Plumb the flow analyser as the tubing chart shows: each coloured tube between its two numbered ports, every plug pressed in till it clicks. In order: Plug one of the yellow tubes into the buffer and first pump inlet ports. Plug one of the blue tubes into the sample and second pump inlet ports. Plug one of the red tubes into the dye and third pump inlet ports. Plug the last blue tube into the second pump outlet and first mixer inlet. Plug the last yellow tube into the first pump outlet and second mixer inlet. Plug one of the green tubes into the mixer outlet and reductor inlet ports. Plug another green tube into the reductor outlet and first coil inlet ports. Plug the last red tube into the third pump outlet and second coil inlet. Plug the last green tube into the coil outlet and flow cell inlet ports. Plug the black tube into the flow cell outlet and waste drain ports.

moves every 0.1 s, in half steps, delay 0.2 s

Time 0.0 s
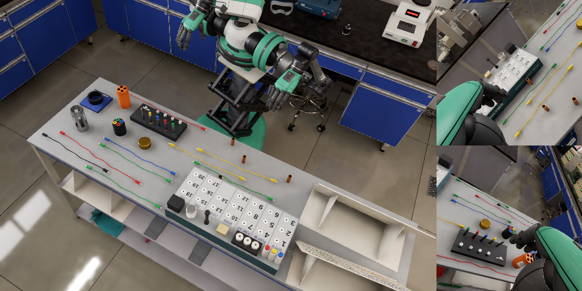C553 R485736569501600500430501429096t515488623i521606624m504606625r487607622l472604602e462717656 L576749502500600500570500571096t515512623i521394624m504394625r487393622l472396602e634769546

hold
Lm500502500
Li498500500m500519499r500511501l500502501
Li496500500m500544485r500542494l502524507
Li495500500m502555462r502563467l506554496
Lm502541456r503551448l507561468
Li498500500m502517469r502523457l505538455
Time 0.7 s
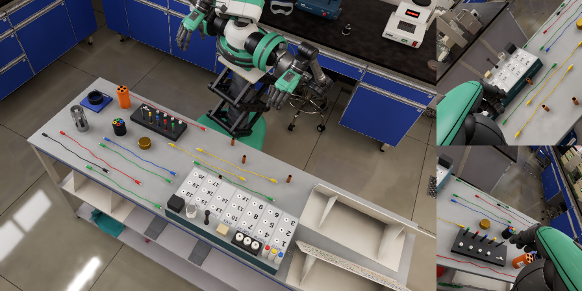C553 R485736569501600500430501429096t515488623i521606624m504606625r487607622l472604602e462717656 L576749502500600500570500571086t515512623i518395624m504428617r487423620l473411608e634769546

Ll501511465
Lm500501494l500500486
Lm500500496r500500498l500498495
Rm500498500 Lr500500498l500499497
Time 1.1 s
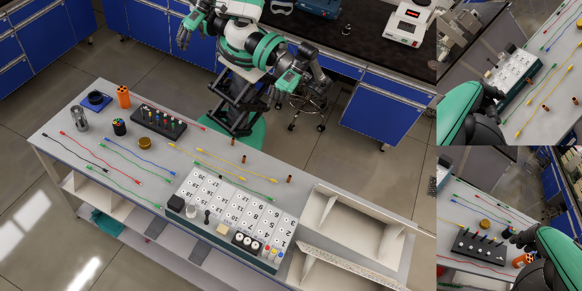C553 R485736569501600500430501429096t515488623i521606624m504606625r487607622l472604602e462717656 L576749502500600500570500571072t515512623i515395624m506456578r490461571l478462564e634769546

Ri498500500m500481499r500489501l500498501 Lr500500498
Ri496500500m500456485r500458494l502476507 Lr500500498l501500499
Ri495500500m502445462r502437467l506446496 Ll501500499
Rm502459456r503450448l507439468
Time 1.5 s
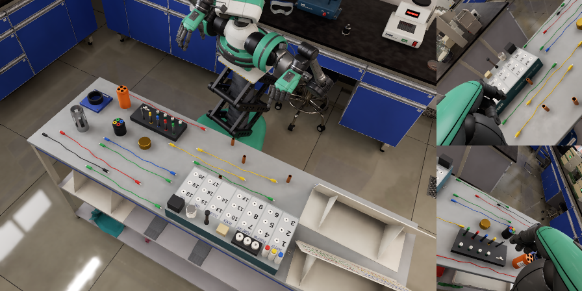C553 R485736569501600500430501429092t515488623i519605624m504584623r487590622l472597606e462717656 L576749502500600500570500571072t515512623i515394624m506456575r490461568l478461560e634769546

Ri498500500m502483469r502477457l505462455 Lr500499499
Rl501489465
Rm500499494l500500486 Lr500499499
Rm500500496r500500498l500502495
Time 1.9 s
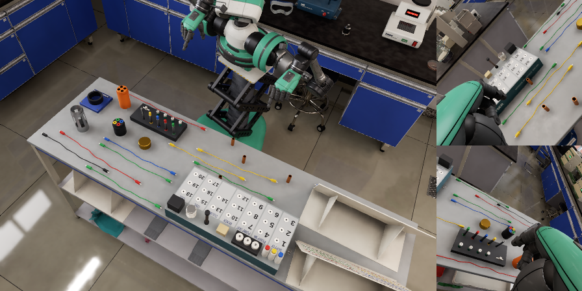C553 R485736569501600500430501429072t515488623i516605624m506544579r490539571l479538566e462717656 L576749502500600500570500571072t515512623i515394624m506456575r490460567l479461560e634769546

Rr500500498l500501497
Rr500500498 L499504498501498502500
Rr500500498l501500499 L496510493505496506500
Rl501500499 L491518487507496511500
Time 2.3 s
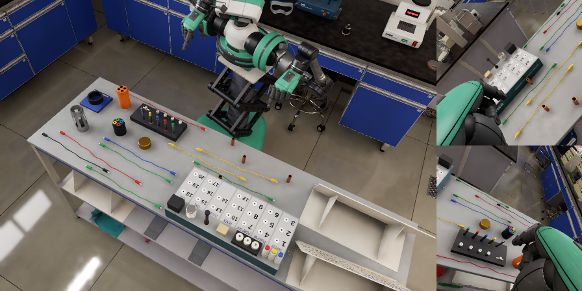C553 R485736569501600500430501429072t515488623i515605624m506544575r490539569l478539561e462717656 L576749502500600500570500572072t515512623i515394624m506456575r490460566l479461560e634770546

L487524481512494516500
Rr500501499 L480530477515492519500e486538490
L471538472518490522500e481542486
Rr500501499 L457542470519490527500e472546481
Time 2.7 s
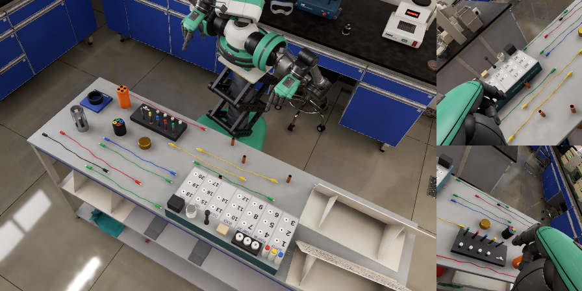C553 R485736568501600500430501429072t515488623i515605624m506544575r490539567l479539560e462717655 L574753499491599507567501574072t515512623i515394624m506456575r490460566l479461560e633773545

L442548470523492528500e465552479
L426544474524492530500e457552477
L407546477529494529500e449552476
L386542483531496530500e435550472
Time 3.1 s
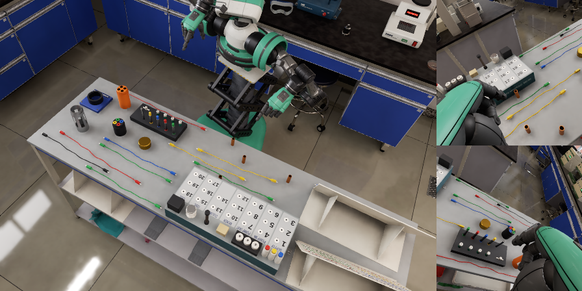C553 R485736568501600500430501429072t515488623i515605624m506544575r490540566l479539560e462717655 L561763494470593523561500579072t515512623i515394624m506456575r490460566l479461560e625785541

L364534495529500528500e421544470
L343538503523504521500e410542471
L322544510510508515500
L305548525501510511500
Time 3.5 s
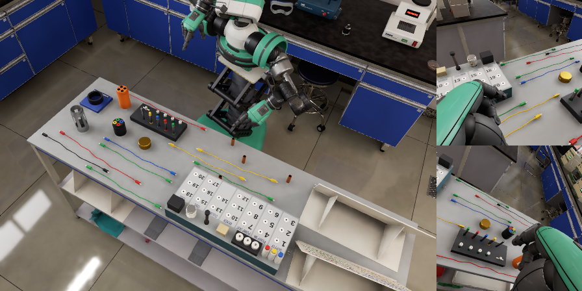C553 R485736568501600500430501429072t515488623i515605624m506544575r490540566l479539560e462716656 L534771493455579541562494578072t515512623i515394624m506456575r490460566l479461560e610793535

L290542548491514510500e390526484
R499498502 L277532576482518511500e381516492
L271520605474522511500e375508500
L273506639467526513500e371496507
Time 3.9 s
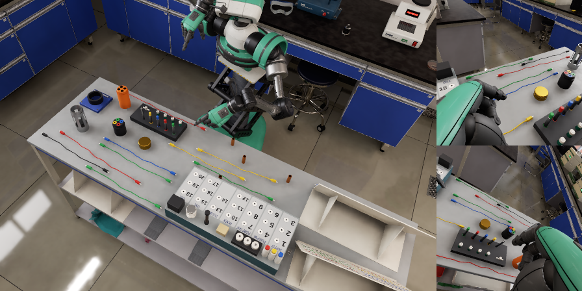C553 R485736568501600501430501429072t515488623i515605624m506544575r490540566l479539560e462717655 L492780502454578544570501572072t515512623i515394624m506456575r490460566l479461560e586798532

L285496670462528516500e370486516
L302484696457532519500e374476525
L324478719452536521500e379466535
L363486729460536515500e390458540
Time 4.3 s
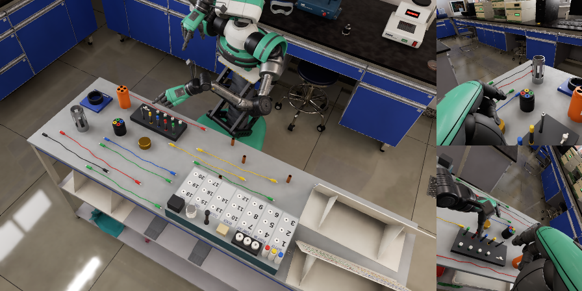C553 R485736568501600501430501429072t515488623i515605624m506544575r490540566l479539560e462717655 L448780535455583533582523553072t515512623i515394624m506456575r490460566l479461560e559795535

L423506709486524492500e413438533
L477530668508508465500e436418525
L512544627513494450500e449408523
L527546593508484446500e459408525
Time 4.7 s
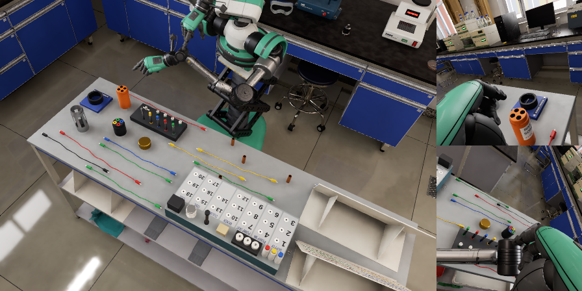C553 R485736569501600501430501429072t515488623i515605624m506544575r490540566l479539560e462717655 L430782577465589529591524534072t515512623i515394624m506456575r490460566l479461560e541782543

L533548566500476450500e464414529
L535542544494470457500e472418531
L535536523491468462500e478430531
L535528508489468467500e483438530
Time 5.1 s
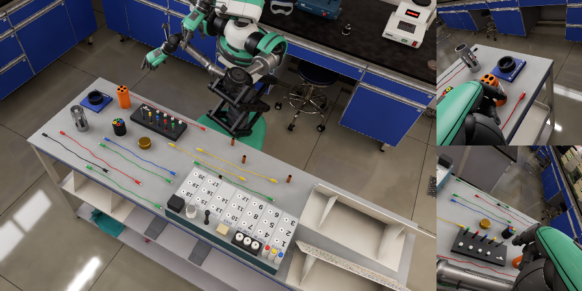C553 R485736569501600501430501429072t515488623i515605624m506544575r490540566l479539560e462717656 L437792592493596528587492548072t515512623i515394624m506456575r490460566l479461560e533764548

L532520497487468473500e487444530
L528514491485472479500e492450527
L522508488486476483500e490460526
L518506489489480488500e492472521
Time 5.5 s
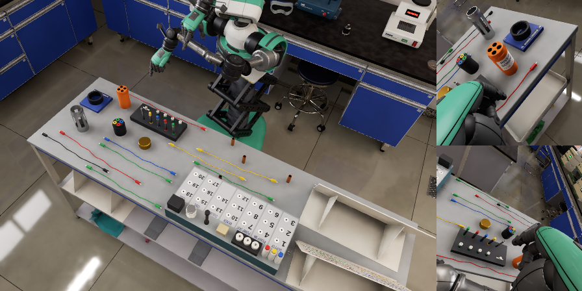C553 R485736568501600500430501429072t515488623i515605624m506544575r490540566l479539560e462717656 L444796592507598519571482568072t515512623i515394624m506456575r490460566l479461560e531752554

L513502491492486491500e496480513
L508500494495492494500e498488508
hold
hold
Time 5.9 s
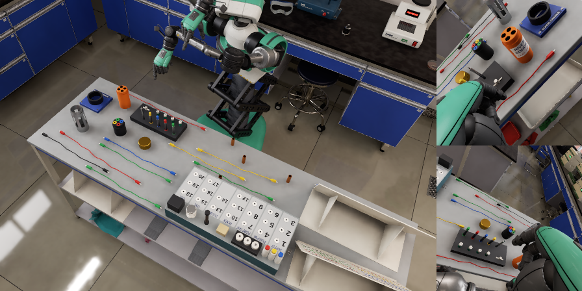C553 R485736569501600500430501429072t515488623i515605624m506544575r490540566l479539560e462717655 L447797590511598515563482576072t515512623i515394624m506456575r490460566l479461560e530748557

hold
L500500500
R498500501t500503501i500498501 Lt500498501i500502501
R484508512497500497500t500508501i500492501 Lt500492502i500508502
R470514522495502496500t500511501i500488501e478510517 L499500502499500502500t500488501i500512501e499510498
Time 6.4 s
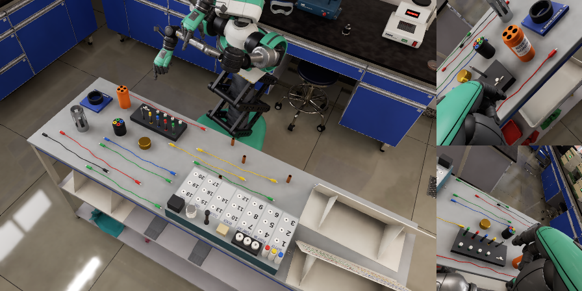C553 R485736569501600500430501429072t515488623i515605624m506544575r490540566l479539560e462717656 L447797590512598514562482576071t515512623i515395624m506456575r490460566l479461560e530748557

R473512521t500512500i500489500e473514527 L499500502t500487500i500511500
R486504511t500512500i500493499e488506513 Lt500491500i500507498
Rt500512500i500492499e496500505 Li500508490
Rt500514500i500488500 Lt500499497i500512483
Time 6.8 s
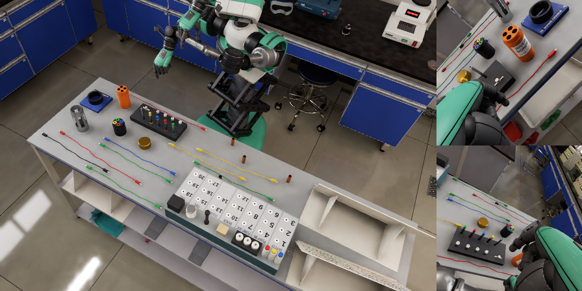C553 R480738572502600498429500429051t515502624i516590625m506544575r490540566l479539560e457719660 L447797590511598514562482576049t515497626i516410625m506456575r490460566l479461560e530749557

R502502499500500500500t500513500i500488500 Lt500494492i500511484
R500502500t500512500i500488500 Lt501489484i501510491
Rt500510500i500495500 Lt500490484i501510498
Rt500502500i500495500 Lt501490489i501505500
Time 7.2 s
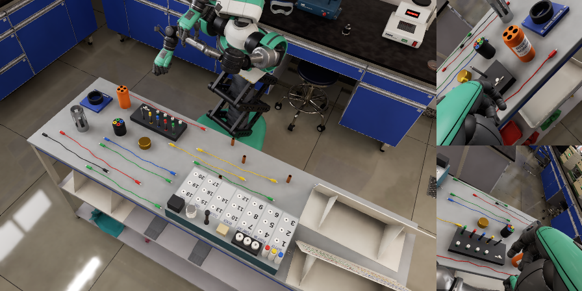C553 R481738572503600498429501429032t515515624i515578625m506544575r490540566l479539560e457719660 L447797590511598514562482576037t516492620i516423608m506456575r490460566l479461560e530749557

Rt500502500 Lt501490496i501505500
Lt501492499i500502499
Rt501513497i501487497m500500498r500500498l500500499 Lt500495499i501509497m500500498r500500498l500500499
Rt500502500i499499500m500500499r500500499l500499500 Lt500501500i500501500m500500499r500500499l500501500
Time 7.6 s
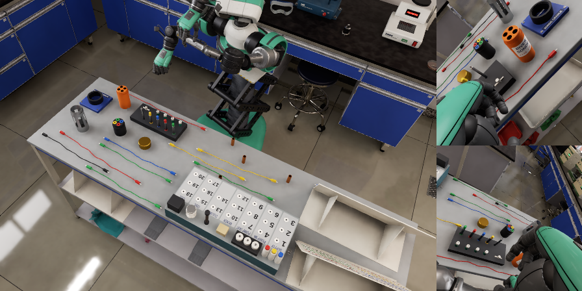C553 R481738572503600498429500429023t515520624i516572625m506544575r490540566l479539560e457719660 L447797590511598514562482576018t517477607i517432607m506456575r490460566l479461560e530749557

Rt500510498i500490498m500500499r500500499l500500499 Lt500498500
R500492500t499495501i499506501m500500501r500500501l500500501 Lm500500501r500500501l500500501
R500472500 Lt500493498i501507498m500500499r500500499l500499499
R496448505 Lt500501500i500500501m500500499r500500499l500500499
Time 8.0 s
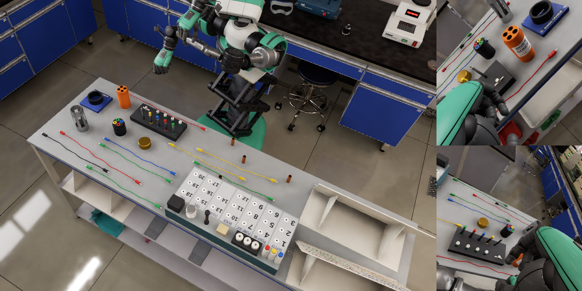C553 R481738572503600498429500429012t515528623i516565624m506544573r490540565l479539559e457719660 L447797590511598514562482576016t517475606i517433607m506456573r490460565l479461559e530749557

R483424514497502497500 Lt500500501m500500501r500500501l501500500
R462420528493502494500 Lt500501501i499496501r500500501
R433442549490504491500 Ll500500501
R412472564487504488500e453526574
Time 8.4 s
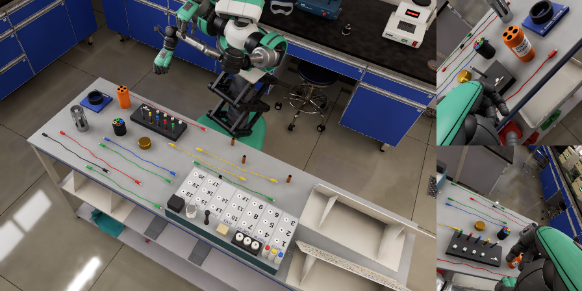C553 R477724574504600496429500430021t515522624i515571625m506544574r490540566l479539560e459717662 L447797590511598514562482576013t517473607i517433608m506456574r490460566l479461559e530749557

R402490571485506487500e447538587
R404498572483506487500
R406500570486506485500
R405500568486506485500
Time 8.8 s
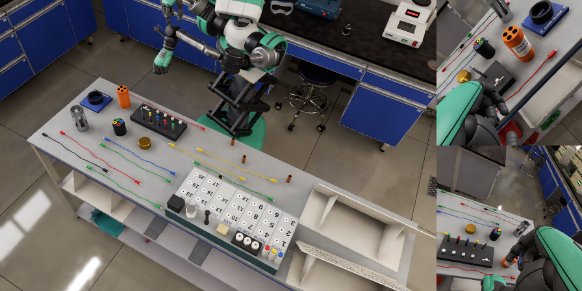C553 R461721586512598486426499432021t515522624i515571625m506544574r490540566l479539560e452721674 L447798590511598514562482576013t517473606i517433608m506456574r490460566l478461560e530749557

R405498568485506487500
R404500570485506487500
R404500572485504487500e488546563
R404504570485504487500e491546558
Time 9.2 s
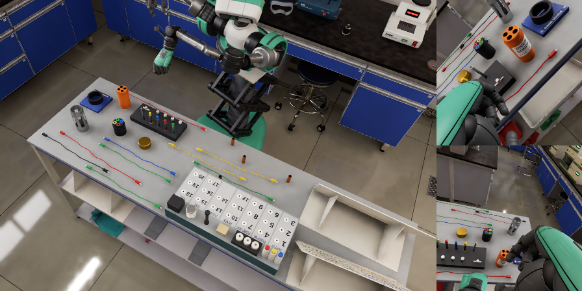C553 R440721602521594473423499436021t515522624i515571625m506544574r490540566l479539560e443735692 L447797590511598514562482576013t517473606i517433608m506456574r490460566l478461560e530749557

R409514569487506488500e494548555
R417536563489506488500e495554553
R433564549490504491500e499562558
R452590536493502494500e503568559
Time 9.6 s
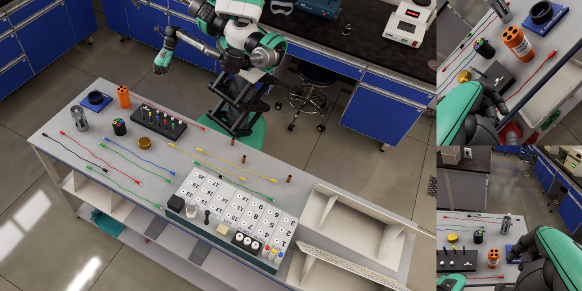C553 R422724617529588463421500439021t515522624i515571625m506544574r490540566l479539560e442745704 L447797590511598514562482576013t517473606i517433608m506456574r490460566l478461560e530749557

R470606522e510564557
R483610516
R488612511
R488610511
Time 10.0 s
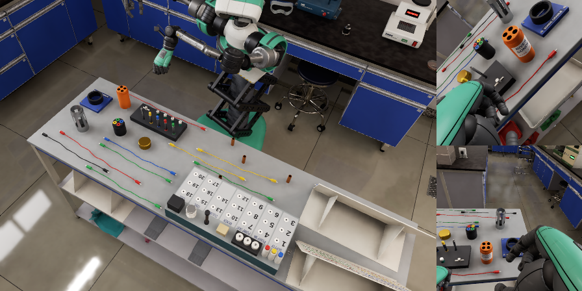C553 R415745622531586460420500439021t515522624i515571625m506544574r490540566l479539560e444759716 L447798590511598514562482576013t517473606i517433608m506456574r490460566l478461560e530749557

R488608511
R489598509
R494572507
R496544505
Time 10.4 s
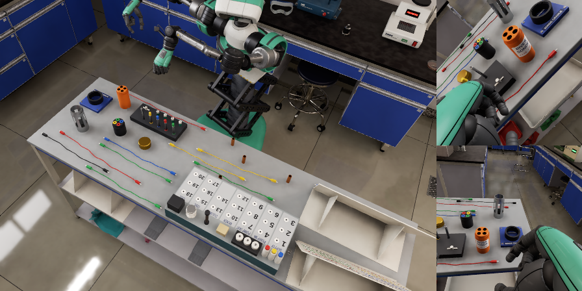C553 R412767625531586460420500439021t515522624i515571625m506544574r490540566l479539560e450768725 L447797590511598514562482576013t517473606i517433608m506456574r490460566l478461560e530749557

R499520502
hold
hold
R500498500
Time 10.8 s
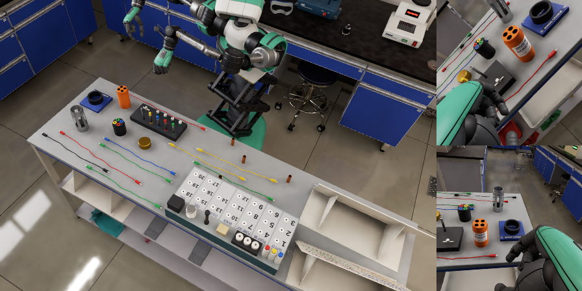C553 R412773625531586460420500439021t515522624i515571625m506544574r490540566l479539560e451770727 L447797590511598514562482576013t517473606i517433608m506456574r490460566l478461560e530749557

hold
hold
R500496500
hold
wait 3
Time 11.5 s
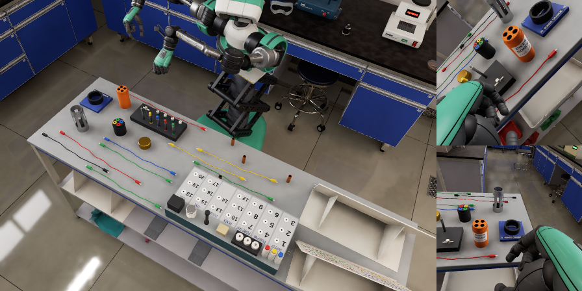C553 R412773625531586460420500439021t515522624i515571625m506544574r490540566l479539560e451770727 L447797590511598514562482576013t517473606i517433608m506456574r490460566l478461560e530749557

R502498499502500501500 L500498500501498498500
hold
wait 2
B501502501
B503510505
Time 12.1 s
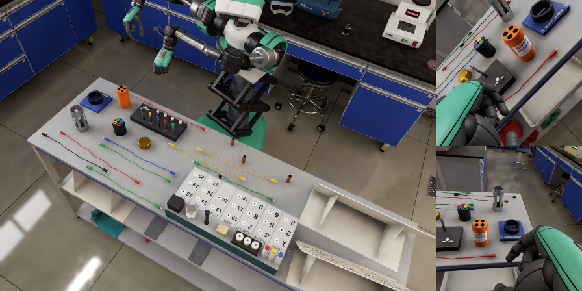C553 R412773625530587461420500439021t515522624i515571625m506544574r490540566l479539560e451770726 L447797590512598514561481577013t517473606i517433608m506456574r490460566l478461560e530749557

B506520510
B510532515
B513541520
B516550524
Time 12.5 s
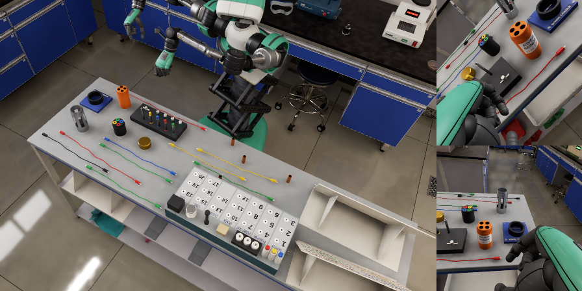C553 R416773615532586461422500437021t515522624i515571625m506544574r490540566l479539560e453770717 L452797581512598514559482578013t517473606i517433608m506456574r490460566l478461560e536749550

B517557528
B519563531
L504498499 B519566532
B520567533
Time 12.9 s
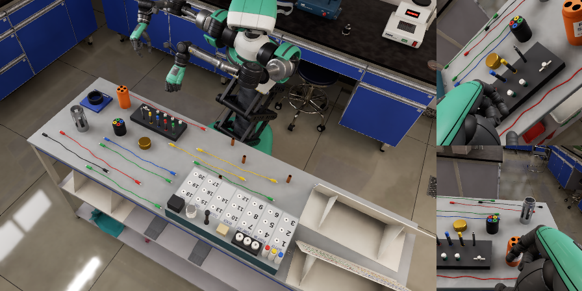C553 R431773583534587464427500432021t515522624i515571625m506544574r490540566l479539560e460770688 L470797552511598515553481583013t517473606i517433608m506456574r490460566l478461560e555749528

B520567533
B519564531
B518559528
B516552526
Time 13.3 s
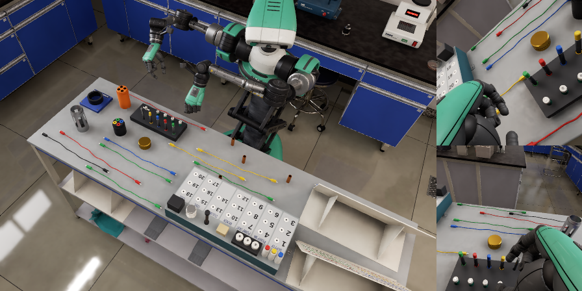C553 R453773547537587468434501425021t515522624i515571625m506544574r490540566l479539560e471770654 L494797519509598516545481587013t517473606i517433608m506456574r490460566l478461560e581749504

B514544522
R496500505 B511535517
B508524512
B504513507
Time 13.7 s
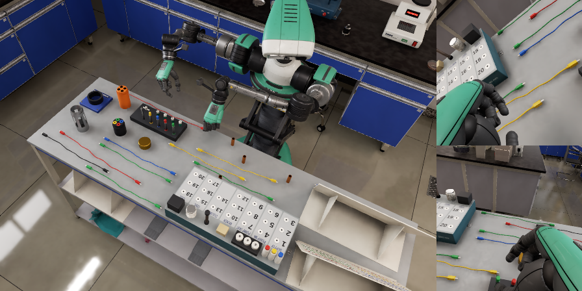C553 R468772525539587470438501421021t515522624i515571625m506544574r490540566l479539560e478770636 L511797500508598517540481590013t517473606i517433608m506456574r490460566l478461560e596749491

R494500507498500499500
hold
hold
hold
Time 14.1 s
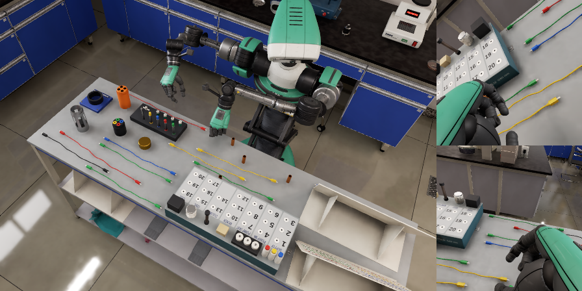C553 R472772519540587470440500420021t515522624i515571625m506544574r490540566l479539560e482770628 L515797495507598517539481590013t517473606i517433608m506456574r490460566l478461560e603749486

hold
hold
hold
L500502500
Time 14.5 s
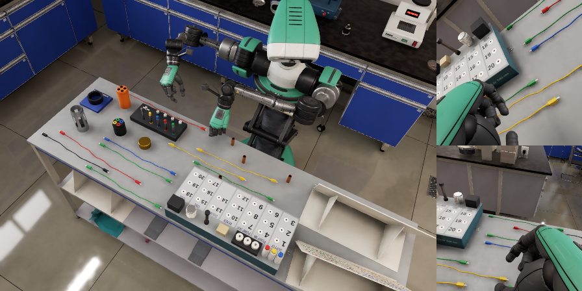C553 R472772519540587470440500420021t515522624i515571625m506544574r490540566l479539560e482770628 L515797495508598517539481590013t517473606i517433608m506456574r490460566l478461560e603749486

L507522490495500503500
L517548478491502503500
L525574466486504506500
L529590459483504508500
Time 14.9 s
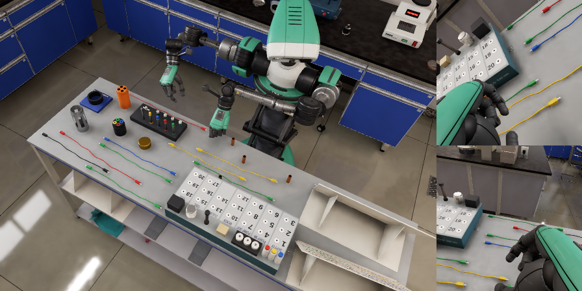C553 R472772520540587470440500420021t515522624i515571625m506544574r490540566l479539560e482770628 L516802493506599514539485591013t517473606i517433608m506456574r490460566l478461560e605751484

L530600455483504508500e535528473
L528598460485504508500
L518586474490502505500
L509572490
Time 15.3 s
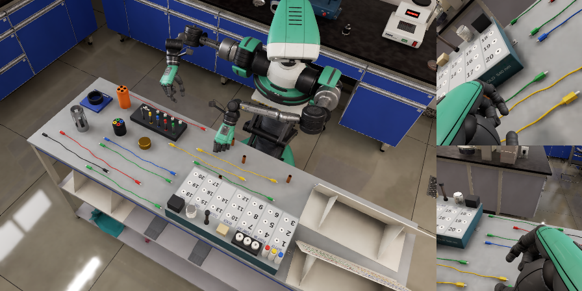C553 R472772520540587470440500420021t515522624i515571625m506544574r490540566l479539560e482770628 L521819485502600503542496591013t517473606i517433608m506456574r490460566l478461560e610756479

L501544498
L500520500
hold
hold
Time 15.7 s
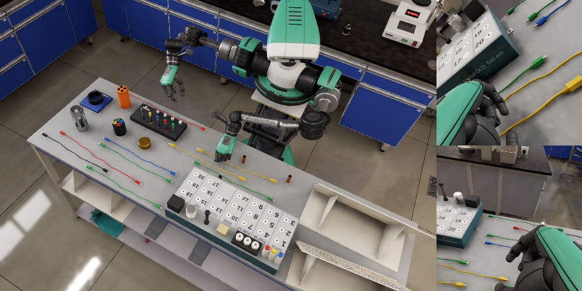C553 R472773520540587470440500420021t515522624i515571625m506544574r490540566l479539560e482770628 L523832482500600500542500591013t517473606i517433608m506456574r490460566l478461560e611762477

hold
L500500500
hold
L500502500
L501504498499502502500
L501506498
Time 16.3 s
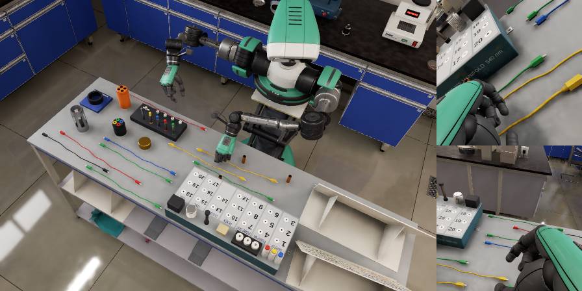C553 R472772520540587470440500420021t515522624i515571625m506544574r490540566l479539560e482770628 L523832482500600500542500591013t517473606i517433608m506456574r490460566l478461560e611762477

L502508501
L502508501
L500506500
L500506500
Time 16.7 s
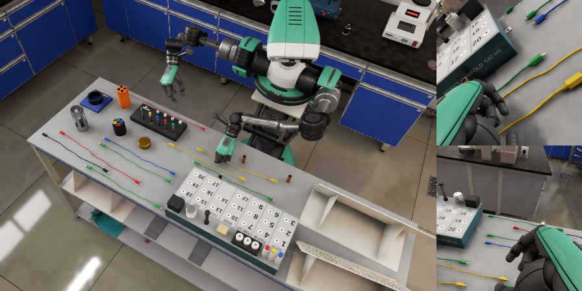C553 R472772520540587470440500420021t515522624i515571625m506544574r490540566l479539560e482770628 L523834482499600500543500590013t517473606i517433608m506456574r490460566l478461560e612763477

L499506502
L499506502
L500506500
L500508500
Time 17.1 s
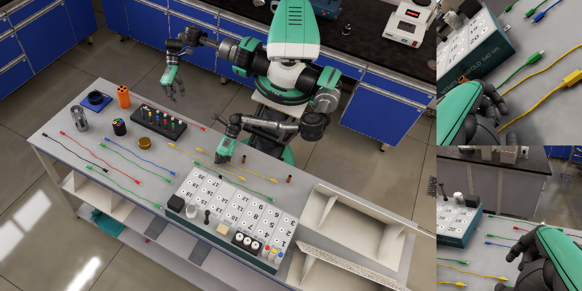C553 R472772520540587470440500420021t515522624i515571625m506544574r490540566l479539560e482770628 L523835482499600500543500590013t517473606i517433608m506456574r490460566l478461560e611764477

L500506500
L500500500
hold
hold
hold
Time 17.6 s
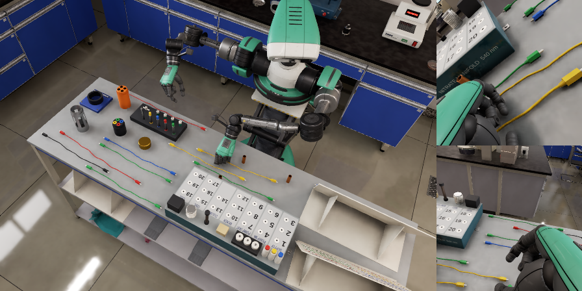C553 R472772520540587470440500420021t515522624i515571625m506544574r490540566l479539560e482770628 L523836482499600500543500590013t517473606i517433607m506456574r490460566l478461560e611765477

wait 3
L502500501t501495500i501505500
hold
hold
Li500505500
Lt500499500
Lt500498500i500504500
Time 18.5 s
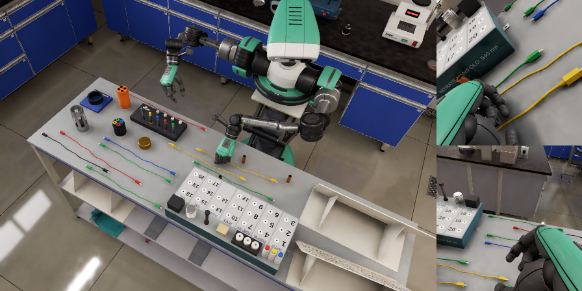C553 R472772520540587470440500420021t515522624i515571625m506544574r490540566l479539560e482770628 L523836482499600500543500590007t518469606i518437607m506456574r490460566l478461560e611765477

Lt500497500i501505500
Lt500497500
Lt500497500i501505500
Lt500497500i500504500
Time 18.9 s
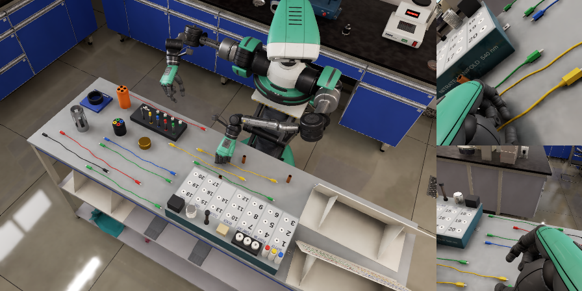C553 R472772520540587470440500420021t515522624i515571625m506544574r490540566l479539560e482770628 L523836482499600500543500590001t518466606i519443608m506456574r490460566l478461560e611765477

Lt500497500i500504500
Lt500497500i500504500
Lt500496500i501504500
Lt500496500i501504499
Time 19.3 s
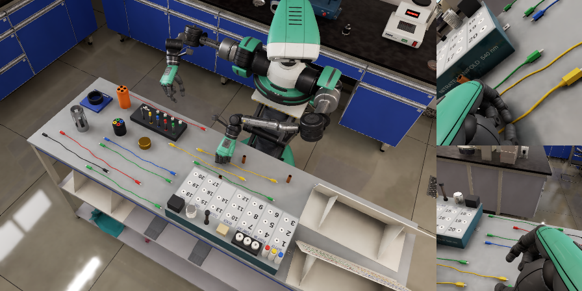C553 R472772520540587470440500420021t515522624i515571625m506544574r490540566l479539560e482770628 L523836482499600500543500590000t518462607i519448608m506457574r490460566l478461560e611765477

L500500500t500495499
Lt500497498i500503498
Lt500493496i501507496m500500497r500500498l501500498
Lt501490493i502510493r500500497
Lt501489493m500500497l501499497
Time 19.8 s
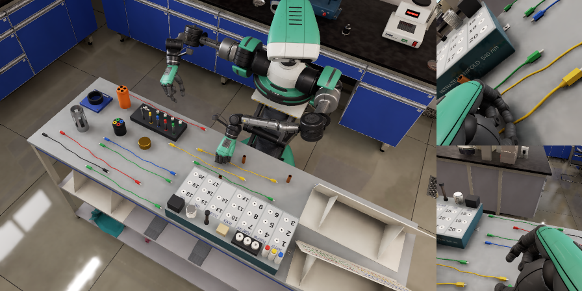C553 R472772520540587470440500420021t515522624i515571625m506544574r490540566l479539560e482770628 L523836482499600500543500590000t518461607i519449608m506456574r490460566l478461560e611765477

Lm500500497r500500497
Lm500500497r500500497l501500497
Lm500500497r500500497l500500498
Lm500500497r500500497l500500498
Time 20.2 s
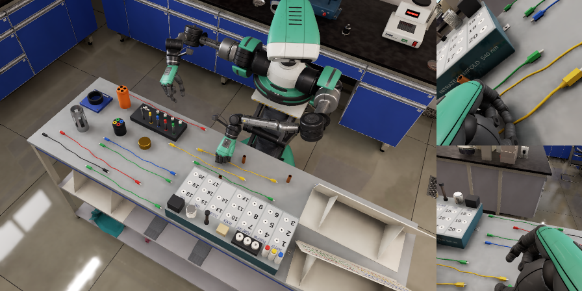C553 R472772520540587470440500420021t515522624i515571625m506544574r490540566l479539560e482770628 L523836482499600500543500590000t518461607i519449608m506456570r490460562l479460556e611765477

Lm500500497r500499497l500500498
L500486500m500500497l500499498
L502464501m500500497r500499498l500499498
L514436494501500502500r500499498l500499498
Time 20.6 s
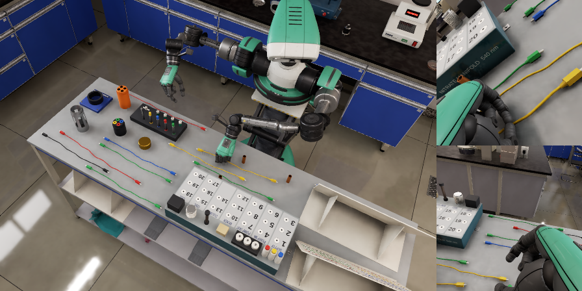C553 R472772520540587470440500420021t515522624i515571625m506544574r490540566l479539560e482770628 L523836482500600500543500590000t518461607i519449608m506456566r490460559l479460554e611764477

L533416487504500507500m500499498
L557410477506500514500r499499499l500499499e588460476
L578420469511500520500r499499499e623468474
L592430465513502525500r500498499e646486479
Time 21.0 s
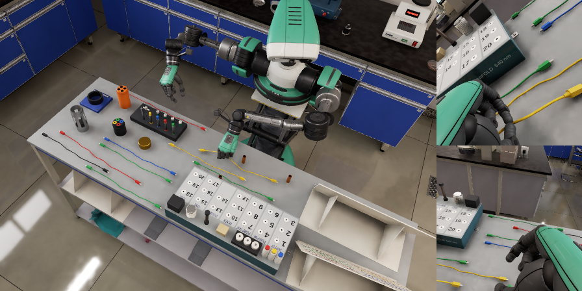C553 R471773520540587470440500420021t515522624i515571625m506544574r490540566l479539560e482770628 L525825481497600501543500590000t518461607i519449608m506456564r490459557l478459551e617760475

L594434463513502525500e651498491
L594436465513502525500r500499500e653504506
L594436465513502525500
L594434465513502525500
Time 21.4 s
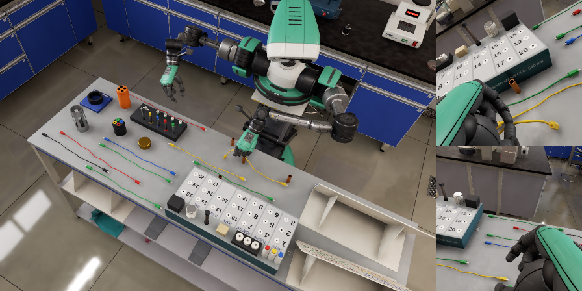C553 R472772520540587470440500420021t515522624i515571625m506544574r490540566l479539560e482770628 L544808473479597510544501590000t518461607i519449608m506455563r490457556l478458551e652756471

L594434463514502523500
L592436463513502525500
L592436463513502525500
L590434464512502524500
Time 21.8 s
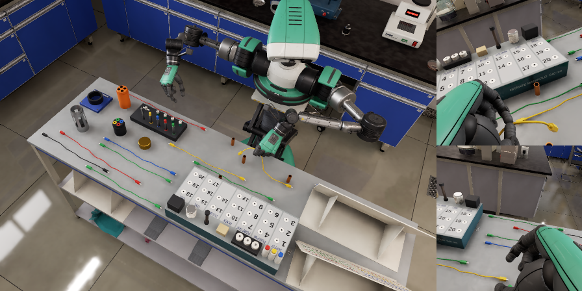C553 R472772520540587470440500420021t515522624i515571625m506544574r490540566l479539560e482770628 L561796467464592518545500589000t518461607i519449608m506455563r490457556l478458551e674759476

L587430465512502522500
L569420472511502520500
L543406481508502515500
L519394491505500510500e495478503
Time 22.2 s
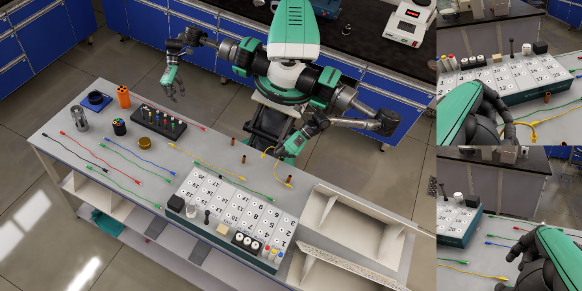C553 R472772520540587470440500420021t515522624i515571625m506544574r490540566l479539560e482770628 L581780459448581527546500589000t518461607i519449608m506455563r490457556l478458551e697765491

L506388495e481466486
L501384498e471460479
L500386500e467458478
L499388502498498499500
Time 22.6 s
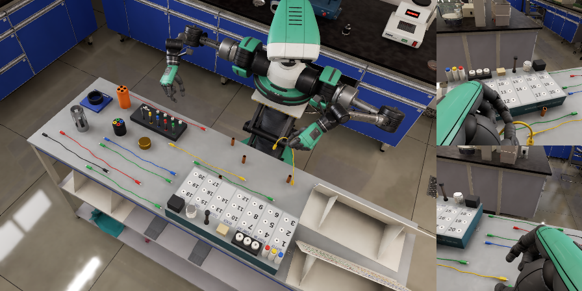C553 R472772520540587470440500420021t515522624i515571625m506544574r490540566l479539560e482770628 L584760457443577529546501589000t518461607i519449608m506455563r490457556l478458551e696761490

L495390503496498501500
L483404508495496503500
L466422515493494504500
L452444521493494504500
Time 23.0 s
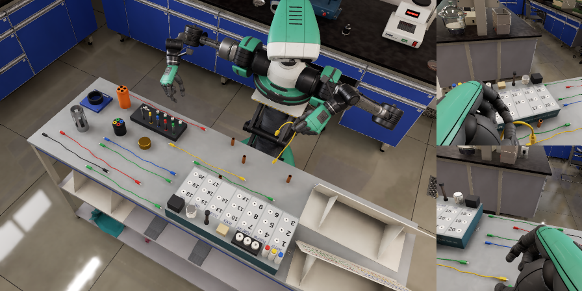C553 R472772520540587470440500420021t515522624i515571625m506544574r490540566l479539560e482770628 L584735457442577528545502589000t518461607i519449608m506455563r490457556l478458551e686750485

L442462527490494505500e466464494
L437474529490494505500
L435480531492494506500
L438486527494494505500
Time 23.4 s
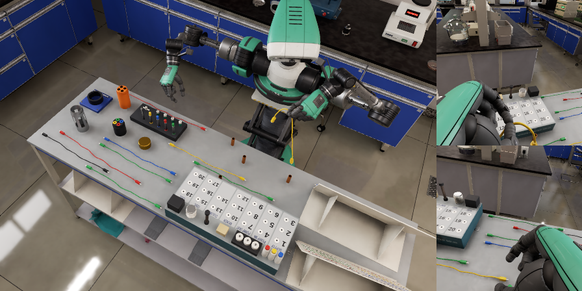C553 R472773520540587470440500420021t515522624i515571625m506544574r490540566l479539560e482770628 L574724462439577521542508591000t518461607i519449608m506455563r490457556l478458551e678743483

L445494523
L445500523
L438500525
L448502520e465478498
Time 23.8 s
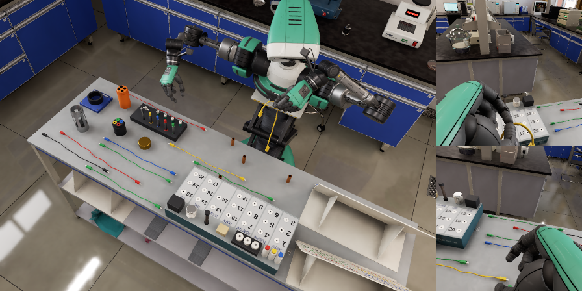C553 R472772520540587470440500420021t515522624i515571625m506544574r490540566l479539560e482770628 L561722467437576516538512592000t518461607i519449608m506455563r490457556l478458551e670738482

L474500511
hold
hold
hold
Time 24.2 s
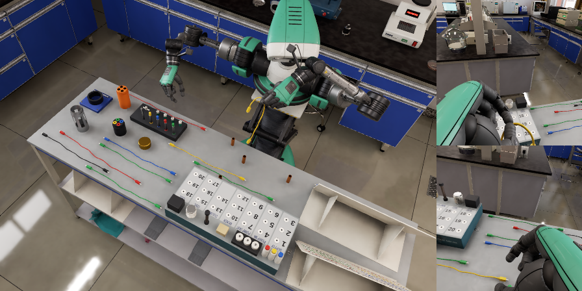C553 R471773520540587470440500420021t515522624i515571625m506544574r490540566l479539560e482770628 L553722471437576516538512592000t518461607i519449608m506455563r490457556l478458551e665735482

hold
hold
B501504500
B503513501
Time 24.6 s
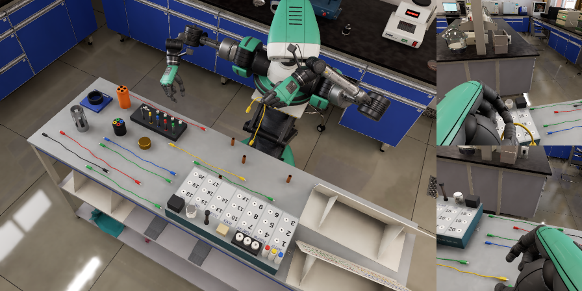C553 R472772520540587470440500420021t515522624i515571625m506544574r490540566l479539560e482770628 L553722471437576516538512592000t518461607i519449608m506455563r490457556l478458551e665735482

B506526501
B508539502
B510551503
B512558504
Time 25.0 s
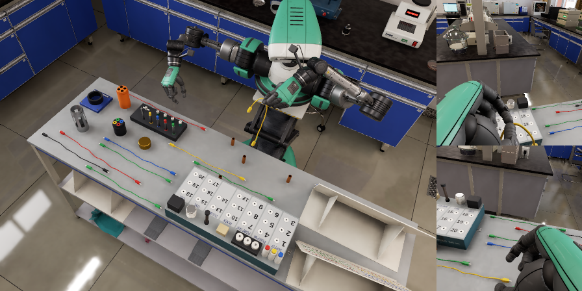C553 R475773517540586470440500420021t515522624i515571625m506544574r490540566l479539560e486770624 L556722468437576516538512592000t518461607i519449608m506455563r490457556l478458551e669735478

B514563503
B514564503
B513563503
B512558503
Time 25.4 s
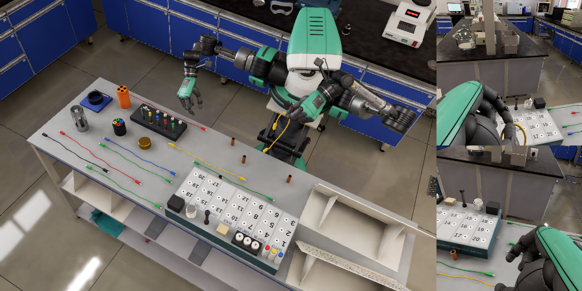C553 R497772497540587470441500420021t515522624i515571625m506544574r490540566l479539560e508770603 L579722449436576516537512592000t518461607i519449608m506455563r490457556l478458551e693735459

B511551503
B508540503
B506527502
B503513500
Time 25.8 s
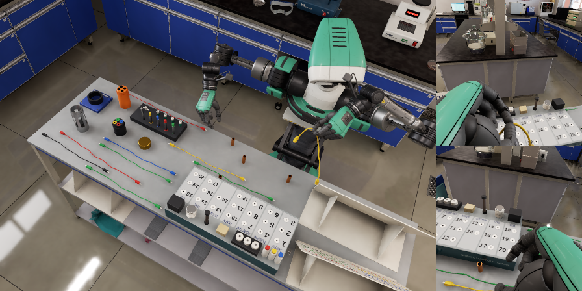C553 R516772481540587471441500419021t515522624i515571625m506544574r490540566l479539560e525770589 L599722433436575515536512592000t518461607i519449608m506455563r490457556l478458551e711735446

hold
hold
hold
hold
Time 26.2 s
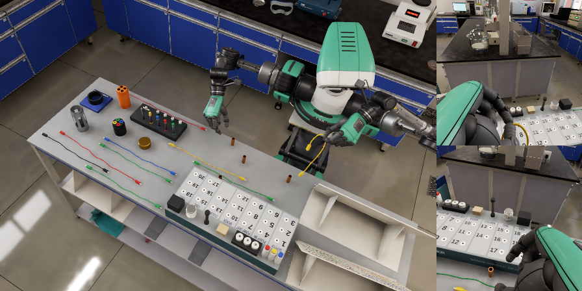C553 R520772477540587471441500419021t515522624i515571625m506544574r490540566l479539560e527770586 L602722430436575515536512592000t518461607i519449608m506455563r490457556l478458551e713735444

hold
hold
hold
hold
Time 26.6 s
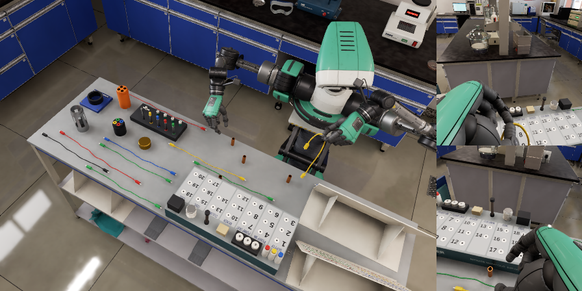C553 R520772478540587471441500419021t515522624i515571625m506544574r490540566l479539560e527770586 L602722430436576515536512592000t518461607i519449608m506455563r490457556l478458551e713735444

R515498484 L495500490493494504500
R534498464500502500500 L488500476486488506500
R555496441500506500500 L483500466481482509500
R568496426500506500500 L479500465478480512500
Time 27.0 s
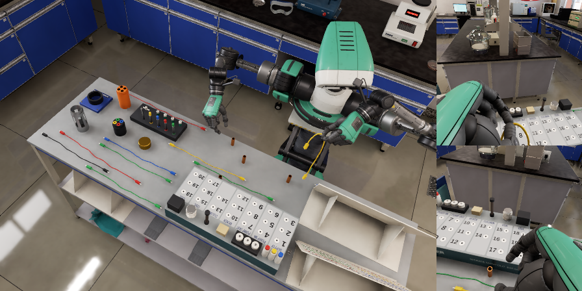C553 R520772477540587471441500419021t515522624i515571625m506544574r490540566l479539560e527769586 L601722430436575513535514593000t518461607i519449608m506455563r490457556l478458551e713735444

R575496416500506500500 L474502461478480512500
R577496416500506500500 L472502454478480512500
R577496416498508499500 L468502445478482510500e476492497
R577494416498508499500e497458418 L465502442481484509500
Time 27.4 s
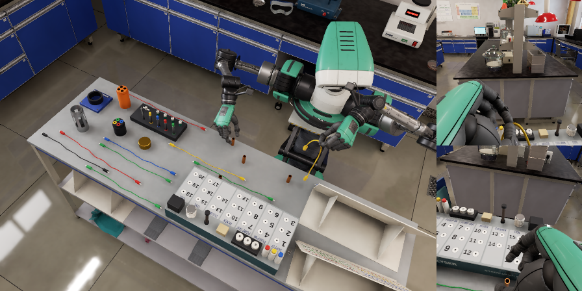C553 R532772462539587470438500421021t515522624i515571625m506544574r490540566l479539560e523764575 L597722422430571493521529593000t518461607i519449608m506455563r490457556l478458551e712734444

R576494418498506499500 L468500447489490507500
R576494418498506499500 L472500452
R576496418498506499500 L475498451
R574496418500508500500 L475498451
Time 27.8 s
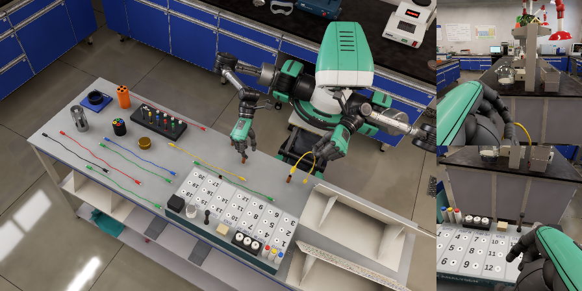C553 R549771443538587467434500425021t515522624i515571625m506544574r490540566l479539560e522754552 L589722409427564477508541591000t518461607i519449608m506455563r490457556l478458551e704734442

R574494420500508500500 L482500468
R568496426498506499500e535470417
R554496445e530476440
R535496467498502501500
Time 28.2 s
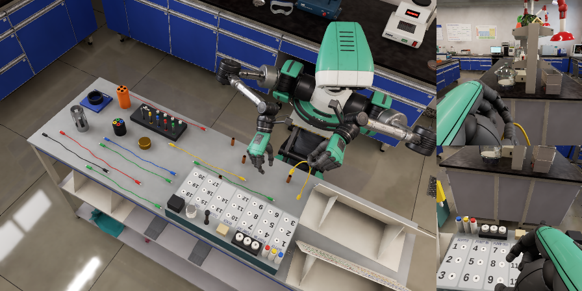C553 R564770425536587466431501428021t515522624i515571625m506544574r490540566l479539560e528748532 L584722401427564477508541591000t518461607i519449608m506455563r490457556l478458551e700735441

R515498486 L499498502498500499500
R502500494500502500500
R498500499
hold
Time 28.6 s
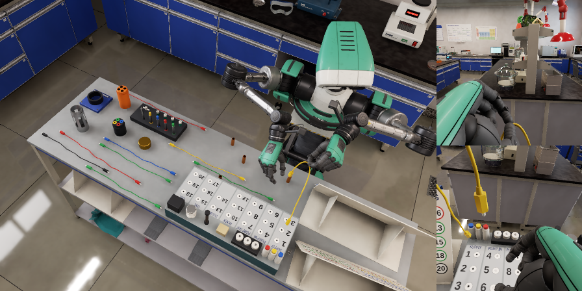C553 R570770418535587465430500429021t515522624i515571625m506544574r490540566l479539560e531746527 L584722401427564477508542590000t518461607i519449608m506455563r490457556l478458551e700735441

hold
hold
R502498501 L501498502
R502498501 L503498503
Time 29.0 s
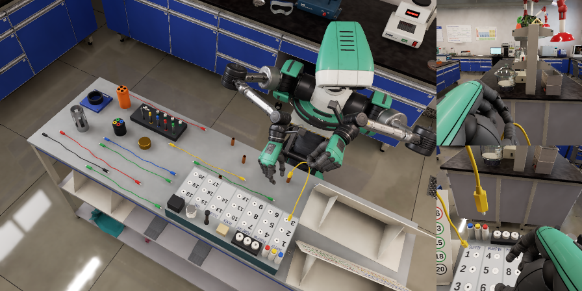C553 R570770418535587465429500429021t515522624i515571625m506544574r490540566l479539560e531746527 L584722401427564477508542590000t518461607i519449608m506455563r490457556l478458551e700735441

hold
L502498501
L500498500
hold
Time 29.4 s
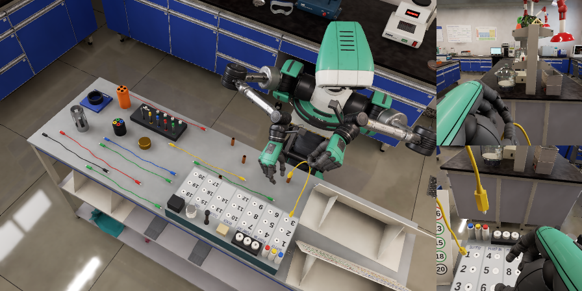C553 R570770418535587465429500429021t515522624i515571625m506544574r490540566l479539560e531745527 L585722401427564477508542590000t518461607i519449608m506455563r490457556l478458551e700735441

hold
hold
hold
hold
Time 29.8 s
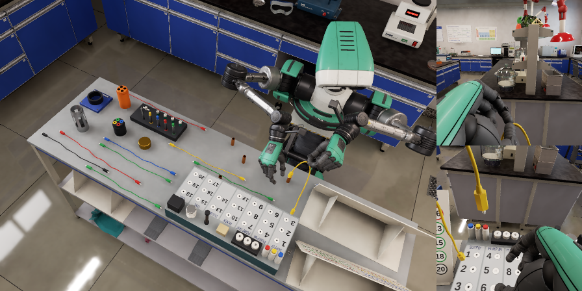C553 R570770418535587465429500429021t515522624i515571625m506544574r490540566l479539560e531745527 L585722401427564477508542590000t518461607i519449608m506455563r490457556l478458551e700735441

hold
hold
hold
hold
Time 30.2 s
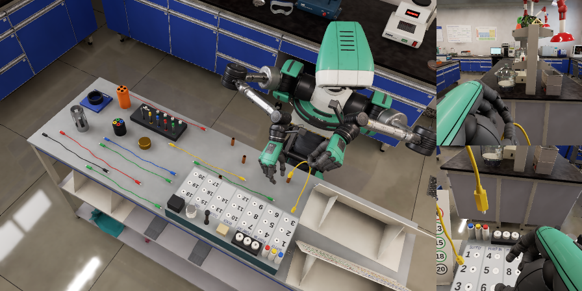C553 R570770418535587465429500429021t515522624i515571625m506544574r490540566l479539560e531745527 L585722401427564477508542590000t518461607i519449608m506455563r490457556l478458551e700735441

hold
hold
hold
hold
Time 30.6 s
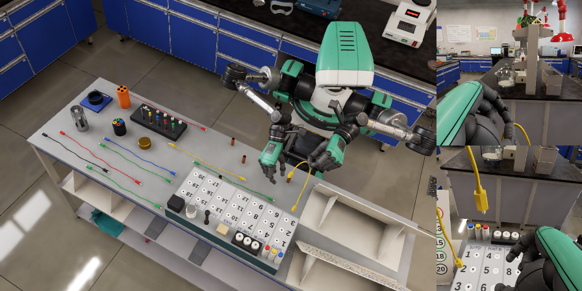C553 R570770418535587465429500429021t515522624i515571625m506544574r490540566l479539560e531745527 L585722401427564477508542590000t518461607i519449608m506455563r490457556l478458551e700735441

hold
hold
hold
hold
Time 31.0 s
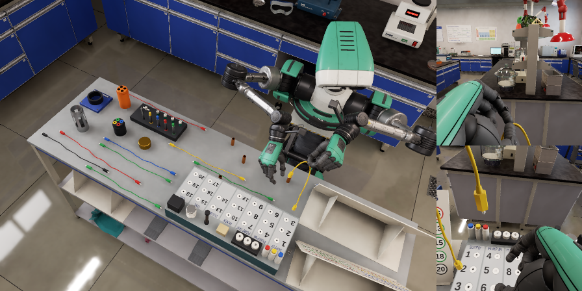C553 R570770418535587465429500429021t515522624i515571625m506544574r490540566l479539560e531745527 L585722401427564477508542590000t518461607i519449608m506455563r490457556l478458551e700735441

hold
hold
hold
hold
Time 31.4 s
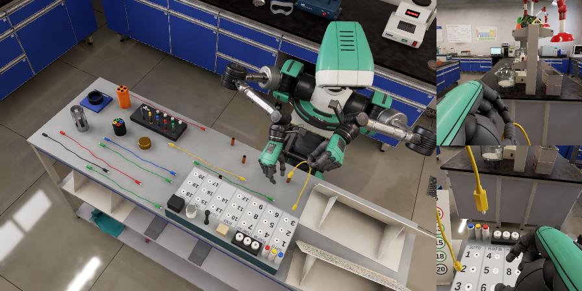C553 R570770418535587465429500429021t515522624i515571625m506544574r490540566l479539560e531745527 L585722401427564477508542590000t518461607i519449608m506455563r490457556l478458551e700735441

hold
hold
hold
hold
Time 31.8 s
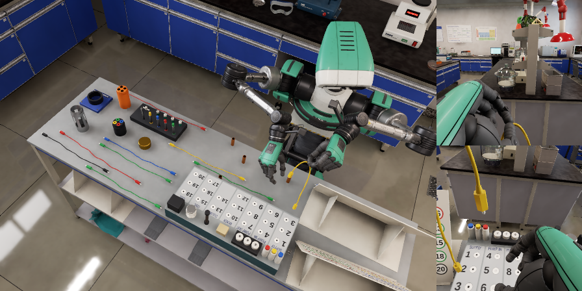C553 R570770418535587465429500429021t515522624i515571625m506544574r490540566l479539560e531745527 L585722401427564477508542590000t518461607i519449608m506455563r490457556l478458551e700735441

hold
hold
hold
L500500500
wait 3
R515512492498506499500
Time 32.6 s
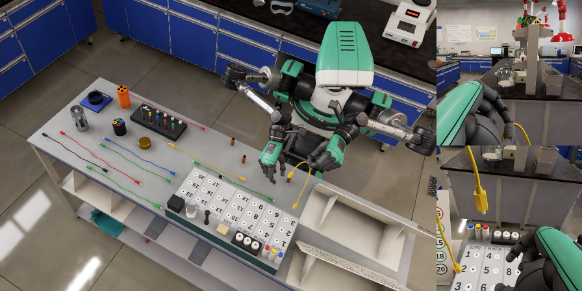C553 R570770418535587465429500429021t515522624i515571625m506544574r490540566l479539560e531745527 L585722401427564477508542590000t518461607i519449608m506455563r490457556l478458551e700735441

R529528479498514501500
R548548464497522503500
R560558453497528503500
R566560447497530503500
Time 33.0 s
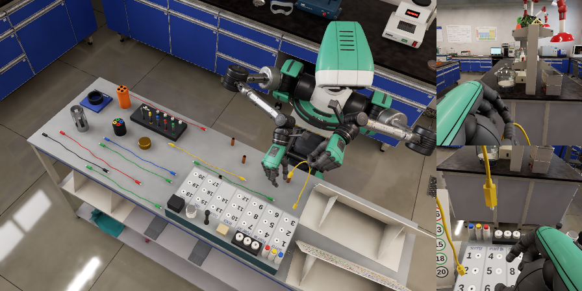C553 R575775414531587461424499436021t515522624i515571625m506544574r490540566l479539560e534745521 L584722401427564477508542590000t518461607i519449608m506455563r490457556l478458551e700735441

R562550445497526503500
R547532455498516501500
R529512467
R511500484
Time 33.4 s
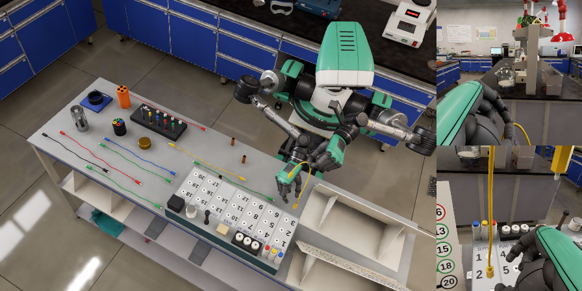C553 R586785403522586455414496449021t515522624i515571625m506544574r490540566l479539560e546746506 L585722401427564477508542590000t518461607i519449608m506455563r490457556l478458551e700735441

R504498495
hold
hold
R502502501502502501500t501502500i500498500
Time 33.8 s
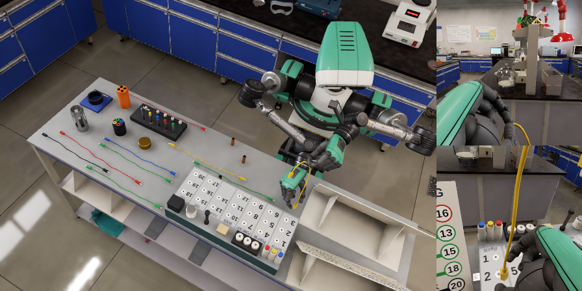C553 R588785400522586455413496450021t515522624i515571625m506544574r490540566l479539560e548746503 L585722401427564477508542590000t518461607i519449608m506455563r490457556l478458551e700735441

R504506501503502503500i500499500
R504504501503500503500t501507499i501494499m500500498r500500498l500500498
Rt500504500i500497500m500500501r500500499l501500500
Ri500497501m500500501r500500501
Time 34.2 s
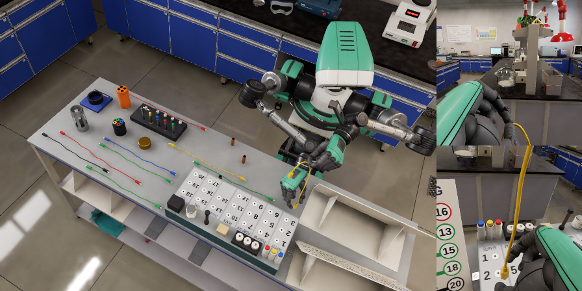C553 R588786400521587456413496451019t515524624i515570625m506544574r490540566l479539560e549746503 L585722401427564477508542590000t518461607i519449608m506455563r490457556l478458551e700735441

R500500500t499501501i499498501r500500501l500500501
Rt500502500i500496500
Rt500503501i500494500
Rt500504500i500494500
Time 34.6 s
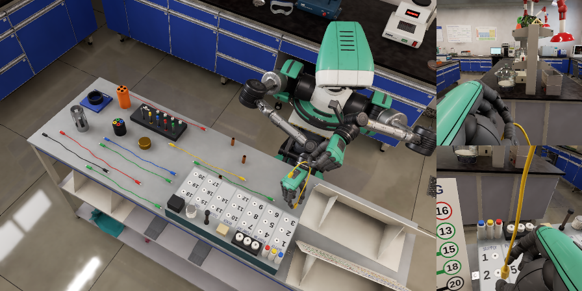C553 R588786400521587456413496450012t515528624i515566626m506544574r490540566l479539560e549746503 L585722401427564477508542590000t518461607i519449608m506455563r490457556l478458551e700735441

Rt500504500i500495500
Rt500505500i501494500
Rt500505500i501494500
Rt500505500i501494500
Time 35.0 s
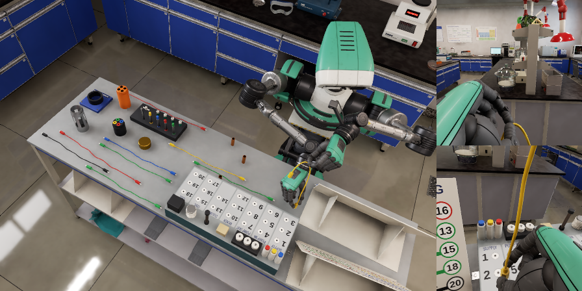C553 R588786400521587456413496450004t515533624i516559626m506544575r490540566l478539560e549746503 L585722401427564477508542590000t518461607i519449608m506455563r490457556l478458551e700735441

Rt500503499i500496498m500500499
Rt500507497i501492496m500500497r500500498l501500498
Rt501512496i502488495r500500497
Rt501512496i502489496m500500497r500500497l501500497
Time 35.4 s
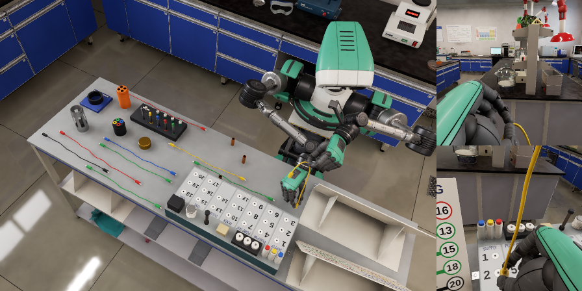C553 R588786400521587456413496450002t515533625i516557626m506544574r490540566l478539560e549746503 L585722401427564477508542590000t518461607i519449608m506455563r490457556l478458551e700735441

Rm500500497r500500497
Rm500500497r500500497l501500497
Rm500500497r500500497
hold
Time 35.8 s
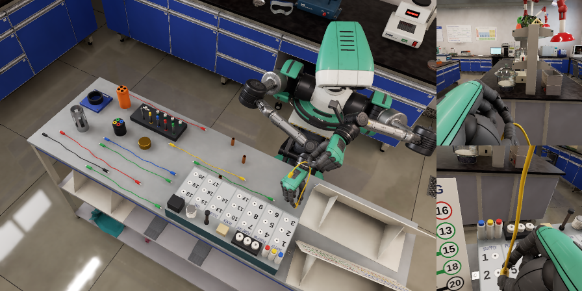C553 R588786400521587456413496450001t515534624i516556625m506544569r490540561l479539556e549746503 L585722401427564477508542590000t518461607i519449608m506455563r490457556l478458551e700735441

Rm500500497r500500497l500500498
hold
R500500500m500500497r500501497l500500498 L502502499
R495504494501494498500 L513518491505504497500
R489512486501488498500t502511496m500500497l500501499 L529540479512510495500
R482520478501480498500 L548564466517516492500e548536491
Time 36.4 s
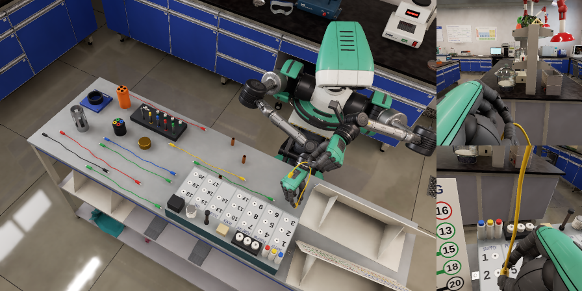C553 R588787400522587457414496449001t515534624i516556625m506544565r490540557l479539553e549746503 L585723400427565478509541591000t518461607i519449608m506455563r490457556l478458551e701736441

R478526470501474498500m500501498r499501499l500501499 L558578459522522490500e554542493
R474528467501470496500 L563586456522524488500
R474530467501468496500 L564586454522524488500
R474538467501470496500r500502499l500501499 L563586456522522488500
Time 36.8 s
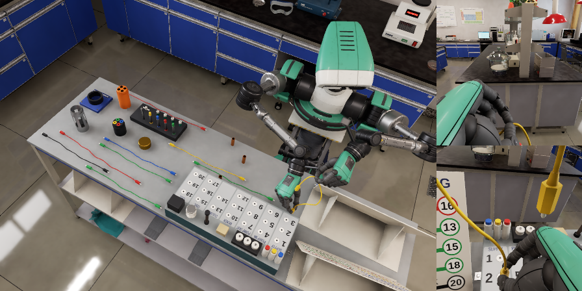C553 R585791396529587461422498437002t515534624i516556625m506545563r490541557l478540552e546750503 L595736394429571494522529593000t518461607i519449608m506455563r490457556l478458551e709742439

R478550470499474498500 L563586456524522488500
R485560481499482498500 L561586456524522488500
R492562491 L559582457522522490500
R499550498500498500500 L545564467515518492500
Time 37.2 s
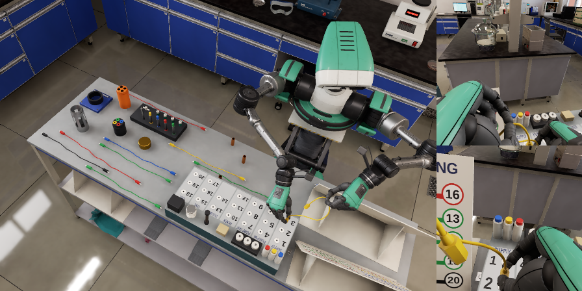C553 R580802389538587469437500422002t515534624i516556625m506545562r490543556l478542551e544759503 L609757384438576520541510591000t518461607i519449608m506455563r490457556l478458551e717755437

R500532500 L531544480511512493500e501514498
R501516502e500500500 L515520492e498500499
hold
hold
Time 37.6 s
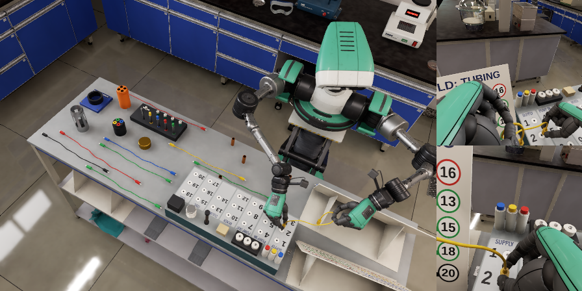C553 R579810389539587469438500422002t515534624i516556625m506545562r490543556l478542551e543762502 L616767380444576532549500587000t518461607i519449608m506455563r490457556l478458551e717759437

hold
L500500500
hold
hold
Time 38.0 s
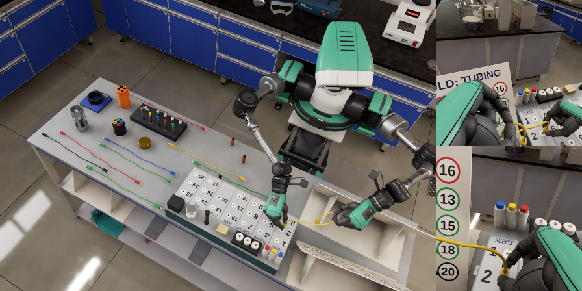C553 R580810389539587469438500422002t515534624i516556625m506545562r490543556l478542551e543762502 L616767380444576532549500587000t518461607i519449608m506455563r490457556l478458551e717758437

R498500499
hold
R500500500
hold
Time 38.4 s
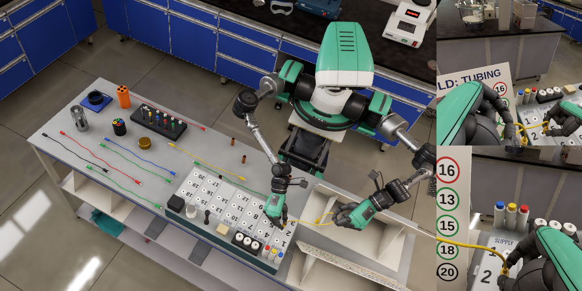C553 R579810389539587469438500422002t515534624i516556625m506545562r490543556l478542551e544762502 L616767380444576532549500587000t518461607i519449608m506455563r490457556l478458551e717758437

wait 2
R501502498498500499500
R501506496497498497500
R501510498
R498508499498500499500
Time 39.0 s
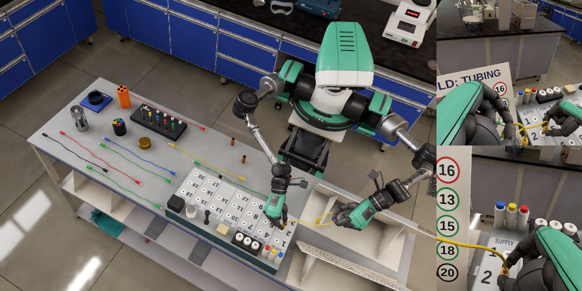C553 R579810389539586468438500422002t515534624i516556625m506545562r490543556l478542551e544762502 L616767380444576532549500587000t518461607i519449608m506455563r490457556l478458551e717758437

R500508500
R500510500
hold
hold
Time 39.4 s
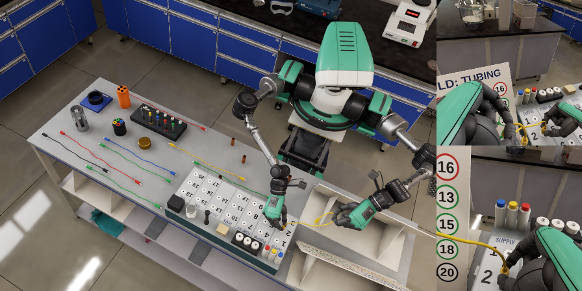C553 R579812388540586467438499421000t517535623i516555625m506545562r490543556l478542551e543764502 L616767380444576531549500587000t518461607i519449608m506455563r490457556l478458551e717758437

R499504502
hold
hold
hold
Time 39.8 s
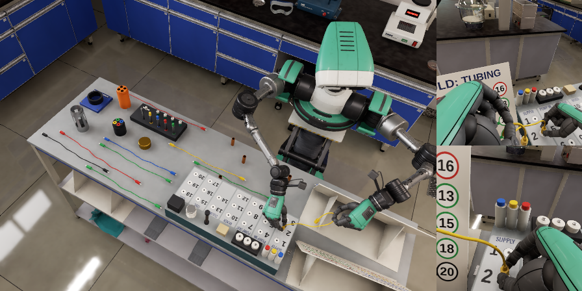C553 R579813388540586467438499421000t517536623i516555625m506545562r490543556l478542551e543764502 L616767380444576532549500587000t518461607i519449608m506455563r490457556l478458551e717758437

hold
Rt499508498
hold
hold
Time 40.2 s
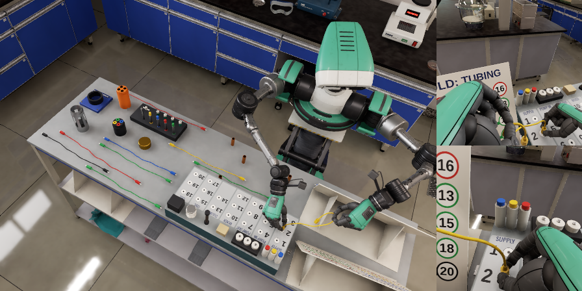C553 R579813388540586467438499421000t517536623i516555625m506545562r490543556l478542551e543764502 L616767380444576532549500587000t518461607i519449608m506455563r490457556l478458551e717758437

hold
hold
hold
R499508502
R501514504t499517494i503481492m500500502r500500501l501500501
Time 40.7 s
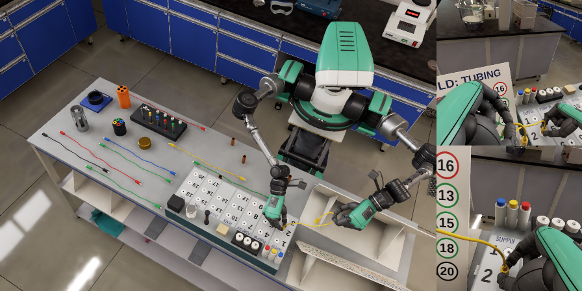C553 R579813388540586467438499421000t517536623i516555625m506545562r490543556l478542551e543764502 L616767380444576531549500587000t518461607i519449608m506455563r490457556l478458551e717758437

R501518504t502529486i506470483
R499520504t503534483i505465479m500500501
R498522501t505534483m500500499
R498528501t508534483r500500499
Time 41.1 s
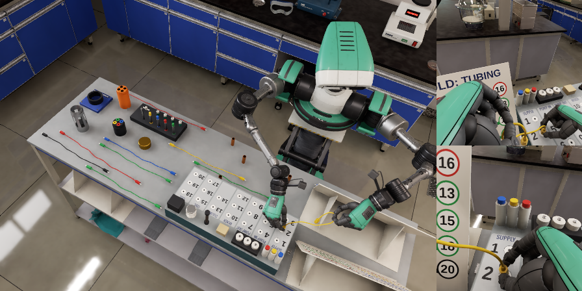C553 R580813389540585467438498421000t514537623i520554625m506545564r490543557l479542551e543764503 L616767380444576531549500587000t518461607i519449608m506455563r490457556l478458551e717758437

Rt510535482i506467480l500500499
R496528501t508535481i506467479
hold
hold
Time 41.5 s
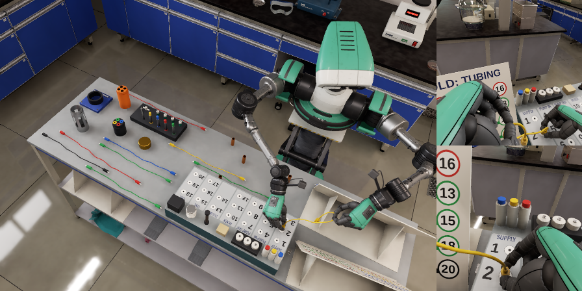C553 R580813389540585466438498421000t512536623i518554625m506545563r490543556l478542551e543764503 L616767380444576531549500587000t518461607i519449608m506455563r490457556l478458551e717758437

R494532498
R493534496
R493536496
hold
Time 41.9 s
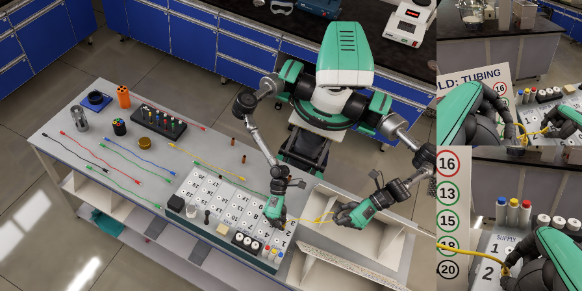C553 R580814389540585466438498421000t511535623i518553624m506545563r490543556l478542551e543765502 L617767380444576531549500587000t518461607i519449608m506455563r490457556l478458551e717758437

hold
R494534498
Rt508536483i505469481
R496528499t504518494i502484493
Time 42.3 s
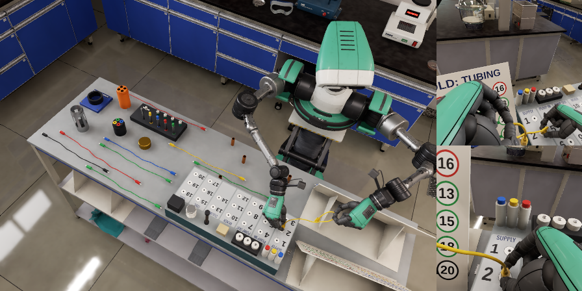C553 R580814389540585466438498421000t511534623i518553624m506545563r490543556l478542551e543765502 L617767380444576531549500587000t518461607i519449608m506455563r490457556l478458551e717758437

R498520499t500499500i499500500
R501512498i500501500
R502502499t500501500i500499500
R504486501t500500499i500499500
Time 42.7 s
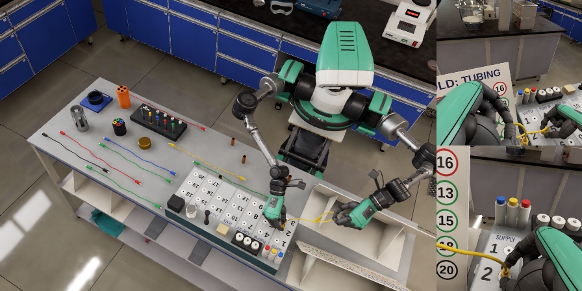C553 R579815389540586467438499421003t511532624i517555625m506545563r490543556l478542551e543765502 L616767380444576532549500587000t518461607i519449608m506455563r490457556l478458551e717758437

R503486503t500499499i500500499
R503490503t502493500i499509499m500499503r500499502l500499502
R502492501t503492501i498512499m500498504r500499504l500499503
Rt503496501i498512500m500499508r500497505l501498506
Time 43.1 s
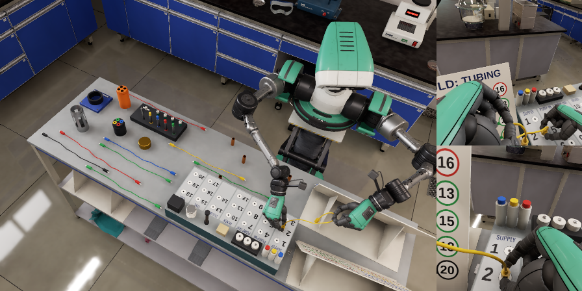C553 R580813389540586468438499421007t511530623i517558625m506545564r490542556l478541551e543764502 L616767380444576531549500587000t518461607i519449608m506455563r490457556l478458551e717758437

R498498499i498505501r500499506l500500504
Rt501501501i499500501l500500502
Rm500500502r500501503l500500502
Rt501501500m500500502r500500502
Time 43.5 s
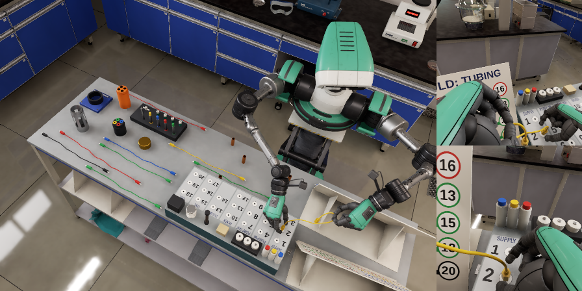C553 R580812389540586468438499421016t514526624i515569625m506544571r490540563l478540556e543764502 L616767380444576531549500587000t518461607i519449608m506455563r490457556l478458551e717758437

Rm500500502r500500502
Rm500500502l500500502
Rt500501500i500498500r500500501l501499502
R500500500502488501500t501504499i501496499
R499498502502474501500t500501500i500499500
R499498502502466501500
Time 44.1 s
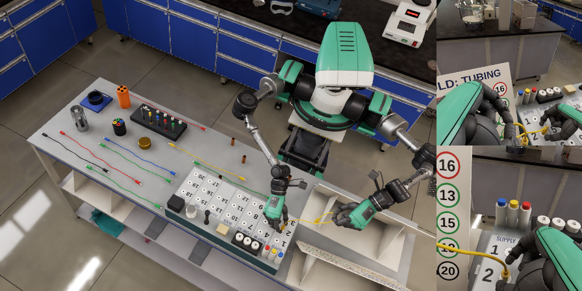C553 R580812389540586468439499421013t515527624i515567625m507543574r490541566l479539559e543764502 L616767380444576532549500587000t518461607i519449608m506455563r490457556l478458551e717758437

R498498501502466501500
R498498501500476500500
R500498500500488500500
hold
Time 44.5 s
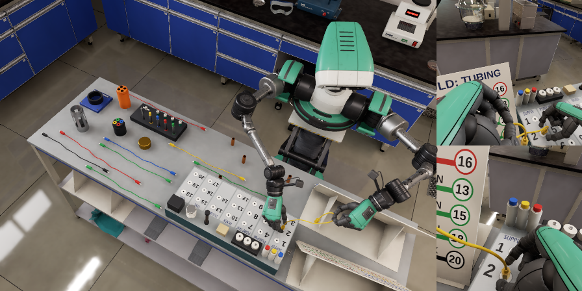C553 R580812389546587479458500409012t515528624i515566625m507543574r490540566l479539560e542767503 L616767380444576531549500587000t518461607i519449608m506455563r490457556l478458551e717758437

R502500501t500501500i500498500
Rt500504500i500495500
hold
Rt500504500i501494500
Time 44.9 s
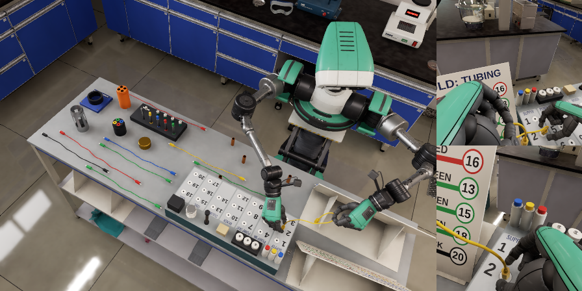C553 R580812389546587480461500408011t515528624i515565626m507543574r490540566l479539560e542767503 L616767380444576531549500587000t518461607i519449608m506455563r490457556l478458551e717758437

Rt500504500i501494500
Rt500504500i501494500
Rt500504500i500499499
Rt500503499i500494498
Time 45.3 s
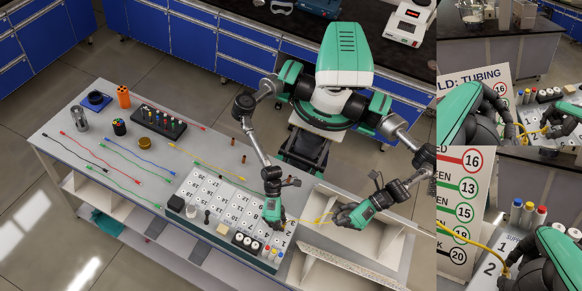C553 R580812389546587480461500408004t515533624i516560626m507543574r490540566l479539560e542767503 L616767380444576532549500587000t518461607i519449608m506455563r490457556l478458551e717758437

Rt502517494i504480492m500500498r500500498l500501498
Rt504530486i507467484m500500497r500500497l500500497
Rt505536481i507463478m500500497
Rm500500497r500500497l501500497
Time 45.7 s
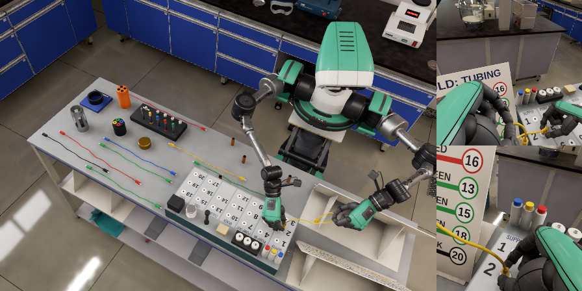C553 R580812389546587480460500408000t515535624i519557626m507543573r490540565l479539559e542767503 L616767380444576532549500587000t518461607i519449608m506455563r490457556l478458551e717758437

Rm500500497r500500497
Rt508535482m500500497l501501498
Rm500500497r500500497l500500498
hold
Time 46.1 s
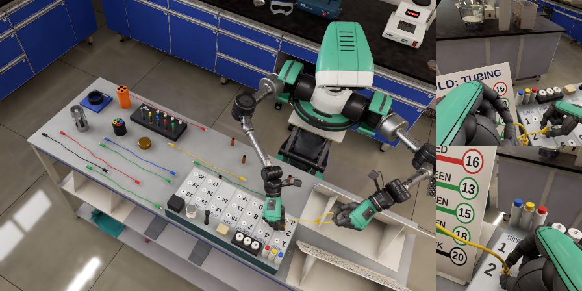C553 R580812389546586480460500408000t513537623i516556625m507543568r490540561l479539555e542767503 L616767380444576532549500587000t518461607i519449608m506455563r490457556l478458551e717758437

Rm500500497r500501497l500500498
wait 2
R498506499m500501498r499501498l500501499
R496510499
R498516499
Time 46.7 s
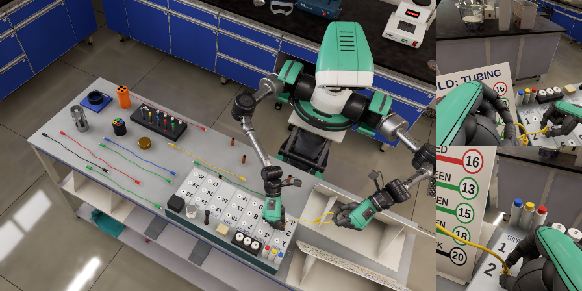C553 R580812389546586480461500408000t513536624i516556625m507544565r491541558l479540552e542767503 L616767380444576532549500587000t518461607i519449608m506455563r490457556l478458551e717758437

R498522499t508535481m500501499r500502499l500501499
R498526499
R498530499
hold
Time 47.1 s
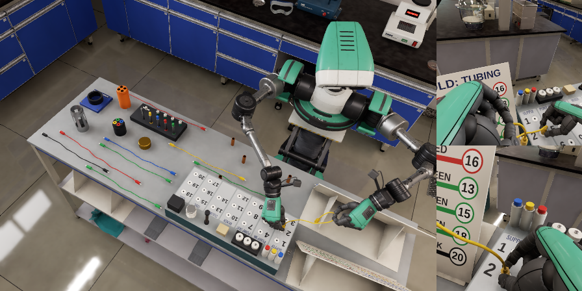C553 R580813389546586480461499408000t515536624i516556625m507545563r490542556l478541551e542767502 L616767380444576531549500587000t518461607i519449608m506455563r490457556l478458551e717758437

Rt503534482
hold
hold
R501522502
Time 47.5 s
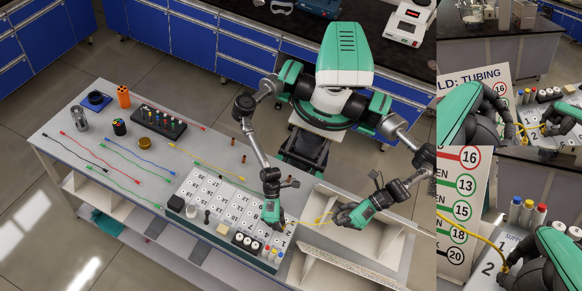C553 R579814388546586479460499408000t518537623i516557625m507546563r490543556l478541551e542768502 L616767380444576531549500587000t518461607i519449608m506455563r490457556l478458551e717758437

R502524501t501527488i506471486
R501516502t500510497i502490497
R501510502t500499500i500501500
R500504500
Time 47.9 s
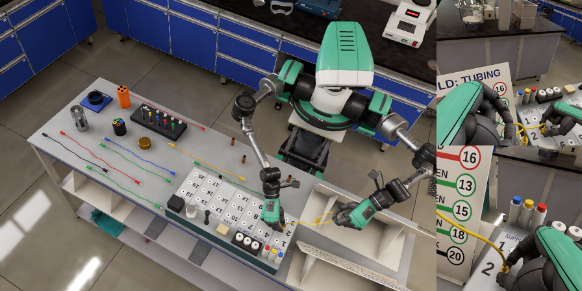C553 R579814388546586479460499408000t518537624i516557626m507546563r490543556l478541551e542768502 L616767380444576531549500587000t518461607i519449608m506455563r490457556l478458551e717758437

R498496499 L498498499
R490472505 L485488510
R478452512t500497499i500502499 L467478519
R461428520500502500500t498491500i499509499m500498503r500498504l500500502 L445466532
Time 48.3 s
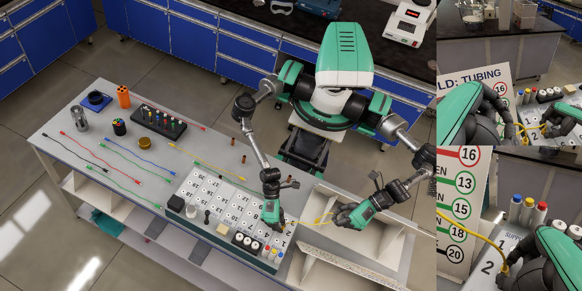C553 R579814389546587481461501408004t519534624i516559626m507546563r490543556l478541551e542768503 L616767380444576532549500587000t518461607i519449608m506455563r490457556l478458551e717758436

R452414528500504500500t498488501i499514500m500499504l500499503 L428458539
R447408545500514500500t497491501i499510501m500499507r500498507l501498506e467448547 L418456544e449466495
R450416562500522500500m499500506r500500504l500499503e460446563 L414464543e445466494
R453422576502530501500i500501500m499500506r500500504 L412478543e443474496
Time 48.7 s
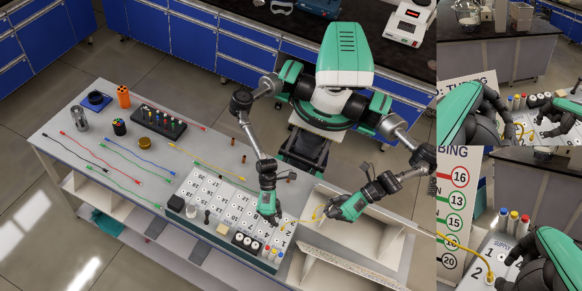C553 R571799393546586479458500409017t517525624i515569625m507544566r490541559l478541553e537760510 L604760386444576532549500587000t518461607i519449608m506455563r490457556l478458551e708753435

R455430581502534501500m500500502l500500502 L411498540e441484495
R456432579502534501500m500500502r500500502 L414520535e447490497
R460440572502532501500m500500502 L423536527
R470452554502524501500r500499501l500500502 L442532518
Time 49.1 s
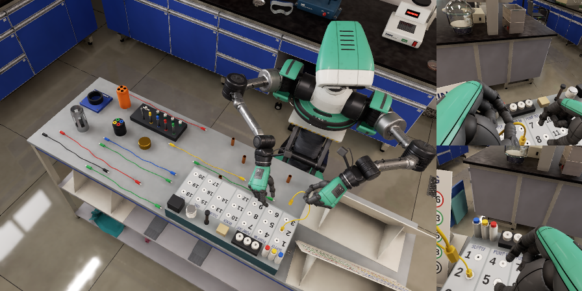C553 R563785406541587471442500419021t515522624i515572626m506544572r490541564l478540556e531753522 L588756394444576532549500587000t518461607i519449608m506455563r490457556l478458551e699749435

R481468536502516501500r500499501 L465522513
R492484519r500499501l501500501 L486512506
hold
hold
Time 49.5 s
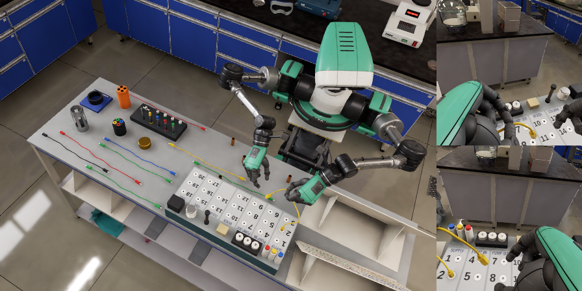C553 R556775418534587464428500431021t515522624i515572625m506544574r490540565l478540559e528749532 L575763399444577532549500587000t518461607i519449608m506455563r490457556l478458551e691750434

hold
hold
hold
hold
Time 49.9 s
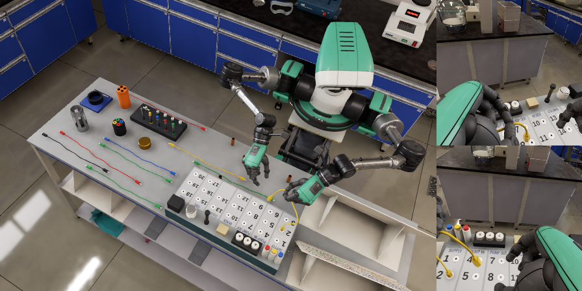C553 R556775419534587465428500431021t515522624i515572625m506544574r490540566l479540559e528749532 L575763399444576532549500587000t518461607i519449608m506455563r490457556l478458551e691750434

R506506493501504504500
R511514483501508511500
R519524470503514518500
R525530464504518520500
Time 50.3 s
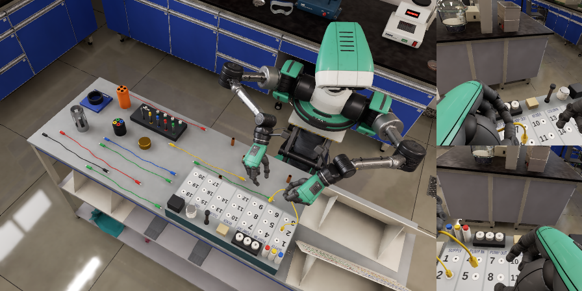C553 R556775418532588464426499432021t515522624i515572625m506544574r490540566l479540559e529748530 L575763399444576532549500587000t518461607i519449608m506455563r490457556l478458551e691750434

R532532455504518520500
R535530454503516520500
R530522461500510513500
R521512473
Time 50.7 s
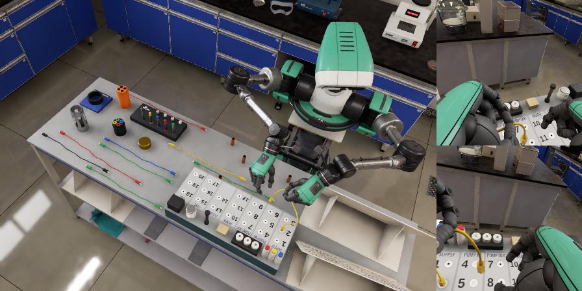C553 R560781411518592465421492440021t515522624i515572625m506544574r490540566l479540559e534746520 L575763399444576532549500587000t518461607i519449608m506455563r490457556l478458551e691750434

R510502486
R503498497500500500500
hold
hold
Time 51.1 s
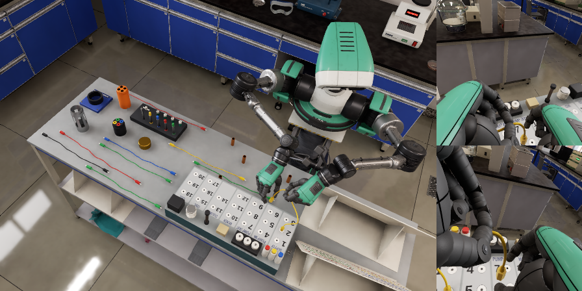C553 R564784404511593465419488443021t515522624i515572625m506544574r490540566l479540559e540745512 L575763399444576532549500587000t518461607i519449608m506455563r490457556l478458551e691750434

hold
L500500500e502480507
Le506462514
Le505454518
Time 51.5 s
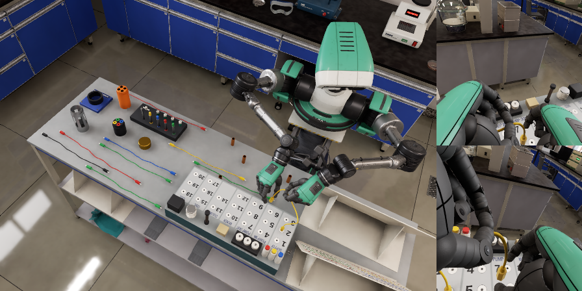C553 R564784405511593465419488443021t515522624i515572625m506544574r490540566l479540559e540745512 L575763399444576532549500587000t518461607i519449608m506455563r490457556l478458551e691748434

L502500501e501454519
Le500456521
Le496456522
L502500499e493458523
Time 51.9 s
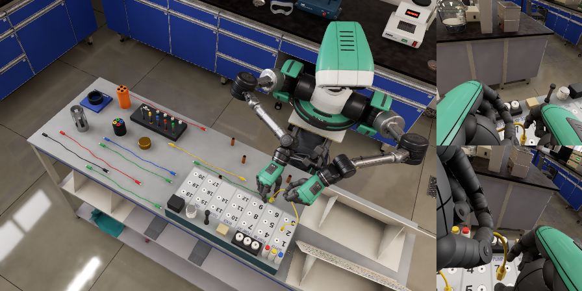C553 R564784405511593465419488443021t515522624i515572625m506544574r490540566l479540559e540745512 L575763399444576532549500587000t518461607i519449608m506455563r490457556l478458551e692741437

Le492466519
hold
hold
hold
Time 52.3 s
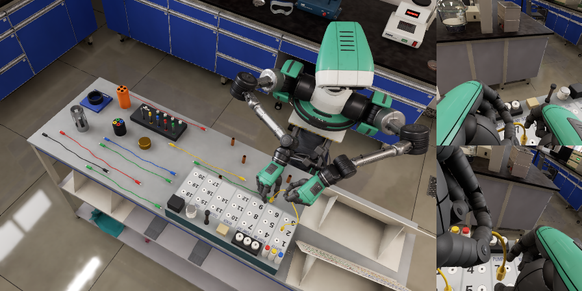C553 R564784405511593465419488443021t515522624i515572625m506544574r490540566l479540559e540745512 L575763399444576532549500587000t518461607i519449608m506455563r490457556l478458551e691733442

R506498500495500490500t500502500i500498500
R510496501491500481500
R508496500492500485500t500506499i500493499m500500499r500500499l500500499 L499500502
R502498501t500504500i500495500m500500501r500500501l500499500
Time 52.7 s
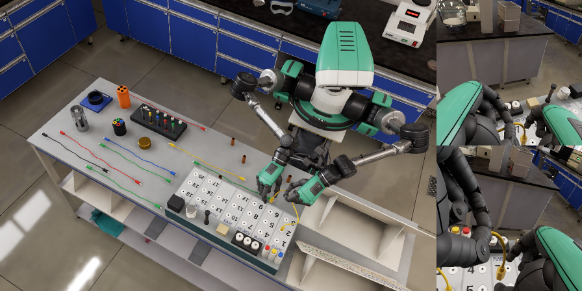C553 R565784404515592463418490444020t515523624i515571625m506544574r490540566l479540559e539746513 L575763399444576532549500587000t518461607i519449608m506455563r490457556l478458551e691733442

Rt500504500i500495500m500500501
Ri500496500r500500501
Rt499503500i500495500
Rt499504500i500496500
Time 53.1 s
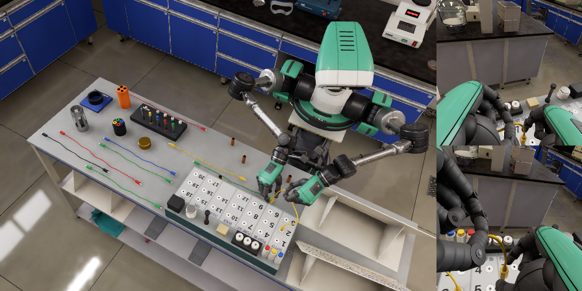C553 R566783404519590460418492444012t516528624i515566625m506543574r490540566l479539559e538746514 L575763399444576532549500587000t518461607i519449608m506455563r490457556l478458551e691733442

Rt500504500i500496500
Rt500504500i500495500
Rt500504500i500495500
Rt500504500i501495500
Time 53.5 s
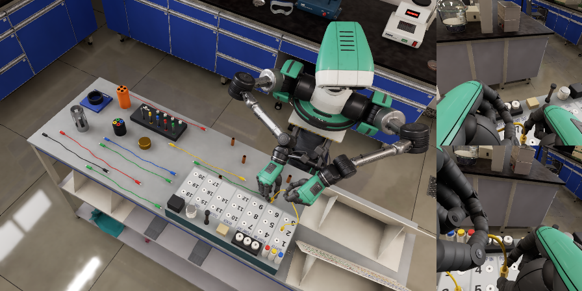C553 R565783404519590460418492444006t515532624i515561625m506543574r490540566l479539559e538746514 L575763399444576532549500587000t518461607i519449608m506455563r490457556l478458551e691733442

Rt500501499i500498499
Rt501505498i501494498m500500499r500500498
Rt501510497i501490496m500500497r500500497l501500498
Rt501511497i502489496r500500497
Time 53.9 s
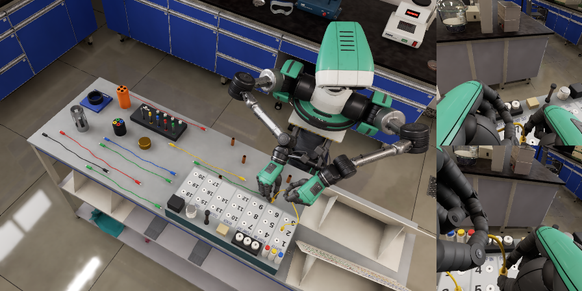C553 R565783404519590460418492444003t515533624i516558626m506544575r490540566l479539559e538746514 L575763399444576532549500587000t518461607i519449608m506455563r490457556l478458551e691733442

Rt501511497m500500497r500500497l501500497
Rm500500497r500500497
Rm500500497r500500497l501500497
Rm500500497r500500497
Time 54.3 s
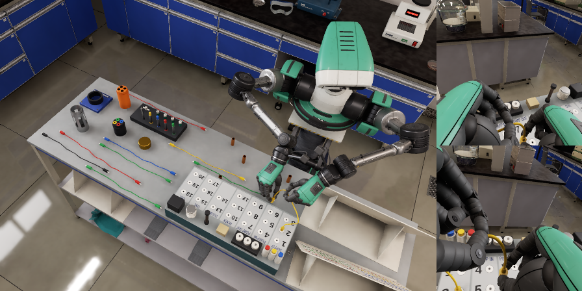C553 R566783404519590460418492444001t515534624i516556625m506544572r490540563l479539557e538746514 L575763399444576532549500587000t518461607i519449608m506455563r490457556l478458551e691733442

Rm500500497r500500497l500500498
R501500498 L500504500
R494510486501494498500m500500497r499501498l500501498 L500518494
R488522471500486494500 L497538482
R478538454500476492500m500500497r500501498 L494562471
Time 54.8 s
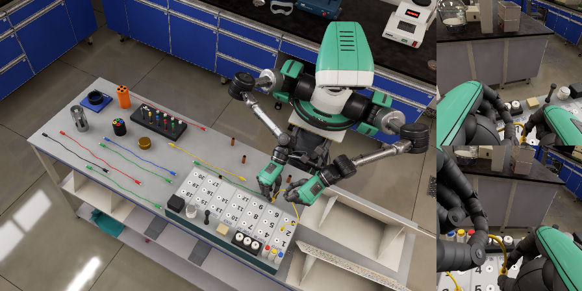C553 R566783404519590460418492443001t515534624i516557625m506544567r491540559l479539553e538747513 L575763399444576532549500587000t518461607i519449608m506455563r490457556l478458551e691733441

R472548440501468490500r500501499l500501499 L490582464
R469558435499466489500 L491590462
R474564440499470489500t502511497m500501499r499501499 L491590462e478542483
R483572458498478493500 L492586462
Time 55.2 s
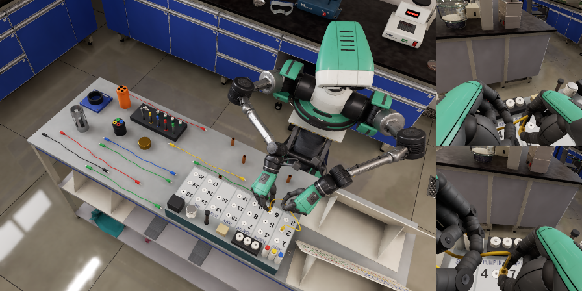C553 R561792394531589466429498429001t515534624i516557625m506544564r490541557l479540552e539756509 L574777393444576532549500587000t518461607i519449608m506455563r490457556l478458551e688742437

R490574476497488497500r500502499l500501499 L491580466
R497560491 L493562473
R501538498 L494540484
R502516501500500500500 L500518494
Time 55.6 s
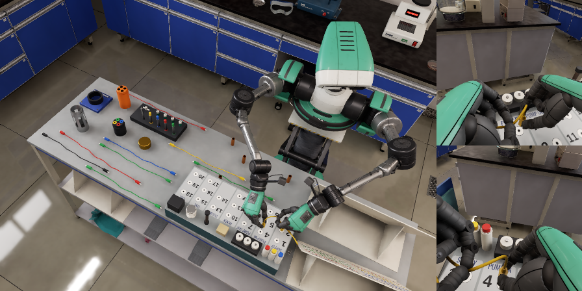C553 R558806387540587470439500421002t515535624i516557625m506545563r490542556l478541551e540765505 L572795385444576532549499587000t518461607i519449608m506455563r490457556l478458551e683751434

R501506502
L502498501
hold
hold
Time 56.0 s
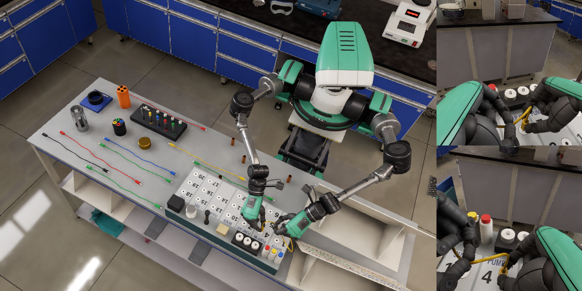C553 R558810386540587470439500421002t515535624i516557625m506545563r490543556l478542551e540766505 L571798383444576532549500587000t518461607i519449608m506455563r490457556l478458551e682753434

R498500499499500502500
R498500499498500506500
R498498501500500506500
R498498501500500506500
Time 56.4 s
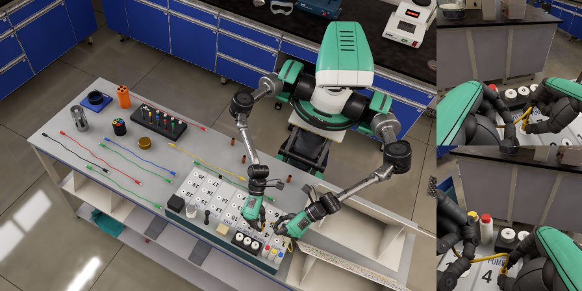C553 R558810386539587470439500421002t515535624i516557625m506545563r490543556l478542551e540766505 L571798383444576532549500587000t518461607i519449608m506455563r490457556l478458551e682753434

hold
hold
hold
R502500501501500498500
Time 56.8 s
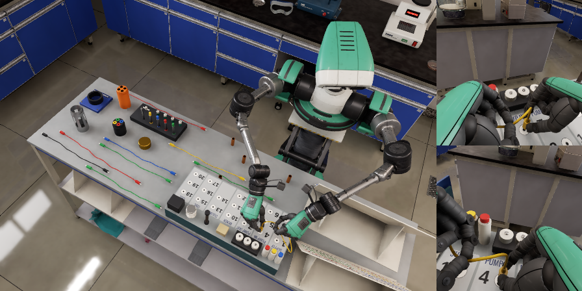C553 R557810386536588470439497421002t515535624i516557625m506545563r490543556l478542551e540765505 L571798383444576532549500587000t518461607i519449608m506455563r490457556l478458551e682753434

R502504499
R502508499501500498500
R500510500
R499510502
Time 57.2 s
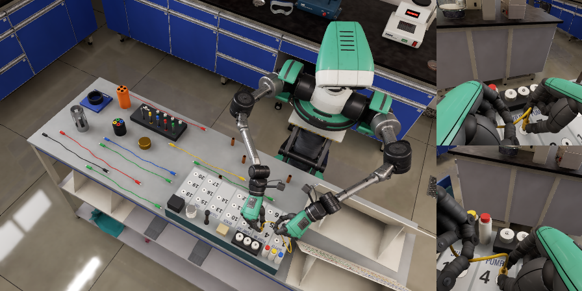C553 R557811386537588470439498421002t515535624i516557625m506545563r490543556l478542551e541766505 L571798383444576532549500587000t518461607i519449608m506455563r490457556l478458551e682753434

R499510502
hold
R500508500
hold
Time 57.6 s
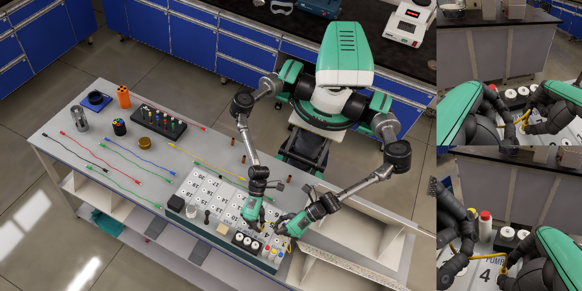C553 R557812386537588470439498421002t516535624i516557625m506545563r490543556l478542551e540766505 L571798384444576532549500587000t518461607i519449608m506455563r490457556l478458551e682753434

hold
R501510502t501515495i502487495l500500501 L498502506499492498500t501487492i502511492
R501514502t502526489i504476489m500500501r500500501 L498504514500484494500t502481487i504517487m500500501
R501518502t504536481i507466480 L499504525498476491500t503478484i504519484
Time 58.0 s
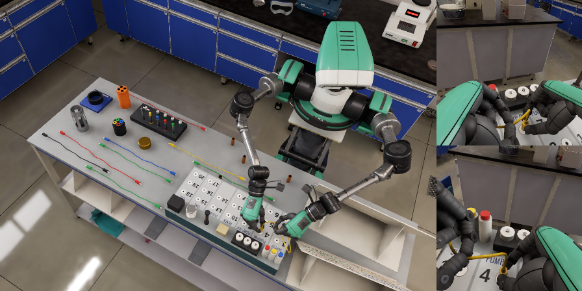C553 R557812386537588469439498421001t516535624i516556625m506545563r490543556l478542551e540766505 L571799384443577530547500588000t518461607i519449608m506455563r490457556l478458551e682752434

R499522502 L500506529497470489500i504519485e472418538
R500524500i507465480m500500499r499500499 L502508530497466489500t502486489i503511490m500500502r500501502l500501501e460416549
R500526500e503502497 L502510528497466489500t500500496i500496497m500499504r500502506l501501503e454430549
R502526501l500500499 L502506515498478491500t499510500i498485500m500503507r500504507l501503506e469458535
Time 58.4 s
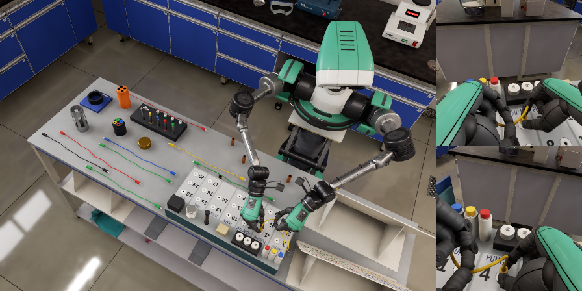C553 R557813387537588469439497421000t517537623i516557625m507545564r490543557l478542551e540767505 L571800389444581518529499596000t518461607i519449608m506455564r490457556l478458551e677736441

Lt500514502i498484501m500501508r500502507l501502507
hold
Lt500505500m500499504r500500502
Li500499500r500500501
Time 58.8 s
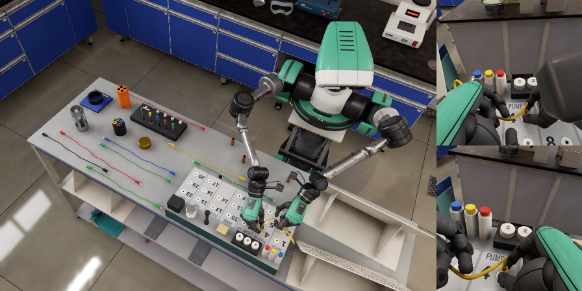C553 R557814387537587469439497421000t517537623i516557625m507545563r489543556l478542551e540767505 L572801391446583512520499598010t517471607i518435608m506457572r490460564l479461558e673731446

Li500501500m500500501
L499502498i500501500
L497504495
Rt503533483i508464479
L499502498
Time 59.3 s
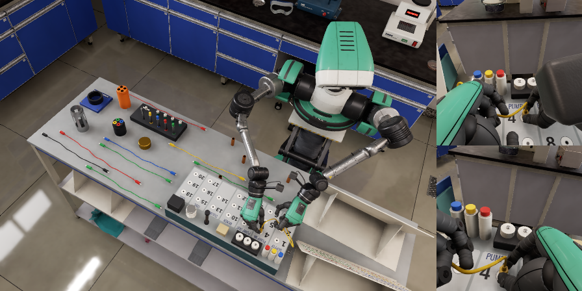C553 R557814387537588469439497421000t517537623i516557625m507545563r489543556l478542551e540767505 L572801391446583512520499598014t517474607i517433608m506456575r490460566l479461559e673731445

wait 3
R500522500
R500524500t501526488i506472486
R500516500t500509497i502490497
R500510500t500499500i500501500 L501498496e508504494
R501504498t500499500i500501500 L510482495e528504490
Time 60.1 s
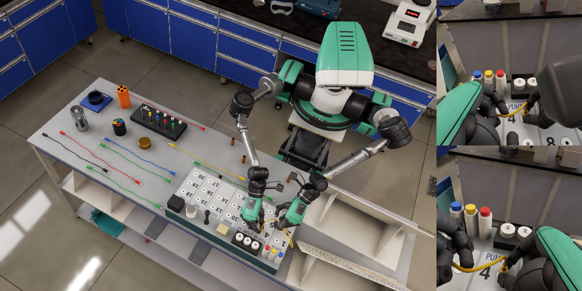C553 R557814387537587468439497421000t517537623i516557625m507545563r489543556l478542551e540767505 L572801391446583512520499598014t517474607i517433608m506456575r490460566l479461559e673731445

R500496500t500501500 L526460495500498500500e547500489
R494474507t500501500 L547434497501488498500e562492493
R483450516t500498499i499503499 L561416497501478496500t500497500i500503500e570490498
R469422526t499491500i499510500m500501503r500498503l500499501 L568408502502470494500t500492500i501509500e568490502
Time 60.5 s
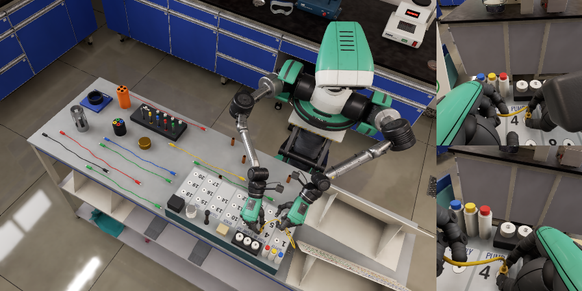C553 R557814387537588470439499420004t517534624i516559626m507545563r489543556l478542551e540766505 L575796390446583511518498598014t517474607i517433608m506456575r490460566l479461559e682731443

R459408534t499488500i499513500m500499507r500498506l501498505 L574414505504466493500t500493499i500502499e559490505
R456398535t499491501m500499504r501498506l501499504 L582426506505464491500t501492496i502507496m500500498r500499498l500500499e560492507
R461398534i500504500m500499506r500500503l501498504 L594444505505466491500t500501500i500504500m499500500r500500501l500500501e564496509
R474398538m500499505r500500502l501499504 L607470505504470493500t500501501i500503501r500500501l500500501e575508508
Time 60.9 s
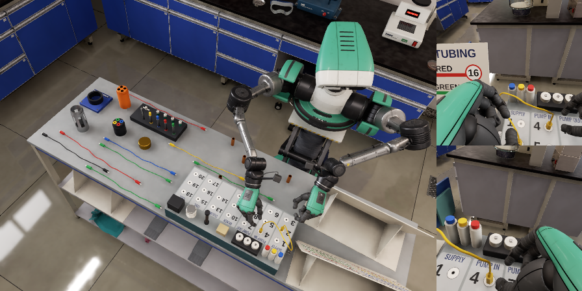C553 R552800391537588469439498421015t516527624i515567625m507545566r490541559l478540552e537761510 L588780390447585503500497600005t517468607i518438608m506456574r490460566l479461559e692729444

R494400542m500499505r500500502l501499504 L613492504504476495500t500501502i500502502m500500501e583518508
R537422544m500500502r500500502l500501503 L618504504504478495500t500497500e588532505
R577446544502498499500m500500501r500500502l500500501 L617502506502480494500t500498499i500502499e585536509
R601474538r500500502l500500501 L615500505502480492500t501490495i502509495m500500498r500500498l500499498e582542512
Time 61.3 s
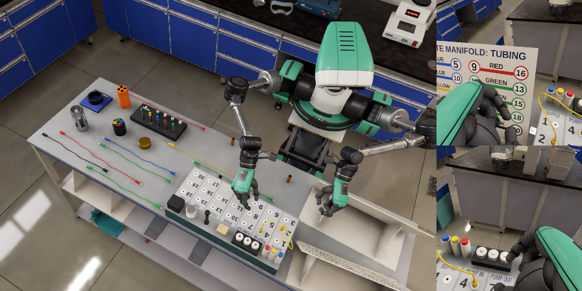C553 R547777400537588469439498421020t515522624i515571625m507543573r490540563l479539558e533751518 L612773390452587493477495597002t518466606i519442608m506457574r490460566l479461560e712732445

R605492531 L612494504504482493500t500499500i500501500m500500501r500499500l501500500e573542515
R589502524 L593488503504484495500t500498499i500502499m500500499r500500499l500500499
R570504519 L570480502501488496500t499502502i499496502m500500501r500500501l500500501
R558502515501498498500 L558478503501490496500
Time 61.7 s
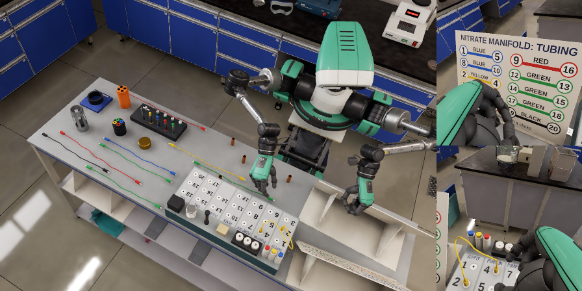C553 R567772407537588470440499420020t515522624i515571625m507543574r490540565l479539560e534747520 L635772390456589488464494593000t518461604i520446606m506457574r490459565l479461559e728740448

R560502516 L560478503501488496500e530524511
R579500521 L580492503503484497500t500501501
R597502525 L598508502504482495500
R589500522 L591520502501484496500
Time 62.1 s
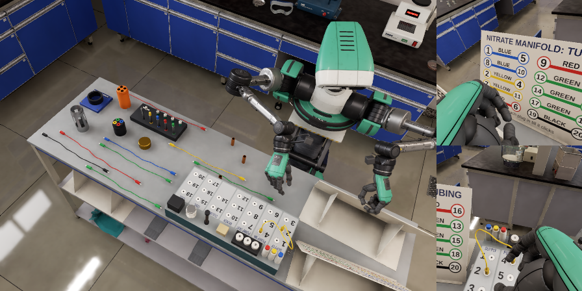C553 R580773410538588471440500420020t515522624i515571625m507543574r490540566l479539560e536745518 L648768390459590485456495589000t517462606i519444607m506457574r490460566l478461560e735746451

R572500519501498498500 L572530503501488496500
R556500517e518484489 L555534504501490496500
R554500516 L551534503503490497500
R556492515 L554528501501490498500
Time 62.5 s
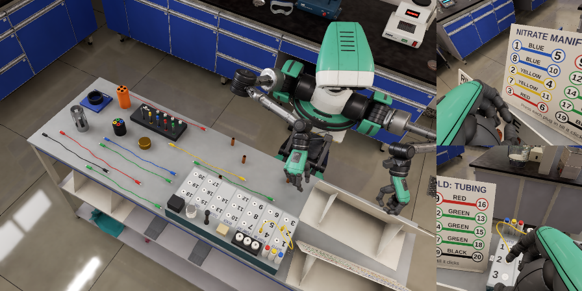C553 R598773414539587471440500420020t515522624i515571625m507543574r490540566l479539560e541742514 L666773390463591482447495584000t517463606i519444607m506457574r490460566l478461560e744754456

R558486515 L558526501501490498500
R558480515 L558524503501490496500
R560484516501500498500 L560524503501488496500
R573504520 L576526504501484496500
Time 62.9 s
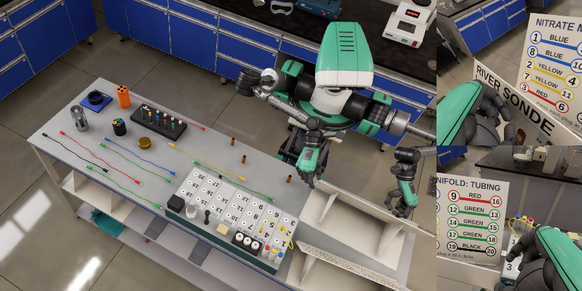C553 R607772416539587471441500420020t515522624i515571625m507543574r490540566l479539560e544739512 L676778390465592480441495581000t518463606i519444607m506457574r490460566l478461560e748761459

R589526524501498498500 L597528504504480495500
R579524521 L610530503504478495500
R556512517 L612532504502478494500
R527504508 L610534503502478494500
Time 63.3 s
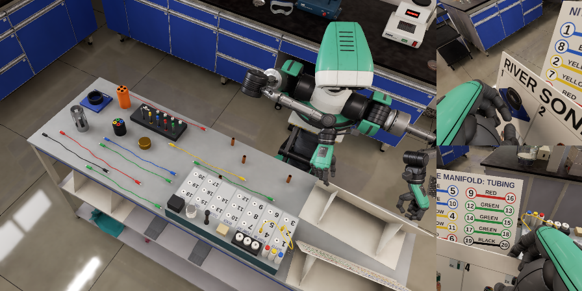C553 R624772420540587471441500419021t515522624i515572625m507543574r490540566l479539560e553736505 L695784390471593478431496573000t518463606i519444607m506457574r490460566l478461560e755773468

Rm499500501 L608532503502478494500
L608530503502478494500
L608532503502478494500
Rm500501501 L608532503502478494500e504536537
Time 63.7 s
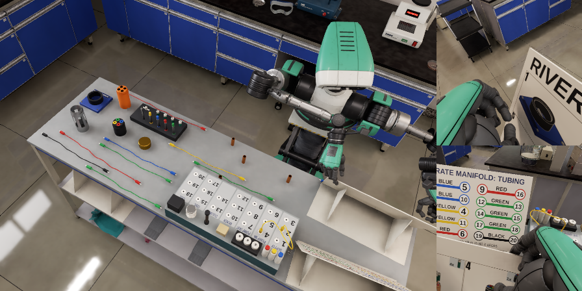C553 R630773422540587471441500419021t515522624i515572625m506543574r490540566l479539560e555735504 L715791391477594475422497563000t518463606i519444607m506457574r490460566l478461560e759781475

L600530500502480494500
L575522501501484496500
L548516502501490496500
L523506501
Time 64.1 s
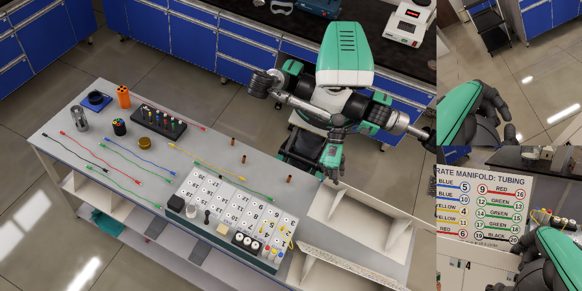C553 R630773422540587471441500419021t515522624i515572625m506543574r490540566l479539560e555735505 L737797391483595474414499550000t518463606i519444607m506457574r490460566l478461560e760788484

L507502498501498498500
hold
hold
Rr500500501
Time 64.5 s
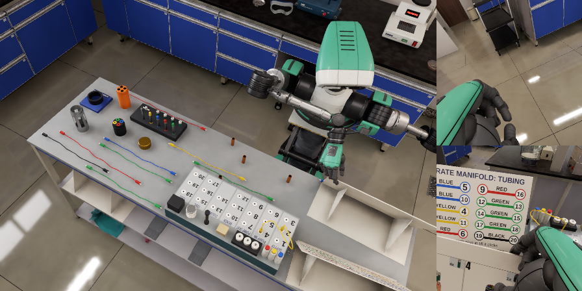C553 R630773422540587471441500419021t515522624i515572625m506544574r490540566l479539560e555735504 L744799391486596474411500546000t518463606i519444607m506457574r490460566l478461560e761789486

hold
L500498500
hold
L500498500
Rm501501502
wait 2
Rm500500501 B500499500
B500493500
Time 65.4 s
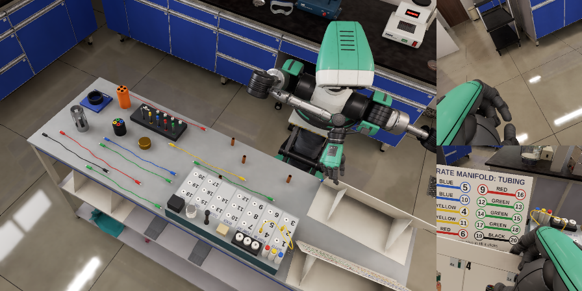C553 R630773422540587471441500419021t515522624i515572625m507544575r490540566l479539560e555735504 L744799391486596474411500546000t518463606i519444607m506457574r490460566l478461560e760789486

Rr500499499 B499485500
B498476500
Rr500500499 B497468499
Rm499500501r500501500 B497460499
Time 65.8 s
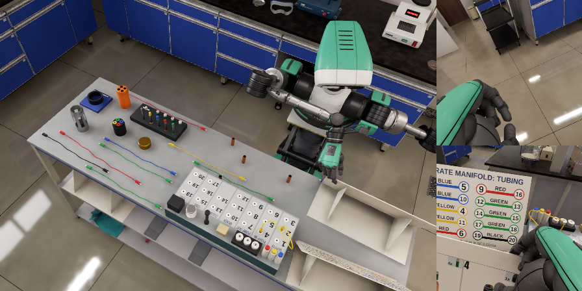C553 R627773423539587471441500419021t515522624i515572625m507544575r490540566l479539560e553734506 L741800392486596474411500546000t518463606i519444607m506456574r490460566l478461560e758789487

Rm499500500 B496454499
B496448499
Rm500500499 B495442499
B495437499
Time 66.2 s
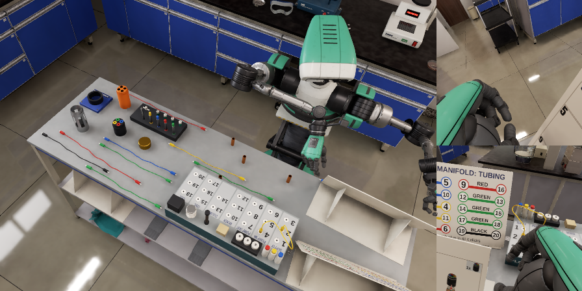C553 R609774434540587472441501419021t515522624i515572625m506544575r490540566l479539560e535735517 L723799403486596474411500546000t518463606i519444607m506457574r490460566l478461560e740789498

B494434499
B495432499
B495431499
B495431499
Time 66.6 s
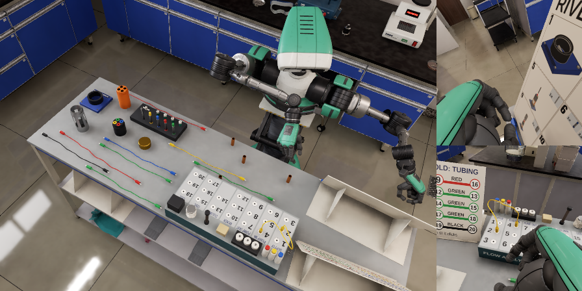C553 R586773449540587471441501420021t515522624i515571625m506544574r490540566l479539560e512735532 L700799417486596474412500547000t518463606i519444607m506457574r490460566l478461560e717789512

B494431499
B494433499
B495436498
B495441498
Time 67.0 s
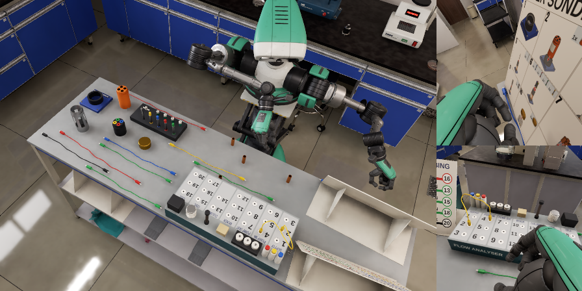C553 R565774462540587471440501420021t515522624i515571625m506544574r490540566l479539560e494735544 L678799430486596474412500547000t518463606i519444607m506457574r490460566l478461560e699789523

B496445499
B496451499
B497458499
B497465499
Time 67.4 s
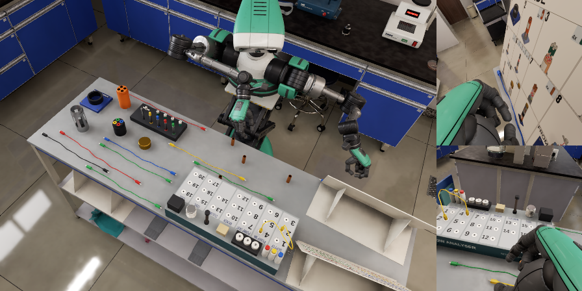C553 R541773477540587471440501420021t515522624i515571625m506544574r490540566l479539560e468735560 L655799444486596474412500547000t518463606i519444607m506457574r490460566l478461560e673789539

B498473500
B498481500
B499490500
hold
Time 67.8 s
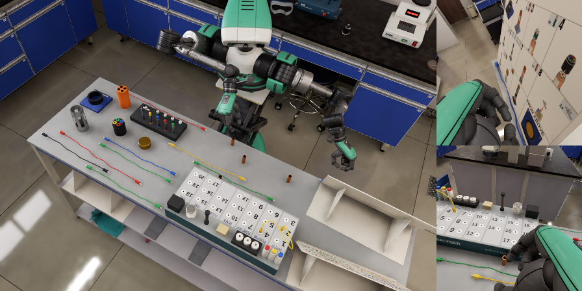C553 R532773483540587471440501420021t515522624i515571625m506544574r490540566l479539560e459735566 L646799450486596474412500547000t518463606i519444607m506457574r490460566l478461560e665789544

hold
hold
hold
hold
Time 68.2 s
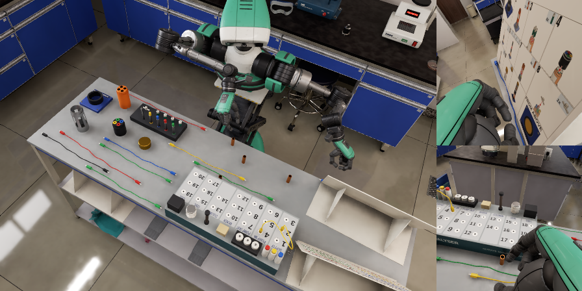C553 R531774483540587471440501420021t515522624i515571625m506544574r490540566l479539560e457735567 L645799451486596474412500547000t518463606i519444607m506456574r490460566l478461560e663789546

hold
hold
hold
L493516502
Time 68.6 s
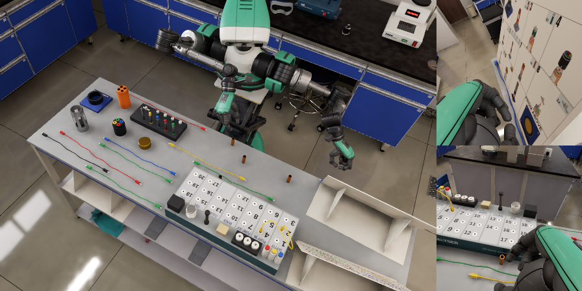C553 R531773484540587471440501420021t515522624i515571625m506544574r490540566l479539560e457735567 L645799451486596474412500547000t518463606i519444607m506457574r490460566l478461560e663789546

L484534506500502500500
L475556507
L472564509500502500500
L477556508e500514515
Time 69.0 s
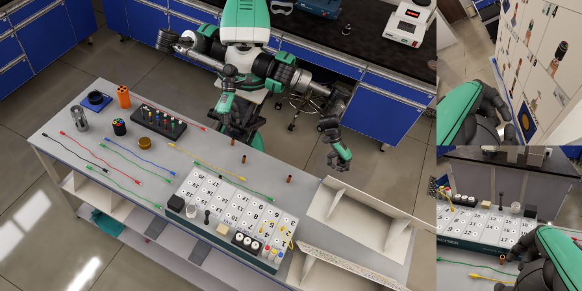C553 R531773484540587471440501420021t515522624i515571625m506544574r490540566l479539560e457735567 L643804452486596474412500548000t518463606i519444607m506457574r490460566l478461560e663789547

L484536506499502502500
L491516503
hold
hold
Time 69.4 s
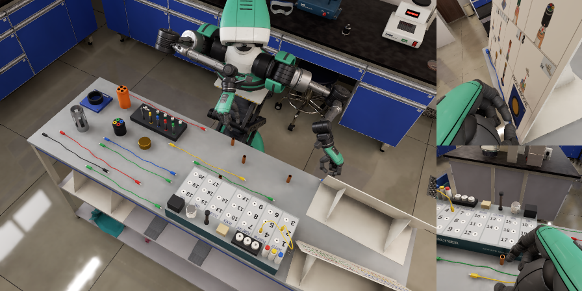C553 R531773483540587471440501420021t515522624i515571625m506544574r490540566l479539560e457735567 L638814453485595474413500549000t518463606i519444607m506457574r490460566l478461560e663791550

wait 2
L519506491t500503500i499497500
L539512480501500498500t500509501i498491500
L564518467t500510501i499490500
L579522459i499493500e499500496
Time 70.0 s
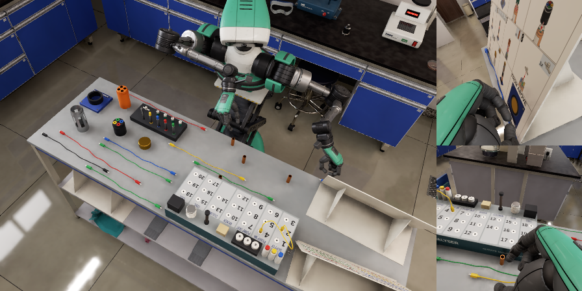C553 R531773484540587471440501420021t515522624i515571625m506544574r490540566l479539560e457735567 L641815452485596474413500549000t517464606i518442607m506457574r490460566l478461560e663791550

L588526455t500503499e498498491
L589526453t500501499e498494485
L590524451e498488479
L588524451e496486470
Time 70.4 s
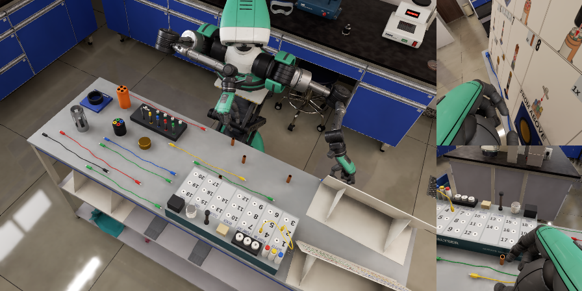C553 R531773483540587471440501420021t515522624i515571625m506544574r490540566l479539560e457735567 L657820443485596475413500549013t517473607i517433607m506457574r490460566l478461560e663790548

L582522447e495478461
L574520447501500498500e492472456
L556514458
L537508473
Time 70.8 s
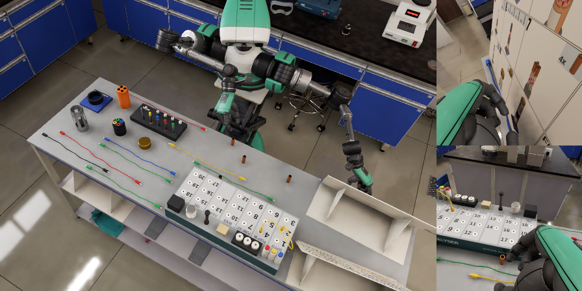C553 R531773484540587471440501420021t515522624i515571625m506544574r490540566l479539560e457735567 L674825432485596475413499549013t518473606i517433607m506457574r490460566l478461560e662786540

L518504489
hold
L500498500
hold
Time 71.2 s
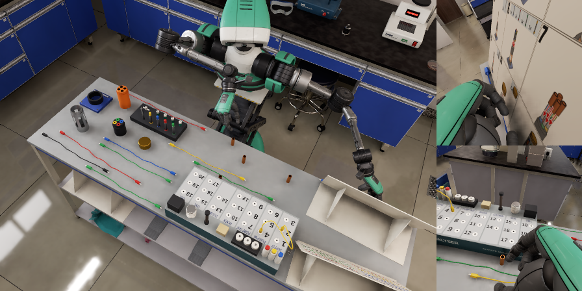C553 R531773483540587471440501420021t515522624i515571625m506544574r490540566l479539560e457735567 L680827427485596475413499549013t518473606i517433607m506457574r490460566l478461560e661783537

hold
L497500497
L496500493
L495498490
L493498489
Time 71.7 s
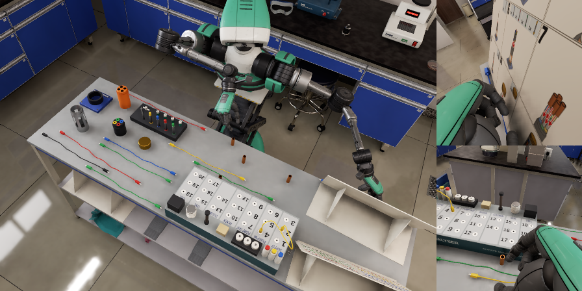C553 R531773484540587471440501420021t515522624i515571625m506544574r490540566l479539560e457735567 L680827426486596475413500549013t517473606i517433607m506457574r490460566l478461560e661782536

L493500489
L493500489
L495500490t500500501e498482491
L495500490
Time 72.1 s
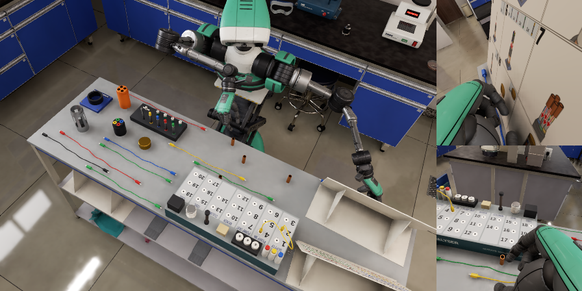C553 R531773484540587471440501420021t515522624i515571625m506544574r490540566l479539560e457735567 L678827424486596475413500549013t517473606i517433607m506457574r490460566l478461560e660781534

L493500489
L493500489
L493500489498500499500
L493498488
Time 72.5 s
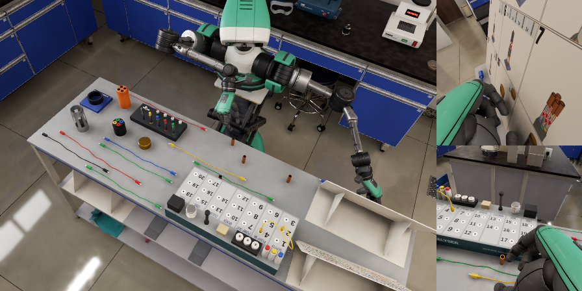C553 R531773484540587471440501420021t515522624i515571625m506544574r490540566l479539560e457735567 L677826422486596475413500549013t517473607i517433607m506457574r490460566l478461560e659778532

L495498490t501501500
L495500490
L495500490
L493500489
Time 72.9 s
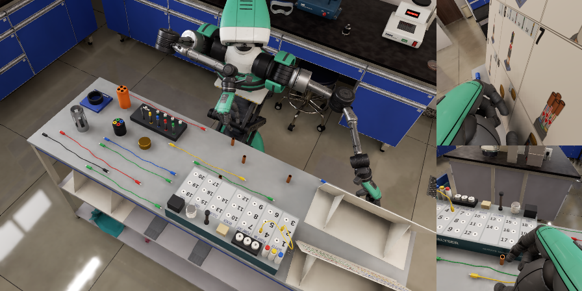C553 R531773484540587471440501420021t515522624i515571625m506544574r490540566l479539560e457735567 L676826420486596474413501549013t517473606i517433607m506457574r490460566l478461560e659776530

L495500490
L495500490
L493498489499500502500i500500501
L493498489
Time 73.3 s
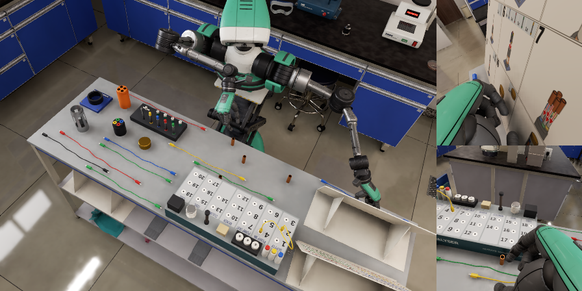C553 R531773484540587471440501420021t515522624i515571625m506544574r490540566l479539560e457735567 L675826418486596474413501549014t518474607i517433607m506457574r490460566l478461560e657775528

L493498488
L495500490
L495500490i500499500
L494500492
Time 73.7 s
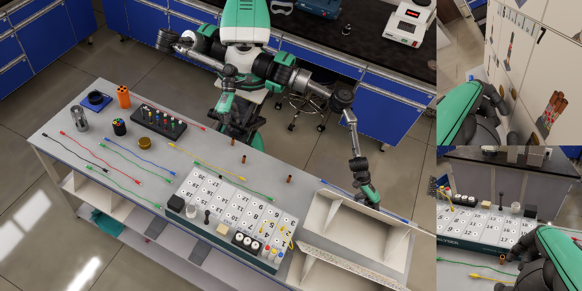C553 R531773484540587471440501420021t515522624i515571625m506544574r490540566l479539560e457735567 L673826416485595474413500549014t518474607i517433608m506457574r490460566l478461560e656773526

hold
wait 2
L501498498
L502496501
L508486515
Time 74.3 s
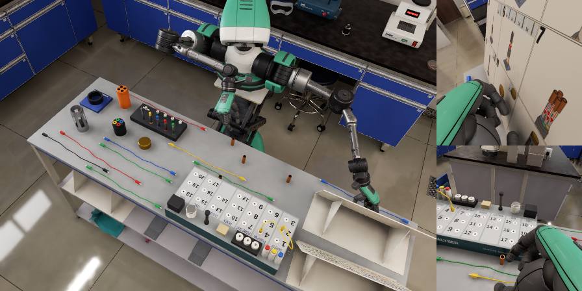C553 R531773484540587471440501420021t515522624i515571625m506544574r490540566l479539560e457735567 L673826415485595474413500549014t518474607i517433608m506457574r490460566l478461560e655773525

L515472534
L519460547502510499500t499500500i500501500
L516456551506520495500e523526549
L503466538510530495500e514514536
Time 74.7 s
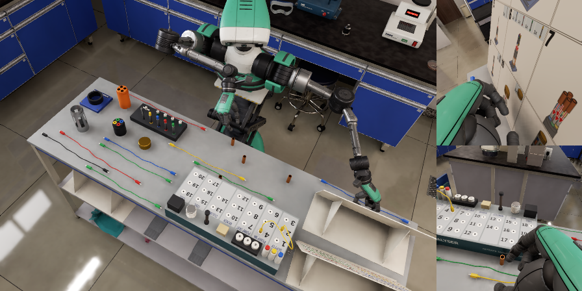C553 R531774483540587471440501420021t515522624i515571625m506544574r490540566l479539560e457735567 L674824417485595474413500549014t518474607i517432608m506457574r490460566l478461560e657775528

L491480524510534495500
L485486514512538495500
L487488515512538495500
L485486514510536495500
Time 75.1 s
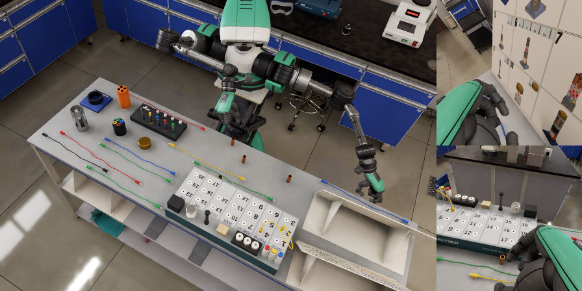C553 R531773484540587471440501420021t515522624i515571625m506544574r490540566l479539560e457735567 L675816426484597483426500567014t517474607i517433608m506457574r490460566l478461560e661779536

L485486514510536495500
L485486514512536495500
L485486514512536495500
L485488514510538495500
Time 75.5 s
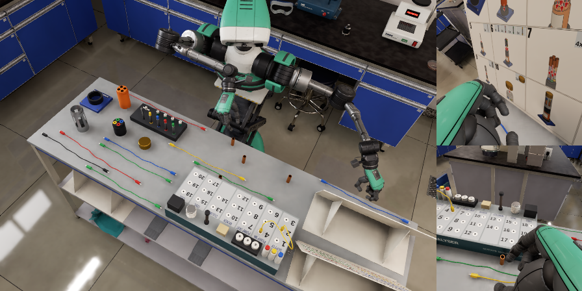C553 R531773484540587471440501420021t515522624i515571625m506544574r490540566l479539560e457735567 L672814430485599494446497584014t517474607i517433608m506457574r490460566l478461560e661779537

L485488516510538495500
L485488516512536495500
L483486516512536495500
L483486514512536495500
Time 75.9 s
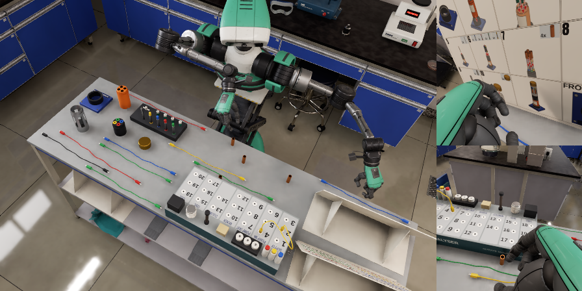C553 R531773483540587471440501420021t515522624i515571625m506544574r490540566l479539560e457735567 L669811433489599505470492595014t517474607i517433608m506457574r490460566l478461560e661778536

L485488514510536495500
L485488514510536495500
L483486516512536495500
L483486516512536495500
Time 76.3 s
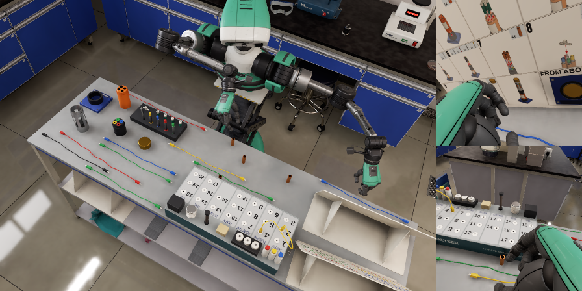C553 R531773483540587471440501420021t515522624i515571625m506544574r490540566l479539560e457735567 L666809437496599514495486599014t517474607i517433608m506457574r490460566l478461560e661776534

L485486516512536495500
L483488516510538495500
L483488516509538497500
L485488516512536495500
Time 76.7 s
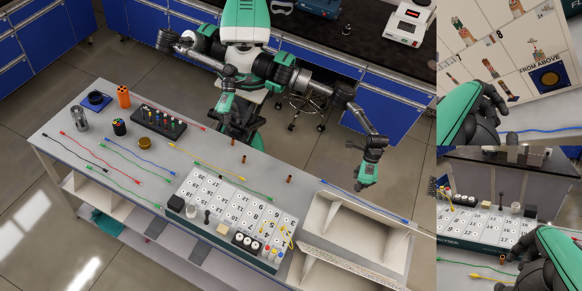C553 R531773484540587471440501420021t515522624i515571625m506544574r490540566l479539560e457735567 L663806440504598521520478596014t517474607i517433608m506457574r490460566l478461560e660774532

L485486516512536495500
L483488516512534495500
L485488514509532497500
L488490511507526496500
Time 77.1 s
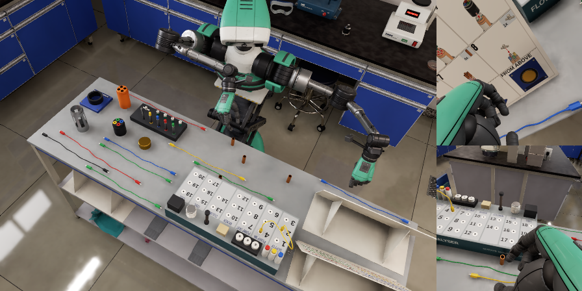C553 R531773483540587471440501420021t515522624i515571625m506544574r490540566l479539560e457735567 L660803444514596526543471585014t517474607i517433608m506457574r490460566l478461560e658772529

L491494508505516497500
L495498503502508499500
L498498501
hold
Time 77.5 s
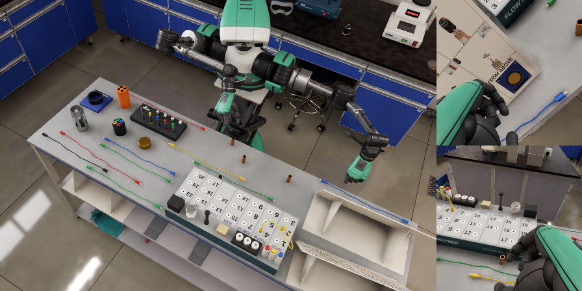C553 R531773484540587471440501420021t515522624i515571625m506544574r490540566l479539560e457735567 L658802446521594527555466576014t517474607i517433608m506457574r490460566l478461560e657771528

hold
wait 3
L499500502
hold
hold
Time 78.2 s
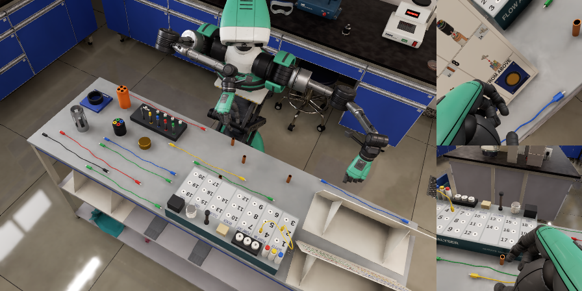C553 R531773483540587471440501420021t515522624i515571625m506544574r490540566l479539560e457735567 L658802446521594527556466575014t517474607i517433608m506457574r490460566l478461560e658771528

hold
L505512497495496503500t500498499i500502499
L510528495489492507500t501493497i501507497m500500498r500500498l500500498
L514548494482488511500t500498499i500502499m499500500r499500500l501500500e514530531
L519560491477486514500t501494498i501506498m500500498r500500498l501500498e515544540
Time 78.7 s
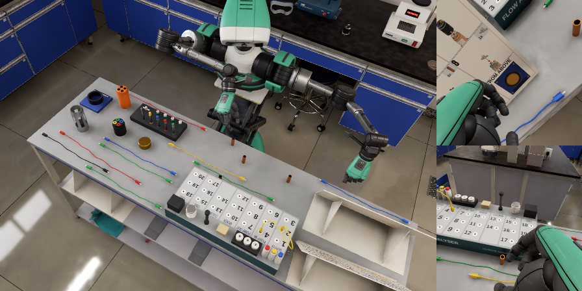C553 R531773483540587471440501420021t515522624i515571625m506544574r490540566l479539560e457735567 L659804445519595525555468577012t517473606i517434607m506457574r490460566l478461560e659772530

L520566489475484515500t500502502i500498502m500500501r500500501l500500501e515544546
L520568489475484515500t500499500i500502500r501500500l500501500e514536546
L519574491475486513500t500503502i499497502r500500501l500500501e511536541
L517578492478488512500
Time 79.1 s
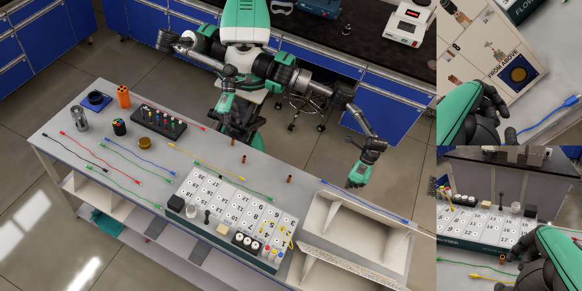C553 R531773483540587471440501420021t515522624i515571625m506544574r490540566l479539560e457735567 L662816443508599512549486586006t518469605i518438607m506457573r490460565l479461559e662780538

L509570497485492508500
L504556499i500499500
L502534501
L500518500
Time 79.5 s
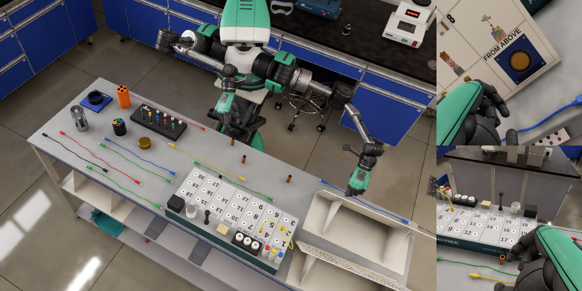C553 R531773484540587471440501420021t515522624i515571625m506544574r490540566l479539560e457735567 L664829441500600501543499590009t518471606i518436608m506457574r490460566l479461559e663785543

hold
hold
hold
hold
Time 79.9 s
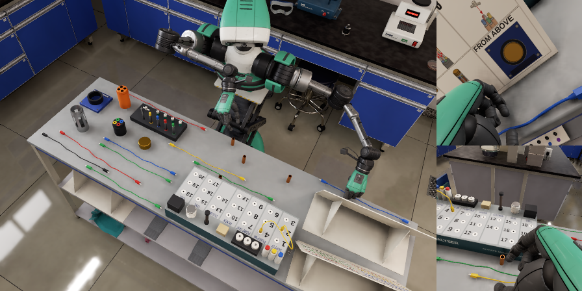C553 R531773484540587471440501420021t515522624i515571625m506544574r490540566l479539560e457735567 L664835441500600500542500591010t518471607i518435608m506457574r490460566l479461559e663785543

hold
L502502501
L502504501
L500506500500498500500
L500506500
L499506502
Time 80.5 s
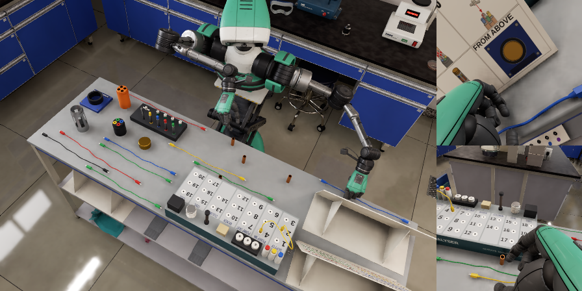C553 R531773484540587471440501420021t515522624i515571625m506544574r490540566l479539560e457735567 L665835441500600500542500591010t518471607i518435608m506457574r490460566l479461559e663785543

L499506502
L499506502
L500508500
L500508500
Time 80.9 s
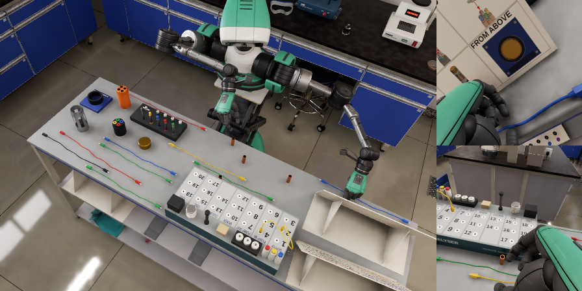C553 R531773484540587471440501420021t515522624i515571625m506544574r490540566l479539560e457735567 L664837441500600500542500591010t518471607i518435608m506457574r490460566l479461559e663785543

L500498500
hold
hold
hold
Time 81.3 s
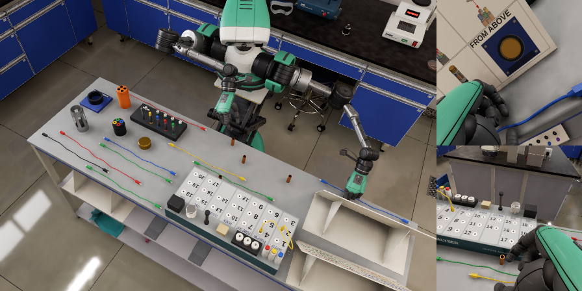C553 R531774484540587471440501420021t515522624i515571625m506544574r490540566l479539560e457735567 L664837441500600500542500591010t518471607i518435608m506457574r490460566l479461559e663785543

hold
L499500502
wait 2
L500502500
hold
L500504500
hold
L499506502
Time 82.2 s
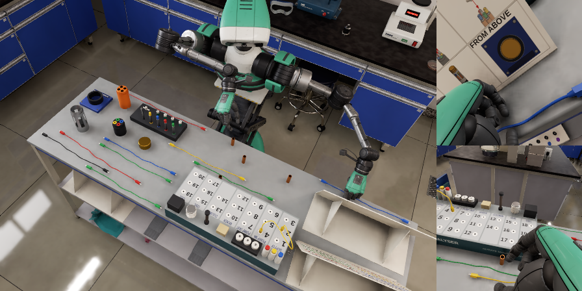C553 R531773484540587471440501420021t515522624i515571625m506544574r490540566l479539560e457735567 L664837441500600500542500591010t518471606i518436607m506457574r490460566l479461559e663785543

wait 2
Lt500499500
Lt500495500i500504501
L502504501
Li500504501
Lt500498500i500504500
Li501505500
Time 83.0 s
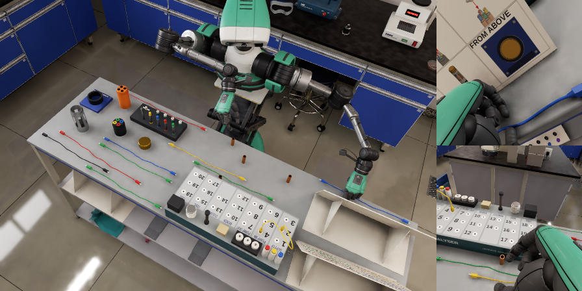C553 R531773484540587471440501420021t515522624i515571625m506544574r490540566l479539560e457735567 L664837441500600500542500591004t518467606i518438607m506457574r490460566l479461559e663785543

Lt500499500
Lt500498500i500504501
Lt500498500i500504501
Lt500497500i500504501
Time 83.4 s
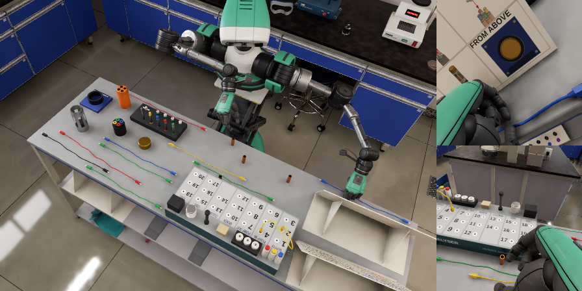C553 R531773484540587471440501420021t515522624i515571625m506544574r490540566l479539560e457735567 L664837441500600500542500591000t518465606i519443607m506457574r490460566l479461559e663785543

Lt500497500i501504500
Lt500497500i501504500
Lt500496500i501504500
Lt500496500i500504500
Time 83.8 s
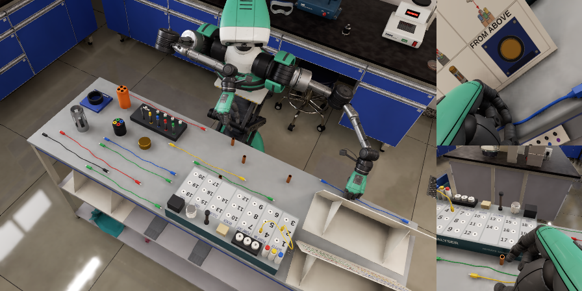C553 R531773484540587471440501420021t515522624i515571625m506544574r490540566l479539560e457735567 L664837441500600500542500591000t518462606i519447607m506457574r490460566l479461559e663785543

Lt500498500i500502500
Lt500496497i500504498
Lt500492495i501507496m500500497r500500497l500500497
Lt501489494i502510494l501500497
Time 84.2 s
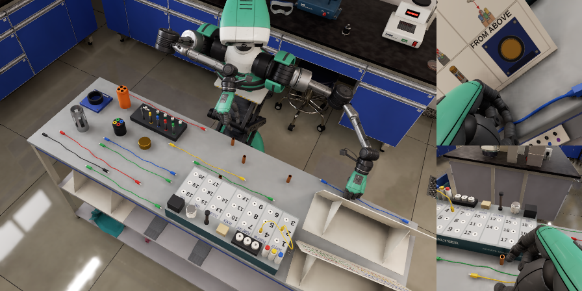C553 R531773484540587471440501420021t515522624i515571625m506544574r490540566l479539560e457735567 L664837441500600500542500591000t518461607i519448608m506457574r490460566l479461559e663785543

Lm500500497r500500497
L500492500m500500497r500500497l501499498
L499470498m500500497l500500498
L498434493m500500497r500500497l500500498
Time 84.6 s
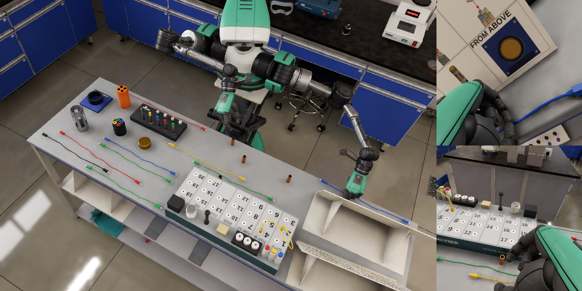C553 R531773484540587471440501420021t515522624i515571625m506544574r490540566l479539560e457735567 L664836441500600500542500591000t518461607i519449608m506457570r490460562l479460556e663785543

L501404490t501489493m500500497r500500497l500500498
L506388487m500500497l500499498
L513386485m500500497r500499498l500499498
L517386484m500500497r500499498l500499498
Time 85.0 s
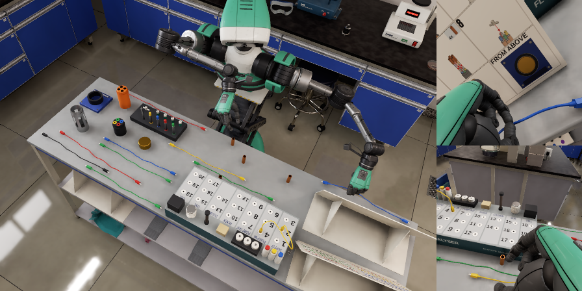C553 R531773484540587471440501420021t515522624i515571625m506544574r490540566l479539560e457735567 L665819439500600500542500591000t518461607i519449608m506456566r490460559l479460553e663781541

L518386482m500499498
L515386486r500499499l500499499
L510386488m500499499
L502384494r499499499
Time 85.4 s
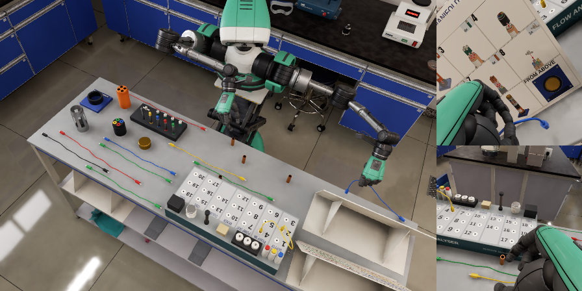C553 R531773483540587471440501420021t515522624i515571625m506544574r490540566l479539560e457735567 L668796436499600500542500591000t518461607i519449608m506456563r490459557l478459551e660773532

L494384498r499499499
L487386502501500502500r499499499
L482390505501500504500
L476402510501500511500r500499500e469440470
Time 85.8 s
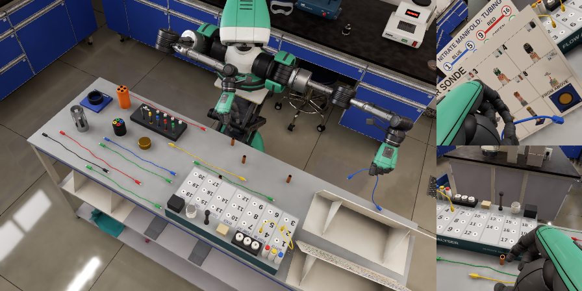C553 R531773483540587471440501420021t515522624i515571625m506544574r490540566l479539560e457735567 L668773435498600500542501591000t518461607i519449608m506455563r490458556l478458551e654764523

L469414514503500518500e472442481
L462424516503500524500
L455436518502500528500
R488500507 L446444521504502530500
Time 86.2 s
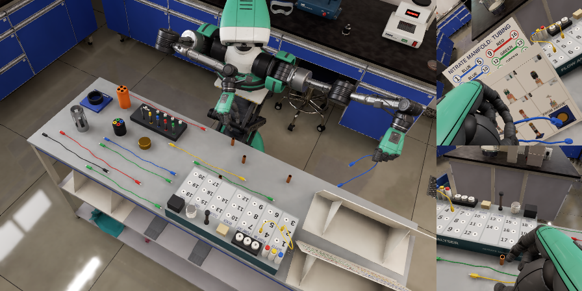C553 R531773483540587471440501420021t515522624i515571625m506544574r490540566l479539560e457735567 L661754438486599501542505590000t518461607i519449608m506455563r490457556l478458551e648753519

R470500516 L434446524504502530500
R443498529 L422446529502502528500
R419500541 L415450533503500526500
R404498549 L408456535503500524500
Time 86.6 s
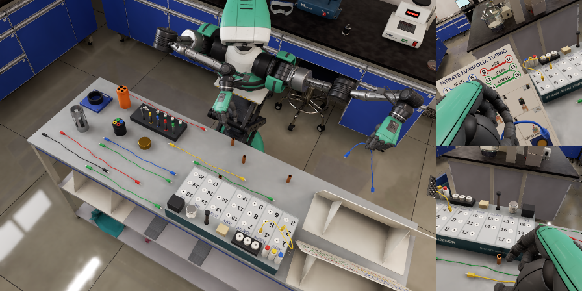C553 R525774487540587471440501420021t515522624i515571625m506544574r490541566l479539560e452735571 L648743443466594504542511590000t518461607i519449608m506455563r490457556l478458551e649753519

R402500550 L404462534504502522500
R404500551 L402468534503502520500
R404502549500502500500e442524589 L402474534504502516500
R404500549 L400478535504500514500
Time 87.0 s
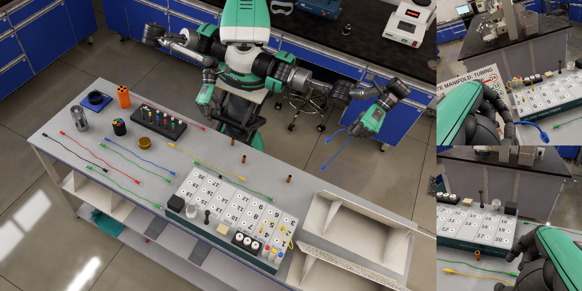C553 R506773497540587471440501420021t515522624i515571625m506544574r490541566l479539560e437740587 L628734450453588506541515590000t518461607i519449608m506455563r490457556l478458551e652758522

R404500551 L396482536505500512500
R402500550501500502500 L394488535503502509500
R402500550 L394492535504502507500
R404500549 L394494535505502506500e499496504
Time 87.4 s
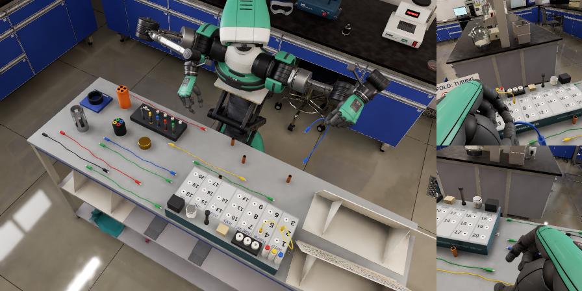C553 R486774508540587470439500421021t515522624i515571625m506544574r490541566l479539560e428748607 L607730458447584509540515590000t518461607i519449608m506455563r490457556l478458551e653761523

R404500549 L392494535505500506500
R404500549 L392492535503500505500
R404500551 L392494533505500506500
R402500548500502500500 L392492533505502506500
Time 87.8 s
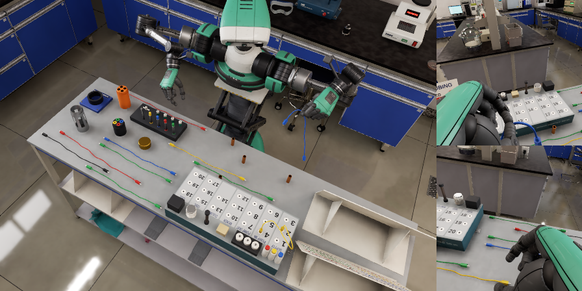C553 R467774519540587470439500420021t515522624i515571625m506544574r490541566l479539560e425757626 L585729466445582512540513591000t518461607i519449608m506455563r490457556l478458551e653760522

R404500549 L390494534505502506500
R407500547 L392494535503502505500e478470483
R409500546 L392492535503500505500
R426500539 L394492535503500505500
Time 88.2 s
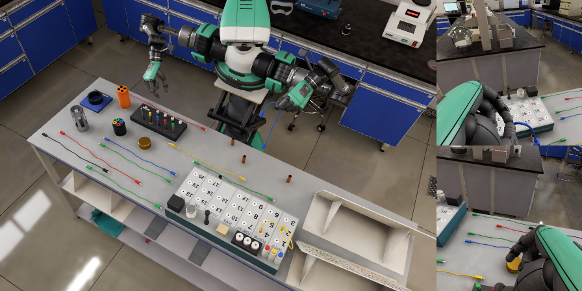C553 R448774529540586469439500421021t515522624i515571625m506544574r490541566l479539560e428765641 L562728473442580515540512591000t518461607i519449608m506455563r490457556l478458551e648755518

R448500528 L392494533505500506500
R471500514 L392494533505500506500
L392494533505500506500e454458478
L396494534503502505500e451456481
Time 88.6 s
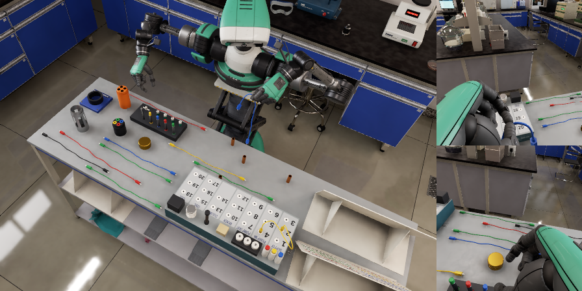C553 R436774536540586469439500421021t515522624i515571625m506544574r490541566l479539560e430768648 L540726481440578518540510591000t518461607i519449608m506455563r490457556l478458551e640747513

L401492531503502505500e449458483
L415494527e452464486
L431498521
L440500520
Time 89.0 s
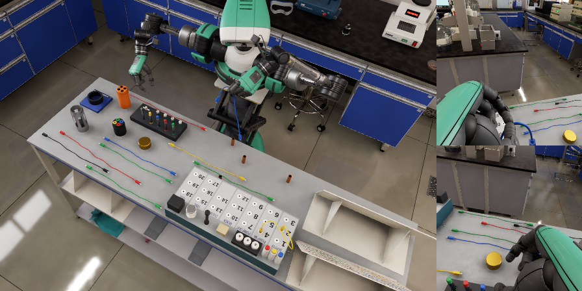C553 R436774536540587469439500421021t515522624i515571625m506544574r490541566l479539560e430768648 L522725487439576520541509591000t518461607i519449608m506455563r490457556l478458551e632740510

L437500521
L449500518
L472500509
L495498503
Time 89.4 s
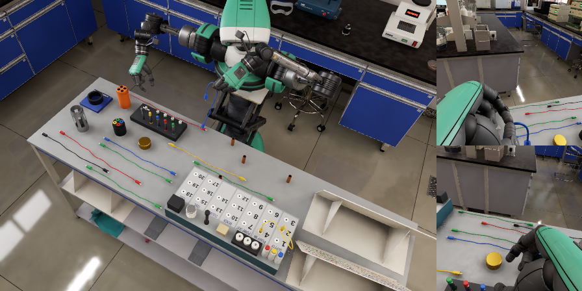C553 R436774536540587469439500421021t515522624i515571625m506544574r490541566l479539560e430768648 L507725492439576520541509591000t518461607i519449608m506455563r490457556l478458551e621733508

R502498501
L504498501499500502500
hold
hold
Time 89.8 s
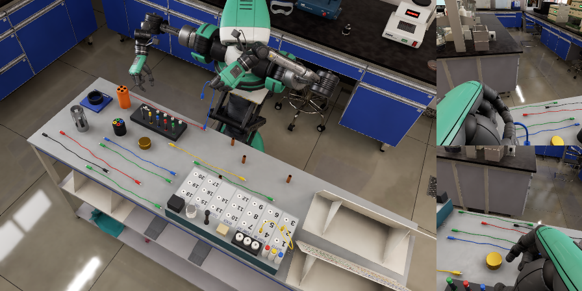C553 R436774536540587469439500421021t515522624i515571625m506544574r490541566l479539560e430768648 L507724492438576520540509591000t518461607i519449608m506455563r490457556l478458551e620733508

R498500501
hold
hold
hold
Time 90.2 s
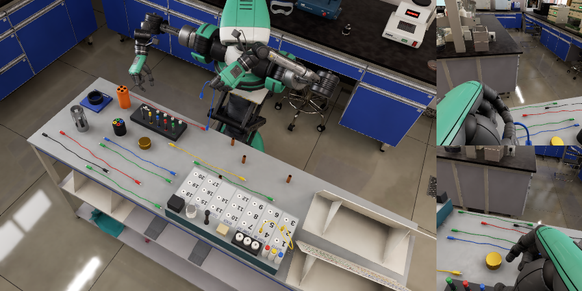C553 R435774536540587469439500421021t515522624i515571625m506544574r490541566l479539560e430768648 L507725492438576520540509591000t518461607i519449608m506455563r490457556l478458551e621733508

hold
B500502500
B501511500
R502498501 B503524500
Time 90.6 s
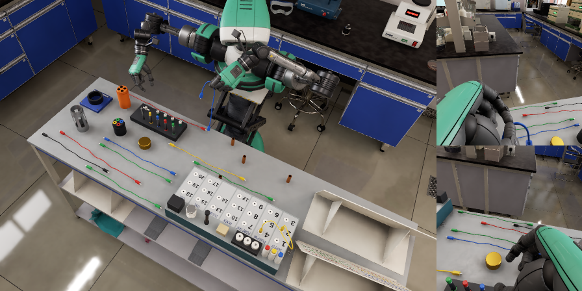C553 R435774536540587469439500421021t515522624i515571625m506544574r490541566l479539560e430768648 L507725492438576520540509591000t518461607i519449608m506455563r490457556l478458551e621733508

B504538499
B505549499
B506558499
B507562499
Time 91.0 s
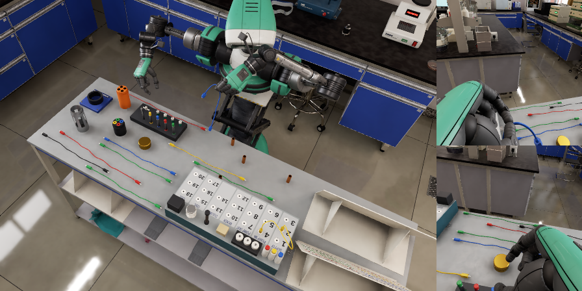C553 R447774528540586469439500421021t515522624i515571625m506544574r490541566l479539560e442768640 L518725484438576520541509591000t518461607i519449608m506455563r490457556l478458551e632733500

B507562499
L498500499 B507558499
B506551499
B505541499
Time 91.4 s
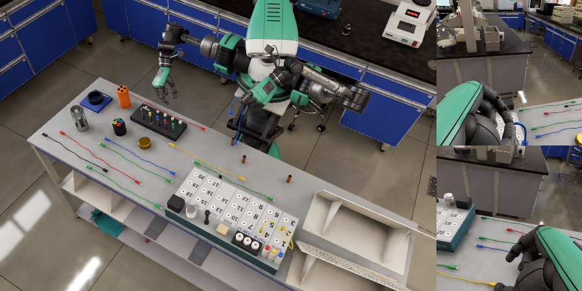C553 R468774514539587469438500421021t515522624i515571625m506544574r490541566l479539560e463768626 L539725469438576520541509591000t518461607i519449608m506455563r490457556l478458551e653733485

B503528499
B501513500
hold
B500501500
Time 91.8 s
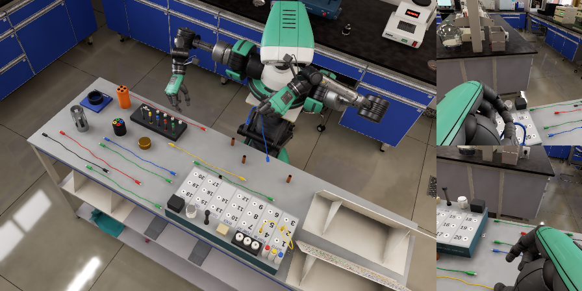C553 R479774506539587470438500421021t515522624i515571625m506544574r490541566l479539560e473768619 L550725461438575521541509591000t518461607i519449608m506455563r490457556l478458551e663733478

B500503499
B501504500
B501504501
B501505500
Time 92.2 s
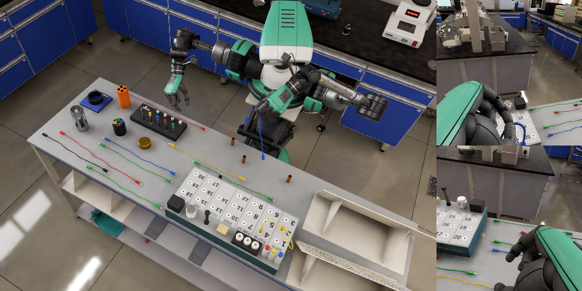C553 R478774507540586469438500421021t515522624i515571625m506544574r490541566l479539560e474768619 L549725462438576520541509591000t518461607i519449608m506455563r490457556l478458551e663733477

B500506499
B501507499
B501508500
B501509500
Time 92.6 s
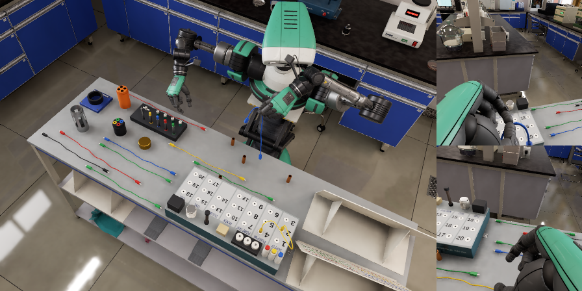C553 R480774506540586469438500421021t515522624i515571625m506544574r490541566l479539560e476768617 L551725461438576520541509591000t518461607i519449608m506455563r490457556l478458551e665733476

B501510500
B501510500
B501510500
B501511500
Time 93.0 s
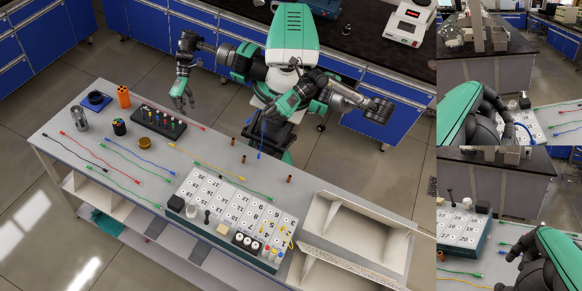C553 R484774503539587469438500421021t515522624i515571625m506544574r490541566l479539560e479768615 L554725458438576520541509591000t518461607i519449608m506455563r490457556l478458551e668733474

B501511500
B501511500
B501511500
B502512500
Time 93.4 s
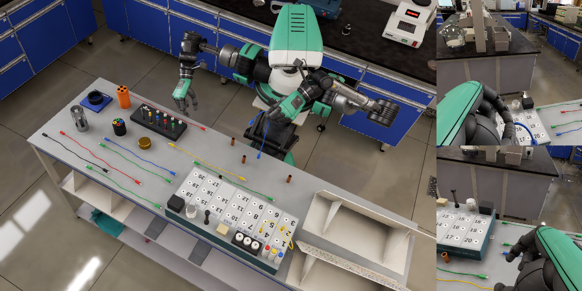C553 R487774501539587469438500421021t515522624i515571625m506544574r490541566l479539560e483768613 L558725456438576520541509591000t518461607i519449608m506455563r490457556l478458551e672733471

B501511500
B501511499
B501510499
B502510500
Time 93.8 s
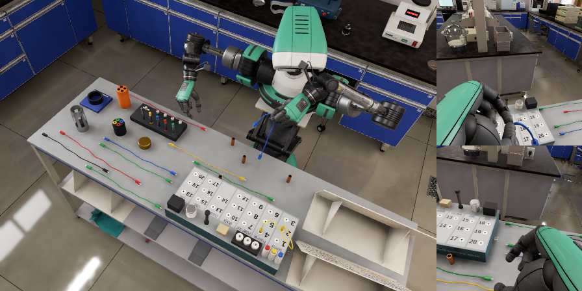C553 R491774498539587469438500421021t515522624i515571625m506544574r490541566l479539560e487768610 L562725453438576520541509591000t518461607i519449608m506455563r490457556l478458551e676733469

B501509500
B501509500
B501508500
B501507500
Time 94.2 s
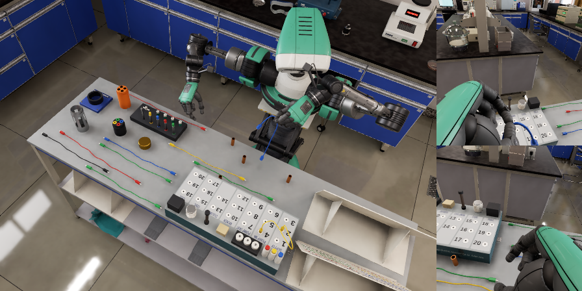C553 R494774496539587469438500421021t515522624i515571625m506544574r490541566l479539560e490768608 L565725451438576520541509591000t518461607i519449608m506455563r490457556l478458551e679733466

B500505500
B500505500
B500504500
B501503500
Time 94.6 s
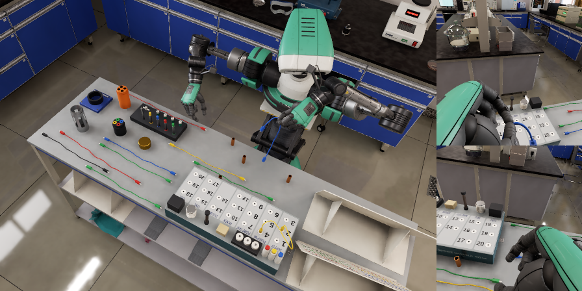C553 R496774494539587469438500421021t515522624i515571625m506544574r490541566l479539560e492768606 L567725449438576520541509591000t518461607i519449608m506455563r490457556l478458551e681733465

hold
hold
hold
B500501500
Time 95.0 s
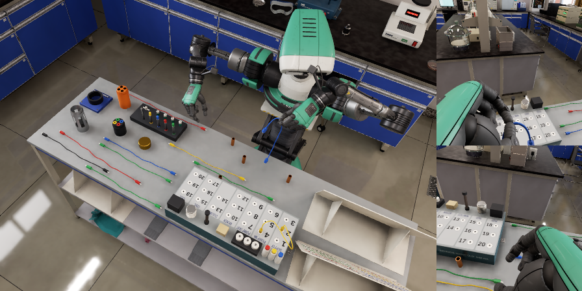C553 R497774494539587469438500421021t515522624i515571625m506544574r490541566l479539560e492768606 L568725449438576520541509591000t518461607i519449608m506455563r490457556l478458551e682733464

hold
B500502500
hold
B500502500
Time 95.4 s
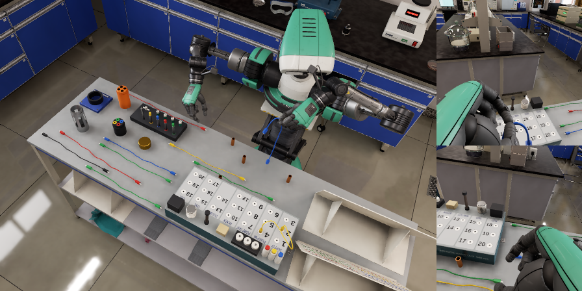C553 R497774494539587469438500421021t515522624i515571625m506544574r490541566l479539560e493768606 L568725449438576520541509591000t518461607i519449608m506455563r490457556l478458551e682733464

B500502500
B500503499
B500503500
B501504500
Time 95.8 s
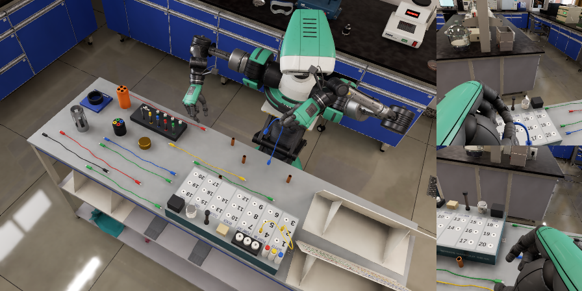C553 R498774493539587469438500421021t515522624i515571625m506544574r490541566l479539560e494768605 L568725448438576520541509591000t518461607i519449608m506455563r490457556l478458551e683733464

B501504500
B500504500
B500504500
B501505500
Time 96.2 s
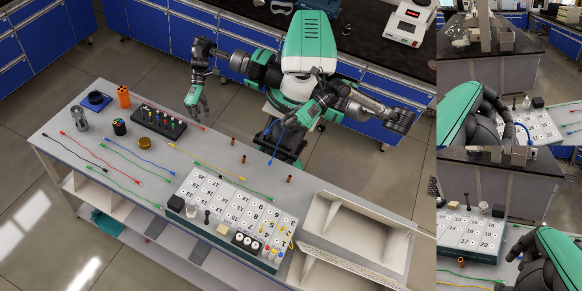C553 R499774492539587469438500422021t515522624i515571625m506544574r490541566l479539560e494768604 L570725447438576520541509591000t518461607i519449608m506455563r490457556l478458551e684733463

B501505500
B500505500
B500505500
B501505500
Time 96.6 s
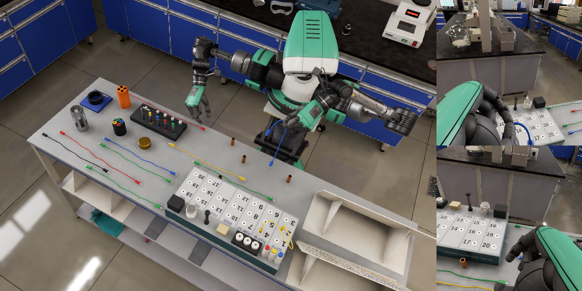C553 R501774491539587469438500421021t515522624i515571625m506544574r490541566l479539560e496768603 L571725446438576520541509591000t518461607i519449608m506455563r490457556l478458551e685733462

B501505500
B501506499
B500506500
B500506500
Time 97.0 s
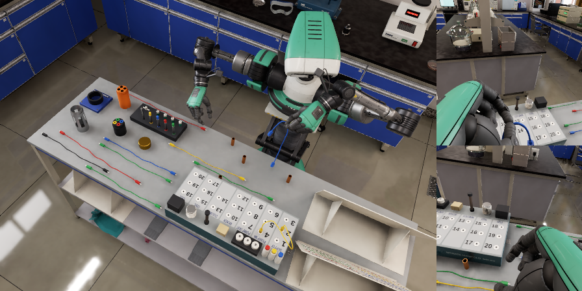C553 R502774490539587469438500422021t515522624i515571625m506544574r490541566l479539560e498768602 L573725445438576520541509591000t518461607i519449608m506455563r490457556l478458551e687733460

B500505500
B501506499
B501506500
B501506500
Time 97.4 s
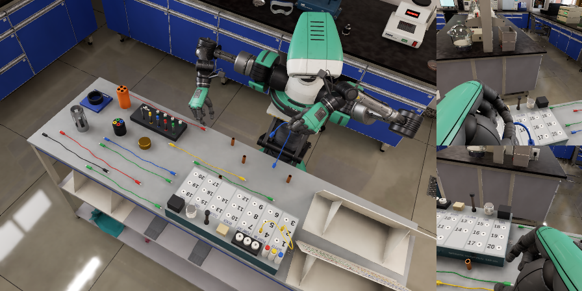C553 R504774489539587469438500422021t515522624i515571625m506544574r490541566l479539560e500768601 L575724444438576520541509591000t518461607i519449608m506455563r490457556l478458551e689733459

B501505500
B501505500
B500505500
B500505500
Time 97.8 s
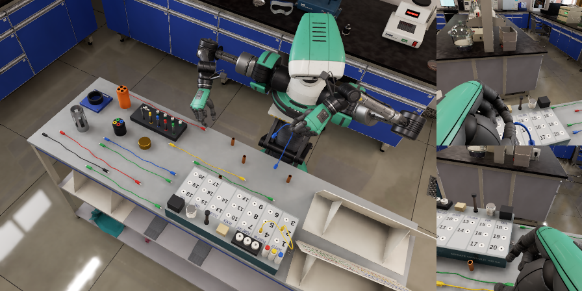C553 R506774487539587469438500422021t515522624i515571625m506544574r490541566l479539560e502768599 L577725442438576521541509591000t518461607i519449608m506455563r490457556l478458551e691733457

B501505500
B501505500
B500505500
B500505500
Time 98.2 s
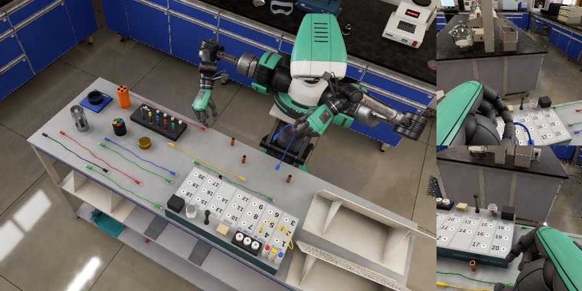C553 R508774486539587469438500422021t515522624i515571625m506544574r490541566l479539560e503768598 L578724441438576520541509591000t518461607i519449608m506455563r490457556l478458551e692733456

B501504500
B501504500
B500503500
B500503500
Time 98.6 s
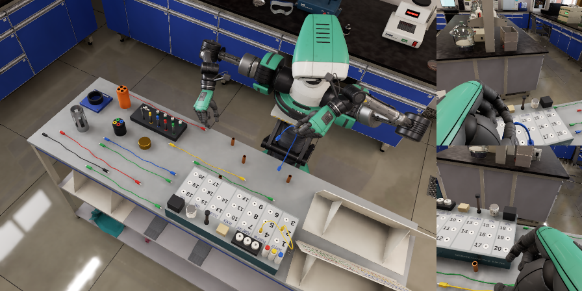C553 R510774485539587469438500422021t515522624i515571625m506544574r490541566l479539560e505768597 L580724440438576520541509591000t518461607i519449608m506455563r490457556l478458551e694733455

B500503500
hold
B500502500
hold
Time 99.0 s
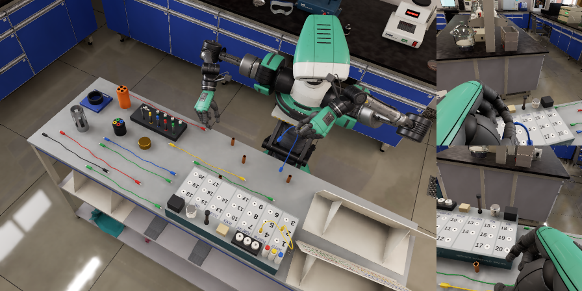C553 R511774485539587469438500422021t515522624i515571625m506544574r490541566l479539560e506768596 L581725440438576521541509591000t518461607i519449608m506455563r490457556l478458551e695733455

B501502500
hold
hold
B500502500
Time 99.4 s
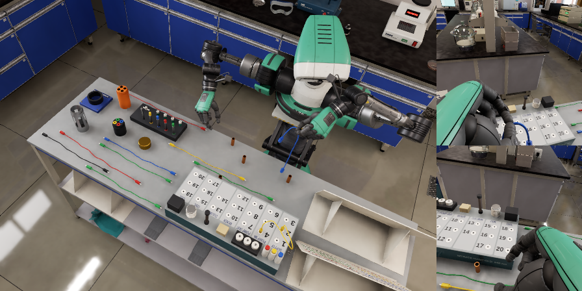C553 R511774484539587469438500422021t515522624i515571625m506544574r490541566l479539560e507768596 L581725439438576520541509591000t518461607i519449608m506455563r490457556l478458551e696733454

B501511499
B502525499
B504538499
B505542500
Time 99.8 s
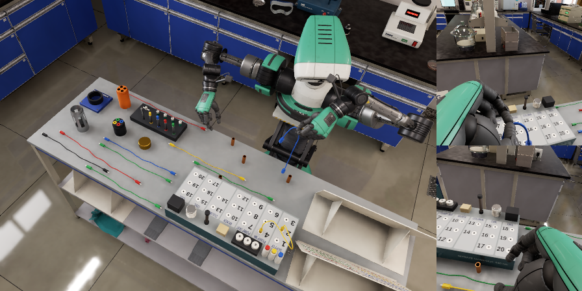C553 R513774483540586468438500422021t515522624i515571625m506544574r490541566l479539560e511768594 L583724438439576520542510590000t518461607i519449608m506455563r490457556l478458551e699733451

B504535500
B502520500
hold
hold
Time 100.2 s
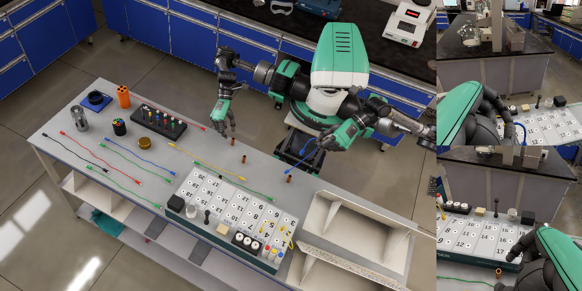C553 R528774472539587470438500422021t515522624i515571625m506544574r490541566l479539560e522768585 L599725426437575521541509591000t518461607i519449608m506455563r490457556l478458551e711733443

hold
hold
hold
hold
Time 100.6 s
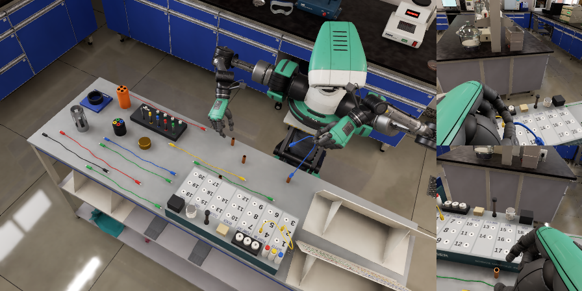C553 R525774475540586469438500422021t515522624i515571625m506544574r490541566l479539560e522768586 L595724429438576521542509590000t518461607i519449608m506455563r490457556l478458551e710733443

hold
hold
hold
hold
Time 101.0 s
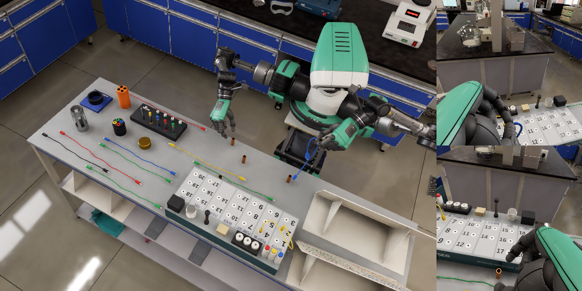C553 R526774474539587469438500422021t515522624i515571625m506544574r490541566l479539560e522768586 L596725429438576521542509590000t518461607i519449608m506455563r490457556l478458551e711733443

R506498495 L503500497
R516498480500502500500 L495498488493494504500
R531498457 L488498478485488508500
R550498431500504500500 L482500470481482509500
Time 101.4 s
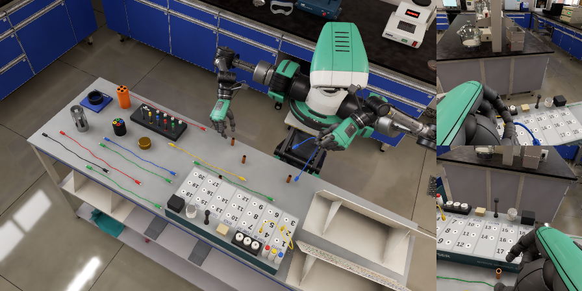C553 R527774472539587469437500422021t515522624i515571625m506544574r490541566l479539560e522768584 L596724427437575518540511591000t518461607i519449608m506455563r490457556l478458551e711733443

R563496414500506500500 L480500463480480511500
R570494406500508500500 L478500456478478512500
R570494404498508499500 L475500451477478514500
R570496406498506499500e499458398 L471500443478480512500e478492496
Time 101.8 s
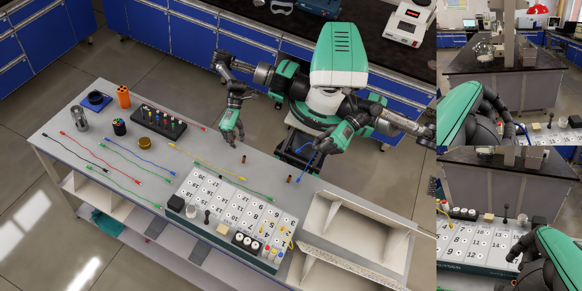C553 R538773456538587468435501424021t515522624i515571625m506544574r490541566l479539560e517761568 L592724419430572499526527593000t518461607i519449608m506455563r490457556l478458551e709732443

R569496408498506499500 L468500440483484509500e471492493
R569492408498508501500 L471498443490490505500e471494493
R570494406499508502500 L475500451495496503500
R567496407500506500500 L476500449
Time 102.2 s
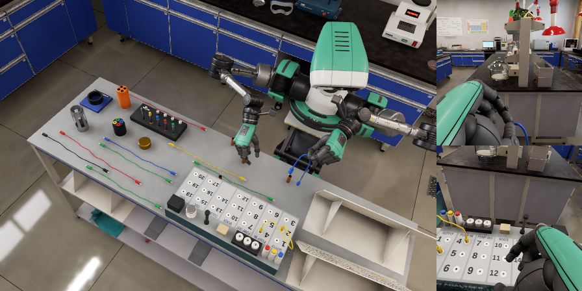C553 R550772438537587466432501427021t515522624i515571625m506544574r490541566l479539560e517755552 L586724408427566483514538591000t518461607i519449608m506455563r490457556l478458551e705731442

R564496412498506499500 L476500449
R550496431498506499500 L483500466
R535496454
R516498480
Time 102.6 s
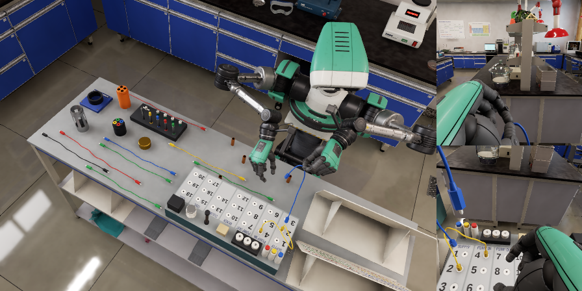C553 R563772419535587465429500430021t515522624i515571625m506544574r490541566l479539560e523749530 L580724398427566482513539591000t518461607i519449608m506455563r490457556l478458551e699732440

R506498495
L499498502
hold
hold
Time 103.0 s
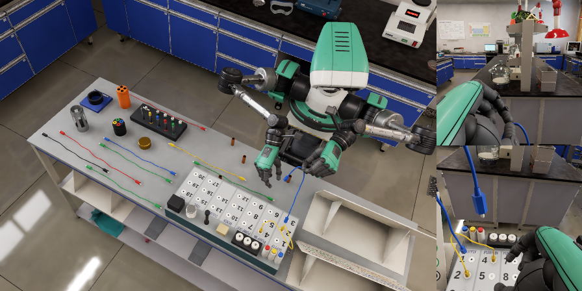C553 R566771415535587464428500431021t515522624i515571625m506544574r490541566l479539560e527748523 L580724397427565482513540591000t518461607i519449608m506455563r490457556l478458551e698732440

hold
hold
hold
hold
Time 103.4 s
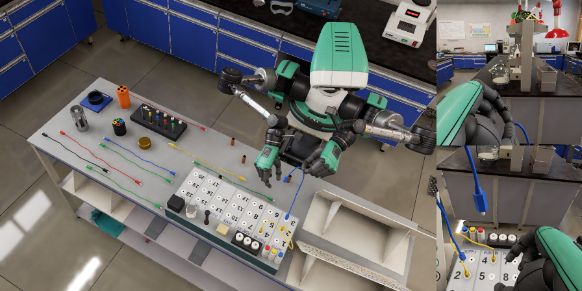C553 R566771415535587464428500431021t515522624i515571625m506544574r490541566l479539560e526748523 L580724397427565482513540591000t518461607i519449608m506455563r490457556l478458551e698732440

hold
hold
hold
hold
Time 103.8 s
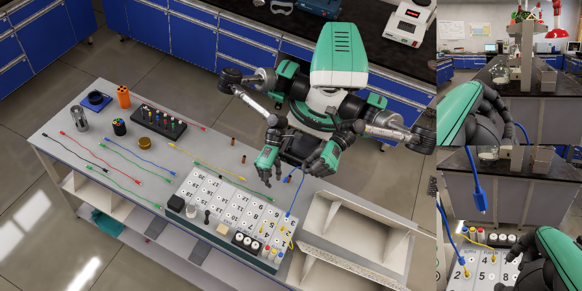C553 R566771415535587464428500431021t515522624i515571625m506544574r490541566l479539560e526748523 L580724397427565482513540591000t518461607i519449608m506455563r490457556l478458551e698732440

hold
hold
hold
hold
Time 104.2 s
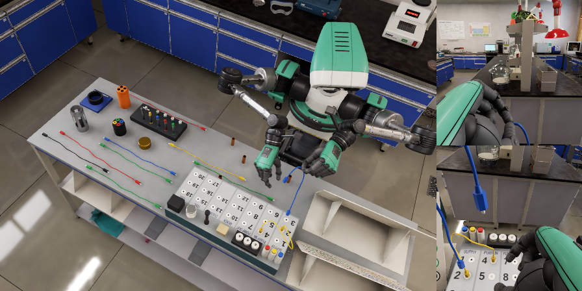C553 R566771415535587464428500431021t515522624i515571625m506544574r490541566l479539560e526748523 L580724397427565482513540591000t518461607i519449608m506455563r490457556l478458551e698732440

hold
hold
hold
hold
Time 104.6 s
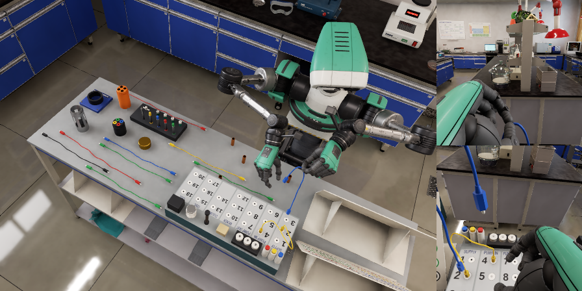C553 R566771415535587464428500431021t515522624i515571625m506544574r490541566l479539560e526748523 L580724397427565482513540591000t518461607i519449608m506455563r490457556l478458551e698732440

hold
hold
hold
hold
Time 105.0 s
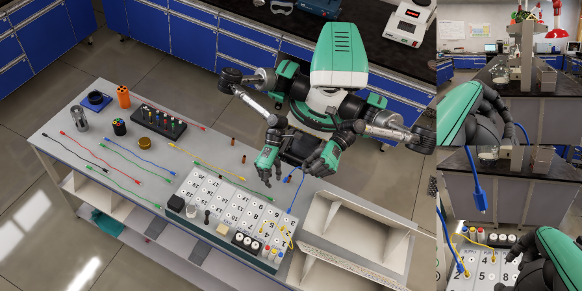C553 R566771415535587464428500431021t515522624i515571625m506544574r490541566l479539560e526748523 L580724397427565482513540591000t518461607i519449608m506455563r490457556l478458551e698732440

hold
hold
hold
hold
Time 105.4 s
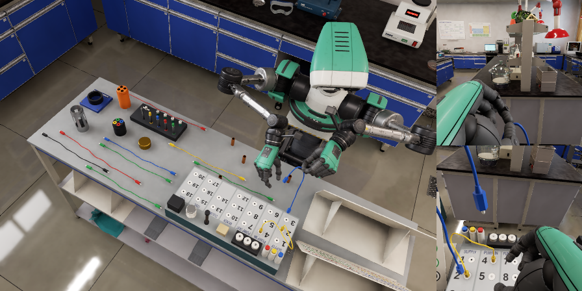C553 R566771415535587464428500431021t515522624i515571625m506544574r490541566l479539560e526748523 L580724397427565482513540591000t518461607i519449608m506455563r490457556l478458551e698732440

R510514488500494500500
R521534473499486502500
R533556453499474502500e512520466
R541568439499468502500
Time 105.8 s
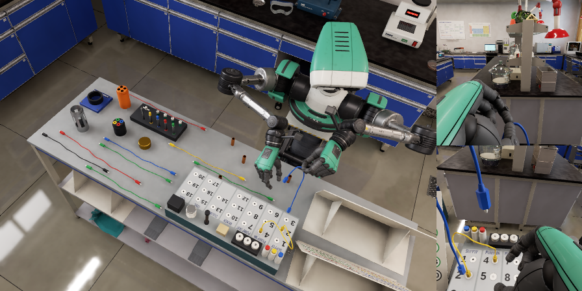C553 R567773413535587465430500429021t515522624i515571625m506544574r490541566l479539560e527748522 L580724397427565482513540591000t518461607i519449608m506455563r490457556l478458551e698732440

R548572435499466502500
R551564440498470501500
R546538457498482499500
R537514475
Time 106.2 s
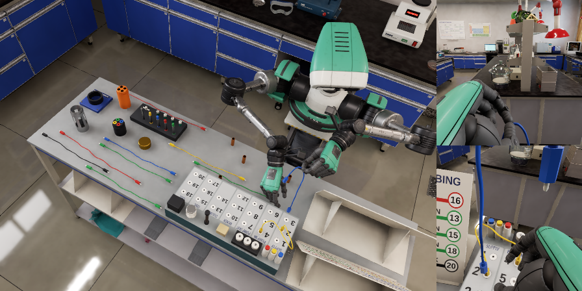C553 R577788400541587475449499414021t515522624i515571625m506544574r490541566l479539560e532756510 L580724397427565482513540591000t518461607i519449608m506455563r490457556l478458551e698732440

R522500490
R507500498
hold
hold
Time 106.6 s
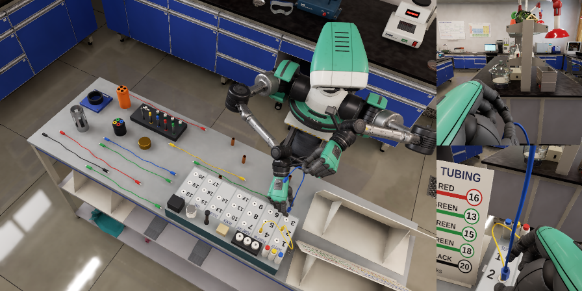C553 R582790396542587475452499412021t515522624i515571625m506544574r490541566l479539560e535757506 L580724397427565482513540591000t518461607i519449608m506455563r490457556l478458551e698732440

R501496504t500503500i500498500
R502494507t500504499i500497499
R501494504499500502500t500508499i501493499m500500497r500500498l500501498
Rt500504500i500496500m501500500r500499500l501500500
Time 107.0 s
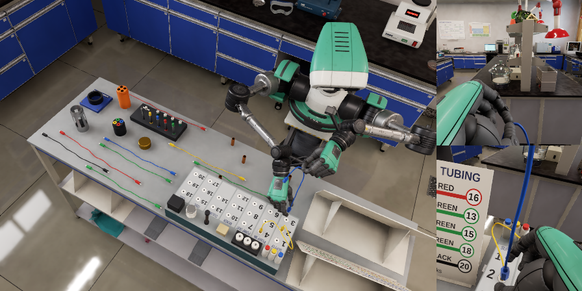C553 R582790397542587475451499413018t516524624i515570625m506543574r490541566l479539560e535756507 L580724397427565482513540591000t518461607i519449608m506455563r490457556l478458551e698732440

Rm500500501r500500501
Rt499502501i499498501l500500501
Rt499503500i499497500
Rt500504500i500495500
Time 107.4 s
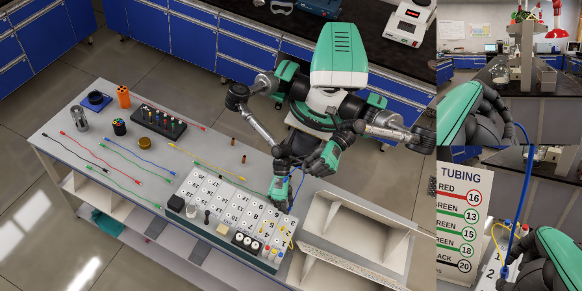C553 R582790397542587475452498413011t515529624i515566625m506543574r490540566l479539560e535756507 L580724397427565482513540591000t518461607i519449608m506455563r490457556l478458551e698732440

Rt500505500i500494500
Ri501495500
Rt500504500i501495500
Rt500505500i501494500
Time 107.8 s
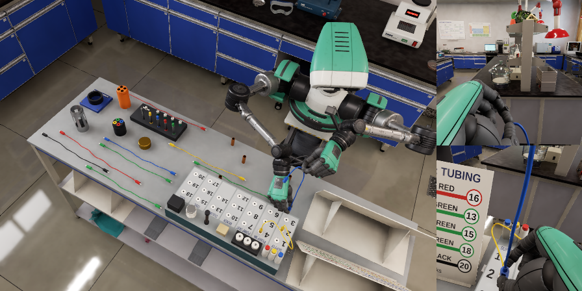C553 R582790397542587475452498413003t515534625i516560626m506543574r490540566l478539560e535756507 L580724397427565482513540591000t518461607i519449608m506455563r490457556l478458551e698732440

Rt500503499i500496499r500500499
Rt501507497i501493497m500500498r500500498l501500498
Rt501512495i502489495m500500497r500500497
Rm500500497r500500497l501500497
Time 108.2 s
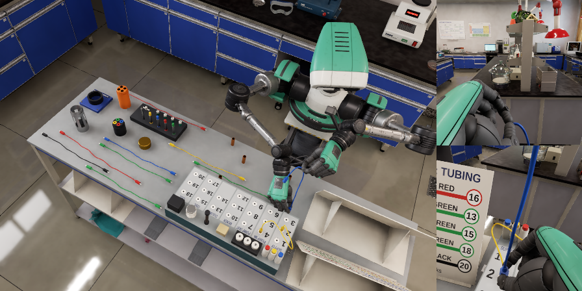C553 R582790397542587475452498413002t515534625i516558626m506543574r490540566l478539560e535756507 L580724397427565482513540591000t518461607i519449608m506455563r490457556l478458551e698732440

Rm500500497r500500497
Rt501511497m500500497r500500497l500500498
Rm500500497r500500497l500500498
hold
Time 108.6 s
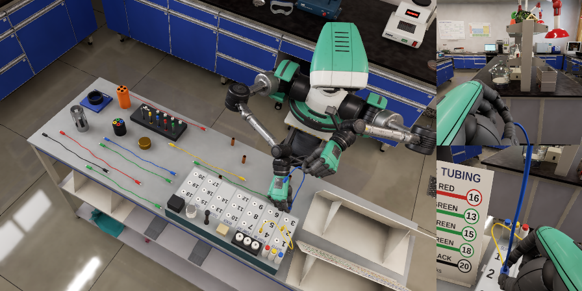C553 R582790397542587475452498413000t515536624i516558625m506544570r490540562l479539556e535756507 L580724397427565482513540591000t518461607i519449608m506455563r490457556l478458551e698732440

Rt502511497m500500497r500500497l500501498
R500500500 L502502499
R497504489500502500500m500500497r500501497l500501498 L514518488505504497500
R490508476501506498500 L529540471512510495500e527522493
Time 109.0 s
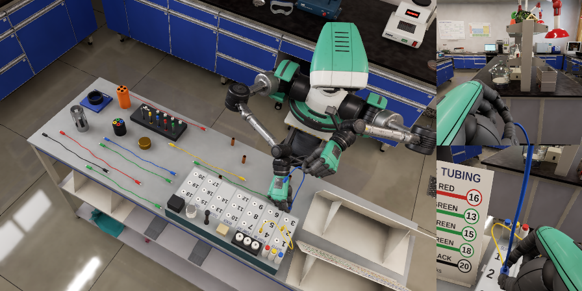C553 R582790397542587475451498413000t515536624i516558625m506544567r490540559l479540554e535756507 L580724397427565482513540591000t518461607i519449608m506455563r490457556l478458551e698732440

R485516460501510498500m500500497l500501498 L547560454517514492500e538534491
R480520446501512498500r499501499 L558574444519518491500e541546487
R480524442501514498500 L561580441520520489500e538552486
R479528444499514498500m500501499r499502499 L561580441520520489500e529550488
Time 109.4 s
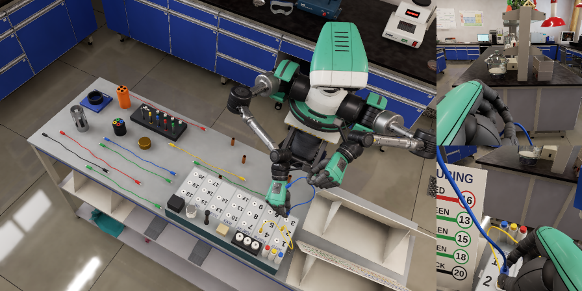C553 R579792391541587473447499415000t515536624i516558625m506544564r490541557l478541552e537757504 L587734391429570493521531593000t518461607i519449608m506455563r490457556l478458551e702736439

R479534450498512499500 L559580442522520488500e518544489
R481544459500510500500 L559582442522520488500
R489552474498508499500 L558580444520520489500
R495558488 L556578446518518489500
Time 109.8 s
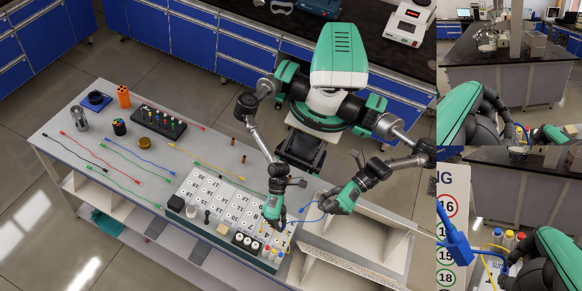C553 R574800379540587470440500420001t515536624i516558625m506545563r490543556l478542551e546762496 L600753378436575516538513592000t518461607i519449608m506455563r490457556l478458551e709749435

R499546498 L544560457515514492500
R498530501 L529540471511510493500
R498514501500500500500 L514520488506506495500
R499504502 L505506497
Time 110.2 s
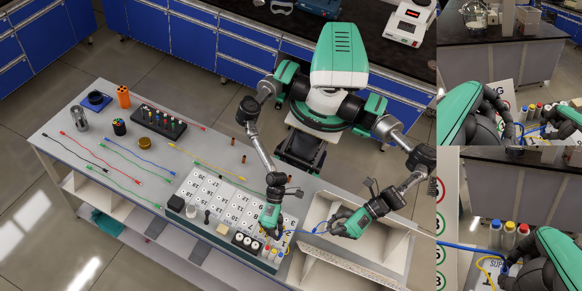C553 R574809378539586469438500421001t515536624i516558625m506545563r490543556l478542551e546766495 L610766369443576531548501588000t518461607i519449608m506455563r490457556l478458551e707755432

hold
hold
hold
R498504499
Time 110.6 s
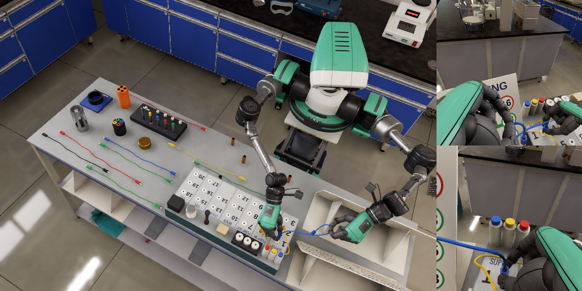C553 R574810378539587469438500421001t515536624i516558625m506545563r490543556l478542551e546766495 L611767369444576532549500587000t518461607i519449608m506455563r490457556l478458551e706756432

R498510501
R498512501
R500512500
R500512500
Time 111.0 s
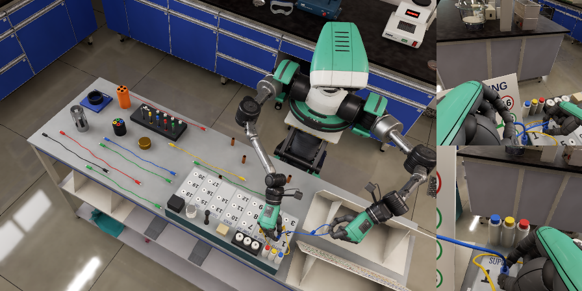C553 R573812378539587469438500421001t515536624i516558625m506545563r490543556l478542551e546767495 L611767368444576532549500587000t518461607i519449608m506455563r490457556l478458551e706755432

R500512500
hold
hold
hold
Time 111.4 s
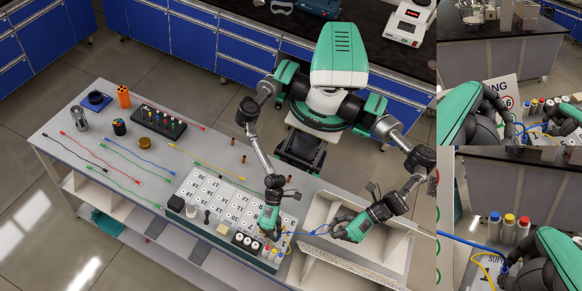C553 R573813378539587469438499421001t516536624i516558625m506545563r490543556l478542551e546768495 L611767369444576532549500587000t518461607i519449608m506455563r490457556l478458551e706755432

hold
hold
R502510501t500515495i502486495
R504514501t502526488i504475488m500500501r500500501l501500501
R502520501t504536481i507465480
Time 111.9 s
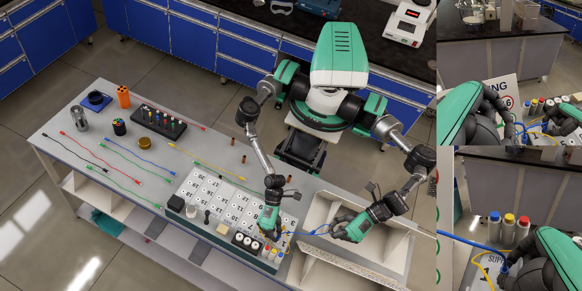C553 R573813378539587469438499421001t516536624i516557625m506545563r490543556l478542551e546768495 L611767369444576532549500587000t518461607i519449608m506455563r490457556l478458551e706755432

R500522500t504536481
R500524500r500500499l500500499
R502528501m500500499
Ri507464479
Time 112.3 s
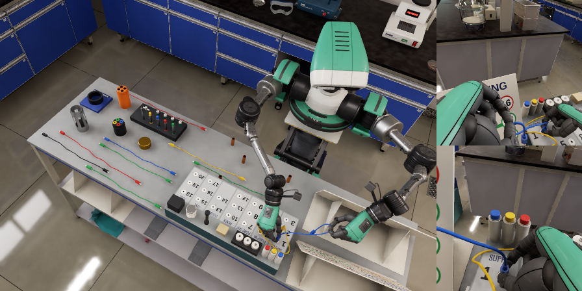C553 R573814378539586468438499421000t517537624i516557625m506545564r490543557l479542552e546768495 L611767369444576532549500587000t518461607i519449608m506455563r490457556l478458551e706755432

hold
hold
R502524499
R500526500
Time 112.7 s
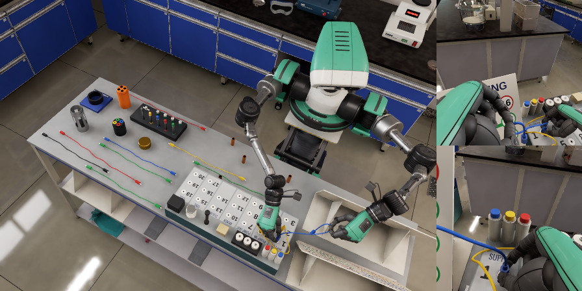C553 R573815378539587468438499421000t517538624i516558625m506545563r490543556l478542551e546768495 L611767369444576532549500587000t518461607i519449608m506455563r490457556l478458551e706756432

hold
R500526500
hold
hold
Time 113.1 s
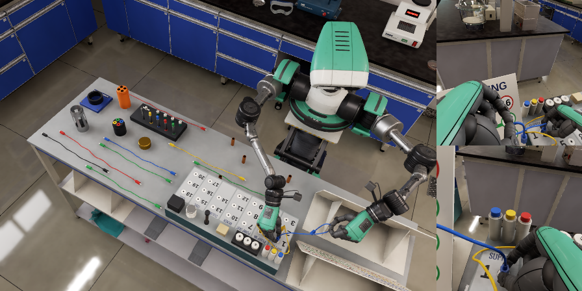C553 R573815378538587468439498421000t517538624i517558625m506545563r490543556l478542551e546769494 L611767369444576532549500587000t518461607i519449608m506455563r490457556l478458551e706755432

R500530500
R500532500t503535482i507464480
R500524500t502527487i505472486m500500502r500499502l500499501
R500514500t499510497i501489496m500499504r500498506l500499503
R498506499t499493501i499505500m500497508l501498507
R498498501t498495501i499503500m500499509
R490482505t499489500i499508500r500500502
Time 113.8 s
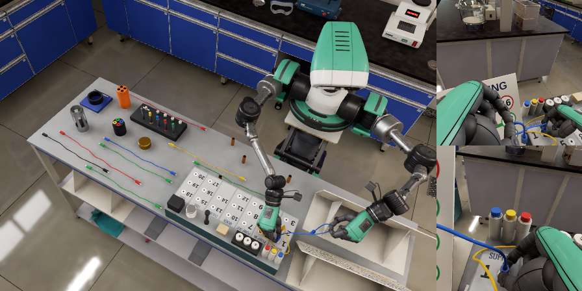C553 R573815378538587469438499421000t516537624i516559625m506544566r490541560l478540552e546768494 L611767369444576532549500587000t518461607i519449608m506455563r490457556l478458551e706756432

R480462513t499495500i499504500r500500502l500500504 L495498503
R467436521t500493500i500507500m500501502r500500502l500500504 L485492514
R459418532t500494500i500507500r500500502l500500505 L470482531
R460412542501502498500r500500502l500500501 L454472549
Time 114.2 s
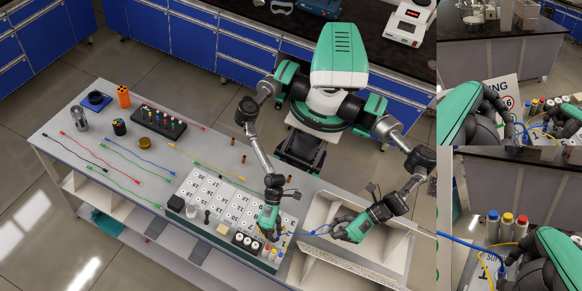C553 R571810380539587469438500421012t515528624i515565625m507544574r490541563l479539559e543765497 L610767369444576532549500587000t518461607i519449608m506455563r490457556l478458551e706755432

R463416554i500503500 L442466562e490472505
R466428567502506501500l500500498 L433466570e484470504
R468438578502508501500 L430470569e480470504
R472446586501510498500 L424484567
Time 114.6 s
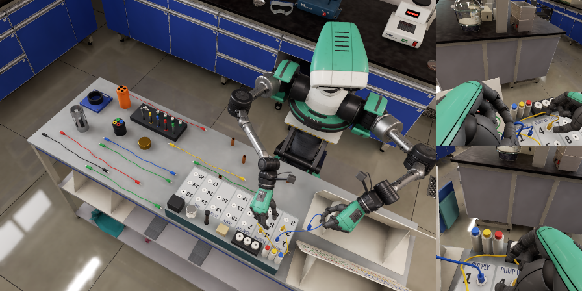C553 R563793389539586468437500423020t515523624i515572625m507544575r490540566l479539561e534758507 L601761379444576532549500587000t518461607i519449608m506455563r490457556l478458551e704750433

R473450590502510499500e458472571 L422502560500498500500
R474450586502510499500 L420520551
R478454581502510499500 L427532541499500502500
R484470562502508499500 L445536530
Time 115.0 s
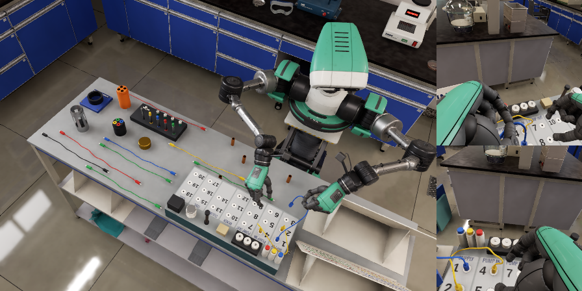C553 R558783404537586466432500427021t515522624i515572625m507544575r490540566l479539560e527754518 L587758391444577532549499587000t518461607i519449608m506455563r490457556l478458551e699747433

R491478539 L464522516
R496490520502502499500 L484512506
hold
hold
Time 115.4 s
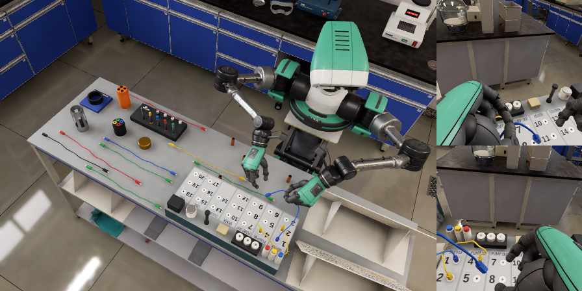C553 R555776417536586464428501431021t515522624i515572625m507544575r490540566l479539560e523751529 L575764398444576531549500587000t518461607i519449608m506455563r490457556l478458551e693746432

hold
hold
hold
hold
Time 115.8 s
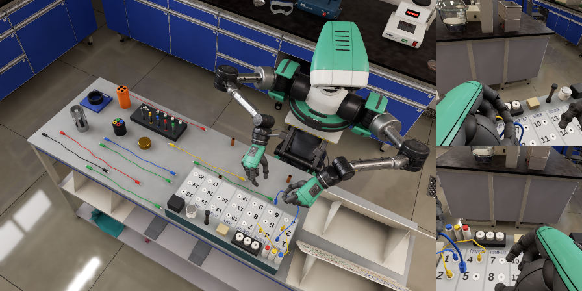C553 R555775418536586465427502431021t515522624i515572625m507544575r490540566l479539560e522751530 L574765398443576531548500587000t518461607i519449608m506455563r490457556l478458551e692746432

hold
hold
R504504493500494500500
R508510486500486500500
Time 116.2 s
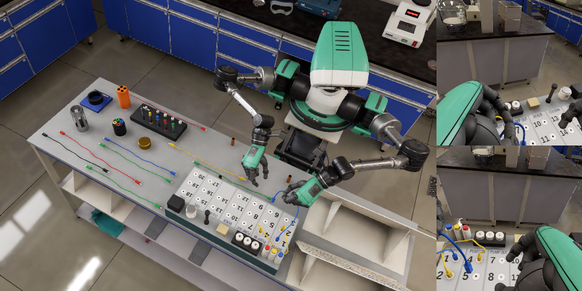C553 R555775418536586465427502431021t515522624i515572625m507544575r490540566l479539560e522751530 L574765398443576531548500587000t518461607i519449608m506455563r490457556l478458551e692746432

R516518475500478500500
R519522470502472501500
R523526465502468501500
R523524465501468498500
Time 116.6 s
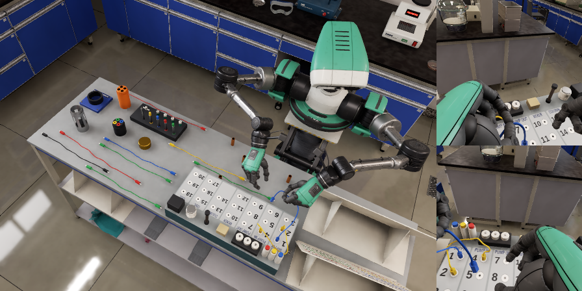C553 R557778415540586469436503423021t515522624i515572625m507544575r490540566l479539560e523753526 L574765398443576531548500587000t518461607i519449608m506455563r490457556l478458551e692746432

R529524465501470498500
R535520467500474500500
R537512473500484500500
R530504482
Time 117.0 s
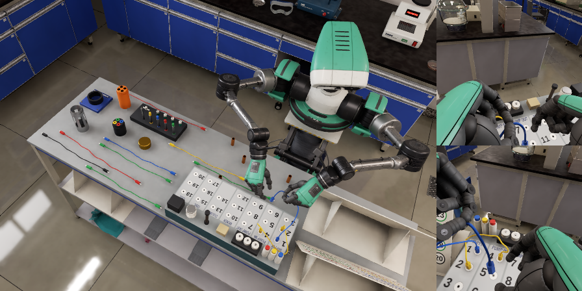C553 R563783408546587480454504411021t515522624i515572625m507544575r490540566l479539560e526757518 L574765398443576531548500587000t518461607i519449608m506455563r490457556l478458551e692746432

R519500493500498500500
hold
hold
hold
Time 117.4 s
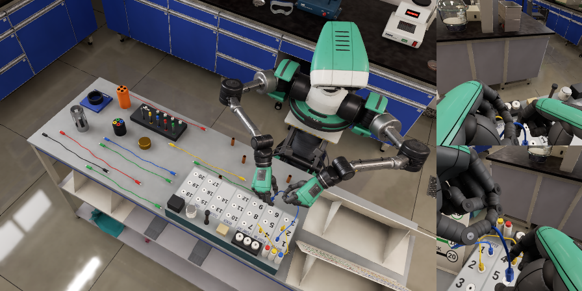C553 R568784404547587483459504409021t515522624i515572625m507544575r490540566l479539560e528757515 L575765398443576531548500587000t518461607i519449608m506455563r490457556l478458551e692746432

R496500499503496505500
R494502498507492511500
R492502500509492511500
R494502500509492511500
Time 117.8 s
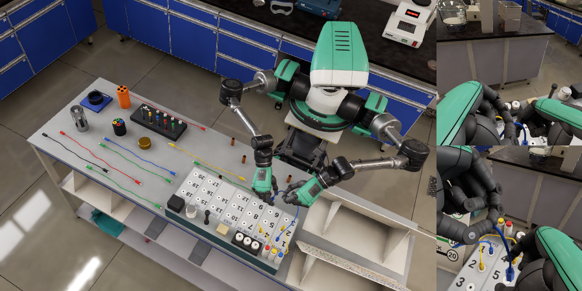C553 R567784404545588485461505408021t515522624i515572625m507544575r490540566l479539560e529757514 L574765398443576531548500587000t518461607i519449608m506455563r490457556l478458551e692746432

hold
hold
hold
R499500502502500501500t501502500i500498500
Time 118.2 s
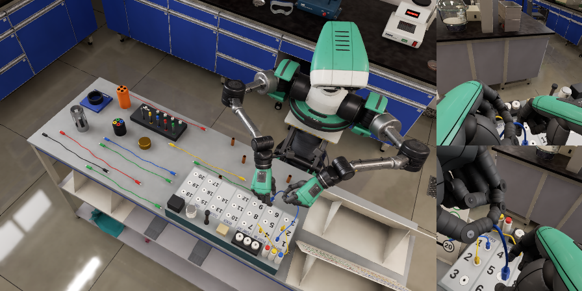C553 R566785405541591492465507407021t515522624i515572625m507544575r490540566l479539560e531756512 L575765398443576531548500587000t518461607i519449608m506455563r490457556l478458551e692746432

R499500502501498502500t500503500m500499499
R500500500t501507499i501493499m500499497r500500498l500500498
Rt500504500i500496500m499500500r500500501l501500500
Rt500503500i500497500r500500501l500500501
Rt499502501i499498501m500500502l500500501
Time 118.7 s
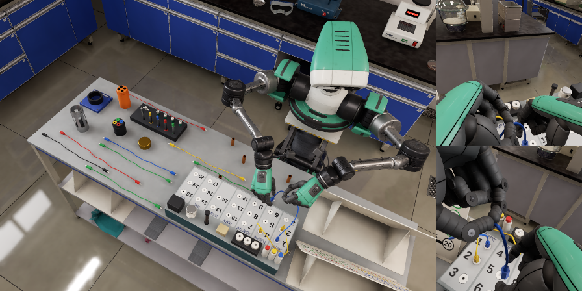C553 R566785405540591493466508406014t515527624i516567625m507543573r490540565l479539559e531756512 L575765398443576531548500587000t518461607i519449608m506455563r490457556l478458551e692746432

Rt500503500i500496500
Rt500504500i500495500
Rt500504500i500494500
Rt500504500i500495500
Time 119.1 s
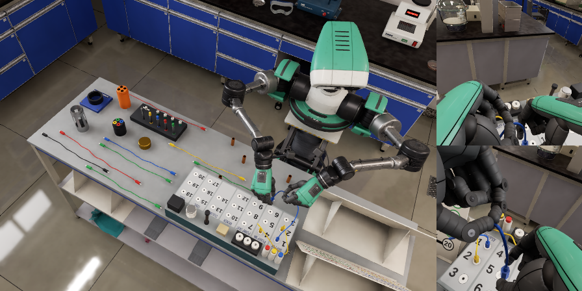C553 R566785405540591493466508406010t515529624i515565626m506543574r490540566l479539560e531756512 L574765398443576531548500587000t518461607i519449608m506455563r490457556l478458551e692746432

Rt500504500i501495500
Rt500504500i501494500
Rt500501499i500497499
Rt501505498i501494497m500500498r500500499l500500499
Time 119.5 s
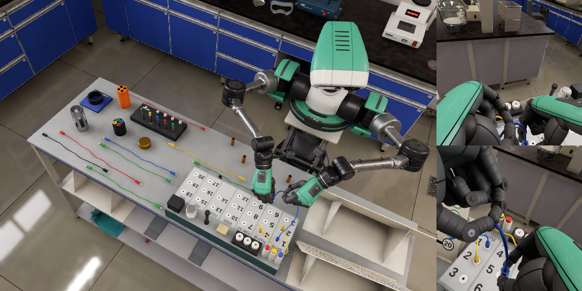C553 R566785405540591493466508406003t515534624i516559626m506543575r490540566l479539560e531756512 L574765398443576531548500587000t518461607i519449608m506455563r490457556l478458551e692746432

Rt501510497i502490496m500500497r500500497l501500497
Rt501512496m500500497
Rm500500497r500500497l501501497
Ri501490497m500500497r500500497l501500497
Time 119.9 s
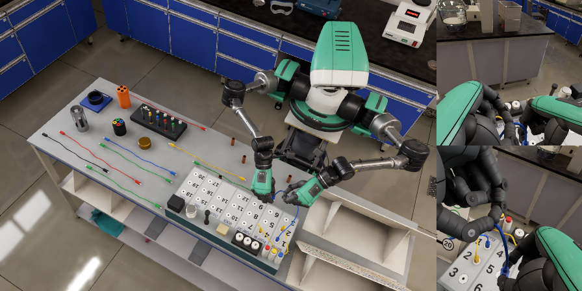C553 R566785405540591493466508406001t515534624i517557625m506543572r490540564l479539558e531756512 L574765398443576531548500587000t518461607i519449608m506455563r490457556l478458551e692746432

Rt501510497i501489496m500500497l500500498
Rm500500497r500500497l500500498
hold
R500500500m500500497r500501497l500501498 L499502502
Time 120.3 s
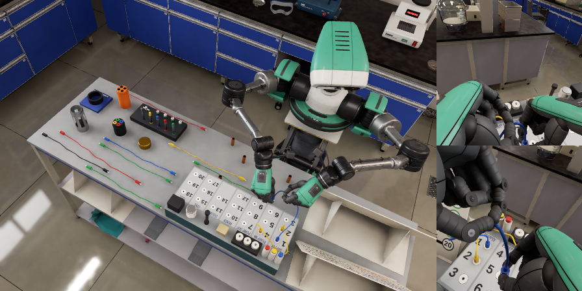C553 R566785405540591493466508406000t515535624i516557625m507544569r490540561l479539555e531756512 L574765398443576531548500587000t518461607i519449608m506455563r490457556l478458551e692746432

R499508496499506498500 L501516502499494498500
R497518491495514496500m500500497r500501498l500501498 L503534503498488493500
R494532484491522495500 L505556506497480491500
R496542480489528495500e494506505 L507574506496474486500e500484506
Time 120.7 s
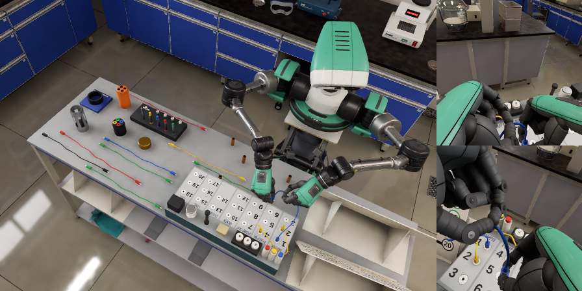C553 R566786404541591491463507407000t515535624i516557625m507544566r490541558l479540553e531756512 L575767398444577529546500589000t518461607i519449608m506455563r490457556l478458551e693746432

R496554478487530494500t502510497m500501498r499501499l500501499 L507584506494470486500e492484506
R496560478487528494500 L507584506494470486500e482488503
R496568484491520495500 L507582506496472486500e479494500
R498570491495512496500 L507574506496474486500
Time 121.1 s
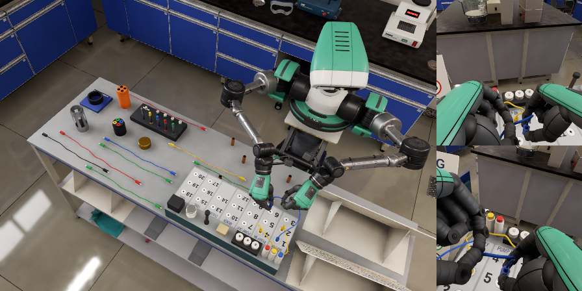C553 R564796399540588476446502416001t515535624i516557625m507544563r490542557l478541551e530759512 L576783399447583517529499596000t518461607i519449608m506455563r490457556l478458551e692744433

R501558498 L505558506497480489500
R502538501 L501536502498486493500
R500518500 L501516502
L501506502
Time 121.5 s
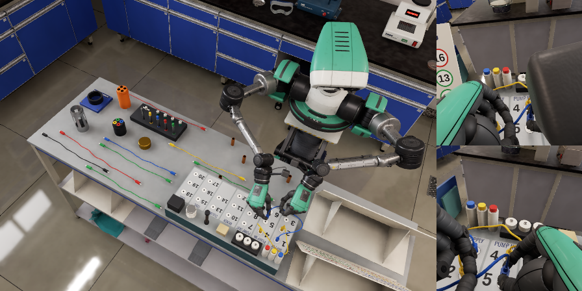C553 R564808397540587470440500420001t515535624i516557625m507545563r490542556l478542551e529764512 L577797399452587506513500599000t518461607i519449608m506455563r490457556l478458551e687744433

hold
hold
hold
R502504501499500504500
R502510501496500505500
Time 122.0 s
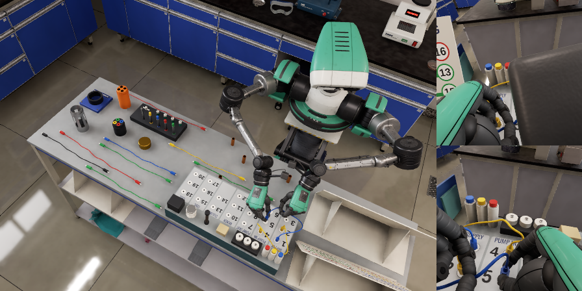C553 R564810397540587470440500420001t515535624i516557625m507545563r490542556l478542551e529764512 L577798399452588505511500599000t518461607i519449608m506455563r490457556l478458551e687744433

R502512501
R500510500499500502500
R500510500
R500510500
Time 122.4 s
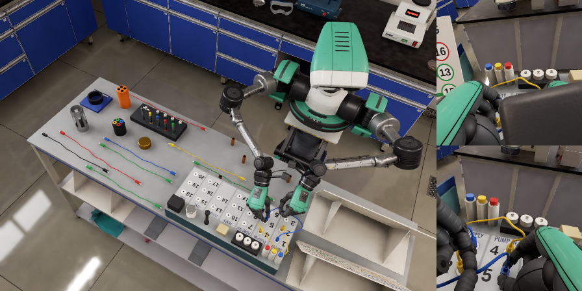C553 R564812397538587469440497420001t515535624i516557625m507545563r490542556l478542551e529765511 L577798399452588505511500599000t518461607i519449608m506455563r490457556l478458551e687744433

hold
hold
hold
R502506501
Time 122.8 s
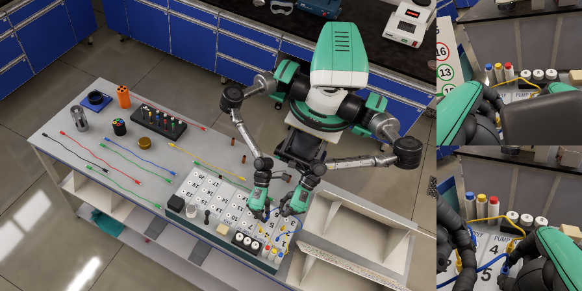C553 R564813397538587469440497420001t516535624i516557625m507545563r490542556l478542551e529765511 L577798399452588505511500599000t518461607i519449608m506455563r490457556l478458551e687744433

R501510502t502520493i504481492m500500501l501500501 L502504501500496500500t502484489i503514490m500500501
R501514502t503531485i506470484r500501501 L508510502500490500500t503478484i504519485
R501516502t504536482i505465479r500501500 L515516505500482500500
R500520500 L521522506500476500500i504519484e497492503
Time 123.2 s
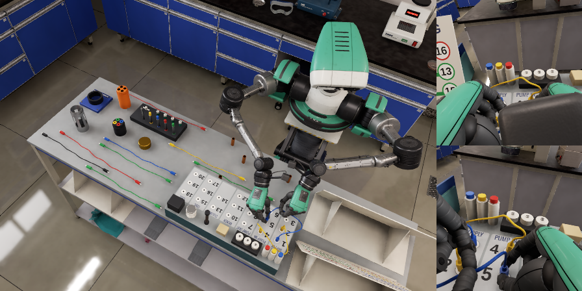C553 R564814397538587469440497420000t516536624i522556625m507545563r490542557l478542552e529765511 L578799400452588504508500600000t518460607i519449608m506455563r490457556l478458551e686744433

R498524499t506534482m500500499l500500499 L519522506500476500500t503481486i504516487r500500501
R498528501t507535482 L513516506500482500500t501493494i501504494m500501504r500502504l500500502
R498528501 L508510502501490498500t500507498i499490499m500502507r500504505l501502504
L502506499501496498500t499513499i498484500m500501509r500501505l501502507
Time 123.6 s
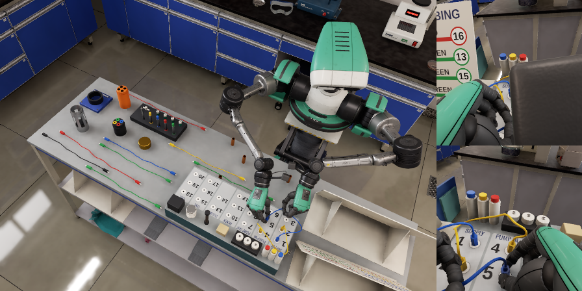C553 R564814397538587468440496420000t515537623i517556625m507545563r490543557l478542551e529766511 L582803401452588496493500600000t518460607i519449608m506456564r490458557l478458552e686743433

Lt499515501i498484501r500500503
R499520502 Lt500508501i499492501m500499503r500500502l500501504
Lt500502500m500500502r500500502
Lr500500502
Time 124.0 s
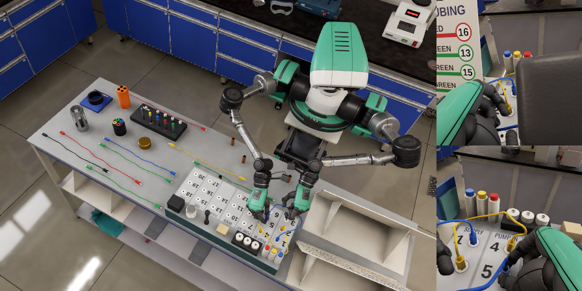C553 R564815397538587468440496420000t516536624i517556625m507545563r490543556l478542551e529767511 L582803401453588495491500600014t517474606i517432607m506457573r490460563l479461558e685743433

Lr500500502
Lr500500502
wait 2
R500524500
R500526500t504527488i505473486
R500518500t501510497i501490497
R500510500t500499500i500501500 L499498496
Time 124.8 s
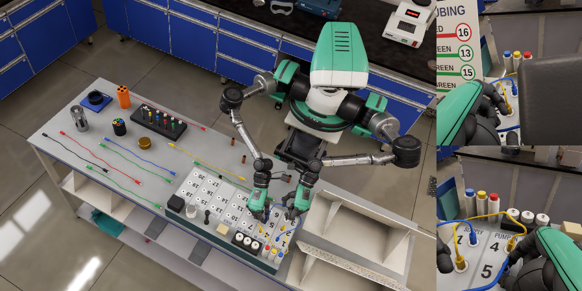C553 R564815397538587468440496420000t516536624i517556625m507545563r490543556l478542551e529767511 L582803401453588495491500600013t517473606i517432608m506457574r490460566l478461559e685743433

R500504500t500499500i500501500 L498480499
R500496500i500499500 L496456507
R494474507i500499500 L488428519499508496500
R483454516t500498499i500502499 L478412531501516490500e490462518
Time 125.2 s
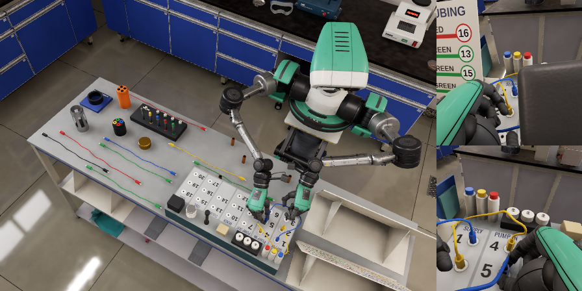C553 R564816397538587469440498420003t516534624i516559626m507545563r490543556l478542551e529766511 L582801401452588496491500600013t517473606i517432608m506457574r490460566l478461559e686742433

R470430524t499491500i499509499m500499504r500499502l501498502e483466530 L470408539502524486500e480460519
R461414532t499487500i499514499r501497504l501497503 L464416546503530482500e473464519
R457404533t499491501i499510500m500499508r500498506l500499504 L463430554503534482500
R456406535r500499504l500499503 L467446561503534482500
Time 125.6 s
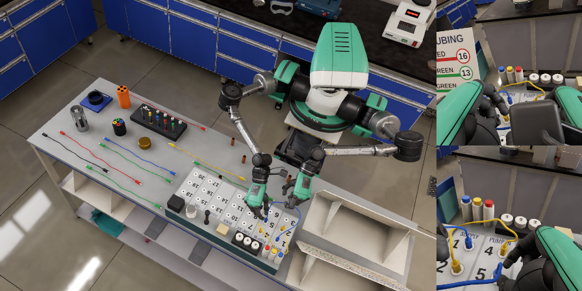C553 R560805401538587469440497420010t515529624i516564625m507544565r490542558l479540552e526760517 L578784408459591502504499600013t517473606i517433608m506457574r490460566l478461559e683734437

R455408539m499500506 L471468571503532482500
R453414546r500500502l500500502 L477486579503532482500
R447424557m500500502r500500502 L478502587503532482500
R443438566m500500501r500500502l501500502 L481510592503532482500e470492510
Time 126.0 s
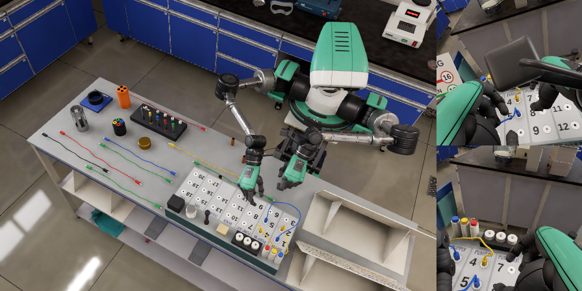C553 R551786408538587468440497420020t515522624i515571625m506543572r490540562l478539556e523755526 L572774422473595512527496596013t517473606i517433608m506457574r490460566l478461559e677731440

R438458575r500500502l501500502 L480518594503532482500e463492512
R438474584502500499500r500500502 L478522596505532483500e459496511
R436488589l500500502 L476528595505532483500e453500511
R436496589l500500501 L474532595503532482500e446504513
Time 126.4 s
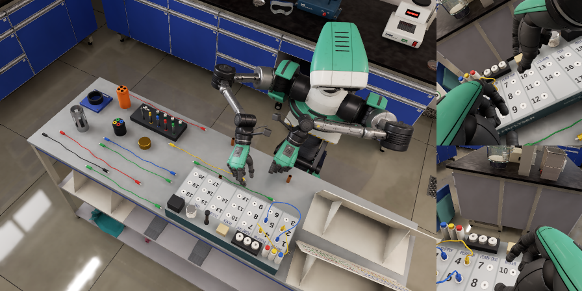C553 R541775421538587468440497420020t515522624i515572625m506543573r490540565l479539558e519754537 L569776438487598517545490589013t517473606i517433608m506457574r490460566l478461559e672730441

R437502592502500499500 L472536594503532482500e441508516
R437502592 L470538593505532483500e438510519
R438500590 L468540593505532483500
R438500590502500499500 L468544593503532482500
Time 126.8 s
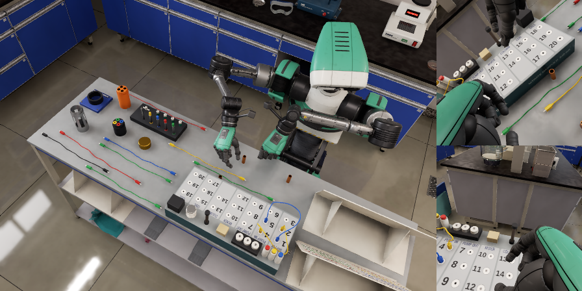C553 R527773442539587469439499421020t515522624i515572625m506543574r490540566l479539559e516760560 L564784461506598521564480574013t517473606i517433608m506457574r490460566l478461559e658731446

R438500590 L469546591503532484500e429532523
R437500592 L471542585503530484500e431542521
R438498590502500501500 L479530565503522488500
R438498590 L487520542502514492500
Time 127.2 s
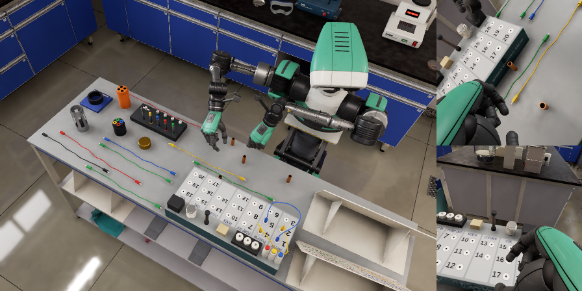C553 R515773461539587469439499421020t515522624i515572625m506543574r490540566l479539559e519765576 L559792480523595519576470557013t517473606i517433608m506457574r490460566l478461559e643737451

R441500587502500499500 L495510517
R444500582 L498502506
R459500561502500499500
R473500540
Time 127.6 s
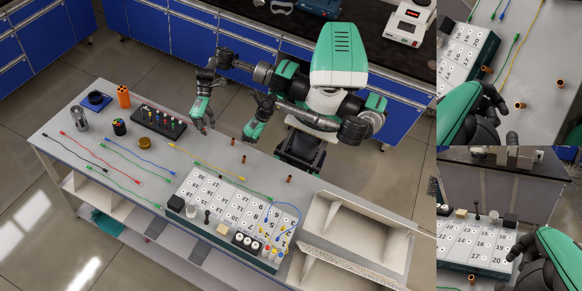C553 R503773480539587470439500421020t515522624i515572625m506543574r490540566l479539559e523769587 L556796487530594518579465550013t517473606i517433608m506457574r490460566l478461559e639739453

R488500519
hold
R501498498
R501498498
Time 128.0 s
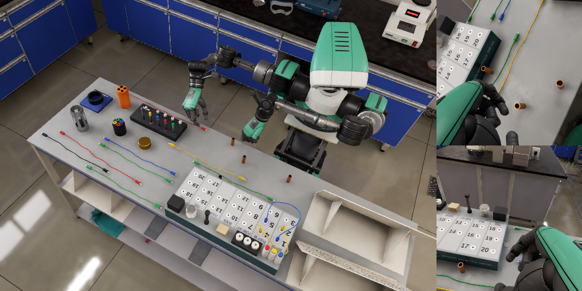C553 R498773488540587470439501421020t515522624i515572625m506543574r490540566l479539559e524770590 L556796487529594518579466550013t517473606i517433608m506457574r490460566l478461559e639739453

hold
hold
L502500501
hold
hold
L502498501
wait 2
B500499500
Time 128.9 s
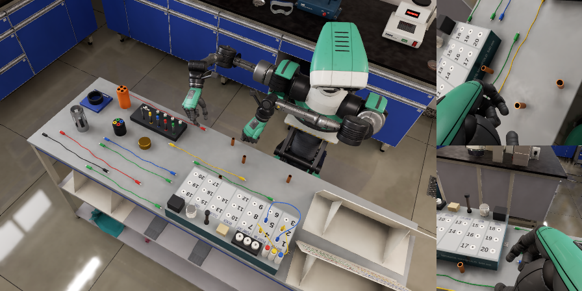C553 R498773487540587471439501421020t515522624i515572625m506543574r490540566l479539559e524770590 L557796487529594518579466550013t517473606i517433608m506457574r490460566l478461559e639739453

B500496500
B499492500
B499488500
L497500503 B499484500
B499480500
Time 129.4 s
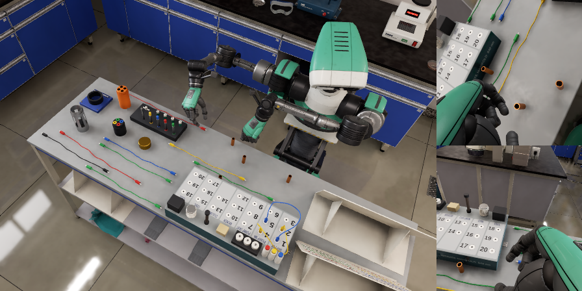C553 R496773488540587471439501421020t515522624i515572625m506543574r490540566l479539559e522770591 L555796488529594518579466550013t517473606i517433608m506457574r490460566l478461559e637739455

B498476500
B497471500
B497467500
B497464500
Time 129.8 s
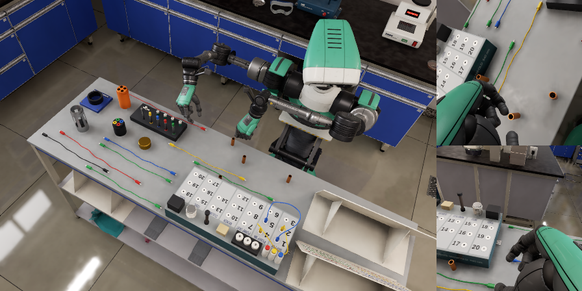C553 R489773493540587471439501421020t515522624i515572625m506543574r490540566l479539559e514770597 L548796493529594518579466550013t517473606i517433608m506457574r490460566l478461559e628739460

B497461500
B497458500
B497455500
B496452500
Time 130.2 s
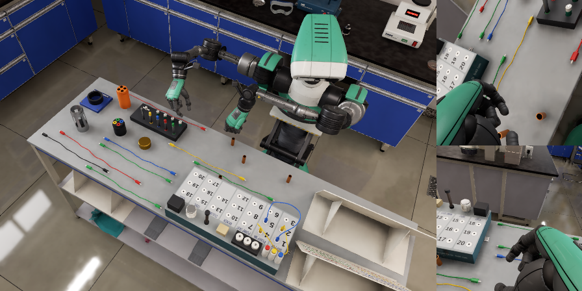C553 R478773501540587471439501421020t515522624i515572625m506543574r490540566l479539559e504770603 L537796501529594518579466550013t517473606i517433608m506457574r490460566l478461559e619739467

B496449501
B496448501
B496446500
B495444500
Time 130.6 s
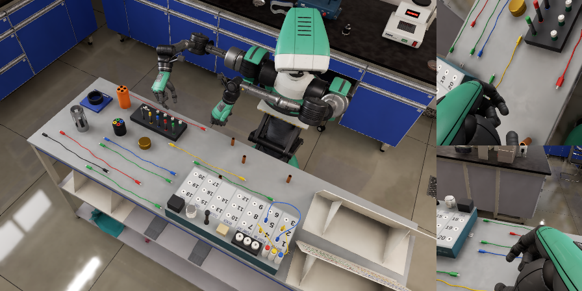C553 R459773513540587471439501421020t515522624i515572625m506543574r490540566l479539559e483770617 L518796513529594518579466550013t517473606i517433608m506457574r490460566l478461559e598739480

B495443500
B495442500
B496441500
B496441500
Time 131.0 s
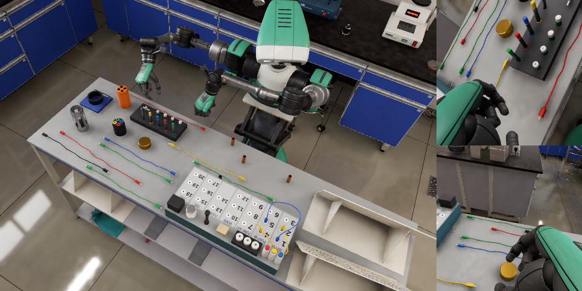C553 R443773524540587471439501421020t515522624i515572625m506543574r490540566l479539559e469770626 L501796524529594518579466550013t517473606i517433608m506457574r490460566l478461559e584739490

B496442500
B495442500
B495442500
B495443500
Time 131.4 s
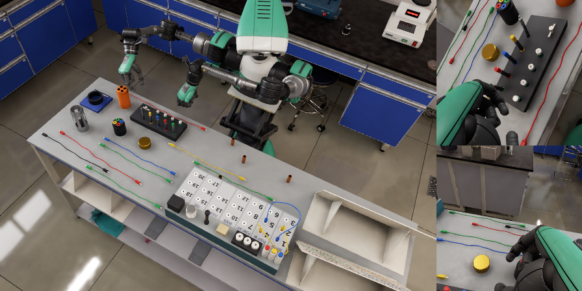C553 R422773537540587471439501421020t515522624i515572625m506543574r490540566l479539559e448770640 L481796537529594518579466550013t517473606i517433608m506457574r490460566l478461559e563739503

B496445500
B496447500
B496448500
B496450501
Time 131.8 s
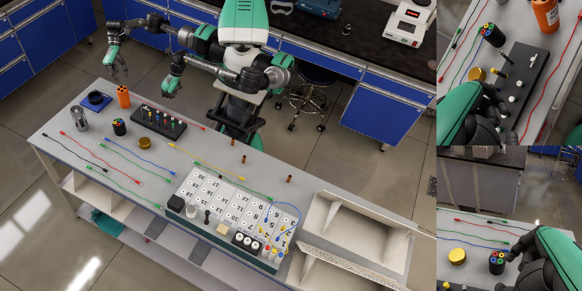C553 R400773552540587471439501421020t515522624i515572625m506543574r490540566l479539559e424770656 L459796552529594518579466550013t517473606i517433608m506457574r490460566l478461559e539739519

B496453501
B496456500
B497459500
B497462500
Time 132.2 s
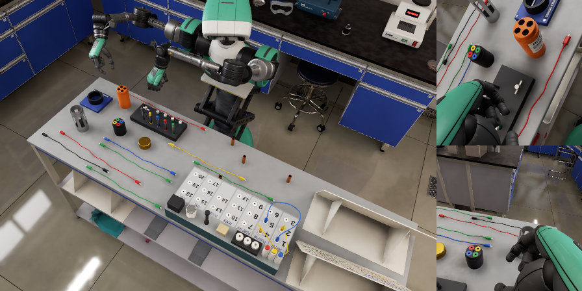C553 R385773562540587471439501421020t515522624i515572625m506543574r490540566l479539559e411770664 L444796562529594518579466551013t517473606i517433608m506457574r490460566l478461559e527739528

B497465500
B498469500
B498473500
B498477500
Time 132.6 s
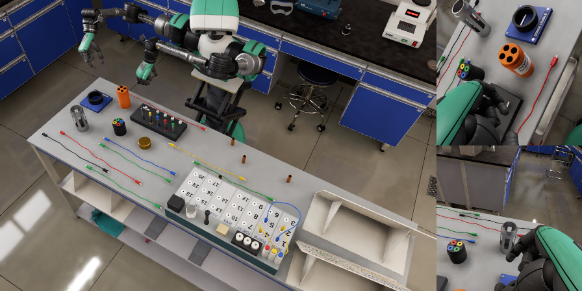C553 R370773571540587471439501421020t515522624i515572625m506543574r490540566l479539559e395770674 L429796571529594518579466551013t517473606i517433608m506457574r490460566l478461559e511739538

B498480500
B499485500
B499489500
B500494500
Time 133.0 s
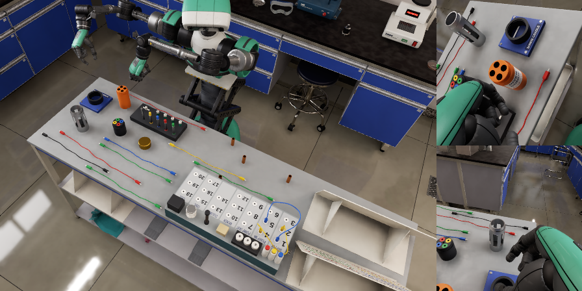C553 R363773576540587471439501421020t515522624i515572625m506543574r490540566l479539559e388770679 L422796577529594518579466551013t517473606i517433608m506457574r490460566l478461559e504739543

hold
hold
hold
hold
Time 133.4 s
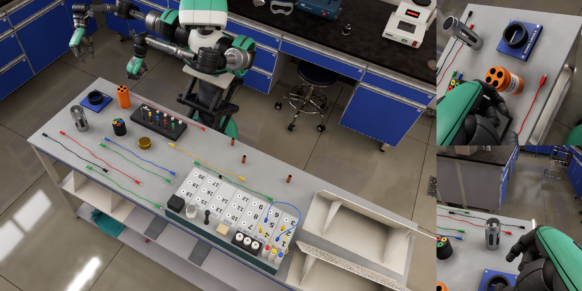C553 R361773577540587471439501421020t515522624i515572625m506543574r490540566l479539559e387770680 L420796578529594518579466551013t517473606i517433608m506457574r490460566l478461559e502739544

hold
L501514498497494503500e500510494
L501528496494486507500e500522487
L502546492488478511500e492540483
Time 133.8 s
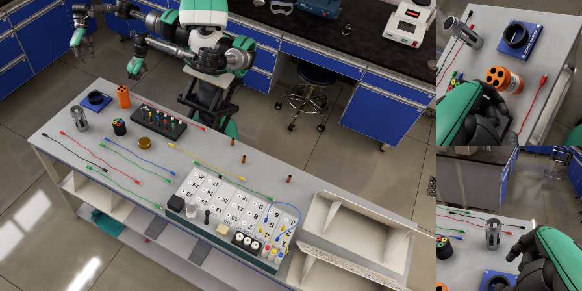C553 R361773577540587471439501421020t515522624i515572625m506543574r490540566l479539559e387770680 L420796578529594518579466551013t517473606i517433608m506457574r490460566l478461559e502739544

L500560492485474514500e490544485
Re501498498 L500568492483470516500e488552486
L500568494483470516500e486556490
L500568494483470516500e481566494
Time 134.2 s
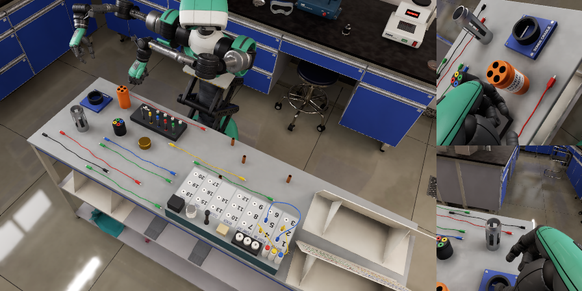C553 R361773577540587471439501421020t515522624i515572625m506543574r490540566l479539559e387770680 L420807575518597514572477566013t517473606i517433608m506457574r490460566l478461559e501749540

L500566492483470516500e482570497
L500574492485470514500e481580501
L500578494485472514500e481582507
L499572496491482510500e488576507
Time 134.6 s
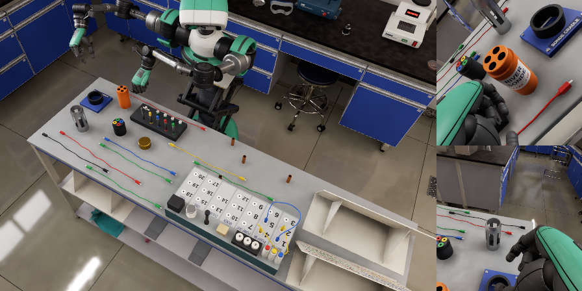C553 R361773577540587471439501421020t515522624i515572625m506543574r490540566l479539559e387770680 L419821573505600505557493582013t517473606i517433608m506457574r490460566l478461559e497763539

L500558500e496564505
L500538500e501546502
L502518501e501530502
L502506501
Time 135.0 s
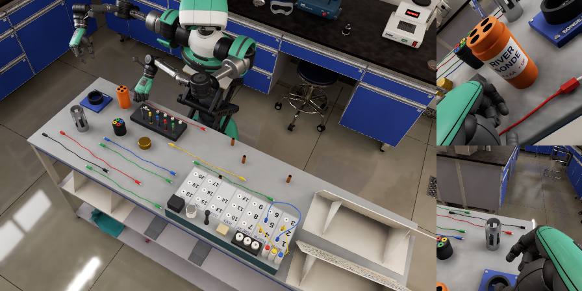C553 R361773577540587471439501421020t515522624i515572625m506543574r490540566l479539559e387769680 L419835572500600500548500588013t517473606i517433608m506457574r490460566l478461559e496777540

hold
hold
Lt500495500i500505500
hold
Li500505500
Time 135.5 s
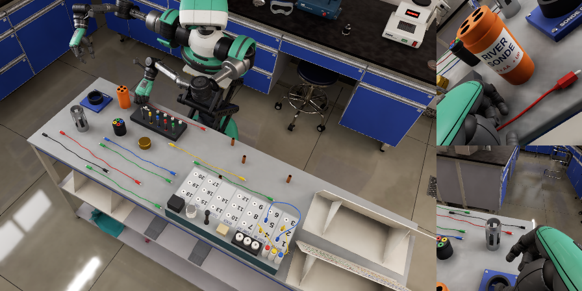C553 R361773577540587471439501421020t515522624i515572625m506543574r490540566l479539559e387770680 L419836572500600500548500588013t517473606i517433608m506457574r490460566l478461559e496778540

Li500505500
L500500500i500505500
Lt500499500i500505500
Lt500497500i500505500
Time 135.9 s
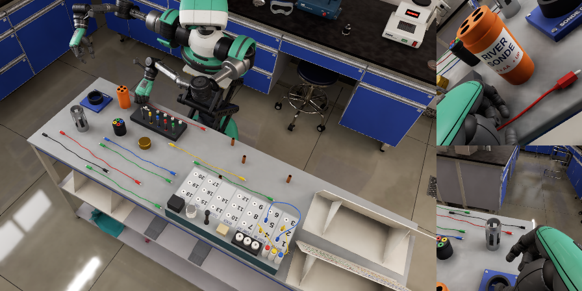C553 R361773577540587471439501421020t515522624i515572625m506543574r490540566l479539559e387770680 L419837572500600500548500588005t517468606i518439608m507457574r490460566l478461559e496778540

Lt500496500i500505500
Lt500496500i500505500
Lt500497500i500505500
Lt500497500i501505499
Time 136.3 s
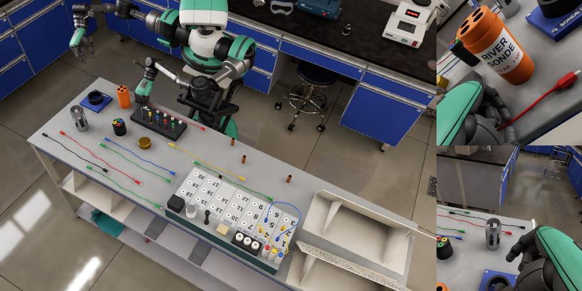C553 R361773577540587471439501421020t515522624i515572625m506543574r490540566l479539559e387770680 L419836572500600500548500588000t517466606i519444608m507457574r490460566l478461559e496778540

Lt500497500i501504499
Lt500496500i501504499
Lt500496500
Lt500500499i500501499
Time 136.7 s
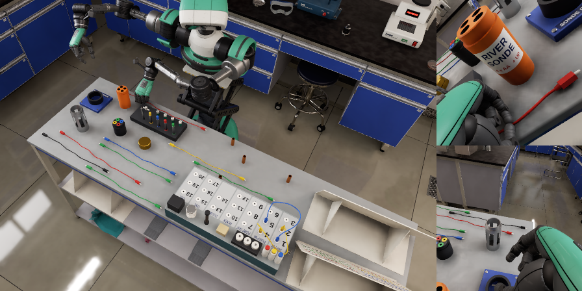C553 R361773577540587471439501421020t515522624i515572625m506543574r490540566l479539559e387770680 L419836572500600500548500588000t518462607i520449608m507457574r490460566l478461559e496778540

Lt500496497i500505497m500500499r500500499
Lt501492495i501508495m500500497r500500497l501500497
Lt501489494i502510494
L500488500m500500497r500500497e500504500
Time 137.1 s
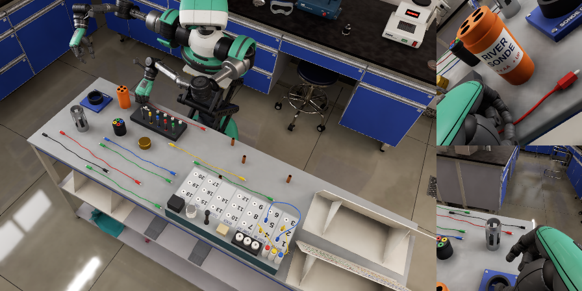C553 R361773577540587471439501421020t515522624i515572625m506543574r490540566l479539559e387770680 L419836572500600500548500588000t517462607i519450608m507457573r490460565l479461559e496778540

L499468502m500500497r500500497l501499497e500502500
L509442497499498502500m500500497
L525418487501498504500m500500497r500500497
L545410476503500509500m500500497r500499497l500500498e549456456
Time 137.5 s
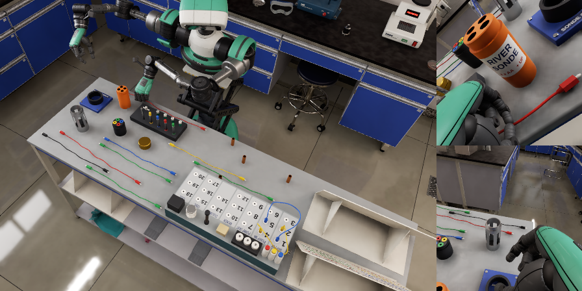C553 R361773577540587471439501421020t515522624i515572625m506543574r490540566l479539559e387770680 L419830572500600500548500588000t518462607i520450608m507457569r490460561l479460555e497778540

L565418465507500512500m500500497l500500498e573458443
L579428459510500515500m500500497r500499497l500500498e591472439
L581432457510500515500m500500497l500499498
L581430457510500515500m500499498r500499498
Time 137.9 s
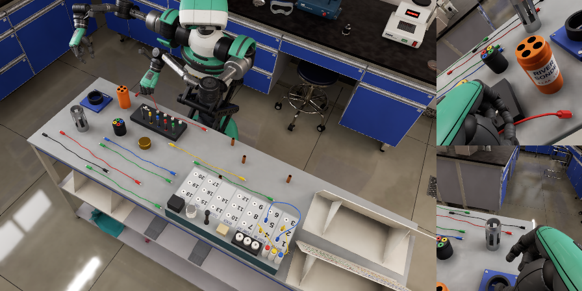C553 R361773577540587471439501421020t515522624i515572625m506543574r490540566l479539559e387770680 L431813566491599504548501588000t518462607i520450608m507457566r490459558l479460552e510771529

L581430457510500515500
L581432457510500515500m500499499r499498499l500499500
L581432457508500515500m500499499e619494479
L581432457510500515500l500499500e624494489
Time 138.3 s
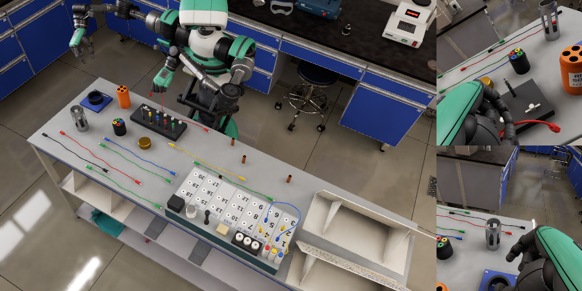C553 R361773577540587471439501421020t515522624i515572625m506543574r490540566l479539559e387770680 L445801558480597510548500588000t518462607i520450608m507456563r490458556l479459551e527770521

L581432457510502515500e627496500
L578434454510502515500
L574432447510500515500
L574432447510500515500
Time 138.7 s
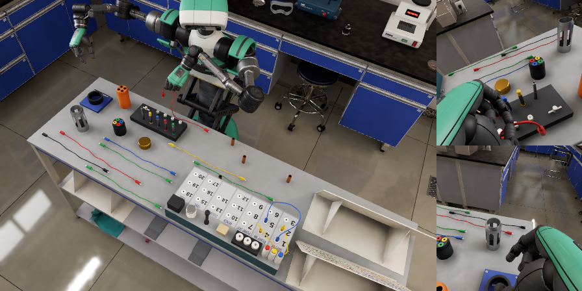C553 R361773577540587471439501421020t515522624i515572625m506543574r490540566l479539559e387770680 L463785548468593517548500588000t518462607i520450608m507455563r490457556l478458551e558769519

L579432452509500517500
L582432462508500517500
L585432467508500515500e612494565
L585432467510500515500e603488574
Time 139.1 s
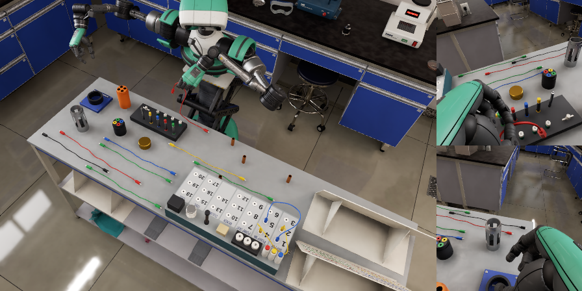C553 R361773577540587471439501421020t515522624i515572625m506543574r490540566l479539559e387770680 L478771539457587523548501588000t518462607i520450608m507455563r490457556l478458551e583770527

L582432462510500515500e590488577
L574426461510500515500e565488563
L560414466509502513500
L543404475505500510500
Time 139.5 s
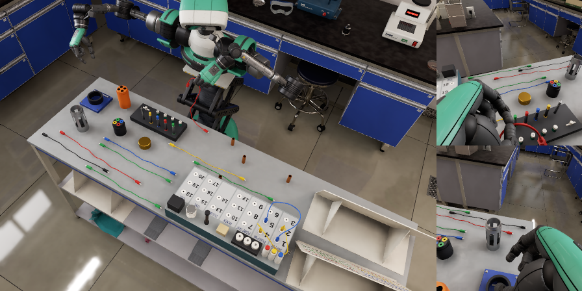C553 R361773577540587471439501421020t515522624i515572625m506543574r490540566l479539559e387770680 L493758532448581528548501588000t518462607i520450608m507455563r490457556l478458551e598768538

L521398485503500505500
L506392495
L496390499
L492388500498498499500
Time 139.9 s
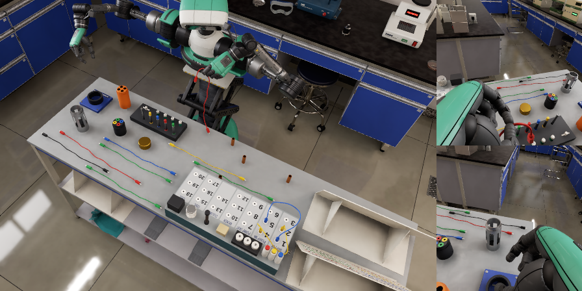C553 R361773577540587471439501421020t515522624i515572625m506543574r490540566l479539559e387770680 L501735528443576531549500587000t518462607i520450608m507455563r490457556l478458551e594765535

L487390500496496501500
L481398501493492502500e434428483
L474408496491490503500
L466424494486486506500
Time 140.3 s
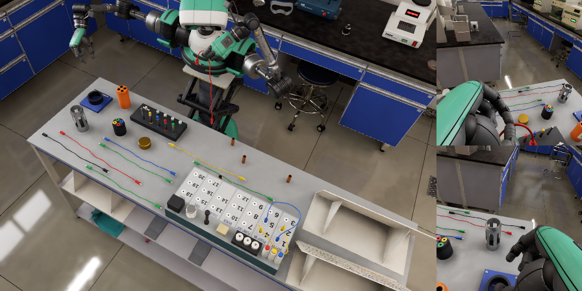C553 R361773577540587471439501421020t515522624i515572625m506543574r490540566l479539559e387770680 L499713528442577528547503588000t518462607i520450608m507455563r490457556l478458551e578752527

L458444494483484509500
L448462491482482511500
L441474489482482511500
L435480487480482511500
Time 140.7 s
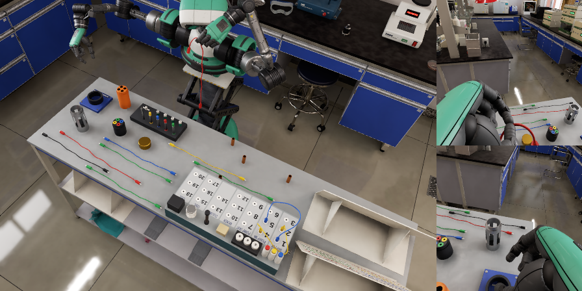C553 R361773577540587471439501421020t515522624i515572625m506543574r490540566l479539559e387769680 L490700526436576514537514592000t518462607i520450608m507455563r490457556l478458551e569742527

L431484488483484509500
L433488488488488507500
L441494487
L450498487497498503500
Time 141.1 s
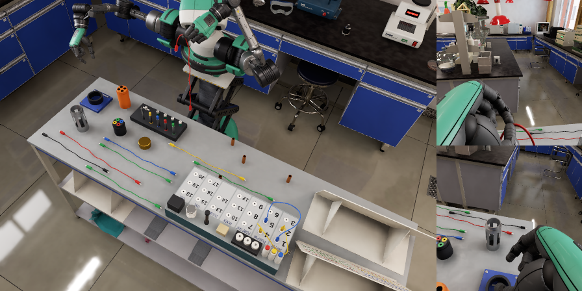C553 R361773577540587471439501421020t515522624i515572625m506543574r490540566l479539559e387769680 L478697523431573500526526593000t518462607i520450608m507455563r490457556l478458551e564739527

L451502488
L451500488e472490502
L451500488
L465498492
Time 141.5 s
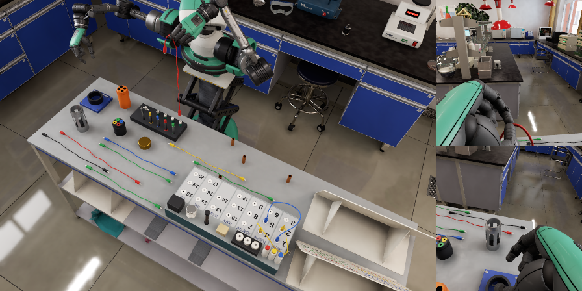C553 R361773577540587471439501421020t515522624i515572625m506543574r490540566l479539559e387770680 L465697520430572497524527593000t518462607i520450608m507455563r490457556l478458551e555736527

L482500497
hold
hold
hold
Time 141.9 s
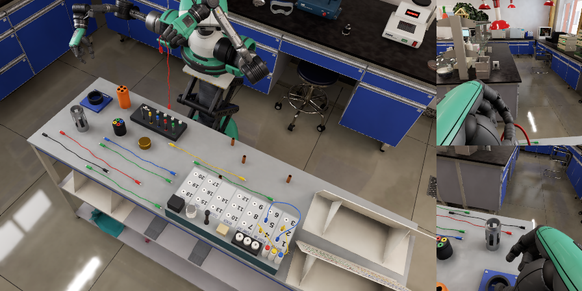C553 R361773577540587471439501421020t515522624i515572625m506543574r490540566l479539559e387770680 L460697519430572497524528593000t518462607i520450608m507455563r490457556l478458551e552736527

hold
hold
B500501500
L502498501 B500506500
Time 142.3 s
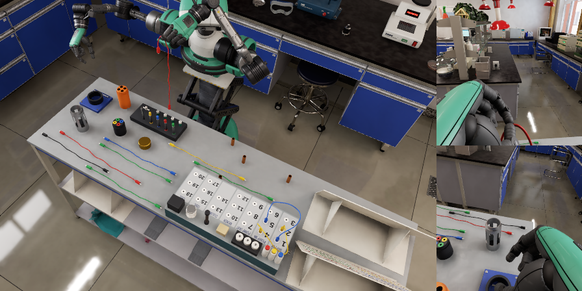C553 R361773577540587471439501421020t515522624i515572625m506543574r490540566l479539559e387770680 L461697519430571497524528593000t518462607i520450608m507455563r490457556l478458551e552736527

B501513500
B502520499
B503527499
B503534499
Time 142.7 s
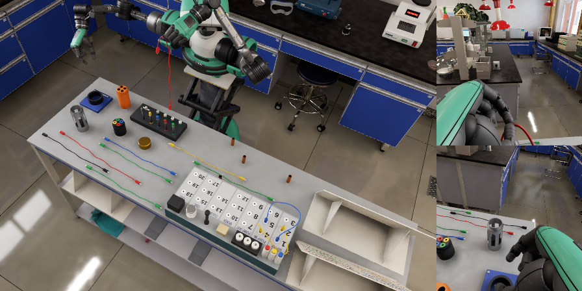C553 R364773575540587471439501421020t515522624i515572625m506543574r490540566l479539559e391770677 L464697517430572497524528593000t518462607i520450608m507455563r490457556l478458551e556736525

B503541499
B504546499
B504552499
B505557498
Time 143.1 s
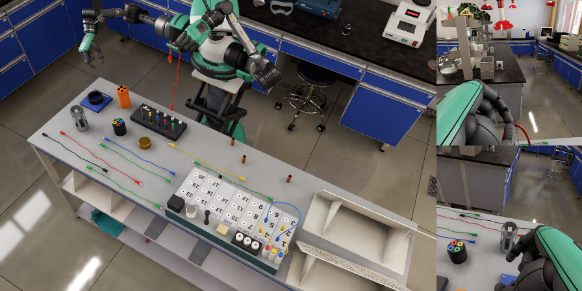C553 R378773567540587470439501421020t515522624i515572625m506543574r490540566l479539559e405770669 L477697508430572497525528593000t518462607i520450608m507455563r490457556l478458551e569736516

B505562498
B506566498
L502500499 B505569498
B506572498
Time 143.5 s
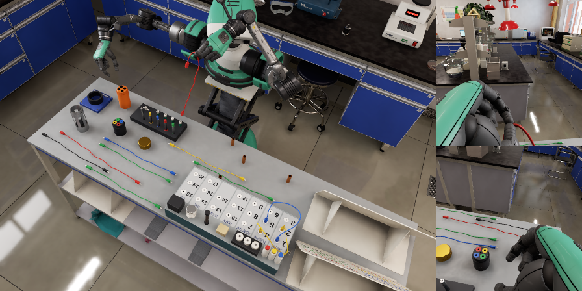C553 R396773555540587470439501421020t515522624i515572625m506543574r490540566l479539559e420770659 L495697496430572497525528593000t518462607i520450608m507455563r490457556l478458551e584736505

B506574498
B507575498
B506575498
B506576498
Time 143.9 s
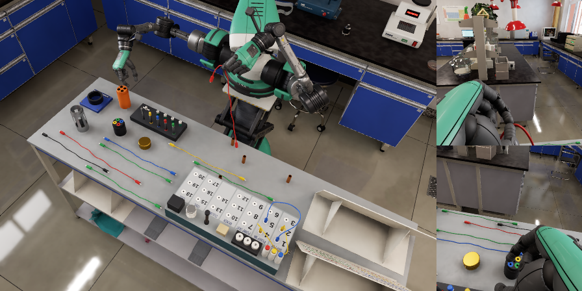C553 R423773537539587470438501421020t515522624i515572625m506543574r490540566l479539559e451770639 L522697477430571498526528593000t518462607i520450608m507455563r490457556l478458551e614736484

B506576498
B507574498
B506571498
B506569498
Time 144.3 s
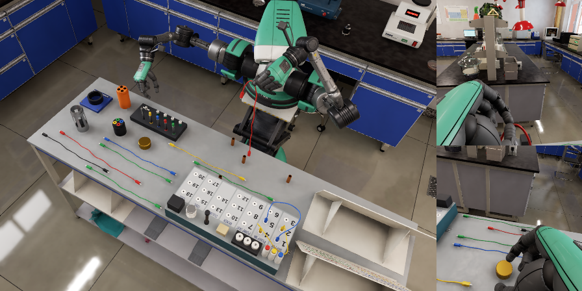C553 R449773520539587470438501422020t515522624i515572625m506543574r490540566l479539559e477770622 L548697460430571498526528592000t518462607i520450608m507455563r490457556l478458551e639736466

B505566498
B505562498
B505557499
B505552499
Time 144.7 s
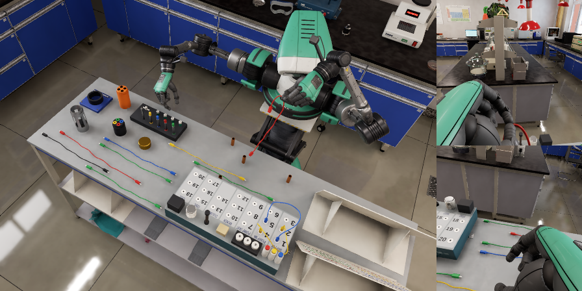C553 R471773505539587470437501422020t515522624i515572625m506543574r490540566l479539559e500770607 L569697444430571499527528592000t518462607i520450608m507455563r490457556l478458551e661736450

B504546499
B503540498
B503533499
B502527499
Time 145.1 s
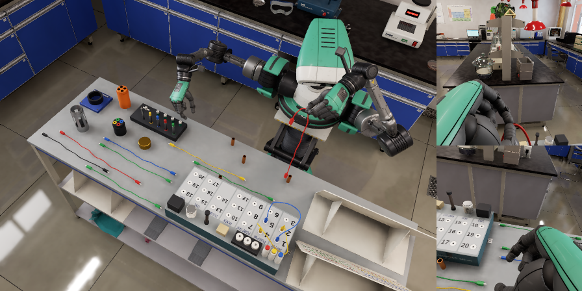C553 R487773494539587470437501422020t515522624i515572625m506543574r490540566l479539559e516770596 L585697432430571499527528592000t518462607i520450608m507455563r490457556l478458551e676736439

B501520500
B501513500
B501506500
hold
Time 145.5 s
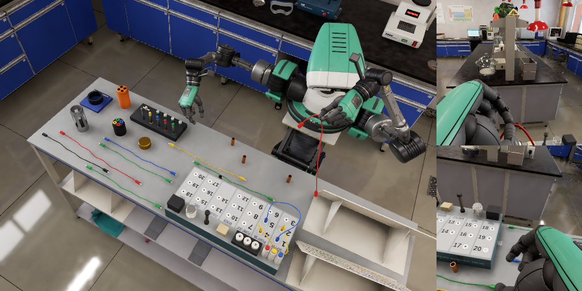C553 R495773489539587470437501422020t515522624i515572625m506543574r490540566l479539559e523770591 L593697428430571499527528592000t518462607i520450608m507455563r490457556l478458551e683736434

hold
hold
hold
hold
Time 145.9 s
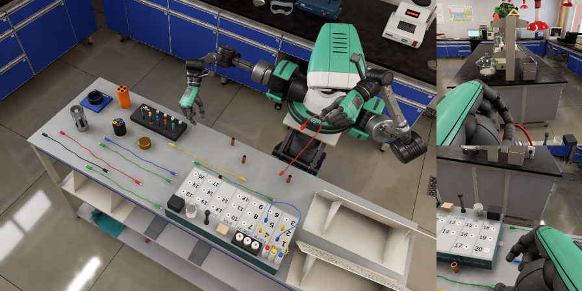C553 R494773490539587469437501423020t515522624i515572625m506543574r490540566l479539559e524770591 L592697428430571499527528592000t518462607i520450608m507455563r490457556l478458551e684736433

hold
hold
hold
R517498486 L495500488490492505500
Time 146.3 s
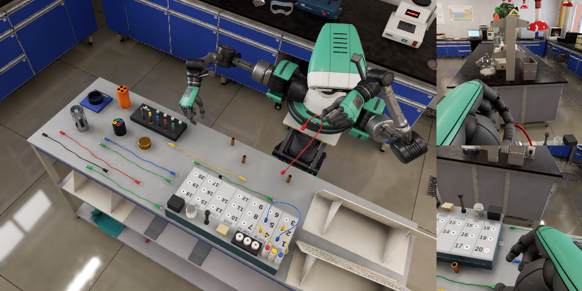C553 R494773489539587470437501423020t515522624i515572625m506543574r490540566l479539559e524770591 L592697428430571499527528592000t518462607i520450608m507455563r490457556l478458551e684736433

R537498467500502500500 L491500472483482509500
R562498447 L486502462478476512500
R576498433500504500500 L485502460477476514500
R585498425498504499500 L484504462475476513500
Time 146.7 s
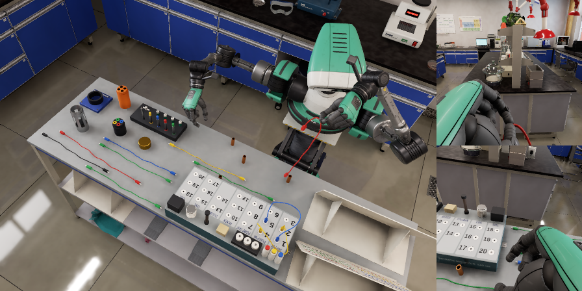C553 R501773483539587469436501423020t515522624i515572625m506543574r490540566l479539559e522769589 L590697423427567485516538591000t518462607i520450608m507455563r490457556l478458551e684737433

R585498425498504499500 L486502462478478512500
R584498427498504499500 L486500464487486509500
R583498424498504499500 L486500464
R583498424500504500500e481476430 L485500458
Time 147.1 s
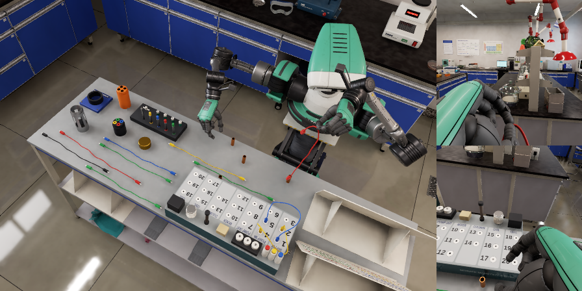C553 R515773469538587468434501425020t515522624i515572625m506543574r490540566l479539559e519767582 L587697415426558466500551586000t518462607i520450608m507455563r490457556l478458551e684738432

R585498425500504500500e487472425 L486500456e496502499
R587496426498504499500e490472420 L486498456
R586498428498504499500e496474415 L487502459
R585496425498504499500 L491496474
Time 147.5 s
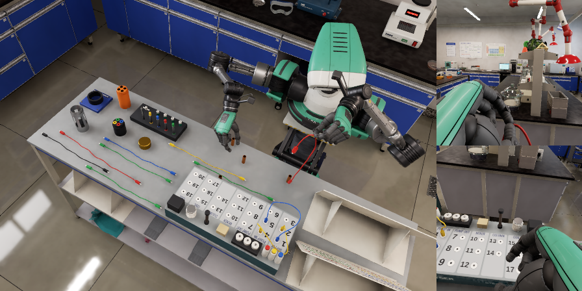C553 R534773451537587467432501427020t515522624i515572625m506543574r490540566l479539559e515761564 L583697405426557465499551586000t518462607i520450608m507455563r490457556l478458551e682739431

R582498426498504499500
R584498427498504499500
R584498427499504502500 L501500502
R582498428499504502500
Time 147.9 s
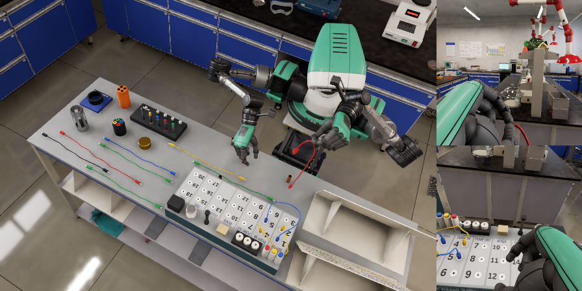C553 R551772435536587465430501429020t515522624i515572625m506543574r490540566l479539559e516756544 L582697402425557465499551586000t518462607i520450608m507455563r490457556l478458551e681739431

R576498433498504499500e535472418
R558498451e530478440
R538496470498502499500 L499498502498500499500
R517498486 L499498502
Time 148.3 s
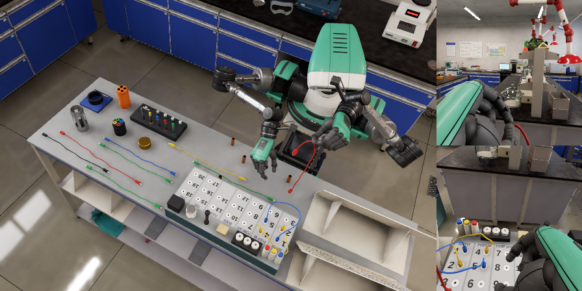C553 R565772422535587464428500430020t515522624i515572625m506543574r490540566l479539559e521752529 L582697402425557465499551586000t518462607i520450608m507455563r490457556l478458551e681739431

hold
hold
hold
hold
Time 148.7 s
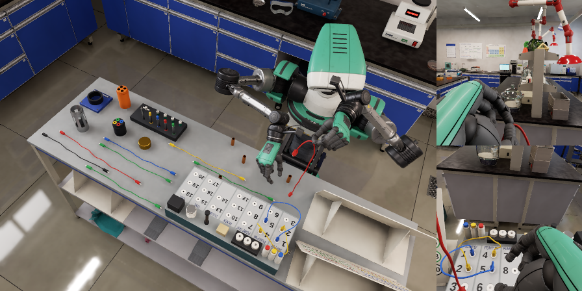C553 R568772419535587464428500431020t515522624i515572625m506543574r490540566l479539559e523750524 L582697402426557465499552586000t518462607i520450608m507455563r490457556l478458551e681740431

hold
hold
hold
hold
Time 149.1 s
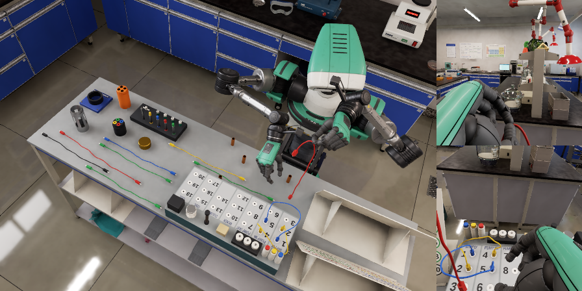C553 R568772419535586464428500431020t515522624i515572625m506543574r490540566l479539559e523750524 L582697402426557465499552586000t518462607i520450608m507455563r490457556l478458551e681740431

hold
hold
hold
hold
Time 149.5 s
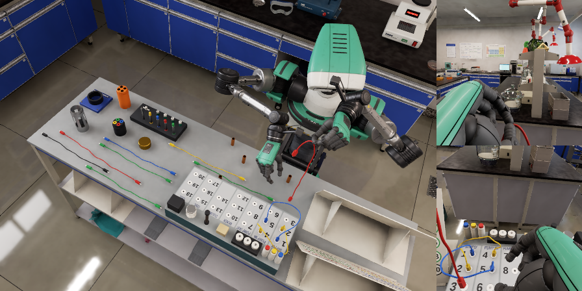C553 R568772419535586464428500431020t515522624i515572625m506543574r490540566l479539559e523750524 L582697402426557465499552586000t518462607i520450608m507455563r490457556l478458551e681740431

hold
hold
hold
hold
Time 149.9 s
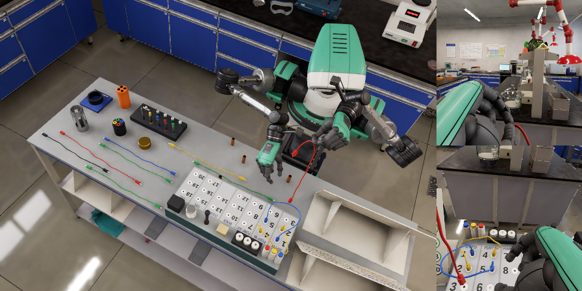C553 R568772419535586464428500431020t515522624i515572625m506543574r490540566l479539559e523750524 L582697402426557465499552586000t518462607i520450608m507455563r490457556l478458551e681740431

hold
hold
hold
hold
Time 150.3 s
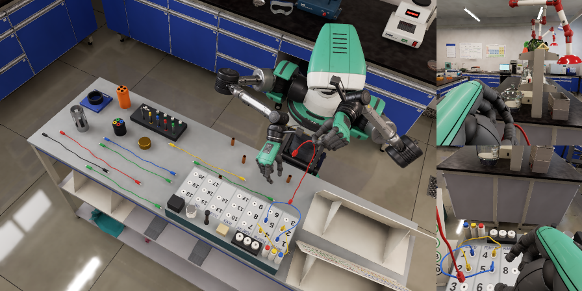C553 R568772419535586464428500431020t515522624i515572625m506543574r490540566l479539559e523750524 L582697402426557465499552586000t518462607i520450608m507455563r490457556l478458551e681740431

hold
hold
R506510493502494501500
R515522484502486501500
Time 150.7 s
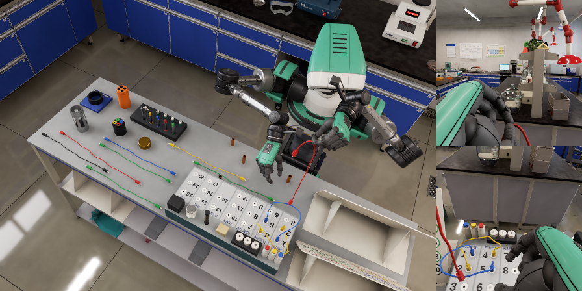C553 R568772419535586464428500431020t515522624i515572625m506543574r490540566l479539559e523750524 L582697402426557465499552586000t518462607i520450608m507455563r490457556l478458551e681740431

R523536473504478501500
R529544465504472501500
R532550462506468500500
R535550460506468500500
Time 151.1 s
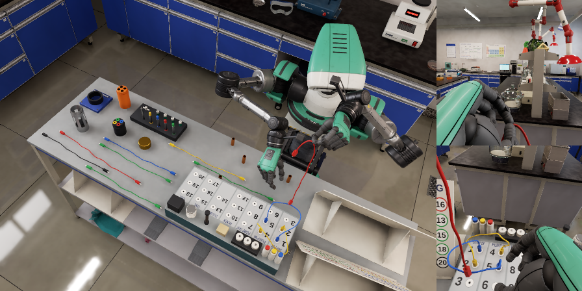C553 R572778415539588471438502421020t515522624i515572625m506543574r490540566l479539559e524753520 L582697402426557465499552586000t518462607i520450608m507455563r490457556l478458551e681740431

R539546459504470501500
R542542463504474501500
R540526472502484501500
R532510482
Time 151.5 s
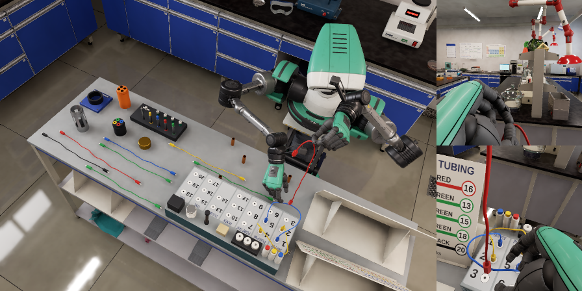C553 R580788407543589484457505410020t515522624i515572625m506543574r490540566l479539559e529758511 L582697402426557465499552586000t518462607i520450608m507455563r490457556l478458551e681740431

R519500493
R507498498500500500500
hold
hold
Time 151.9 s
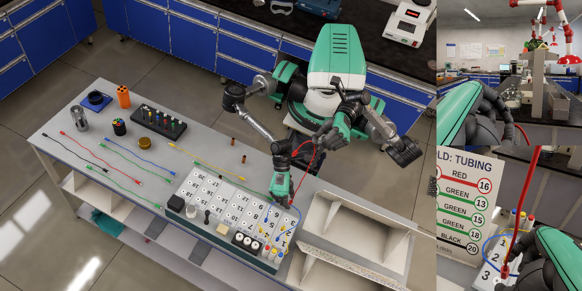C553 R584790404544589486459505409020t515522624i515572625m506543574r490540566l479539559e531759507 L582697402426557465499552586000t518462607i520450608m507455563r490457556l478458551e681740431

R500500500498500499500i500501500
R499496502i500499501
R499494502498500499500t501505499i500497500r500500499
R499494502498500499500t501502500i500499500r499500500
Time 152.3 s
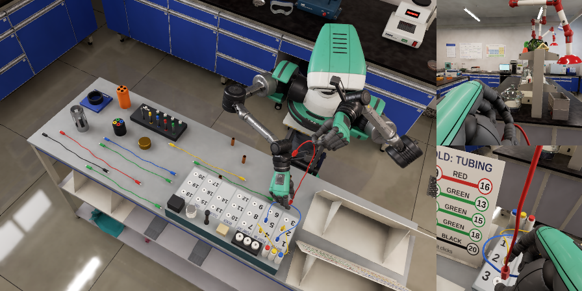C553 R584790404544589485459505409021t515522624i515572625m506543574r490540566l479539559e531759508 L582697402426557465499552586000t518462607i520450608m507455563r490457556l478458551e681740431

Rt500501500i500498500r499500500
Rt500503499i500495499r500500499l500500499
Rt500501500i500499500r501500500l501500500
Rt500503500i500496500
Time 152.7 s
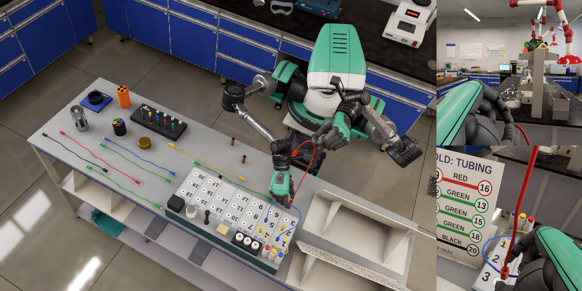C553 R584789404544588484459504409016t515525624i515569625m506543574r489540566l479539559e531759508 L582697402426557465499552586000t518462607i520450608m507455563r490457556l478458551e681740431

Rl500500501
Rt500503500i500496500
Rt500503500i500496500
Rt500503500i500496500
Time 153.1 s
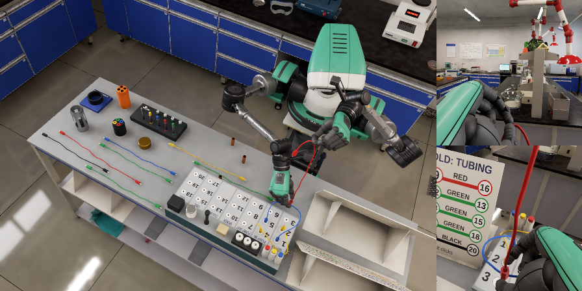C553 R584789404544588485459504409012t515528624i516566625m506543574r490540566l479539560e531759508 L582697402426557465499552586000t518462607i520450608m507455563r490457556l478458551e681740431

Rt500503500i500496500
Rt500503500i500495500
Rt499503500i500495500
Rt499503500i500495500
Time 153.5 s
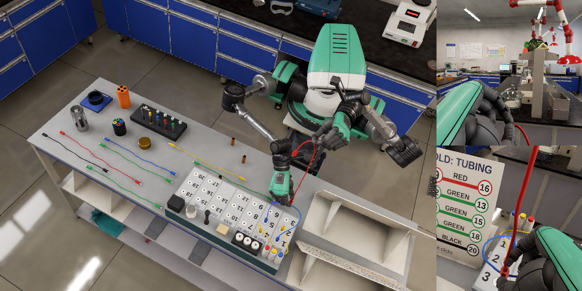C553 R584789404544588485459504409006t515531624i516562625m506543574r490540566l478539560e531759508 L582697402426557465499552586000t518462607i520450608m507455563r490457556l478458551e681740431

Rt500503500i501495500
Rt501501500i501497499
Rt501506498i501494497m500500499r500500499l500500498
Rt501510497i501490496m500500497r500500497l501500497
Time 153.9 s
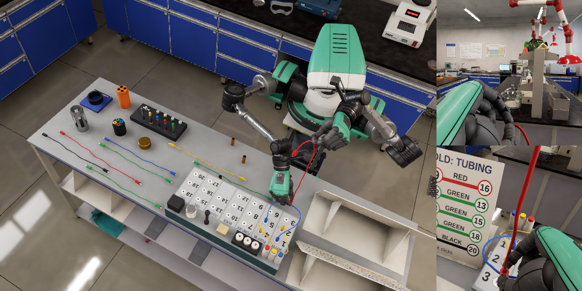C553 R584789404544588485459504409003t515533624i516557626m506543574r490540566l478539560e531759508 L582697402426557465499552586000t518462607i520450608m507455563r490457556l478458551e681740431

Rt501511496
Rt501511497i502490497m500500497r500500497l501501497
Rm500500497r500500497
Rm500500497l500500498
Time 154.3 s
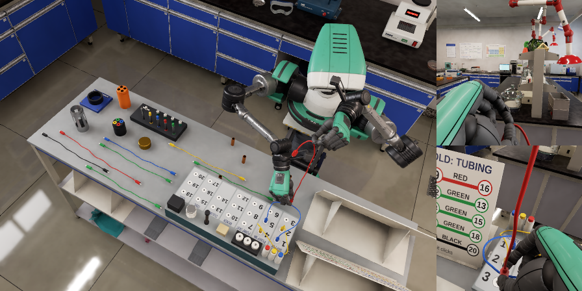C553 R584789404544588485459504409001t515534624i516557625m506543571r491540563l479539557e531759508 L582697402426557465499552586000t518462607i520450608m507455563r490457556l478458551e681740431

Rm500500497r500500497l500500498
hold
R502500501m500500497r500500497l500501498 L504502501
R502504499498502499500 L516514496505504497500
R503510497498506499500m500500497r499501498l500501498 L533528489509508497500
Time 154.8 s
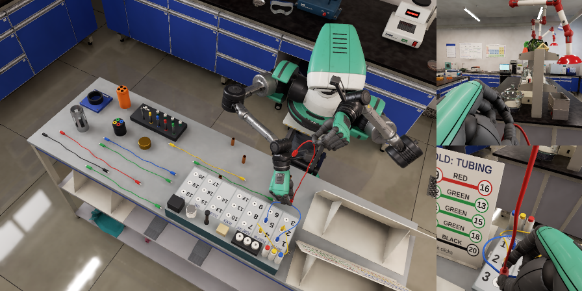C553 R584789404544588485459504409001t515534624i517557625m506544567r491540559l479540553e531759508 L582697402426557465499552586000t518462607i520450608m507455563r490457556l478458551e681740431

R504516495498510499500 L554548479515514492500
R504520493496512499500 L571564471519516491500
R505522491496514499500m500501499r500502499l500501499 L580570470522518490500e580548497
R505522491496514499500 L579572471522520488500
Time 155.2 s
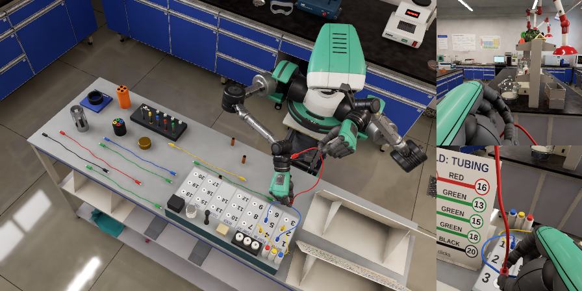C553 R585792403544588480454503411001t515534624i517557625m506544564r490541557l478541552e531760508 L592707398426563476508543590000t518462607i520450608m507455563r490457556l478458551e691747429

R504524493496514499500 L579572471520520487500
R502526492496516499500 L578572471520520487500
R502530492496514499500 L578572471522520488500
R504534493498512499500 L578572471522520488500
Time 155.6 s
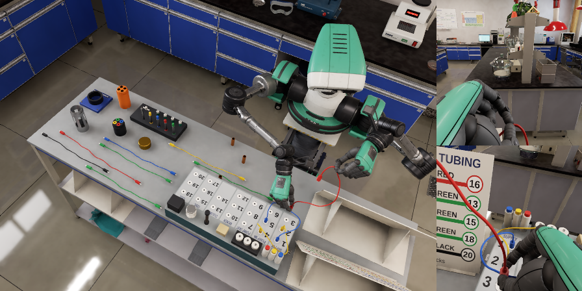C553 R585797401542587473445501417002t515534624i517557625m506545563r490542556l478542551e532761506 L608722393430571496524529593000t518462607i520450608m507455563r490457556l478458551e706757430

R504536495498510499500 L578572471522520490500
R503534497e506506495 L576572470522520490500e545524517
R501536498i501488496 L573572472520520487500
R500532500500502500500 L568566474518518489500
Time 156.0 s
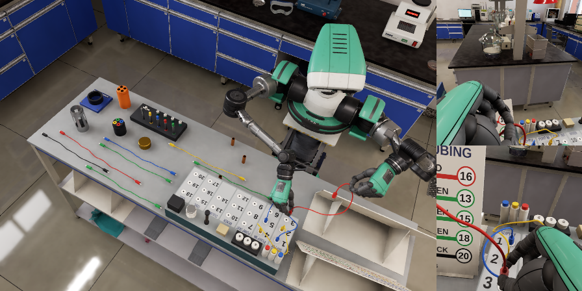C553 R586805400540586470439500420002t515534624i517557625m506545563r490542556l478542551e533763505 L624737387436575517539513591000t518462607i520450608m507455563r490457556l478458551e717764433

R499526502 L552552480515512492500
R500514500 L533532487510508495500t501488494
R500506500 L516514494
hold
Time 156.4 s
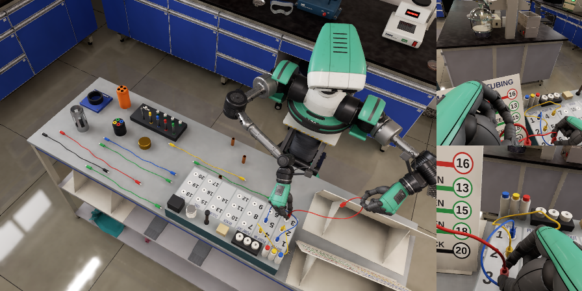C553 R586810399540586469439500421002t515534624i516556625m506545563r490542556l478542551e533765504 L635748383443576531548501588000t518462607i520450608m507455563r490457556l478458551e721767435

L502498501501500498500i502510493
hold
R500500500
hold
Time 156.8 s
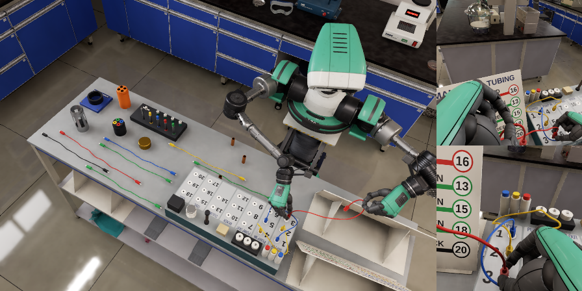C553 R586810399540586469439500421002t515534624i516556625m506545563r490542556l478542551e533765504 L636749383444577531549500587000t517462607i519450608m507455563r490457556l478458551e721767435

hold
R498504501496500499500
R494508500
R494512500497500497500
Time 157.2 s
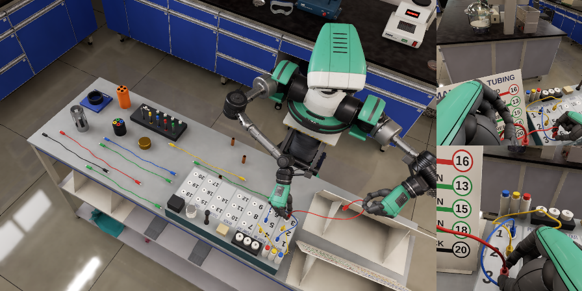C553 R586810399540586468439500421002t515534624i516556625m506545563r490542556l478542551e533766504 L636749383444577531549500587000t517462608i519450608m507455563r490457556l478458551e721767435

R498510499
R502510501
R502512501
hold
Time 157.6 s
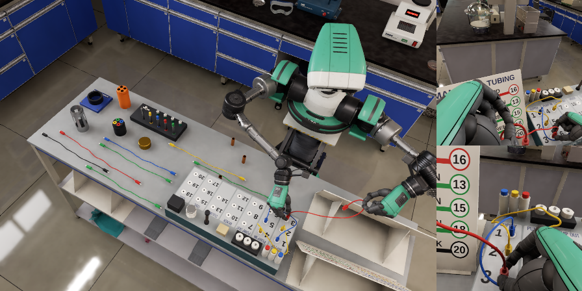C553 R585812399541585467439499421002t516534624i516556625m506545563r490542556l478542551e532767505 L636749383444577531549500587000t517462608i519450608m507455563r490457556l478458551e721767435

R499508502
L498500499
hold
R500506500
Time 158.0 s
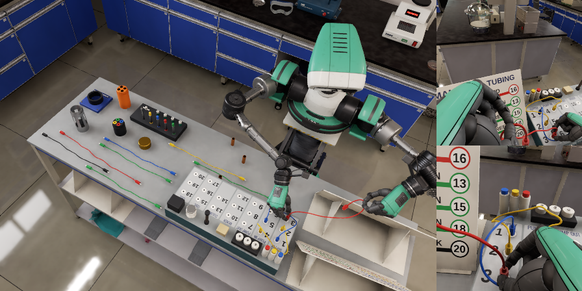C553 R585813399541585467439499421001t516534624i516556625m506545563r490542556l478542551e532768505 L636749383444577531549500587000t517462608i519450608m507455563r490457556l478458551e721767435

hold
hold
hold
hold
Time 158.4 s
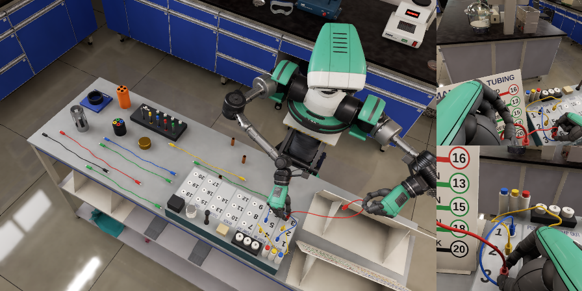C553 R585813399541585467439499421001t516534624i516556625m506545563r490542556l478542551e532768505 L636749383444577531549500587000t517462608i519450608m507455563r490457556l478458551e721767435

R501510502t501515495i503485494
R501514502t502527489i505474487m500500501r500500501l501499501
R501518502t504537482i507465479
R501520502t505537481 L500500500
R500524500t504536481m500500499r500501499
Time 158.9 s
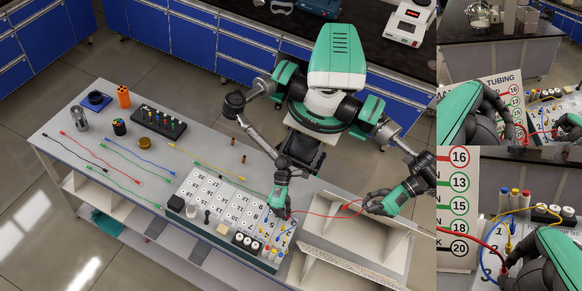C553 R585813399541585467439499421000t516535624i517555625m506545564r490542557l479542551e532768505 L636749383444577531549500587000t517462608i519450608m507455563r490457556l478458551e721767435

R500526500t504537481i507464478l500501499
R500526500
hold
hold
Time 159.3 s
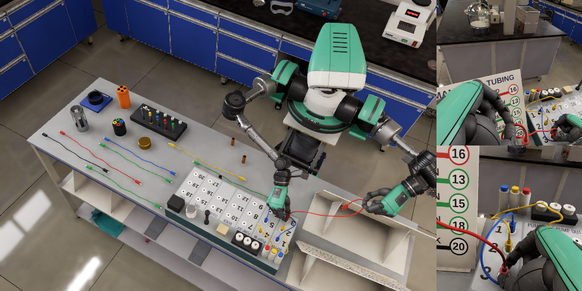C553 R585815400541585466439498421000t516535624i517555625m506545563r490543556l479542551e532769505 L636749384444577531549500587000t517462608i519450608m507455563r490457556l478458551e721767435

R500522500
R500524500t504536482
R500518500t503529487i505472485m500500502r499499502l500499501
R500510500504500501500t500512496i501489496m500500504r500498506l500499503 L494500498
R500504500t499495500i499507500m500499510r500498505l501497506 L478500504
R498496501t499499500i499504500m500499508r500498507l501498507 L455498512
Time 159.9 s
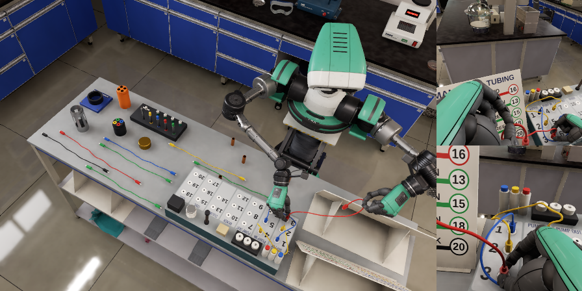C553 R585815400541585467439498421000t516535624i517556625m506544565r490542558l478541552e532769505 L636749384444577531548500587000t517462608i519450608m507455563r490457556l478458551e721767435

R489480507t499493501i499510500r500499505 L425496521
R479458515t499496501i499505500m500500502r500499503 L402494529499500502500
R467436526t499490500i499508500m500500502r500500502l500500502 L390494534e447490474
R457420533500502500500t500488499i500507500r500500501 L390498534e446486478
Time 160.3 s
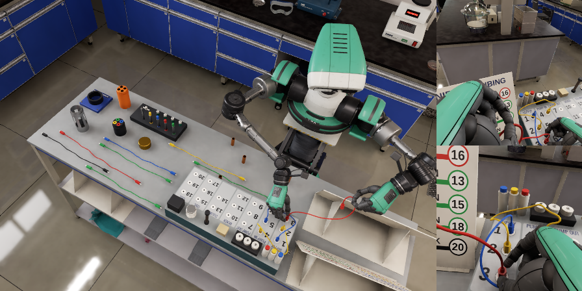C553 R583811401541585467439499421009t515530625i515564625m506544573r490540565l479539559e530767507 L622748387444576532549500587000t517462608i519450608m507455563r490457556l478458551e714766431

R446414540502506501500t501492499 L392508533
R443416544503508503500t501498500 L396522534
R440426547504510501500l500500499 L401542531
R438426546504512501500 L406552528
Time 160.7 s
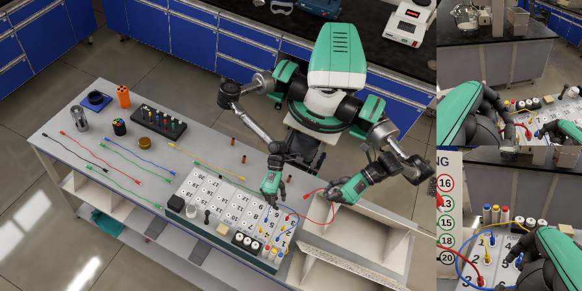C553 R573794409539586466436499423022t515520624i515571625m506543575r490540566l479539560e525759517 L600750395444576532549499587000t517462608i519450608m507455563r490457556l478458551e702764427

R438428546504512501500 L413560526
R443430544503512503500 L422558525e463512491
R459448534504508501500 L442544518
R473466521504506501500 L463528512
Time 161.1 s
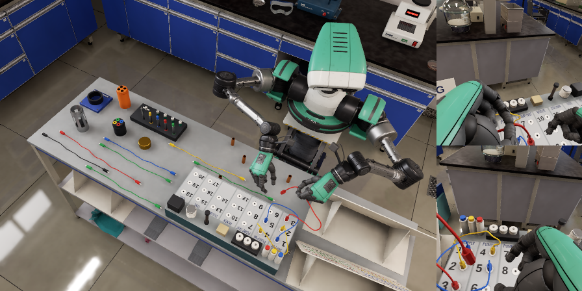C553 R561780418536586465430500429021t515522624i515571625m506543575r490540566l479539559e521754527 L582761400444576532549499587000t517462608i519450608m507455563r490457556l478458551e692767425

R487484509 L484512506
hold
L500500500
L500500500
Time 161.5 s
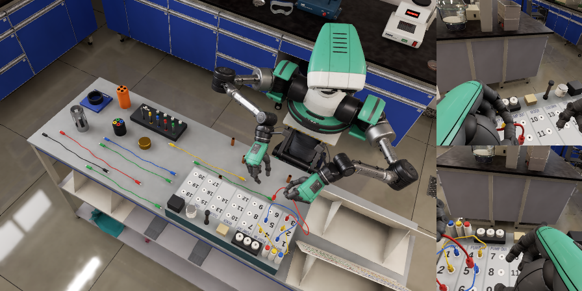C553 R557775421534587465428501431021t515522624i515571625m506543575r490540566l479539559e520753529 L577765402443576532548500588000t517462608i519450608m507455563r490457556l478458551e690768424

hold
hold
hold
hold
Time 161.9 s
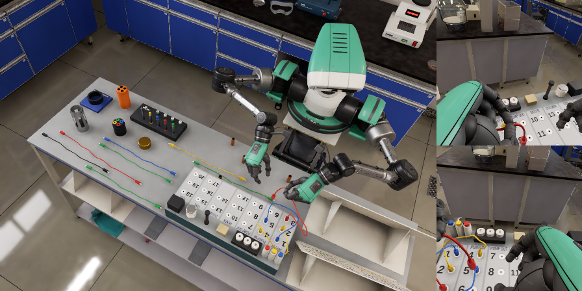C553 R557775421534587465428501431021t515522624i515571625m506543575r490540566l479539559e520753529 L576765402443576532548500588000t517462608i519450608m507455563r490457556l478458551e690768424

hold
R510510486501498504500
R522524469502496507500
R538538449505494510500e526494447
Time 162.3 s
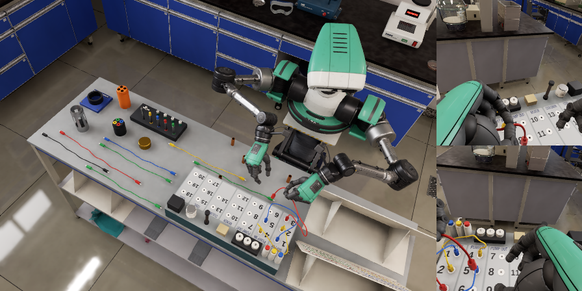C553 R558776420534588465428500431021t515522624i515571625m506543575r490540566l479539559e521753528 L576765402443576532548500588000t517462608i519450608m507455563r490457556l478458551e690768424

R545544440505494512500
R542530450502496509500
R531512467501498504500
R517502486
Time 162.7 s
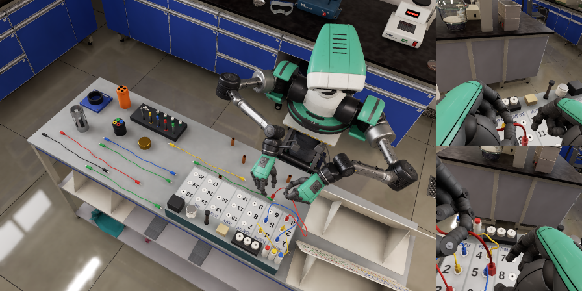C553 R565784410529591470431498428021t515522624i515571625m506543575r490540566l479539559e527752516 L577765401443576532548500588000t517462608i519450608m507455563r490457556l478458551e689769424

hold
R501500502498500499500
hold
R500498500
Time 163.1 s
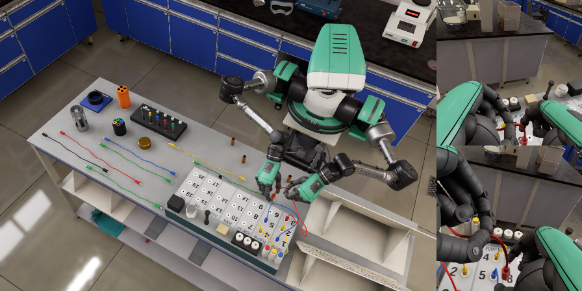C553 R567784408528591470431497428021t515522624i515571625m506543575r490540566l479539559e528752514 L576765402443576532548500588000t517462608i519450608m507455563r490457556l478458551e689769424

Rt500503500i500498500
R502498501501502502500m500500499
R501498502505504504500t500507499i500494499m500500498r500501498l500500499
Rt500503500i500497500m499500500r500501500l501500500
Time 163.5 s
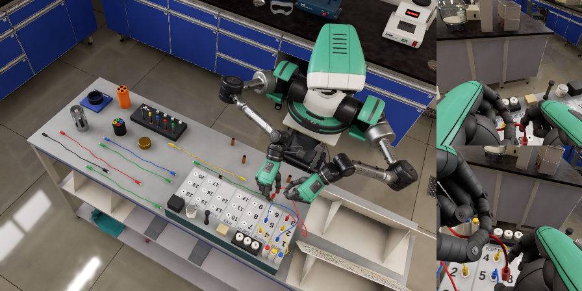C553 R567784408528591470431497428019t515523624i515570625m506543574r490540566l479539559e528752514 L576765402443576532548500588000t517462608i519450608m507455563r490457556l478458551e689769424

Rt500503500i500497500m500500501
Rt500502501i500498501r500500501l500500501
Rt500503500i500496500
Rt500504500i500496500
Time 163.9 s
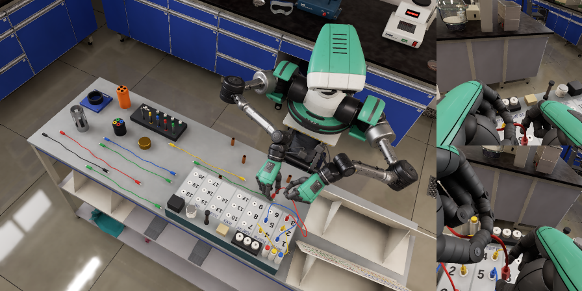C553 R567784408527592471430498429012t515528624i516566625m506543574r490541566l479539559e529751513 L576765402443576532548500588000t517462608i519450608m507455563r490457556l478458551e689769424

Rt500505500i500495500
Ri500495500
R500498500t499504500i500495500
Rt499504500i500495500
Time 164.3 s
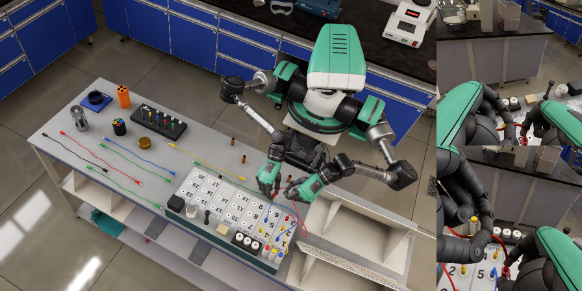C553 R567784408527592471430498429005t515533624i516561626m507543574r490541566l478539560e529751513 L576765402443576532548500588000t517462608i519450608m507455563r490457556l478458551e689769424

Rt500505500i501495500
Rt501504499i501496499
Rt501508497i501492497m500500497r500500497l501500498
Rt502511496i502488495
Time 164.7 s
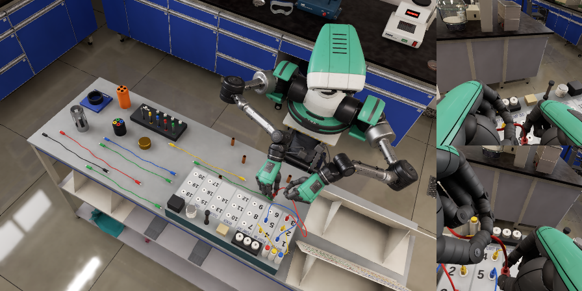C553 R567784408527592471430498429002t515535625i516558626m507543574r490541566l478539560e529751513 L576765402443576532548500588000t517462608i519450608m507455563r490457556l478458551e689769424

Rm500500497r500500497l501500497
Rt501513496i502488496m500500497r500500497l501500497
Rm500500497r500500497
Rm500500497r500500497l500500498
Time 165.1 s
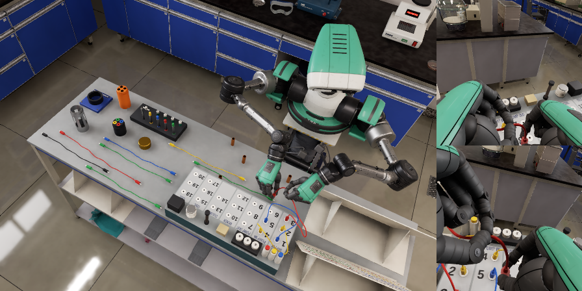C553 R567784408527592471430498429000t515535624i516557625m507544571r490540563l479539557e529751513 L576765402443576532548500588000t517462608i519450608m507455563r490457556l478458551e689769424

Rm500500497r500500497l500500498
hold
Rt502512496m500500497r500501497l500501498
R502510501498498499500 L503514505500496500500
R504528501499496498500m500500497l500501498 L509538513500488500500
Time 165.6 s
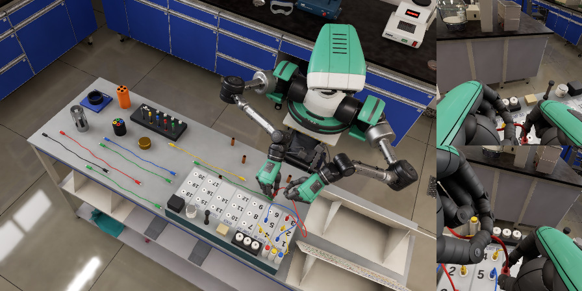C553 R567784408527592471430498429000t515535624i516557626m507544567r491540559l479539554e529751513 L576765402443576532548500588000t517462608i519450608m507455563r490457556l478458551e689769424

R504552501497494495500m500501498r499501499 L515568519500478500500
R506572500495492490500 L517594526500470500500e545526509
R506586500493490489500 L520606531500466500500
R508588502493490489500m500500499r500501499l500501499 L519608533500464500500
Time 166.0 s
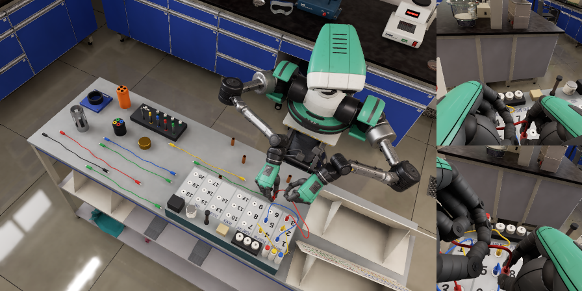C553 R568794408531590470433499426001t515535624i516557626m507545564r490542557l479540552e527757514 L579778405440576523535500594000t517462608i519450608m507455563r490457556l478458551e696773425

R506574502495492490500 L517596528500468500500
R504552501498494493500 L513570520500476500500
R502528501499496498500 L507542511500486500500
L503518505
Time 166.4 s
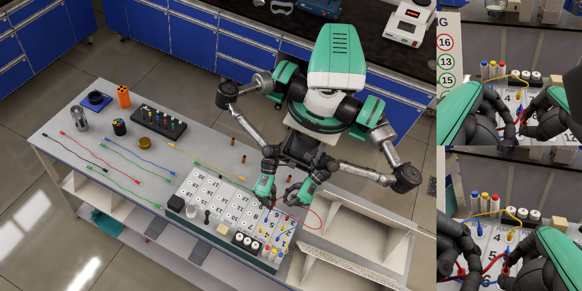C553 R570809408539587469437500422001t515536624i516557626m507545563r490543556l478541551e524765516 L582797409436576509514500599000t517462608i519450608m507455563r490457556l478458551e700780427

R502502501 L501504502
hold
hold
hold
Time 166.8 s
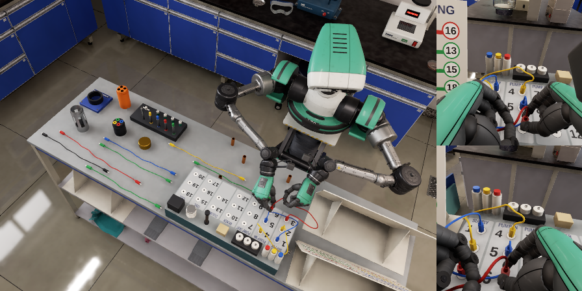C553 R570810408539587469438500422001t515536624i516557626m507545563r490543556l478541551e524766516 L583800410436576507511500599000t517462608i519450608m507455563r490457556l478458551e700781427

hold
R502498501
hold
hold
R500498500
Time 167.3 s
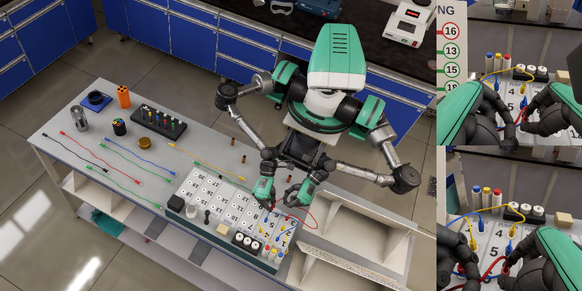C553 R570810408539587469438500422001t515536624i516557626m507545563r490543556l478541551e524766516 L583800410436576507511500599000t517462608i519450608m507455563r490457556l478458551e700781427

hold
hold
R500504500496500499500
R500510500494500500500
R499514502
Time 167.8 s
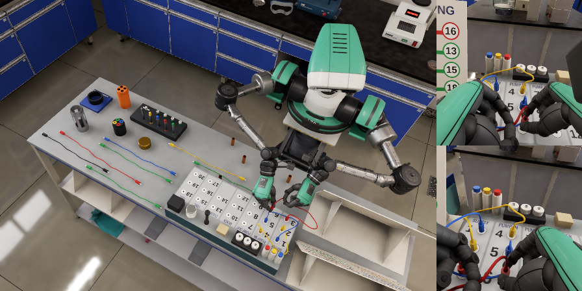C553 R570810408539587469438500422001t515536624i516557626m507545563r490543556l478541551e524766516 L583800410436576507511500599000t517462608i519450608m507455563r490457556l478458551e700781427

R499510502
R500510500
R500512500
hold
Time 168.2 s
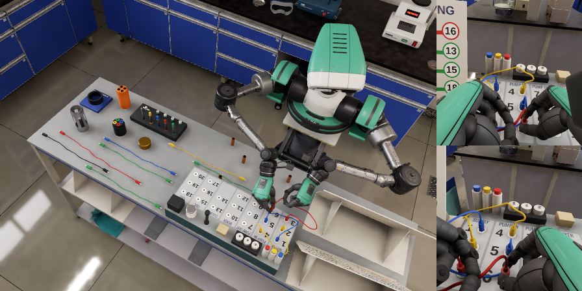C553 R570812408539586467438498422001t516536624i516557626m507545563r490543556l478541551e523767517 L583800410436576507511500599000t517462608i519450608m507455563r490457556l478458551e700781427

hold
hold
R498510501t501521492i504479491m500500501r500500501l500500501
R499512504t503533484i507468482
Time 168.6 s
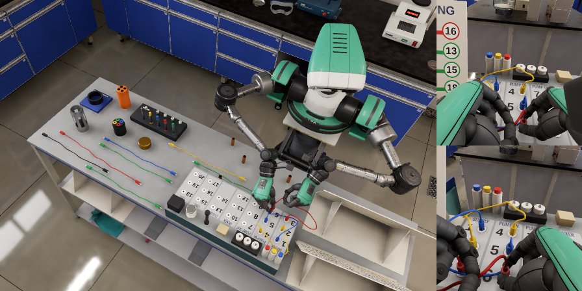C553 R570813408539586466438497422000t516536624i516557626m507545563r490543556l478541551e523768517 L583800410436576507511500599000t517462608i519450608m507455563r490457556l478458551e700781427

R499516504t504537481i508464479
R499516502i508464479r500501500
R500516500m500500499r500501499
Rt504537480l501500499
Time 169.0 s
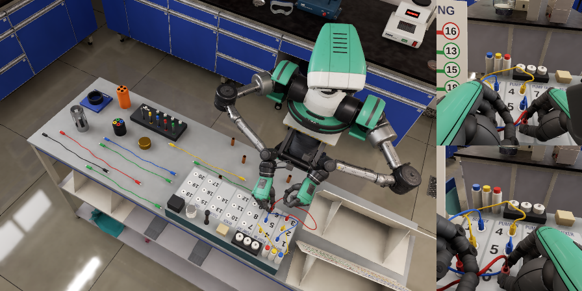C553 R570813408539586466438497422000t516537624i516557625m507545564r490542557l478541552e523768517 L583800410436576507511500599000t517462608i519450608m507455563r490457556l478458551e700781427

R499514502
hold
L498500499500498500500t502486491i503512491
R499516502 L500502500499494496500t503480486i504517486m500500501r500500501
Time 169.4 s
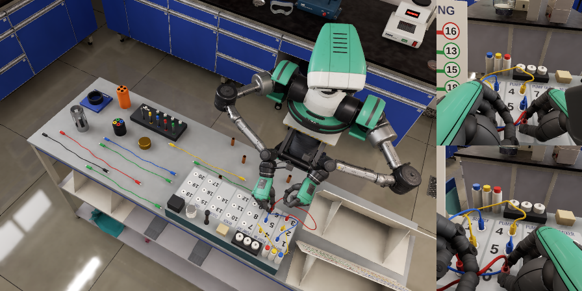C553 R570813408539586466438497422000t516537624i516557625m507545563r490543556l478541551e523768517 L583800410436576507511500599000t517462608i519450608m507455563r490457556l478458551e700781427

R499520502 L504506501499490489500t504477483i505519483
R499524502 L508508502500486485500
R499526502 L511510505501482482500r500500499e473484492
R499528502 L511510505499480481500t502485489i503512489m500500502r500501501l500501501
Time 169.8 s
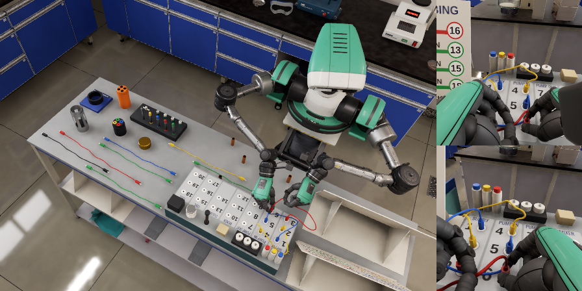C553 R570814408539585466438497422000t517537624i516557625m507545563r490543556l479541551e523769517 L584801411440580503505500600000t517461608i519450608m507455563r490457557l478458551e697780426

R499522502 L509510505499482481500t501500496i500496497m500502506r501503504l501502505
R499524502 L506508502500488487500t500510499i498484499m500501509r500502508
L502504499t500513501i498483500m500500504r500501507l500501504
Lm500500502
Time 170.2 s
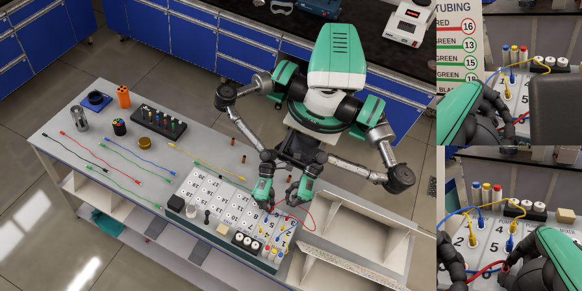C553 R570815408539585465438496422000t517537624i516557625m507545563r490543556l479541551e523769517 L587803412450586496493500600000t518463605i519445606m507457569r490460561l479460555e691778425

Lt499505500i499496501m499500503r500500502l500500502
Lt500501499r500500502
Lr500500501
L497502497m500500501l500500501
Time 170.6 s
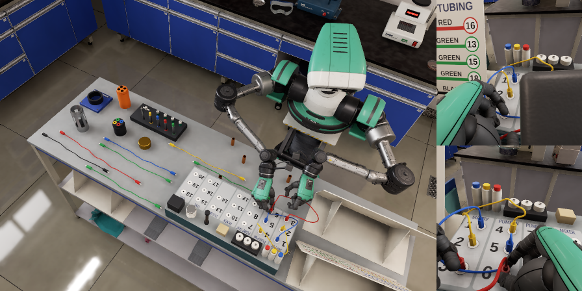C553 R570815408539585465438496422000t517537624i516557625m507545563r490543556l479541551e523769517 L587803411450587496493501600014t517474606i517433608m506456573r490460565l478460558e691778425

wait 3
Ll501501501
hold
R499528502
R500526500t503533483i507466481m500500501l500500501
R500516500t501520492i504479491m500498503r499500503
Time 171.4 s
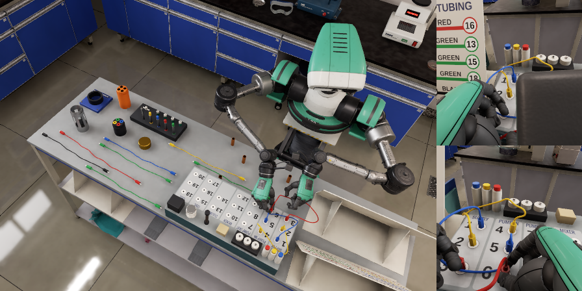C553 R570815408539585465438496422000t517537624i516557625m507545563r490543556l479541551e523769517 L586803411450587496493501600014t517474606i517433608m506457574r490460566l479461559e691778425

R500508500t498501499i500498498m499500506r500496506l501498505 L497490497
R500502500t498492501i499507500m499499506r500497508l501498508 L492470500
R494488505t498494501i500505500m500500505 L479442506501502498500
R486466512t498489500i499511500m500500502r500500504 L464420516500506494500
R472438523t499495500i499506500m500500502 L451408525497510491500e432448497
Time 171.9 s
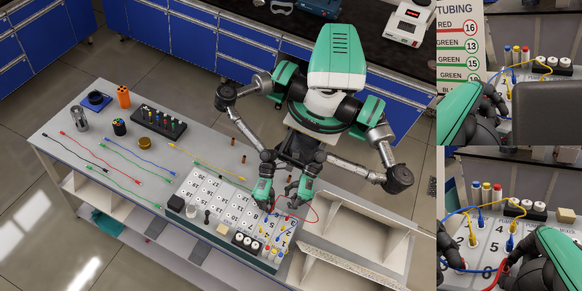C553 R570815408539586467438498422004t516533624i516561625m506544569r490540563l479539557e523769518 L585799411450587496493500600014t517474606i517433608m506457574r490460566l479461559e688776424

R462418530t500492500i499511500m500500502 L438410532496514486500e420440501
R454404536i500505500m500500502 L434422539497518482500e412442509
R455402539t500497500i500503500m500500502 L433440545496522478500e412450516
R452402542t500499500i500499500m500500502 L440464549494524477500e423460519
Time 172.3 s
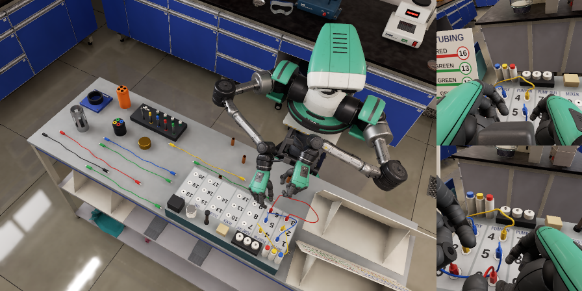C553 R564802413539586466438497422018t515524624i515571625m506543572r490540566l479539559e520763525 L575781417457590499501502600014t517474606i517433608m506457574r490460566l479461559e672765425

R448410547 L447494551495526475500e438472519
R441420558 L448522547495526475500
R434436568502500501500 L438542540495528475500
R429456577 L426560530494526477500
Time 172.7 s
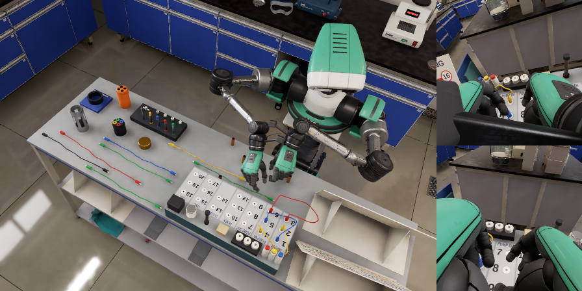C553 R554782423539586466438497422021t515522624i515572625m506543574r490540566l479539559e517757537 L564776427473596502519503598014t517474606i517433608m506457574r490460566l479461559e657758429

R426474582 L417568521496524478500
R424488586504500499500e491516593 L415570512496522480500
R424496588e499516594 L418570509497522482500e426504545
R426500589 L431558507496518486500e441496543
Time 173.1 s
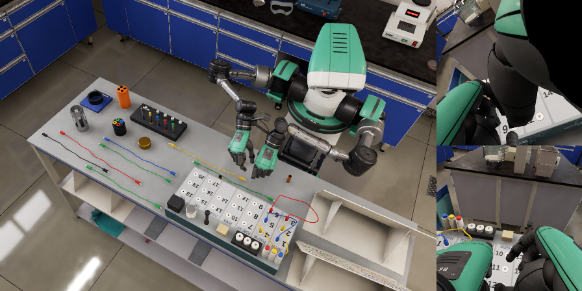C553 R540774439539586467438498422021t515522624i515572625m506543574r490540566l479539559e514759555 L549788433491600502537501593014t517474606i517433608m506457574r490460566l479461559e642760437

R425502590504500501500 L453542503496512493500e457502531
R427498591 L473520500497506497500e475502520
R428498589504502499500 L490510499
R428498587
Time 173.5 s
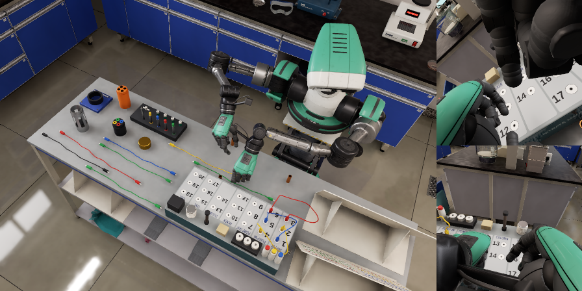C553 R525773458539587468437500422021t515522624i515572625m506543574r490540566l479539559e517764574 L537799435500600500548499588014t517474606i517433608m506457574r490460566l479461559e632760444

R429500585
R439500572502500501500
R456500551504500501500
R475500528
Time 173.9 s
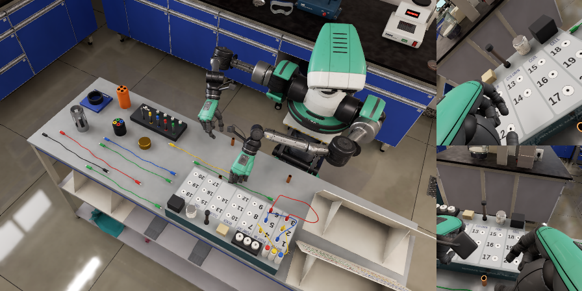C553 R511773476539587469437501423021t515522624i515572625m506543574r490540566l479539559e521769587 L536800435500600500548500588014t517474606i517433608m506457574r490460566l479461559e632761444

R490500512
hold
hold
hold
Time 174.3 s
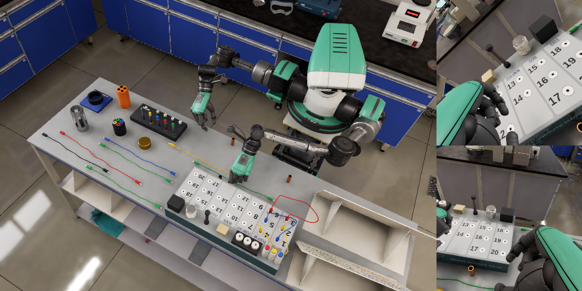C553 R506773482539587470437501423021t515522624i515572625m506543574r490540566l479539559e522769589 L536800435500600500548500588014t517474606i517433608m506457574r490460566l479461559e632761444

hold
hold
L502498501
hold
L501498502
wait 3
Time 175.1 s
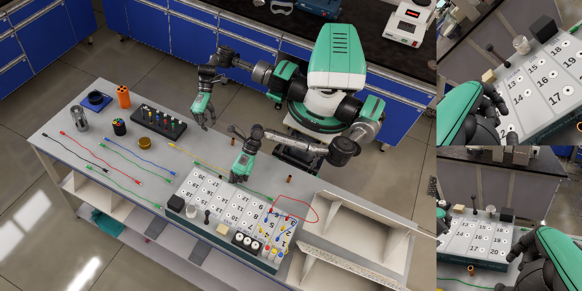C553 R506773482539587470437502423021t515522624i515572625m506543574r490540566l479539559e522769589 L536800435500600500548500588014t517474606i517433608m506457574r490460566l479461559e632760444

B500498500
B500493500
B500488500
R497500503 B500482501
B500477501
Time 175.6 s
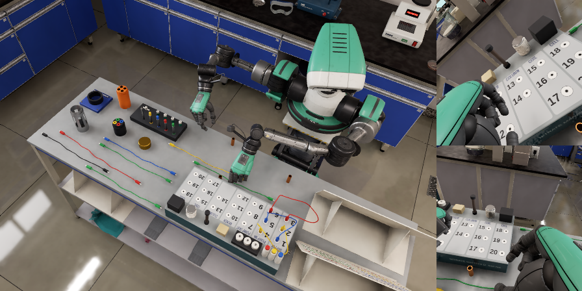C553 R505773483538587470437501423021t515522624i515572625m506543574r490540566l479539559e520769590 L534800436500600500548500588014t517474606i517433608m506457574r490460566l479461559e630760446

B500472501
B500468501
B500464501
B500460501
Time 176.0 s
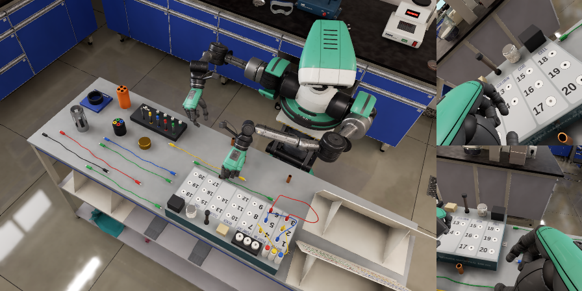C553 R495773488539587470437501422021t515522624i515572625m506543574r490540566l479539559e511769595 L525800441500600500548500588014t517474606i517433608m506457574r490460566l479461559e621760451

B500455501
B500451502
B499448501
B499446501
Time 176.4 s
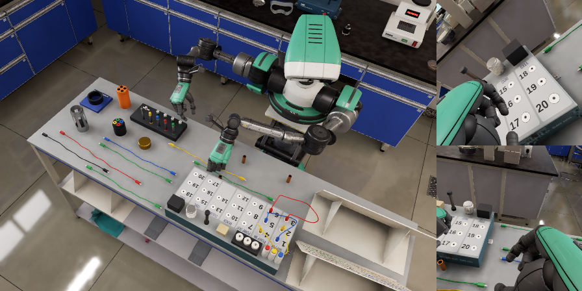C553 R480773497539587470437501422021t515522624i515572625m506543574r490540566l479539559e495769604 L510800450500600500547500588014t517474606i517433608m506457574r490460566l479461559e606760460

B500443502
B500441502
B500439502
B500438502
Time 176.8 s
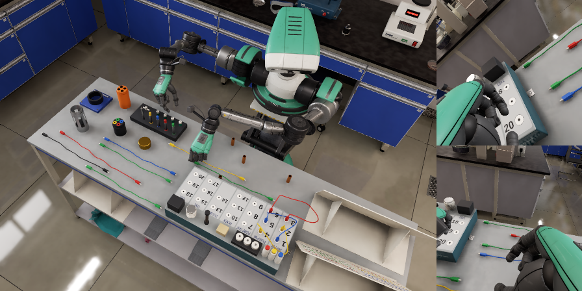C553 R460773508539587471438501422021t515522624i515572625m506543574r490540566l479539559e475769615 L490800462500600500547500588014t517474606i517433608m506457574r490460566l479461559e586760472

B500438502
B500438501
B500438501
B500438502
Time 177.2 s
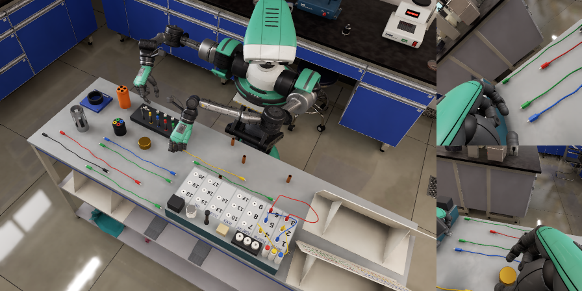C553 R438773520539587471438502422021t515522624i515572625m506543574r490540566l479539559e452769628 L469800474500600500547500588014t517474606i517433608m506457574r490460566l479461559e565760485

B499439502
B500441502
B500443501
B500446501
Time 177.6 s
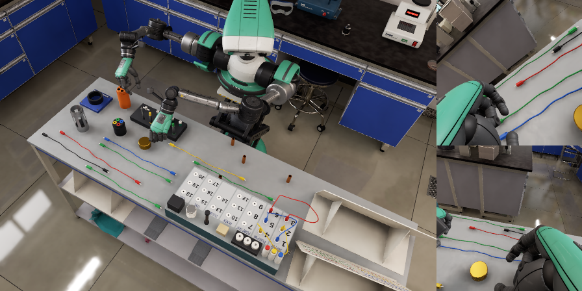C553 R416773532539587471438502421021t515522624i515572625m506543574r490540566l479539559e430769640 L447800486500600500546500589014t517474606i517433608m506457574r490460566l479461559e543760497

B499449502
B500452502
B500455501
B500459501
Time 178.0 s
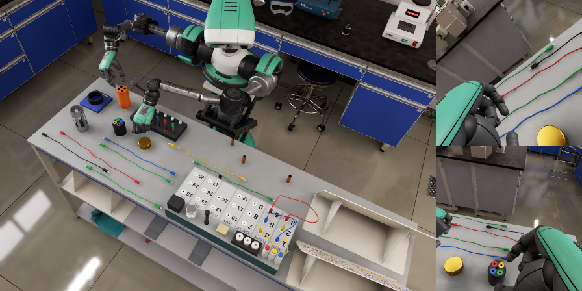C553 R398773542539587471439502421021t515522624i515572625m506543574r490540566l479539559e412769650 L429800496500600500546500589014t517474606i517433608m506457574r490460566l479461559e525760508

B500463501
B500468501
B500473501
B500478501
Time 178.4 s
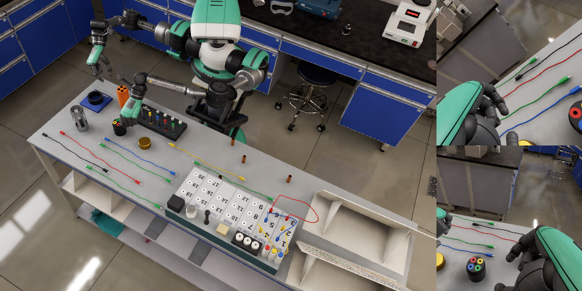C553 R385773550540587471439502421021t515522624i515572625m506543574r490540566l479539559e398769657 L416800504500600500545500589014t517474606i517433608m506457574r490460566l479461559e512760516

B500482500
B500488500
B500493500
hold
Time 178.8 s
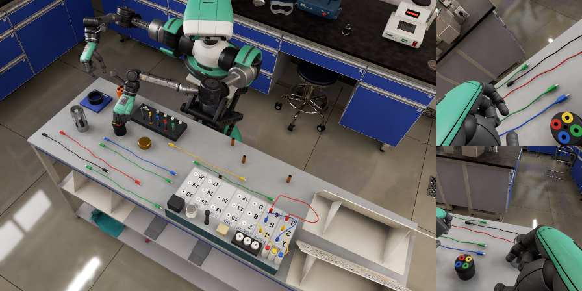C553 R378773553540587471439502421021t515522624i515572625m506543574r490540566l479539559e391769660 L409800507500600500545500589014t517474606i517433608m506457574r490460566l479461559e505760519

L505498497
hold
hold
hold
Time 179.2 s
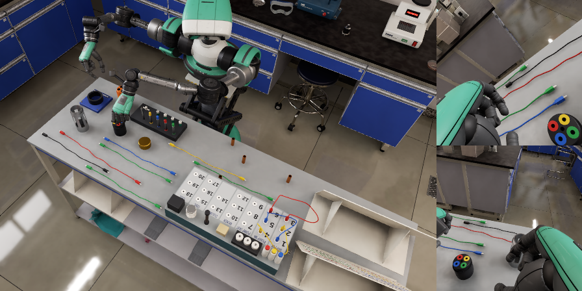C553 R378773553539587471439502421021t515522624i515572625m506543574r490540566l479539559e391769661 L409800507500600500545500589014t517474606i517433608m506457574r490460566l479461559e505760519

hold
hold
hold
L502516492
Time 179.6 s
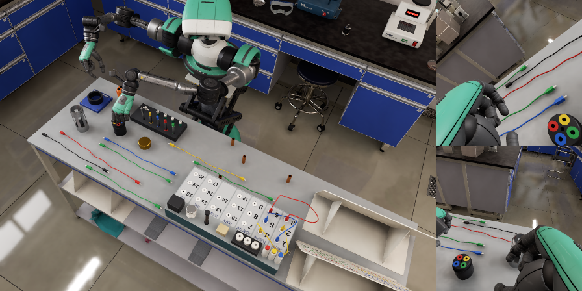C553 R378773553540587471439502421021t515522624i515572625m506543574r490540566l479539559e391769661 L409800507500600500545500589014t517474606i517433608m506457574r490460566l479461559e505760519

L502536480
L503560468500498500500
L504574459
L505582454500496500500
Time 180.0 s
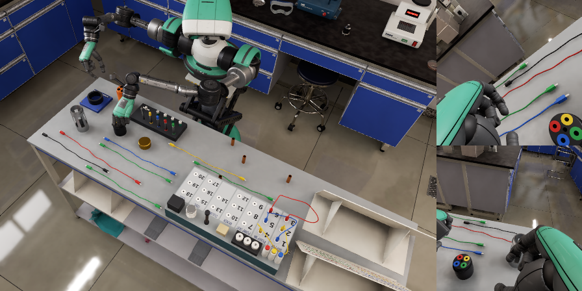C553 R378773553539587471439501421021t515522624i515572625m506543574r490540566l479539559e391769661 L409806504500600500545500589014t517474606i517433608m506457574r490460566l479461559e505764518

L505584454
L504584459499498502500e503536497
L503584468499498502500e502534501
L504570480
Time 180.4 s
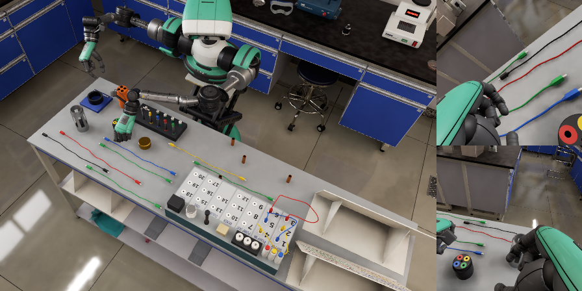C553 R378773553539587471439502421021t515522624i515572625m506543574r490540566l479539559e391769661 L410824494500600500543500590014t517474606i517433608m506457574r490460566l479461559e506773517

L502554494
L500532500e499530502
L499516502e499524502
L500506500
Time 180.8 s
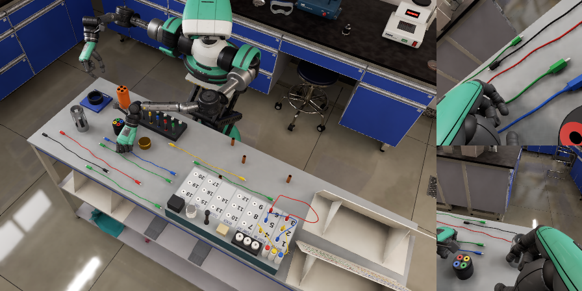C553 R378773553539587471439502421021t515522624i515572625m506543574r490540566l479539559e391769661 L410836492500600500543500591014t517474606i517433608m506457574r490460566l479461559e506779518

hold
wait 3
Lt500497500i500503500
Lt500495500i501505500
hold
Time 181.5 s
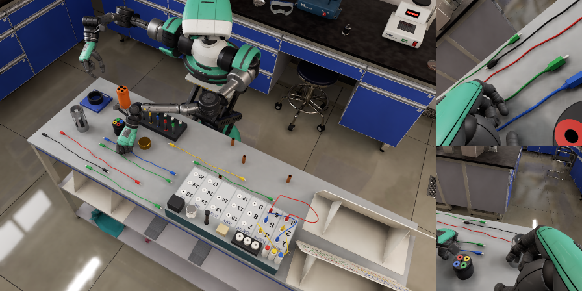C553 R378773553540587471439502421021t515522624i515572625m506543574r490540566l479539559e391769661 L410837492500600500542500591013t517473606i517433608m506457574r490460566l479461559e506780518

Li501505500
Lt500498500i500505500
Li500505500
Lt500498500i500505500
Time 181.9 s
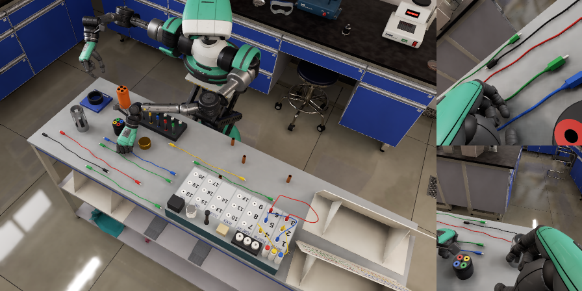C553 R378773553540587471439502421021t515522624i515572625m506543574r490540566l479539559e391769661 L410837492500600500542500591005t517468606i518439608m506457574r490460566l479461559e506780518

Lt500497500i501505500
Lt500496500i501505500
Li500505500
Lt500497500i500505500
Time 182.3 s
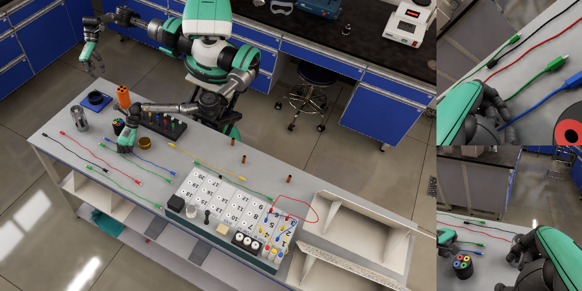C553 R378773553539587471439502421021t515522624i515572625m506543574r490540566l479539559e391769661 L410837492500600500542500591000t517466606i519444608m506457574r490460566l479461559e506780518

Lt500497500i500505499
Lt500497500i501505499
Lt500496500
Lt500495500
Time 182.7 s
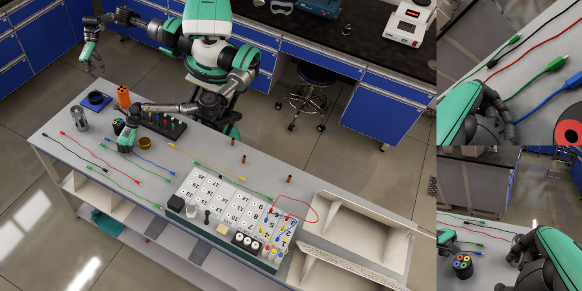C553 R378773553539587471439502421021t515522624i515572625m506543574r490540566l479539559e391769661 L410836492500600500542500591000t517462607i519449608m506457574r490460566l479461559e506780518

Lt500498499i500503498
Lt500494496i501506495m500500498r500500498l500500499
Lt501490494i502510493m500500497r500500497l501500497
L500498500t501489494i502511493m500500497
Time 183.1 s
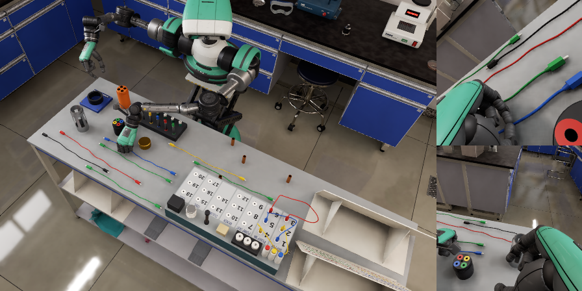C553 R378773553539587471439501421021t515522624i515572625m506543574r490540566l479539559e391769661 L410836492500600500542500591000t517462607i519449609m506457574r490460566l479461559e506780518

L500478500m500500497r500500497l501499497
L502452499m500500497r500500497
L520426489503500505500i502510492m500500497l500500498
L540412478507502512500m500500497r500500497l500500498
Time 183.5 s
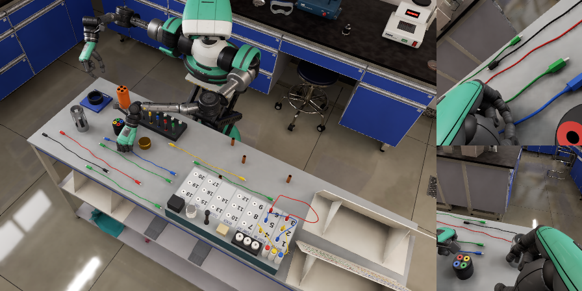C553 R378773553540587471439502421021t515522624i515572625m506543574r490540566l479539559e391769661 L410834492500600500542500591000t518462607i520450609m506456570r490460562l479460556e506780518

L565416463511502520500m500500497l500500498
L582424456513502525500m500500497r500499497l500499498e615484442
L590432451515502525500m500500497l500499498e625490452
L591434452515504525500r500499498e621496465
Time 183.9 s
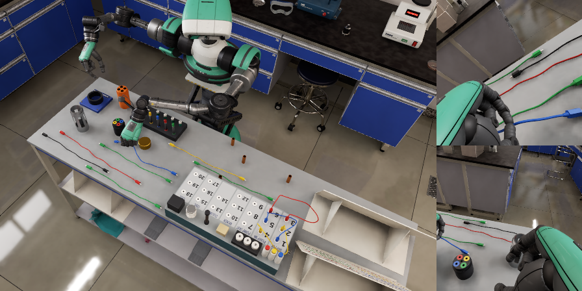C553 R378773553540587471439502421021t515522624i515572625m506543574r490540566l479539559e391769661 L421815485487599506543500590000t517462607i519450609m506456566r490460559l479460553e523774507

L590434451515504525500m500499498l500499499e618502476
L590434451513504527500r499499499l500499499e612504487
L589436453515504527500m500499499e606506496
L590434451515502527500r500499499e599504504
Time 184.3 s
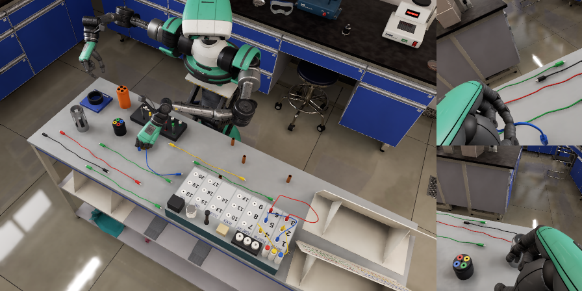C553 R378773553540587471439502421021t515522624i515572625m506543574r490540566l479539559e391769661 L438802476470594516546500589000t517462607i519450609m506455563r490459557l478459551e547774501

L590436451515502525500r500499499e589504510
L587434453513504525500e580502513
L580430457512502524500e567498514
L570420462508498523500r500499500
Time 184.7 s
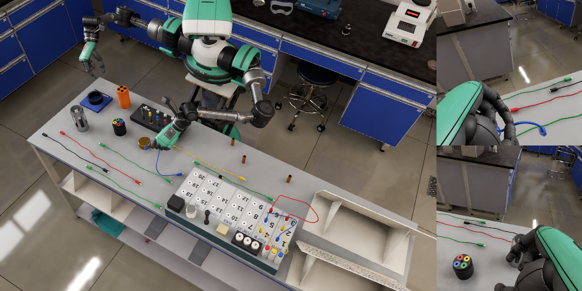C553 R378773553540587471439502421021t515522624i515572625m506543574r490540566l479539559e391769661 L456788466453585526548500588000t517462607i519450609m506455563r490458556l478458551e566774502

L547404474500494521500
L524392488493490517500
L508386500488488511500
L501384504485486508500
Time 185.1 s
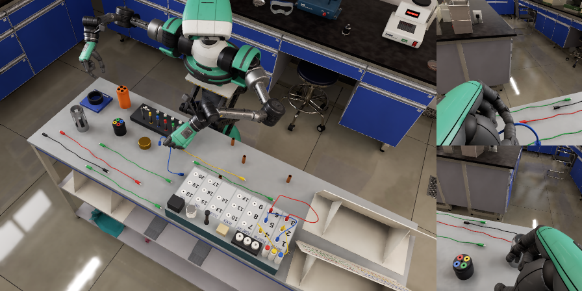C553 R378773553539587471439502421021t515522624i515572625m506543574r490540566l479539559e391769661 L466771460441577526545504589000t517462607i519450609m506455563r490457556l478458551e574773504

L500386506485486508500e486456498
L503388511488488507500e485452500
L504394520493492504500e481454501
L502404530498498501500e477454501
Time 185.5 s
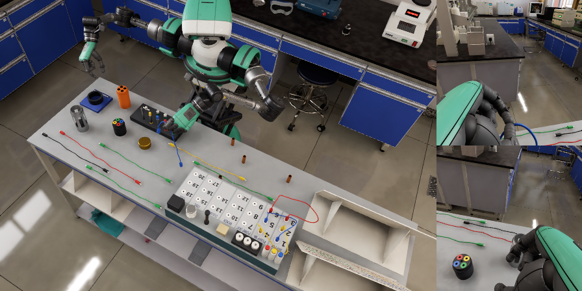C553 R378773553540587471439502421021t515522624i515572625m506543574r490540566l479539559e391769661 L466748461435575512536516592000t517462607i519450609m506455563r490457556l478458551e572766503

L497426539505504497500
L493448550511510493500
L491464560515514492500
L490472568517516491500
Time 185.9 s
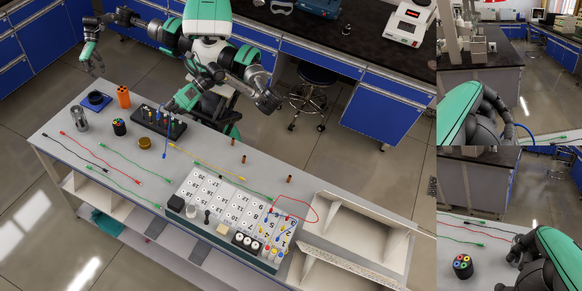C553 R378773553539587471439502421021t515522624i515572625m506543574r490540566l479539559e391769661 L466729469436575515537514592000t517462607i519450609m506455563r490457556l478458551e566755504

L490480574517516491500
L491484579515514492500
L491490572
L494494563502504499500e507492504
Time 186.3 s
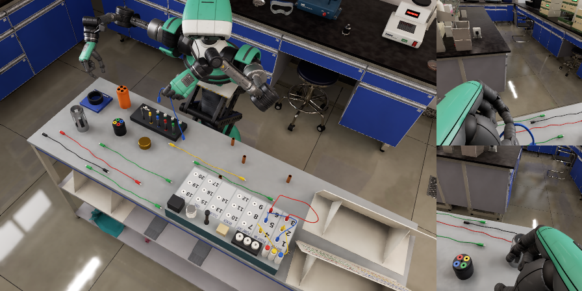C553 R378773553540587471439502421021t515522624i515572625m506543574r490540566l479539559e391769661 L465725485443576530547501588000t517462607i519450608m506455563r490457556l478458551e562750504

L494498563
L495498565
L495500546
hold
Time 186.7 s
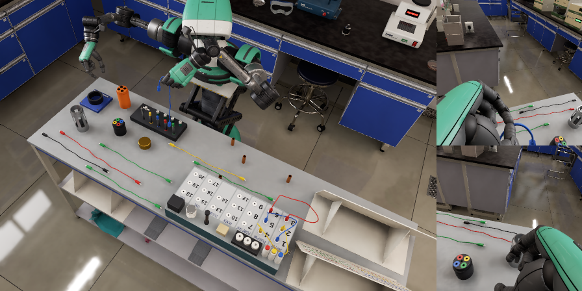C553 R378773553539587471439502421021t515522624i515572625m506543574r490540566l479539559e391769661 L463724498444576531548500587000t517462607i519450608m506455563r490457556l478458551e562749505

hold
hold
hold
L501498502 B500502500
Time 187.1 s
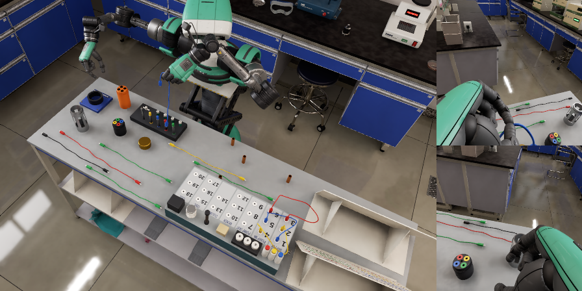C553 R378773553540587471439502421021t515522624i515572625m506543574r490540566l479539559e391769661 L463724500444577531549500587000t517462607i519450608m506455563r490457556l478458551e562749505

B500510500
B500522499
B500534499
B500543499
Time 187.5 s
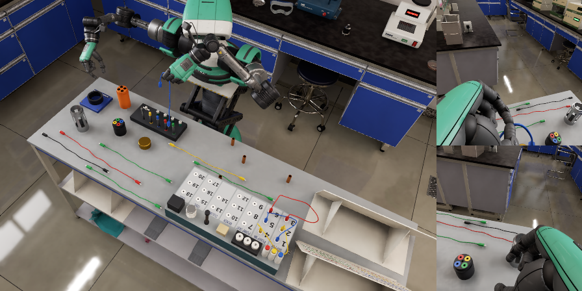C553 R380774552540587471439502421021t515522624i515572625m506543574r490540566l479539559e394769659 L465724500444577531549500587000t517462607i519450608m506455563r490457556l478458551e566748503

B500552499
B500558499
B500562499
B500563498
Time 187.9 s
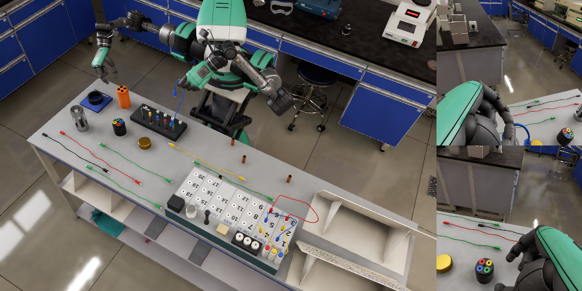C553 R399773542540587471439502421021t515522624i515572625m506543574r490540566l479539559e412769649 L484724489444577532549500587000t517462607i519450608m506455563r490457556l478458551e583748493

B500563498
B500560499
B500554499
B500546499
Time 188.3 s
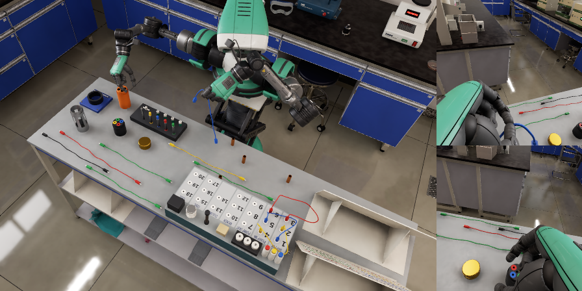C553 R421773530539587471438501421021t515522624i515572625m506543574r490540566l479539559e435769637 L506724476444576532549500587000t517462607i519450608m506455563r490457556l478458551e605748480

B500537499
B500526499
B500514500
hold
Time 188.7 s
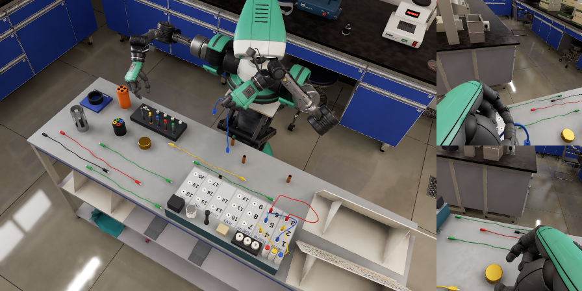C553 R435773522539587471438501421021t515522624i515572625m506543574r490540566l479539559e449769630 L520724468444576532550500587000t517462607i519450608m506455563r490457556l478458551e619748472

B500501500
B500502499
B500503500
B500504500
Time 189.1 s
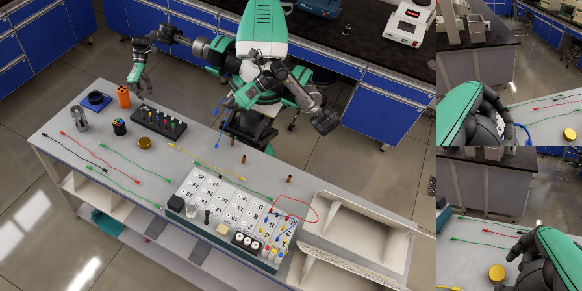C553 R435773522539587471438502421021t515522624i515572625m506543574r490540566l479539559e450769629 L520724469444577532550500587000t517462607i519450608m506455563r490457556l478458551e620748471

B500505500
B500506500
B500507500
B500508500
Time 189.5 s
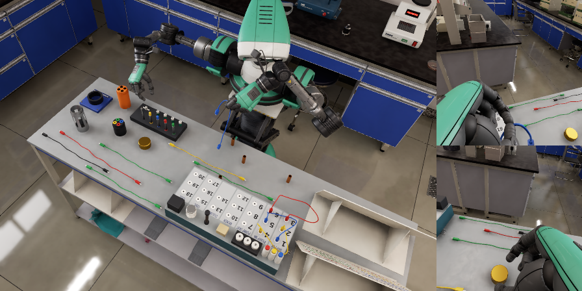C553 R438773521539587471438502421021t515522624i515572625m506543574r490540566l479539559e452769628 L523724467444577532550500587000t517462607i519450608m506455563r490457556l478458551e622748470

B500509499
B500509500
B500510500
B500510500
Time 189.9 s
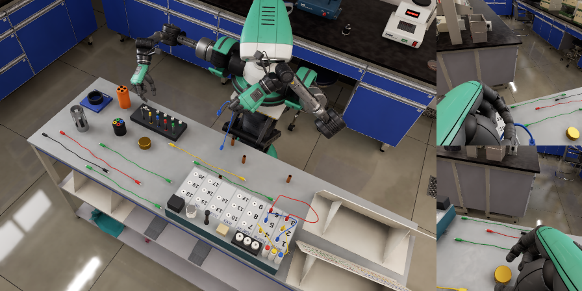C553 R440773519539587471438502422021t515522624i515572625m506543574r490540566l479539559e454769627 L525724466444577532550500587000t517462607i519450608m506455563r490457556l478458551e624748469

B500511499
B499511500
B499511500
B500511500
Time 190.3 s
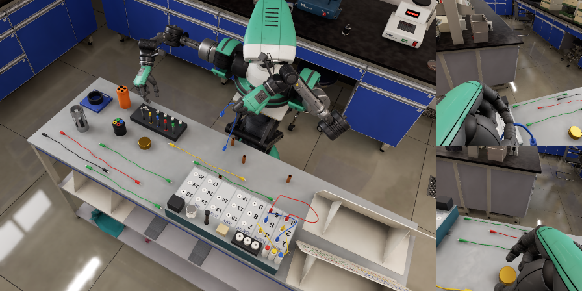C553 R444773517539587471438502422021t515522624i515572625m506543574r490540566l479539559e458769625 L529724464444577532550500587000t517462607i519450608m506455563r490457556l478458551e627748467

B501512499
L499500498 B500511500
B500511500
B500510500
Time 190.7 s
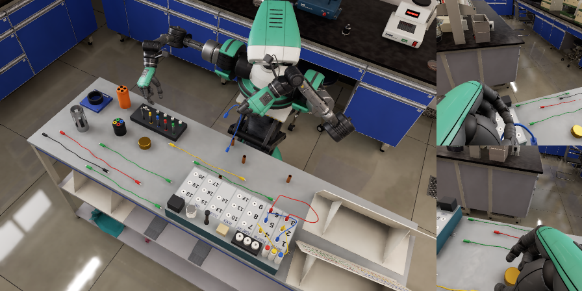C553 R449773515539587471438502422021t515522624i515572625m506543574r490540566l479539559e463769622 L533724461444577532550500587000t517462607i519450608m506455563r490457556l478458551e632748464

B500510499
B500509500
B500509500
B500508500
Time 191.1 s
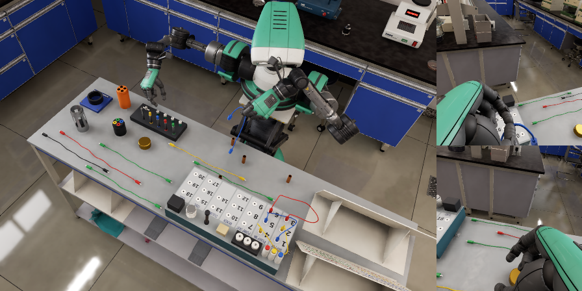C553 R452773513539587471438501422021t515522624i515572625m506543574r490540566l479539559e466769620 L537724459444577532550500587000t517462607i519450608m506455563r490457556l478458551e636748462

B500507500
B500506500
B500506500
B500505499
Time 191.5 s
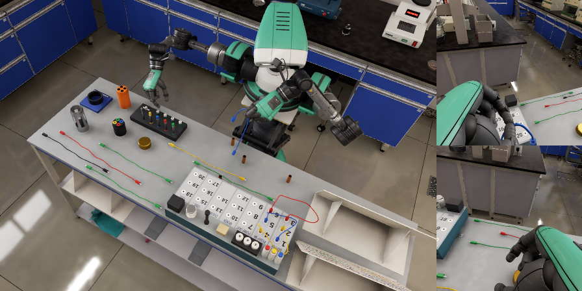C553 R455773512539587471438501422021t515522624i515572625m506543574r490540566l479539559e469769619 L539724457444576532550500587000t517462607i519450608m506455563r490457556l478458551e638748461

B500503500
B500502500
hold
hold
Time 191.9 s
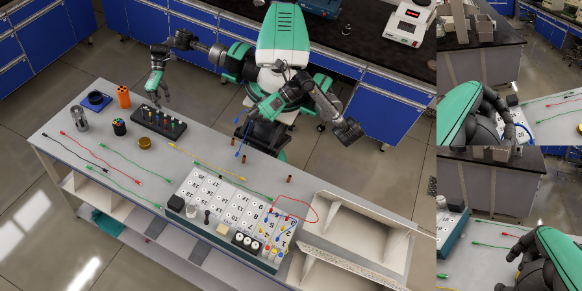C553 R456773511539587471438502422021t515522624i515572625m506543574r490540566l479539559e470769618 L541724457444576532550500587000t517462607i519450608m506455563r490457556l478458551e640748460

hold
hold
B500501500
B500502500
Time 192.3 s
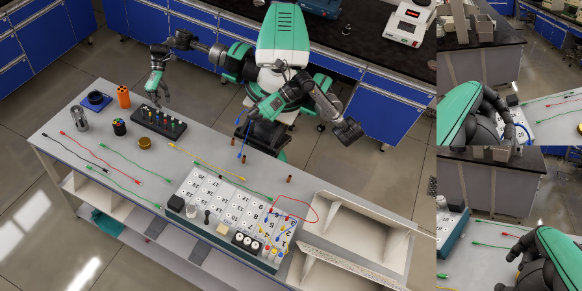C553 R456773511539587471438502422021t515522624i515572625m506543574r490540566l479539559e470769618 L541724457444577532550500587000t517462607i519450608m506455563r490457556l478458551e640748460

B500503500
hold
B500503500
B500503500
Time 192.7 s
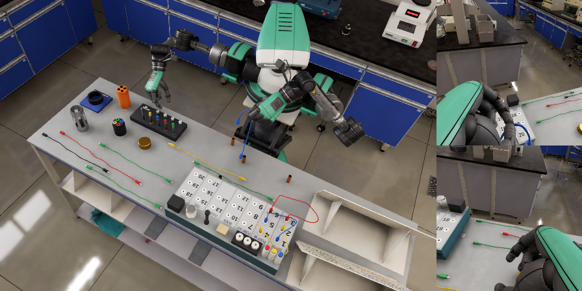C553 R457773510539587471438502422021t515522624i515572625m506543574r490540566l479539559e471769618 L542724456444576532550500587000t517462607i519450608m506455563r490457556l478458551e641748459

B500504500
B500503500
B500504500
B500504500
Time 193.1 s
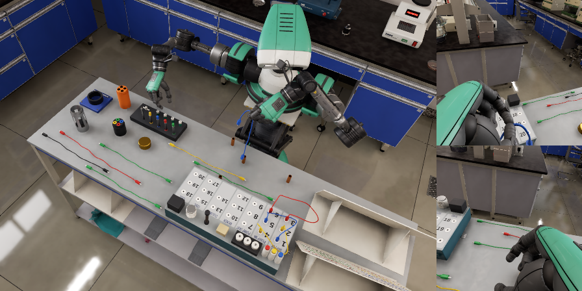C553 R458773510539587471438502422021t515522624i515572625m506543574r490540566l479539559e472769617 L543724455444577532550500587000t517462607i519450608m506455563r490457556l478458551e642748459

B500505500
B500505500
B500505500
B500505499
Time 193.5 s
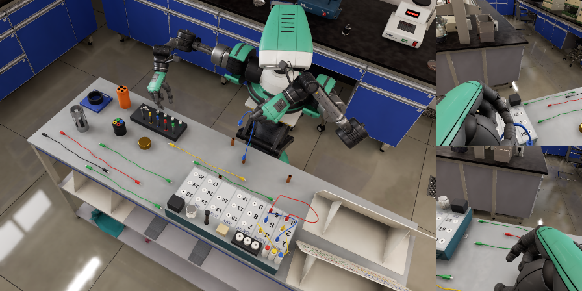C553 R460773509539587471438502422021t515522624i515572625m506543574r490540566l479539559e474769616 L544724455444577532550500587000t517462607i519450608m506455563r490457556l478458551e643748458

B500505499
B500505500
B500505500
B500506500
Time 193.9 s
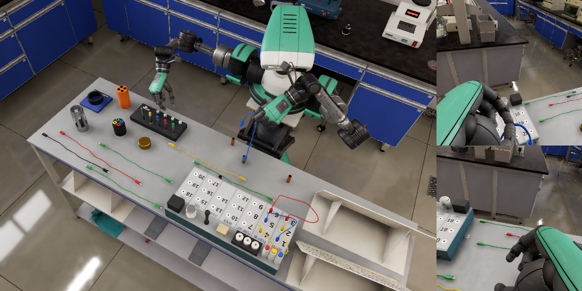C553 R461773508539587471438502422021t515522624i515572625m506543574r490540566l479539559e476769615 L546724454444577532550500587000t517462607i519450608m506455563r490457556l478458551e644748457

B500506500
B500506500
B500506500
B500506500
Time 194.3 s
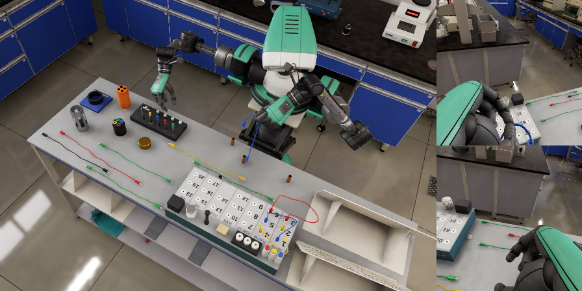C553 R464773507539587471438502422021t515522624i515572625m506543574r490540566l479539559e478769614 L548724452444576532550500587000t517462607i519450608m506455563r490457556l478458551e647748455

B500506500
B500505500
B500505500
B500505500
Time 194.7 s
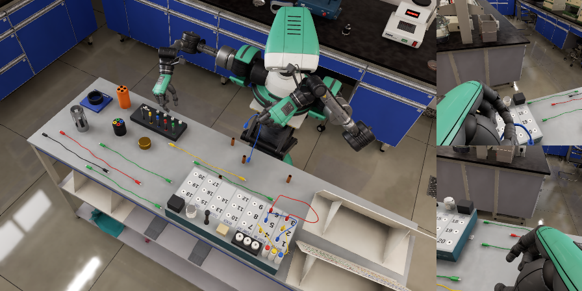C553 R466773505539587471438502422021t515522624i515572625m506543574r490540566l479539559e480769613 L550724451444576532550500587000t517462607i519450608m506455563r490457556l478458551e649748454

B500506499
B500505500
B500505500
B500505500
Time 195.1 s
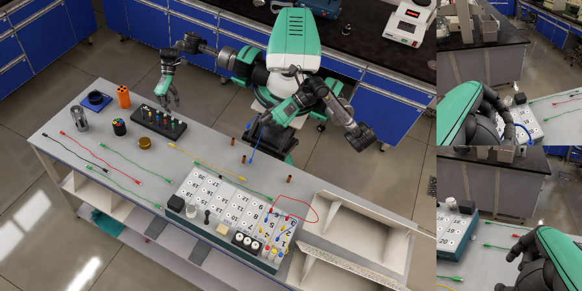C553 R467773505539587471438502422021t515522624i515572625m506543574r490540566l479539559e482769612 L552724450444577532550500586000t517462607i519450608m506455563r490457556l478458551e651748453

B500505499
B500504500
B500504500
B500504500
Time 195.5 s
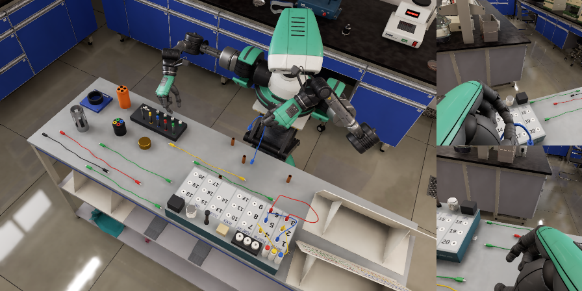C553 R469773504539587471438502422021t515522624i515572625m506543574r490540566l479539559e484769611 L553724449444576532550500586000t517462607i519450608m506455563r490457556l478458551e652748452

B500503500
B500503500
hold
B500502500
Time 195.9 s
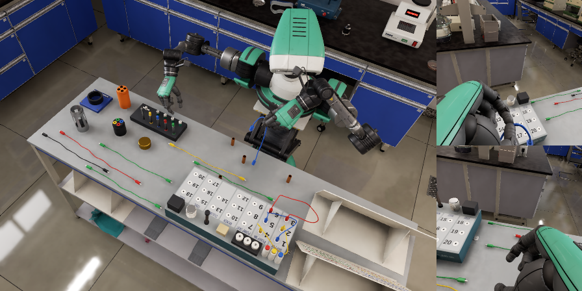C553 R470773503539587471438502422021t515522624i515572625m506543574r490540566l479539559e485769610 L555724448444576532550500586000t517462607i519450608m506455563r490457556l478458551e654748451

B500502500
hold
hold
B500501500
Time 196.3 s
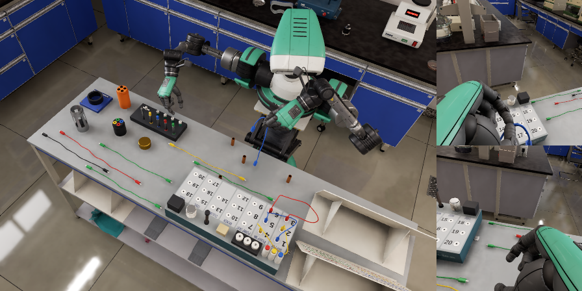C553 R471773503539587471438502422021t515522624i515572625m506543574r490540566l479539559e486769610 L555724448444577532550500586000t517462607i519450608m506455563r490457556l478458551e654748451

hold
B500507500
B500518500
B499529499
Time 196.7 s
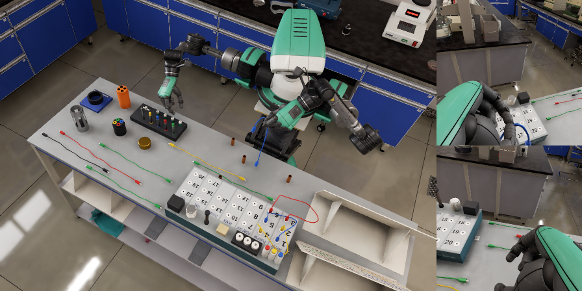C553 R471773502539587470438502422021t515522624i515572625m506543574r490540566l479539559e486769609 L555724448445577532550500586000t517462607i519450608m506455563r490457556l478458551e655748450

B499530499
B500520500
hold
hold
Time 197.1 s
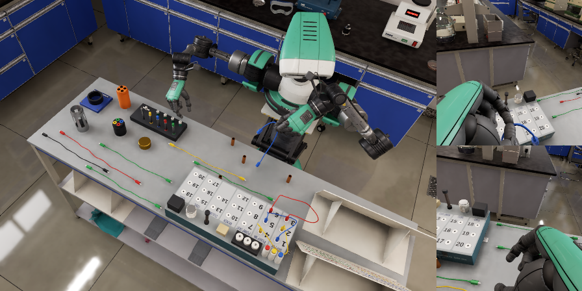C553 R483772496538588471437501422021t515522624i515572625m506543574r490540566l479539559e496769604 L568724441444576533550500586000t517462607i519450608m506455563r490457556l478458551e664748445

hold
hold
hold
hold
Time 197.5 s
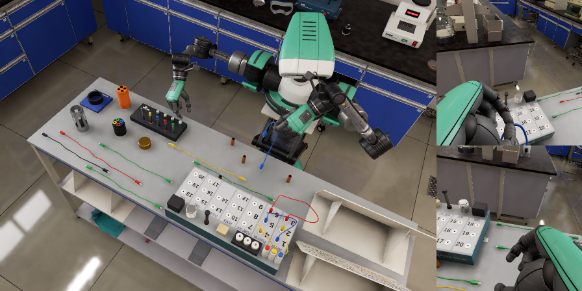C553 R480774498539587470437502422021t515522624i515572625m506543574r490540566l479539559e496769604 L564724443445577532551500586000t517462607i519450608m506455563r490457556l478458551e664748445

hold
hold
hold
hold
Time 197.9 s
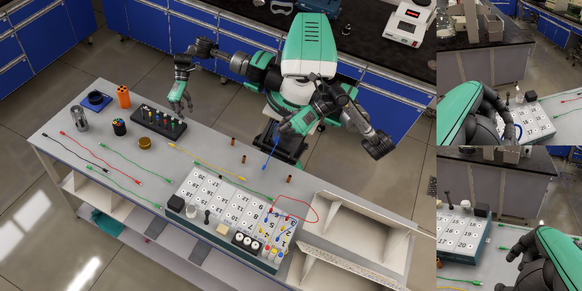C553 R481773497539587471437502422021t515522624i515572625m506543574r490540566l479539559e496769604 L566724442444576533550500586000t517462607i519450608m506455563r490457556l478458551e665748445

hold
R518498480 L497498489493494504500
R537498459500502500500 L487498480487486509500
R559500434500504500500 L481500472482480511500
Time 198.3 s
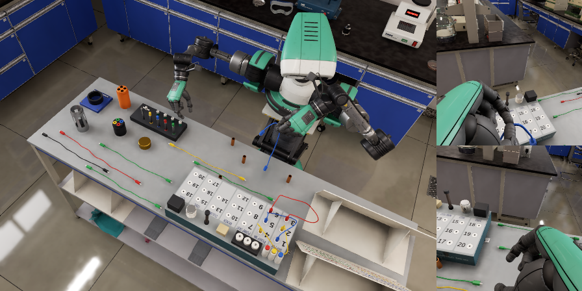C553 R482773496539587470437502422021t515522624i515572625m506543574r490540566l479539559e495769603 L565724442443577530549502587000t517462607i519450608m506455563r490457556l478458551e664749445

R572498419498506499500 L479502467480480511500
R578498413498506499500 L476500462478478512500
R578498413498506499500 L473500459478478512500
R578498415498506501500 L469500451480480513500
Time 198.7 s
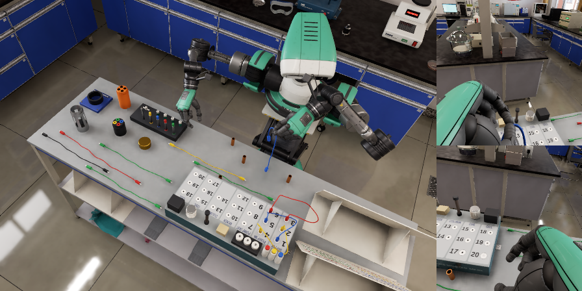C553 R495773480538587469435502424021t515522624i515572625m506543574r490540566l479539559e491765592 L560724434434575511535517592000t517462607i519450608m506455563r490457556l478458551e665749445

R578496415498506501500e489472411 L465500448483484509500
R578496413498506499500e494468407 L471500452488490507500
R578496413498506499500e502468402 L475500457
R578498415e509474400 L474502455499498502500
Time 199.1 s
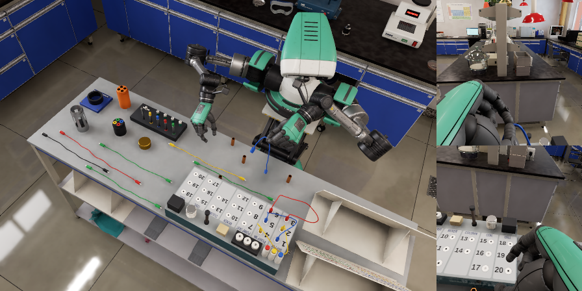C553 R510772462537587467432501427021t515522624i515572625m506543574r490540566l479539559e488760573 L553724423429570495523530592000t517462607i519450608m506455563r490457556l478458551e661749445

R576498414498504499500e518474399 L474500455
R576498414498506499500e527474402 L482500470
R572498419498506501500e534474406
R558496438498506501500 L500498500
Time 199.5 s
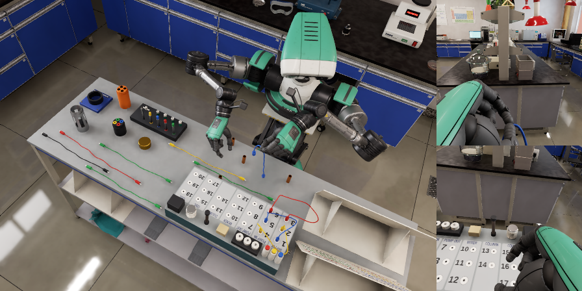C553 R525772443536587466429501429021t515522624i515572625m506543574r490540566l479539559e491754552 L548724415429570494523530593000t517462607i519450609m506455563r490457556l478458551e656750444

R539498459
R518498480
hold
hold
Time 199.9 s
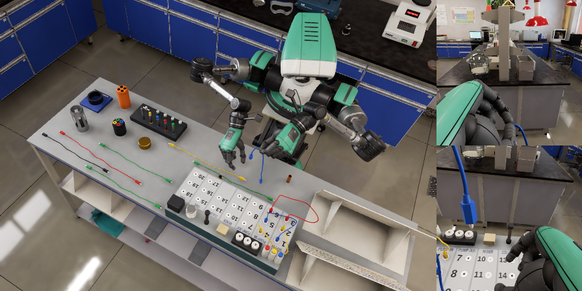C553 R534772433534587464428500431021t515522624i515572625m506543574r490540566l479539559e496752542 L548724415429570494522531593000t517462607i519450608m506455563r490457556l478458551e656750444

hold
hold
hold
hold
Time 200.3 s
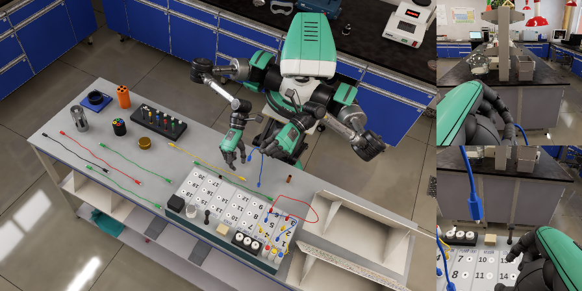C553 R534772433534587464427500431021t515522624i515572625m506543574r490540566l479539559e496751541 L548724415429570494522531593000t517462607i519450608m506455563r490457556l478458551e656750444

hold
hold
hold
hold
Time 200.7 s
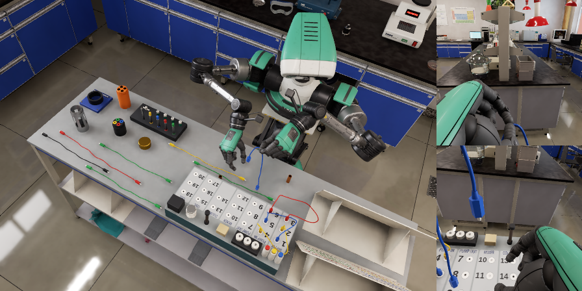C553 R534772433534587464428500431021t515522624i515572625m506543574r490540566l479539559e496751541 L548724415429570494522531593000t517462607i519450608m506455563r490457556l478458551e656750444

hold
hold
hold
hold
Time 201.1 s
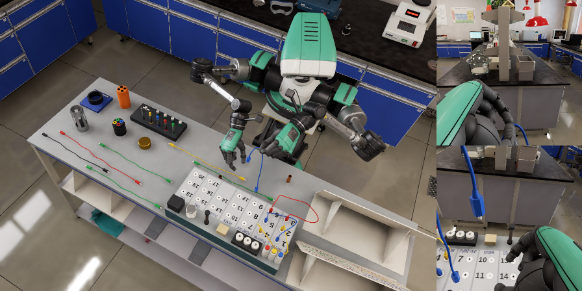C553 R534772433534587464428500431021t515522624i515572625m506543574r490540566l479539559e496751541 L548724415429570494522531593000t517462607i519450608m506455563r490457556l478458551e656750444

hold
hold
hold
hold
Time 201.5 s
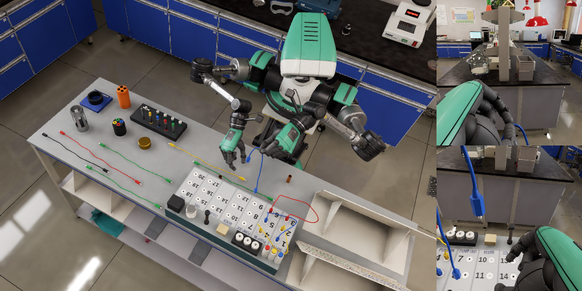C553 R534772433534587464428500431021t515522624i515572625m506543574r490540566l479539559e496751541 L548724415429570494522531593000t517462607i519450608m506455563r490457556l478458551e656750444

hold
hold
hold
hold
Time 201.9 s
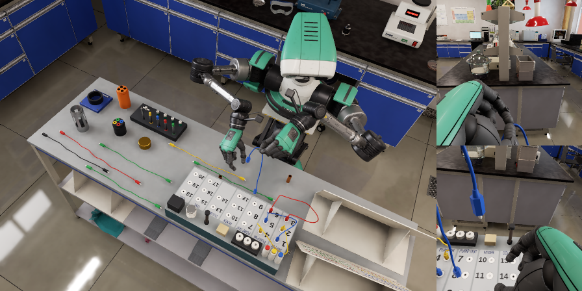C553 R534772433534587464428500431021t515522624i515572625m506543574r490540566l479539559e496751541 L548724415429570494522531593000t517462607i519450608m506455563r490457556l478458551e656750444

hold
hold
hold
R512514489500504500500
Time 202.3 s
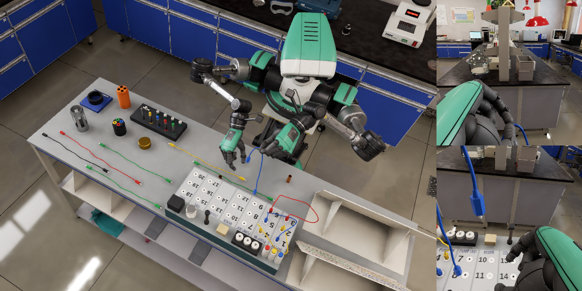C553 R534772433534587464428500431021t515522624i515572625m506543574r490540566l479539559e496751541 L548724415429570494522531593000t517462607i519450608m506455563r490457556l478458551e656750444

R526530476500508500500
R544552459502514499500
R555562449502518499500
R559564442502518501500
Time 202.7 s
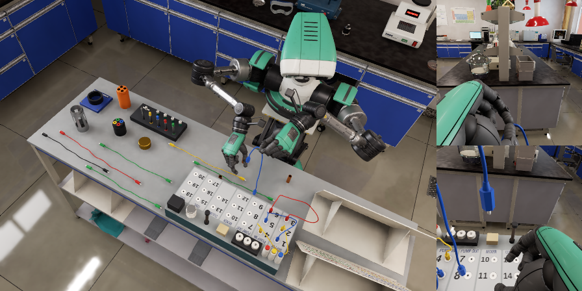C553 R538778428532587463424500435021t515522624i515572625m506543574r490540566l479539559e499752535 L548724415429570494522531593000t517462607i519450608m506455563r490457556l478458551e656750444

R556556444502516501500
R543534454500510500500
R529514467
R513500483
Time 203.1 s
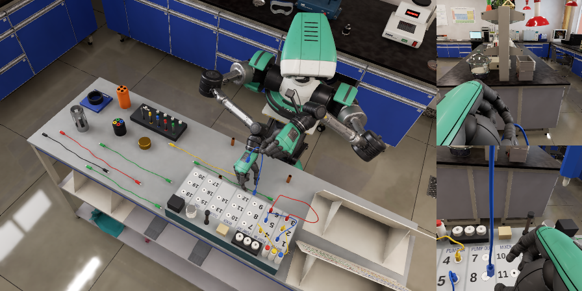C553 R549789417528588461418502443021t515522624i515572625m506543574r490540566l479539559e509754521 L548724415429570494522531593000t517462607i519450608m506455563r490457556l478458551e656750444

hold
hold
hold
R500498500498502501500t500503500i500498500
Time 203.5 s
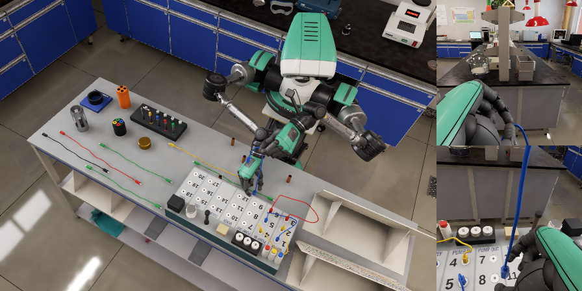C553 R550789414528587460417501444021t515522624i515572625m506543574r490540566l479539559e511754519 L548724415429570494522531593000t517462607i519450608m506455563r490457556l478458551e656750444

R500500500497504503500
Rt501508499i501493499m500500498r500500498l500500499
R500500500499502502500t500504500i500496500m500500501r500500501l500499500
Rt500504500i500496500m500500501r500500501
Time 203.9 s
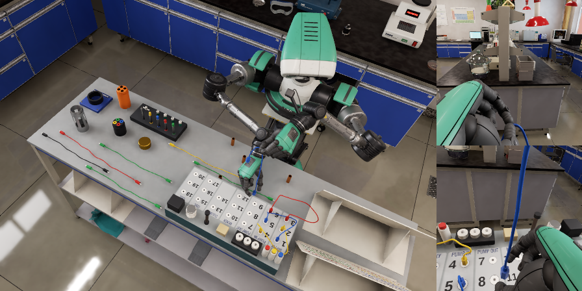C553 R550789414526587459416499445017t515525624i515570625m506543574r490540566l479539559e511754519 L548724415429570494522531593000t517462607i519450608m506455563r490457556l478458551e656750444

Rt499503500i499498500l500500501
Rt500504500i500496500
Rt500504500
Rt500504500i500497500
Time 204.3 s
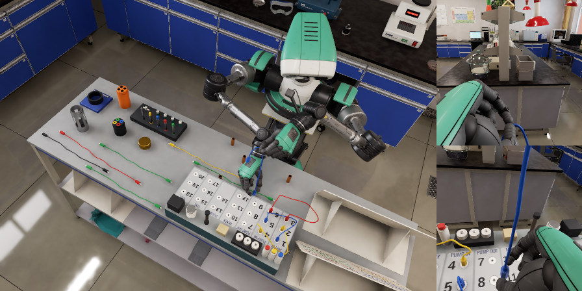C553 R550789414526587459416499446009t515531624i515565625m507543574r490540566l479539560e511754519 L548724415429570494522531593000t517462607i519450608m506455563r490457556l478458551e656750444

Rt500504500i500496500
Rt500504500
Rt500504500i501496500
Rt500501500i500499500
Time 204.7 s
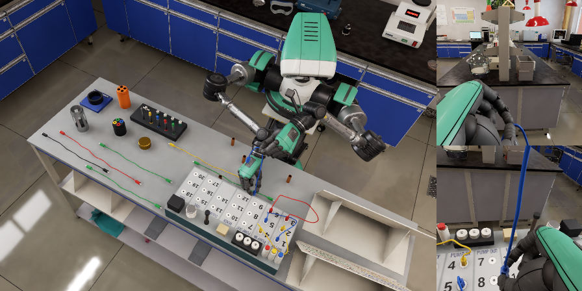C553 R550789414526587459416499446002t515535624i515561625m507543574r490540566l479539560e511754519 L548724415429570494522531593000t517462607i519450608m506455563r490457556l478458551e656750444

Rt501504498i501495498m500500499r500500499l500500499
Rt501508497i501491497m500500497r500500497l501500497
Rt501511496i502490496
Rm500500497r500500497l501500497
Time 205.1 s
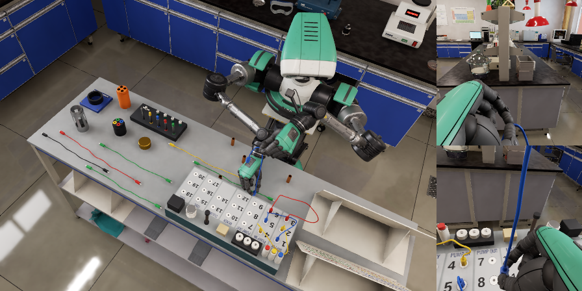C553 R550789414526587459416499446000t515536624i516559625m507543573r490540565l479539559e511754519 L548724415429570494522531593000t517462607i519450608m506455563r490457556l478458551e656750444

Rm500500497r500500497l501500497
Ri501491497m500500497r500500497
Rm500500497r500500497l500500498
Rm500500497r500500497l500500498
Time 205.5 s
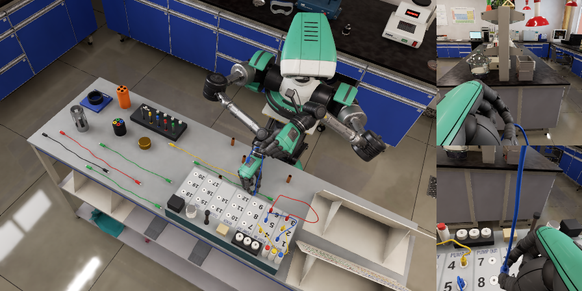C553 R550789414526587459416499446000t515537624i516559625m507544570r490540562l479539555e511754519 L548724415429570494522531593000t517462607i519450608m506455563r490457556l478458551e656750444

L502500499
R501502496500496500500m500500497r500501498l500501498 L514512494502502499500
R498508491500490500500 L529528488506506495500
R496514484500484500500m500500497 L544548478510510495500e547530495
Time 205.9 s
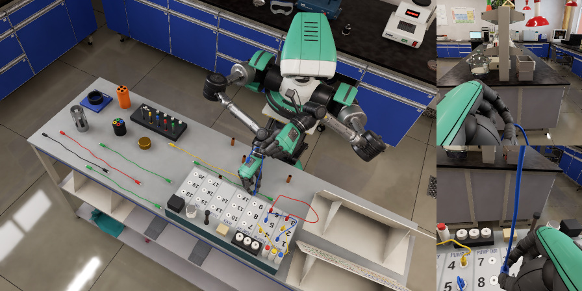C553 R550789414526587459417499445000t515537624i516559625m507544566r490540558l479540553e511754518 L549725414429570495523530593000t517462607i519450608m506455563r490457556l478458551e657751444

R495516482498480499500m500501498r499501499l500501499e493512504 L557562469512512493500e559534497
R496520480499478498500 L564572467515512492500
R496514480499478498500 L565566469512512493500
R495528482501478498500r500501499l500501499 L565576469515512492500
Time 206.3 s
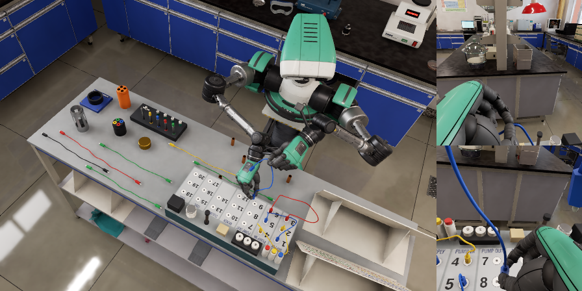C553 R549792410532587462425499434000t515537624i516559625m507545563r490541557l478541551e510756519 L559737409432573505531522593000t517462607i519450608m506455563r490457556l478458551e668757443

R494528479500480500500 L564570467515514492500
R495540482500482500500 L562570466515514492500
R498548487499486498500 L562572466513512491500
R498550493499492498500 L562570468513512491500
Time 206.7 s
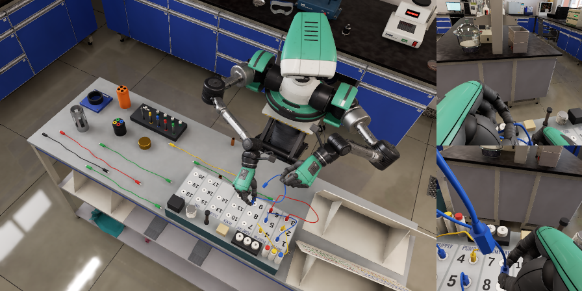C553 R548798407537587467434500425000t515537624i516559625m507545563r490542556l478542551e509760518 L571750404436575517539512591000t517462607i519450608m506455563r490457556l478458551e676764444

R498546499 L559562471512512493500
R500534500 L544548478510508495500
R500522500 L529532486506506495500
R500510500
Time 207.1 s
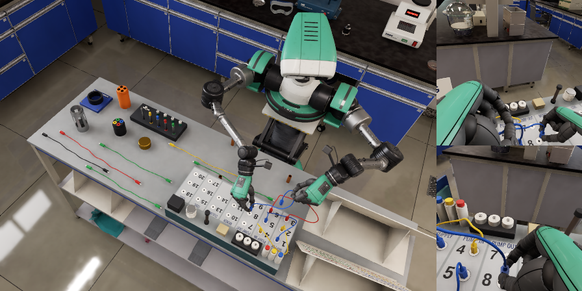C553 R548809406539586469438500422000t515537624i516559625m507545563r490542556l478542551e509766518 L584765397443576529547501588000t517462607i519450608m506455563r490457556l478458551e684771447

R499504502 L504504499
L499498502
hold
hold
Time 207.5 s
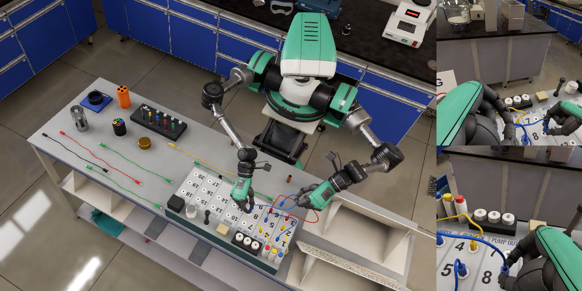C553 R548810406539586469438500422000t515537624i516559625m507545563r490542556l478542551e509767518 L586767396444577531549500587000t517462607i519450608m506455563r490457556l478458551e685771447

hold
R499504502
R499510504501500498500
R499512502
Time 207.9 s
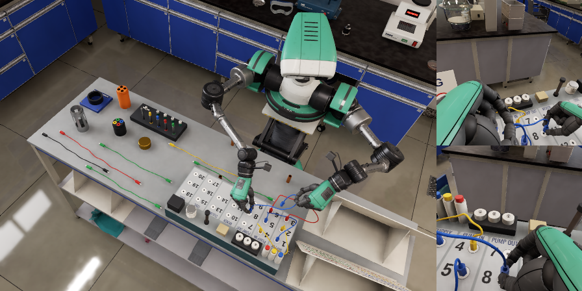C553 R548810406539586469438500422000t515537624i516559625m507545563r490542556l478542551e509767518 L586767396444577531549500587000t517462607i519450608m506455563r490457556l478458551e685771447

R502510501
R502510501
R499510502
R499510502 L500500500
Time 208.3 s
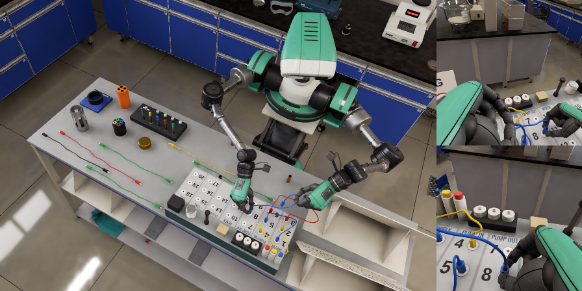C553 R548813406540586469438501422000t515537624i516559625m507545563r490542556l478542551e509768518 L586767396444577531549500587000t517462607i519450608m506455563r490457556l478458551e685771447

R500508500501500498500
hold
hold
hold
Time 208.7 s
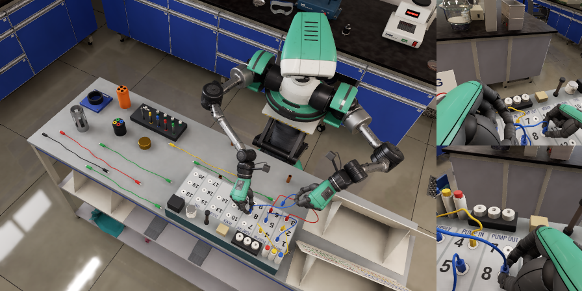C553 R548813406541586468438501422000t516537624i516559625m507545563r490542556l478542551e508768518 L586767396444577531549500587000t517462607i519450608m506455563r490457556l478458551e685771447

R501510502t502518493i503482493m500500501r500501501l501499501
R501514502t504530486i506471486
R502518501t504534482i507466482r500501500l500500501
R502522501i507466481m500500499
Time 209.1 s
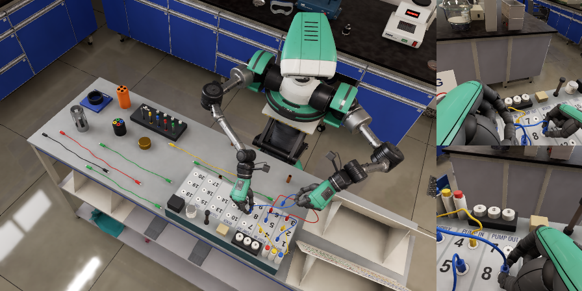C553 R548813406541586468438500422000t516538623i516559624m507545564r490542557l479541551e508769519 L586767397444577531549500587000t517462607i519450608m506455563r490457556l478458551e685771447

R502524501l500501500
R502524501
R502524501r500500499l500500499
hold
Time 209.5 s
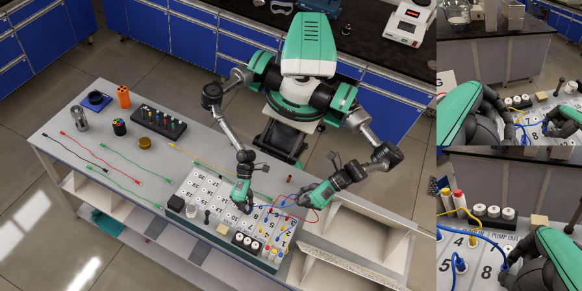C553 R548814406541585468438500422000t517539623i516559625m507545563r490543557l478542551e508769519 L586767397444577531549500587000t517462607i519450608m506455563r490457556l478458551e685771447

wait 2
R502520501
R502522501t502525488i505473487
R502516501t500509497i501490497
R500508500t500499500i500501500
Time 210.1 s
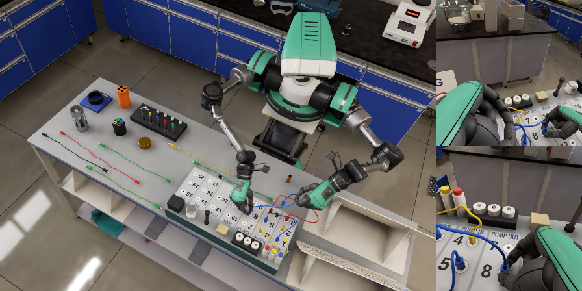C553 R548815406541585468438500422000t517539623i516559625m507545563r490543556l478542551e508770518 L586767397444577531549500587000t517462607i519450608m506455563r490457556l478458551e685771447

R500504500t500499500i500501500
R499496502 L496498499
R491476508 L483490509e496488499
R481454515t500498500i500502500 L467478521
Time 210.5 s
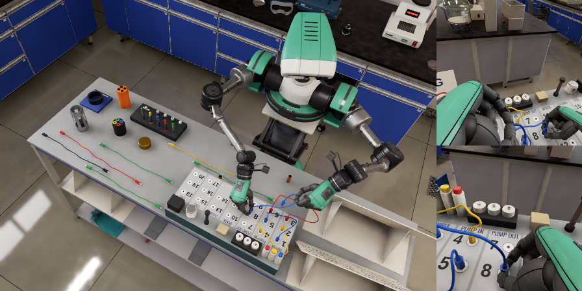C553 R548816406541586469438501422002t517536624i516561625m507545563r490543556l478542551e508769519 L586767396444577531549500587000t517462607i519450608m506455563r490457556l478458551e685771447

R467430526t499488500i500510500m500500503r500500503l501499503 L444466533
R456416537500502500500t498486500i499511500m500500505r500499504l500499503 L425458540
R450412548500504500500t498489500i499507500m499500506r500498507l501498506 L414458543502500501500
R449418558501508502500t499495501m499500506l500499503 L412464543
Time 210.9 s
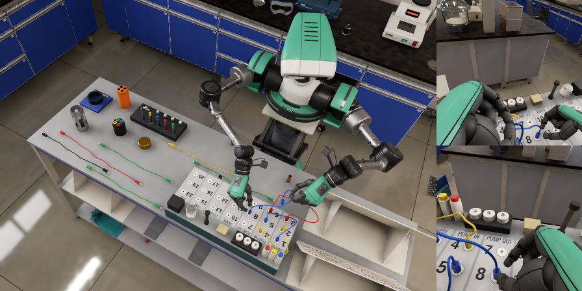C553 R545807409541586469438501422007t517533624i516564625m507545564r490543556l478541551e505766522 L580763400444577531549500587000t517462607i519450608m506455563r490457556l478458551e681769445

R449422566501510502500m500500505r500501503 L410484542
R448426568501510502500m500500502r500500502l500500502 L409502540e442486491
R450430569504510501500m500500502r500500502 L413524535
R454434564504510501500m500500502r500499503 L423538527
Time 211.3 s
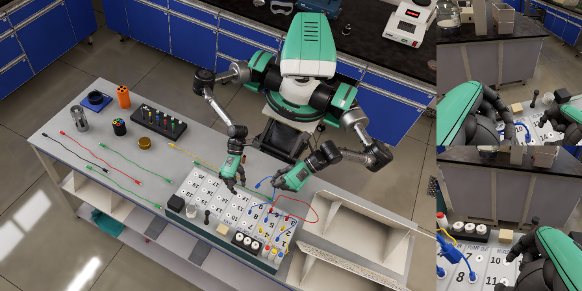C553 R533788422538586466433500426021t515522624i515571625m506544572r490542563l478540556e497758536 L559757410444576532549499587000t517462607i519450608m506455563r490457556l478458551e665764442

R465450548502508501500r500499501l501500502 L444540519
R478468531502506501500r500499501 L464526510
R491486516m500499501 L484512504
R498494506
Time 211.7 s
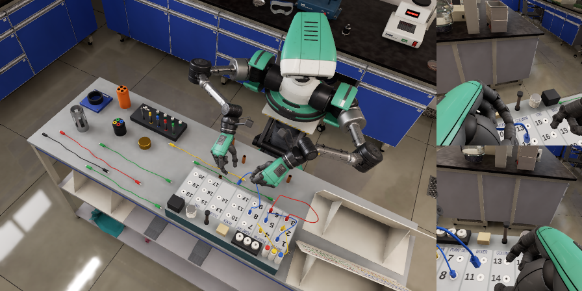C553 R525777434535587464428500430021t515522625i515571625m506544573r490540566l479540559e493755545 L545763415444577532549499587000t517462607i519450608m506455563r490457556l478458551e657765441

hold
hold
hold
hold
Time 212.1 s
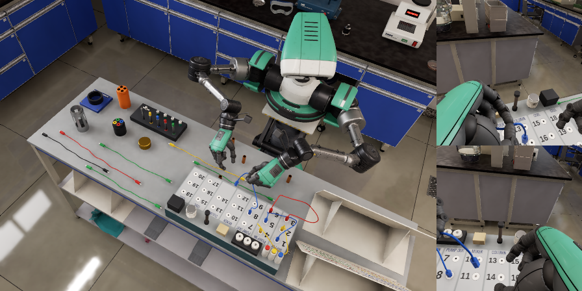C553 R524775435534587465428501431021t515522625i515571625m506543574r490540566l479540559e493754546 L544764416444576532549499587000t517462607i519450608m506455563r490457556l478458551e657766441

hold
R502504494501494502500e500496500
R504508487501486504500e505496491
R505514476503476505500
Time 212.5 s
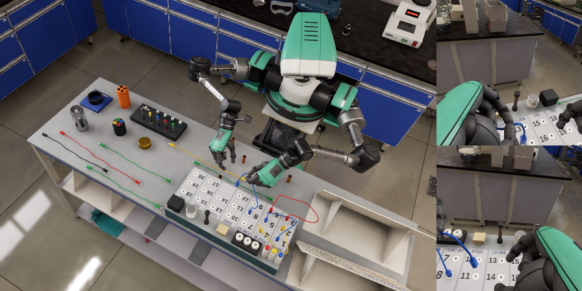C553 R524775435535587465428501431021t515522625i515571625m506543574r490540566l479540559e493754546 L544764416444576532549499587000t517462607i519450608m506455563r490457556l478458551e657766441

R507516471502468507500
R507522469504466507500
R507520469504466507500
R507520469504466507500
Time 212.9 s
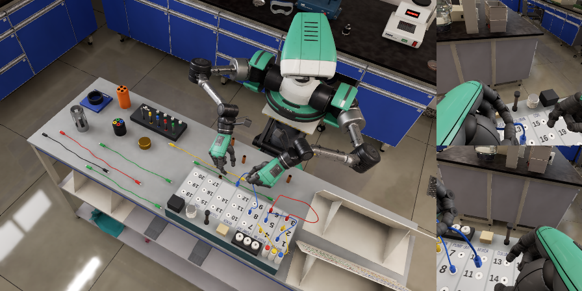C553 R525778431536589472439500420021t515522625i515571625m506543574r490540566l479540559e494755543 L544764416444576532548499587000t517462607i519450608m506455563r490457556l478458551e657766441

R509520469504466507500
R515520469504466507500
R523520471502470507500
R530516478501480504500
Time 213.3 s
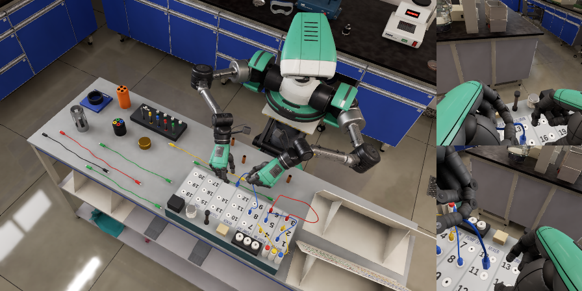C553 R527782425537592485461500408021t515522625i515571625m506543574r490540566l479540559e497758536 L544764415444576532548499587000t517462607i519450608m506455563r490457556l478458551e657766441

R529508488
R520502496
hold
R502498501
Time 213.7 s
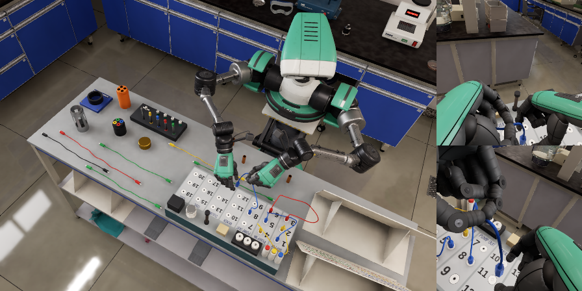C553 R532786420536593492475501403021t515522625i515571625m506543574r490540566l479540559e501759529 L544764415444576532548499587000t517462607i519450608m506455563r490457556l478458551e657766441

hold
Le504494501
L499500502e512476503
Le517458505
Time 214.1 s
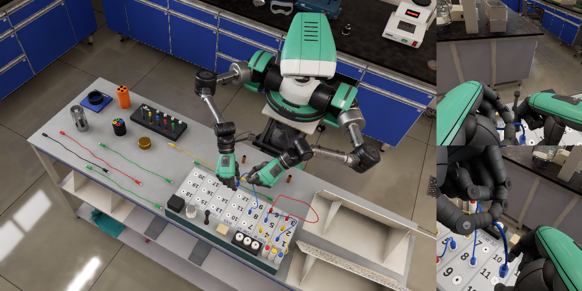C553 R533786420536593491475501403021t515522625i515571625m506543574r490540566l479540559e501759529 L544764415444576532549499587000t517462607i519450608m506455563r490457556l478458551e657765441

Le519452508
L502500499e517448511
Le515446513
Re500500500 Le512448514
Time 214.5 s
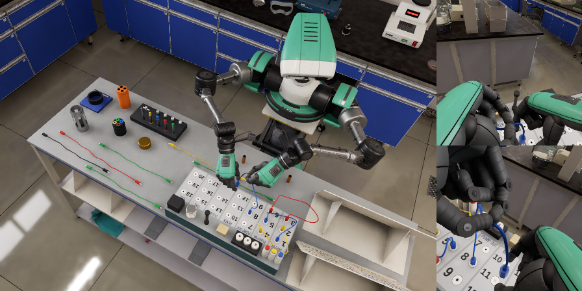C553 R533786420536593491475501403021t515522625i515571625m506543574r490540566l479540559e501759529 L543765416444576532549499587000t517462607i519450608m506455563r490457556l478458551e660756443

Le508454515
L501496498e509448519
L502500499e505454518
Le500468513
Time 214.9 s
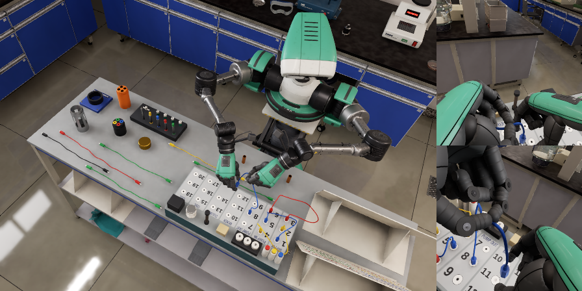C553 R533786420536593491475500403021t515522625i515571625m506543574r490540566l479540559e501759529 L543764416443576532549499587000t517462607i519450608m506455563r490457556l478458551e663745446

hold
L500500500
hold
hold
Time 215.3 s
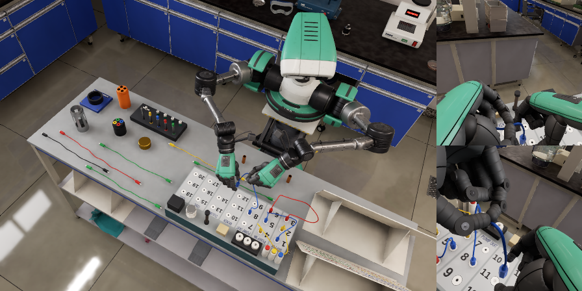C553 R533786420536593491475500403021t515522625i515571625m506543574r490540566l479540559e501759529 L544764416443576532549500587000t517462607i519450608m506455563r490457556l478458551e663741448

hold
R502496501497498495500t500501500 L501498502499500498500
R504494501492496491500t500506499i500497500m500500499r500500499
Rt500503500i500499501m500501500r499500500 L500496500
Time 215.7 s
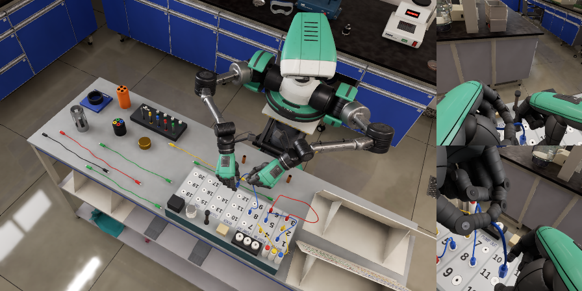C553 R533786420536593491475500403020t515522625i515571625m506543574r490540566l479540559e501759529 L544764416444576532549499587000t517462607i519450608m506455563r490457556l478458551e663741448

R500498500497498497500t500505500i500496500
R502498501t500503500i500495500m500500501
Rt500504500i500494500l500499500
Rt500504500i500495500r501500500
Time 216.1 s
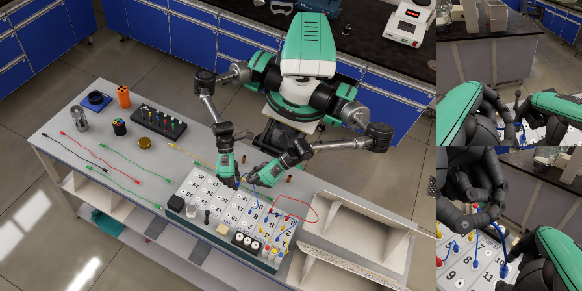C553 R533785420540591488477498403016t515526624i515570626m507544574r490540566l479540559e500761530 L544764416444577532549499587000t517462607i519450608m506455563r490457556l478458551e662741448

Rt500504500i500495500
Rt500504500i501494500 L500500500
Rt500504500i501495500
Rt500504500i501494500
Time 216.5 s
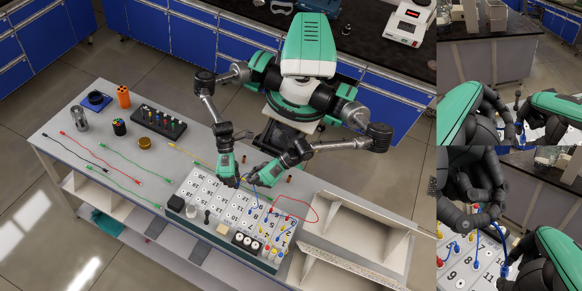C553 R534785420540591488477498403007t515531624i515563626m507543575r490540566l479539559e500761530 L544764416444577532549499587000t517462607i519450608m506455563r490457556l478458551e662741448

Rt499504500i500494500
Rt500502499i500497499
Rt501507498i501493497m500500498r500501498l500501499
Rt502512496i502490495m500500497r500500497l501500497
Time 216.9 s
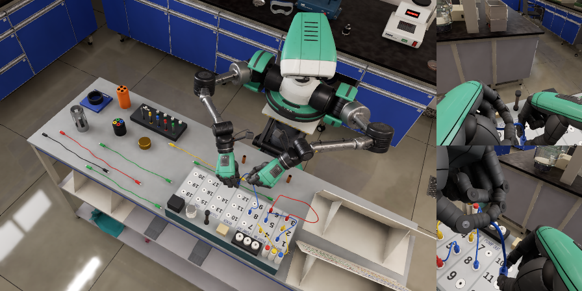C553 R534785420540591488477498403002t515534625i516558626m507543575r491540566l479539559e500761530 L544764415444577532549499587000t517462607i519450608m506455563r490457556l478458551e662741448

Ri502490496m500500497l501501497
Rt501512496i502489496m500500497r500500497
Rm500500497r500500497l500500498
Rm500500497l500500498
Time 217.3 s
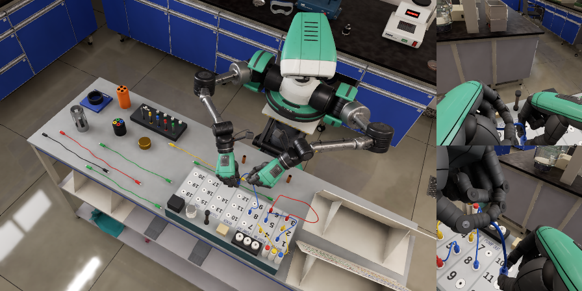C553 R534785420540591488477498403000t515535624i516557625m507543572r491540563l479539557e500761530 L544764415444577532549499587000t517462607i519450608m506455563r490457556l478458551e662741448

Rm500500497r499500497l500500498
hold
R499502498500502500500m500500497r500501497l500501498 L500502500
R495510488501506498500 L500516494
R489520474499514496500m500500497r500501498l500501498 L496536484
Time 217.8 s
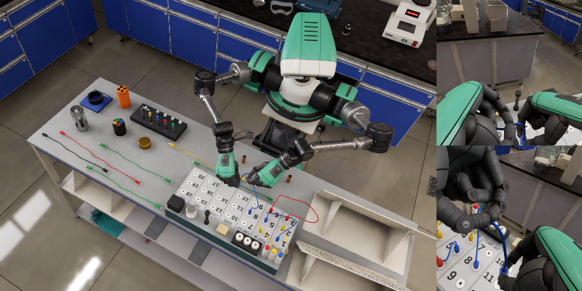C553 R534785420540591488477498403000t515535624i516557625m507544568r490540559l479540554e500761530 L544764415444577532549499587000t517462607i519450608m506455563r490457556l478458551e662741448

R482534455500524492500 L494562471
R477546443498530491500 L492580464
R478556439498530491500m500501498r500501499l500501499 L493588460
R480560446498528491500 L493586460499500502500e485536487
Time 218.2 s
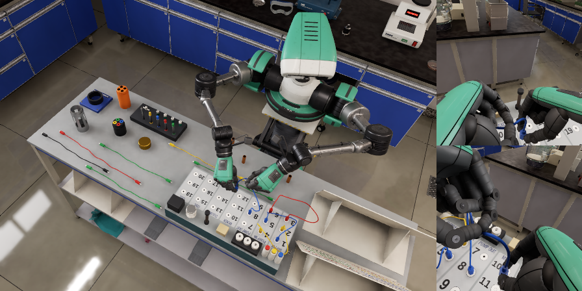C553 R531790413542589484465499406000t515535624i516557625m507544564r490541557l478541552e503763526 L543773411444577532549499587000t517462607i519450608m506455563r490457556l478458551e661747445

R488568463498520493500 L492584464
R493570481497512497500t502511497r499502499 L493576467
R495558494 L495558475
R498536499 L497536482
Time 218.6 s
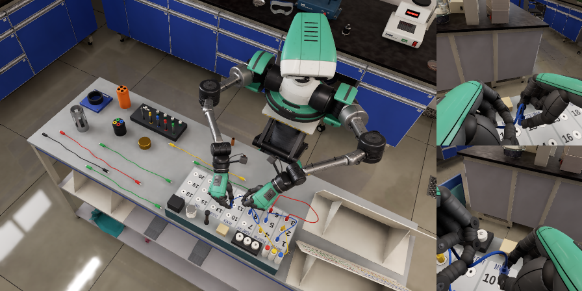C553 R527804404543587476450501413001t515535624i516557625m507545563r490542556l478542551e506769521 L541791403444577532549499587000t517462607i519450608m506455563r490457556l478458551e657755443

R499518502 L498516491498500499500
L501506498
hold
R500498500
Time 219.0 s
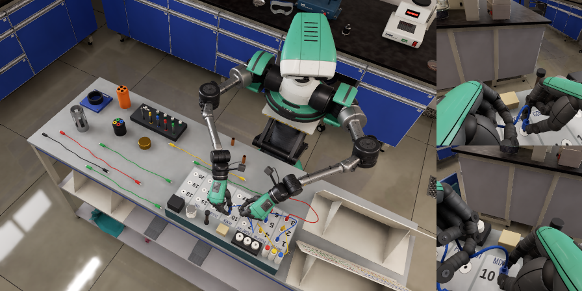C553 R527810403543587475449500414001t515535624i516557625m507545563r490543556l478542551e506771521 L540798400444577531549500587000t517462607i519450608m506455563r490457556l478458551e656758442

hold
R500500500
R500502500499500504500
R498506501500500506500e500492500
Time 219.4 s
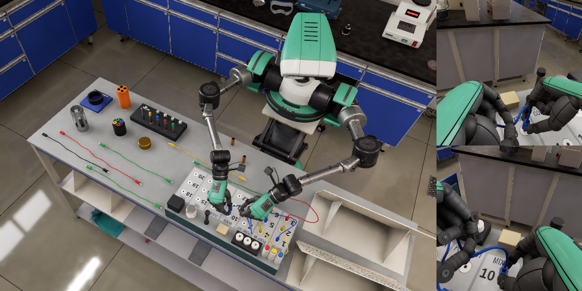C553 R527811403543587474449500414001t515535624i516557625m507545563r490543556l478542551e506771521 L540798400444577531549500587000t517462607i519450608m506455563r490457556l478458551e656758442

R498508501e500492500
R500508500
R500510500
R500512500
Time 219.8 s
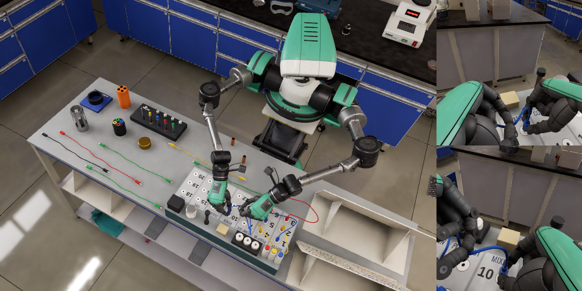C553 R526812403540588475449498414001t516535624i516557625m507545563r490543556l478542551e506770521 L540798400444577531549500587000t517462607i519450608m506455563r490457556l478458551e656758442

hold
hold
hold
Le495484503
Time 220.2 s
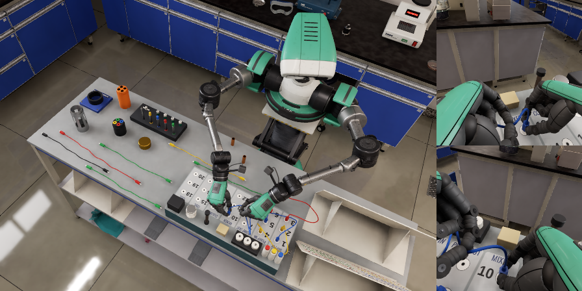C553 R526813403540588474449498414001t516535624i516557625m507545563r490543556l478542551e506770521 L540798400444577531549500587000t517462607i519450608m506455563r490457556l478458551e656758442

Le491464508
Le488452511
Re500504500 Le486454512
L501502498e488462513
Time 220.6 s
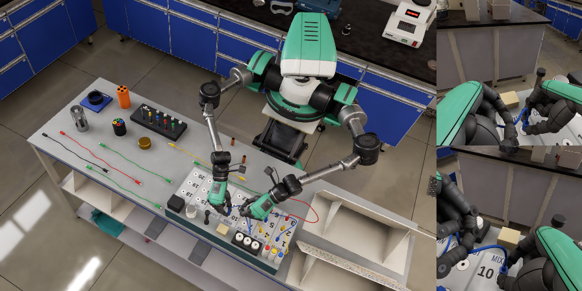C553 R526813403540588474449498414001t516535624i516557625m507545563r490543556l478542551e506770521 L540798400444577531549500587000t517462607i519450608m506455563r490457556l478458551e655752444

L501500498e487462515
Le481464513
L501498498
L501496498
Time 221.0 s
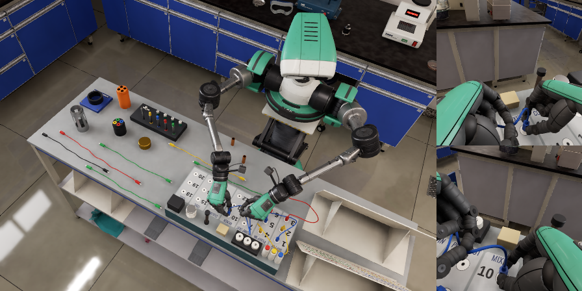C553 R526813403540588474449498414001t517535624i516557625m507545563r490543556l478542551e506770521 L540798400444577531549500587000t517462607i519450608m506455563r490457556l478458551e652746446

Rt499511496
hold
hold
hold
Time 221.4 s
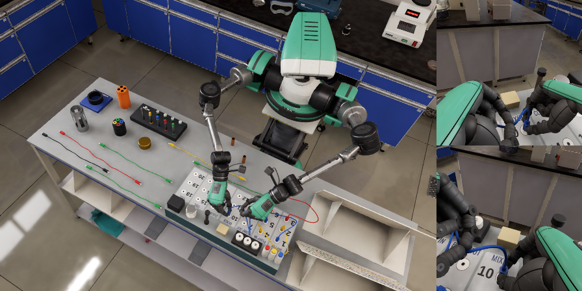C553 R526813403540588474449498414001t516535624i516557625m507545563r490543556l478542551e506770521 L540798400444577531549500587000t517462607i519450608m506455563r490457556l478458551e651744447

R501510502500500500500t500515495i502485495m500500501r500500501 L505506506t502487492i503512491
R501514502t502526489i505474488r500499501l501499501 L511514512t503480487i504517486m500500501
R501518502t504536482i507465480 L520522518t503478484i505519483
R499522502t504536481i508465479 L523526521e527498502
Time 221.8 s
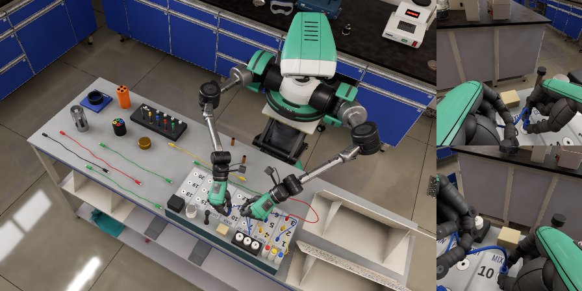C553 R526813403541588474449498414000t516536624i516557625m507545563r490543556l478542551e506770521 L541799401444577531549500587000t518462607i519450608m506455563r490457556l478458551e652743447

R499524502i508464479r500501499l500501500 L520522518t502485489i503512489m500500502r500501502l500501501e525500501
R500526500m500500499l500501499 L513514512t501500496i500496497m500503504r500501504l501502505e516500501
R500526500 Lt500510499i498484499m500503507r500502505l500501505e509502498
L500504500t500513501i498483500m500500508l500501504
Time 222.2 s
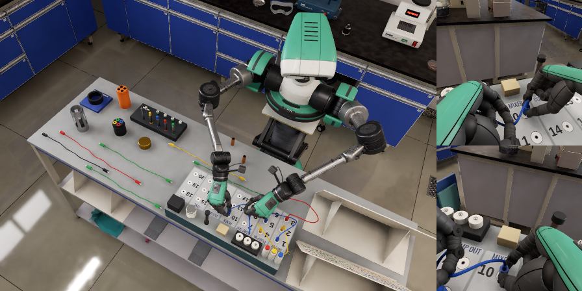C553 R526814403541587473449497414000t517537623i516557625m507545563r490543556l478542551e505771521 L545803405444577531549501587000t518461606i519449607m506456565r490458558l478459553e656742447

Lt499512503i498485502m500499506
Lt499505501i499495501m500499504r500500502l500500502
Lt500501499i500500501r500500502
Li500502500r500500502l501500502
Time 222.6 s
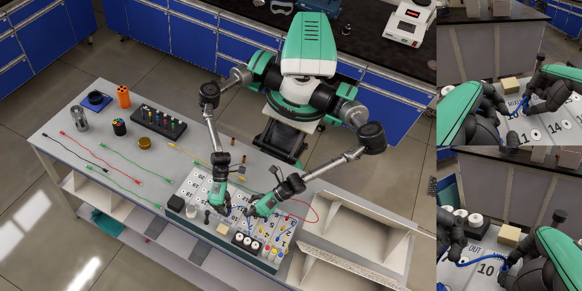C553 R526815403541587473449497414000t517537623i516557625m507545563r490543556l478542551e506771521 L546803405444577531549500587015t517474607i517431608m506457574r490459562l478460557e657743447

Lr500500502
L497502495r500500502
Rt502534482 Ll500500501
Lr500501501
Lr500501501
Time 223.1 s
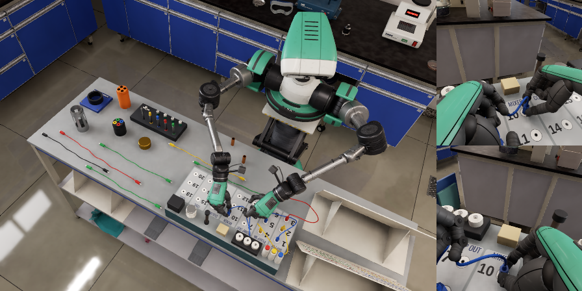C553 R526815403540587473449497414000t517537624i516557625m507545563r490543556l478542551e506771521 L545804405444577531549500587013t517473606i517433608m506457574r490459565l479460559e657743447

hold
R500520500
R500524500
R500520500t501519493i504480492
R500512500t499500500i500499500
R501504498t500499500i498501500 L504492493e513506500
R503498497t498499499i494501499 L518476489e526510497
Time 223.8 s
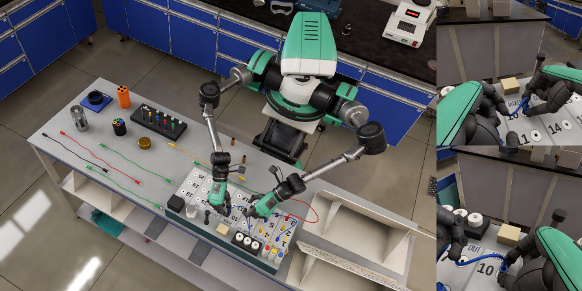C553 R526815404540588473449498414000t518536624i522558626m507545563r490543556l478542551e505771522 L545804405444577531549500587013t517473606i517433608m506457574r490460566l478460559e657743447

R498486501i498499499 L524448490499500498500e535506500
R489462509t500501500i499500500 L521416500496500493500e531490507
R473442519t500496500i499506500m500500502r500499502l500499501 L510400515494500486500e510468515
R462422524t500488501i499513500m500499505r500497503l500498504 L493396529493500481500e488444526
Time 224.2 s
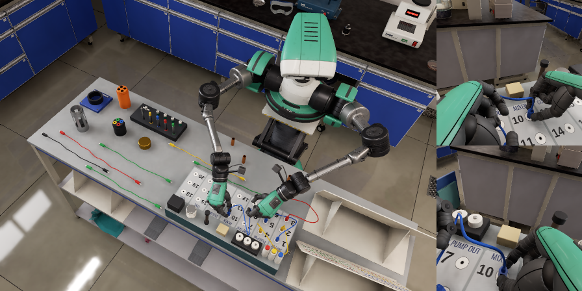C553 R526813403540588474449498414004t516533624i516559625m507545563r490543556l478542551e505771521 L549796403445578531549500587013t517473606i517433608m506457574r490460566l478460559e661744446

R455408526t499488501m500499508r500497505l501497504 L479406550492502479500
R456404529t499493500m499500505r500499506l501499505 L470430572490502476500
R455406533i500502500m499500506 L467462590490502476500
R453408538m500500502r500499503l500500503 L462486599490502478500e462458528
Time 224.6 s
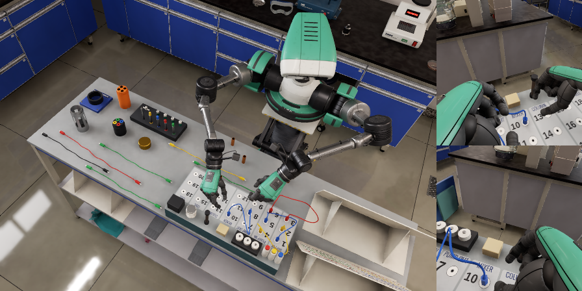C553 R517795409540588474449498414020t515523624i515571625m507544570r490540561l478539555e501764527 L547776413458587526549498587013t517473606i517433608m506457574r490460566l478460559e659732453

R452418548m500500502r500500502 L461508603491502481500e459466527
R450430562500502500500m500500502r500500502l500500502 L461516603493502481500
R450450577500504500500 L461524603493502481500e447478524
R452464590501504498500r500500501l501500501 L459528603493504481500
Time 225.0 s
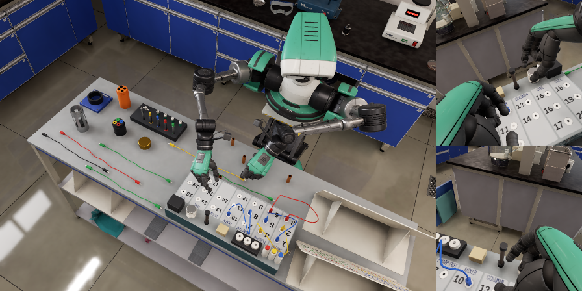C553 R508778419540588474449498414020t515523624i515572625m506543573r490540565l478539558e497758535 L540776434471594520550497587013t517473606i517433608m506457574r490460566l478460559e650723459

R454482597502504499500r500500501 L458538598493504481500
R456496600502504499500 L458542594491502481500e425502520
R457500602501504498500 L458548592491502481500e422522508
R459502603501504498500 L459554590493502481500e418524515
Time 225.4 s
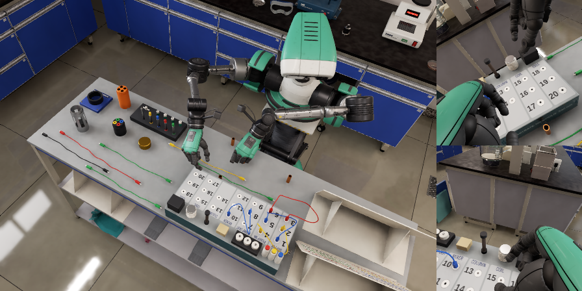C553 R498773439540588472445498416020t515523624i515572625m506543574r490540566l479539559e490759553 L532783454484598515551495586013t517473606i517433608m506457574r490460566l478460559e637721464

R459502603502504499500 L460556586493502481500e416518529
R459502603502504499500 L460554584491502483500e415530527
R461500603502504499500 L466544571492502485500e427544514
R459502603502504499500 L477534549497502491500e450546500
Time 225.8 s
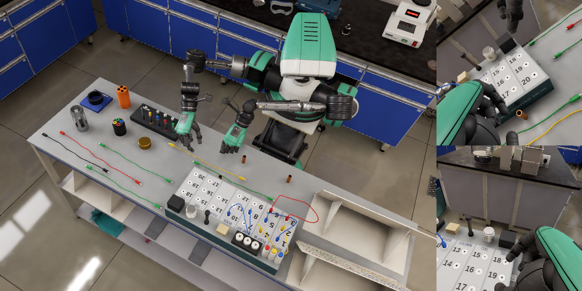C553 R491773460540587471443499418020t515523624i515572625m506543574r490540566l479539559e488762574 L525794472498600509551494586013t517473606i517433608m506457574r490460566l478460559e620726469

R460502601502504499500 L486518525499502496500e471530498
R460502599502504501500 L495506511499500498500e487514500
R462500599502504501500
R460500599501504498500 L502500501500500500500
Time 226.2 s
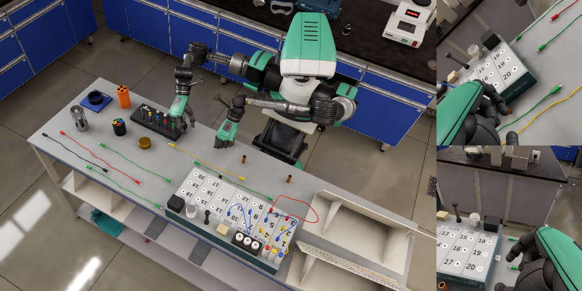C553 R483773481539587470440500420020t515523624i515572625m506543574r490540566l479539559e491766592 L522799479503600507551493585013t517473606i517433608m506457574r490460566l478460559e612733470

R467500582501504498500
R477502558
R486500531
R494500513502500499500
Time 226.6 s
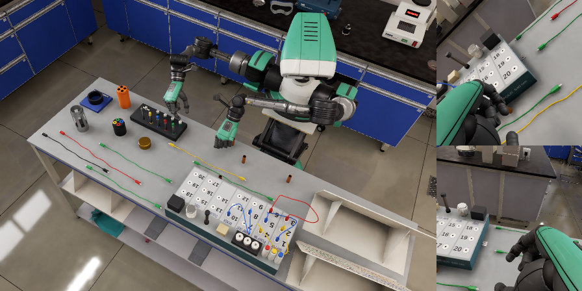C553 R477773498538587469437500422020t515523624i515572625m506543574r490540566l479539559e496769605 L522799479503600506551493585013t517473606i517433608m506457574r490460566l478460559e612733470

hold
hold
hold
hold
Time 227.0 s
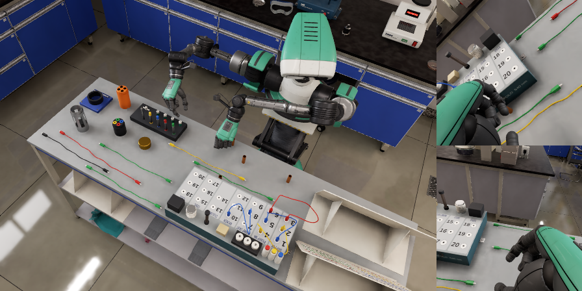C553 R476773500539587470437501422020t515523624i515572625m506543574r490540566l479539559e496769606 L522799479503600507551493585013t517473606i517433608m506457574r490460566l478460559e612733470

L501498502
hold
L501498502
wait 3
B500498500
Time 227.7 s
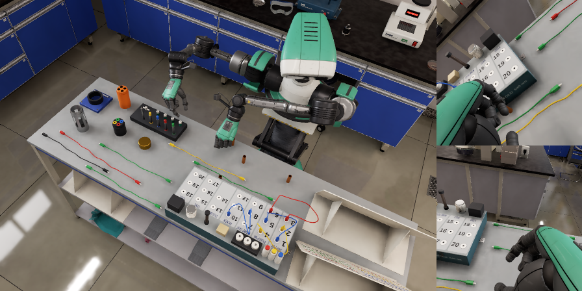C553 R476773500539587470437501422020t515523624i515572625m506543574r490540566l479539559e496769605 L522799479503600507551493585013t517473606i517433608m506457574r490460566l478460559e613733470

B500490501
B500480502
B499469503
B499461503
B499454504
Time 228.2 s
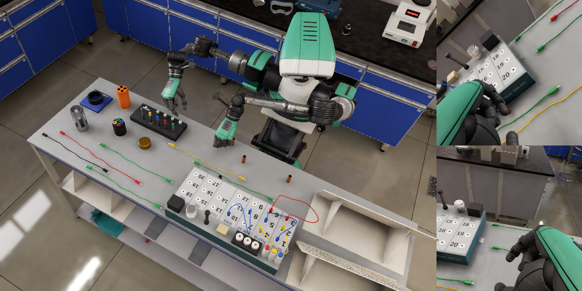C553 R472773501539587470438501422020t515523624i515572625m506543574r490540566l479539559e490769609 L518799481503600507551493586013t517473606i517433608m506457574r490460566l478460559e607733473

B499450504
B499448504
B500450504
B500454504
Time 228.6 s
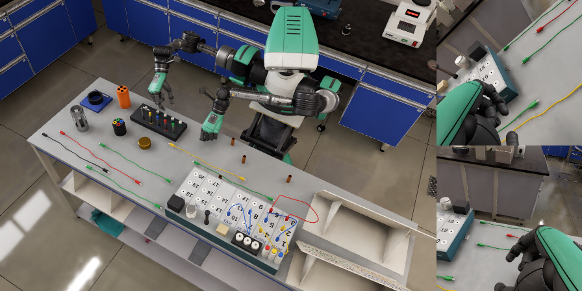C553 R458773509539587470438501421020t515523624i515572625m506543574r490540566l479539559e477769615 L504799489503600507550493586013t517473606i517433608m506457574r490460566l478460559e595733481

B499460504
B499468503
B499478502
B500489501
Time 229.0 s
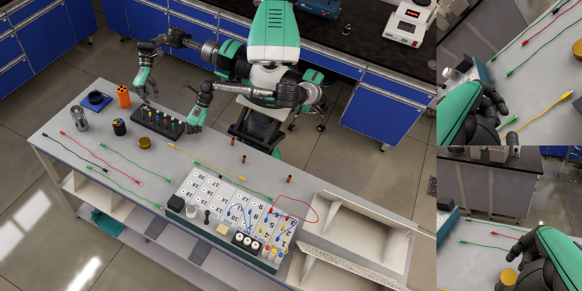C553 R440774518540587471439501420020t515523624i515572625m506543574r490540566l479539559e457769625 L487799499504600507549493587013t517473606i517433608m506457574r490460566l478460559e577733492

hold
hold
hold
hold
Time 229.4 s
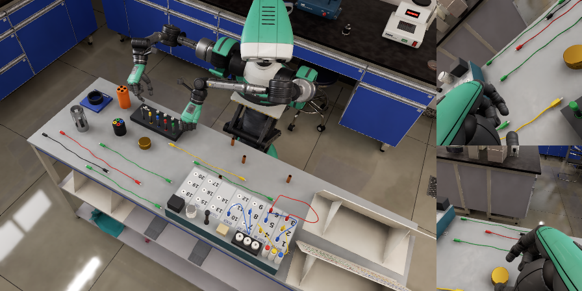C553 R437773520540587471440501420020t515523624i515572625m506543574r490540566l479539559e455769626 L484799500503600507549493587013t517473606i517433608m506457574r490460566l478460559e575733493

hold
hold
hold
L505516491e500516487
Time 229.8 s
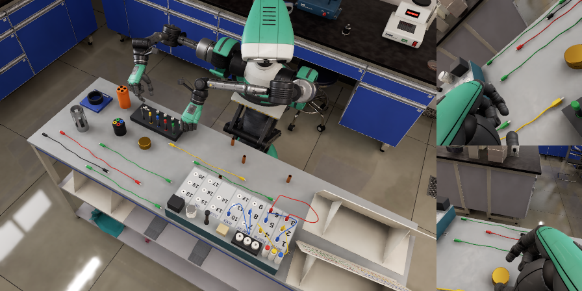C553 R437773520540587471440501420020t515523624i515572625m506543574r490540566l479539559e455769626 L484799500503600507549493587013t517473606i517433608m506457574r490460566l478460559e575733493

L506536485498500501500e502536471
L510560474495502503500e505560456
L512576466495502503500e509578448
Re499502498 L513586462495502503500e510588451
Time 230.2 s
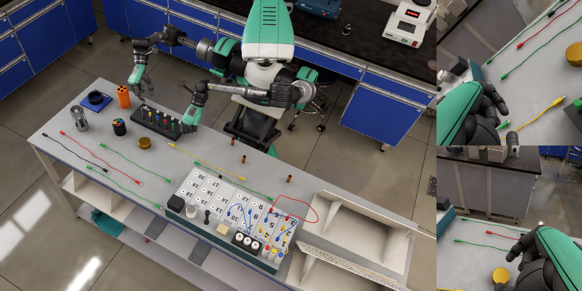C553 R437773520540587471440501420020t515523624i515572625m506543574r490540566l479539559e455769626 L484804498503600505549494587013t517473606i517433608m506457574r490460566l478460559e575740488

L513586464495502503500e511572464
L512584466494502505500e509550478
L510586474e504538487
L506574485498500501500
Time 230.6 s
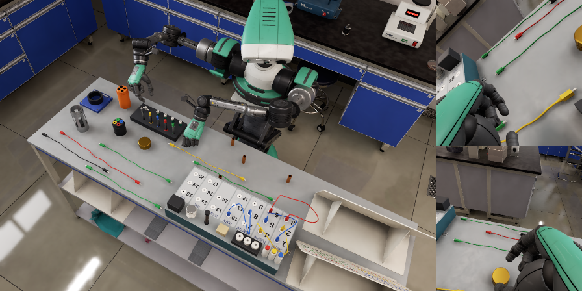C553 R437773519540587471440501420020t515523624i515572625m506543574r490540566l479539559e455770626 L486819491501600502550497586013t517473606i517433608m506457574r490460566l478460559e576752481

L502554494
L500530500
L502516501
hold
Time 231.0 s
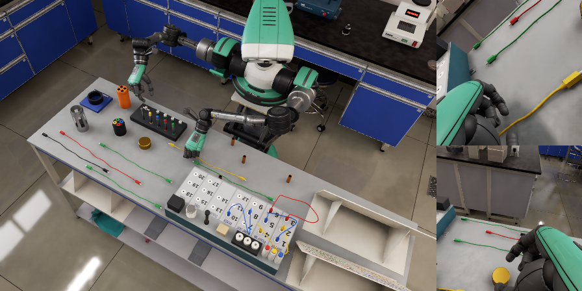C553 R437773519540587471440501420020t515523624i515572625m506543574r490540566l479539559e455770626 L488835487500600500550499586013t517473606i517433608m506457574r490460566l478460559e576760479

L502502501
L500502500
hold
Lt500498501i500502501
Lt500495501i500504501
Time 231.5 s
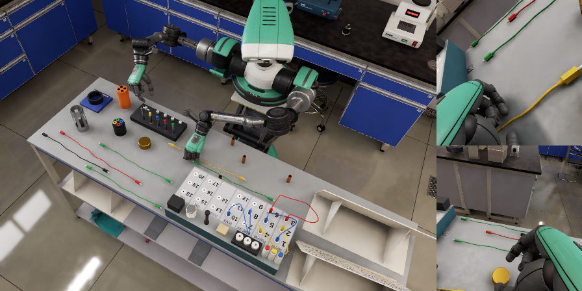C553 R437773519540587471440501420020t515523624i515572625m506543574r490540566l479539559e455769626 L488836487500600500550500586013t517473606i517434607m506457574r490460566l478460559e576760479

hold
Lt500496500i500505500
Li500505500
Li500505500
Lt500498500i500505501
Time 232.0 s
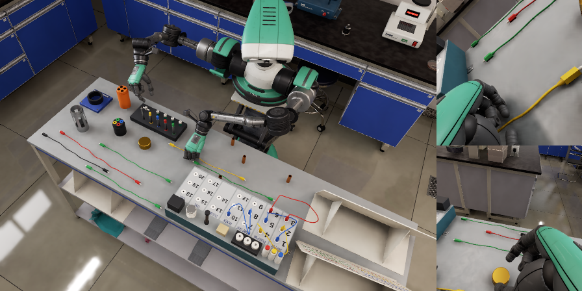C553 R437773519540587471440501420020t515523624i515572625m506543574r490540566l479539559e455770626 L488836487500600500550500586006t517469607i518439608m506457574r490460566l478460559e576760479

Lt500497500i500504501
Lt500496500i500505500
Lt500496500i500505500
Lt500497500i501505500
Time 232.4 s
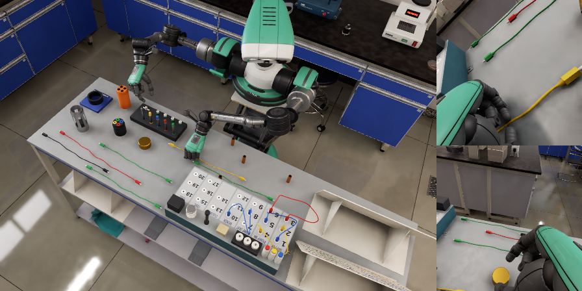C553 R437773519540587471440501420020t515523624i515572625m506543574r490540566l479539559e455769626 L488836487500600500550500586001t517466607i518443608m506457574r490460566l478460559e576760479

Lt500497500i500504500
Lt500497500i501504500
Lt500496500i501504499
Lt500495500
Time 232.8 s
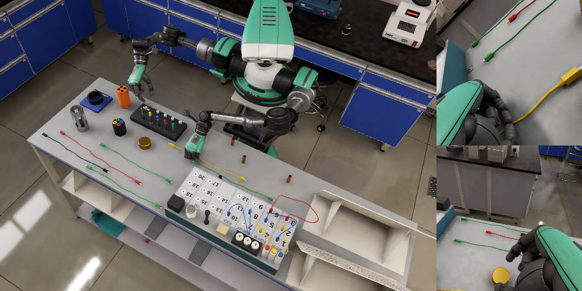C553 R437773519540587471440501420020t515523624i515572625m506543574r490540566l479539559e455769626 L488836487500600500550500586000t517462607i519449608m506457574r490460566l478460559e576760479

Lt500498498i500502498
Lt501494496i501506496m500500498r500499498l501500499
Lt501491494i501509494m500500497r500500497l501500497
Lt501489494i501510494m500500497r500500497
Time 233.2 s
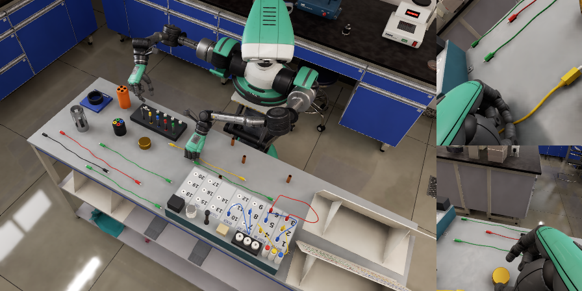C553 R437773520540587471440501420020t515523624i515572625m506543574r490540566l479539559e455769626 L488836487500600500550500586000t518462607i520449608m506457574r490460566l478460559e576760479

Lm500500497r500500497
Lm500500497r500500497l500500498
Lm500500497r500500497l500500498
Lm500500497r500500497l500500498
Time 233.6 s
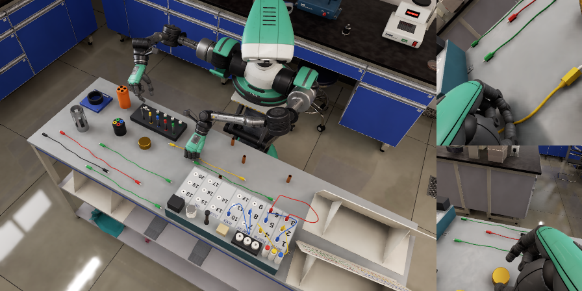C553 R437773519540587471440501420020t515523624i515572625m506543574r490540566l479539559e455770626 L488836487500600500550500586000t518462607i520449608m506457570r490460562l479460556e576760479

Lm500500497r500500497l500499498
L500500500m500500497l500499498
L500480500m500500497r500499498l500499498
L504456499l500499498
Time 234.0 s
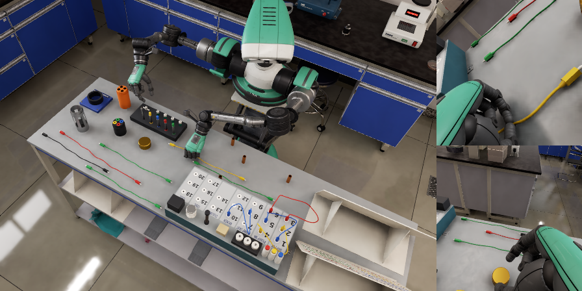C553 R437773519540587471440501420020t515523624i515572625m506543574r490540566l479539559e455770626 L488836487500600500550500586000t518462607i520449608m506457566r490460558l479459553e576760479

L519426491503500505500m500499498e539458487
L539412480505500512500r499499499
L562416466509500517500m500499499
L580428457514500523500m500499499r499499499
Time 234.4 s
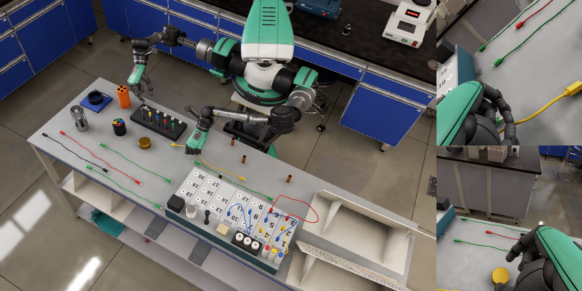C553 R437773520540587471440501420020t515523624i515572625m506543574r490540566l479539559e455769626 L491823485496600502550500586000t518462607i520450608m506456563r490459557l478458551e583753477

L588436451516498524500r500498499e641488467
L590436451516498524500e646492481
L588436455514500523500e646502493
L588436455513500525500e645516503
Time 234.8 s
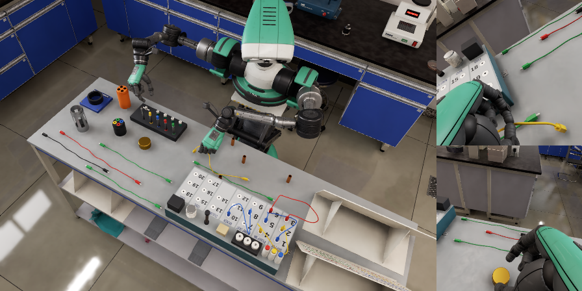C553 R437773519540587471440501420020t515523624i515572625m506543574r490540566l479539559e455769626 L507809476480597511550500587000t518462607i520450608m506455562r490457556l478458551e611750469

L587436453515500525500e641522517
Re500500500 L587438453516500524500e633524531
L587438453516500524500e619524542
L586440455514498523500
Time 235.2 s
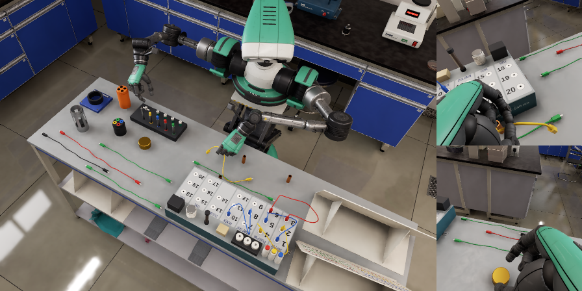C553 R437773519540587471440501420020t515523624i515572625m506543574r490540566l479539559e455769626 L525796466463591521550500587000t518462607i520450608m506455562r490457556l478458551e640754472

L583434454514498523500
L575428458512500522500
L555414470509500517500
L530402482507500512500
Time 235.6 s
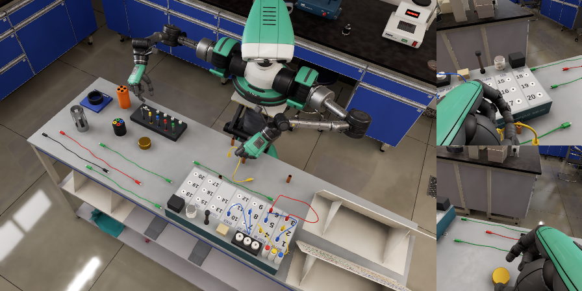C553 R437773519540587471440501420020t515523624i515572625m506543574r490540566l479539559e455769626 L539784458450582528549500587000t518462607i520450608m506455562r490457556l478458551e656759479

L511392493505500506500
L501388496e481460494
L501386498
L502386499
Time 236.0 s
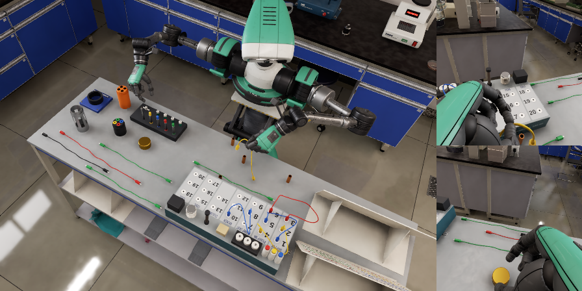C553 R437773519540587471440501420020t515523624i515572625m506543574r490540566l479539559e455769626 L545760455444577531549500587000t518462607i520450608m506455562r490457556l478458551e660756482

L500388500500498500500
L495392503
L482406511e460452494
L469424520500498500500e459452498
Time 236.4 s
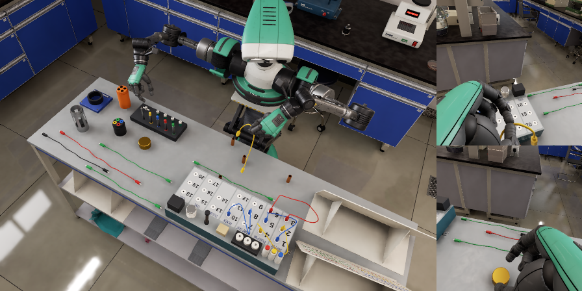C553 R437773519540587471440501420020t515523624i515572625m506543574r490540566l479539559e455769626 L545737455444577531548500588000t518462607i520450608m506455562r490457556l478458551e653747480

L462446524498498501500
L461466526498498501500
L467480521
L472494519500498500500
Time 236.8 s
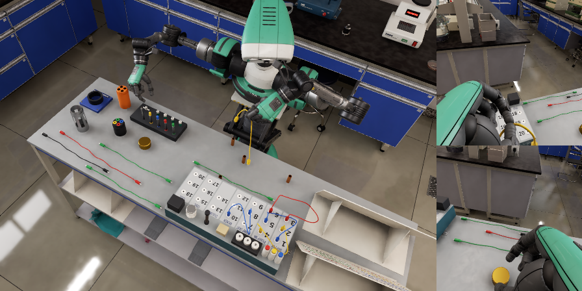C553 R437773519540587471440501420020t515523624i515572625m506543574r490540566l479539559e455770626 L538725460443577530548501588000t518462607i520450608m506455562r490457556l478458551e645739480

L464500523
L456500529
L467500521
hold
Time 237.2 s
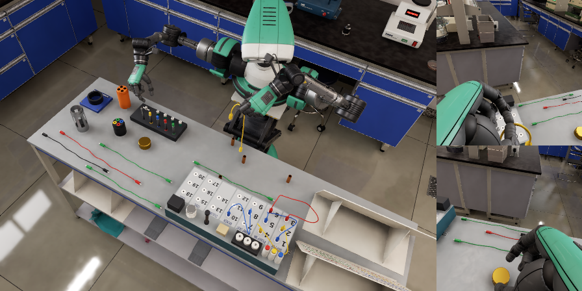C553 R437773519540587471440501420020t515523624i515572625m506543574r490540566l479539559e455769626 L531724464443577530547501588000t518462607i520450608m506455562r490457556l478458551e640736479

hold
hold
hold
hold
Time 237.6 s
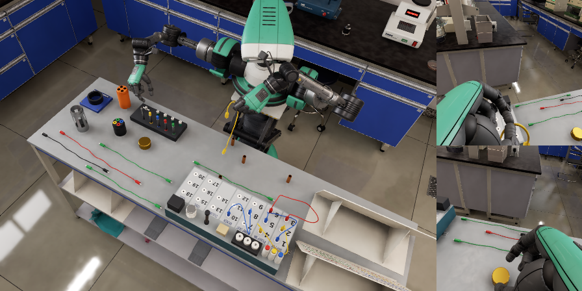C553 R437773519540587471440501420020t515523624i515572625m506543574r490540566l479539559e455769626 L529724465443577530547501588000t518462607i520450608m506455562r490457556l478458551e639735479

L498500501
hold
hold
hold
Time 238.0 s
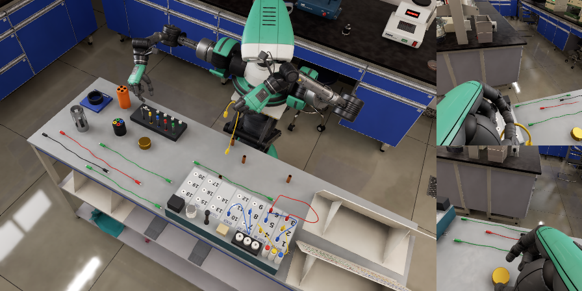C553 R437773519540587471440501420020t515523624i515572625m506543574r490540566l479539559e455770626 L529725466443577530547501588000t518462607i520450608m506455562r490457556l478458551e639735479

hold
B500507499
B501520499
B501535498
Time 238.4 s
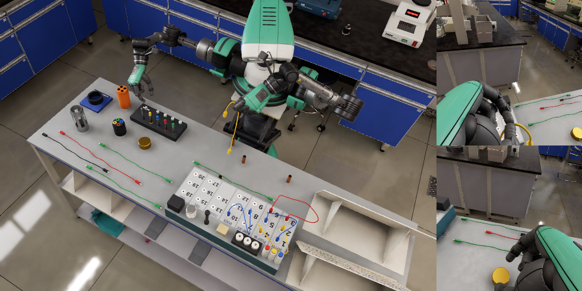C553 R437773519540587471440501420020t515523624i515572625m506543574r490540566l479539559e455769625 L529725466443577530547501588000t518462607i520450608m506455562r490457556l478458551e640735479

B501546497
L515500492501500502500 B501554496
B502558496
B502557496
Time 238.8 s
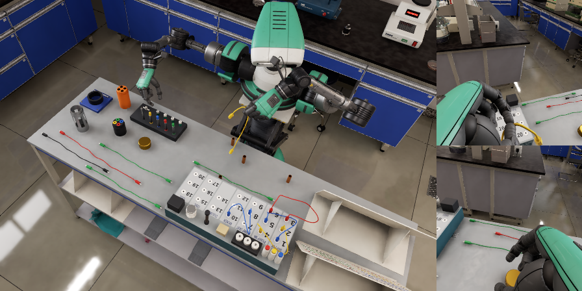C553 R453773511540587470439501421020t515523624i515572625m506543574r490540566l479539559e471770618 L544725457443577530548501588000t518462607i520450608m506455562r490457556l478458551e654735470

B502552496
B501544497
B501533498
B500518499
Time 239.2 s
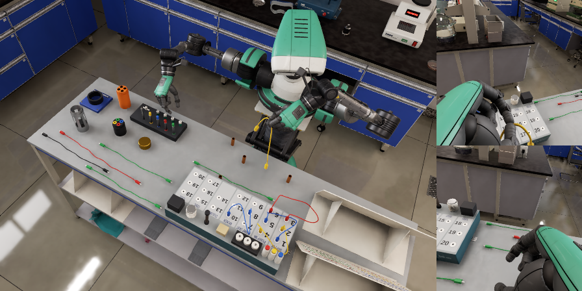C553 R469773502539587470438501421020t515523624i515572625m506543574r490540566l479539559e486770610 L560725447443576531549501587000t518462607i520450608m506455562r490457556l478458551e668736460

hold
hold
hold
hold
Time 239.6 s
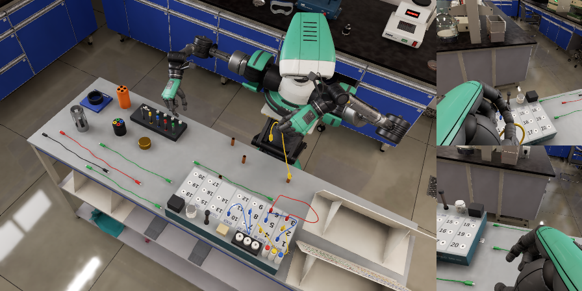C553 R474773500539587470438501422020t515523624i515572625m506543574r490540566l479539559e494769606 L565725444443576531549501587000t518462607i520450608m506455562r490457556l478458551e675736455

hold
hold
hold
hold
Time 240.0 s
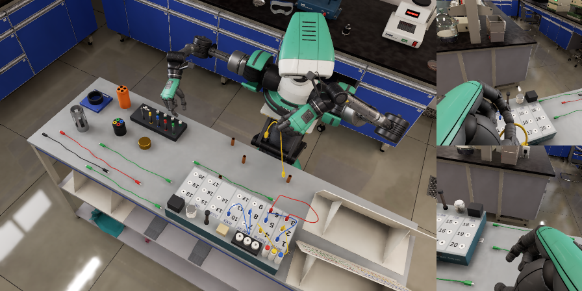C553 R475773500539587470438501422020t515523624i515572625m506543574r490540566l479539559e494770606 L565725444443576531549501587000t518462607i520450608m506455562r490457556l478458551e675736455

hold
hold
hold
R517498484 L495498488493494504500
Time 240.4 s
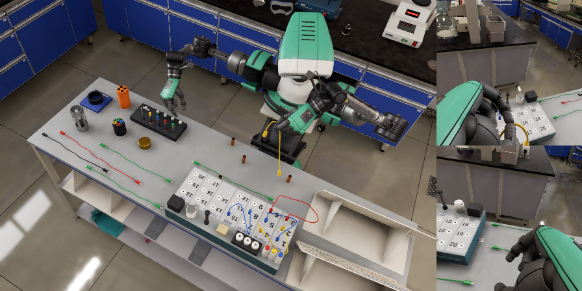C553 R474773500539587470438501422020t515523624i515572625m506543574r490540566l479539559e494770606 L564725444443576531549501587000t518462607i520450608m506455562r490457556l478458551e675736455

R534498464500502500500 L488498478485486508500
R555498441500504500500 L484498468480482511500
R570498427500506500500 L484500464480480511500
R581498418 L481500459478478512500
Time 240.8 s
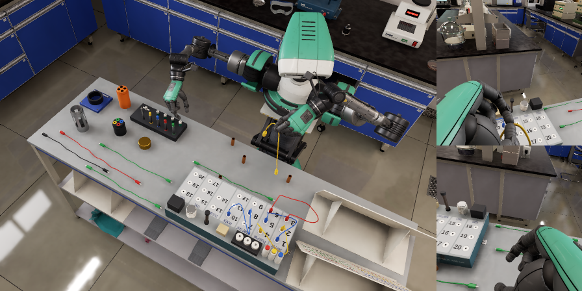C553 R480773493539587469437501422020t515523624i515572625m506543574r490540566l479539559e492768602 L562724440438576520541510590000t518462607i520450608m506455562r490457556l478458551e675735456

R581498416498504499500 L476500453478478512500
R579498417498506499500 L472498446478480512500e485492500
R578498419498506499500 L470498441483484509500
R578498419498506499500e490476414 L472498446489490507500
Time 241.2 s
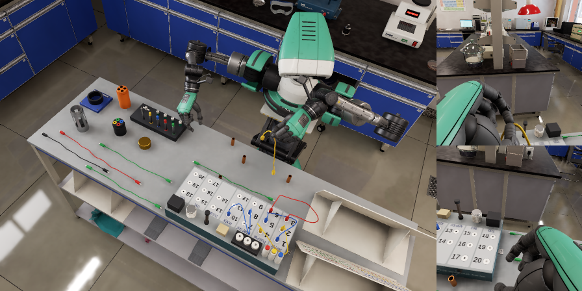C553 R496773476538587468434501425020t515523624i515572625m506543574r490540566l479539559e487765588 L557724429430572499526527593000t518462607i520450608m506455562r490457556l478458551e673735456

R579498417e497470412 L477500451495494503500
R579496417498504501500e504474403 L477500451
R580496420499506502500e511474399 L477500451
R578500419500506500500 L483502466
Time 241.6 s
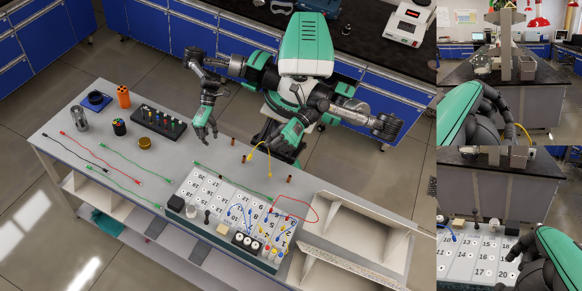C553 R511772458537587467432501427020t515523624i515572625m506543574r490540566l479539559e486760569 L551724418429570492521532593000t518462607i520450608m506455562r490457556l478458551e668734454

R579496417498506499500
R577500423498506499500
R574496428
R554498445498504499500
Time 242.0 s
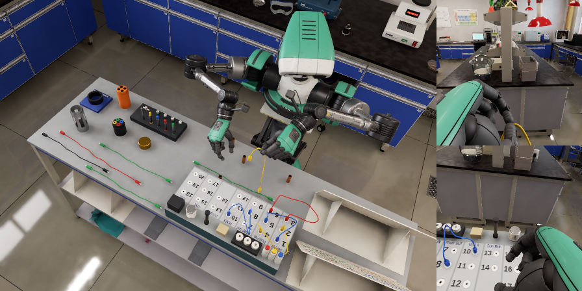C553 R525772443535587466429501429020t515523624i515572625m506543574r490540566l479539559e489757553 L549724414429570492521532593000t518462607i520450608m506455562r490457556l478458551e665734454

R534500464
R515498484
hold
hold
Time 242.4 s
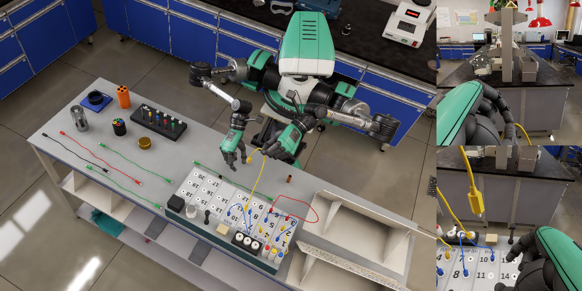C553 R535772432535587464428500431020t515523624i515572625m506543574r490540566l479539559e495754538 L549724414429570492520532593000t518462607i520450608m506455562r490457556l478458551e665734454

hold
hold
hold
L502498501
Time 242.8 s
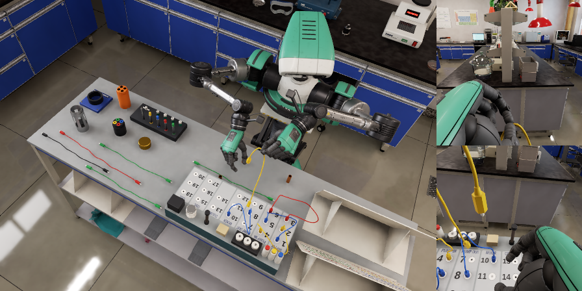C553 R535772432535587464428500431020t515523624i515572625m506543574r490540566l479539559e495754538 L549724414429570492520532593000t518462607i520450608m506455562r490457556l478458551e665734454

hold
hold
hold
hold
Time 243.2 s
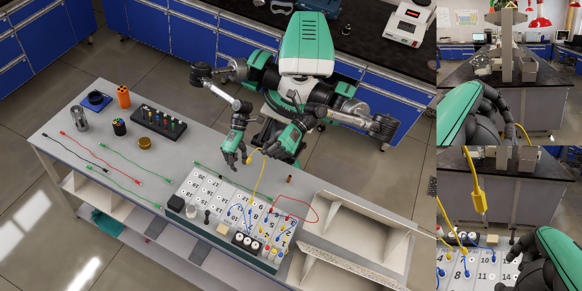C553 R535772432535587464428500431020t515523624i515572625m506543574r490540566l479539559e495754538 L549724414429570492520532593000t518462607i520450608m506455562r490457556l478458551e665734454

hold
hold
hold
hold
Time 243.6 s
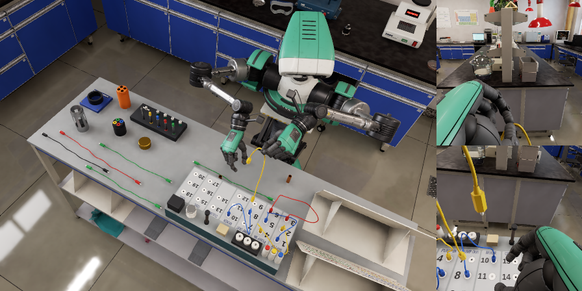C553 R535772432535587464428500431020t515523624i515572625m506543574r490540566l479539559e495754538 L549724414429570492520532593000t518462607i520450608m506455562r490457556l478458551e665734454

hold
hold
hold
hold
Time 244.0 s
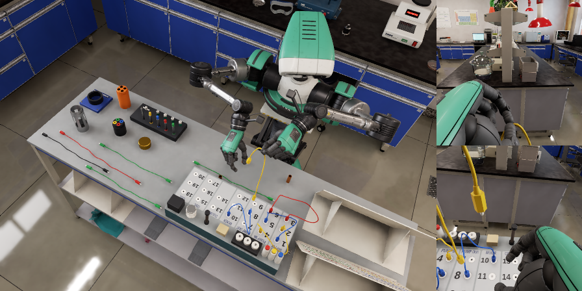C553 R535772432535587464428500431020t515523624i515572625m506543574r490540566l479539559e495754538 L549724414429570492520532593000t518462607i520450608m506455562r490457556l478458551e665734454

hold
hold
hold
hold
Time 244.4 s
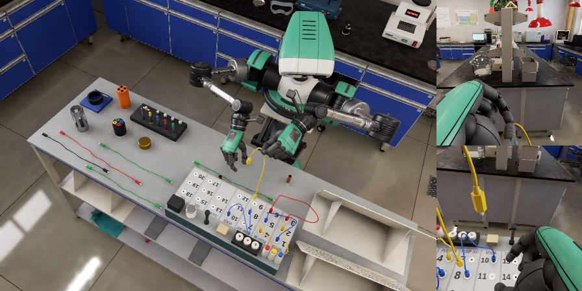C553 R535772432535587464428500431020t515523624i515572625m506543574r490540566l479539559e495754538 L549724414429570492521532593000t518462607i520450608m506455562r490457556l478458551e665734454

hold
hold
hold
hold
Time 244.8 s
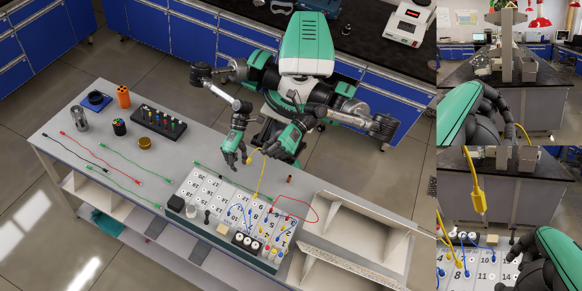C553 R535772432535587464428500431020t515523624i515572625m506543574r490540566l479539559e495754538 L549724414429570492521532593000t518462607i520450608m506455562r490457556l478458551e665734454

hold
hold
hold
hold
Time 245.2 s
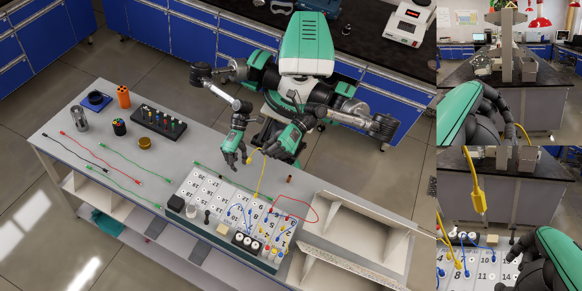C553 R535772432535587464428500431020t515523624i515572625m506543574r490540566l479539559e495754538 L549724414429570492521532593000t518462607i520450608m506455562r490457556l478458551e665734454

hold
R510514488499500502500
R523530471
R541552454498502501500e526506455
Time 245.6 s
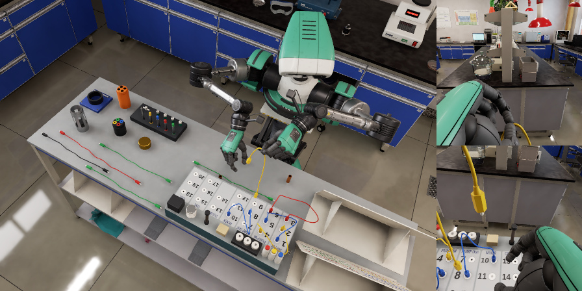C553 R535773431534587464428500431020t515523624i515572625m506543574r490540566l479539559e495754537 L549724414429570492521532593000t518462607i520450608m506455562r490457556l478458551e665734454

R553562441497504503500
R557566435497504503500
R556554437497502503500
R545536453
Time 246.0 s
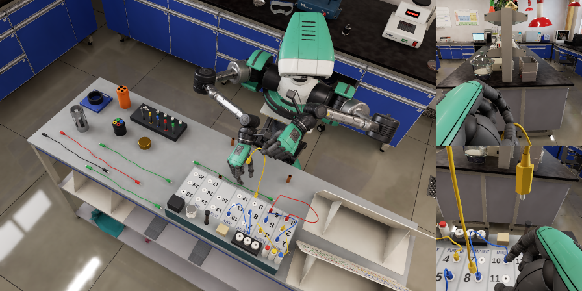C553 R545785419532587462426498432020t515523624i515572625m506543574r490540566l479539559e502757526 L549724414429570492521532593000t518462607i520450608m506455562r490457556l478458551e665734454

R532512468498502501500
R515502484
hold
hold
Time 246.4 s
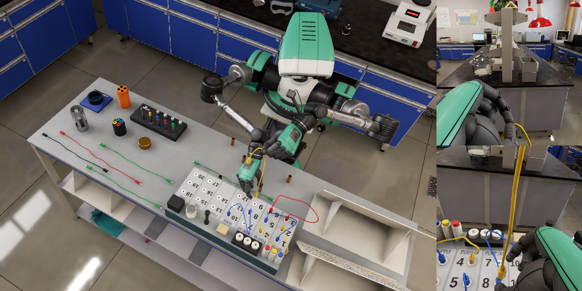C553 R551789412531587461426496433020t515523624i515572625m506543574r490540566l479539559e508758519 L549724414429570492520532593000t518462607i520450608m506455562r490457556l478458551e665734454

hold
hold
R502496501500498500500t500502500i500497500
R504496501500496500500
R503496503t501506499i501492498m500500498r500500498l500500498
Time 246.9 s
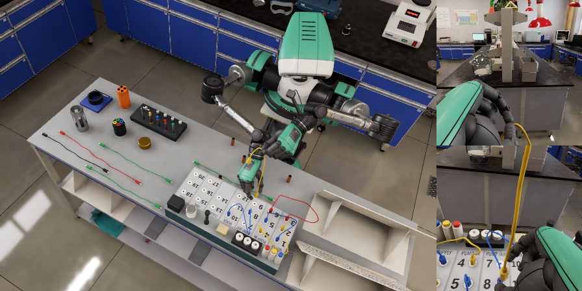C553 R551789412530587461426496433020t515523624i515572625m506543574r490540566l479539559e508758518 L549724414429570492521532593000t518462607i520450608m506455562r490457556l478458551e665734454

Rt500503501i500496500m500500501r500499500l500499500
Rt500503500i500496500m500500501r500500501l500500501
Rt499502501r500500501l500500501
Rt500504500i500496500
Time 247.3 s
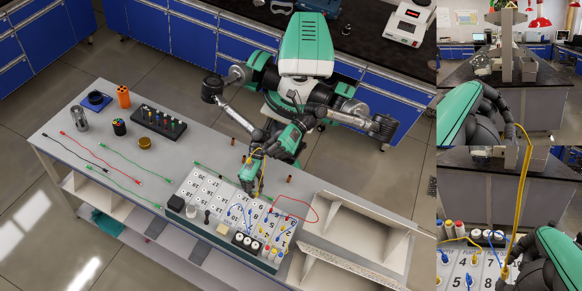C553 R552789412531587462427496432013t516527624i516566625m506543573r490540565l479539559e508758519 L549724414429570492521532593000t518462607i520450608m506455562r490457556l478458551e665734454

Rt500504500i500496500
Rt500505500i500496500
Rt500504500i500496500
Rt499504500i500496500
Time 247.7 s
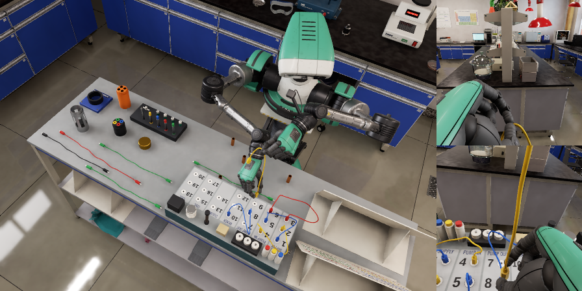C553 R552789412531587462427496432007t515531624i516562625m506543574r490540566l479539560e508758519 L549724414429570492520532593000t518462607i520450608m506455562r490457556l478458551e665734454

Rt499505500i500496500
Rt500501500i500498500
Rt501504498i501496498m500500499r500500499
Rt502508497i502491497m500500497r500500497l500500498
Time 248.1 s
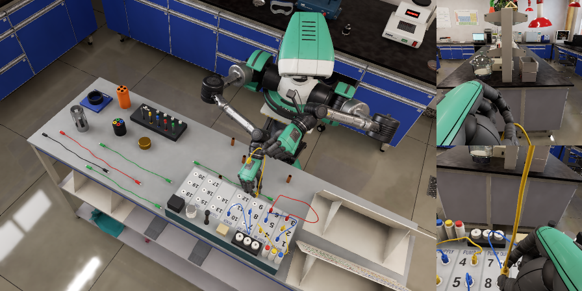C553 R552789412531587462427496432002t515534625i516559626m506543574r490540566l479539560e508758519 L549724414429570492520532593000t518462607i520450608m506455562r490457556l478458551e665734454

Rt502512496i502489496l501500497
Rt501511497m500500497r500500497
R500500500m500500497r500500497l501501497
Rm500500497r500500497
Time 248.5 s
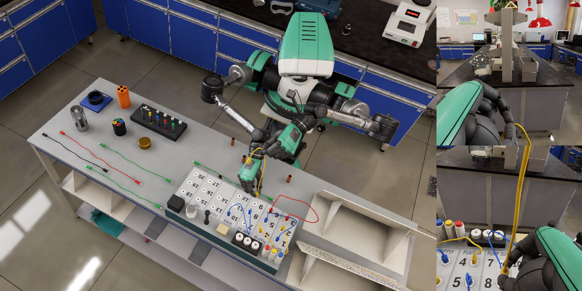C553 R552789412531587462427496432000t515535624i516558625m506543572r490540563l479539557e508758519 L549724414429570492521532593000t518462607i520450608m506455562r490457556l478458551e665734454

Rm500500497r500500497l500500498
Rm500500497r500500497l500500498
R501500498 L502502499
R495504490502496499500m500500497r500501498l500501498 L514518488504504499500
R488510478502492499500 L529540471509508497500
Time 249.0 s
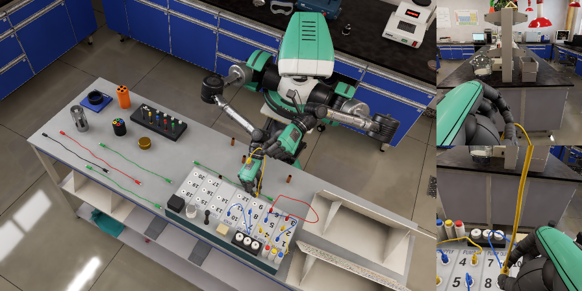C553 R552789412531587462427496432000t515535624i516558625m506544567r490540559l479540553e508758518 L549724414429570492521532593000t518462607i520450608m506455562r490457556l478458551e665734454

R480518461501490498500 L545562455512512493500
R475524451501486498500m500501498r500501499l500501499 L556576446515514492500
R472528448501484498500 L559582442517516491500
R473530450501486498500 L558582444517516491500e531544493
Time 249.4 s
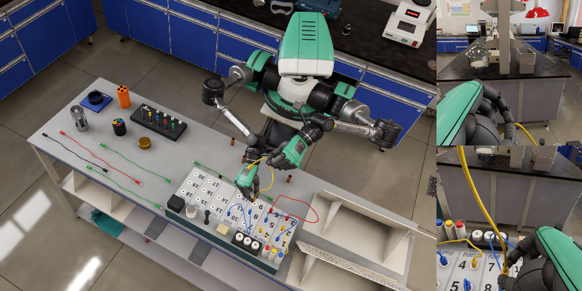C553 R548793405535587465432498427000t515535624i516558625m507544564r490541557l478541552e510761516 L557736406431573502528524593000t518462607i520450608m506455562r490457556l478458551e672742451

R476538455501488498500t502511497r499501499 L558582444517516491500e526540495
R480546463499490498500 L560582445515516492500e519538493
R488552478499494498500 L558582444515516492500
R495554490 L556580446515514492500
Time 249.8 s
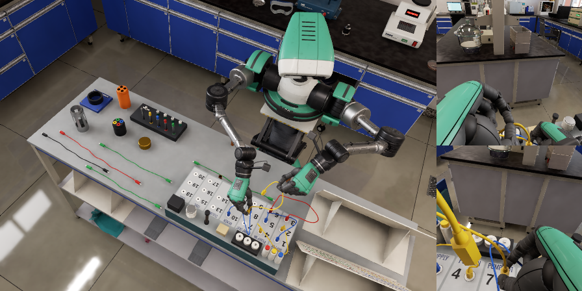C553 R543800396540587470439500420001t515535624i516558625m507545563r490542556l478542552e514767512 L569753395437576519540511591000t518462607i520450608m506455562r490457556l478458551e677751449

R499544498 L544564459513512491500
R498530499500500500500 L529542471508508494500
R498514501 L512518487505504497500
L503506497
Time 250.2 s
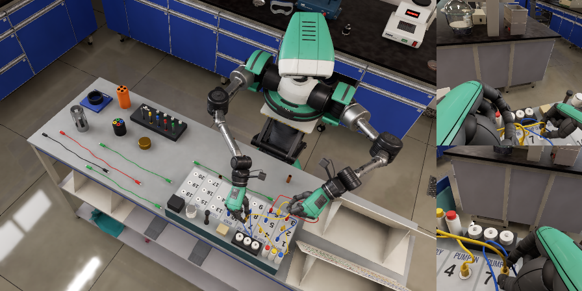C553 R543809394540586470440500420001t516535624i516558625m507545563r490542556l478542551e515770511 L578766386443576530548501588000t518462607i520450608m506455562r490457556l478458551e677757448

L499498502
hold
hold
R498506499497500497500
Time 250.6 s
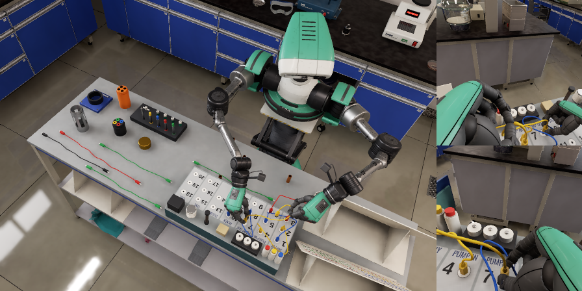C553 R542810395540587470440500420001t516535624i516558625m507545563r490542556l478542551e515771511 L579767386444576532549500587000t518462607i520450608m506455562r490457556l478458551e676758447

R498510501495500496500
R498512501
R498512501
R500512500
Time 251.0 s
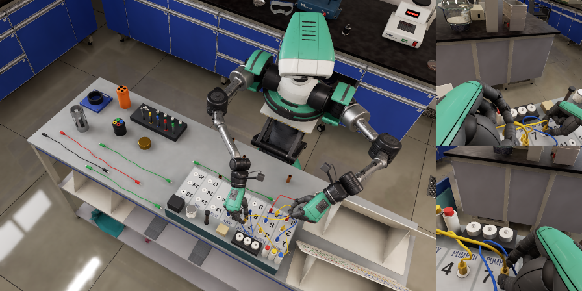C553 R542811395541586468440499420001t516535624i516558625m507545563r490542556l478542551e514772512 L579767385444576532549500587000t518462607i520450608m506455562r490457556l478458551e676758447

R500512500
R500512500
hold
hold
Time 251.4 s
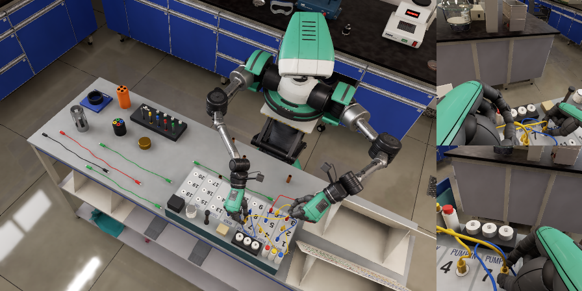C553 R542813394541585468440499420000t517536624i516557625m507545563r490542556l478542551e514773512 L579767386444576532549500587000t518462607i520450608m506455562r490457556l478458551e676758447

hold
hold
hold
hold
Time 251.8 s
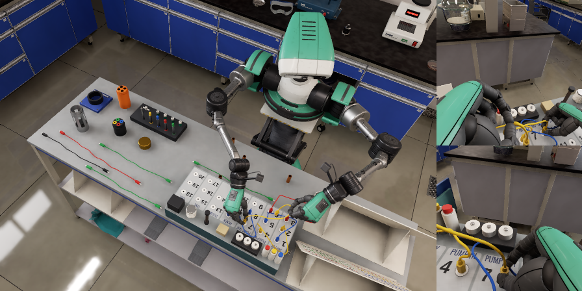C553 R542813394541585468440499420000t517537624i516557625m507545563r490542556l478542551e514773512 L579767386444576532549500587000t518462607i520450608m506455562r490457556l478458551e676758447

hold
hold
hold
R502510501t500520492i503481492m500500501r500501500
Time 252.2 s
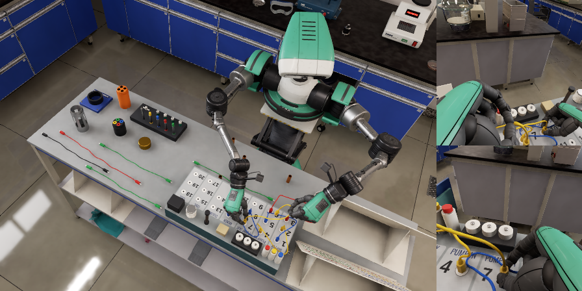C553 R542813395541585468440499420000t517536624i516557625m507545563r490542556l478542551e514773512 L579767386444576532549500587000t518462607i520450608m506455562r490457556l478458551e676758447

R501514502t502532484i506469484r500501501
R501518502t503536481i508465480r500501500
R501522502t503536481m500500499
R502526501
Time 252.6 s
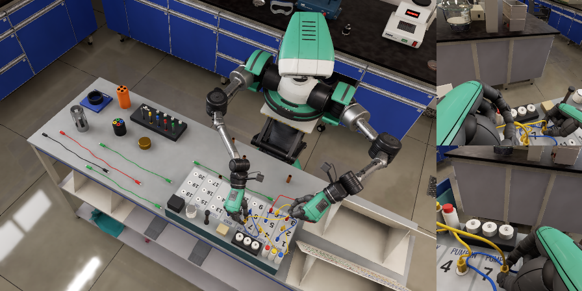C553 R542813395541585468440498420000t518537624i516557625m507545564r490543557l478542552e514773512 L579767386444576532549500587000t518462607i520450608m506455562r490457556l478458551e676758447

R502528501r500500499
hold
hold
R502530501
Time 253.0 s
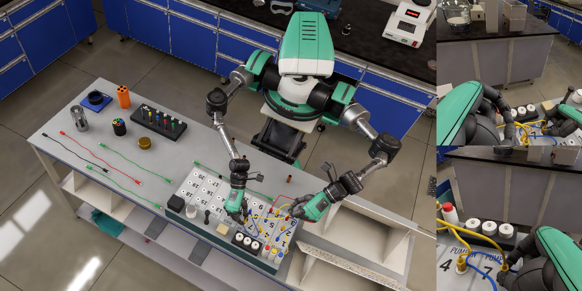C553 R542814395541585467440498420000t519538624i516558625m507545563r490543556l478542551e514774512 L580767386444576531549500587000t518462607i520450608m506455562r490457556l478458551e676758447

R501532502
hold
R501532502
hold
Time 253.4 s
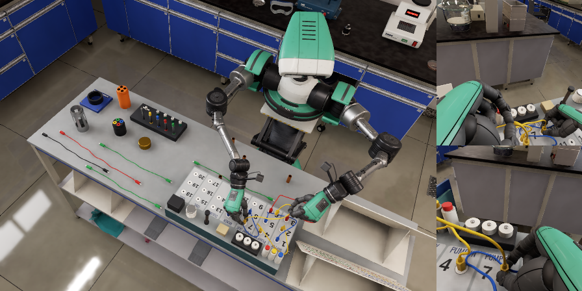C553 R542815395540585467441497420000t519538624i516558625m507545563r490543556l479541551e514774512 L580767386444576531549500587000t518462607i520450608m506455562r490457556l478458551e676758447

hold
hold
R502530501
R502532501
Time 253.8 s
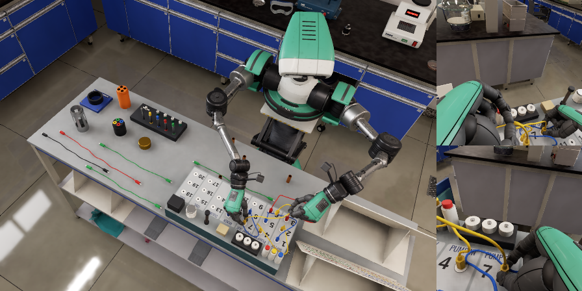C553 R542815395540586468441497420000t519538624i516558625m507545563r490543556l479541551e514774512 L580767386444576531549500587000t518462607i520450608m506455562r490457556l478458551e676758447

R500524500t500527487i506472486m500500502r500499502l500499501
R500514500t498509497i502489496m500500504r500499504l500499503
R500506500t496493500i499505500m500498508r500498508l500499505
R498498501t496495500i500503500m500499509l500499505
R489484507t496490500i499509500l500499504
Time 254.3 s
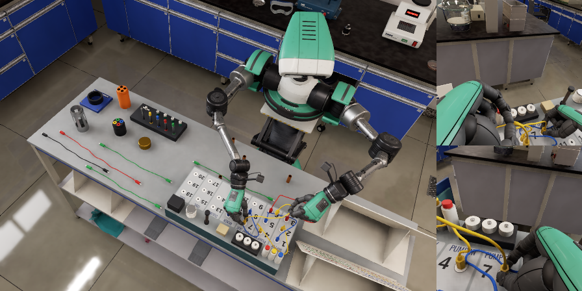C553 R542815395540586468441498420000t518537624i516558625m507544566r490542559l479540553e514774512 L580767386444576532549500587000t518462607i520450608m506455562r490457556l478458551e676758447

R480464513t498495501i499505501m500500502r500500502l500499504 L497498503
R466436523t500492500i499507500m499500501r500500502l500500504 L487492515
R459416534t501494500i500506500l500500505 L472482531
R458412544l500500502 L454472549
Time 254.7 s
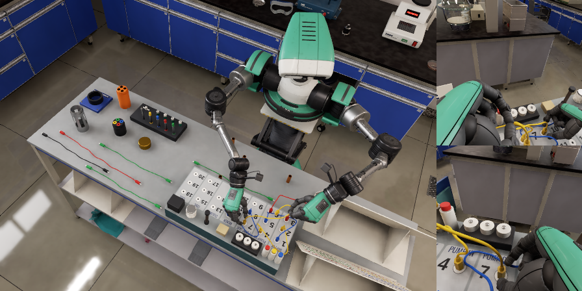C553 R541812396541586469440499420011t514529624i515566625m507543573r490540564l479539558e512772514 L579767385444576532549500587000t518462607i520450608m506455562r490457556l478458551e676758447

R461418553501504498500l500500499 L440466561
R466430567502508499500 L434466568e480472503
R471440577502510499500 L430470569e477470501
R472444586502512501500 L426482566e471474500
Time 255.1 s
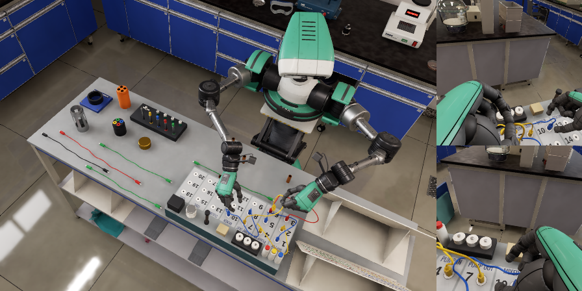C553 R531793406541585467438499421020t515523624i515571625m506543574r490540566l479539560e502764525 L569761396444576532549500587000t518462607i520450608m506455562r490457556l478458551e673754447

R476450589504512499500 L421500562500500500500e465480498
R476452587504512499500 L422516552
R479456579504510499500 L427532543
R484464560504508501500 L445530530
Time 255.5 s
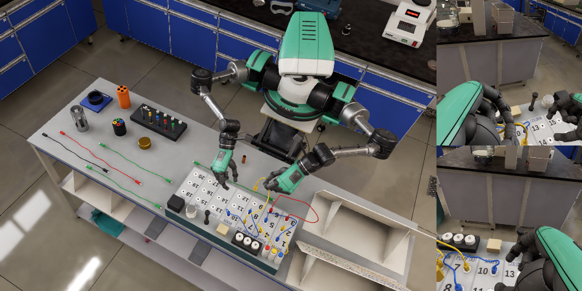C553 R526782424538586465432500427020t515523624i515571625m506543574r490540566l479539560e494759538 L554759410444576531549500587000t518462607i520450608m506455562r490457556l478458551e666749447

R490478541504506501500 L465522519
R498490520 L485510508
R500496506 L495504503
hold
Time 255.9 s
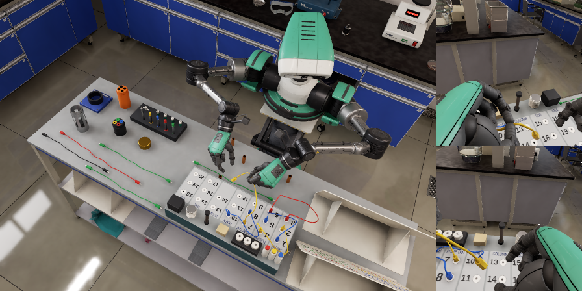C553 R523776434536586464428501431020t515523624i515571625m506543574r490540566l479539560e491758545 L544764415444577531549500587000t518462607i520450608m506455562r490457556l478458551e662749446

hold
hold
hold
hold
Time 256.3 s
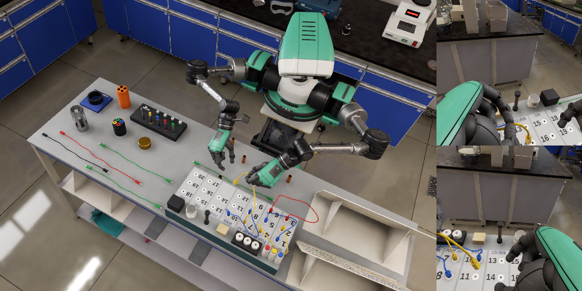C553 R523776435536586465428502431020t515523624i515571625m506543574r490540566l479539560e491757545 L543764415444576531549500587000t518462607i520450608m506455562r490457556l478458551e661749446

R504504493501494502500
R506510485503486505500
R509518476505478510500
R512520468508472515500
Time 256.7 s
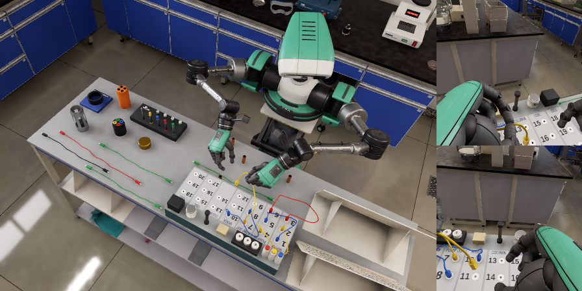C553 R524776435536587465429501430020t515523624i515571625m506543574r490540566l479539560e491757545 L544764416444576531548500587000t518462607i520450608m506455562r490457556l478458551e661749446

R512522466508468517500
R515522465508468517500
R519524464508470515500
R525522466506474514500
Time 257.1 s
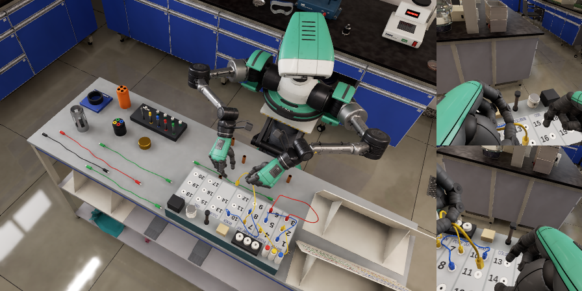C553 R526781428533592478446500416020t515523624i515571625m506543574r490540566l479539560e495758536 L544764415444576531548500587000t518462607i520450608m506455562r490457556l478458551e661749446

R529518473503482509500
R530510482
R519504491
hold
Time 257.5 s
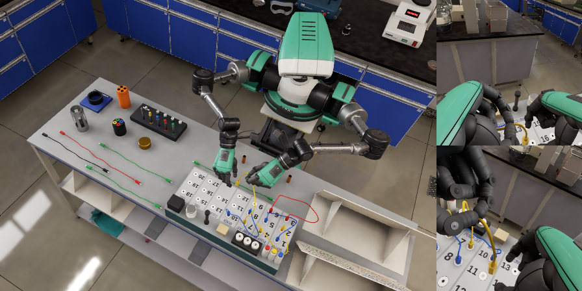C553 R531785422528595488460500408020t515523624i515571625m506543574r490540566l479539560e499759529 L544764415444576531548500587000t518462607i520450608m506455562r490457556l478458551e661749446

hold
hold
hold
R506496502493496489500t500501500i500499500
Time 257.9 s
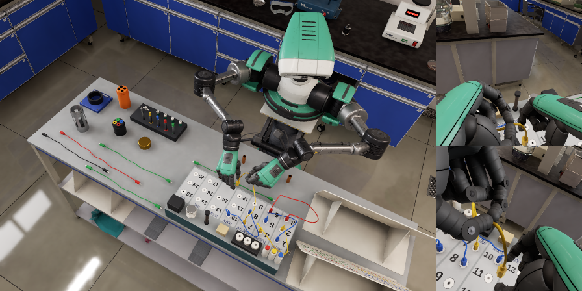C553 R532785421528595487460500408020t515523624i515571625m506543574r490540566l479539560e500759528 L544764415444576531548500587000t518462607i520450608m506455562r490457556l478458551e661749446

R508494502487494481500t500505499i500495499m500500499r500500499l500500499
R506496502490496485500t500502500i500498500m500500501r500499500l501500500
Rt500503500i500496500m500500501r500500501
Rt500502501r500500501
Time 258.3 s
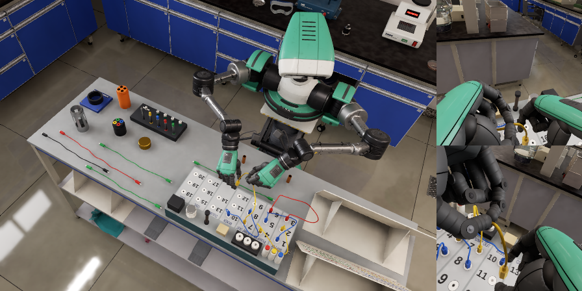C553 R533785421536592483462497408016t515525624i515569625m506543573r490540566l479539559e497762531 L544764415444576532548500587000t518462607i520450608m506455562r490457556l478458551e661749446

Ri500496500
Rt500503500i500496500
Rt500505500i500496500
Ri500496500
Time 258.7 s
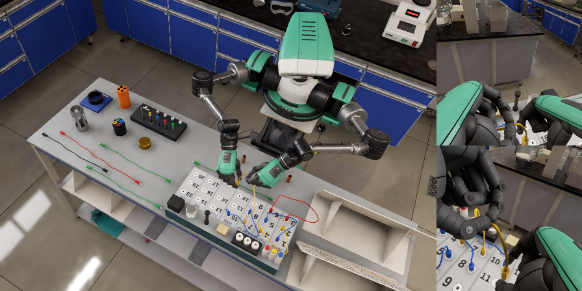C553 R534785421537591482462497407013t515527624i516566625m506543574r490540566l479539560e497762531 L544764415444576531548500587000t518462607i520450608m506455562r490457556l478458551e661749446

Rt500504500i500496500
Rt500504500i500495500
Rt499504500i500495500
Rt499504500i500495500
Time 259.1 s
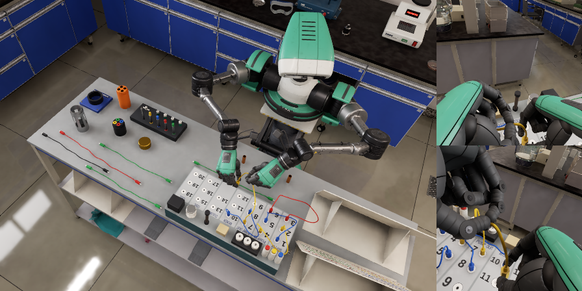C553 R534785421537591482462497408005t516532624i516561625m506543574r490540566l479539560e497762531 L544764415444576531548500587000t518462607i520450608m506455562r490457556l478458551e661749446

Rt500501499i500498499
Rt501506498i501494498m500500499r500500499l500500499
Rt502510496i502491496m500500497r500500497l500500497
Rt502512496i502490496
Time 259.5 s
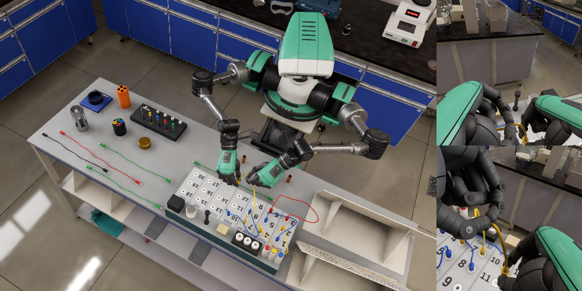C553 R534785421537591482462497408002t515534624i516558626m506543575r490540566l479539560e497762531 L543764415444576531548500587000t518462607i520450608m506455562r490457556l478458551e661749446

Rt501511497m500500497r500500497
Ri501490497m500500497r500500497l501500497
Rm500500497r500500497
Rm500500497r500500497
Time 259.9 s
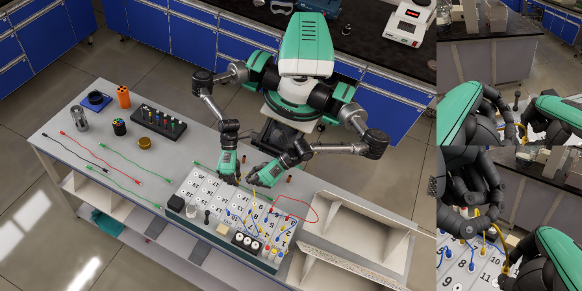C553 R534785421537591482462497408000t515535624i516558625m506544571r490540563l479539557e497762531 L544764415444576531548500587000t518462607i520450608m506455562r490457556l478458551e661749446

Rm500500497r500500497l500500498
hold
R500502500m500500497r500501498l500500498 L500504500
R500514494499506496500 L503524497
R498532485498516493500m500500497r499501498l500501499 L504552493
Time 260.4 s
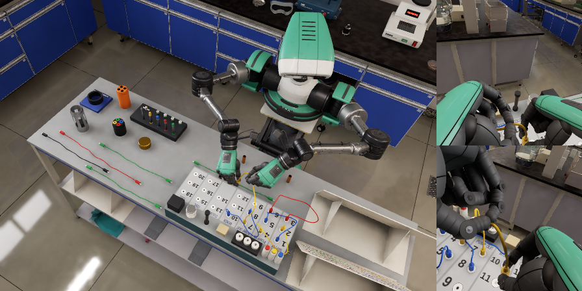C553 R534785421537591482462497408000t515535624i516558625m506544567r491540559l479539553e497762531 L544764415444576531548500587000t518462607i520450608m506455562r490457556l478458551e661749446

R497556474497526489500e502516494 L507582490e516526494
R498570470496530486500e506518487 L508604488e519532493
R497582474497526489500m500501498r500502499l500501499 L510612486e518536495
R499584483498516493500 L508606488
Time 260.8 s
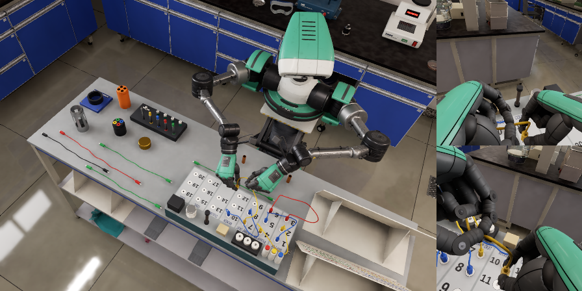C553 R533793417539589476450499413000t515535624i516558625m506544564r490541557l479540552e498765530 L544777414444577531548500588000t518462607i520450608m506455562r490457556l478458551e664755445

R498570493499508498500 L507584492
R500546500 L504556495
R499522502 L502526499498500501500
hold
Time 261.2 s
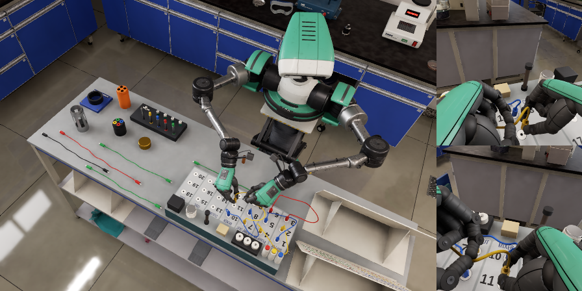C553 R533808414540587471442500419001t515535624i516558625m506545562r490542556l478541551e498771529 L546797411444576531548500588000t518462607i520450608m506455562r490457556l478458551e666761444

R502500501
R502500501
hold
hold
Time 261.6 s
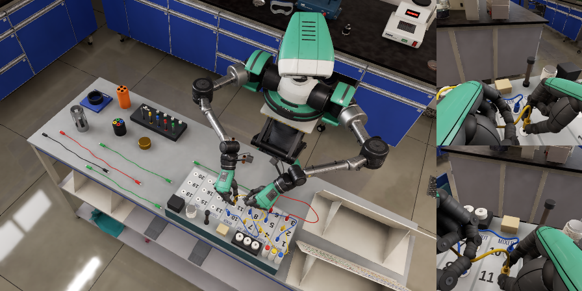C553 R533810414540587471442500419001t515535624i516558625m506545562r490542556l478541551e498771529 L546799411443577531548501588000t518462607i520450608m506455562r490457556l478458551e666762444

R500504500
R500508500499500502500
R500512500
R500510500
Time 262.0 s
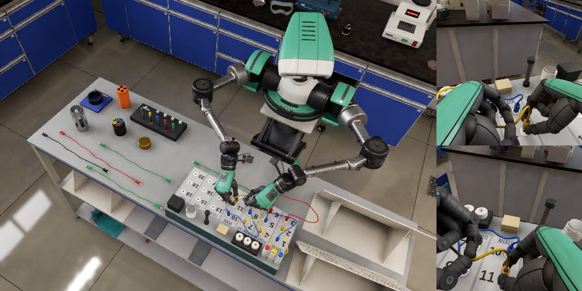C553 R533811414540587471442499419001t515535624i516558625m506545562r490542556l478541551e498771528 L546799411443577530548501588000t518462607i520450608m506455562r490457556l478458551e666762444

R502510501
R499510502
R499510502
hold
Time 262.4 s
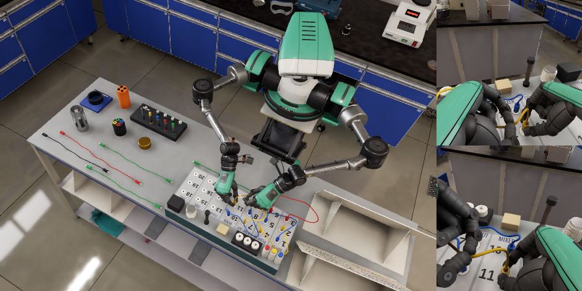C553 R533813414540587470442499419001t516535624i516558625m506545562r490542556l478541551e498772528 L546798411443577530548501588000t518462607i520450608m506455562r490457556l478458551e666762444

hold
R500510500t502514495i503486494m500500501
R502512501t503525489i505475488m500500502r500500501l500500501
R501516502t504535481i507466480
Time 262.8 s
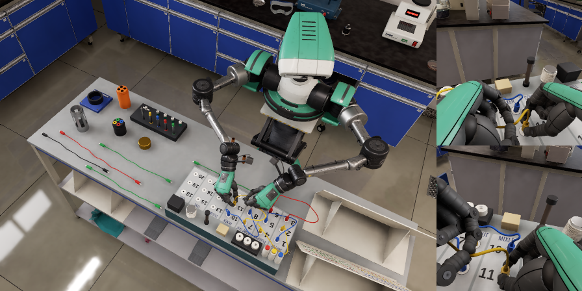C553 R533813414540587470442499419001t516536624i516557625m506545562r490542556l478541551e498772529 L546799411443577530548501588000t518462607i520450608m506455562r490457556l478458551e666762444

R499516502m501500500
Ri507465480m500500499r500501499l500501499
Rt503533482
hold
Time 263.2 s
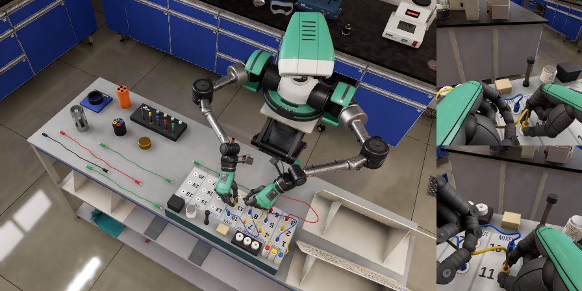C553 R533814414540587470442498419000t517537623i516557625m507545564r490542557l478541552e498773529 L546798411443577530548501588000t518462607i520450608m506455562r490457556l478458551e666762444

hold
R501516502 L504506493t501484489i502514489m500500501r500500501
R501520502 L510512488t503478484i504519484
R501522502 L515520484502502499500
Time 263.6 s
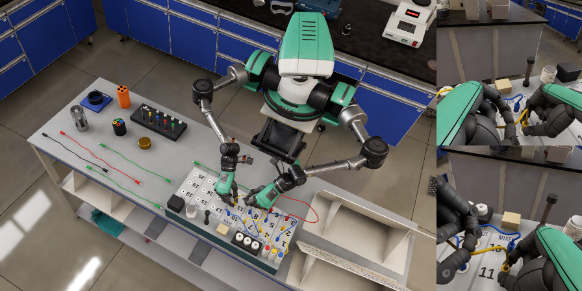C553 R533814414540587470442498419000t517538623i516558625m506545563r490543556l478542551e498773529 L546799411443577530548501588000t518462607i520450608m506455563r490457556l478458551e666762444

R499526502 L518522482
R499528502 L515518486t502485489i503511490m500500502r500501501l500501501
R499530502 L509512490t501500496i500496497m500501503r500502506l500501503
Lt500510499i498484500m500501509r500504506l501503506
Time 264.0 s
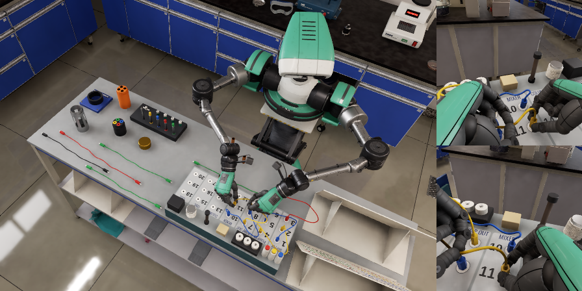C553 R533815414539587469442498419000t517538623i516558625m506545563r490543556l478542551e498773529 L549802408444577532549500587000t518462607i519450608m506455563r490457557l478458551e667764444

L501502496t500513502i498483501r500502507l501502507
Lt499512503
Lt499504500i499496500m500500502r500500502
L499502498m500500502r500499501
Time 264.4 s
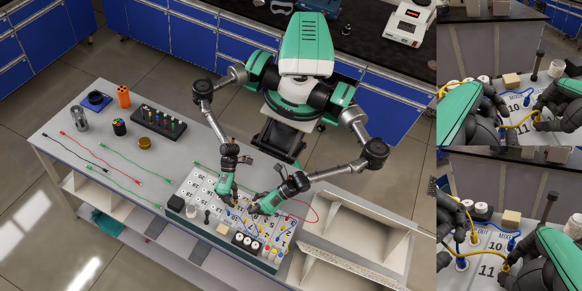C553 R533815414540586469442498419000t517538623i516558625m506545563r490543556l478542551e498774529 L550803407444577532549500587013t517473607i517433608m507456572r490460565l479461559e668765444

Rt502532483i507465479 Lt500499499i500501500
L497502495
L497504495
hold
hold
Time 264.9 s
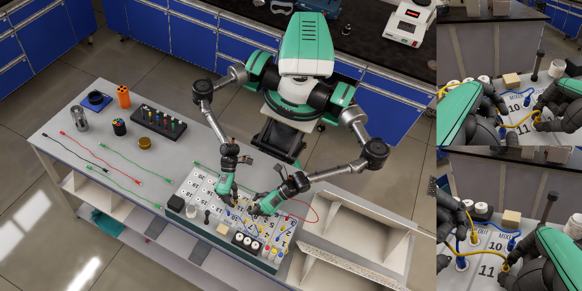C553 R533815414540586469442498419000t517537623i516557625m506545563r490543556l478542551e498774529 L550804407444577532549500587013t517473606i517433608m507456574r490460566l479461559e668765444

hold
R499526502
R499528502t501525489i505472486
R499520502t500509497i501490496
R500512500t500499500i500501500 L499498496
R500506500t500499500i500501500 L499480496
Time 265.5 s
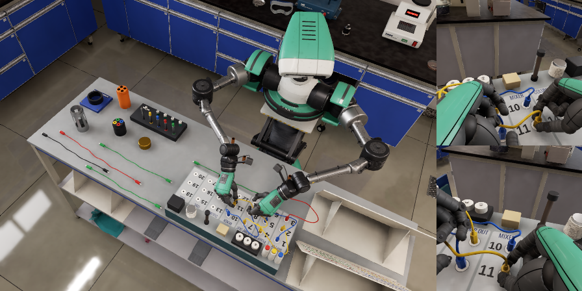C553 R533815414540586469442498419000t517537623i516558625m506545563r490543556l478542551e498774529 L550804407444577532549500587013t517473606i517433608m507456574r490460566l479461559e668765444

R500496500 L499454498500498500500
R492474506t500500499i500501500 L501428502501488496500e500456506
R483456514t500498500i500503500 L502414509502478494500t500498500i500503500
R470432522t499490500i499510500m500501503r500500503l500500502 L500414513502470492500t500492500i501508500
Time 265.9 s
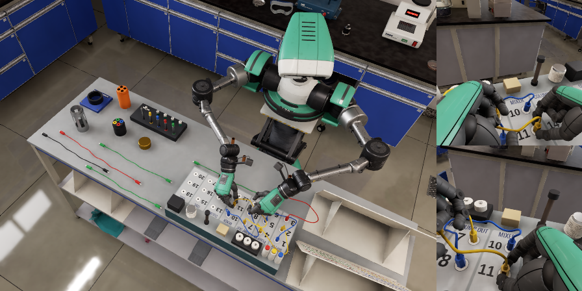C553 R533814415540587471442499419003t517534623i516560625m506545563r490543556l478542551e498773529 L550796406444577530546499589013t517473606i517433608m507456574r490460566l479461559e668761444

R464416529t498487501i499511500m500500505r500500504l501498505 L500424513503466490500t500494500i500502500
R470410539t498490501i499508500m500497506r500498504l501497506 L503430509501464488500t501492497i501507497m500500498r500500498l500499499
R484414547m500499506r500497506l500499503 L510436507501464488500t501500500i500504500m499500500r500500501l500499500
R516426559502502501500m500500506l500500502 L525446507503464490500t500501501m500500501r500500501e491450516
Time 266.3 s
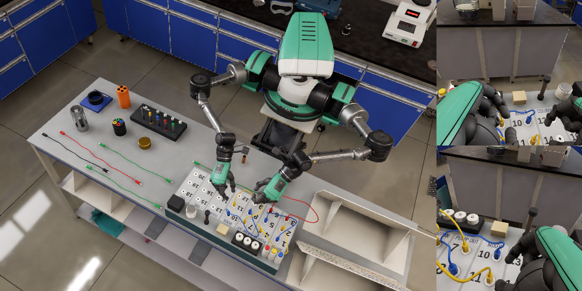C553 R527801419539587470441499419018t516524624i516570625m506545567r490543559l478541554e495769533 L550781408443579520528495596005t517467606i518438608m507456574r490460566l479461559e667753446

R542440569m500500502r500499505l500500502 L539456503503464490500t500500502i500502502l500500501e501458517
R562452573502502499500m500500502r500500502e489472530 L555466498503464490500t499497500i500502500e510466515
R566462574502502499500m500500502e492474527 L564474494503464488500t500497498i501504498m500500499r500500499
R568464572502502499500r500500501l501500501e496474522 L569476493503464488500t501490494i502511494m500500497r500500497l500500498
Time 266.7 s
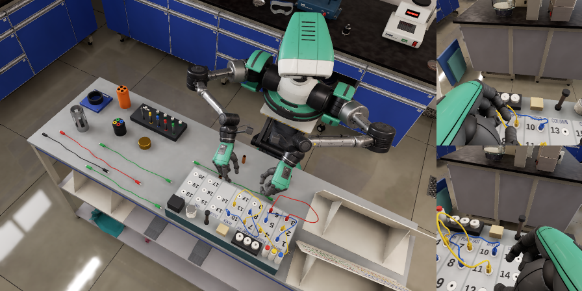C553 R531786432539587470440499420021t515522624i515571625m506543572r490540565l478540558e492762541 L556771409445583507502493600001t518466607i518442608m507456574r490460566l479460560e665743449

R570466573502502499500e500476513 L569480493503464488500t500501500i500501500m499500500r499500500l501500500
R569462570502502499500e504472507 L569476493503464490500t501496499i501503499m500500499r500500499l501500499
R564468567l500499501e505474504 L571480494503466488500t500502503i499495503m500500502r500500502l500500501
R548476550 L569478493503466488500t500501502r500500501
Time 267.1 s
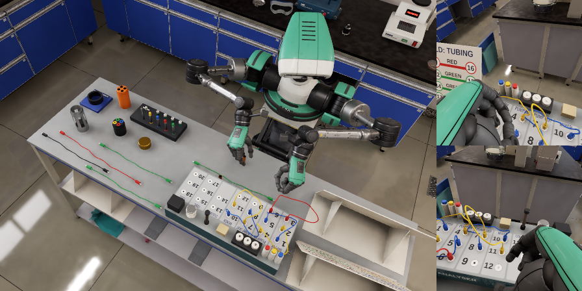C553 R547778448539587470438500421021t515522624i515571625m506544574r490540566l479540559e491756546 L572765406451587494472491596000t518462605i519447606m506456573r490460565l479461559e670737453

R532486532502500499500 L569480491503464488500
R516492515 L567480491503464488500
L569480491503464488500
R502500501500500500500 L569480493503464488500
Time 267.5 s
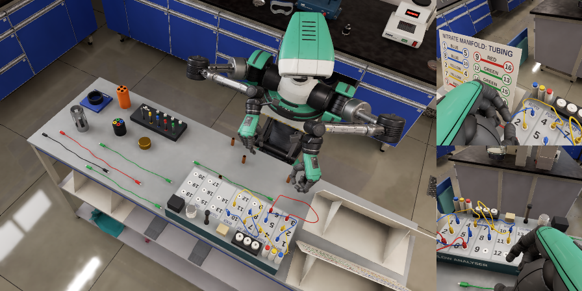C553 R555774455539587470438501422021t515522624i515571625m506544574r490540566l479539560e491753547 L587761404460590484449492586000t518462606i519444608m506456574r490460566l478461560e673735455

L569478493503464488500
L567478491503464488500e501486511
L567480491503464488500e501486511
L565480492503466488500e500488508
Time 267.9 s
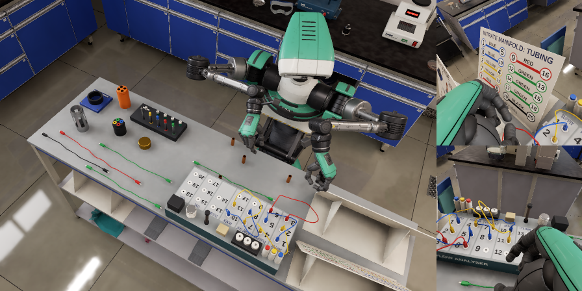C553 R555774455539587470438501422021t515522624i515571625m506544574r490540566l479539560e491753547 L601757402472593477428495569000t518462606i519444608m506456574r490460566l478461560e674733457

L561480493503468490500e500490506
L548486493502476492500
L532492497502484494500
L515496498
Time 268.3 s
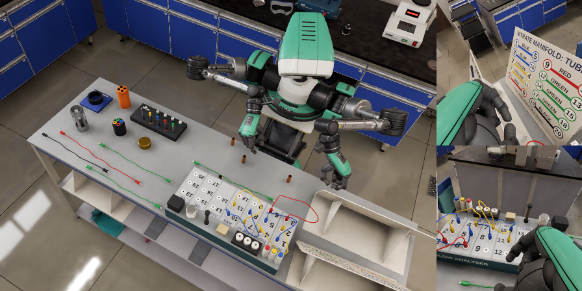C553 R555774455539587470438501422021t515522624i515571625m506544574r490540566l479539560e491753547 L614753401483595474415499552000t518462606i519444608m506456574r490460566l478461560e675731458

L504498499
hold
L500500500500498500500
hold
hold
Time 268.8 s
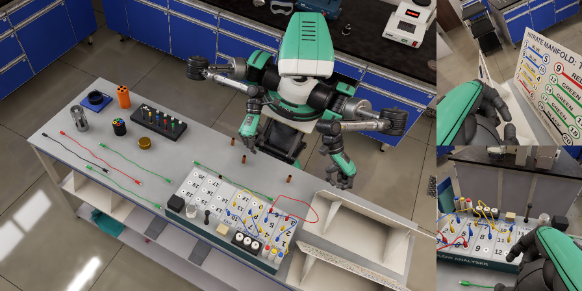C553 R555774455539587470438501422021t515522624i515571625m506544574r490540566l479539560e491753547 L616752400485596474413500550000t518462606i519444608m506456574r490460566l478461560e674731458

hold
hold
L501498502
hold
L501498502
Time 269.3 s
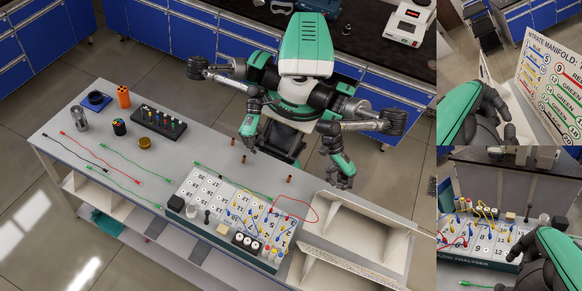C553 R555774455539587470438501422021t515522624i515571625m506544574r490540566l479539560e491753547 L616752400486596474413500549000t518462606i519444608m506456574r490460566l478461560e674731458

hold
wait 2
B500499500
B499494500
B499488500
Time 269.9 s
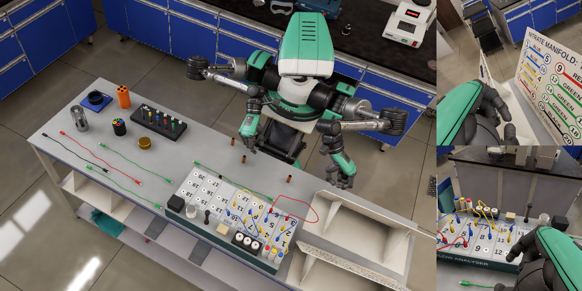C553 R555774455539587470438501422021t515522624i515571625m506544574r490540566l479539560e491753547 L616752400485596474413500549000t518462606i519444608m506456574r490460566l478461560e675731459

B498481500
B498474500
B497467500
B497462500
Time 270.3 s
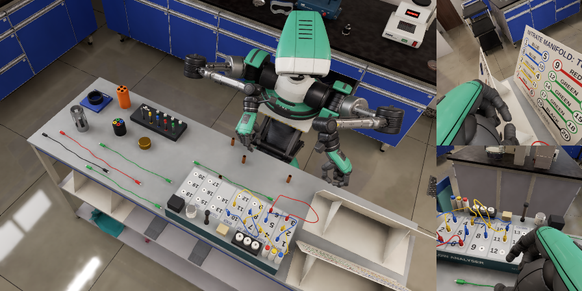C553 R549774459539587470438501422021t515522624i515571625m506544574r490540566l479539560e485753551 L611753404485596474413500549000t518462606i519444608m506456574r490460566l478461560e669731463

B496457501
B496451501
B495447500
B495443500
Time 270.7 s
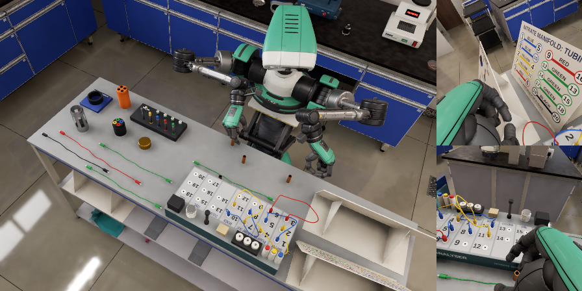C553 R535774469539587470438501422021t515522624i515571625m506544574r490540566l479539560e471753561 L596753414485596474413500549000t518462606i519444608m506456574r490460566l478461560e654731473

B495439500
L499498502 B495436501
B494435501
B494434501
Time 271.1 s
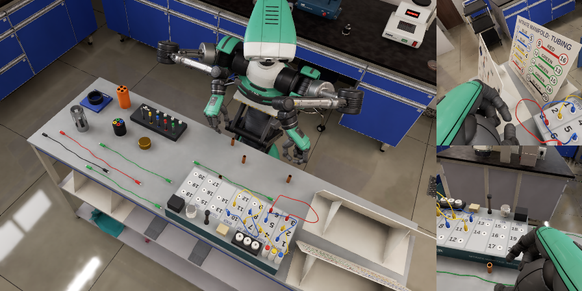C553 R514774483539587470438501422021t515522624i515571625m506544574r490540566l479539560e451753575 L576752429485596474413500549000t518462606i519444608m506456574r490460566l478461560e634731487

B494433500
B494433500
B494434500
B494436500
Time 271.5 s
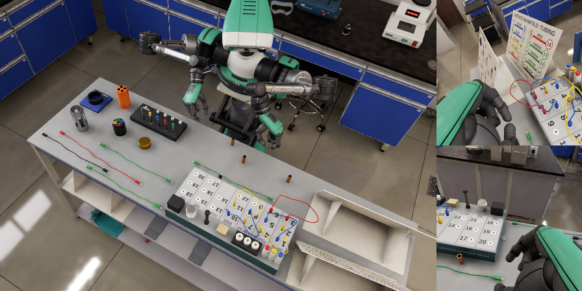C553 R492774499539587470438501421021t515522624i515571625m506544574r490540566l479539560e428753590 L553752444486595474413500549000t518462606i519444608m506456574r490460566l478461560e611731503

B495438500
B495441501
B495445501
B495449500
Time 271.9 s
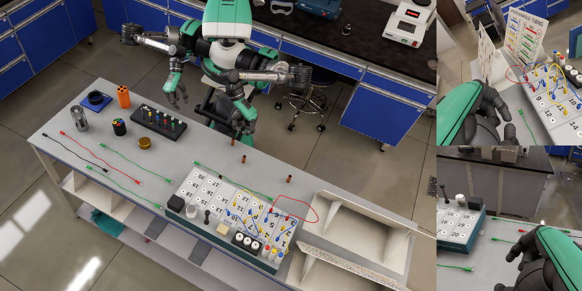C553 R470774514539587470438501421021t515522624i515571625m506544574r490540566l479539560e407753605 L532752459486595474413500548000t518462606i519444608m506456574r490460566l478461560e590731517

B496454500
B497459500
B497465500
B497471500
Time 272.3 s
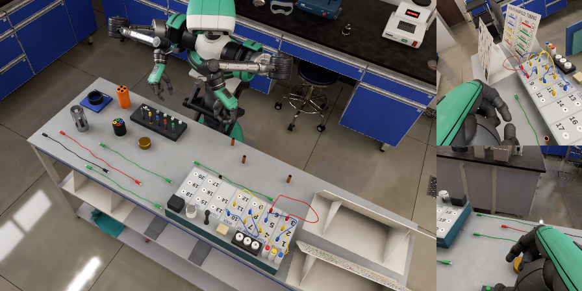C553 R454774525540587470438501421021t515522624i515571625m506544574r490540566l479539560e391753616 L516752470486595474412500548000t518462606i519444608m506456574r490460566l478461560e574731528

B498478501
B499484501
B499491500
hold
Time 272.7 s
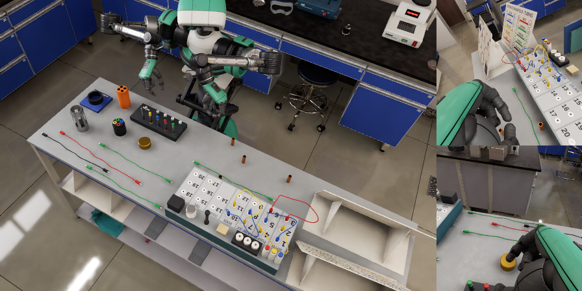C553 R446774530540587470438501421021t515522624i515571625m506544574r490540566l479539560e382753621 L508752476486595474412500548000t518462606i519444608m506456574r490460566l478461560e566731534

hold
hold
hold
hold
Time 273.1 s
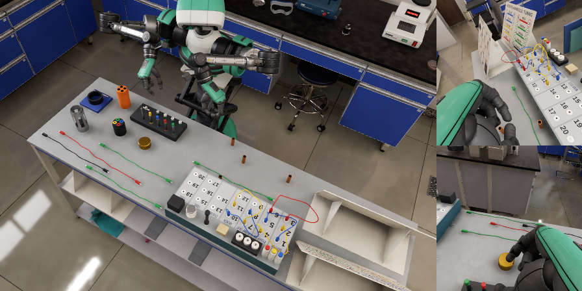C553 R446774530539587471438501421021t515522624i515571625m506544574r490540566l479539560e382753622 L508752476486596474412500548000t518462606i519444608m506456574r490460566l478461560e565731535

L499520502
L502544501
L505574497
L503592497
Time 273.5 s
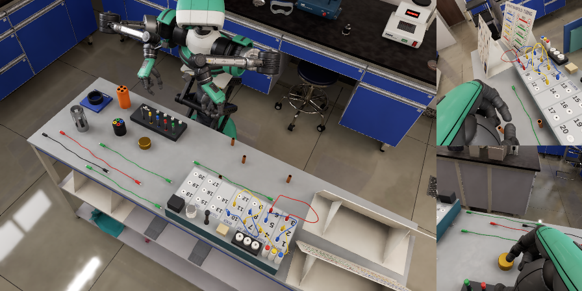C553 R446774531539587470438501421021t515522624i515571625m506544574r490540566l479539560e382753622 L507756476486595474412500548000t518462606i519444608m506456574r490460566l478461560e567732534

L502602499e520532489
L502602501e517530491
L502602501e514532489
L502602499e510532488
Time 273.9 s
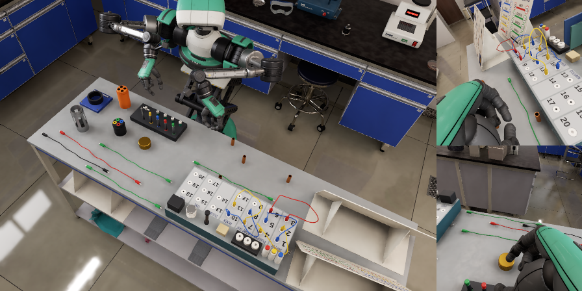C553 R446774530539587471438501421021t515522624i515571625m506544574r490540566l479539560e382753622 L508776476486595474412500548000t518462606i519444608m506456574r490460566l478461560e570739531

L503604497e508532488
L502602499e506534487
L504600501500502500500e501532488
L504592501e499528489
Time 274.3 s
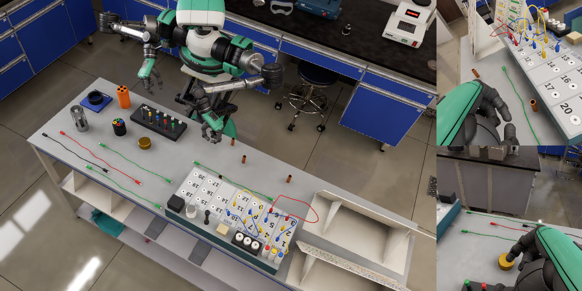C553 R446774530539587470438501421021t515522624i515571625m506544574r490540566l479539560e382753622 L508798475486595474412500548000t518462606i519444608m506456574r490460566l478461560e572746528

L502568499
L500544500
L500520500
hold
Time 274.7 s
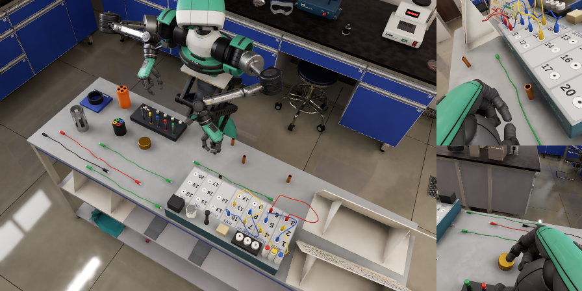C553 R446774530539587471438501421021t515522624i515571625m506544574r490540566l479539560e382753622 L509813475486595474412501548000t518462606i519444608m506456574r490460566l478461560e571751526

hold
hold
L508518488
L515540471
L523568457502500501500e507538492
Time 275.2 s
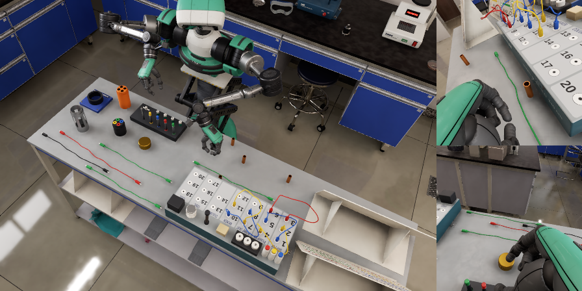C553 R446774531539587470438501421021t515522624i515571625m506544574r490540566l479539560e382753622 L509815474486595474413501548000t518462607i519444608m506456574r490460566l478461560e571751526

Re499504498 L524582453501500502500e503546490
L518580468e499550489
L506560485e500536494
L500540500e499526496
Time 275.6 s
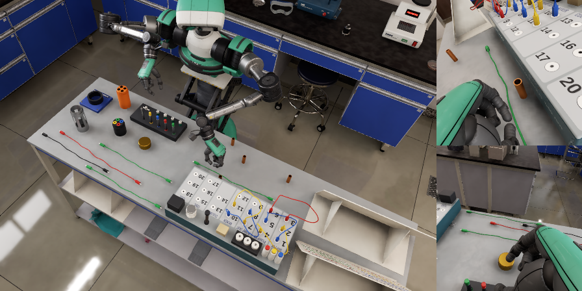C553 R446774530539587470438501421021t515522624i515571625m506544574r490540566l479539560e382753621 L513830465486596475412499548000t518462607i519444608m506456574r490460566l478461560e571760524

L499518502
L499506502
hold
L500500500
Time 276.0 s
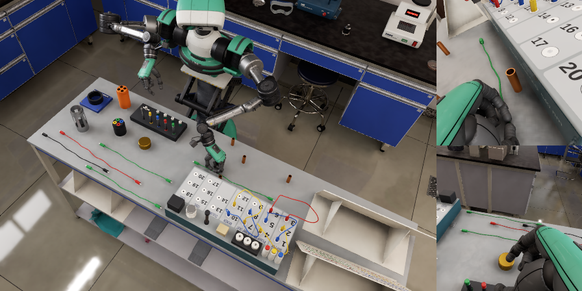C553 R446774531539587471438501421021t515522624i515571625m506544574r490540566l479539560e382753621 L514835465485595474412500548000t518462607i519444608m506456574r490460566l478461560e571763523

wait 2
L500500500
L500502500
hold
L499502502
L499504502
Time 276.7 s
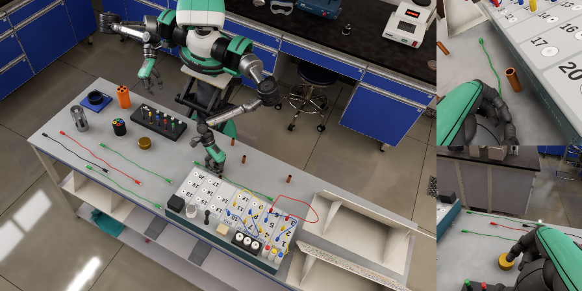C553 R446774531539587471438501421021t515522624i515571625m506544574r490540566l479539560e382753621 L514836465485595474412500548000t518462607i519444608m506456574r490460566l478461560e571763523

hold
L500504500
hold
Lt500501500
hold
L501504502t499501500
L505504510
L510502522
L519504535
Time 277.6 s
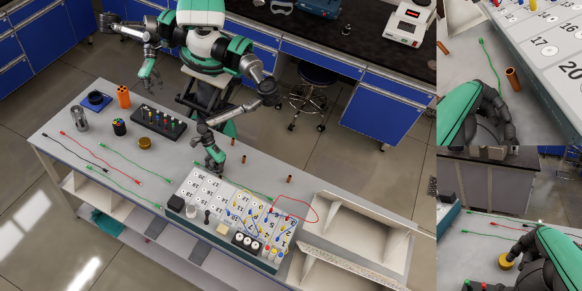C553 R446774531539587471438501421021t515522624i515571625m506544574r490540566l479539560e382753621 L514836465485595474412500548000t518463606i519444608m506456574r490460566l478461560e571764524

L525506543
L526510545i499499501
L523512542
L519512533t499500501
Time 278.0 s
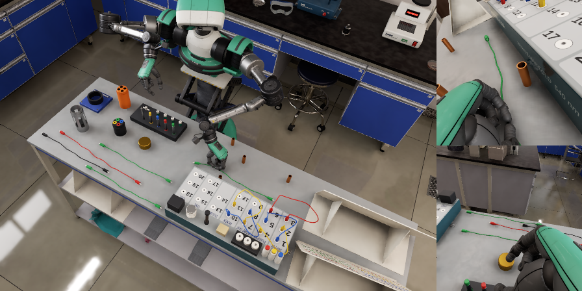C553 R446774531539587471438501421021t515522624i515571625m506544574r490540566l479539560e382753621 L517836471485595474412500548000t518463606i519444607m506456574r490460566l478461560e575764525

L513514525i499498501
L510514515
hold
Lt498499500i500501501
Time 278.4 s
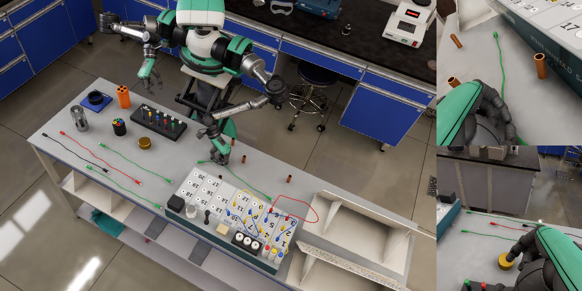C553 R446774531539587470438501421021t515522624i515571625m506544574r490540566l479539560e382753621 L520836477485595473412500548000t519463606i519443607m506456574r490460566l478461560e581765528

Lt499496498i501504499m500500497r500500498l501500498
L505508504t499495497i501505498m500500498
L505490504t499498498i500501499
L503464503502502501500t498506501i499493501m500500501r500500501l500500501
L500430500500508500500t499513502i498487502m500500502r500500502e517480513
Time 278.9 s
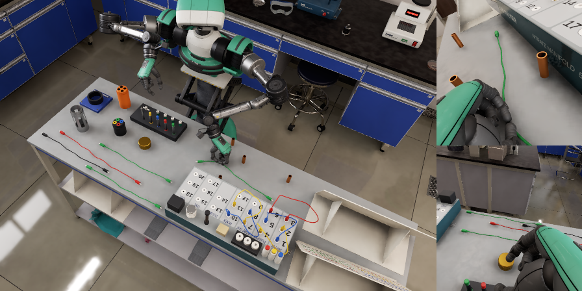C553 R446774531539587471438501421021t515522624i515571625m506544574r490540566l479539560e382753621 L521836478486595474412500548000t519460604i519446605m506456572r490460564l479461558e581765528

L501416502503514497500t499512503i498489502e520476516
L501434504504524495500t500507501e525486520
L503466505506532493500t500502500e529498521
L503484505506536493500
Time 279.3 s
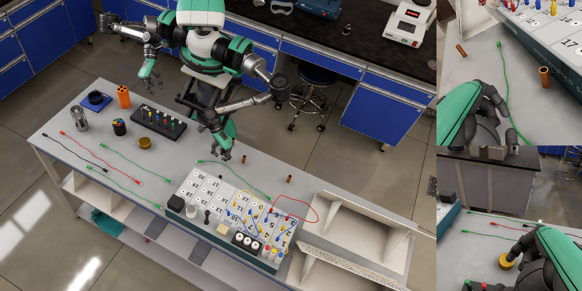C553 R446774531539587471438501421021t515522624i515571625m506544574r490540566l479539560e382753621 L521823478485596476416500554012t517472607i517434608m507456574r490460566l479461559e586762532

L503488505506536493500
L500486506506536495500
L500484506504536495500
L501484504504536495500
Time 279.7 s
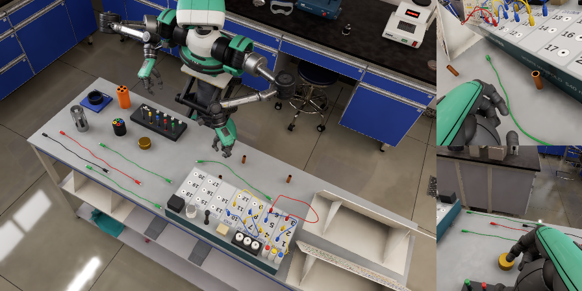C553 R446774531539587471438501421021t515522624i515571625m506544574r490540566l479539560e382753622 L521819480484598485433501574013t518473606i517433608m507456574r490460566l479461559e592763536

L501486504506536493500
L500486506506536493500
L502486507506536493500
L502486507506536493500
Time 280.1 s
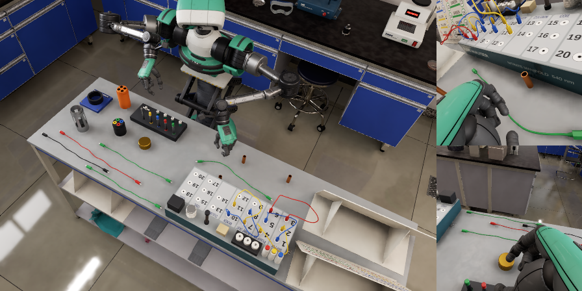C553 R446774531539587471438501421021t515522624i515571625m506544574r490540566l479539560e382753622 L521816481485599492454500589013t518473606i517433608m507456574r490460566l479461559e596765540

L500486506506536495500
L500486506506536495500
L500486506506536493500
L501484504506536493500
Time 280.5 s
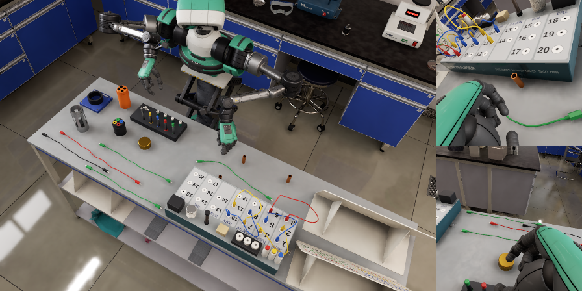C553 R446774531539587471438501421021t515522624i515571625m506544574r490540566l479539560e382753622 L522814483488599499478498598013t518473606i517433608m507456574r490460566l479461559e600767544

L500486506506536493500
L500486506506536495500
L500486506506536495500
L501486504506536493500
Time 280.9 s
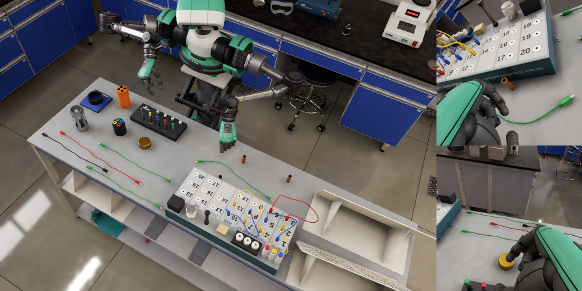C553 R446774530539587471438501421021t515522624i515571625m506544574r490540566l479539560e382753622 L522811484493600505501495600013t518473606i517433608m507456574r490460566l479461559e601768545

L500484506506536493500
L500484506506536493500
L500486506506534493500
L500486506506534495500
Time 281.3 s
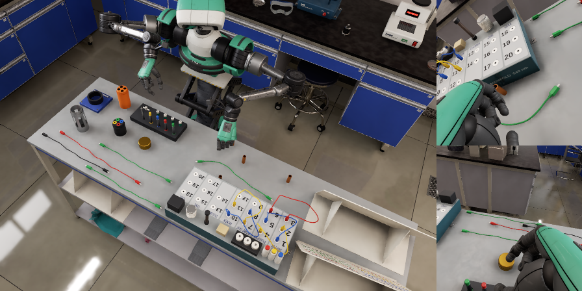C553 R446774530539587471438501421021t515522624i515571625m506544574r490540566l479539560e382753622 L522808485500599511529490595013t518473606i517433608m507456574r490460566l479461559e602768546

L500488506506532495500
L500492506504524495500
L499494504503516497500
hold
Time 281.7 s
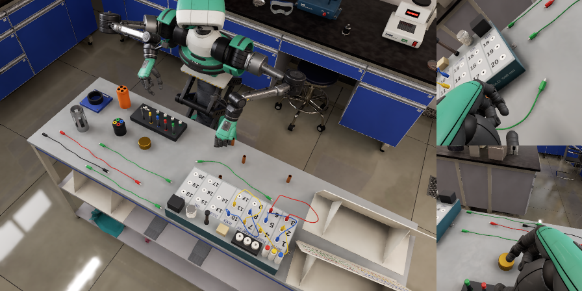C553 R446774531539587471438501421021t515522624i515571625m506544574r490540566l479539560e382753622 L522805487507599513550485585013t518473606i517433608m507456574r490460566l479461559e602767546

hold
L502500501500500500500
hold
L501502498
L502518492496498501500
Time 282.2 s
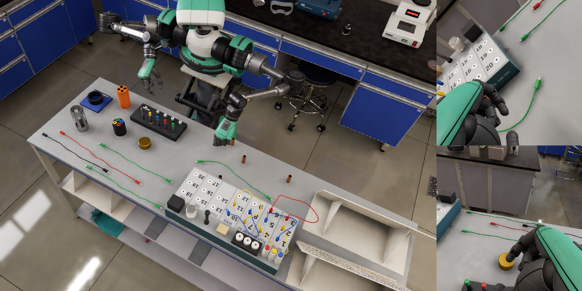C553 R446774531539587471438501421021t515522624i515571625m506544574r490540566l479539560e382753622 L522805487509599514554484582013t518473606i517433608m507456574r490460566l479461559e602767545

L505540483493494504500
L509566469488490507500
L511586462485488508500
L513598462483488508500
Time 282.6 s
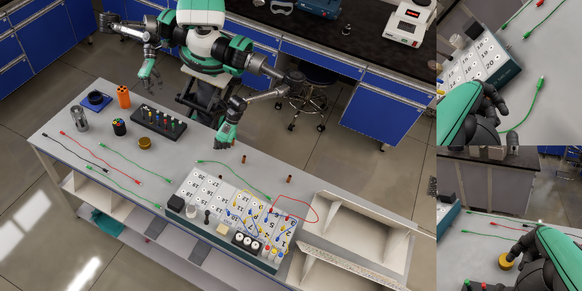C553 R446774531539587471438501421021t515522624i515571625m506544574r490540566l479539560e382753622 L523812483506599510551489585013t518473606i517433608m507456574r490460566l479461559e603769547

L512598466485488508500
L508582479490492505500
L502562492495498503500
L500536500
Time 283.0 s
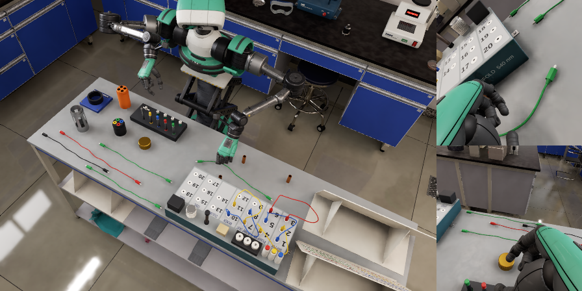C553 R446774530539587471438501421021t515522624i515571625m506544574r490540566l479539560e382753622 L525831476501600501545499589013t518473606i517433608m507456574r490460566l479461559e603772547

L500520500
L500506500
hold
hold
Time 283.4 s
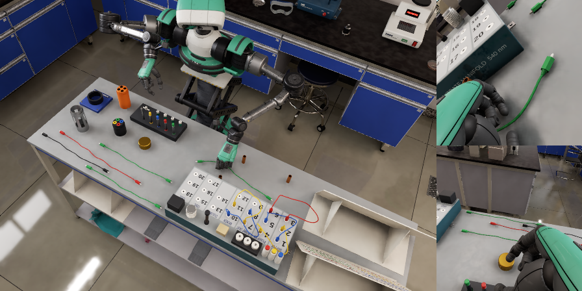C553 R446774531539587470438501421021t515522624i515571625m506544574r490540566l479539560e382753622 L525836476500600500545500589013t518473606i517434607m507456574r490460566l479461559e603772547

Lt500495500i501504500
hold
Li500504500
Li500504501
Lt500499500i500504501
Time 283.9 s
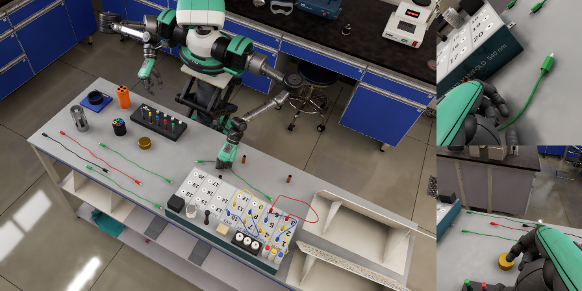C553 R446774531539587471438501421021t515522624i515571625m506544574r490540566l479539560e382753622 L525836476500600500545500589007t518469606i518437607m507456574r490460566l479461559e603772547

Lt500498500i500504501
Lt500497500i501505500
Lt500497500i501505500
Lt500497500i501505500
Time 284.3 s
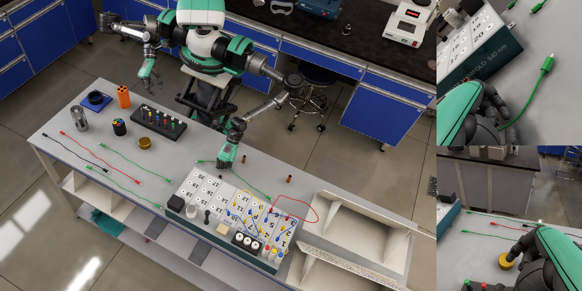C553 R446774531539587471438501421021t515522624i515571625m506544574r490540566l479539560e382753622 L525836476500600500545500589002t518466606i518442608m507456574r490460566l479461559e603772547

Lt500497500i500504500
Li500504500
Lt500497500i500504500
Lt500497500
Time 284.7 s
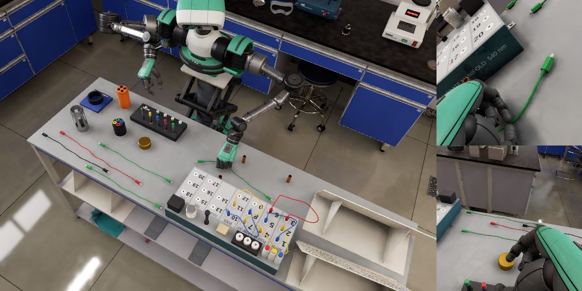C553 R446774531539587471438501421021t515522624i515571625m506544574r490540566l479539560e382753622 L525836476500600500545500589000t518463606i519447607m507456574r490460566l479461559e603772547

Lt500496500i501504500
Lt500495499
Lt500499499i500501500
Lt500495497i500504497m500500499r500500499
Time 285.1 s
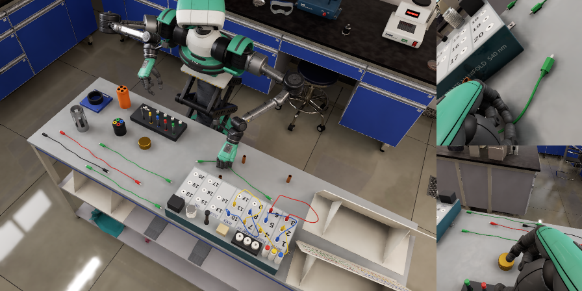C553 R446774531539587470438501421021t515522624i515571625m506544574r490540566l479539560e382753622 L525836476500600500545500589000t518462607i520449608m507456574r490460566l479461559e603772547

Lt501491495i501507495m500500497r500500497l500500498
Lt501489494i502509494
Lm500500497r500500497l501500497
Lm500500497r500500497
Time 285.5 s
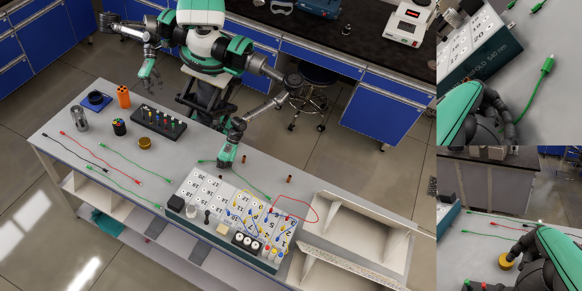C553 R446774531539587471438501421021t515522624i515571625m506544574r490540566l479539560e382753622 L525836476500600500545500589000t518462607i519449608m507456572r490460564l478460558e603772547

Lt501489494m500500497l501499498
Lm500500497r500500497l500499498
Lm500500497l500500498
Lm500500497r500499497l500500498
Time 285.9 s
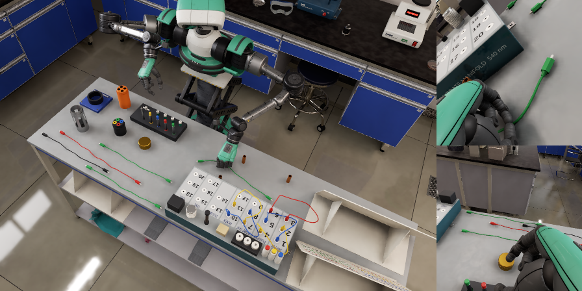C553 R446774531539587470438501421021t515522624i515571625m506544574r490540566l479539560e382753622 L525836476500600500545500589000t518461607i519449608m507456568r490460561l479460555e603772547

Lm500500497r500499497l500499498
L500488500m500500497l500499498
L501464498m500499498r500499498l500499498
L503430497503500505500m500499498
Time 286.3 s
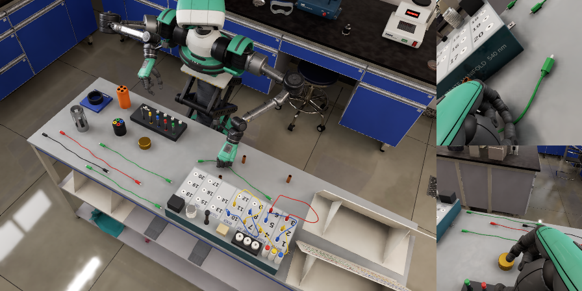C553 R446774531539587471438501421021t515522624i515571625m506544574r490540566l479539560e382753622 L525836476501600500545500589000t518461607i519449608m507456564r490459557l478459552e603772547

L506404495507500512500r500499499
L508394494510500522500r499498499
L513400491514502529500
L515406490517502534500
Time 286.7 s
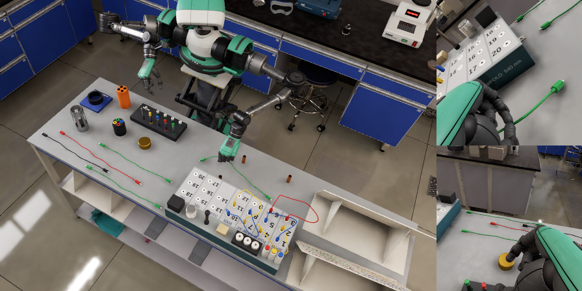C553 R446774531539587471438501421021t515522624i515571625m506544574r490540566l479539560e382753622 L526821475495600503545500589000t518461607i519449608m507455563r490458556l478458551e605772549

L514408488519502535500
L514410488519502535500
L512410489519502535500
L516410488519500535500
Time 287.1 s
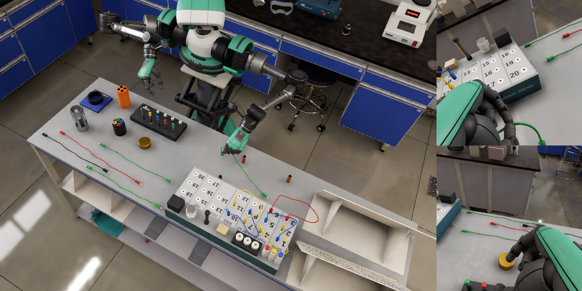C553 R446774530539587471438501421021t515522624i515571625m506544574r490540566l479539560e382753622 L528802474472595515546500589000t518461607i519449608m507455562r490457556l478458551e606771551

L520410483519500535500
L536426469516502530500
L561450449512502522500
L578470433506500514500e474476467
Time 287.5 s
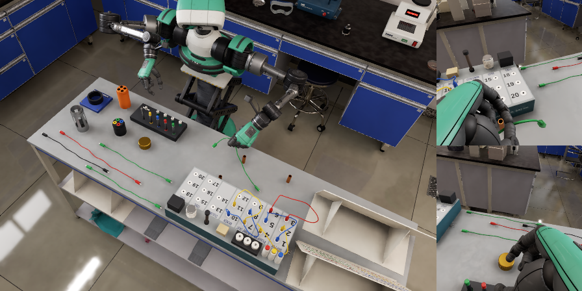C553 R446774531539587470438501421021t515522624i515571625m506544574r490540566l479539560e382753622 L532781470448581528548500588000t518461607i519449608m507455562r490457556l478458551e604769548

L584478429
L567460443
L536428469
L507396492498498499500e467454478
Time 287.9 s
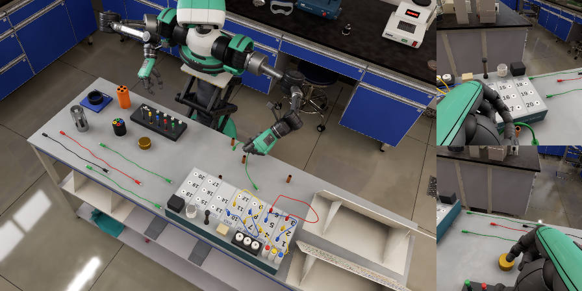C553 R446774530539587470438501421021t515522624i515571625m506544574r490540566l479539560e382752622 L546775458443576531548500588000t518461607i519449608m507455562r490457556l478458551e600765543

L493384502496496499500e472446488
L489386509
L481396515498496499500
L472414519498498501500
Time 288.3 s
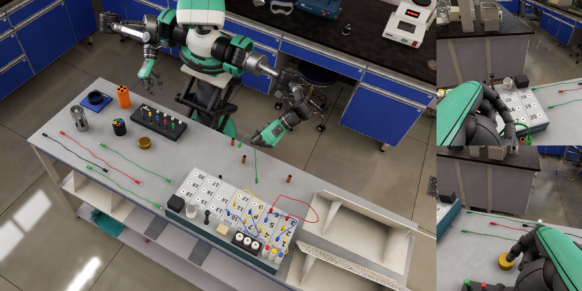C553 R446774530539587471438501421021t515522624i515571625m506544574r490540566l479539560e382753622 L547755456442576529547502588000t518461607i519449608m507455562r490457556l478458551e593756538

L462432524498498501500
L453450532498498501500
L442462539498498501500
L434474545498498501500
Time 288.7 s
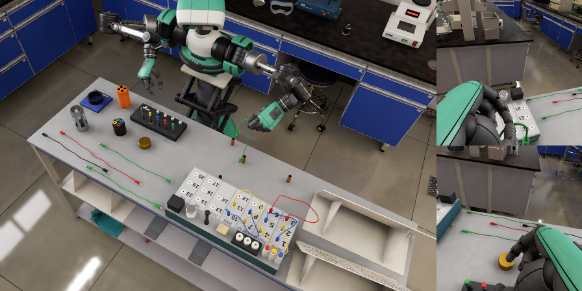C553 R446774530539587471438501421021t515522624i515571625m506544574r490540566l479539560e382753622 L540738461441576527545504589000t518461607i519449608m507455562r490457556l478458551e589749537

L424480551497498503500e522504519
L419484555497498503500
L413484562498498501500
R489498507 L408486563498498501500
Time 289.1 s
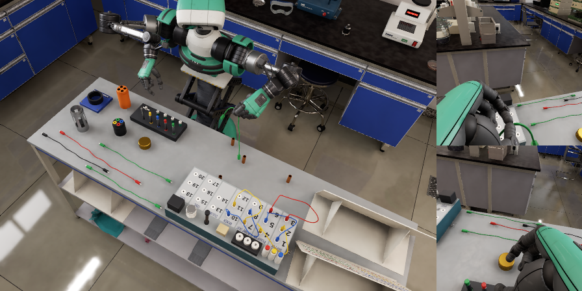C553 R446774530539587471438501421021t515522624i515571625m506544574r490540566l479539560e382753622 L527733470440576525544506590000t518461607i519449608m507455562r490457556l478458551e592750540

R470500516 L406486564498498501500
R441500530 L403484565497498503500
R416500544 L403484567e490480499
R401502552 L403484567498498501500e484472497
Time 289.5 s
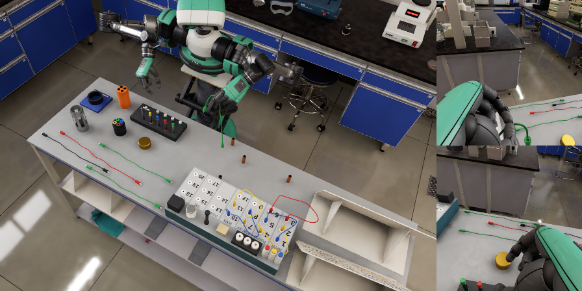C553 R440774534539587470438501421021t515522624i515571625m506544574r490540566l479539560e379755628 L506730484439576522542508590000t518461607i519449608m507455562r490457556l478458551e593750541

R396502555 L405484568498498501500e478474491
R396500555 L405484566497498503500e469476485
R397500553499498502500 L406486564e463470485
R397500553 L407486562498498501500e459460490
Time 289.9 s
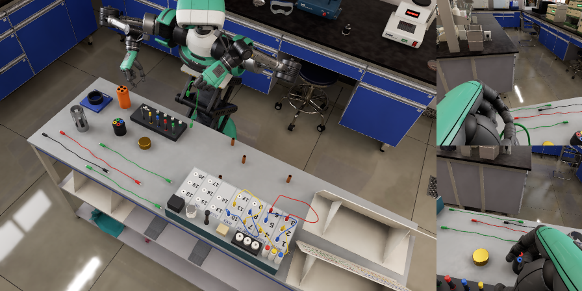C553 R420774545540587470438501421021t515522624i515572625m506544574r490540566l479539560e376761649 L486727498438576519541510591000t518461607i519449608m507455562r490457556l478458551e588744539

R397500553 L411486561498498501500e458458494
R399502553 L421490554e460464494
R404500551500500500500 L439494543499500502500e468472497
R419500543 L446498536e470474497
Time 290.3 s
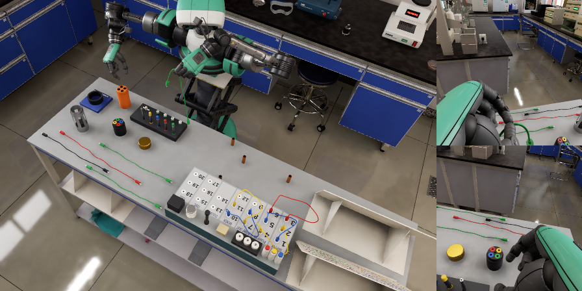C553 R399775557540587470439500421021t515522624i515572625m506544574r490540566l479539560e379766668 L468724511437576518539511591000t518461607i519449608m507455562r490457556l478458551e580736538

R443500531500500500500 L443500537e465472498
R468500518 L450500533
L474500517
hold
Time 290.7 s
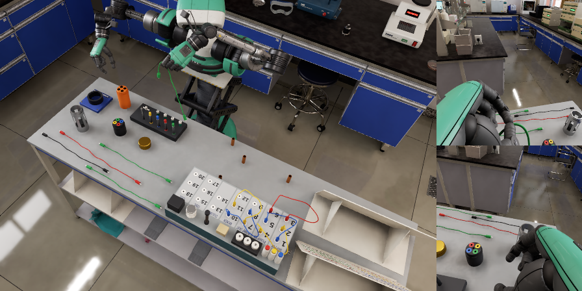C553 R386775564540586469439500421021t515522624i515571625m506544574r490540566l479539560e382768676 L457724519437576518539511591000t518461607i519449608m507455562r490457556l478458551e573731537

hold
hold
hold
L499500502
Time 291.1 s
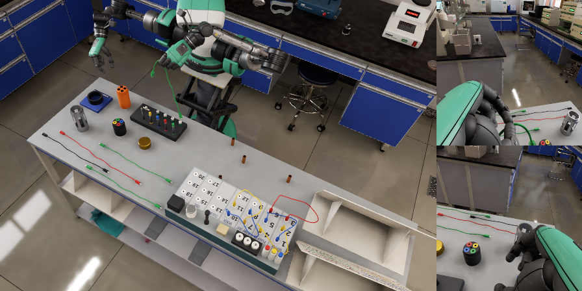C553 R386775564540587470439500421021t515522624i515571625m506544574r490540566l479539560e382768676 L456724519437575518539511591000t518461607i519449608m507455562r490457556l478458551e572730537

B500503500
B501513500
B503527500
B505541499
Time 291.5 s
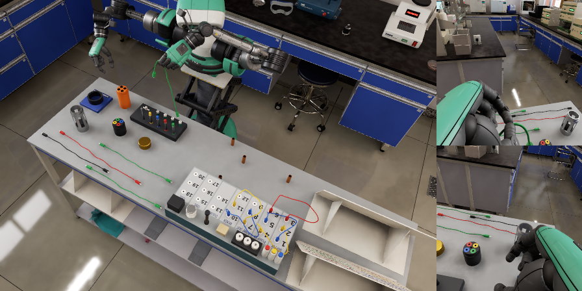C553 R386775564540586469439500421021t515522624i515571625m506544574r490540566l479539560e383768675 L457724519437576518540511591000t518461607i519449608m507455562r490457556l478458551e574731536

B506551499
B506558499
B506561500
B507561499
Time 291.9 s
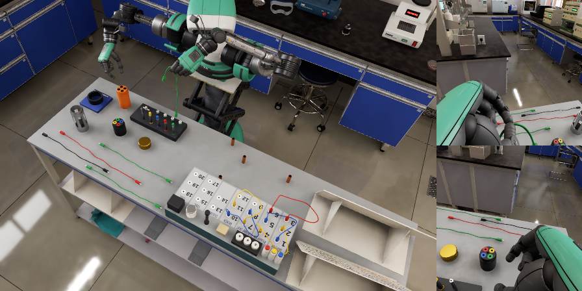C553 R401775553540587470439500421021t515522624i515571625m506544574r490540566l479539560e395768667 L471724508437575518540511591000t518461607i519449608m507455562r490457556l478458551e585730528

B506556499
B505548499
B504536500
B503522500
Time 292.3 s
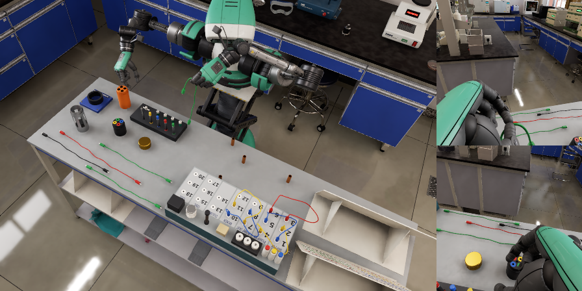C553 R423775538539587470439500421021t515522624i515571625m506544574r490540566l479539560e418768651 L493725493437575518540511591000t518461607i519449608m507455562r490457556l478458551e608731511

hold
B500502500
B500501500
B500503500
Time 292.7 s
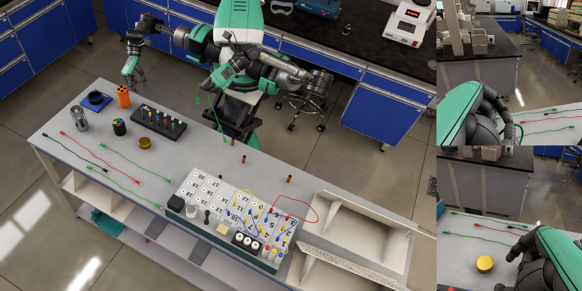C553 R427775535539587470439500421021t515522624i515571625m506544574r490540566l479539560e423768647 L497724490437575518540511591000t518461607i519449608m507455562r490457556l478458551e613731508

B500504500
B501505500
B501506500
B501507500
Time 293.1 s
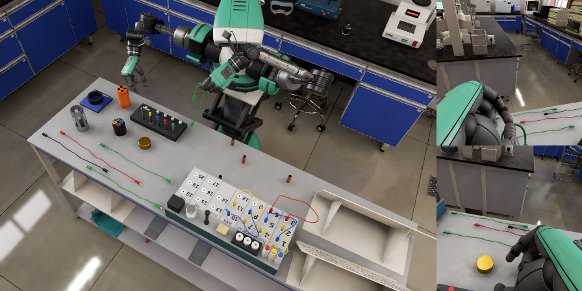C553 R428774534539587470439500421021t515522624i515571625m506544574r490540566l479539560e424768646 L499724489437575518540511591000t518461607i519449608m507455562r490457556l478458551e614731507

B501507500
B501508500
B501509500
B501510500
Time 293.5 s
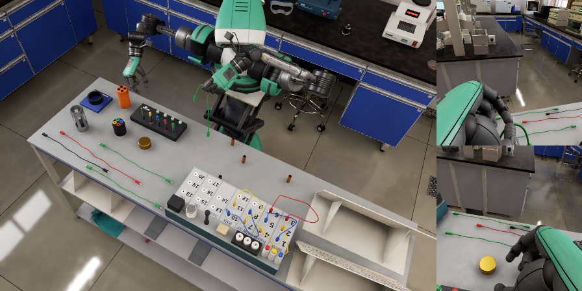C553 R430775532540587469439500421021t515522624i515571625m506544574r490540566l479539560e427768644 L500724487437575518540511591000t518461607i519449608m507455562r490457556l478458551e617731505

B501510500
B501511500
B501511500
B501511499
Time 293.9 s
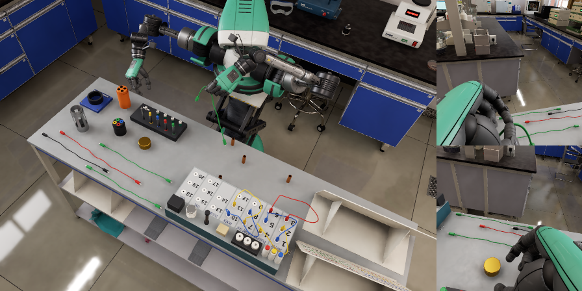C553 R433775530540587469439500421021t515522624i515571625m506544574r490540566l479539560e429768643 L504724485437575518540511591000t518461607i519449608m507455562r490457556l478458551e619731503

B501511499
B501512500
B501511500
B501511500
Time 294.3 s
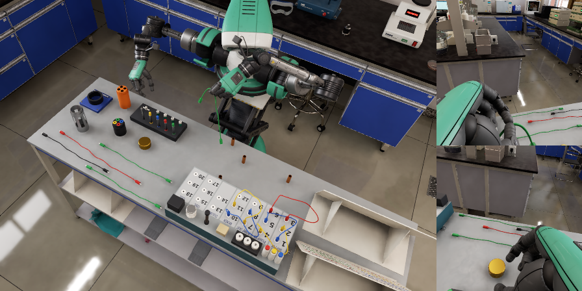C553 R437775527540587469439500421021t515522624i515571625m506544574r490540566l479539560e434768640 L508724482437575518540511591000t518461607i519449608m507455562r490457556l478458551e624731500

B501510500
B501510500
B501509500
B501509500
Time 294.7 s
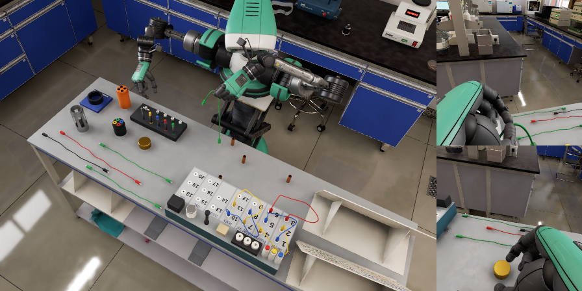C553 R441775525539587469439500421021t515522624i515572625m506544574r490540566l479539560e438768637 L511724480437575518540511591000t518461607i519449608m507455562r490457556l478458551e627731497

B501509500
B501508500
B501506500
B501505500
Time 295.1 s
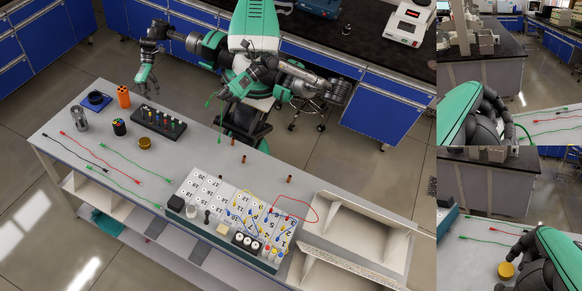C553 R444775523539587469439500421021t515522624i515571625m506544574r490540566l479539560e441768635 L514724477437575518540511591000t518461607i519449608m507455562r490457556l478458551e630731495

B501505500
B500504500
hold
hold
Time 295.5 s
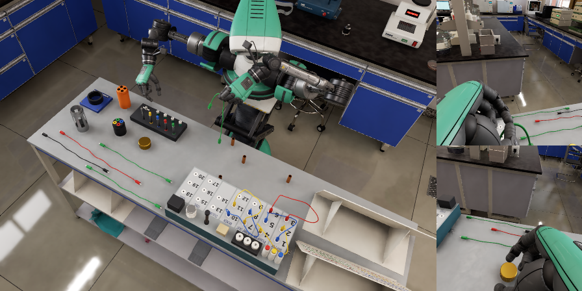C553 R445775521540587469439500421021t515522624i515571625m506544574r490540566l479539560e442768634 L516724476437575518540511591000t518461607i519449608m507455562r490457556l478458551e632731494

B500501500
hold
hold
B501501500
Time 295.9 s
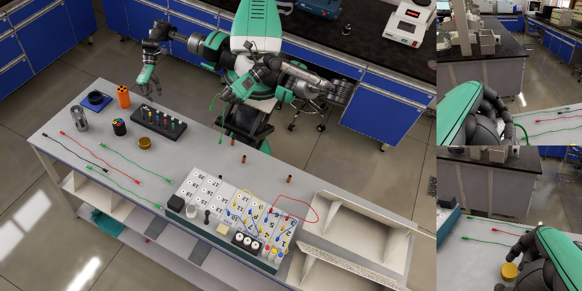C553 R446775522540587469439500421021t515522624i515571625m506544574r490540566l479539560e442768634 L516724476437575518540511591000t518461607i519449608m507455562r490457556l478458551e632731494

hold
B500502500
B500502500
B500503500
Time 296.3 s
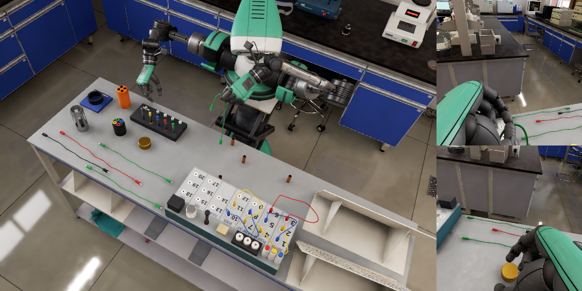C553 R446775521540587469439500421021t515522624i515571625m506544574r490540566l479539560e443768633 L516724476437575518540511591000t518461607i519449608m507455562r490457556l478458551e632731493

B500503500
B500503500
B501503500
B501504500
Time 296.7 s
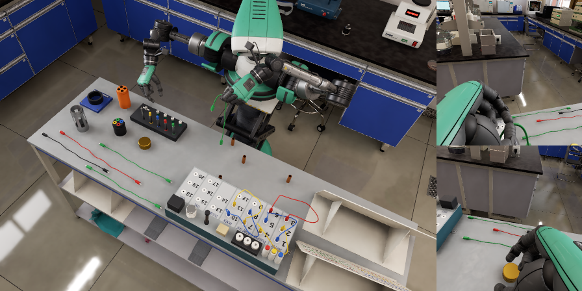C553 R447775520539587469439500421021t515522624i515571625m506544574r490540566l479539560e444768633 L517724475437575518540511591000t518461607i519449608m507455562r490457556l478458551e633731493

B501505500
B500505500
B500504500
B500504500
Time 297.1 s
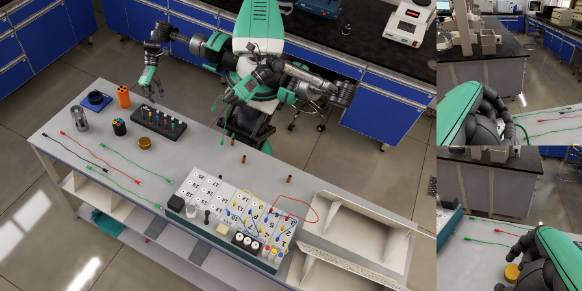C553 R449775519540587469439500421021t515522624i515571625m506544574r490540566l479539560e445768631 L519724474437575518540511591000t518461607i519449608m507455562r490457556l478458551e635731491

B501505500
B501506499
B501506499
B500505500
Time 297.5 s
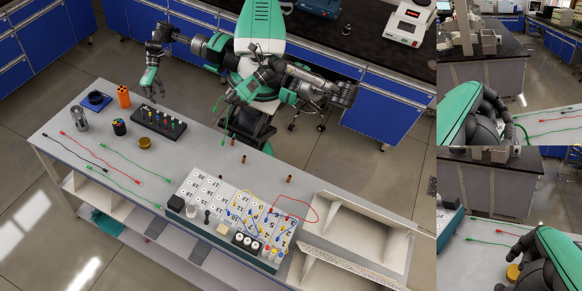C553 R450775518540587469439500421021t515522624i515571625m506544574r490540566l479539560e447768630 L520724473437575518540511591000t518461607i519449608m507455562r490457556l478458551e636731490

B500505500
B501506500
B501506500
B501506500
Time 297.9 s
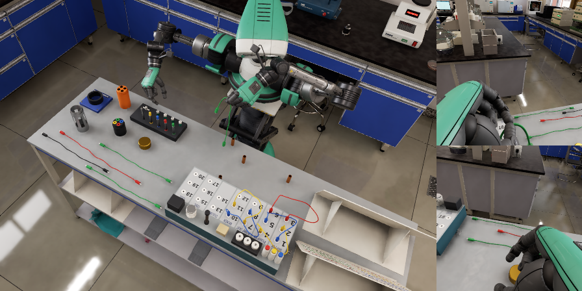C553 R452775517539587469438500421021t515522624i515571625m506544574r490540566l479539560e449768629 L522724472437575518540512591000t518461607i519449608m507455562r490457556l478458551e638731489

B500506500
B500506500
B500505500
B501505500
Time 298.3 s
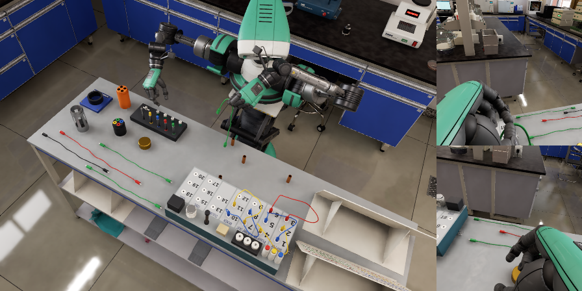C553 R454775515539587469439500421021t515522624i515571625m506544574r490540566l479539560e451768628 L524724470437575518540511591000t518461607i519449608m507455562r490457556l478458551e640731488

B501505500
B501506500
B501506500
B500505500
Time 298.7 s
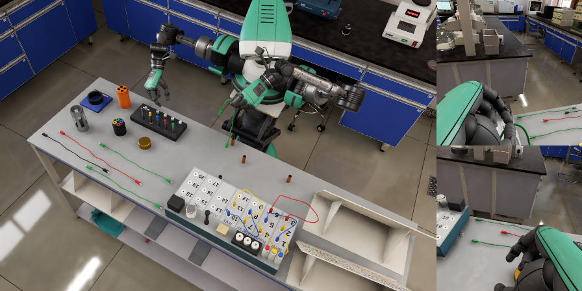C553 R456775514540587469438500421021t515522624i515571625m506544574r490540566l479539560e452768626 L526724469437575518540511591000t518461607i519449608m507455562r490457556l478458551e642731486

B500504500
B500504500
B501504500
B501504500
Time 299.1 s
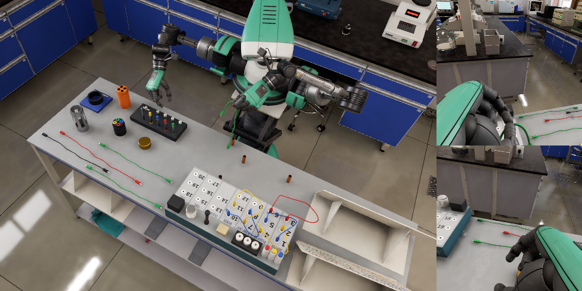C553 R457775513539587469438500421021t515522624i515571625m506544574r490540566l479539560e454768625 L528724468437575518540511591000t518461607i519449608m507455562r490457556l478458551e644731485

B501504500
B500504500
B500503500
B500503500
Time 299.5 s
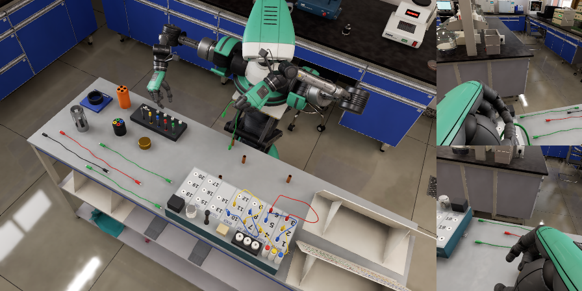C553 R459775512539587469438500421021t515522624i515571625m506544574r490540566l479539560e455768624 L529724466437575518540511591000t518461607i519449608m507455562r490457556l478458551e645731484

hold
B500502500
hold
B500502500
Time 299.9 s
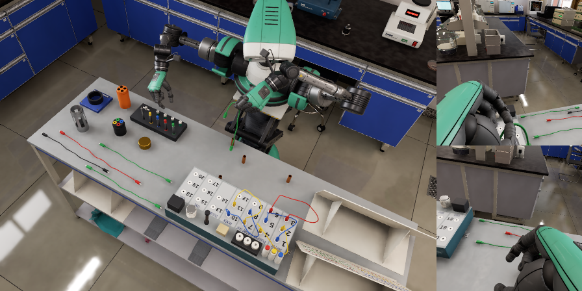C553 R459775512539587469439500421021t515522624i515571625m506544574r490540566l479539560e456768624 L530724466437575518540511591000t518461607i519449608m507455562r490457556l478458551e646731484

hold
hold
B501504500
B502516499
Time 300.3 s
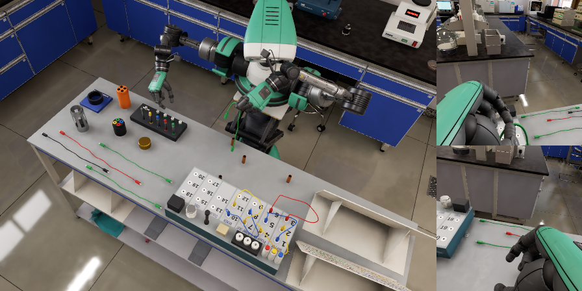C553 R460775511539587469439500421021t515522624i515571625m506544574r490540566l479539560e457768624 L530724466437575518540511591000t518461607i519449608m507455562r490457556l478458551e646731483

B504532499
B505544499
B505548500
B504544500
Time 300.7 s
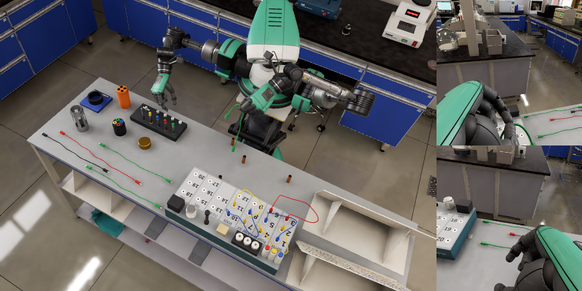C553 R465775507540586469438500421021t515522624i515571625m506544574r490540566l479539560e462768620 L535724462437576518540512591000t518461607i519449608m507455562r490457556l478458551e651730479

B503532500
B502515499
hold
L487498509
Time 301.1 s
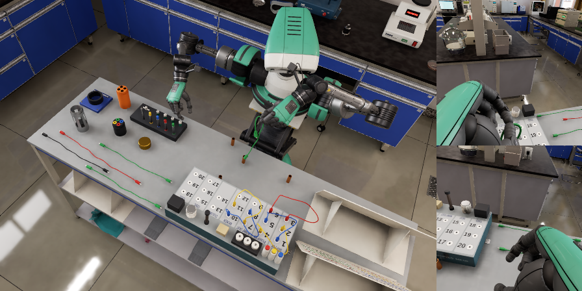C553 R481774496539587470438500421021t515522624i515571625m506544574r490540566l479539560e477768609 L551724450436575519540511591000t518461607i519449608m507455562r490457556l478458551e666731469

hold
hold
hold
hold
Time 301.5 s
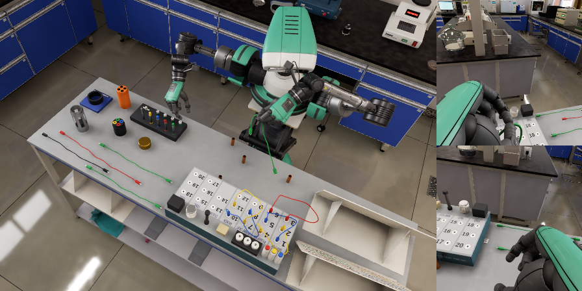C553 R479775497539587469438500421021t515522624i515571625m506544574r490540566l479539560e477768609 L549724452437575519540511591000t518461607i519449608m507455562r490457556l478458551e666730469

hold
hold
hold
hold
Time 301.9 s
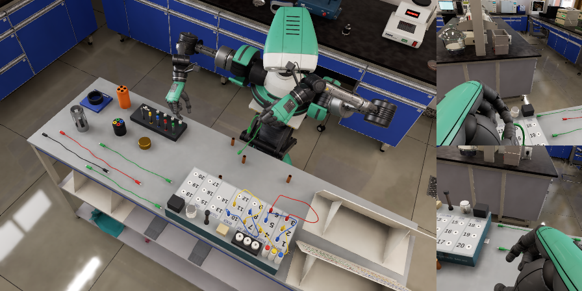C553 R479775497539587469438500421021t515522624i515571625m506544574r490540566l479539560e477768609 L549724452437575519540511591000t518461607i519449608m507455562r490457556l478458551e666731468

R516498482500502500500 L494500486490492505500
R532498462 L483500472483482509500e495500496
R552496438500504500500 L478500462478476512500e488502492
R565496421500506500500 L477500460475476513500
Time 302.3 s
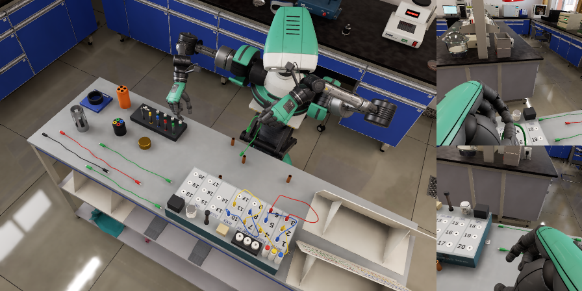C553 R481774495539587469438500422021t515522624i515571625m506544574r490540566l479539560e476768608 L549724450435575513537516592000t518461607i519449608m507455562r490457556l478458551e666730469

R572496411500508500500 L474502455475476513500
R574494411498508499500 L472502452478478512500
R574494411498508499500 L474500453485486508500
R572494413500506500500e505470391 L476500453
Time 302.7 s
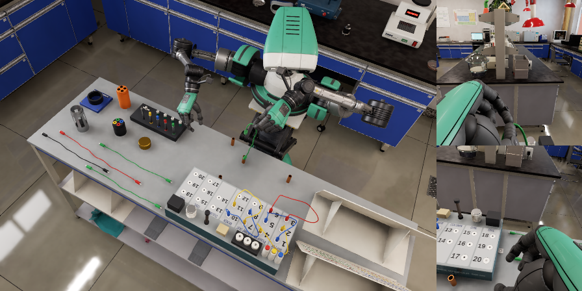C553 R494774478538587468434501424021t515522624i515572625m506544574r490540566l479539560e471764592 L543724440428569489518534592000t518461607i519449608m507455562r490457556l478458551e663730467

R574494411500506500500 L472500446
R574492413498508499500 L470500441
R571496415498508499500 L478502460
R565494421498506501500 L492498483
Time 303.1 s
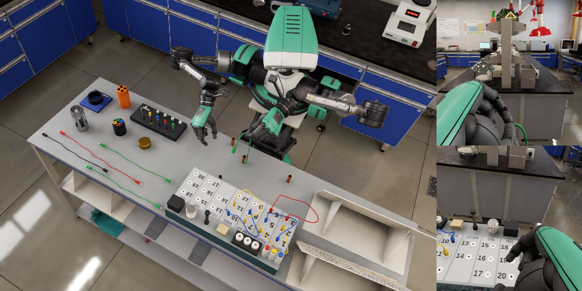C553 R510773457536587466431501428021t515522624i515572625m506544574r490540566l479539560e473758564 L536724427427566483514538591000t518461607i519449608m507455562r490457556l478458551e655730465

R551496442498504501500
R534496464498504499500
R515496484 L501498504
hold
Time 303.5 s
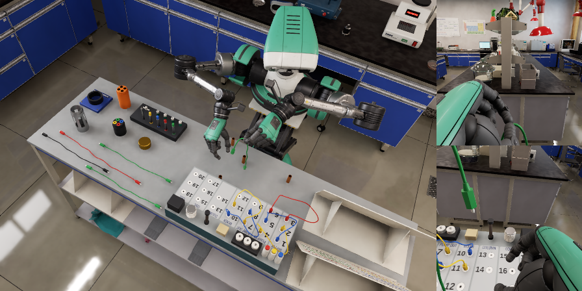C553 R520772444535587464428500431021t515522624i515572625m506544574r490540566l479539560e478755548 L535724425427566483514538591000t518461607i519449608m507455562r490457556l478458551e654730464

hold
R498500501
hold
hold
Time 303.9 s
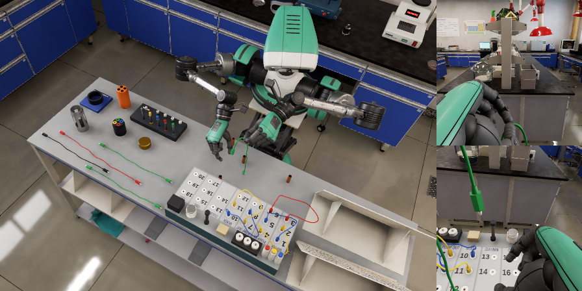C553 R521772443535587464428500431021t515522624i515572625m506544574r490540566l479539560e479755547 L535724425427566483514538591000t518461607i519449608m507455562r490457556l478458551e654730464

hold
hold
hold
hold
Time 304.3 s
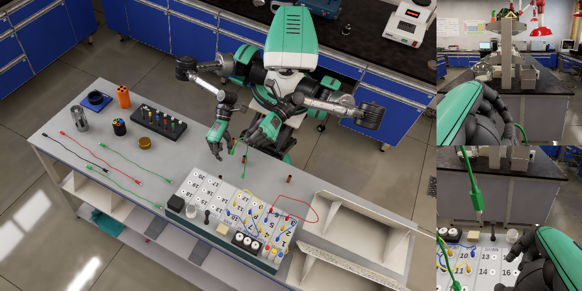C553 R521772443535586464428500431021t515522624i515572625m506544574r490540566l479539560e479755548 L535724425427566483514538591000t518461607i519449608m507455562r490457556l478458551e654730464

hold
hold
hold
hold
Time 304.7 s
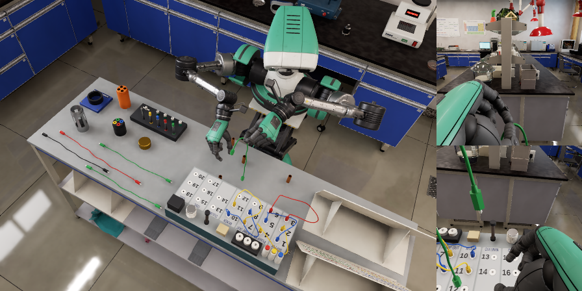C553 R521772443535587464428500431021t515522624i515572625m506544574r490540566l479539560e479755548 L535724425427566483514538591000t518461607i519449608m507455562r490457556l478458551e654730464

hold
hold
hold
hold
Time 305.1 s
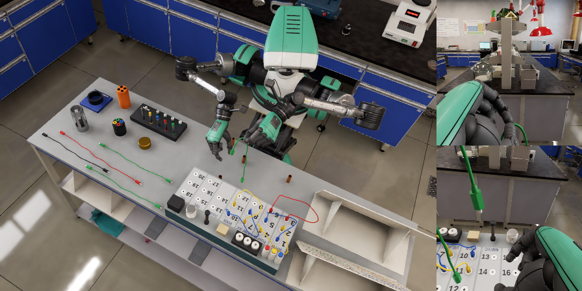C553 R521772443535586464428500431021t515522624i515572625m506544574r490540566l479539560e479755548 L535724425427566483514538591000t518461607i519449608m507455562r490457556l478458551e654730464

hold
hold
hold
hold
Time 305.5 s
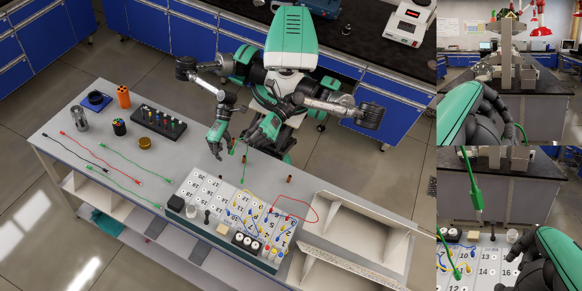C553 R521772443535586464428500431021t515522624i515572625m506544574r490540566l479539560e479755548 L535724425427566483514538591000t518461607i519449608m507455562r490457556l478458551e654730464

hold
hold
hold
hold
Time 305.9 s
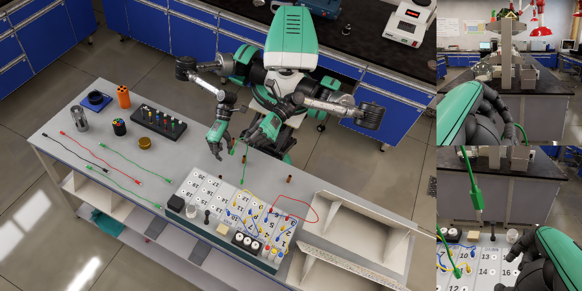C553 R521772443535586464428500431021t515522624i515572625m506544574r490540566l479539560e479755548 L535724425427566483514538591000t518461607i519449608m507455562r490457556l478458551e654730464

hold
hold
hold
R502502499
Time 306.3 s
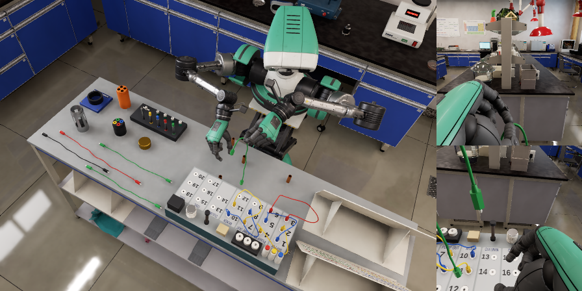C553 R521772443535586464428500431021t515522624i515572625m506544574r490540566l479539560e479755548 L535724425427566483514538591000t518461607i519449608m507455562r490457556l478458551e654730464

R514514489502506501500
R527530479502514501500
R548550464504524501500
R562564454505530504500e554494424
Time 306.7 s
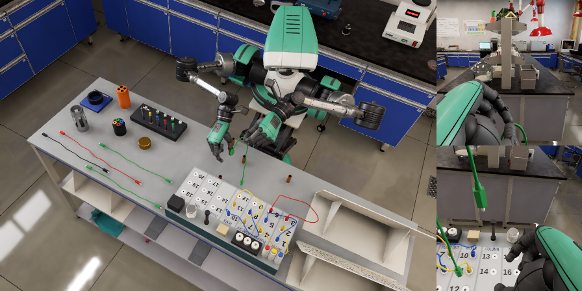C553 R523775441533587463425501434021t515522624i515572625m506544574r490540566l479539560e480755544 L535724425427566483514538591000t518461607i519449608m507455562r490457556l478458551e654730464

R566568447505530504500 Le501498504
R562558445503528503500
R545534455502518501500
R528516469
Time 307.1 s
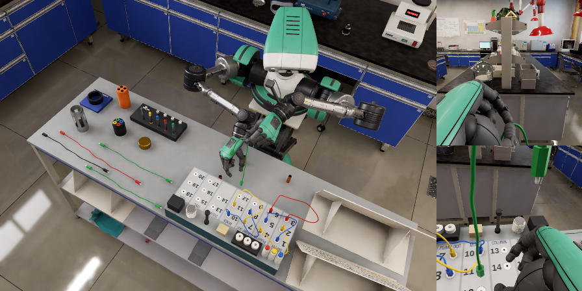C553 R533787432525589461414501449021t515522624i515572625m506544574r490540566l479539560e489755532 L535725425427566483514538592000t518461607i519449608m507455562r490457556l478458551e654730464

R511504483
hold
hold
hold
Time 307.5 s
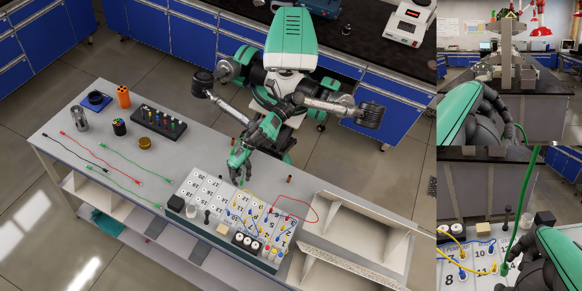C553 R538790425522589460411501454021t515522624i515572625m506544574r490540566l479539560e498756523 L535724425427566483514538591000t518461607i519449608m507455562r490457556l478458551e654730465

R499498498t500503500i500498500
R497498495498502501500r500500499
Rt500508499i500493499m500500498r500500498l500501498
Rt500504500i500496500m499500500r499500500l500501500
Rt500504500i500496500m500500501
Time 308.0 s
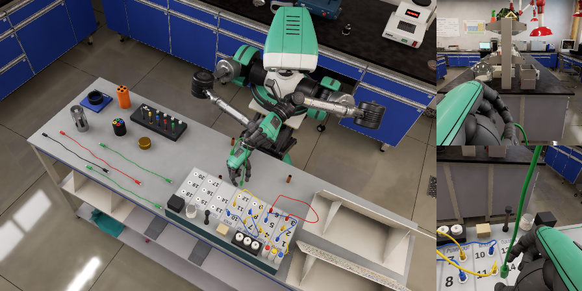C553 R538790425522589460411501454019t515524624i515570625m506544574r490540566l479539560e498756523 L535724425427566483514538591000t518461607i519449608m507455562r490457556l478458551e654730465

Rt500503501i500497501m500500501r500500501l500500501
Rt500503500i500496500
Rt500504500i500495500
Rt500505500i500494500
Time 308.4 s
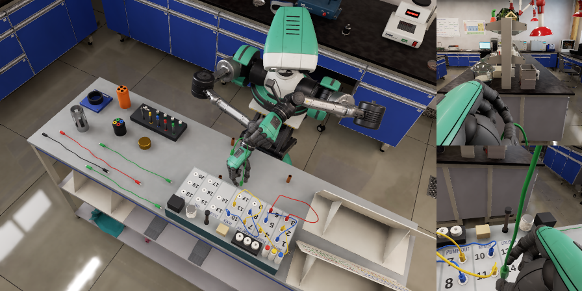C553 R538790425521589459411500454011t515529624i515565625m506543574r490540566l478540560e498756523 L535724425427566483514538591000t518461607i519449608m507455562r490457556l478458551e654730465

hold
Rt500505500i501494500
Rt500501500i501497500
Rt500505498i501494498m500500499r500500499
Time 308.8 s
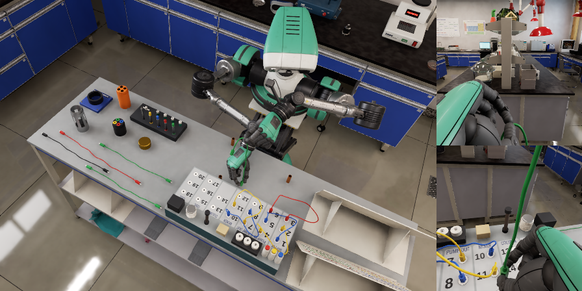C553 R538790425521589459411500454003t515534625i516559626m506543574r490540566l478539560e498756523 L535724425427566483514538591000t518461607i519449608m507455562r490457556l478458551e654730465

Rt500509496i501491496m500500497r500500497l501500498
Rt501513496i502489496
Rm500500497r500500497l501500497
Rm500500497r500500497
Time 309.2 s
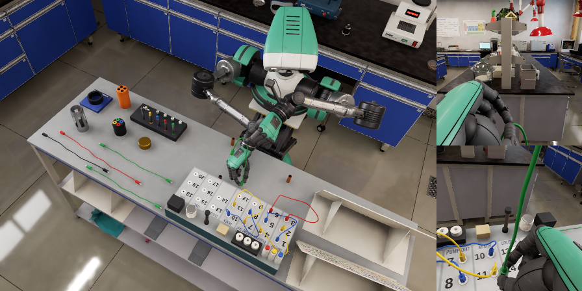C553 R538790425521589459411500454001t515534624i516557625m506544573r490540565l478539559e498756523 L535724425427566483514538591000t518461607i519449608m507455562r490457556l478458551e654730465

Rt501510497i501489496m500500497r500500497l501500498
Rm500500497r500500497l500500498
hold
Rt502510497m500500497r500500497l500500498
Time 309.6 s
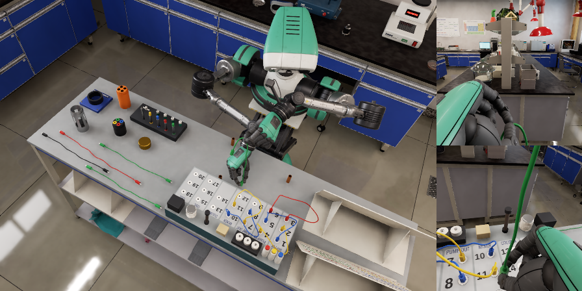C553 R538790425521589459411500454000t515536624i516558626m506544569r490540561l479540556e498756523 L535724425427566483514538591000t518461607i519449608m507455562r490457556l478458551e654730465

L502502501
R500506500500496500500m500500497r500501498l500501498 L515512498502504499500
R500514500500490500500 L529528492507508496500
R500524500498486499500 L550548488512512493500
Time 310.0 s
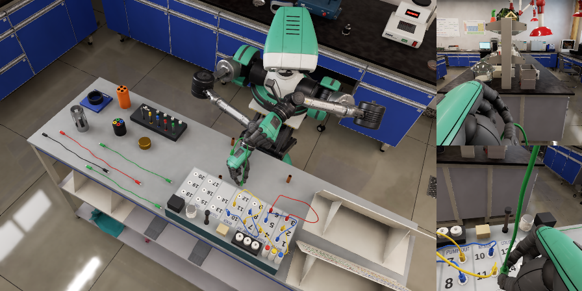C553 R538790425521589459411500454000t516535624i516558625m506544566r491540558l479540553e498756523 L535725425427566483514538591000t518461607i519449608m507455562r490457556l478458551e655730464

R500528500498482499500m500501498r499501499l500501499 L563562483515514492500
R501534502498480499500 L570568481517516491500
R499532502498478499500 L570568481517516491500
R500532500499478498500r500502499l500501499 L570568483517516491500e554544508
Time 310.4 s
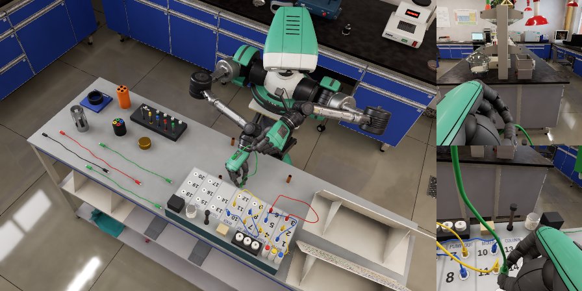C553 R538795425526588461417500445001t516535624i516558625m507545563r490541557l478541552e494759525 L546735423429570495523529593000t518461607i519449608m507455562r490457556l478458551e666739463

R498532499499478498500 L570570483518516489500
R499534502499480498500 L568570483518518489500
R499534502496480499500 L568570483520518489500
R500532500496480499500 L566566482517516491500
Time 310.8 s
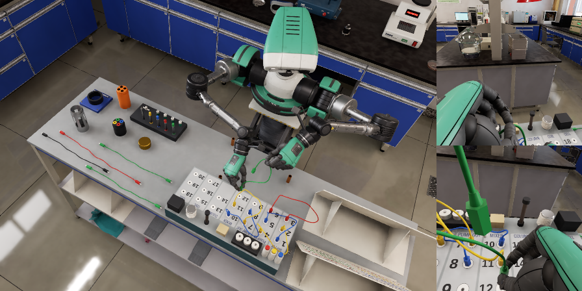C553 R538802425533588465426500432001t516535624i516558625m507545563r490543556l478542551e490764528 L560750419435575512535516592000t518461607i519449608m507455562r490457556l478458551e676749464

R500530500498480499500 L563562483515514492500
R500520500499486498500 L547548489512512493500
R499514502501490498500 L531532495508508494500
L513514498503504497500
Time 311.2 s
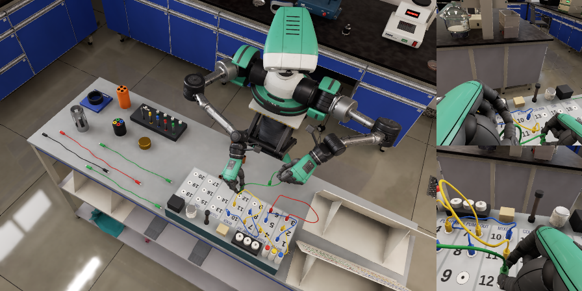C553 R539809425538587468436500423001t516535624i516558625m507545563r490543556l478542551e488768531 L574764416441576528546503589000t518461607i519449608m507455562r490457556l478458551e682756466

L504504499
hold
R500500500
hold
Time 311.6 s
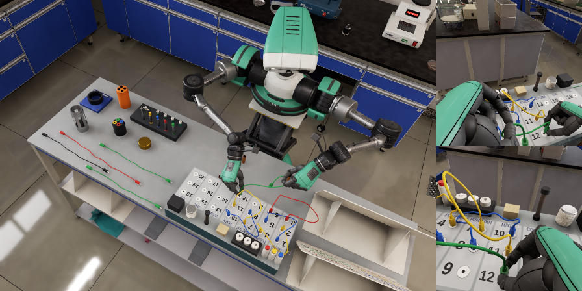C553 R539810425540587470439500421001t516535624i516558625m507545563r490543556l478542551e487768531 L576767416444576531549500587000t518461607i519449608m507455562r490457556l478458551e683757466

hold
R498506499498500501500
R498510499
R500514500498500499500
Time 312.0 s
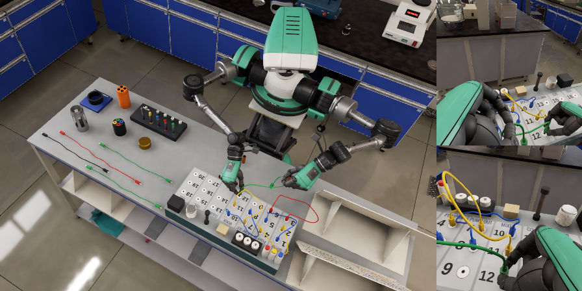C553 R539810425540587470439500421001t516535624i516558625m507545563r490543556l478542551e487768531 L576767416444577531549500587000t518461607i519449608m507455562r490457556l478458551e683757466

R500512500
R500512500
R499510502
hold
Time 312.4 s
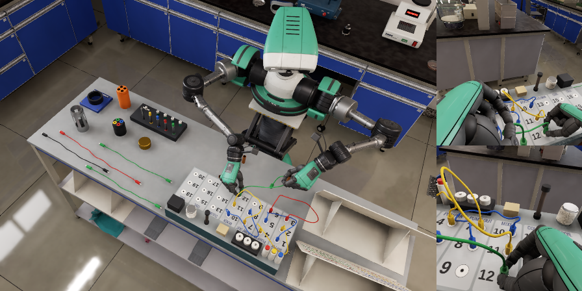C553 R539813425539586468439499421001t516535624i516557625m507545563r490543556l478542551e487770531 L576766416444577531548500587000t518461607i519449608m507455562r490457556l478458551e683757466

hold
R500510500
R502516501t501520492i504481492m500500501r500500501l501499501 L500500500
R501518502t502532485i506470484
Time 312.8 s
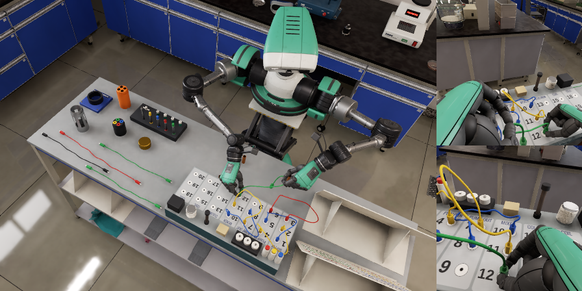C553 R539813425540586468439499421001t517535624i516557625m507545563r490543556l478542551e487770531 L576766416444577531548500587000t518461607i519449608m507455562r490457556l478458551e683757466

R499520502t503536481i506465479
R498522499i503464478r500500499
R498526499m500500499l500500499
Ri507465479
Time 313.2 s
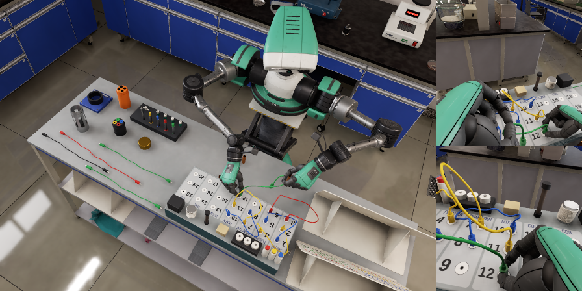C553 R539814425540586467439498421000t516537624i517557625m507545564r490543557l478541552e487771531 L577766416444577531548500587000t518461607i519449608m507455562r490457556l478458551e683757466

R500520500
hold
hold
R500520500
R500522500t502527488i505472486
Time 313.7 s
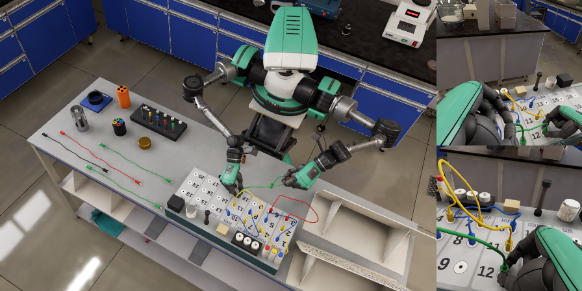C553 R539815425540586467439498421000t517537624i516557625m507545563r490543556l478541551e487771531 L577766416444577531548500587000t518461607i519449608m507455562r490457556l478458551e683757466

R500516500t500510497i501490497
R500508500t500499500i500501500
R501504498t500499500i500501500
R498496499t500501500i500499500 L496498499
R490476505t500501500i500499500 L480488503
R481456513t500499499i500502499 L458478506e471474485
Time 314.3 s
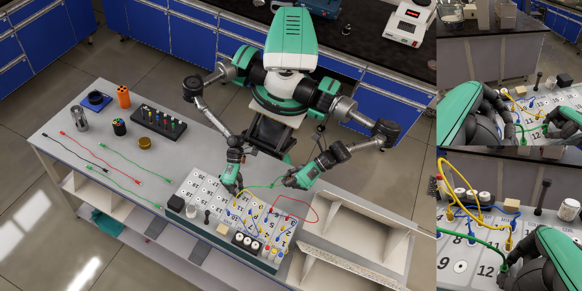C553 R539816425539586468439499421003t517535624i516559626m507545563r490543556l478541551e487771531 L576767416444577531548500587000t518461607i519449608m507455562r490457556l478458551e683757466

R468434524t499491499i499510499m500499504r500500503l500500502 L430464511e452460478
R455420533500502500500t499487500i499513500r500499504l500499503 L411456513e435454472
R444414535502506501500m500499508r500498507l501498506 L400456514e425456471
R437420538502508501500t499495500m500499507 L397464515e421458477
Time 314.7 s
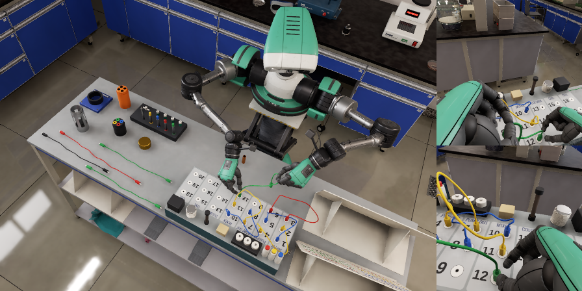C553 R534806429539586468438499421010t516530624i516565625m507544565r490542557l478541552e483766537 L566761417444577531549500587000t518461607i519449608m507455562r490457556l478458551e674750462

R435420537502510501500t499499500i500501500m500500506r500500504l500500503 L395484515
R432426538504512501500r500500502l500500502 L397508517
R435424535504512501500r500500502l500500502 L403532517
R438432534502512501500m500500501 L416546517
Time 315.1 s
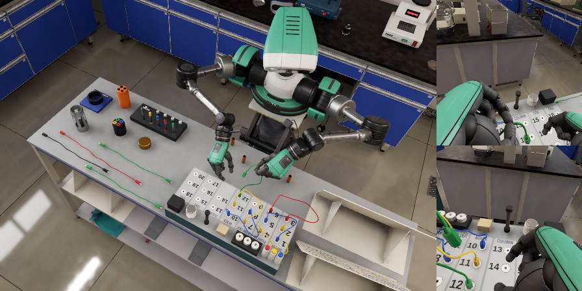C553 R521789437537587466433499425021t515522624i515572625m507543573r490541564l478540557e478760547 L545756421444577532549500587000t518461607i519449608m507455562r490457556l478458551e657744458

R453448526502508501500r500500502 L440546511e459498492
R470466516502506499500 L462530508
R488482507 L484514504
hold
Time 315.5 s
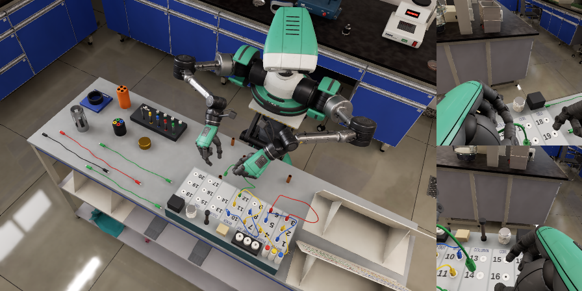C553 R510778443534587465428500430021t515522624i515572625m507543574r490541565l478539559e476757552 L530763424444577532549500587000t518461607i519449608m507455562r490457556l478458551e648743456

hold
hold
L500498500
hold
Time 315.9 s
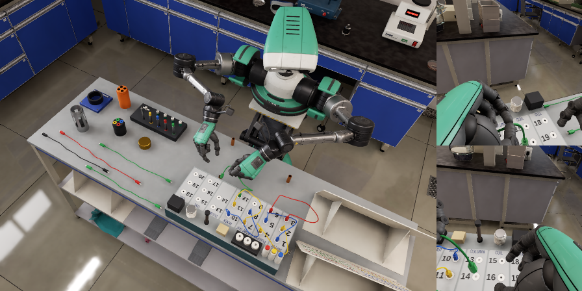C553 R509775443534587465428501431021t515522624i515572625m507543574r490541566l478539559e476756553 L528765424444577531548500587000t518461607i519449608m507455562r490457556l478458551e647743456

hold
R512514487502504507500
R525532472507510512500
R543548454511514518500e542482429
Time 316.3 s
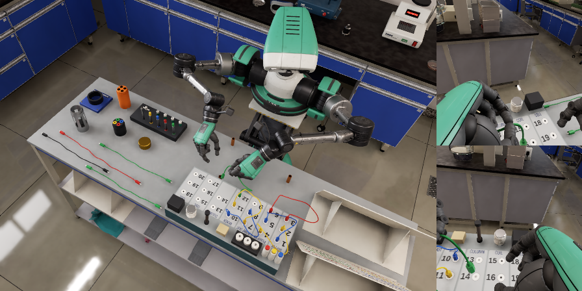C553 R509775443534587465428501431021t515522624i515572625m507543574r490541566l478539559e476756553 L528765424444577531548500587000t518461607i519449608m507455562r490457556l478458551e647743456

R552554444513516519500
R546540449511510514500
R532522464
R514504481499502502500
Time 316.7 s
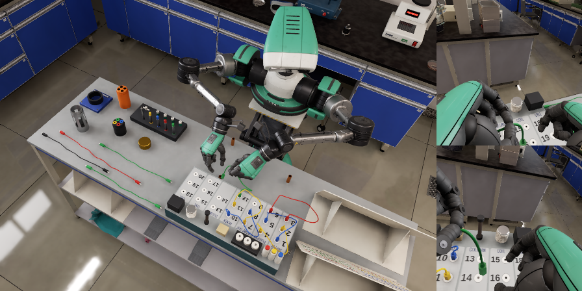C553 R517785434521593470422498438021t515522624i515572625m507543574r490541566l478539559e486753536 L528765424444577531548500588000t518461607i519449608m507455562r490457556l478458551e647743456

hold
R501500502
R501500502
Rt500502500i500498500
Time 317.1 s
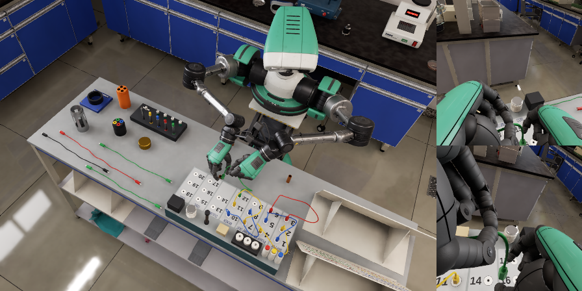C553 R519787430519594471421497439021t515522624i515572625m507543574r490541566l478539559e488753534 L528765424444577531548500587000t518461607i519449608m507455562r490457556l478458551e647743456

R502498499497500495500i500497500r500500499
R504496499495500490500t500507499i500493499m500500498r500500497l501500499
R504496501t500503500i500496500m499500500r500499500l500500501
Rt500503500i500496500
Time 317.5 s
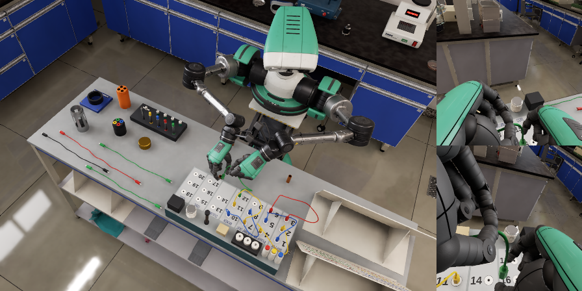C553 R520787430520593470421497439018t515524624i515570625m507543574r490541566l478539559e488753534 L528765424444577531548500588000t518461607i519449608m507455562r490457556l478458551e647743456

Rt500502501i500497501r500500501
Ri500496500
Rt500503500i500495500
Rt499505500i500494500
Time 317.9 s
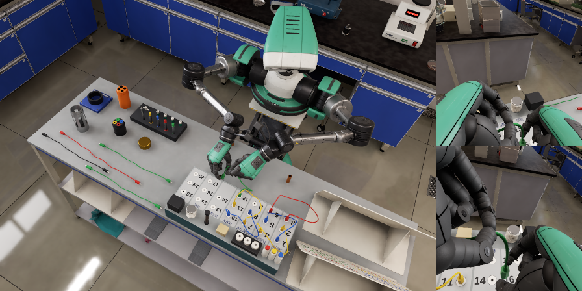C553 R520786430523592468421499439011t515528624i516565626m506543574r490540566l478539560e487754534 L528765424444577531548500587000t518461607i519449608m507455562r490457556l478458551e647743456

Ri500495500
Rt500504500i501494500
Rt501505500i501494500
Rt500502499i500497499
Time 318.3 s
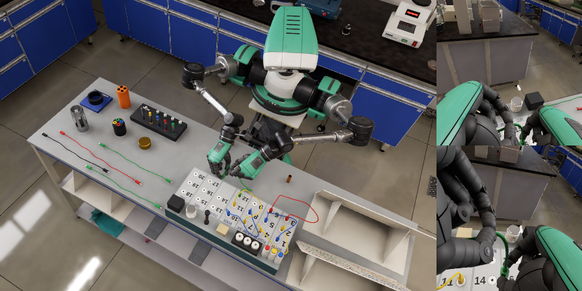C553 R520786430523592468421499439004t515533625i516559626m506543574r490540566l478539560e487754534 L528765424444577531548500587000t518461607i519449608m507455562r490457556l478458551e647743456

Rt501506498i501494497m501500499r500500499l501500499
Rt501511496i502490495m501500497r500500497l501500497
Rt501512496i502489496
Rm500500497r500500497l501500497
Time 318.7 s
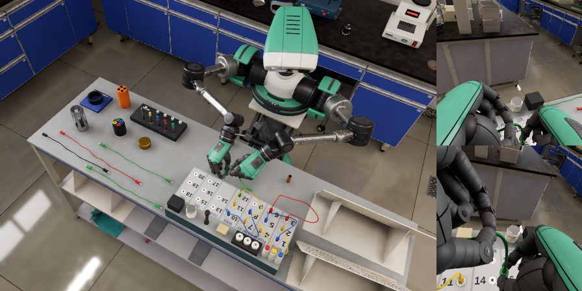C553 R520786430523592468421499439002t515533624i516557626m506543574r490540566l478539560e487754534 L528765424444577531548500588000t518461607i519449608m507455562r490457556l478458551e647743456

Rm500500497r500500497l501500498
Rm500500497l500500498
Rm500500497r500500497l500500498
hold
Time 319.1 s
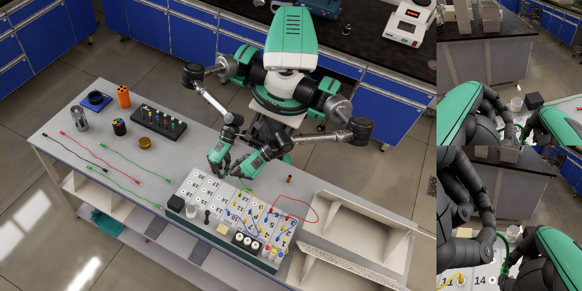C553 R520786430523592468421499439001t515534624i516557625m507544568r491540561l479540555e487754534 L528765424444577531548500587000t518461607i519449608m507455562r490457556l478458551e647743456

Rm500500497r500501497l500501498
R501502498501498498500 L500502500
R494508486499494498500t502510497m500500497l500501498 L498516493
R486518471497488495500m500501498r499501498l500501498 L496536484
R475530451494480492500 L495560474502500501500
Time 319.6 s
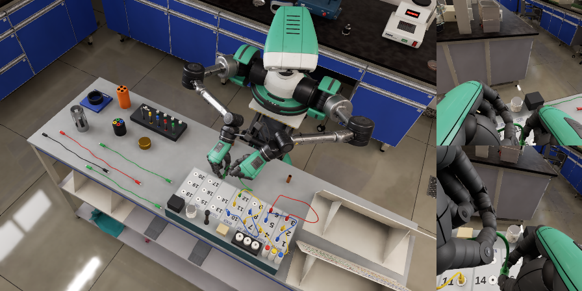C553 R520787429524592469422499438001t515534624i516557625m507544565r491541558l479541553e487755534 L528766424444577531548500588000t518461607i519449608m507455562r490457556l478458551e647743456

R468540438492474491500 L494576465
R467550436490474491500m500501499r500502499 L493584460
R471556441492476491500 L491584462e483534489
R478566460493482494500 L492582464e484532491
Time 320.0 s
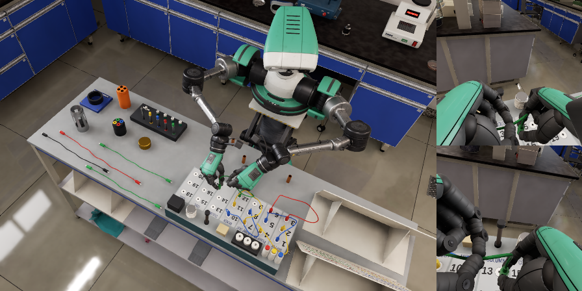C553 R515793419533589469431500427002t515534624i516556625m507545564r490542556l478542551e487760533 L527778418444576532548499587000t518461607i519449608m507455562r490457556l478458551e646748454

R488568478495490496500 L493574467e482534490
R494556492 L495556475e484532491
R499536498 L496536484e490516497
R501516502 L500514494
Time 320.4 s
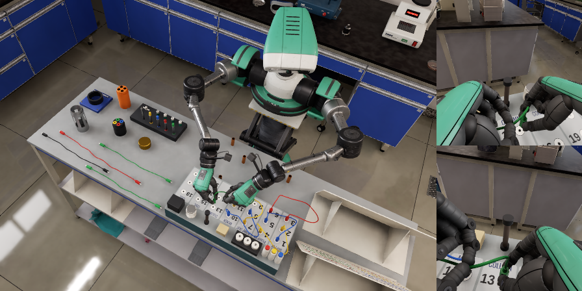C553 R511808412540587470440500420002t515534624i516556625m507545563r490543556l478542551e488770530 L525796410444576532548499588000t518461607i519449608m507455562r490457556l478458551e641757451

R501506502
hold
hold
L498500499
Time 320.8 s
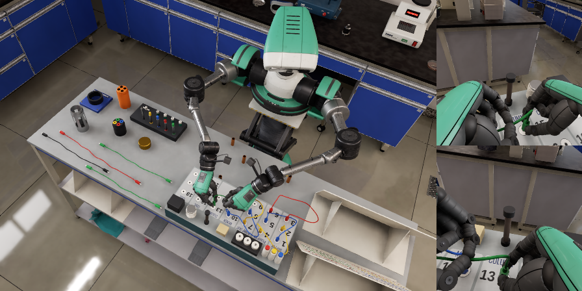C553 R512810412540587470439500420002t515534624i516556625m507545563r490543556l478542551e488771530 L525798409443576532548499588000t518461607i519449608m507455562r490457556l478458551e640758451

hold
R500500500499500502500
R498504499500500506500
R499506498500500508500
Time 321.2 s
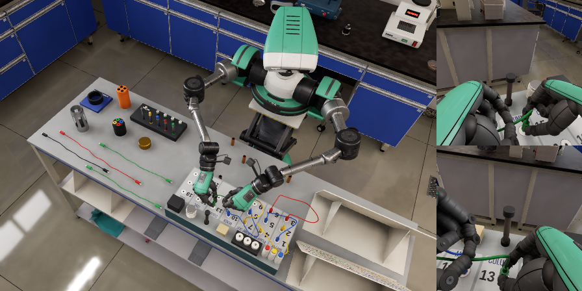C553 R511811412539587470439500420002t515534624i516556625m507545563r490543556l478542551e488771530 L524798409443576531548499588000t518461607i519449608m507455562r490457556l478458551e640758451

R499508498 L502500501500502500500
R500510500
R500512500
R500510500
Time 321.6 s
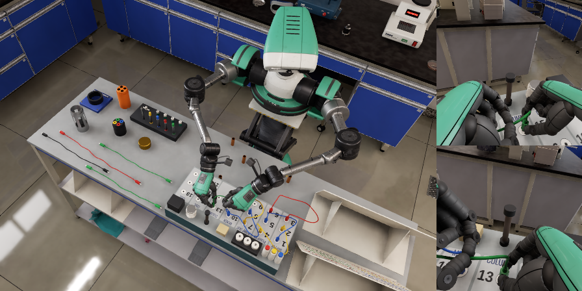C553 R511812412536588470440497420002t515534624i516556625m507545563r490543556l478542551e489771529 L525798409444576532549499587000t518461607i519449608m507455562r490457556l478458551e640758451

hold
hold
hold
R501508502t501519493i503480491m500499501r500500501
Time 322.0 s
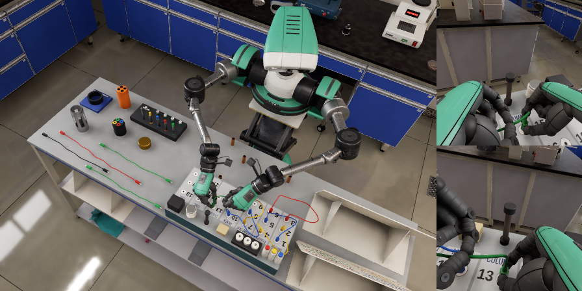C553 R511813412536588469439497420002t516534624i516556625m507545563r490543556l478542551e489771529 L525798409444576532549500587000t518461607i519449608m507455562r490457556l478458551e640758451

R501512502t503531486i506469483l500500501
R501514502t504535482i504465478
R500514500t506535482l501500500
Rm500500499l500500499
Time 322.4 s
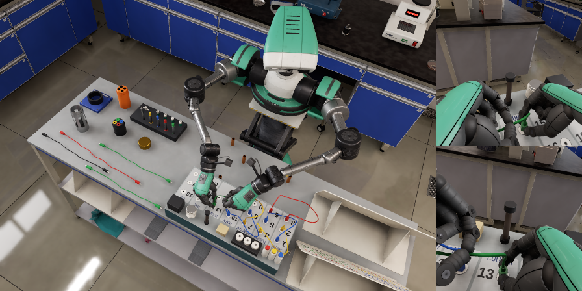C553 R511813412536588469439497420000t513536623i519555625m507545564r490543556l478542552e489772529 L525798409444576532549500587000t518461607i519449608m507455562r490457556l478458551e640758451

Rt510535482i506466479
Rr499500499
hold
L499502498t501487492i502511493m500500501
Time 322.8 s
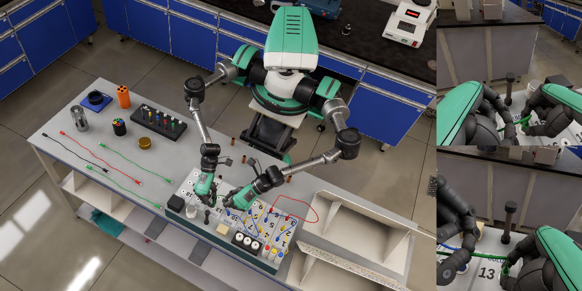C553 R511813412536588469440497420000t512536623i517555625m507545563r490543557l478542551e489772529 L525798409444576532549500587000t518461607i519449608m507455562r490457556l478458551e640758451

R496518499 L502506492t503481487i504517488r500500501
R497520497 L508514488500498500500t503478484i504519485
R497524497 L514522481
R499526498 L516526480
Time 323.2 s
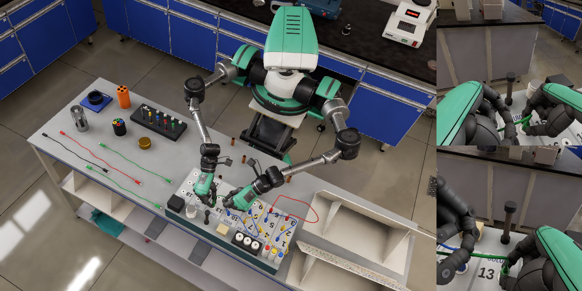C553 R511813412536588469440497420000t513535624i517555625m507545563r489543556l478542551e489772529 L525799409444576532549500587000t518461607i519450608m507455563r490457556l478458551e640759451

R498528499 L514522481t502485489i503511491m500500502r500501501l500501501
R498528499 L510514486t500500496i500496498m499500506r500502506l501502505
R500522500t507536481i507467480m500501500 L504506493t499510499i498485500m500503507r500502508l500501505
Lt500513501i498483501m500501507l501501504
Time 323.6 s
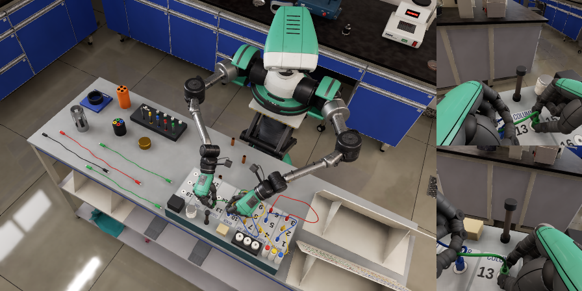C553 R511815412536588469440497420000t516535624i517555625m507545563r489543556l478542551e489773529 L528803405443576531548500588000t518461607i519449607m507455564r490458557l478459552e642761451

Lm500500505r500501504l500500502
Lt500505500i499495500m500499504r500500502l500500502
Ll500500502
Li500501500m500500501r500500501
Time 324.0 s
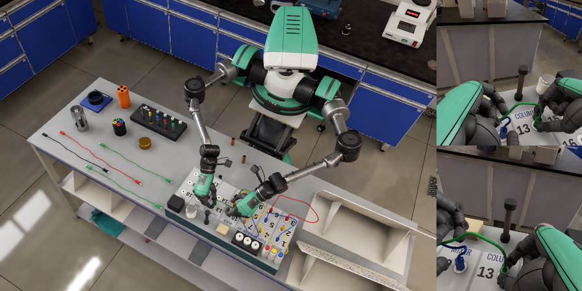C553 R511815412536588469440496420000t516535624i516555625m507545563r489543556l478542551e489773529 L529803405443576531548500588014t518473607i517432608m506456573r490460565l478460557e642762451

L499502496l501500501
L497504495l501500501
hold
hold
hold
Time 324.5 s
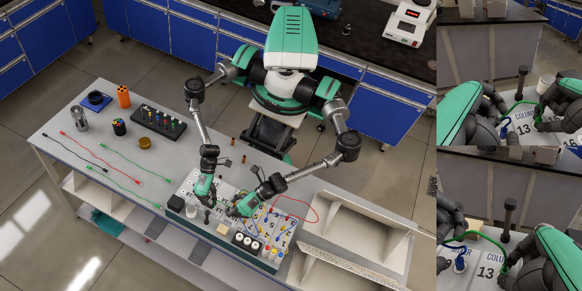C553 R511815412536588469440496420000t516535624i516555625m507545563r489543556l478542551e489773529 L529803405443576531548500588014t517473606i517433608m507456574r490460566l479460559e642762451

hold
R500526500
Rt504528488i505474487
R500520500t501510497i501490497
R500510500t500499500i500501500 L501498496
R500504500t500499500 L511484491
R498494499i501499499 L521464485498502499500
R492472506i500499500 L522434490495502494500
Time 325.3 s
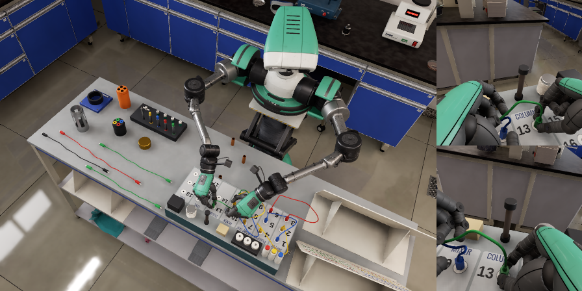C553 R511815412536588469440497420002t516534624i516557626m507545563r489543556l478542551e489773529 L529803404443576531548500588014t517474606i517433608m507456574r490460566l479460559e642762451

R483450516t500498500i499503500 L515408500493502489500e500452508
R469424526t500492500i499511500m500500503r500499502l500499501 L497394516490504485500e486438512
R461408532t499489500i499514500m500498507r500498506l501498505 L485398531489506482500
R456400535t499492500m500497506r500499504l501499504 L477418556487506480500
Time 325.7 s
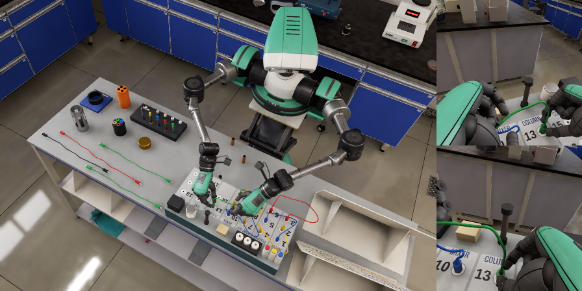C553 R509809413536588470439497421006t516532624i516558625m507545563r489543556l478542551e486769532 L533789403447580529549501587014t517474606i517433608m507456574r490460566l479460559e643754452

R458400537m499499506r501497504 L477444579487506480500
R456404543m499500505r501498504l501498503 L480474596489504482500
R455408553l501498503 L481496605490504485500e498452520
R450426569r500500502 L480510609490504485500
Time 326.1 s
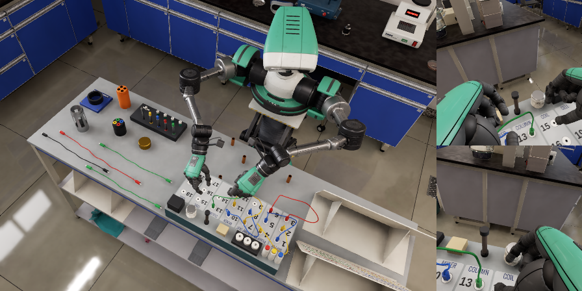C553 R501791420536588469439497421020t515522624i515571625m507543570r490541561l478540555e483763537 L529775413458588524553501585014t517474606i517433608m507456574r490460566l479460559e640745455

R450442585r500501501l500500501 L476514608490506485500
R448466597502500499500r500501501l500501501 L466522600491506483500
R451482602m500500501r500501501 L454530591489506480500
R454496605r499500501l500501501e470506602 L437542573487506480500e414478522
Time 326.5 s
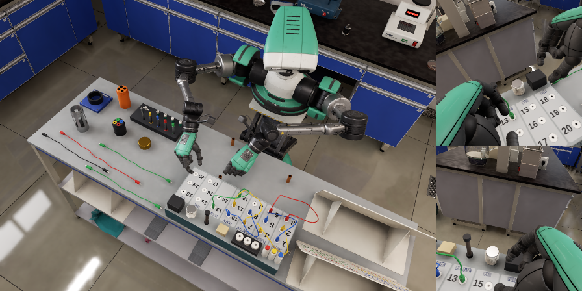C553 R490774436536588469439497421021t515522624i515572625m506543573r491540565l479538558e475759554 L525776437470594518556502583014t517474606i517433608m507456574r490460566l479460559e637735459

R455500608503500497500 L424552553487506480500e396488526
R455502610503502497500r500500501 L414558529487506480500e384508526
R455500608 L410558509487506481500e381524529
R455502608 L411560499487506481500
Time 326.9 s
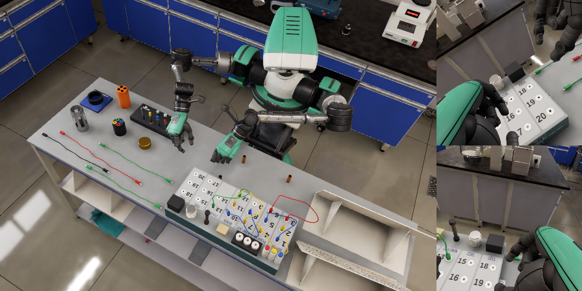C553 R482772458537588470439499421021t515522624i515572625m506543574r490540566l479539559e471760575 L513785451485598510559501581014t517474606i517433608m507456574r490460566l479460559e617733465

R455502608502500499500 L418554496488506484500
R455502608 L437540496491504489500e423558521
R457502608501500496500 L459526496493502494500e453552509
R459500605 L482512497
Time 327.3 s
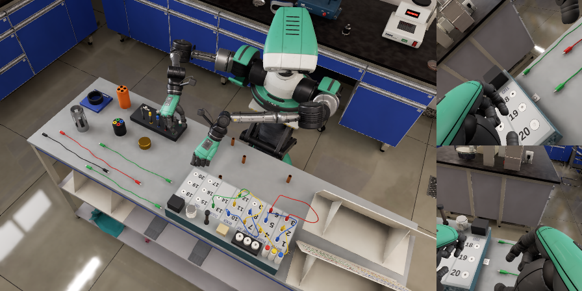C553 R474772478537588469438499422021t515522624i515572625m506543574r490540566l479539559e471764591 L497796451497600503562499578014t517474606i517433608m507456574r490460566l479460559e599740470

R461500597502500499500 L496502499498500501500
R470504574
R479502548502500499500 L501500498
R491500522
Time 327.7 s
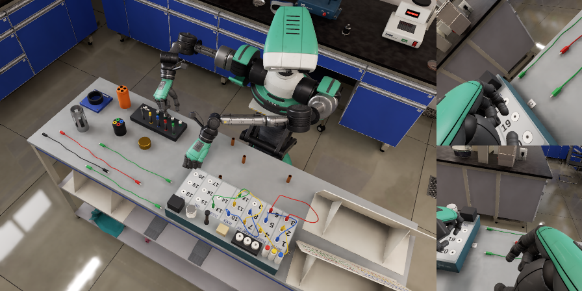C553 R465772502538587469437500422021t515522624i515572625m506543574r490540566l479539559e478768612 L492800451500600500563500578014t517474606i517433608m507456574r490460566l479460559e593746472

hold
R500500500
hold
hold
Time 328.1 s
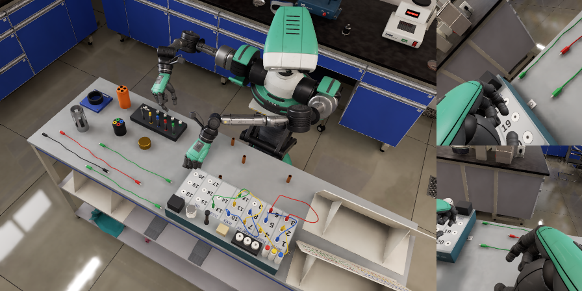C553 R464773506539587470438501422021t515522624i515572625m506543574r490540566l479539559e479769614 L492800450500600500563500578014t517474606i517433608m507456574r490460566l479460559e593746472

hold
L502498501
hold
hold
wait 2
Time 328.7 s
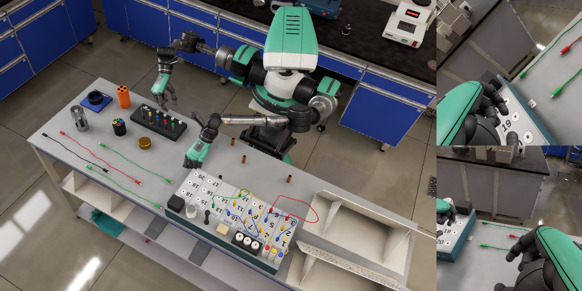C553 R464773506539587470438501422021t515522624i515572625m506543574r490540566l479539559e479769613 L492800450500600500563500578014t517474606i517433608m507456574r490460566l479460559e593746472

B500497500
B500491500
B500483500
B500476500
L494500505 B500470500
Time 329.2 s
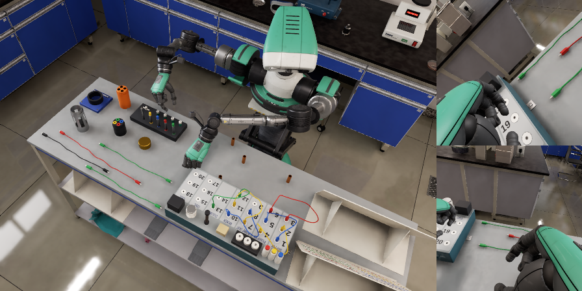C553 R461772507539587470438501422021t515522624i515572625m506543574r490540566l479539559e476769615 L490799452499600500563500578014t517474606i517433608m507456574r490460566l479460559e590746474

B500464501
B500459501
B500454501
B499450500
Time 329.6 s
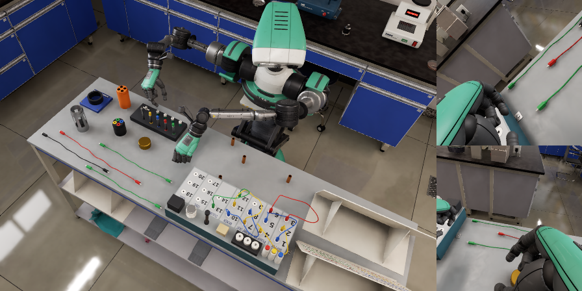C553 R449772515539587470438501422021t515522624i515572625m506543574r490540566l479539559e463769622 L477800459500600500563500578014t517474606i517433608m507456574r490460566l479460559e578746481

B499445501
B500443501
B500441501
B500440500
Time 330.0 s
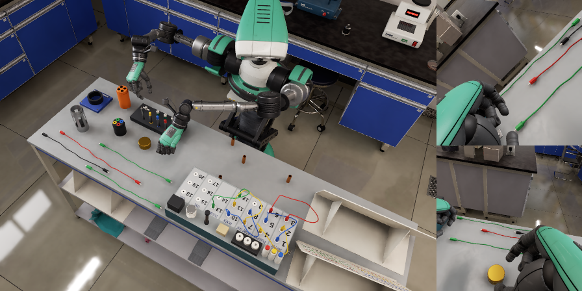C553 R430772526539587470438501422021t515522624i515572625m506543574r490540566l479539559e444769633 L458799470500600500563500578014t517474606i517433608m507456574r490460566l479460559e559746492

B500439501
B500440501
B499442501
B499444500
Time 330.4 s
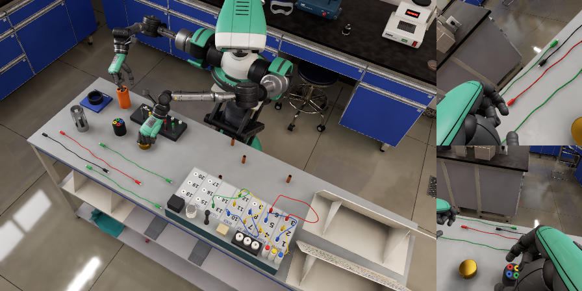C553 R411773536539587470438501422021t515522624i515572625m506543574r490540566l479539559e428769642 L439800481500600500563500578014t517474606i517433608m507456574r490460566l479460559e543746501

B500447500
B500451500
B500456501
B500462501
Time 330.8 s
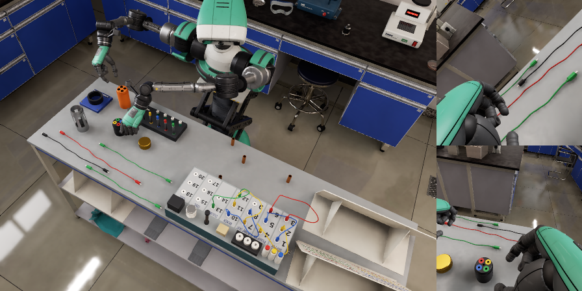C553 R389773549539587470438501421021t515522624i515572625m506543574r490540566l479539559e404769656 L418800493500600500562500578014t517474606i517433608m507456574r490460566l479460559e519746515

B500468500
B499474500
B500480500
B500487500
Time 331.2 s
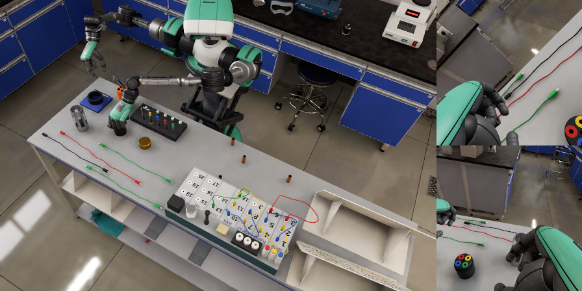C553 R378773555539587470438501421021t515522624i515572625m506543574r490540566l479539559e394769661 L407800499500600500562500578014t517474606i517433608m507456574r490460566l479460559e509746521

B500494500
hold
hold
hold
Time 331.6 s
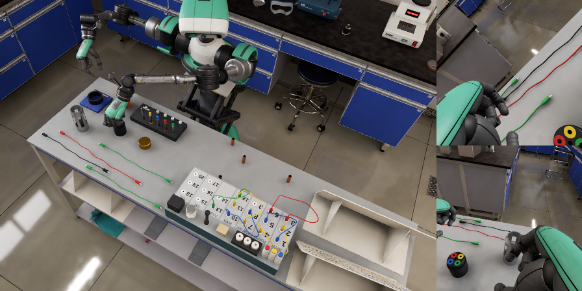C553 R374773557539587470438501421021t515522624i515572625m506543574r490540566l479539559e388769664 L403800502500600500562500578014t517474606i517433608m507456574r490460566l479460559e504746524

hold
hold
hold
hold
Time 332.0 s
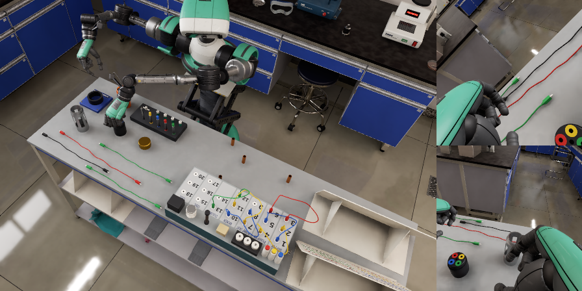C553 R374773557539587471438501421021t515522624i515572625m506543574r490540566l479539559e389769664 L403800502500600500562500578014t517474606i517433608m507456574r490460566l479460559e504746524

L503516488e501516490
L505534476e505534483
L505558462500502500500e506562473
L506570452e509578471
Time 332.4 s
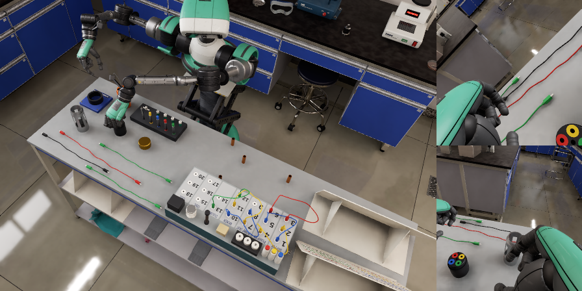C553 R375773557539587471438501421021t515522624i515572625m506543574r490540566l479539559e389769664 L404803499500600500562500578014t517474606i517433608m507456574r490460566l479460559e504750522

L510586447502502501500e508592473
L508582444e509588484
L509586448500502500500e500576494
L506584458e499566502
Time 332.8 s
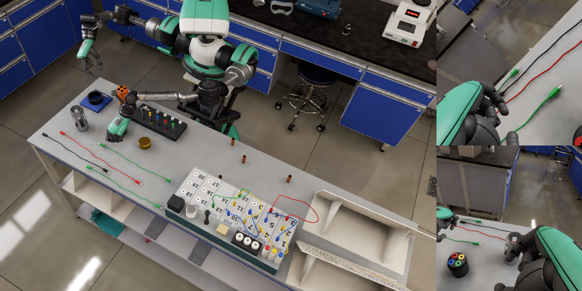C553 R374773557539587471438501421021t515522624i515572625m506543574r490540566l479539559e389769664 L405819488500600501563499577014t517474606i517433608m507456574r490460566l479460559e505767517

L503572476498502501500e499552504
L500556492
L500534500
L499518502
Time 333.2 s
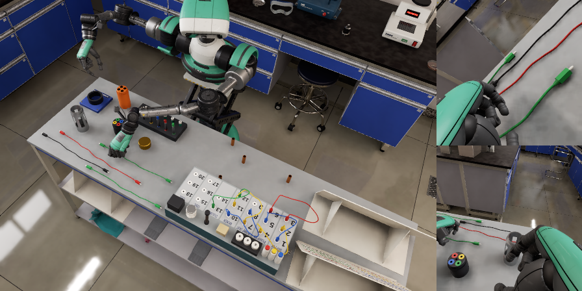C553 R374773557539587471438501421021t515522624i515572625m506543574r490540566l479539559e389769664 L406833482500600500564500577014t517474606i517433608m507456574r490460566l479460559e505776518

L500504500500500500500
hold
hold
Lt500497500i500503500
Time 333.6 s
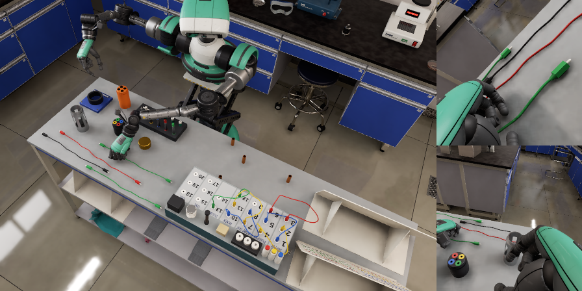C553 R374773557539587471438501421021t515522624i515572625m506543574r490540566l479539559e389768664 L406837482500600500564500577014t517474606i517433607m507456574r490460566l479460559e505779518

Lt500495500i500505500
hold
Lt500497500i501505500
Lt500498500i501505500
hold
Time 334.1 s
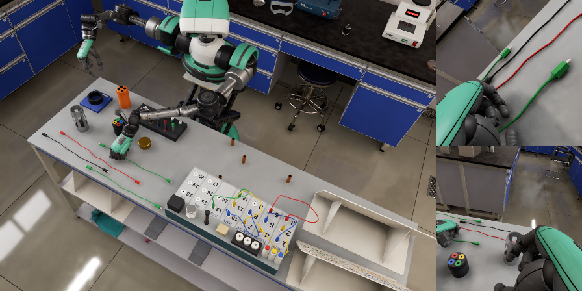C553 R374773557539587471438501421021t515522624i515572625m506543574r490540566l479539559e389768664 L406837482500600500564500577006t517469606i518438607m507456574r490460566l479460559e505779518

Lt500498500i500504500
Lt500497500i500504501
Lt500497500i500504501
Lt500497500i500505500
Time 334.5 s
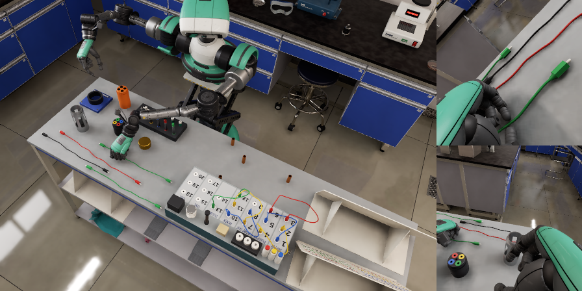C553 R374773557539587471438501421021t515522624i515572625m506543574r490540566l479539559e389768664 L406837482500600500564500577001t517466606i519443608m507456574r490460566l479460559e505779518

Lt500497500i501505500
Lt500497500i501505499
Lt500497500i501504499
Lt500496500i500504499
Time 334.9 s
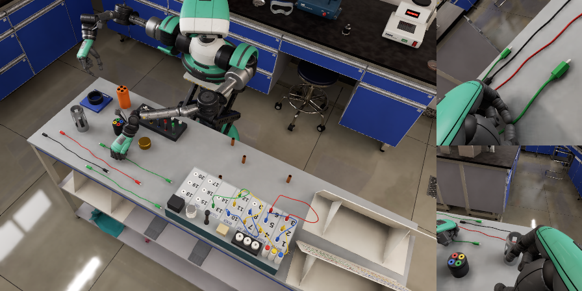C553 R374773557539587471438501421021t515522624i515572625m506543574r490540566l479539559e389768664 L406836482500600500564500577000t518463607i519449608m507456574r490460566l479460559e505779518

Lt500495500
Lt500499499i500501499
Lt501495497i501505497m500500499r500500499
Lt501491494i502508494m500500497r500500497l500500497
L500498500t501489494i502510493
L500478500m500500497r500500497
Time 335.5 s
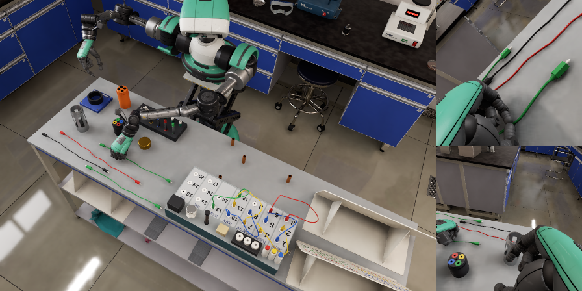C553 R374773557539587471438501421021t515522624i515572625m506543574r490540566l479539559e389768664 L406836482500600500564500577000t517462607i519449608m507456574r490460566l479460559e505779518

L505452497m500500497r500500497l501499498
L522424488502498507500m500500497l501499498
L542412477507496512500m500500497r500500497l501499498e563462458
L565414465511492520500m500500497r500500497l500500498
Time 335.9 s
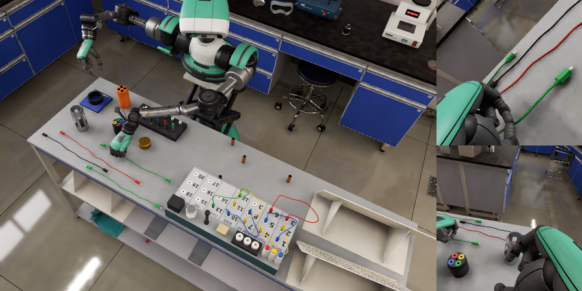C553 R374773557539587471438501421021t515522624i515572625m506543574r490540566l479539559e389768664 L407828482499600500564501577000t518461607i520449608m507456569r490460562l479460555e508775516

L581426457513492525500m500500497l500500498
L590432451513492527500m500500497r500499497l500500498
L590434451513492527500m500500497l500499498
L589434453515490527500e610494481
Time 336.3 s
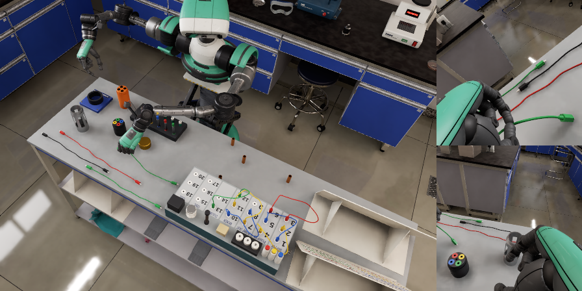C553 R374773557539587470438501421021t515522624i515572625m506543574r490540566l479539559e389769664 L421812473482598507559505580000t518461607i520449608m507456565r490460559l479459553e528771505

L589436453515490527500m500499498r500499499e603494489
L590434451515490527500e599498498
L590436451513492527500r500499499e591502504
L589436453513492527500r500499499
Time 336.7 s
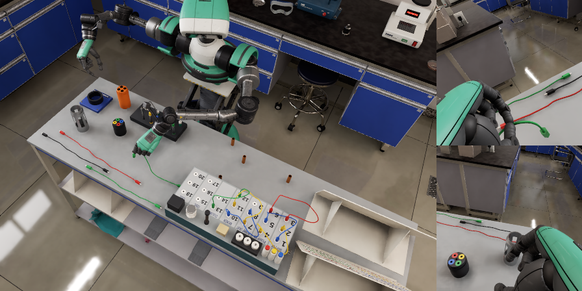C553 R374773557539587470438501421021t515522624i515572625m506543574r490540566l479539559e389769664 L439798464463592514552508585000t518461607i520449608m507455563r490458557l478458551e550770502

L588436455513492527500
L582428456511490526500r499499499
L572420463507488525500
L549408477500488521500
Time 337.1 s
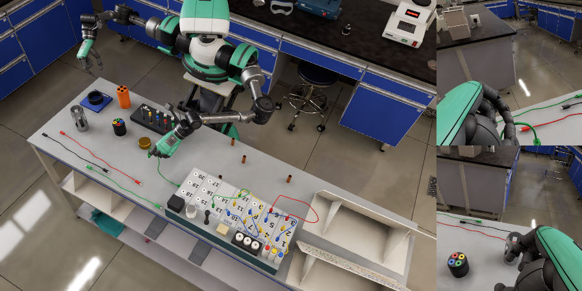C553 R375773557539587471438501421021t515522624i515572625m506543574r490540566l479539559e389768664 L454786455447583518546510588000t518461607i520449608m507455563r490458556l478458551e563771503

L526396491493486517500e519470506
L509386498486484512500e507462504
L503384503483484509500e496462501
L502382509483486508500e491460502
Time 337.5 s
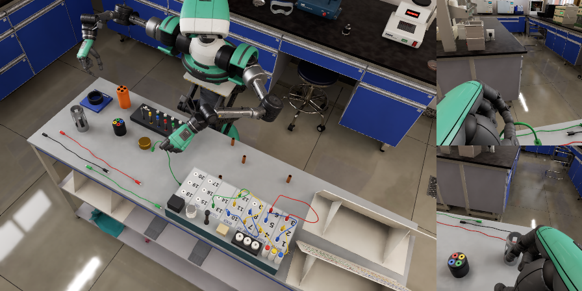C553 R375773557539587471438501421021t515522624i515572625m506543574r490540566l479539559e389769664 L463763450434574510534518592000t518461607i520449608m507455563r490457556l478458551e571766506

L502392513488488507500e487462500
L502396521493492504500e485460502
L502412530e481464501
L500426542505506497500e483462501
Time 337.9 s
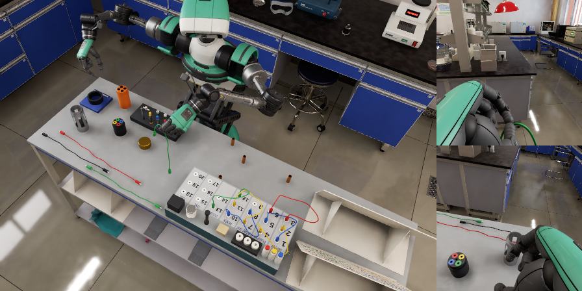C553 R375773557539587471438501421021t515522624i515572625m506543574r490540566l479539559e389769664 L463741453430571498525528593000t518461607i520449608m507455563r490457556l478458551e569758506

L497448551512512493500
L496464563515516490500
L493474573517518491500
L494480584520518489500
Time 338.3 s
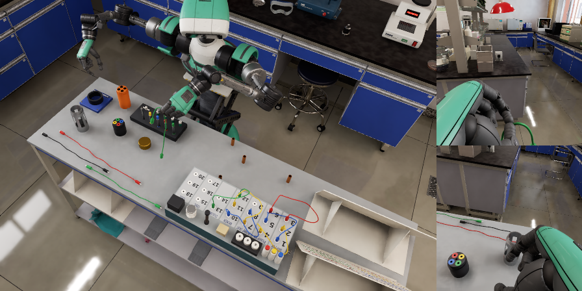C553 R374773557539587471438501421021t515522624i515572625m506543574r490540566l479539559e389769664 L463729464433574507532521592000t518461607i520449608m507455563r490457556l478458551e565752507

L492482591520518489500
L492484596519518491500
L491486593517516492500
L493490579510510495500e496482505
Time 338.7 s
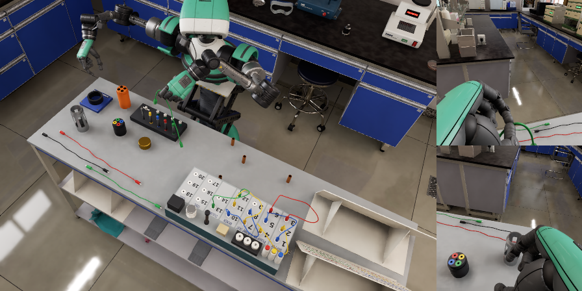C553 R374773557539587471438501421021t515522624i515572625m506543574r490540566l479539559e389769664 L462726480439576523543508590000t518461607i520449608m507455563r490457556l478458551e563749507

L495496567
L497500566
L497500568
L497500545
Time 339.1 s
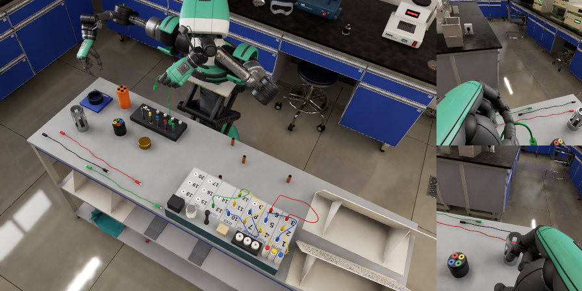C553 R374773557539587471438501421021t515522624i515572625m506543574r490540566l479539559e389768664 L461724498443577531549501587000t518461607i520449608m507455563r490457556l478458551e563746508

L499500518
hold
hold
hold
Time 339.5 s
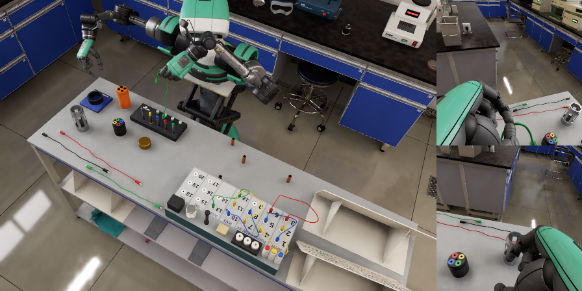C553 R374773557539587471438501421021t515522624i515572625m506543574r490540566l479539559e389769664 L460724504443577531549501587000t518461607i520449608m507455563r490457556l478458551e563745508

B500501500
B500507500
B500517500
B500528501
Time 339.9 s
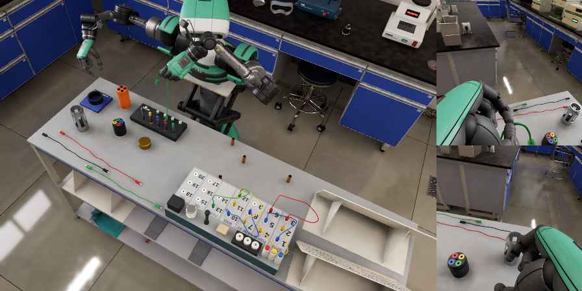C553 R375773557539587470438501421021t515522624i515572625m506543574r490540566l479539559e389769664 L461724504444577531549501587000t518461607i520449608m507455563r490457556l478458551e564745508

B500537501
B500546501
B501554501
B501559502
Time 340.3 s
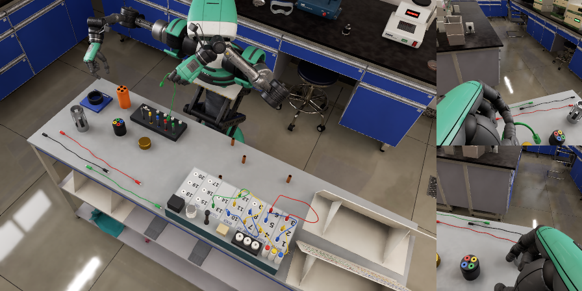C553 R388773549539587471438501421021t515522624i515572625m506543574r490540566l479539559e402769657 L474724496444577531549501587000t518461607i520449608m507455563r490457556l478458551e577745501

B500563502
B500566502
B500567501
B500566501
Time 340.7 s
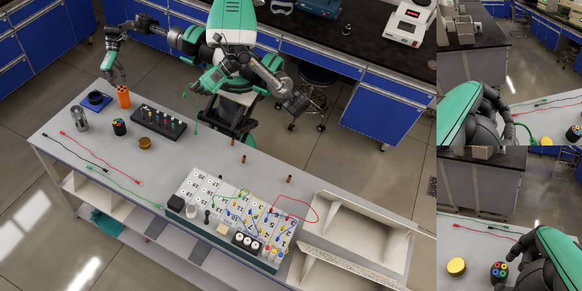C553 R410773536539587471439501421021t515522624i515572625m506543574r490540566l479539559e424769643 L497724483443577530548501588000t518461607i520449608m507455563r490457556l478458551e599745488

B500563502
B501558502
B501552501
B500545501
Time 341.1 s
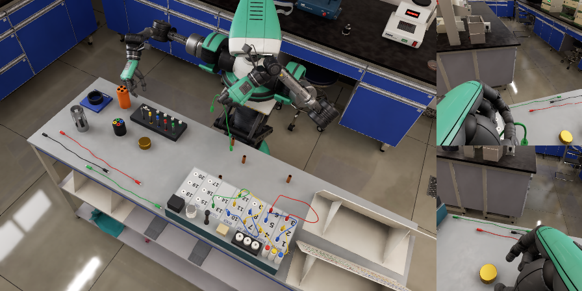C553 R434772522539587471439501421021t515522624i515572625m506543574r490540566l479539559e446769630 L521724470443576530548501588000t518461607i520449608m507455563r490457556l478458551e623745476

B500536501
B500525501
B500515500
hold
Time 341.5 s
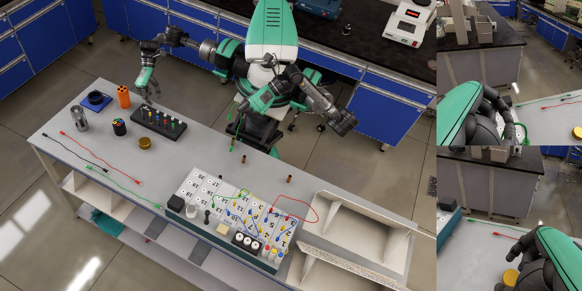C553 R448772514539587471439501421021t515522624i515572625m506543574r490540566l479539559e459769622 L535724462443576530548501588000t518461607i520449608m507455563r490457556l478458551e636745469

hold
hold
hold
hold
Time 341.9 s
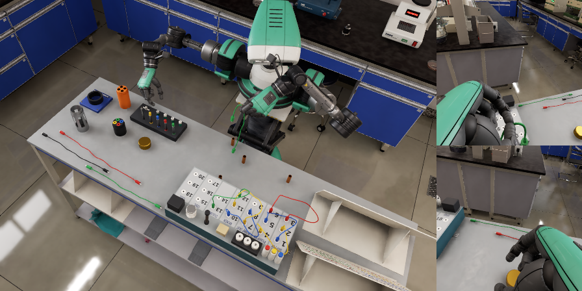C553 R448773514540587471439501421021t515522624i515572625m506543574r490540566l479539559e461769622 L535724463443577530548501588000t518461607i520449608m507455563r490457556l478458551e638745468

hold
hold
hold
hold
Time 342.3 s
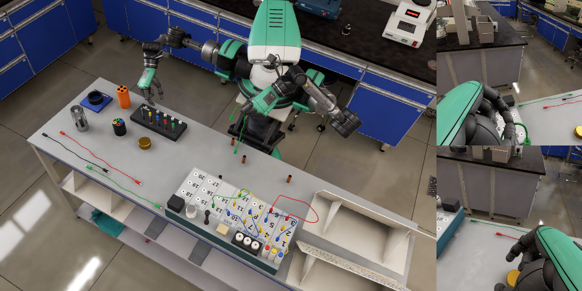C553 R448773514540587471439501421021t515522624i515572625m506543574r490540566l479539559e461769621 L535724462443577530548501588000t518461607i520449608m507455563r490457556l478458551e638745468

R515498484 L495498490493494504500
R533498466500502500500 L488498478485488508500
R552500444500504500500 L482500468480482511500
R564500431500506500500 L480502463480480511500
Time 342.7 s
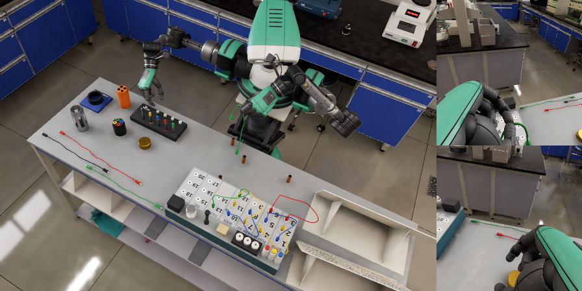C553 R450772512540587471439501421021t515522624i515572625m506543574r490540566l479539559e460768621 L534724461441576526545505589000t518461607i520449608m507455563r490457556l478458551e638745468

R571498423498506499500 L477500458478480512500
R573498422498506499500 L472500452478480512500
R573498424498506499500 L468500445480482511500
R573498424498506499500 L465500442483484509500e478500496
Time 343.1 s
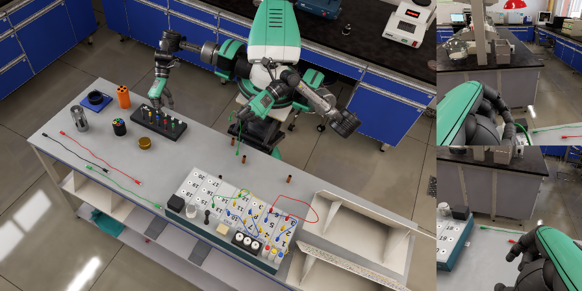C553 R464772495538587469436501423021t515522624i515572625m506543574r490540566l479539559e455766607 L528724450432573503530523593000t518461607i520449608m507455563r490457556l478458551e637746467

R573498424498506499500e494478415 L470500445489490507500e482500497
R573498422498506501500e500476410 L474500453
R573496424498506501500e506474410 L475498451
R573500424500506500500 L473500450
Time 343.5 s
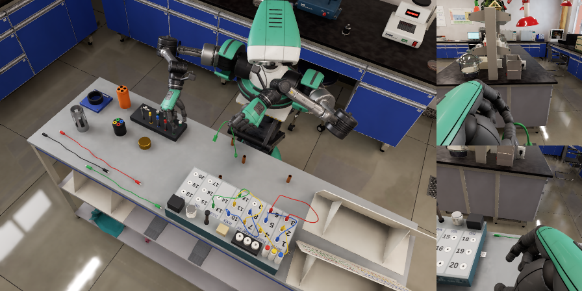C553 R479772479537587467433501426021t515522624i515572625m506543574r490540566l479539559e453761589 L522724439429570493522531593000t518461607i520449608m507455563r490457556l478458551e632746467

R571498423498506499500 L482498468
R571500423498506499500 L493500488
R570498427
R568496433498504499500
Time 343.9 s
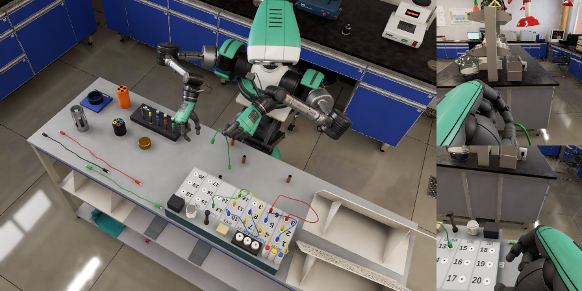C553 R493772462536587466430501429021t515522624i515572625m506543574r490540566l479539559e456757569 L518724432429570493522531593000t518461607i520449608m507455563r490457556l478458551e628746466

R551498448498504499500
R532498468
R513498485
R503498497500502500500
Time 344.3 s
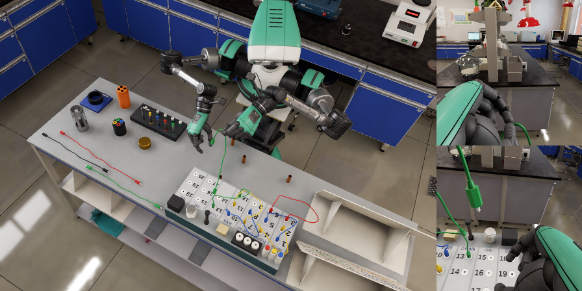C553 R503772451535587465428500430021t515522624i515572625m506543574r490540566l479539559e461755557 L518724432428570493521531593000t518461607i520449608m507455563r490457556l478458551e628746466

hold
hold
hold
hold
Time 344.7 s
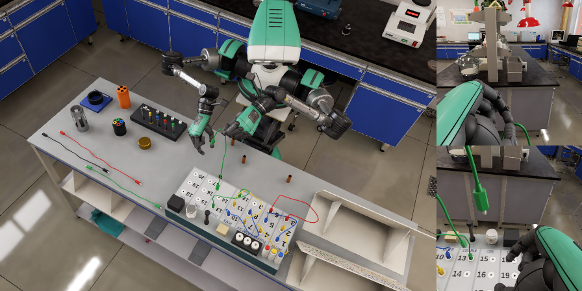C553 R504772450535587464428500431021t515522624i515572625m506543574r490540566l479539559e463755555 L518724432428570493521531593000t518461607i520449608m507455563r490457556l478458551e628746466

hold
hold
hold
hold
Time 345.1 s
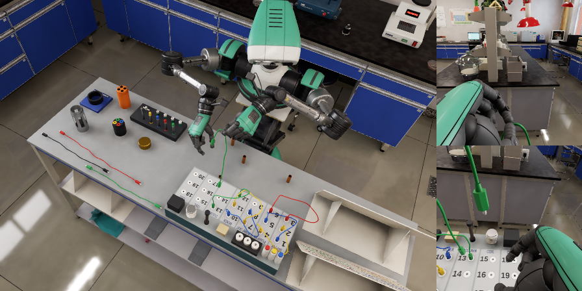C553 R504772450535587464428500431021t515522624i515572625m506543574r490540566l479539559e463755555 L518724432428570493521531593000t518461607i520449608m507455563r490457556l478458551e628746466

hold
hold
hold
hold
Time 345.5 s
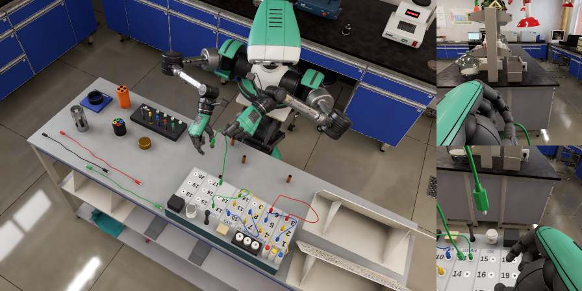C553 R504772450535587464428500431021t515522624i515572625m506543574r490540566l479539559e463755555 L518724432428570493521531593000t518461607i520449608m507455563r490457556l478458551e628746466

hold
hold
hold
hold
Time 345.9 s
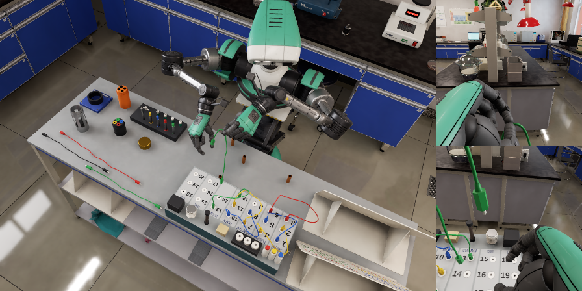C553 R504772450535587464428500431021t515522624i515572625m506543574r490540566l479539559e463755555 L518724432428570493521531593000t518461607i520449608m507455563r490457556l478458551e628746466

hold
hold
hold
hold
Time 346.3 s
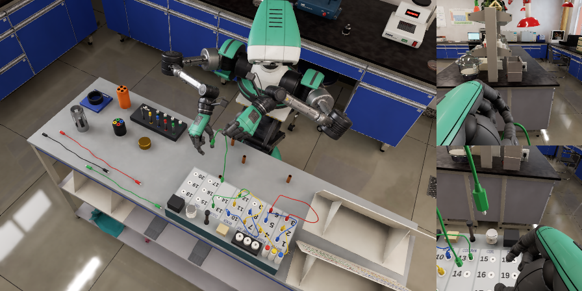C553 R504772450535587464428500431021t515522624i515572625m506543574r490540566l479539559e463755555 L518724432428570493521531593000t518461607i520449608m507455563r490457556l478458551e628746466

hold
hold
hold
hold
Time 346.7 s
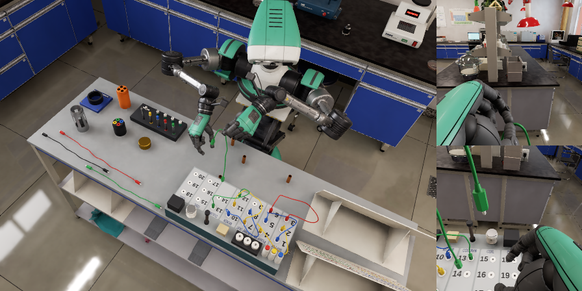C553 R504772450535587464428500431021t515522624i515572625m506543574r490540566l479539559e463755555 L518724432428570493521531593000t518461607i520449608m507455563r490457556l478458551e628746466

hold
hold
hold
hold
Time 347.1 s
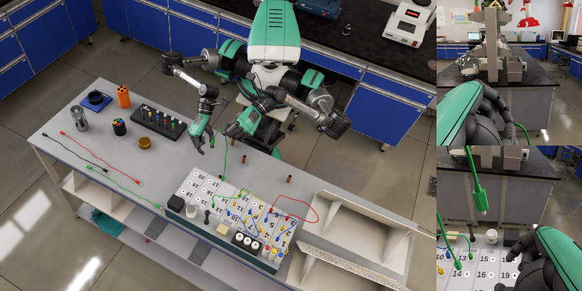C553 R504772450535587464428500431021t515522624i515572625m506543574r490540566l479539559e463755555 L518724432428570493521531593000t518461607i520449608m507455563r490457556l478458551e628746466

hold
hold
R511510493499506502500
R522522483499514502500
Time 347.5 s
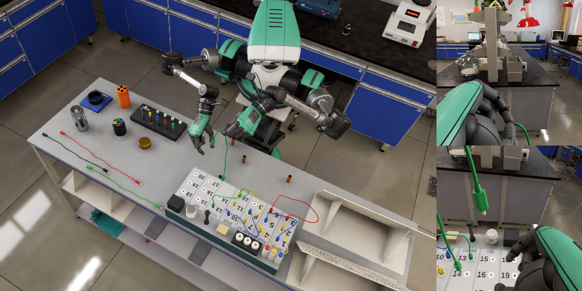C553 R504772450535587464428500431021t515522624i515572625m506543574r490540566l479539559e463755555 L518724432428570493521531593000t518461607i520449608m507455563r490457556l478458551e628746466

R536536471499522502500
R542546463499530502500
R548550458499534502500e553494434
R548552458499534502500e559496434
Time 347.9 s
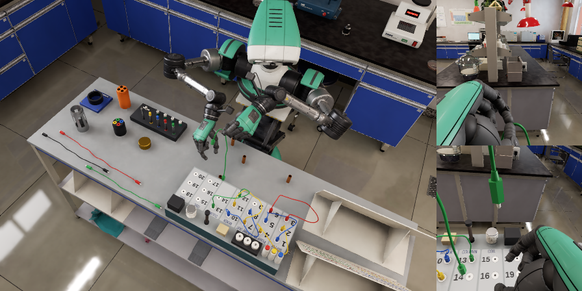C553 R508777445529587460420500440021t515522624i515572625m506543574r490540566l479539559e466755550 L518724432429570493521531593000t518461607i520449608m507455563r490457556l478458551e628746466

R549548456499532502500
R545544453499528502500
R534526456499518502500
R520510466
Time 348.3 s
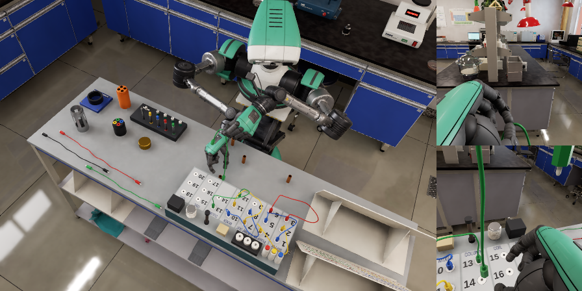C553 R517788436518587455408498460021t515522624i515572625m506543574r490540566l479539559e477754536 L518724432429570493521531593000t518461607i520449608m507455563r490457556l478458551e628746466

R509500484
hold
hold
hold
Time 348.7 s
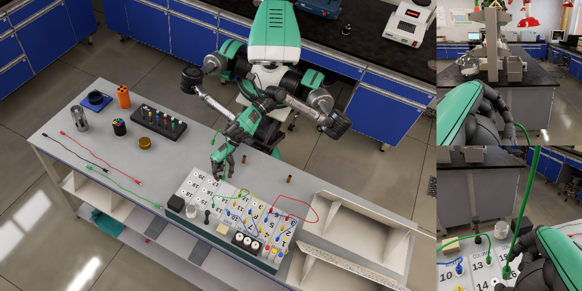C553 R521790430515587454406498465021t515522624i515572625m506543574r490540566l479539559e486755529 L518724432428570493521531593000t518461607i520449608m507455563r490457556l478458551e628746466

R500498500501498498500t500502500i500498500
R499496502503496497500i500497500
Rt500507499i500493499m500501498r500500498l500500499
Rt500503500i500496500m500501500r499500500l500500501
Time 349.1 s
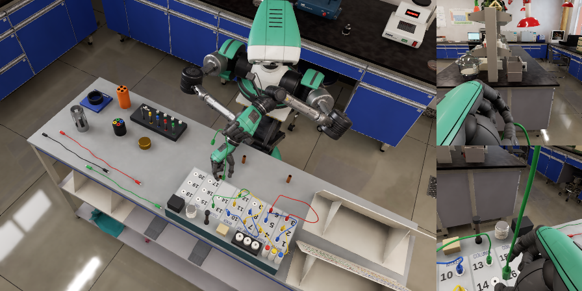C553 R521790430517588455407499464019t515523624i515571625m506543574r490540566l479539559e486755529 L518724432428570493521531593000t518461607i520449608m507455563r490457556l478458551e628746466

Rt500503500i500496500l500500501
R500498500t500502501i500497501r500500501
Rt500503500i500496500m500500501
Rt500504500i500495500
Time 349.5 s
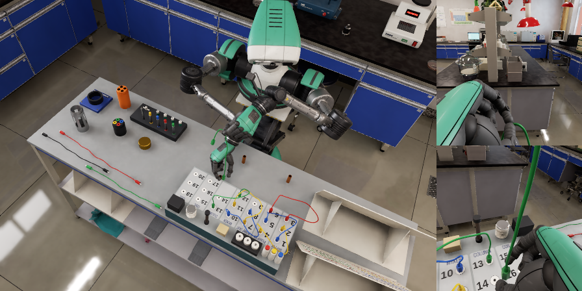C553 R521790430517588455407499463013t515527624i516566626m506544574r490540566l478539560e485755529 L518724432428570493521531593000t518461607i520449608m507455563r490457556l478458551e628746466

Rt500504500i500494500
Ri500495500
Rt500504500i501494500
Rt500504500i501494500
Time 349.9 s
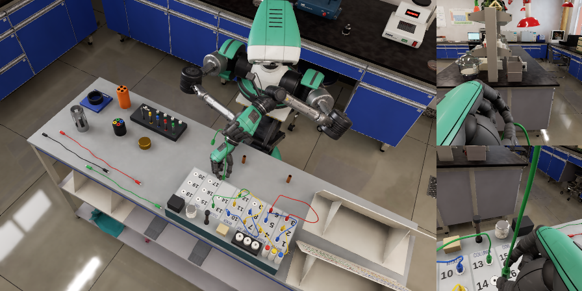C553 R521790430517588455407499463005t515532624i516559626m506544574r490540566l478539560e485755529 L518724432428570493521531593000t518461607i520449608m507455563r490457556l478458551e628746466

Rt500502500
Rt500504499i501495498m500500499r500500499l501500499
Rt500509497i501492496m500500497r500500497l501500497
Rt501512496i502489495
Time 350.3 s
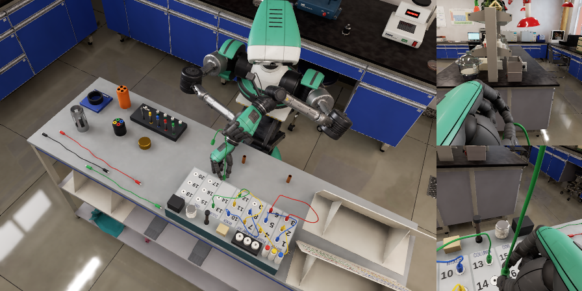C553 R521790430517588455407499463003t515532625i516556626m506544574r490540566l478539560e485755529 L518724432428570493521531593000t518461607i520449608m507455563r490457556l478458551e628746466

Rm500500497r500500497l501500497
Rt502512496i502488496m500500497r500500497l501500497
Rm500500497r500500497
Rm500500497r500500497l500500498
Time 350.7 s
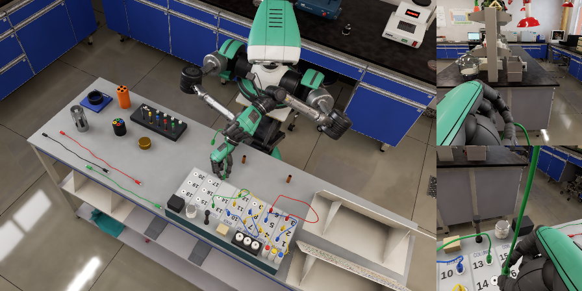C553 R521790430517588455407499463001t515534624i517556625m506544570r490540562l479539556e485755529 L518724432428570493521531593000t518461607i520449608m507455563r490457556l478458551e628746466

Rt501511497m500500497r500500497l500500498
L502502499
R499504498500494500500m500500497r500501498l500501498 L517518492503502497500
R496508493500486500500 L534538483507506496500
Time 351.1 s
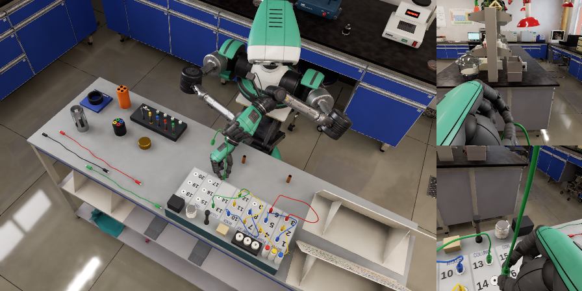C553 R521790430517588455407499463001t515534624i517556626m506544567r490540559l479539553e485755529 L518724432428570493521531593000t518461607i520449608m507455563r490457556l478458551e628746466

R492514485498476499500t502512496m500500497 L555560470512510493500
R491518481499470498500i501489496m500501498r499501499l500501499 L567574464515514492500
R489520480499466498500 L574582461517516491500
R489520480498466499500 L574582461517516491500e558542507
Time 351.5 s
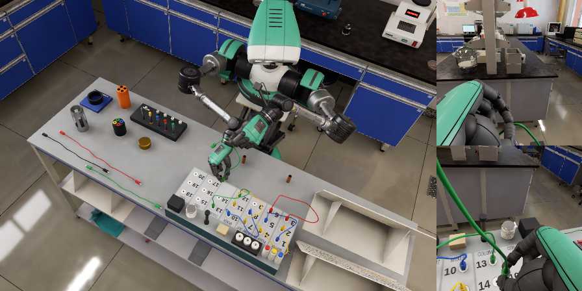C553 R520792428523587457412499452002t515534624i517556626m506544564r490541558l479540552e483757530 L526733428431572500527525593000t518461607i520449608m507455563r490457556l478458551e634751465

R489526480498466499500t502511497m500500499r500501499l500501499 L572582463517516491500e555534512
R491540481499468498500 L572582461517516491500
R492550485497478497500 L572576463515516492500
R498568493499488498500 L569580464515514492500
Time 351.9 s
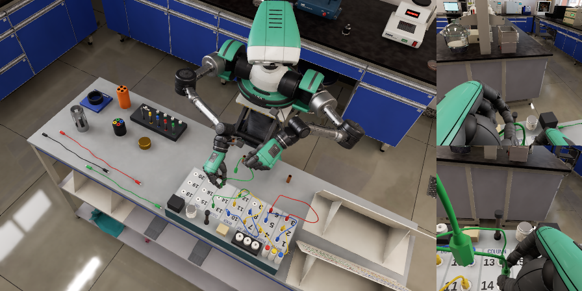C553 R518798423534587464428500431002t516534624i516556625m506545563r490542556l478542551e478762533 L543752419437576518540511591000t518461607i520449608m507455563r490457556l478458551e648761467

R499556498500494500500 L554562472512510493500
R498538499 L537542480508508494500
R499518502 L517520491
L504506499502502499500
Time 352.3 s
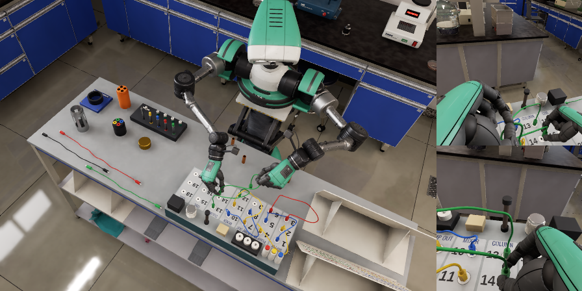C553 R517809422537587467433500426002t516534624i516556625m506545563r490542556l478542551e477768533 L554766413443577530547501588000t518461607i520449608m507455563r490457556l478458551e653767468

L499498502
hold
hold
R499504498496500499500
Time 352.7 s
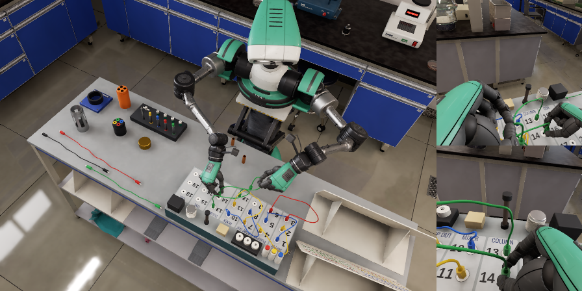C553 R517810423537587466432500426002t516534624i516556625m506545563r490542556l478542551e477769533 L555767413444577531548500588000t518461607i520449608m507455563r490457556l478458551e653767468

R497508497494500498500
R497512497
R500510500
R502510501
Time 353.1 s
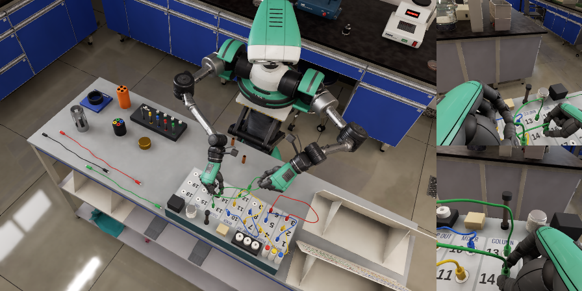C553 R517812422538586464432499426002t516534624i516556625m506545562r490542556l478542551e477769534 L555767413444577531548500588000t518461607i520449608m507455563r490457556l478458551e653767468

R500510500
hold
hold
hold
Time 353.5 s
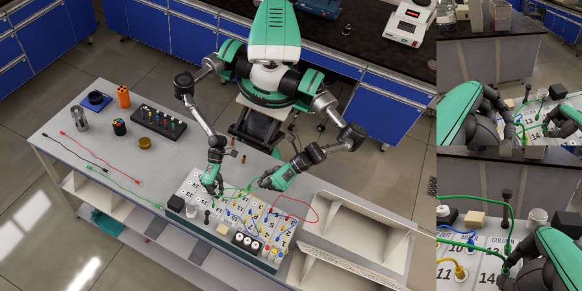C553 R517813422538585464432499426002t517534624i516556625m506545562r490542556l478542551e477770534 L555767413444577531548500588000t518461607i520449608m507455563r490457556l478458551e653767468

R501510502t501521492i504480491m500500501r500501501l501499501 L500500500
R501516504t502533485i506469483m500500502
R501520504t503537481i508465479m500500501r500501500
R501522504
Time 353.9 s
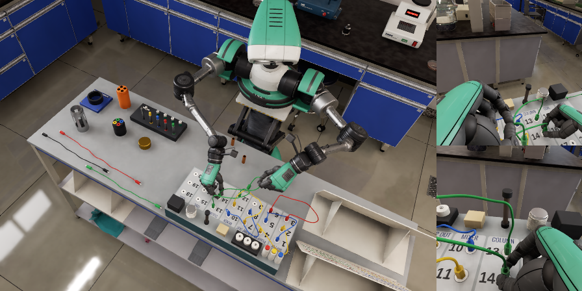C553 R517813422538585464432498426000t517535624i516555625m506545563r490542557l479541551e477771534 L555767413444577531548500588000t518461607i520449608m507455563r490457556l478458551e653767468

R499524502i508464478m500500499l500501500
R499526502
R501526502
hold
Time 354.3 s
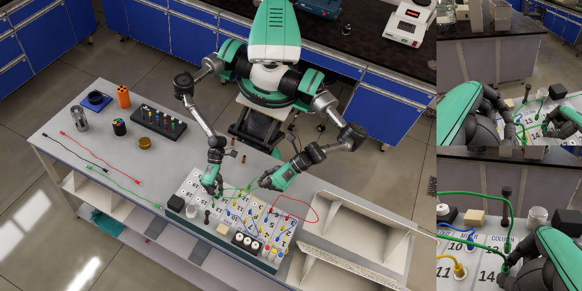C553 R517815422538585463432498426000t518536624i516556625m506545563r490543557l478542551e476772534 L555767414444577531548500588000t518461607i520449608m507455563r490457556l478458551e653767468

hold
R502522501
R502524501t501527488i506472486
R500516500t500510497i502490496
R500508500t500499500i500501500
R501502498t500499500i500501500
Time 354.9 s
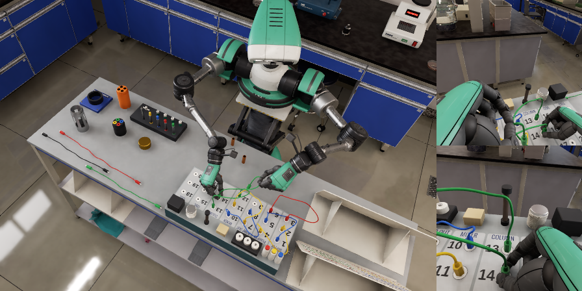C553 R517815422538585463432498426000t518535624i516556625m506545563r490543557l478542551e477772534 L555766414444577531548500588000t518461607i520449608m507455563r490457556l478458551e653767468

R498494499 L496498499
R492474506 L483488509
R482454518t500498499i500503499 L465478521
R468430530t499492500i499510500m500498503r500499502l500498502 L442466533
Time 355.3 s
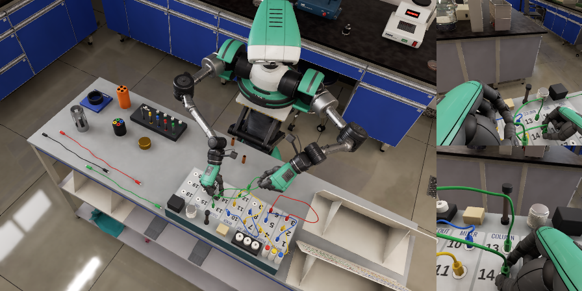C553 R517815422538586464432499426004t518532624i516558626m506545563r490543557l478542551e476771534 L554766413444577531548500588000t518461607i520449608m507455563r490457556l478458551e652767468

R456414541500502500500t498488500i499514500m500498505r500498506l500499503 L425458540
R452410550502502501500t498492500m500499508r500499504l501498505 L414458545e448470485
R451416560504502501500t498496500l500499503 L412466545e444472485
R449422566504504501500m500501505r500500502 L410484542e441480487
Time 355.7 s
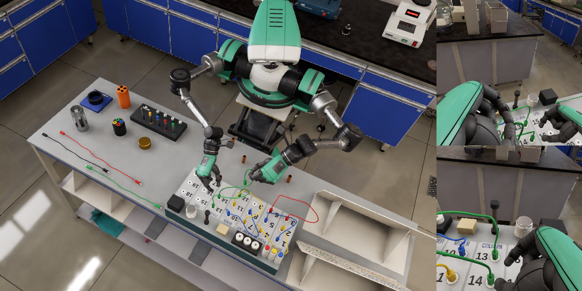C553 R511802428537585464432499427014t517526624i515566625m506543566r490542559l478541553e471766540 L544760419444577531548500587000t518461607i520449608m507455563r490457556l478458551e646765466

R448426568504506501500m500500502l500500502 L409506540e445488490
R448428568504506501500m500500502r500500502 L411528532
R452434565504504501500m500500502r500500502 L421542527
R464452550504502501500r500500502l500500502 L442540518
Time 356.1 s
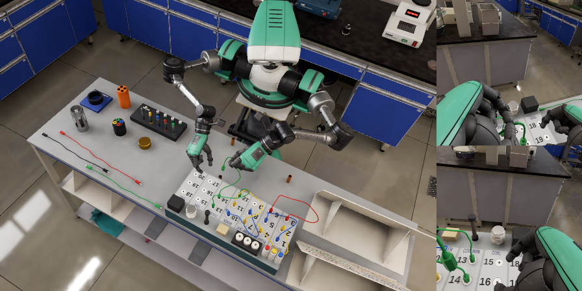C553 R501786441535586464429499429021t515522624i515572625m506543573r490541563l478540557e464759551 L526757428444577531548500587000t518461607i520449608m507455563r490457556l478458551e634760463

R478468531 L464526510
R490486514r500499501 L484512504
R496494505502500501500r500499501l501499501
hold
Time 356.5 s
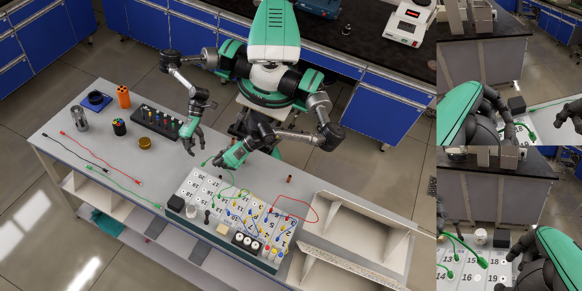C553 R493775452534587465428500431021t515522624i515572625m506543574r490541565l478540559e460756561 L512765432444577531548500588000t518461607i520449608m507455563r490457556l478458551e626762462

R502498501
hold
hold
hold
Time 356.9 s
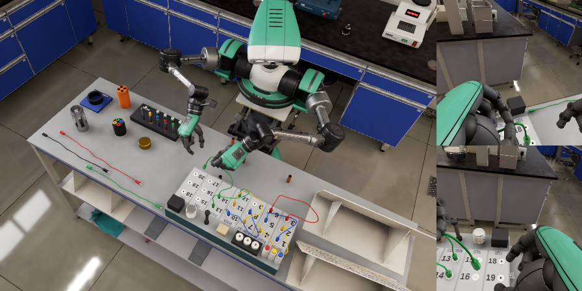C553 R493775452534587465428500431021t515522624i515572625m506543574r490540566l479539560e460756561 L512765432444577531548500588000t518461607i520449608m507455563r490457556l478458551e626762462

hold
hold
R510512488503506505500
R521526473507514512500
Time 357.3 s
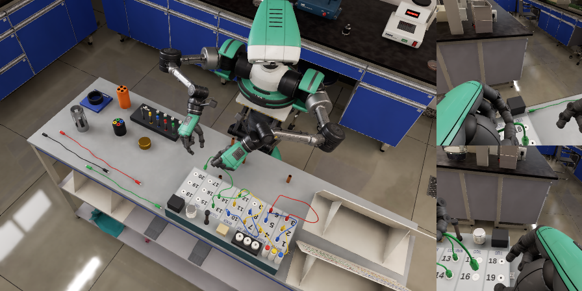C553 R493775452534587465428501431021t515522624i515572625m506543574r490540566l479539560e460756561 L512765432444577531548500588000t518461607i520449608m507455563r490457556l478458551e626762462

R534540456513520520500
R541546445515520521500
R541538447510516515500
R531522459
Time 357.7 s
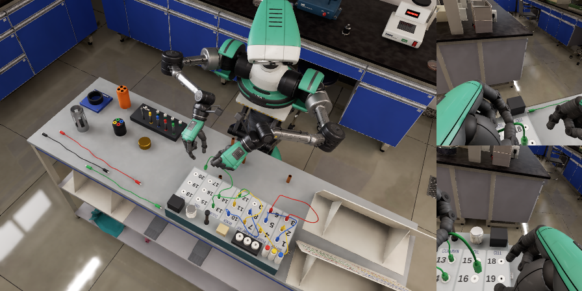C553 R497781446522592468422498438021t515522624i515572625m506543574r490540566l479539560e467753548 L512765432444577531548500588000t518461607i520449608m507455563r490457556l478458551e626762462

R516508480
R506502495499500502500 L499498504
hold
hold
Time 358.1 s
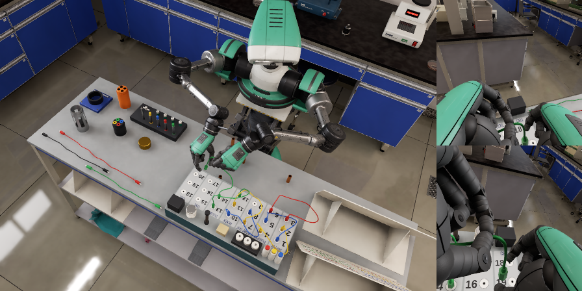C553 R502785438516594470419496442021t515522624i515572625m506543574r490540566l479539560e473753541 L512765432444577531548500588000t518461607i520449608m507455563r490457556l478458551e626762462

R504498499497500495500t500502500i500498500
R506496500494498492500
R506496502496498493500t500506499i500494499m500500498r500500499l500501498
Rt500503500i500496500m499500500r500500501l500501500
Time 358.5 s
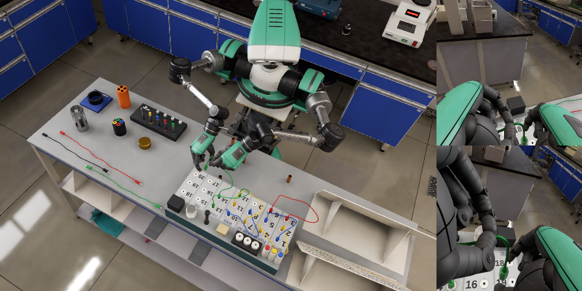C553 R503785438517594469419496442020t515523624i515571625m506543574r490540566l479539560e472754542 L512765432444577531548500588000t518461607i520449608m507455563r490457556l478458551e626762462

Rt500503500i500496500
Rt500502501i500497501m500500501r500500501l500500501
Rt500503500i500496500
Rt499503500i500495500
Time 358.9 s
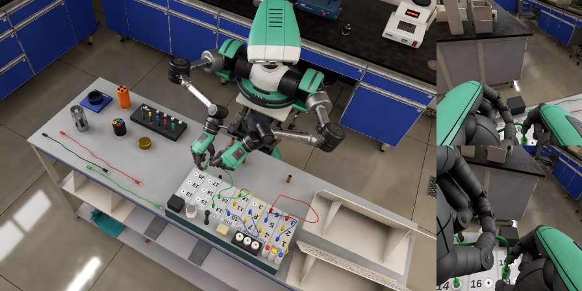C553 R503785438520593468419497441014t516527624i515567625m506543574r490540566l479540560e472754542 L512765432444577531548500588000t518461607i520449608m507455563r490457556l478458551e626762462

Rt499504500i500494500
Ri500495500
Rt500504500i500494500
Rt500504500i501494500
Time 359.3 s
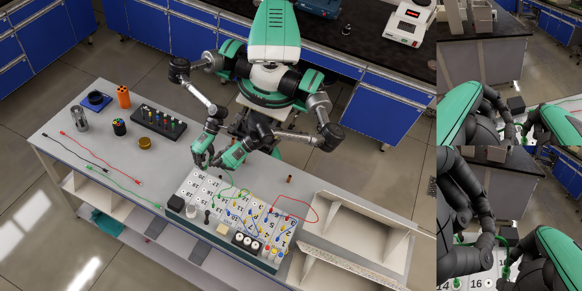C553 R503785438520593468419497441007t515530624i516561626m506543574r490540567l479539560e472754542 L512765432444577531548500588000t518461607i520449608m507455563r490457556l478458551e626762462

Rt500504500i501494500
Rt501502499i501496498r500500499
Rt501507498i501493497m500500498r500500498l500500498
Rt502512496i502490495m500500497r500500497l501500497
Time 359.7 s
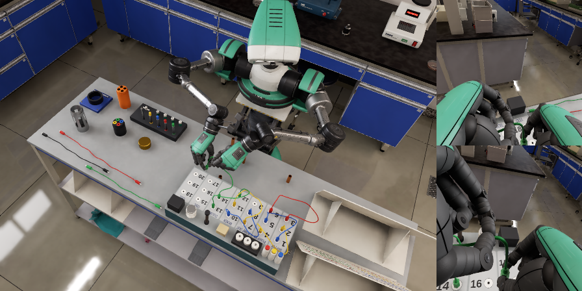C553 R503785438520593468419497442003t515532625i516556627m506543574r490540566l479539560e472754542 L512765432444577531548500588000t518461607i520449608m507455563r490457556l478458551e626762462

Rt501512496m500500497r500500497
Rt501512496i502489496m500500497r500500497l501501497
Rt501511497m500500497r500500497
Rm500500497r500500497l500500498
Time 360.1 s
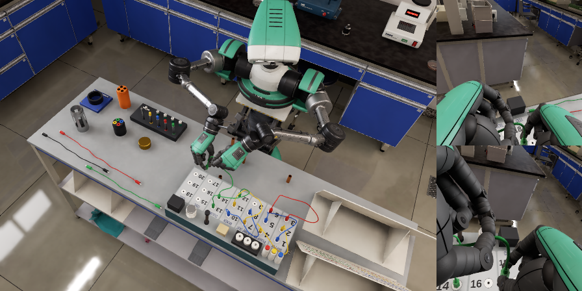C553 R503785438520593468419497442001t515534624i517556625m506543571r490540563l479539557e472754542 L512765432444577531548500588000t518461607i520449608m507455563r490457556l478458551e626762462

Rm500500497r500500497l500500498
hold
Rm500500497r500501497l500501498
R499500498 L500502500
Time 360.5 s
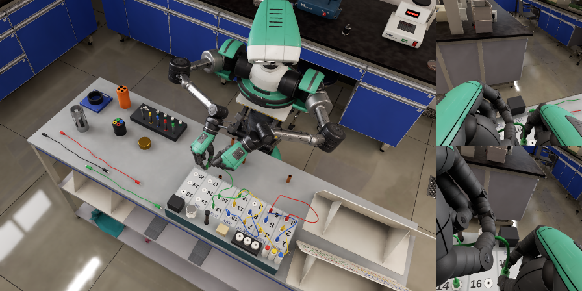C553 R503785438520593468419497442001t515534624i517556625m506544567r490540559l479540554e472754542 L512765432444577531548500588000t518461607i520449608m507455563r490457556l478458551e626762462

R493508488497494497500m500500497l500501498 L498516493
R488520471495486494500m500501498r499501499 L496536484
R478534454495478490500 L493562473
R474546440493472488500 L492578464e499530498
R471554435491470487500t502511497m500501499r500501499 L491588462e496532499
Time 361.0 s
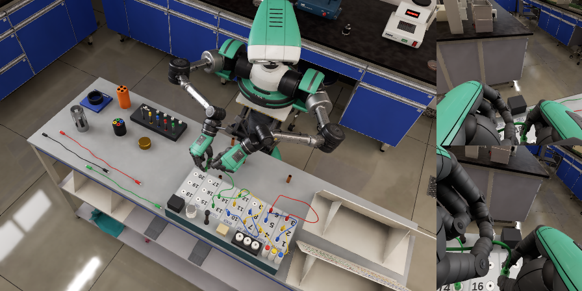C553 R502787435524592468423498436002t515534624i517556625m506544564r490541557l478541552e471758541 L512770430444577531548500588000t518461607i520449608m507455563r490457556l478458551e626765462

R474560440491472489500 L491586462499500502500e492534498
R483568458494480492500 L492582464
R492574477495488494500 L494578465
R497556491 L495558474
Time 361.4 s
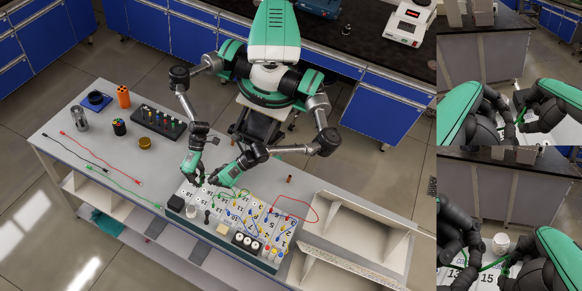C553 R496799422538588470437501422002t515534624i517556625m506545563r490542556l478541551e472767538 L510787422444576531548500588000t518461607i520449608m507455563r490457556l478458551e624772462

R498538499 L496538484
R501518502 L499516496
L501504498
hold
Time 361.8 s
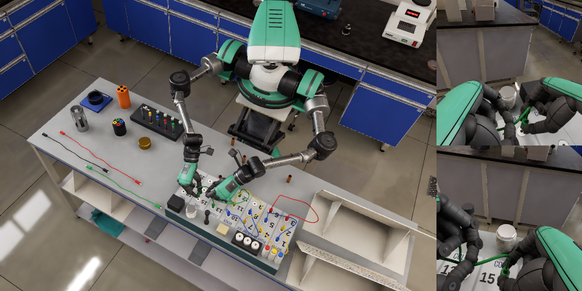C553 R496810420540586470440501420002t515534624i517556625m506545563r490542556l478541551e472772538 L508798417443576531548500588000t518461607i520449608m507455563r490457556l478458551e622776462

hold
hold
R499504498501500504500
R500508494502500509500
R499510496502500509500
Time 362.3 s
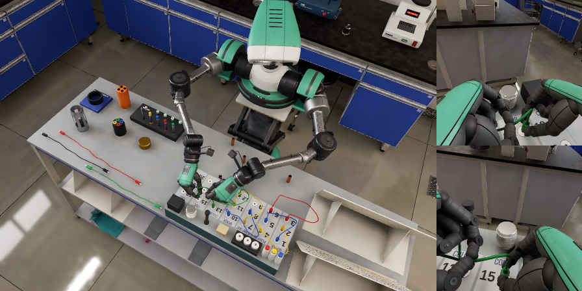C553 R496810420540586470439500420002t515534624i517556625m506545563r490542556l478541551e472772538 L509799417443576531548500588000t518461607i520449608m507455563r490457556l478458551e622776462

R501508498
R500510500
R500512500
hold
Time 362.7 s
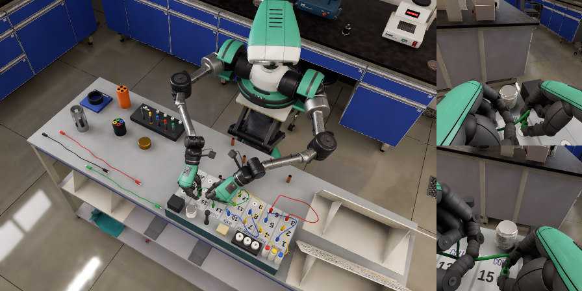C553 R496812420536588471440498420002t516534624i517556625m506545563r490542556l478541551e473772537 L509799417443576531548500588000t518461607i520449608m507455563r490457556l478458551e622776462

hold
hold
R499510502t502521493i503481492m500499501r500500501
R499512502t504532485i506469484
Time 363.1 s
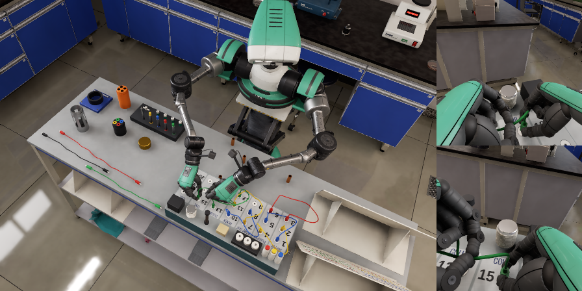C553 R496813420536588470440498420002t516534624i517556625m506545563r490542556l478541551e474772537 L509799417443576531548500588000t518461607i520449608m507455563r490457556l478458551e622776462

R499516502t505536481i507465479r500501500
R499516502t504536481i507464478
R499516502m500501499
hold
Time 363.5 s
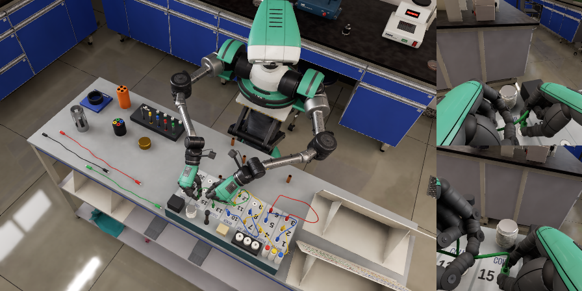C553 R496813420536588470440498420000t517536624i516556625m507544563r490542557l478541551e473772537 L509798417443576531548500588000t518461607i520449608m507455563r490457556l478458551e622776462

Rr500500499
hold
Lt501487492i502512492
R501518502 L504506495t503481487i504517487m500500501r500500501
R501520504 L509512490t503478484i504519484
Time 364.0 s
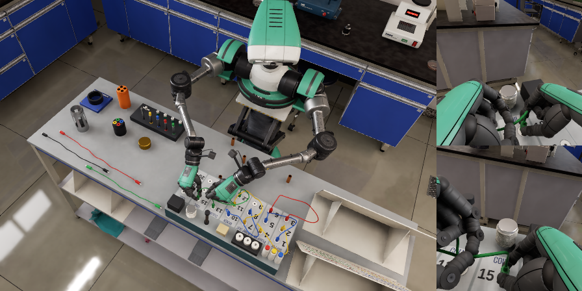C553 R496813420536588470440497420000t517536624i516556626m507545563r490543556l478541551e473773537 L509799417443576531548500588000t518461607i520450608m507455563r490457556l478458551e622776462

R501524504 L515518484
R501526504t503534482 L518520482500502500500r500499500
R501530502 L515518486t502485489i503511490m500500502r500500501l500501501
R501532502 L509514490t501500496i500496497m500503504r500502504l501502505
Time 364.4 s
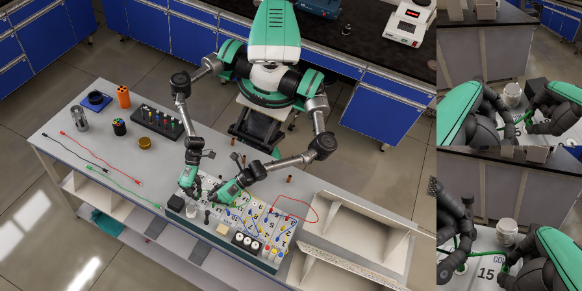C553 R496814420536588469439497420000t517536623i517556626m507545563r490543556l478541551e473773538 L511802415443576531549500587000t518461607i519450608m507455563r490457557l478458551e624778462

Lt500510500i498485500m500501509r500502507l501502507
Lt500514502i498483501m500500508r500501504
Lm499499507r500500502l500500504
Lt499505500i499495500r500500502l500500502
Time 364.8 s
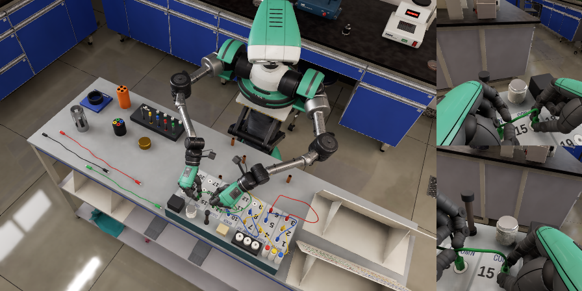C553 R496815420536588469439497421000t517536623i517556626m507545563r490543556l478541551e473773538 L513803414444576531549500587002t518466606i518441607m507457570r490459562l479461557e624779462

Lt500500499m500500501
Li500501500r500500502
Rt502534483 L499502496
L500502494r500501501
Lr500501501
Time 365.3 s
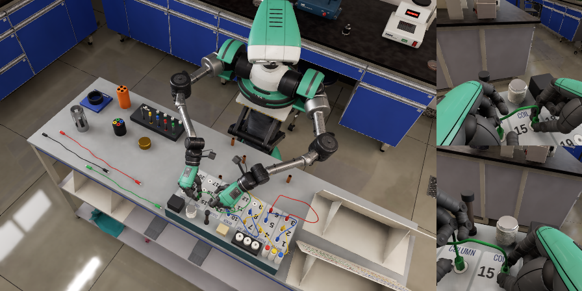C553 R496815420536588469439497421000t517536623i517556626m507545563r490543556l478541551e473773538 L513803414444576531549500587014t517473607i517432608m506457574r490459565l479461560e624779462

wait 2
R499528502
R499530502t500526488i505471485
R499522502t500509497i502489496
R500512500t500499500i500501500 L499498496
R500504500t500499500 L509486490
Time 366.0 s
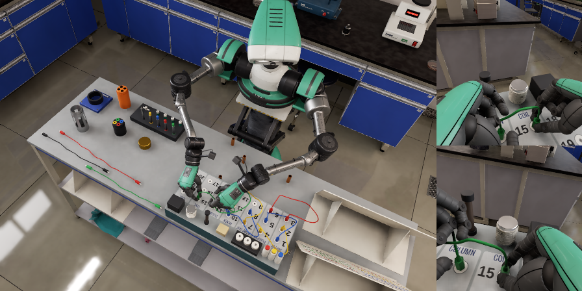C553 R496815420536588469439497420000t517536623i517556626m507545563r490543556l478541551e473774538 L513803414443576531549501587013t517473607i517433608m506456574r490460566l479461560e624779462

R498494499 L521464485501500498500
R492472506t499500500i499500500 L524432488498502493500
R483452514t500498500i500503500 L516406496493504489500e492446498
R470426524t499492500i499510500m500500503r500498503l500499503e481464523 L501394511488506484500e479434500
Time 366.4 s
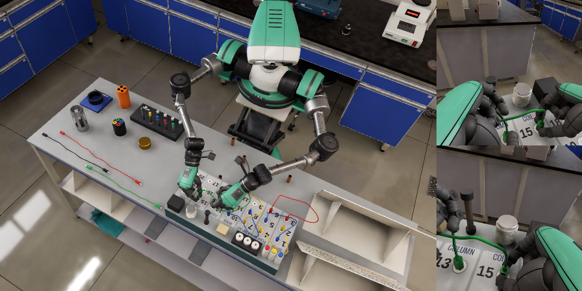C553 R495814420536589471439498420005t517532624i516558626m507545563r490543556l478541551e473773538 L516796411445577531549500587013t517473607i517433608m506456574r490460566l479461560e625776462

R459408532t498489500i499513499m500499506r500498507e477456529 L490398526487506481500e470434502
R456396535m500498508r500500505l501497504 L485418556485506479500e480444503
R458400537t499496500i499505500m500499504r500500502l501499505 L490448583485508479500e503456505
R458404544m500499505r500500502 L498478599487508480500
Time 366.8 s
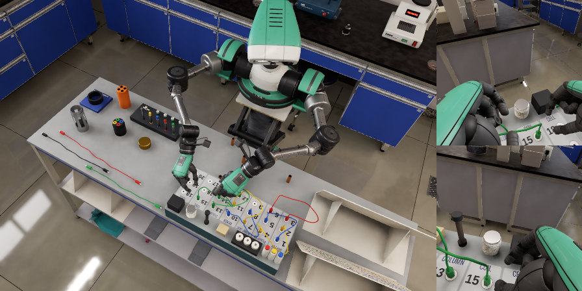C553 R489799425536588470439498421017t516524624i516568625m507545567r490541561l478540554e469767542 L516778415454585527552501585013t517473607i517433608m506456574r490460566l479461560e622766462

R457406552m500500504 L500496606489506482500
R456426570m500500502l500500502 L497514610491506483500
R457442587m500500502r500500502 L483520606489508482500
R460466601501500498500 L458534584486510477500
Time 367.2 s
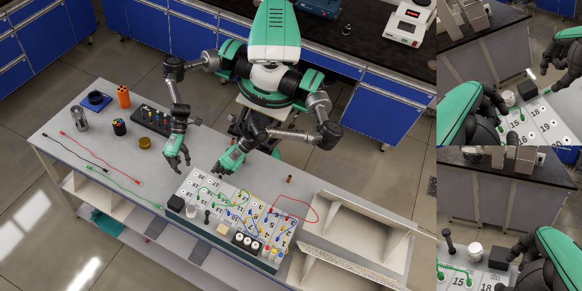C553 R480779435536588470439498421021t515522624i515572626m507543573r490541563l479539558e465760550 L516775435467592520556502583013t517473607i517433608m506456574r490460566l479461560e624759463

R466484609503500497500r500500502 L433544555483510474500e419478507
R467496611r500499501 L418548515483510474500e398480514
R469500612r500499501 L411548482484508476500
R471502612501498496500 L413546464487508480500
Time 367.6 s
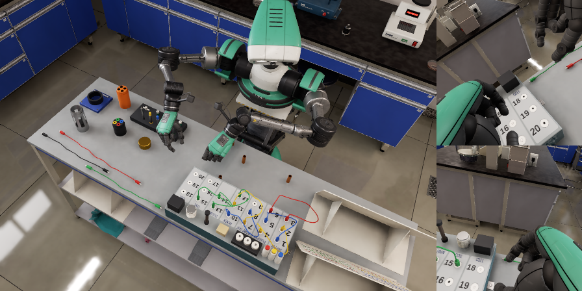C553 R473773456537588470439499421021t515522624i515572626m507543574r490541565l479539560e457759567 L507782450484598511562501579013t517473607i517433608m506456574r490460566l479461560e616756464

R473502613 L420544462488506484500
R472502615 L440532470489504488500
R473500613 L461520478492504493500
R473500611502500499500 L483510489
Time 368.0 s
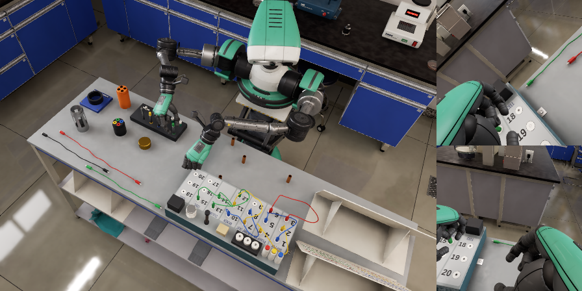C553 R467773482538587470439500421021t515522624i515572626m507543574r490540566l479539560e453764595 L489792442499600502566499575013t517473607i517433608m506456574r490460566l479461560e589756472

R474502601503500497500 L495504494
R481502578
R487502550502498499500
R493500523
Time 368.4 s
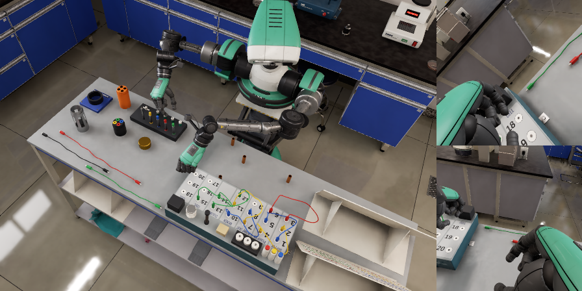C553 R463773503540587470439501421021t515522624i515572626m507543574r490540566l479539560e458767614 L487793441500600500567499574013t517473607i517433608m506456574r490460566l479461560e586757473

hold
R500500500
hold
hold
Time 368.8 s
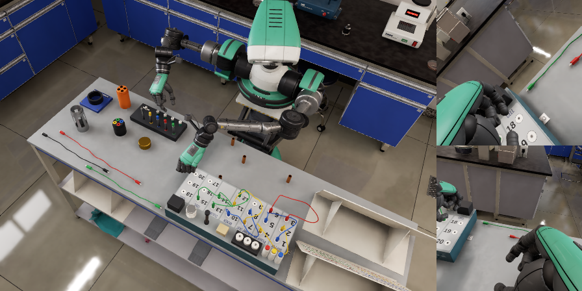C553 R462773506540587471440502420021t515522624i515572626m507543574r490540566l479539560e458767616 L487793441500600500567500574013t517473607i517433608m506456574r490460566l479461560e586757473

hold
L501500502
hold
L501498502
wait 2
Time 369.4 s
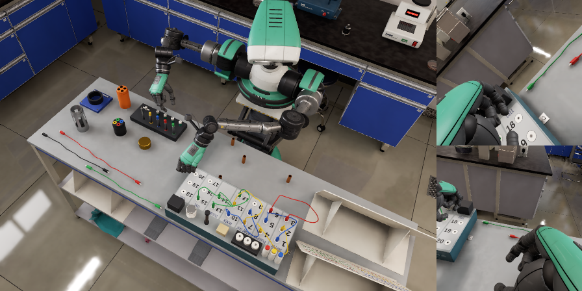C553 R462773506540587472440502420021t515522624i515572626m507543574r490540566l479539560e458767616 L487793441500600500567500574013t517473607i517433608m506456574r490460566l479461560e587757473

hold
B500499500
B500496500
B500490500
L498500501 B500484500
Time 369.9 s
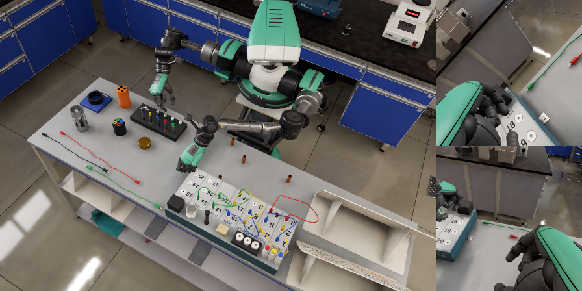C553 R462773506540587472440502420021t515522624i515572626m507543574r490540566l479539560e458767617 L487793441500600501567500574013t517473607i517433608m506456574r490460566l479461560e586757473

B500478501
B500473501
B500468500
B500463500
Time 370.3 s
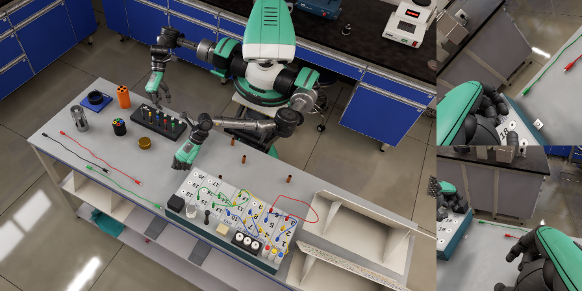C553 R454773510540587472440502420021t515522624i515572626m507543574r490540566l479539560e450767620 L479793445500600501567500574013t517473607i517433608m506456574r490460566l479461560e579757477

B500458501
B500454501
B500451501
B500447501
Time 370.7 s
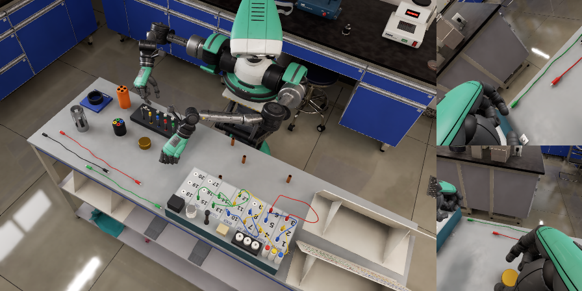C553 R440773518540587472440502420021t515522624i515572626m507543574r490540566l479539560e436767628 L465793453500600501567500575013t517473607i517433608m506456574r490460566l479461560e564757485

B500443501
B500441500
B500439501
B500437501
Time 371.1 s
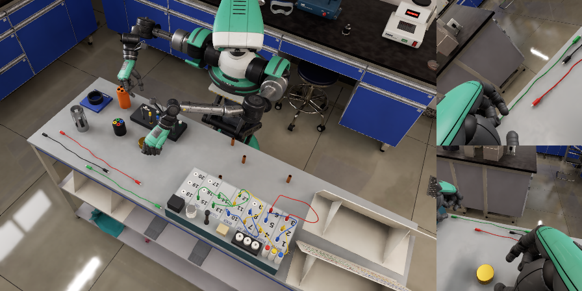C553 R420773528540587472440502420021t515522624i515572626m507543574r490540566l479539560e415767639 L445793464500600500567500575013t517473607i517433608m506456574r490460566l479461560e544757496

B500436501
B500436501
B500435501
B500436501
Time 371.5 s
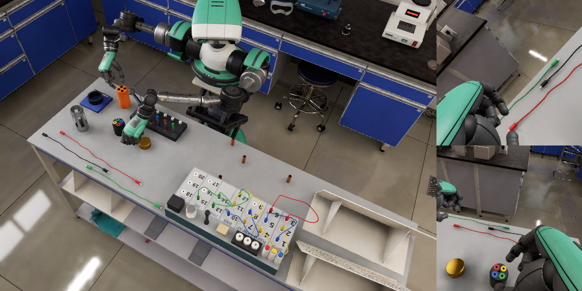C553 R400773539540587472440502420021t515522624i515572626m507543574r490540566l479539560e398767648 L425793475500600500566500575013t517473607i517433608m506456574r490460566l479461560e527757505

B500437501
B500438501
B500440501
B500442501
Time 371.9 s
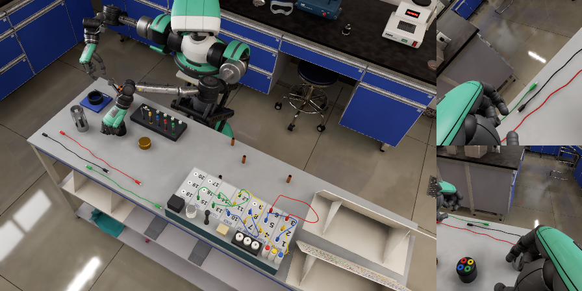C553 R377773551540587472440502420021t515522624i515572626m507543574r490540566l479539560e375767660 L402793487500600500566500575013t517473607i517433608m506456574r490460566l479461560e505757518

B500445501
B500448500
B500453500
B500456501
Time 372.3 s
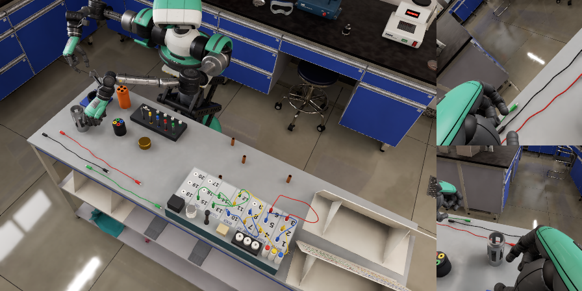C553 R354773563540587472441502420021t515522624i515572626m507543574r490540566l479539560e349767673 L379793499500600500566500575013t517473607i517433608m506456574r490460566l479461560e479757532

B500461501
B500466500
B500471500
B501475501
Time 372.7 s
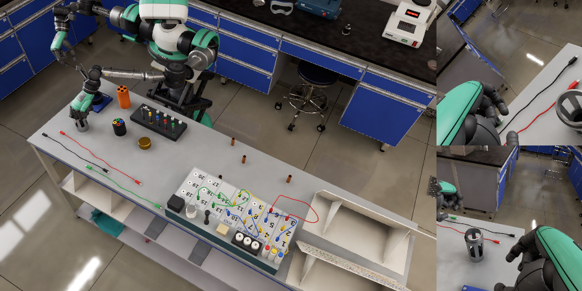C553 R339773571541587472441502420021t515522624i515572626m507543574r490540566l479539560e334767681 L365793506500600500566500575013t517473607i517433608m506456574r490460566l479461560e465757539

B501481501
B500487500
B499493500
L504498499500500500500
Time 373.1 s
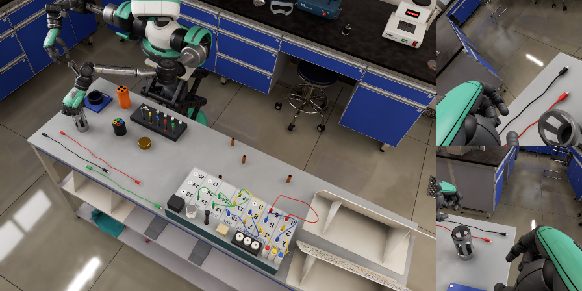C553 R332773574541587472441502419021t515522624i515572626m507543574r490540566l479539560e327767685 L358793510500600500566499575013t517473607i517433608m506456574r490460566l479461560e457757543

hold
hold
L500500500
hold
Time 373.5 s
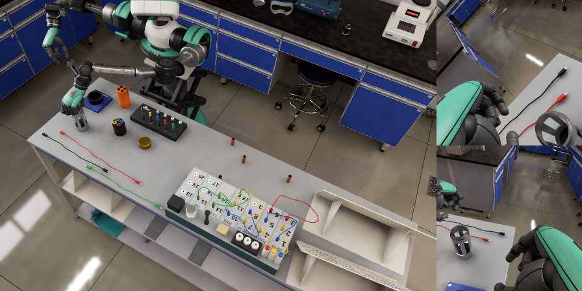C553 R332773575540587472441502419021t515522624i515572626m507543574r490540566l479539560e326767685 L358793510500600500566499575013t517473607i517433608m506456574r490460566l479461560e457757544

hold
hold
hold
hold
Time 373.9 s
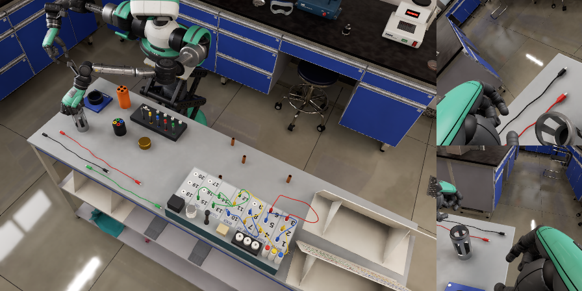C553 R332773575540587472441502419021t515522624i515572626m507543574r490540566l479539560e326767685 L358793510500600500566499575013t517473607i517433608m506456574r490460566l479461560e457757544

hold
L498520493
L496542484
L493572473500498500500
L489590466
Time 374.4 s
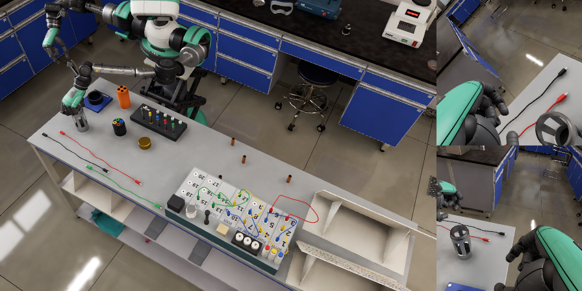C553 R332773575540587472441502419021t515522624i515572626m507543574r490540566l479539560e326767685 L357796509501600500566499575013t517473607i517433608m506456574r490460566l479461560e456759544

L488600463499496502500
L488600463
L489602466e472546517
L492600471498498501500e472544519
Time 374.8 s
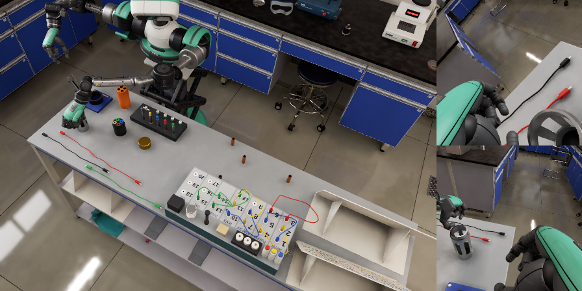C553 R332773575540587472441502419021t515522624i515572626m507543574r490540566l479539560e326767685 L355814502500600501564499577013t517473607i517433608m506456574r490460566l479461560e452769545

L495580482
L498562493
L499536498
L500518500500498500500
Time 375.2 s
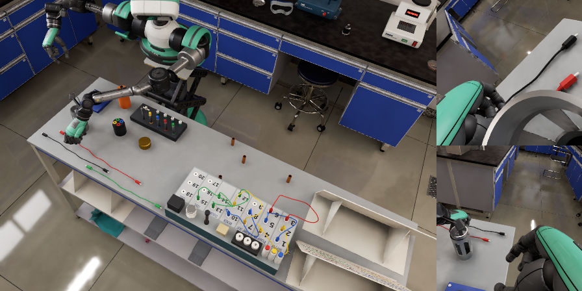C553 R332773575540587472441502419021t515522624i515572626m507543574r490540566l479539560e326767685 L354831497500600500563500577013t517473607i517433608m506456574r490460566l479461560e448776548

L500506500
L500500500500500500500
hold
hold
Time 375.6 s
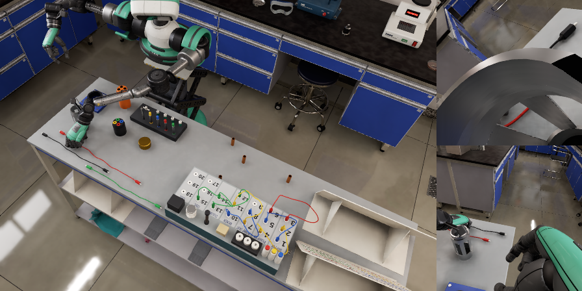C553 R332773575540587472441502419021t515522624i515572626m507543574r490540566l479539560e326767685 L354837497500600500563500578013t517473607i517433607m506456574r490460566l479461560e447779549

Lt500495500i500505500
L502500501
Li501505500
Li501505500
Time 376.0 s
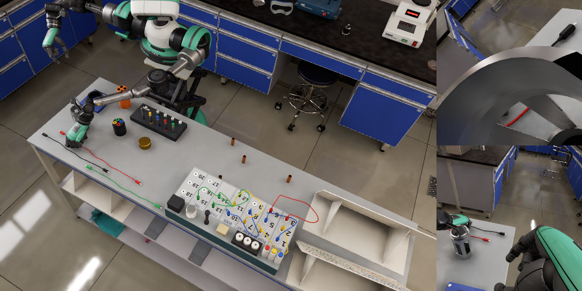C553 R332773575540587472441502419021t515522624i515572626m507543574r490540566l479539560e326767685 L354837497500600500563500578010t517471607i518435608m506456574r490460566l479461560e447779549

Lt500499500i501505500
Lt500498500i500505500
L500500500t500497500i500505500
Lt500497500i500505501
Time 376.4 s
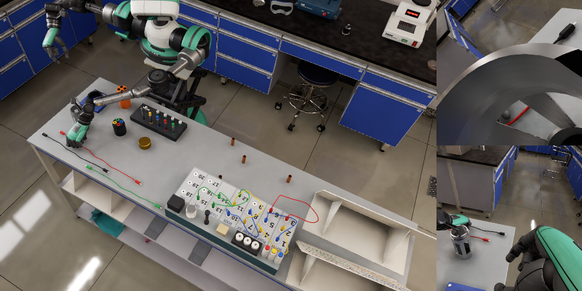C553 R332773575540587472441502419021t515522624i515572626m507543574r490540566l479539560e326767685 L354837497500600500563500578004t518468607i519441608m506457574r490460566l479461560e447779549

Lt500497500i501505500
Lt500497500i501504500
Lt500497500i501505499
Lt500497500i500504499
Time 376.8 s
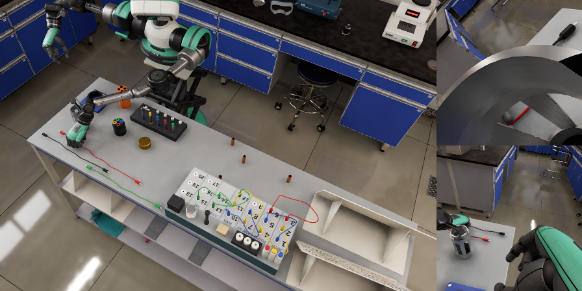C553 R332773575540587472441502419021t515522624i515572626m507543574r490540566l479539560e326767685 L354836497500600500563500578000t518464607i519447608m506457574r490460566l479461560e447779549

Lt500496500i500504499
Lt500498500i500501500
Lt501496497i501504497m500500499
Lt501492495i502507495m500500497r500500497l500500497
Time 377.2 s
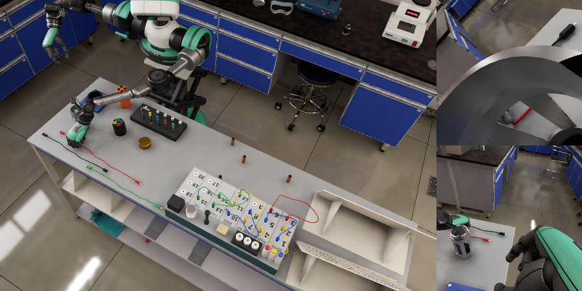C553 R332773575540587472441502419021t515522624i515572626m507543574r490540566l479539560e326767685 L354836497500600500563500578000t517462607i519449608m506457574r490460566l479461560e447779549

Lt501489493i502510493l501500497
Lm500500497r500500497
L500488500m500500497r500500497l501499498
L500466500t501489494m500500497l501500498
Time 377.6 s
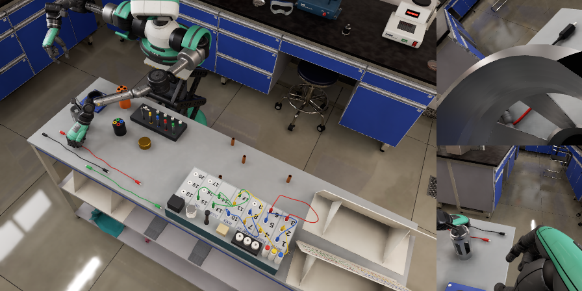C553 R332773575540587472441502419021t515522624i515572626m507543574r490540566l479539560e326767685 L354837497500600500563500578000t518462607i520450607m507456571r490460563l479461557e447779549

L508438494499498502500m500500497r500500497l500500498
L525416485500496508500m500500497r500499497l500500498
L548408472500494515500m500500497l500500498e574458453
L568418460501492519500m500500497r500499497l500499498e596464451
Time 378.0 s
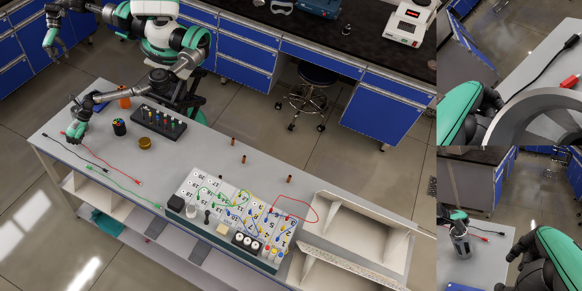C553 R331773575541587472441502419021t515522624i515572626m507543574r490540566l479539560e326767685 L355826496498600500562502579000t518462607i520450608m507456567r490460560l479460554e451774545

L578426454499492523500m500500497r500499498l500499498e605474456
L581430451499492525500m500499498e606482465
L581428453501492525500m500499498r500499499l500499499e602486474
L581430453501490523500r500499499l500499499e592490484
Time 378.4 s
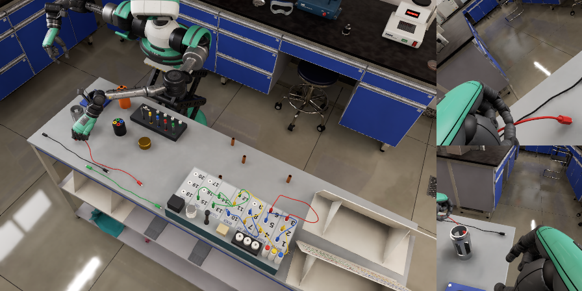C553 R332773575540587472441502419021t515522624i515572626m507543574r490540566l479539560e326767685 L367811488485599498557510581000t518462607i520450608m507456564r490459557l478459552e467769538

L579430452501490523500e588492493
L579428452499490525500r499499499e582492497
L579430452499490525500e575494499
L579432452499490523500e570496504
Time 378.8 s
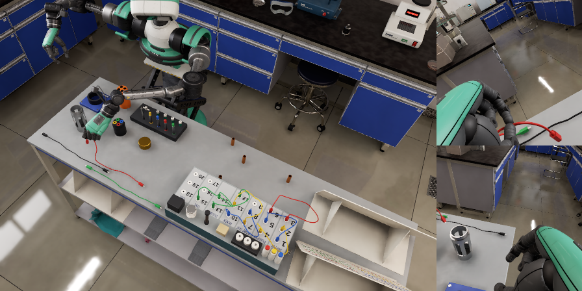C553 R332773575540587472441502419021t515522624i515572626m507543574r490540566l479539560e326767685 L385794476466594496547521586000t518462607i520450608m507455563r490458556l478458551e491766533

L579432452501492523500r500499500e563498506
L579428452499492525500e560496509
L579430452499490525500
L578428454499490525500
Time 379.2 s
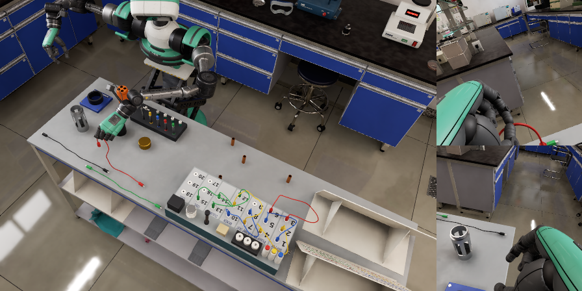C553 R332773575540587472441502419021t515522624i515572626m507543574r490540566l479539560e326768685 L401780466451587493537528588000t518462607i520450608m507455563r490457556l478458551e504765534

L579432452499490525500
L579432452499490525500
L576430454499490523500
L571424458498490522500e522486509
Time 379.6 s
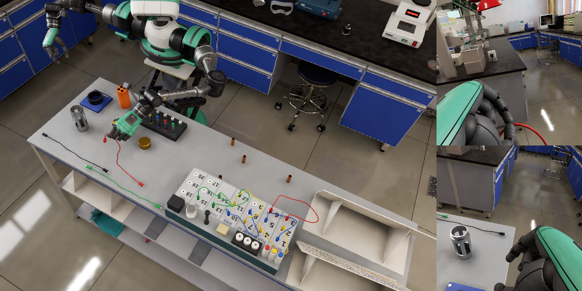C553 R332773575540587472441502419021t515522624i515572626m507543574r490540566l479539560e326768685 L416765456437577488525535590000t518462607i520450608m507455563r490457556l478458551e513765536

L555412468494488521500
L535400481490488518500
L514392494490488514500
L502388501487488509500
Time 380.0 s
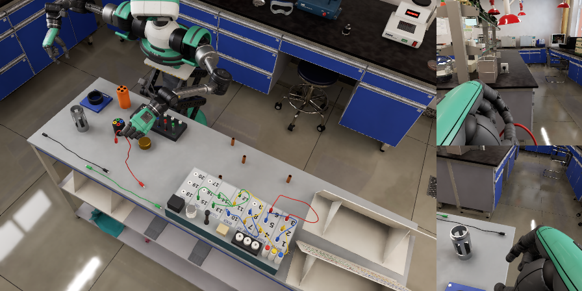C553 R332773575540587472441502419021t515522624i515572626m507543574r490540566l479539560e326768685 L428747449427566481513540591000t518462607i520450608m507455563r490457556l478458551e516762538

L499386504488486507500
L497386510488488507500e477454501
L497392516491492503500e477450508
L499402523496496501500
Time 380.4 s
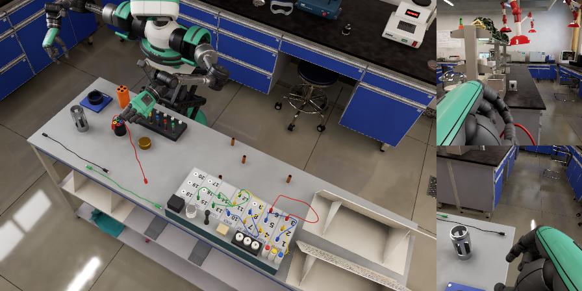C553 R332773574540587472441502419021t515522624i515572626m507543574r490540566l479539560e326767685 L428724449426559470502548588000t518462607i520450608m507455563r490457556l478458551e512754538

L497424530502500499500
L491434539505504497500
L488454549508508494500
L483470556512510493500
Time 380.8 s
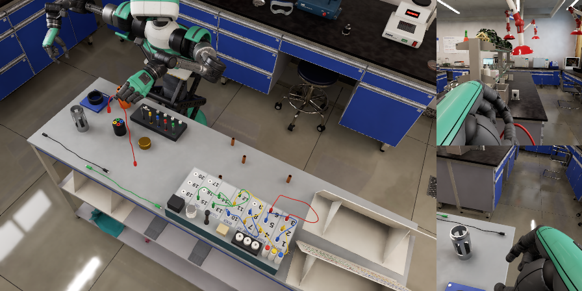C553 R332773574540587472441502419021t515522624i515572626m507543574r490540566l479539560e326768685 L427707455426560470503548588000t518462607i520450608m507455563r490457556l478458551e507745539

L481480565515512492500
L475486576515512492500
L472488586515514492500
L470488595515514492500e503478509
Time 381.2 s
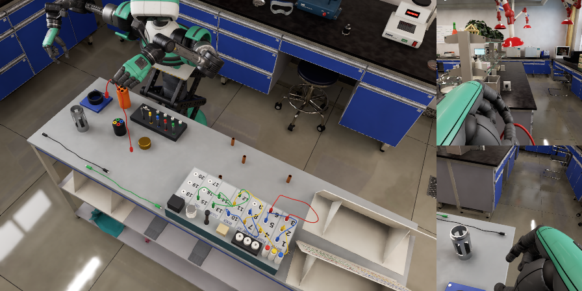C553 R332773575540587472441502419021t515522624i515572626m507543574r490540566l479539560e326768685 L424703466427565480511540591000t518462607i520450608m507455563r490457556l478458551e505742540

L468486601517514492500e499478510
L469488605517514492500e495476509
L467492605517514491500e489478509
L465488604515514490500e488474513
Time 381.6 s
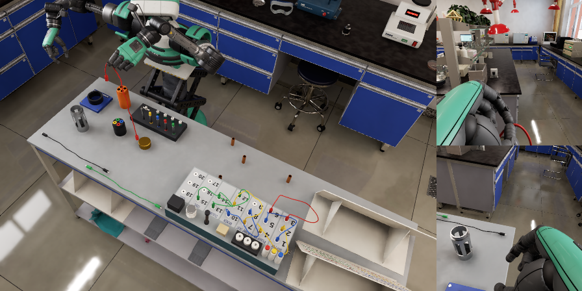C553 R332773575540587472441502419021t515522624i515572626m507543574r490540566l479539560e326767685 L417700490430571496523528593000t518462607i520450608m507455563r490457556l478458551e506737543

L465488602515514492500
L468490599514514494500
L474492588512510495500
L480498569
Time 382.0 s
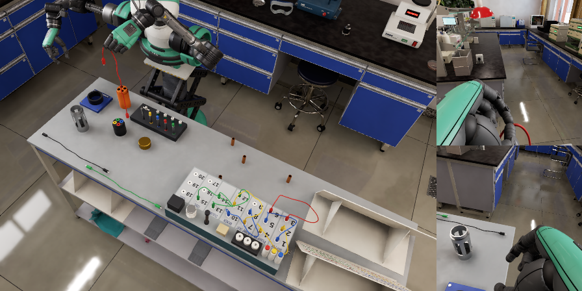C553 R332773575540587472441502419021t515522624i515572626m507543574r490540566l479539560e326767685 L411698512434575510533517593000t518462607i520450608m507455563r490457556l478458551e503733545

L483500558
L484500554
L485498552
L486498548
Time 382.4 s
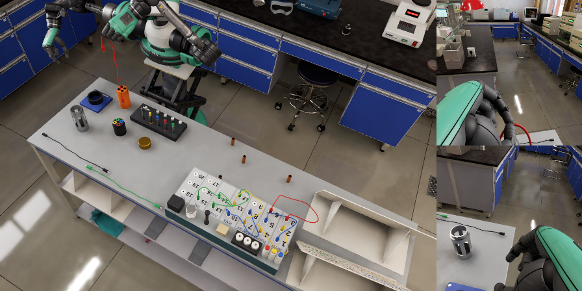C553 R332773575540587472441502419021t515522624i515572626m507543574r490540566l479539560e326767685 L407698525435575513535514593000t518462607i520450608m507455563r490457556l478458551e502731546

L489498536
hold
hold
L502500501500502500500
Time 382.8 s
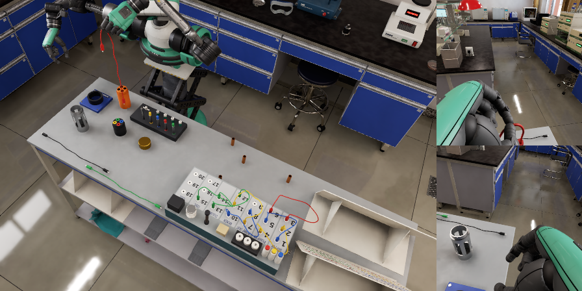C553 R332773575540587472441502419021t515522624i515572626m507543574r490540566l479539560e326767685 L405698533435575513535514593000t518462607i520450608m507455563r490457556l478458551e501730547

hold
L500500500
hold
B500502500
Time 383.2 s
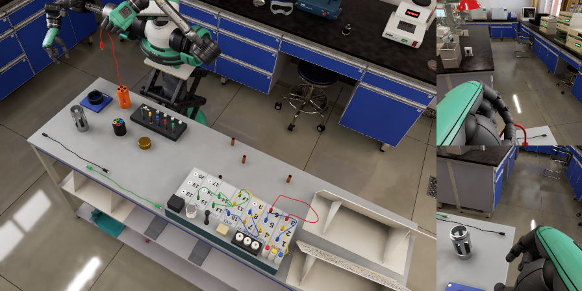C553 R332773575540587472441502419021t515522624i515572626m507543574r490540566l479539560e326767685 L405698533435575513536514592000t518462607i520450608m507455563r490457556l478458551e501730546

B500507500
B500513500
B500519500
B500524500
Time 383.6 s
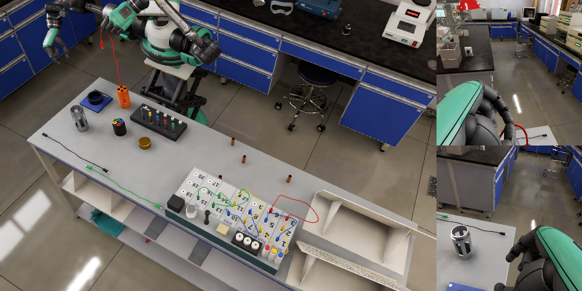C553 R333773574541587472441502419021t515522624i515572626m507543574r490540566l479539560e329767684 L406698532436575513536514592000t518462607i520450608m507455563r490457556l478458551e504730545

B500529500
B500534500
B500540500
B500545500
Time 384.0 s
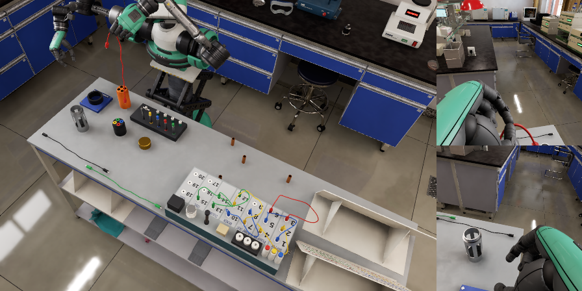C553 R344773568541587472441502419021t515522624i515572626m507543574r490540566l479539560e339767678 L417698526436575513536514592000t518462607i520450608m507455563r490457556l478458551e514730540

B500549500
B500553500
B500557499
B500560499
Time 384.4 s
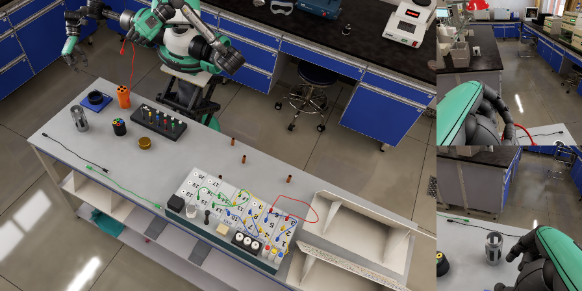C553 R362773559540587472441502419021t515522624i515572626m507543574r490540566l479539560e356767669 L435698517436575513536514592000t518462607i520450608m507455563r490457556l478458551e531730531

B500563500
B501566500
B501569500
B500570500
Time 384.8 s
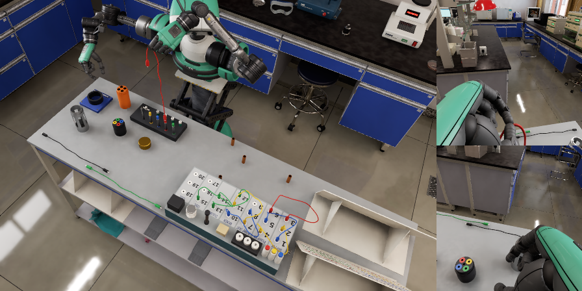C553 R384773547540587472441502419021t515522624i515572626m507543574r490540566l479539560e379767657 L457698505436575513536514592000t518462607i520450608m507455563r490457556l478458551e554730518

B500571500
B500572500
B500573500
B500573500
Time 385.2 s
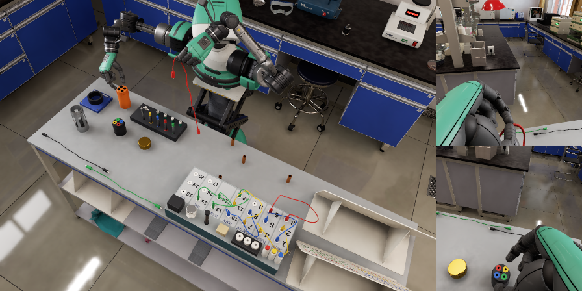C553 R407773535540587472441502419021t515522624i515572626m507543574r490540566l479539560e398767647 L480698493436575513536514592000t518462607i520450608m507455563r490457556l478458551e573730508

B500572499
B500571499
B500569500
B500567500
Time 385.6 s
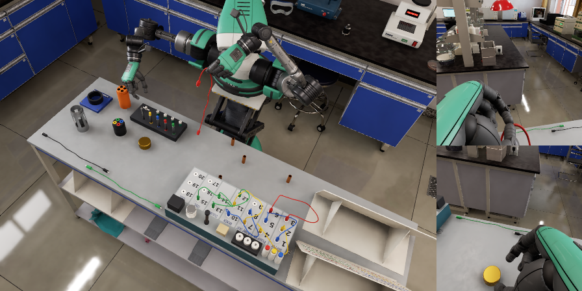C553 R437773519540587472441502420021t515522624i515572626m507543574r490540566l479539560e431767630 L510698477435575514536514592000t518462607i520450608m507455563r490457556l478458551e606730491

B500565500
B500563500
B500559500
B500556500
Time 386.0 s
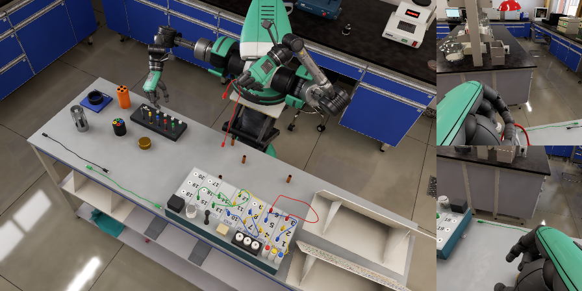C553 R461773507540587472441502420021t515522624i515572626m507543574r490540566l479539560e455767617 L534698464435575514536514592000t518462607i520450608m507455563r490457556l478458551e630730478

L497498503 B501552500
B500548500
B500542500
B500538500
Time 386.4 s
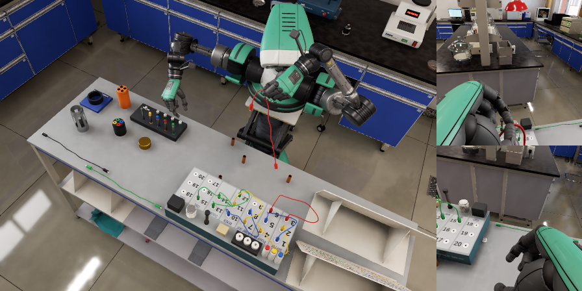C553 R480773496540587472441502420021t515522624i515572626m507543574r490540566l479539560e474767607 L553698454435575514536514592000t518462607i520450608m507455563r490457556l478458551e649730468

B500533500
B500528499
B500522500
B500517500
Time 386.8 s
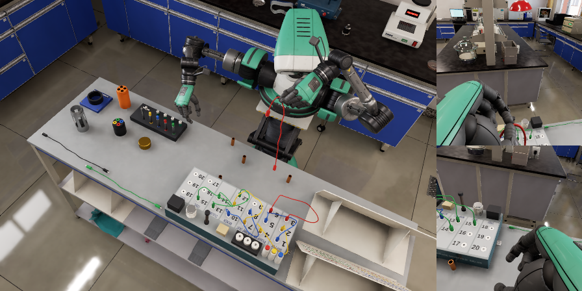C553 R491773490540587472441502420021t515522624i515572626m507543574r490540566l479539560e485767601 L564698448435575514536514592000t518462607i520450608m507455563r490457556l478458551e659730462

B500511500
hold
hold
hold
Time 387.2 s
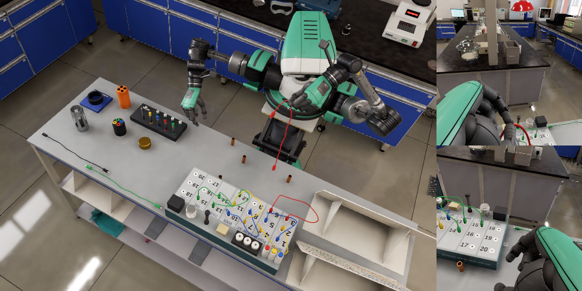C553 R497772487540587472441502420021t515522624i515572626m507543574r490540566l479539560e491767598 L570698445435575514536514592000t518462607i520450608m507455563r490457556l478458551e666730459

hold
hold
hold
hold
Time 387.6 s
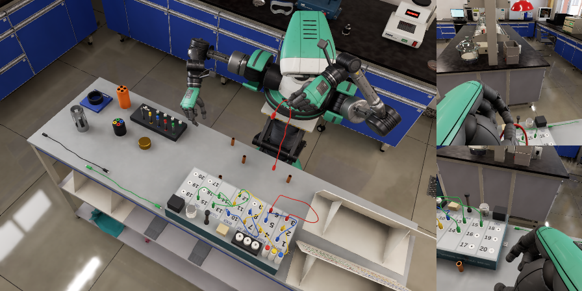C553 R496773488540587472441502420021t515522624i515572626m507543574r490540566l479539560e491767598 L569698445436575514536514592000t518462607i520450608m507455563r490457556l478458551e666730459

hold
hold
R515498484500502500500 L489500486490492505500
R532498464500504500500 L479500471483484509500
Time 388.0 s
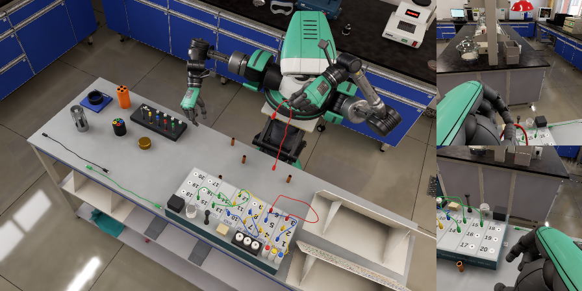C553 R496773488540587472441502420021t515522624i515572626m507543574r490540566l479539560e491767598 L569698445436575514536514592000t518462607i520450608m507455563r490457556l478458551e666730459

R549498440500506500500 L472500460476480512500
R562500425498506499500 L469500457475478513500
R568498418498508499500 L468502461475480513500
R571498417498508499500 L469502464478482512500
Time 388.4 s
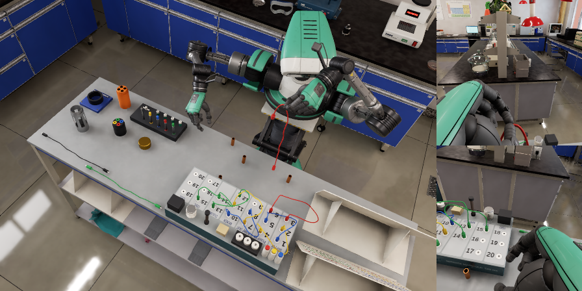C553 R505772477539587471438502422021t515522624i515572626m507543574r490540566l479539560e488766587 L564698437429571494522530593000t518462607i520450608m507455563r490457556l478458551e665730458

R571496417498508501500e497476405 L471500464485488508500
R570498419498508501500e504478401 L472500462
R570496419498510501500e513478400 L473500459e475498499
R568500418498510499500e520484397 L469502455e471498500
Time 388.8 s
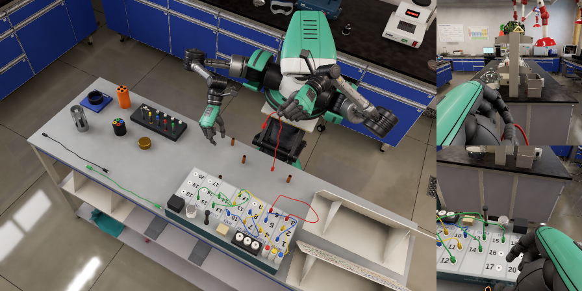C553 R519772459537587468434501425021t515522624i515572626m507543574r490540566l479539560e487761567 L557698429427565480512541591000t518462607i520450608m507455563r490457556l478458551e662731458

R568492418496508499500e528476404 L469494457e470492502
R563500427498508499500 L470502460
R548498445 L480498475
R529500465498504499500
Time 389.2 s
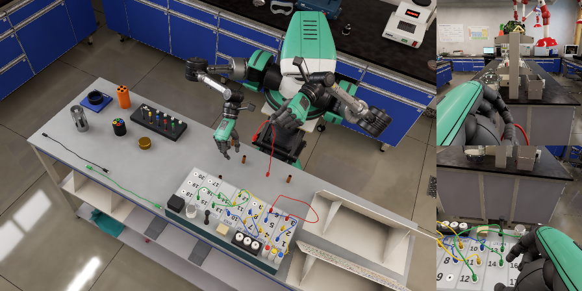C553 R530772444536587465430501429021t515522624i515572626m507543574r490540566l479539560e490759551 L551698421427565481512540591000t518462607i520450608m507455563r490457556l478458551e657731458

R513498483
R506498495
hold
hold
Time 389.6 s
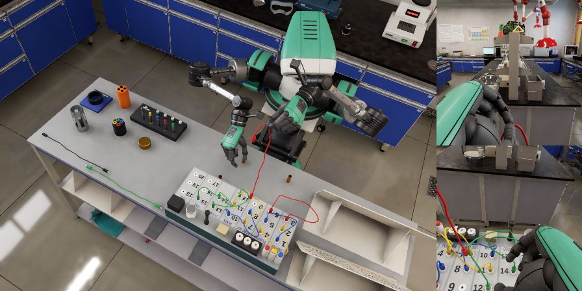C553 R536772437535586464428500431021t515522624i515572626m507543574r490540566l479539560e494757541 L549698419426565481512540591000t518462607i520450608m507455563r490457556l478458551e654731458

hold
hold
hold
hold
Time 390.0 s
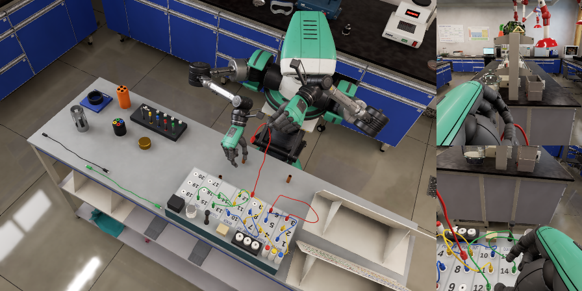C553 R536772437535586464428500431021t515522624i515572626m507543574r490540566l479539560e494757541 L549698419426565481512540591000t518462607i520450608m507455563r490457556l478458551e654731458

hold
hold
hold
hold
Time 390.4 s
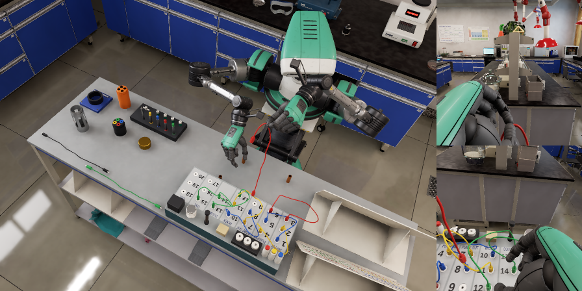C553 R536772437535586464428500431021t515522624i515572626m507543574r490540566l479539560e494757541 L549698419426565480512540591000t518462607i520450608m507455563r490457556l478458551e654731458

hold
hold
R508512486499496502500
R518528466499492504500
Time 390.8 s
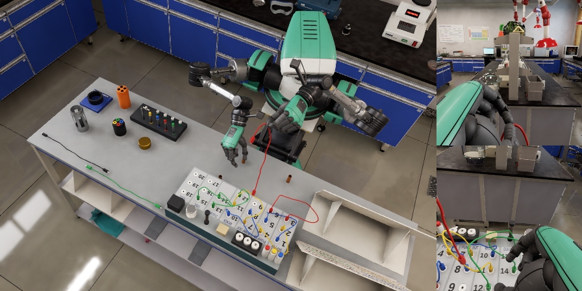C553 R536772437535586464428500431021t515522624i515572626m507543574r490540566l479539560e494757541 L549698419426565481512540591000t518462607i520450608m507455563r490457556l478458551e654731458

R531550445498488508500
R539560430495486509500
R547564424496484507500
R548554429494486507500
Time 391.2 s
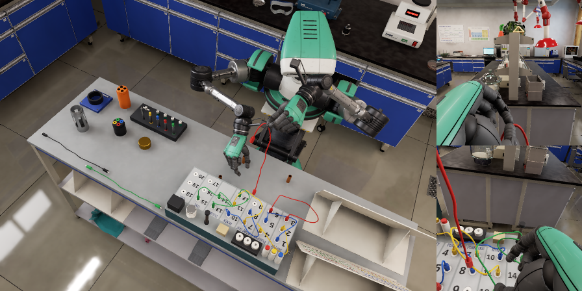C553 R541781427534587465434496425021t515522624i515572626m507543574r490540566l479539560e497760533 L549698419426565480512540591000t518462607i520450608m507455563r490457556l478458551e654731458

R543534448
R532512468498498501500
R519500487
hold
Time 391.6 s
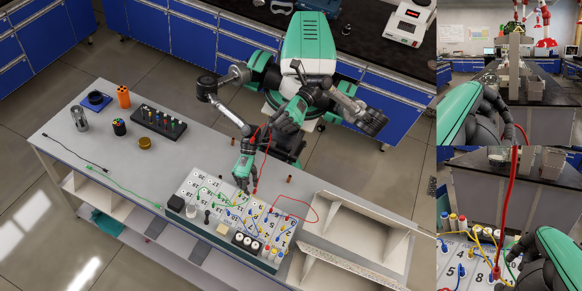C553 R549789415534588466439493421021t515522624i515572626m507543574r490540566l479539560e504762523 L549698419426565480512540591000t518462607i520450608m507455563r490457556l478458551e654731458

hold
hold
hold
R505498504502496499500
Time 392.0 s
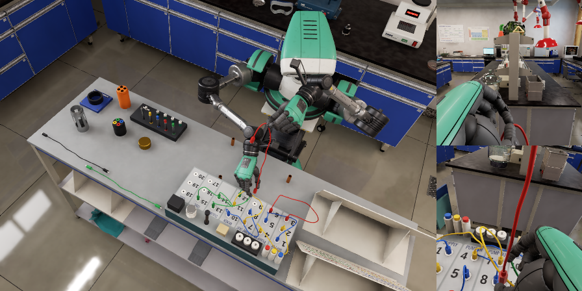C553 R550788415534588466439493421021t515522624i515572626m507543574r490540566l479539560e504762523 L549698419426565480512540591000t518462607i520450608m507455563r490457556l478458551e654731458

R508498509507494498500
R506498508
hold
hold
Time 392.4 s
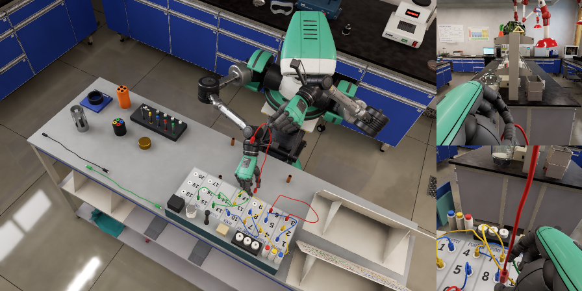C553 R551788416535588469441496420021t515522624i515572626m507543574r490540566l479539560e504762523 L549698419426565481512540591000t518462607i520450608m507455563r490457556l478458551e654731458

hold
hold
R503500503502500499500t500503500i500497500
R505500506503500497500t500504500i501495499m500500499
Rt500501501i500497500m500501500
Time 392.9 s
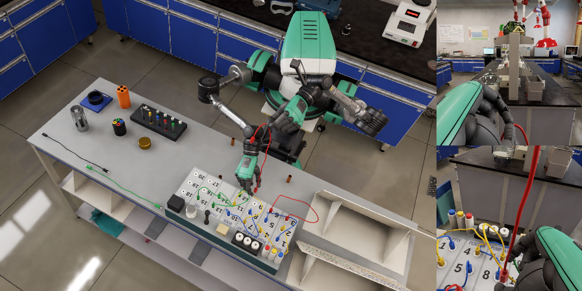C553 R551788416535588469441496420021t515522624i515572626m507543574r490540566l479539560e504762523 L549698419426565481512540591000t518462607i520450608m507455563r490457556l478458551e654731458

Rt500504500i500495500
hold
Rt500505500i500495500
Rt499504500i500495500
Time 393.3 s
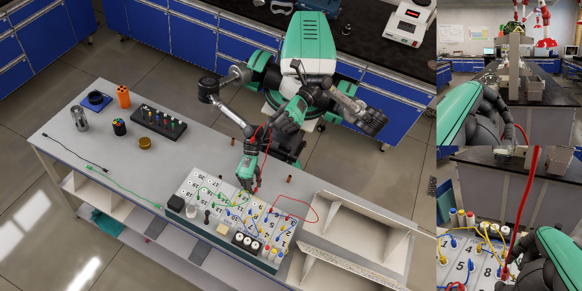C553 R551788416537588470441498420014t516526624i515566626m507544574r490540566l479539560e504762523 L549698419426565481512540591000t518462607i520450608m507455563r490457556l478458551e654731458

Rt499504500i500495500
Rt500504500i501494500
Rt500504500i501494500
Rt500504500i501494500
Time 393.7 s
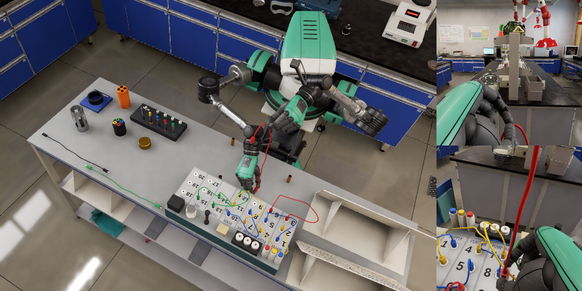C553 R551788416537588470441498420007t515530624i515561626m507544574r490540566l479539560e504762523 L549698419426565481512540591000t518462607i520450608m507455563r490457556l478458551e654731458

Rt500501500i500498500
Rt501505498i501495498m500500499r500500499l500500499
Rt501510497i501491496m500500497r500500497l500500497
Rt501512496i502489495l501500497
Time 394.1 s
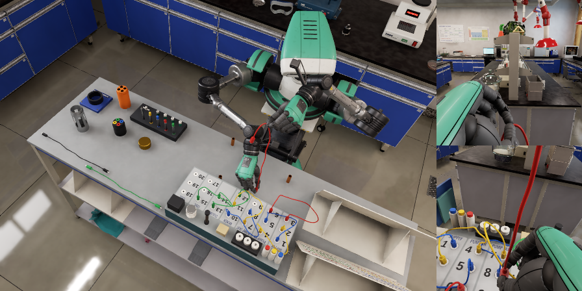C553 R551788416537588470441498420003t515533625i516557626m507544574r490540566l479539560e504762523 L549698419426565481512540591000t518462607i520450608m507455563r490457556l478458551e654731458

Rm500500497r500500497
Rt501512496i502489496m500500497r500500497l501501498
Rm500500497l500500498
Rm500500497r500500497l500500498
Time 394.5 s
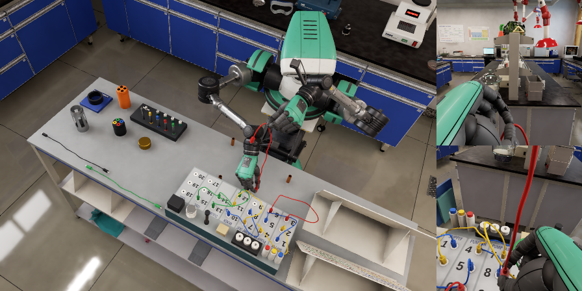C553 R551788416537588470441498420001t515534624i516556625m507544571r490540562l479539557e504762523 L549698419426565481512540591000t518462607i520450608m507455563r490457556l478458551e654731458

Rm500500497r500500497l500500498
hold
R500500500t502511497m500500497r499501498l500501498 L504502499
R502506501 L516514494502502499500
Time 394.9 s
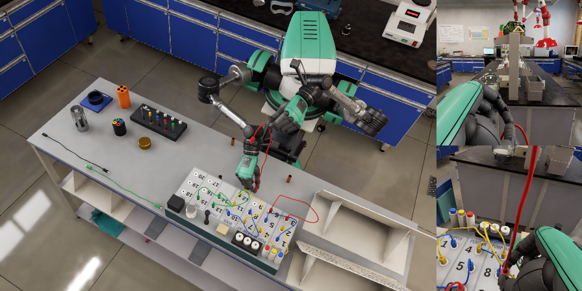C553 R551788416537588470441498420001t515534624i516556625m507544567r491540559l479540554e504762523 L549698419426565481512540591000t518462607i520450608m507455563r490457556l478458551e654731458

R502514501m500500497r500501498l500501498 L533528489507506496500
R504522501501500498500 L556548481512510493500
R504526499 L572564475515514492500
R506530500m500501499r499502499l500501499 L579572471515516492500e575550485
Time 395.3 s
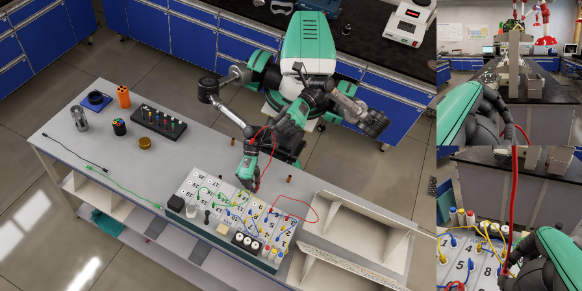C553 R552790416537588470441498420002t515534624i516556625m507544564r490541557l478541552e504763523 L554702418427567484515537592000t518462607i520450608m507455563r490457556l478458551e660735455

R506530500501502498500 L579572471517516492500e573548493
R506530502 L579572473517516491500
R503532503 L579574473517514491500
R504530501499500498500 L577572473515514490500
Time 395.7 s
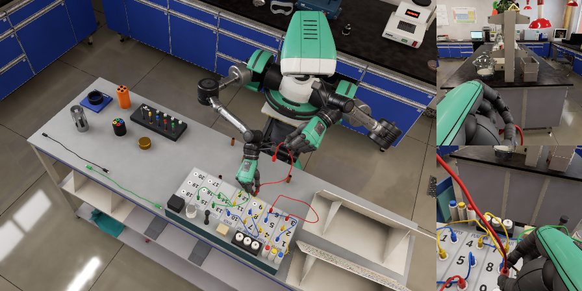C553 R553797416538588470440499420002t515534624i516556625m507545563r490542556l478542551e504766522 L570717412430571499526527593000t518462607i520450608m507455563r490457556l478458551e675745453

R504530501 L579572471515516490500
R506530502501500498500 L579572473517516491500
R504530501501500498500 L577572473517514492500
R504530501 L575570472515514492500e540530514
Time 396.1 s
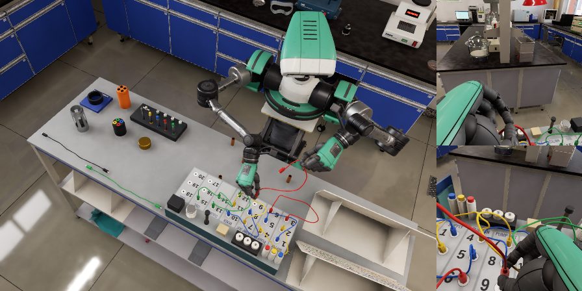C553 R553802417539587470440499420002t515534624i516556625m507545563r490543556l478542551e504769523 L584731407435575512536516592000t518462607i520450608m507455563r490457556l478458551e684753453

R504528501 L570564475515514492500e533518514
R504520501501502498500 L553548482512510493500e522514511
R502516501 L535534487508506494500
L514514494503504497500
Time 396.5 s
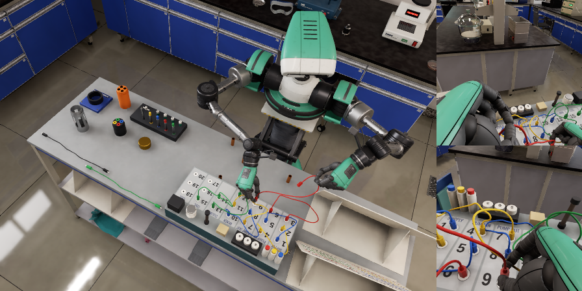C553 R555809417539587470440500420002t515534624i516556625m507545563r490543556l478542550e504772522 L601747402442576528546503589000t518462607i520450608m507455563r490457556l478458551e693760456

R498504501
hold
L499500502
hold
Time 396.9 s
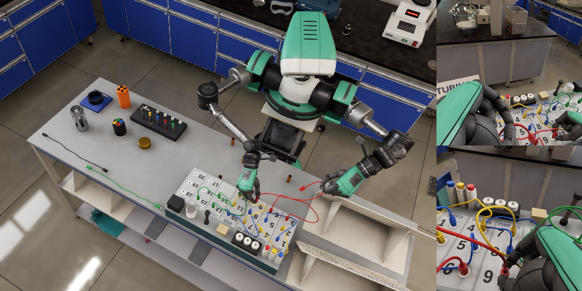C553 R555810417540587470439501421002t515534624i516556625m507545563r490543556l478542550e504772522 L604750401444576531548500587000t518462607i520450608m507455563r490457556l478458551e693761456

hold
R496504499497500497500
R494510498495500496500
R496512499
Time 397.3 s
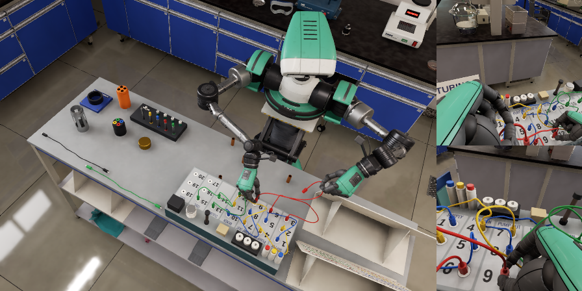C553 R555810417540587470439501421002t515534624i516556625m507545563r490543556l478542550e504772522 L604750401444577531548500588000t518462607i520450608m507455563r490457556l478458551e693761456

R498514499
R498514499
R498514499
hold
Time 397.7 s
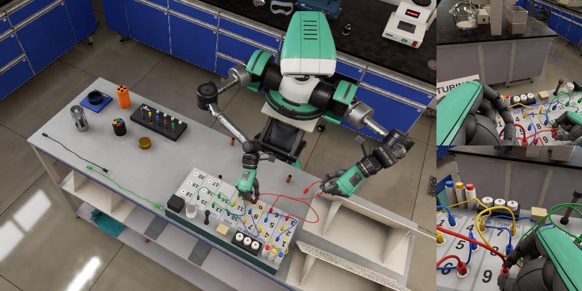C553 R554812416540586468439499421002t515534624i516556625m507545563r490543556l478542550e503774523 L604750401444577531548500588000t518462607i520450608m507455563r490457556l478458551e693761456

hold
hold
R498512501t502520492i504480491m500499501r500500501l500500502
R497514503t503532485i506468483
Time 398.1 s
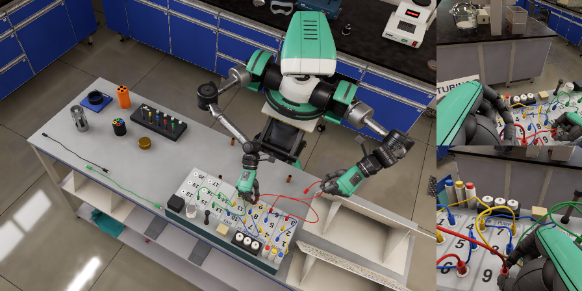C553 R554813416540586468439499421002t516534624i516556625m507545563r490543556l478542550e503774523 L604750401444577531548500588000t518462607i520450608m507455563r490457556l478458551e693761456

R497516503t504536481i508465479l500500501
R496518501i508464479
Rm500501499r500501499
Rt505535482
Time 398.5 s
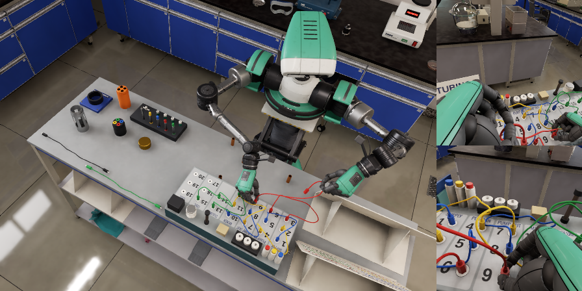C553 R554813417540586468439499421000t515536623i516556625m507544564r490543557l478542551e503774523 L604750401444577531548500588000t518462607i520450608m507455563r490457556l478458551e693761456

Ri508463478
hold
R498516501
R498518501
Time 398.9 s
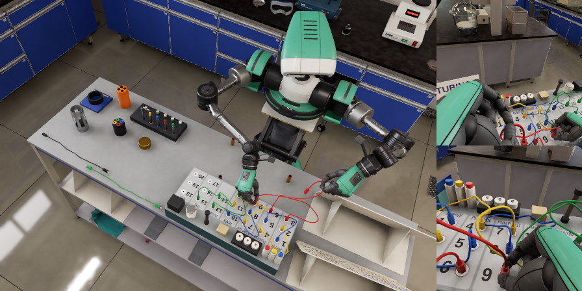C553 R554813416540586468439499421000t516536623i516556625m507545563r490543556l478542551e503774523 L604750401444577531548500588000t518462607i520450608m507455563r490457556l478458551e693761456

R498520501
R498524501
R498526501
R498528501
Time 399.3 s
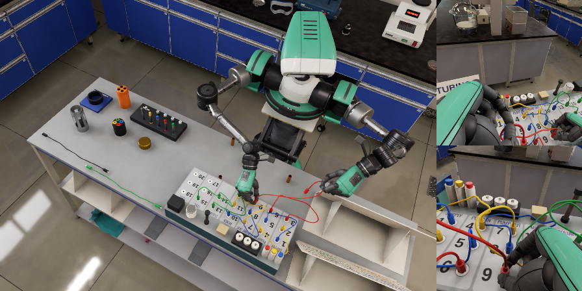C553 R554813417540586468439498421000t516536623i516556625m507545563r490543556l478542551e503774523 L604750401444577531548500588000t518462607i520450608m507455563r490457556l478458551e693761456

R498530501
R498530501
hold
hold
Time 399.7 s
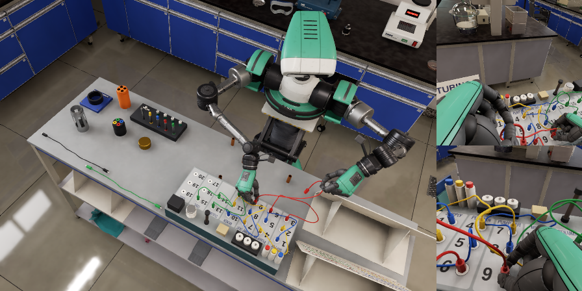C553 R555814417540586467439498421000t516536623i516556625m507545563r490543556l478542551e503775523 L604749401444577531548500588000t518462607i520450608m507455563r490457556l478458551e693761456

hold
hold
R498528501
Rt504535483
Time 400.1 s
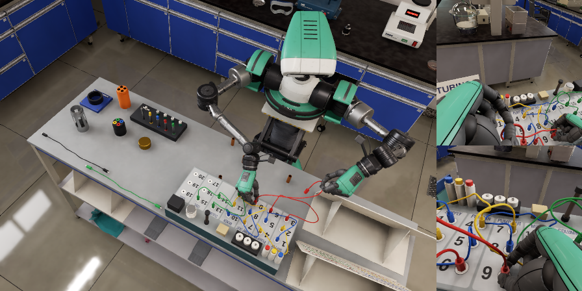C553 R555815417539586468439498421000t516536623i516556625m507545563r490543556l479542551e503775523 L604750401444577531548500588000t518462607i520450608m507455563r490457556l478458551e693761456

R498522501t502527488i505471485m500500502r500499502l500499501
R498512499t500511497i502489496m499498506r500499503l500498505 L495500496
R498506499t499494501i499506500m499497508r500498508l500498508 L476500503
R498498501t499497501i498503500m500499508r500498507 L452498513
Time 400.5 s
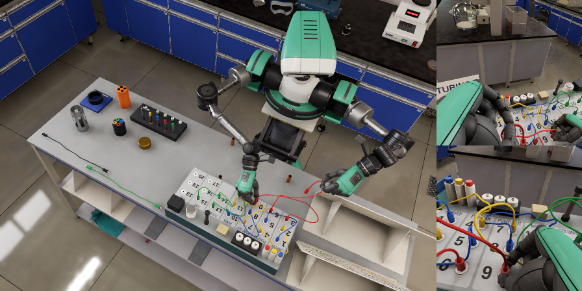C553 R554815417539586468439498421000t516536623i517557626m507545564r490543557l479541551e503775523 L604749401444577531548500588000t518462607i520450608m507455563r490457556l478458551e693761456

R488482507t499492501i498509500m500500505l500499506 L424498523
R476460516t500497501i499505500r500500502 L405496532
R461432526t500493500i499508500m500500502r500500502l500500504e473466534 L393496537
R452410534t500492500i500508500 L391494538
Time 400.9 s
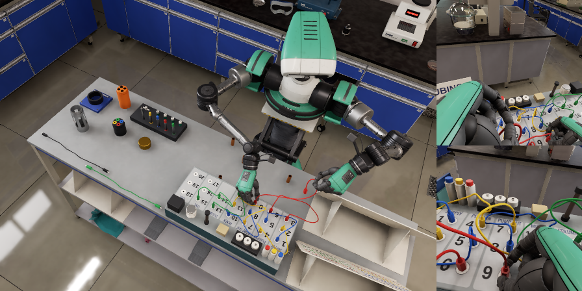C553 R554812417540586469439499421008t515530625i515563626m506543573r490540565l479539559e502773525 L594749404444577531548500588000t518462607i520450608m507455563r490457556l478458551e687759453

R452400536i500506500l500501500 L394494540
R454402536l500500498 L397496538e436478483
R447408537 L396498534e436474489
R438416540502500501500 L394498533e428476491
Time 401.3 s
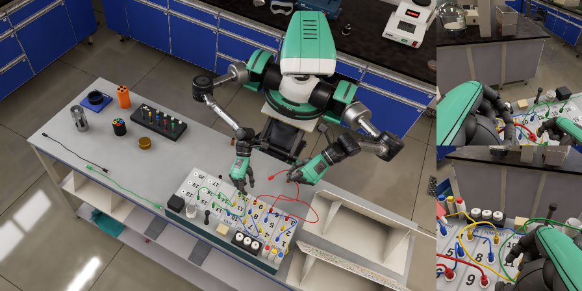C553 R544794424541586468439500421020t515523625i515571626m507543574r490540566l479539561e496765533 L571748413444577531549500587000t518462607i520450608m507455563r490457556l478458551e674755449

R425426542500502500500 L395498538
R414446550502506501500 L397508538
R406470549502508501500 L397522536
R401484546502508501500 L397530532
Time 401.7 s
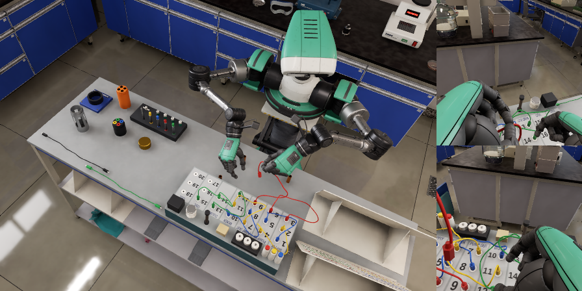C553 R533779431540586468438499421021t515522625i515572626m507543574r490540566l479539560e493760541 L553747419444577532549499587000t518462607i520450608m507455563r490457556l478458551e663752448

R397498545502510499500 L401540531e432500505
R396502546502510499500e482514559 L405544530e433502509
R401506546504510501500e487508559 L410548528e430508511
R408496542502510501500e492498554 L417538527e437504515
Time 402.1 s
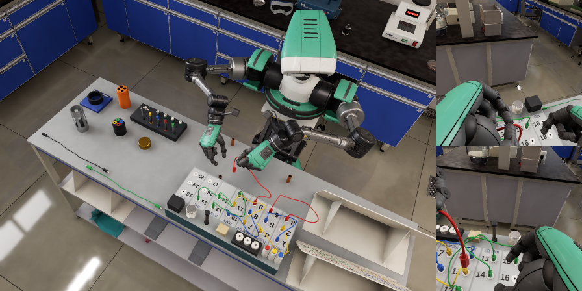C553 R513775442539586466434500425021t515522625i515572626m507543574r490540566l479539560e488762554 L532753426444577532549499587000t518462607i520450608m507455563r490457556l478458551e647751449

R432506534 L439538522498500501500
R454502522500504500500 L461524513
R479502508 L482512505
hold
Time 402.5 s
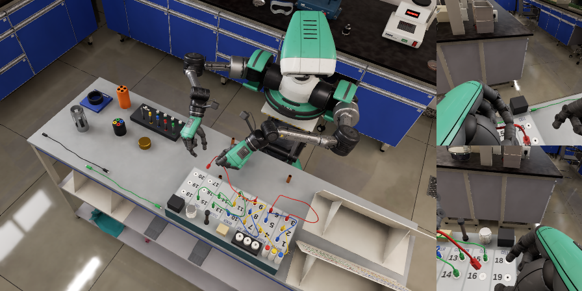C553 R494776452537586465429502430021t515522625i515572626m507543574r490540566l479539560e486764566 L514763432444577531549500587000t518462607i520450608m507455563r490457556l478458551e633753452

hold
hold
hold
hold
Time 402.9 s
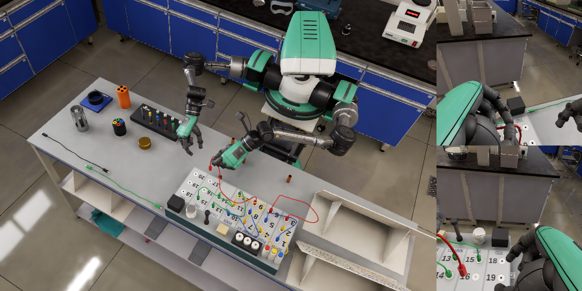C553 R492776452536586465428502430021t515522625i515572626m507543574r490540566l479539560e486764567 L513764433444577531548500587000t518462607i520450608m507455563r490457556l478458551e632753452

hold
hold
R506504493502494501500
R510510486502486501500
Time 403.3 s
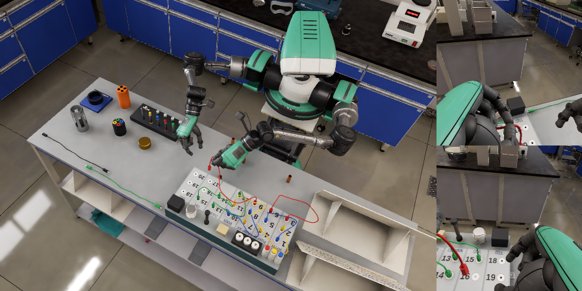C553 R492776452536586465428502430021t515522625i515572626m507543574r490540566l479539560e486764567 L512764433444577531548500587000t518462607i520450608m507455563r490457556l478458551e632753452

R518518476504476499500
R524524469506470500500
R527526466506466500500
R529526467504466499500
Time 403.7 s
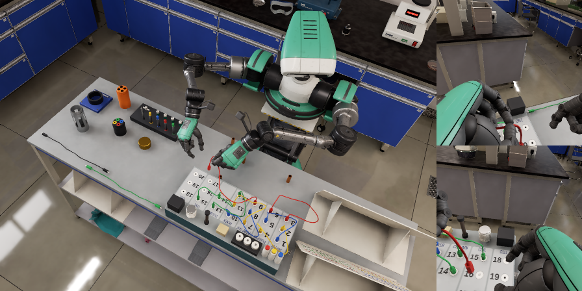C553 R494778450539587470435503424021t515522625i515572626m507543574r490540566l479539560e487765563 L512764433444577531548500588000t518462607i520450608m507455563r490457556l478458551e632753452

R533526466504468499500
R537522465504472501500
R538514472502482501500
R532504482
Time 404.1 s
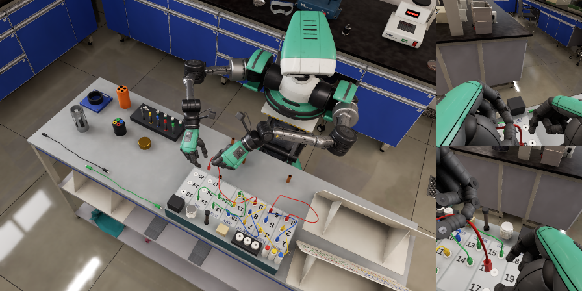C553 R501785442546588485457507410021t515522625i515572626m507543574r490540566l479539560e489766551 L512764433444577531548500588000t518462607i520450608m507455563r490457556l478458551e632753452

R519500493
R508500500500500500500
hold
hold
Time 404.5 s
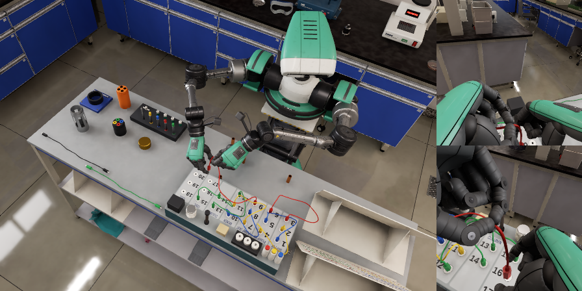C553 R507786439546588488462508408021t515522625i515572626m507543574r490540566l479539560e490767548 L513764433444577531548500588000t518462607i520450608m507455563r490457556l478458551e632753452

R497498497498496506500t500503500i500497500
R495496496497492510500t501507499i501495499r500500499
Rt500504500i500498500
Rt500506500i500495500
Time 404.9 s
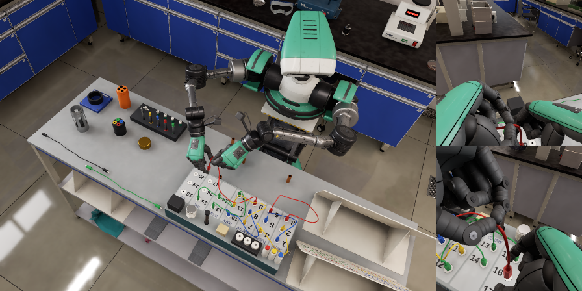C553 R506786438545589489464506407019t515523625i515570626m507543574r490540566l479539560e490766548 L512764433444577531548500588000t518462607i520450608m507455563r490457556l478458551e632753452

R500498500
Rt500505500i500495500
Rt500505500i500495500
Rt500505500i500495500
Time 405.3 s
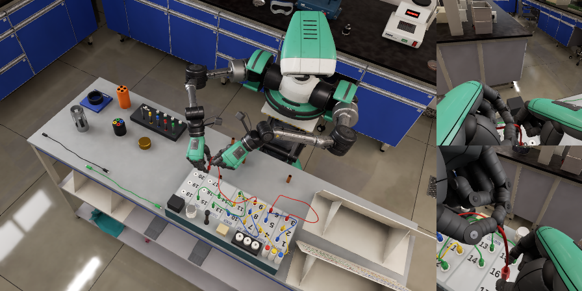C553 R506786438543589489466505406010t515530625i515565625m507543574r490540566l479539560e490766548 L512764433444577531548500588000t518462607i520450608m507455563r490457556l478458551e632753452

Rt500505500i500495500
Rt500505500i501495500
Rt500502500i500498500
Rt501505498i501495498m500500499
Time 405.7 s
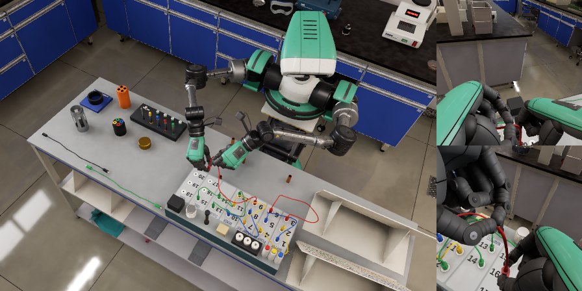C553 R506785438543589489466505406003t515535625i515560626m507543574r490540566l479539560e490766547 L512764433444577531548500588000t518462607i520450608m507455563r490457556l478458551e632753452

Rt501509496i501491496m500500497r500500497l500500498
Rt501512496i502488496l501500497
Rm500500497r500500497
Ri502490497m500500497r500500497l501501497
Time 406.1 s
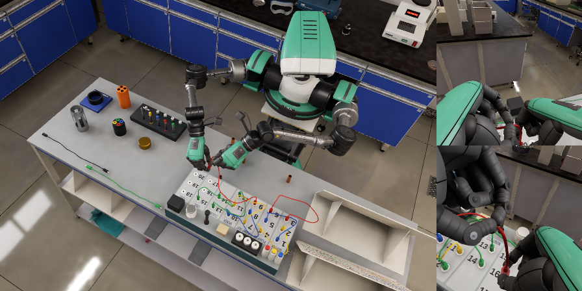C553 R506786438543589489466505406000t515536624i516559625m507543572r490540564l479539558e490766548 L512764433444577531548500588000t518462607i520450608m507455563r490457556l478458551e632753452

Rm500500497r500500497
Rt501511496m500500497r500500497l500500498
Ri501489496m500500497r500500497l500500498
R500500500 L500502500
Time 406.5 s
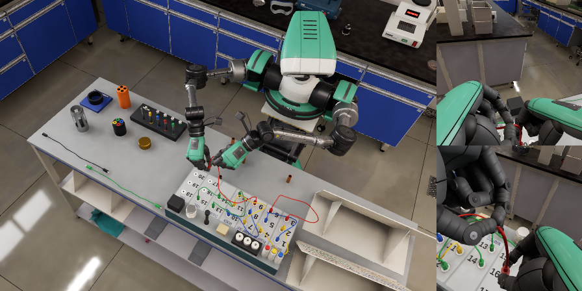C553 R506786438543589489466505406000t515536624i516559625m507543569r490540560l479540555e490766548 L512764433444577531548500588000t518462607i520450608m507455563r490457556l478458551e632753452

R497508497498506499500m500500497r500501498l500501498 L502516499
R495518490496512499500 L506536495
R491532483494520498500 L507560492502500501500
R488544478493526496500m500501498r499501499l500501499 L509576490
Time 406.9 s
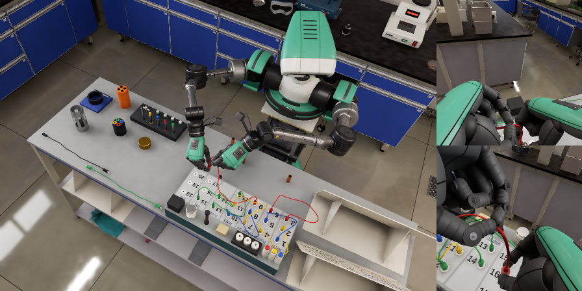C553 R505787438543589487463505407000t515536624i516558625m507544566r491541558l479540553e490767548 L513766432444577531548500588000t518462607i520450608m507455563r490457556l478458551e633755451

R488556478491530495500e497512512 L509586490e520536487
R490562478491528495500 L509586490e522532490
R496568486494518498500r500501499l500501499 L509582492
R497570495498508499500 L509578490
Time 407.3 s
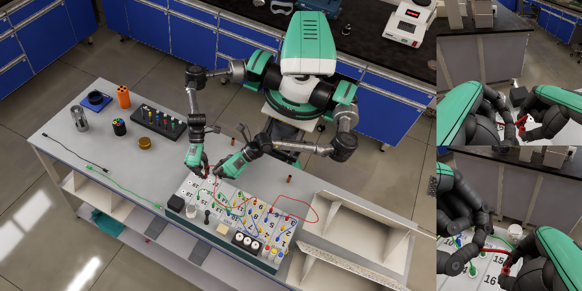C553 R503795433542588477449502414000t515536624i516558625m507545564r490542557l478541552e489769549 L514780430444576531548500588000t518462607i520450608m507455563r490457556l478458551e636761449

R499552498 L507558492
R498534499 L506538495
R500514500 L502516499
hold
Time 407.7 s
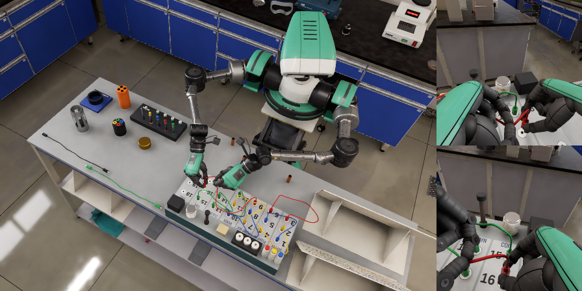C553 R502809431541587471442500418000t515536624i516558625m507545563r490542556l478542551e489774550 L516796428444576531548500588000t518462607i520450608m507455563r490457556l478458551e639768448

hold
R501500502500502500500
hold
hold
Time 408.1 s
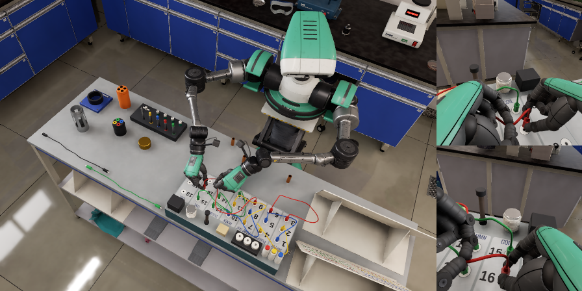C553 R502810431541587471442500418000t515536624i516558625m507545563r490542556l478542551e489774550 L516798428444576531548500588000t518462607i520450608m507455563r490457556l478458551e639769448

R502504501497500503500
R502508501496498505500
R502510501
R500510500
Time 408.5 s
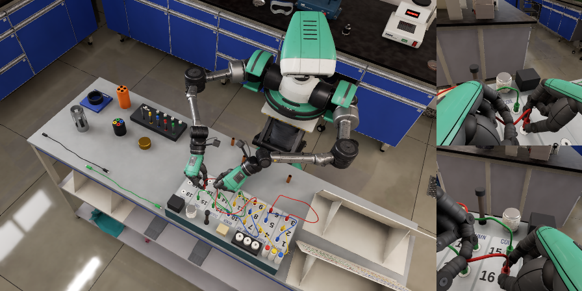C553 R502811431539587470441498419000t515536624i516558625m507545563r490542556l478542551e489775551 L516797428444576531548500588000t518462607i520450608m507455563r490457556l478458551e639769448

R500512500
R500512500
R500510500500502500500
hold
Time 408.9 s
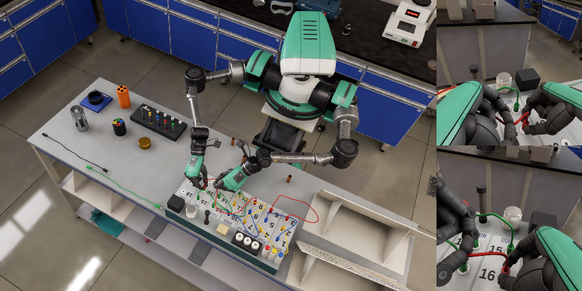C553 R502812431539587469442497418000t516536624i516558625m507545563r490542556l478542551e489775551 L516797428444576531548500588000t518462607i520450608m507455563r490457556l478458551e639769448

hold
R499510502t501514495i502486495 L504506495t501487492i502511492
R499516504t503526489i505475488m500500501r500500501l501499501 L509514490t503481487i504517487m500500501r500500501
R499520504t504536481i507466480 L517524484500502500500t503478485i504519485
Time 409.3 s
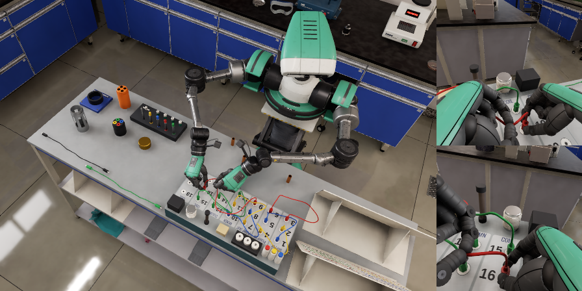C553 R502813431539587469442497419000t516536624i516558625m507545563r490542556l478542551e489776551 L516797428444576531548500588000t518462607i520450608m507455563r490457556l478458551e639769448

R499522502m499500500r500501500 L520526483i504518485
R499524502i507466480m500500499 L515522484t502485490i503511491m500500502r500501501l500501501
R499528502l500501499 L509514490t501500496i500495497m500500504r500503504l501503503
L504508495t500510499i498484500m500501506r500504506l501502508
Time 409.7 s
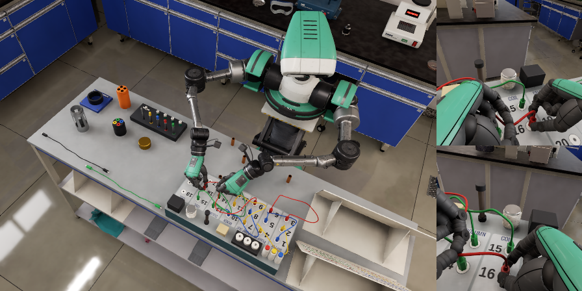C553 R502814432539587468442496419000t517538624i516558625m507545564r490542557l479541552e489776551 L519801426444576532549500587000t518462607i520450608m507455563r490457557l478458551e641771447

Lt500512501i498483501r500501507
Lt499511502i498487502r500500505
Li499495500m499500505r500499503l500500502
Lt500501500i500499500
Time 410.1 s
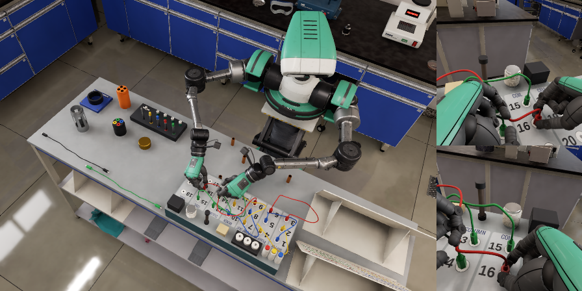C553 R502815432539586468442496419000t517538624i516558625m507545563r490543556l478542551e488776552 L520803425444576532549500587011t518471607i518435608m507456569r490460564l479461558e643772447

Li500501500m500500504
L499500496
L497500495
hold
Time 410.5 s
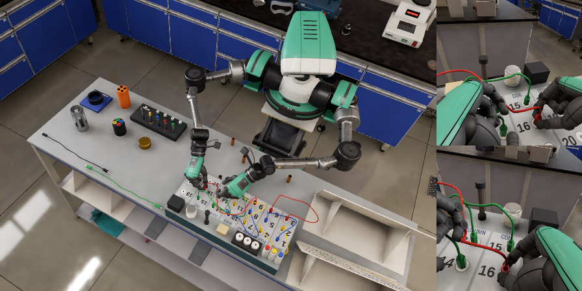C553 R502815432539586468442496419000t517538624i516558625m507545563r490543556l478542551e488776552 L520803424444576532549500587014t517474607i517433608m506457574r490460566l478461560e643772447

hold
hold
hold
hold
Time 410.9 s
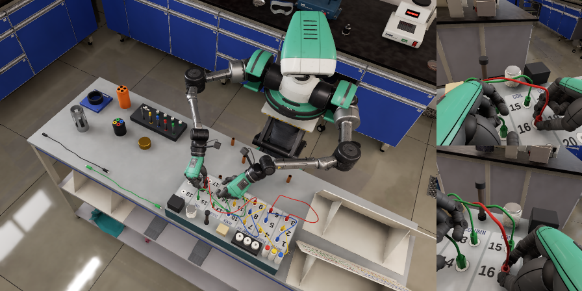C553 R502815432539586468442496419000t517538624i516558625m507545563r490543556l478542551e488776552 L520803424444576532549500587014t517474607i517433608m506457574r490460566l478461560e642772447

hold
Rt502534482i507465480
R500520500
R500524500
R500522500t500519493i503481492
R500514500t501500500i501500500
R500506500t500499500i500501500 L504494493
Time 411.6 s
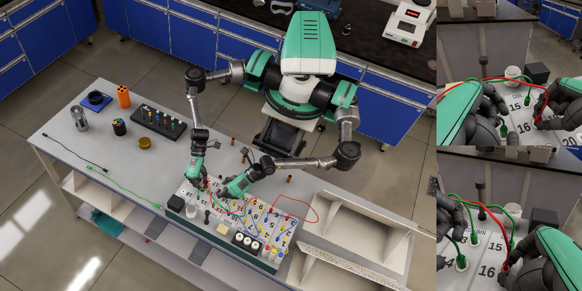C553 R502815432539586468442496419000t517537624i516558625m507545563r490543556l478542551e489777552 L520803424444576532549500587014t517474607i517433608m506457574r490460566l478461560e642772447

R500502500t500499500i500501500 L516478488e517484499
R495484503 L528450483499500498500e521470498
R489466509t500500499 L530420482496500493500e516456501
R478446518t500494500i500506500m500500502r500499501l500499501 L526402483492500485500
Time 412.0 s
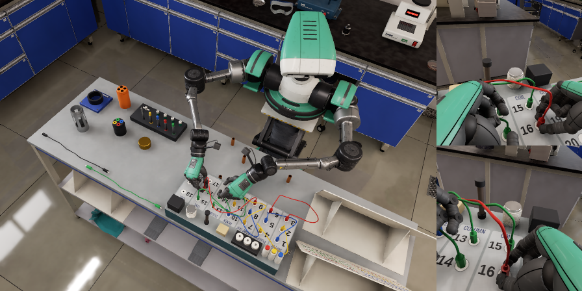C553 R502815432539587469442497419003t517534624i516560625m507545563r490543556l478542551e489776552 L523799422444577531549500587014t517474607i517433608m506457574r490460566l478461560e645769446

R465426527t499486500i500513500m500498504r500500503l500500503 L515394484489500480500
R464412535t498488500i499511500m500499507r500498506l500499504 L512412481487500475500
R477410543t498493500i499506500m499500506r500499503l501497504e493466531 L516442474484500470500
R503420553m499500506r500497504l501498505 L525478464482500468500
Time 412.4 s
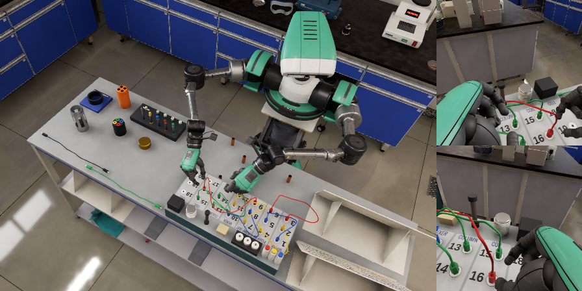C553 R497803436539587469441497419015t517526624i516569625m507543566r490543558l478542553e488773555 L527781419452584527549500587014t517474607i517433608m506457574r490460566l478461560e644761447

R531434564502500501500m500500504r500498504 L531508457482500468500
R552448570502500499500 L533528453482500468500
R562456571l500500502 L533534453482500468500
R567462570502500499500m500500501r500501501 L533536453482500470500e481492507
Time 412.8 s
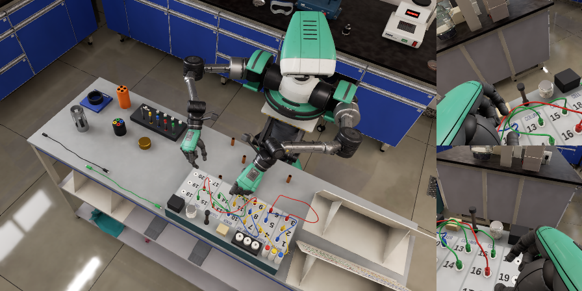C553 R499788447538587469441497419021t515522624i515572625m506543573r490539564l479539558e486768563 L533778411472595516549499587014t517474607i517433608m506457574r490460566l478461560e638753450

R569464570504500499500r500501501 L530536457482500470500
R569464570 L526530462485500475500
R566466567503498497500 L518524474489500482500
R556470556503498497500 L511512484493500489500
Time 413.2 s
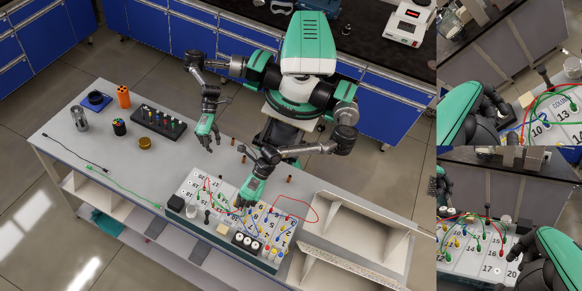C553 R513779461539587470441499420021t515522624i515572625m507543574r490540566l479539560e486765573 L540786401493600504549500587014t517474607i517433608m506457574r490460566l478461560e634752452

R541478539
R523488521502500499500
R510496509 L500500500
hold
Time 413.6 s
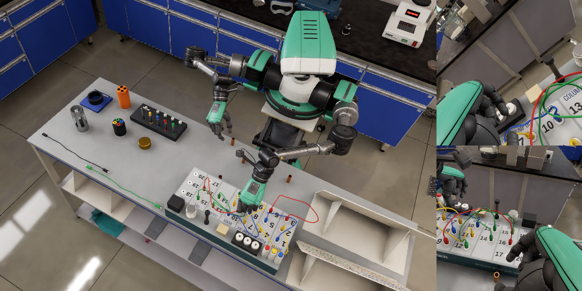C553 R524774472540587471441501419021t515522624i515572625m507543574r490540566l479539560e487764578 L542788398500600500549500587014t517474607i517433608m506457574r490460566l478461560e632753452

hold
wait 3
L501500502
L503500503
hold
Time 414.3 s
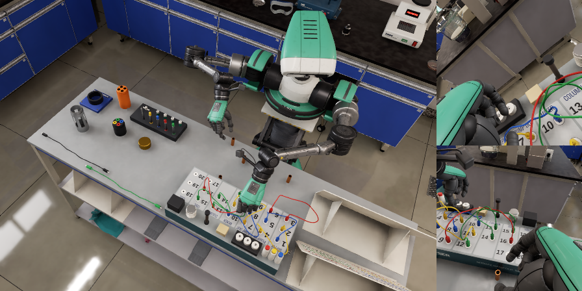C553 R524774472540587472441501419021t515522624i515572625m507543574r490540566l479539560e487764578 L542788398500600500549500587014t517474607i517433608m506457574r490460566l478461560e632753452

hold
hold
B500499500
B500495500
B501489500
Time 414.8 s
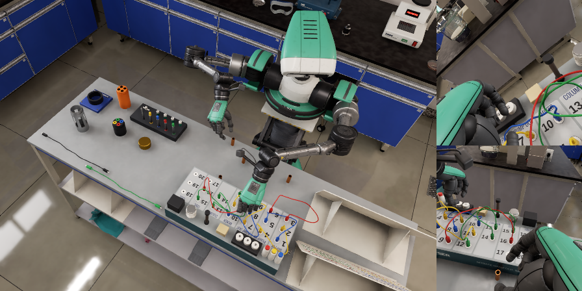C553 R524774472540587472441501419021t515522624i515572625m507543574r490540566l479539560e487764578 L542788398500600500549500587014t517474607i517433608m506457574r490460566l478461560e632753452

B501482500
B501476499
B501470499
B502464499
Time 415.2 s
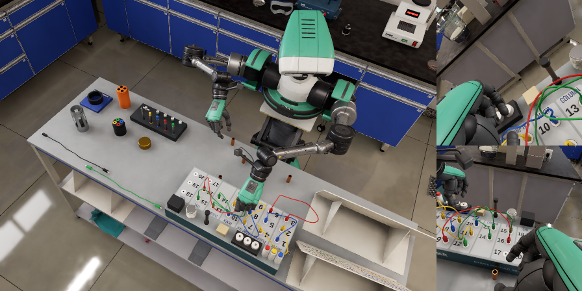C553 R521774473540587472441501419021t515522624i515572625m507543574r490540566l479539560e483764580 L539788399499600500549500587014t517474607i517433608m506457574r490460566l478461560e629753454

B502459499
B503454499
B503450499
B503445499
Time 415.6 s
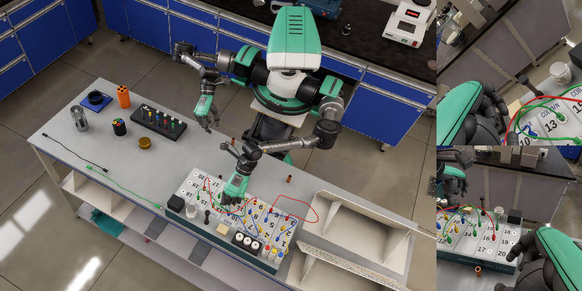C553 R506774481540587472441501420021t515522624i515572625m507543574r490540566l479539560e466764589 L523788407500600500550500587014t517474607i517433608m506457574r490460566l478461560e611753462

B503441499
B503438499
B503436498
B503434498
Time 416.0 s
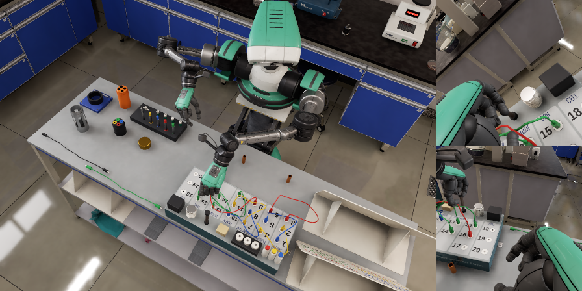C553 R484774491540587471440501420021t515522624i515572625m507543574r490540566l479539560e444764599 L502788417500600500550500587014t517474607i517433608m506457574r490460566l478461560e589753472

B504432499
B504430499
B504430498
B503430498
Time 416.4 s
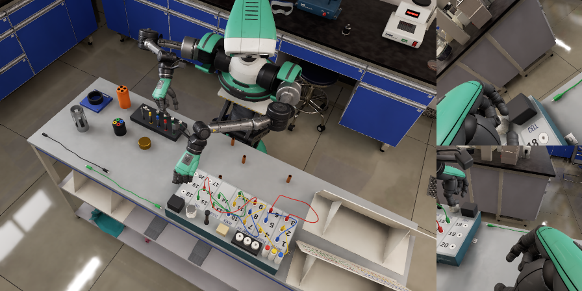C553 R459774503540587471440501420021t515522624i515572625m507543574r490540566l479539560e419764612 L476788429500600500550500586014t517474607i517433608m506457574r490460566l478461560e563753484

B503432499
R502498501 L502498501 B503433499
B503435498
B503437498
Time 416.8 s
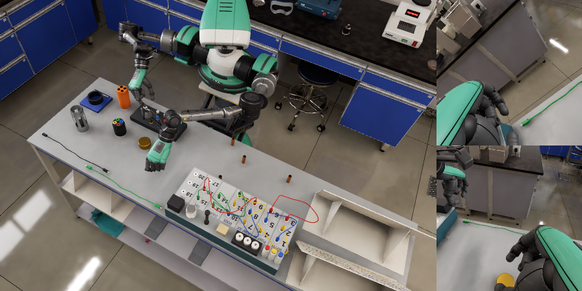C553 R433774516540587471440501420021t515522624i515572625m507543574r490540566l479539560e394764625 L450788442500600500551500586014t517474607i517433608m506457574r490460566l478461560e537753496

B503440499
B503443499
B503448499
B503453499
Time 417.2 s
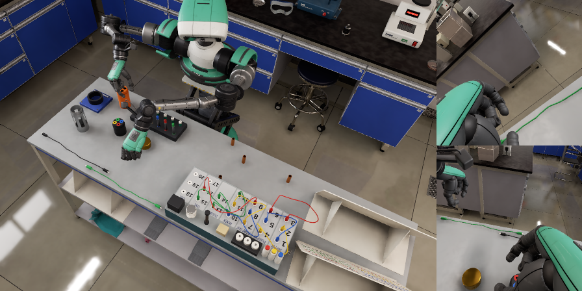C553 R409774528540587471439501421021t515522624i515572625m507543574r490540566l479539560e371764636 L426788454500600500551500586014t517474607i517433608m506457574r490460566l478461560e514753507

B502457499
B502462499
B502468499
B501474499
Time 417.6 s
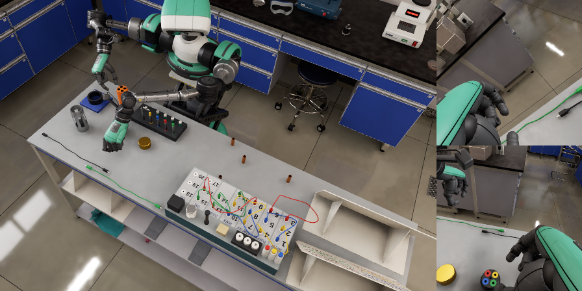C553 R392774537540587471439501421021t515522624i515572625m507543574r490540566l479539560e355764645 L408789462500600500551500586014t517474607i517433608m506457574r490460566l478461560e498753515

B501479500
B501486500
B501493500
hold
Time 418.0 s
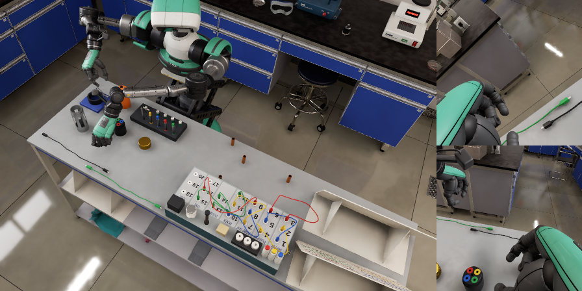C553 R382774541540587471439501421021t515522624i515572625m507543574r490540566l479539560e347764649 L399788467500600500551500586014t517474607i517433608m506457574r490460566l478461560e490753519

hold
hold
hold
hold
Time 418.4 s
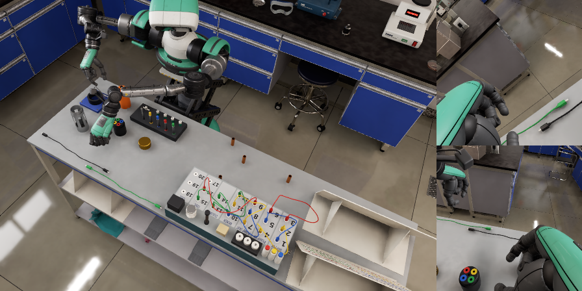C553 R382774541540587471439501421021t515522624i515572625m507543574r490540566l479539560e347764649 L398788467500600500551500586014t517474607i517433608m506457574r490460566l478461560e489753519

L500518500
L501538498
L502560494
L500568494
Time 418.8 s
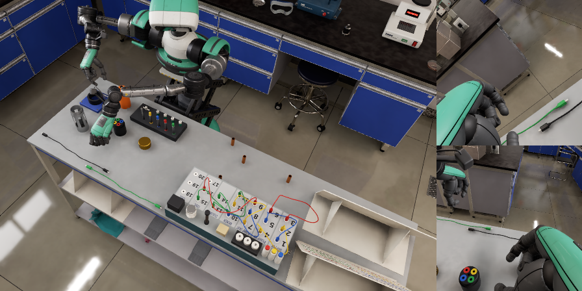C553 R381774542540587471439501421021t515522624i515572625m507543574r490540566l479539560e347764649 L398789467500600500552500586014t517474607i517433608m506457574r490460566l478461560e489753519

L499560496
L498540499
L500518500
hold
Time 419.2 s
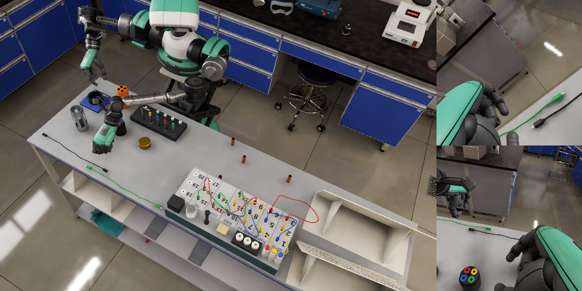C553 R381774542540587471439501421021t515522624i515572625m507543574r490540566l479539560e347764649 L398803466500600500551500586014t517474607i517433608m506457574r490460566l478461560e490760517

hold
hold
L501518488t500498499i500501500
L504540472t500492497i501507497m500500498r500500499l500500498
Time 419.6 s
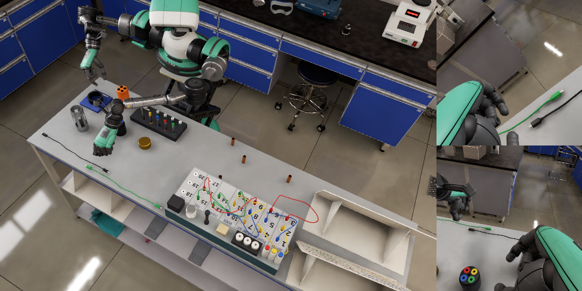C553 R382774542540587471439501421021t515522624i515572625m507543574r490540566l479539560e347764649 L398805466500600500551500586014t517474607i517433608m506457574r490460566l478461560e490760517

L507568454501502498500t500498499i500502499m499500500r500500501l501500500e482530503
L511584443t500493497i501507497m500500498r500500498l501500499
L510594438500502500500t500502502i500498502m500500501r500500501l500500501
L510594445t500499500i500503500m501500500r500500499l500500499
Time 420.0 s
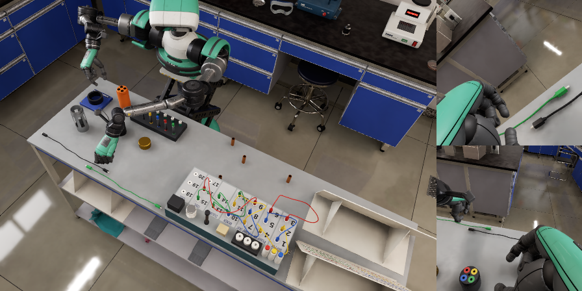C553 R382774542540587471439501421021t515522624i515572625m507543574r490540566l479539560e347764649 L399815459501600500552499585007t517469605i518437606m506457574r490460566l479461559e488764517

L506582466t500504502i499497502m500500501r500500501l500500501
L502564486
L499538498t500502501
L500518500
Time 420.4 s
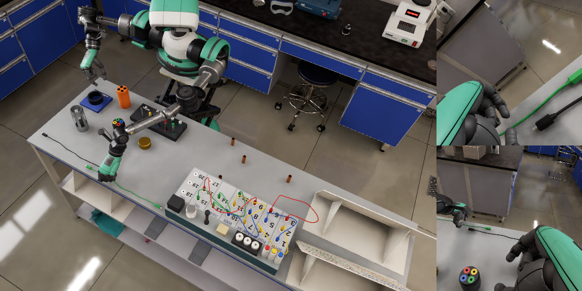C553 R381774542540587471439501421021t515522624i515572625m507543574r490540566l479539560e347764649 L400834450501600501553499585008t517470606i518437607m506457574r490460566l479461559e480776521

L500506500
hold
hold
Lt500497500i500502501
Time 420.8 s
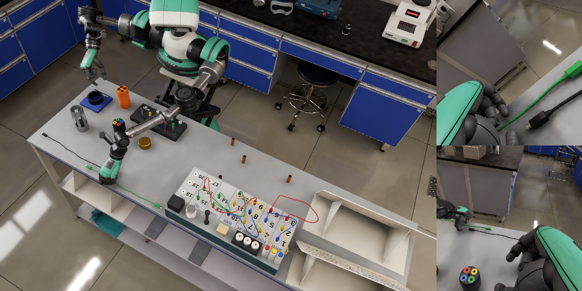C553 R382774542540587471439501421021t515522624i515572625m507543574r490540566l479539560e347764649 L400837450500600500552500585009t517470607i518436607m506457574r490460566l479461560e480778521

Lt500495500i500505501
hold
Li501505500
Li501505500
Lt500499500i501505500
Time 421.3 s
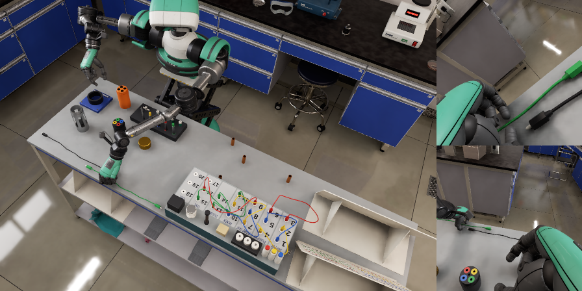C553 R382774542540587471439501421021t515522624i515572625m507543574r490540566l479539560e347764649 L400836450500600500552500585003t517466607i518440608m506457574r490460566l479461560e480778521

Lt500498500i500505500
Lt500497500i500505500
Lt500497500i500504500
Lt500497500i500504500
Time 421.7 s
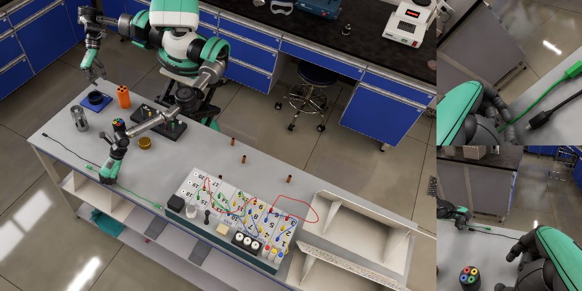C553 R382774542540587471439501421021t515522624i515572625m507543574r490540566l479539560e347764649 L400837450500600500552500585000t517464607i519447608m506457574r490460566l479461560e480778521

Lt500496499i501504499
Lt500495500i501504499
hold
Lt500497498i500503498
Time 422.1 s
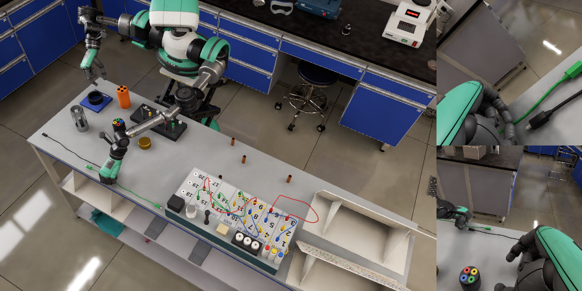C553 R382774542540587471439501421021t515522624i515572625m507543574r490540566l479539560e347764649 L400836450500600500552500585000t518462607i520449608m506457574r490460566l479461560e480778521

Lt501493496i501507496m500500498r500500498l500500498
Lt501490493i502510493m500500497r500500497
Lt501489493m500500497l501500497
Lm500500497r500500497
Lm500500497r500500497l501499497
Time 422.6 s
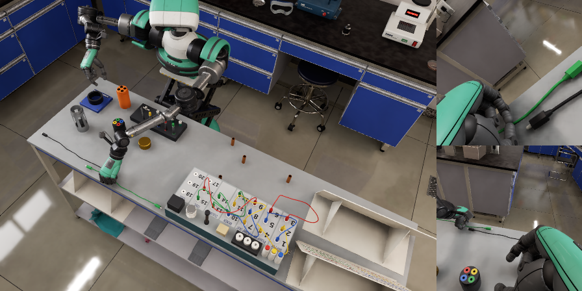C553 R382774542540587471439501421021t515522624i515572625m507543574r490540566l479539560e347764649 L400836450500600500552500585000t518461607i519449608m506457571r490460564l479461558e480778521

Lm500500497
Lm500500497r500500497l500500498
Lm500500497l500500498
L500498500m500500497r500499497l500500498
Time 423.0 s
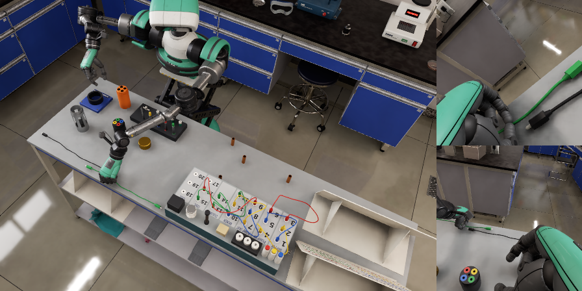C553 R382774542540587471439501421021t515522624i515572625m507543574r490540566l479539560e347764649 L400836450500600500552500585000t517461607i519449608m507457567r490460560l479460555e480778521

L500480500m500500497l500499498
L505454497499500502500m500499498r500499498
L520426489500500508500r500499498l500499499
L539412480502498515500m500499499l500499499e567456470
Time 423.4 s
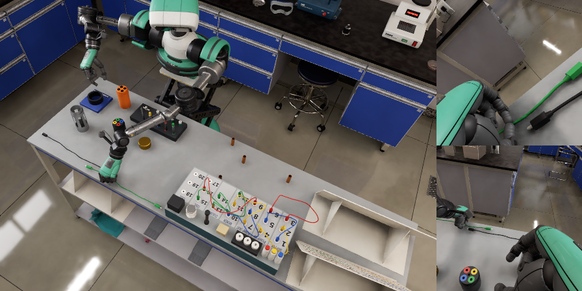C553 R381774541540587471439501421021t515522624i515572625m507543574r490540566l479539560e347764649 L400833450500600500553500585000t517461607i519449608m507456564r490459557l479459552e481776520

L562418468502496521500r499499499
L579430459502494528500r499498499
L588438455503492532500
L587438453502492534500
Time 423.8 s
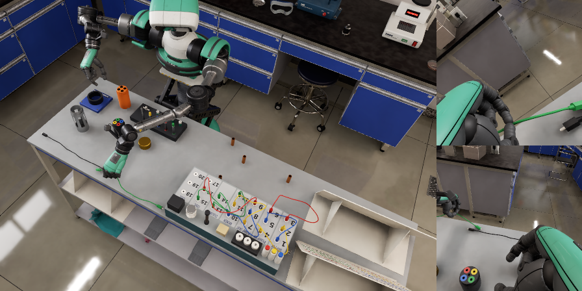C553 R381774542540587471439501421021t515522624i515572625m507543574r490540566l479539560e347764649 L409818445489599500550506586000t517461607i519449608m507455563r490458556l478458551e493770515

L586440455502492534500
L586440455502494534500e583500502
L586440455502494534500
L586440455503492532500
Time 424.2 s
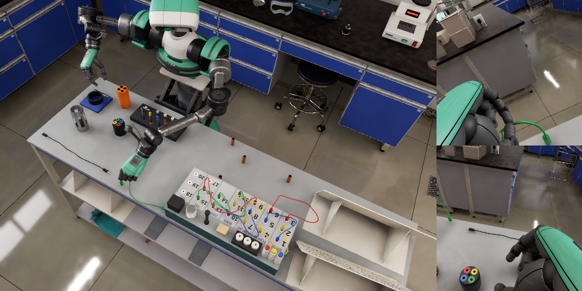C553 R382774542540587471439501421021t515522624i515572625m507543574r490540566l479539560e347764649 L425805435466594500543516589000t517461607i519449608m507455563r490457556l478458551e514769512

L586444455503492532500
L585440454500492534500
L580434457499492533500
L572426463497490530500
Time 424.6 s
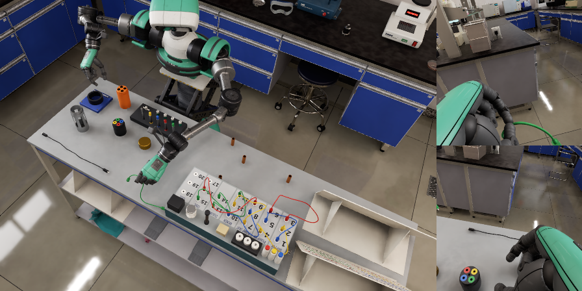C553 R382774542540587471439501421021t515522624i515572625m507543574r490540566l479539560e347764649 L444790424442582499532524592000t517461607i519449608m507455563r490457556l478458551e530771513

L549414477493488525500e531484509
L526402489488486519500
L511392499485486514500
L503388503484484512500
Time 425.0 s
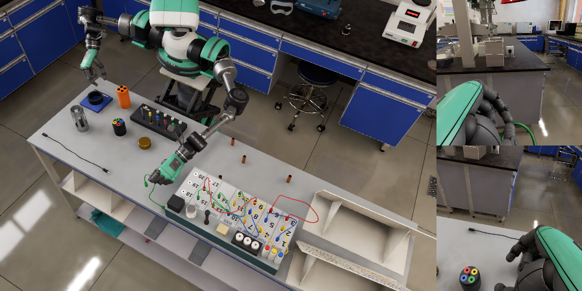C553 R382774542540587471439501421021t515522624i515572625m507543574r490540566l479539560e347764649 L455773418429569490519533592000t517461607i519449608m507455563r490457556l478458551e536769515

L500390506483484508500
L501392511486486506500
L501400519490492505500e506464508
L498410527e502464507
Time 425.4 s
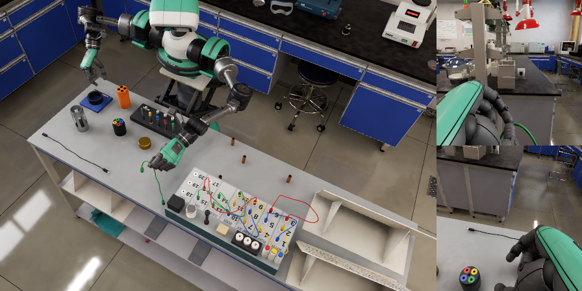C553 R382774542540587471439501421021t515522624i515572625m507543574r490540566l479539560e347764649 L455750418426563475507544590000t517461607i519449608m507455563r490457556l478458551e538762516

L493430538502502499500
L486446548507506496500
L480464559511510493500
L478474568513514491500
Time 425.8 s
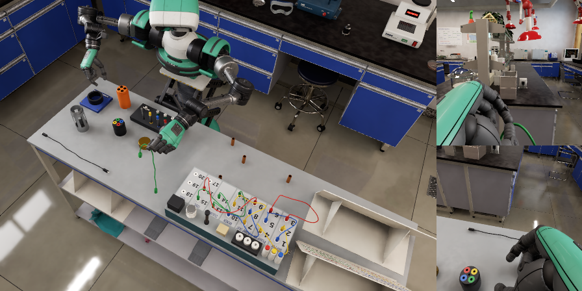C553 R382774542540587471439501421021t515522624i515572625m507543574r490540566l479539560e347764649 L454736424426562475507544589000t517461607i519449608m507455563r490457556l478458551e539757517

L477482579515516490500
L474488586517516491500
L470488593517516491500
L468490599517518491500e508482509
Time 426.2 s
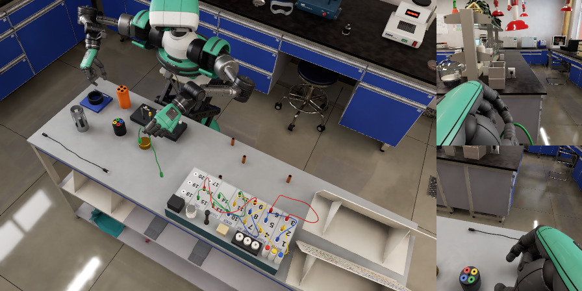C553 R382774542540587471439501421021t515522624i515572625m507543574r490540566l479539560e347764649 L450731440428568488518535592000t517461607i519449608m507455563r490457556l478458551e540754518

L467490603517518491500
L469490604519516491500
L467490603519516491500
R498500501 L465490602517518491500
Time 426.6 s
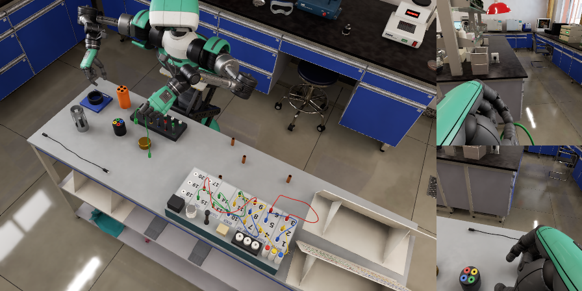C553 R382774542540587471439501421021t515522624i515572625m507543574r490540566l479539560e347764649 L444730461432573504530523593000t517461607i519449608m507455563r490457556l478458551e541751520

R485500510 L465490602517518491500
R467500521 L467490603517518491500e486474504
R444500533 L468490601517516492500e488476505
R427502543498500499500 L470490593514512494500
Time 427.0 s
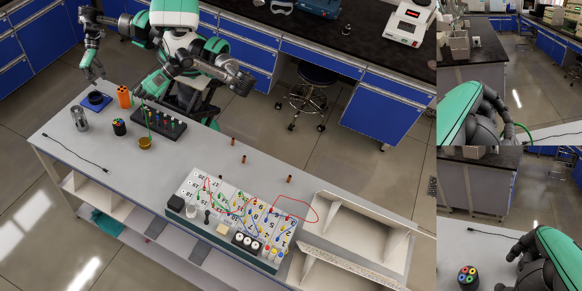C553 R378774544540587471439501421021t515522624i515572625m507543574r490540566l479539560e347764652 L437728485440576523544507590000t517461607i519449608m507455563r490457556l478458551e539746520

R422500546 L475494578509508497500
R427502543 L481498563
R445502532 L484498560
R465500521 L484500560
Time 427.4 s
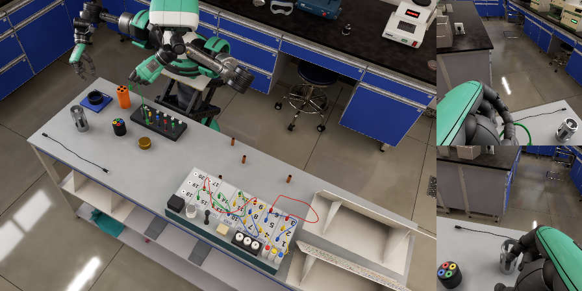C553 R364774553540586470439501421021t515522624i515572625m507543574r490540566l479539560e350767665 L432727503443576532549500587000t517461607i519449608m507455563r490457556l478458551e537744521

R485500510 L488500540
L495500515
R498500499
hold
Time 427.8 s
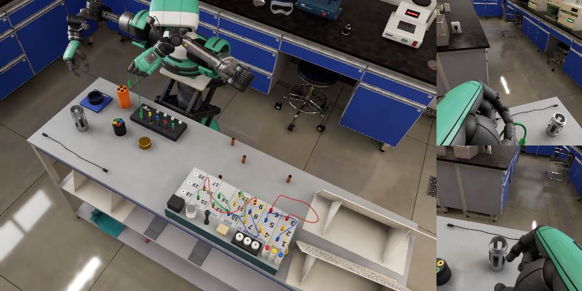C553 R359774556540587470439501421021t515522624i515572625m507543574r490540566l479539560e352767668 L430727511443576532549500587000t517461607i519449608m507455563r490457556l478458551e537742521

hold
hold
hold
B500504500
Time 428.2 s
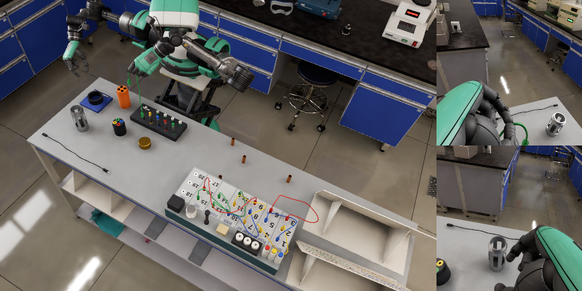C553 R359774556540587470439501421021t515522624i515572625m507543574r490540566l479539560e352767668 L430727511443576532549500587000t517461607i519449608m507455563r490457556l478458551e537742521

B499511500
B498520500
R509496497499500502500 L509498497500500500500 B498527501
R509496498 B498535501
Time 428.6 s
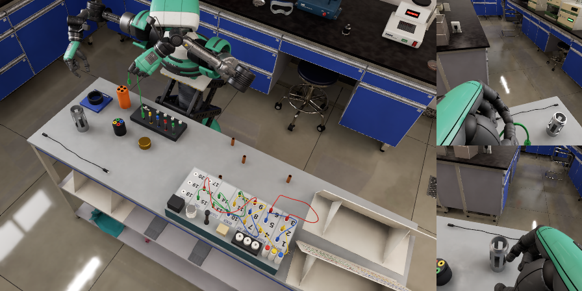C553 R362775554540586470439501421021t515522624i515572625m507543574r490540566l479539560e355767666 L433727510444576532549500587000t517461607i519449608m507455563r490457556l478458551e541742519

B497542501
B496549501
B496553501
B496558501
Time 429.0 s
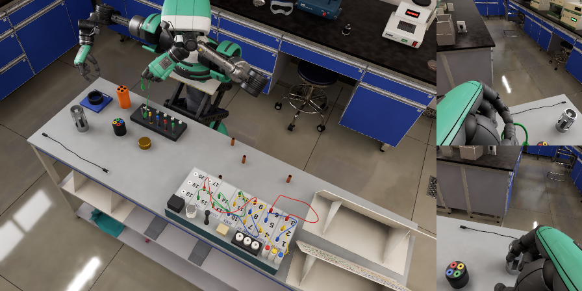C553 R375775548540587470439500421021t515522624i515572625m507543574r490540566l479539560e366767661 L446727503444577532549500587000t517461607i519449608m507455563r490457556l478458551e551742515

B495561501
B495564501
B495565501
B495566501
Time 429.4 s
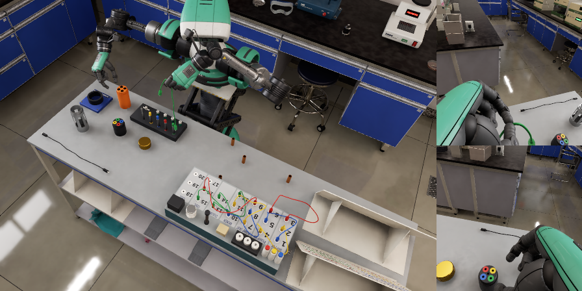C553 R401774536540587470439500420021t515522624i515572625m507543574r490540566l479539560e393767648 L472727491444576531548500587000t517461607i519449608m507455563r490457556l478458551e579742502

B495564502
B496562502
B496558501
B496554500
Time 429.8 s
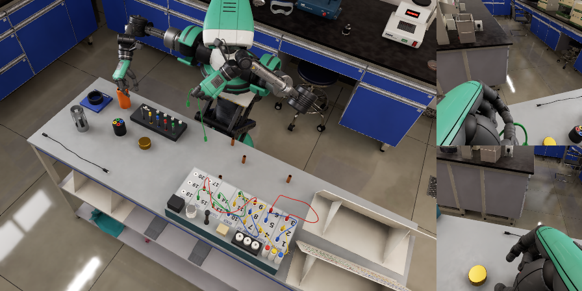C553 R426774524540587470440500420021t515522624i515572625m507543574r490540566l479539560e417767636 L497727480443576531548500588000t517461607i519449608m507455563r490457556l478458551e603742492

B496549501
B497543501
B497536501
B498528501
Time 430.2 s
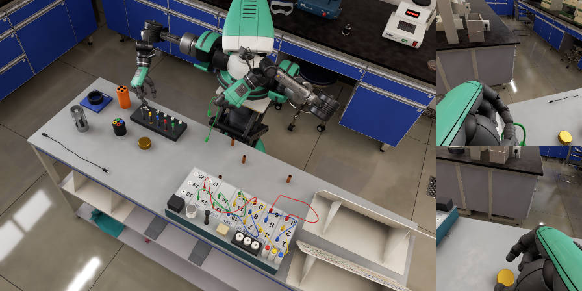C553 R445774515540587470440500420021t515522624i515572625m507543574r490540566l479539560e435767628 L516727471443576531548500588000t517461607i519449608m507455563r490457556l478458551e622742483

B498520501
B499512500
hold
hold
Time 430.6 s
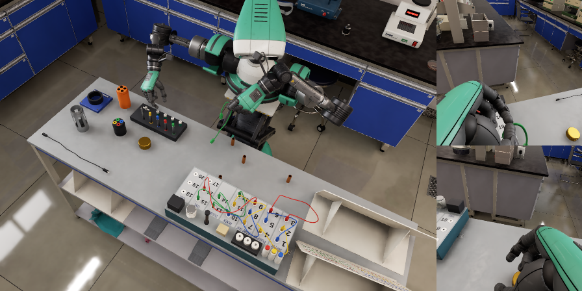C553 R453774511540587470440500420021t515522624i515572625m507543574r490540566l479539560e443767624 L525727468443576531548500588000t517461607i519449608m507455563r490457556l478458551e630742480

hold
hold
hold
hold
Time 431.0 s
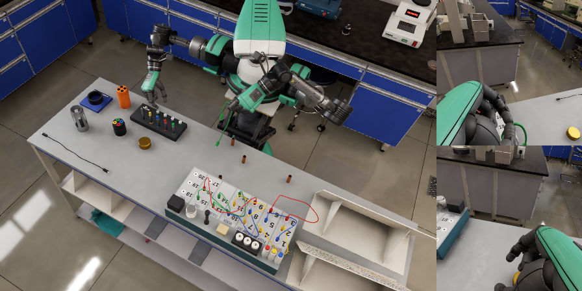C553 R452775511540587470440500420021t515522624i515572625m507543574r490540566l479539560e444767624 L524727468443576531548500588000t517461607i519449608m507455563r490457556l478458551e631742479

R513498483500502500500 L489498486493494504500
R529498465500504500500 L478498470488488507500
R549498440500506500500 L470500460483486508500
R561496422500506500500 L469502455483484509500
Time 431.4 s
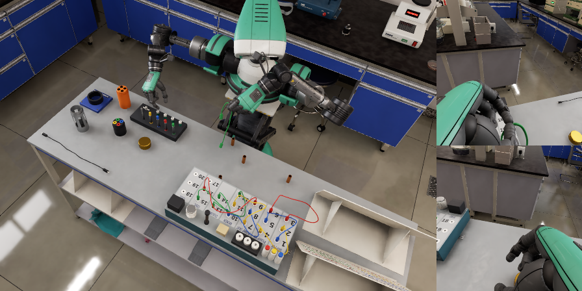C553 R454774509540587470439500420021t515522624i515572625m507543574r490540566l479539560e443767623 L523726466441576527545504589000t517461607i519449608m507455563r490457556l478458551e631742479

R567494414500508500500 L467500450483484509500
R569494414500508500500 L463500447483486508500
R569494416498508499500e500480394 L465500450490490505500e475494495
R569494416498508499500e510478395 L466500454e472494496
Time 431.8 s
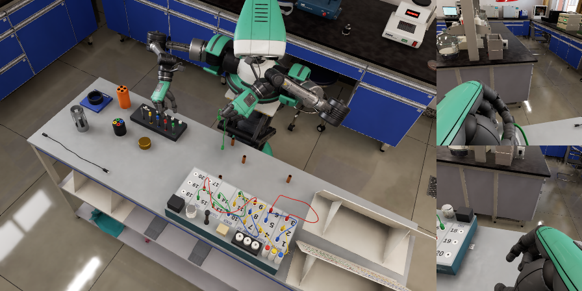C553 R468773491538587468435501424021t515522624i515572625m507543574r490540566l479539560e439765600 L515726454434575510534518592000t517461607i519449608m507455563r490457556l478458551e626742478

R569492416498508501500e519476393 L463498447
R569496416500508500500 L463500443
R566494417498508499500 L474500461498500501500
R562496425498508499500
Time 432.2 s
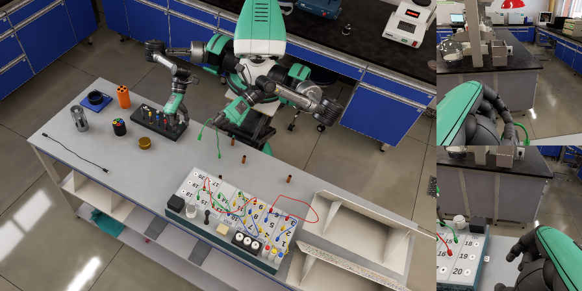C553 R481772473536587466431501427021t515522624i515572625m507543574r490540566l479539560e441760577 L507726443433574508532519593000t517461607i519449608m507455563r490457556l478458551e618741477

R548496443498506501500
R532496464
R513496483498502499500
R503498497 L498498501
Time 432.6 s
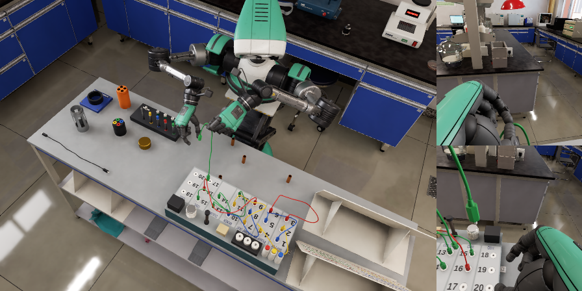C553 R491772460534587465428500430021t515522624i515572625m507543574r490540566l479539560e448758563 L506727441433574507532520593000t517461607i519449608m507455563r490457556l478458551e617741477

hold
R499500502
hold
hold
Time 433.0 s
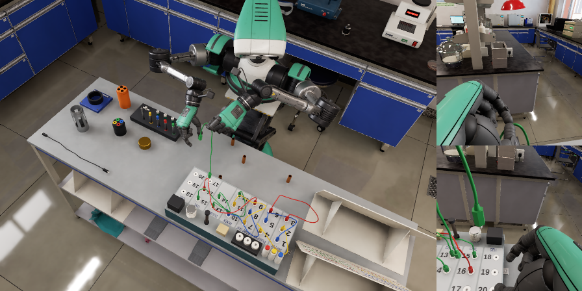C553 R491772459535587464428500431021t515522624i515572625m507543574r490540566l479539560e448758562 L505727441433574507532520593000t517461607i519449608m507455563r490457556l478458551e617741477

hold
hold
hold
hold
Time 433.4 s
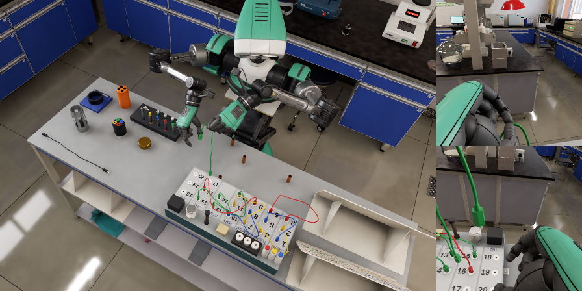C553 R491772459535587464428500431021t515522624i515572625m507543574r490540566l479539560e448758562 L505727441433574507532520593000t517461607i519449608m507455563r490457556l478458551e617741477

hold
hold
hold
hold
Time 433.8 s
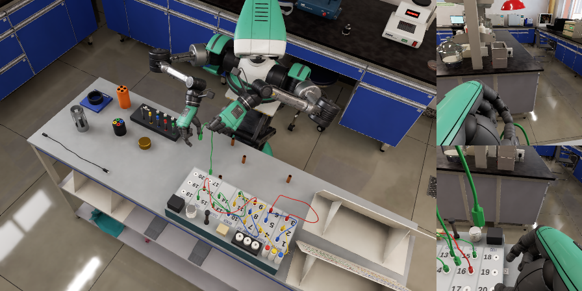C553 R491772459535587464428500431021t515522624i515572625m507543574r490540566l479539560e448758562 L505727441433574507532520593000t517461607i519449608m507455563r490457556l478458551e617741477

hold
hold
hold
hold
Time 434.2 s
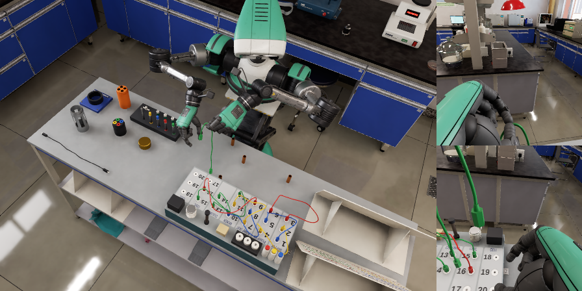C553 R491772459535587464428500431021t515522624i515572625m507543574r490540566l479539560e448758562 L505727441433574507532520593000t517461607i519449608m507455563r490457556l478458551e617741477

hold
hold
hold
hold
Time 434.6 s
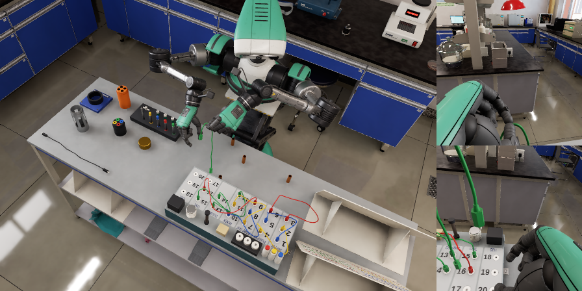C553 R491772459535587464428500431021t515522624i515572625m507543574r490540566l479539560e448758562 L505727441433574507532520593000t517461607i519449608m507455563r490457556l478458551e617741477

hold
hold
R507508490500494500500
R515520477499486502500
R524536461499476502500
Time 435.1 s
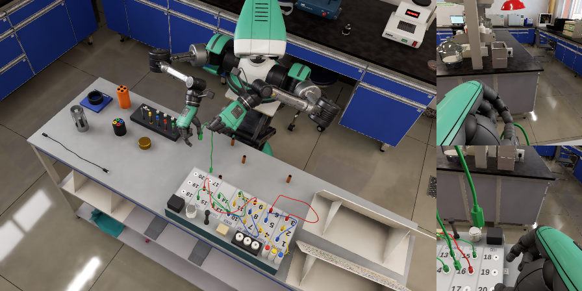C553 R491772459535587464428500430021t515522624i515572625m507543574r490540566l479539560e448758562 L505727441433574507532520593000t517461607i519449608m507455563r490457556l478458551e617741477

R529544452498470501500
R532548447496468501500
R534548448496468501500
R539546447496468501500
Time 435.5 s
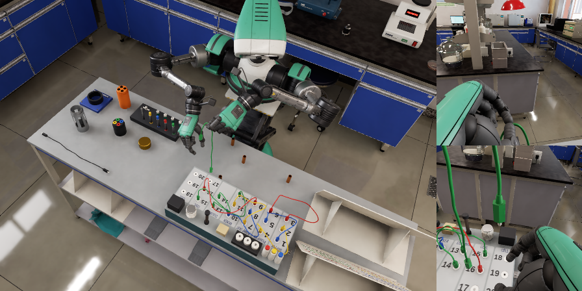C553 R496779451540587470442499419021t515522624i515572625m507543574r490540566l479539560e451763556 L505727441433574507532520593000t517461607i519449608m507455563r490457556l478458551e617741477

R544540450496472501500
R542524463498482501500
R533508479
R519498491498500499500
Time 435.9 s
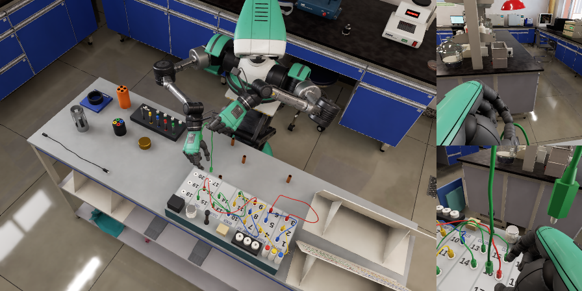C553 R504789441545587477460497408021t515522624i515572625m507543574r490540566l479539560e456767548 L505727441433574507532520593000t517461607i519449608m507455563r490457556l478458551e617741477

hold
hold
hold
R502500501502496501500t500502500i500498500
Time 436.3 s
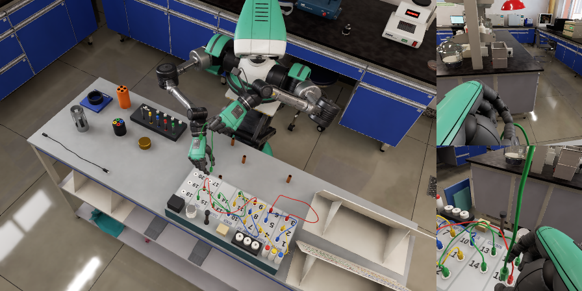C553 R508789439545586477461496408021t515522624i515572625m507543574r490540566l479539560e458767547 L505726441433574507532520593000t517461607i519449608m507455563r490457556l478458551e617741477

R504500501504494501500i500497500
Rt501507499i501493499m500500498r500500498l500500498
Rt500503500i500496500m500501500r499500500l500499500
Rt500503500i500496500r500500501
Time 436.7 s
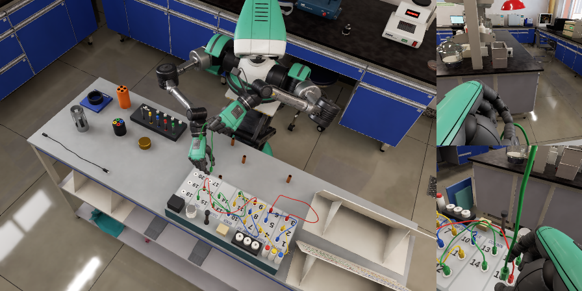C553 R508789439545587480463497407018t515524624i515570625m507543574r490540566l479539560e458767546 L505727441433574507532520593000t517461607i519449608m507455563r490457556l478458551e617741477

Rt499502501i499497501l500500501
Ri500496500
Rt500503500i501495500
Rt500505500i501494500
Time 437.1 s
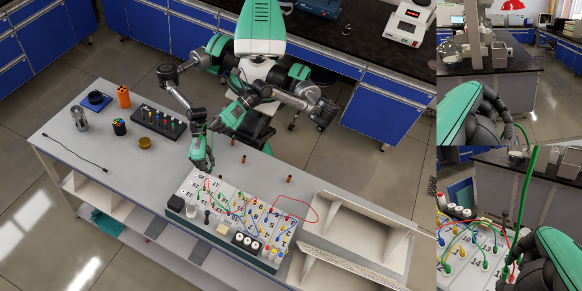C553 R508789439545587480463497407013t515527624i515565625m507544574r490540566l478539560e458767546 L505727441433574507532520593000t517461607i519449608m507455563r490457556l478458551e617741477

Rt500505500
Rt500504500i500495500
Rt500505500i500494500
Rt500501500i500498500
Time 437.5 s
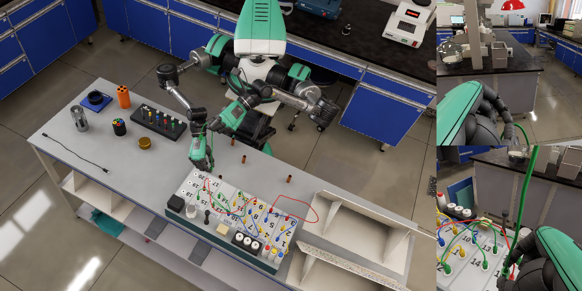C553 R508789439545587480463497407004t515533625i516559626m507544574r490540566l478539560e458767546 L505727441433574507532520593000t517461607i519449608m507455563r490457556l478458551e617741477

Rt500505498i501495498r500500499l501500499
Rt501510497i502491496m500500497r500500497l501500497
Rt501512496i502489495
Rm500500497r500500497l501500497
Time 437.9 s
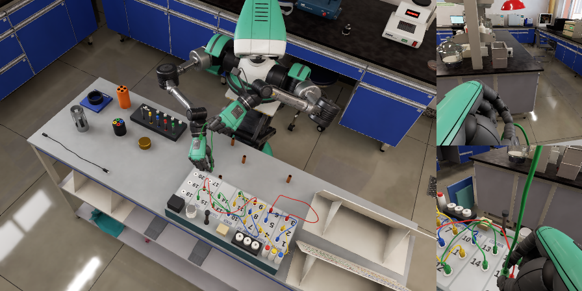C553 R508789439545587480463497407003t515533625i516557626m507544574r490540566l479539560e458767546 L505727441433574507532520593000t517461607i519449608m507455563r490457556l478458551e617741477

Rt501512496i501489496m500500497r500500497l501500497
Rm500500497
Rm500500497r500500497l500500498
Ri502488496m500500497r500500497l500500498
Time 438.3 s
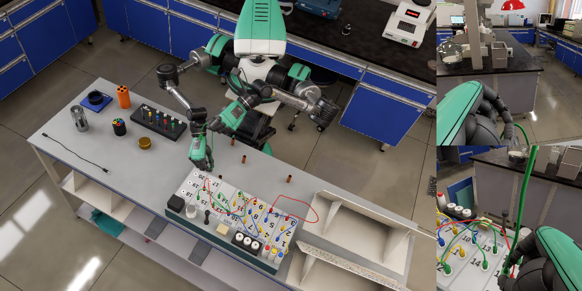C553 R508789439545587480463497407001t515535624i516557625m507544570r491540562l480539555e458767546 L505727441433574507532520593000t517461607i519449608m507455563r490457556l478458551e617741477

R499502502 L504502501
R499508502500504500500m500500497r499501498l500501498 L517516499502502499500
R501518504501506498500 L533536493505504497500
R503528505501510498500m500500497r499501498 L556558487509506497500
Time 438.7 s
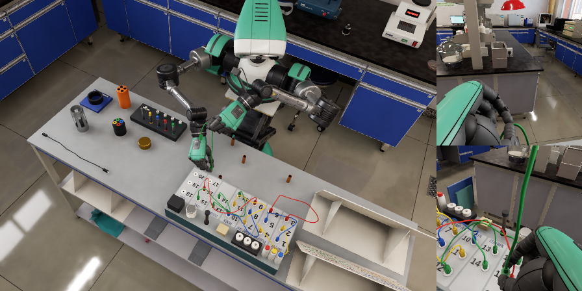C553 R508789439545587480463497407001t515535624i516557625m507544566r491540559l479539553e458767547 L506727441433574507532520593000t517461607i519449608m507455563r490457556l478458551e618742476

R502538507502514499500 L571576486510510495500
R502542507502514501500m500501498r500501499l500501499 L578584483512510495500
R502542507500514500500 L577584485512510495500
R500542506501514498500 L577584485512510493500
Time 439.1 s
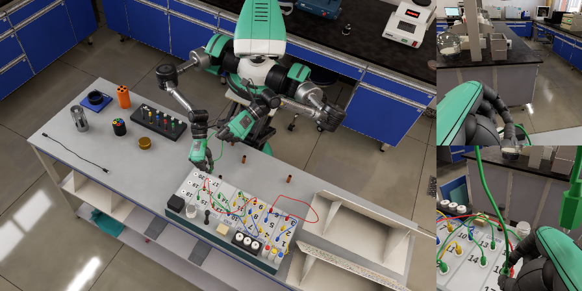C553 R508796440544587477455499410001t515535624i516557625m507545563r490541557l479540552e457770547 L518740439436575515537514592000t517461607i519449608m507455563r490457556l478458551e631751476

R500542508501516498500t502511497r500502499 L575584485511512493500e561538520
R500542508501514498500e498508501 L575582485511512493500e558534523
R500538506500514500500e498506501 L571576486510510495500e549532523
R501526504500510500500 L555558489507508496500e534520518
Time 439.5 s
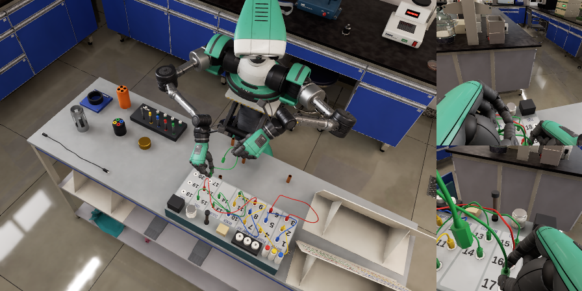C553 R508804441542587473448499415002t515535624i516557625m507546562r490542556l478541551e456772548 L532755436439576523543507590000t517461607i519449608m507455563r490457556l478458551e641758479

R501518504502506501500 L535540494505504497500e521514513
R499506502 L515516498502502499500
R499504502 L504506499
L500500500501500498500
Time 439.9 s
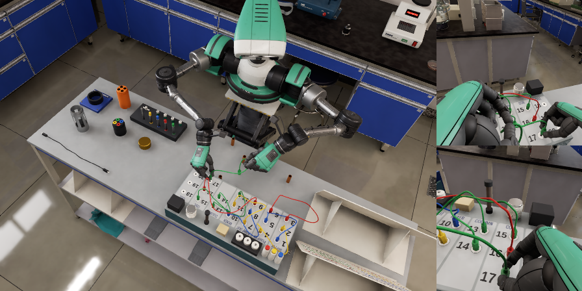C553 R508810442540587470441500419002t515534624i516556625m507546562r490543556l478541551e456773548 L544768434443576531548501588000t517461607i519449608m507455563r490457556l478458551e650764483

hold
hold
hold
R498502499501502498500
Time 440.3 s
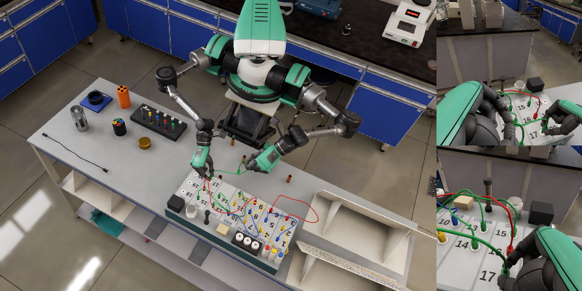C553 R508810442540587471441500419002t515534624i516556625m507546562r490543556l478541551e456774548 L544769434444577531548500588000t517461607i519449608m507455563r490457556l478458551e649764483

R498506499499502496500
R498510499
R500510500
R500510500
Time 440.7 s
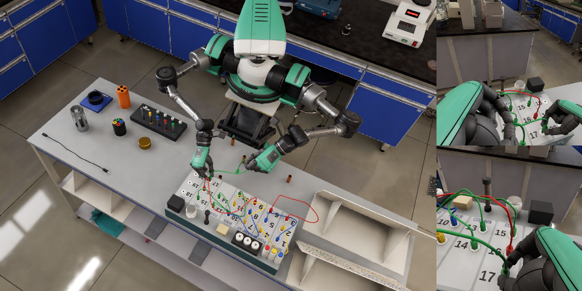C553 R508811442542586470441501420002t515534624i516556625m507546562r490543556l478541551e456774548 L544769434444577531548500588000t517461607i519449608m507455563r490457556l478458551e649764483

R502510501
R500508500
hold
hold
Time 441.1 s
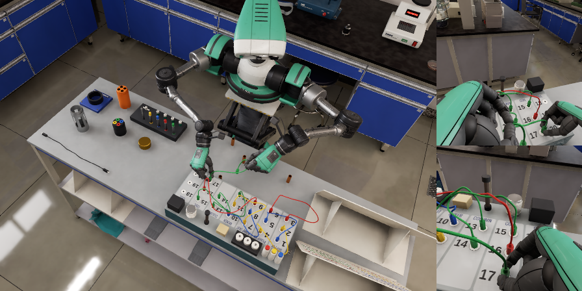C553 R508813442542586470441500420002t516534624i516556625m507546562r490543556l478541551e456775548 L544769434444577531548500588000t517461607i519449608m507455563r490457556l478458551e649764483

R502510501
R501514502t502521492i504480492m500499502r500500501l500500501
R501518502t503533484i506469483
R499522502t504537481i508465479m500500501
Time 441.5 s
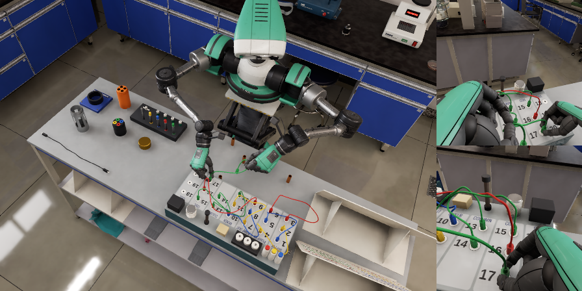C553 R508813442542586469441500420002t516534624i516556625m507546562r490543556l478541551e456775548 L544769434444577531548500588000t517461607i519449608m507455563r490457556l478458551e649764483

R500524500r500500499
R499526502m500500499l500501499
hold
hold
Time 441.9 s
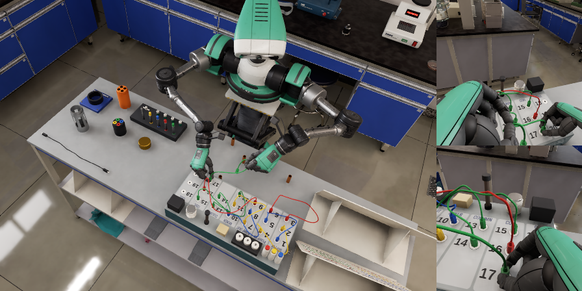C553 R508814442542585469441500420000t517536624i516556625m507545564r490543556l478541552e456776549 L544769434444577531548500588000t517461607i519449608m507455563r490457556l478458551e649764483

hold
R500520500
R500522500t502528488i506472486
R500516500t500510497i502490497
R500508500t500499500i500501500
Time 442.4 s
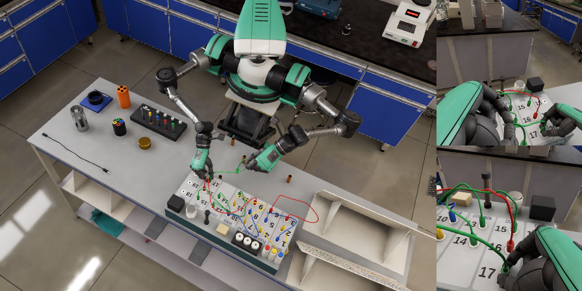C553 R508815442542585469441500420000t517536624i516556625m507545563r490543556l478542551e456776549 L544769434444577531548500588000t517461607i519449608m507455563r490457556l478458551e649764483

R500502500t500499500i500501500
R499496502t500501500i500499500 L496498499
R491476508t500501500i500499500 L482488503
R481456515t500498499i500502499 L463478506
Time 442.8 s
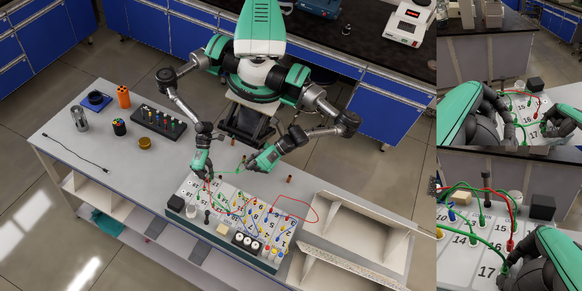C553 R508815442542586470441501420003t517533624i516558626m507545563r490543556l478542551e456776549 L544769434444577531548500588000t517461607i519449608m507455563r490457556l478458551e649764483

R466432523t499491500i499509499m500500503r500499504l501498502 L436466510
R454420530502502501500t499488500i499514499m500500505l500499502 L417460511
R444416535502506501500t499491500i499511500m500497506r500498507l500499504 L404456513
R437420536502510501500t499496500m499499506l500499503 L404460513e423468473
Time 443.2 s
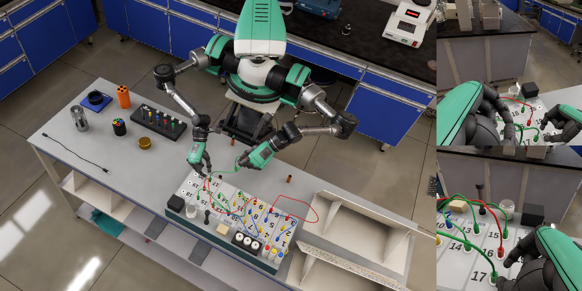C553 R503805446542586470440501420011t516529624i516563625m507545565r490542558l478541552e453773552 L535764435444577531548500588000t517461607i519449608m507455563r490457556l478458551e644762479

R432422538501512502500m499500506r500501503l501498504 L402472515e425468480
R432424538501512502500r500500502l501498503 L402488515e427476485
R434426539502514501500r500500502l501499504 L406508516e431486488
R440434534504512501500m500500501r500499502l500500502 L414522514499500502500
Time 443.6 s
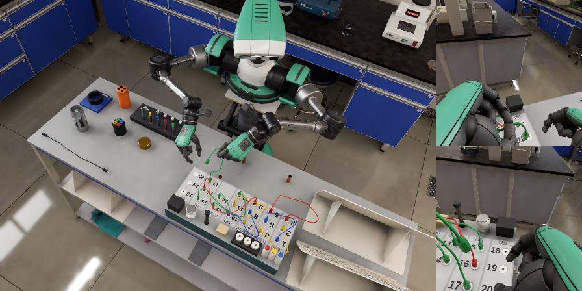C553 R488786454538586467434500425021t515522624i515572625m506543573r490542564l478539557e447765562 L512757439444577532549499587000t517461607i519449608m507455563r490457556l478458551e624754473

R455448526501510502500 L436524512
R470472518502506501500 L458522506
R487484509 L481510501
Rl501500501
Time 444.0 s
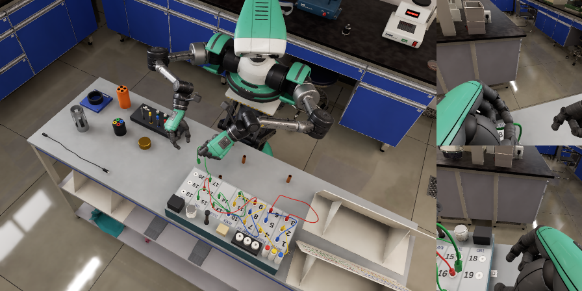C553 R478776460535587465428501430021t515522624i515572625m506543574r490541566l478539559e445760568 L498761441444576532549499587000t517461607i519449608m507455563r490457556l478458551e613754472

R500498500
hold
hold
hold
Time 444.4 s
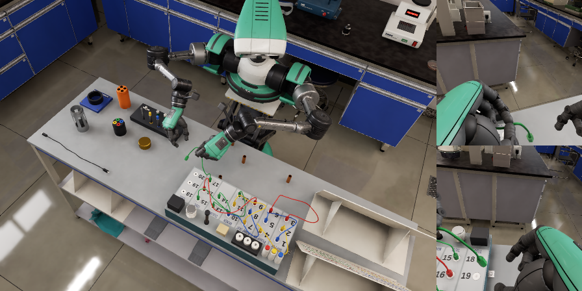C553 R478775461535587466428501430021t515522624i515572625m506543574r490541566l479539560e445760569 L497761441443576532548500587000t517461607i519449608m507455563r490457556l478458551e613754472

hold
hold
hold
hold
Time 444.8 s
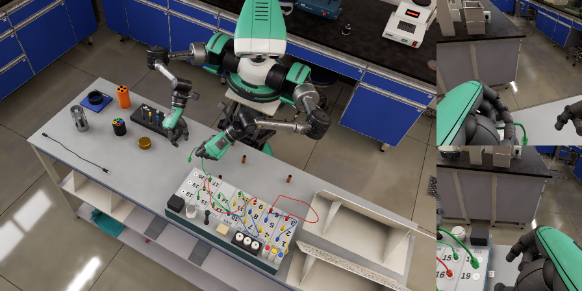C553 R478775460535587466428501430021t515522624i515572625m506543574r490541566l479539560e445760569 L497762441443576532548500587000t517461607i519449608m507455563r490457556l478458551e613754472

hold
hold
hold
hold
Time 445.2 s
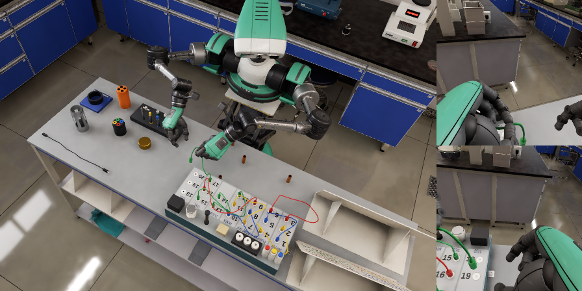C553 R478775460535587466428501430021t515522624i515572625m506543574r490541566l479539560e445760569 L497762441443576532548500587000t517461607i519449608m507455563r490457556l478458551e613754472

hold
hold
hold
hold
hold
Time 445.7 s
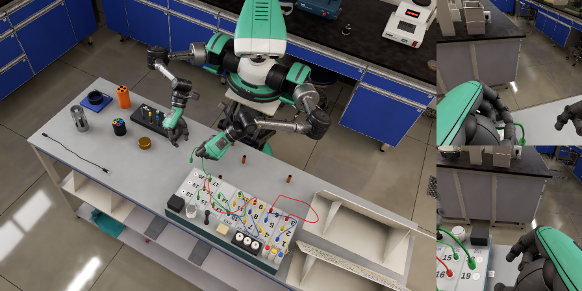C553 R478775460535587466428501430021t515522624i515572625m506543574r490541566l479539560e445760569 L497762441443576532548500587000t517461607i519449608m507455563r490457556l478458551e613754472

R512514487501504504500
R524528469502506507500
R540544449502508509500 L500500500
R547550439502510509500
R544536449502506507500
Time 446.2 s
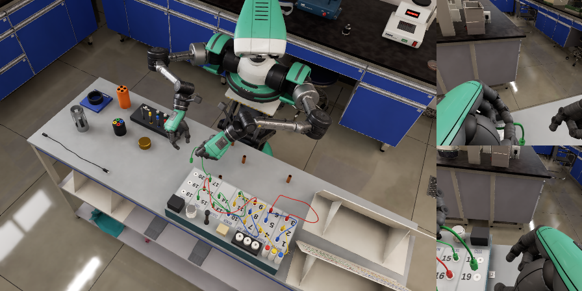C553 R480779456532588466427500432021t515522624i515572625m506543574r490541566l479539560e448760562 L497761441444576532548500587000t517461607i519449608m507455563r490457556l478458551e613754472

R531514465
R515502484
hold
hold
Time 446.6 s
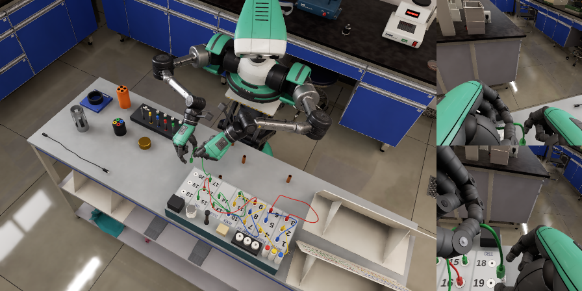C553 R488785447527590466424498435021t515522624i515572625m506543574r490541566l479539560e453760553 L497762441443576532548500587000t517461607i519449608m507455563r490457556l478458551e613754472

hold
R502496501498500499500t500502500i500499500
R504494501497500497500
Rt500506499i500495499m500500499r500500499l500501498
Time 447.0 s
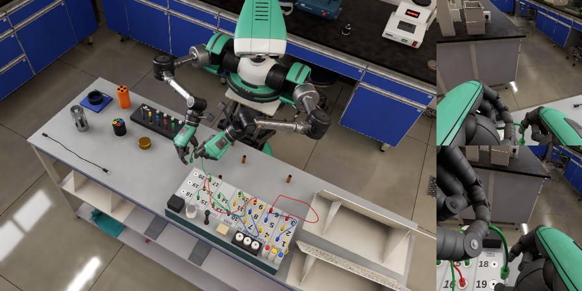C553 R488785446527590466424498435021t515522624i515572625m506543574r490541566l479539560e453760553 L497762441443576532548500587000t517461607i519449608m507455563r490457556l478458551e613754472

Rt500504500i500496500m500500501r500500501l500501500
Rm500500501r500500501
Rt500502501i500498501l500500501
Rt500503500i500497500
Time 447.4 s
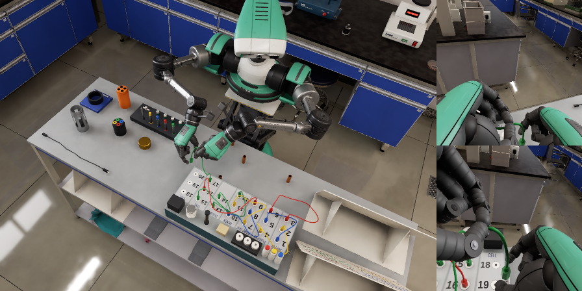C553 R488785447528589464424498435014t515527624i515568625m506543574r490541566l479540559e453760553 L497762441443576532548500587000t517461607i519449608m507455563r490457556l478458551e613754472

Rt500504500i500496500
Rt500504500i500495500
Rt500504500i500496500
Rt499504500i500495500
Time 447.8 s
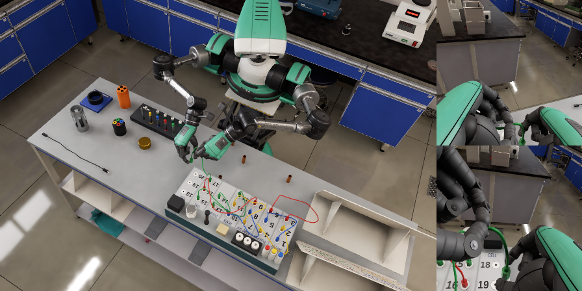C553 R488785446528589464424498435009t516530624i515565625m506543574r490541566l479539560e453760553 L497762441443576532548500587000t517461607i519449608m507455563r490457556l478458551e613754472

Rt499504500i500495500
Rt499504500i500495500
Rt500504500i501495500
Rt501503499i501496499m500500499r500500499
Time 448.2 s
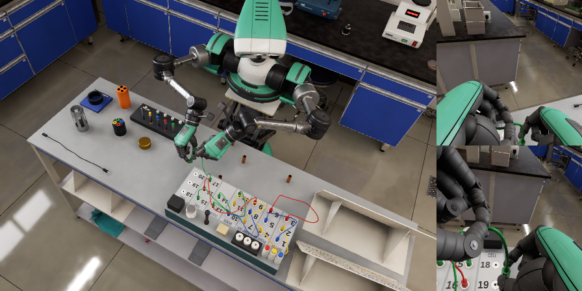C553 R488785446528589464424498435002t515535625i516560626m506543574r490541566l479539560e453760553 L497762441443576532548500587000t517461607i519449608m507455563r490457556l478458551e613754472

Rt501508497i501492497m500500497r500500497l500500498
Rt502512495i502489495
Rm500500497r500500497l501500497
Rt501512496i502489496m500500497r500500497
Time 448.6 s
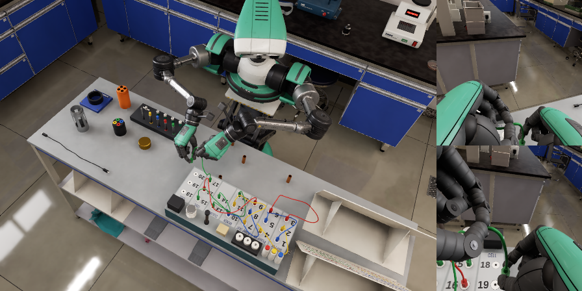C553 R488785446528589464424498435001t515535625i516558626m506543573r490541565l479539559e453760553 L497762441443576532548500587000t517461607i519449608m507455563r490457556l478458551e613754472

Rt501511497m500500497l501501498
Rm500500497r500500497l500500498
hold
Rm500500497r500500497l500500498
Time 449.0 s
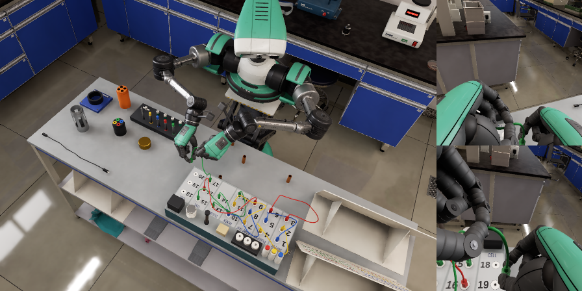C553 R488785446528589464424498435000t515536624i516558625m506544570r490541562l479540556e453760553 L497762441443576532548500587000t517461607i519449608m507455563r490457556l478458551e613754472

R499502498 L500502500
R493510488500496500500m500500497r499501497l500501498 L500516492
R488520471499490498500 L499536483
R479534452497484495500m500501498l500501498 L496562470
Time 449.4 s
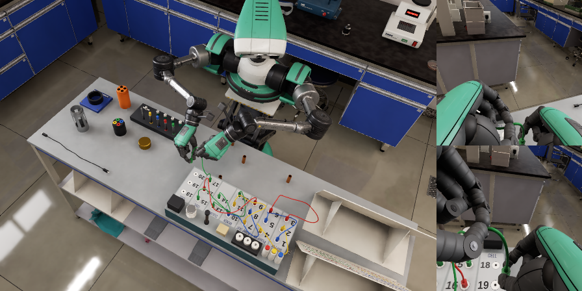C553 R488785446528589464424498435000t515536624i516558625m506544566r491540558l479540554e453760553 L497762441443576532549500587000t517461607i519449608m507455563r490457556l478458551e613754472

R473544438498482493500 L494582463
R471554435497480495500m500501498r500501499l500501499 L494590458
R475560443497482495500 L493588460498500499500e489534495
R482568461497486497500 L495586461e488532497
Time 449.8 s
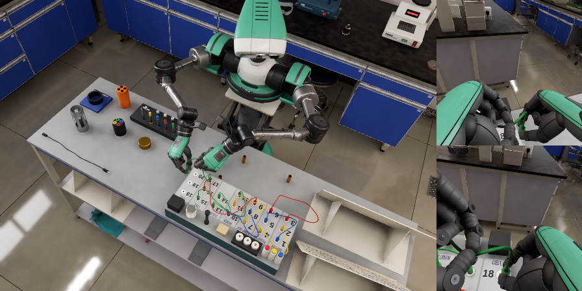C553 R483794434536588468434500425000t515536624i516558625m506545564r490541556l478541551e456766549 L496778434444576532549499587000t517461607i519449608m507455563r490457556l478458551e612762471

R490570478 L496580465e488532499
R497556491498498499500 L495560474
R499538498 L497538482
R501518502 L500518492
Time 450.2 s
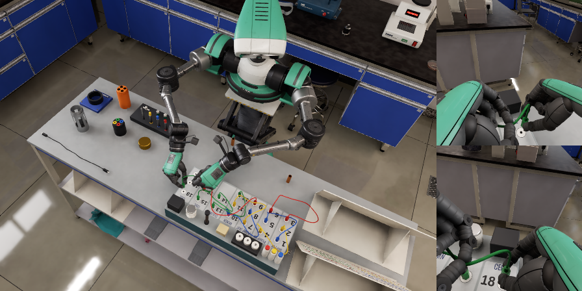C553 R480808429540587470439500421000t515536624i516558625m506545563r490542556l478542551e458773546 L495794426444577531549500587000t517461607i519449608m507455563r490457556l478458551e609768470

R501506502
hold
hold
R500504500501500502500
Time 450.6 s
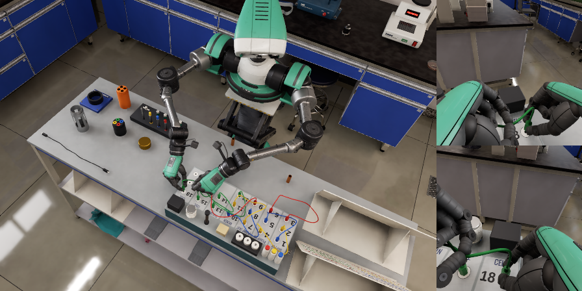C553 R480810429539587469439500421000t515536624i516558625m506545563r490542556l478542551e458774547 L495796425444577531548500588000t517461607i519449608m507455563r490457556l478458551e609770470

R501508498
R501510498501500502500
R500510500
R500510500
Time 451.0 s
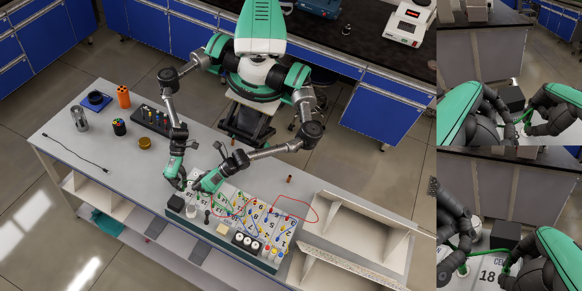C553 R480812429538587470439500421000t515536624i516558625m506545563r490542556l478542551e459774546 L495796425444577531548500588000t517461607i519449608m507455563r490457556l478458551e609770470

R500512500
hold
L498500499
hold
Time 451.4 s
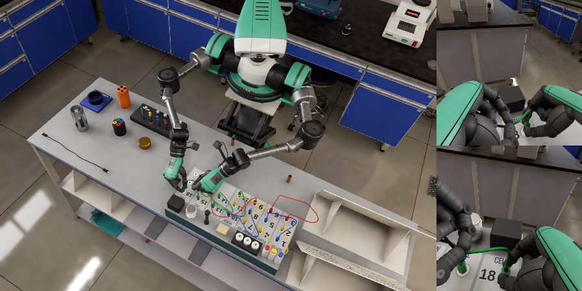C553 R481812429538587470439499421000t516536624i516558625m506545563r490542556l478542551e459775546 L495796425444577531548500588000t517461607i519449608m507455563r490457556l478458551e609770470

hold
R499510502t501515495i502485495m500500501r500501500
R499514504t503526489i505474489m500500502r500501501l501499501
R499516504t504536481i507465480m500500501
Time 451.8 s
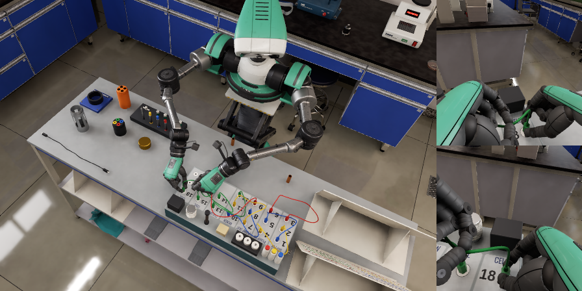C553 R481813429538587470439499421000t516537624i516558625m506545563r490542556l478542551e459775546 L495796425444577531548500588000t517461607i519449608m507455563r490457556l478458551e608770470

R499518502t504536481i508464480
Ri508464479m500500499r500500499l500501499
hold
hold
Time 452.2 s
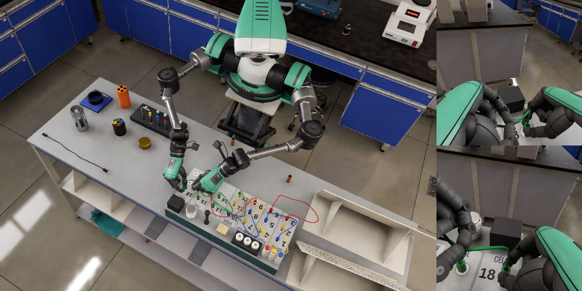C553 R480813429538587469439499421000t517538624i516558625m507545564r490543557l478541552e458775546 L495796425444577531548500588000t517461607i519449608m507455563r490457556l478458551e608770470

R499518502 L504510495t502484490i503514490m500500501r500500501
R501520504 L512520489t504478485i505519485
R501524504 L517530484t504478484
R501526502 L520532483502500501500m500500499
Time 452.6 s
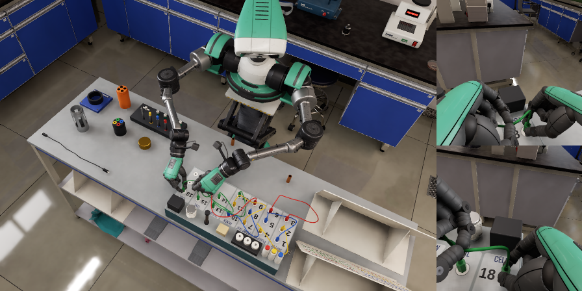C553 R480813429538587469439499421000t517538624i516558625m507545563r490543556l478542551e458775546 L495797425444577531548500588000t517461607i519449608m507455563r490457556l478458551e609770470

R499528502 L517530484t502486489i503511490m500500502r500501501l500501501
R500524500 L512520489t501500496i500496497m500501505r500501504l500501503
R499524502 Lt500510499i498485500m500500507r500502505l501503506
Lt500513502i498484501m500500505r500502508l501502507
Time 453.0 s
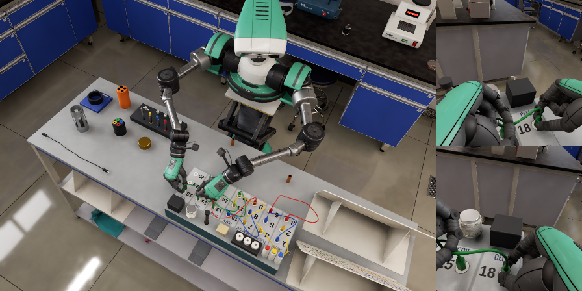C553 R481815429538587469439498421000t517538624i516558625m507545563r490543556l478542551e458776547 L499803422444576531548500588000t517461606i519448607m507456565r490458558l478459552e611774470

L499502498t499513503i498487502r500502507
Lt500505500i500495500m499501505
Lt500502499i500499500r500500503
Li500501500m500500503
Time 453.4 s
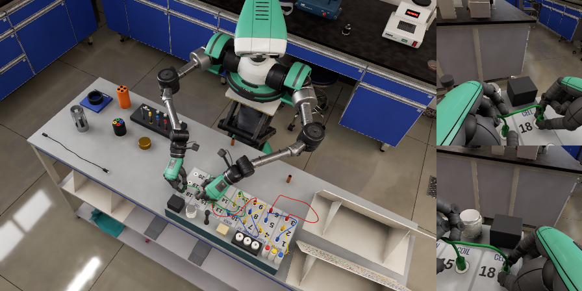C553 R481815429538587468439498421000t517538624i516558625m507545563r490543556l478542551e458776547 L499804422444576531548500588015t517474607i517432608m506456571r490460566l479461559e611774470

L497502495
Rt502534482
Lr500500499
Lt500499500
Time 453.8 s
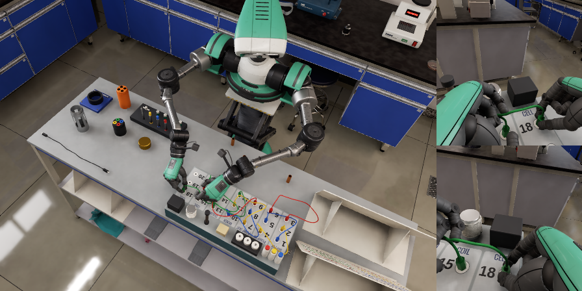C553 R481815429538587468439498421000t517538624i516558625m507545563r490543556l478542551e458776547 L499804421444576531548500588015t518474606i517433608m506456574r490460568l479461559e611774470

hold
Lr500500499
R499526502
R499530502
R499526502t500518493i503480492 Lt499500500
R500516500t499500500i500499500
R500508500t500499500i500501500 L504492493
R498502499t500499500i500501500 L517476486
R495482503 L525448485499500498500
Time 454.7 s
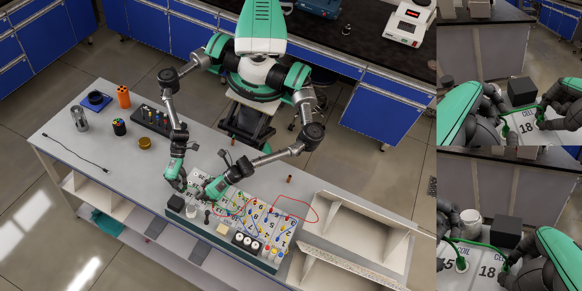C553 R481815429538587469439499421001t517537624i516560626m507545563r490543556l478542551e458776547 L499804421444576531548500588014t517473606i517433608m506456574r490460566l479461559e611774470

R486462511 L524418490496500493500e502456499
R475438520t500495500i500505500m500500502r500499501l500499501 L513396500492500485500e489438501
R462418528t499487500i499512500m500500504r500497503l500500503 L499390512489498480500e476430503
R457402533m500499504r500498506l500499504 L493404538490498478500e483434508
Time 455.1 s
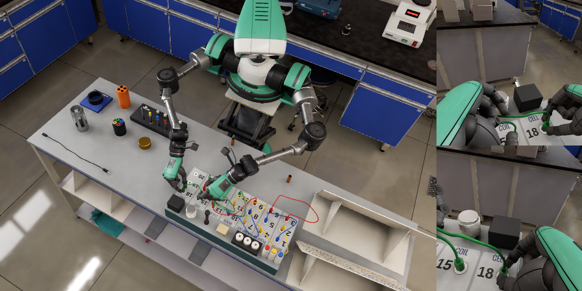C553 R479811430538587470439500421003t517535624i516560626m507545563r490543556l478542551e456773548 L504791418446579530548500588014t517473606i517433608m506456574r490460566l479461559e612766470

R454400536t499492500i500506500m500497505l501497504 L500432569488498476500
R455400539m500498505r500500503l501498505 L509464595488498478500
R455406547m500500506r500500502 L515492605489498480500
R453418561r500500502 L510514605492498479500e521472508
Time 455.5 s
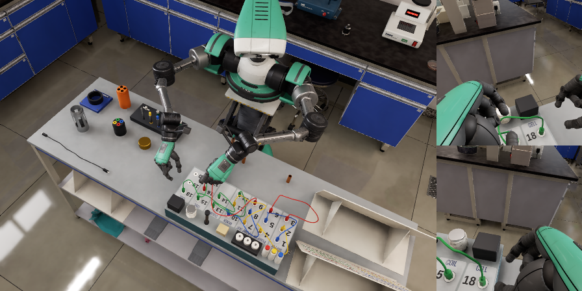C553 R471794436538587470438500421020t516523624i515571626m507543568r490540561l478540555e453767553 L504775426457587524547499588014t517473606i517433608m506456574r490460566l479461559e610756471

R449434574r500500502l500500502 L500528604490498476500
R447454588r500500502 L478540581489498474500
R450476600r500500502 L451558538488498471500
R452490605 L429566492488498471500
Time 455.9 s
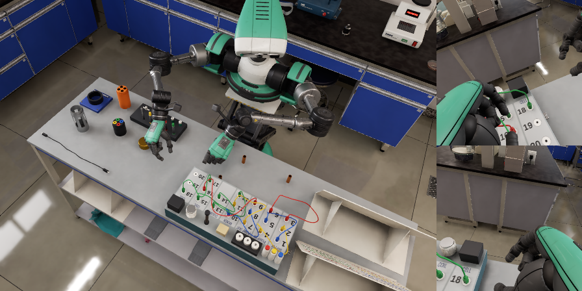C553 R460775450538587470438499421021t515522624i515571626m507543574r490540564l478539559e445761567 L506777449472595514545500589014t517473606i517433608m506456574r490460566l479461559e612749473

R454498605502498499500 L425566459488498476500
R456500606 L427560445489498480500e394514514
R458500606 L431554444491498483500e395516523
R457502608 L441544453491500487500
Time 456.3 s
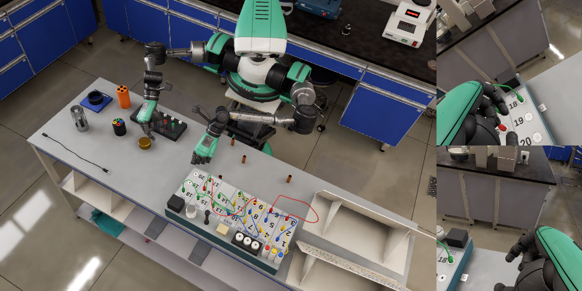C553 R451773472538587470439500421021t515522624i515571626m507543574r490540566l478539560e439764588 L493791446490599506543499590014t517473606i517433608m506456574r490460566l479461559e591750475

R457498608 L458528467492500491500
R457502610502498499500 L477520479
R457500608 L491508489496500499500
R459502605
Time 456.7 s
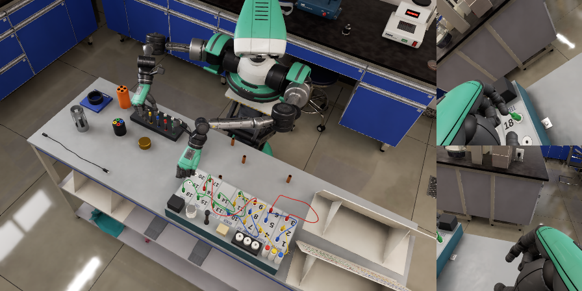C553 R443773495539587470439500421021t515522624i515571626m507543574r490540566l478539560e440766609 L483799438500600501543499590014t517473606i517433608m506456574r490460566l479461559e576754480

R459502603
R464502587
R475500562
R486500533
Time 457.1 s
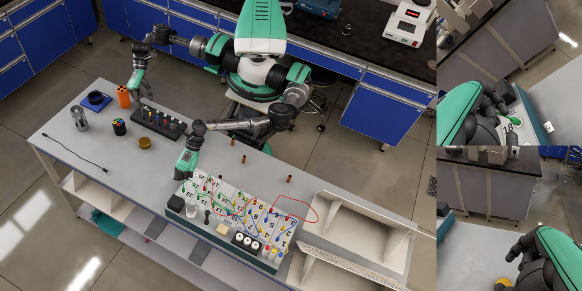C553 R435773516539587470439500421021t515522624i515571626m507543574r490540566l478539560e446766628 L482799437500600500543500590014t517473606i517433608m506456574r490460566l479461559e576754480

hold
hold
R500500500
hold
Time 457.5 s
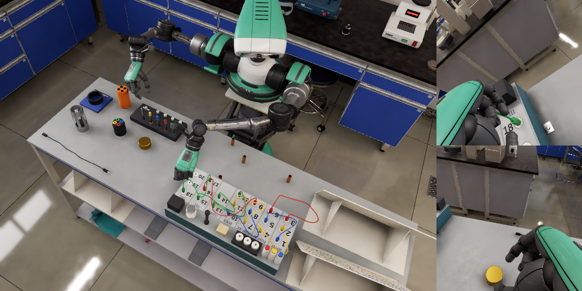C553 R433773523539587471439501421021t515522624i515571626m507543574r490540566l478539560e447766631 L482799437500600500543500590014t517473606i517433608m506456574r490460566l479461559e576754480

hold
hold
L501498502
hold
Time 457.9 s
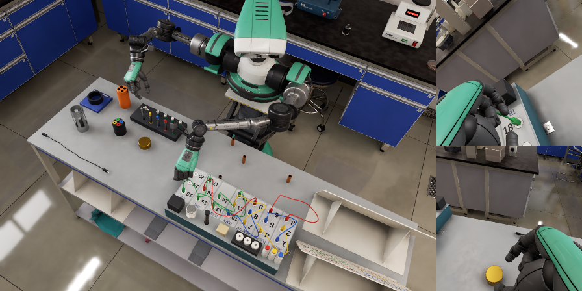C553 R433773523540587471439501420021t515522624i515571626m507543574r490540566l478539560e447766631 L482799437500600500543500590014t517473606i517433608m506456574r490460566l479461559e576754480

L501498502
hold
hold
hold
B500497500
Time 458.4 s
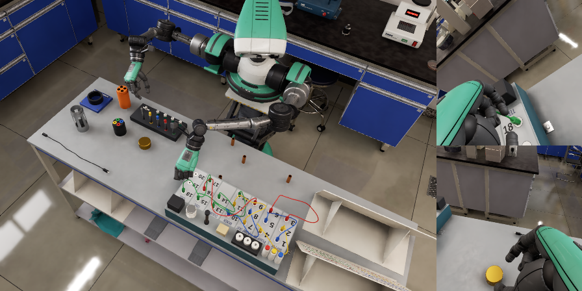C553 R433773523540587471439501420021t515522624i515571626m507543574r490540566l478539560e447766631 L482799437500600500543500590014t517473606i517433608m506456574r490460566l479461559e576754480

B501491500
B501484500
B502477500
B502470500
B503464500
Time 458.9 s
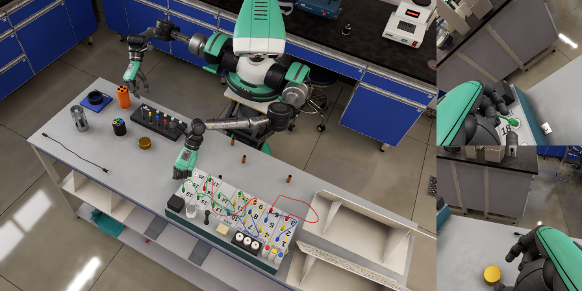C553 R430772524539587471439501420021t515522624i515571626m507543574r490540566l478539560e444766633 L480799438499600500543500590014t517473606i517433608m506456574r490460566l479461559e573754481

B503458500
B504453500
B504448499
B504445499
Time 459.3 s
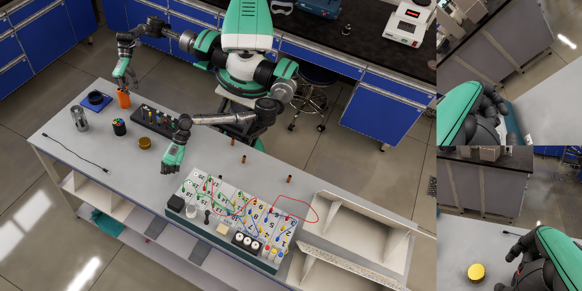C553 R415772531539587471439501420021t515522624i515571626m507543574r490540566l478539560e427766640 L464799445499600500543500590014t517473606i517433608m506456574r490460566l479461559e555754489

B504441500
B505438500
B505436500
B505435500
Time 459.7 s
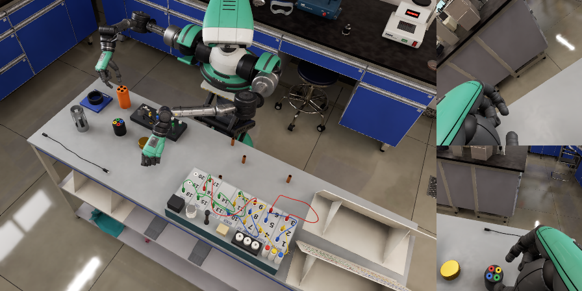C553 R393773541539587471439501421021t515522624i515571626m507543574r490540566l478539560e405766650 L443799455500600500543500590014t517473606i517433608m506456574r490460566l479461559e533754499

B505434500
B505434499
B504436499
B504438500
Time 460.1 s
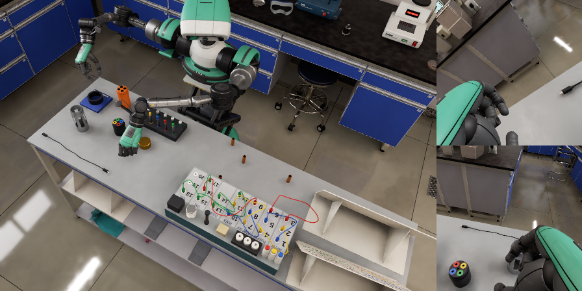C553 R372773550539587471439501421021t515522624i515571626m507543574r490540566l478539560e386766659 L421799465500600500543500590014t517473606i517433608m506456574r490460566l479461559e515754507

B505440500
B505443500
B504448500
B503452500
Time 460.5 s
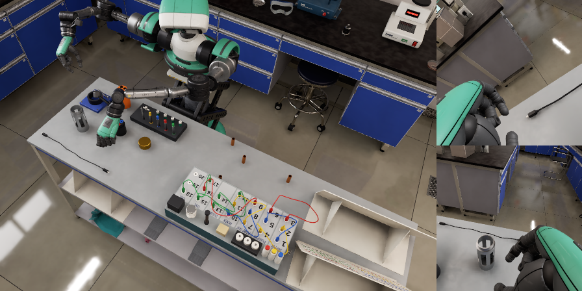C553 R345773563539587471439501421021t515522624i515571626m507543574r490540566l478539560e357766672 L394799477500600500543500590014t517473606i517433608m506456574r490460566l479461559e486754520

B503457499
B503463500
B502470500
B502476500
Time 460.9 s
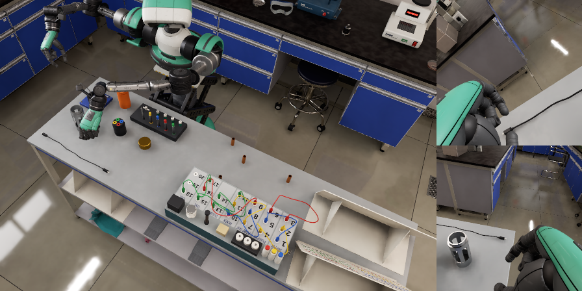C553 R327773571540587471439501421021t515522624i515571626m507543574r490540566l478539560e341766680 L376799485500600500543500590014t517473606i517433608m506456574r490460566l479461559e469754528

B502482499
B501489500
hold
hold
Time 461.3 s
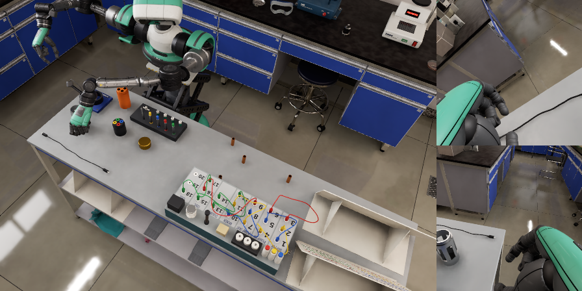C553 R319773575540587471439501421021t515522624i515571626m507543574r490540566l478539560e334766683 L368799489500600500543500590014t517473606i517433608m506456574r490460566l479461559e462754531

hold
hold
hold
hold
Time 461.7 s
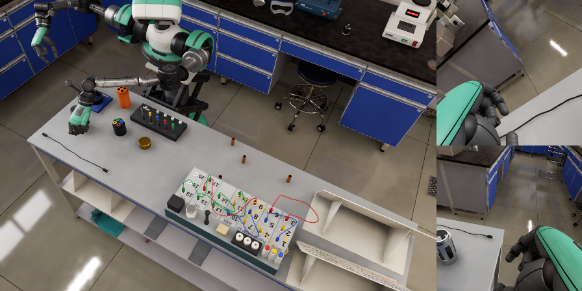C553 R319772575539587471439501421021t515522624i515571626m507543574r490540566l478539560e334766683 L368799489500600500543500590014t517473606i517433608m506456574r490460566l479461559e462754531

hold
hold
L500516492
L499536481
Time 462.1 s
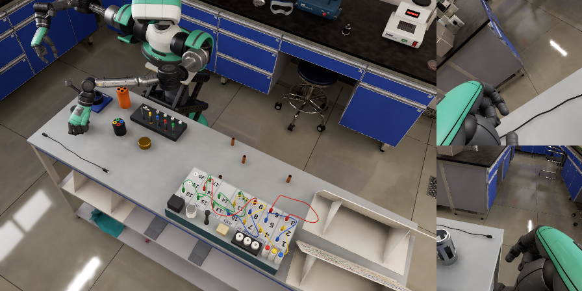C553 R319773575539587471439501421021t515522624i515571626m507543574r490540566l478539560e334766683 L368799489500600500543500590014t517473606i517433608m506456574r490460566l479461559e462754531

L501562469
L501576461
L500584456500498500500
L500584456
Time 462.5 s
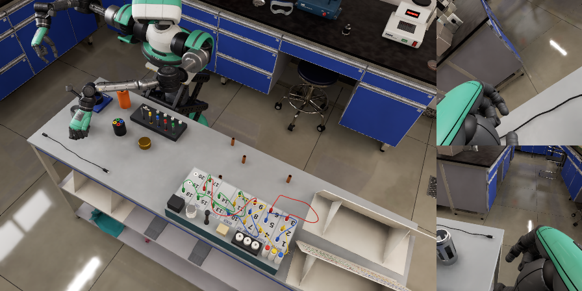C553 R319773575539587471439501421021t515522624i515571626m507543574r490540566l478539560e334766683 L368808484500600500543500590014t517473606i517433608m506456574r490460566l479461559e460761531

L501586463
L499586468e475544515
L499572481
L500554492
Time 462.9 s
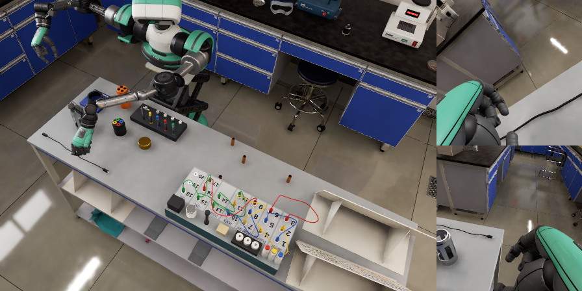C553 R319773575539587471439501421021t515522624i515571626m507543574r490540566l478539560e334766683 L368826476500600501542499591014t517473606i517433608m506456574r490460566l479461559e455771533

L500532500
L500516500
L500506500
hold
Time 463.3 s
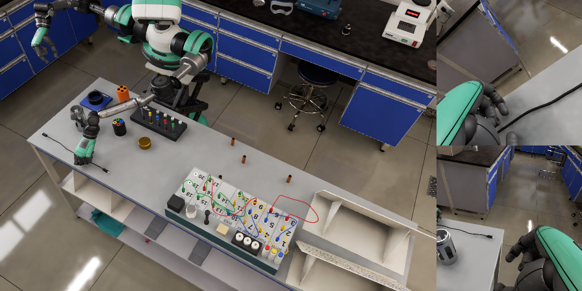C553 R319773575539587471439501421021t515522624i515571626m507543574r490540566l478539560e334766683 L368836474500600500542500591014t517473606i517433608m506456574r490460566l479461559e453775535

hold
Lt501495500i501505500
hold
hold
Li500504500
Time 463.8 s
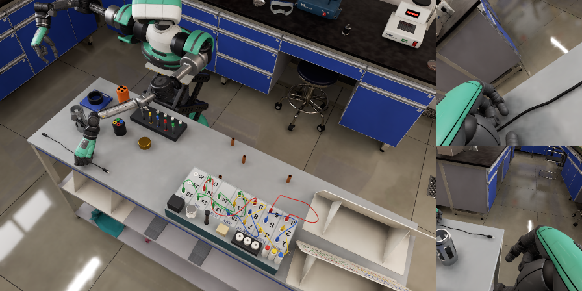C553 R319773575539587471439501421021t515522624i515571626m507543574r490540566l478539560e334766683 L368837474500600500542500591010t517471606i518435607m506456574r490460566l479461559e453775535

Lt500499500i500504500
Lt500498500i500504500
Lt500497500i501504500
Lt500496500i500504501
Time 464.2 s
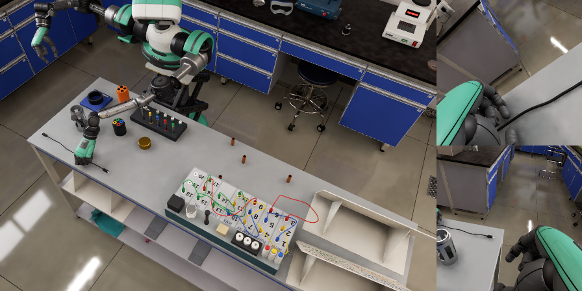C553 R319773575539587471439501421021t515522624i515571626m507543574r490540566l478539560e334766683 L368837474500600500542500591005t518468606i518440607m506456574r490460566l479461559e453775535

Li500504501
Lt500497500i500504500
Lt500497500i501505500
Lt500497500i501505500
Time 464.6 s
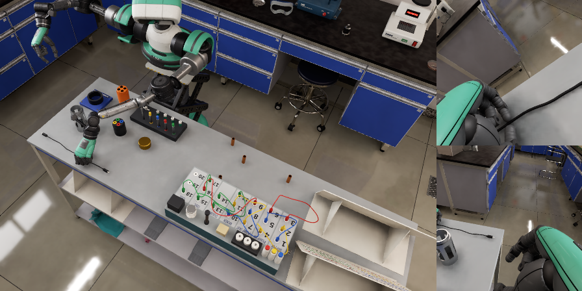C553 R319773575539587471439501421021t515522624i515571626m507543574r490540566l478539560e334766683 L368836474500600500542500591000t518464606i519445608m506456574r490460566l479461559e453775535

Lt500497500i501504500
Lt500496500i500504499
Lt500495499
Lt500499499i500501499
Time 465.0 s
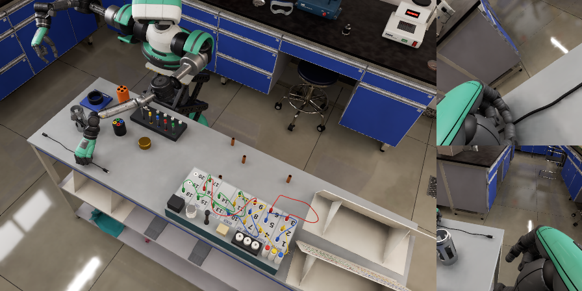C553 R319773575539587471439501421021t515522624i515571626m507543574r490540566l478539560e334766683 L368836474500600500542500591000t518462607i519449608m507456574r490460566l479461559e453775535

Lt501495497i501505497m500500499r500500499
Lt501492495i502508495m500500497r500500497l501500498
Lt501489494i502510494
Lm500500497r500500497l501499497
Lm500500497r500500497
Lm500500497r500500497l501500497
Lm500500497r500500497l500500498
Lm500500497r500500497l500500498
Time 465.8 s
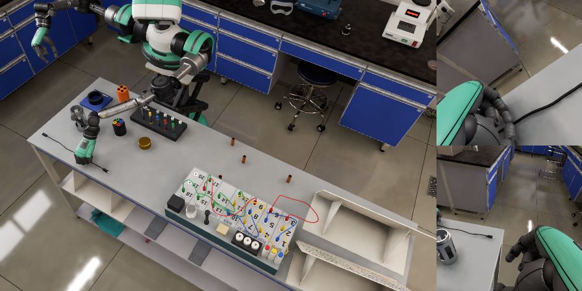C553 R319773575539587471439501421021t515522624i515571626m507543574r490540566l478539560e334766683 L368836474500600500542500591000t518461607i519449608m507456570r490460562l479460556e453775535

Lm500500497r500499497l500500498
Lm500500497l500499498
L500486500m500500497r500499498l500499498
L500460500
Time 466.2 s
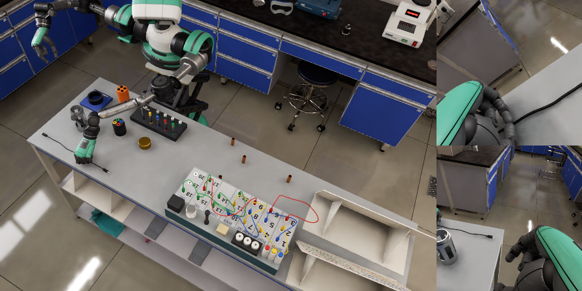C553 R319773575539587471439501421021t515522624i515571626m507543574r490540566l478539560e334766683 L368836474500600500542500591000t518461607i519449608m507456566r490460559l479460553e453775535

L502428501500500506500i502510493m500499498r500499499l500499499
L502406501502500515500
L506398500503498526500r499499499l500499499e557454469
L506404502502498534500r499499499e567454470
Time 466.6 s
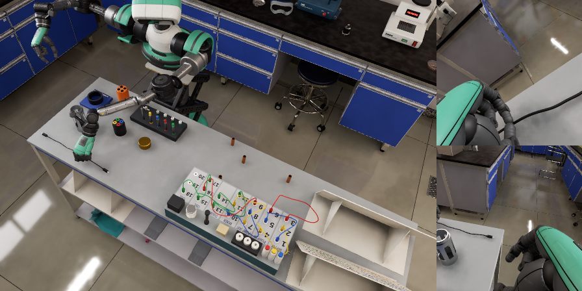C553 R319773574539587471439501421021t515522624i515571626m507543574r490540566l478539560e334766683 L367829474498600500542501591000t518461607i519449608m507456563r490459557l478459552e455771533

L506410502503498538500e571466473
L504414501503498538500r500498499
L504414501503498538500
L504416501503500538500
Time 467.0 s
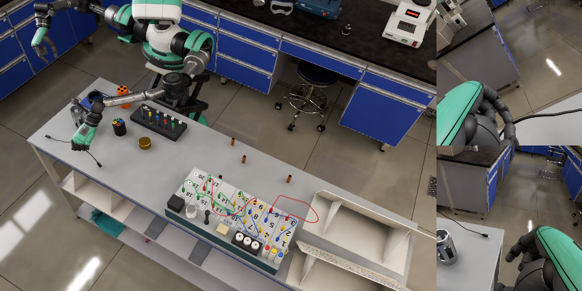C553 R319773575539587471439501421021t515522624i515571626m507543574r490540566l478539560e334766683 L368807474473596501539510591000t518461607i519449608m507455563r490458556l478458551e472762526

L504416501505500539500
L501418502505498541500e544490492
L484424512504498537500
L455436531504500530500
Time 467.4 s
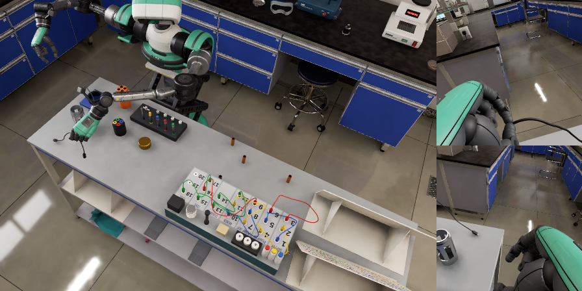C553 R319773575539587471439501421021t515522624i515571626m507543574r490540566l478539560e334766683 L367789474448586503535517592000t518461607i519449608m507455563r490457556l478458551e482760523

L428458547504502522500
L411482555503502511500
L421474549498498506500e434488518
L448442535492492506500e451466519
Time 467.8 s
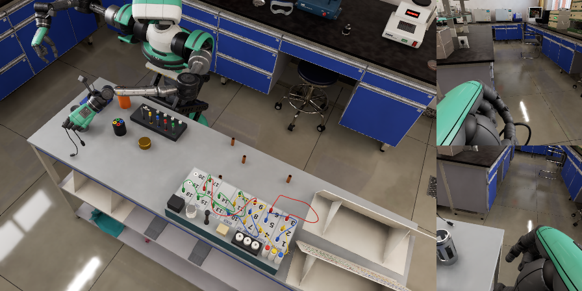C553 R319773575539587471439501421021t515522624i515571626m507543574r490540566l478539560e334766683 L359777480433574505531521593000t518461607i519449608m507455563r490457556l478458551e479760524

L478408518486486506500
L495390511483484509500
L502388509483484509500
L502388509485486508500e489452517
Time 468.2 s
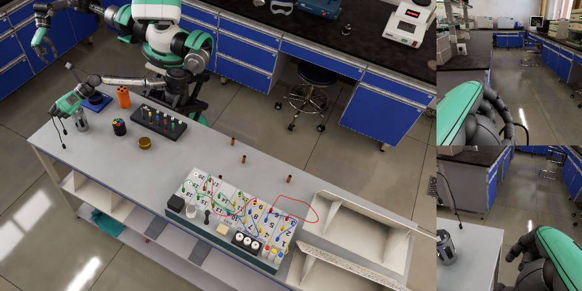C553 R319773574539587471439501421021t515522624i515571626m507543574r490540566l478539560e334766683 L347764487430571497524528593000t517461607i519449608m507455563r490457556l478458551e469752529

L507394512488490505500e496450520
L516406517e504456516
L530422519501500498500e514466508
L545442517507506496500e532476499
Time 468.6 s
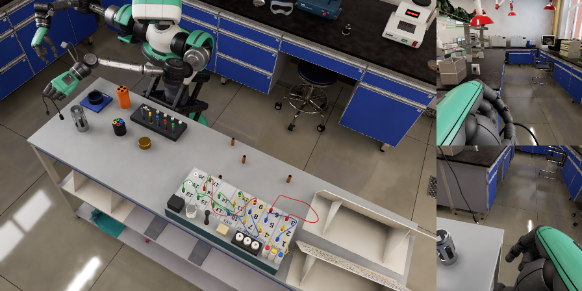C553 R319773575539587471439501421021t515522624i515571626m507543574r490540566l478539560e334766683 L348742489427567484515538591000t517461607i519449608m507455563r490457556l478458551e468743532

L559458518512512493500e550480492
L572474519515514492500e561494485
L581482524517516491500e568502483
L588488526520516489500e571502486
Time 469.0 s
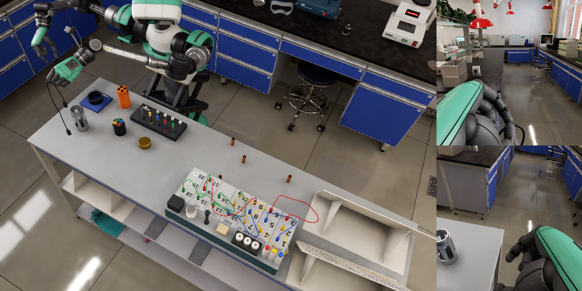C553 R319773575539587471439501421021t515522624i515571626m507543574r490540566l478539560e334766683 L358731493429570492520532593000t517461607i519449608m507455563r490457556l478458551e477739531

L598486529520518489500
L603488533520518489500
L607488532520518489500
L607490532520518489500
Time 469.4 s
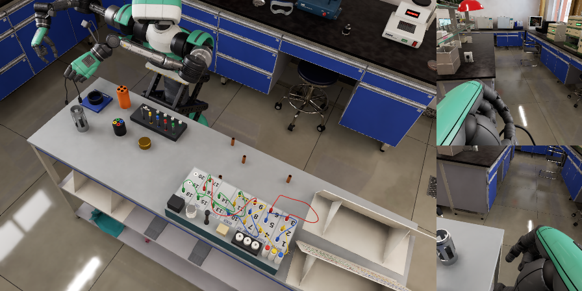C553 R319773575540587471439501421021t515522624i515571626m507543574r490540566l478539560e334766683 L374728499433574506531520593000t518461607i519449608m507455563r490457556l478458551e488740528

L605490533517516491500
L601490532517516491500e567508507
L590494529512512493500
L574496524507508496500
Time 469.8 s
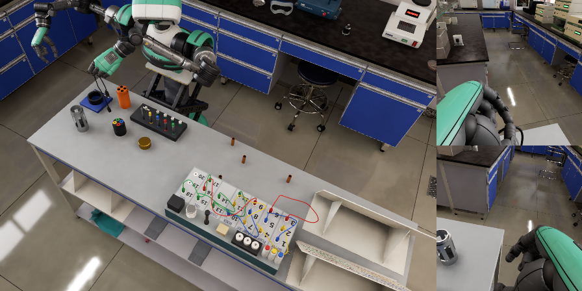C553 R319773575539587471439501421021t515522624i515571626m507543574r490540566l478539560e334766683 L399726507440576525544506590000t518461607i519449608m507455563r490457556l478458551e507743528

L565500521
L567500522
L557500519
L532500512
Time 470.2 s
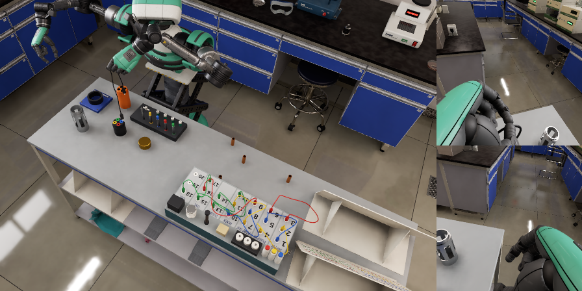C553 R319773575539587471439501421021t515522624i515571626m507543574r490540566l478539560e334766683 L414725512443576530548501588000t518461607i519449608m507455563r490457556l478458551e518746529

hold
hold
hold
hold
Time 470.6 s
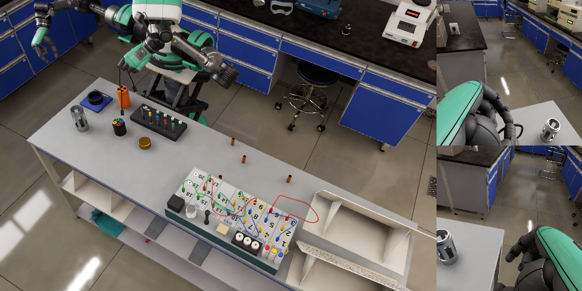C553 R319772575539587471439501421021t515522624i515571626m507543574r490540566l478539560e334766683 L420725514443576531548501588000t518461607i519449608m507455563r490457556l478458551e521747530

hold
B500502500
B499507500
B499514500
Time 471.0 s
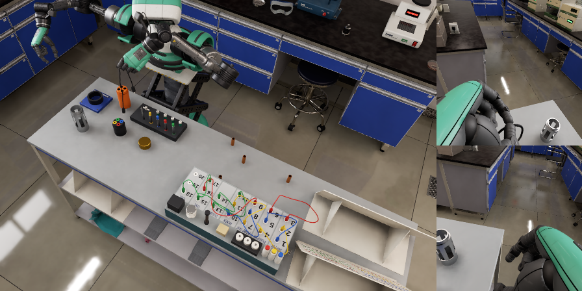C553 R319773575539587471439501421021t515522624i515571626m507543574r490540566l478539560e334766683 L420725514443576531548500588000t518461607i519449608m507455563r490457556l478458551e521747530

B498522499
B497530499
B496537499
B496544500
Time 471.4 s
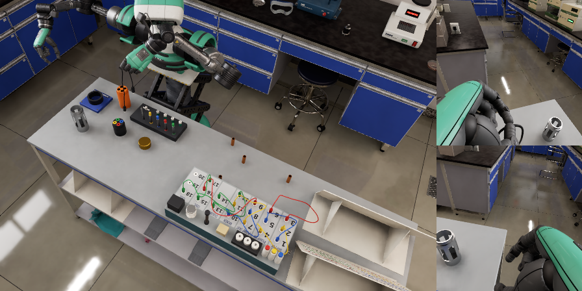C553 R324773572540587471439501421021t515522624i515571626m507543574r490540566l478539560e342766680 L425725511444577531548500588000t518461607i519449608m507455563r490457556l478458551e529747527

B496549499
B495554499
B495558499
B494562499
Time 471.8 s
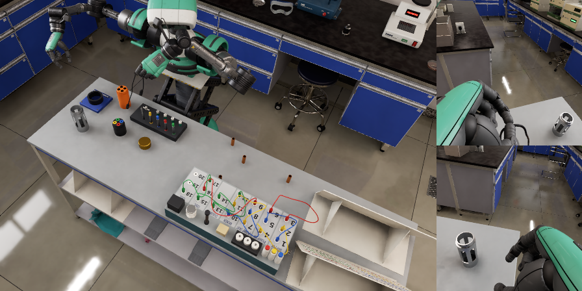C553 R342773565539587470439501421021t515522624i515571626m507543574r490540566l478539560e360766672 L443725504443576531548500587000t518461607i519449608m507455563r490457556l478458551e547747519

B494564499
B494565499
B495565499
B495564498
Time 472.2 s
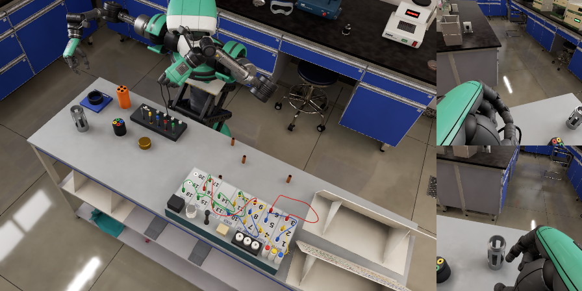C553 R365773555539587470439501421021t515522624i515571626m507543574r490540566l478539560e384766662 L466725493444576531549500587000t518461607i519449608m507455563r490457556l478458551e570747508

B494562499
B494559499
B495555499
B496550499
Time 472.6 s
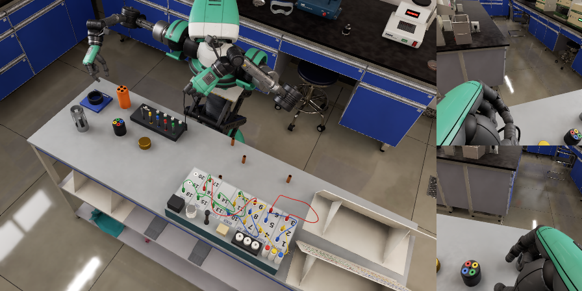C553 R389773544539587470438501421021t515522624i515571626m507543574r490540566l478539560e408766652 L490725482444576531549500587000t518461607i519449608m507455563r490457556l478458551e594747497

B496545499
B496539499
B497532499
B498524500
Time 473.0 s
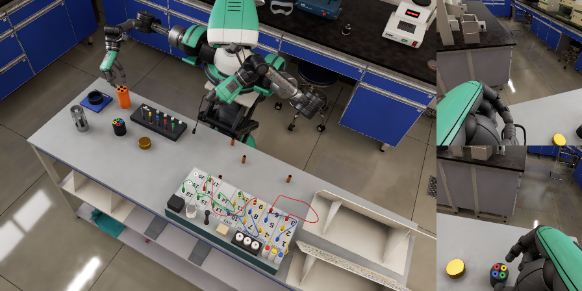C553 R407773537539587470438501422021t515522624i515571626m507543574r490540566l478539560e425766644 L508725474444576532549500587000t518461607i519449608m507455563r490457556l478458551e611747489

B499516500
B499508500
hold
hold
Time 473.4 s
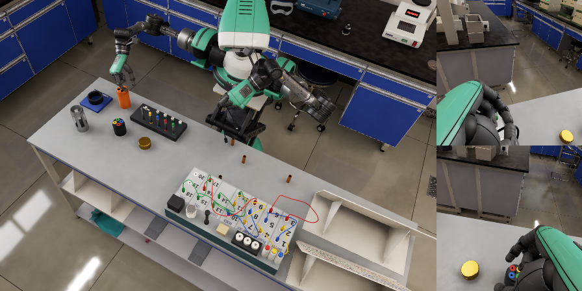C553 R416772533539587470438501422021t515522624i515571626m507543574r490540566l478539560e432766641 L516725471443576532549500587000t518461607i519449608m507455563r490457556l478458551e617747486

hold
hold
hold
hold
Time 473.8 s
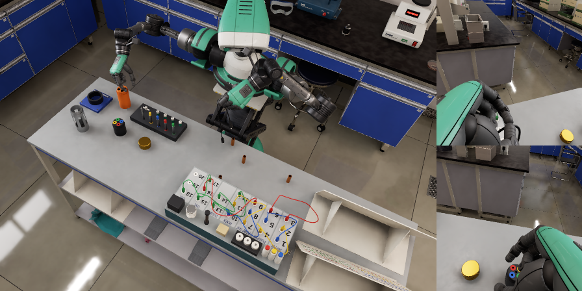C553 R415773533539587470438501422021t515522624i515571626m507543574r490540566l478539560e432766641 L516725471444576532549500587000t518461607i519449608m507455563r490457556l478458551e617747486

hold
hold
R515498486 L493498489495496503500
R533498466500502500500 L486498477490490505500
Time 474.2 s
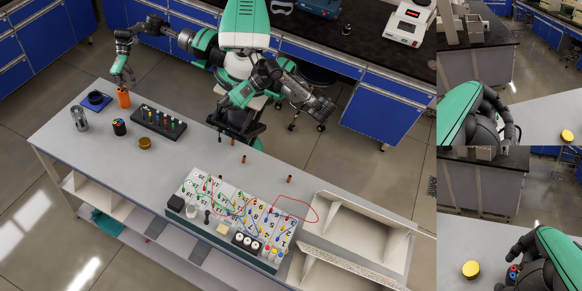C553 R416773533539587470438501422021t515522624i515571626m507543574r490540566l478539560e432766641 L516725471444576532549500587000t518461607i519449608m507455563r490457556l478458551e617747486

R553500443500504500500 L480500469488486507500
R565500428500504500500 L475500463485486508500
R572498419498504499500 L471500458483484509500
R572498419498506499500 L468500453485484510500
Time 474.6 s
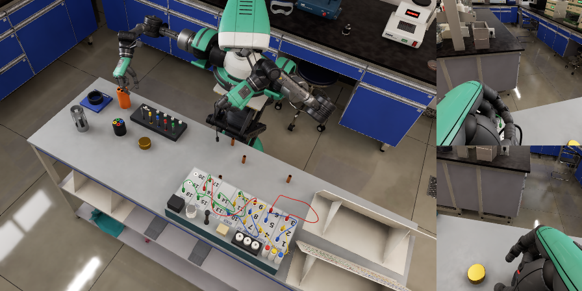C553 R423773525539587470437501423021t515522624i515571626m507543574r490540566l478539560e428766634 L512725466439576522543508590000t518461607i519449608m507455563r490457556l478458551e616747486

R574498420498506499500 L463500447485486508500
R574498420500506500500 L461500442488488507500
R572498419e490490407 L465500448493492504500e471492493
R571498421498504499500 L470500454
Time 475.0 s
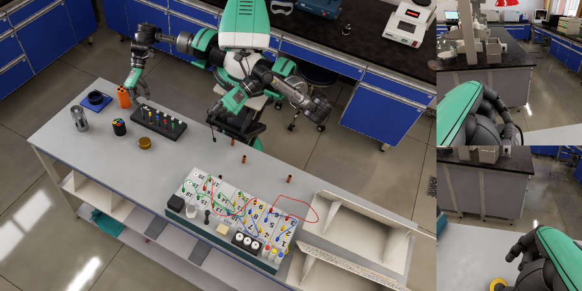C553 R437772508538587468434501425021t515522624i515571626m507543574r490540566l478539560e423766616 L505725455433574508533520592000t518461607i519449608m507455563r490457556l478458551e611747484

R573496422498506501500 L469498455
R573498422498506499500 L470500454
R574498420498506499500 L480500469
R571500421498506499500 L493500488
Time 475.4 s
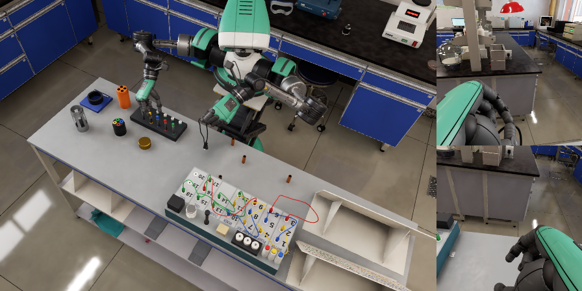C553 R452772491536587467431501427021t515522624i515571626m507543574r490540566l478539560e423764596 L498725445432573505531522593000t518461607i519449608m507455563r490457556l478458551e604746483

R573496424
R567496430498504499500
R551498448498504499500
R531500465
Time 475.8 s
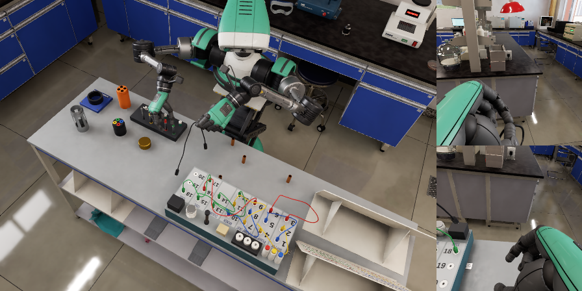C553 R464772476536587465429501429021t515522624i515571626m507543574r490540566l478539560e427762581 L496725442432573505530522593000t518461607i519449608m507455563r490457556l478458551e602746482

R515500484
hold
hold
R499498502
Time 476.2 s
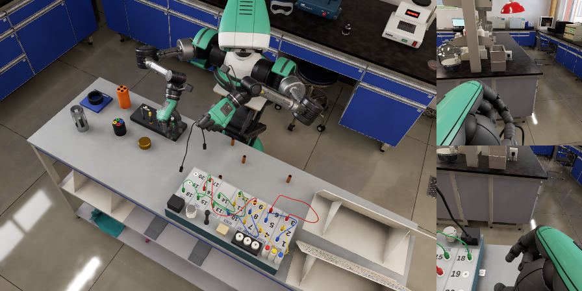C553 R472772467535587464428500430021t515522624i515571626m507543574r490540566l478539560e432761571 L496725442432573505530522593000t518461607i519449608m507455563r490457556l478458551e603746482

hold
hold
hold
hold
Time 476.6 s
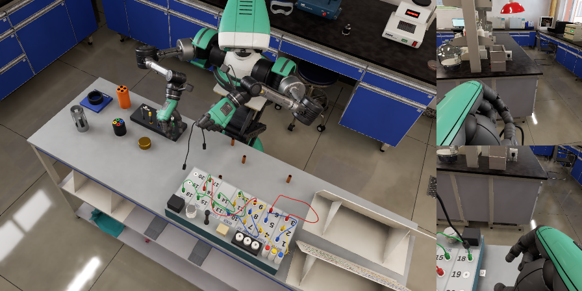C553 R472772467535586464428500430021t515522624i515571626m507543574r490540566l478539560e432761571 L496725442432573505530522593000t518461607i519449608m507455563r490457556l478458551e603746483

hold
hold
hold
hold
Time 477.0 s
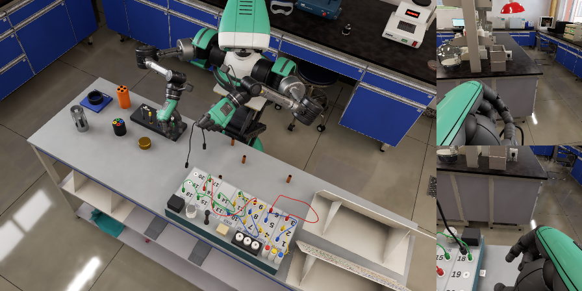C553 R472772467535586464428500430021t515522624i515571626m507543574r490540566l478539560e432761571 L496725442432573505530522593000t518461607i519449608m507455563r490457556l478458551e603746483

hold
hold
hold
hold
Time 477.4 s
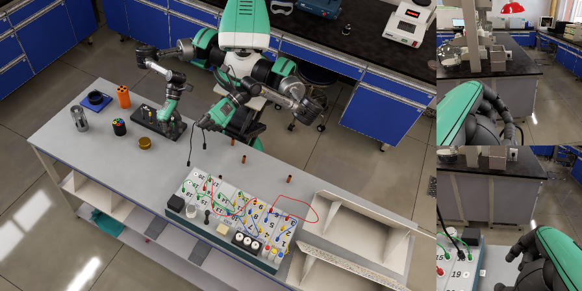C553 R472772467535586464428500430021t515522624i515571626m507543574r490540566l478539560e432761571 L496725442432573505530522593000t518461607i519449608m507455563r490457556l478458551e603746483

hold
hold
hold
hold
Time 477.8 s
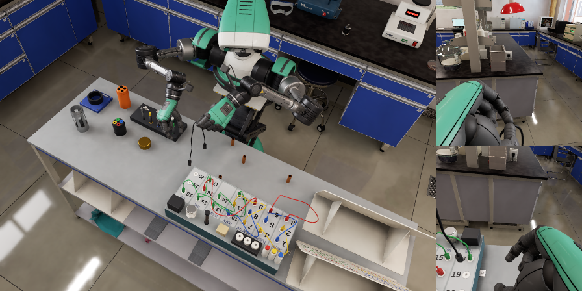C553 R472772467535586464428500430021t515522624i515571626m507543574r490540566l478539560e432761571 L496725442432573505530522593000t518461607i519449608m507455563r490457556l478458551e603746483

hold
hold
hold
hold
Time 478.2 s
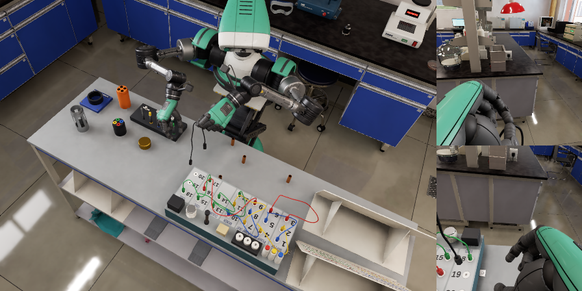C553 R472772467535586464428500430021t515522624i515571626m507543574r490540566l478539560e432761571 L496725442432573505530522593000t518461607i519449608m507455563r490457556l478458551e603746483

hold
hold
hold
hold
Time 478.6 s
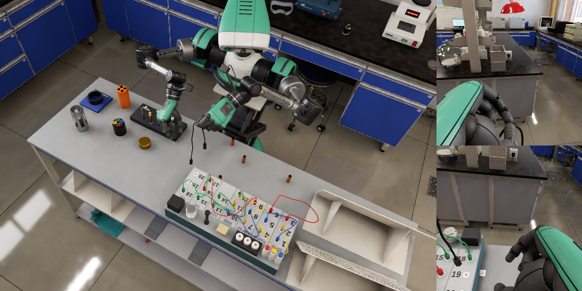C553 R472772467535586464428500430021t515522624i515571626m507543574r490540566l478539560e432761571 L496725442432573505530522593000t518461607i519449608m507455563r490457556l478458551e603746483

hold
hold
R510510486499494502500
R522524469499486502500
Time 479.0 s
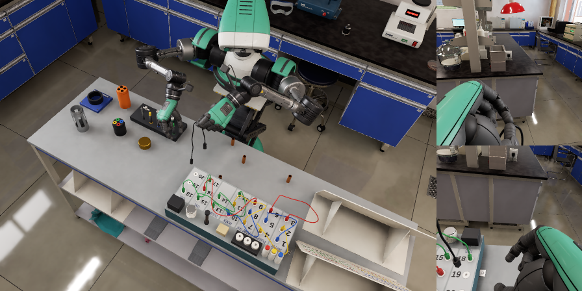C553 R472772467535586464428500430021t515522624i515571626m507543574r490540566l478539560e432761571 L496725442432573505530522593000t518461607i519449608m507455563r490457556l478458551e603746483

R536542448499476504500
R547552433499468504500
R553554428499466504500
R555546435497472503500
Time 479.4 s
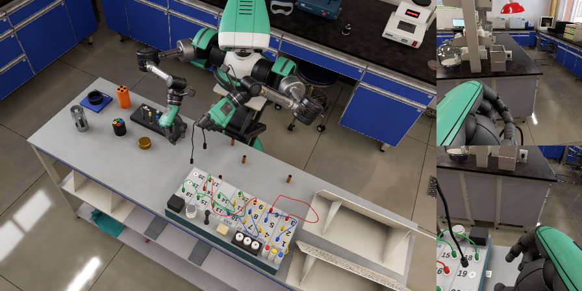C553 R477778460538587468437499422021t515522624i515571626m507543574r490540566l478539560e436764564 L496725442432573505530522593000t518461607i519449608m507455563r490457556l478458551e603746483

R547528454498484501500
R537512473498494501500
R520502489
R507500498498500499500
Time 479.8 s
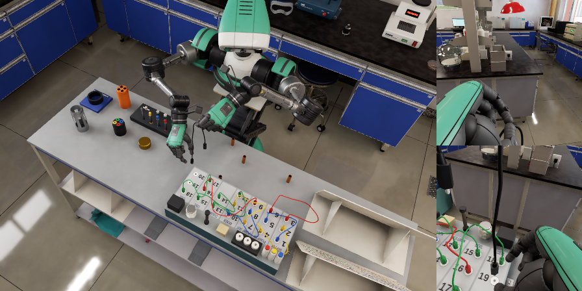C553 R487786448541588475451498413021t515522624i515571626m507543574r490540566l478539560e442767555 L496725442432573505530522593000t518461607i519449608m507455563r490457556l478458551e603746482

hold
hold
R500498500
Rt500503500i500497500
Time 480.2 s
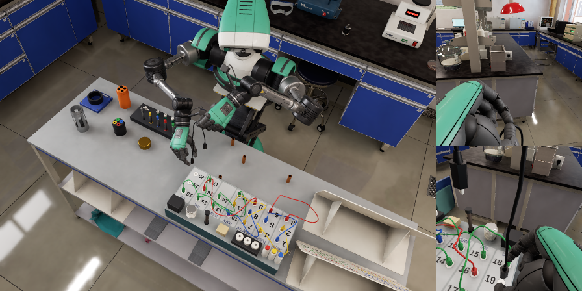C553 R488786447541587474452497413021t515522624i515571626m507543574r490540566l478539560e443767555 L496725442432573505530522593000t518461607i519449608m507455563r490457556l478458551e603746483

R502498499i500496499l501500499
R504498499502502499500t500508499i500491498m500500498r500500498l501500498
Rt499503500i499495500m500500501r500500501l501500500
Rt499503500r500500501l500500501
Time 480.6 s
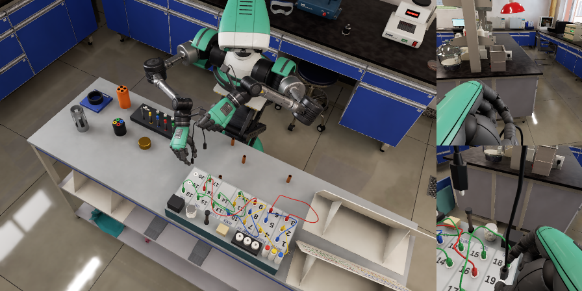C553 R489786447541587474451497413015t515526624i516567625m507543573r490540565l479539559e443767555 L496725442432573505530522593000t518461607i519449608m507455563r490457556l478458551e603746483

Rt500502501i500498501l500500501
Rt500503500i500495500
Rt500504500i501494500
Rt500505500i501494500
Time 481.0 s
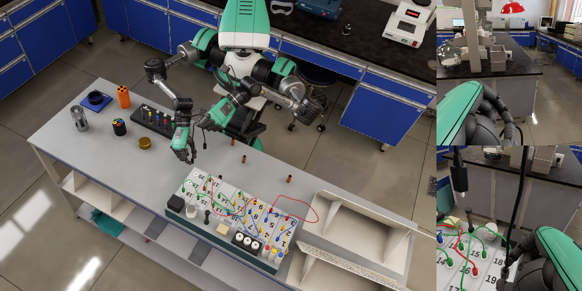C553 R489786447541587474451498413009t515529625i515562626m507543574r490540566l479539560e443767554 L496725442432573505530522593000t518461607i519449608m507455563r490457556l478458551e603746483

Ri501495500
Rt500505500i501494500
Rt500503499i500496499
Rt501507498i501492497m500500498r500500498l500500498
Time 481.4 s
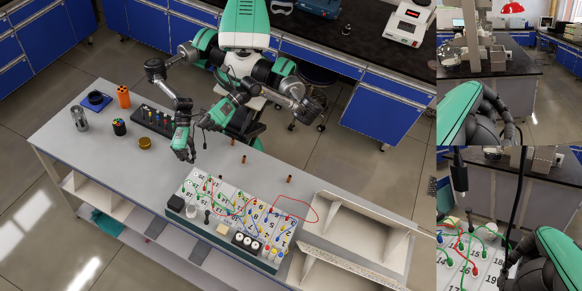C553 R489786447541587474451498413003t515533625i516557626m507543574r490540566l479539560e443767554 L496725442432573505530522593000t518461607i519449608m507455563r490457556l478458551e603746483

Rt502511496i502489495m500500497r500500497l500500497
Rt501512496m500500497l501500497
Rt501513496i502488496m500500497r500500497l501500497
Rm500500497r500500497
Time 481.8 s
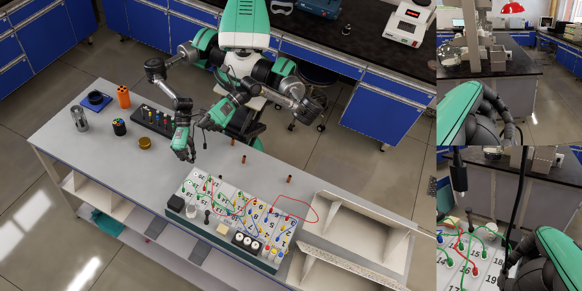C553 R489786447541587474451498413001t515534624i516556625m507543572r490540564l479539558e443767554 L496725442432573505530522593000t518461607i519449608m507455563r490457556l478458551e603746483

Rm500500497r500500497l500500498
Rm500500497r500500497l500500498
hold
R501500498m500500497r500501497l500501498 L502502501
R499508496500504500500 L509516497502502499500
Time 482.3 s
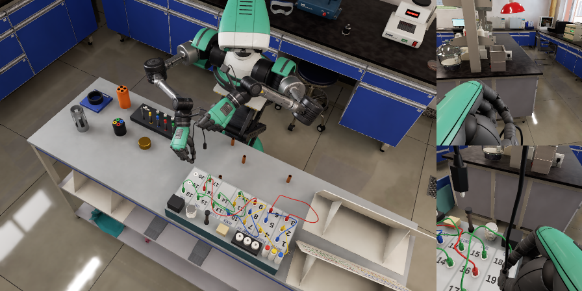C553 R489786447541587474451498413001t515534624i516556626m507544568r491540560l479539554e443767554 L496725442432573505530522593000t518461607i519449608m507455563r490457556l478458551e603746483

R497518489500508500500m500500497l500501498 L522536490505504497500
R495530482501512498500r499501499 L539562482507508496500
R494540477501514498500 L550578479510510495500e550538500
R494546477501514498500t502512496m500501499r499501499l500501499 L554586474512510493500e549542504
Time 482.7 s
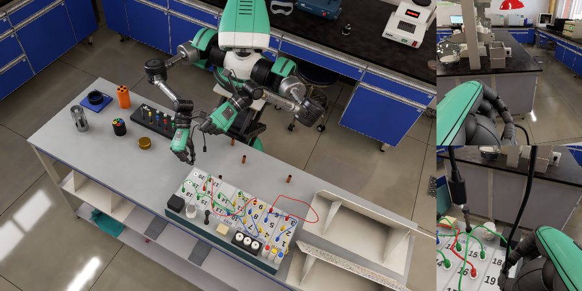C553 R488789444541587473447498415001t515534624i516556626m507544564r490541557l479541552e445768553 L500732441434574509533519592000t518461607i519449608m507455563r490457556l478458551e607750482

R496546480501514498500 L553588476512512493500e548538508
R494548486501512498500 L552590478512512493500e545540509
R497548491m500501499r500502499 L554586479512512493500
R499554498 L552588478512510493500
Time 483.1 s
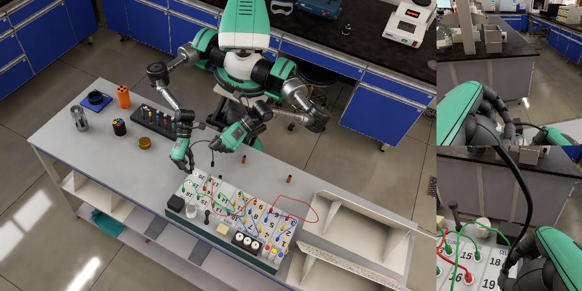C553 R487799440539587469439500421002t515534624i516556626m507545563r490542556l478542551e447771551 L511750436438576520541510591000t518461607i519449608m507455563r490457556l478458551e617758483

R499544498500502500500 L546576478510510495500
R500536500 L536560484507508496500
R500522500 L524538490506506495500
R499508502 L511516497
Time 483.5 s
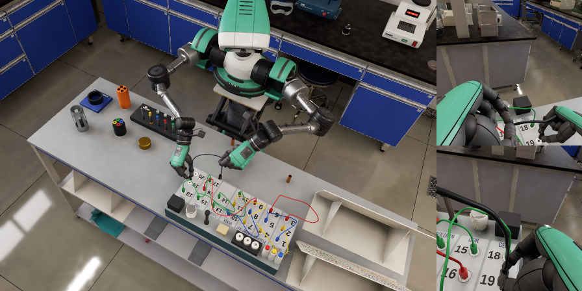C553 R486809439539587469438500422002t515534624i516556626m507545563r490543556l478542551e447775551 L521767432442576529547502588000t518461607i519449608m507455563r490457556l478458551e623765485

hold
R499500502
L500500500
hold
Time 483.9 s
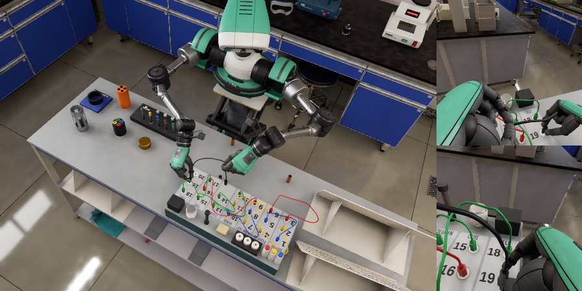C553 R486810440539587469438500422002t515534624i516556626m507545563r490543556l478542551e447776551 L522769431444577531548500587000t518461607i519449608m507455563r490457556l478458551e623766485

R500500500
R498504499
R498508499498500499500
R498510499
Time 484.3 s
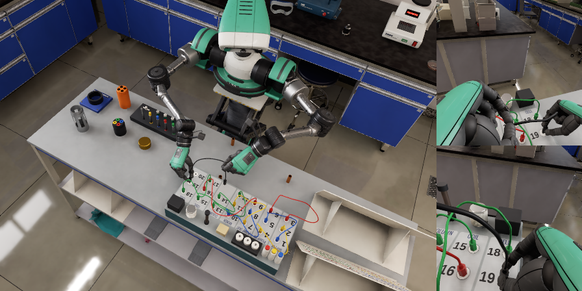C553 R486810440539587469438500422002t515534624i516556626m507545563r490543556l478542551e447776551 L522769431444577531548500587000t518461607i519449608m507455563r490457556l478458551e623766485

R498510499
R500510500
R500512500
hold
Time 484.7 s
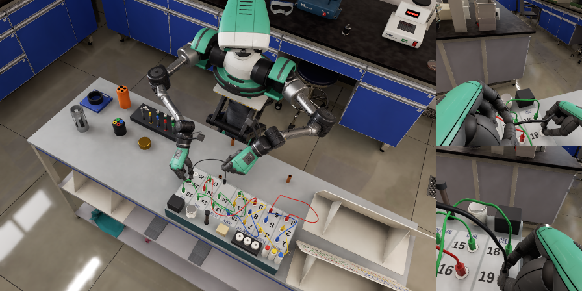C553 R486812439539586468438499422002t515534624i516556626m507545563r490543556l478542551e447777552 L522769431444577531548500587000t518461607i519449608m507455563r490457556l478458551e623766485

L500500500
hold
hold
R501510502t502515495i503484493m500499501r500500501l500500501
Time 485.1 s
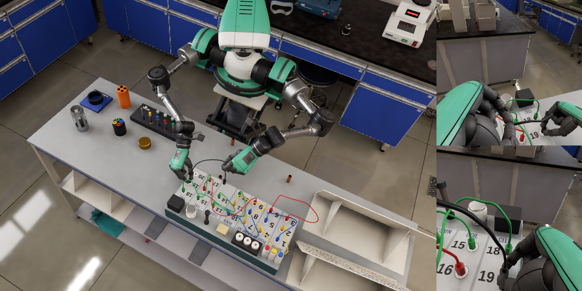C553 R486813439539586468438499422002t516534624i516556626m507545563r490543556l478542551e447777552 L522769431444577531548500587000t518461607i519449608m507455563r490457556l478458551e623766485

R501514504t503526489i505473486m500499502r500499501
R501516504t504537482i507464478m500499501
R499516502t504537481
Rm500501499r500501499
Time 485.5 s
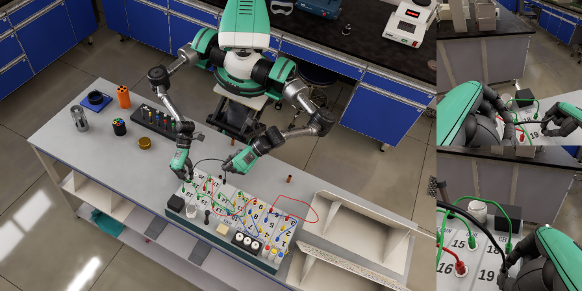C553 R486813440539586468438499422000t516535624i517555625m507545564r490543557l478542551e447778552 L522769431444577531548500587000t518461607i519449608m507455563r490457556l478458551e623766485

Rl501500499
hold
hold
R500518500
R500520500
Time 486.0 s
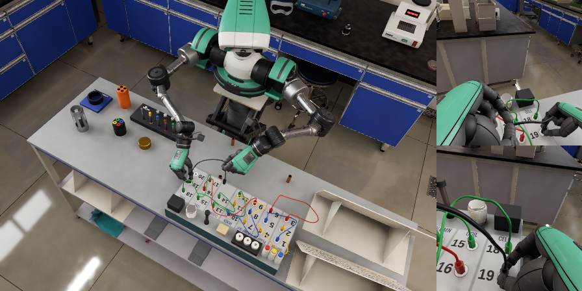C553 R486813440539586468438499422000t516535624i517555625m507545563r490543556l478542551e446778552 L522769431444577531548500588000t518461607i519449608m507455563r490457556l478458551e623766485

R500522500
R500526500
R500528500
R500524500
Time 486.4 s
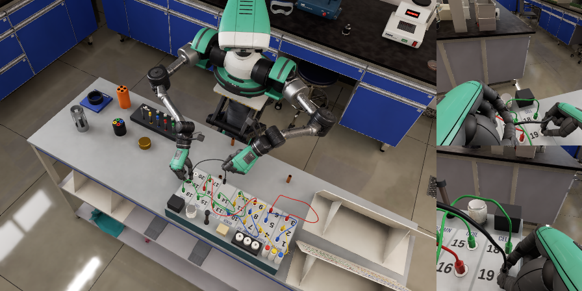C553 R486813440539586467438499422000t516535624i517555625m507545563r490543556l478542551e447778552 L522769432444577531548500587000t518461607i519449608m507455563r490457556l478458551e623766485

hold
R500522500
hold
R500522500504500501500
hold
R500526500
R500528500t502528488i505471485
R500520500t501510497i502490496
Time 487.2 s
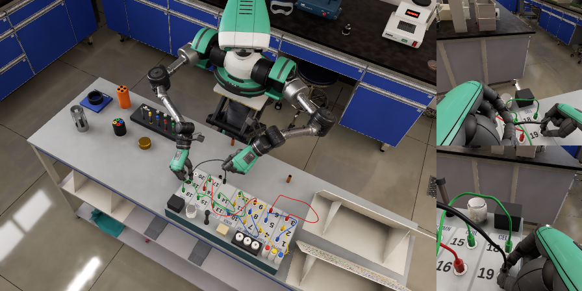C553 R486815440539586467438498422000t517535624i517555625m507545563r490543556l478542551e447779552 L522768432444577531548500587000t518461607i519449608m507455563r490457556l478458551e623766485

R500512500t500499500i500501500
R502504499t499499500i499501500
R500494500t499500500 L496498499
R491468508t499500500 L484488512
R480446519t500498499i500502499 L467476526
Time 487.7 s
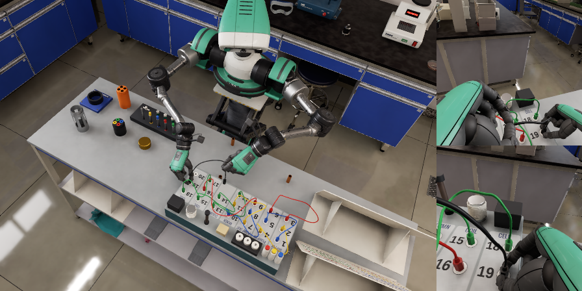C553 R486815440539587469438500422004t516533624i516558626m507545563r490543556l478542551e447778552 L522769431444577531548500588000t518461607i519449608m507455563r490457556l478458551e623766485

R475424536500504500500t500492499i499510499m500498503r500498504l500499503 L442464539499500502500
R477410549500506500500t499488500i499514500m500499504r500499503 L425458549e462472487
R484402560502508501500t499491501m499499507r500498507l501498506 L415460554
R491404566502510501500t499496501m499499506r500500504l500499504 L411466553
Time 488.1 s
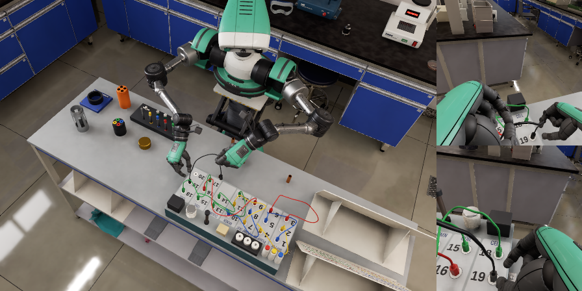C553 R482801446538587467436499423014t516526624i515566625m507544566r490542559l478541553e441772557 L512763438443576531548500588000t518461607i519449608m507455563r490457556l478458551e618763483

R495406567504512501500m500500506r500500504l500500502 L410488549
R494410563504512501500m500499503r500500502l500500502 L415504541
R496428549502508501500m500500502r500500502l501499502 L435512531
R499452533502506499500m500500502l501499503 L457512519
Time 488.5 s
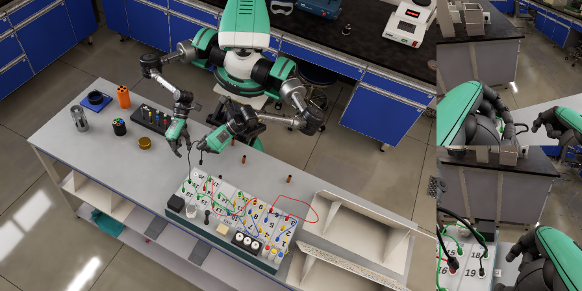C553 R480781459535587465430500429021t515522625i515572625m506543573r490541564l478540557e437764563 L494759448444576531548500587000t518461607i519449608m507455563r490457556l478458551e606759480

R499476516m500501501r500499501 L481506509
Rr500499501
Rr500499501
hold
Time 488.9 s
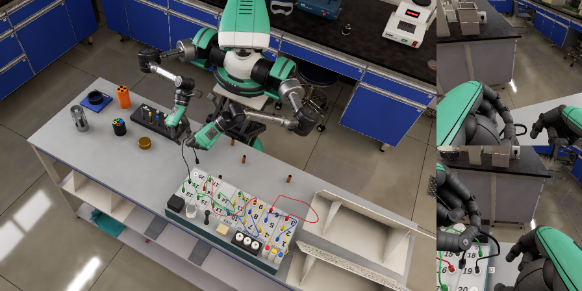C553 R480775463534587465428501431021t515522625i515572625m506543574r490541565l479539560e436761565 L488760451443576531548500588000t518461607i519449608m507455563r490457556l478458551e602759479

L500500500502500501500
hold
hold
hold
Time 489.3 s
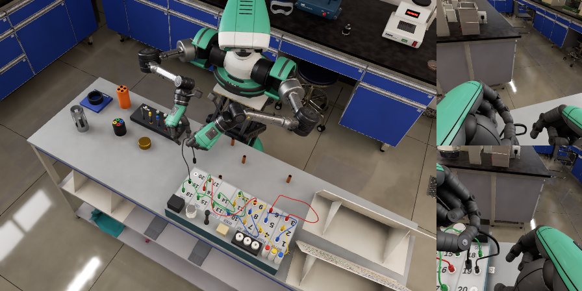C553 R480775463534587465428501431021t515522625i515572625m506544574r490540566l479539560e436761565 L488760451443576532548500588000t518461607i519449608m507455563r490457556l478458551e602759479

hold
hold
hold
hold
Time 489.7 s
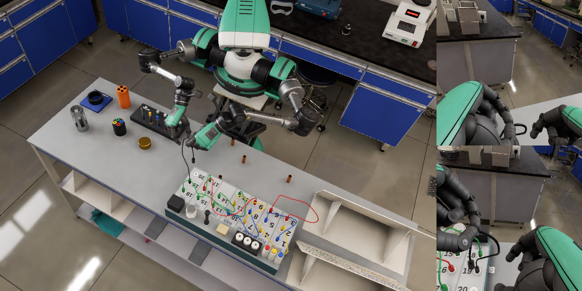C553 R480775463534587465428501431021t515522625i515572625m506544574r490540566l479539560e436761565 L488760451443576532548500588000t518461607i519449608m507455563r490457556l478458551e602759479

hold
hold
R508518486496496501500
R518538468492490500500
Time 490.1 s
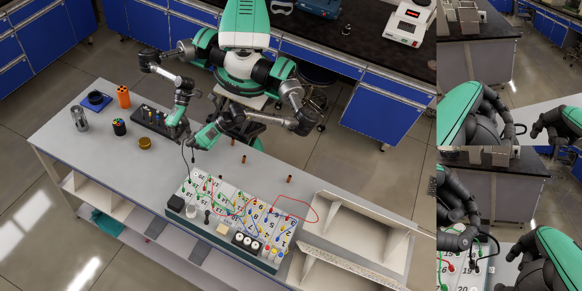C553 R480775463534587465428501431021t515522625i515572625m506544574r490540566l479539560e436761565 L488760451443576532548500588000t518461607i519449608m507455563r490457556l478458551e602759479

R530558448488484497500
R537562438488484497500
R539544447490488497500
R534518464
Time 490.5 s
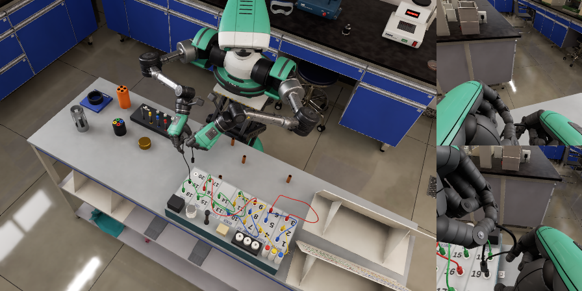C553 R484784456538585463434498425021t515522625i515572625m506544574r490540566l479539560e437765562 L488760451443576532548500588000t518461607i519449608m507455563r490457556l478458551e602759479

R522500483
hold
R500498500
hold
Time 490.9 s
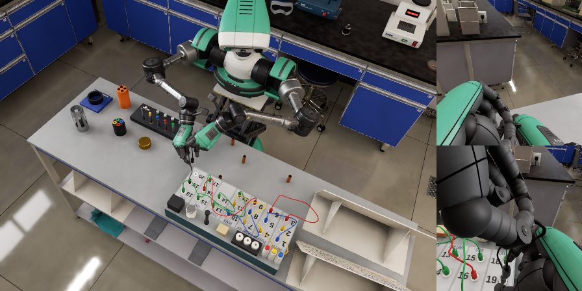C553 R490787449540584462436496423021t515522625i515572625m506544574r490540566l479539560e441768557 L488760451443576532548500588000t518461607i519449608m507455563r490457556l478458551e602759479

hold
hold
R498500499501494502500t500503500i500497500
R496500499503490505500t500504499l500500499
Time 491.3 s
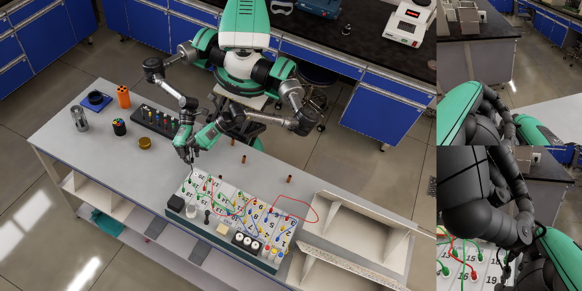C553 R489788449540583462436496423021t515522625i515572625m506544574r490540566l479539560e441768557 L488761451443576532548500588000t518461607i519449608m507455563r490457556l478458551e602759479

Rt501509498i501493498m500500498r500500498l500501498
Rt500504500i500496500m500500501r500500501l500501500
Rm500500501r500500501l500500501
Rt499501501i499499501
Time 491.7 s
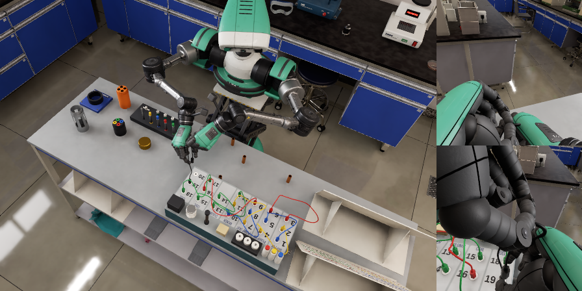C553 R489788449540585465440495420012t516528623i516567624m506544573r490540565l479539559e441768557 L488761451443576532548500588000t518461607i519449608m507455563r490457556l478458551e602759479

Rt500503500i500496500
Rt500504500i500495500
Rt500504500i500495500
Rt500504500i500495500
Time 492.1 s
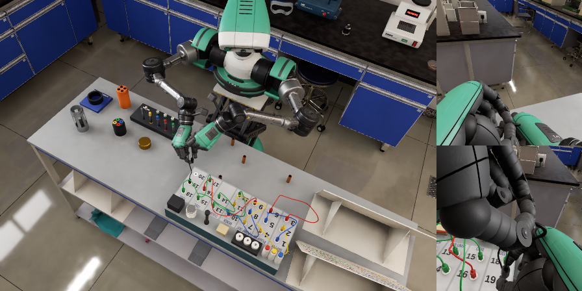C553 R489788449540585465440495420008t515531624i516563625m506544574r490540566l479539560e441768557 L488760451443576532548500588000t518461607i519449608m507455563r490457556l478458551e602759479

Rt500504500i501495500
Rt500504500i501495500
Rt500501499i500498499
Rt500505498i500494498m500500499r500500499l500500499
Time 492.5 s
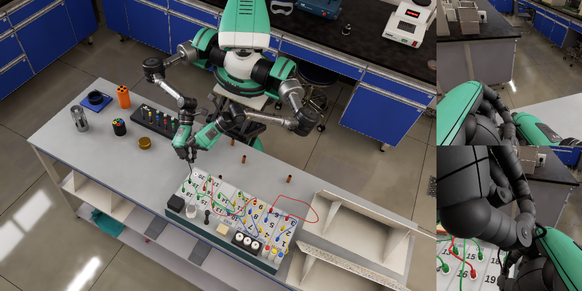C553 R489788449540585465440495420002t515534625i516559626m506544574r490540566l479539560e441768557 L488761451443576532548500588000t518461607i519449608m507455563r490457556l478458551e602759479

Rt501510496i502490496m500500497r500500497l501500497
Rt501512496i502490496
Rt501511497i502490496m500500497r500500497l501501497
Rm500500497r500500497l501500497
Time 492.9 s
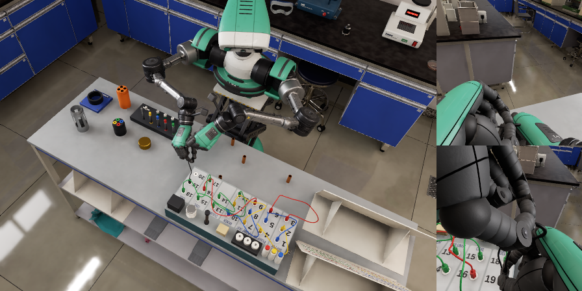C553 R489788449540585465440495420001t515535624i516557625m506544572r490540564l479539557e441768557 L488760451443576532548500588000t518461607i519449608m507455563r490457556l478458551e602759479

Rm500500497r500500497l500500498
Rm500500497r500500497l500500498
hold
R499502502m500500497r500501497l500501498 L502502501
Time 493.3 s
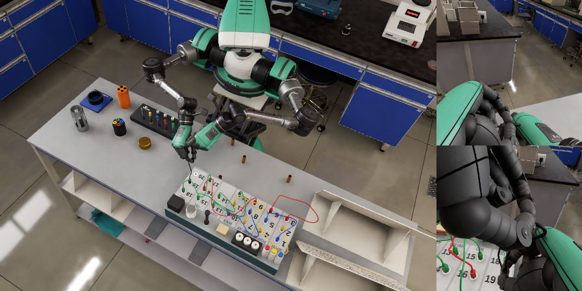C553 R489788449540585465440495420000t515535624i516557625m506544568r491540560l479539554e441768557 L488760451443576532548500588000t518461607i519449608m507455563r490457556l478458551e602759479

R501514502 L512520501e518502503
R505532504502498501500m500500497l500501498 L523544501
R510554503504496501500m500500497r499501498 L538572499
R511572505506496502500 L549594498
R513576506506496500500 L553600497
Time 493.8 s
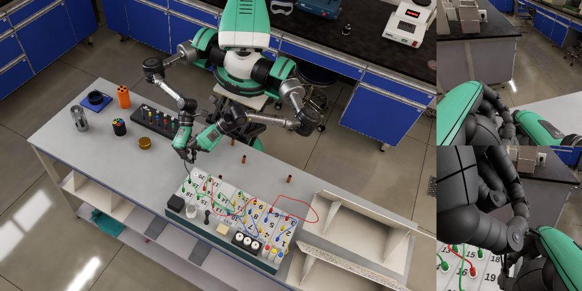C553 R489792449540585466441496420001t515535624i516557625m507544565r491541558l479541552e441770557 L491766451443576531548500588000t518461607i519449608m507455563r490457556l478458551e608762480

R511570505506498500500t502510497m500501499r500502499l500501499 L550594500
R509554505504498499500 L537570501
R505534504 L525546501
R501516502 L511522499
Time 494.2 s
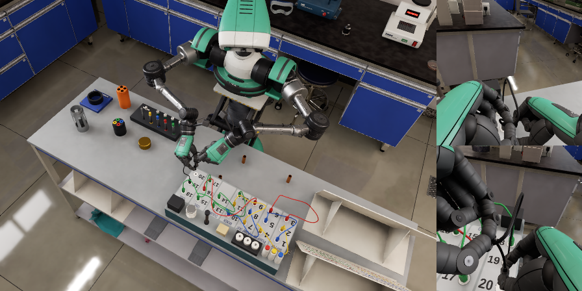C553 R492807450541587471442499418001t516535624i516558625m507545563r490542556l478541551e442776557 L501786450443576531548500588000t517462607i519449608m507455563r490457556l478458551e620770483

L504508501
L500498500498500499500
hold
hold
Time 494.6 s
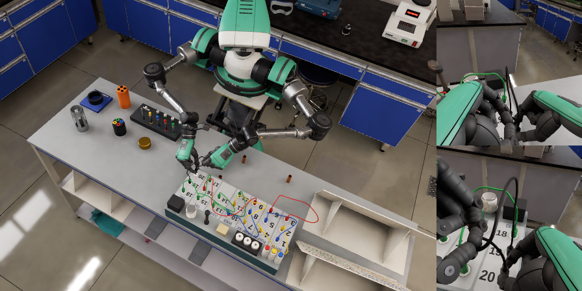C553 R492810451541587471443500418001t516535624i516558625m507545563r490543556l478542551e442777557 L503791450443576531548500588000t517462607i519449608m507455563r490457556l478458551e621771484

hold
R499504502498500499500
R499510502
R499512502498500499500
R500510500
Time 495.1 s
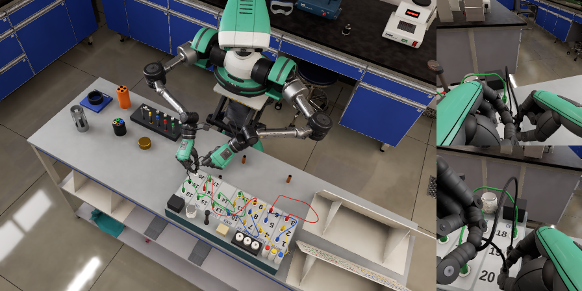C553 R492811451541586470443499418001t516535624i516557625m507545563r490543556l478542551e441777558 L503790450443577531548500588000t517461607i519449608m507455563r490457556l478458551e621771484

R500510500
R500510500
R499510502
hold
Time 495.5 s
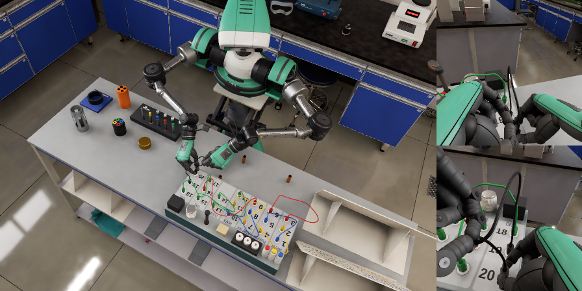C553 R492813451541586470443499418001t517535624i517557625m507545563r490543556l478542551e441778558 L503790450443577531548500588000t517461607i519449608m507455563r490457556l478458551e621771484

R500506500
hold
Rt500515495i502487496m500500501l500500501 L501504498t502487492i503512492r500500501e502494499
R500510500t502526489i504476489r500500501e498502499 L507516492t503481487i504517487m500500501l500500501
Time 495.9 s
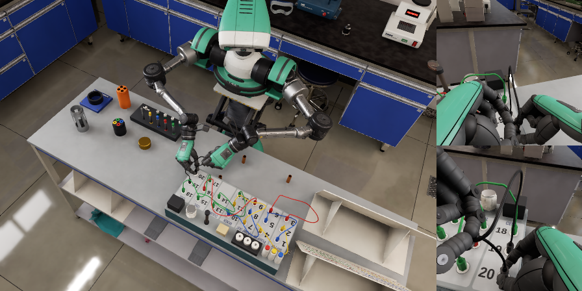C553 R492813451541586470443499418001t517535624i517557625m507545563r490543556l478542551e441778558 L503790450443577531548500588000t517461607i519449608m507455563r490457556l478458551e621771484

R500514500t503536482i506466481 L515530484t504478484i505519484
R500516500t503535482i506465480 L524544476i505519484
R502520501i507465480 L529560473502502499500t503478484
R500524500m500500499r500500499l501500499 L524550476t502485489i503511490m500500502r500501501l501501501
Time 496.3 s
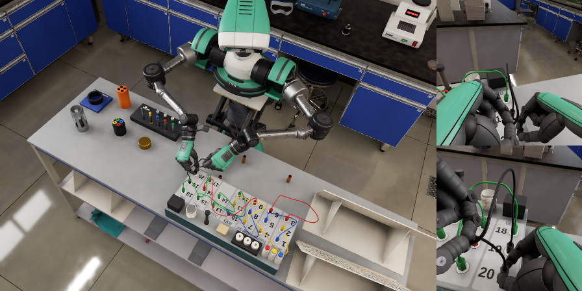C553 R492814451541586469443498418000t517537624i516557625m507545563r490543557l478542552e441778558 L505794448443577530548501588000t518461607i519450608m507455563r490457557l478458551e623772485

R500526500 L515534484t501499497i500496497m500501506r500501503l501501503
L507516492t500511499i498485500m500501509r500502505l501503506
Lt500513500i498484500m500501504l501502506
R500524500 Lt500513502i498485502m499500502
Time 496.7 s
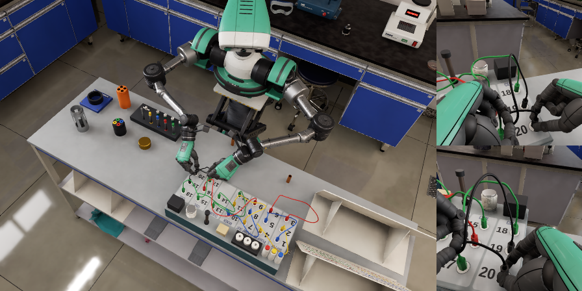C553 R492814451541585469443498418000t518537623i516557625m507545563r490543556l478542551e441779558 L510803444444576532549500587000t518461605i519447606m507456567r490458559l478459553e625774486

L499500498t500505500i499490500m499500503r500500502l500500503
Li499494500r500500502
Lt499499500r500500502
L499502496i500500501r500500502
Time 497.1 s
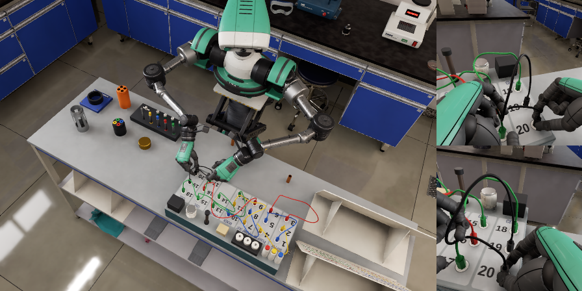C553 R492815451541586469443498418000t518537623i516557625m507545563r490543556l478542551e441779558 L510804444444577532549500587016t518474607i517430608m506456572r490459562l479461558e625774486

Rt501534482i508465479 L497502495t500499500i500501500
Li500502500r500501501
Li500503500r500501501
hold
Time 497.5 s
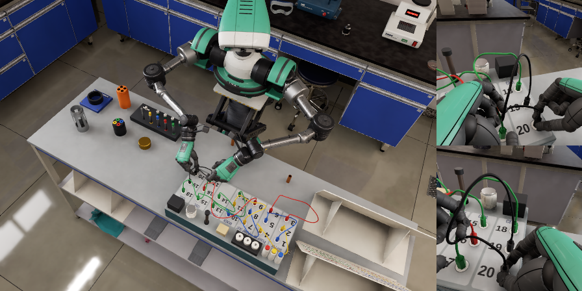C553 R492815451541586469443498418000t518537623i516557625m507545563r490543556l478542551e441779558 L510804444444577532549500587016t517473606i517429608m506456574r490459565l478461560e625774486

Li500503500
hold
R502520501 Li500502500
R502524501t500534482i507465479
R500520500t499518493i503481492
R500512500t500499500i500499500 Li500501500
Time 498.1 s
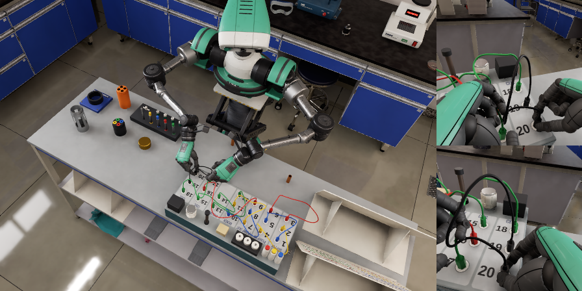C553 R492815451541585469443498418000t518537623i516557625m507545563r490543556l478542551e441779558 L510803444444577532549500587013t517473606i517433608m506456574r490460566l479461560e625774486

R500506500i500501500 L507492492
R502500501t500499500i500501500 L521472485i500501500
R496482505 L532442484499500498500
R484460512i500501500 L532410491497500495500
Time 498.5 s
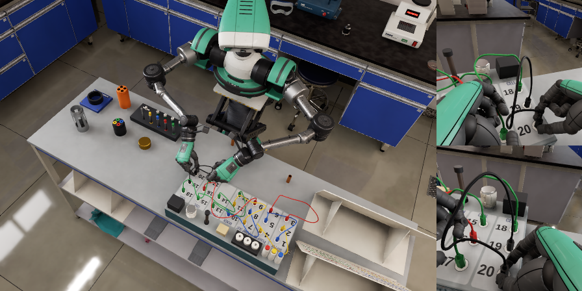C553 R492816451541586470443499418003t518534624i516559625m507545563r490543556l478542551e441779558 L511802442444577532549499587013t517473606i517433608m506456574r490460566l479461560e626774486

R474434526t499494500i499506500m500500502r500499501l500499501 L529394502495500490500t499506501i499495500
R468416538500502500500t498487500i499513500r500497503 L528388512492500485500t498511501i499489500
R476408553500506500500t498488500i500510500m500499507r500498506l500498505 L540404527489500480500t497514507i498484507e510458507
R495408567502510499500t498493500i500506500m500497506r500499504l500499504 L562430545487500475500t498512509i498486510
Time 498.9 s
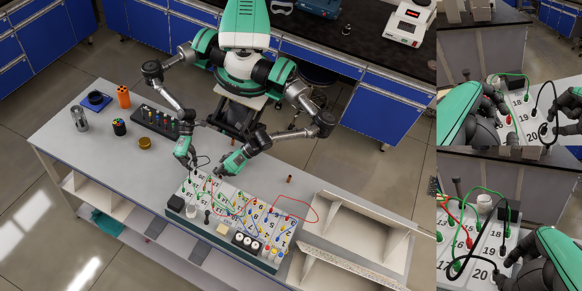C553 R488804455541586469442498418011t517529624i515566625m507545564r490541557l478541551e437774562 L518782442449581529549500587021t517478607i517428608m506456574r490460566l479461560e627768487

R511412576504512499500m500499508r500500503 L581460557484500470500i499492508
R516412580504514501500r500500502l501498503 L590482562484500470500t499504504
R516414580504514501500l501499503 L578494554487500473500t499502502
R514416579504514501500r500500502 L555500539491500481500t500502501
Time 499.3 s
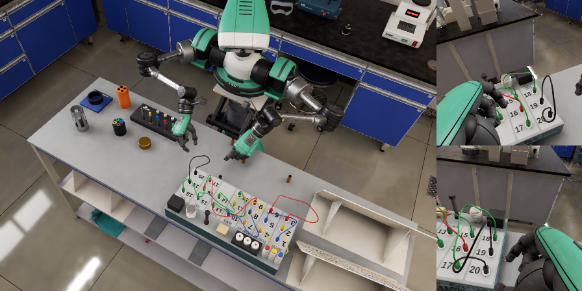C553 R488788468539586467436500423020t515522624i515571625m507543572r490540562l478540555e433768567 L531772450462590520548501588039t515490616i515414618m506456574r490460566l479461560e632763490

R513428569504512499500m499500501r500500502 L531500522496500486500t501501501
R509448548504510499500r500500502l500500502 L514502508
R506470529r500500502
R505488512502502501500
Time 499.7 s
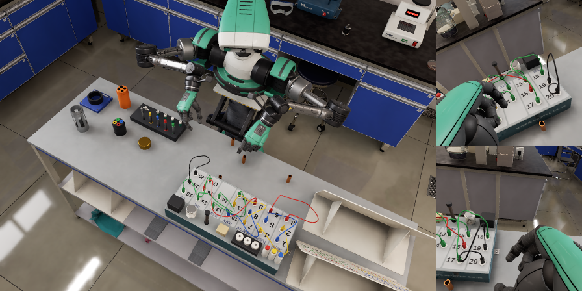C553 R491772483536587465429501429021t515522624i515572625m506543574r490540564l479539558e432759571 L542772457473595514548500588041t515492617i515415618m506456574r490460566l479461560e640763496

R501496502
hold
hold
hold
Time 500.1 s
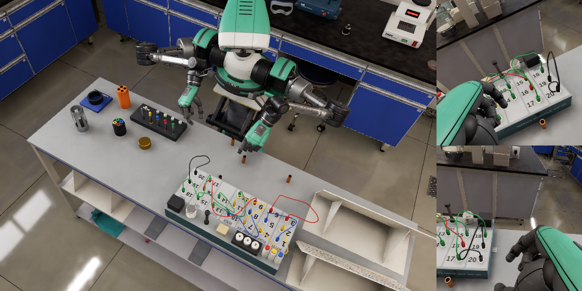C553 R491769485535587465428501431021t515522624i515572625m506543574r490540566l479539560e432757572 L542772457474595514548500588041t515492618i515415618m506456574r490460566l479461560e640763496

hold
L499500502
L501500504
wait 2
L500498500
hold
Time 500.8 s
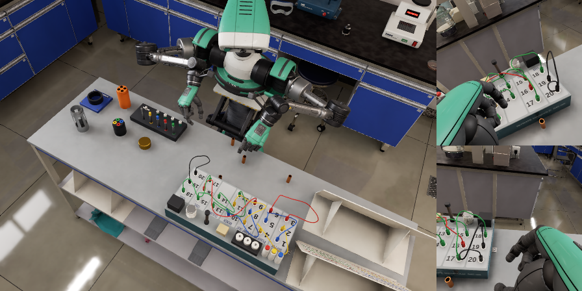C553 R491769485535587465428501431021t515522624i515572625m506543574r490540566l479539560e432757572 L542772457474595514548500588041t515492618i515415618m506456574r490460566l479461560e640763496

hold
L500500500
hold
hold
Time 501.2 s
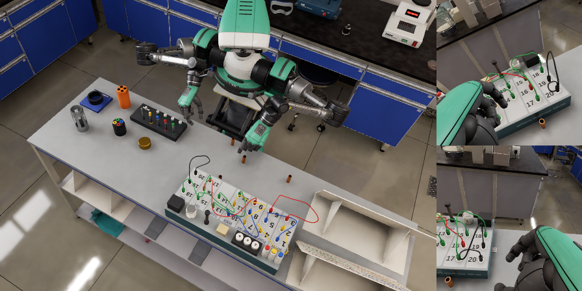C553 R491769485535587465428501431021t515522624i515572625m506543574r490540566l479539560e432757572 L542772457474595514548500588041t515492618i515415618m506456574r490460566l479461560e640763496

hold
hold
hold
hold
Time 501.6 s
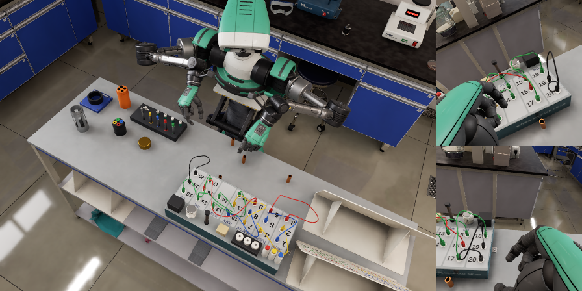C553 R491769485535587465428501431021t515522624i515572625m506543574r490540566l479539560e432757572 L542772457474595514548500588041t515492618i515415618m506456574r490460566l479461560e640763496

done
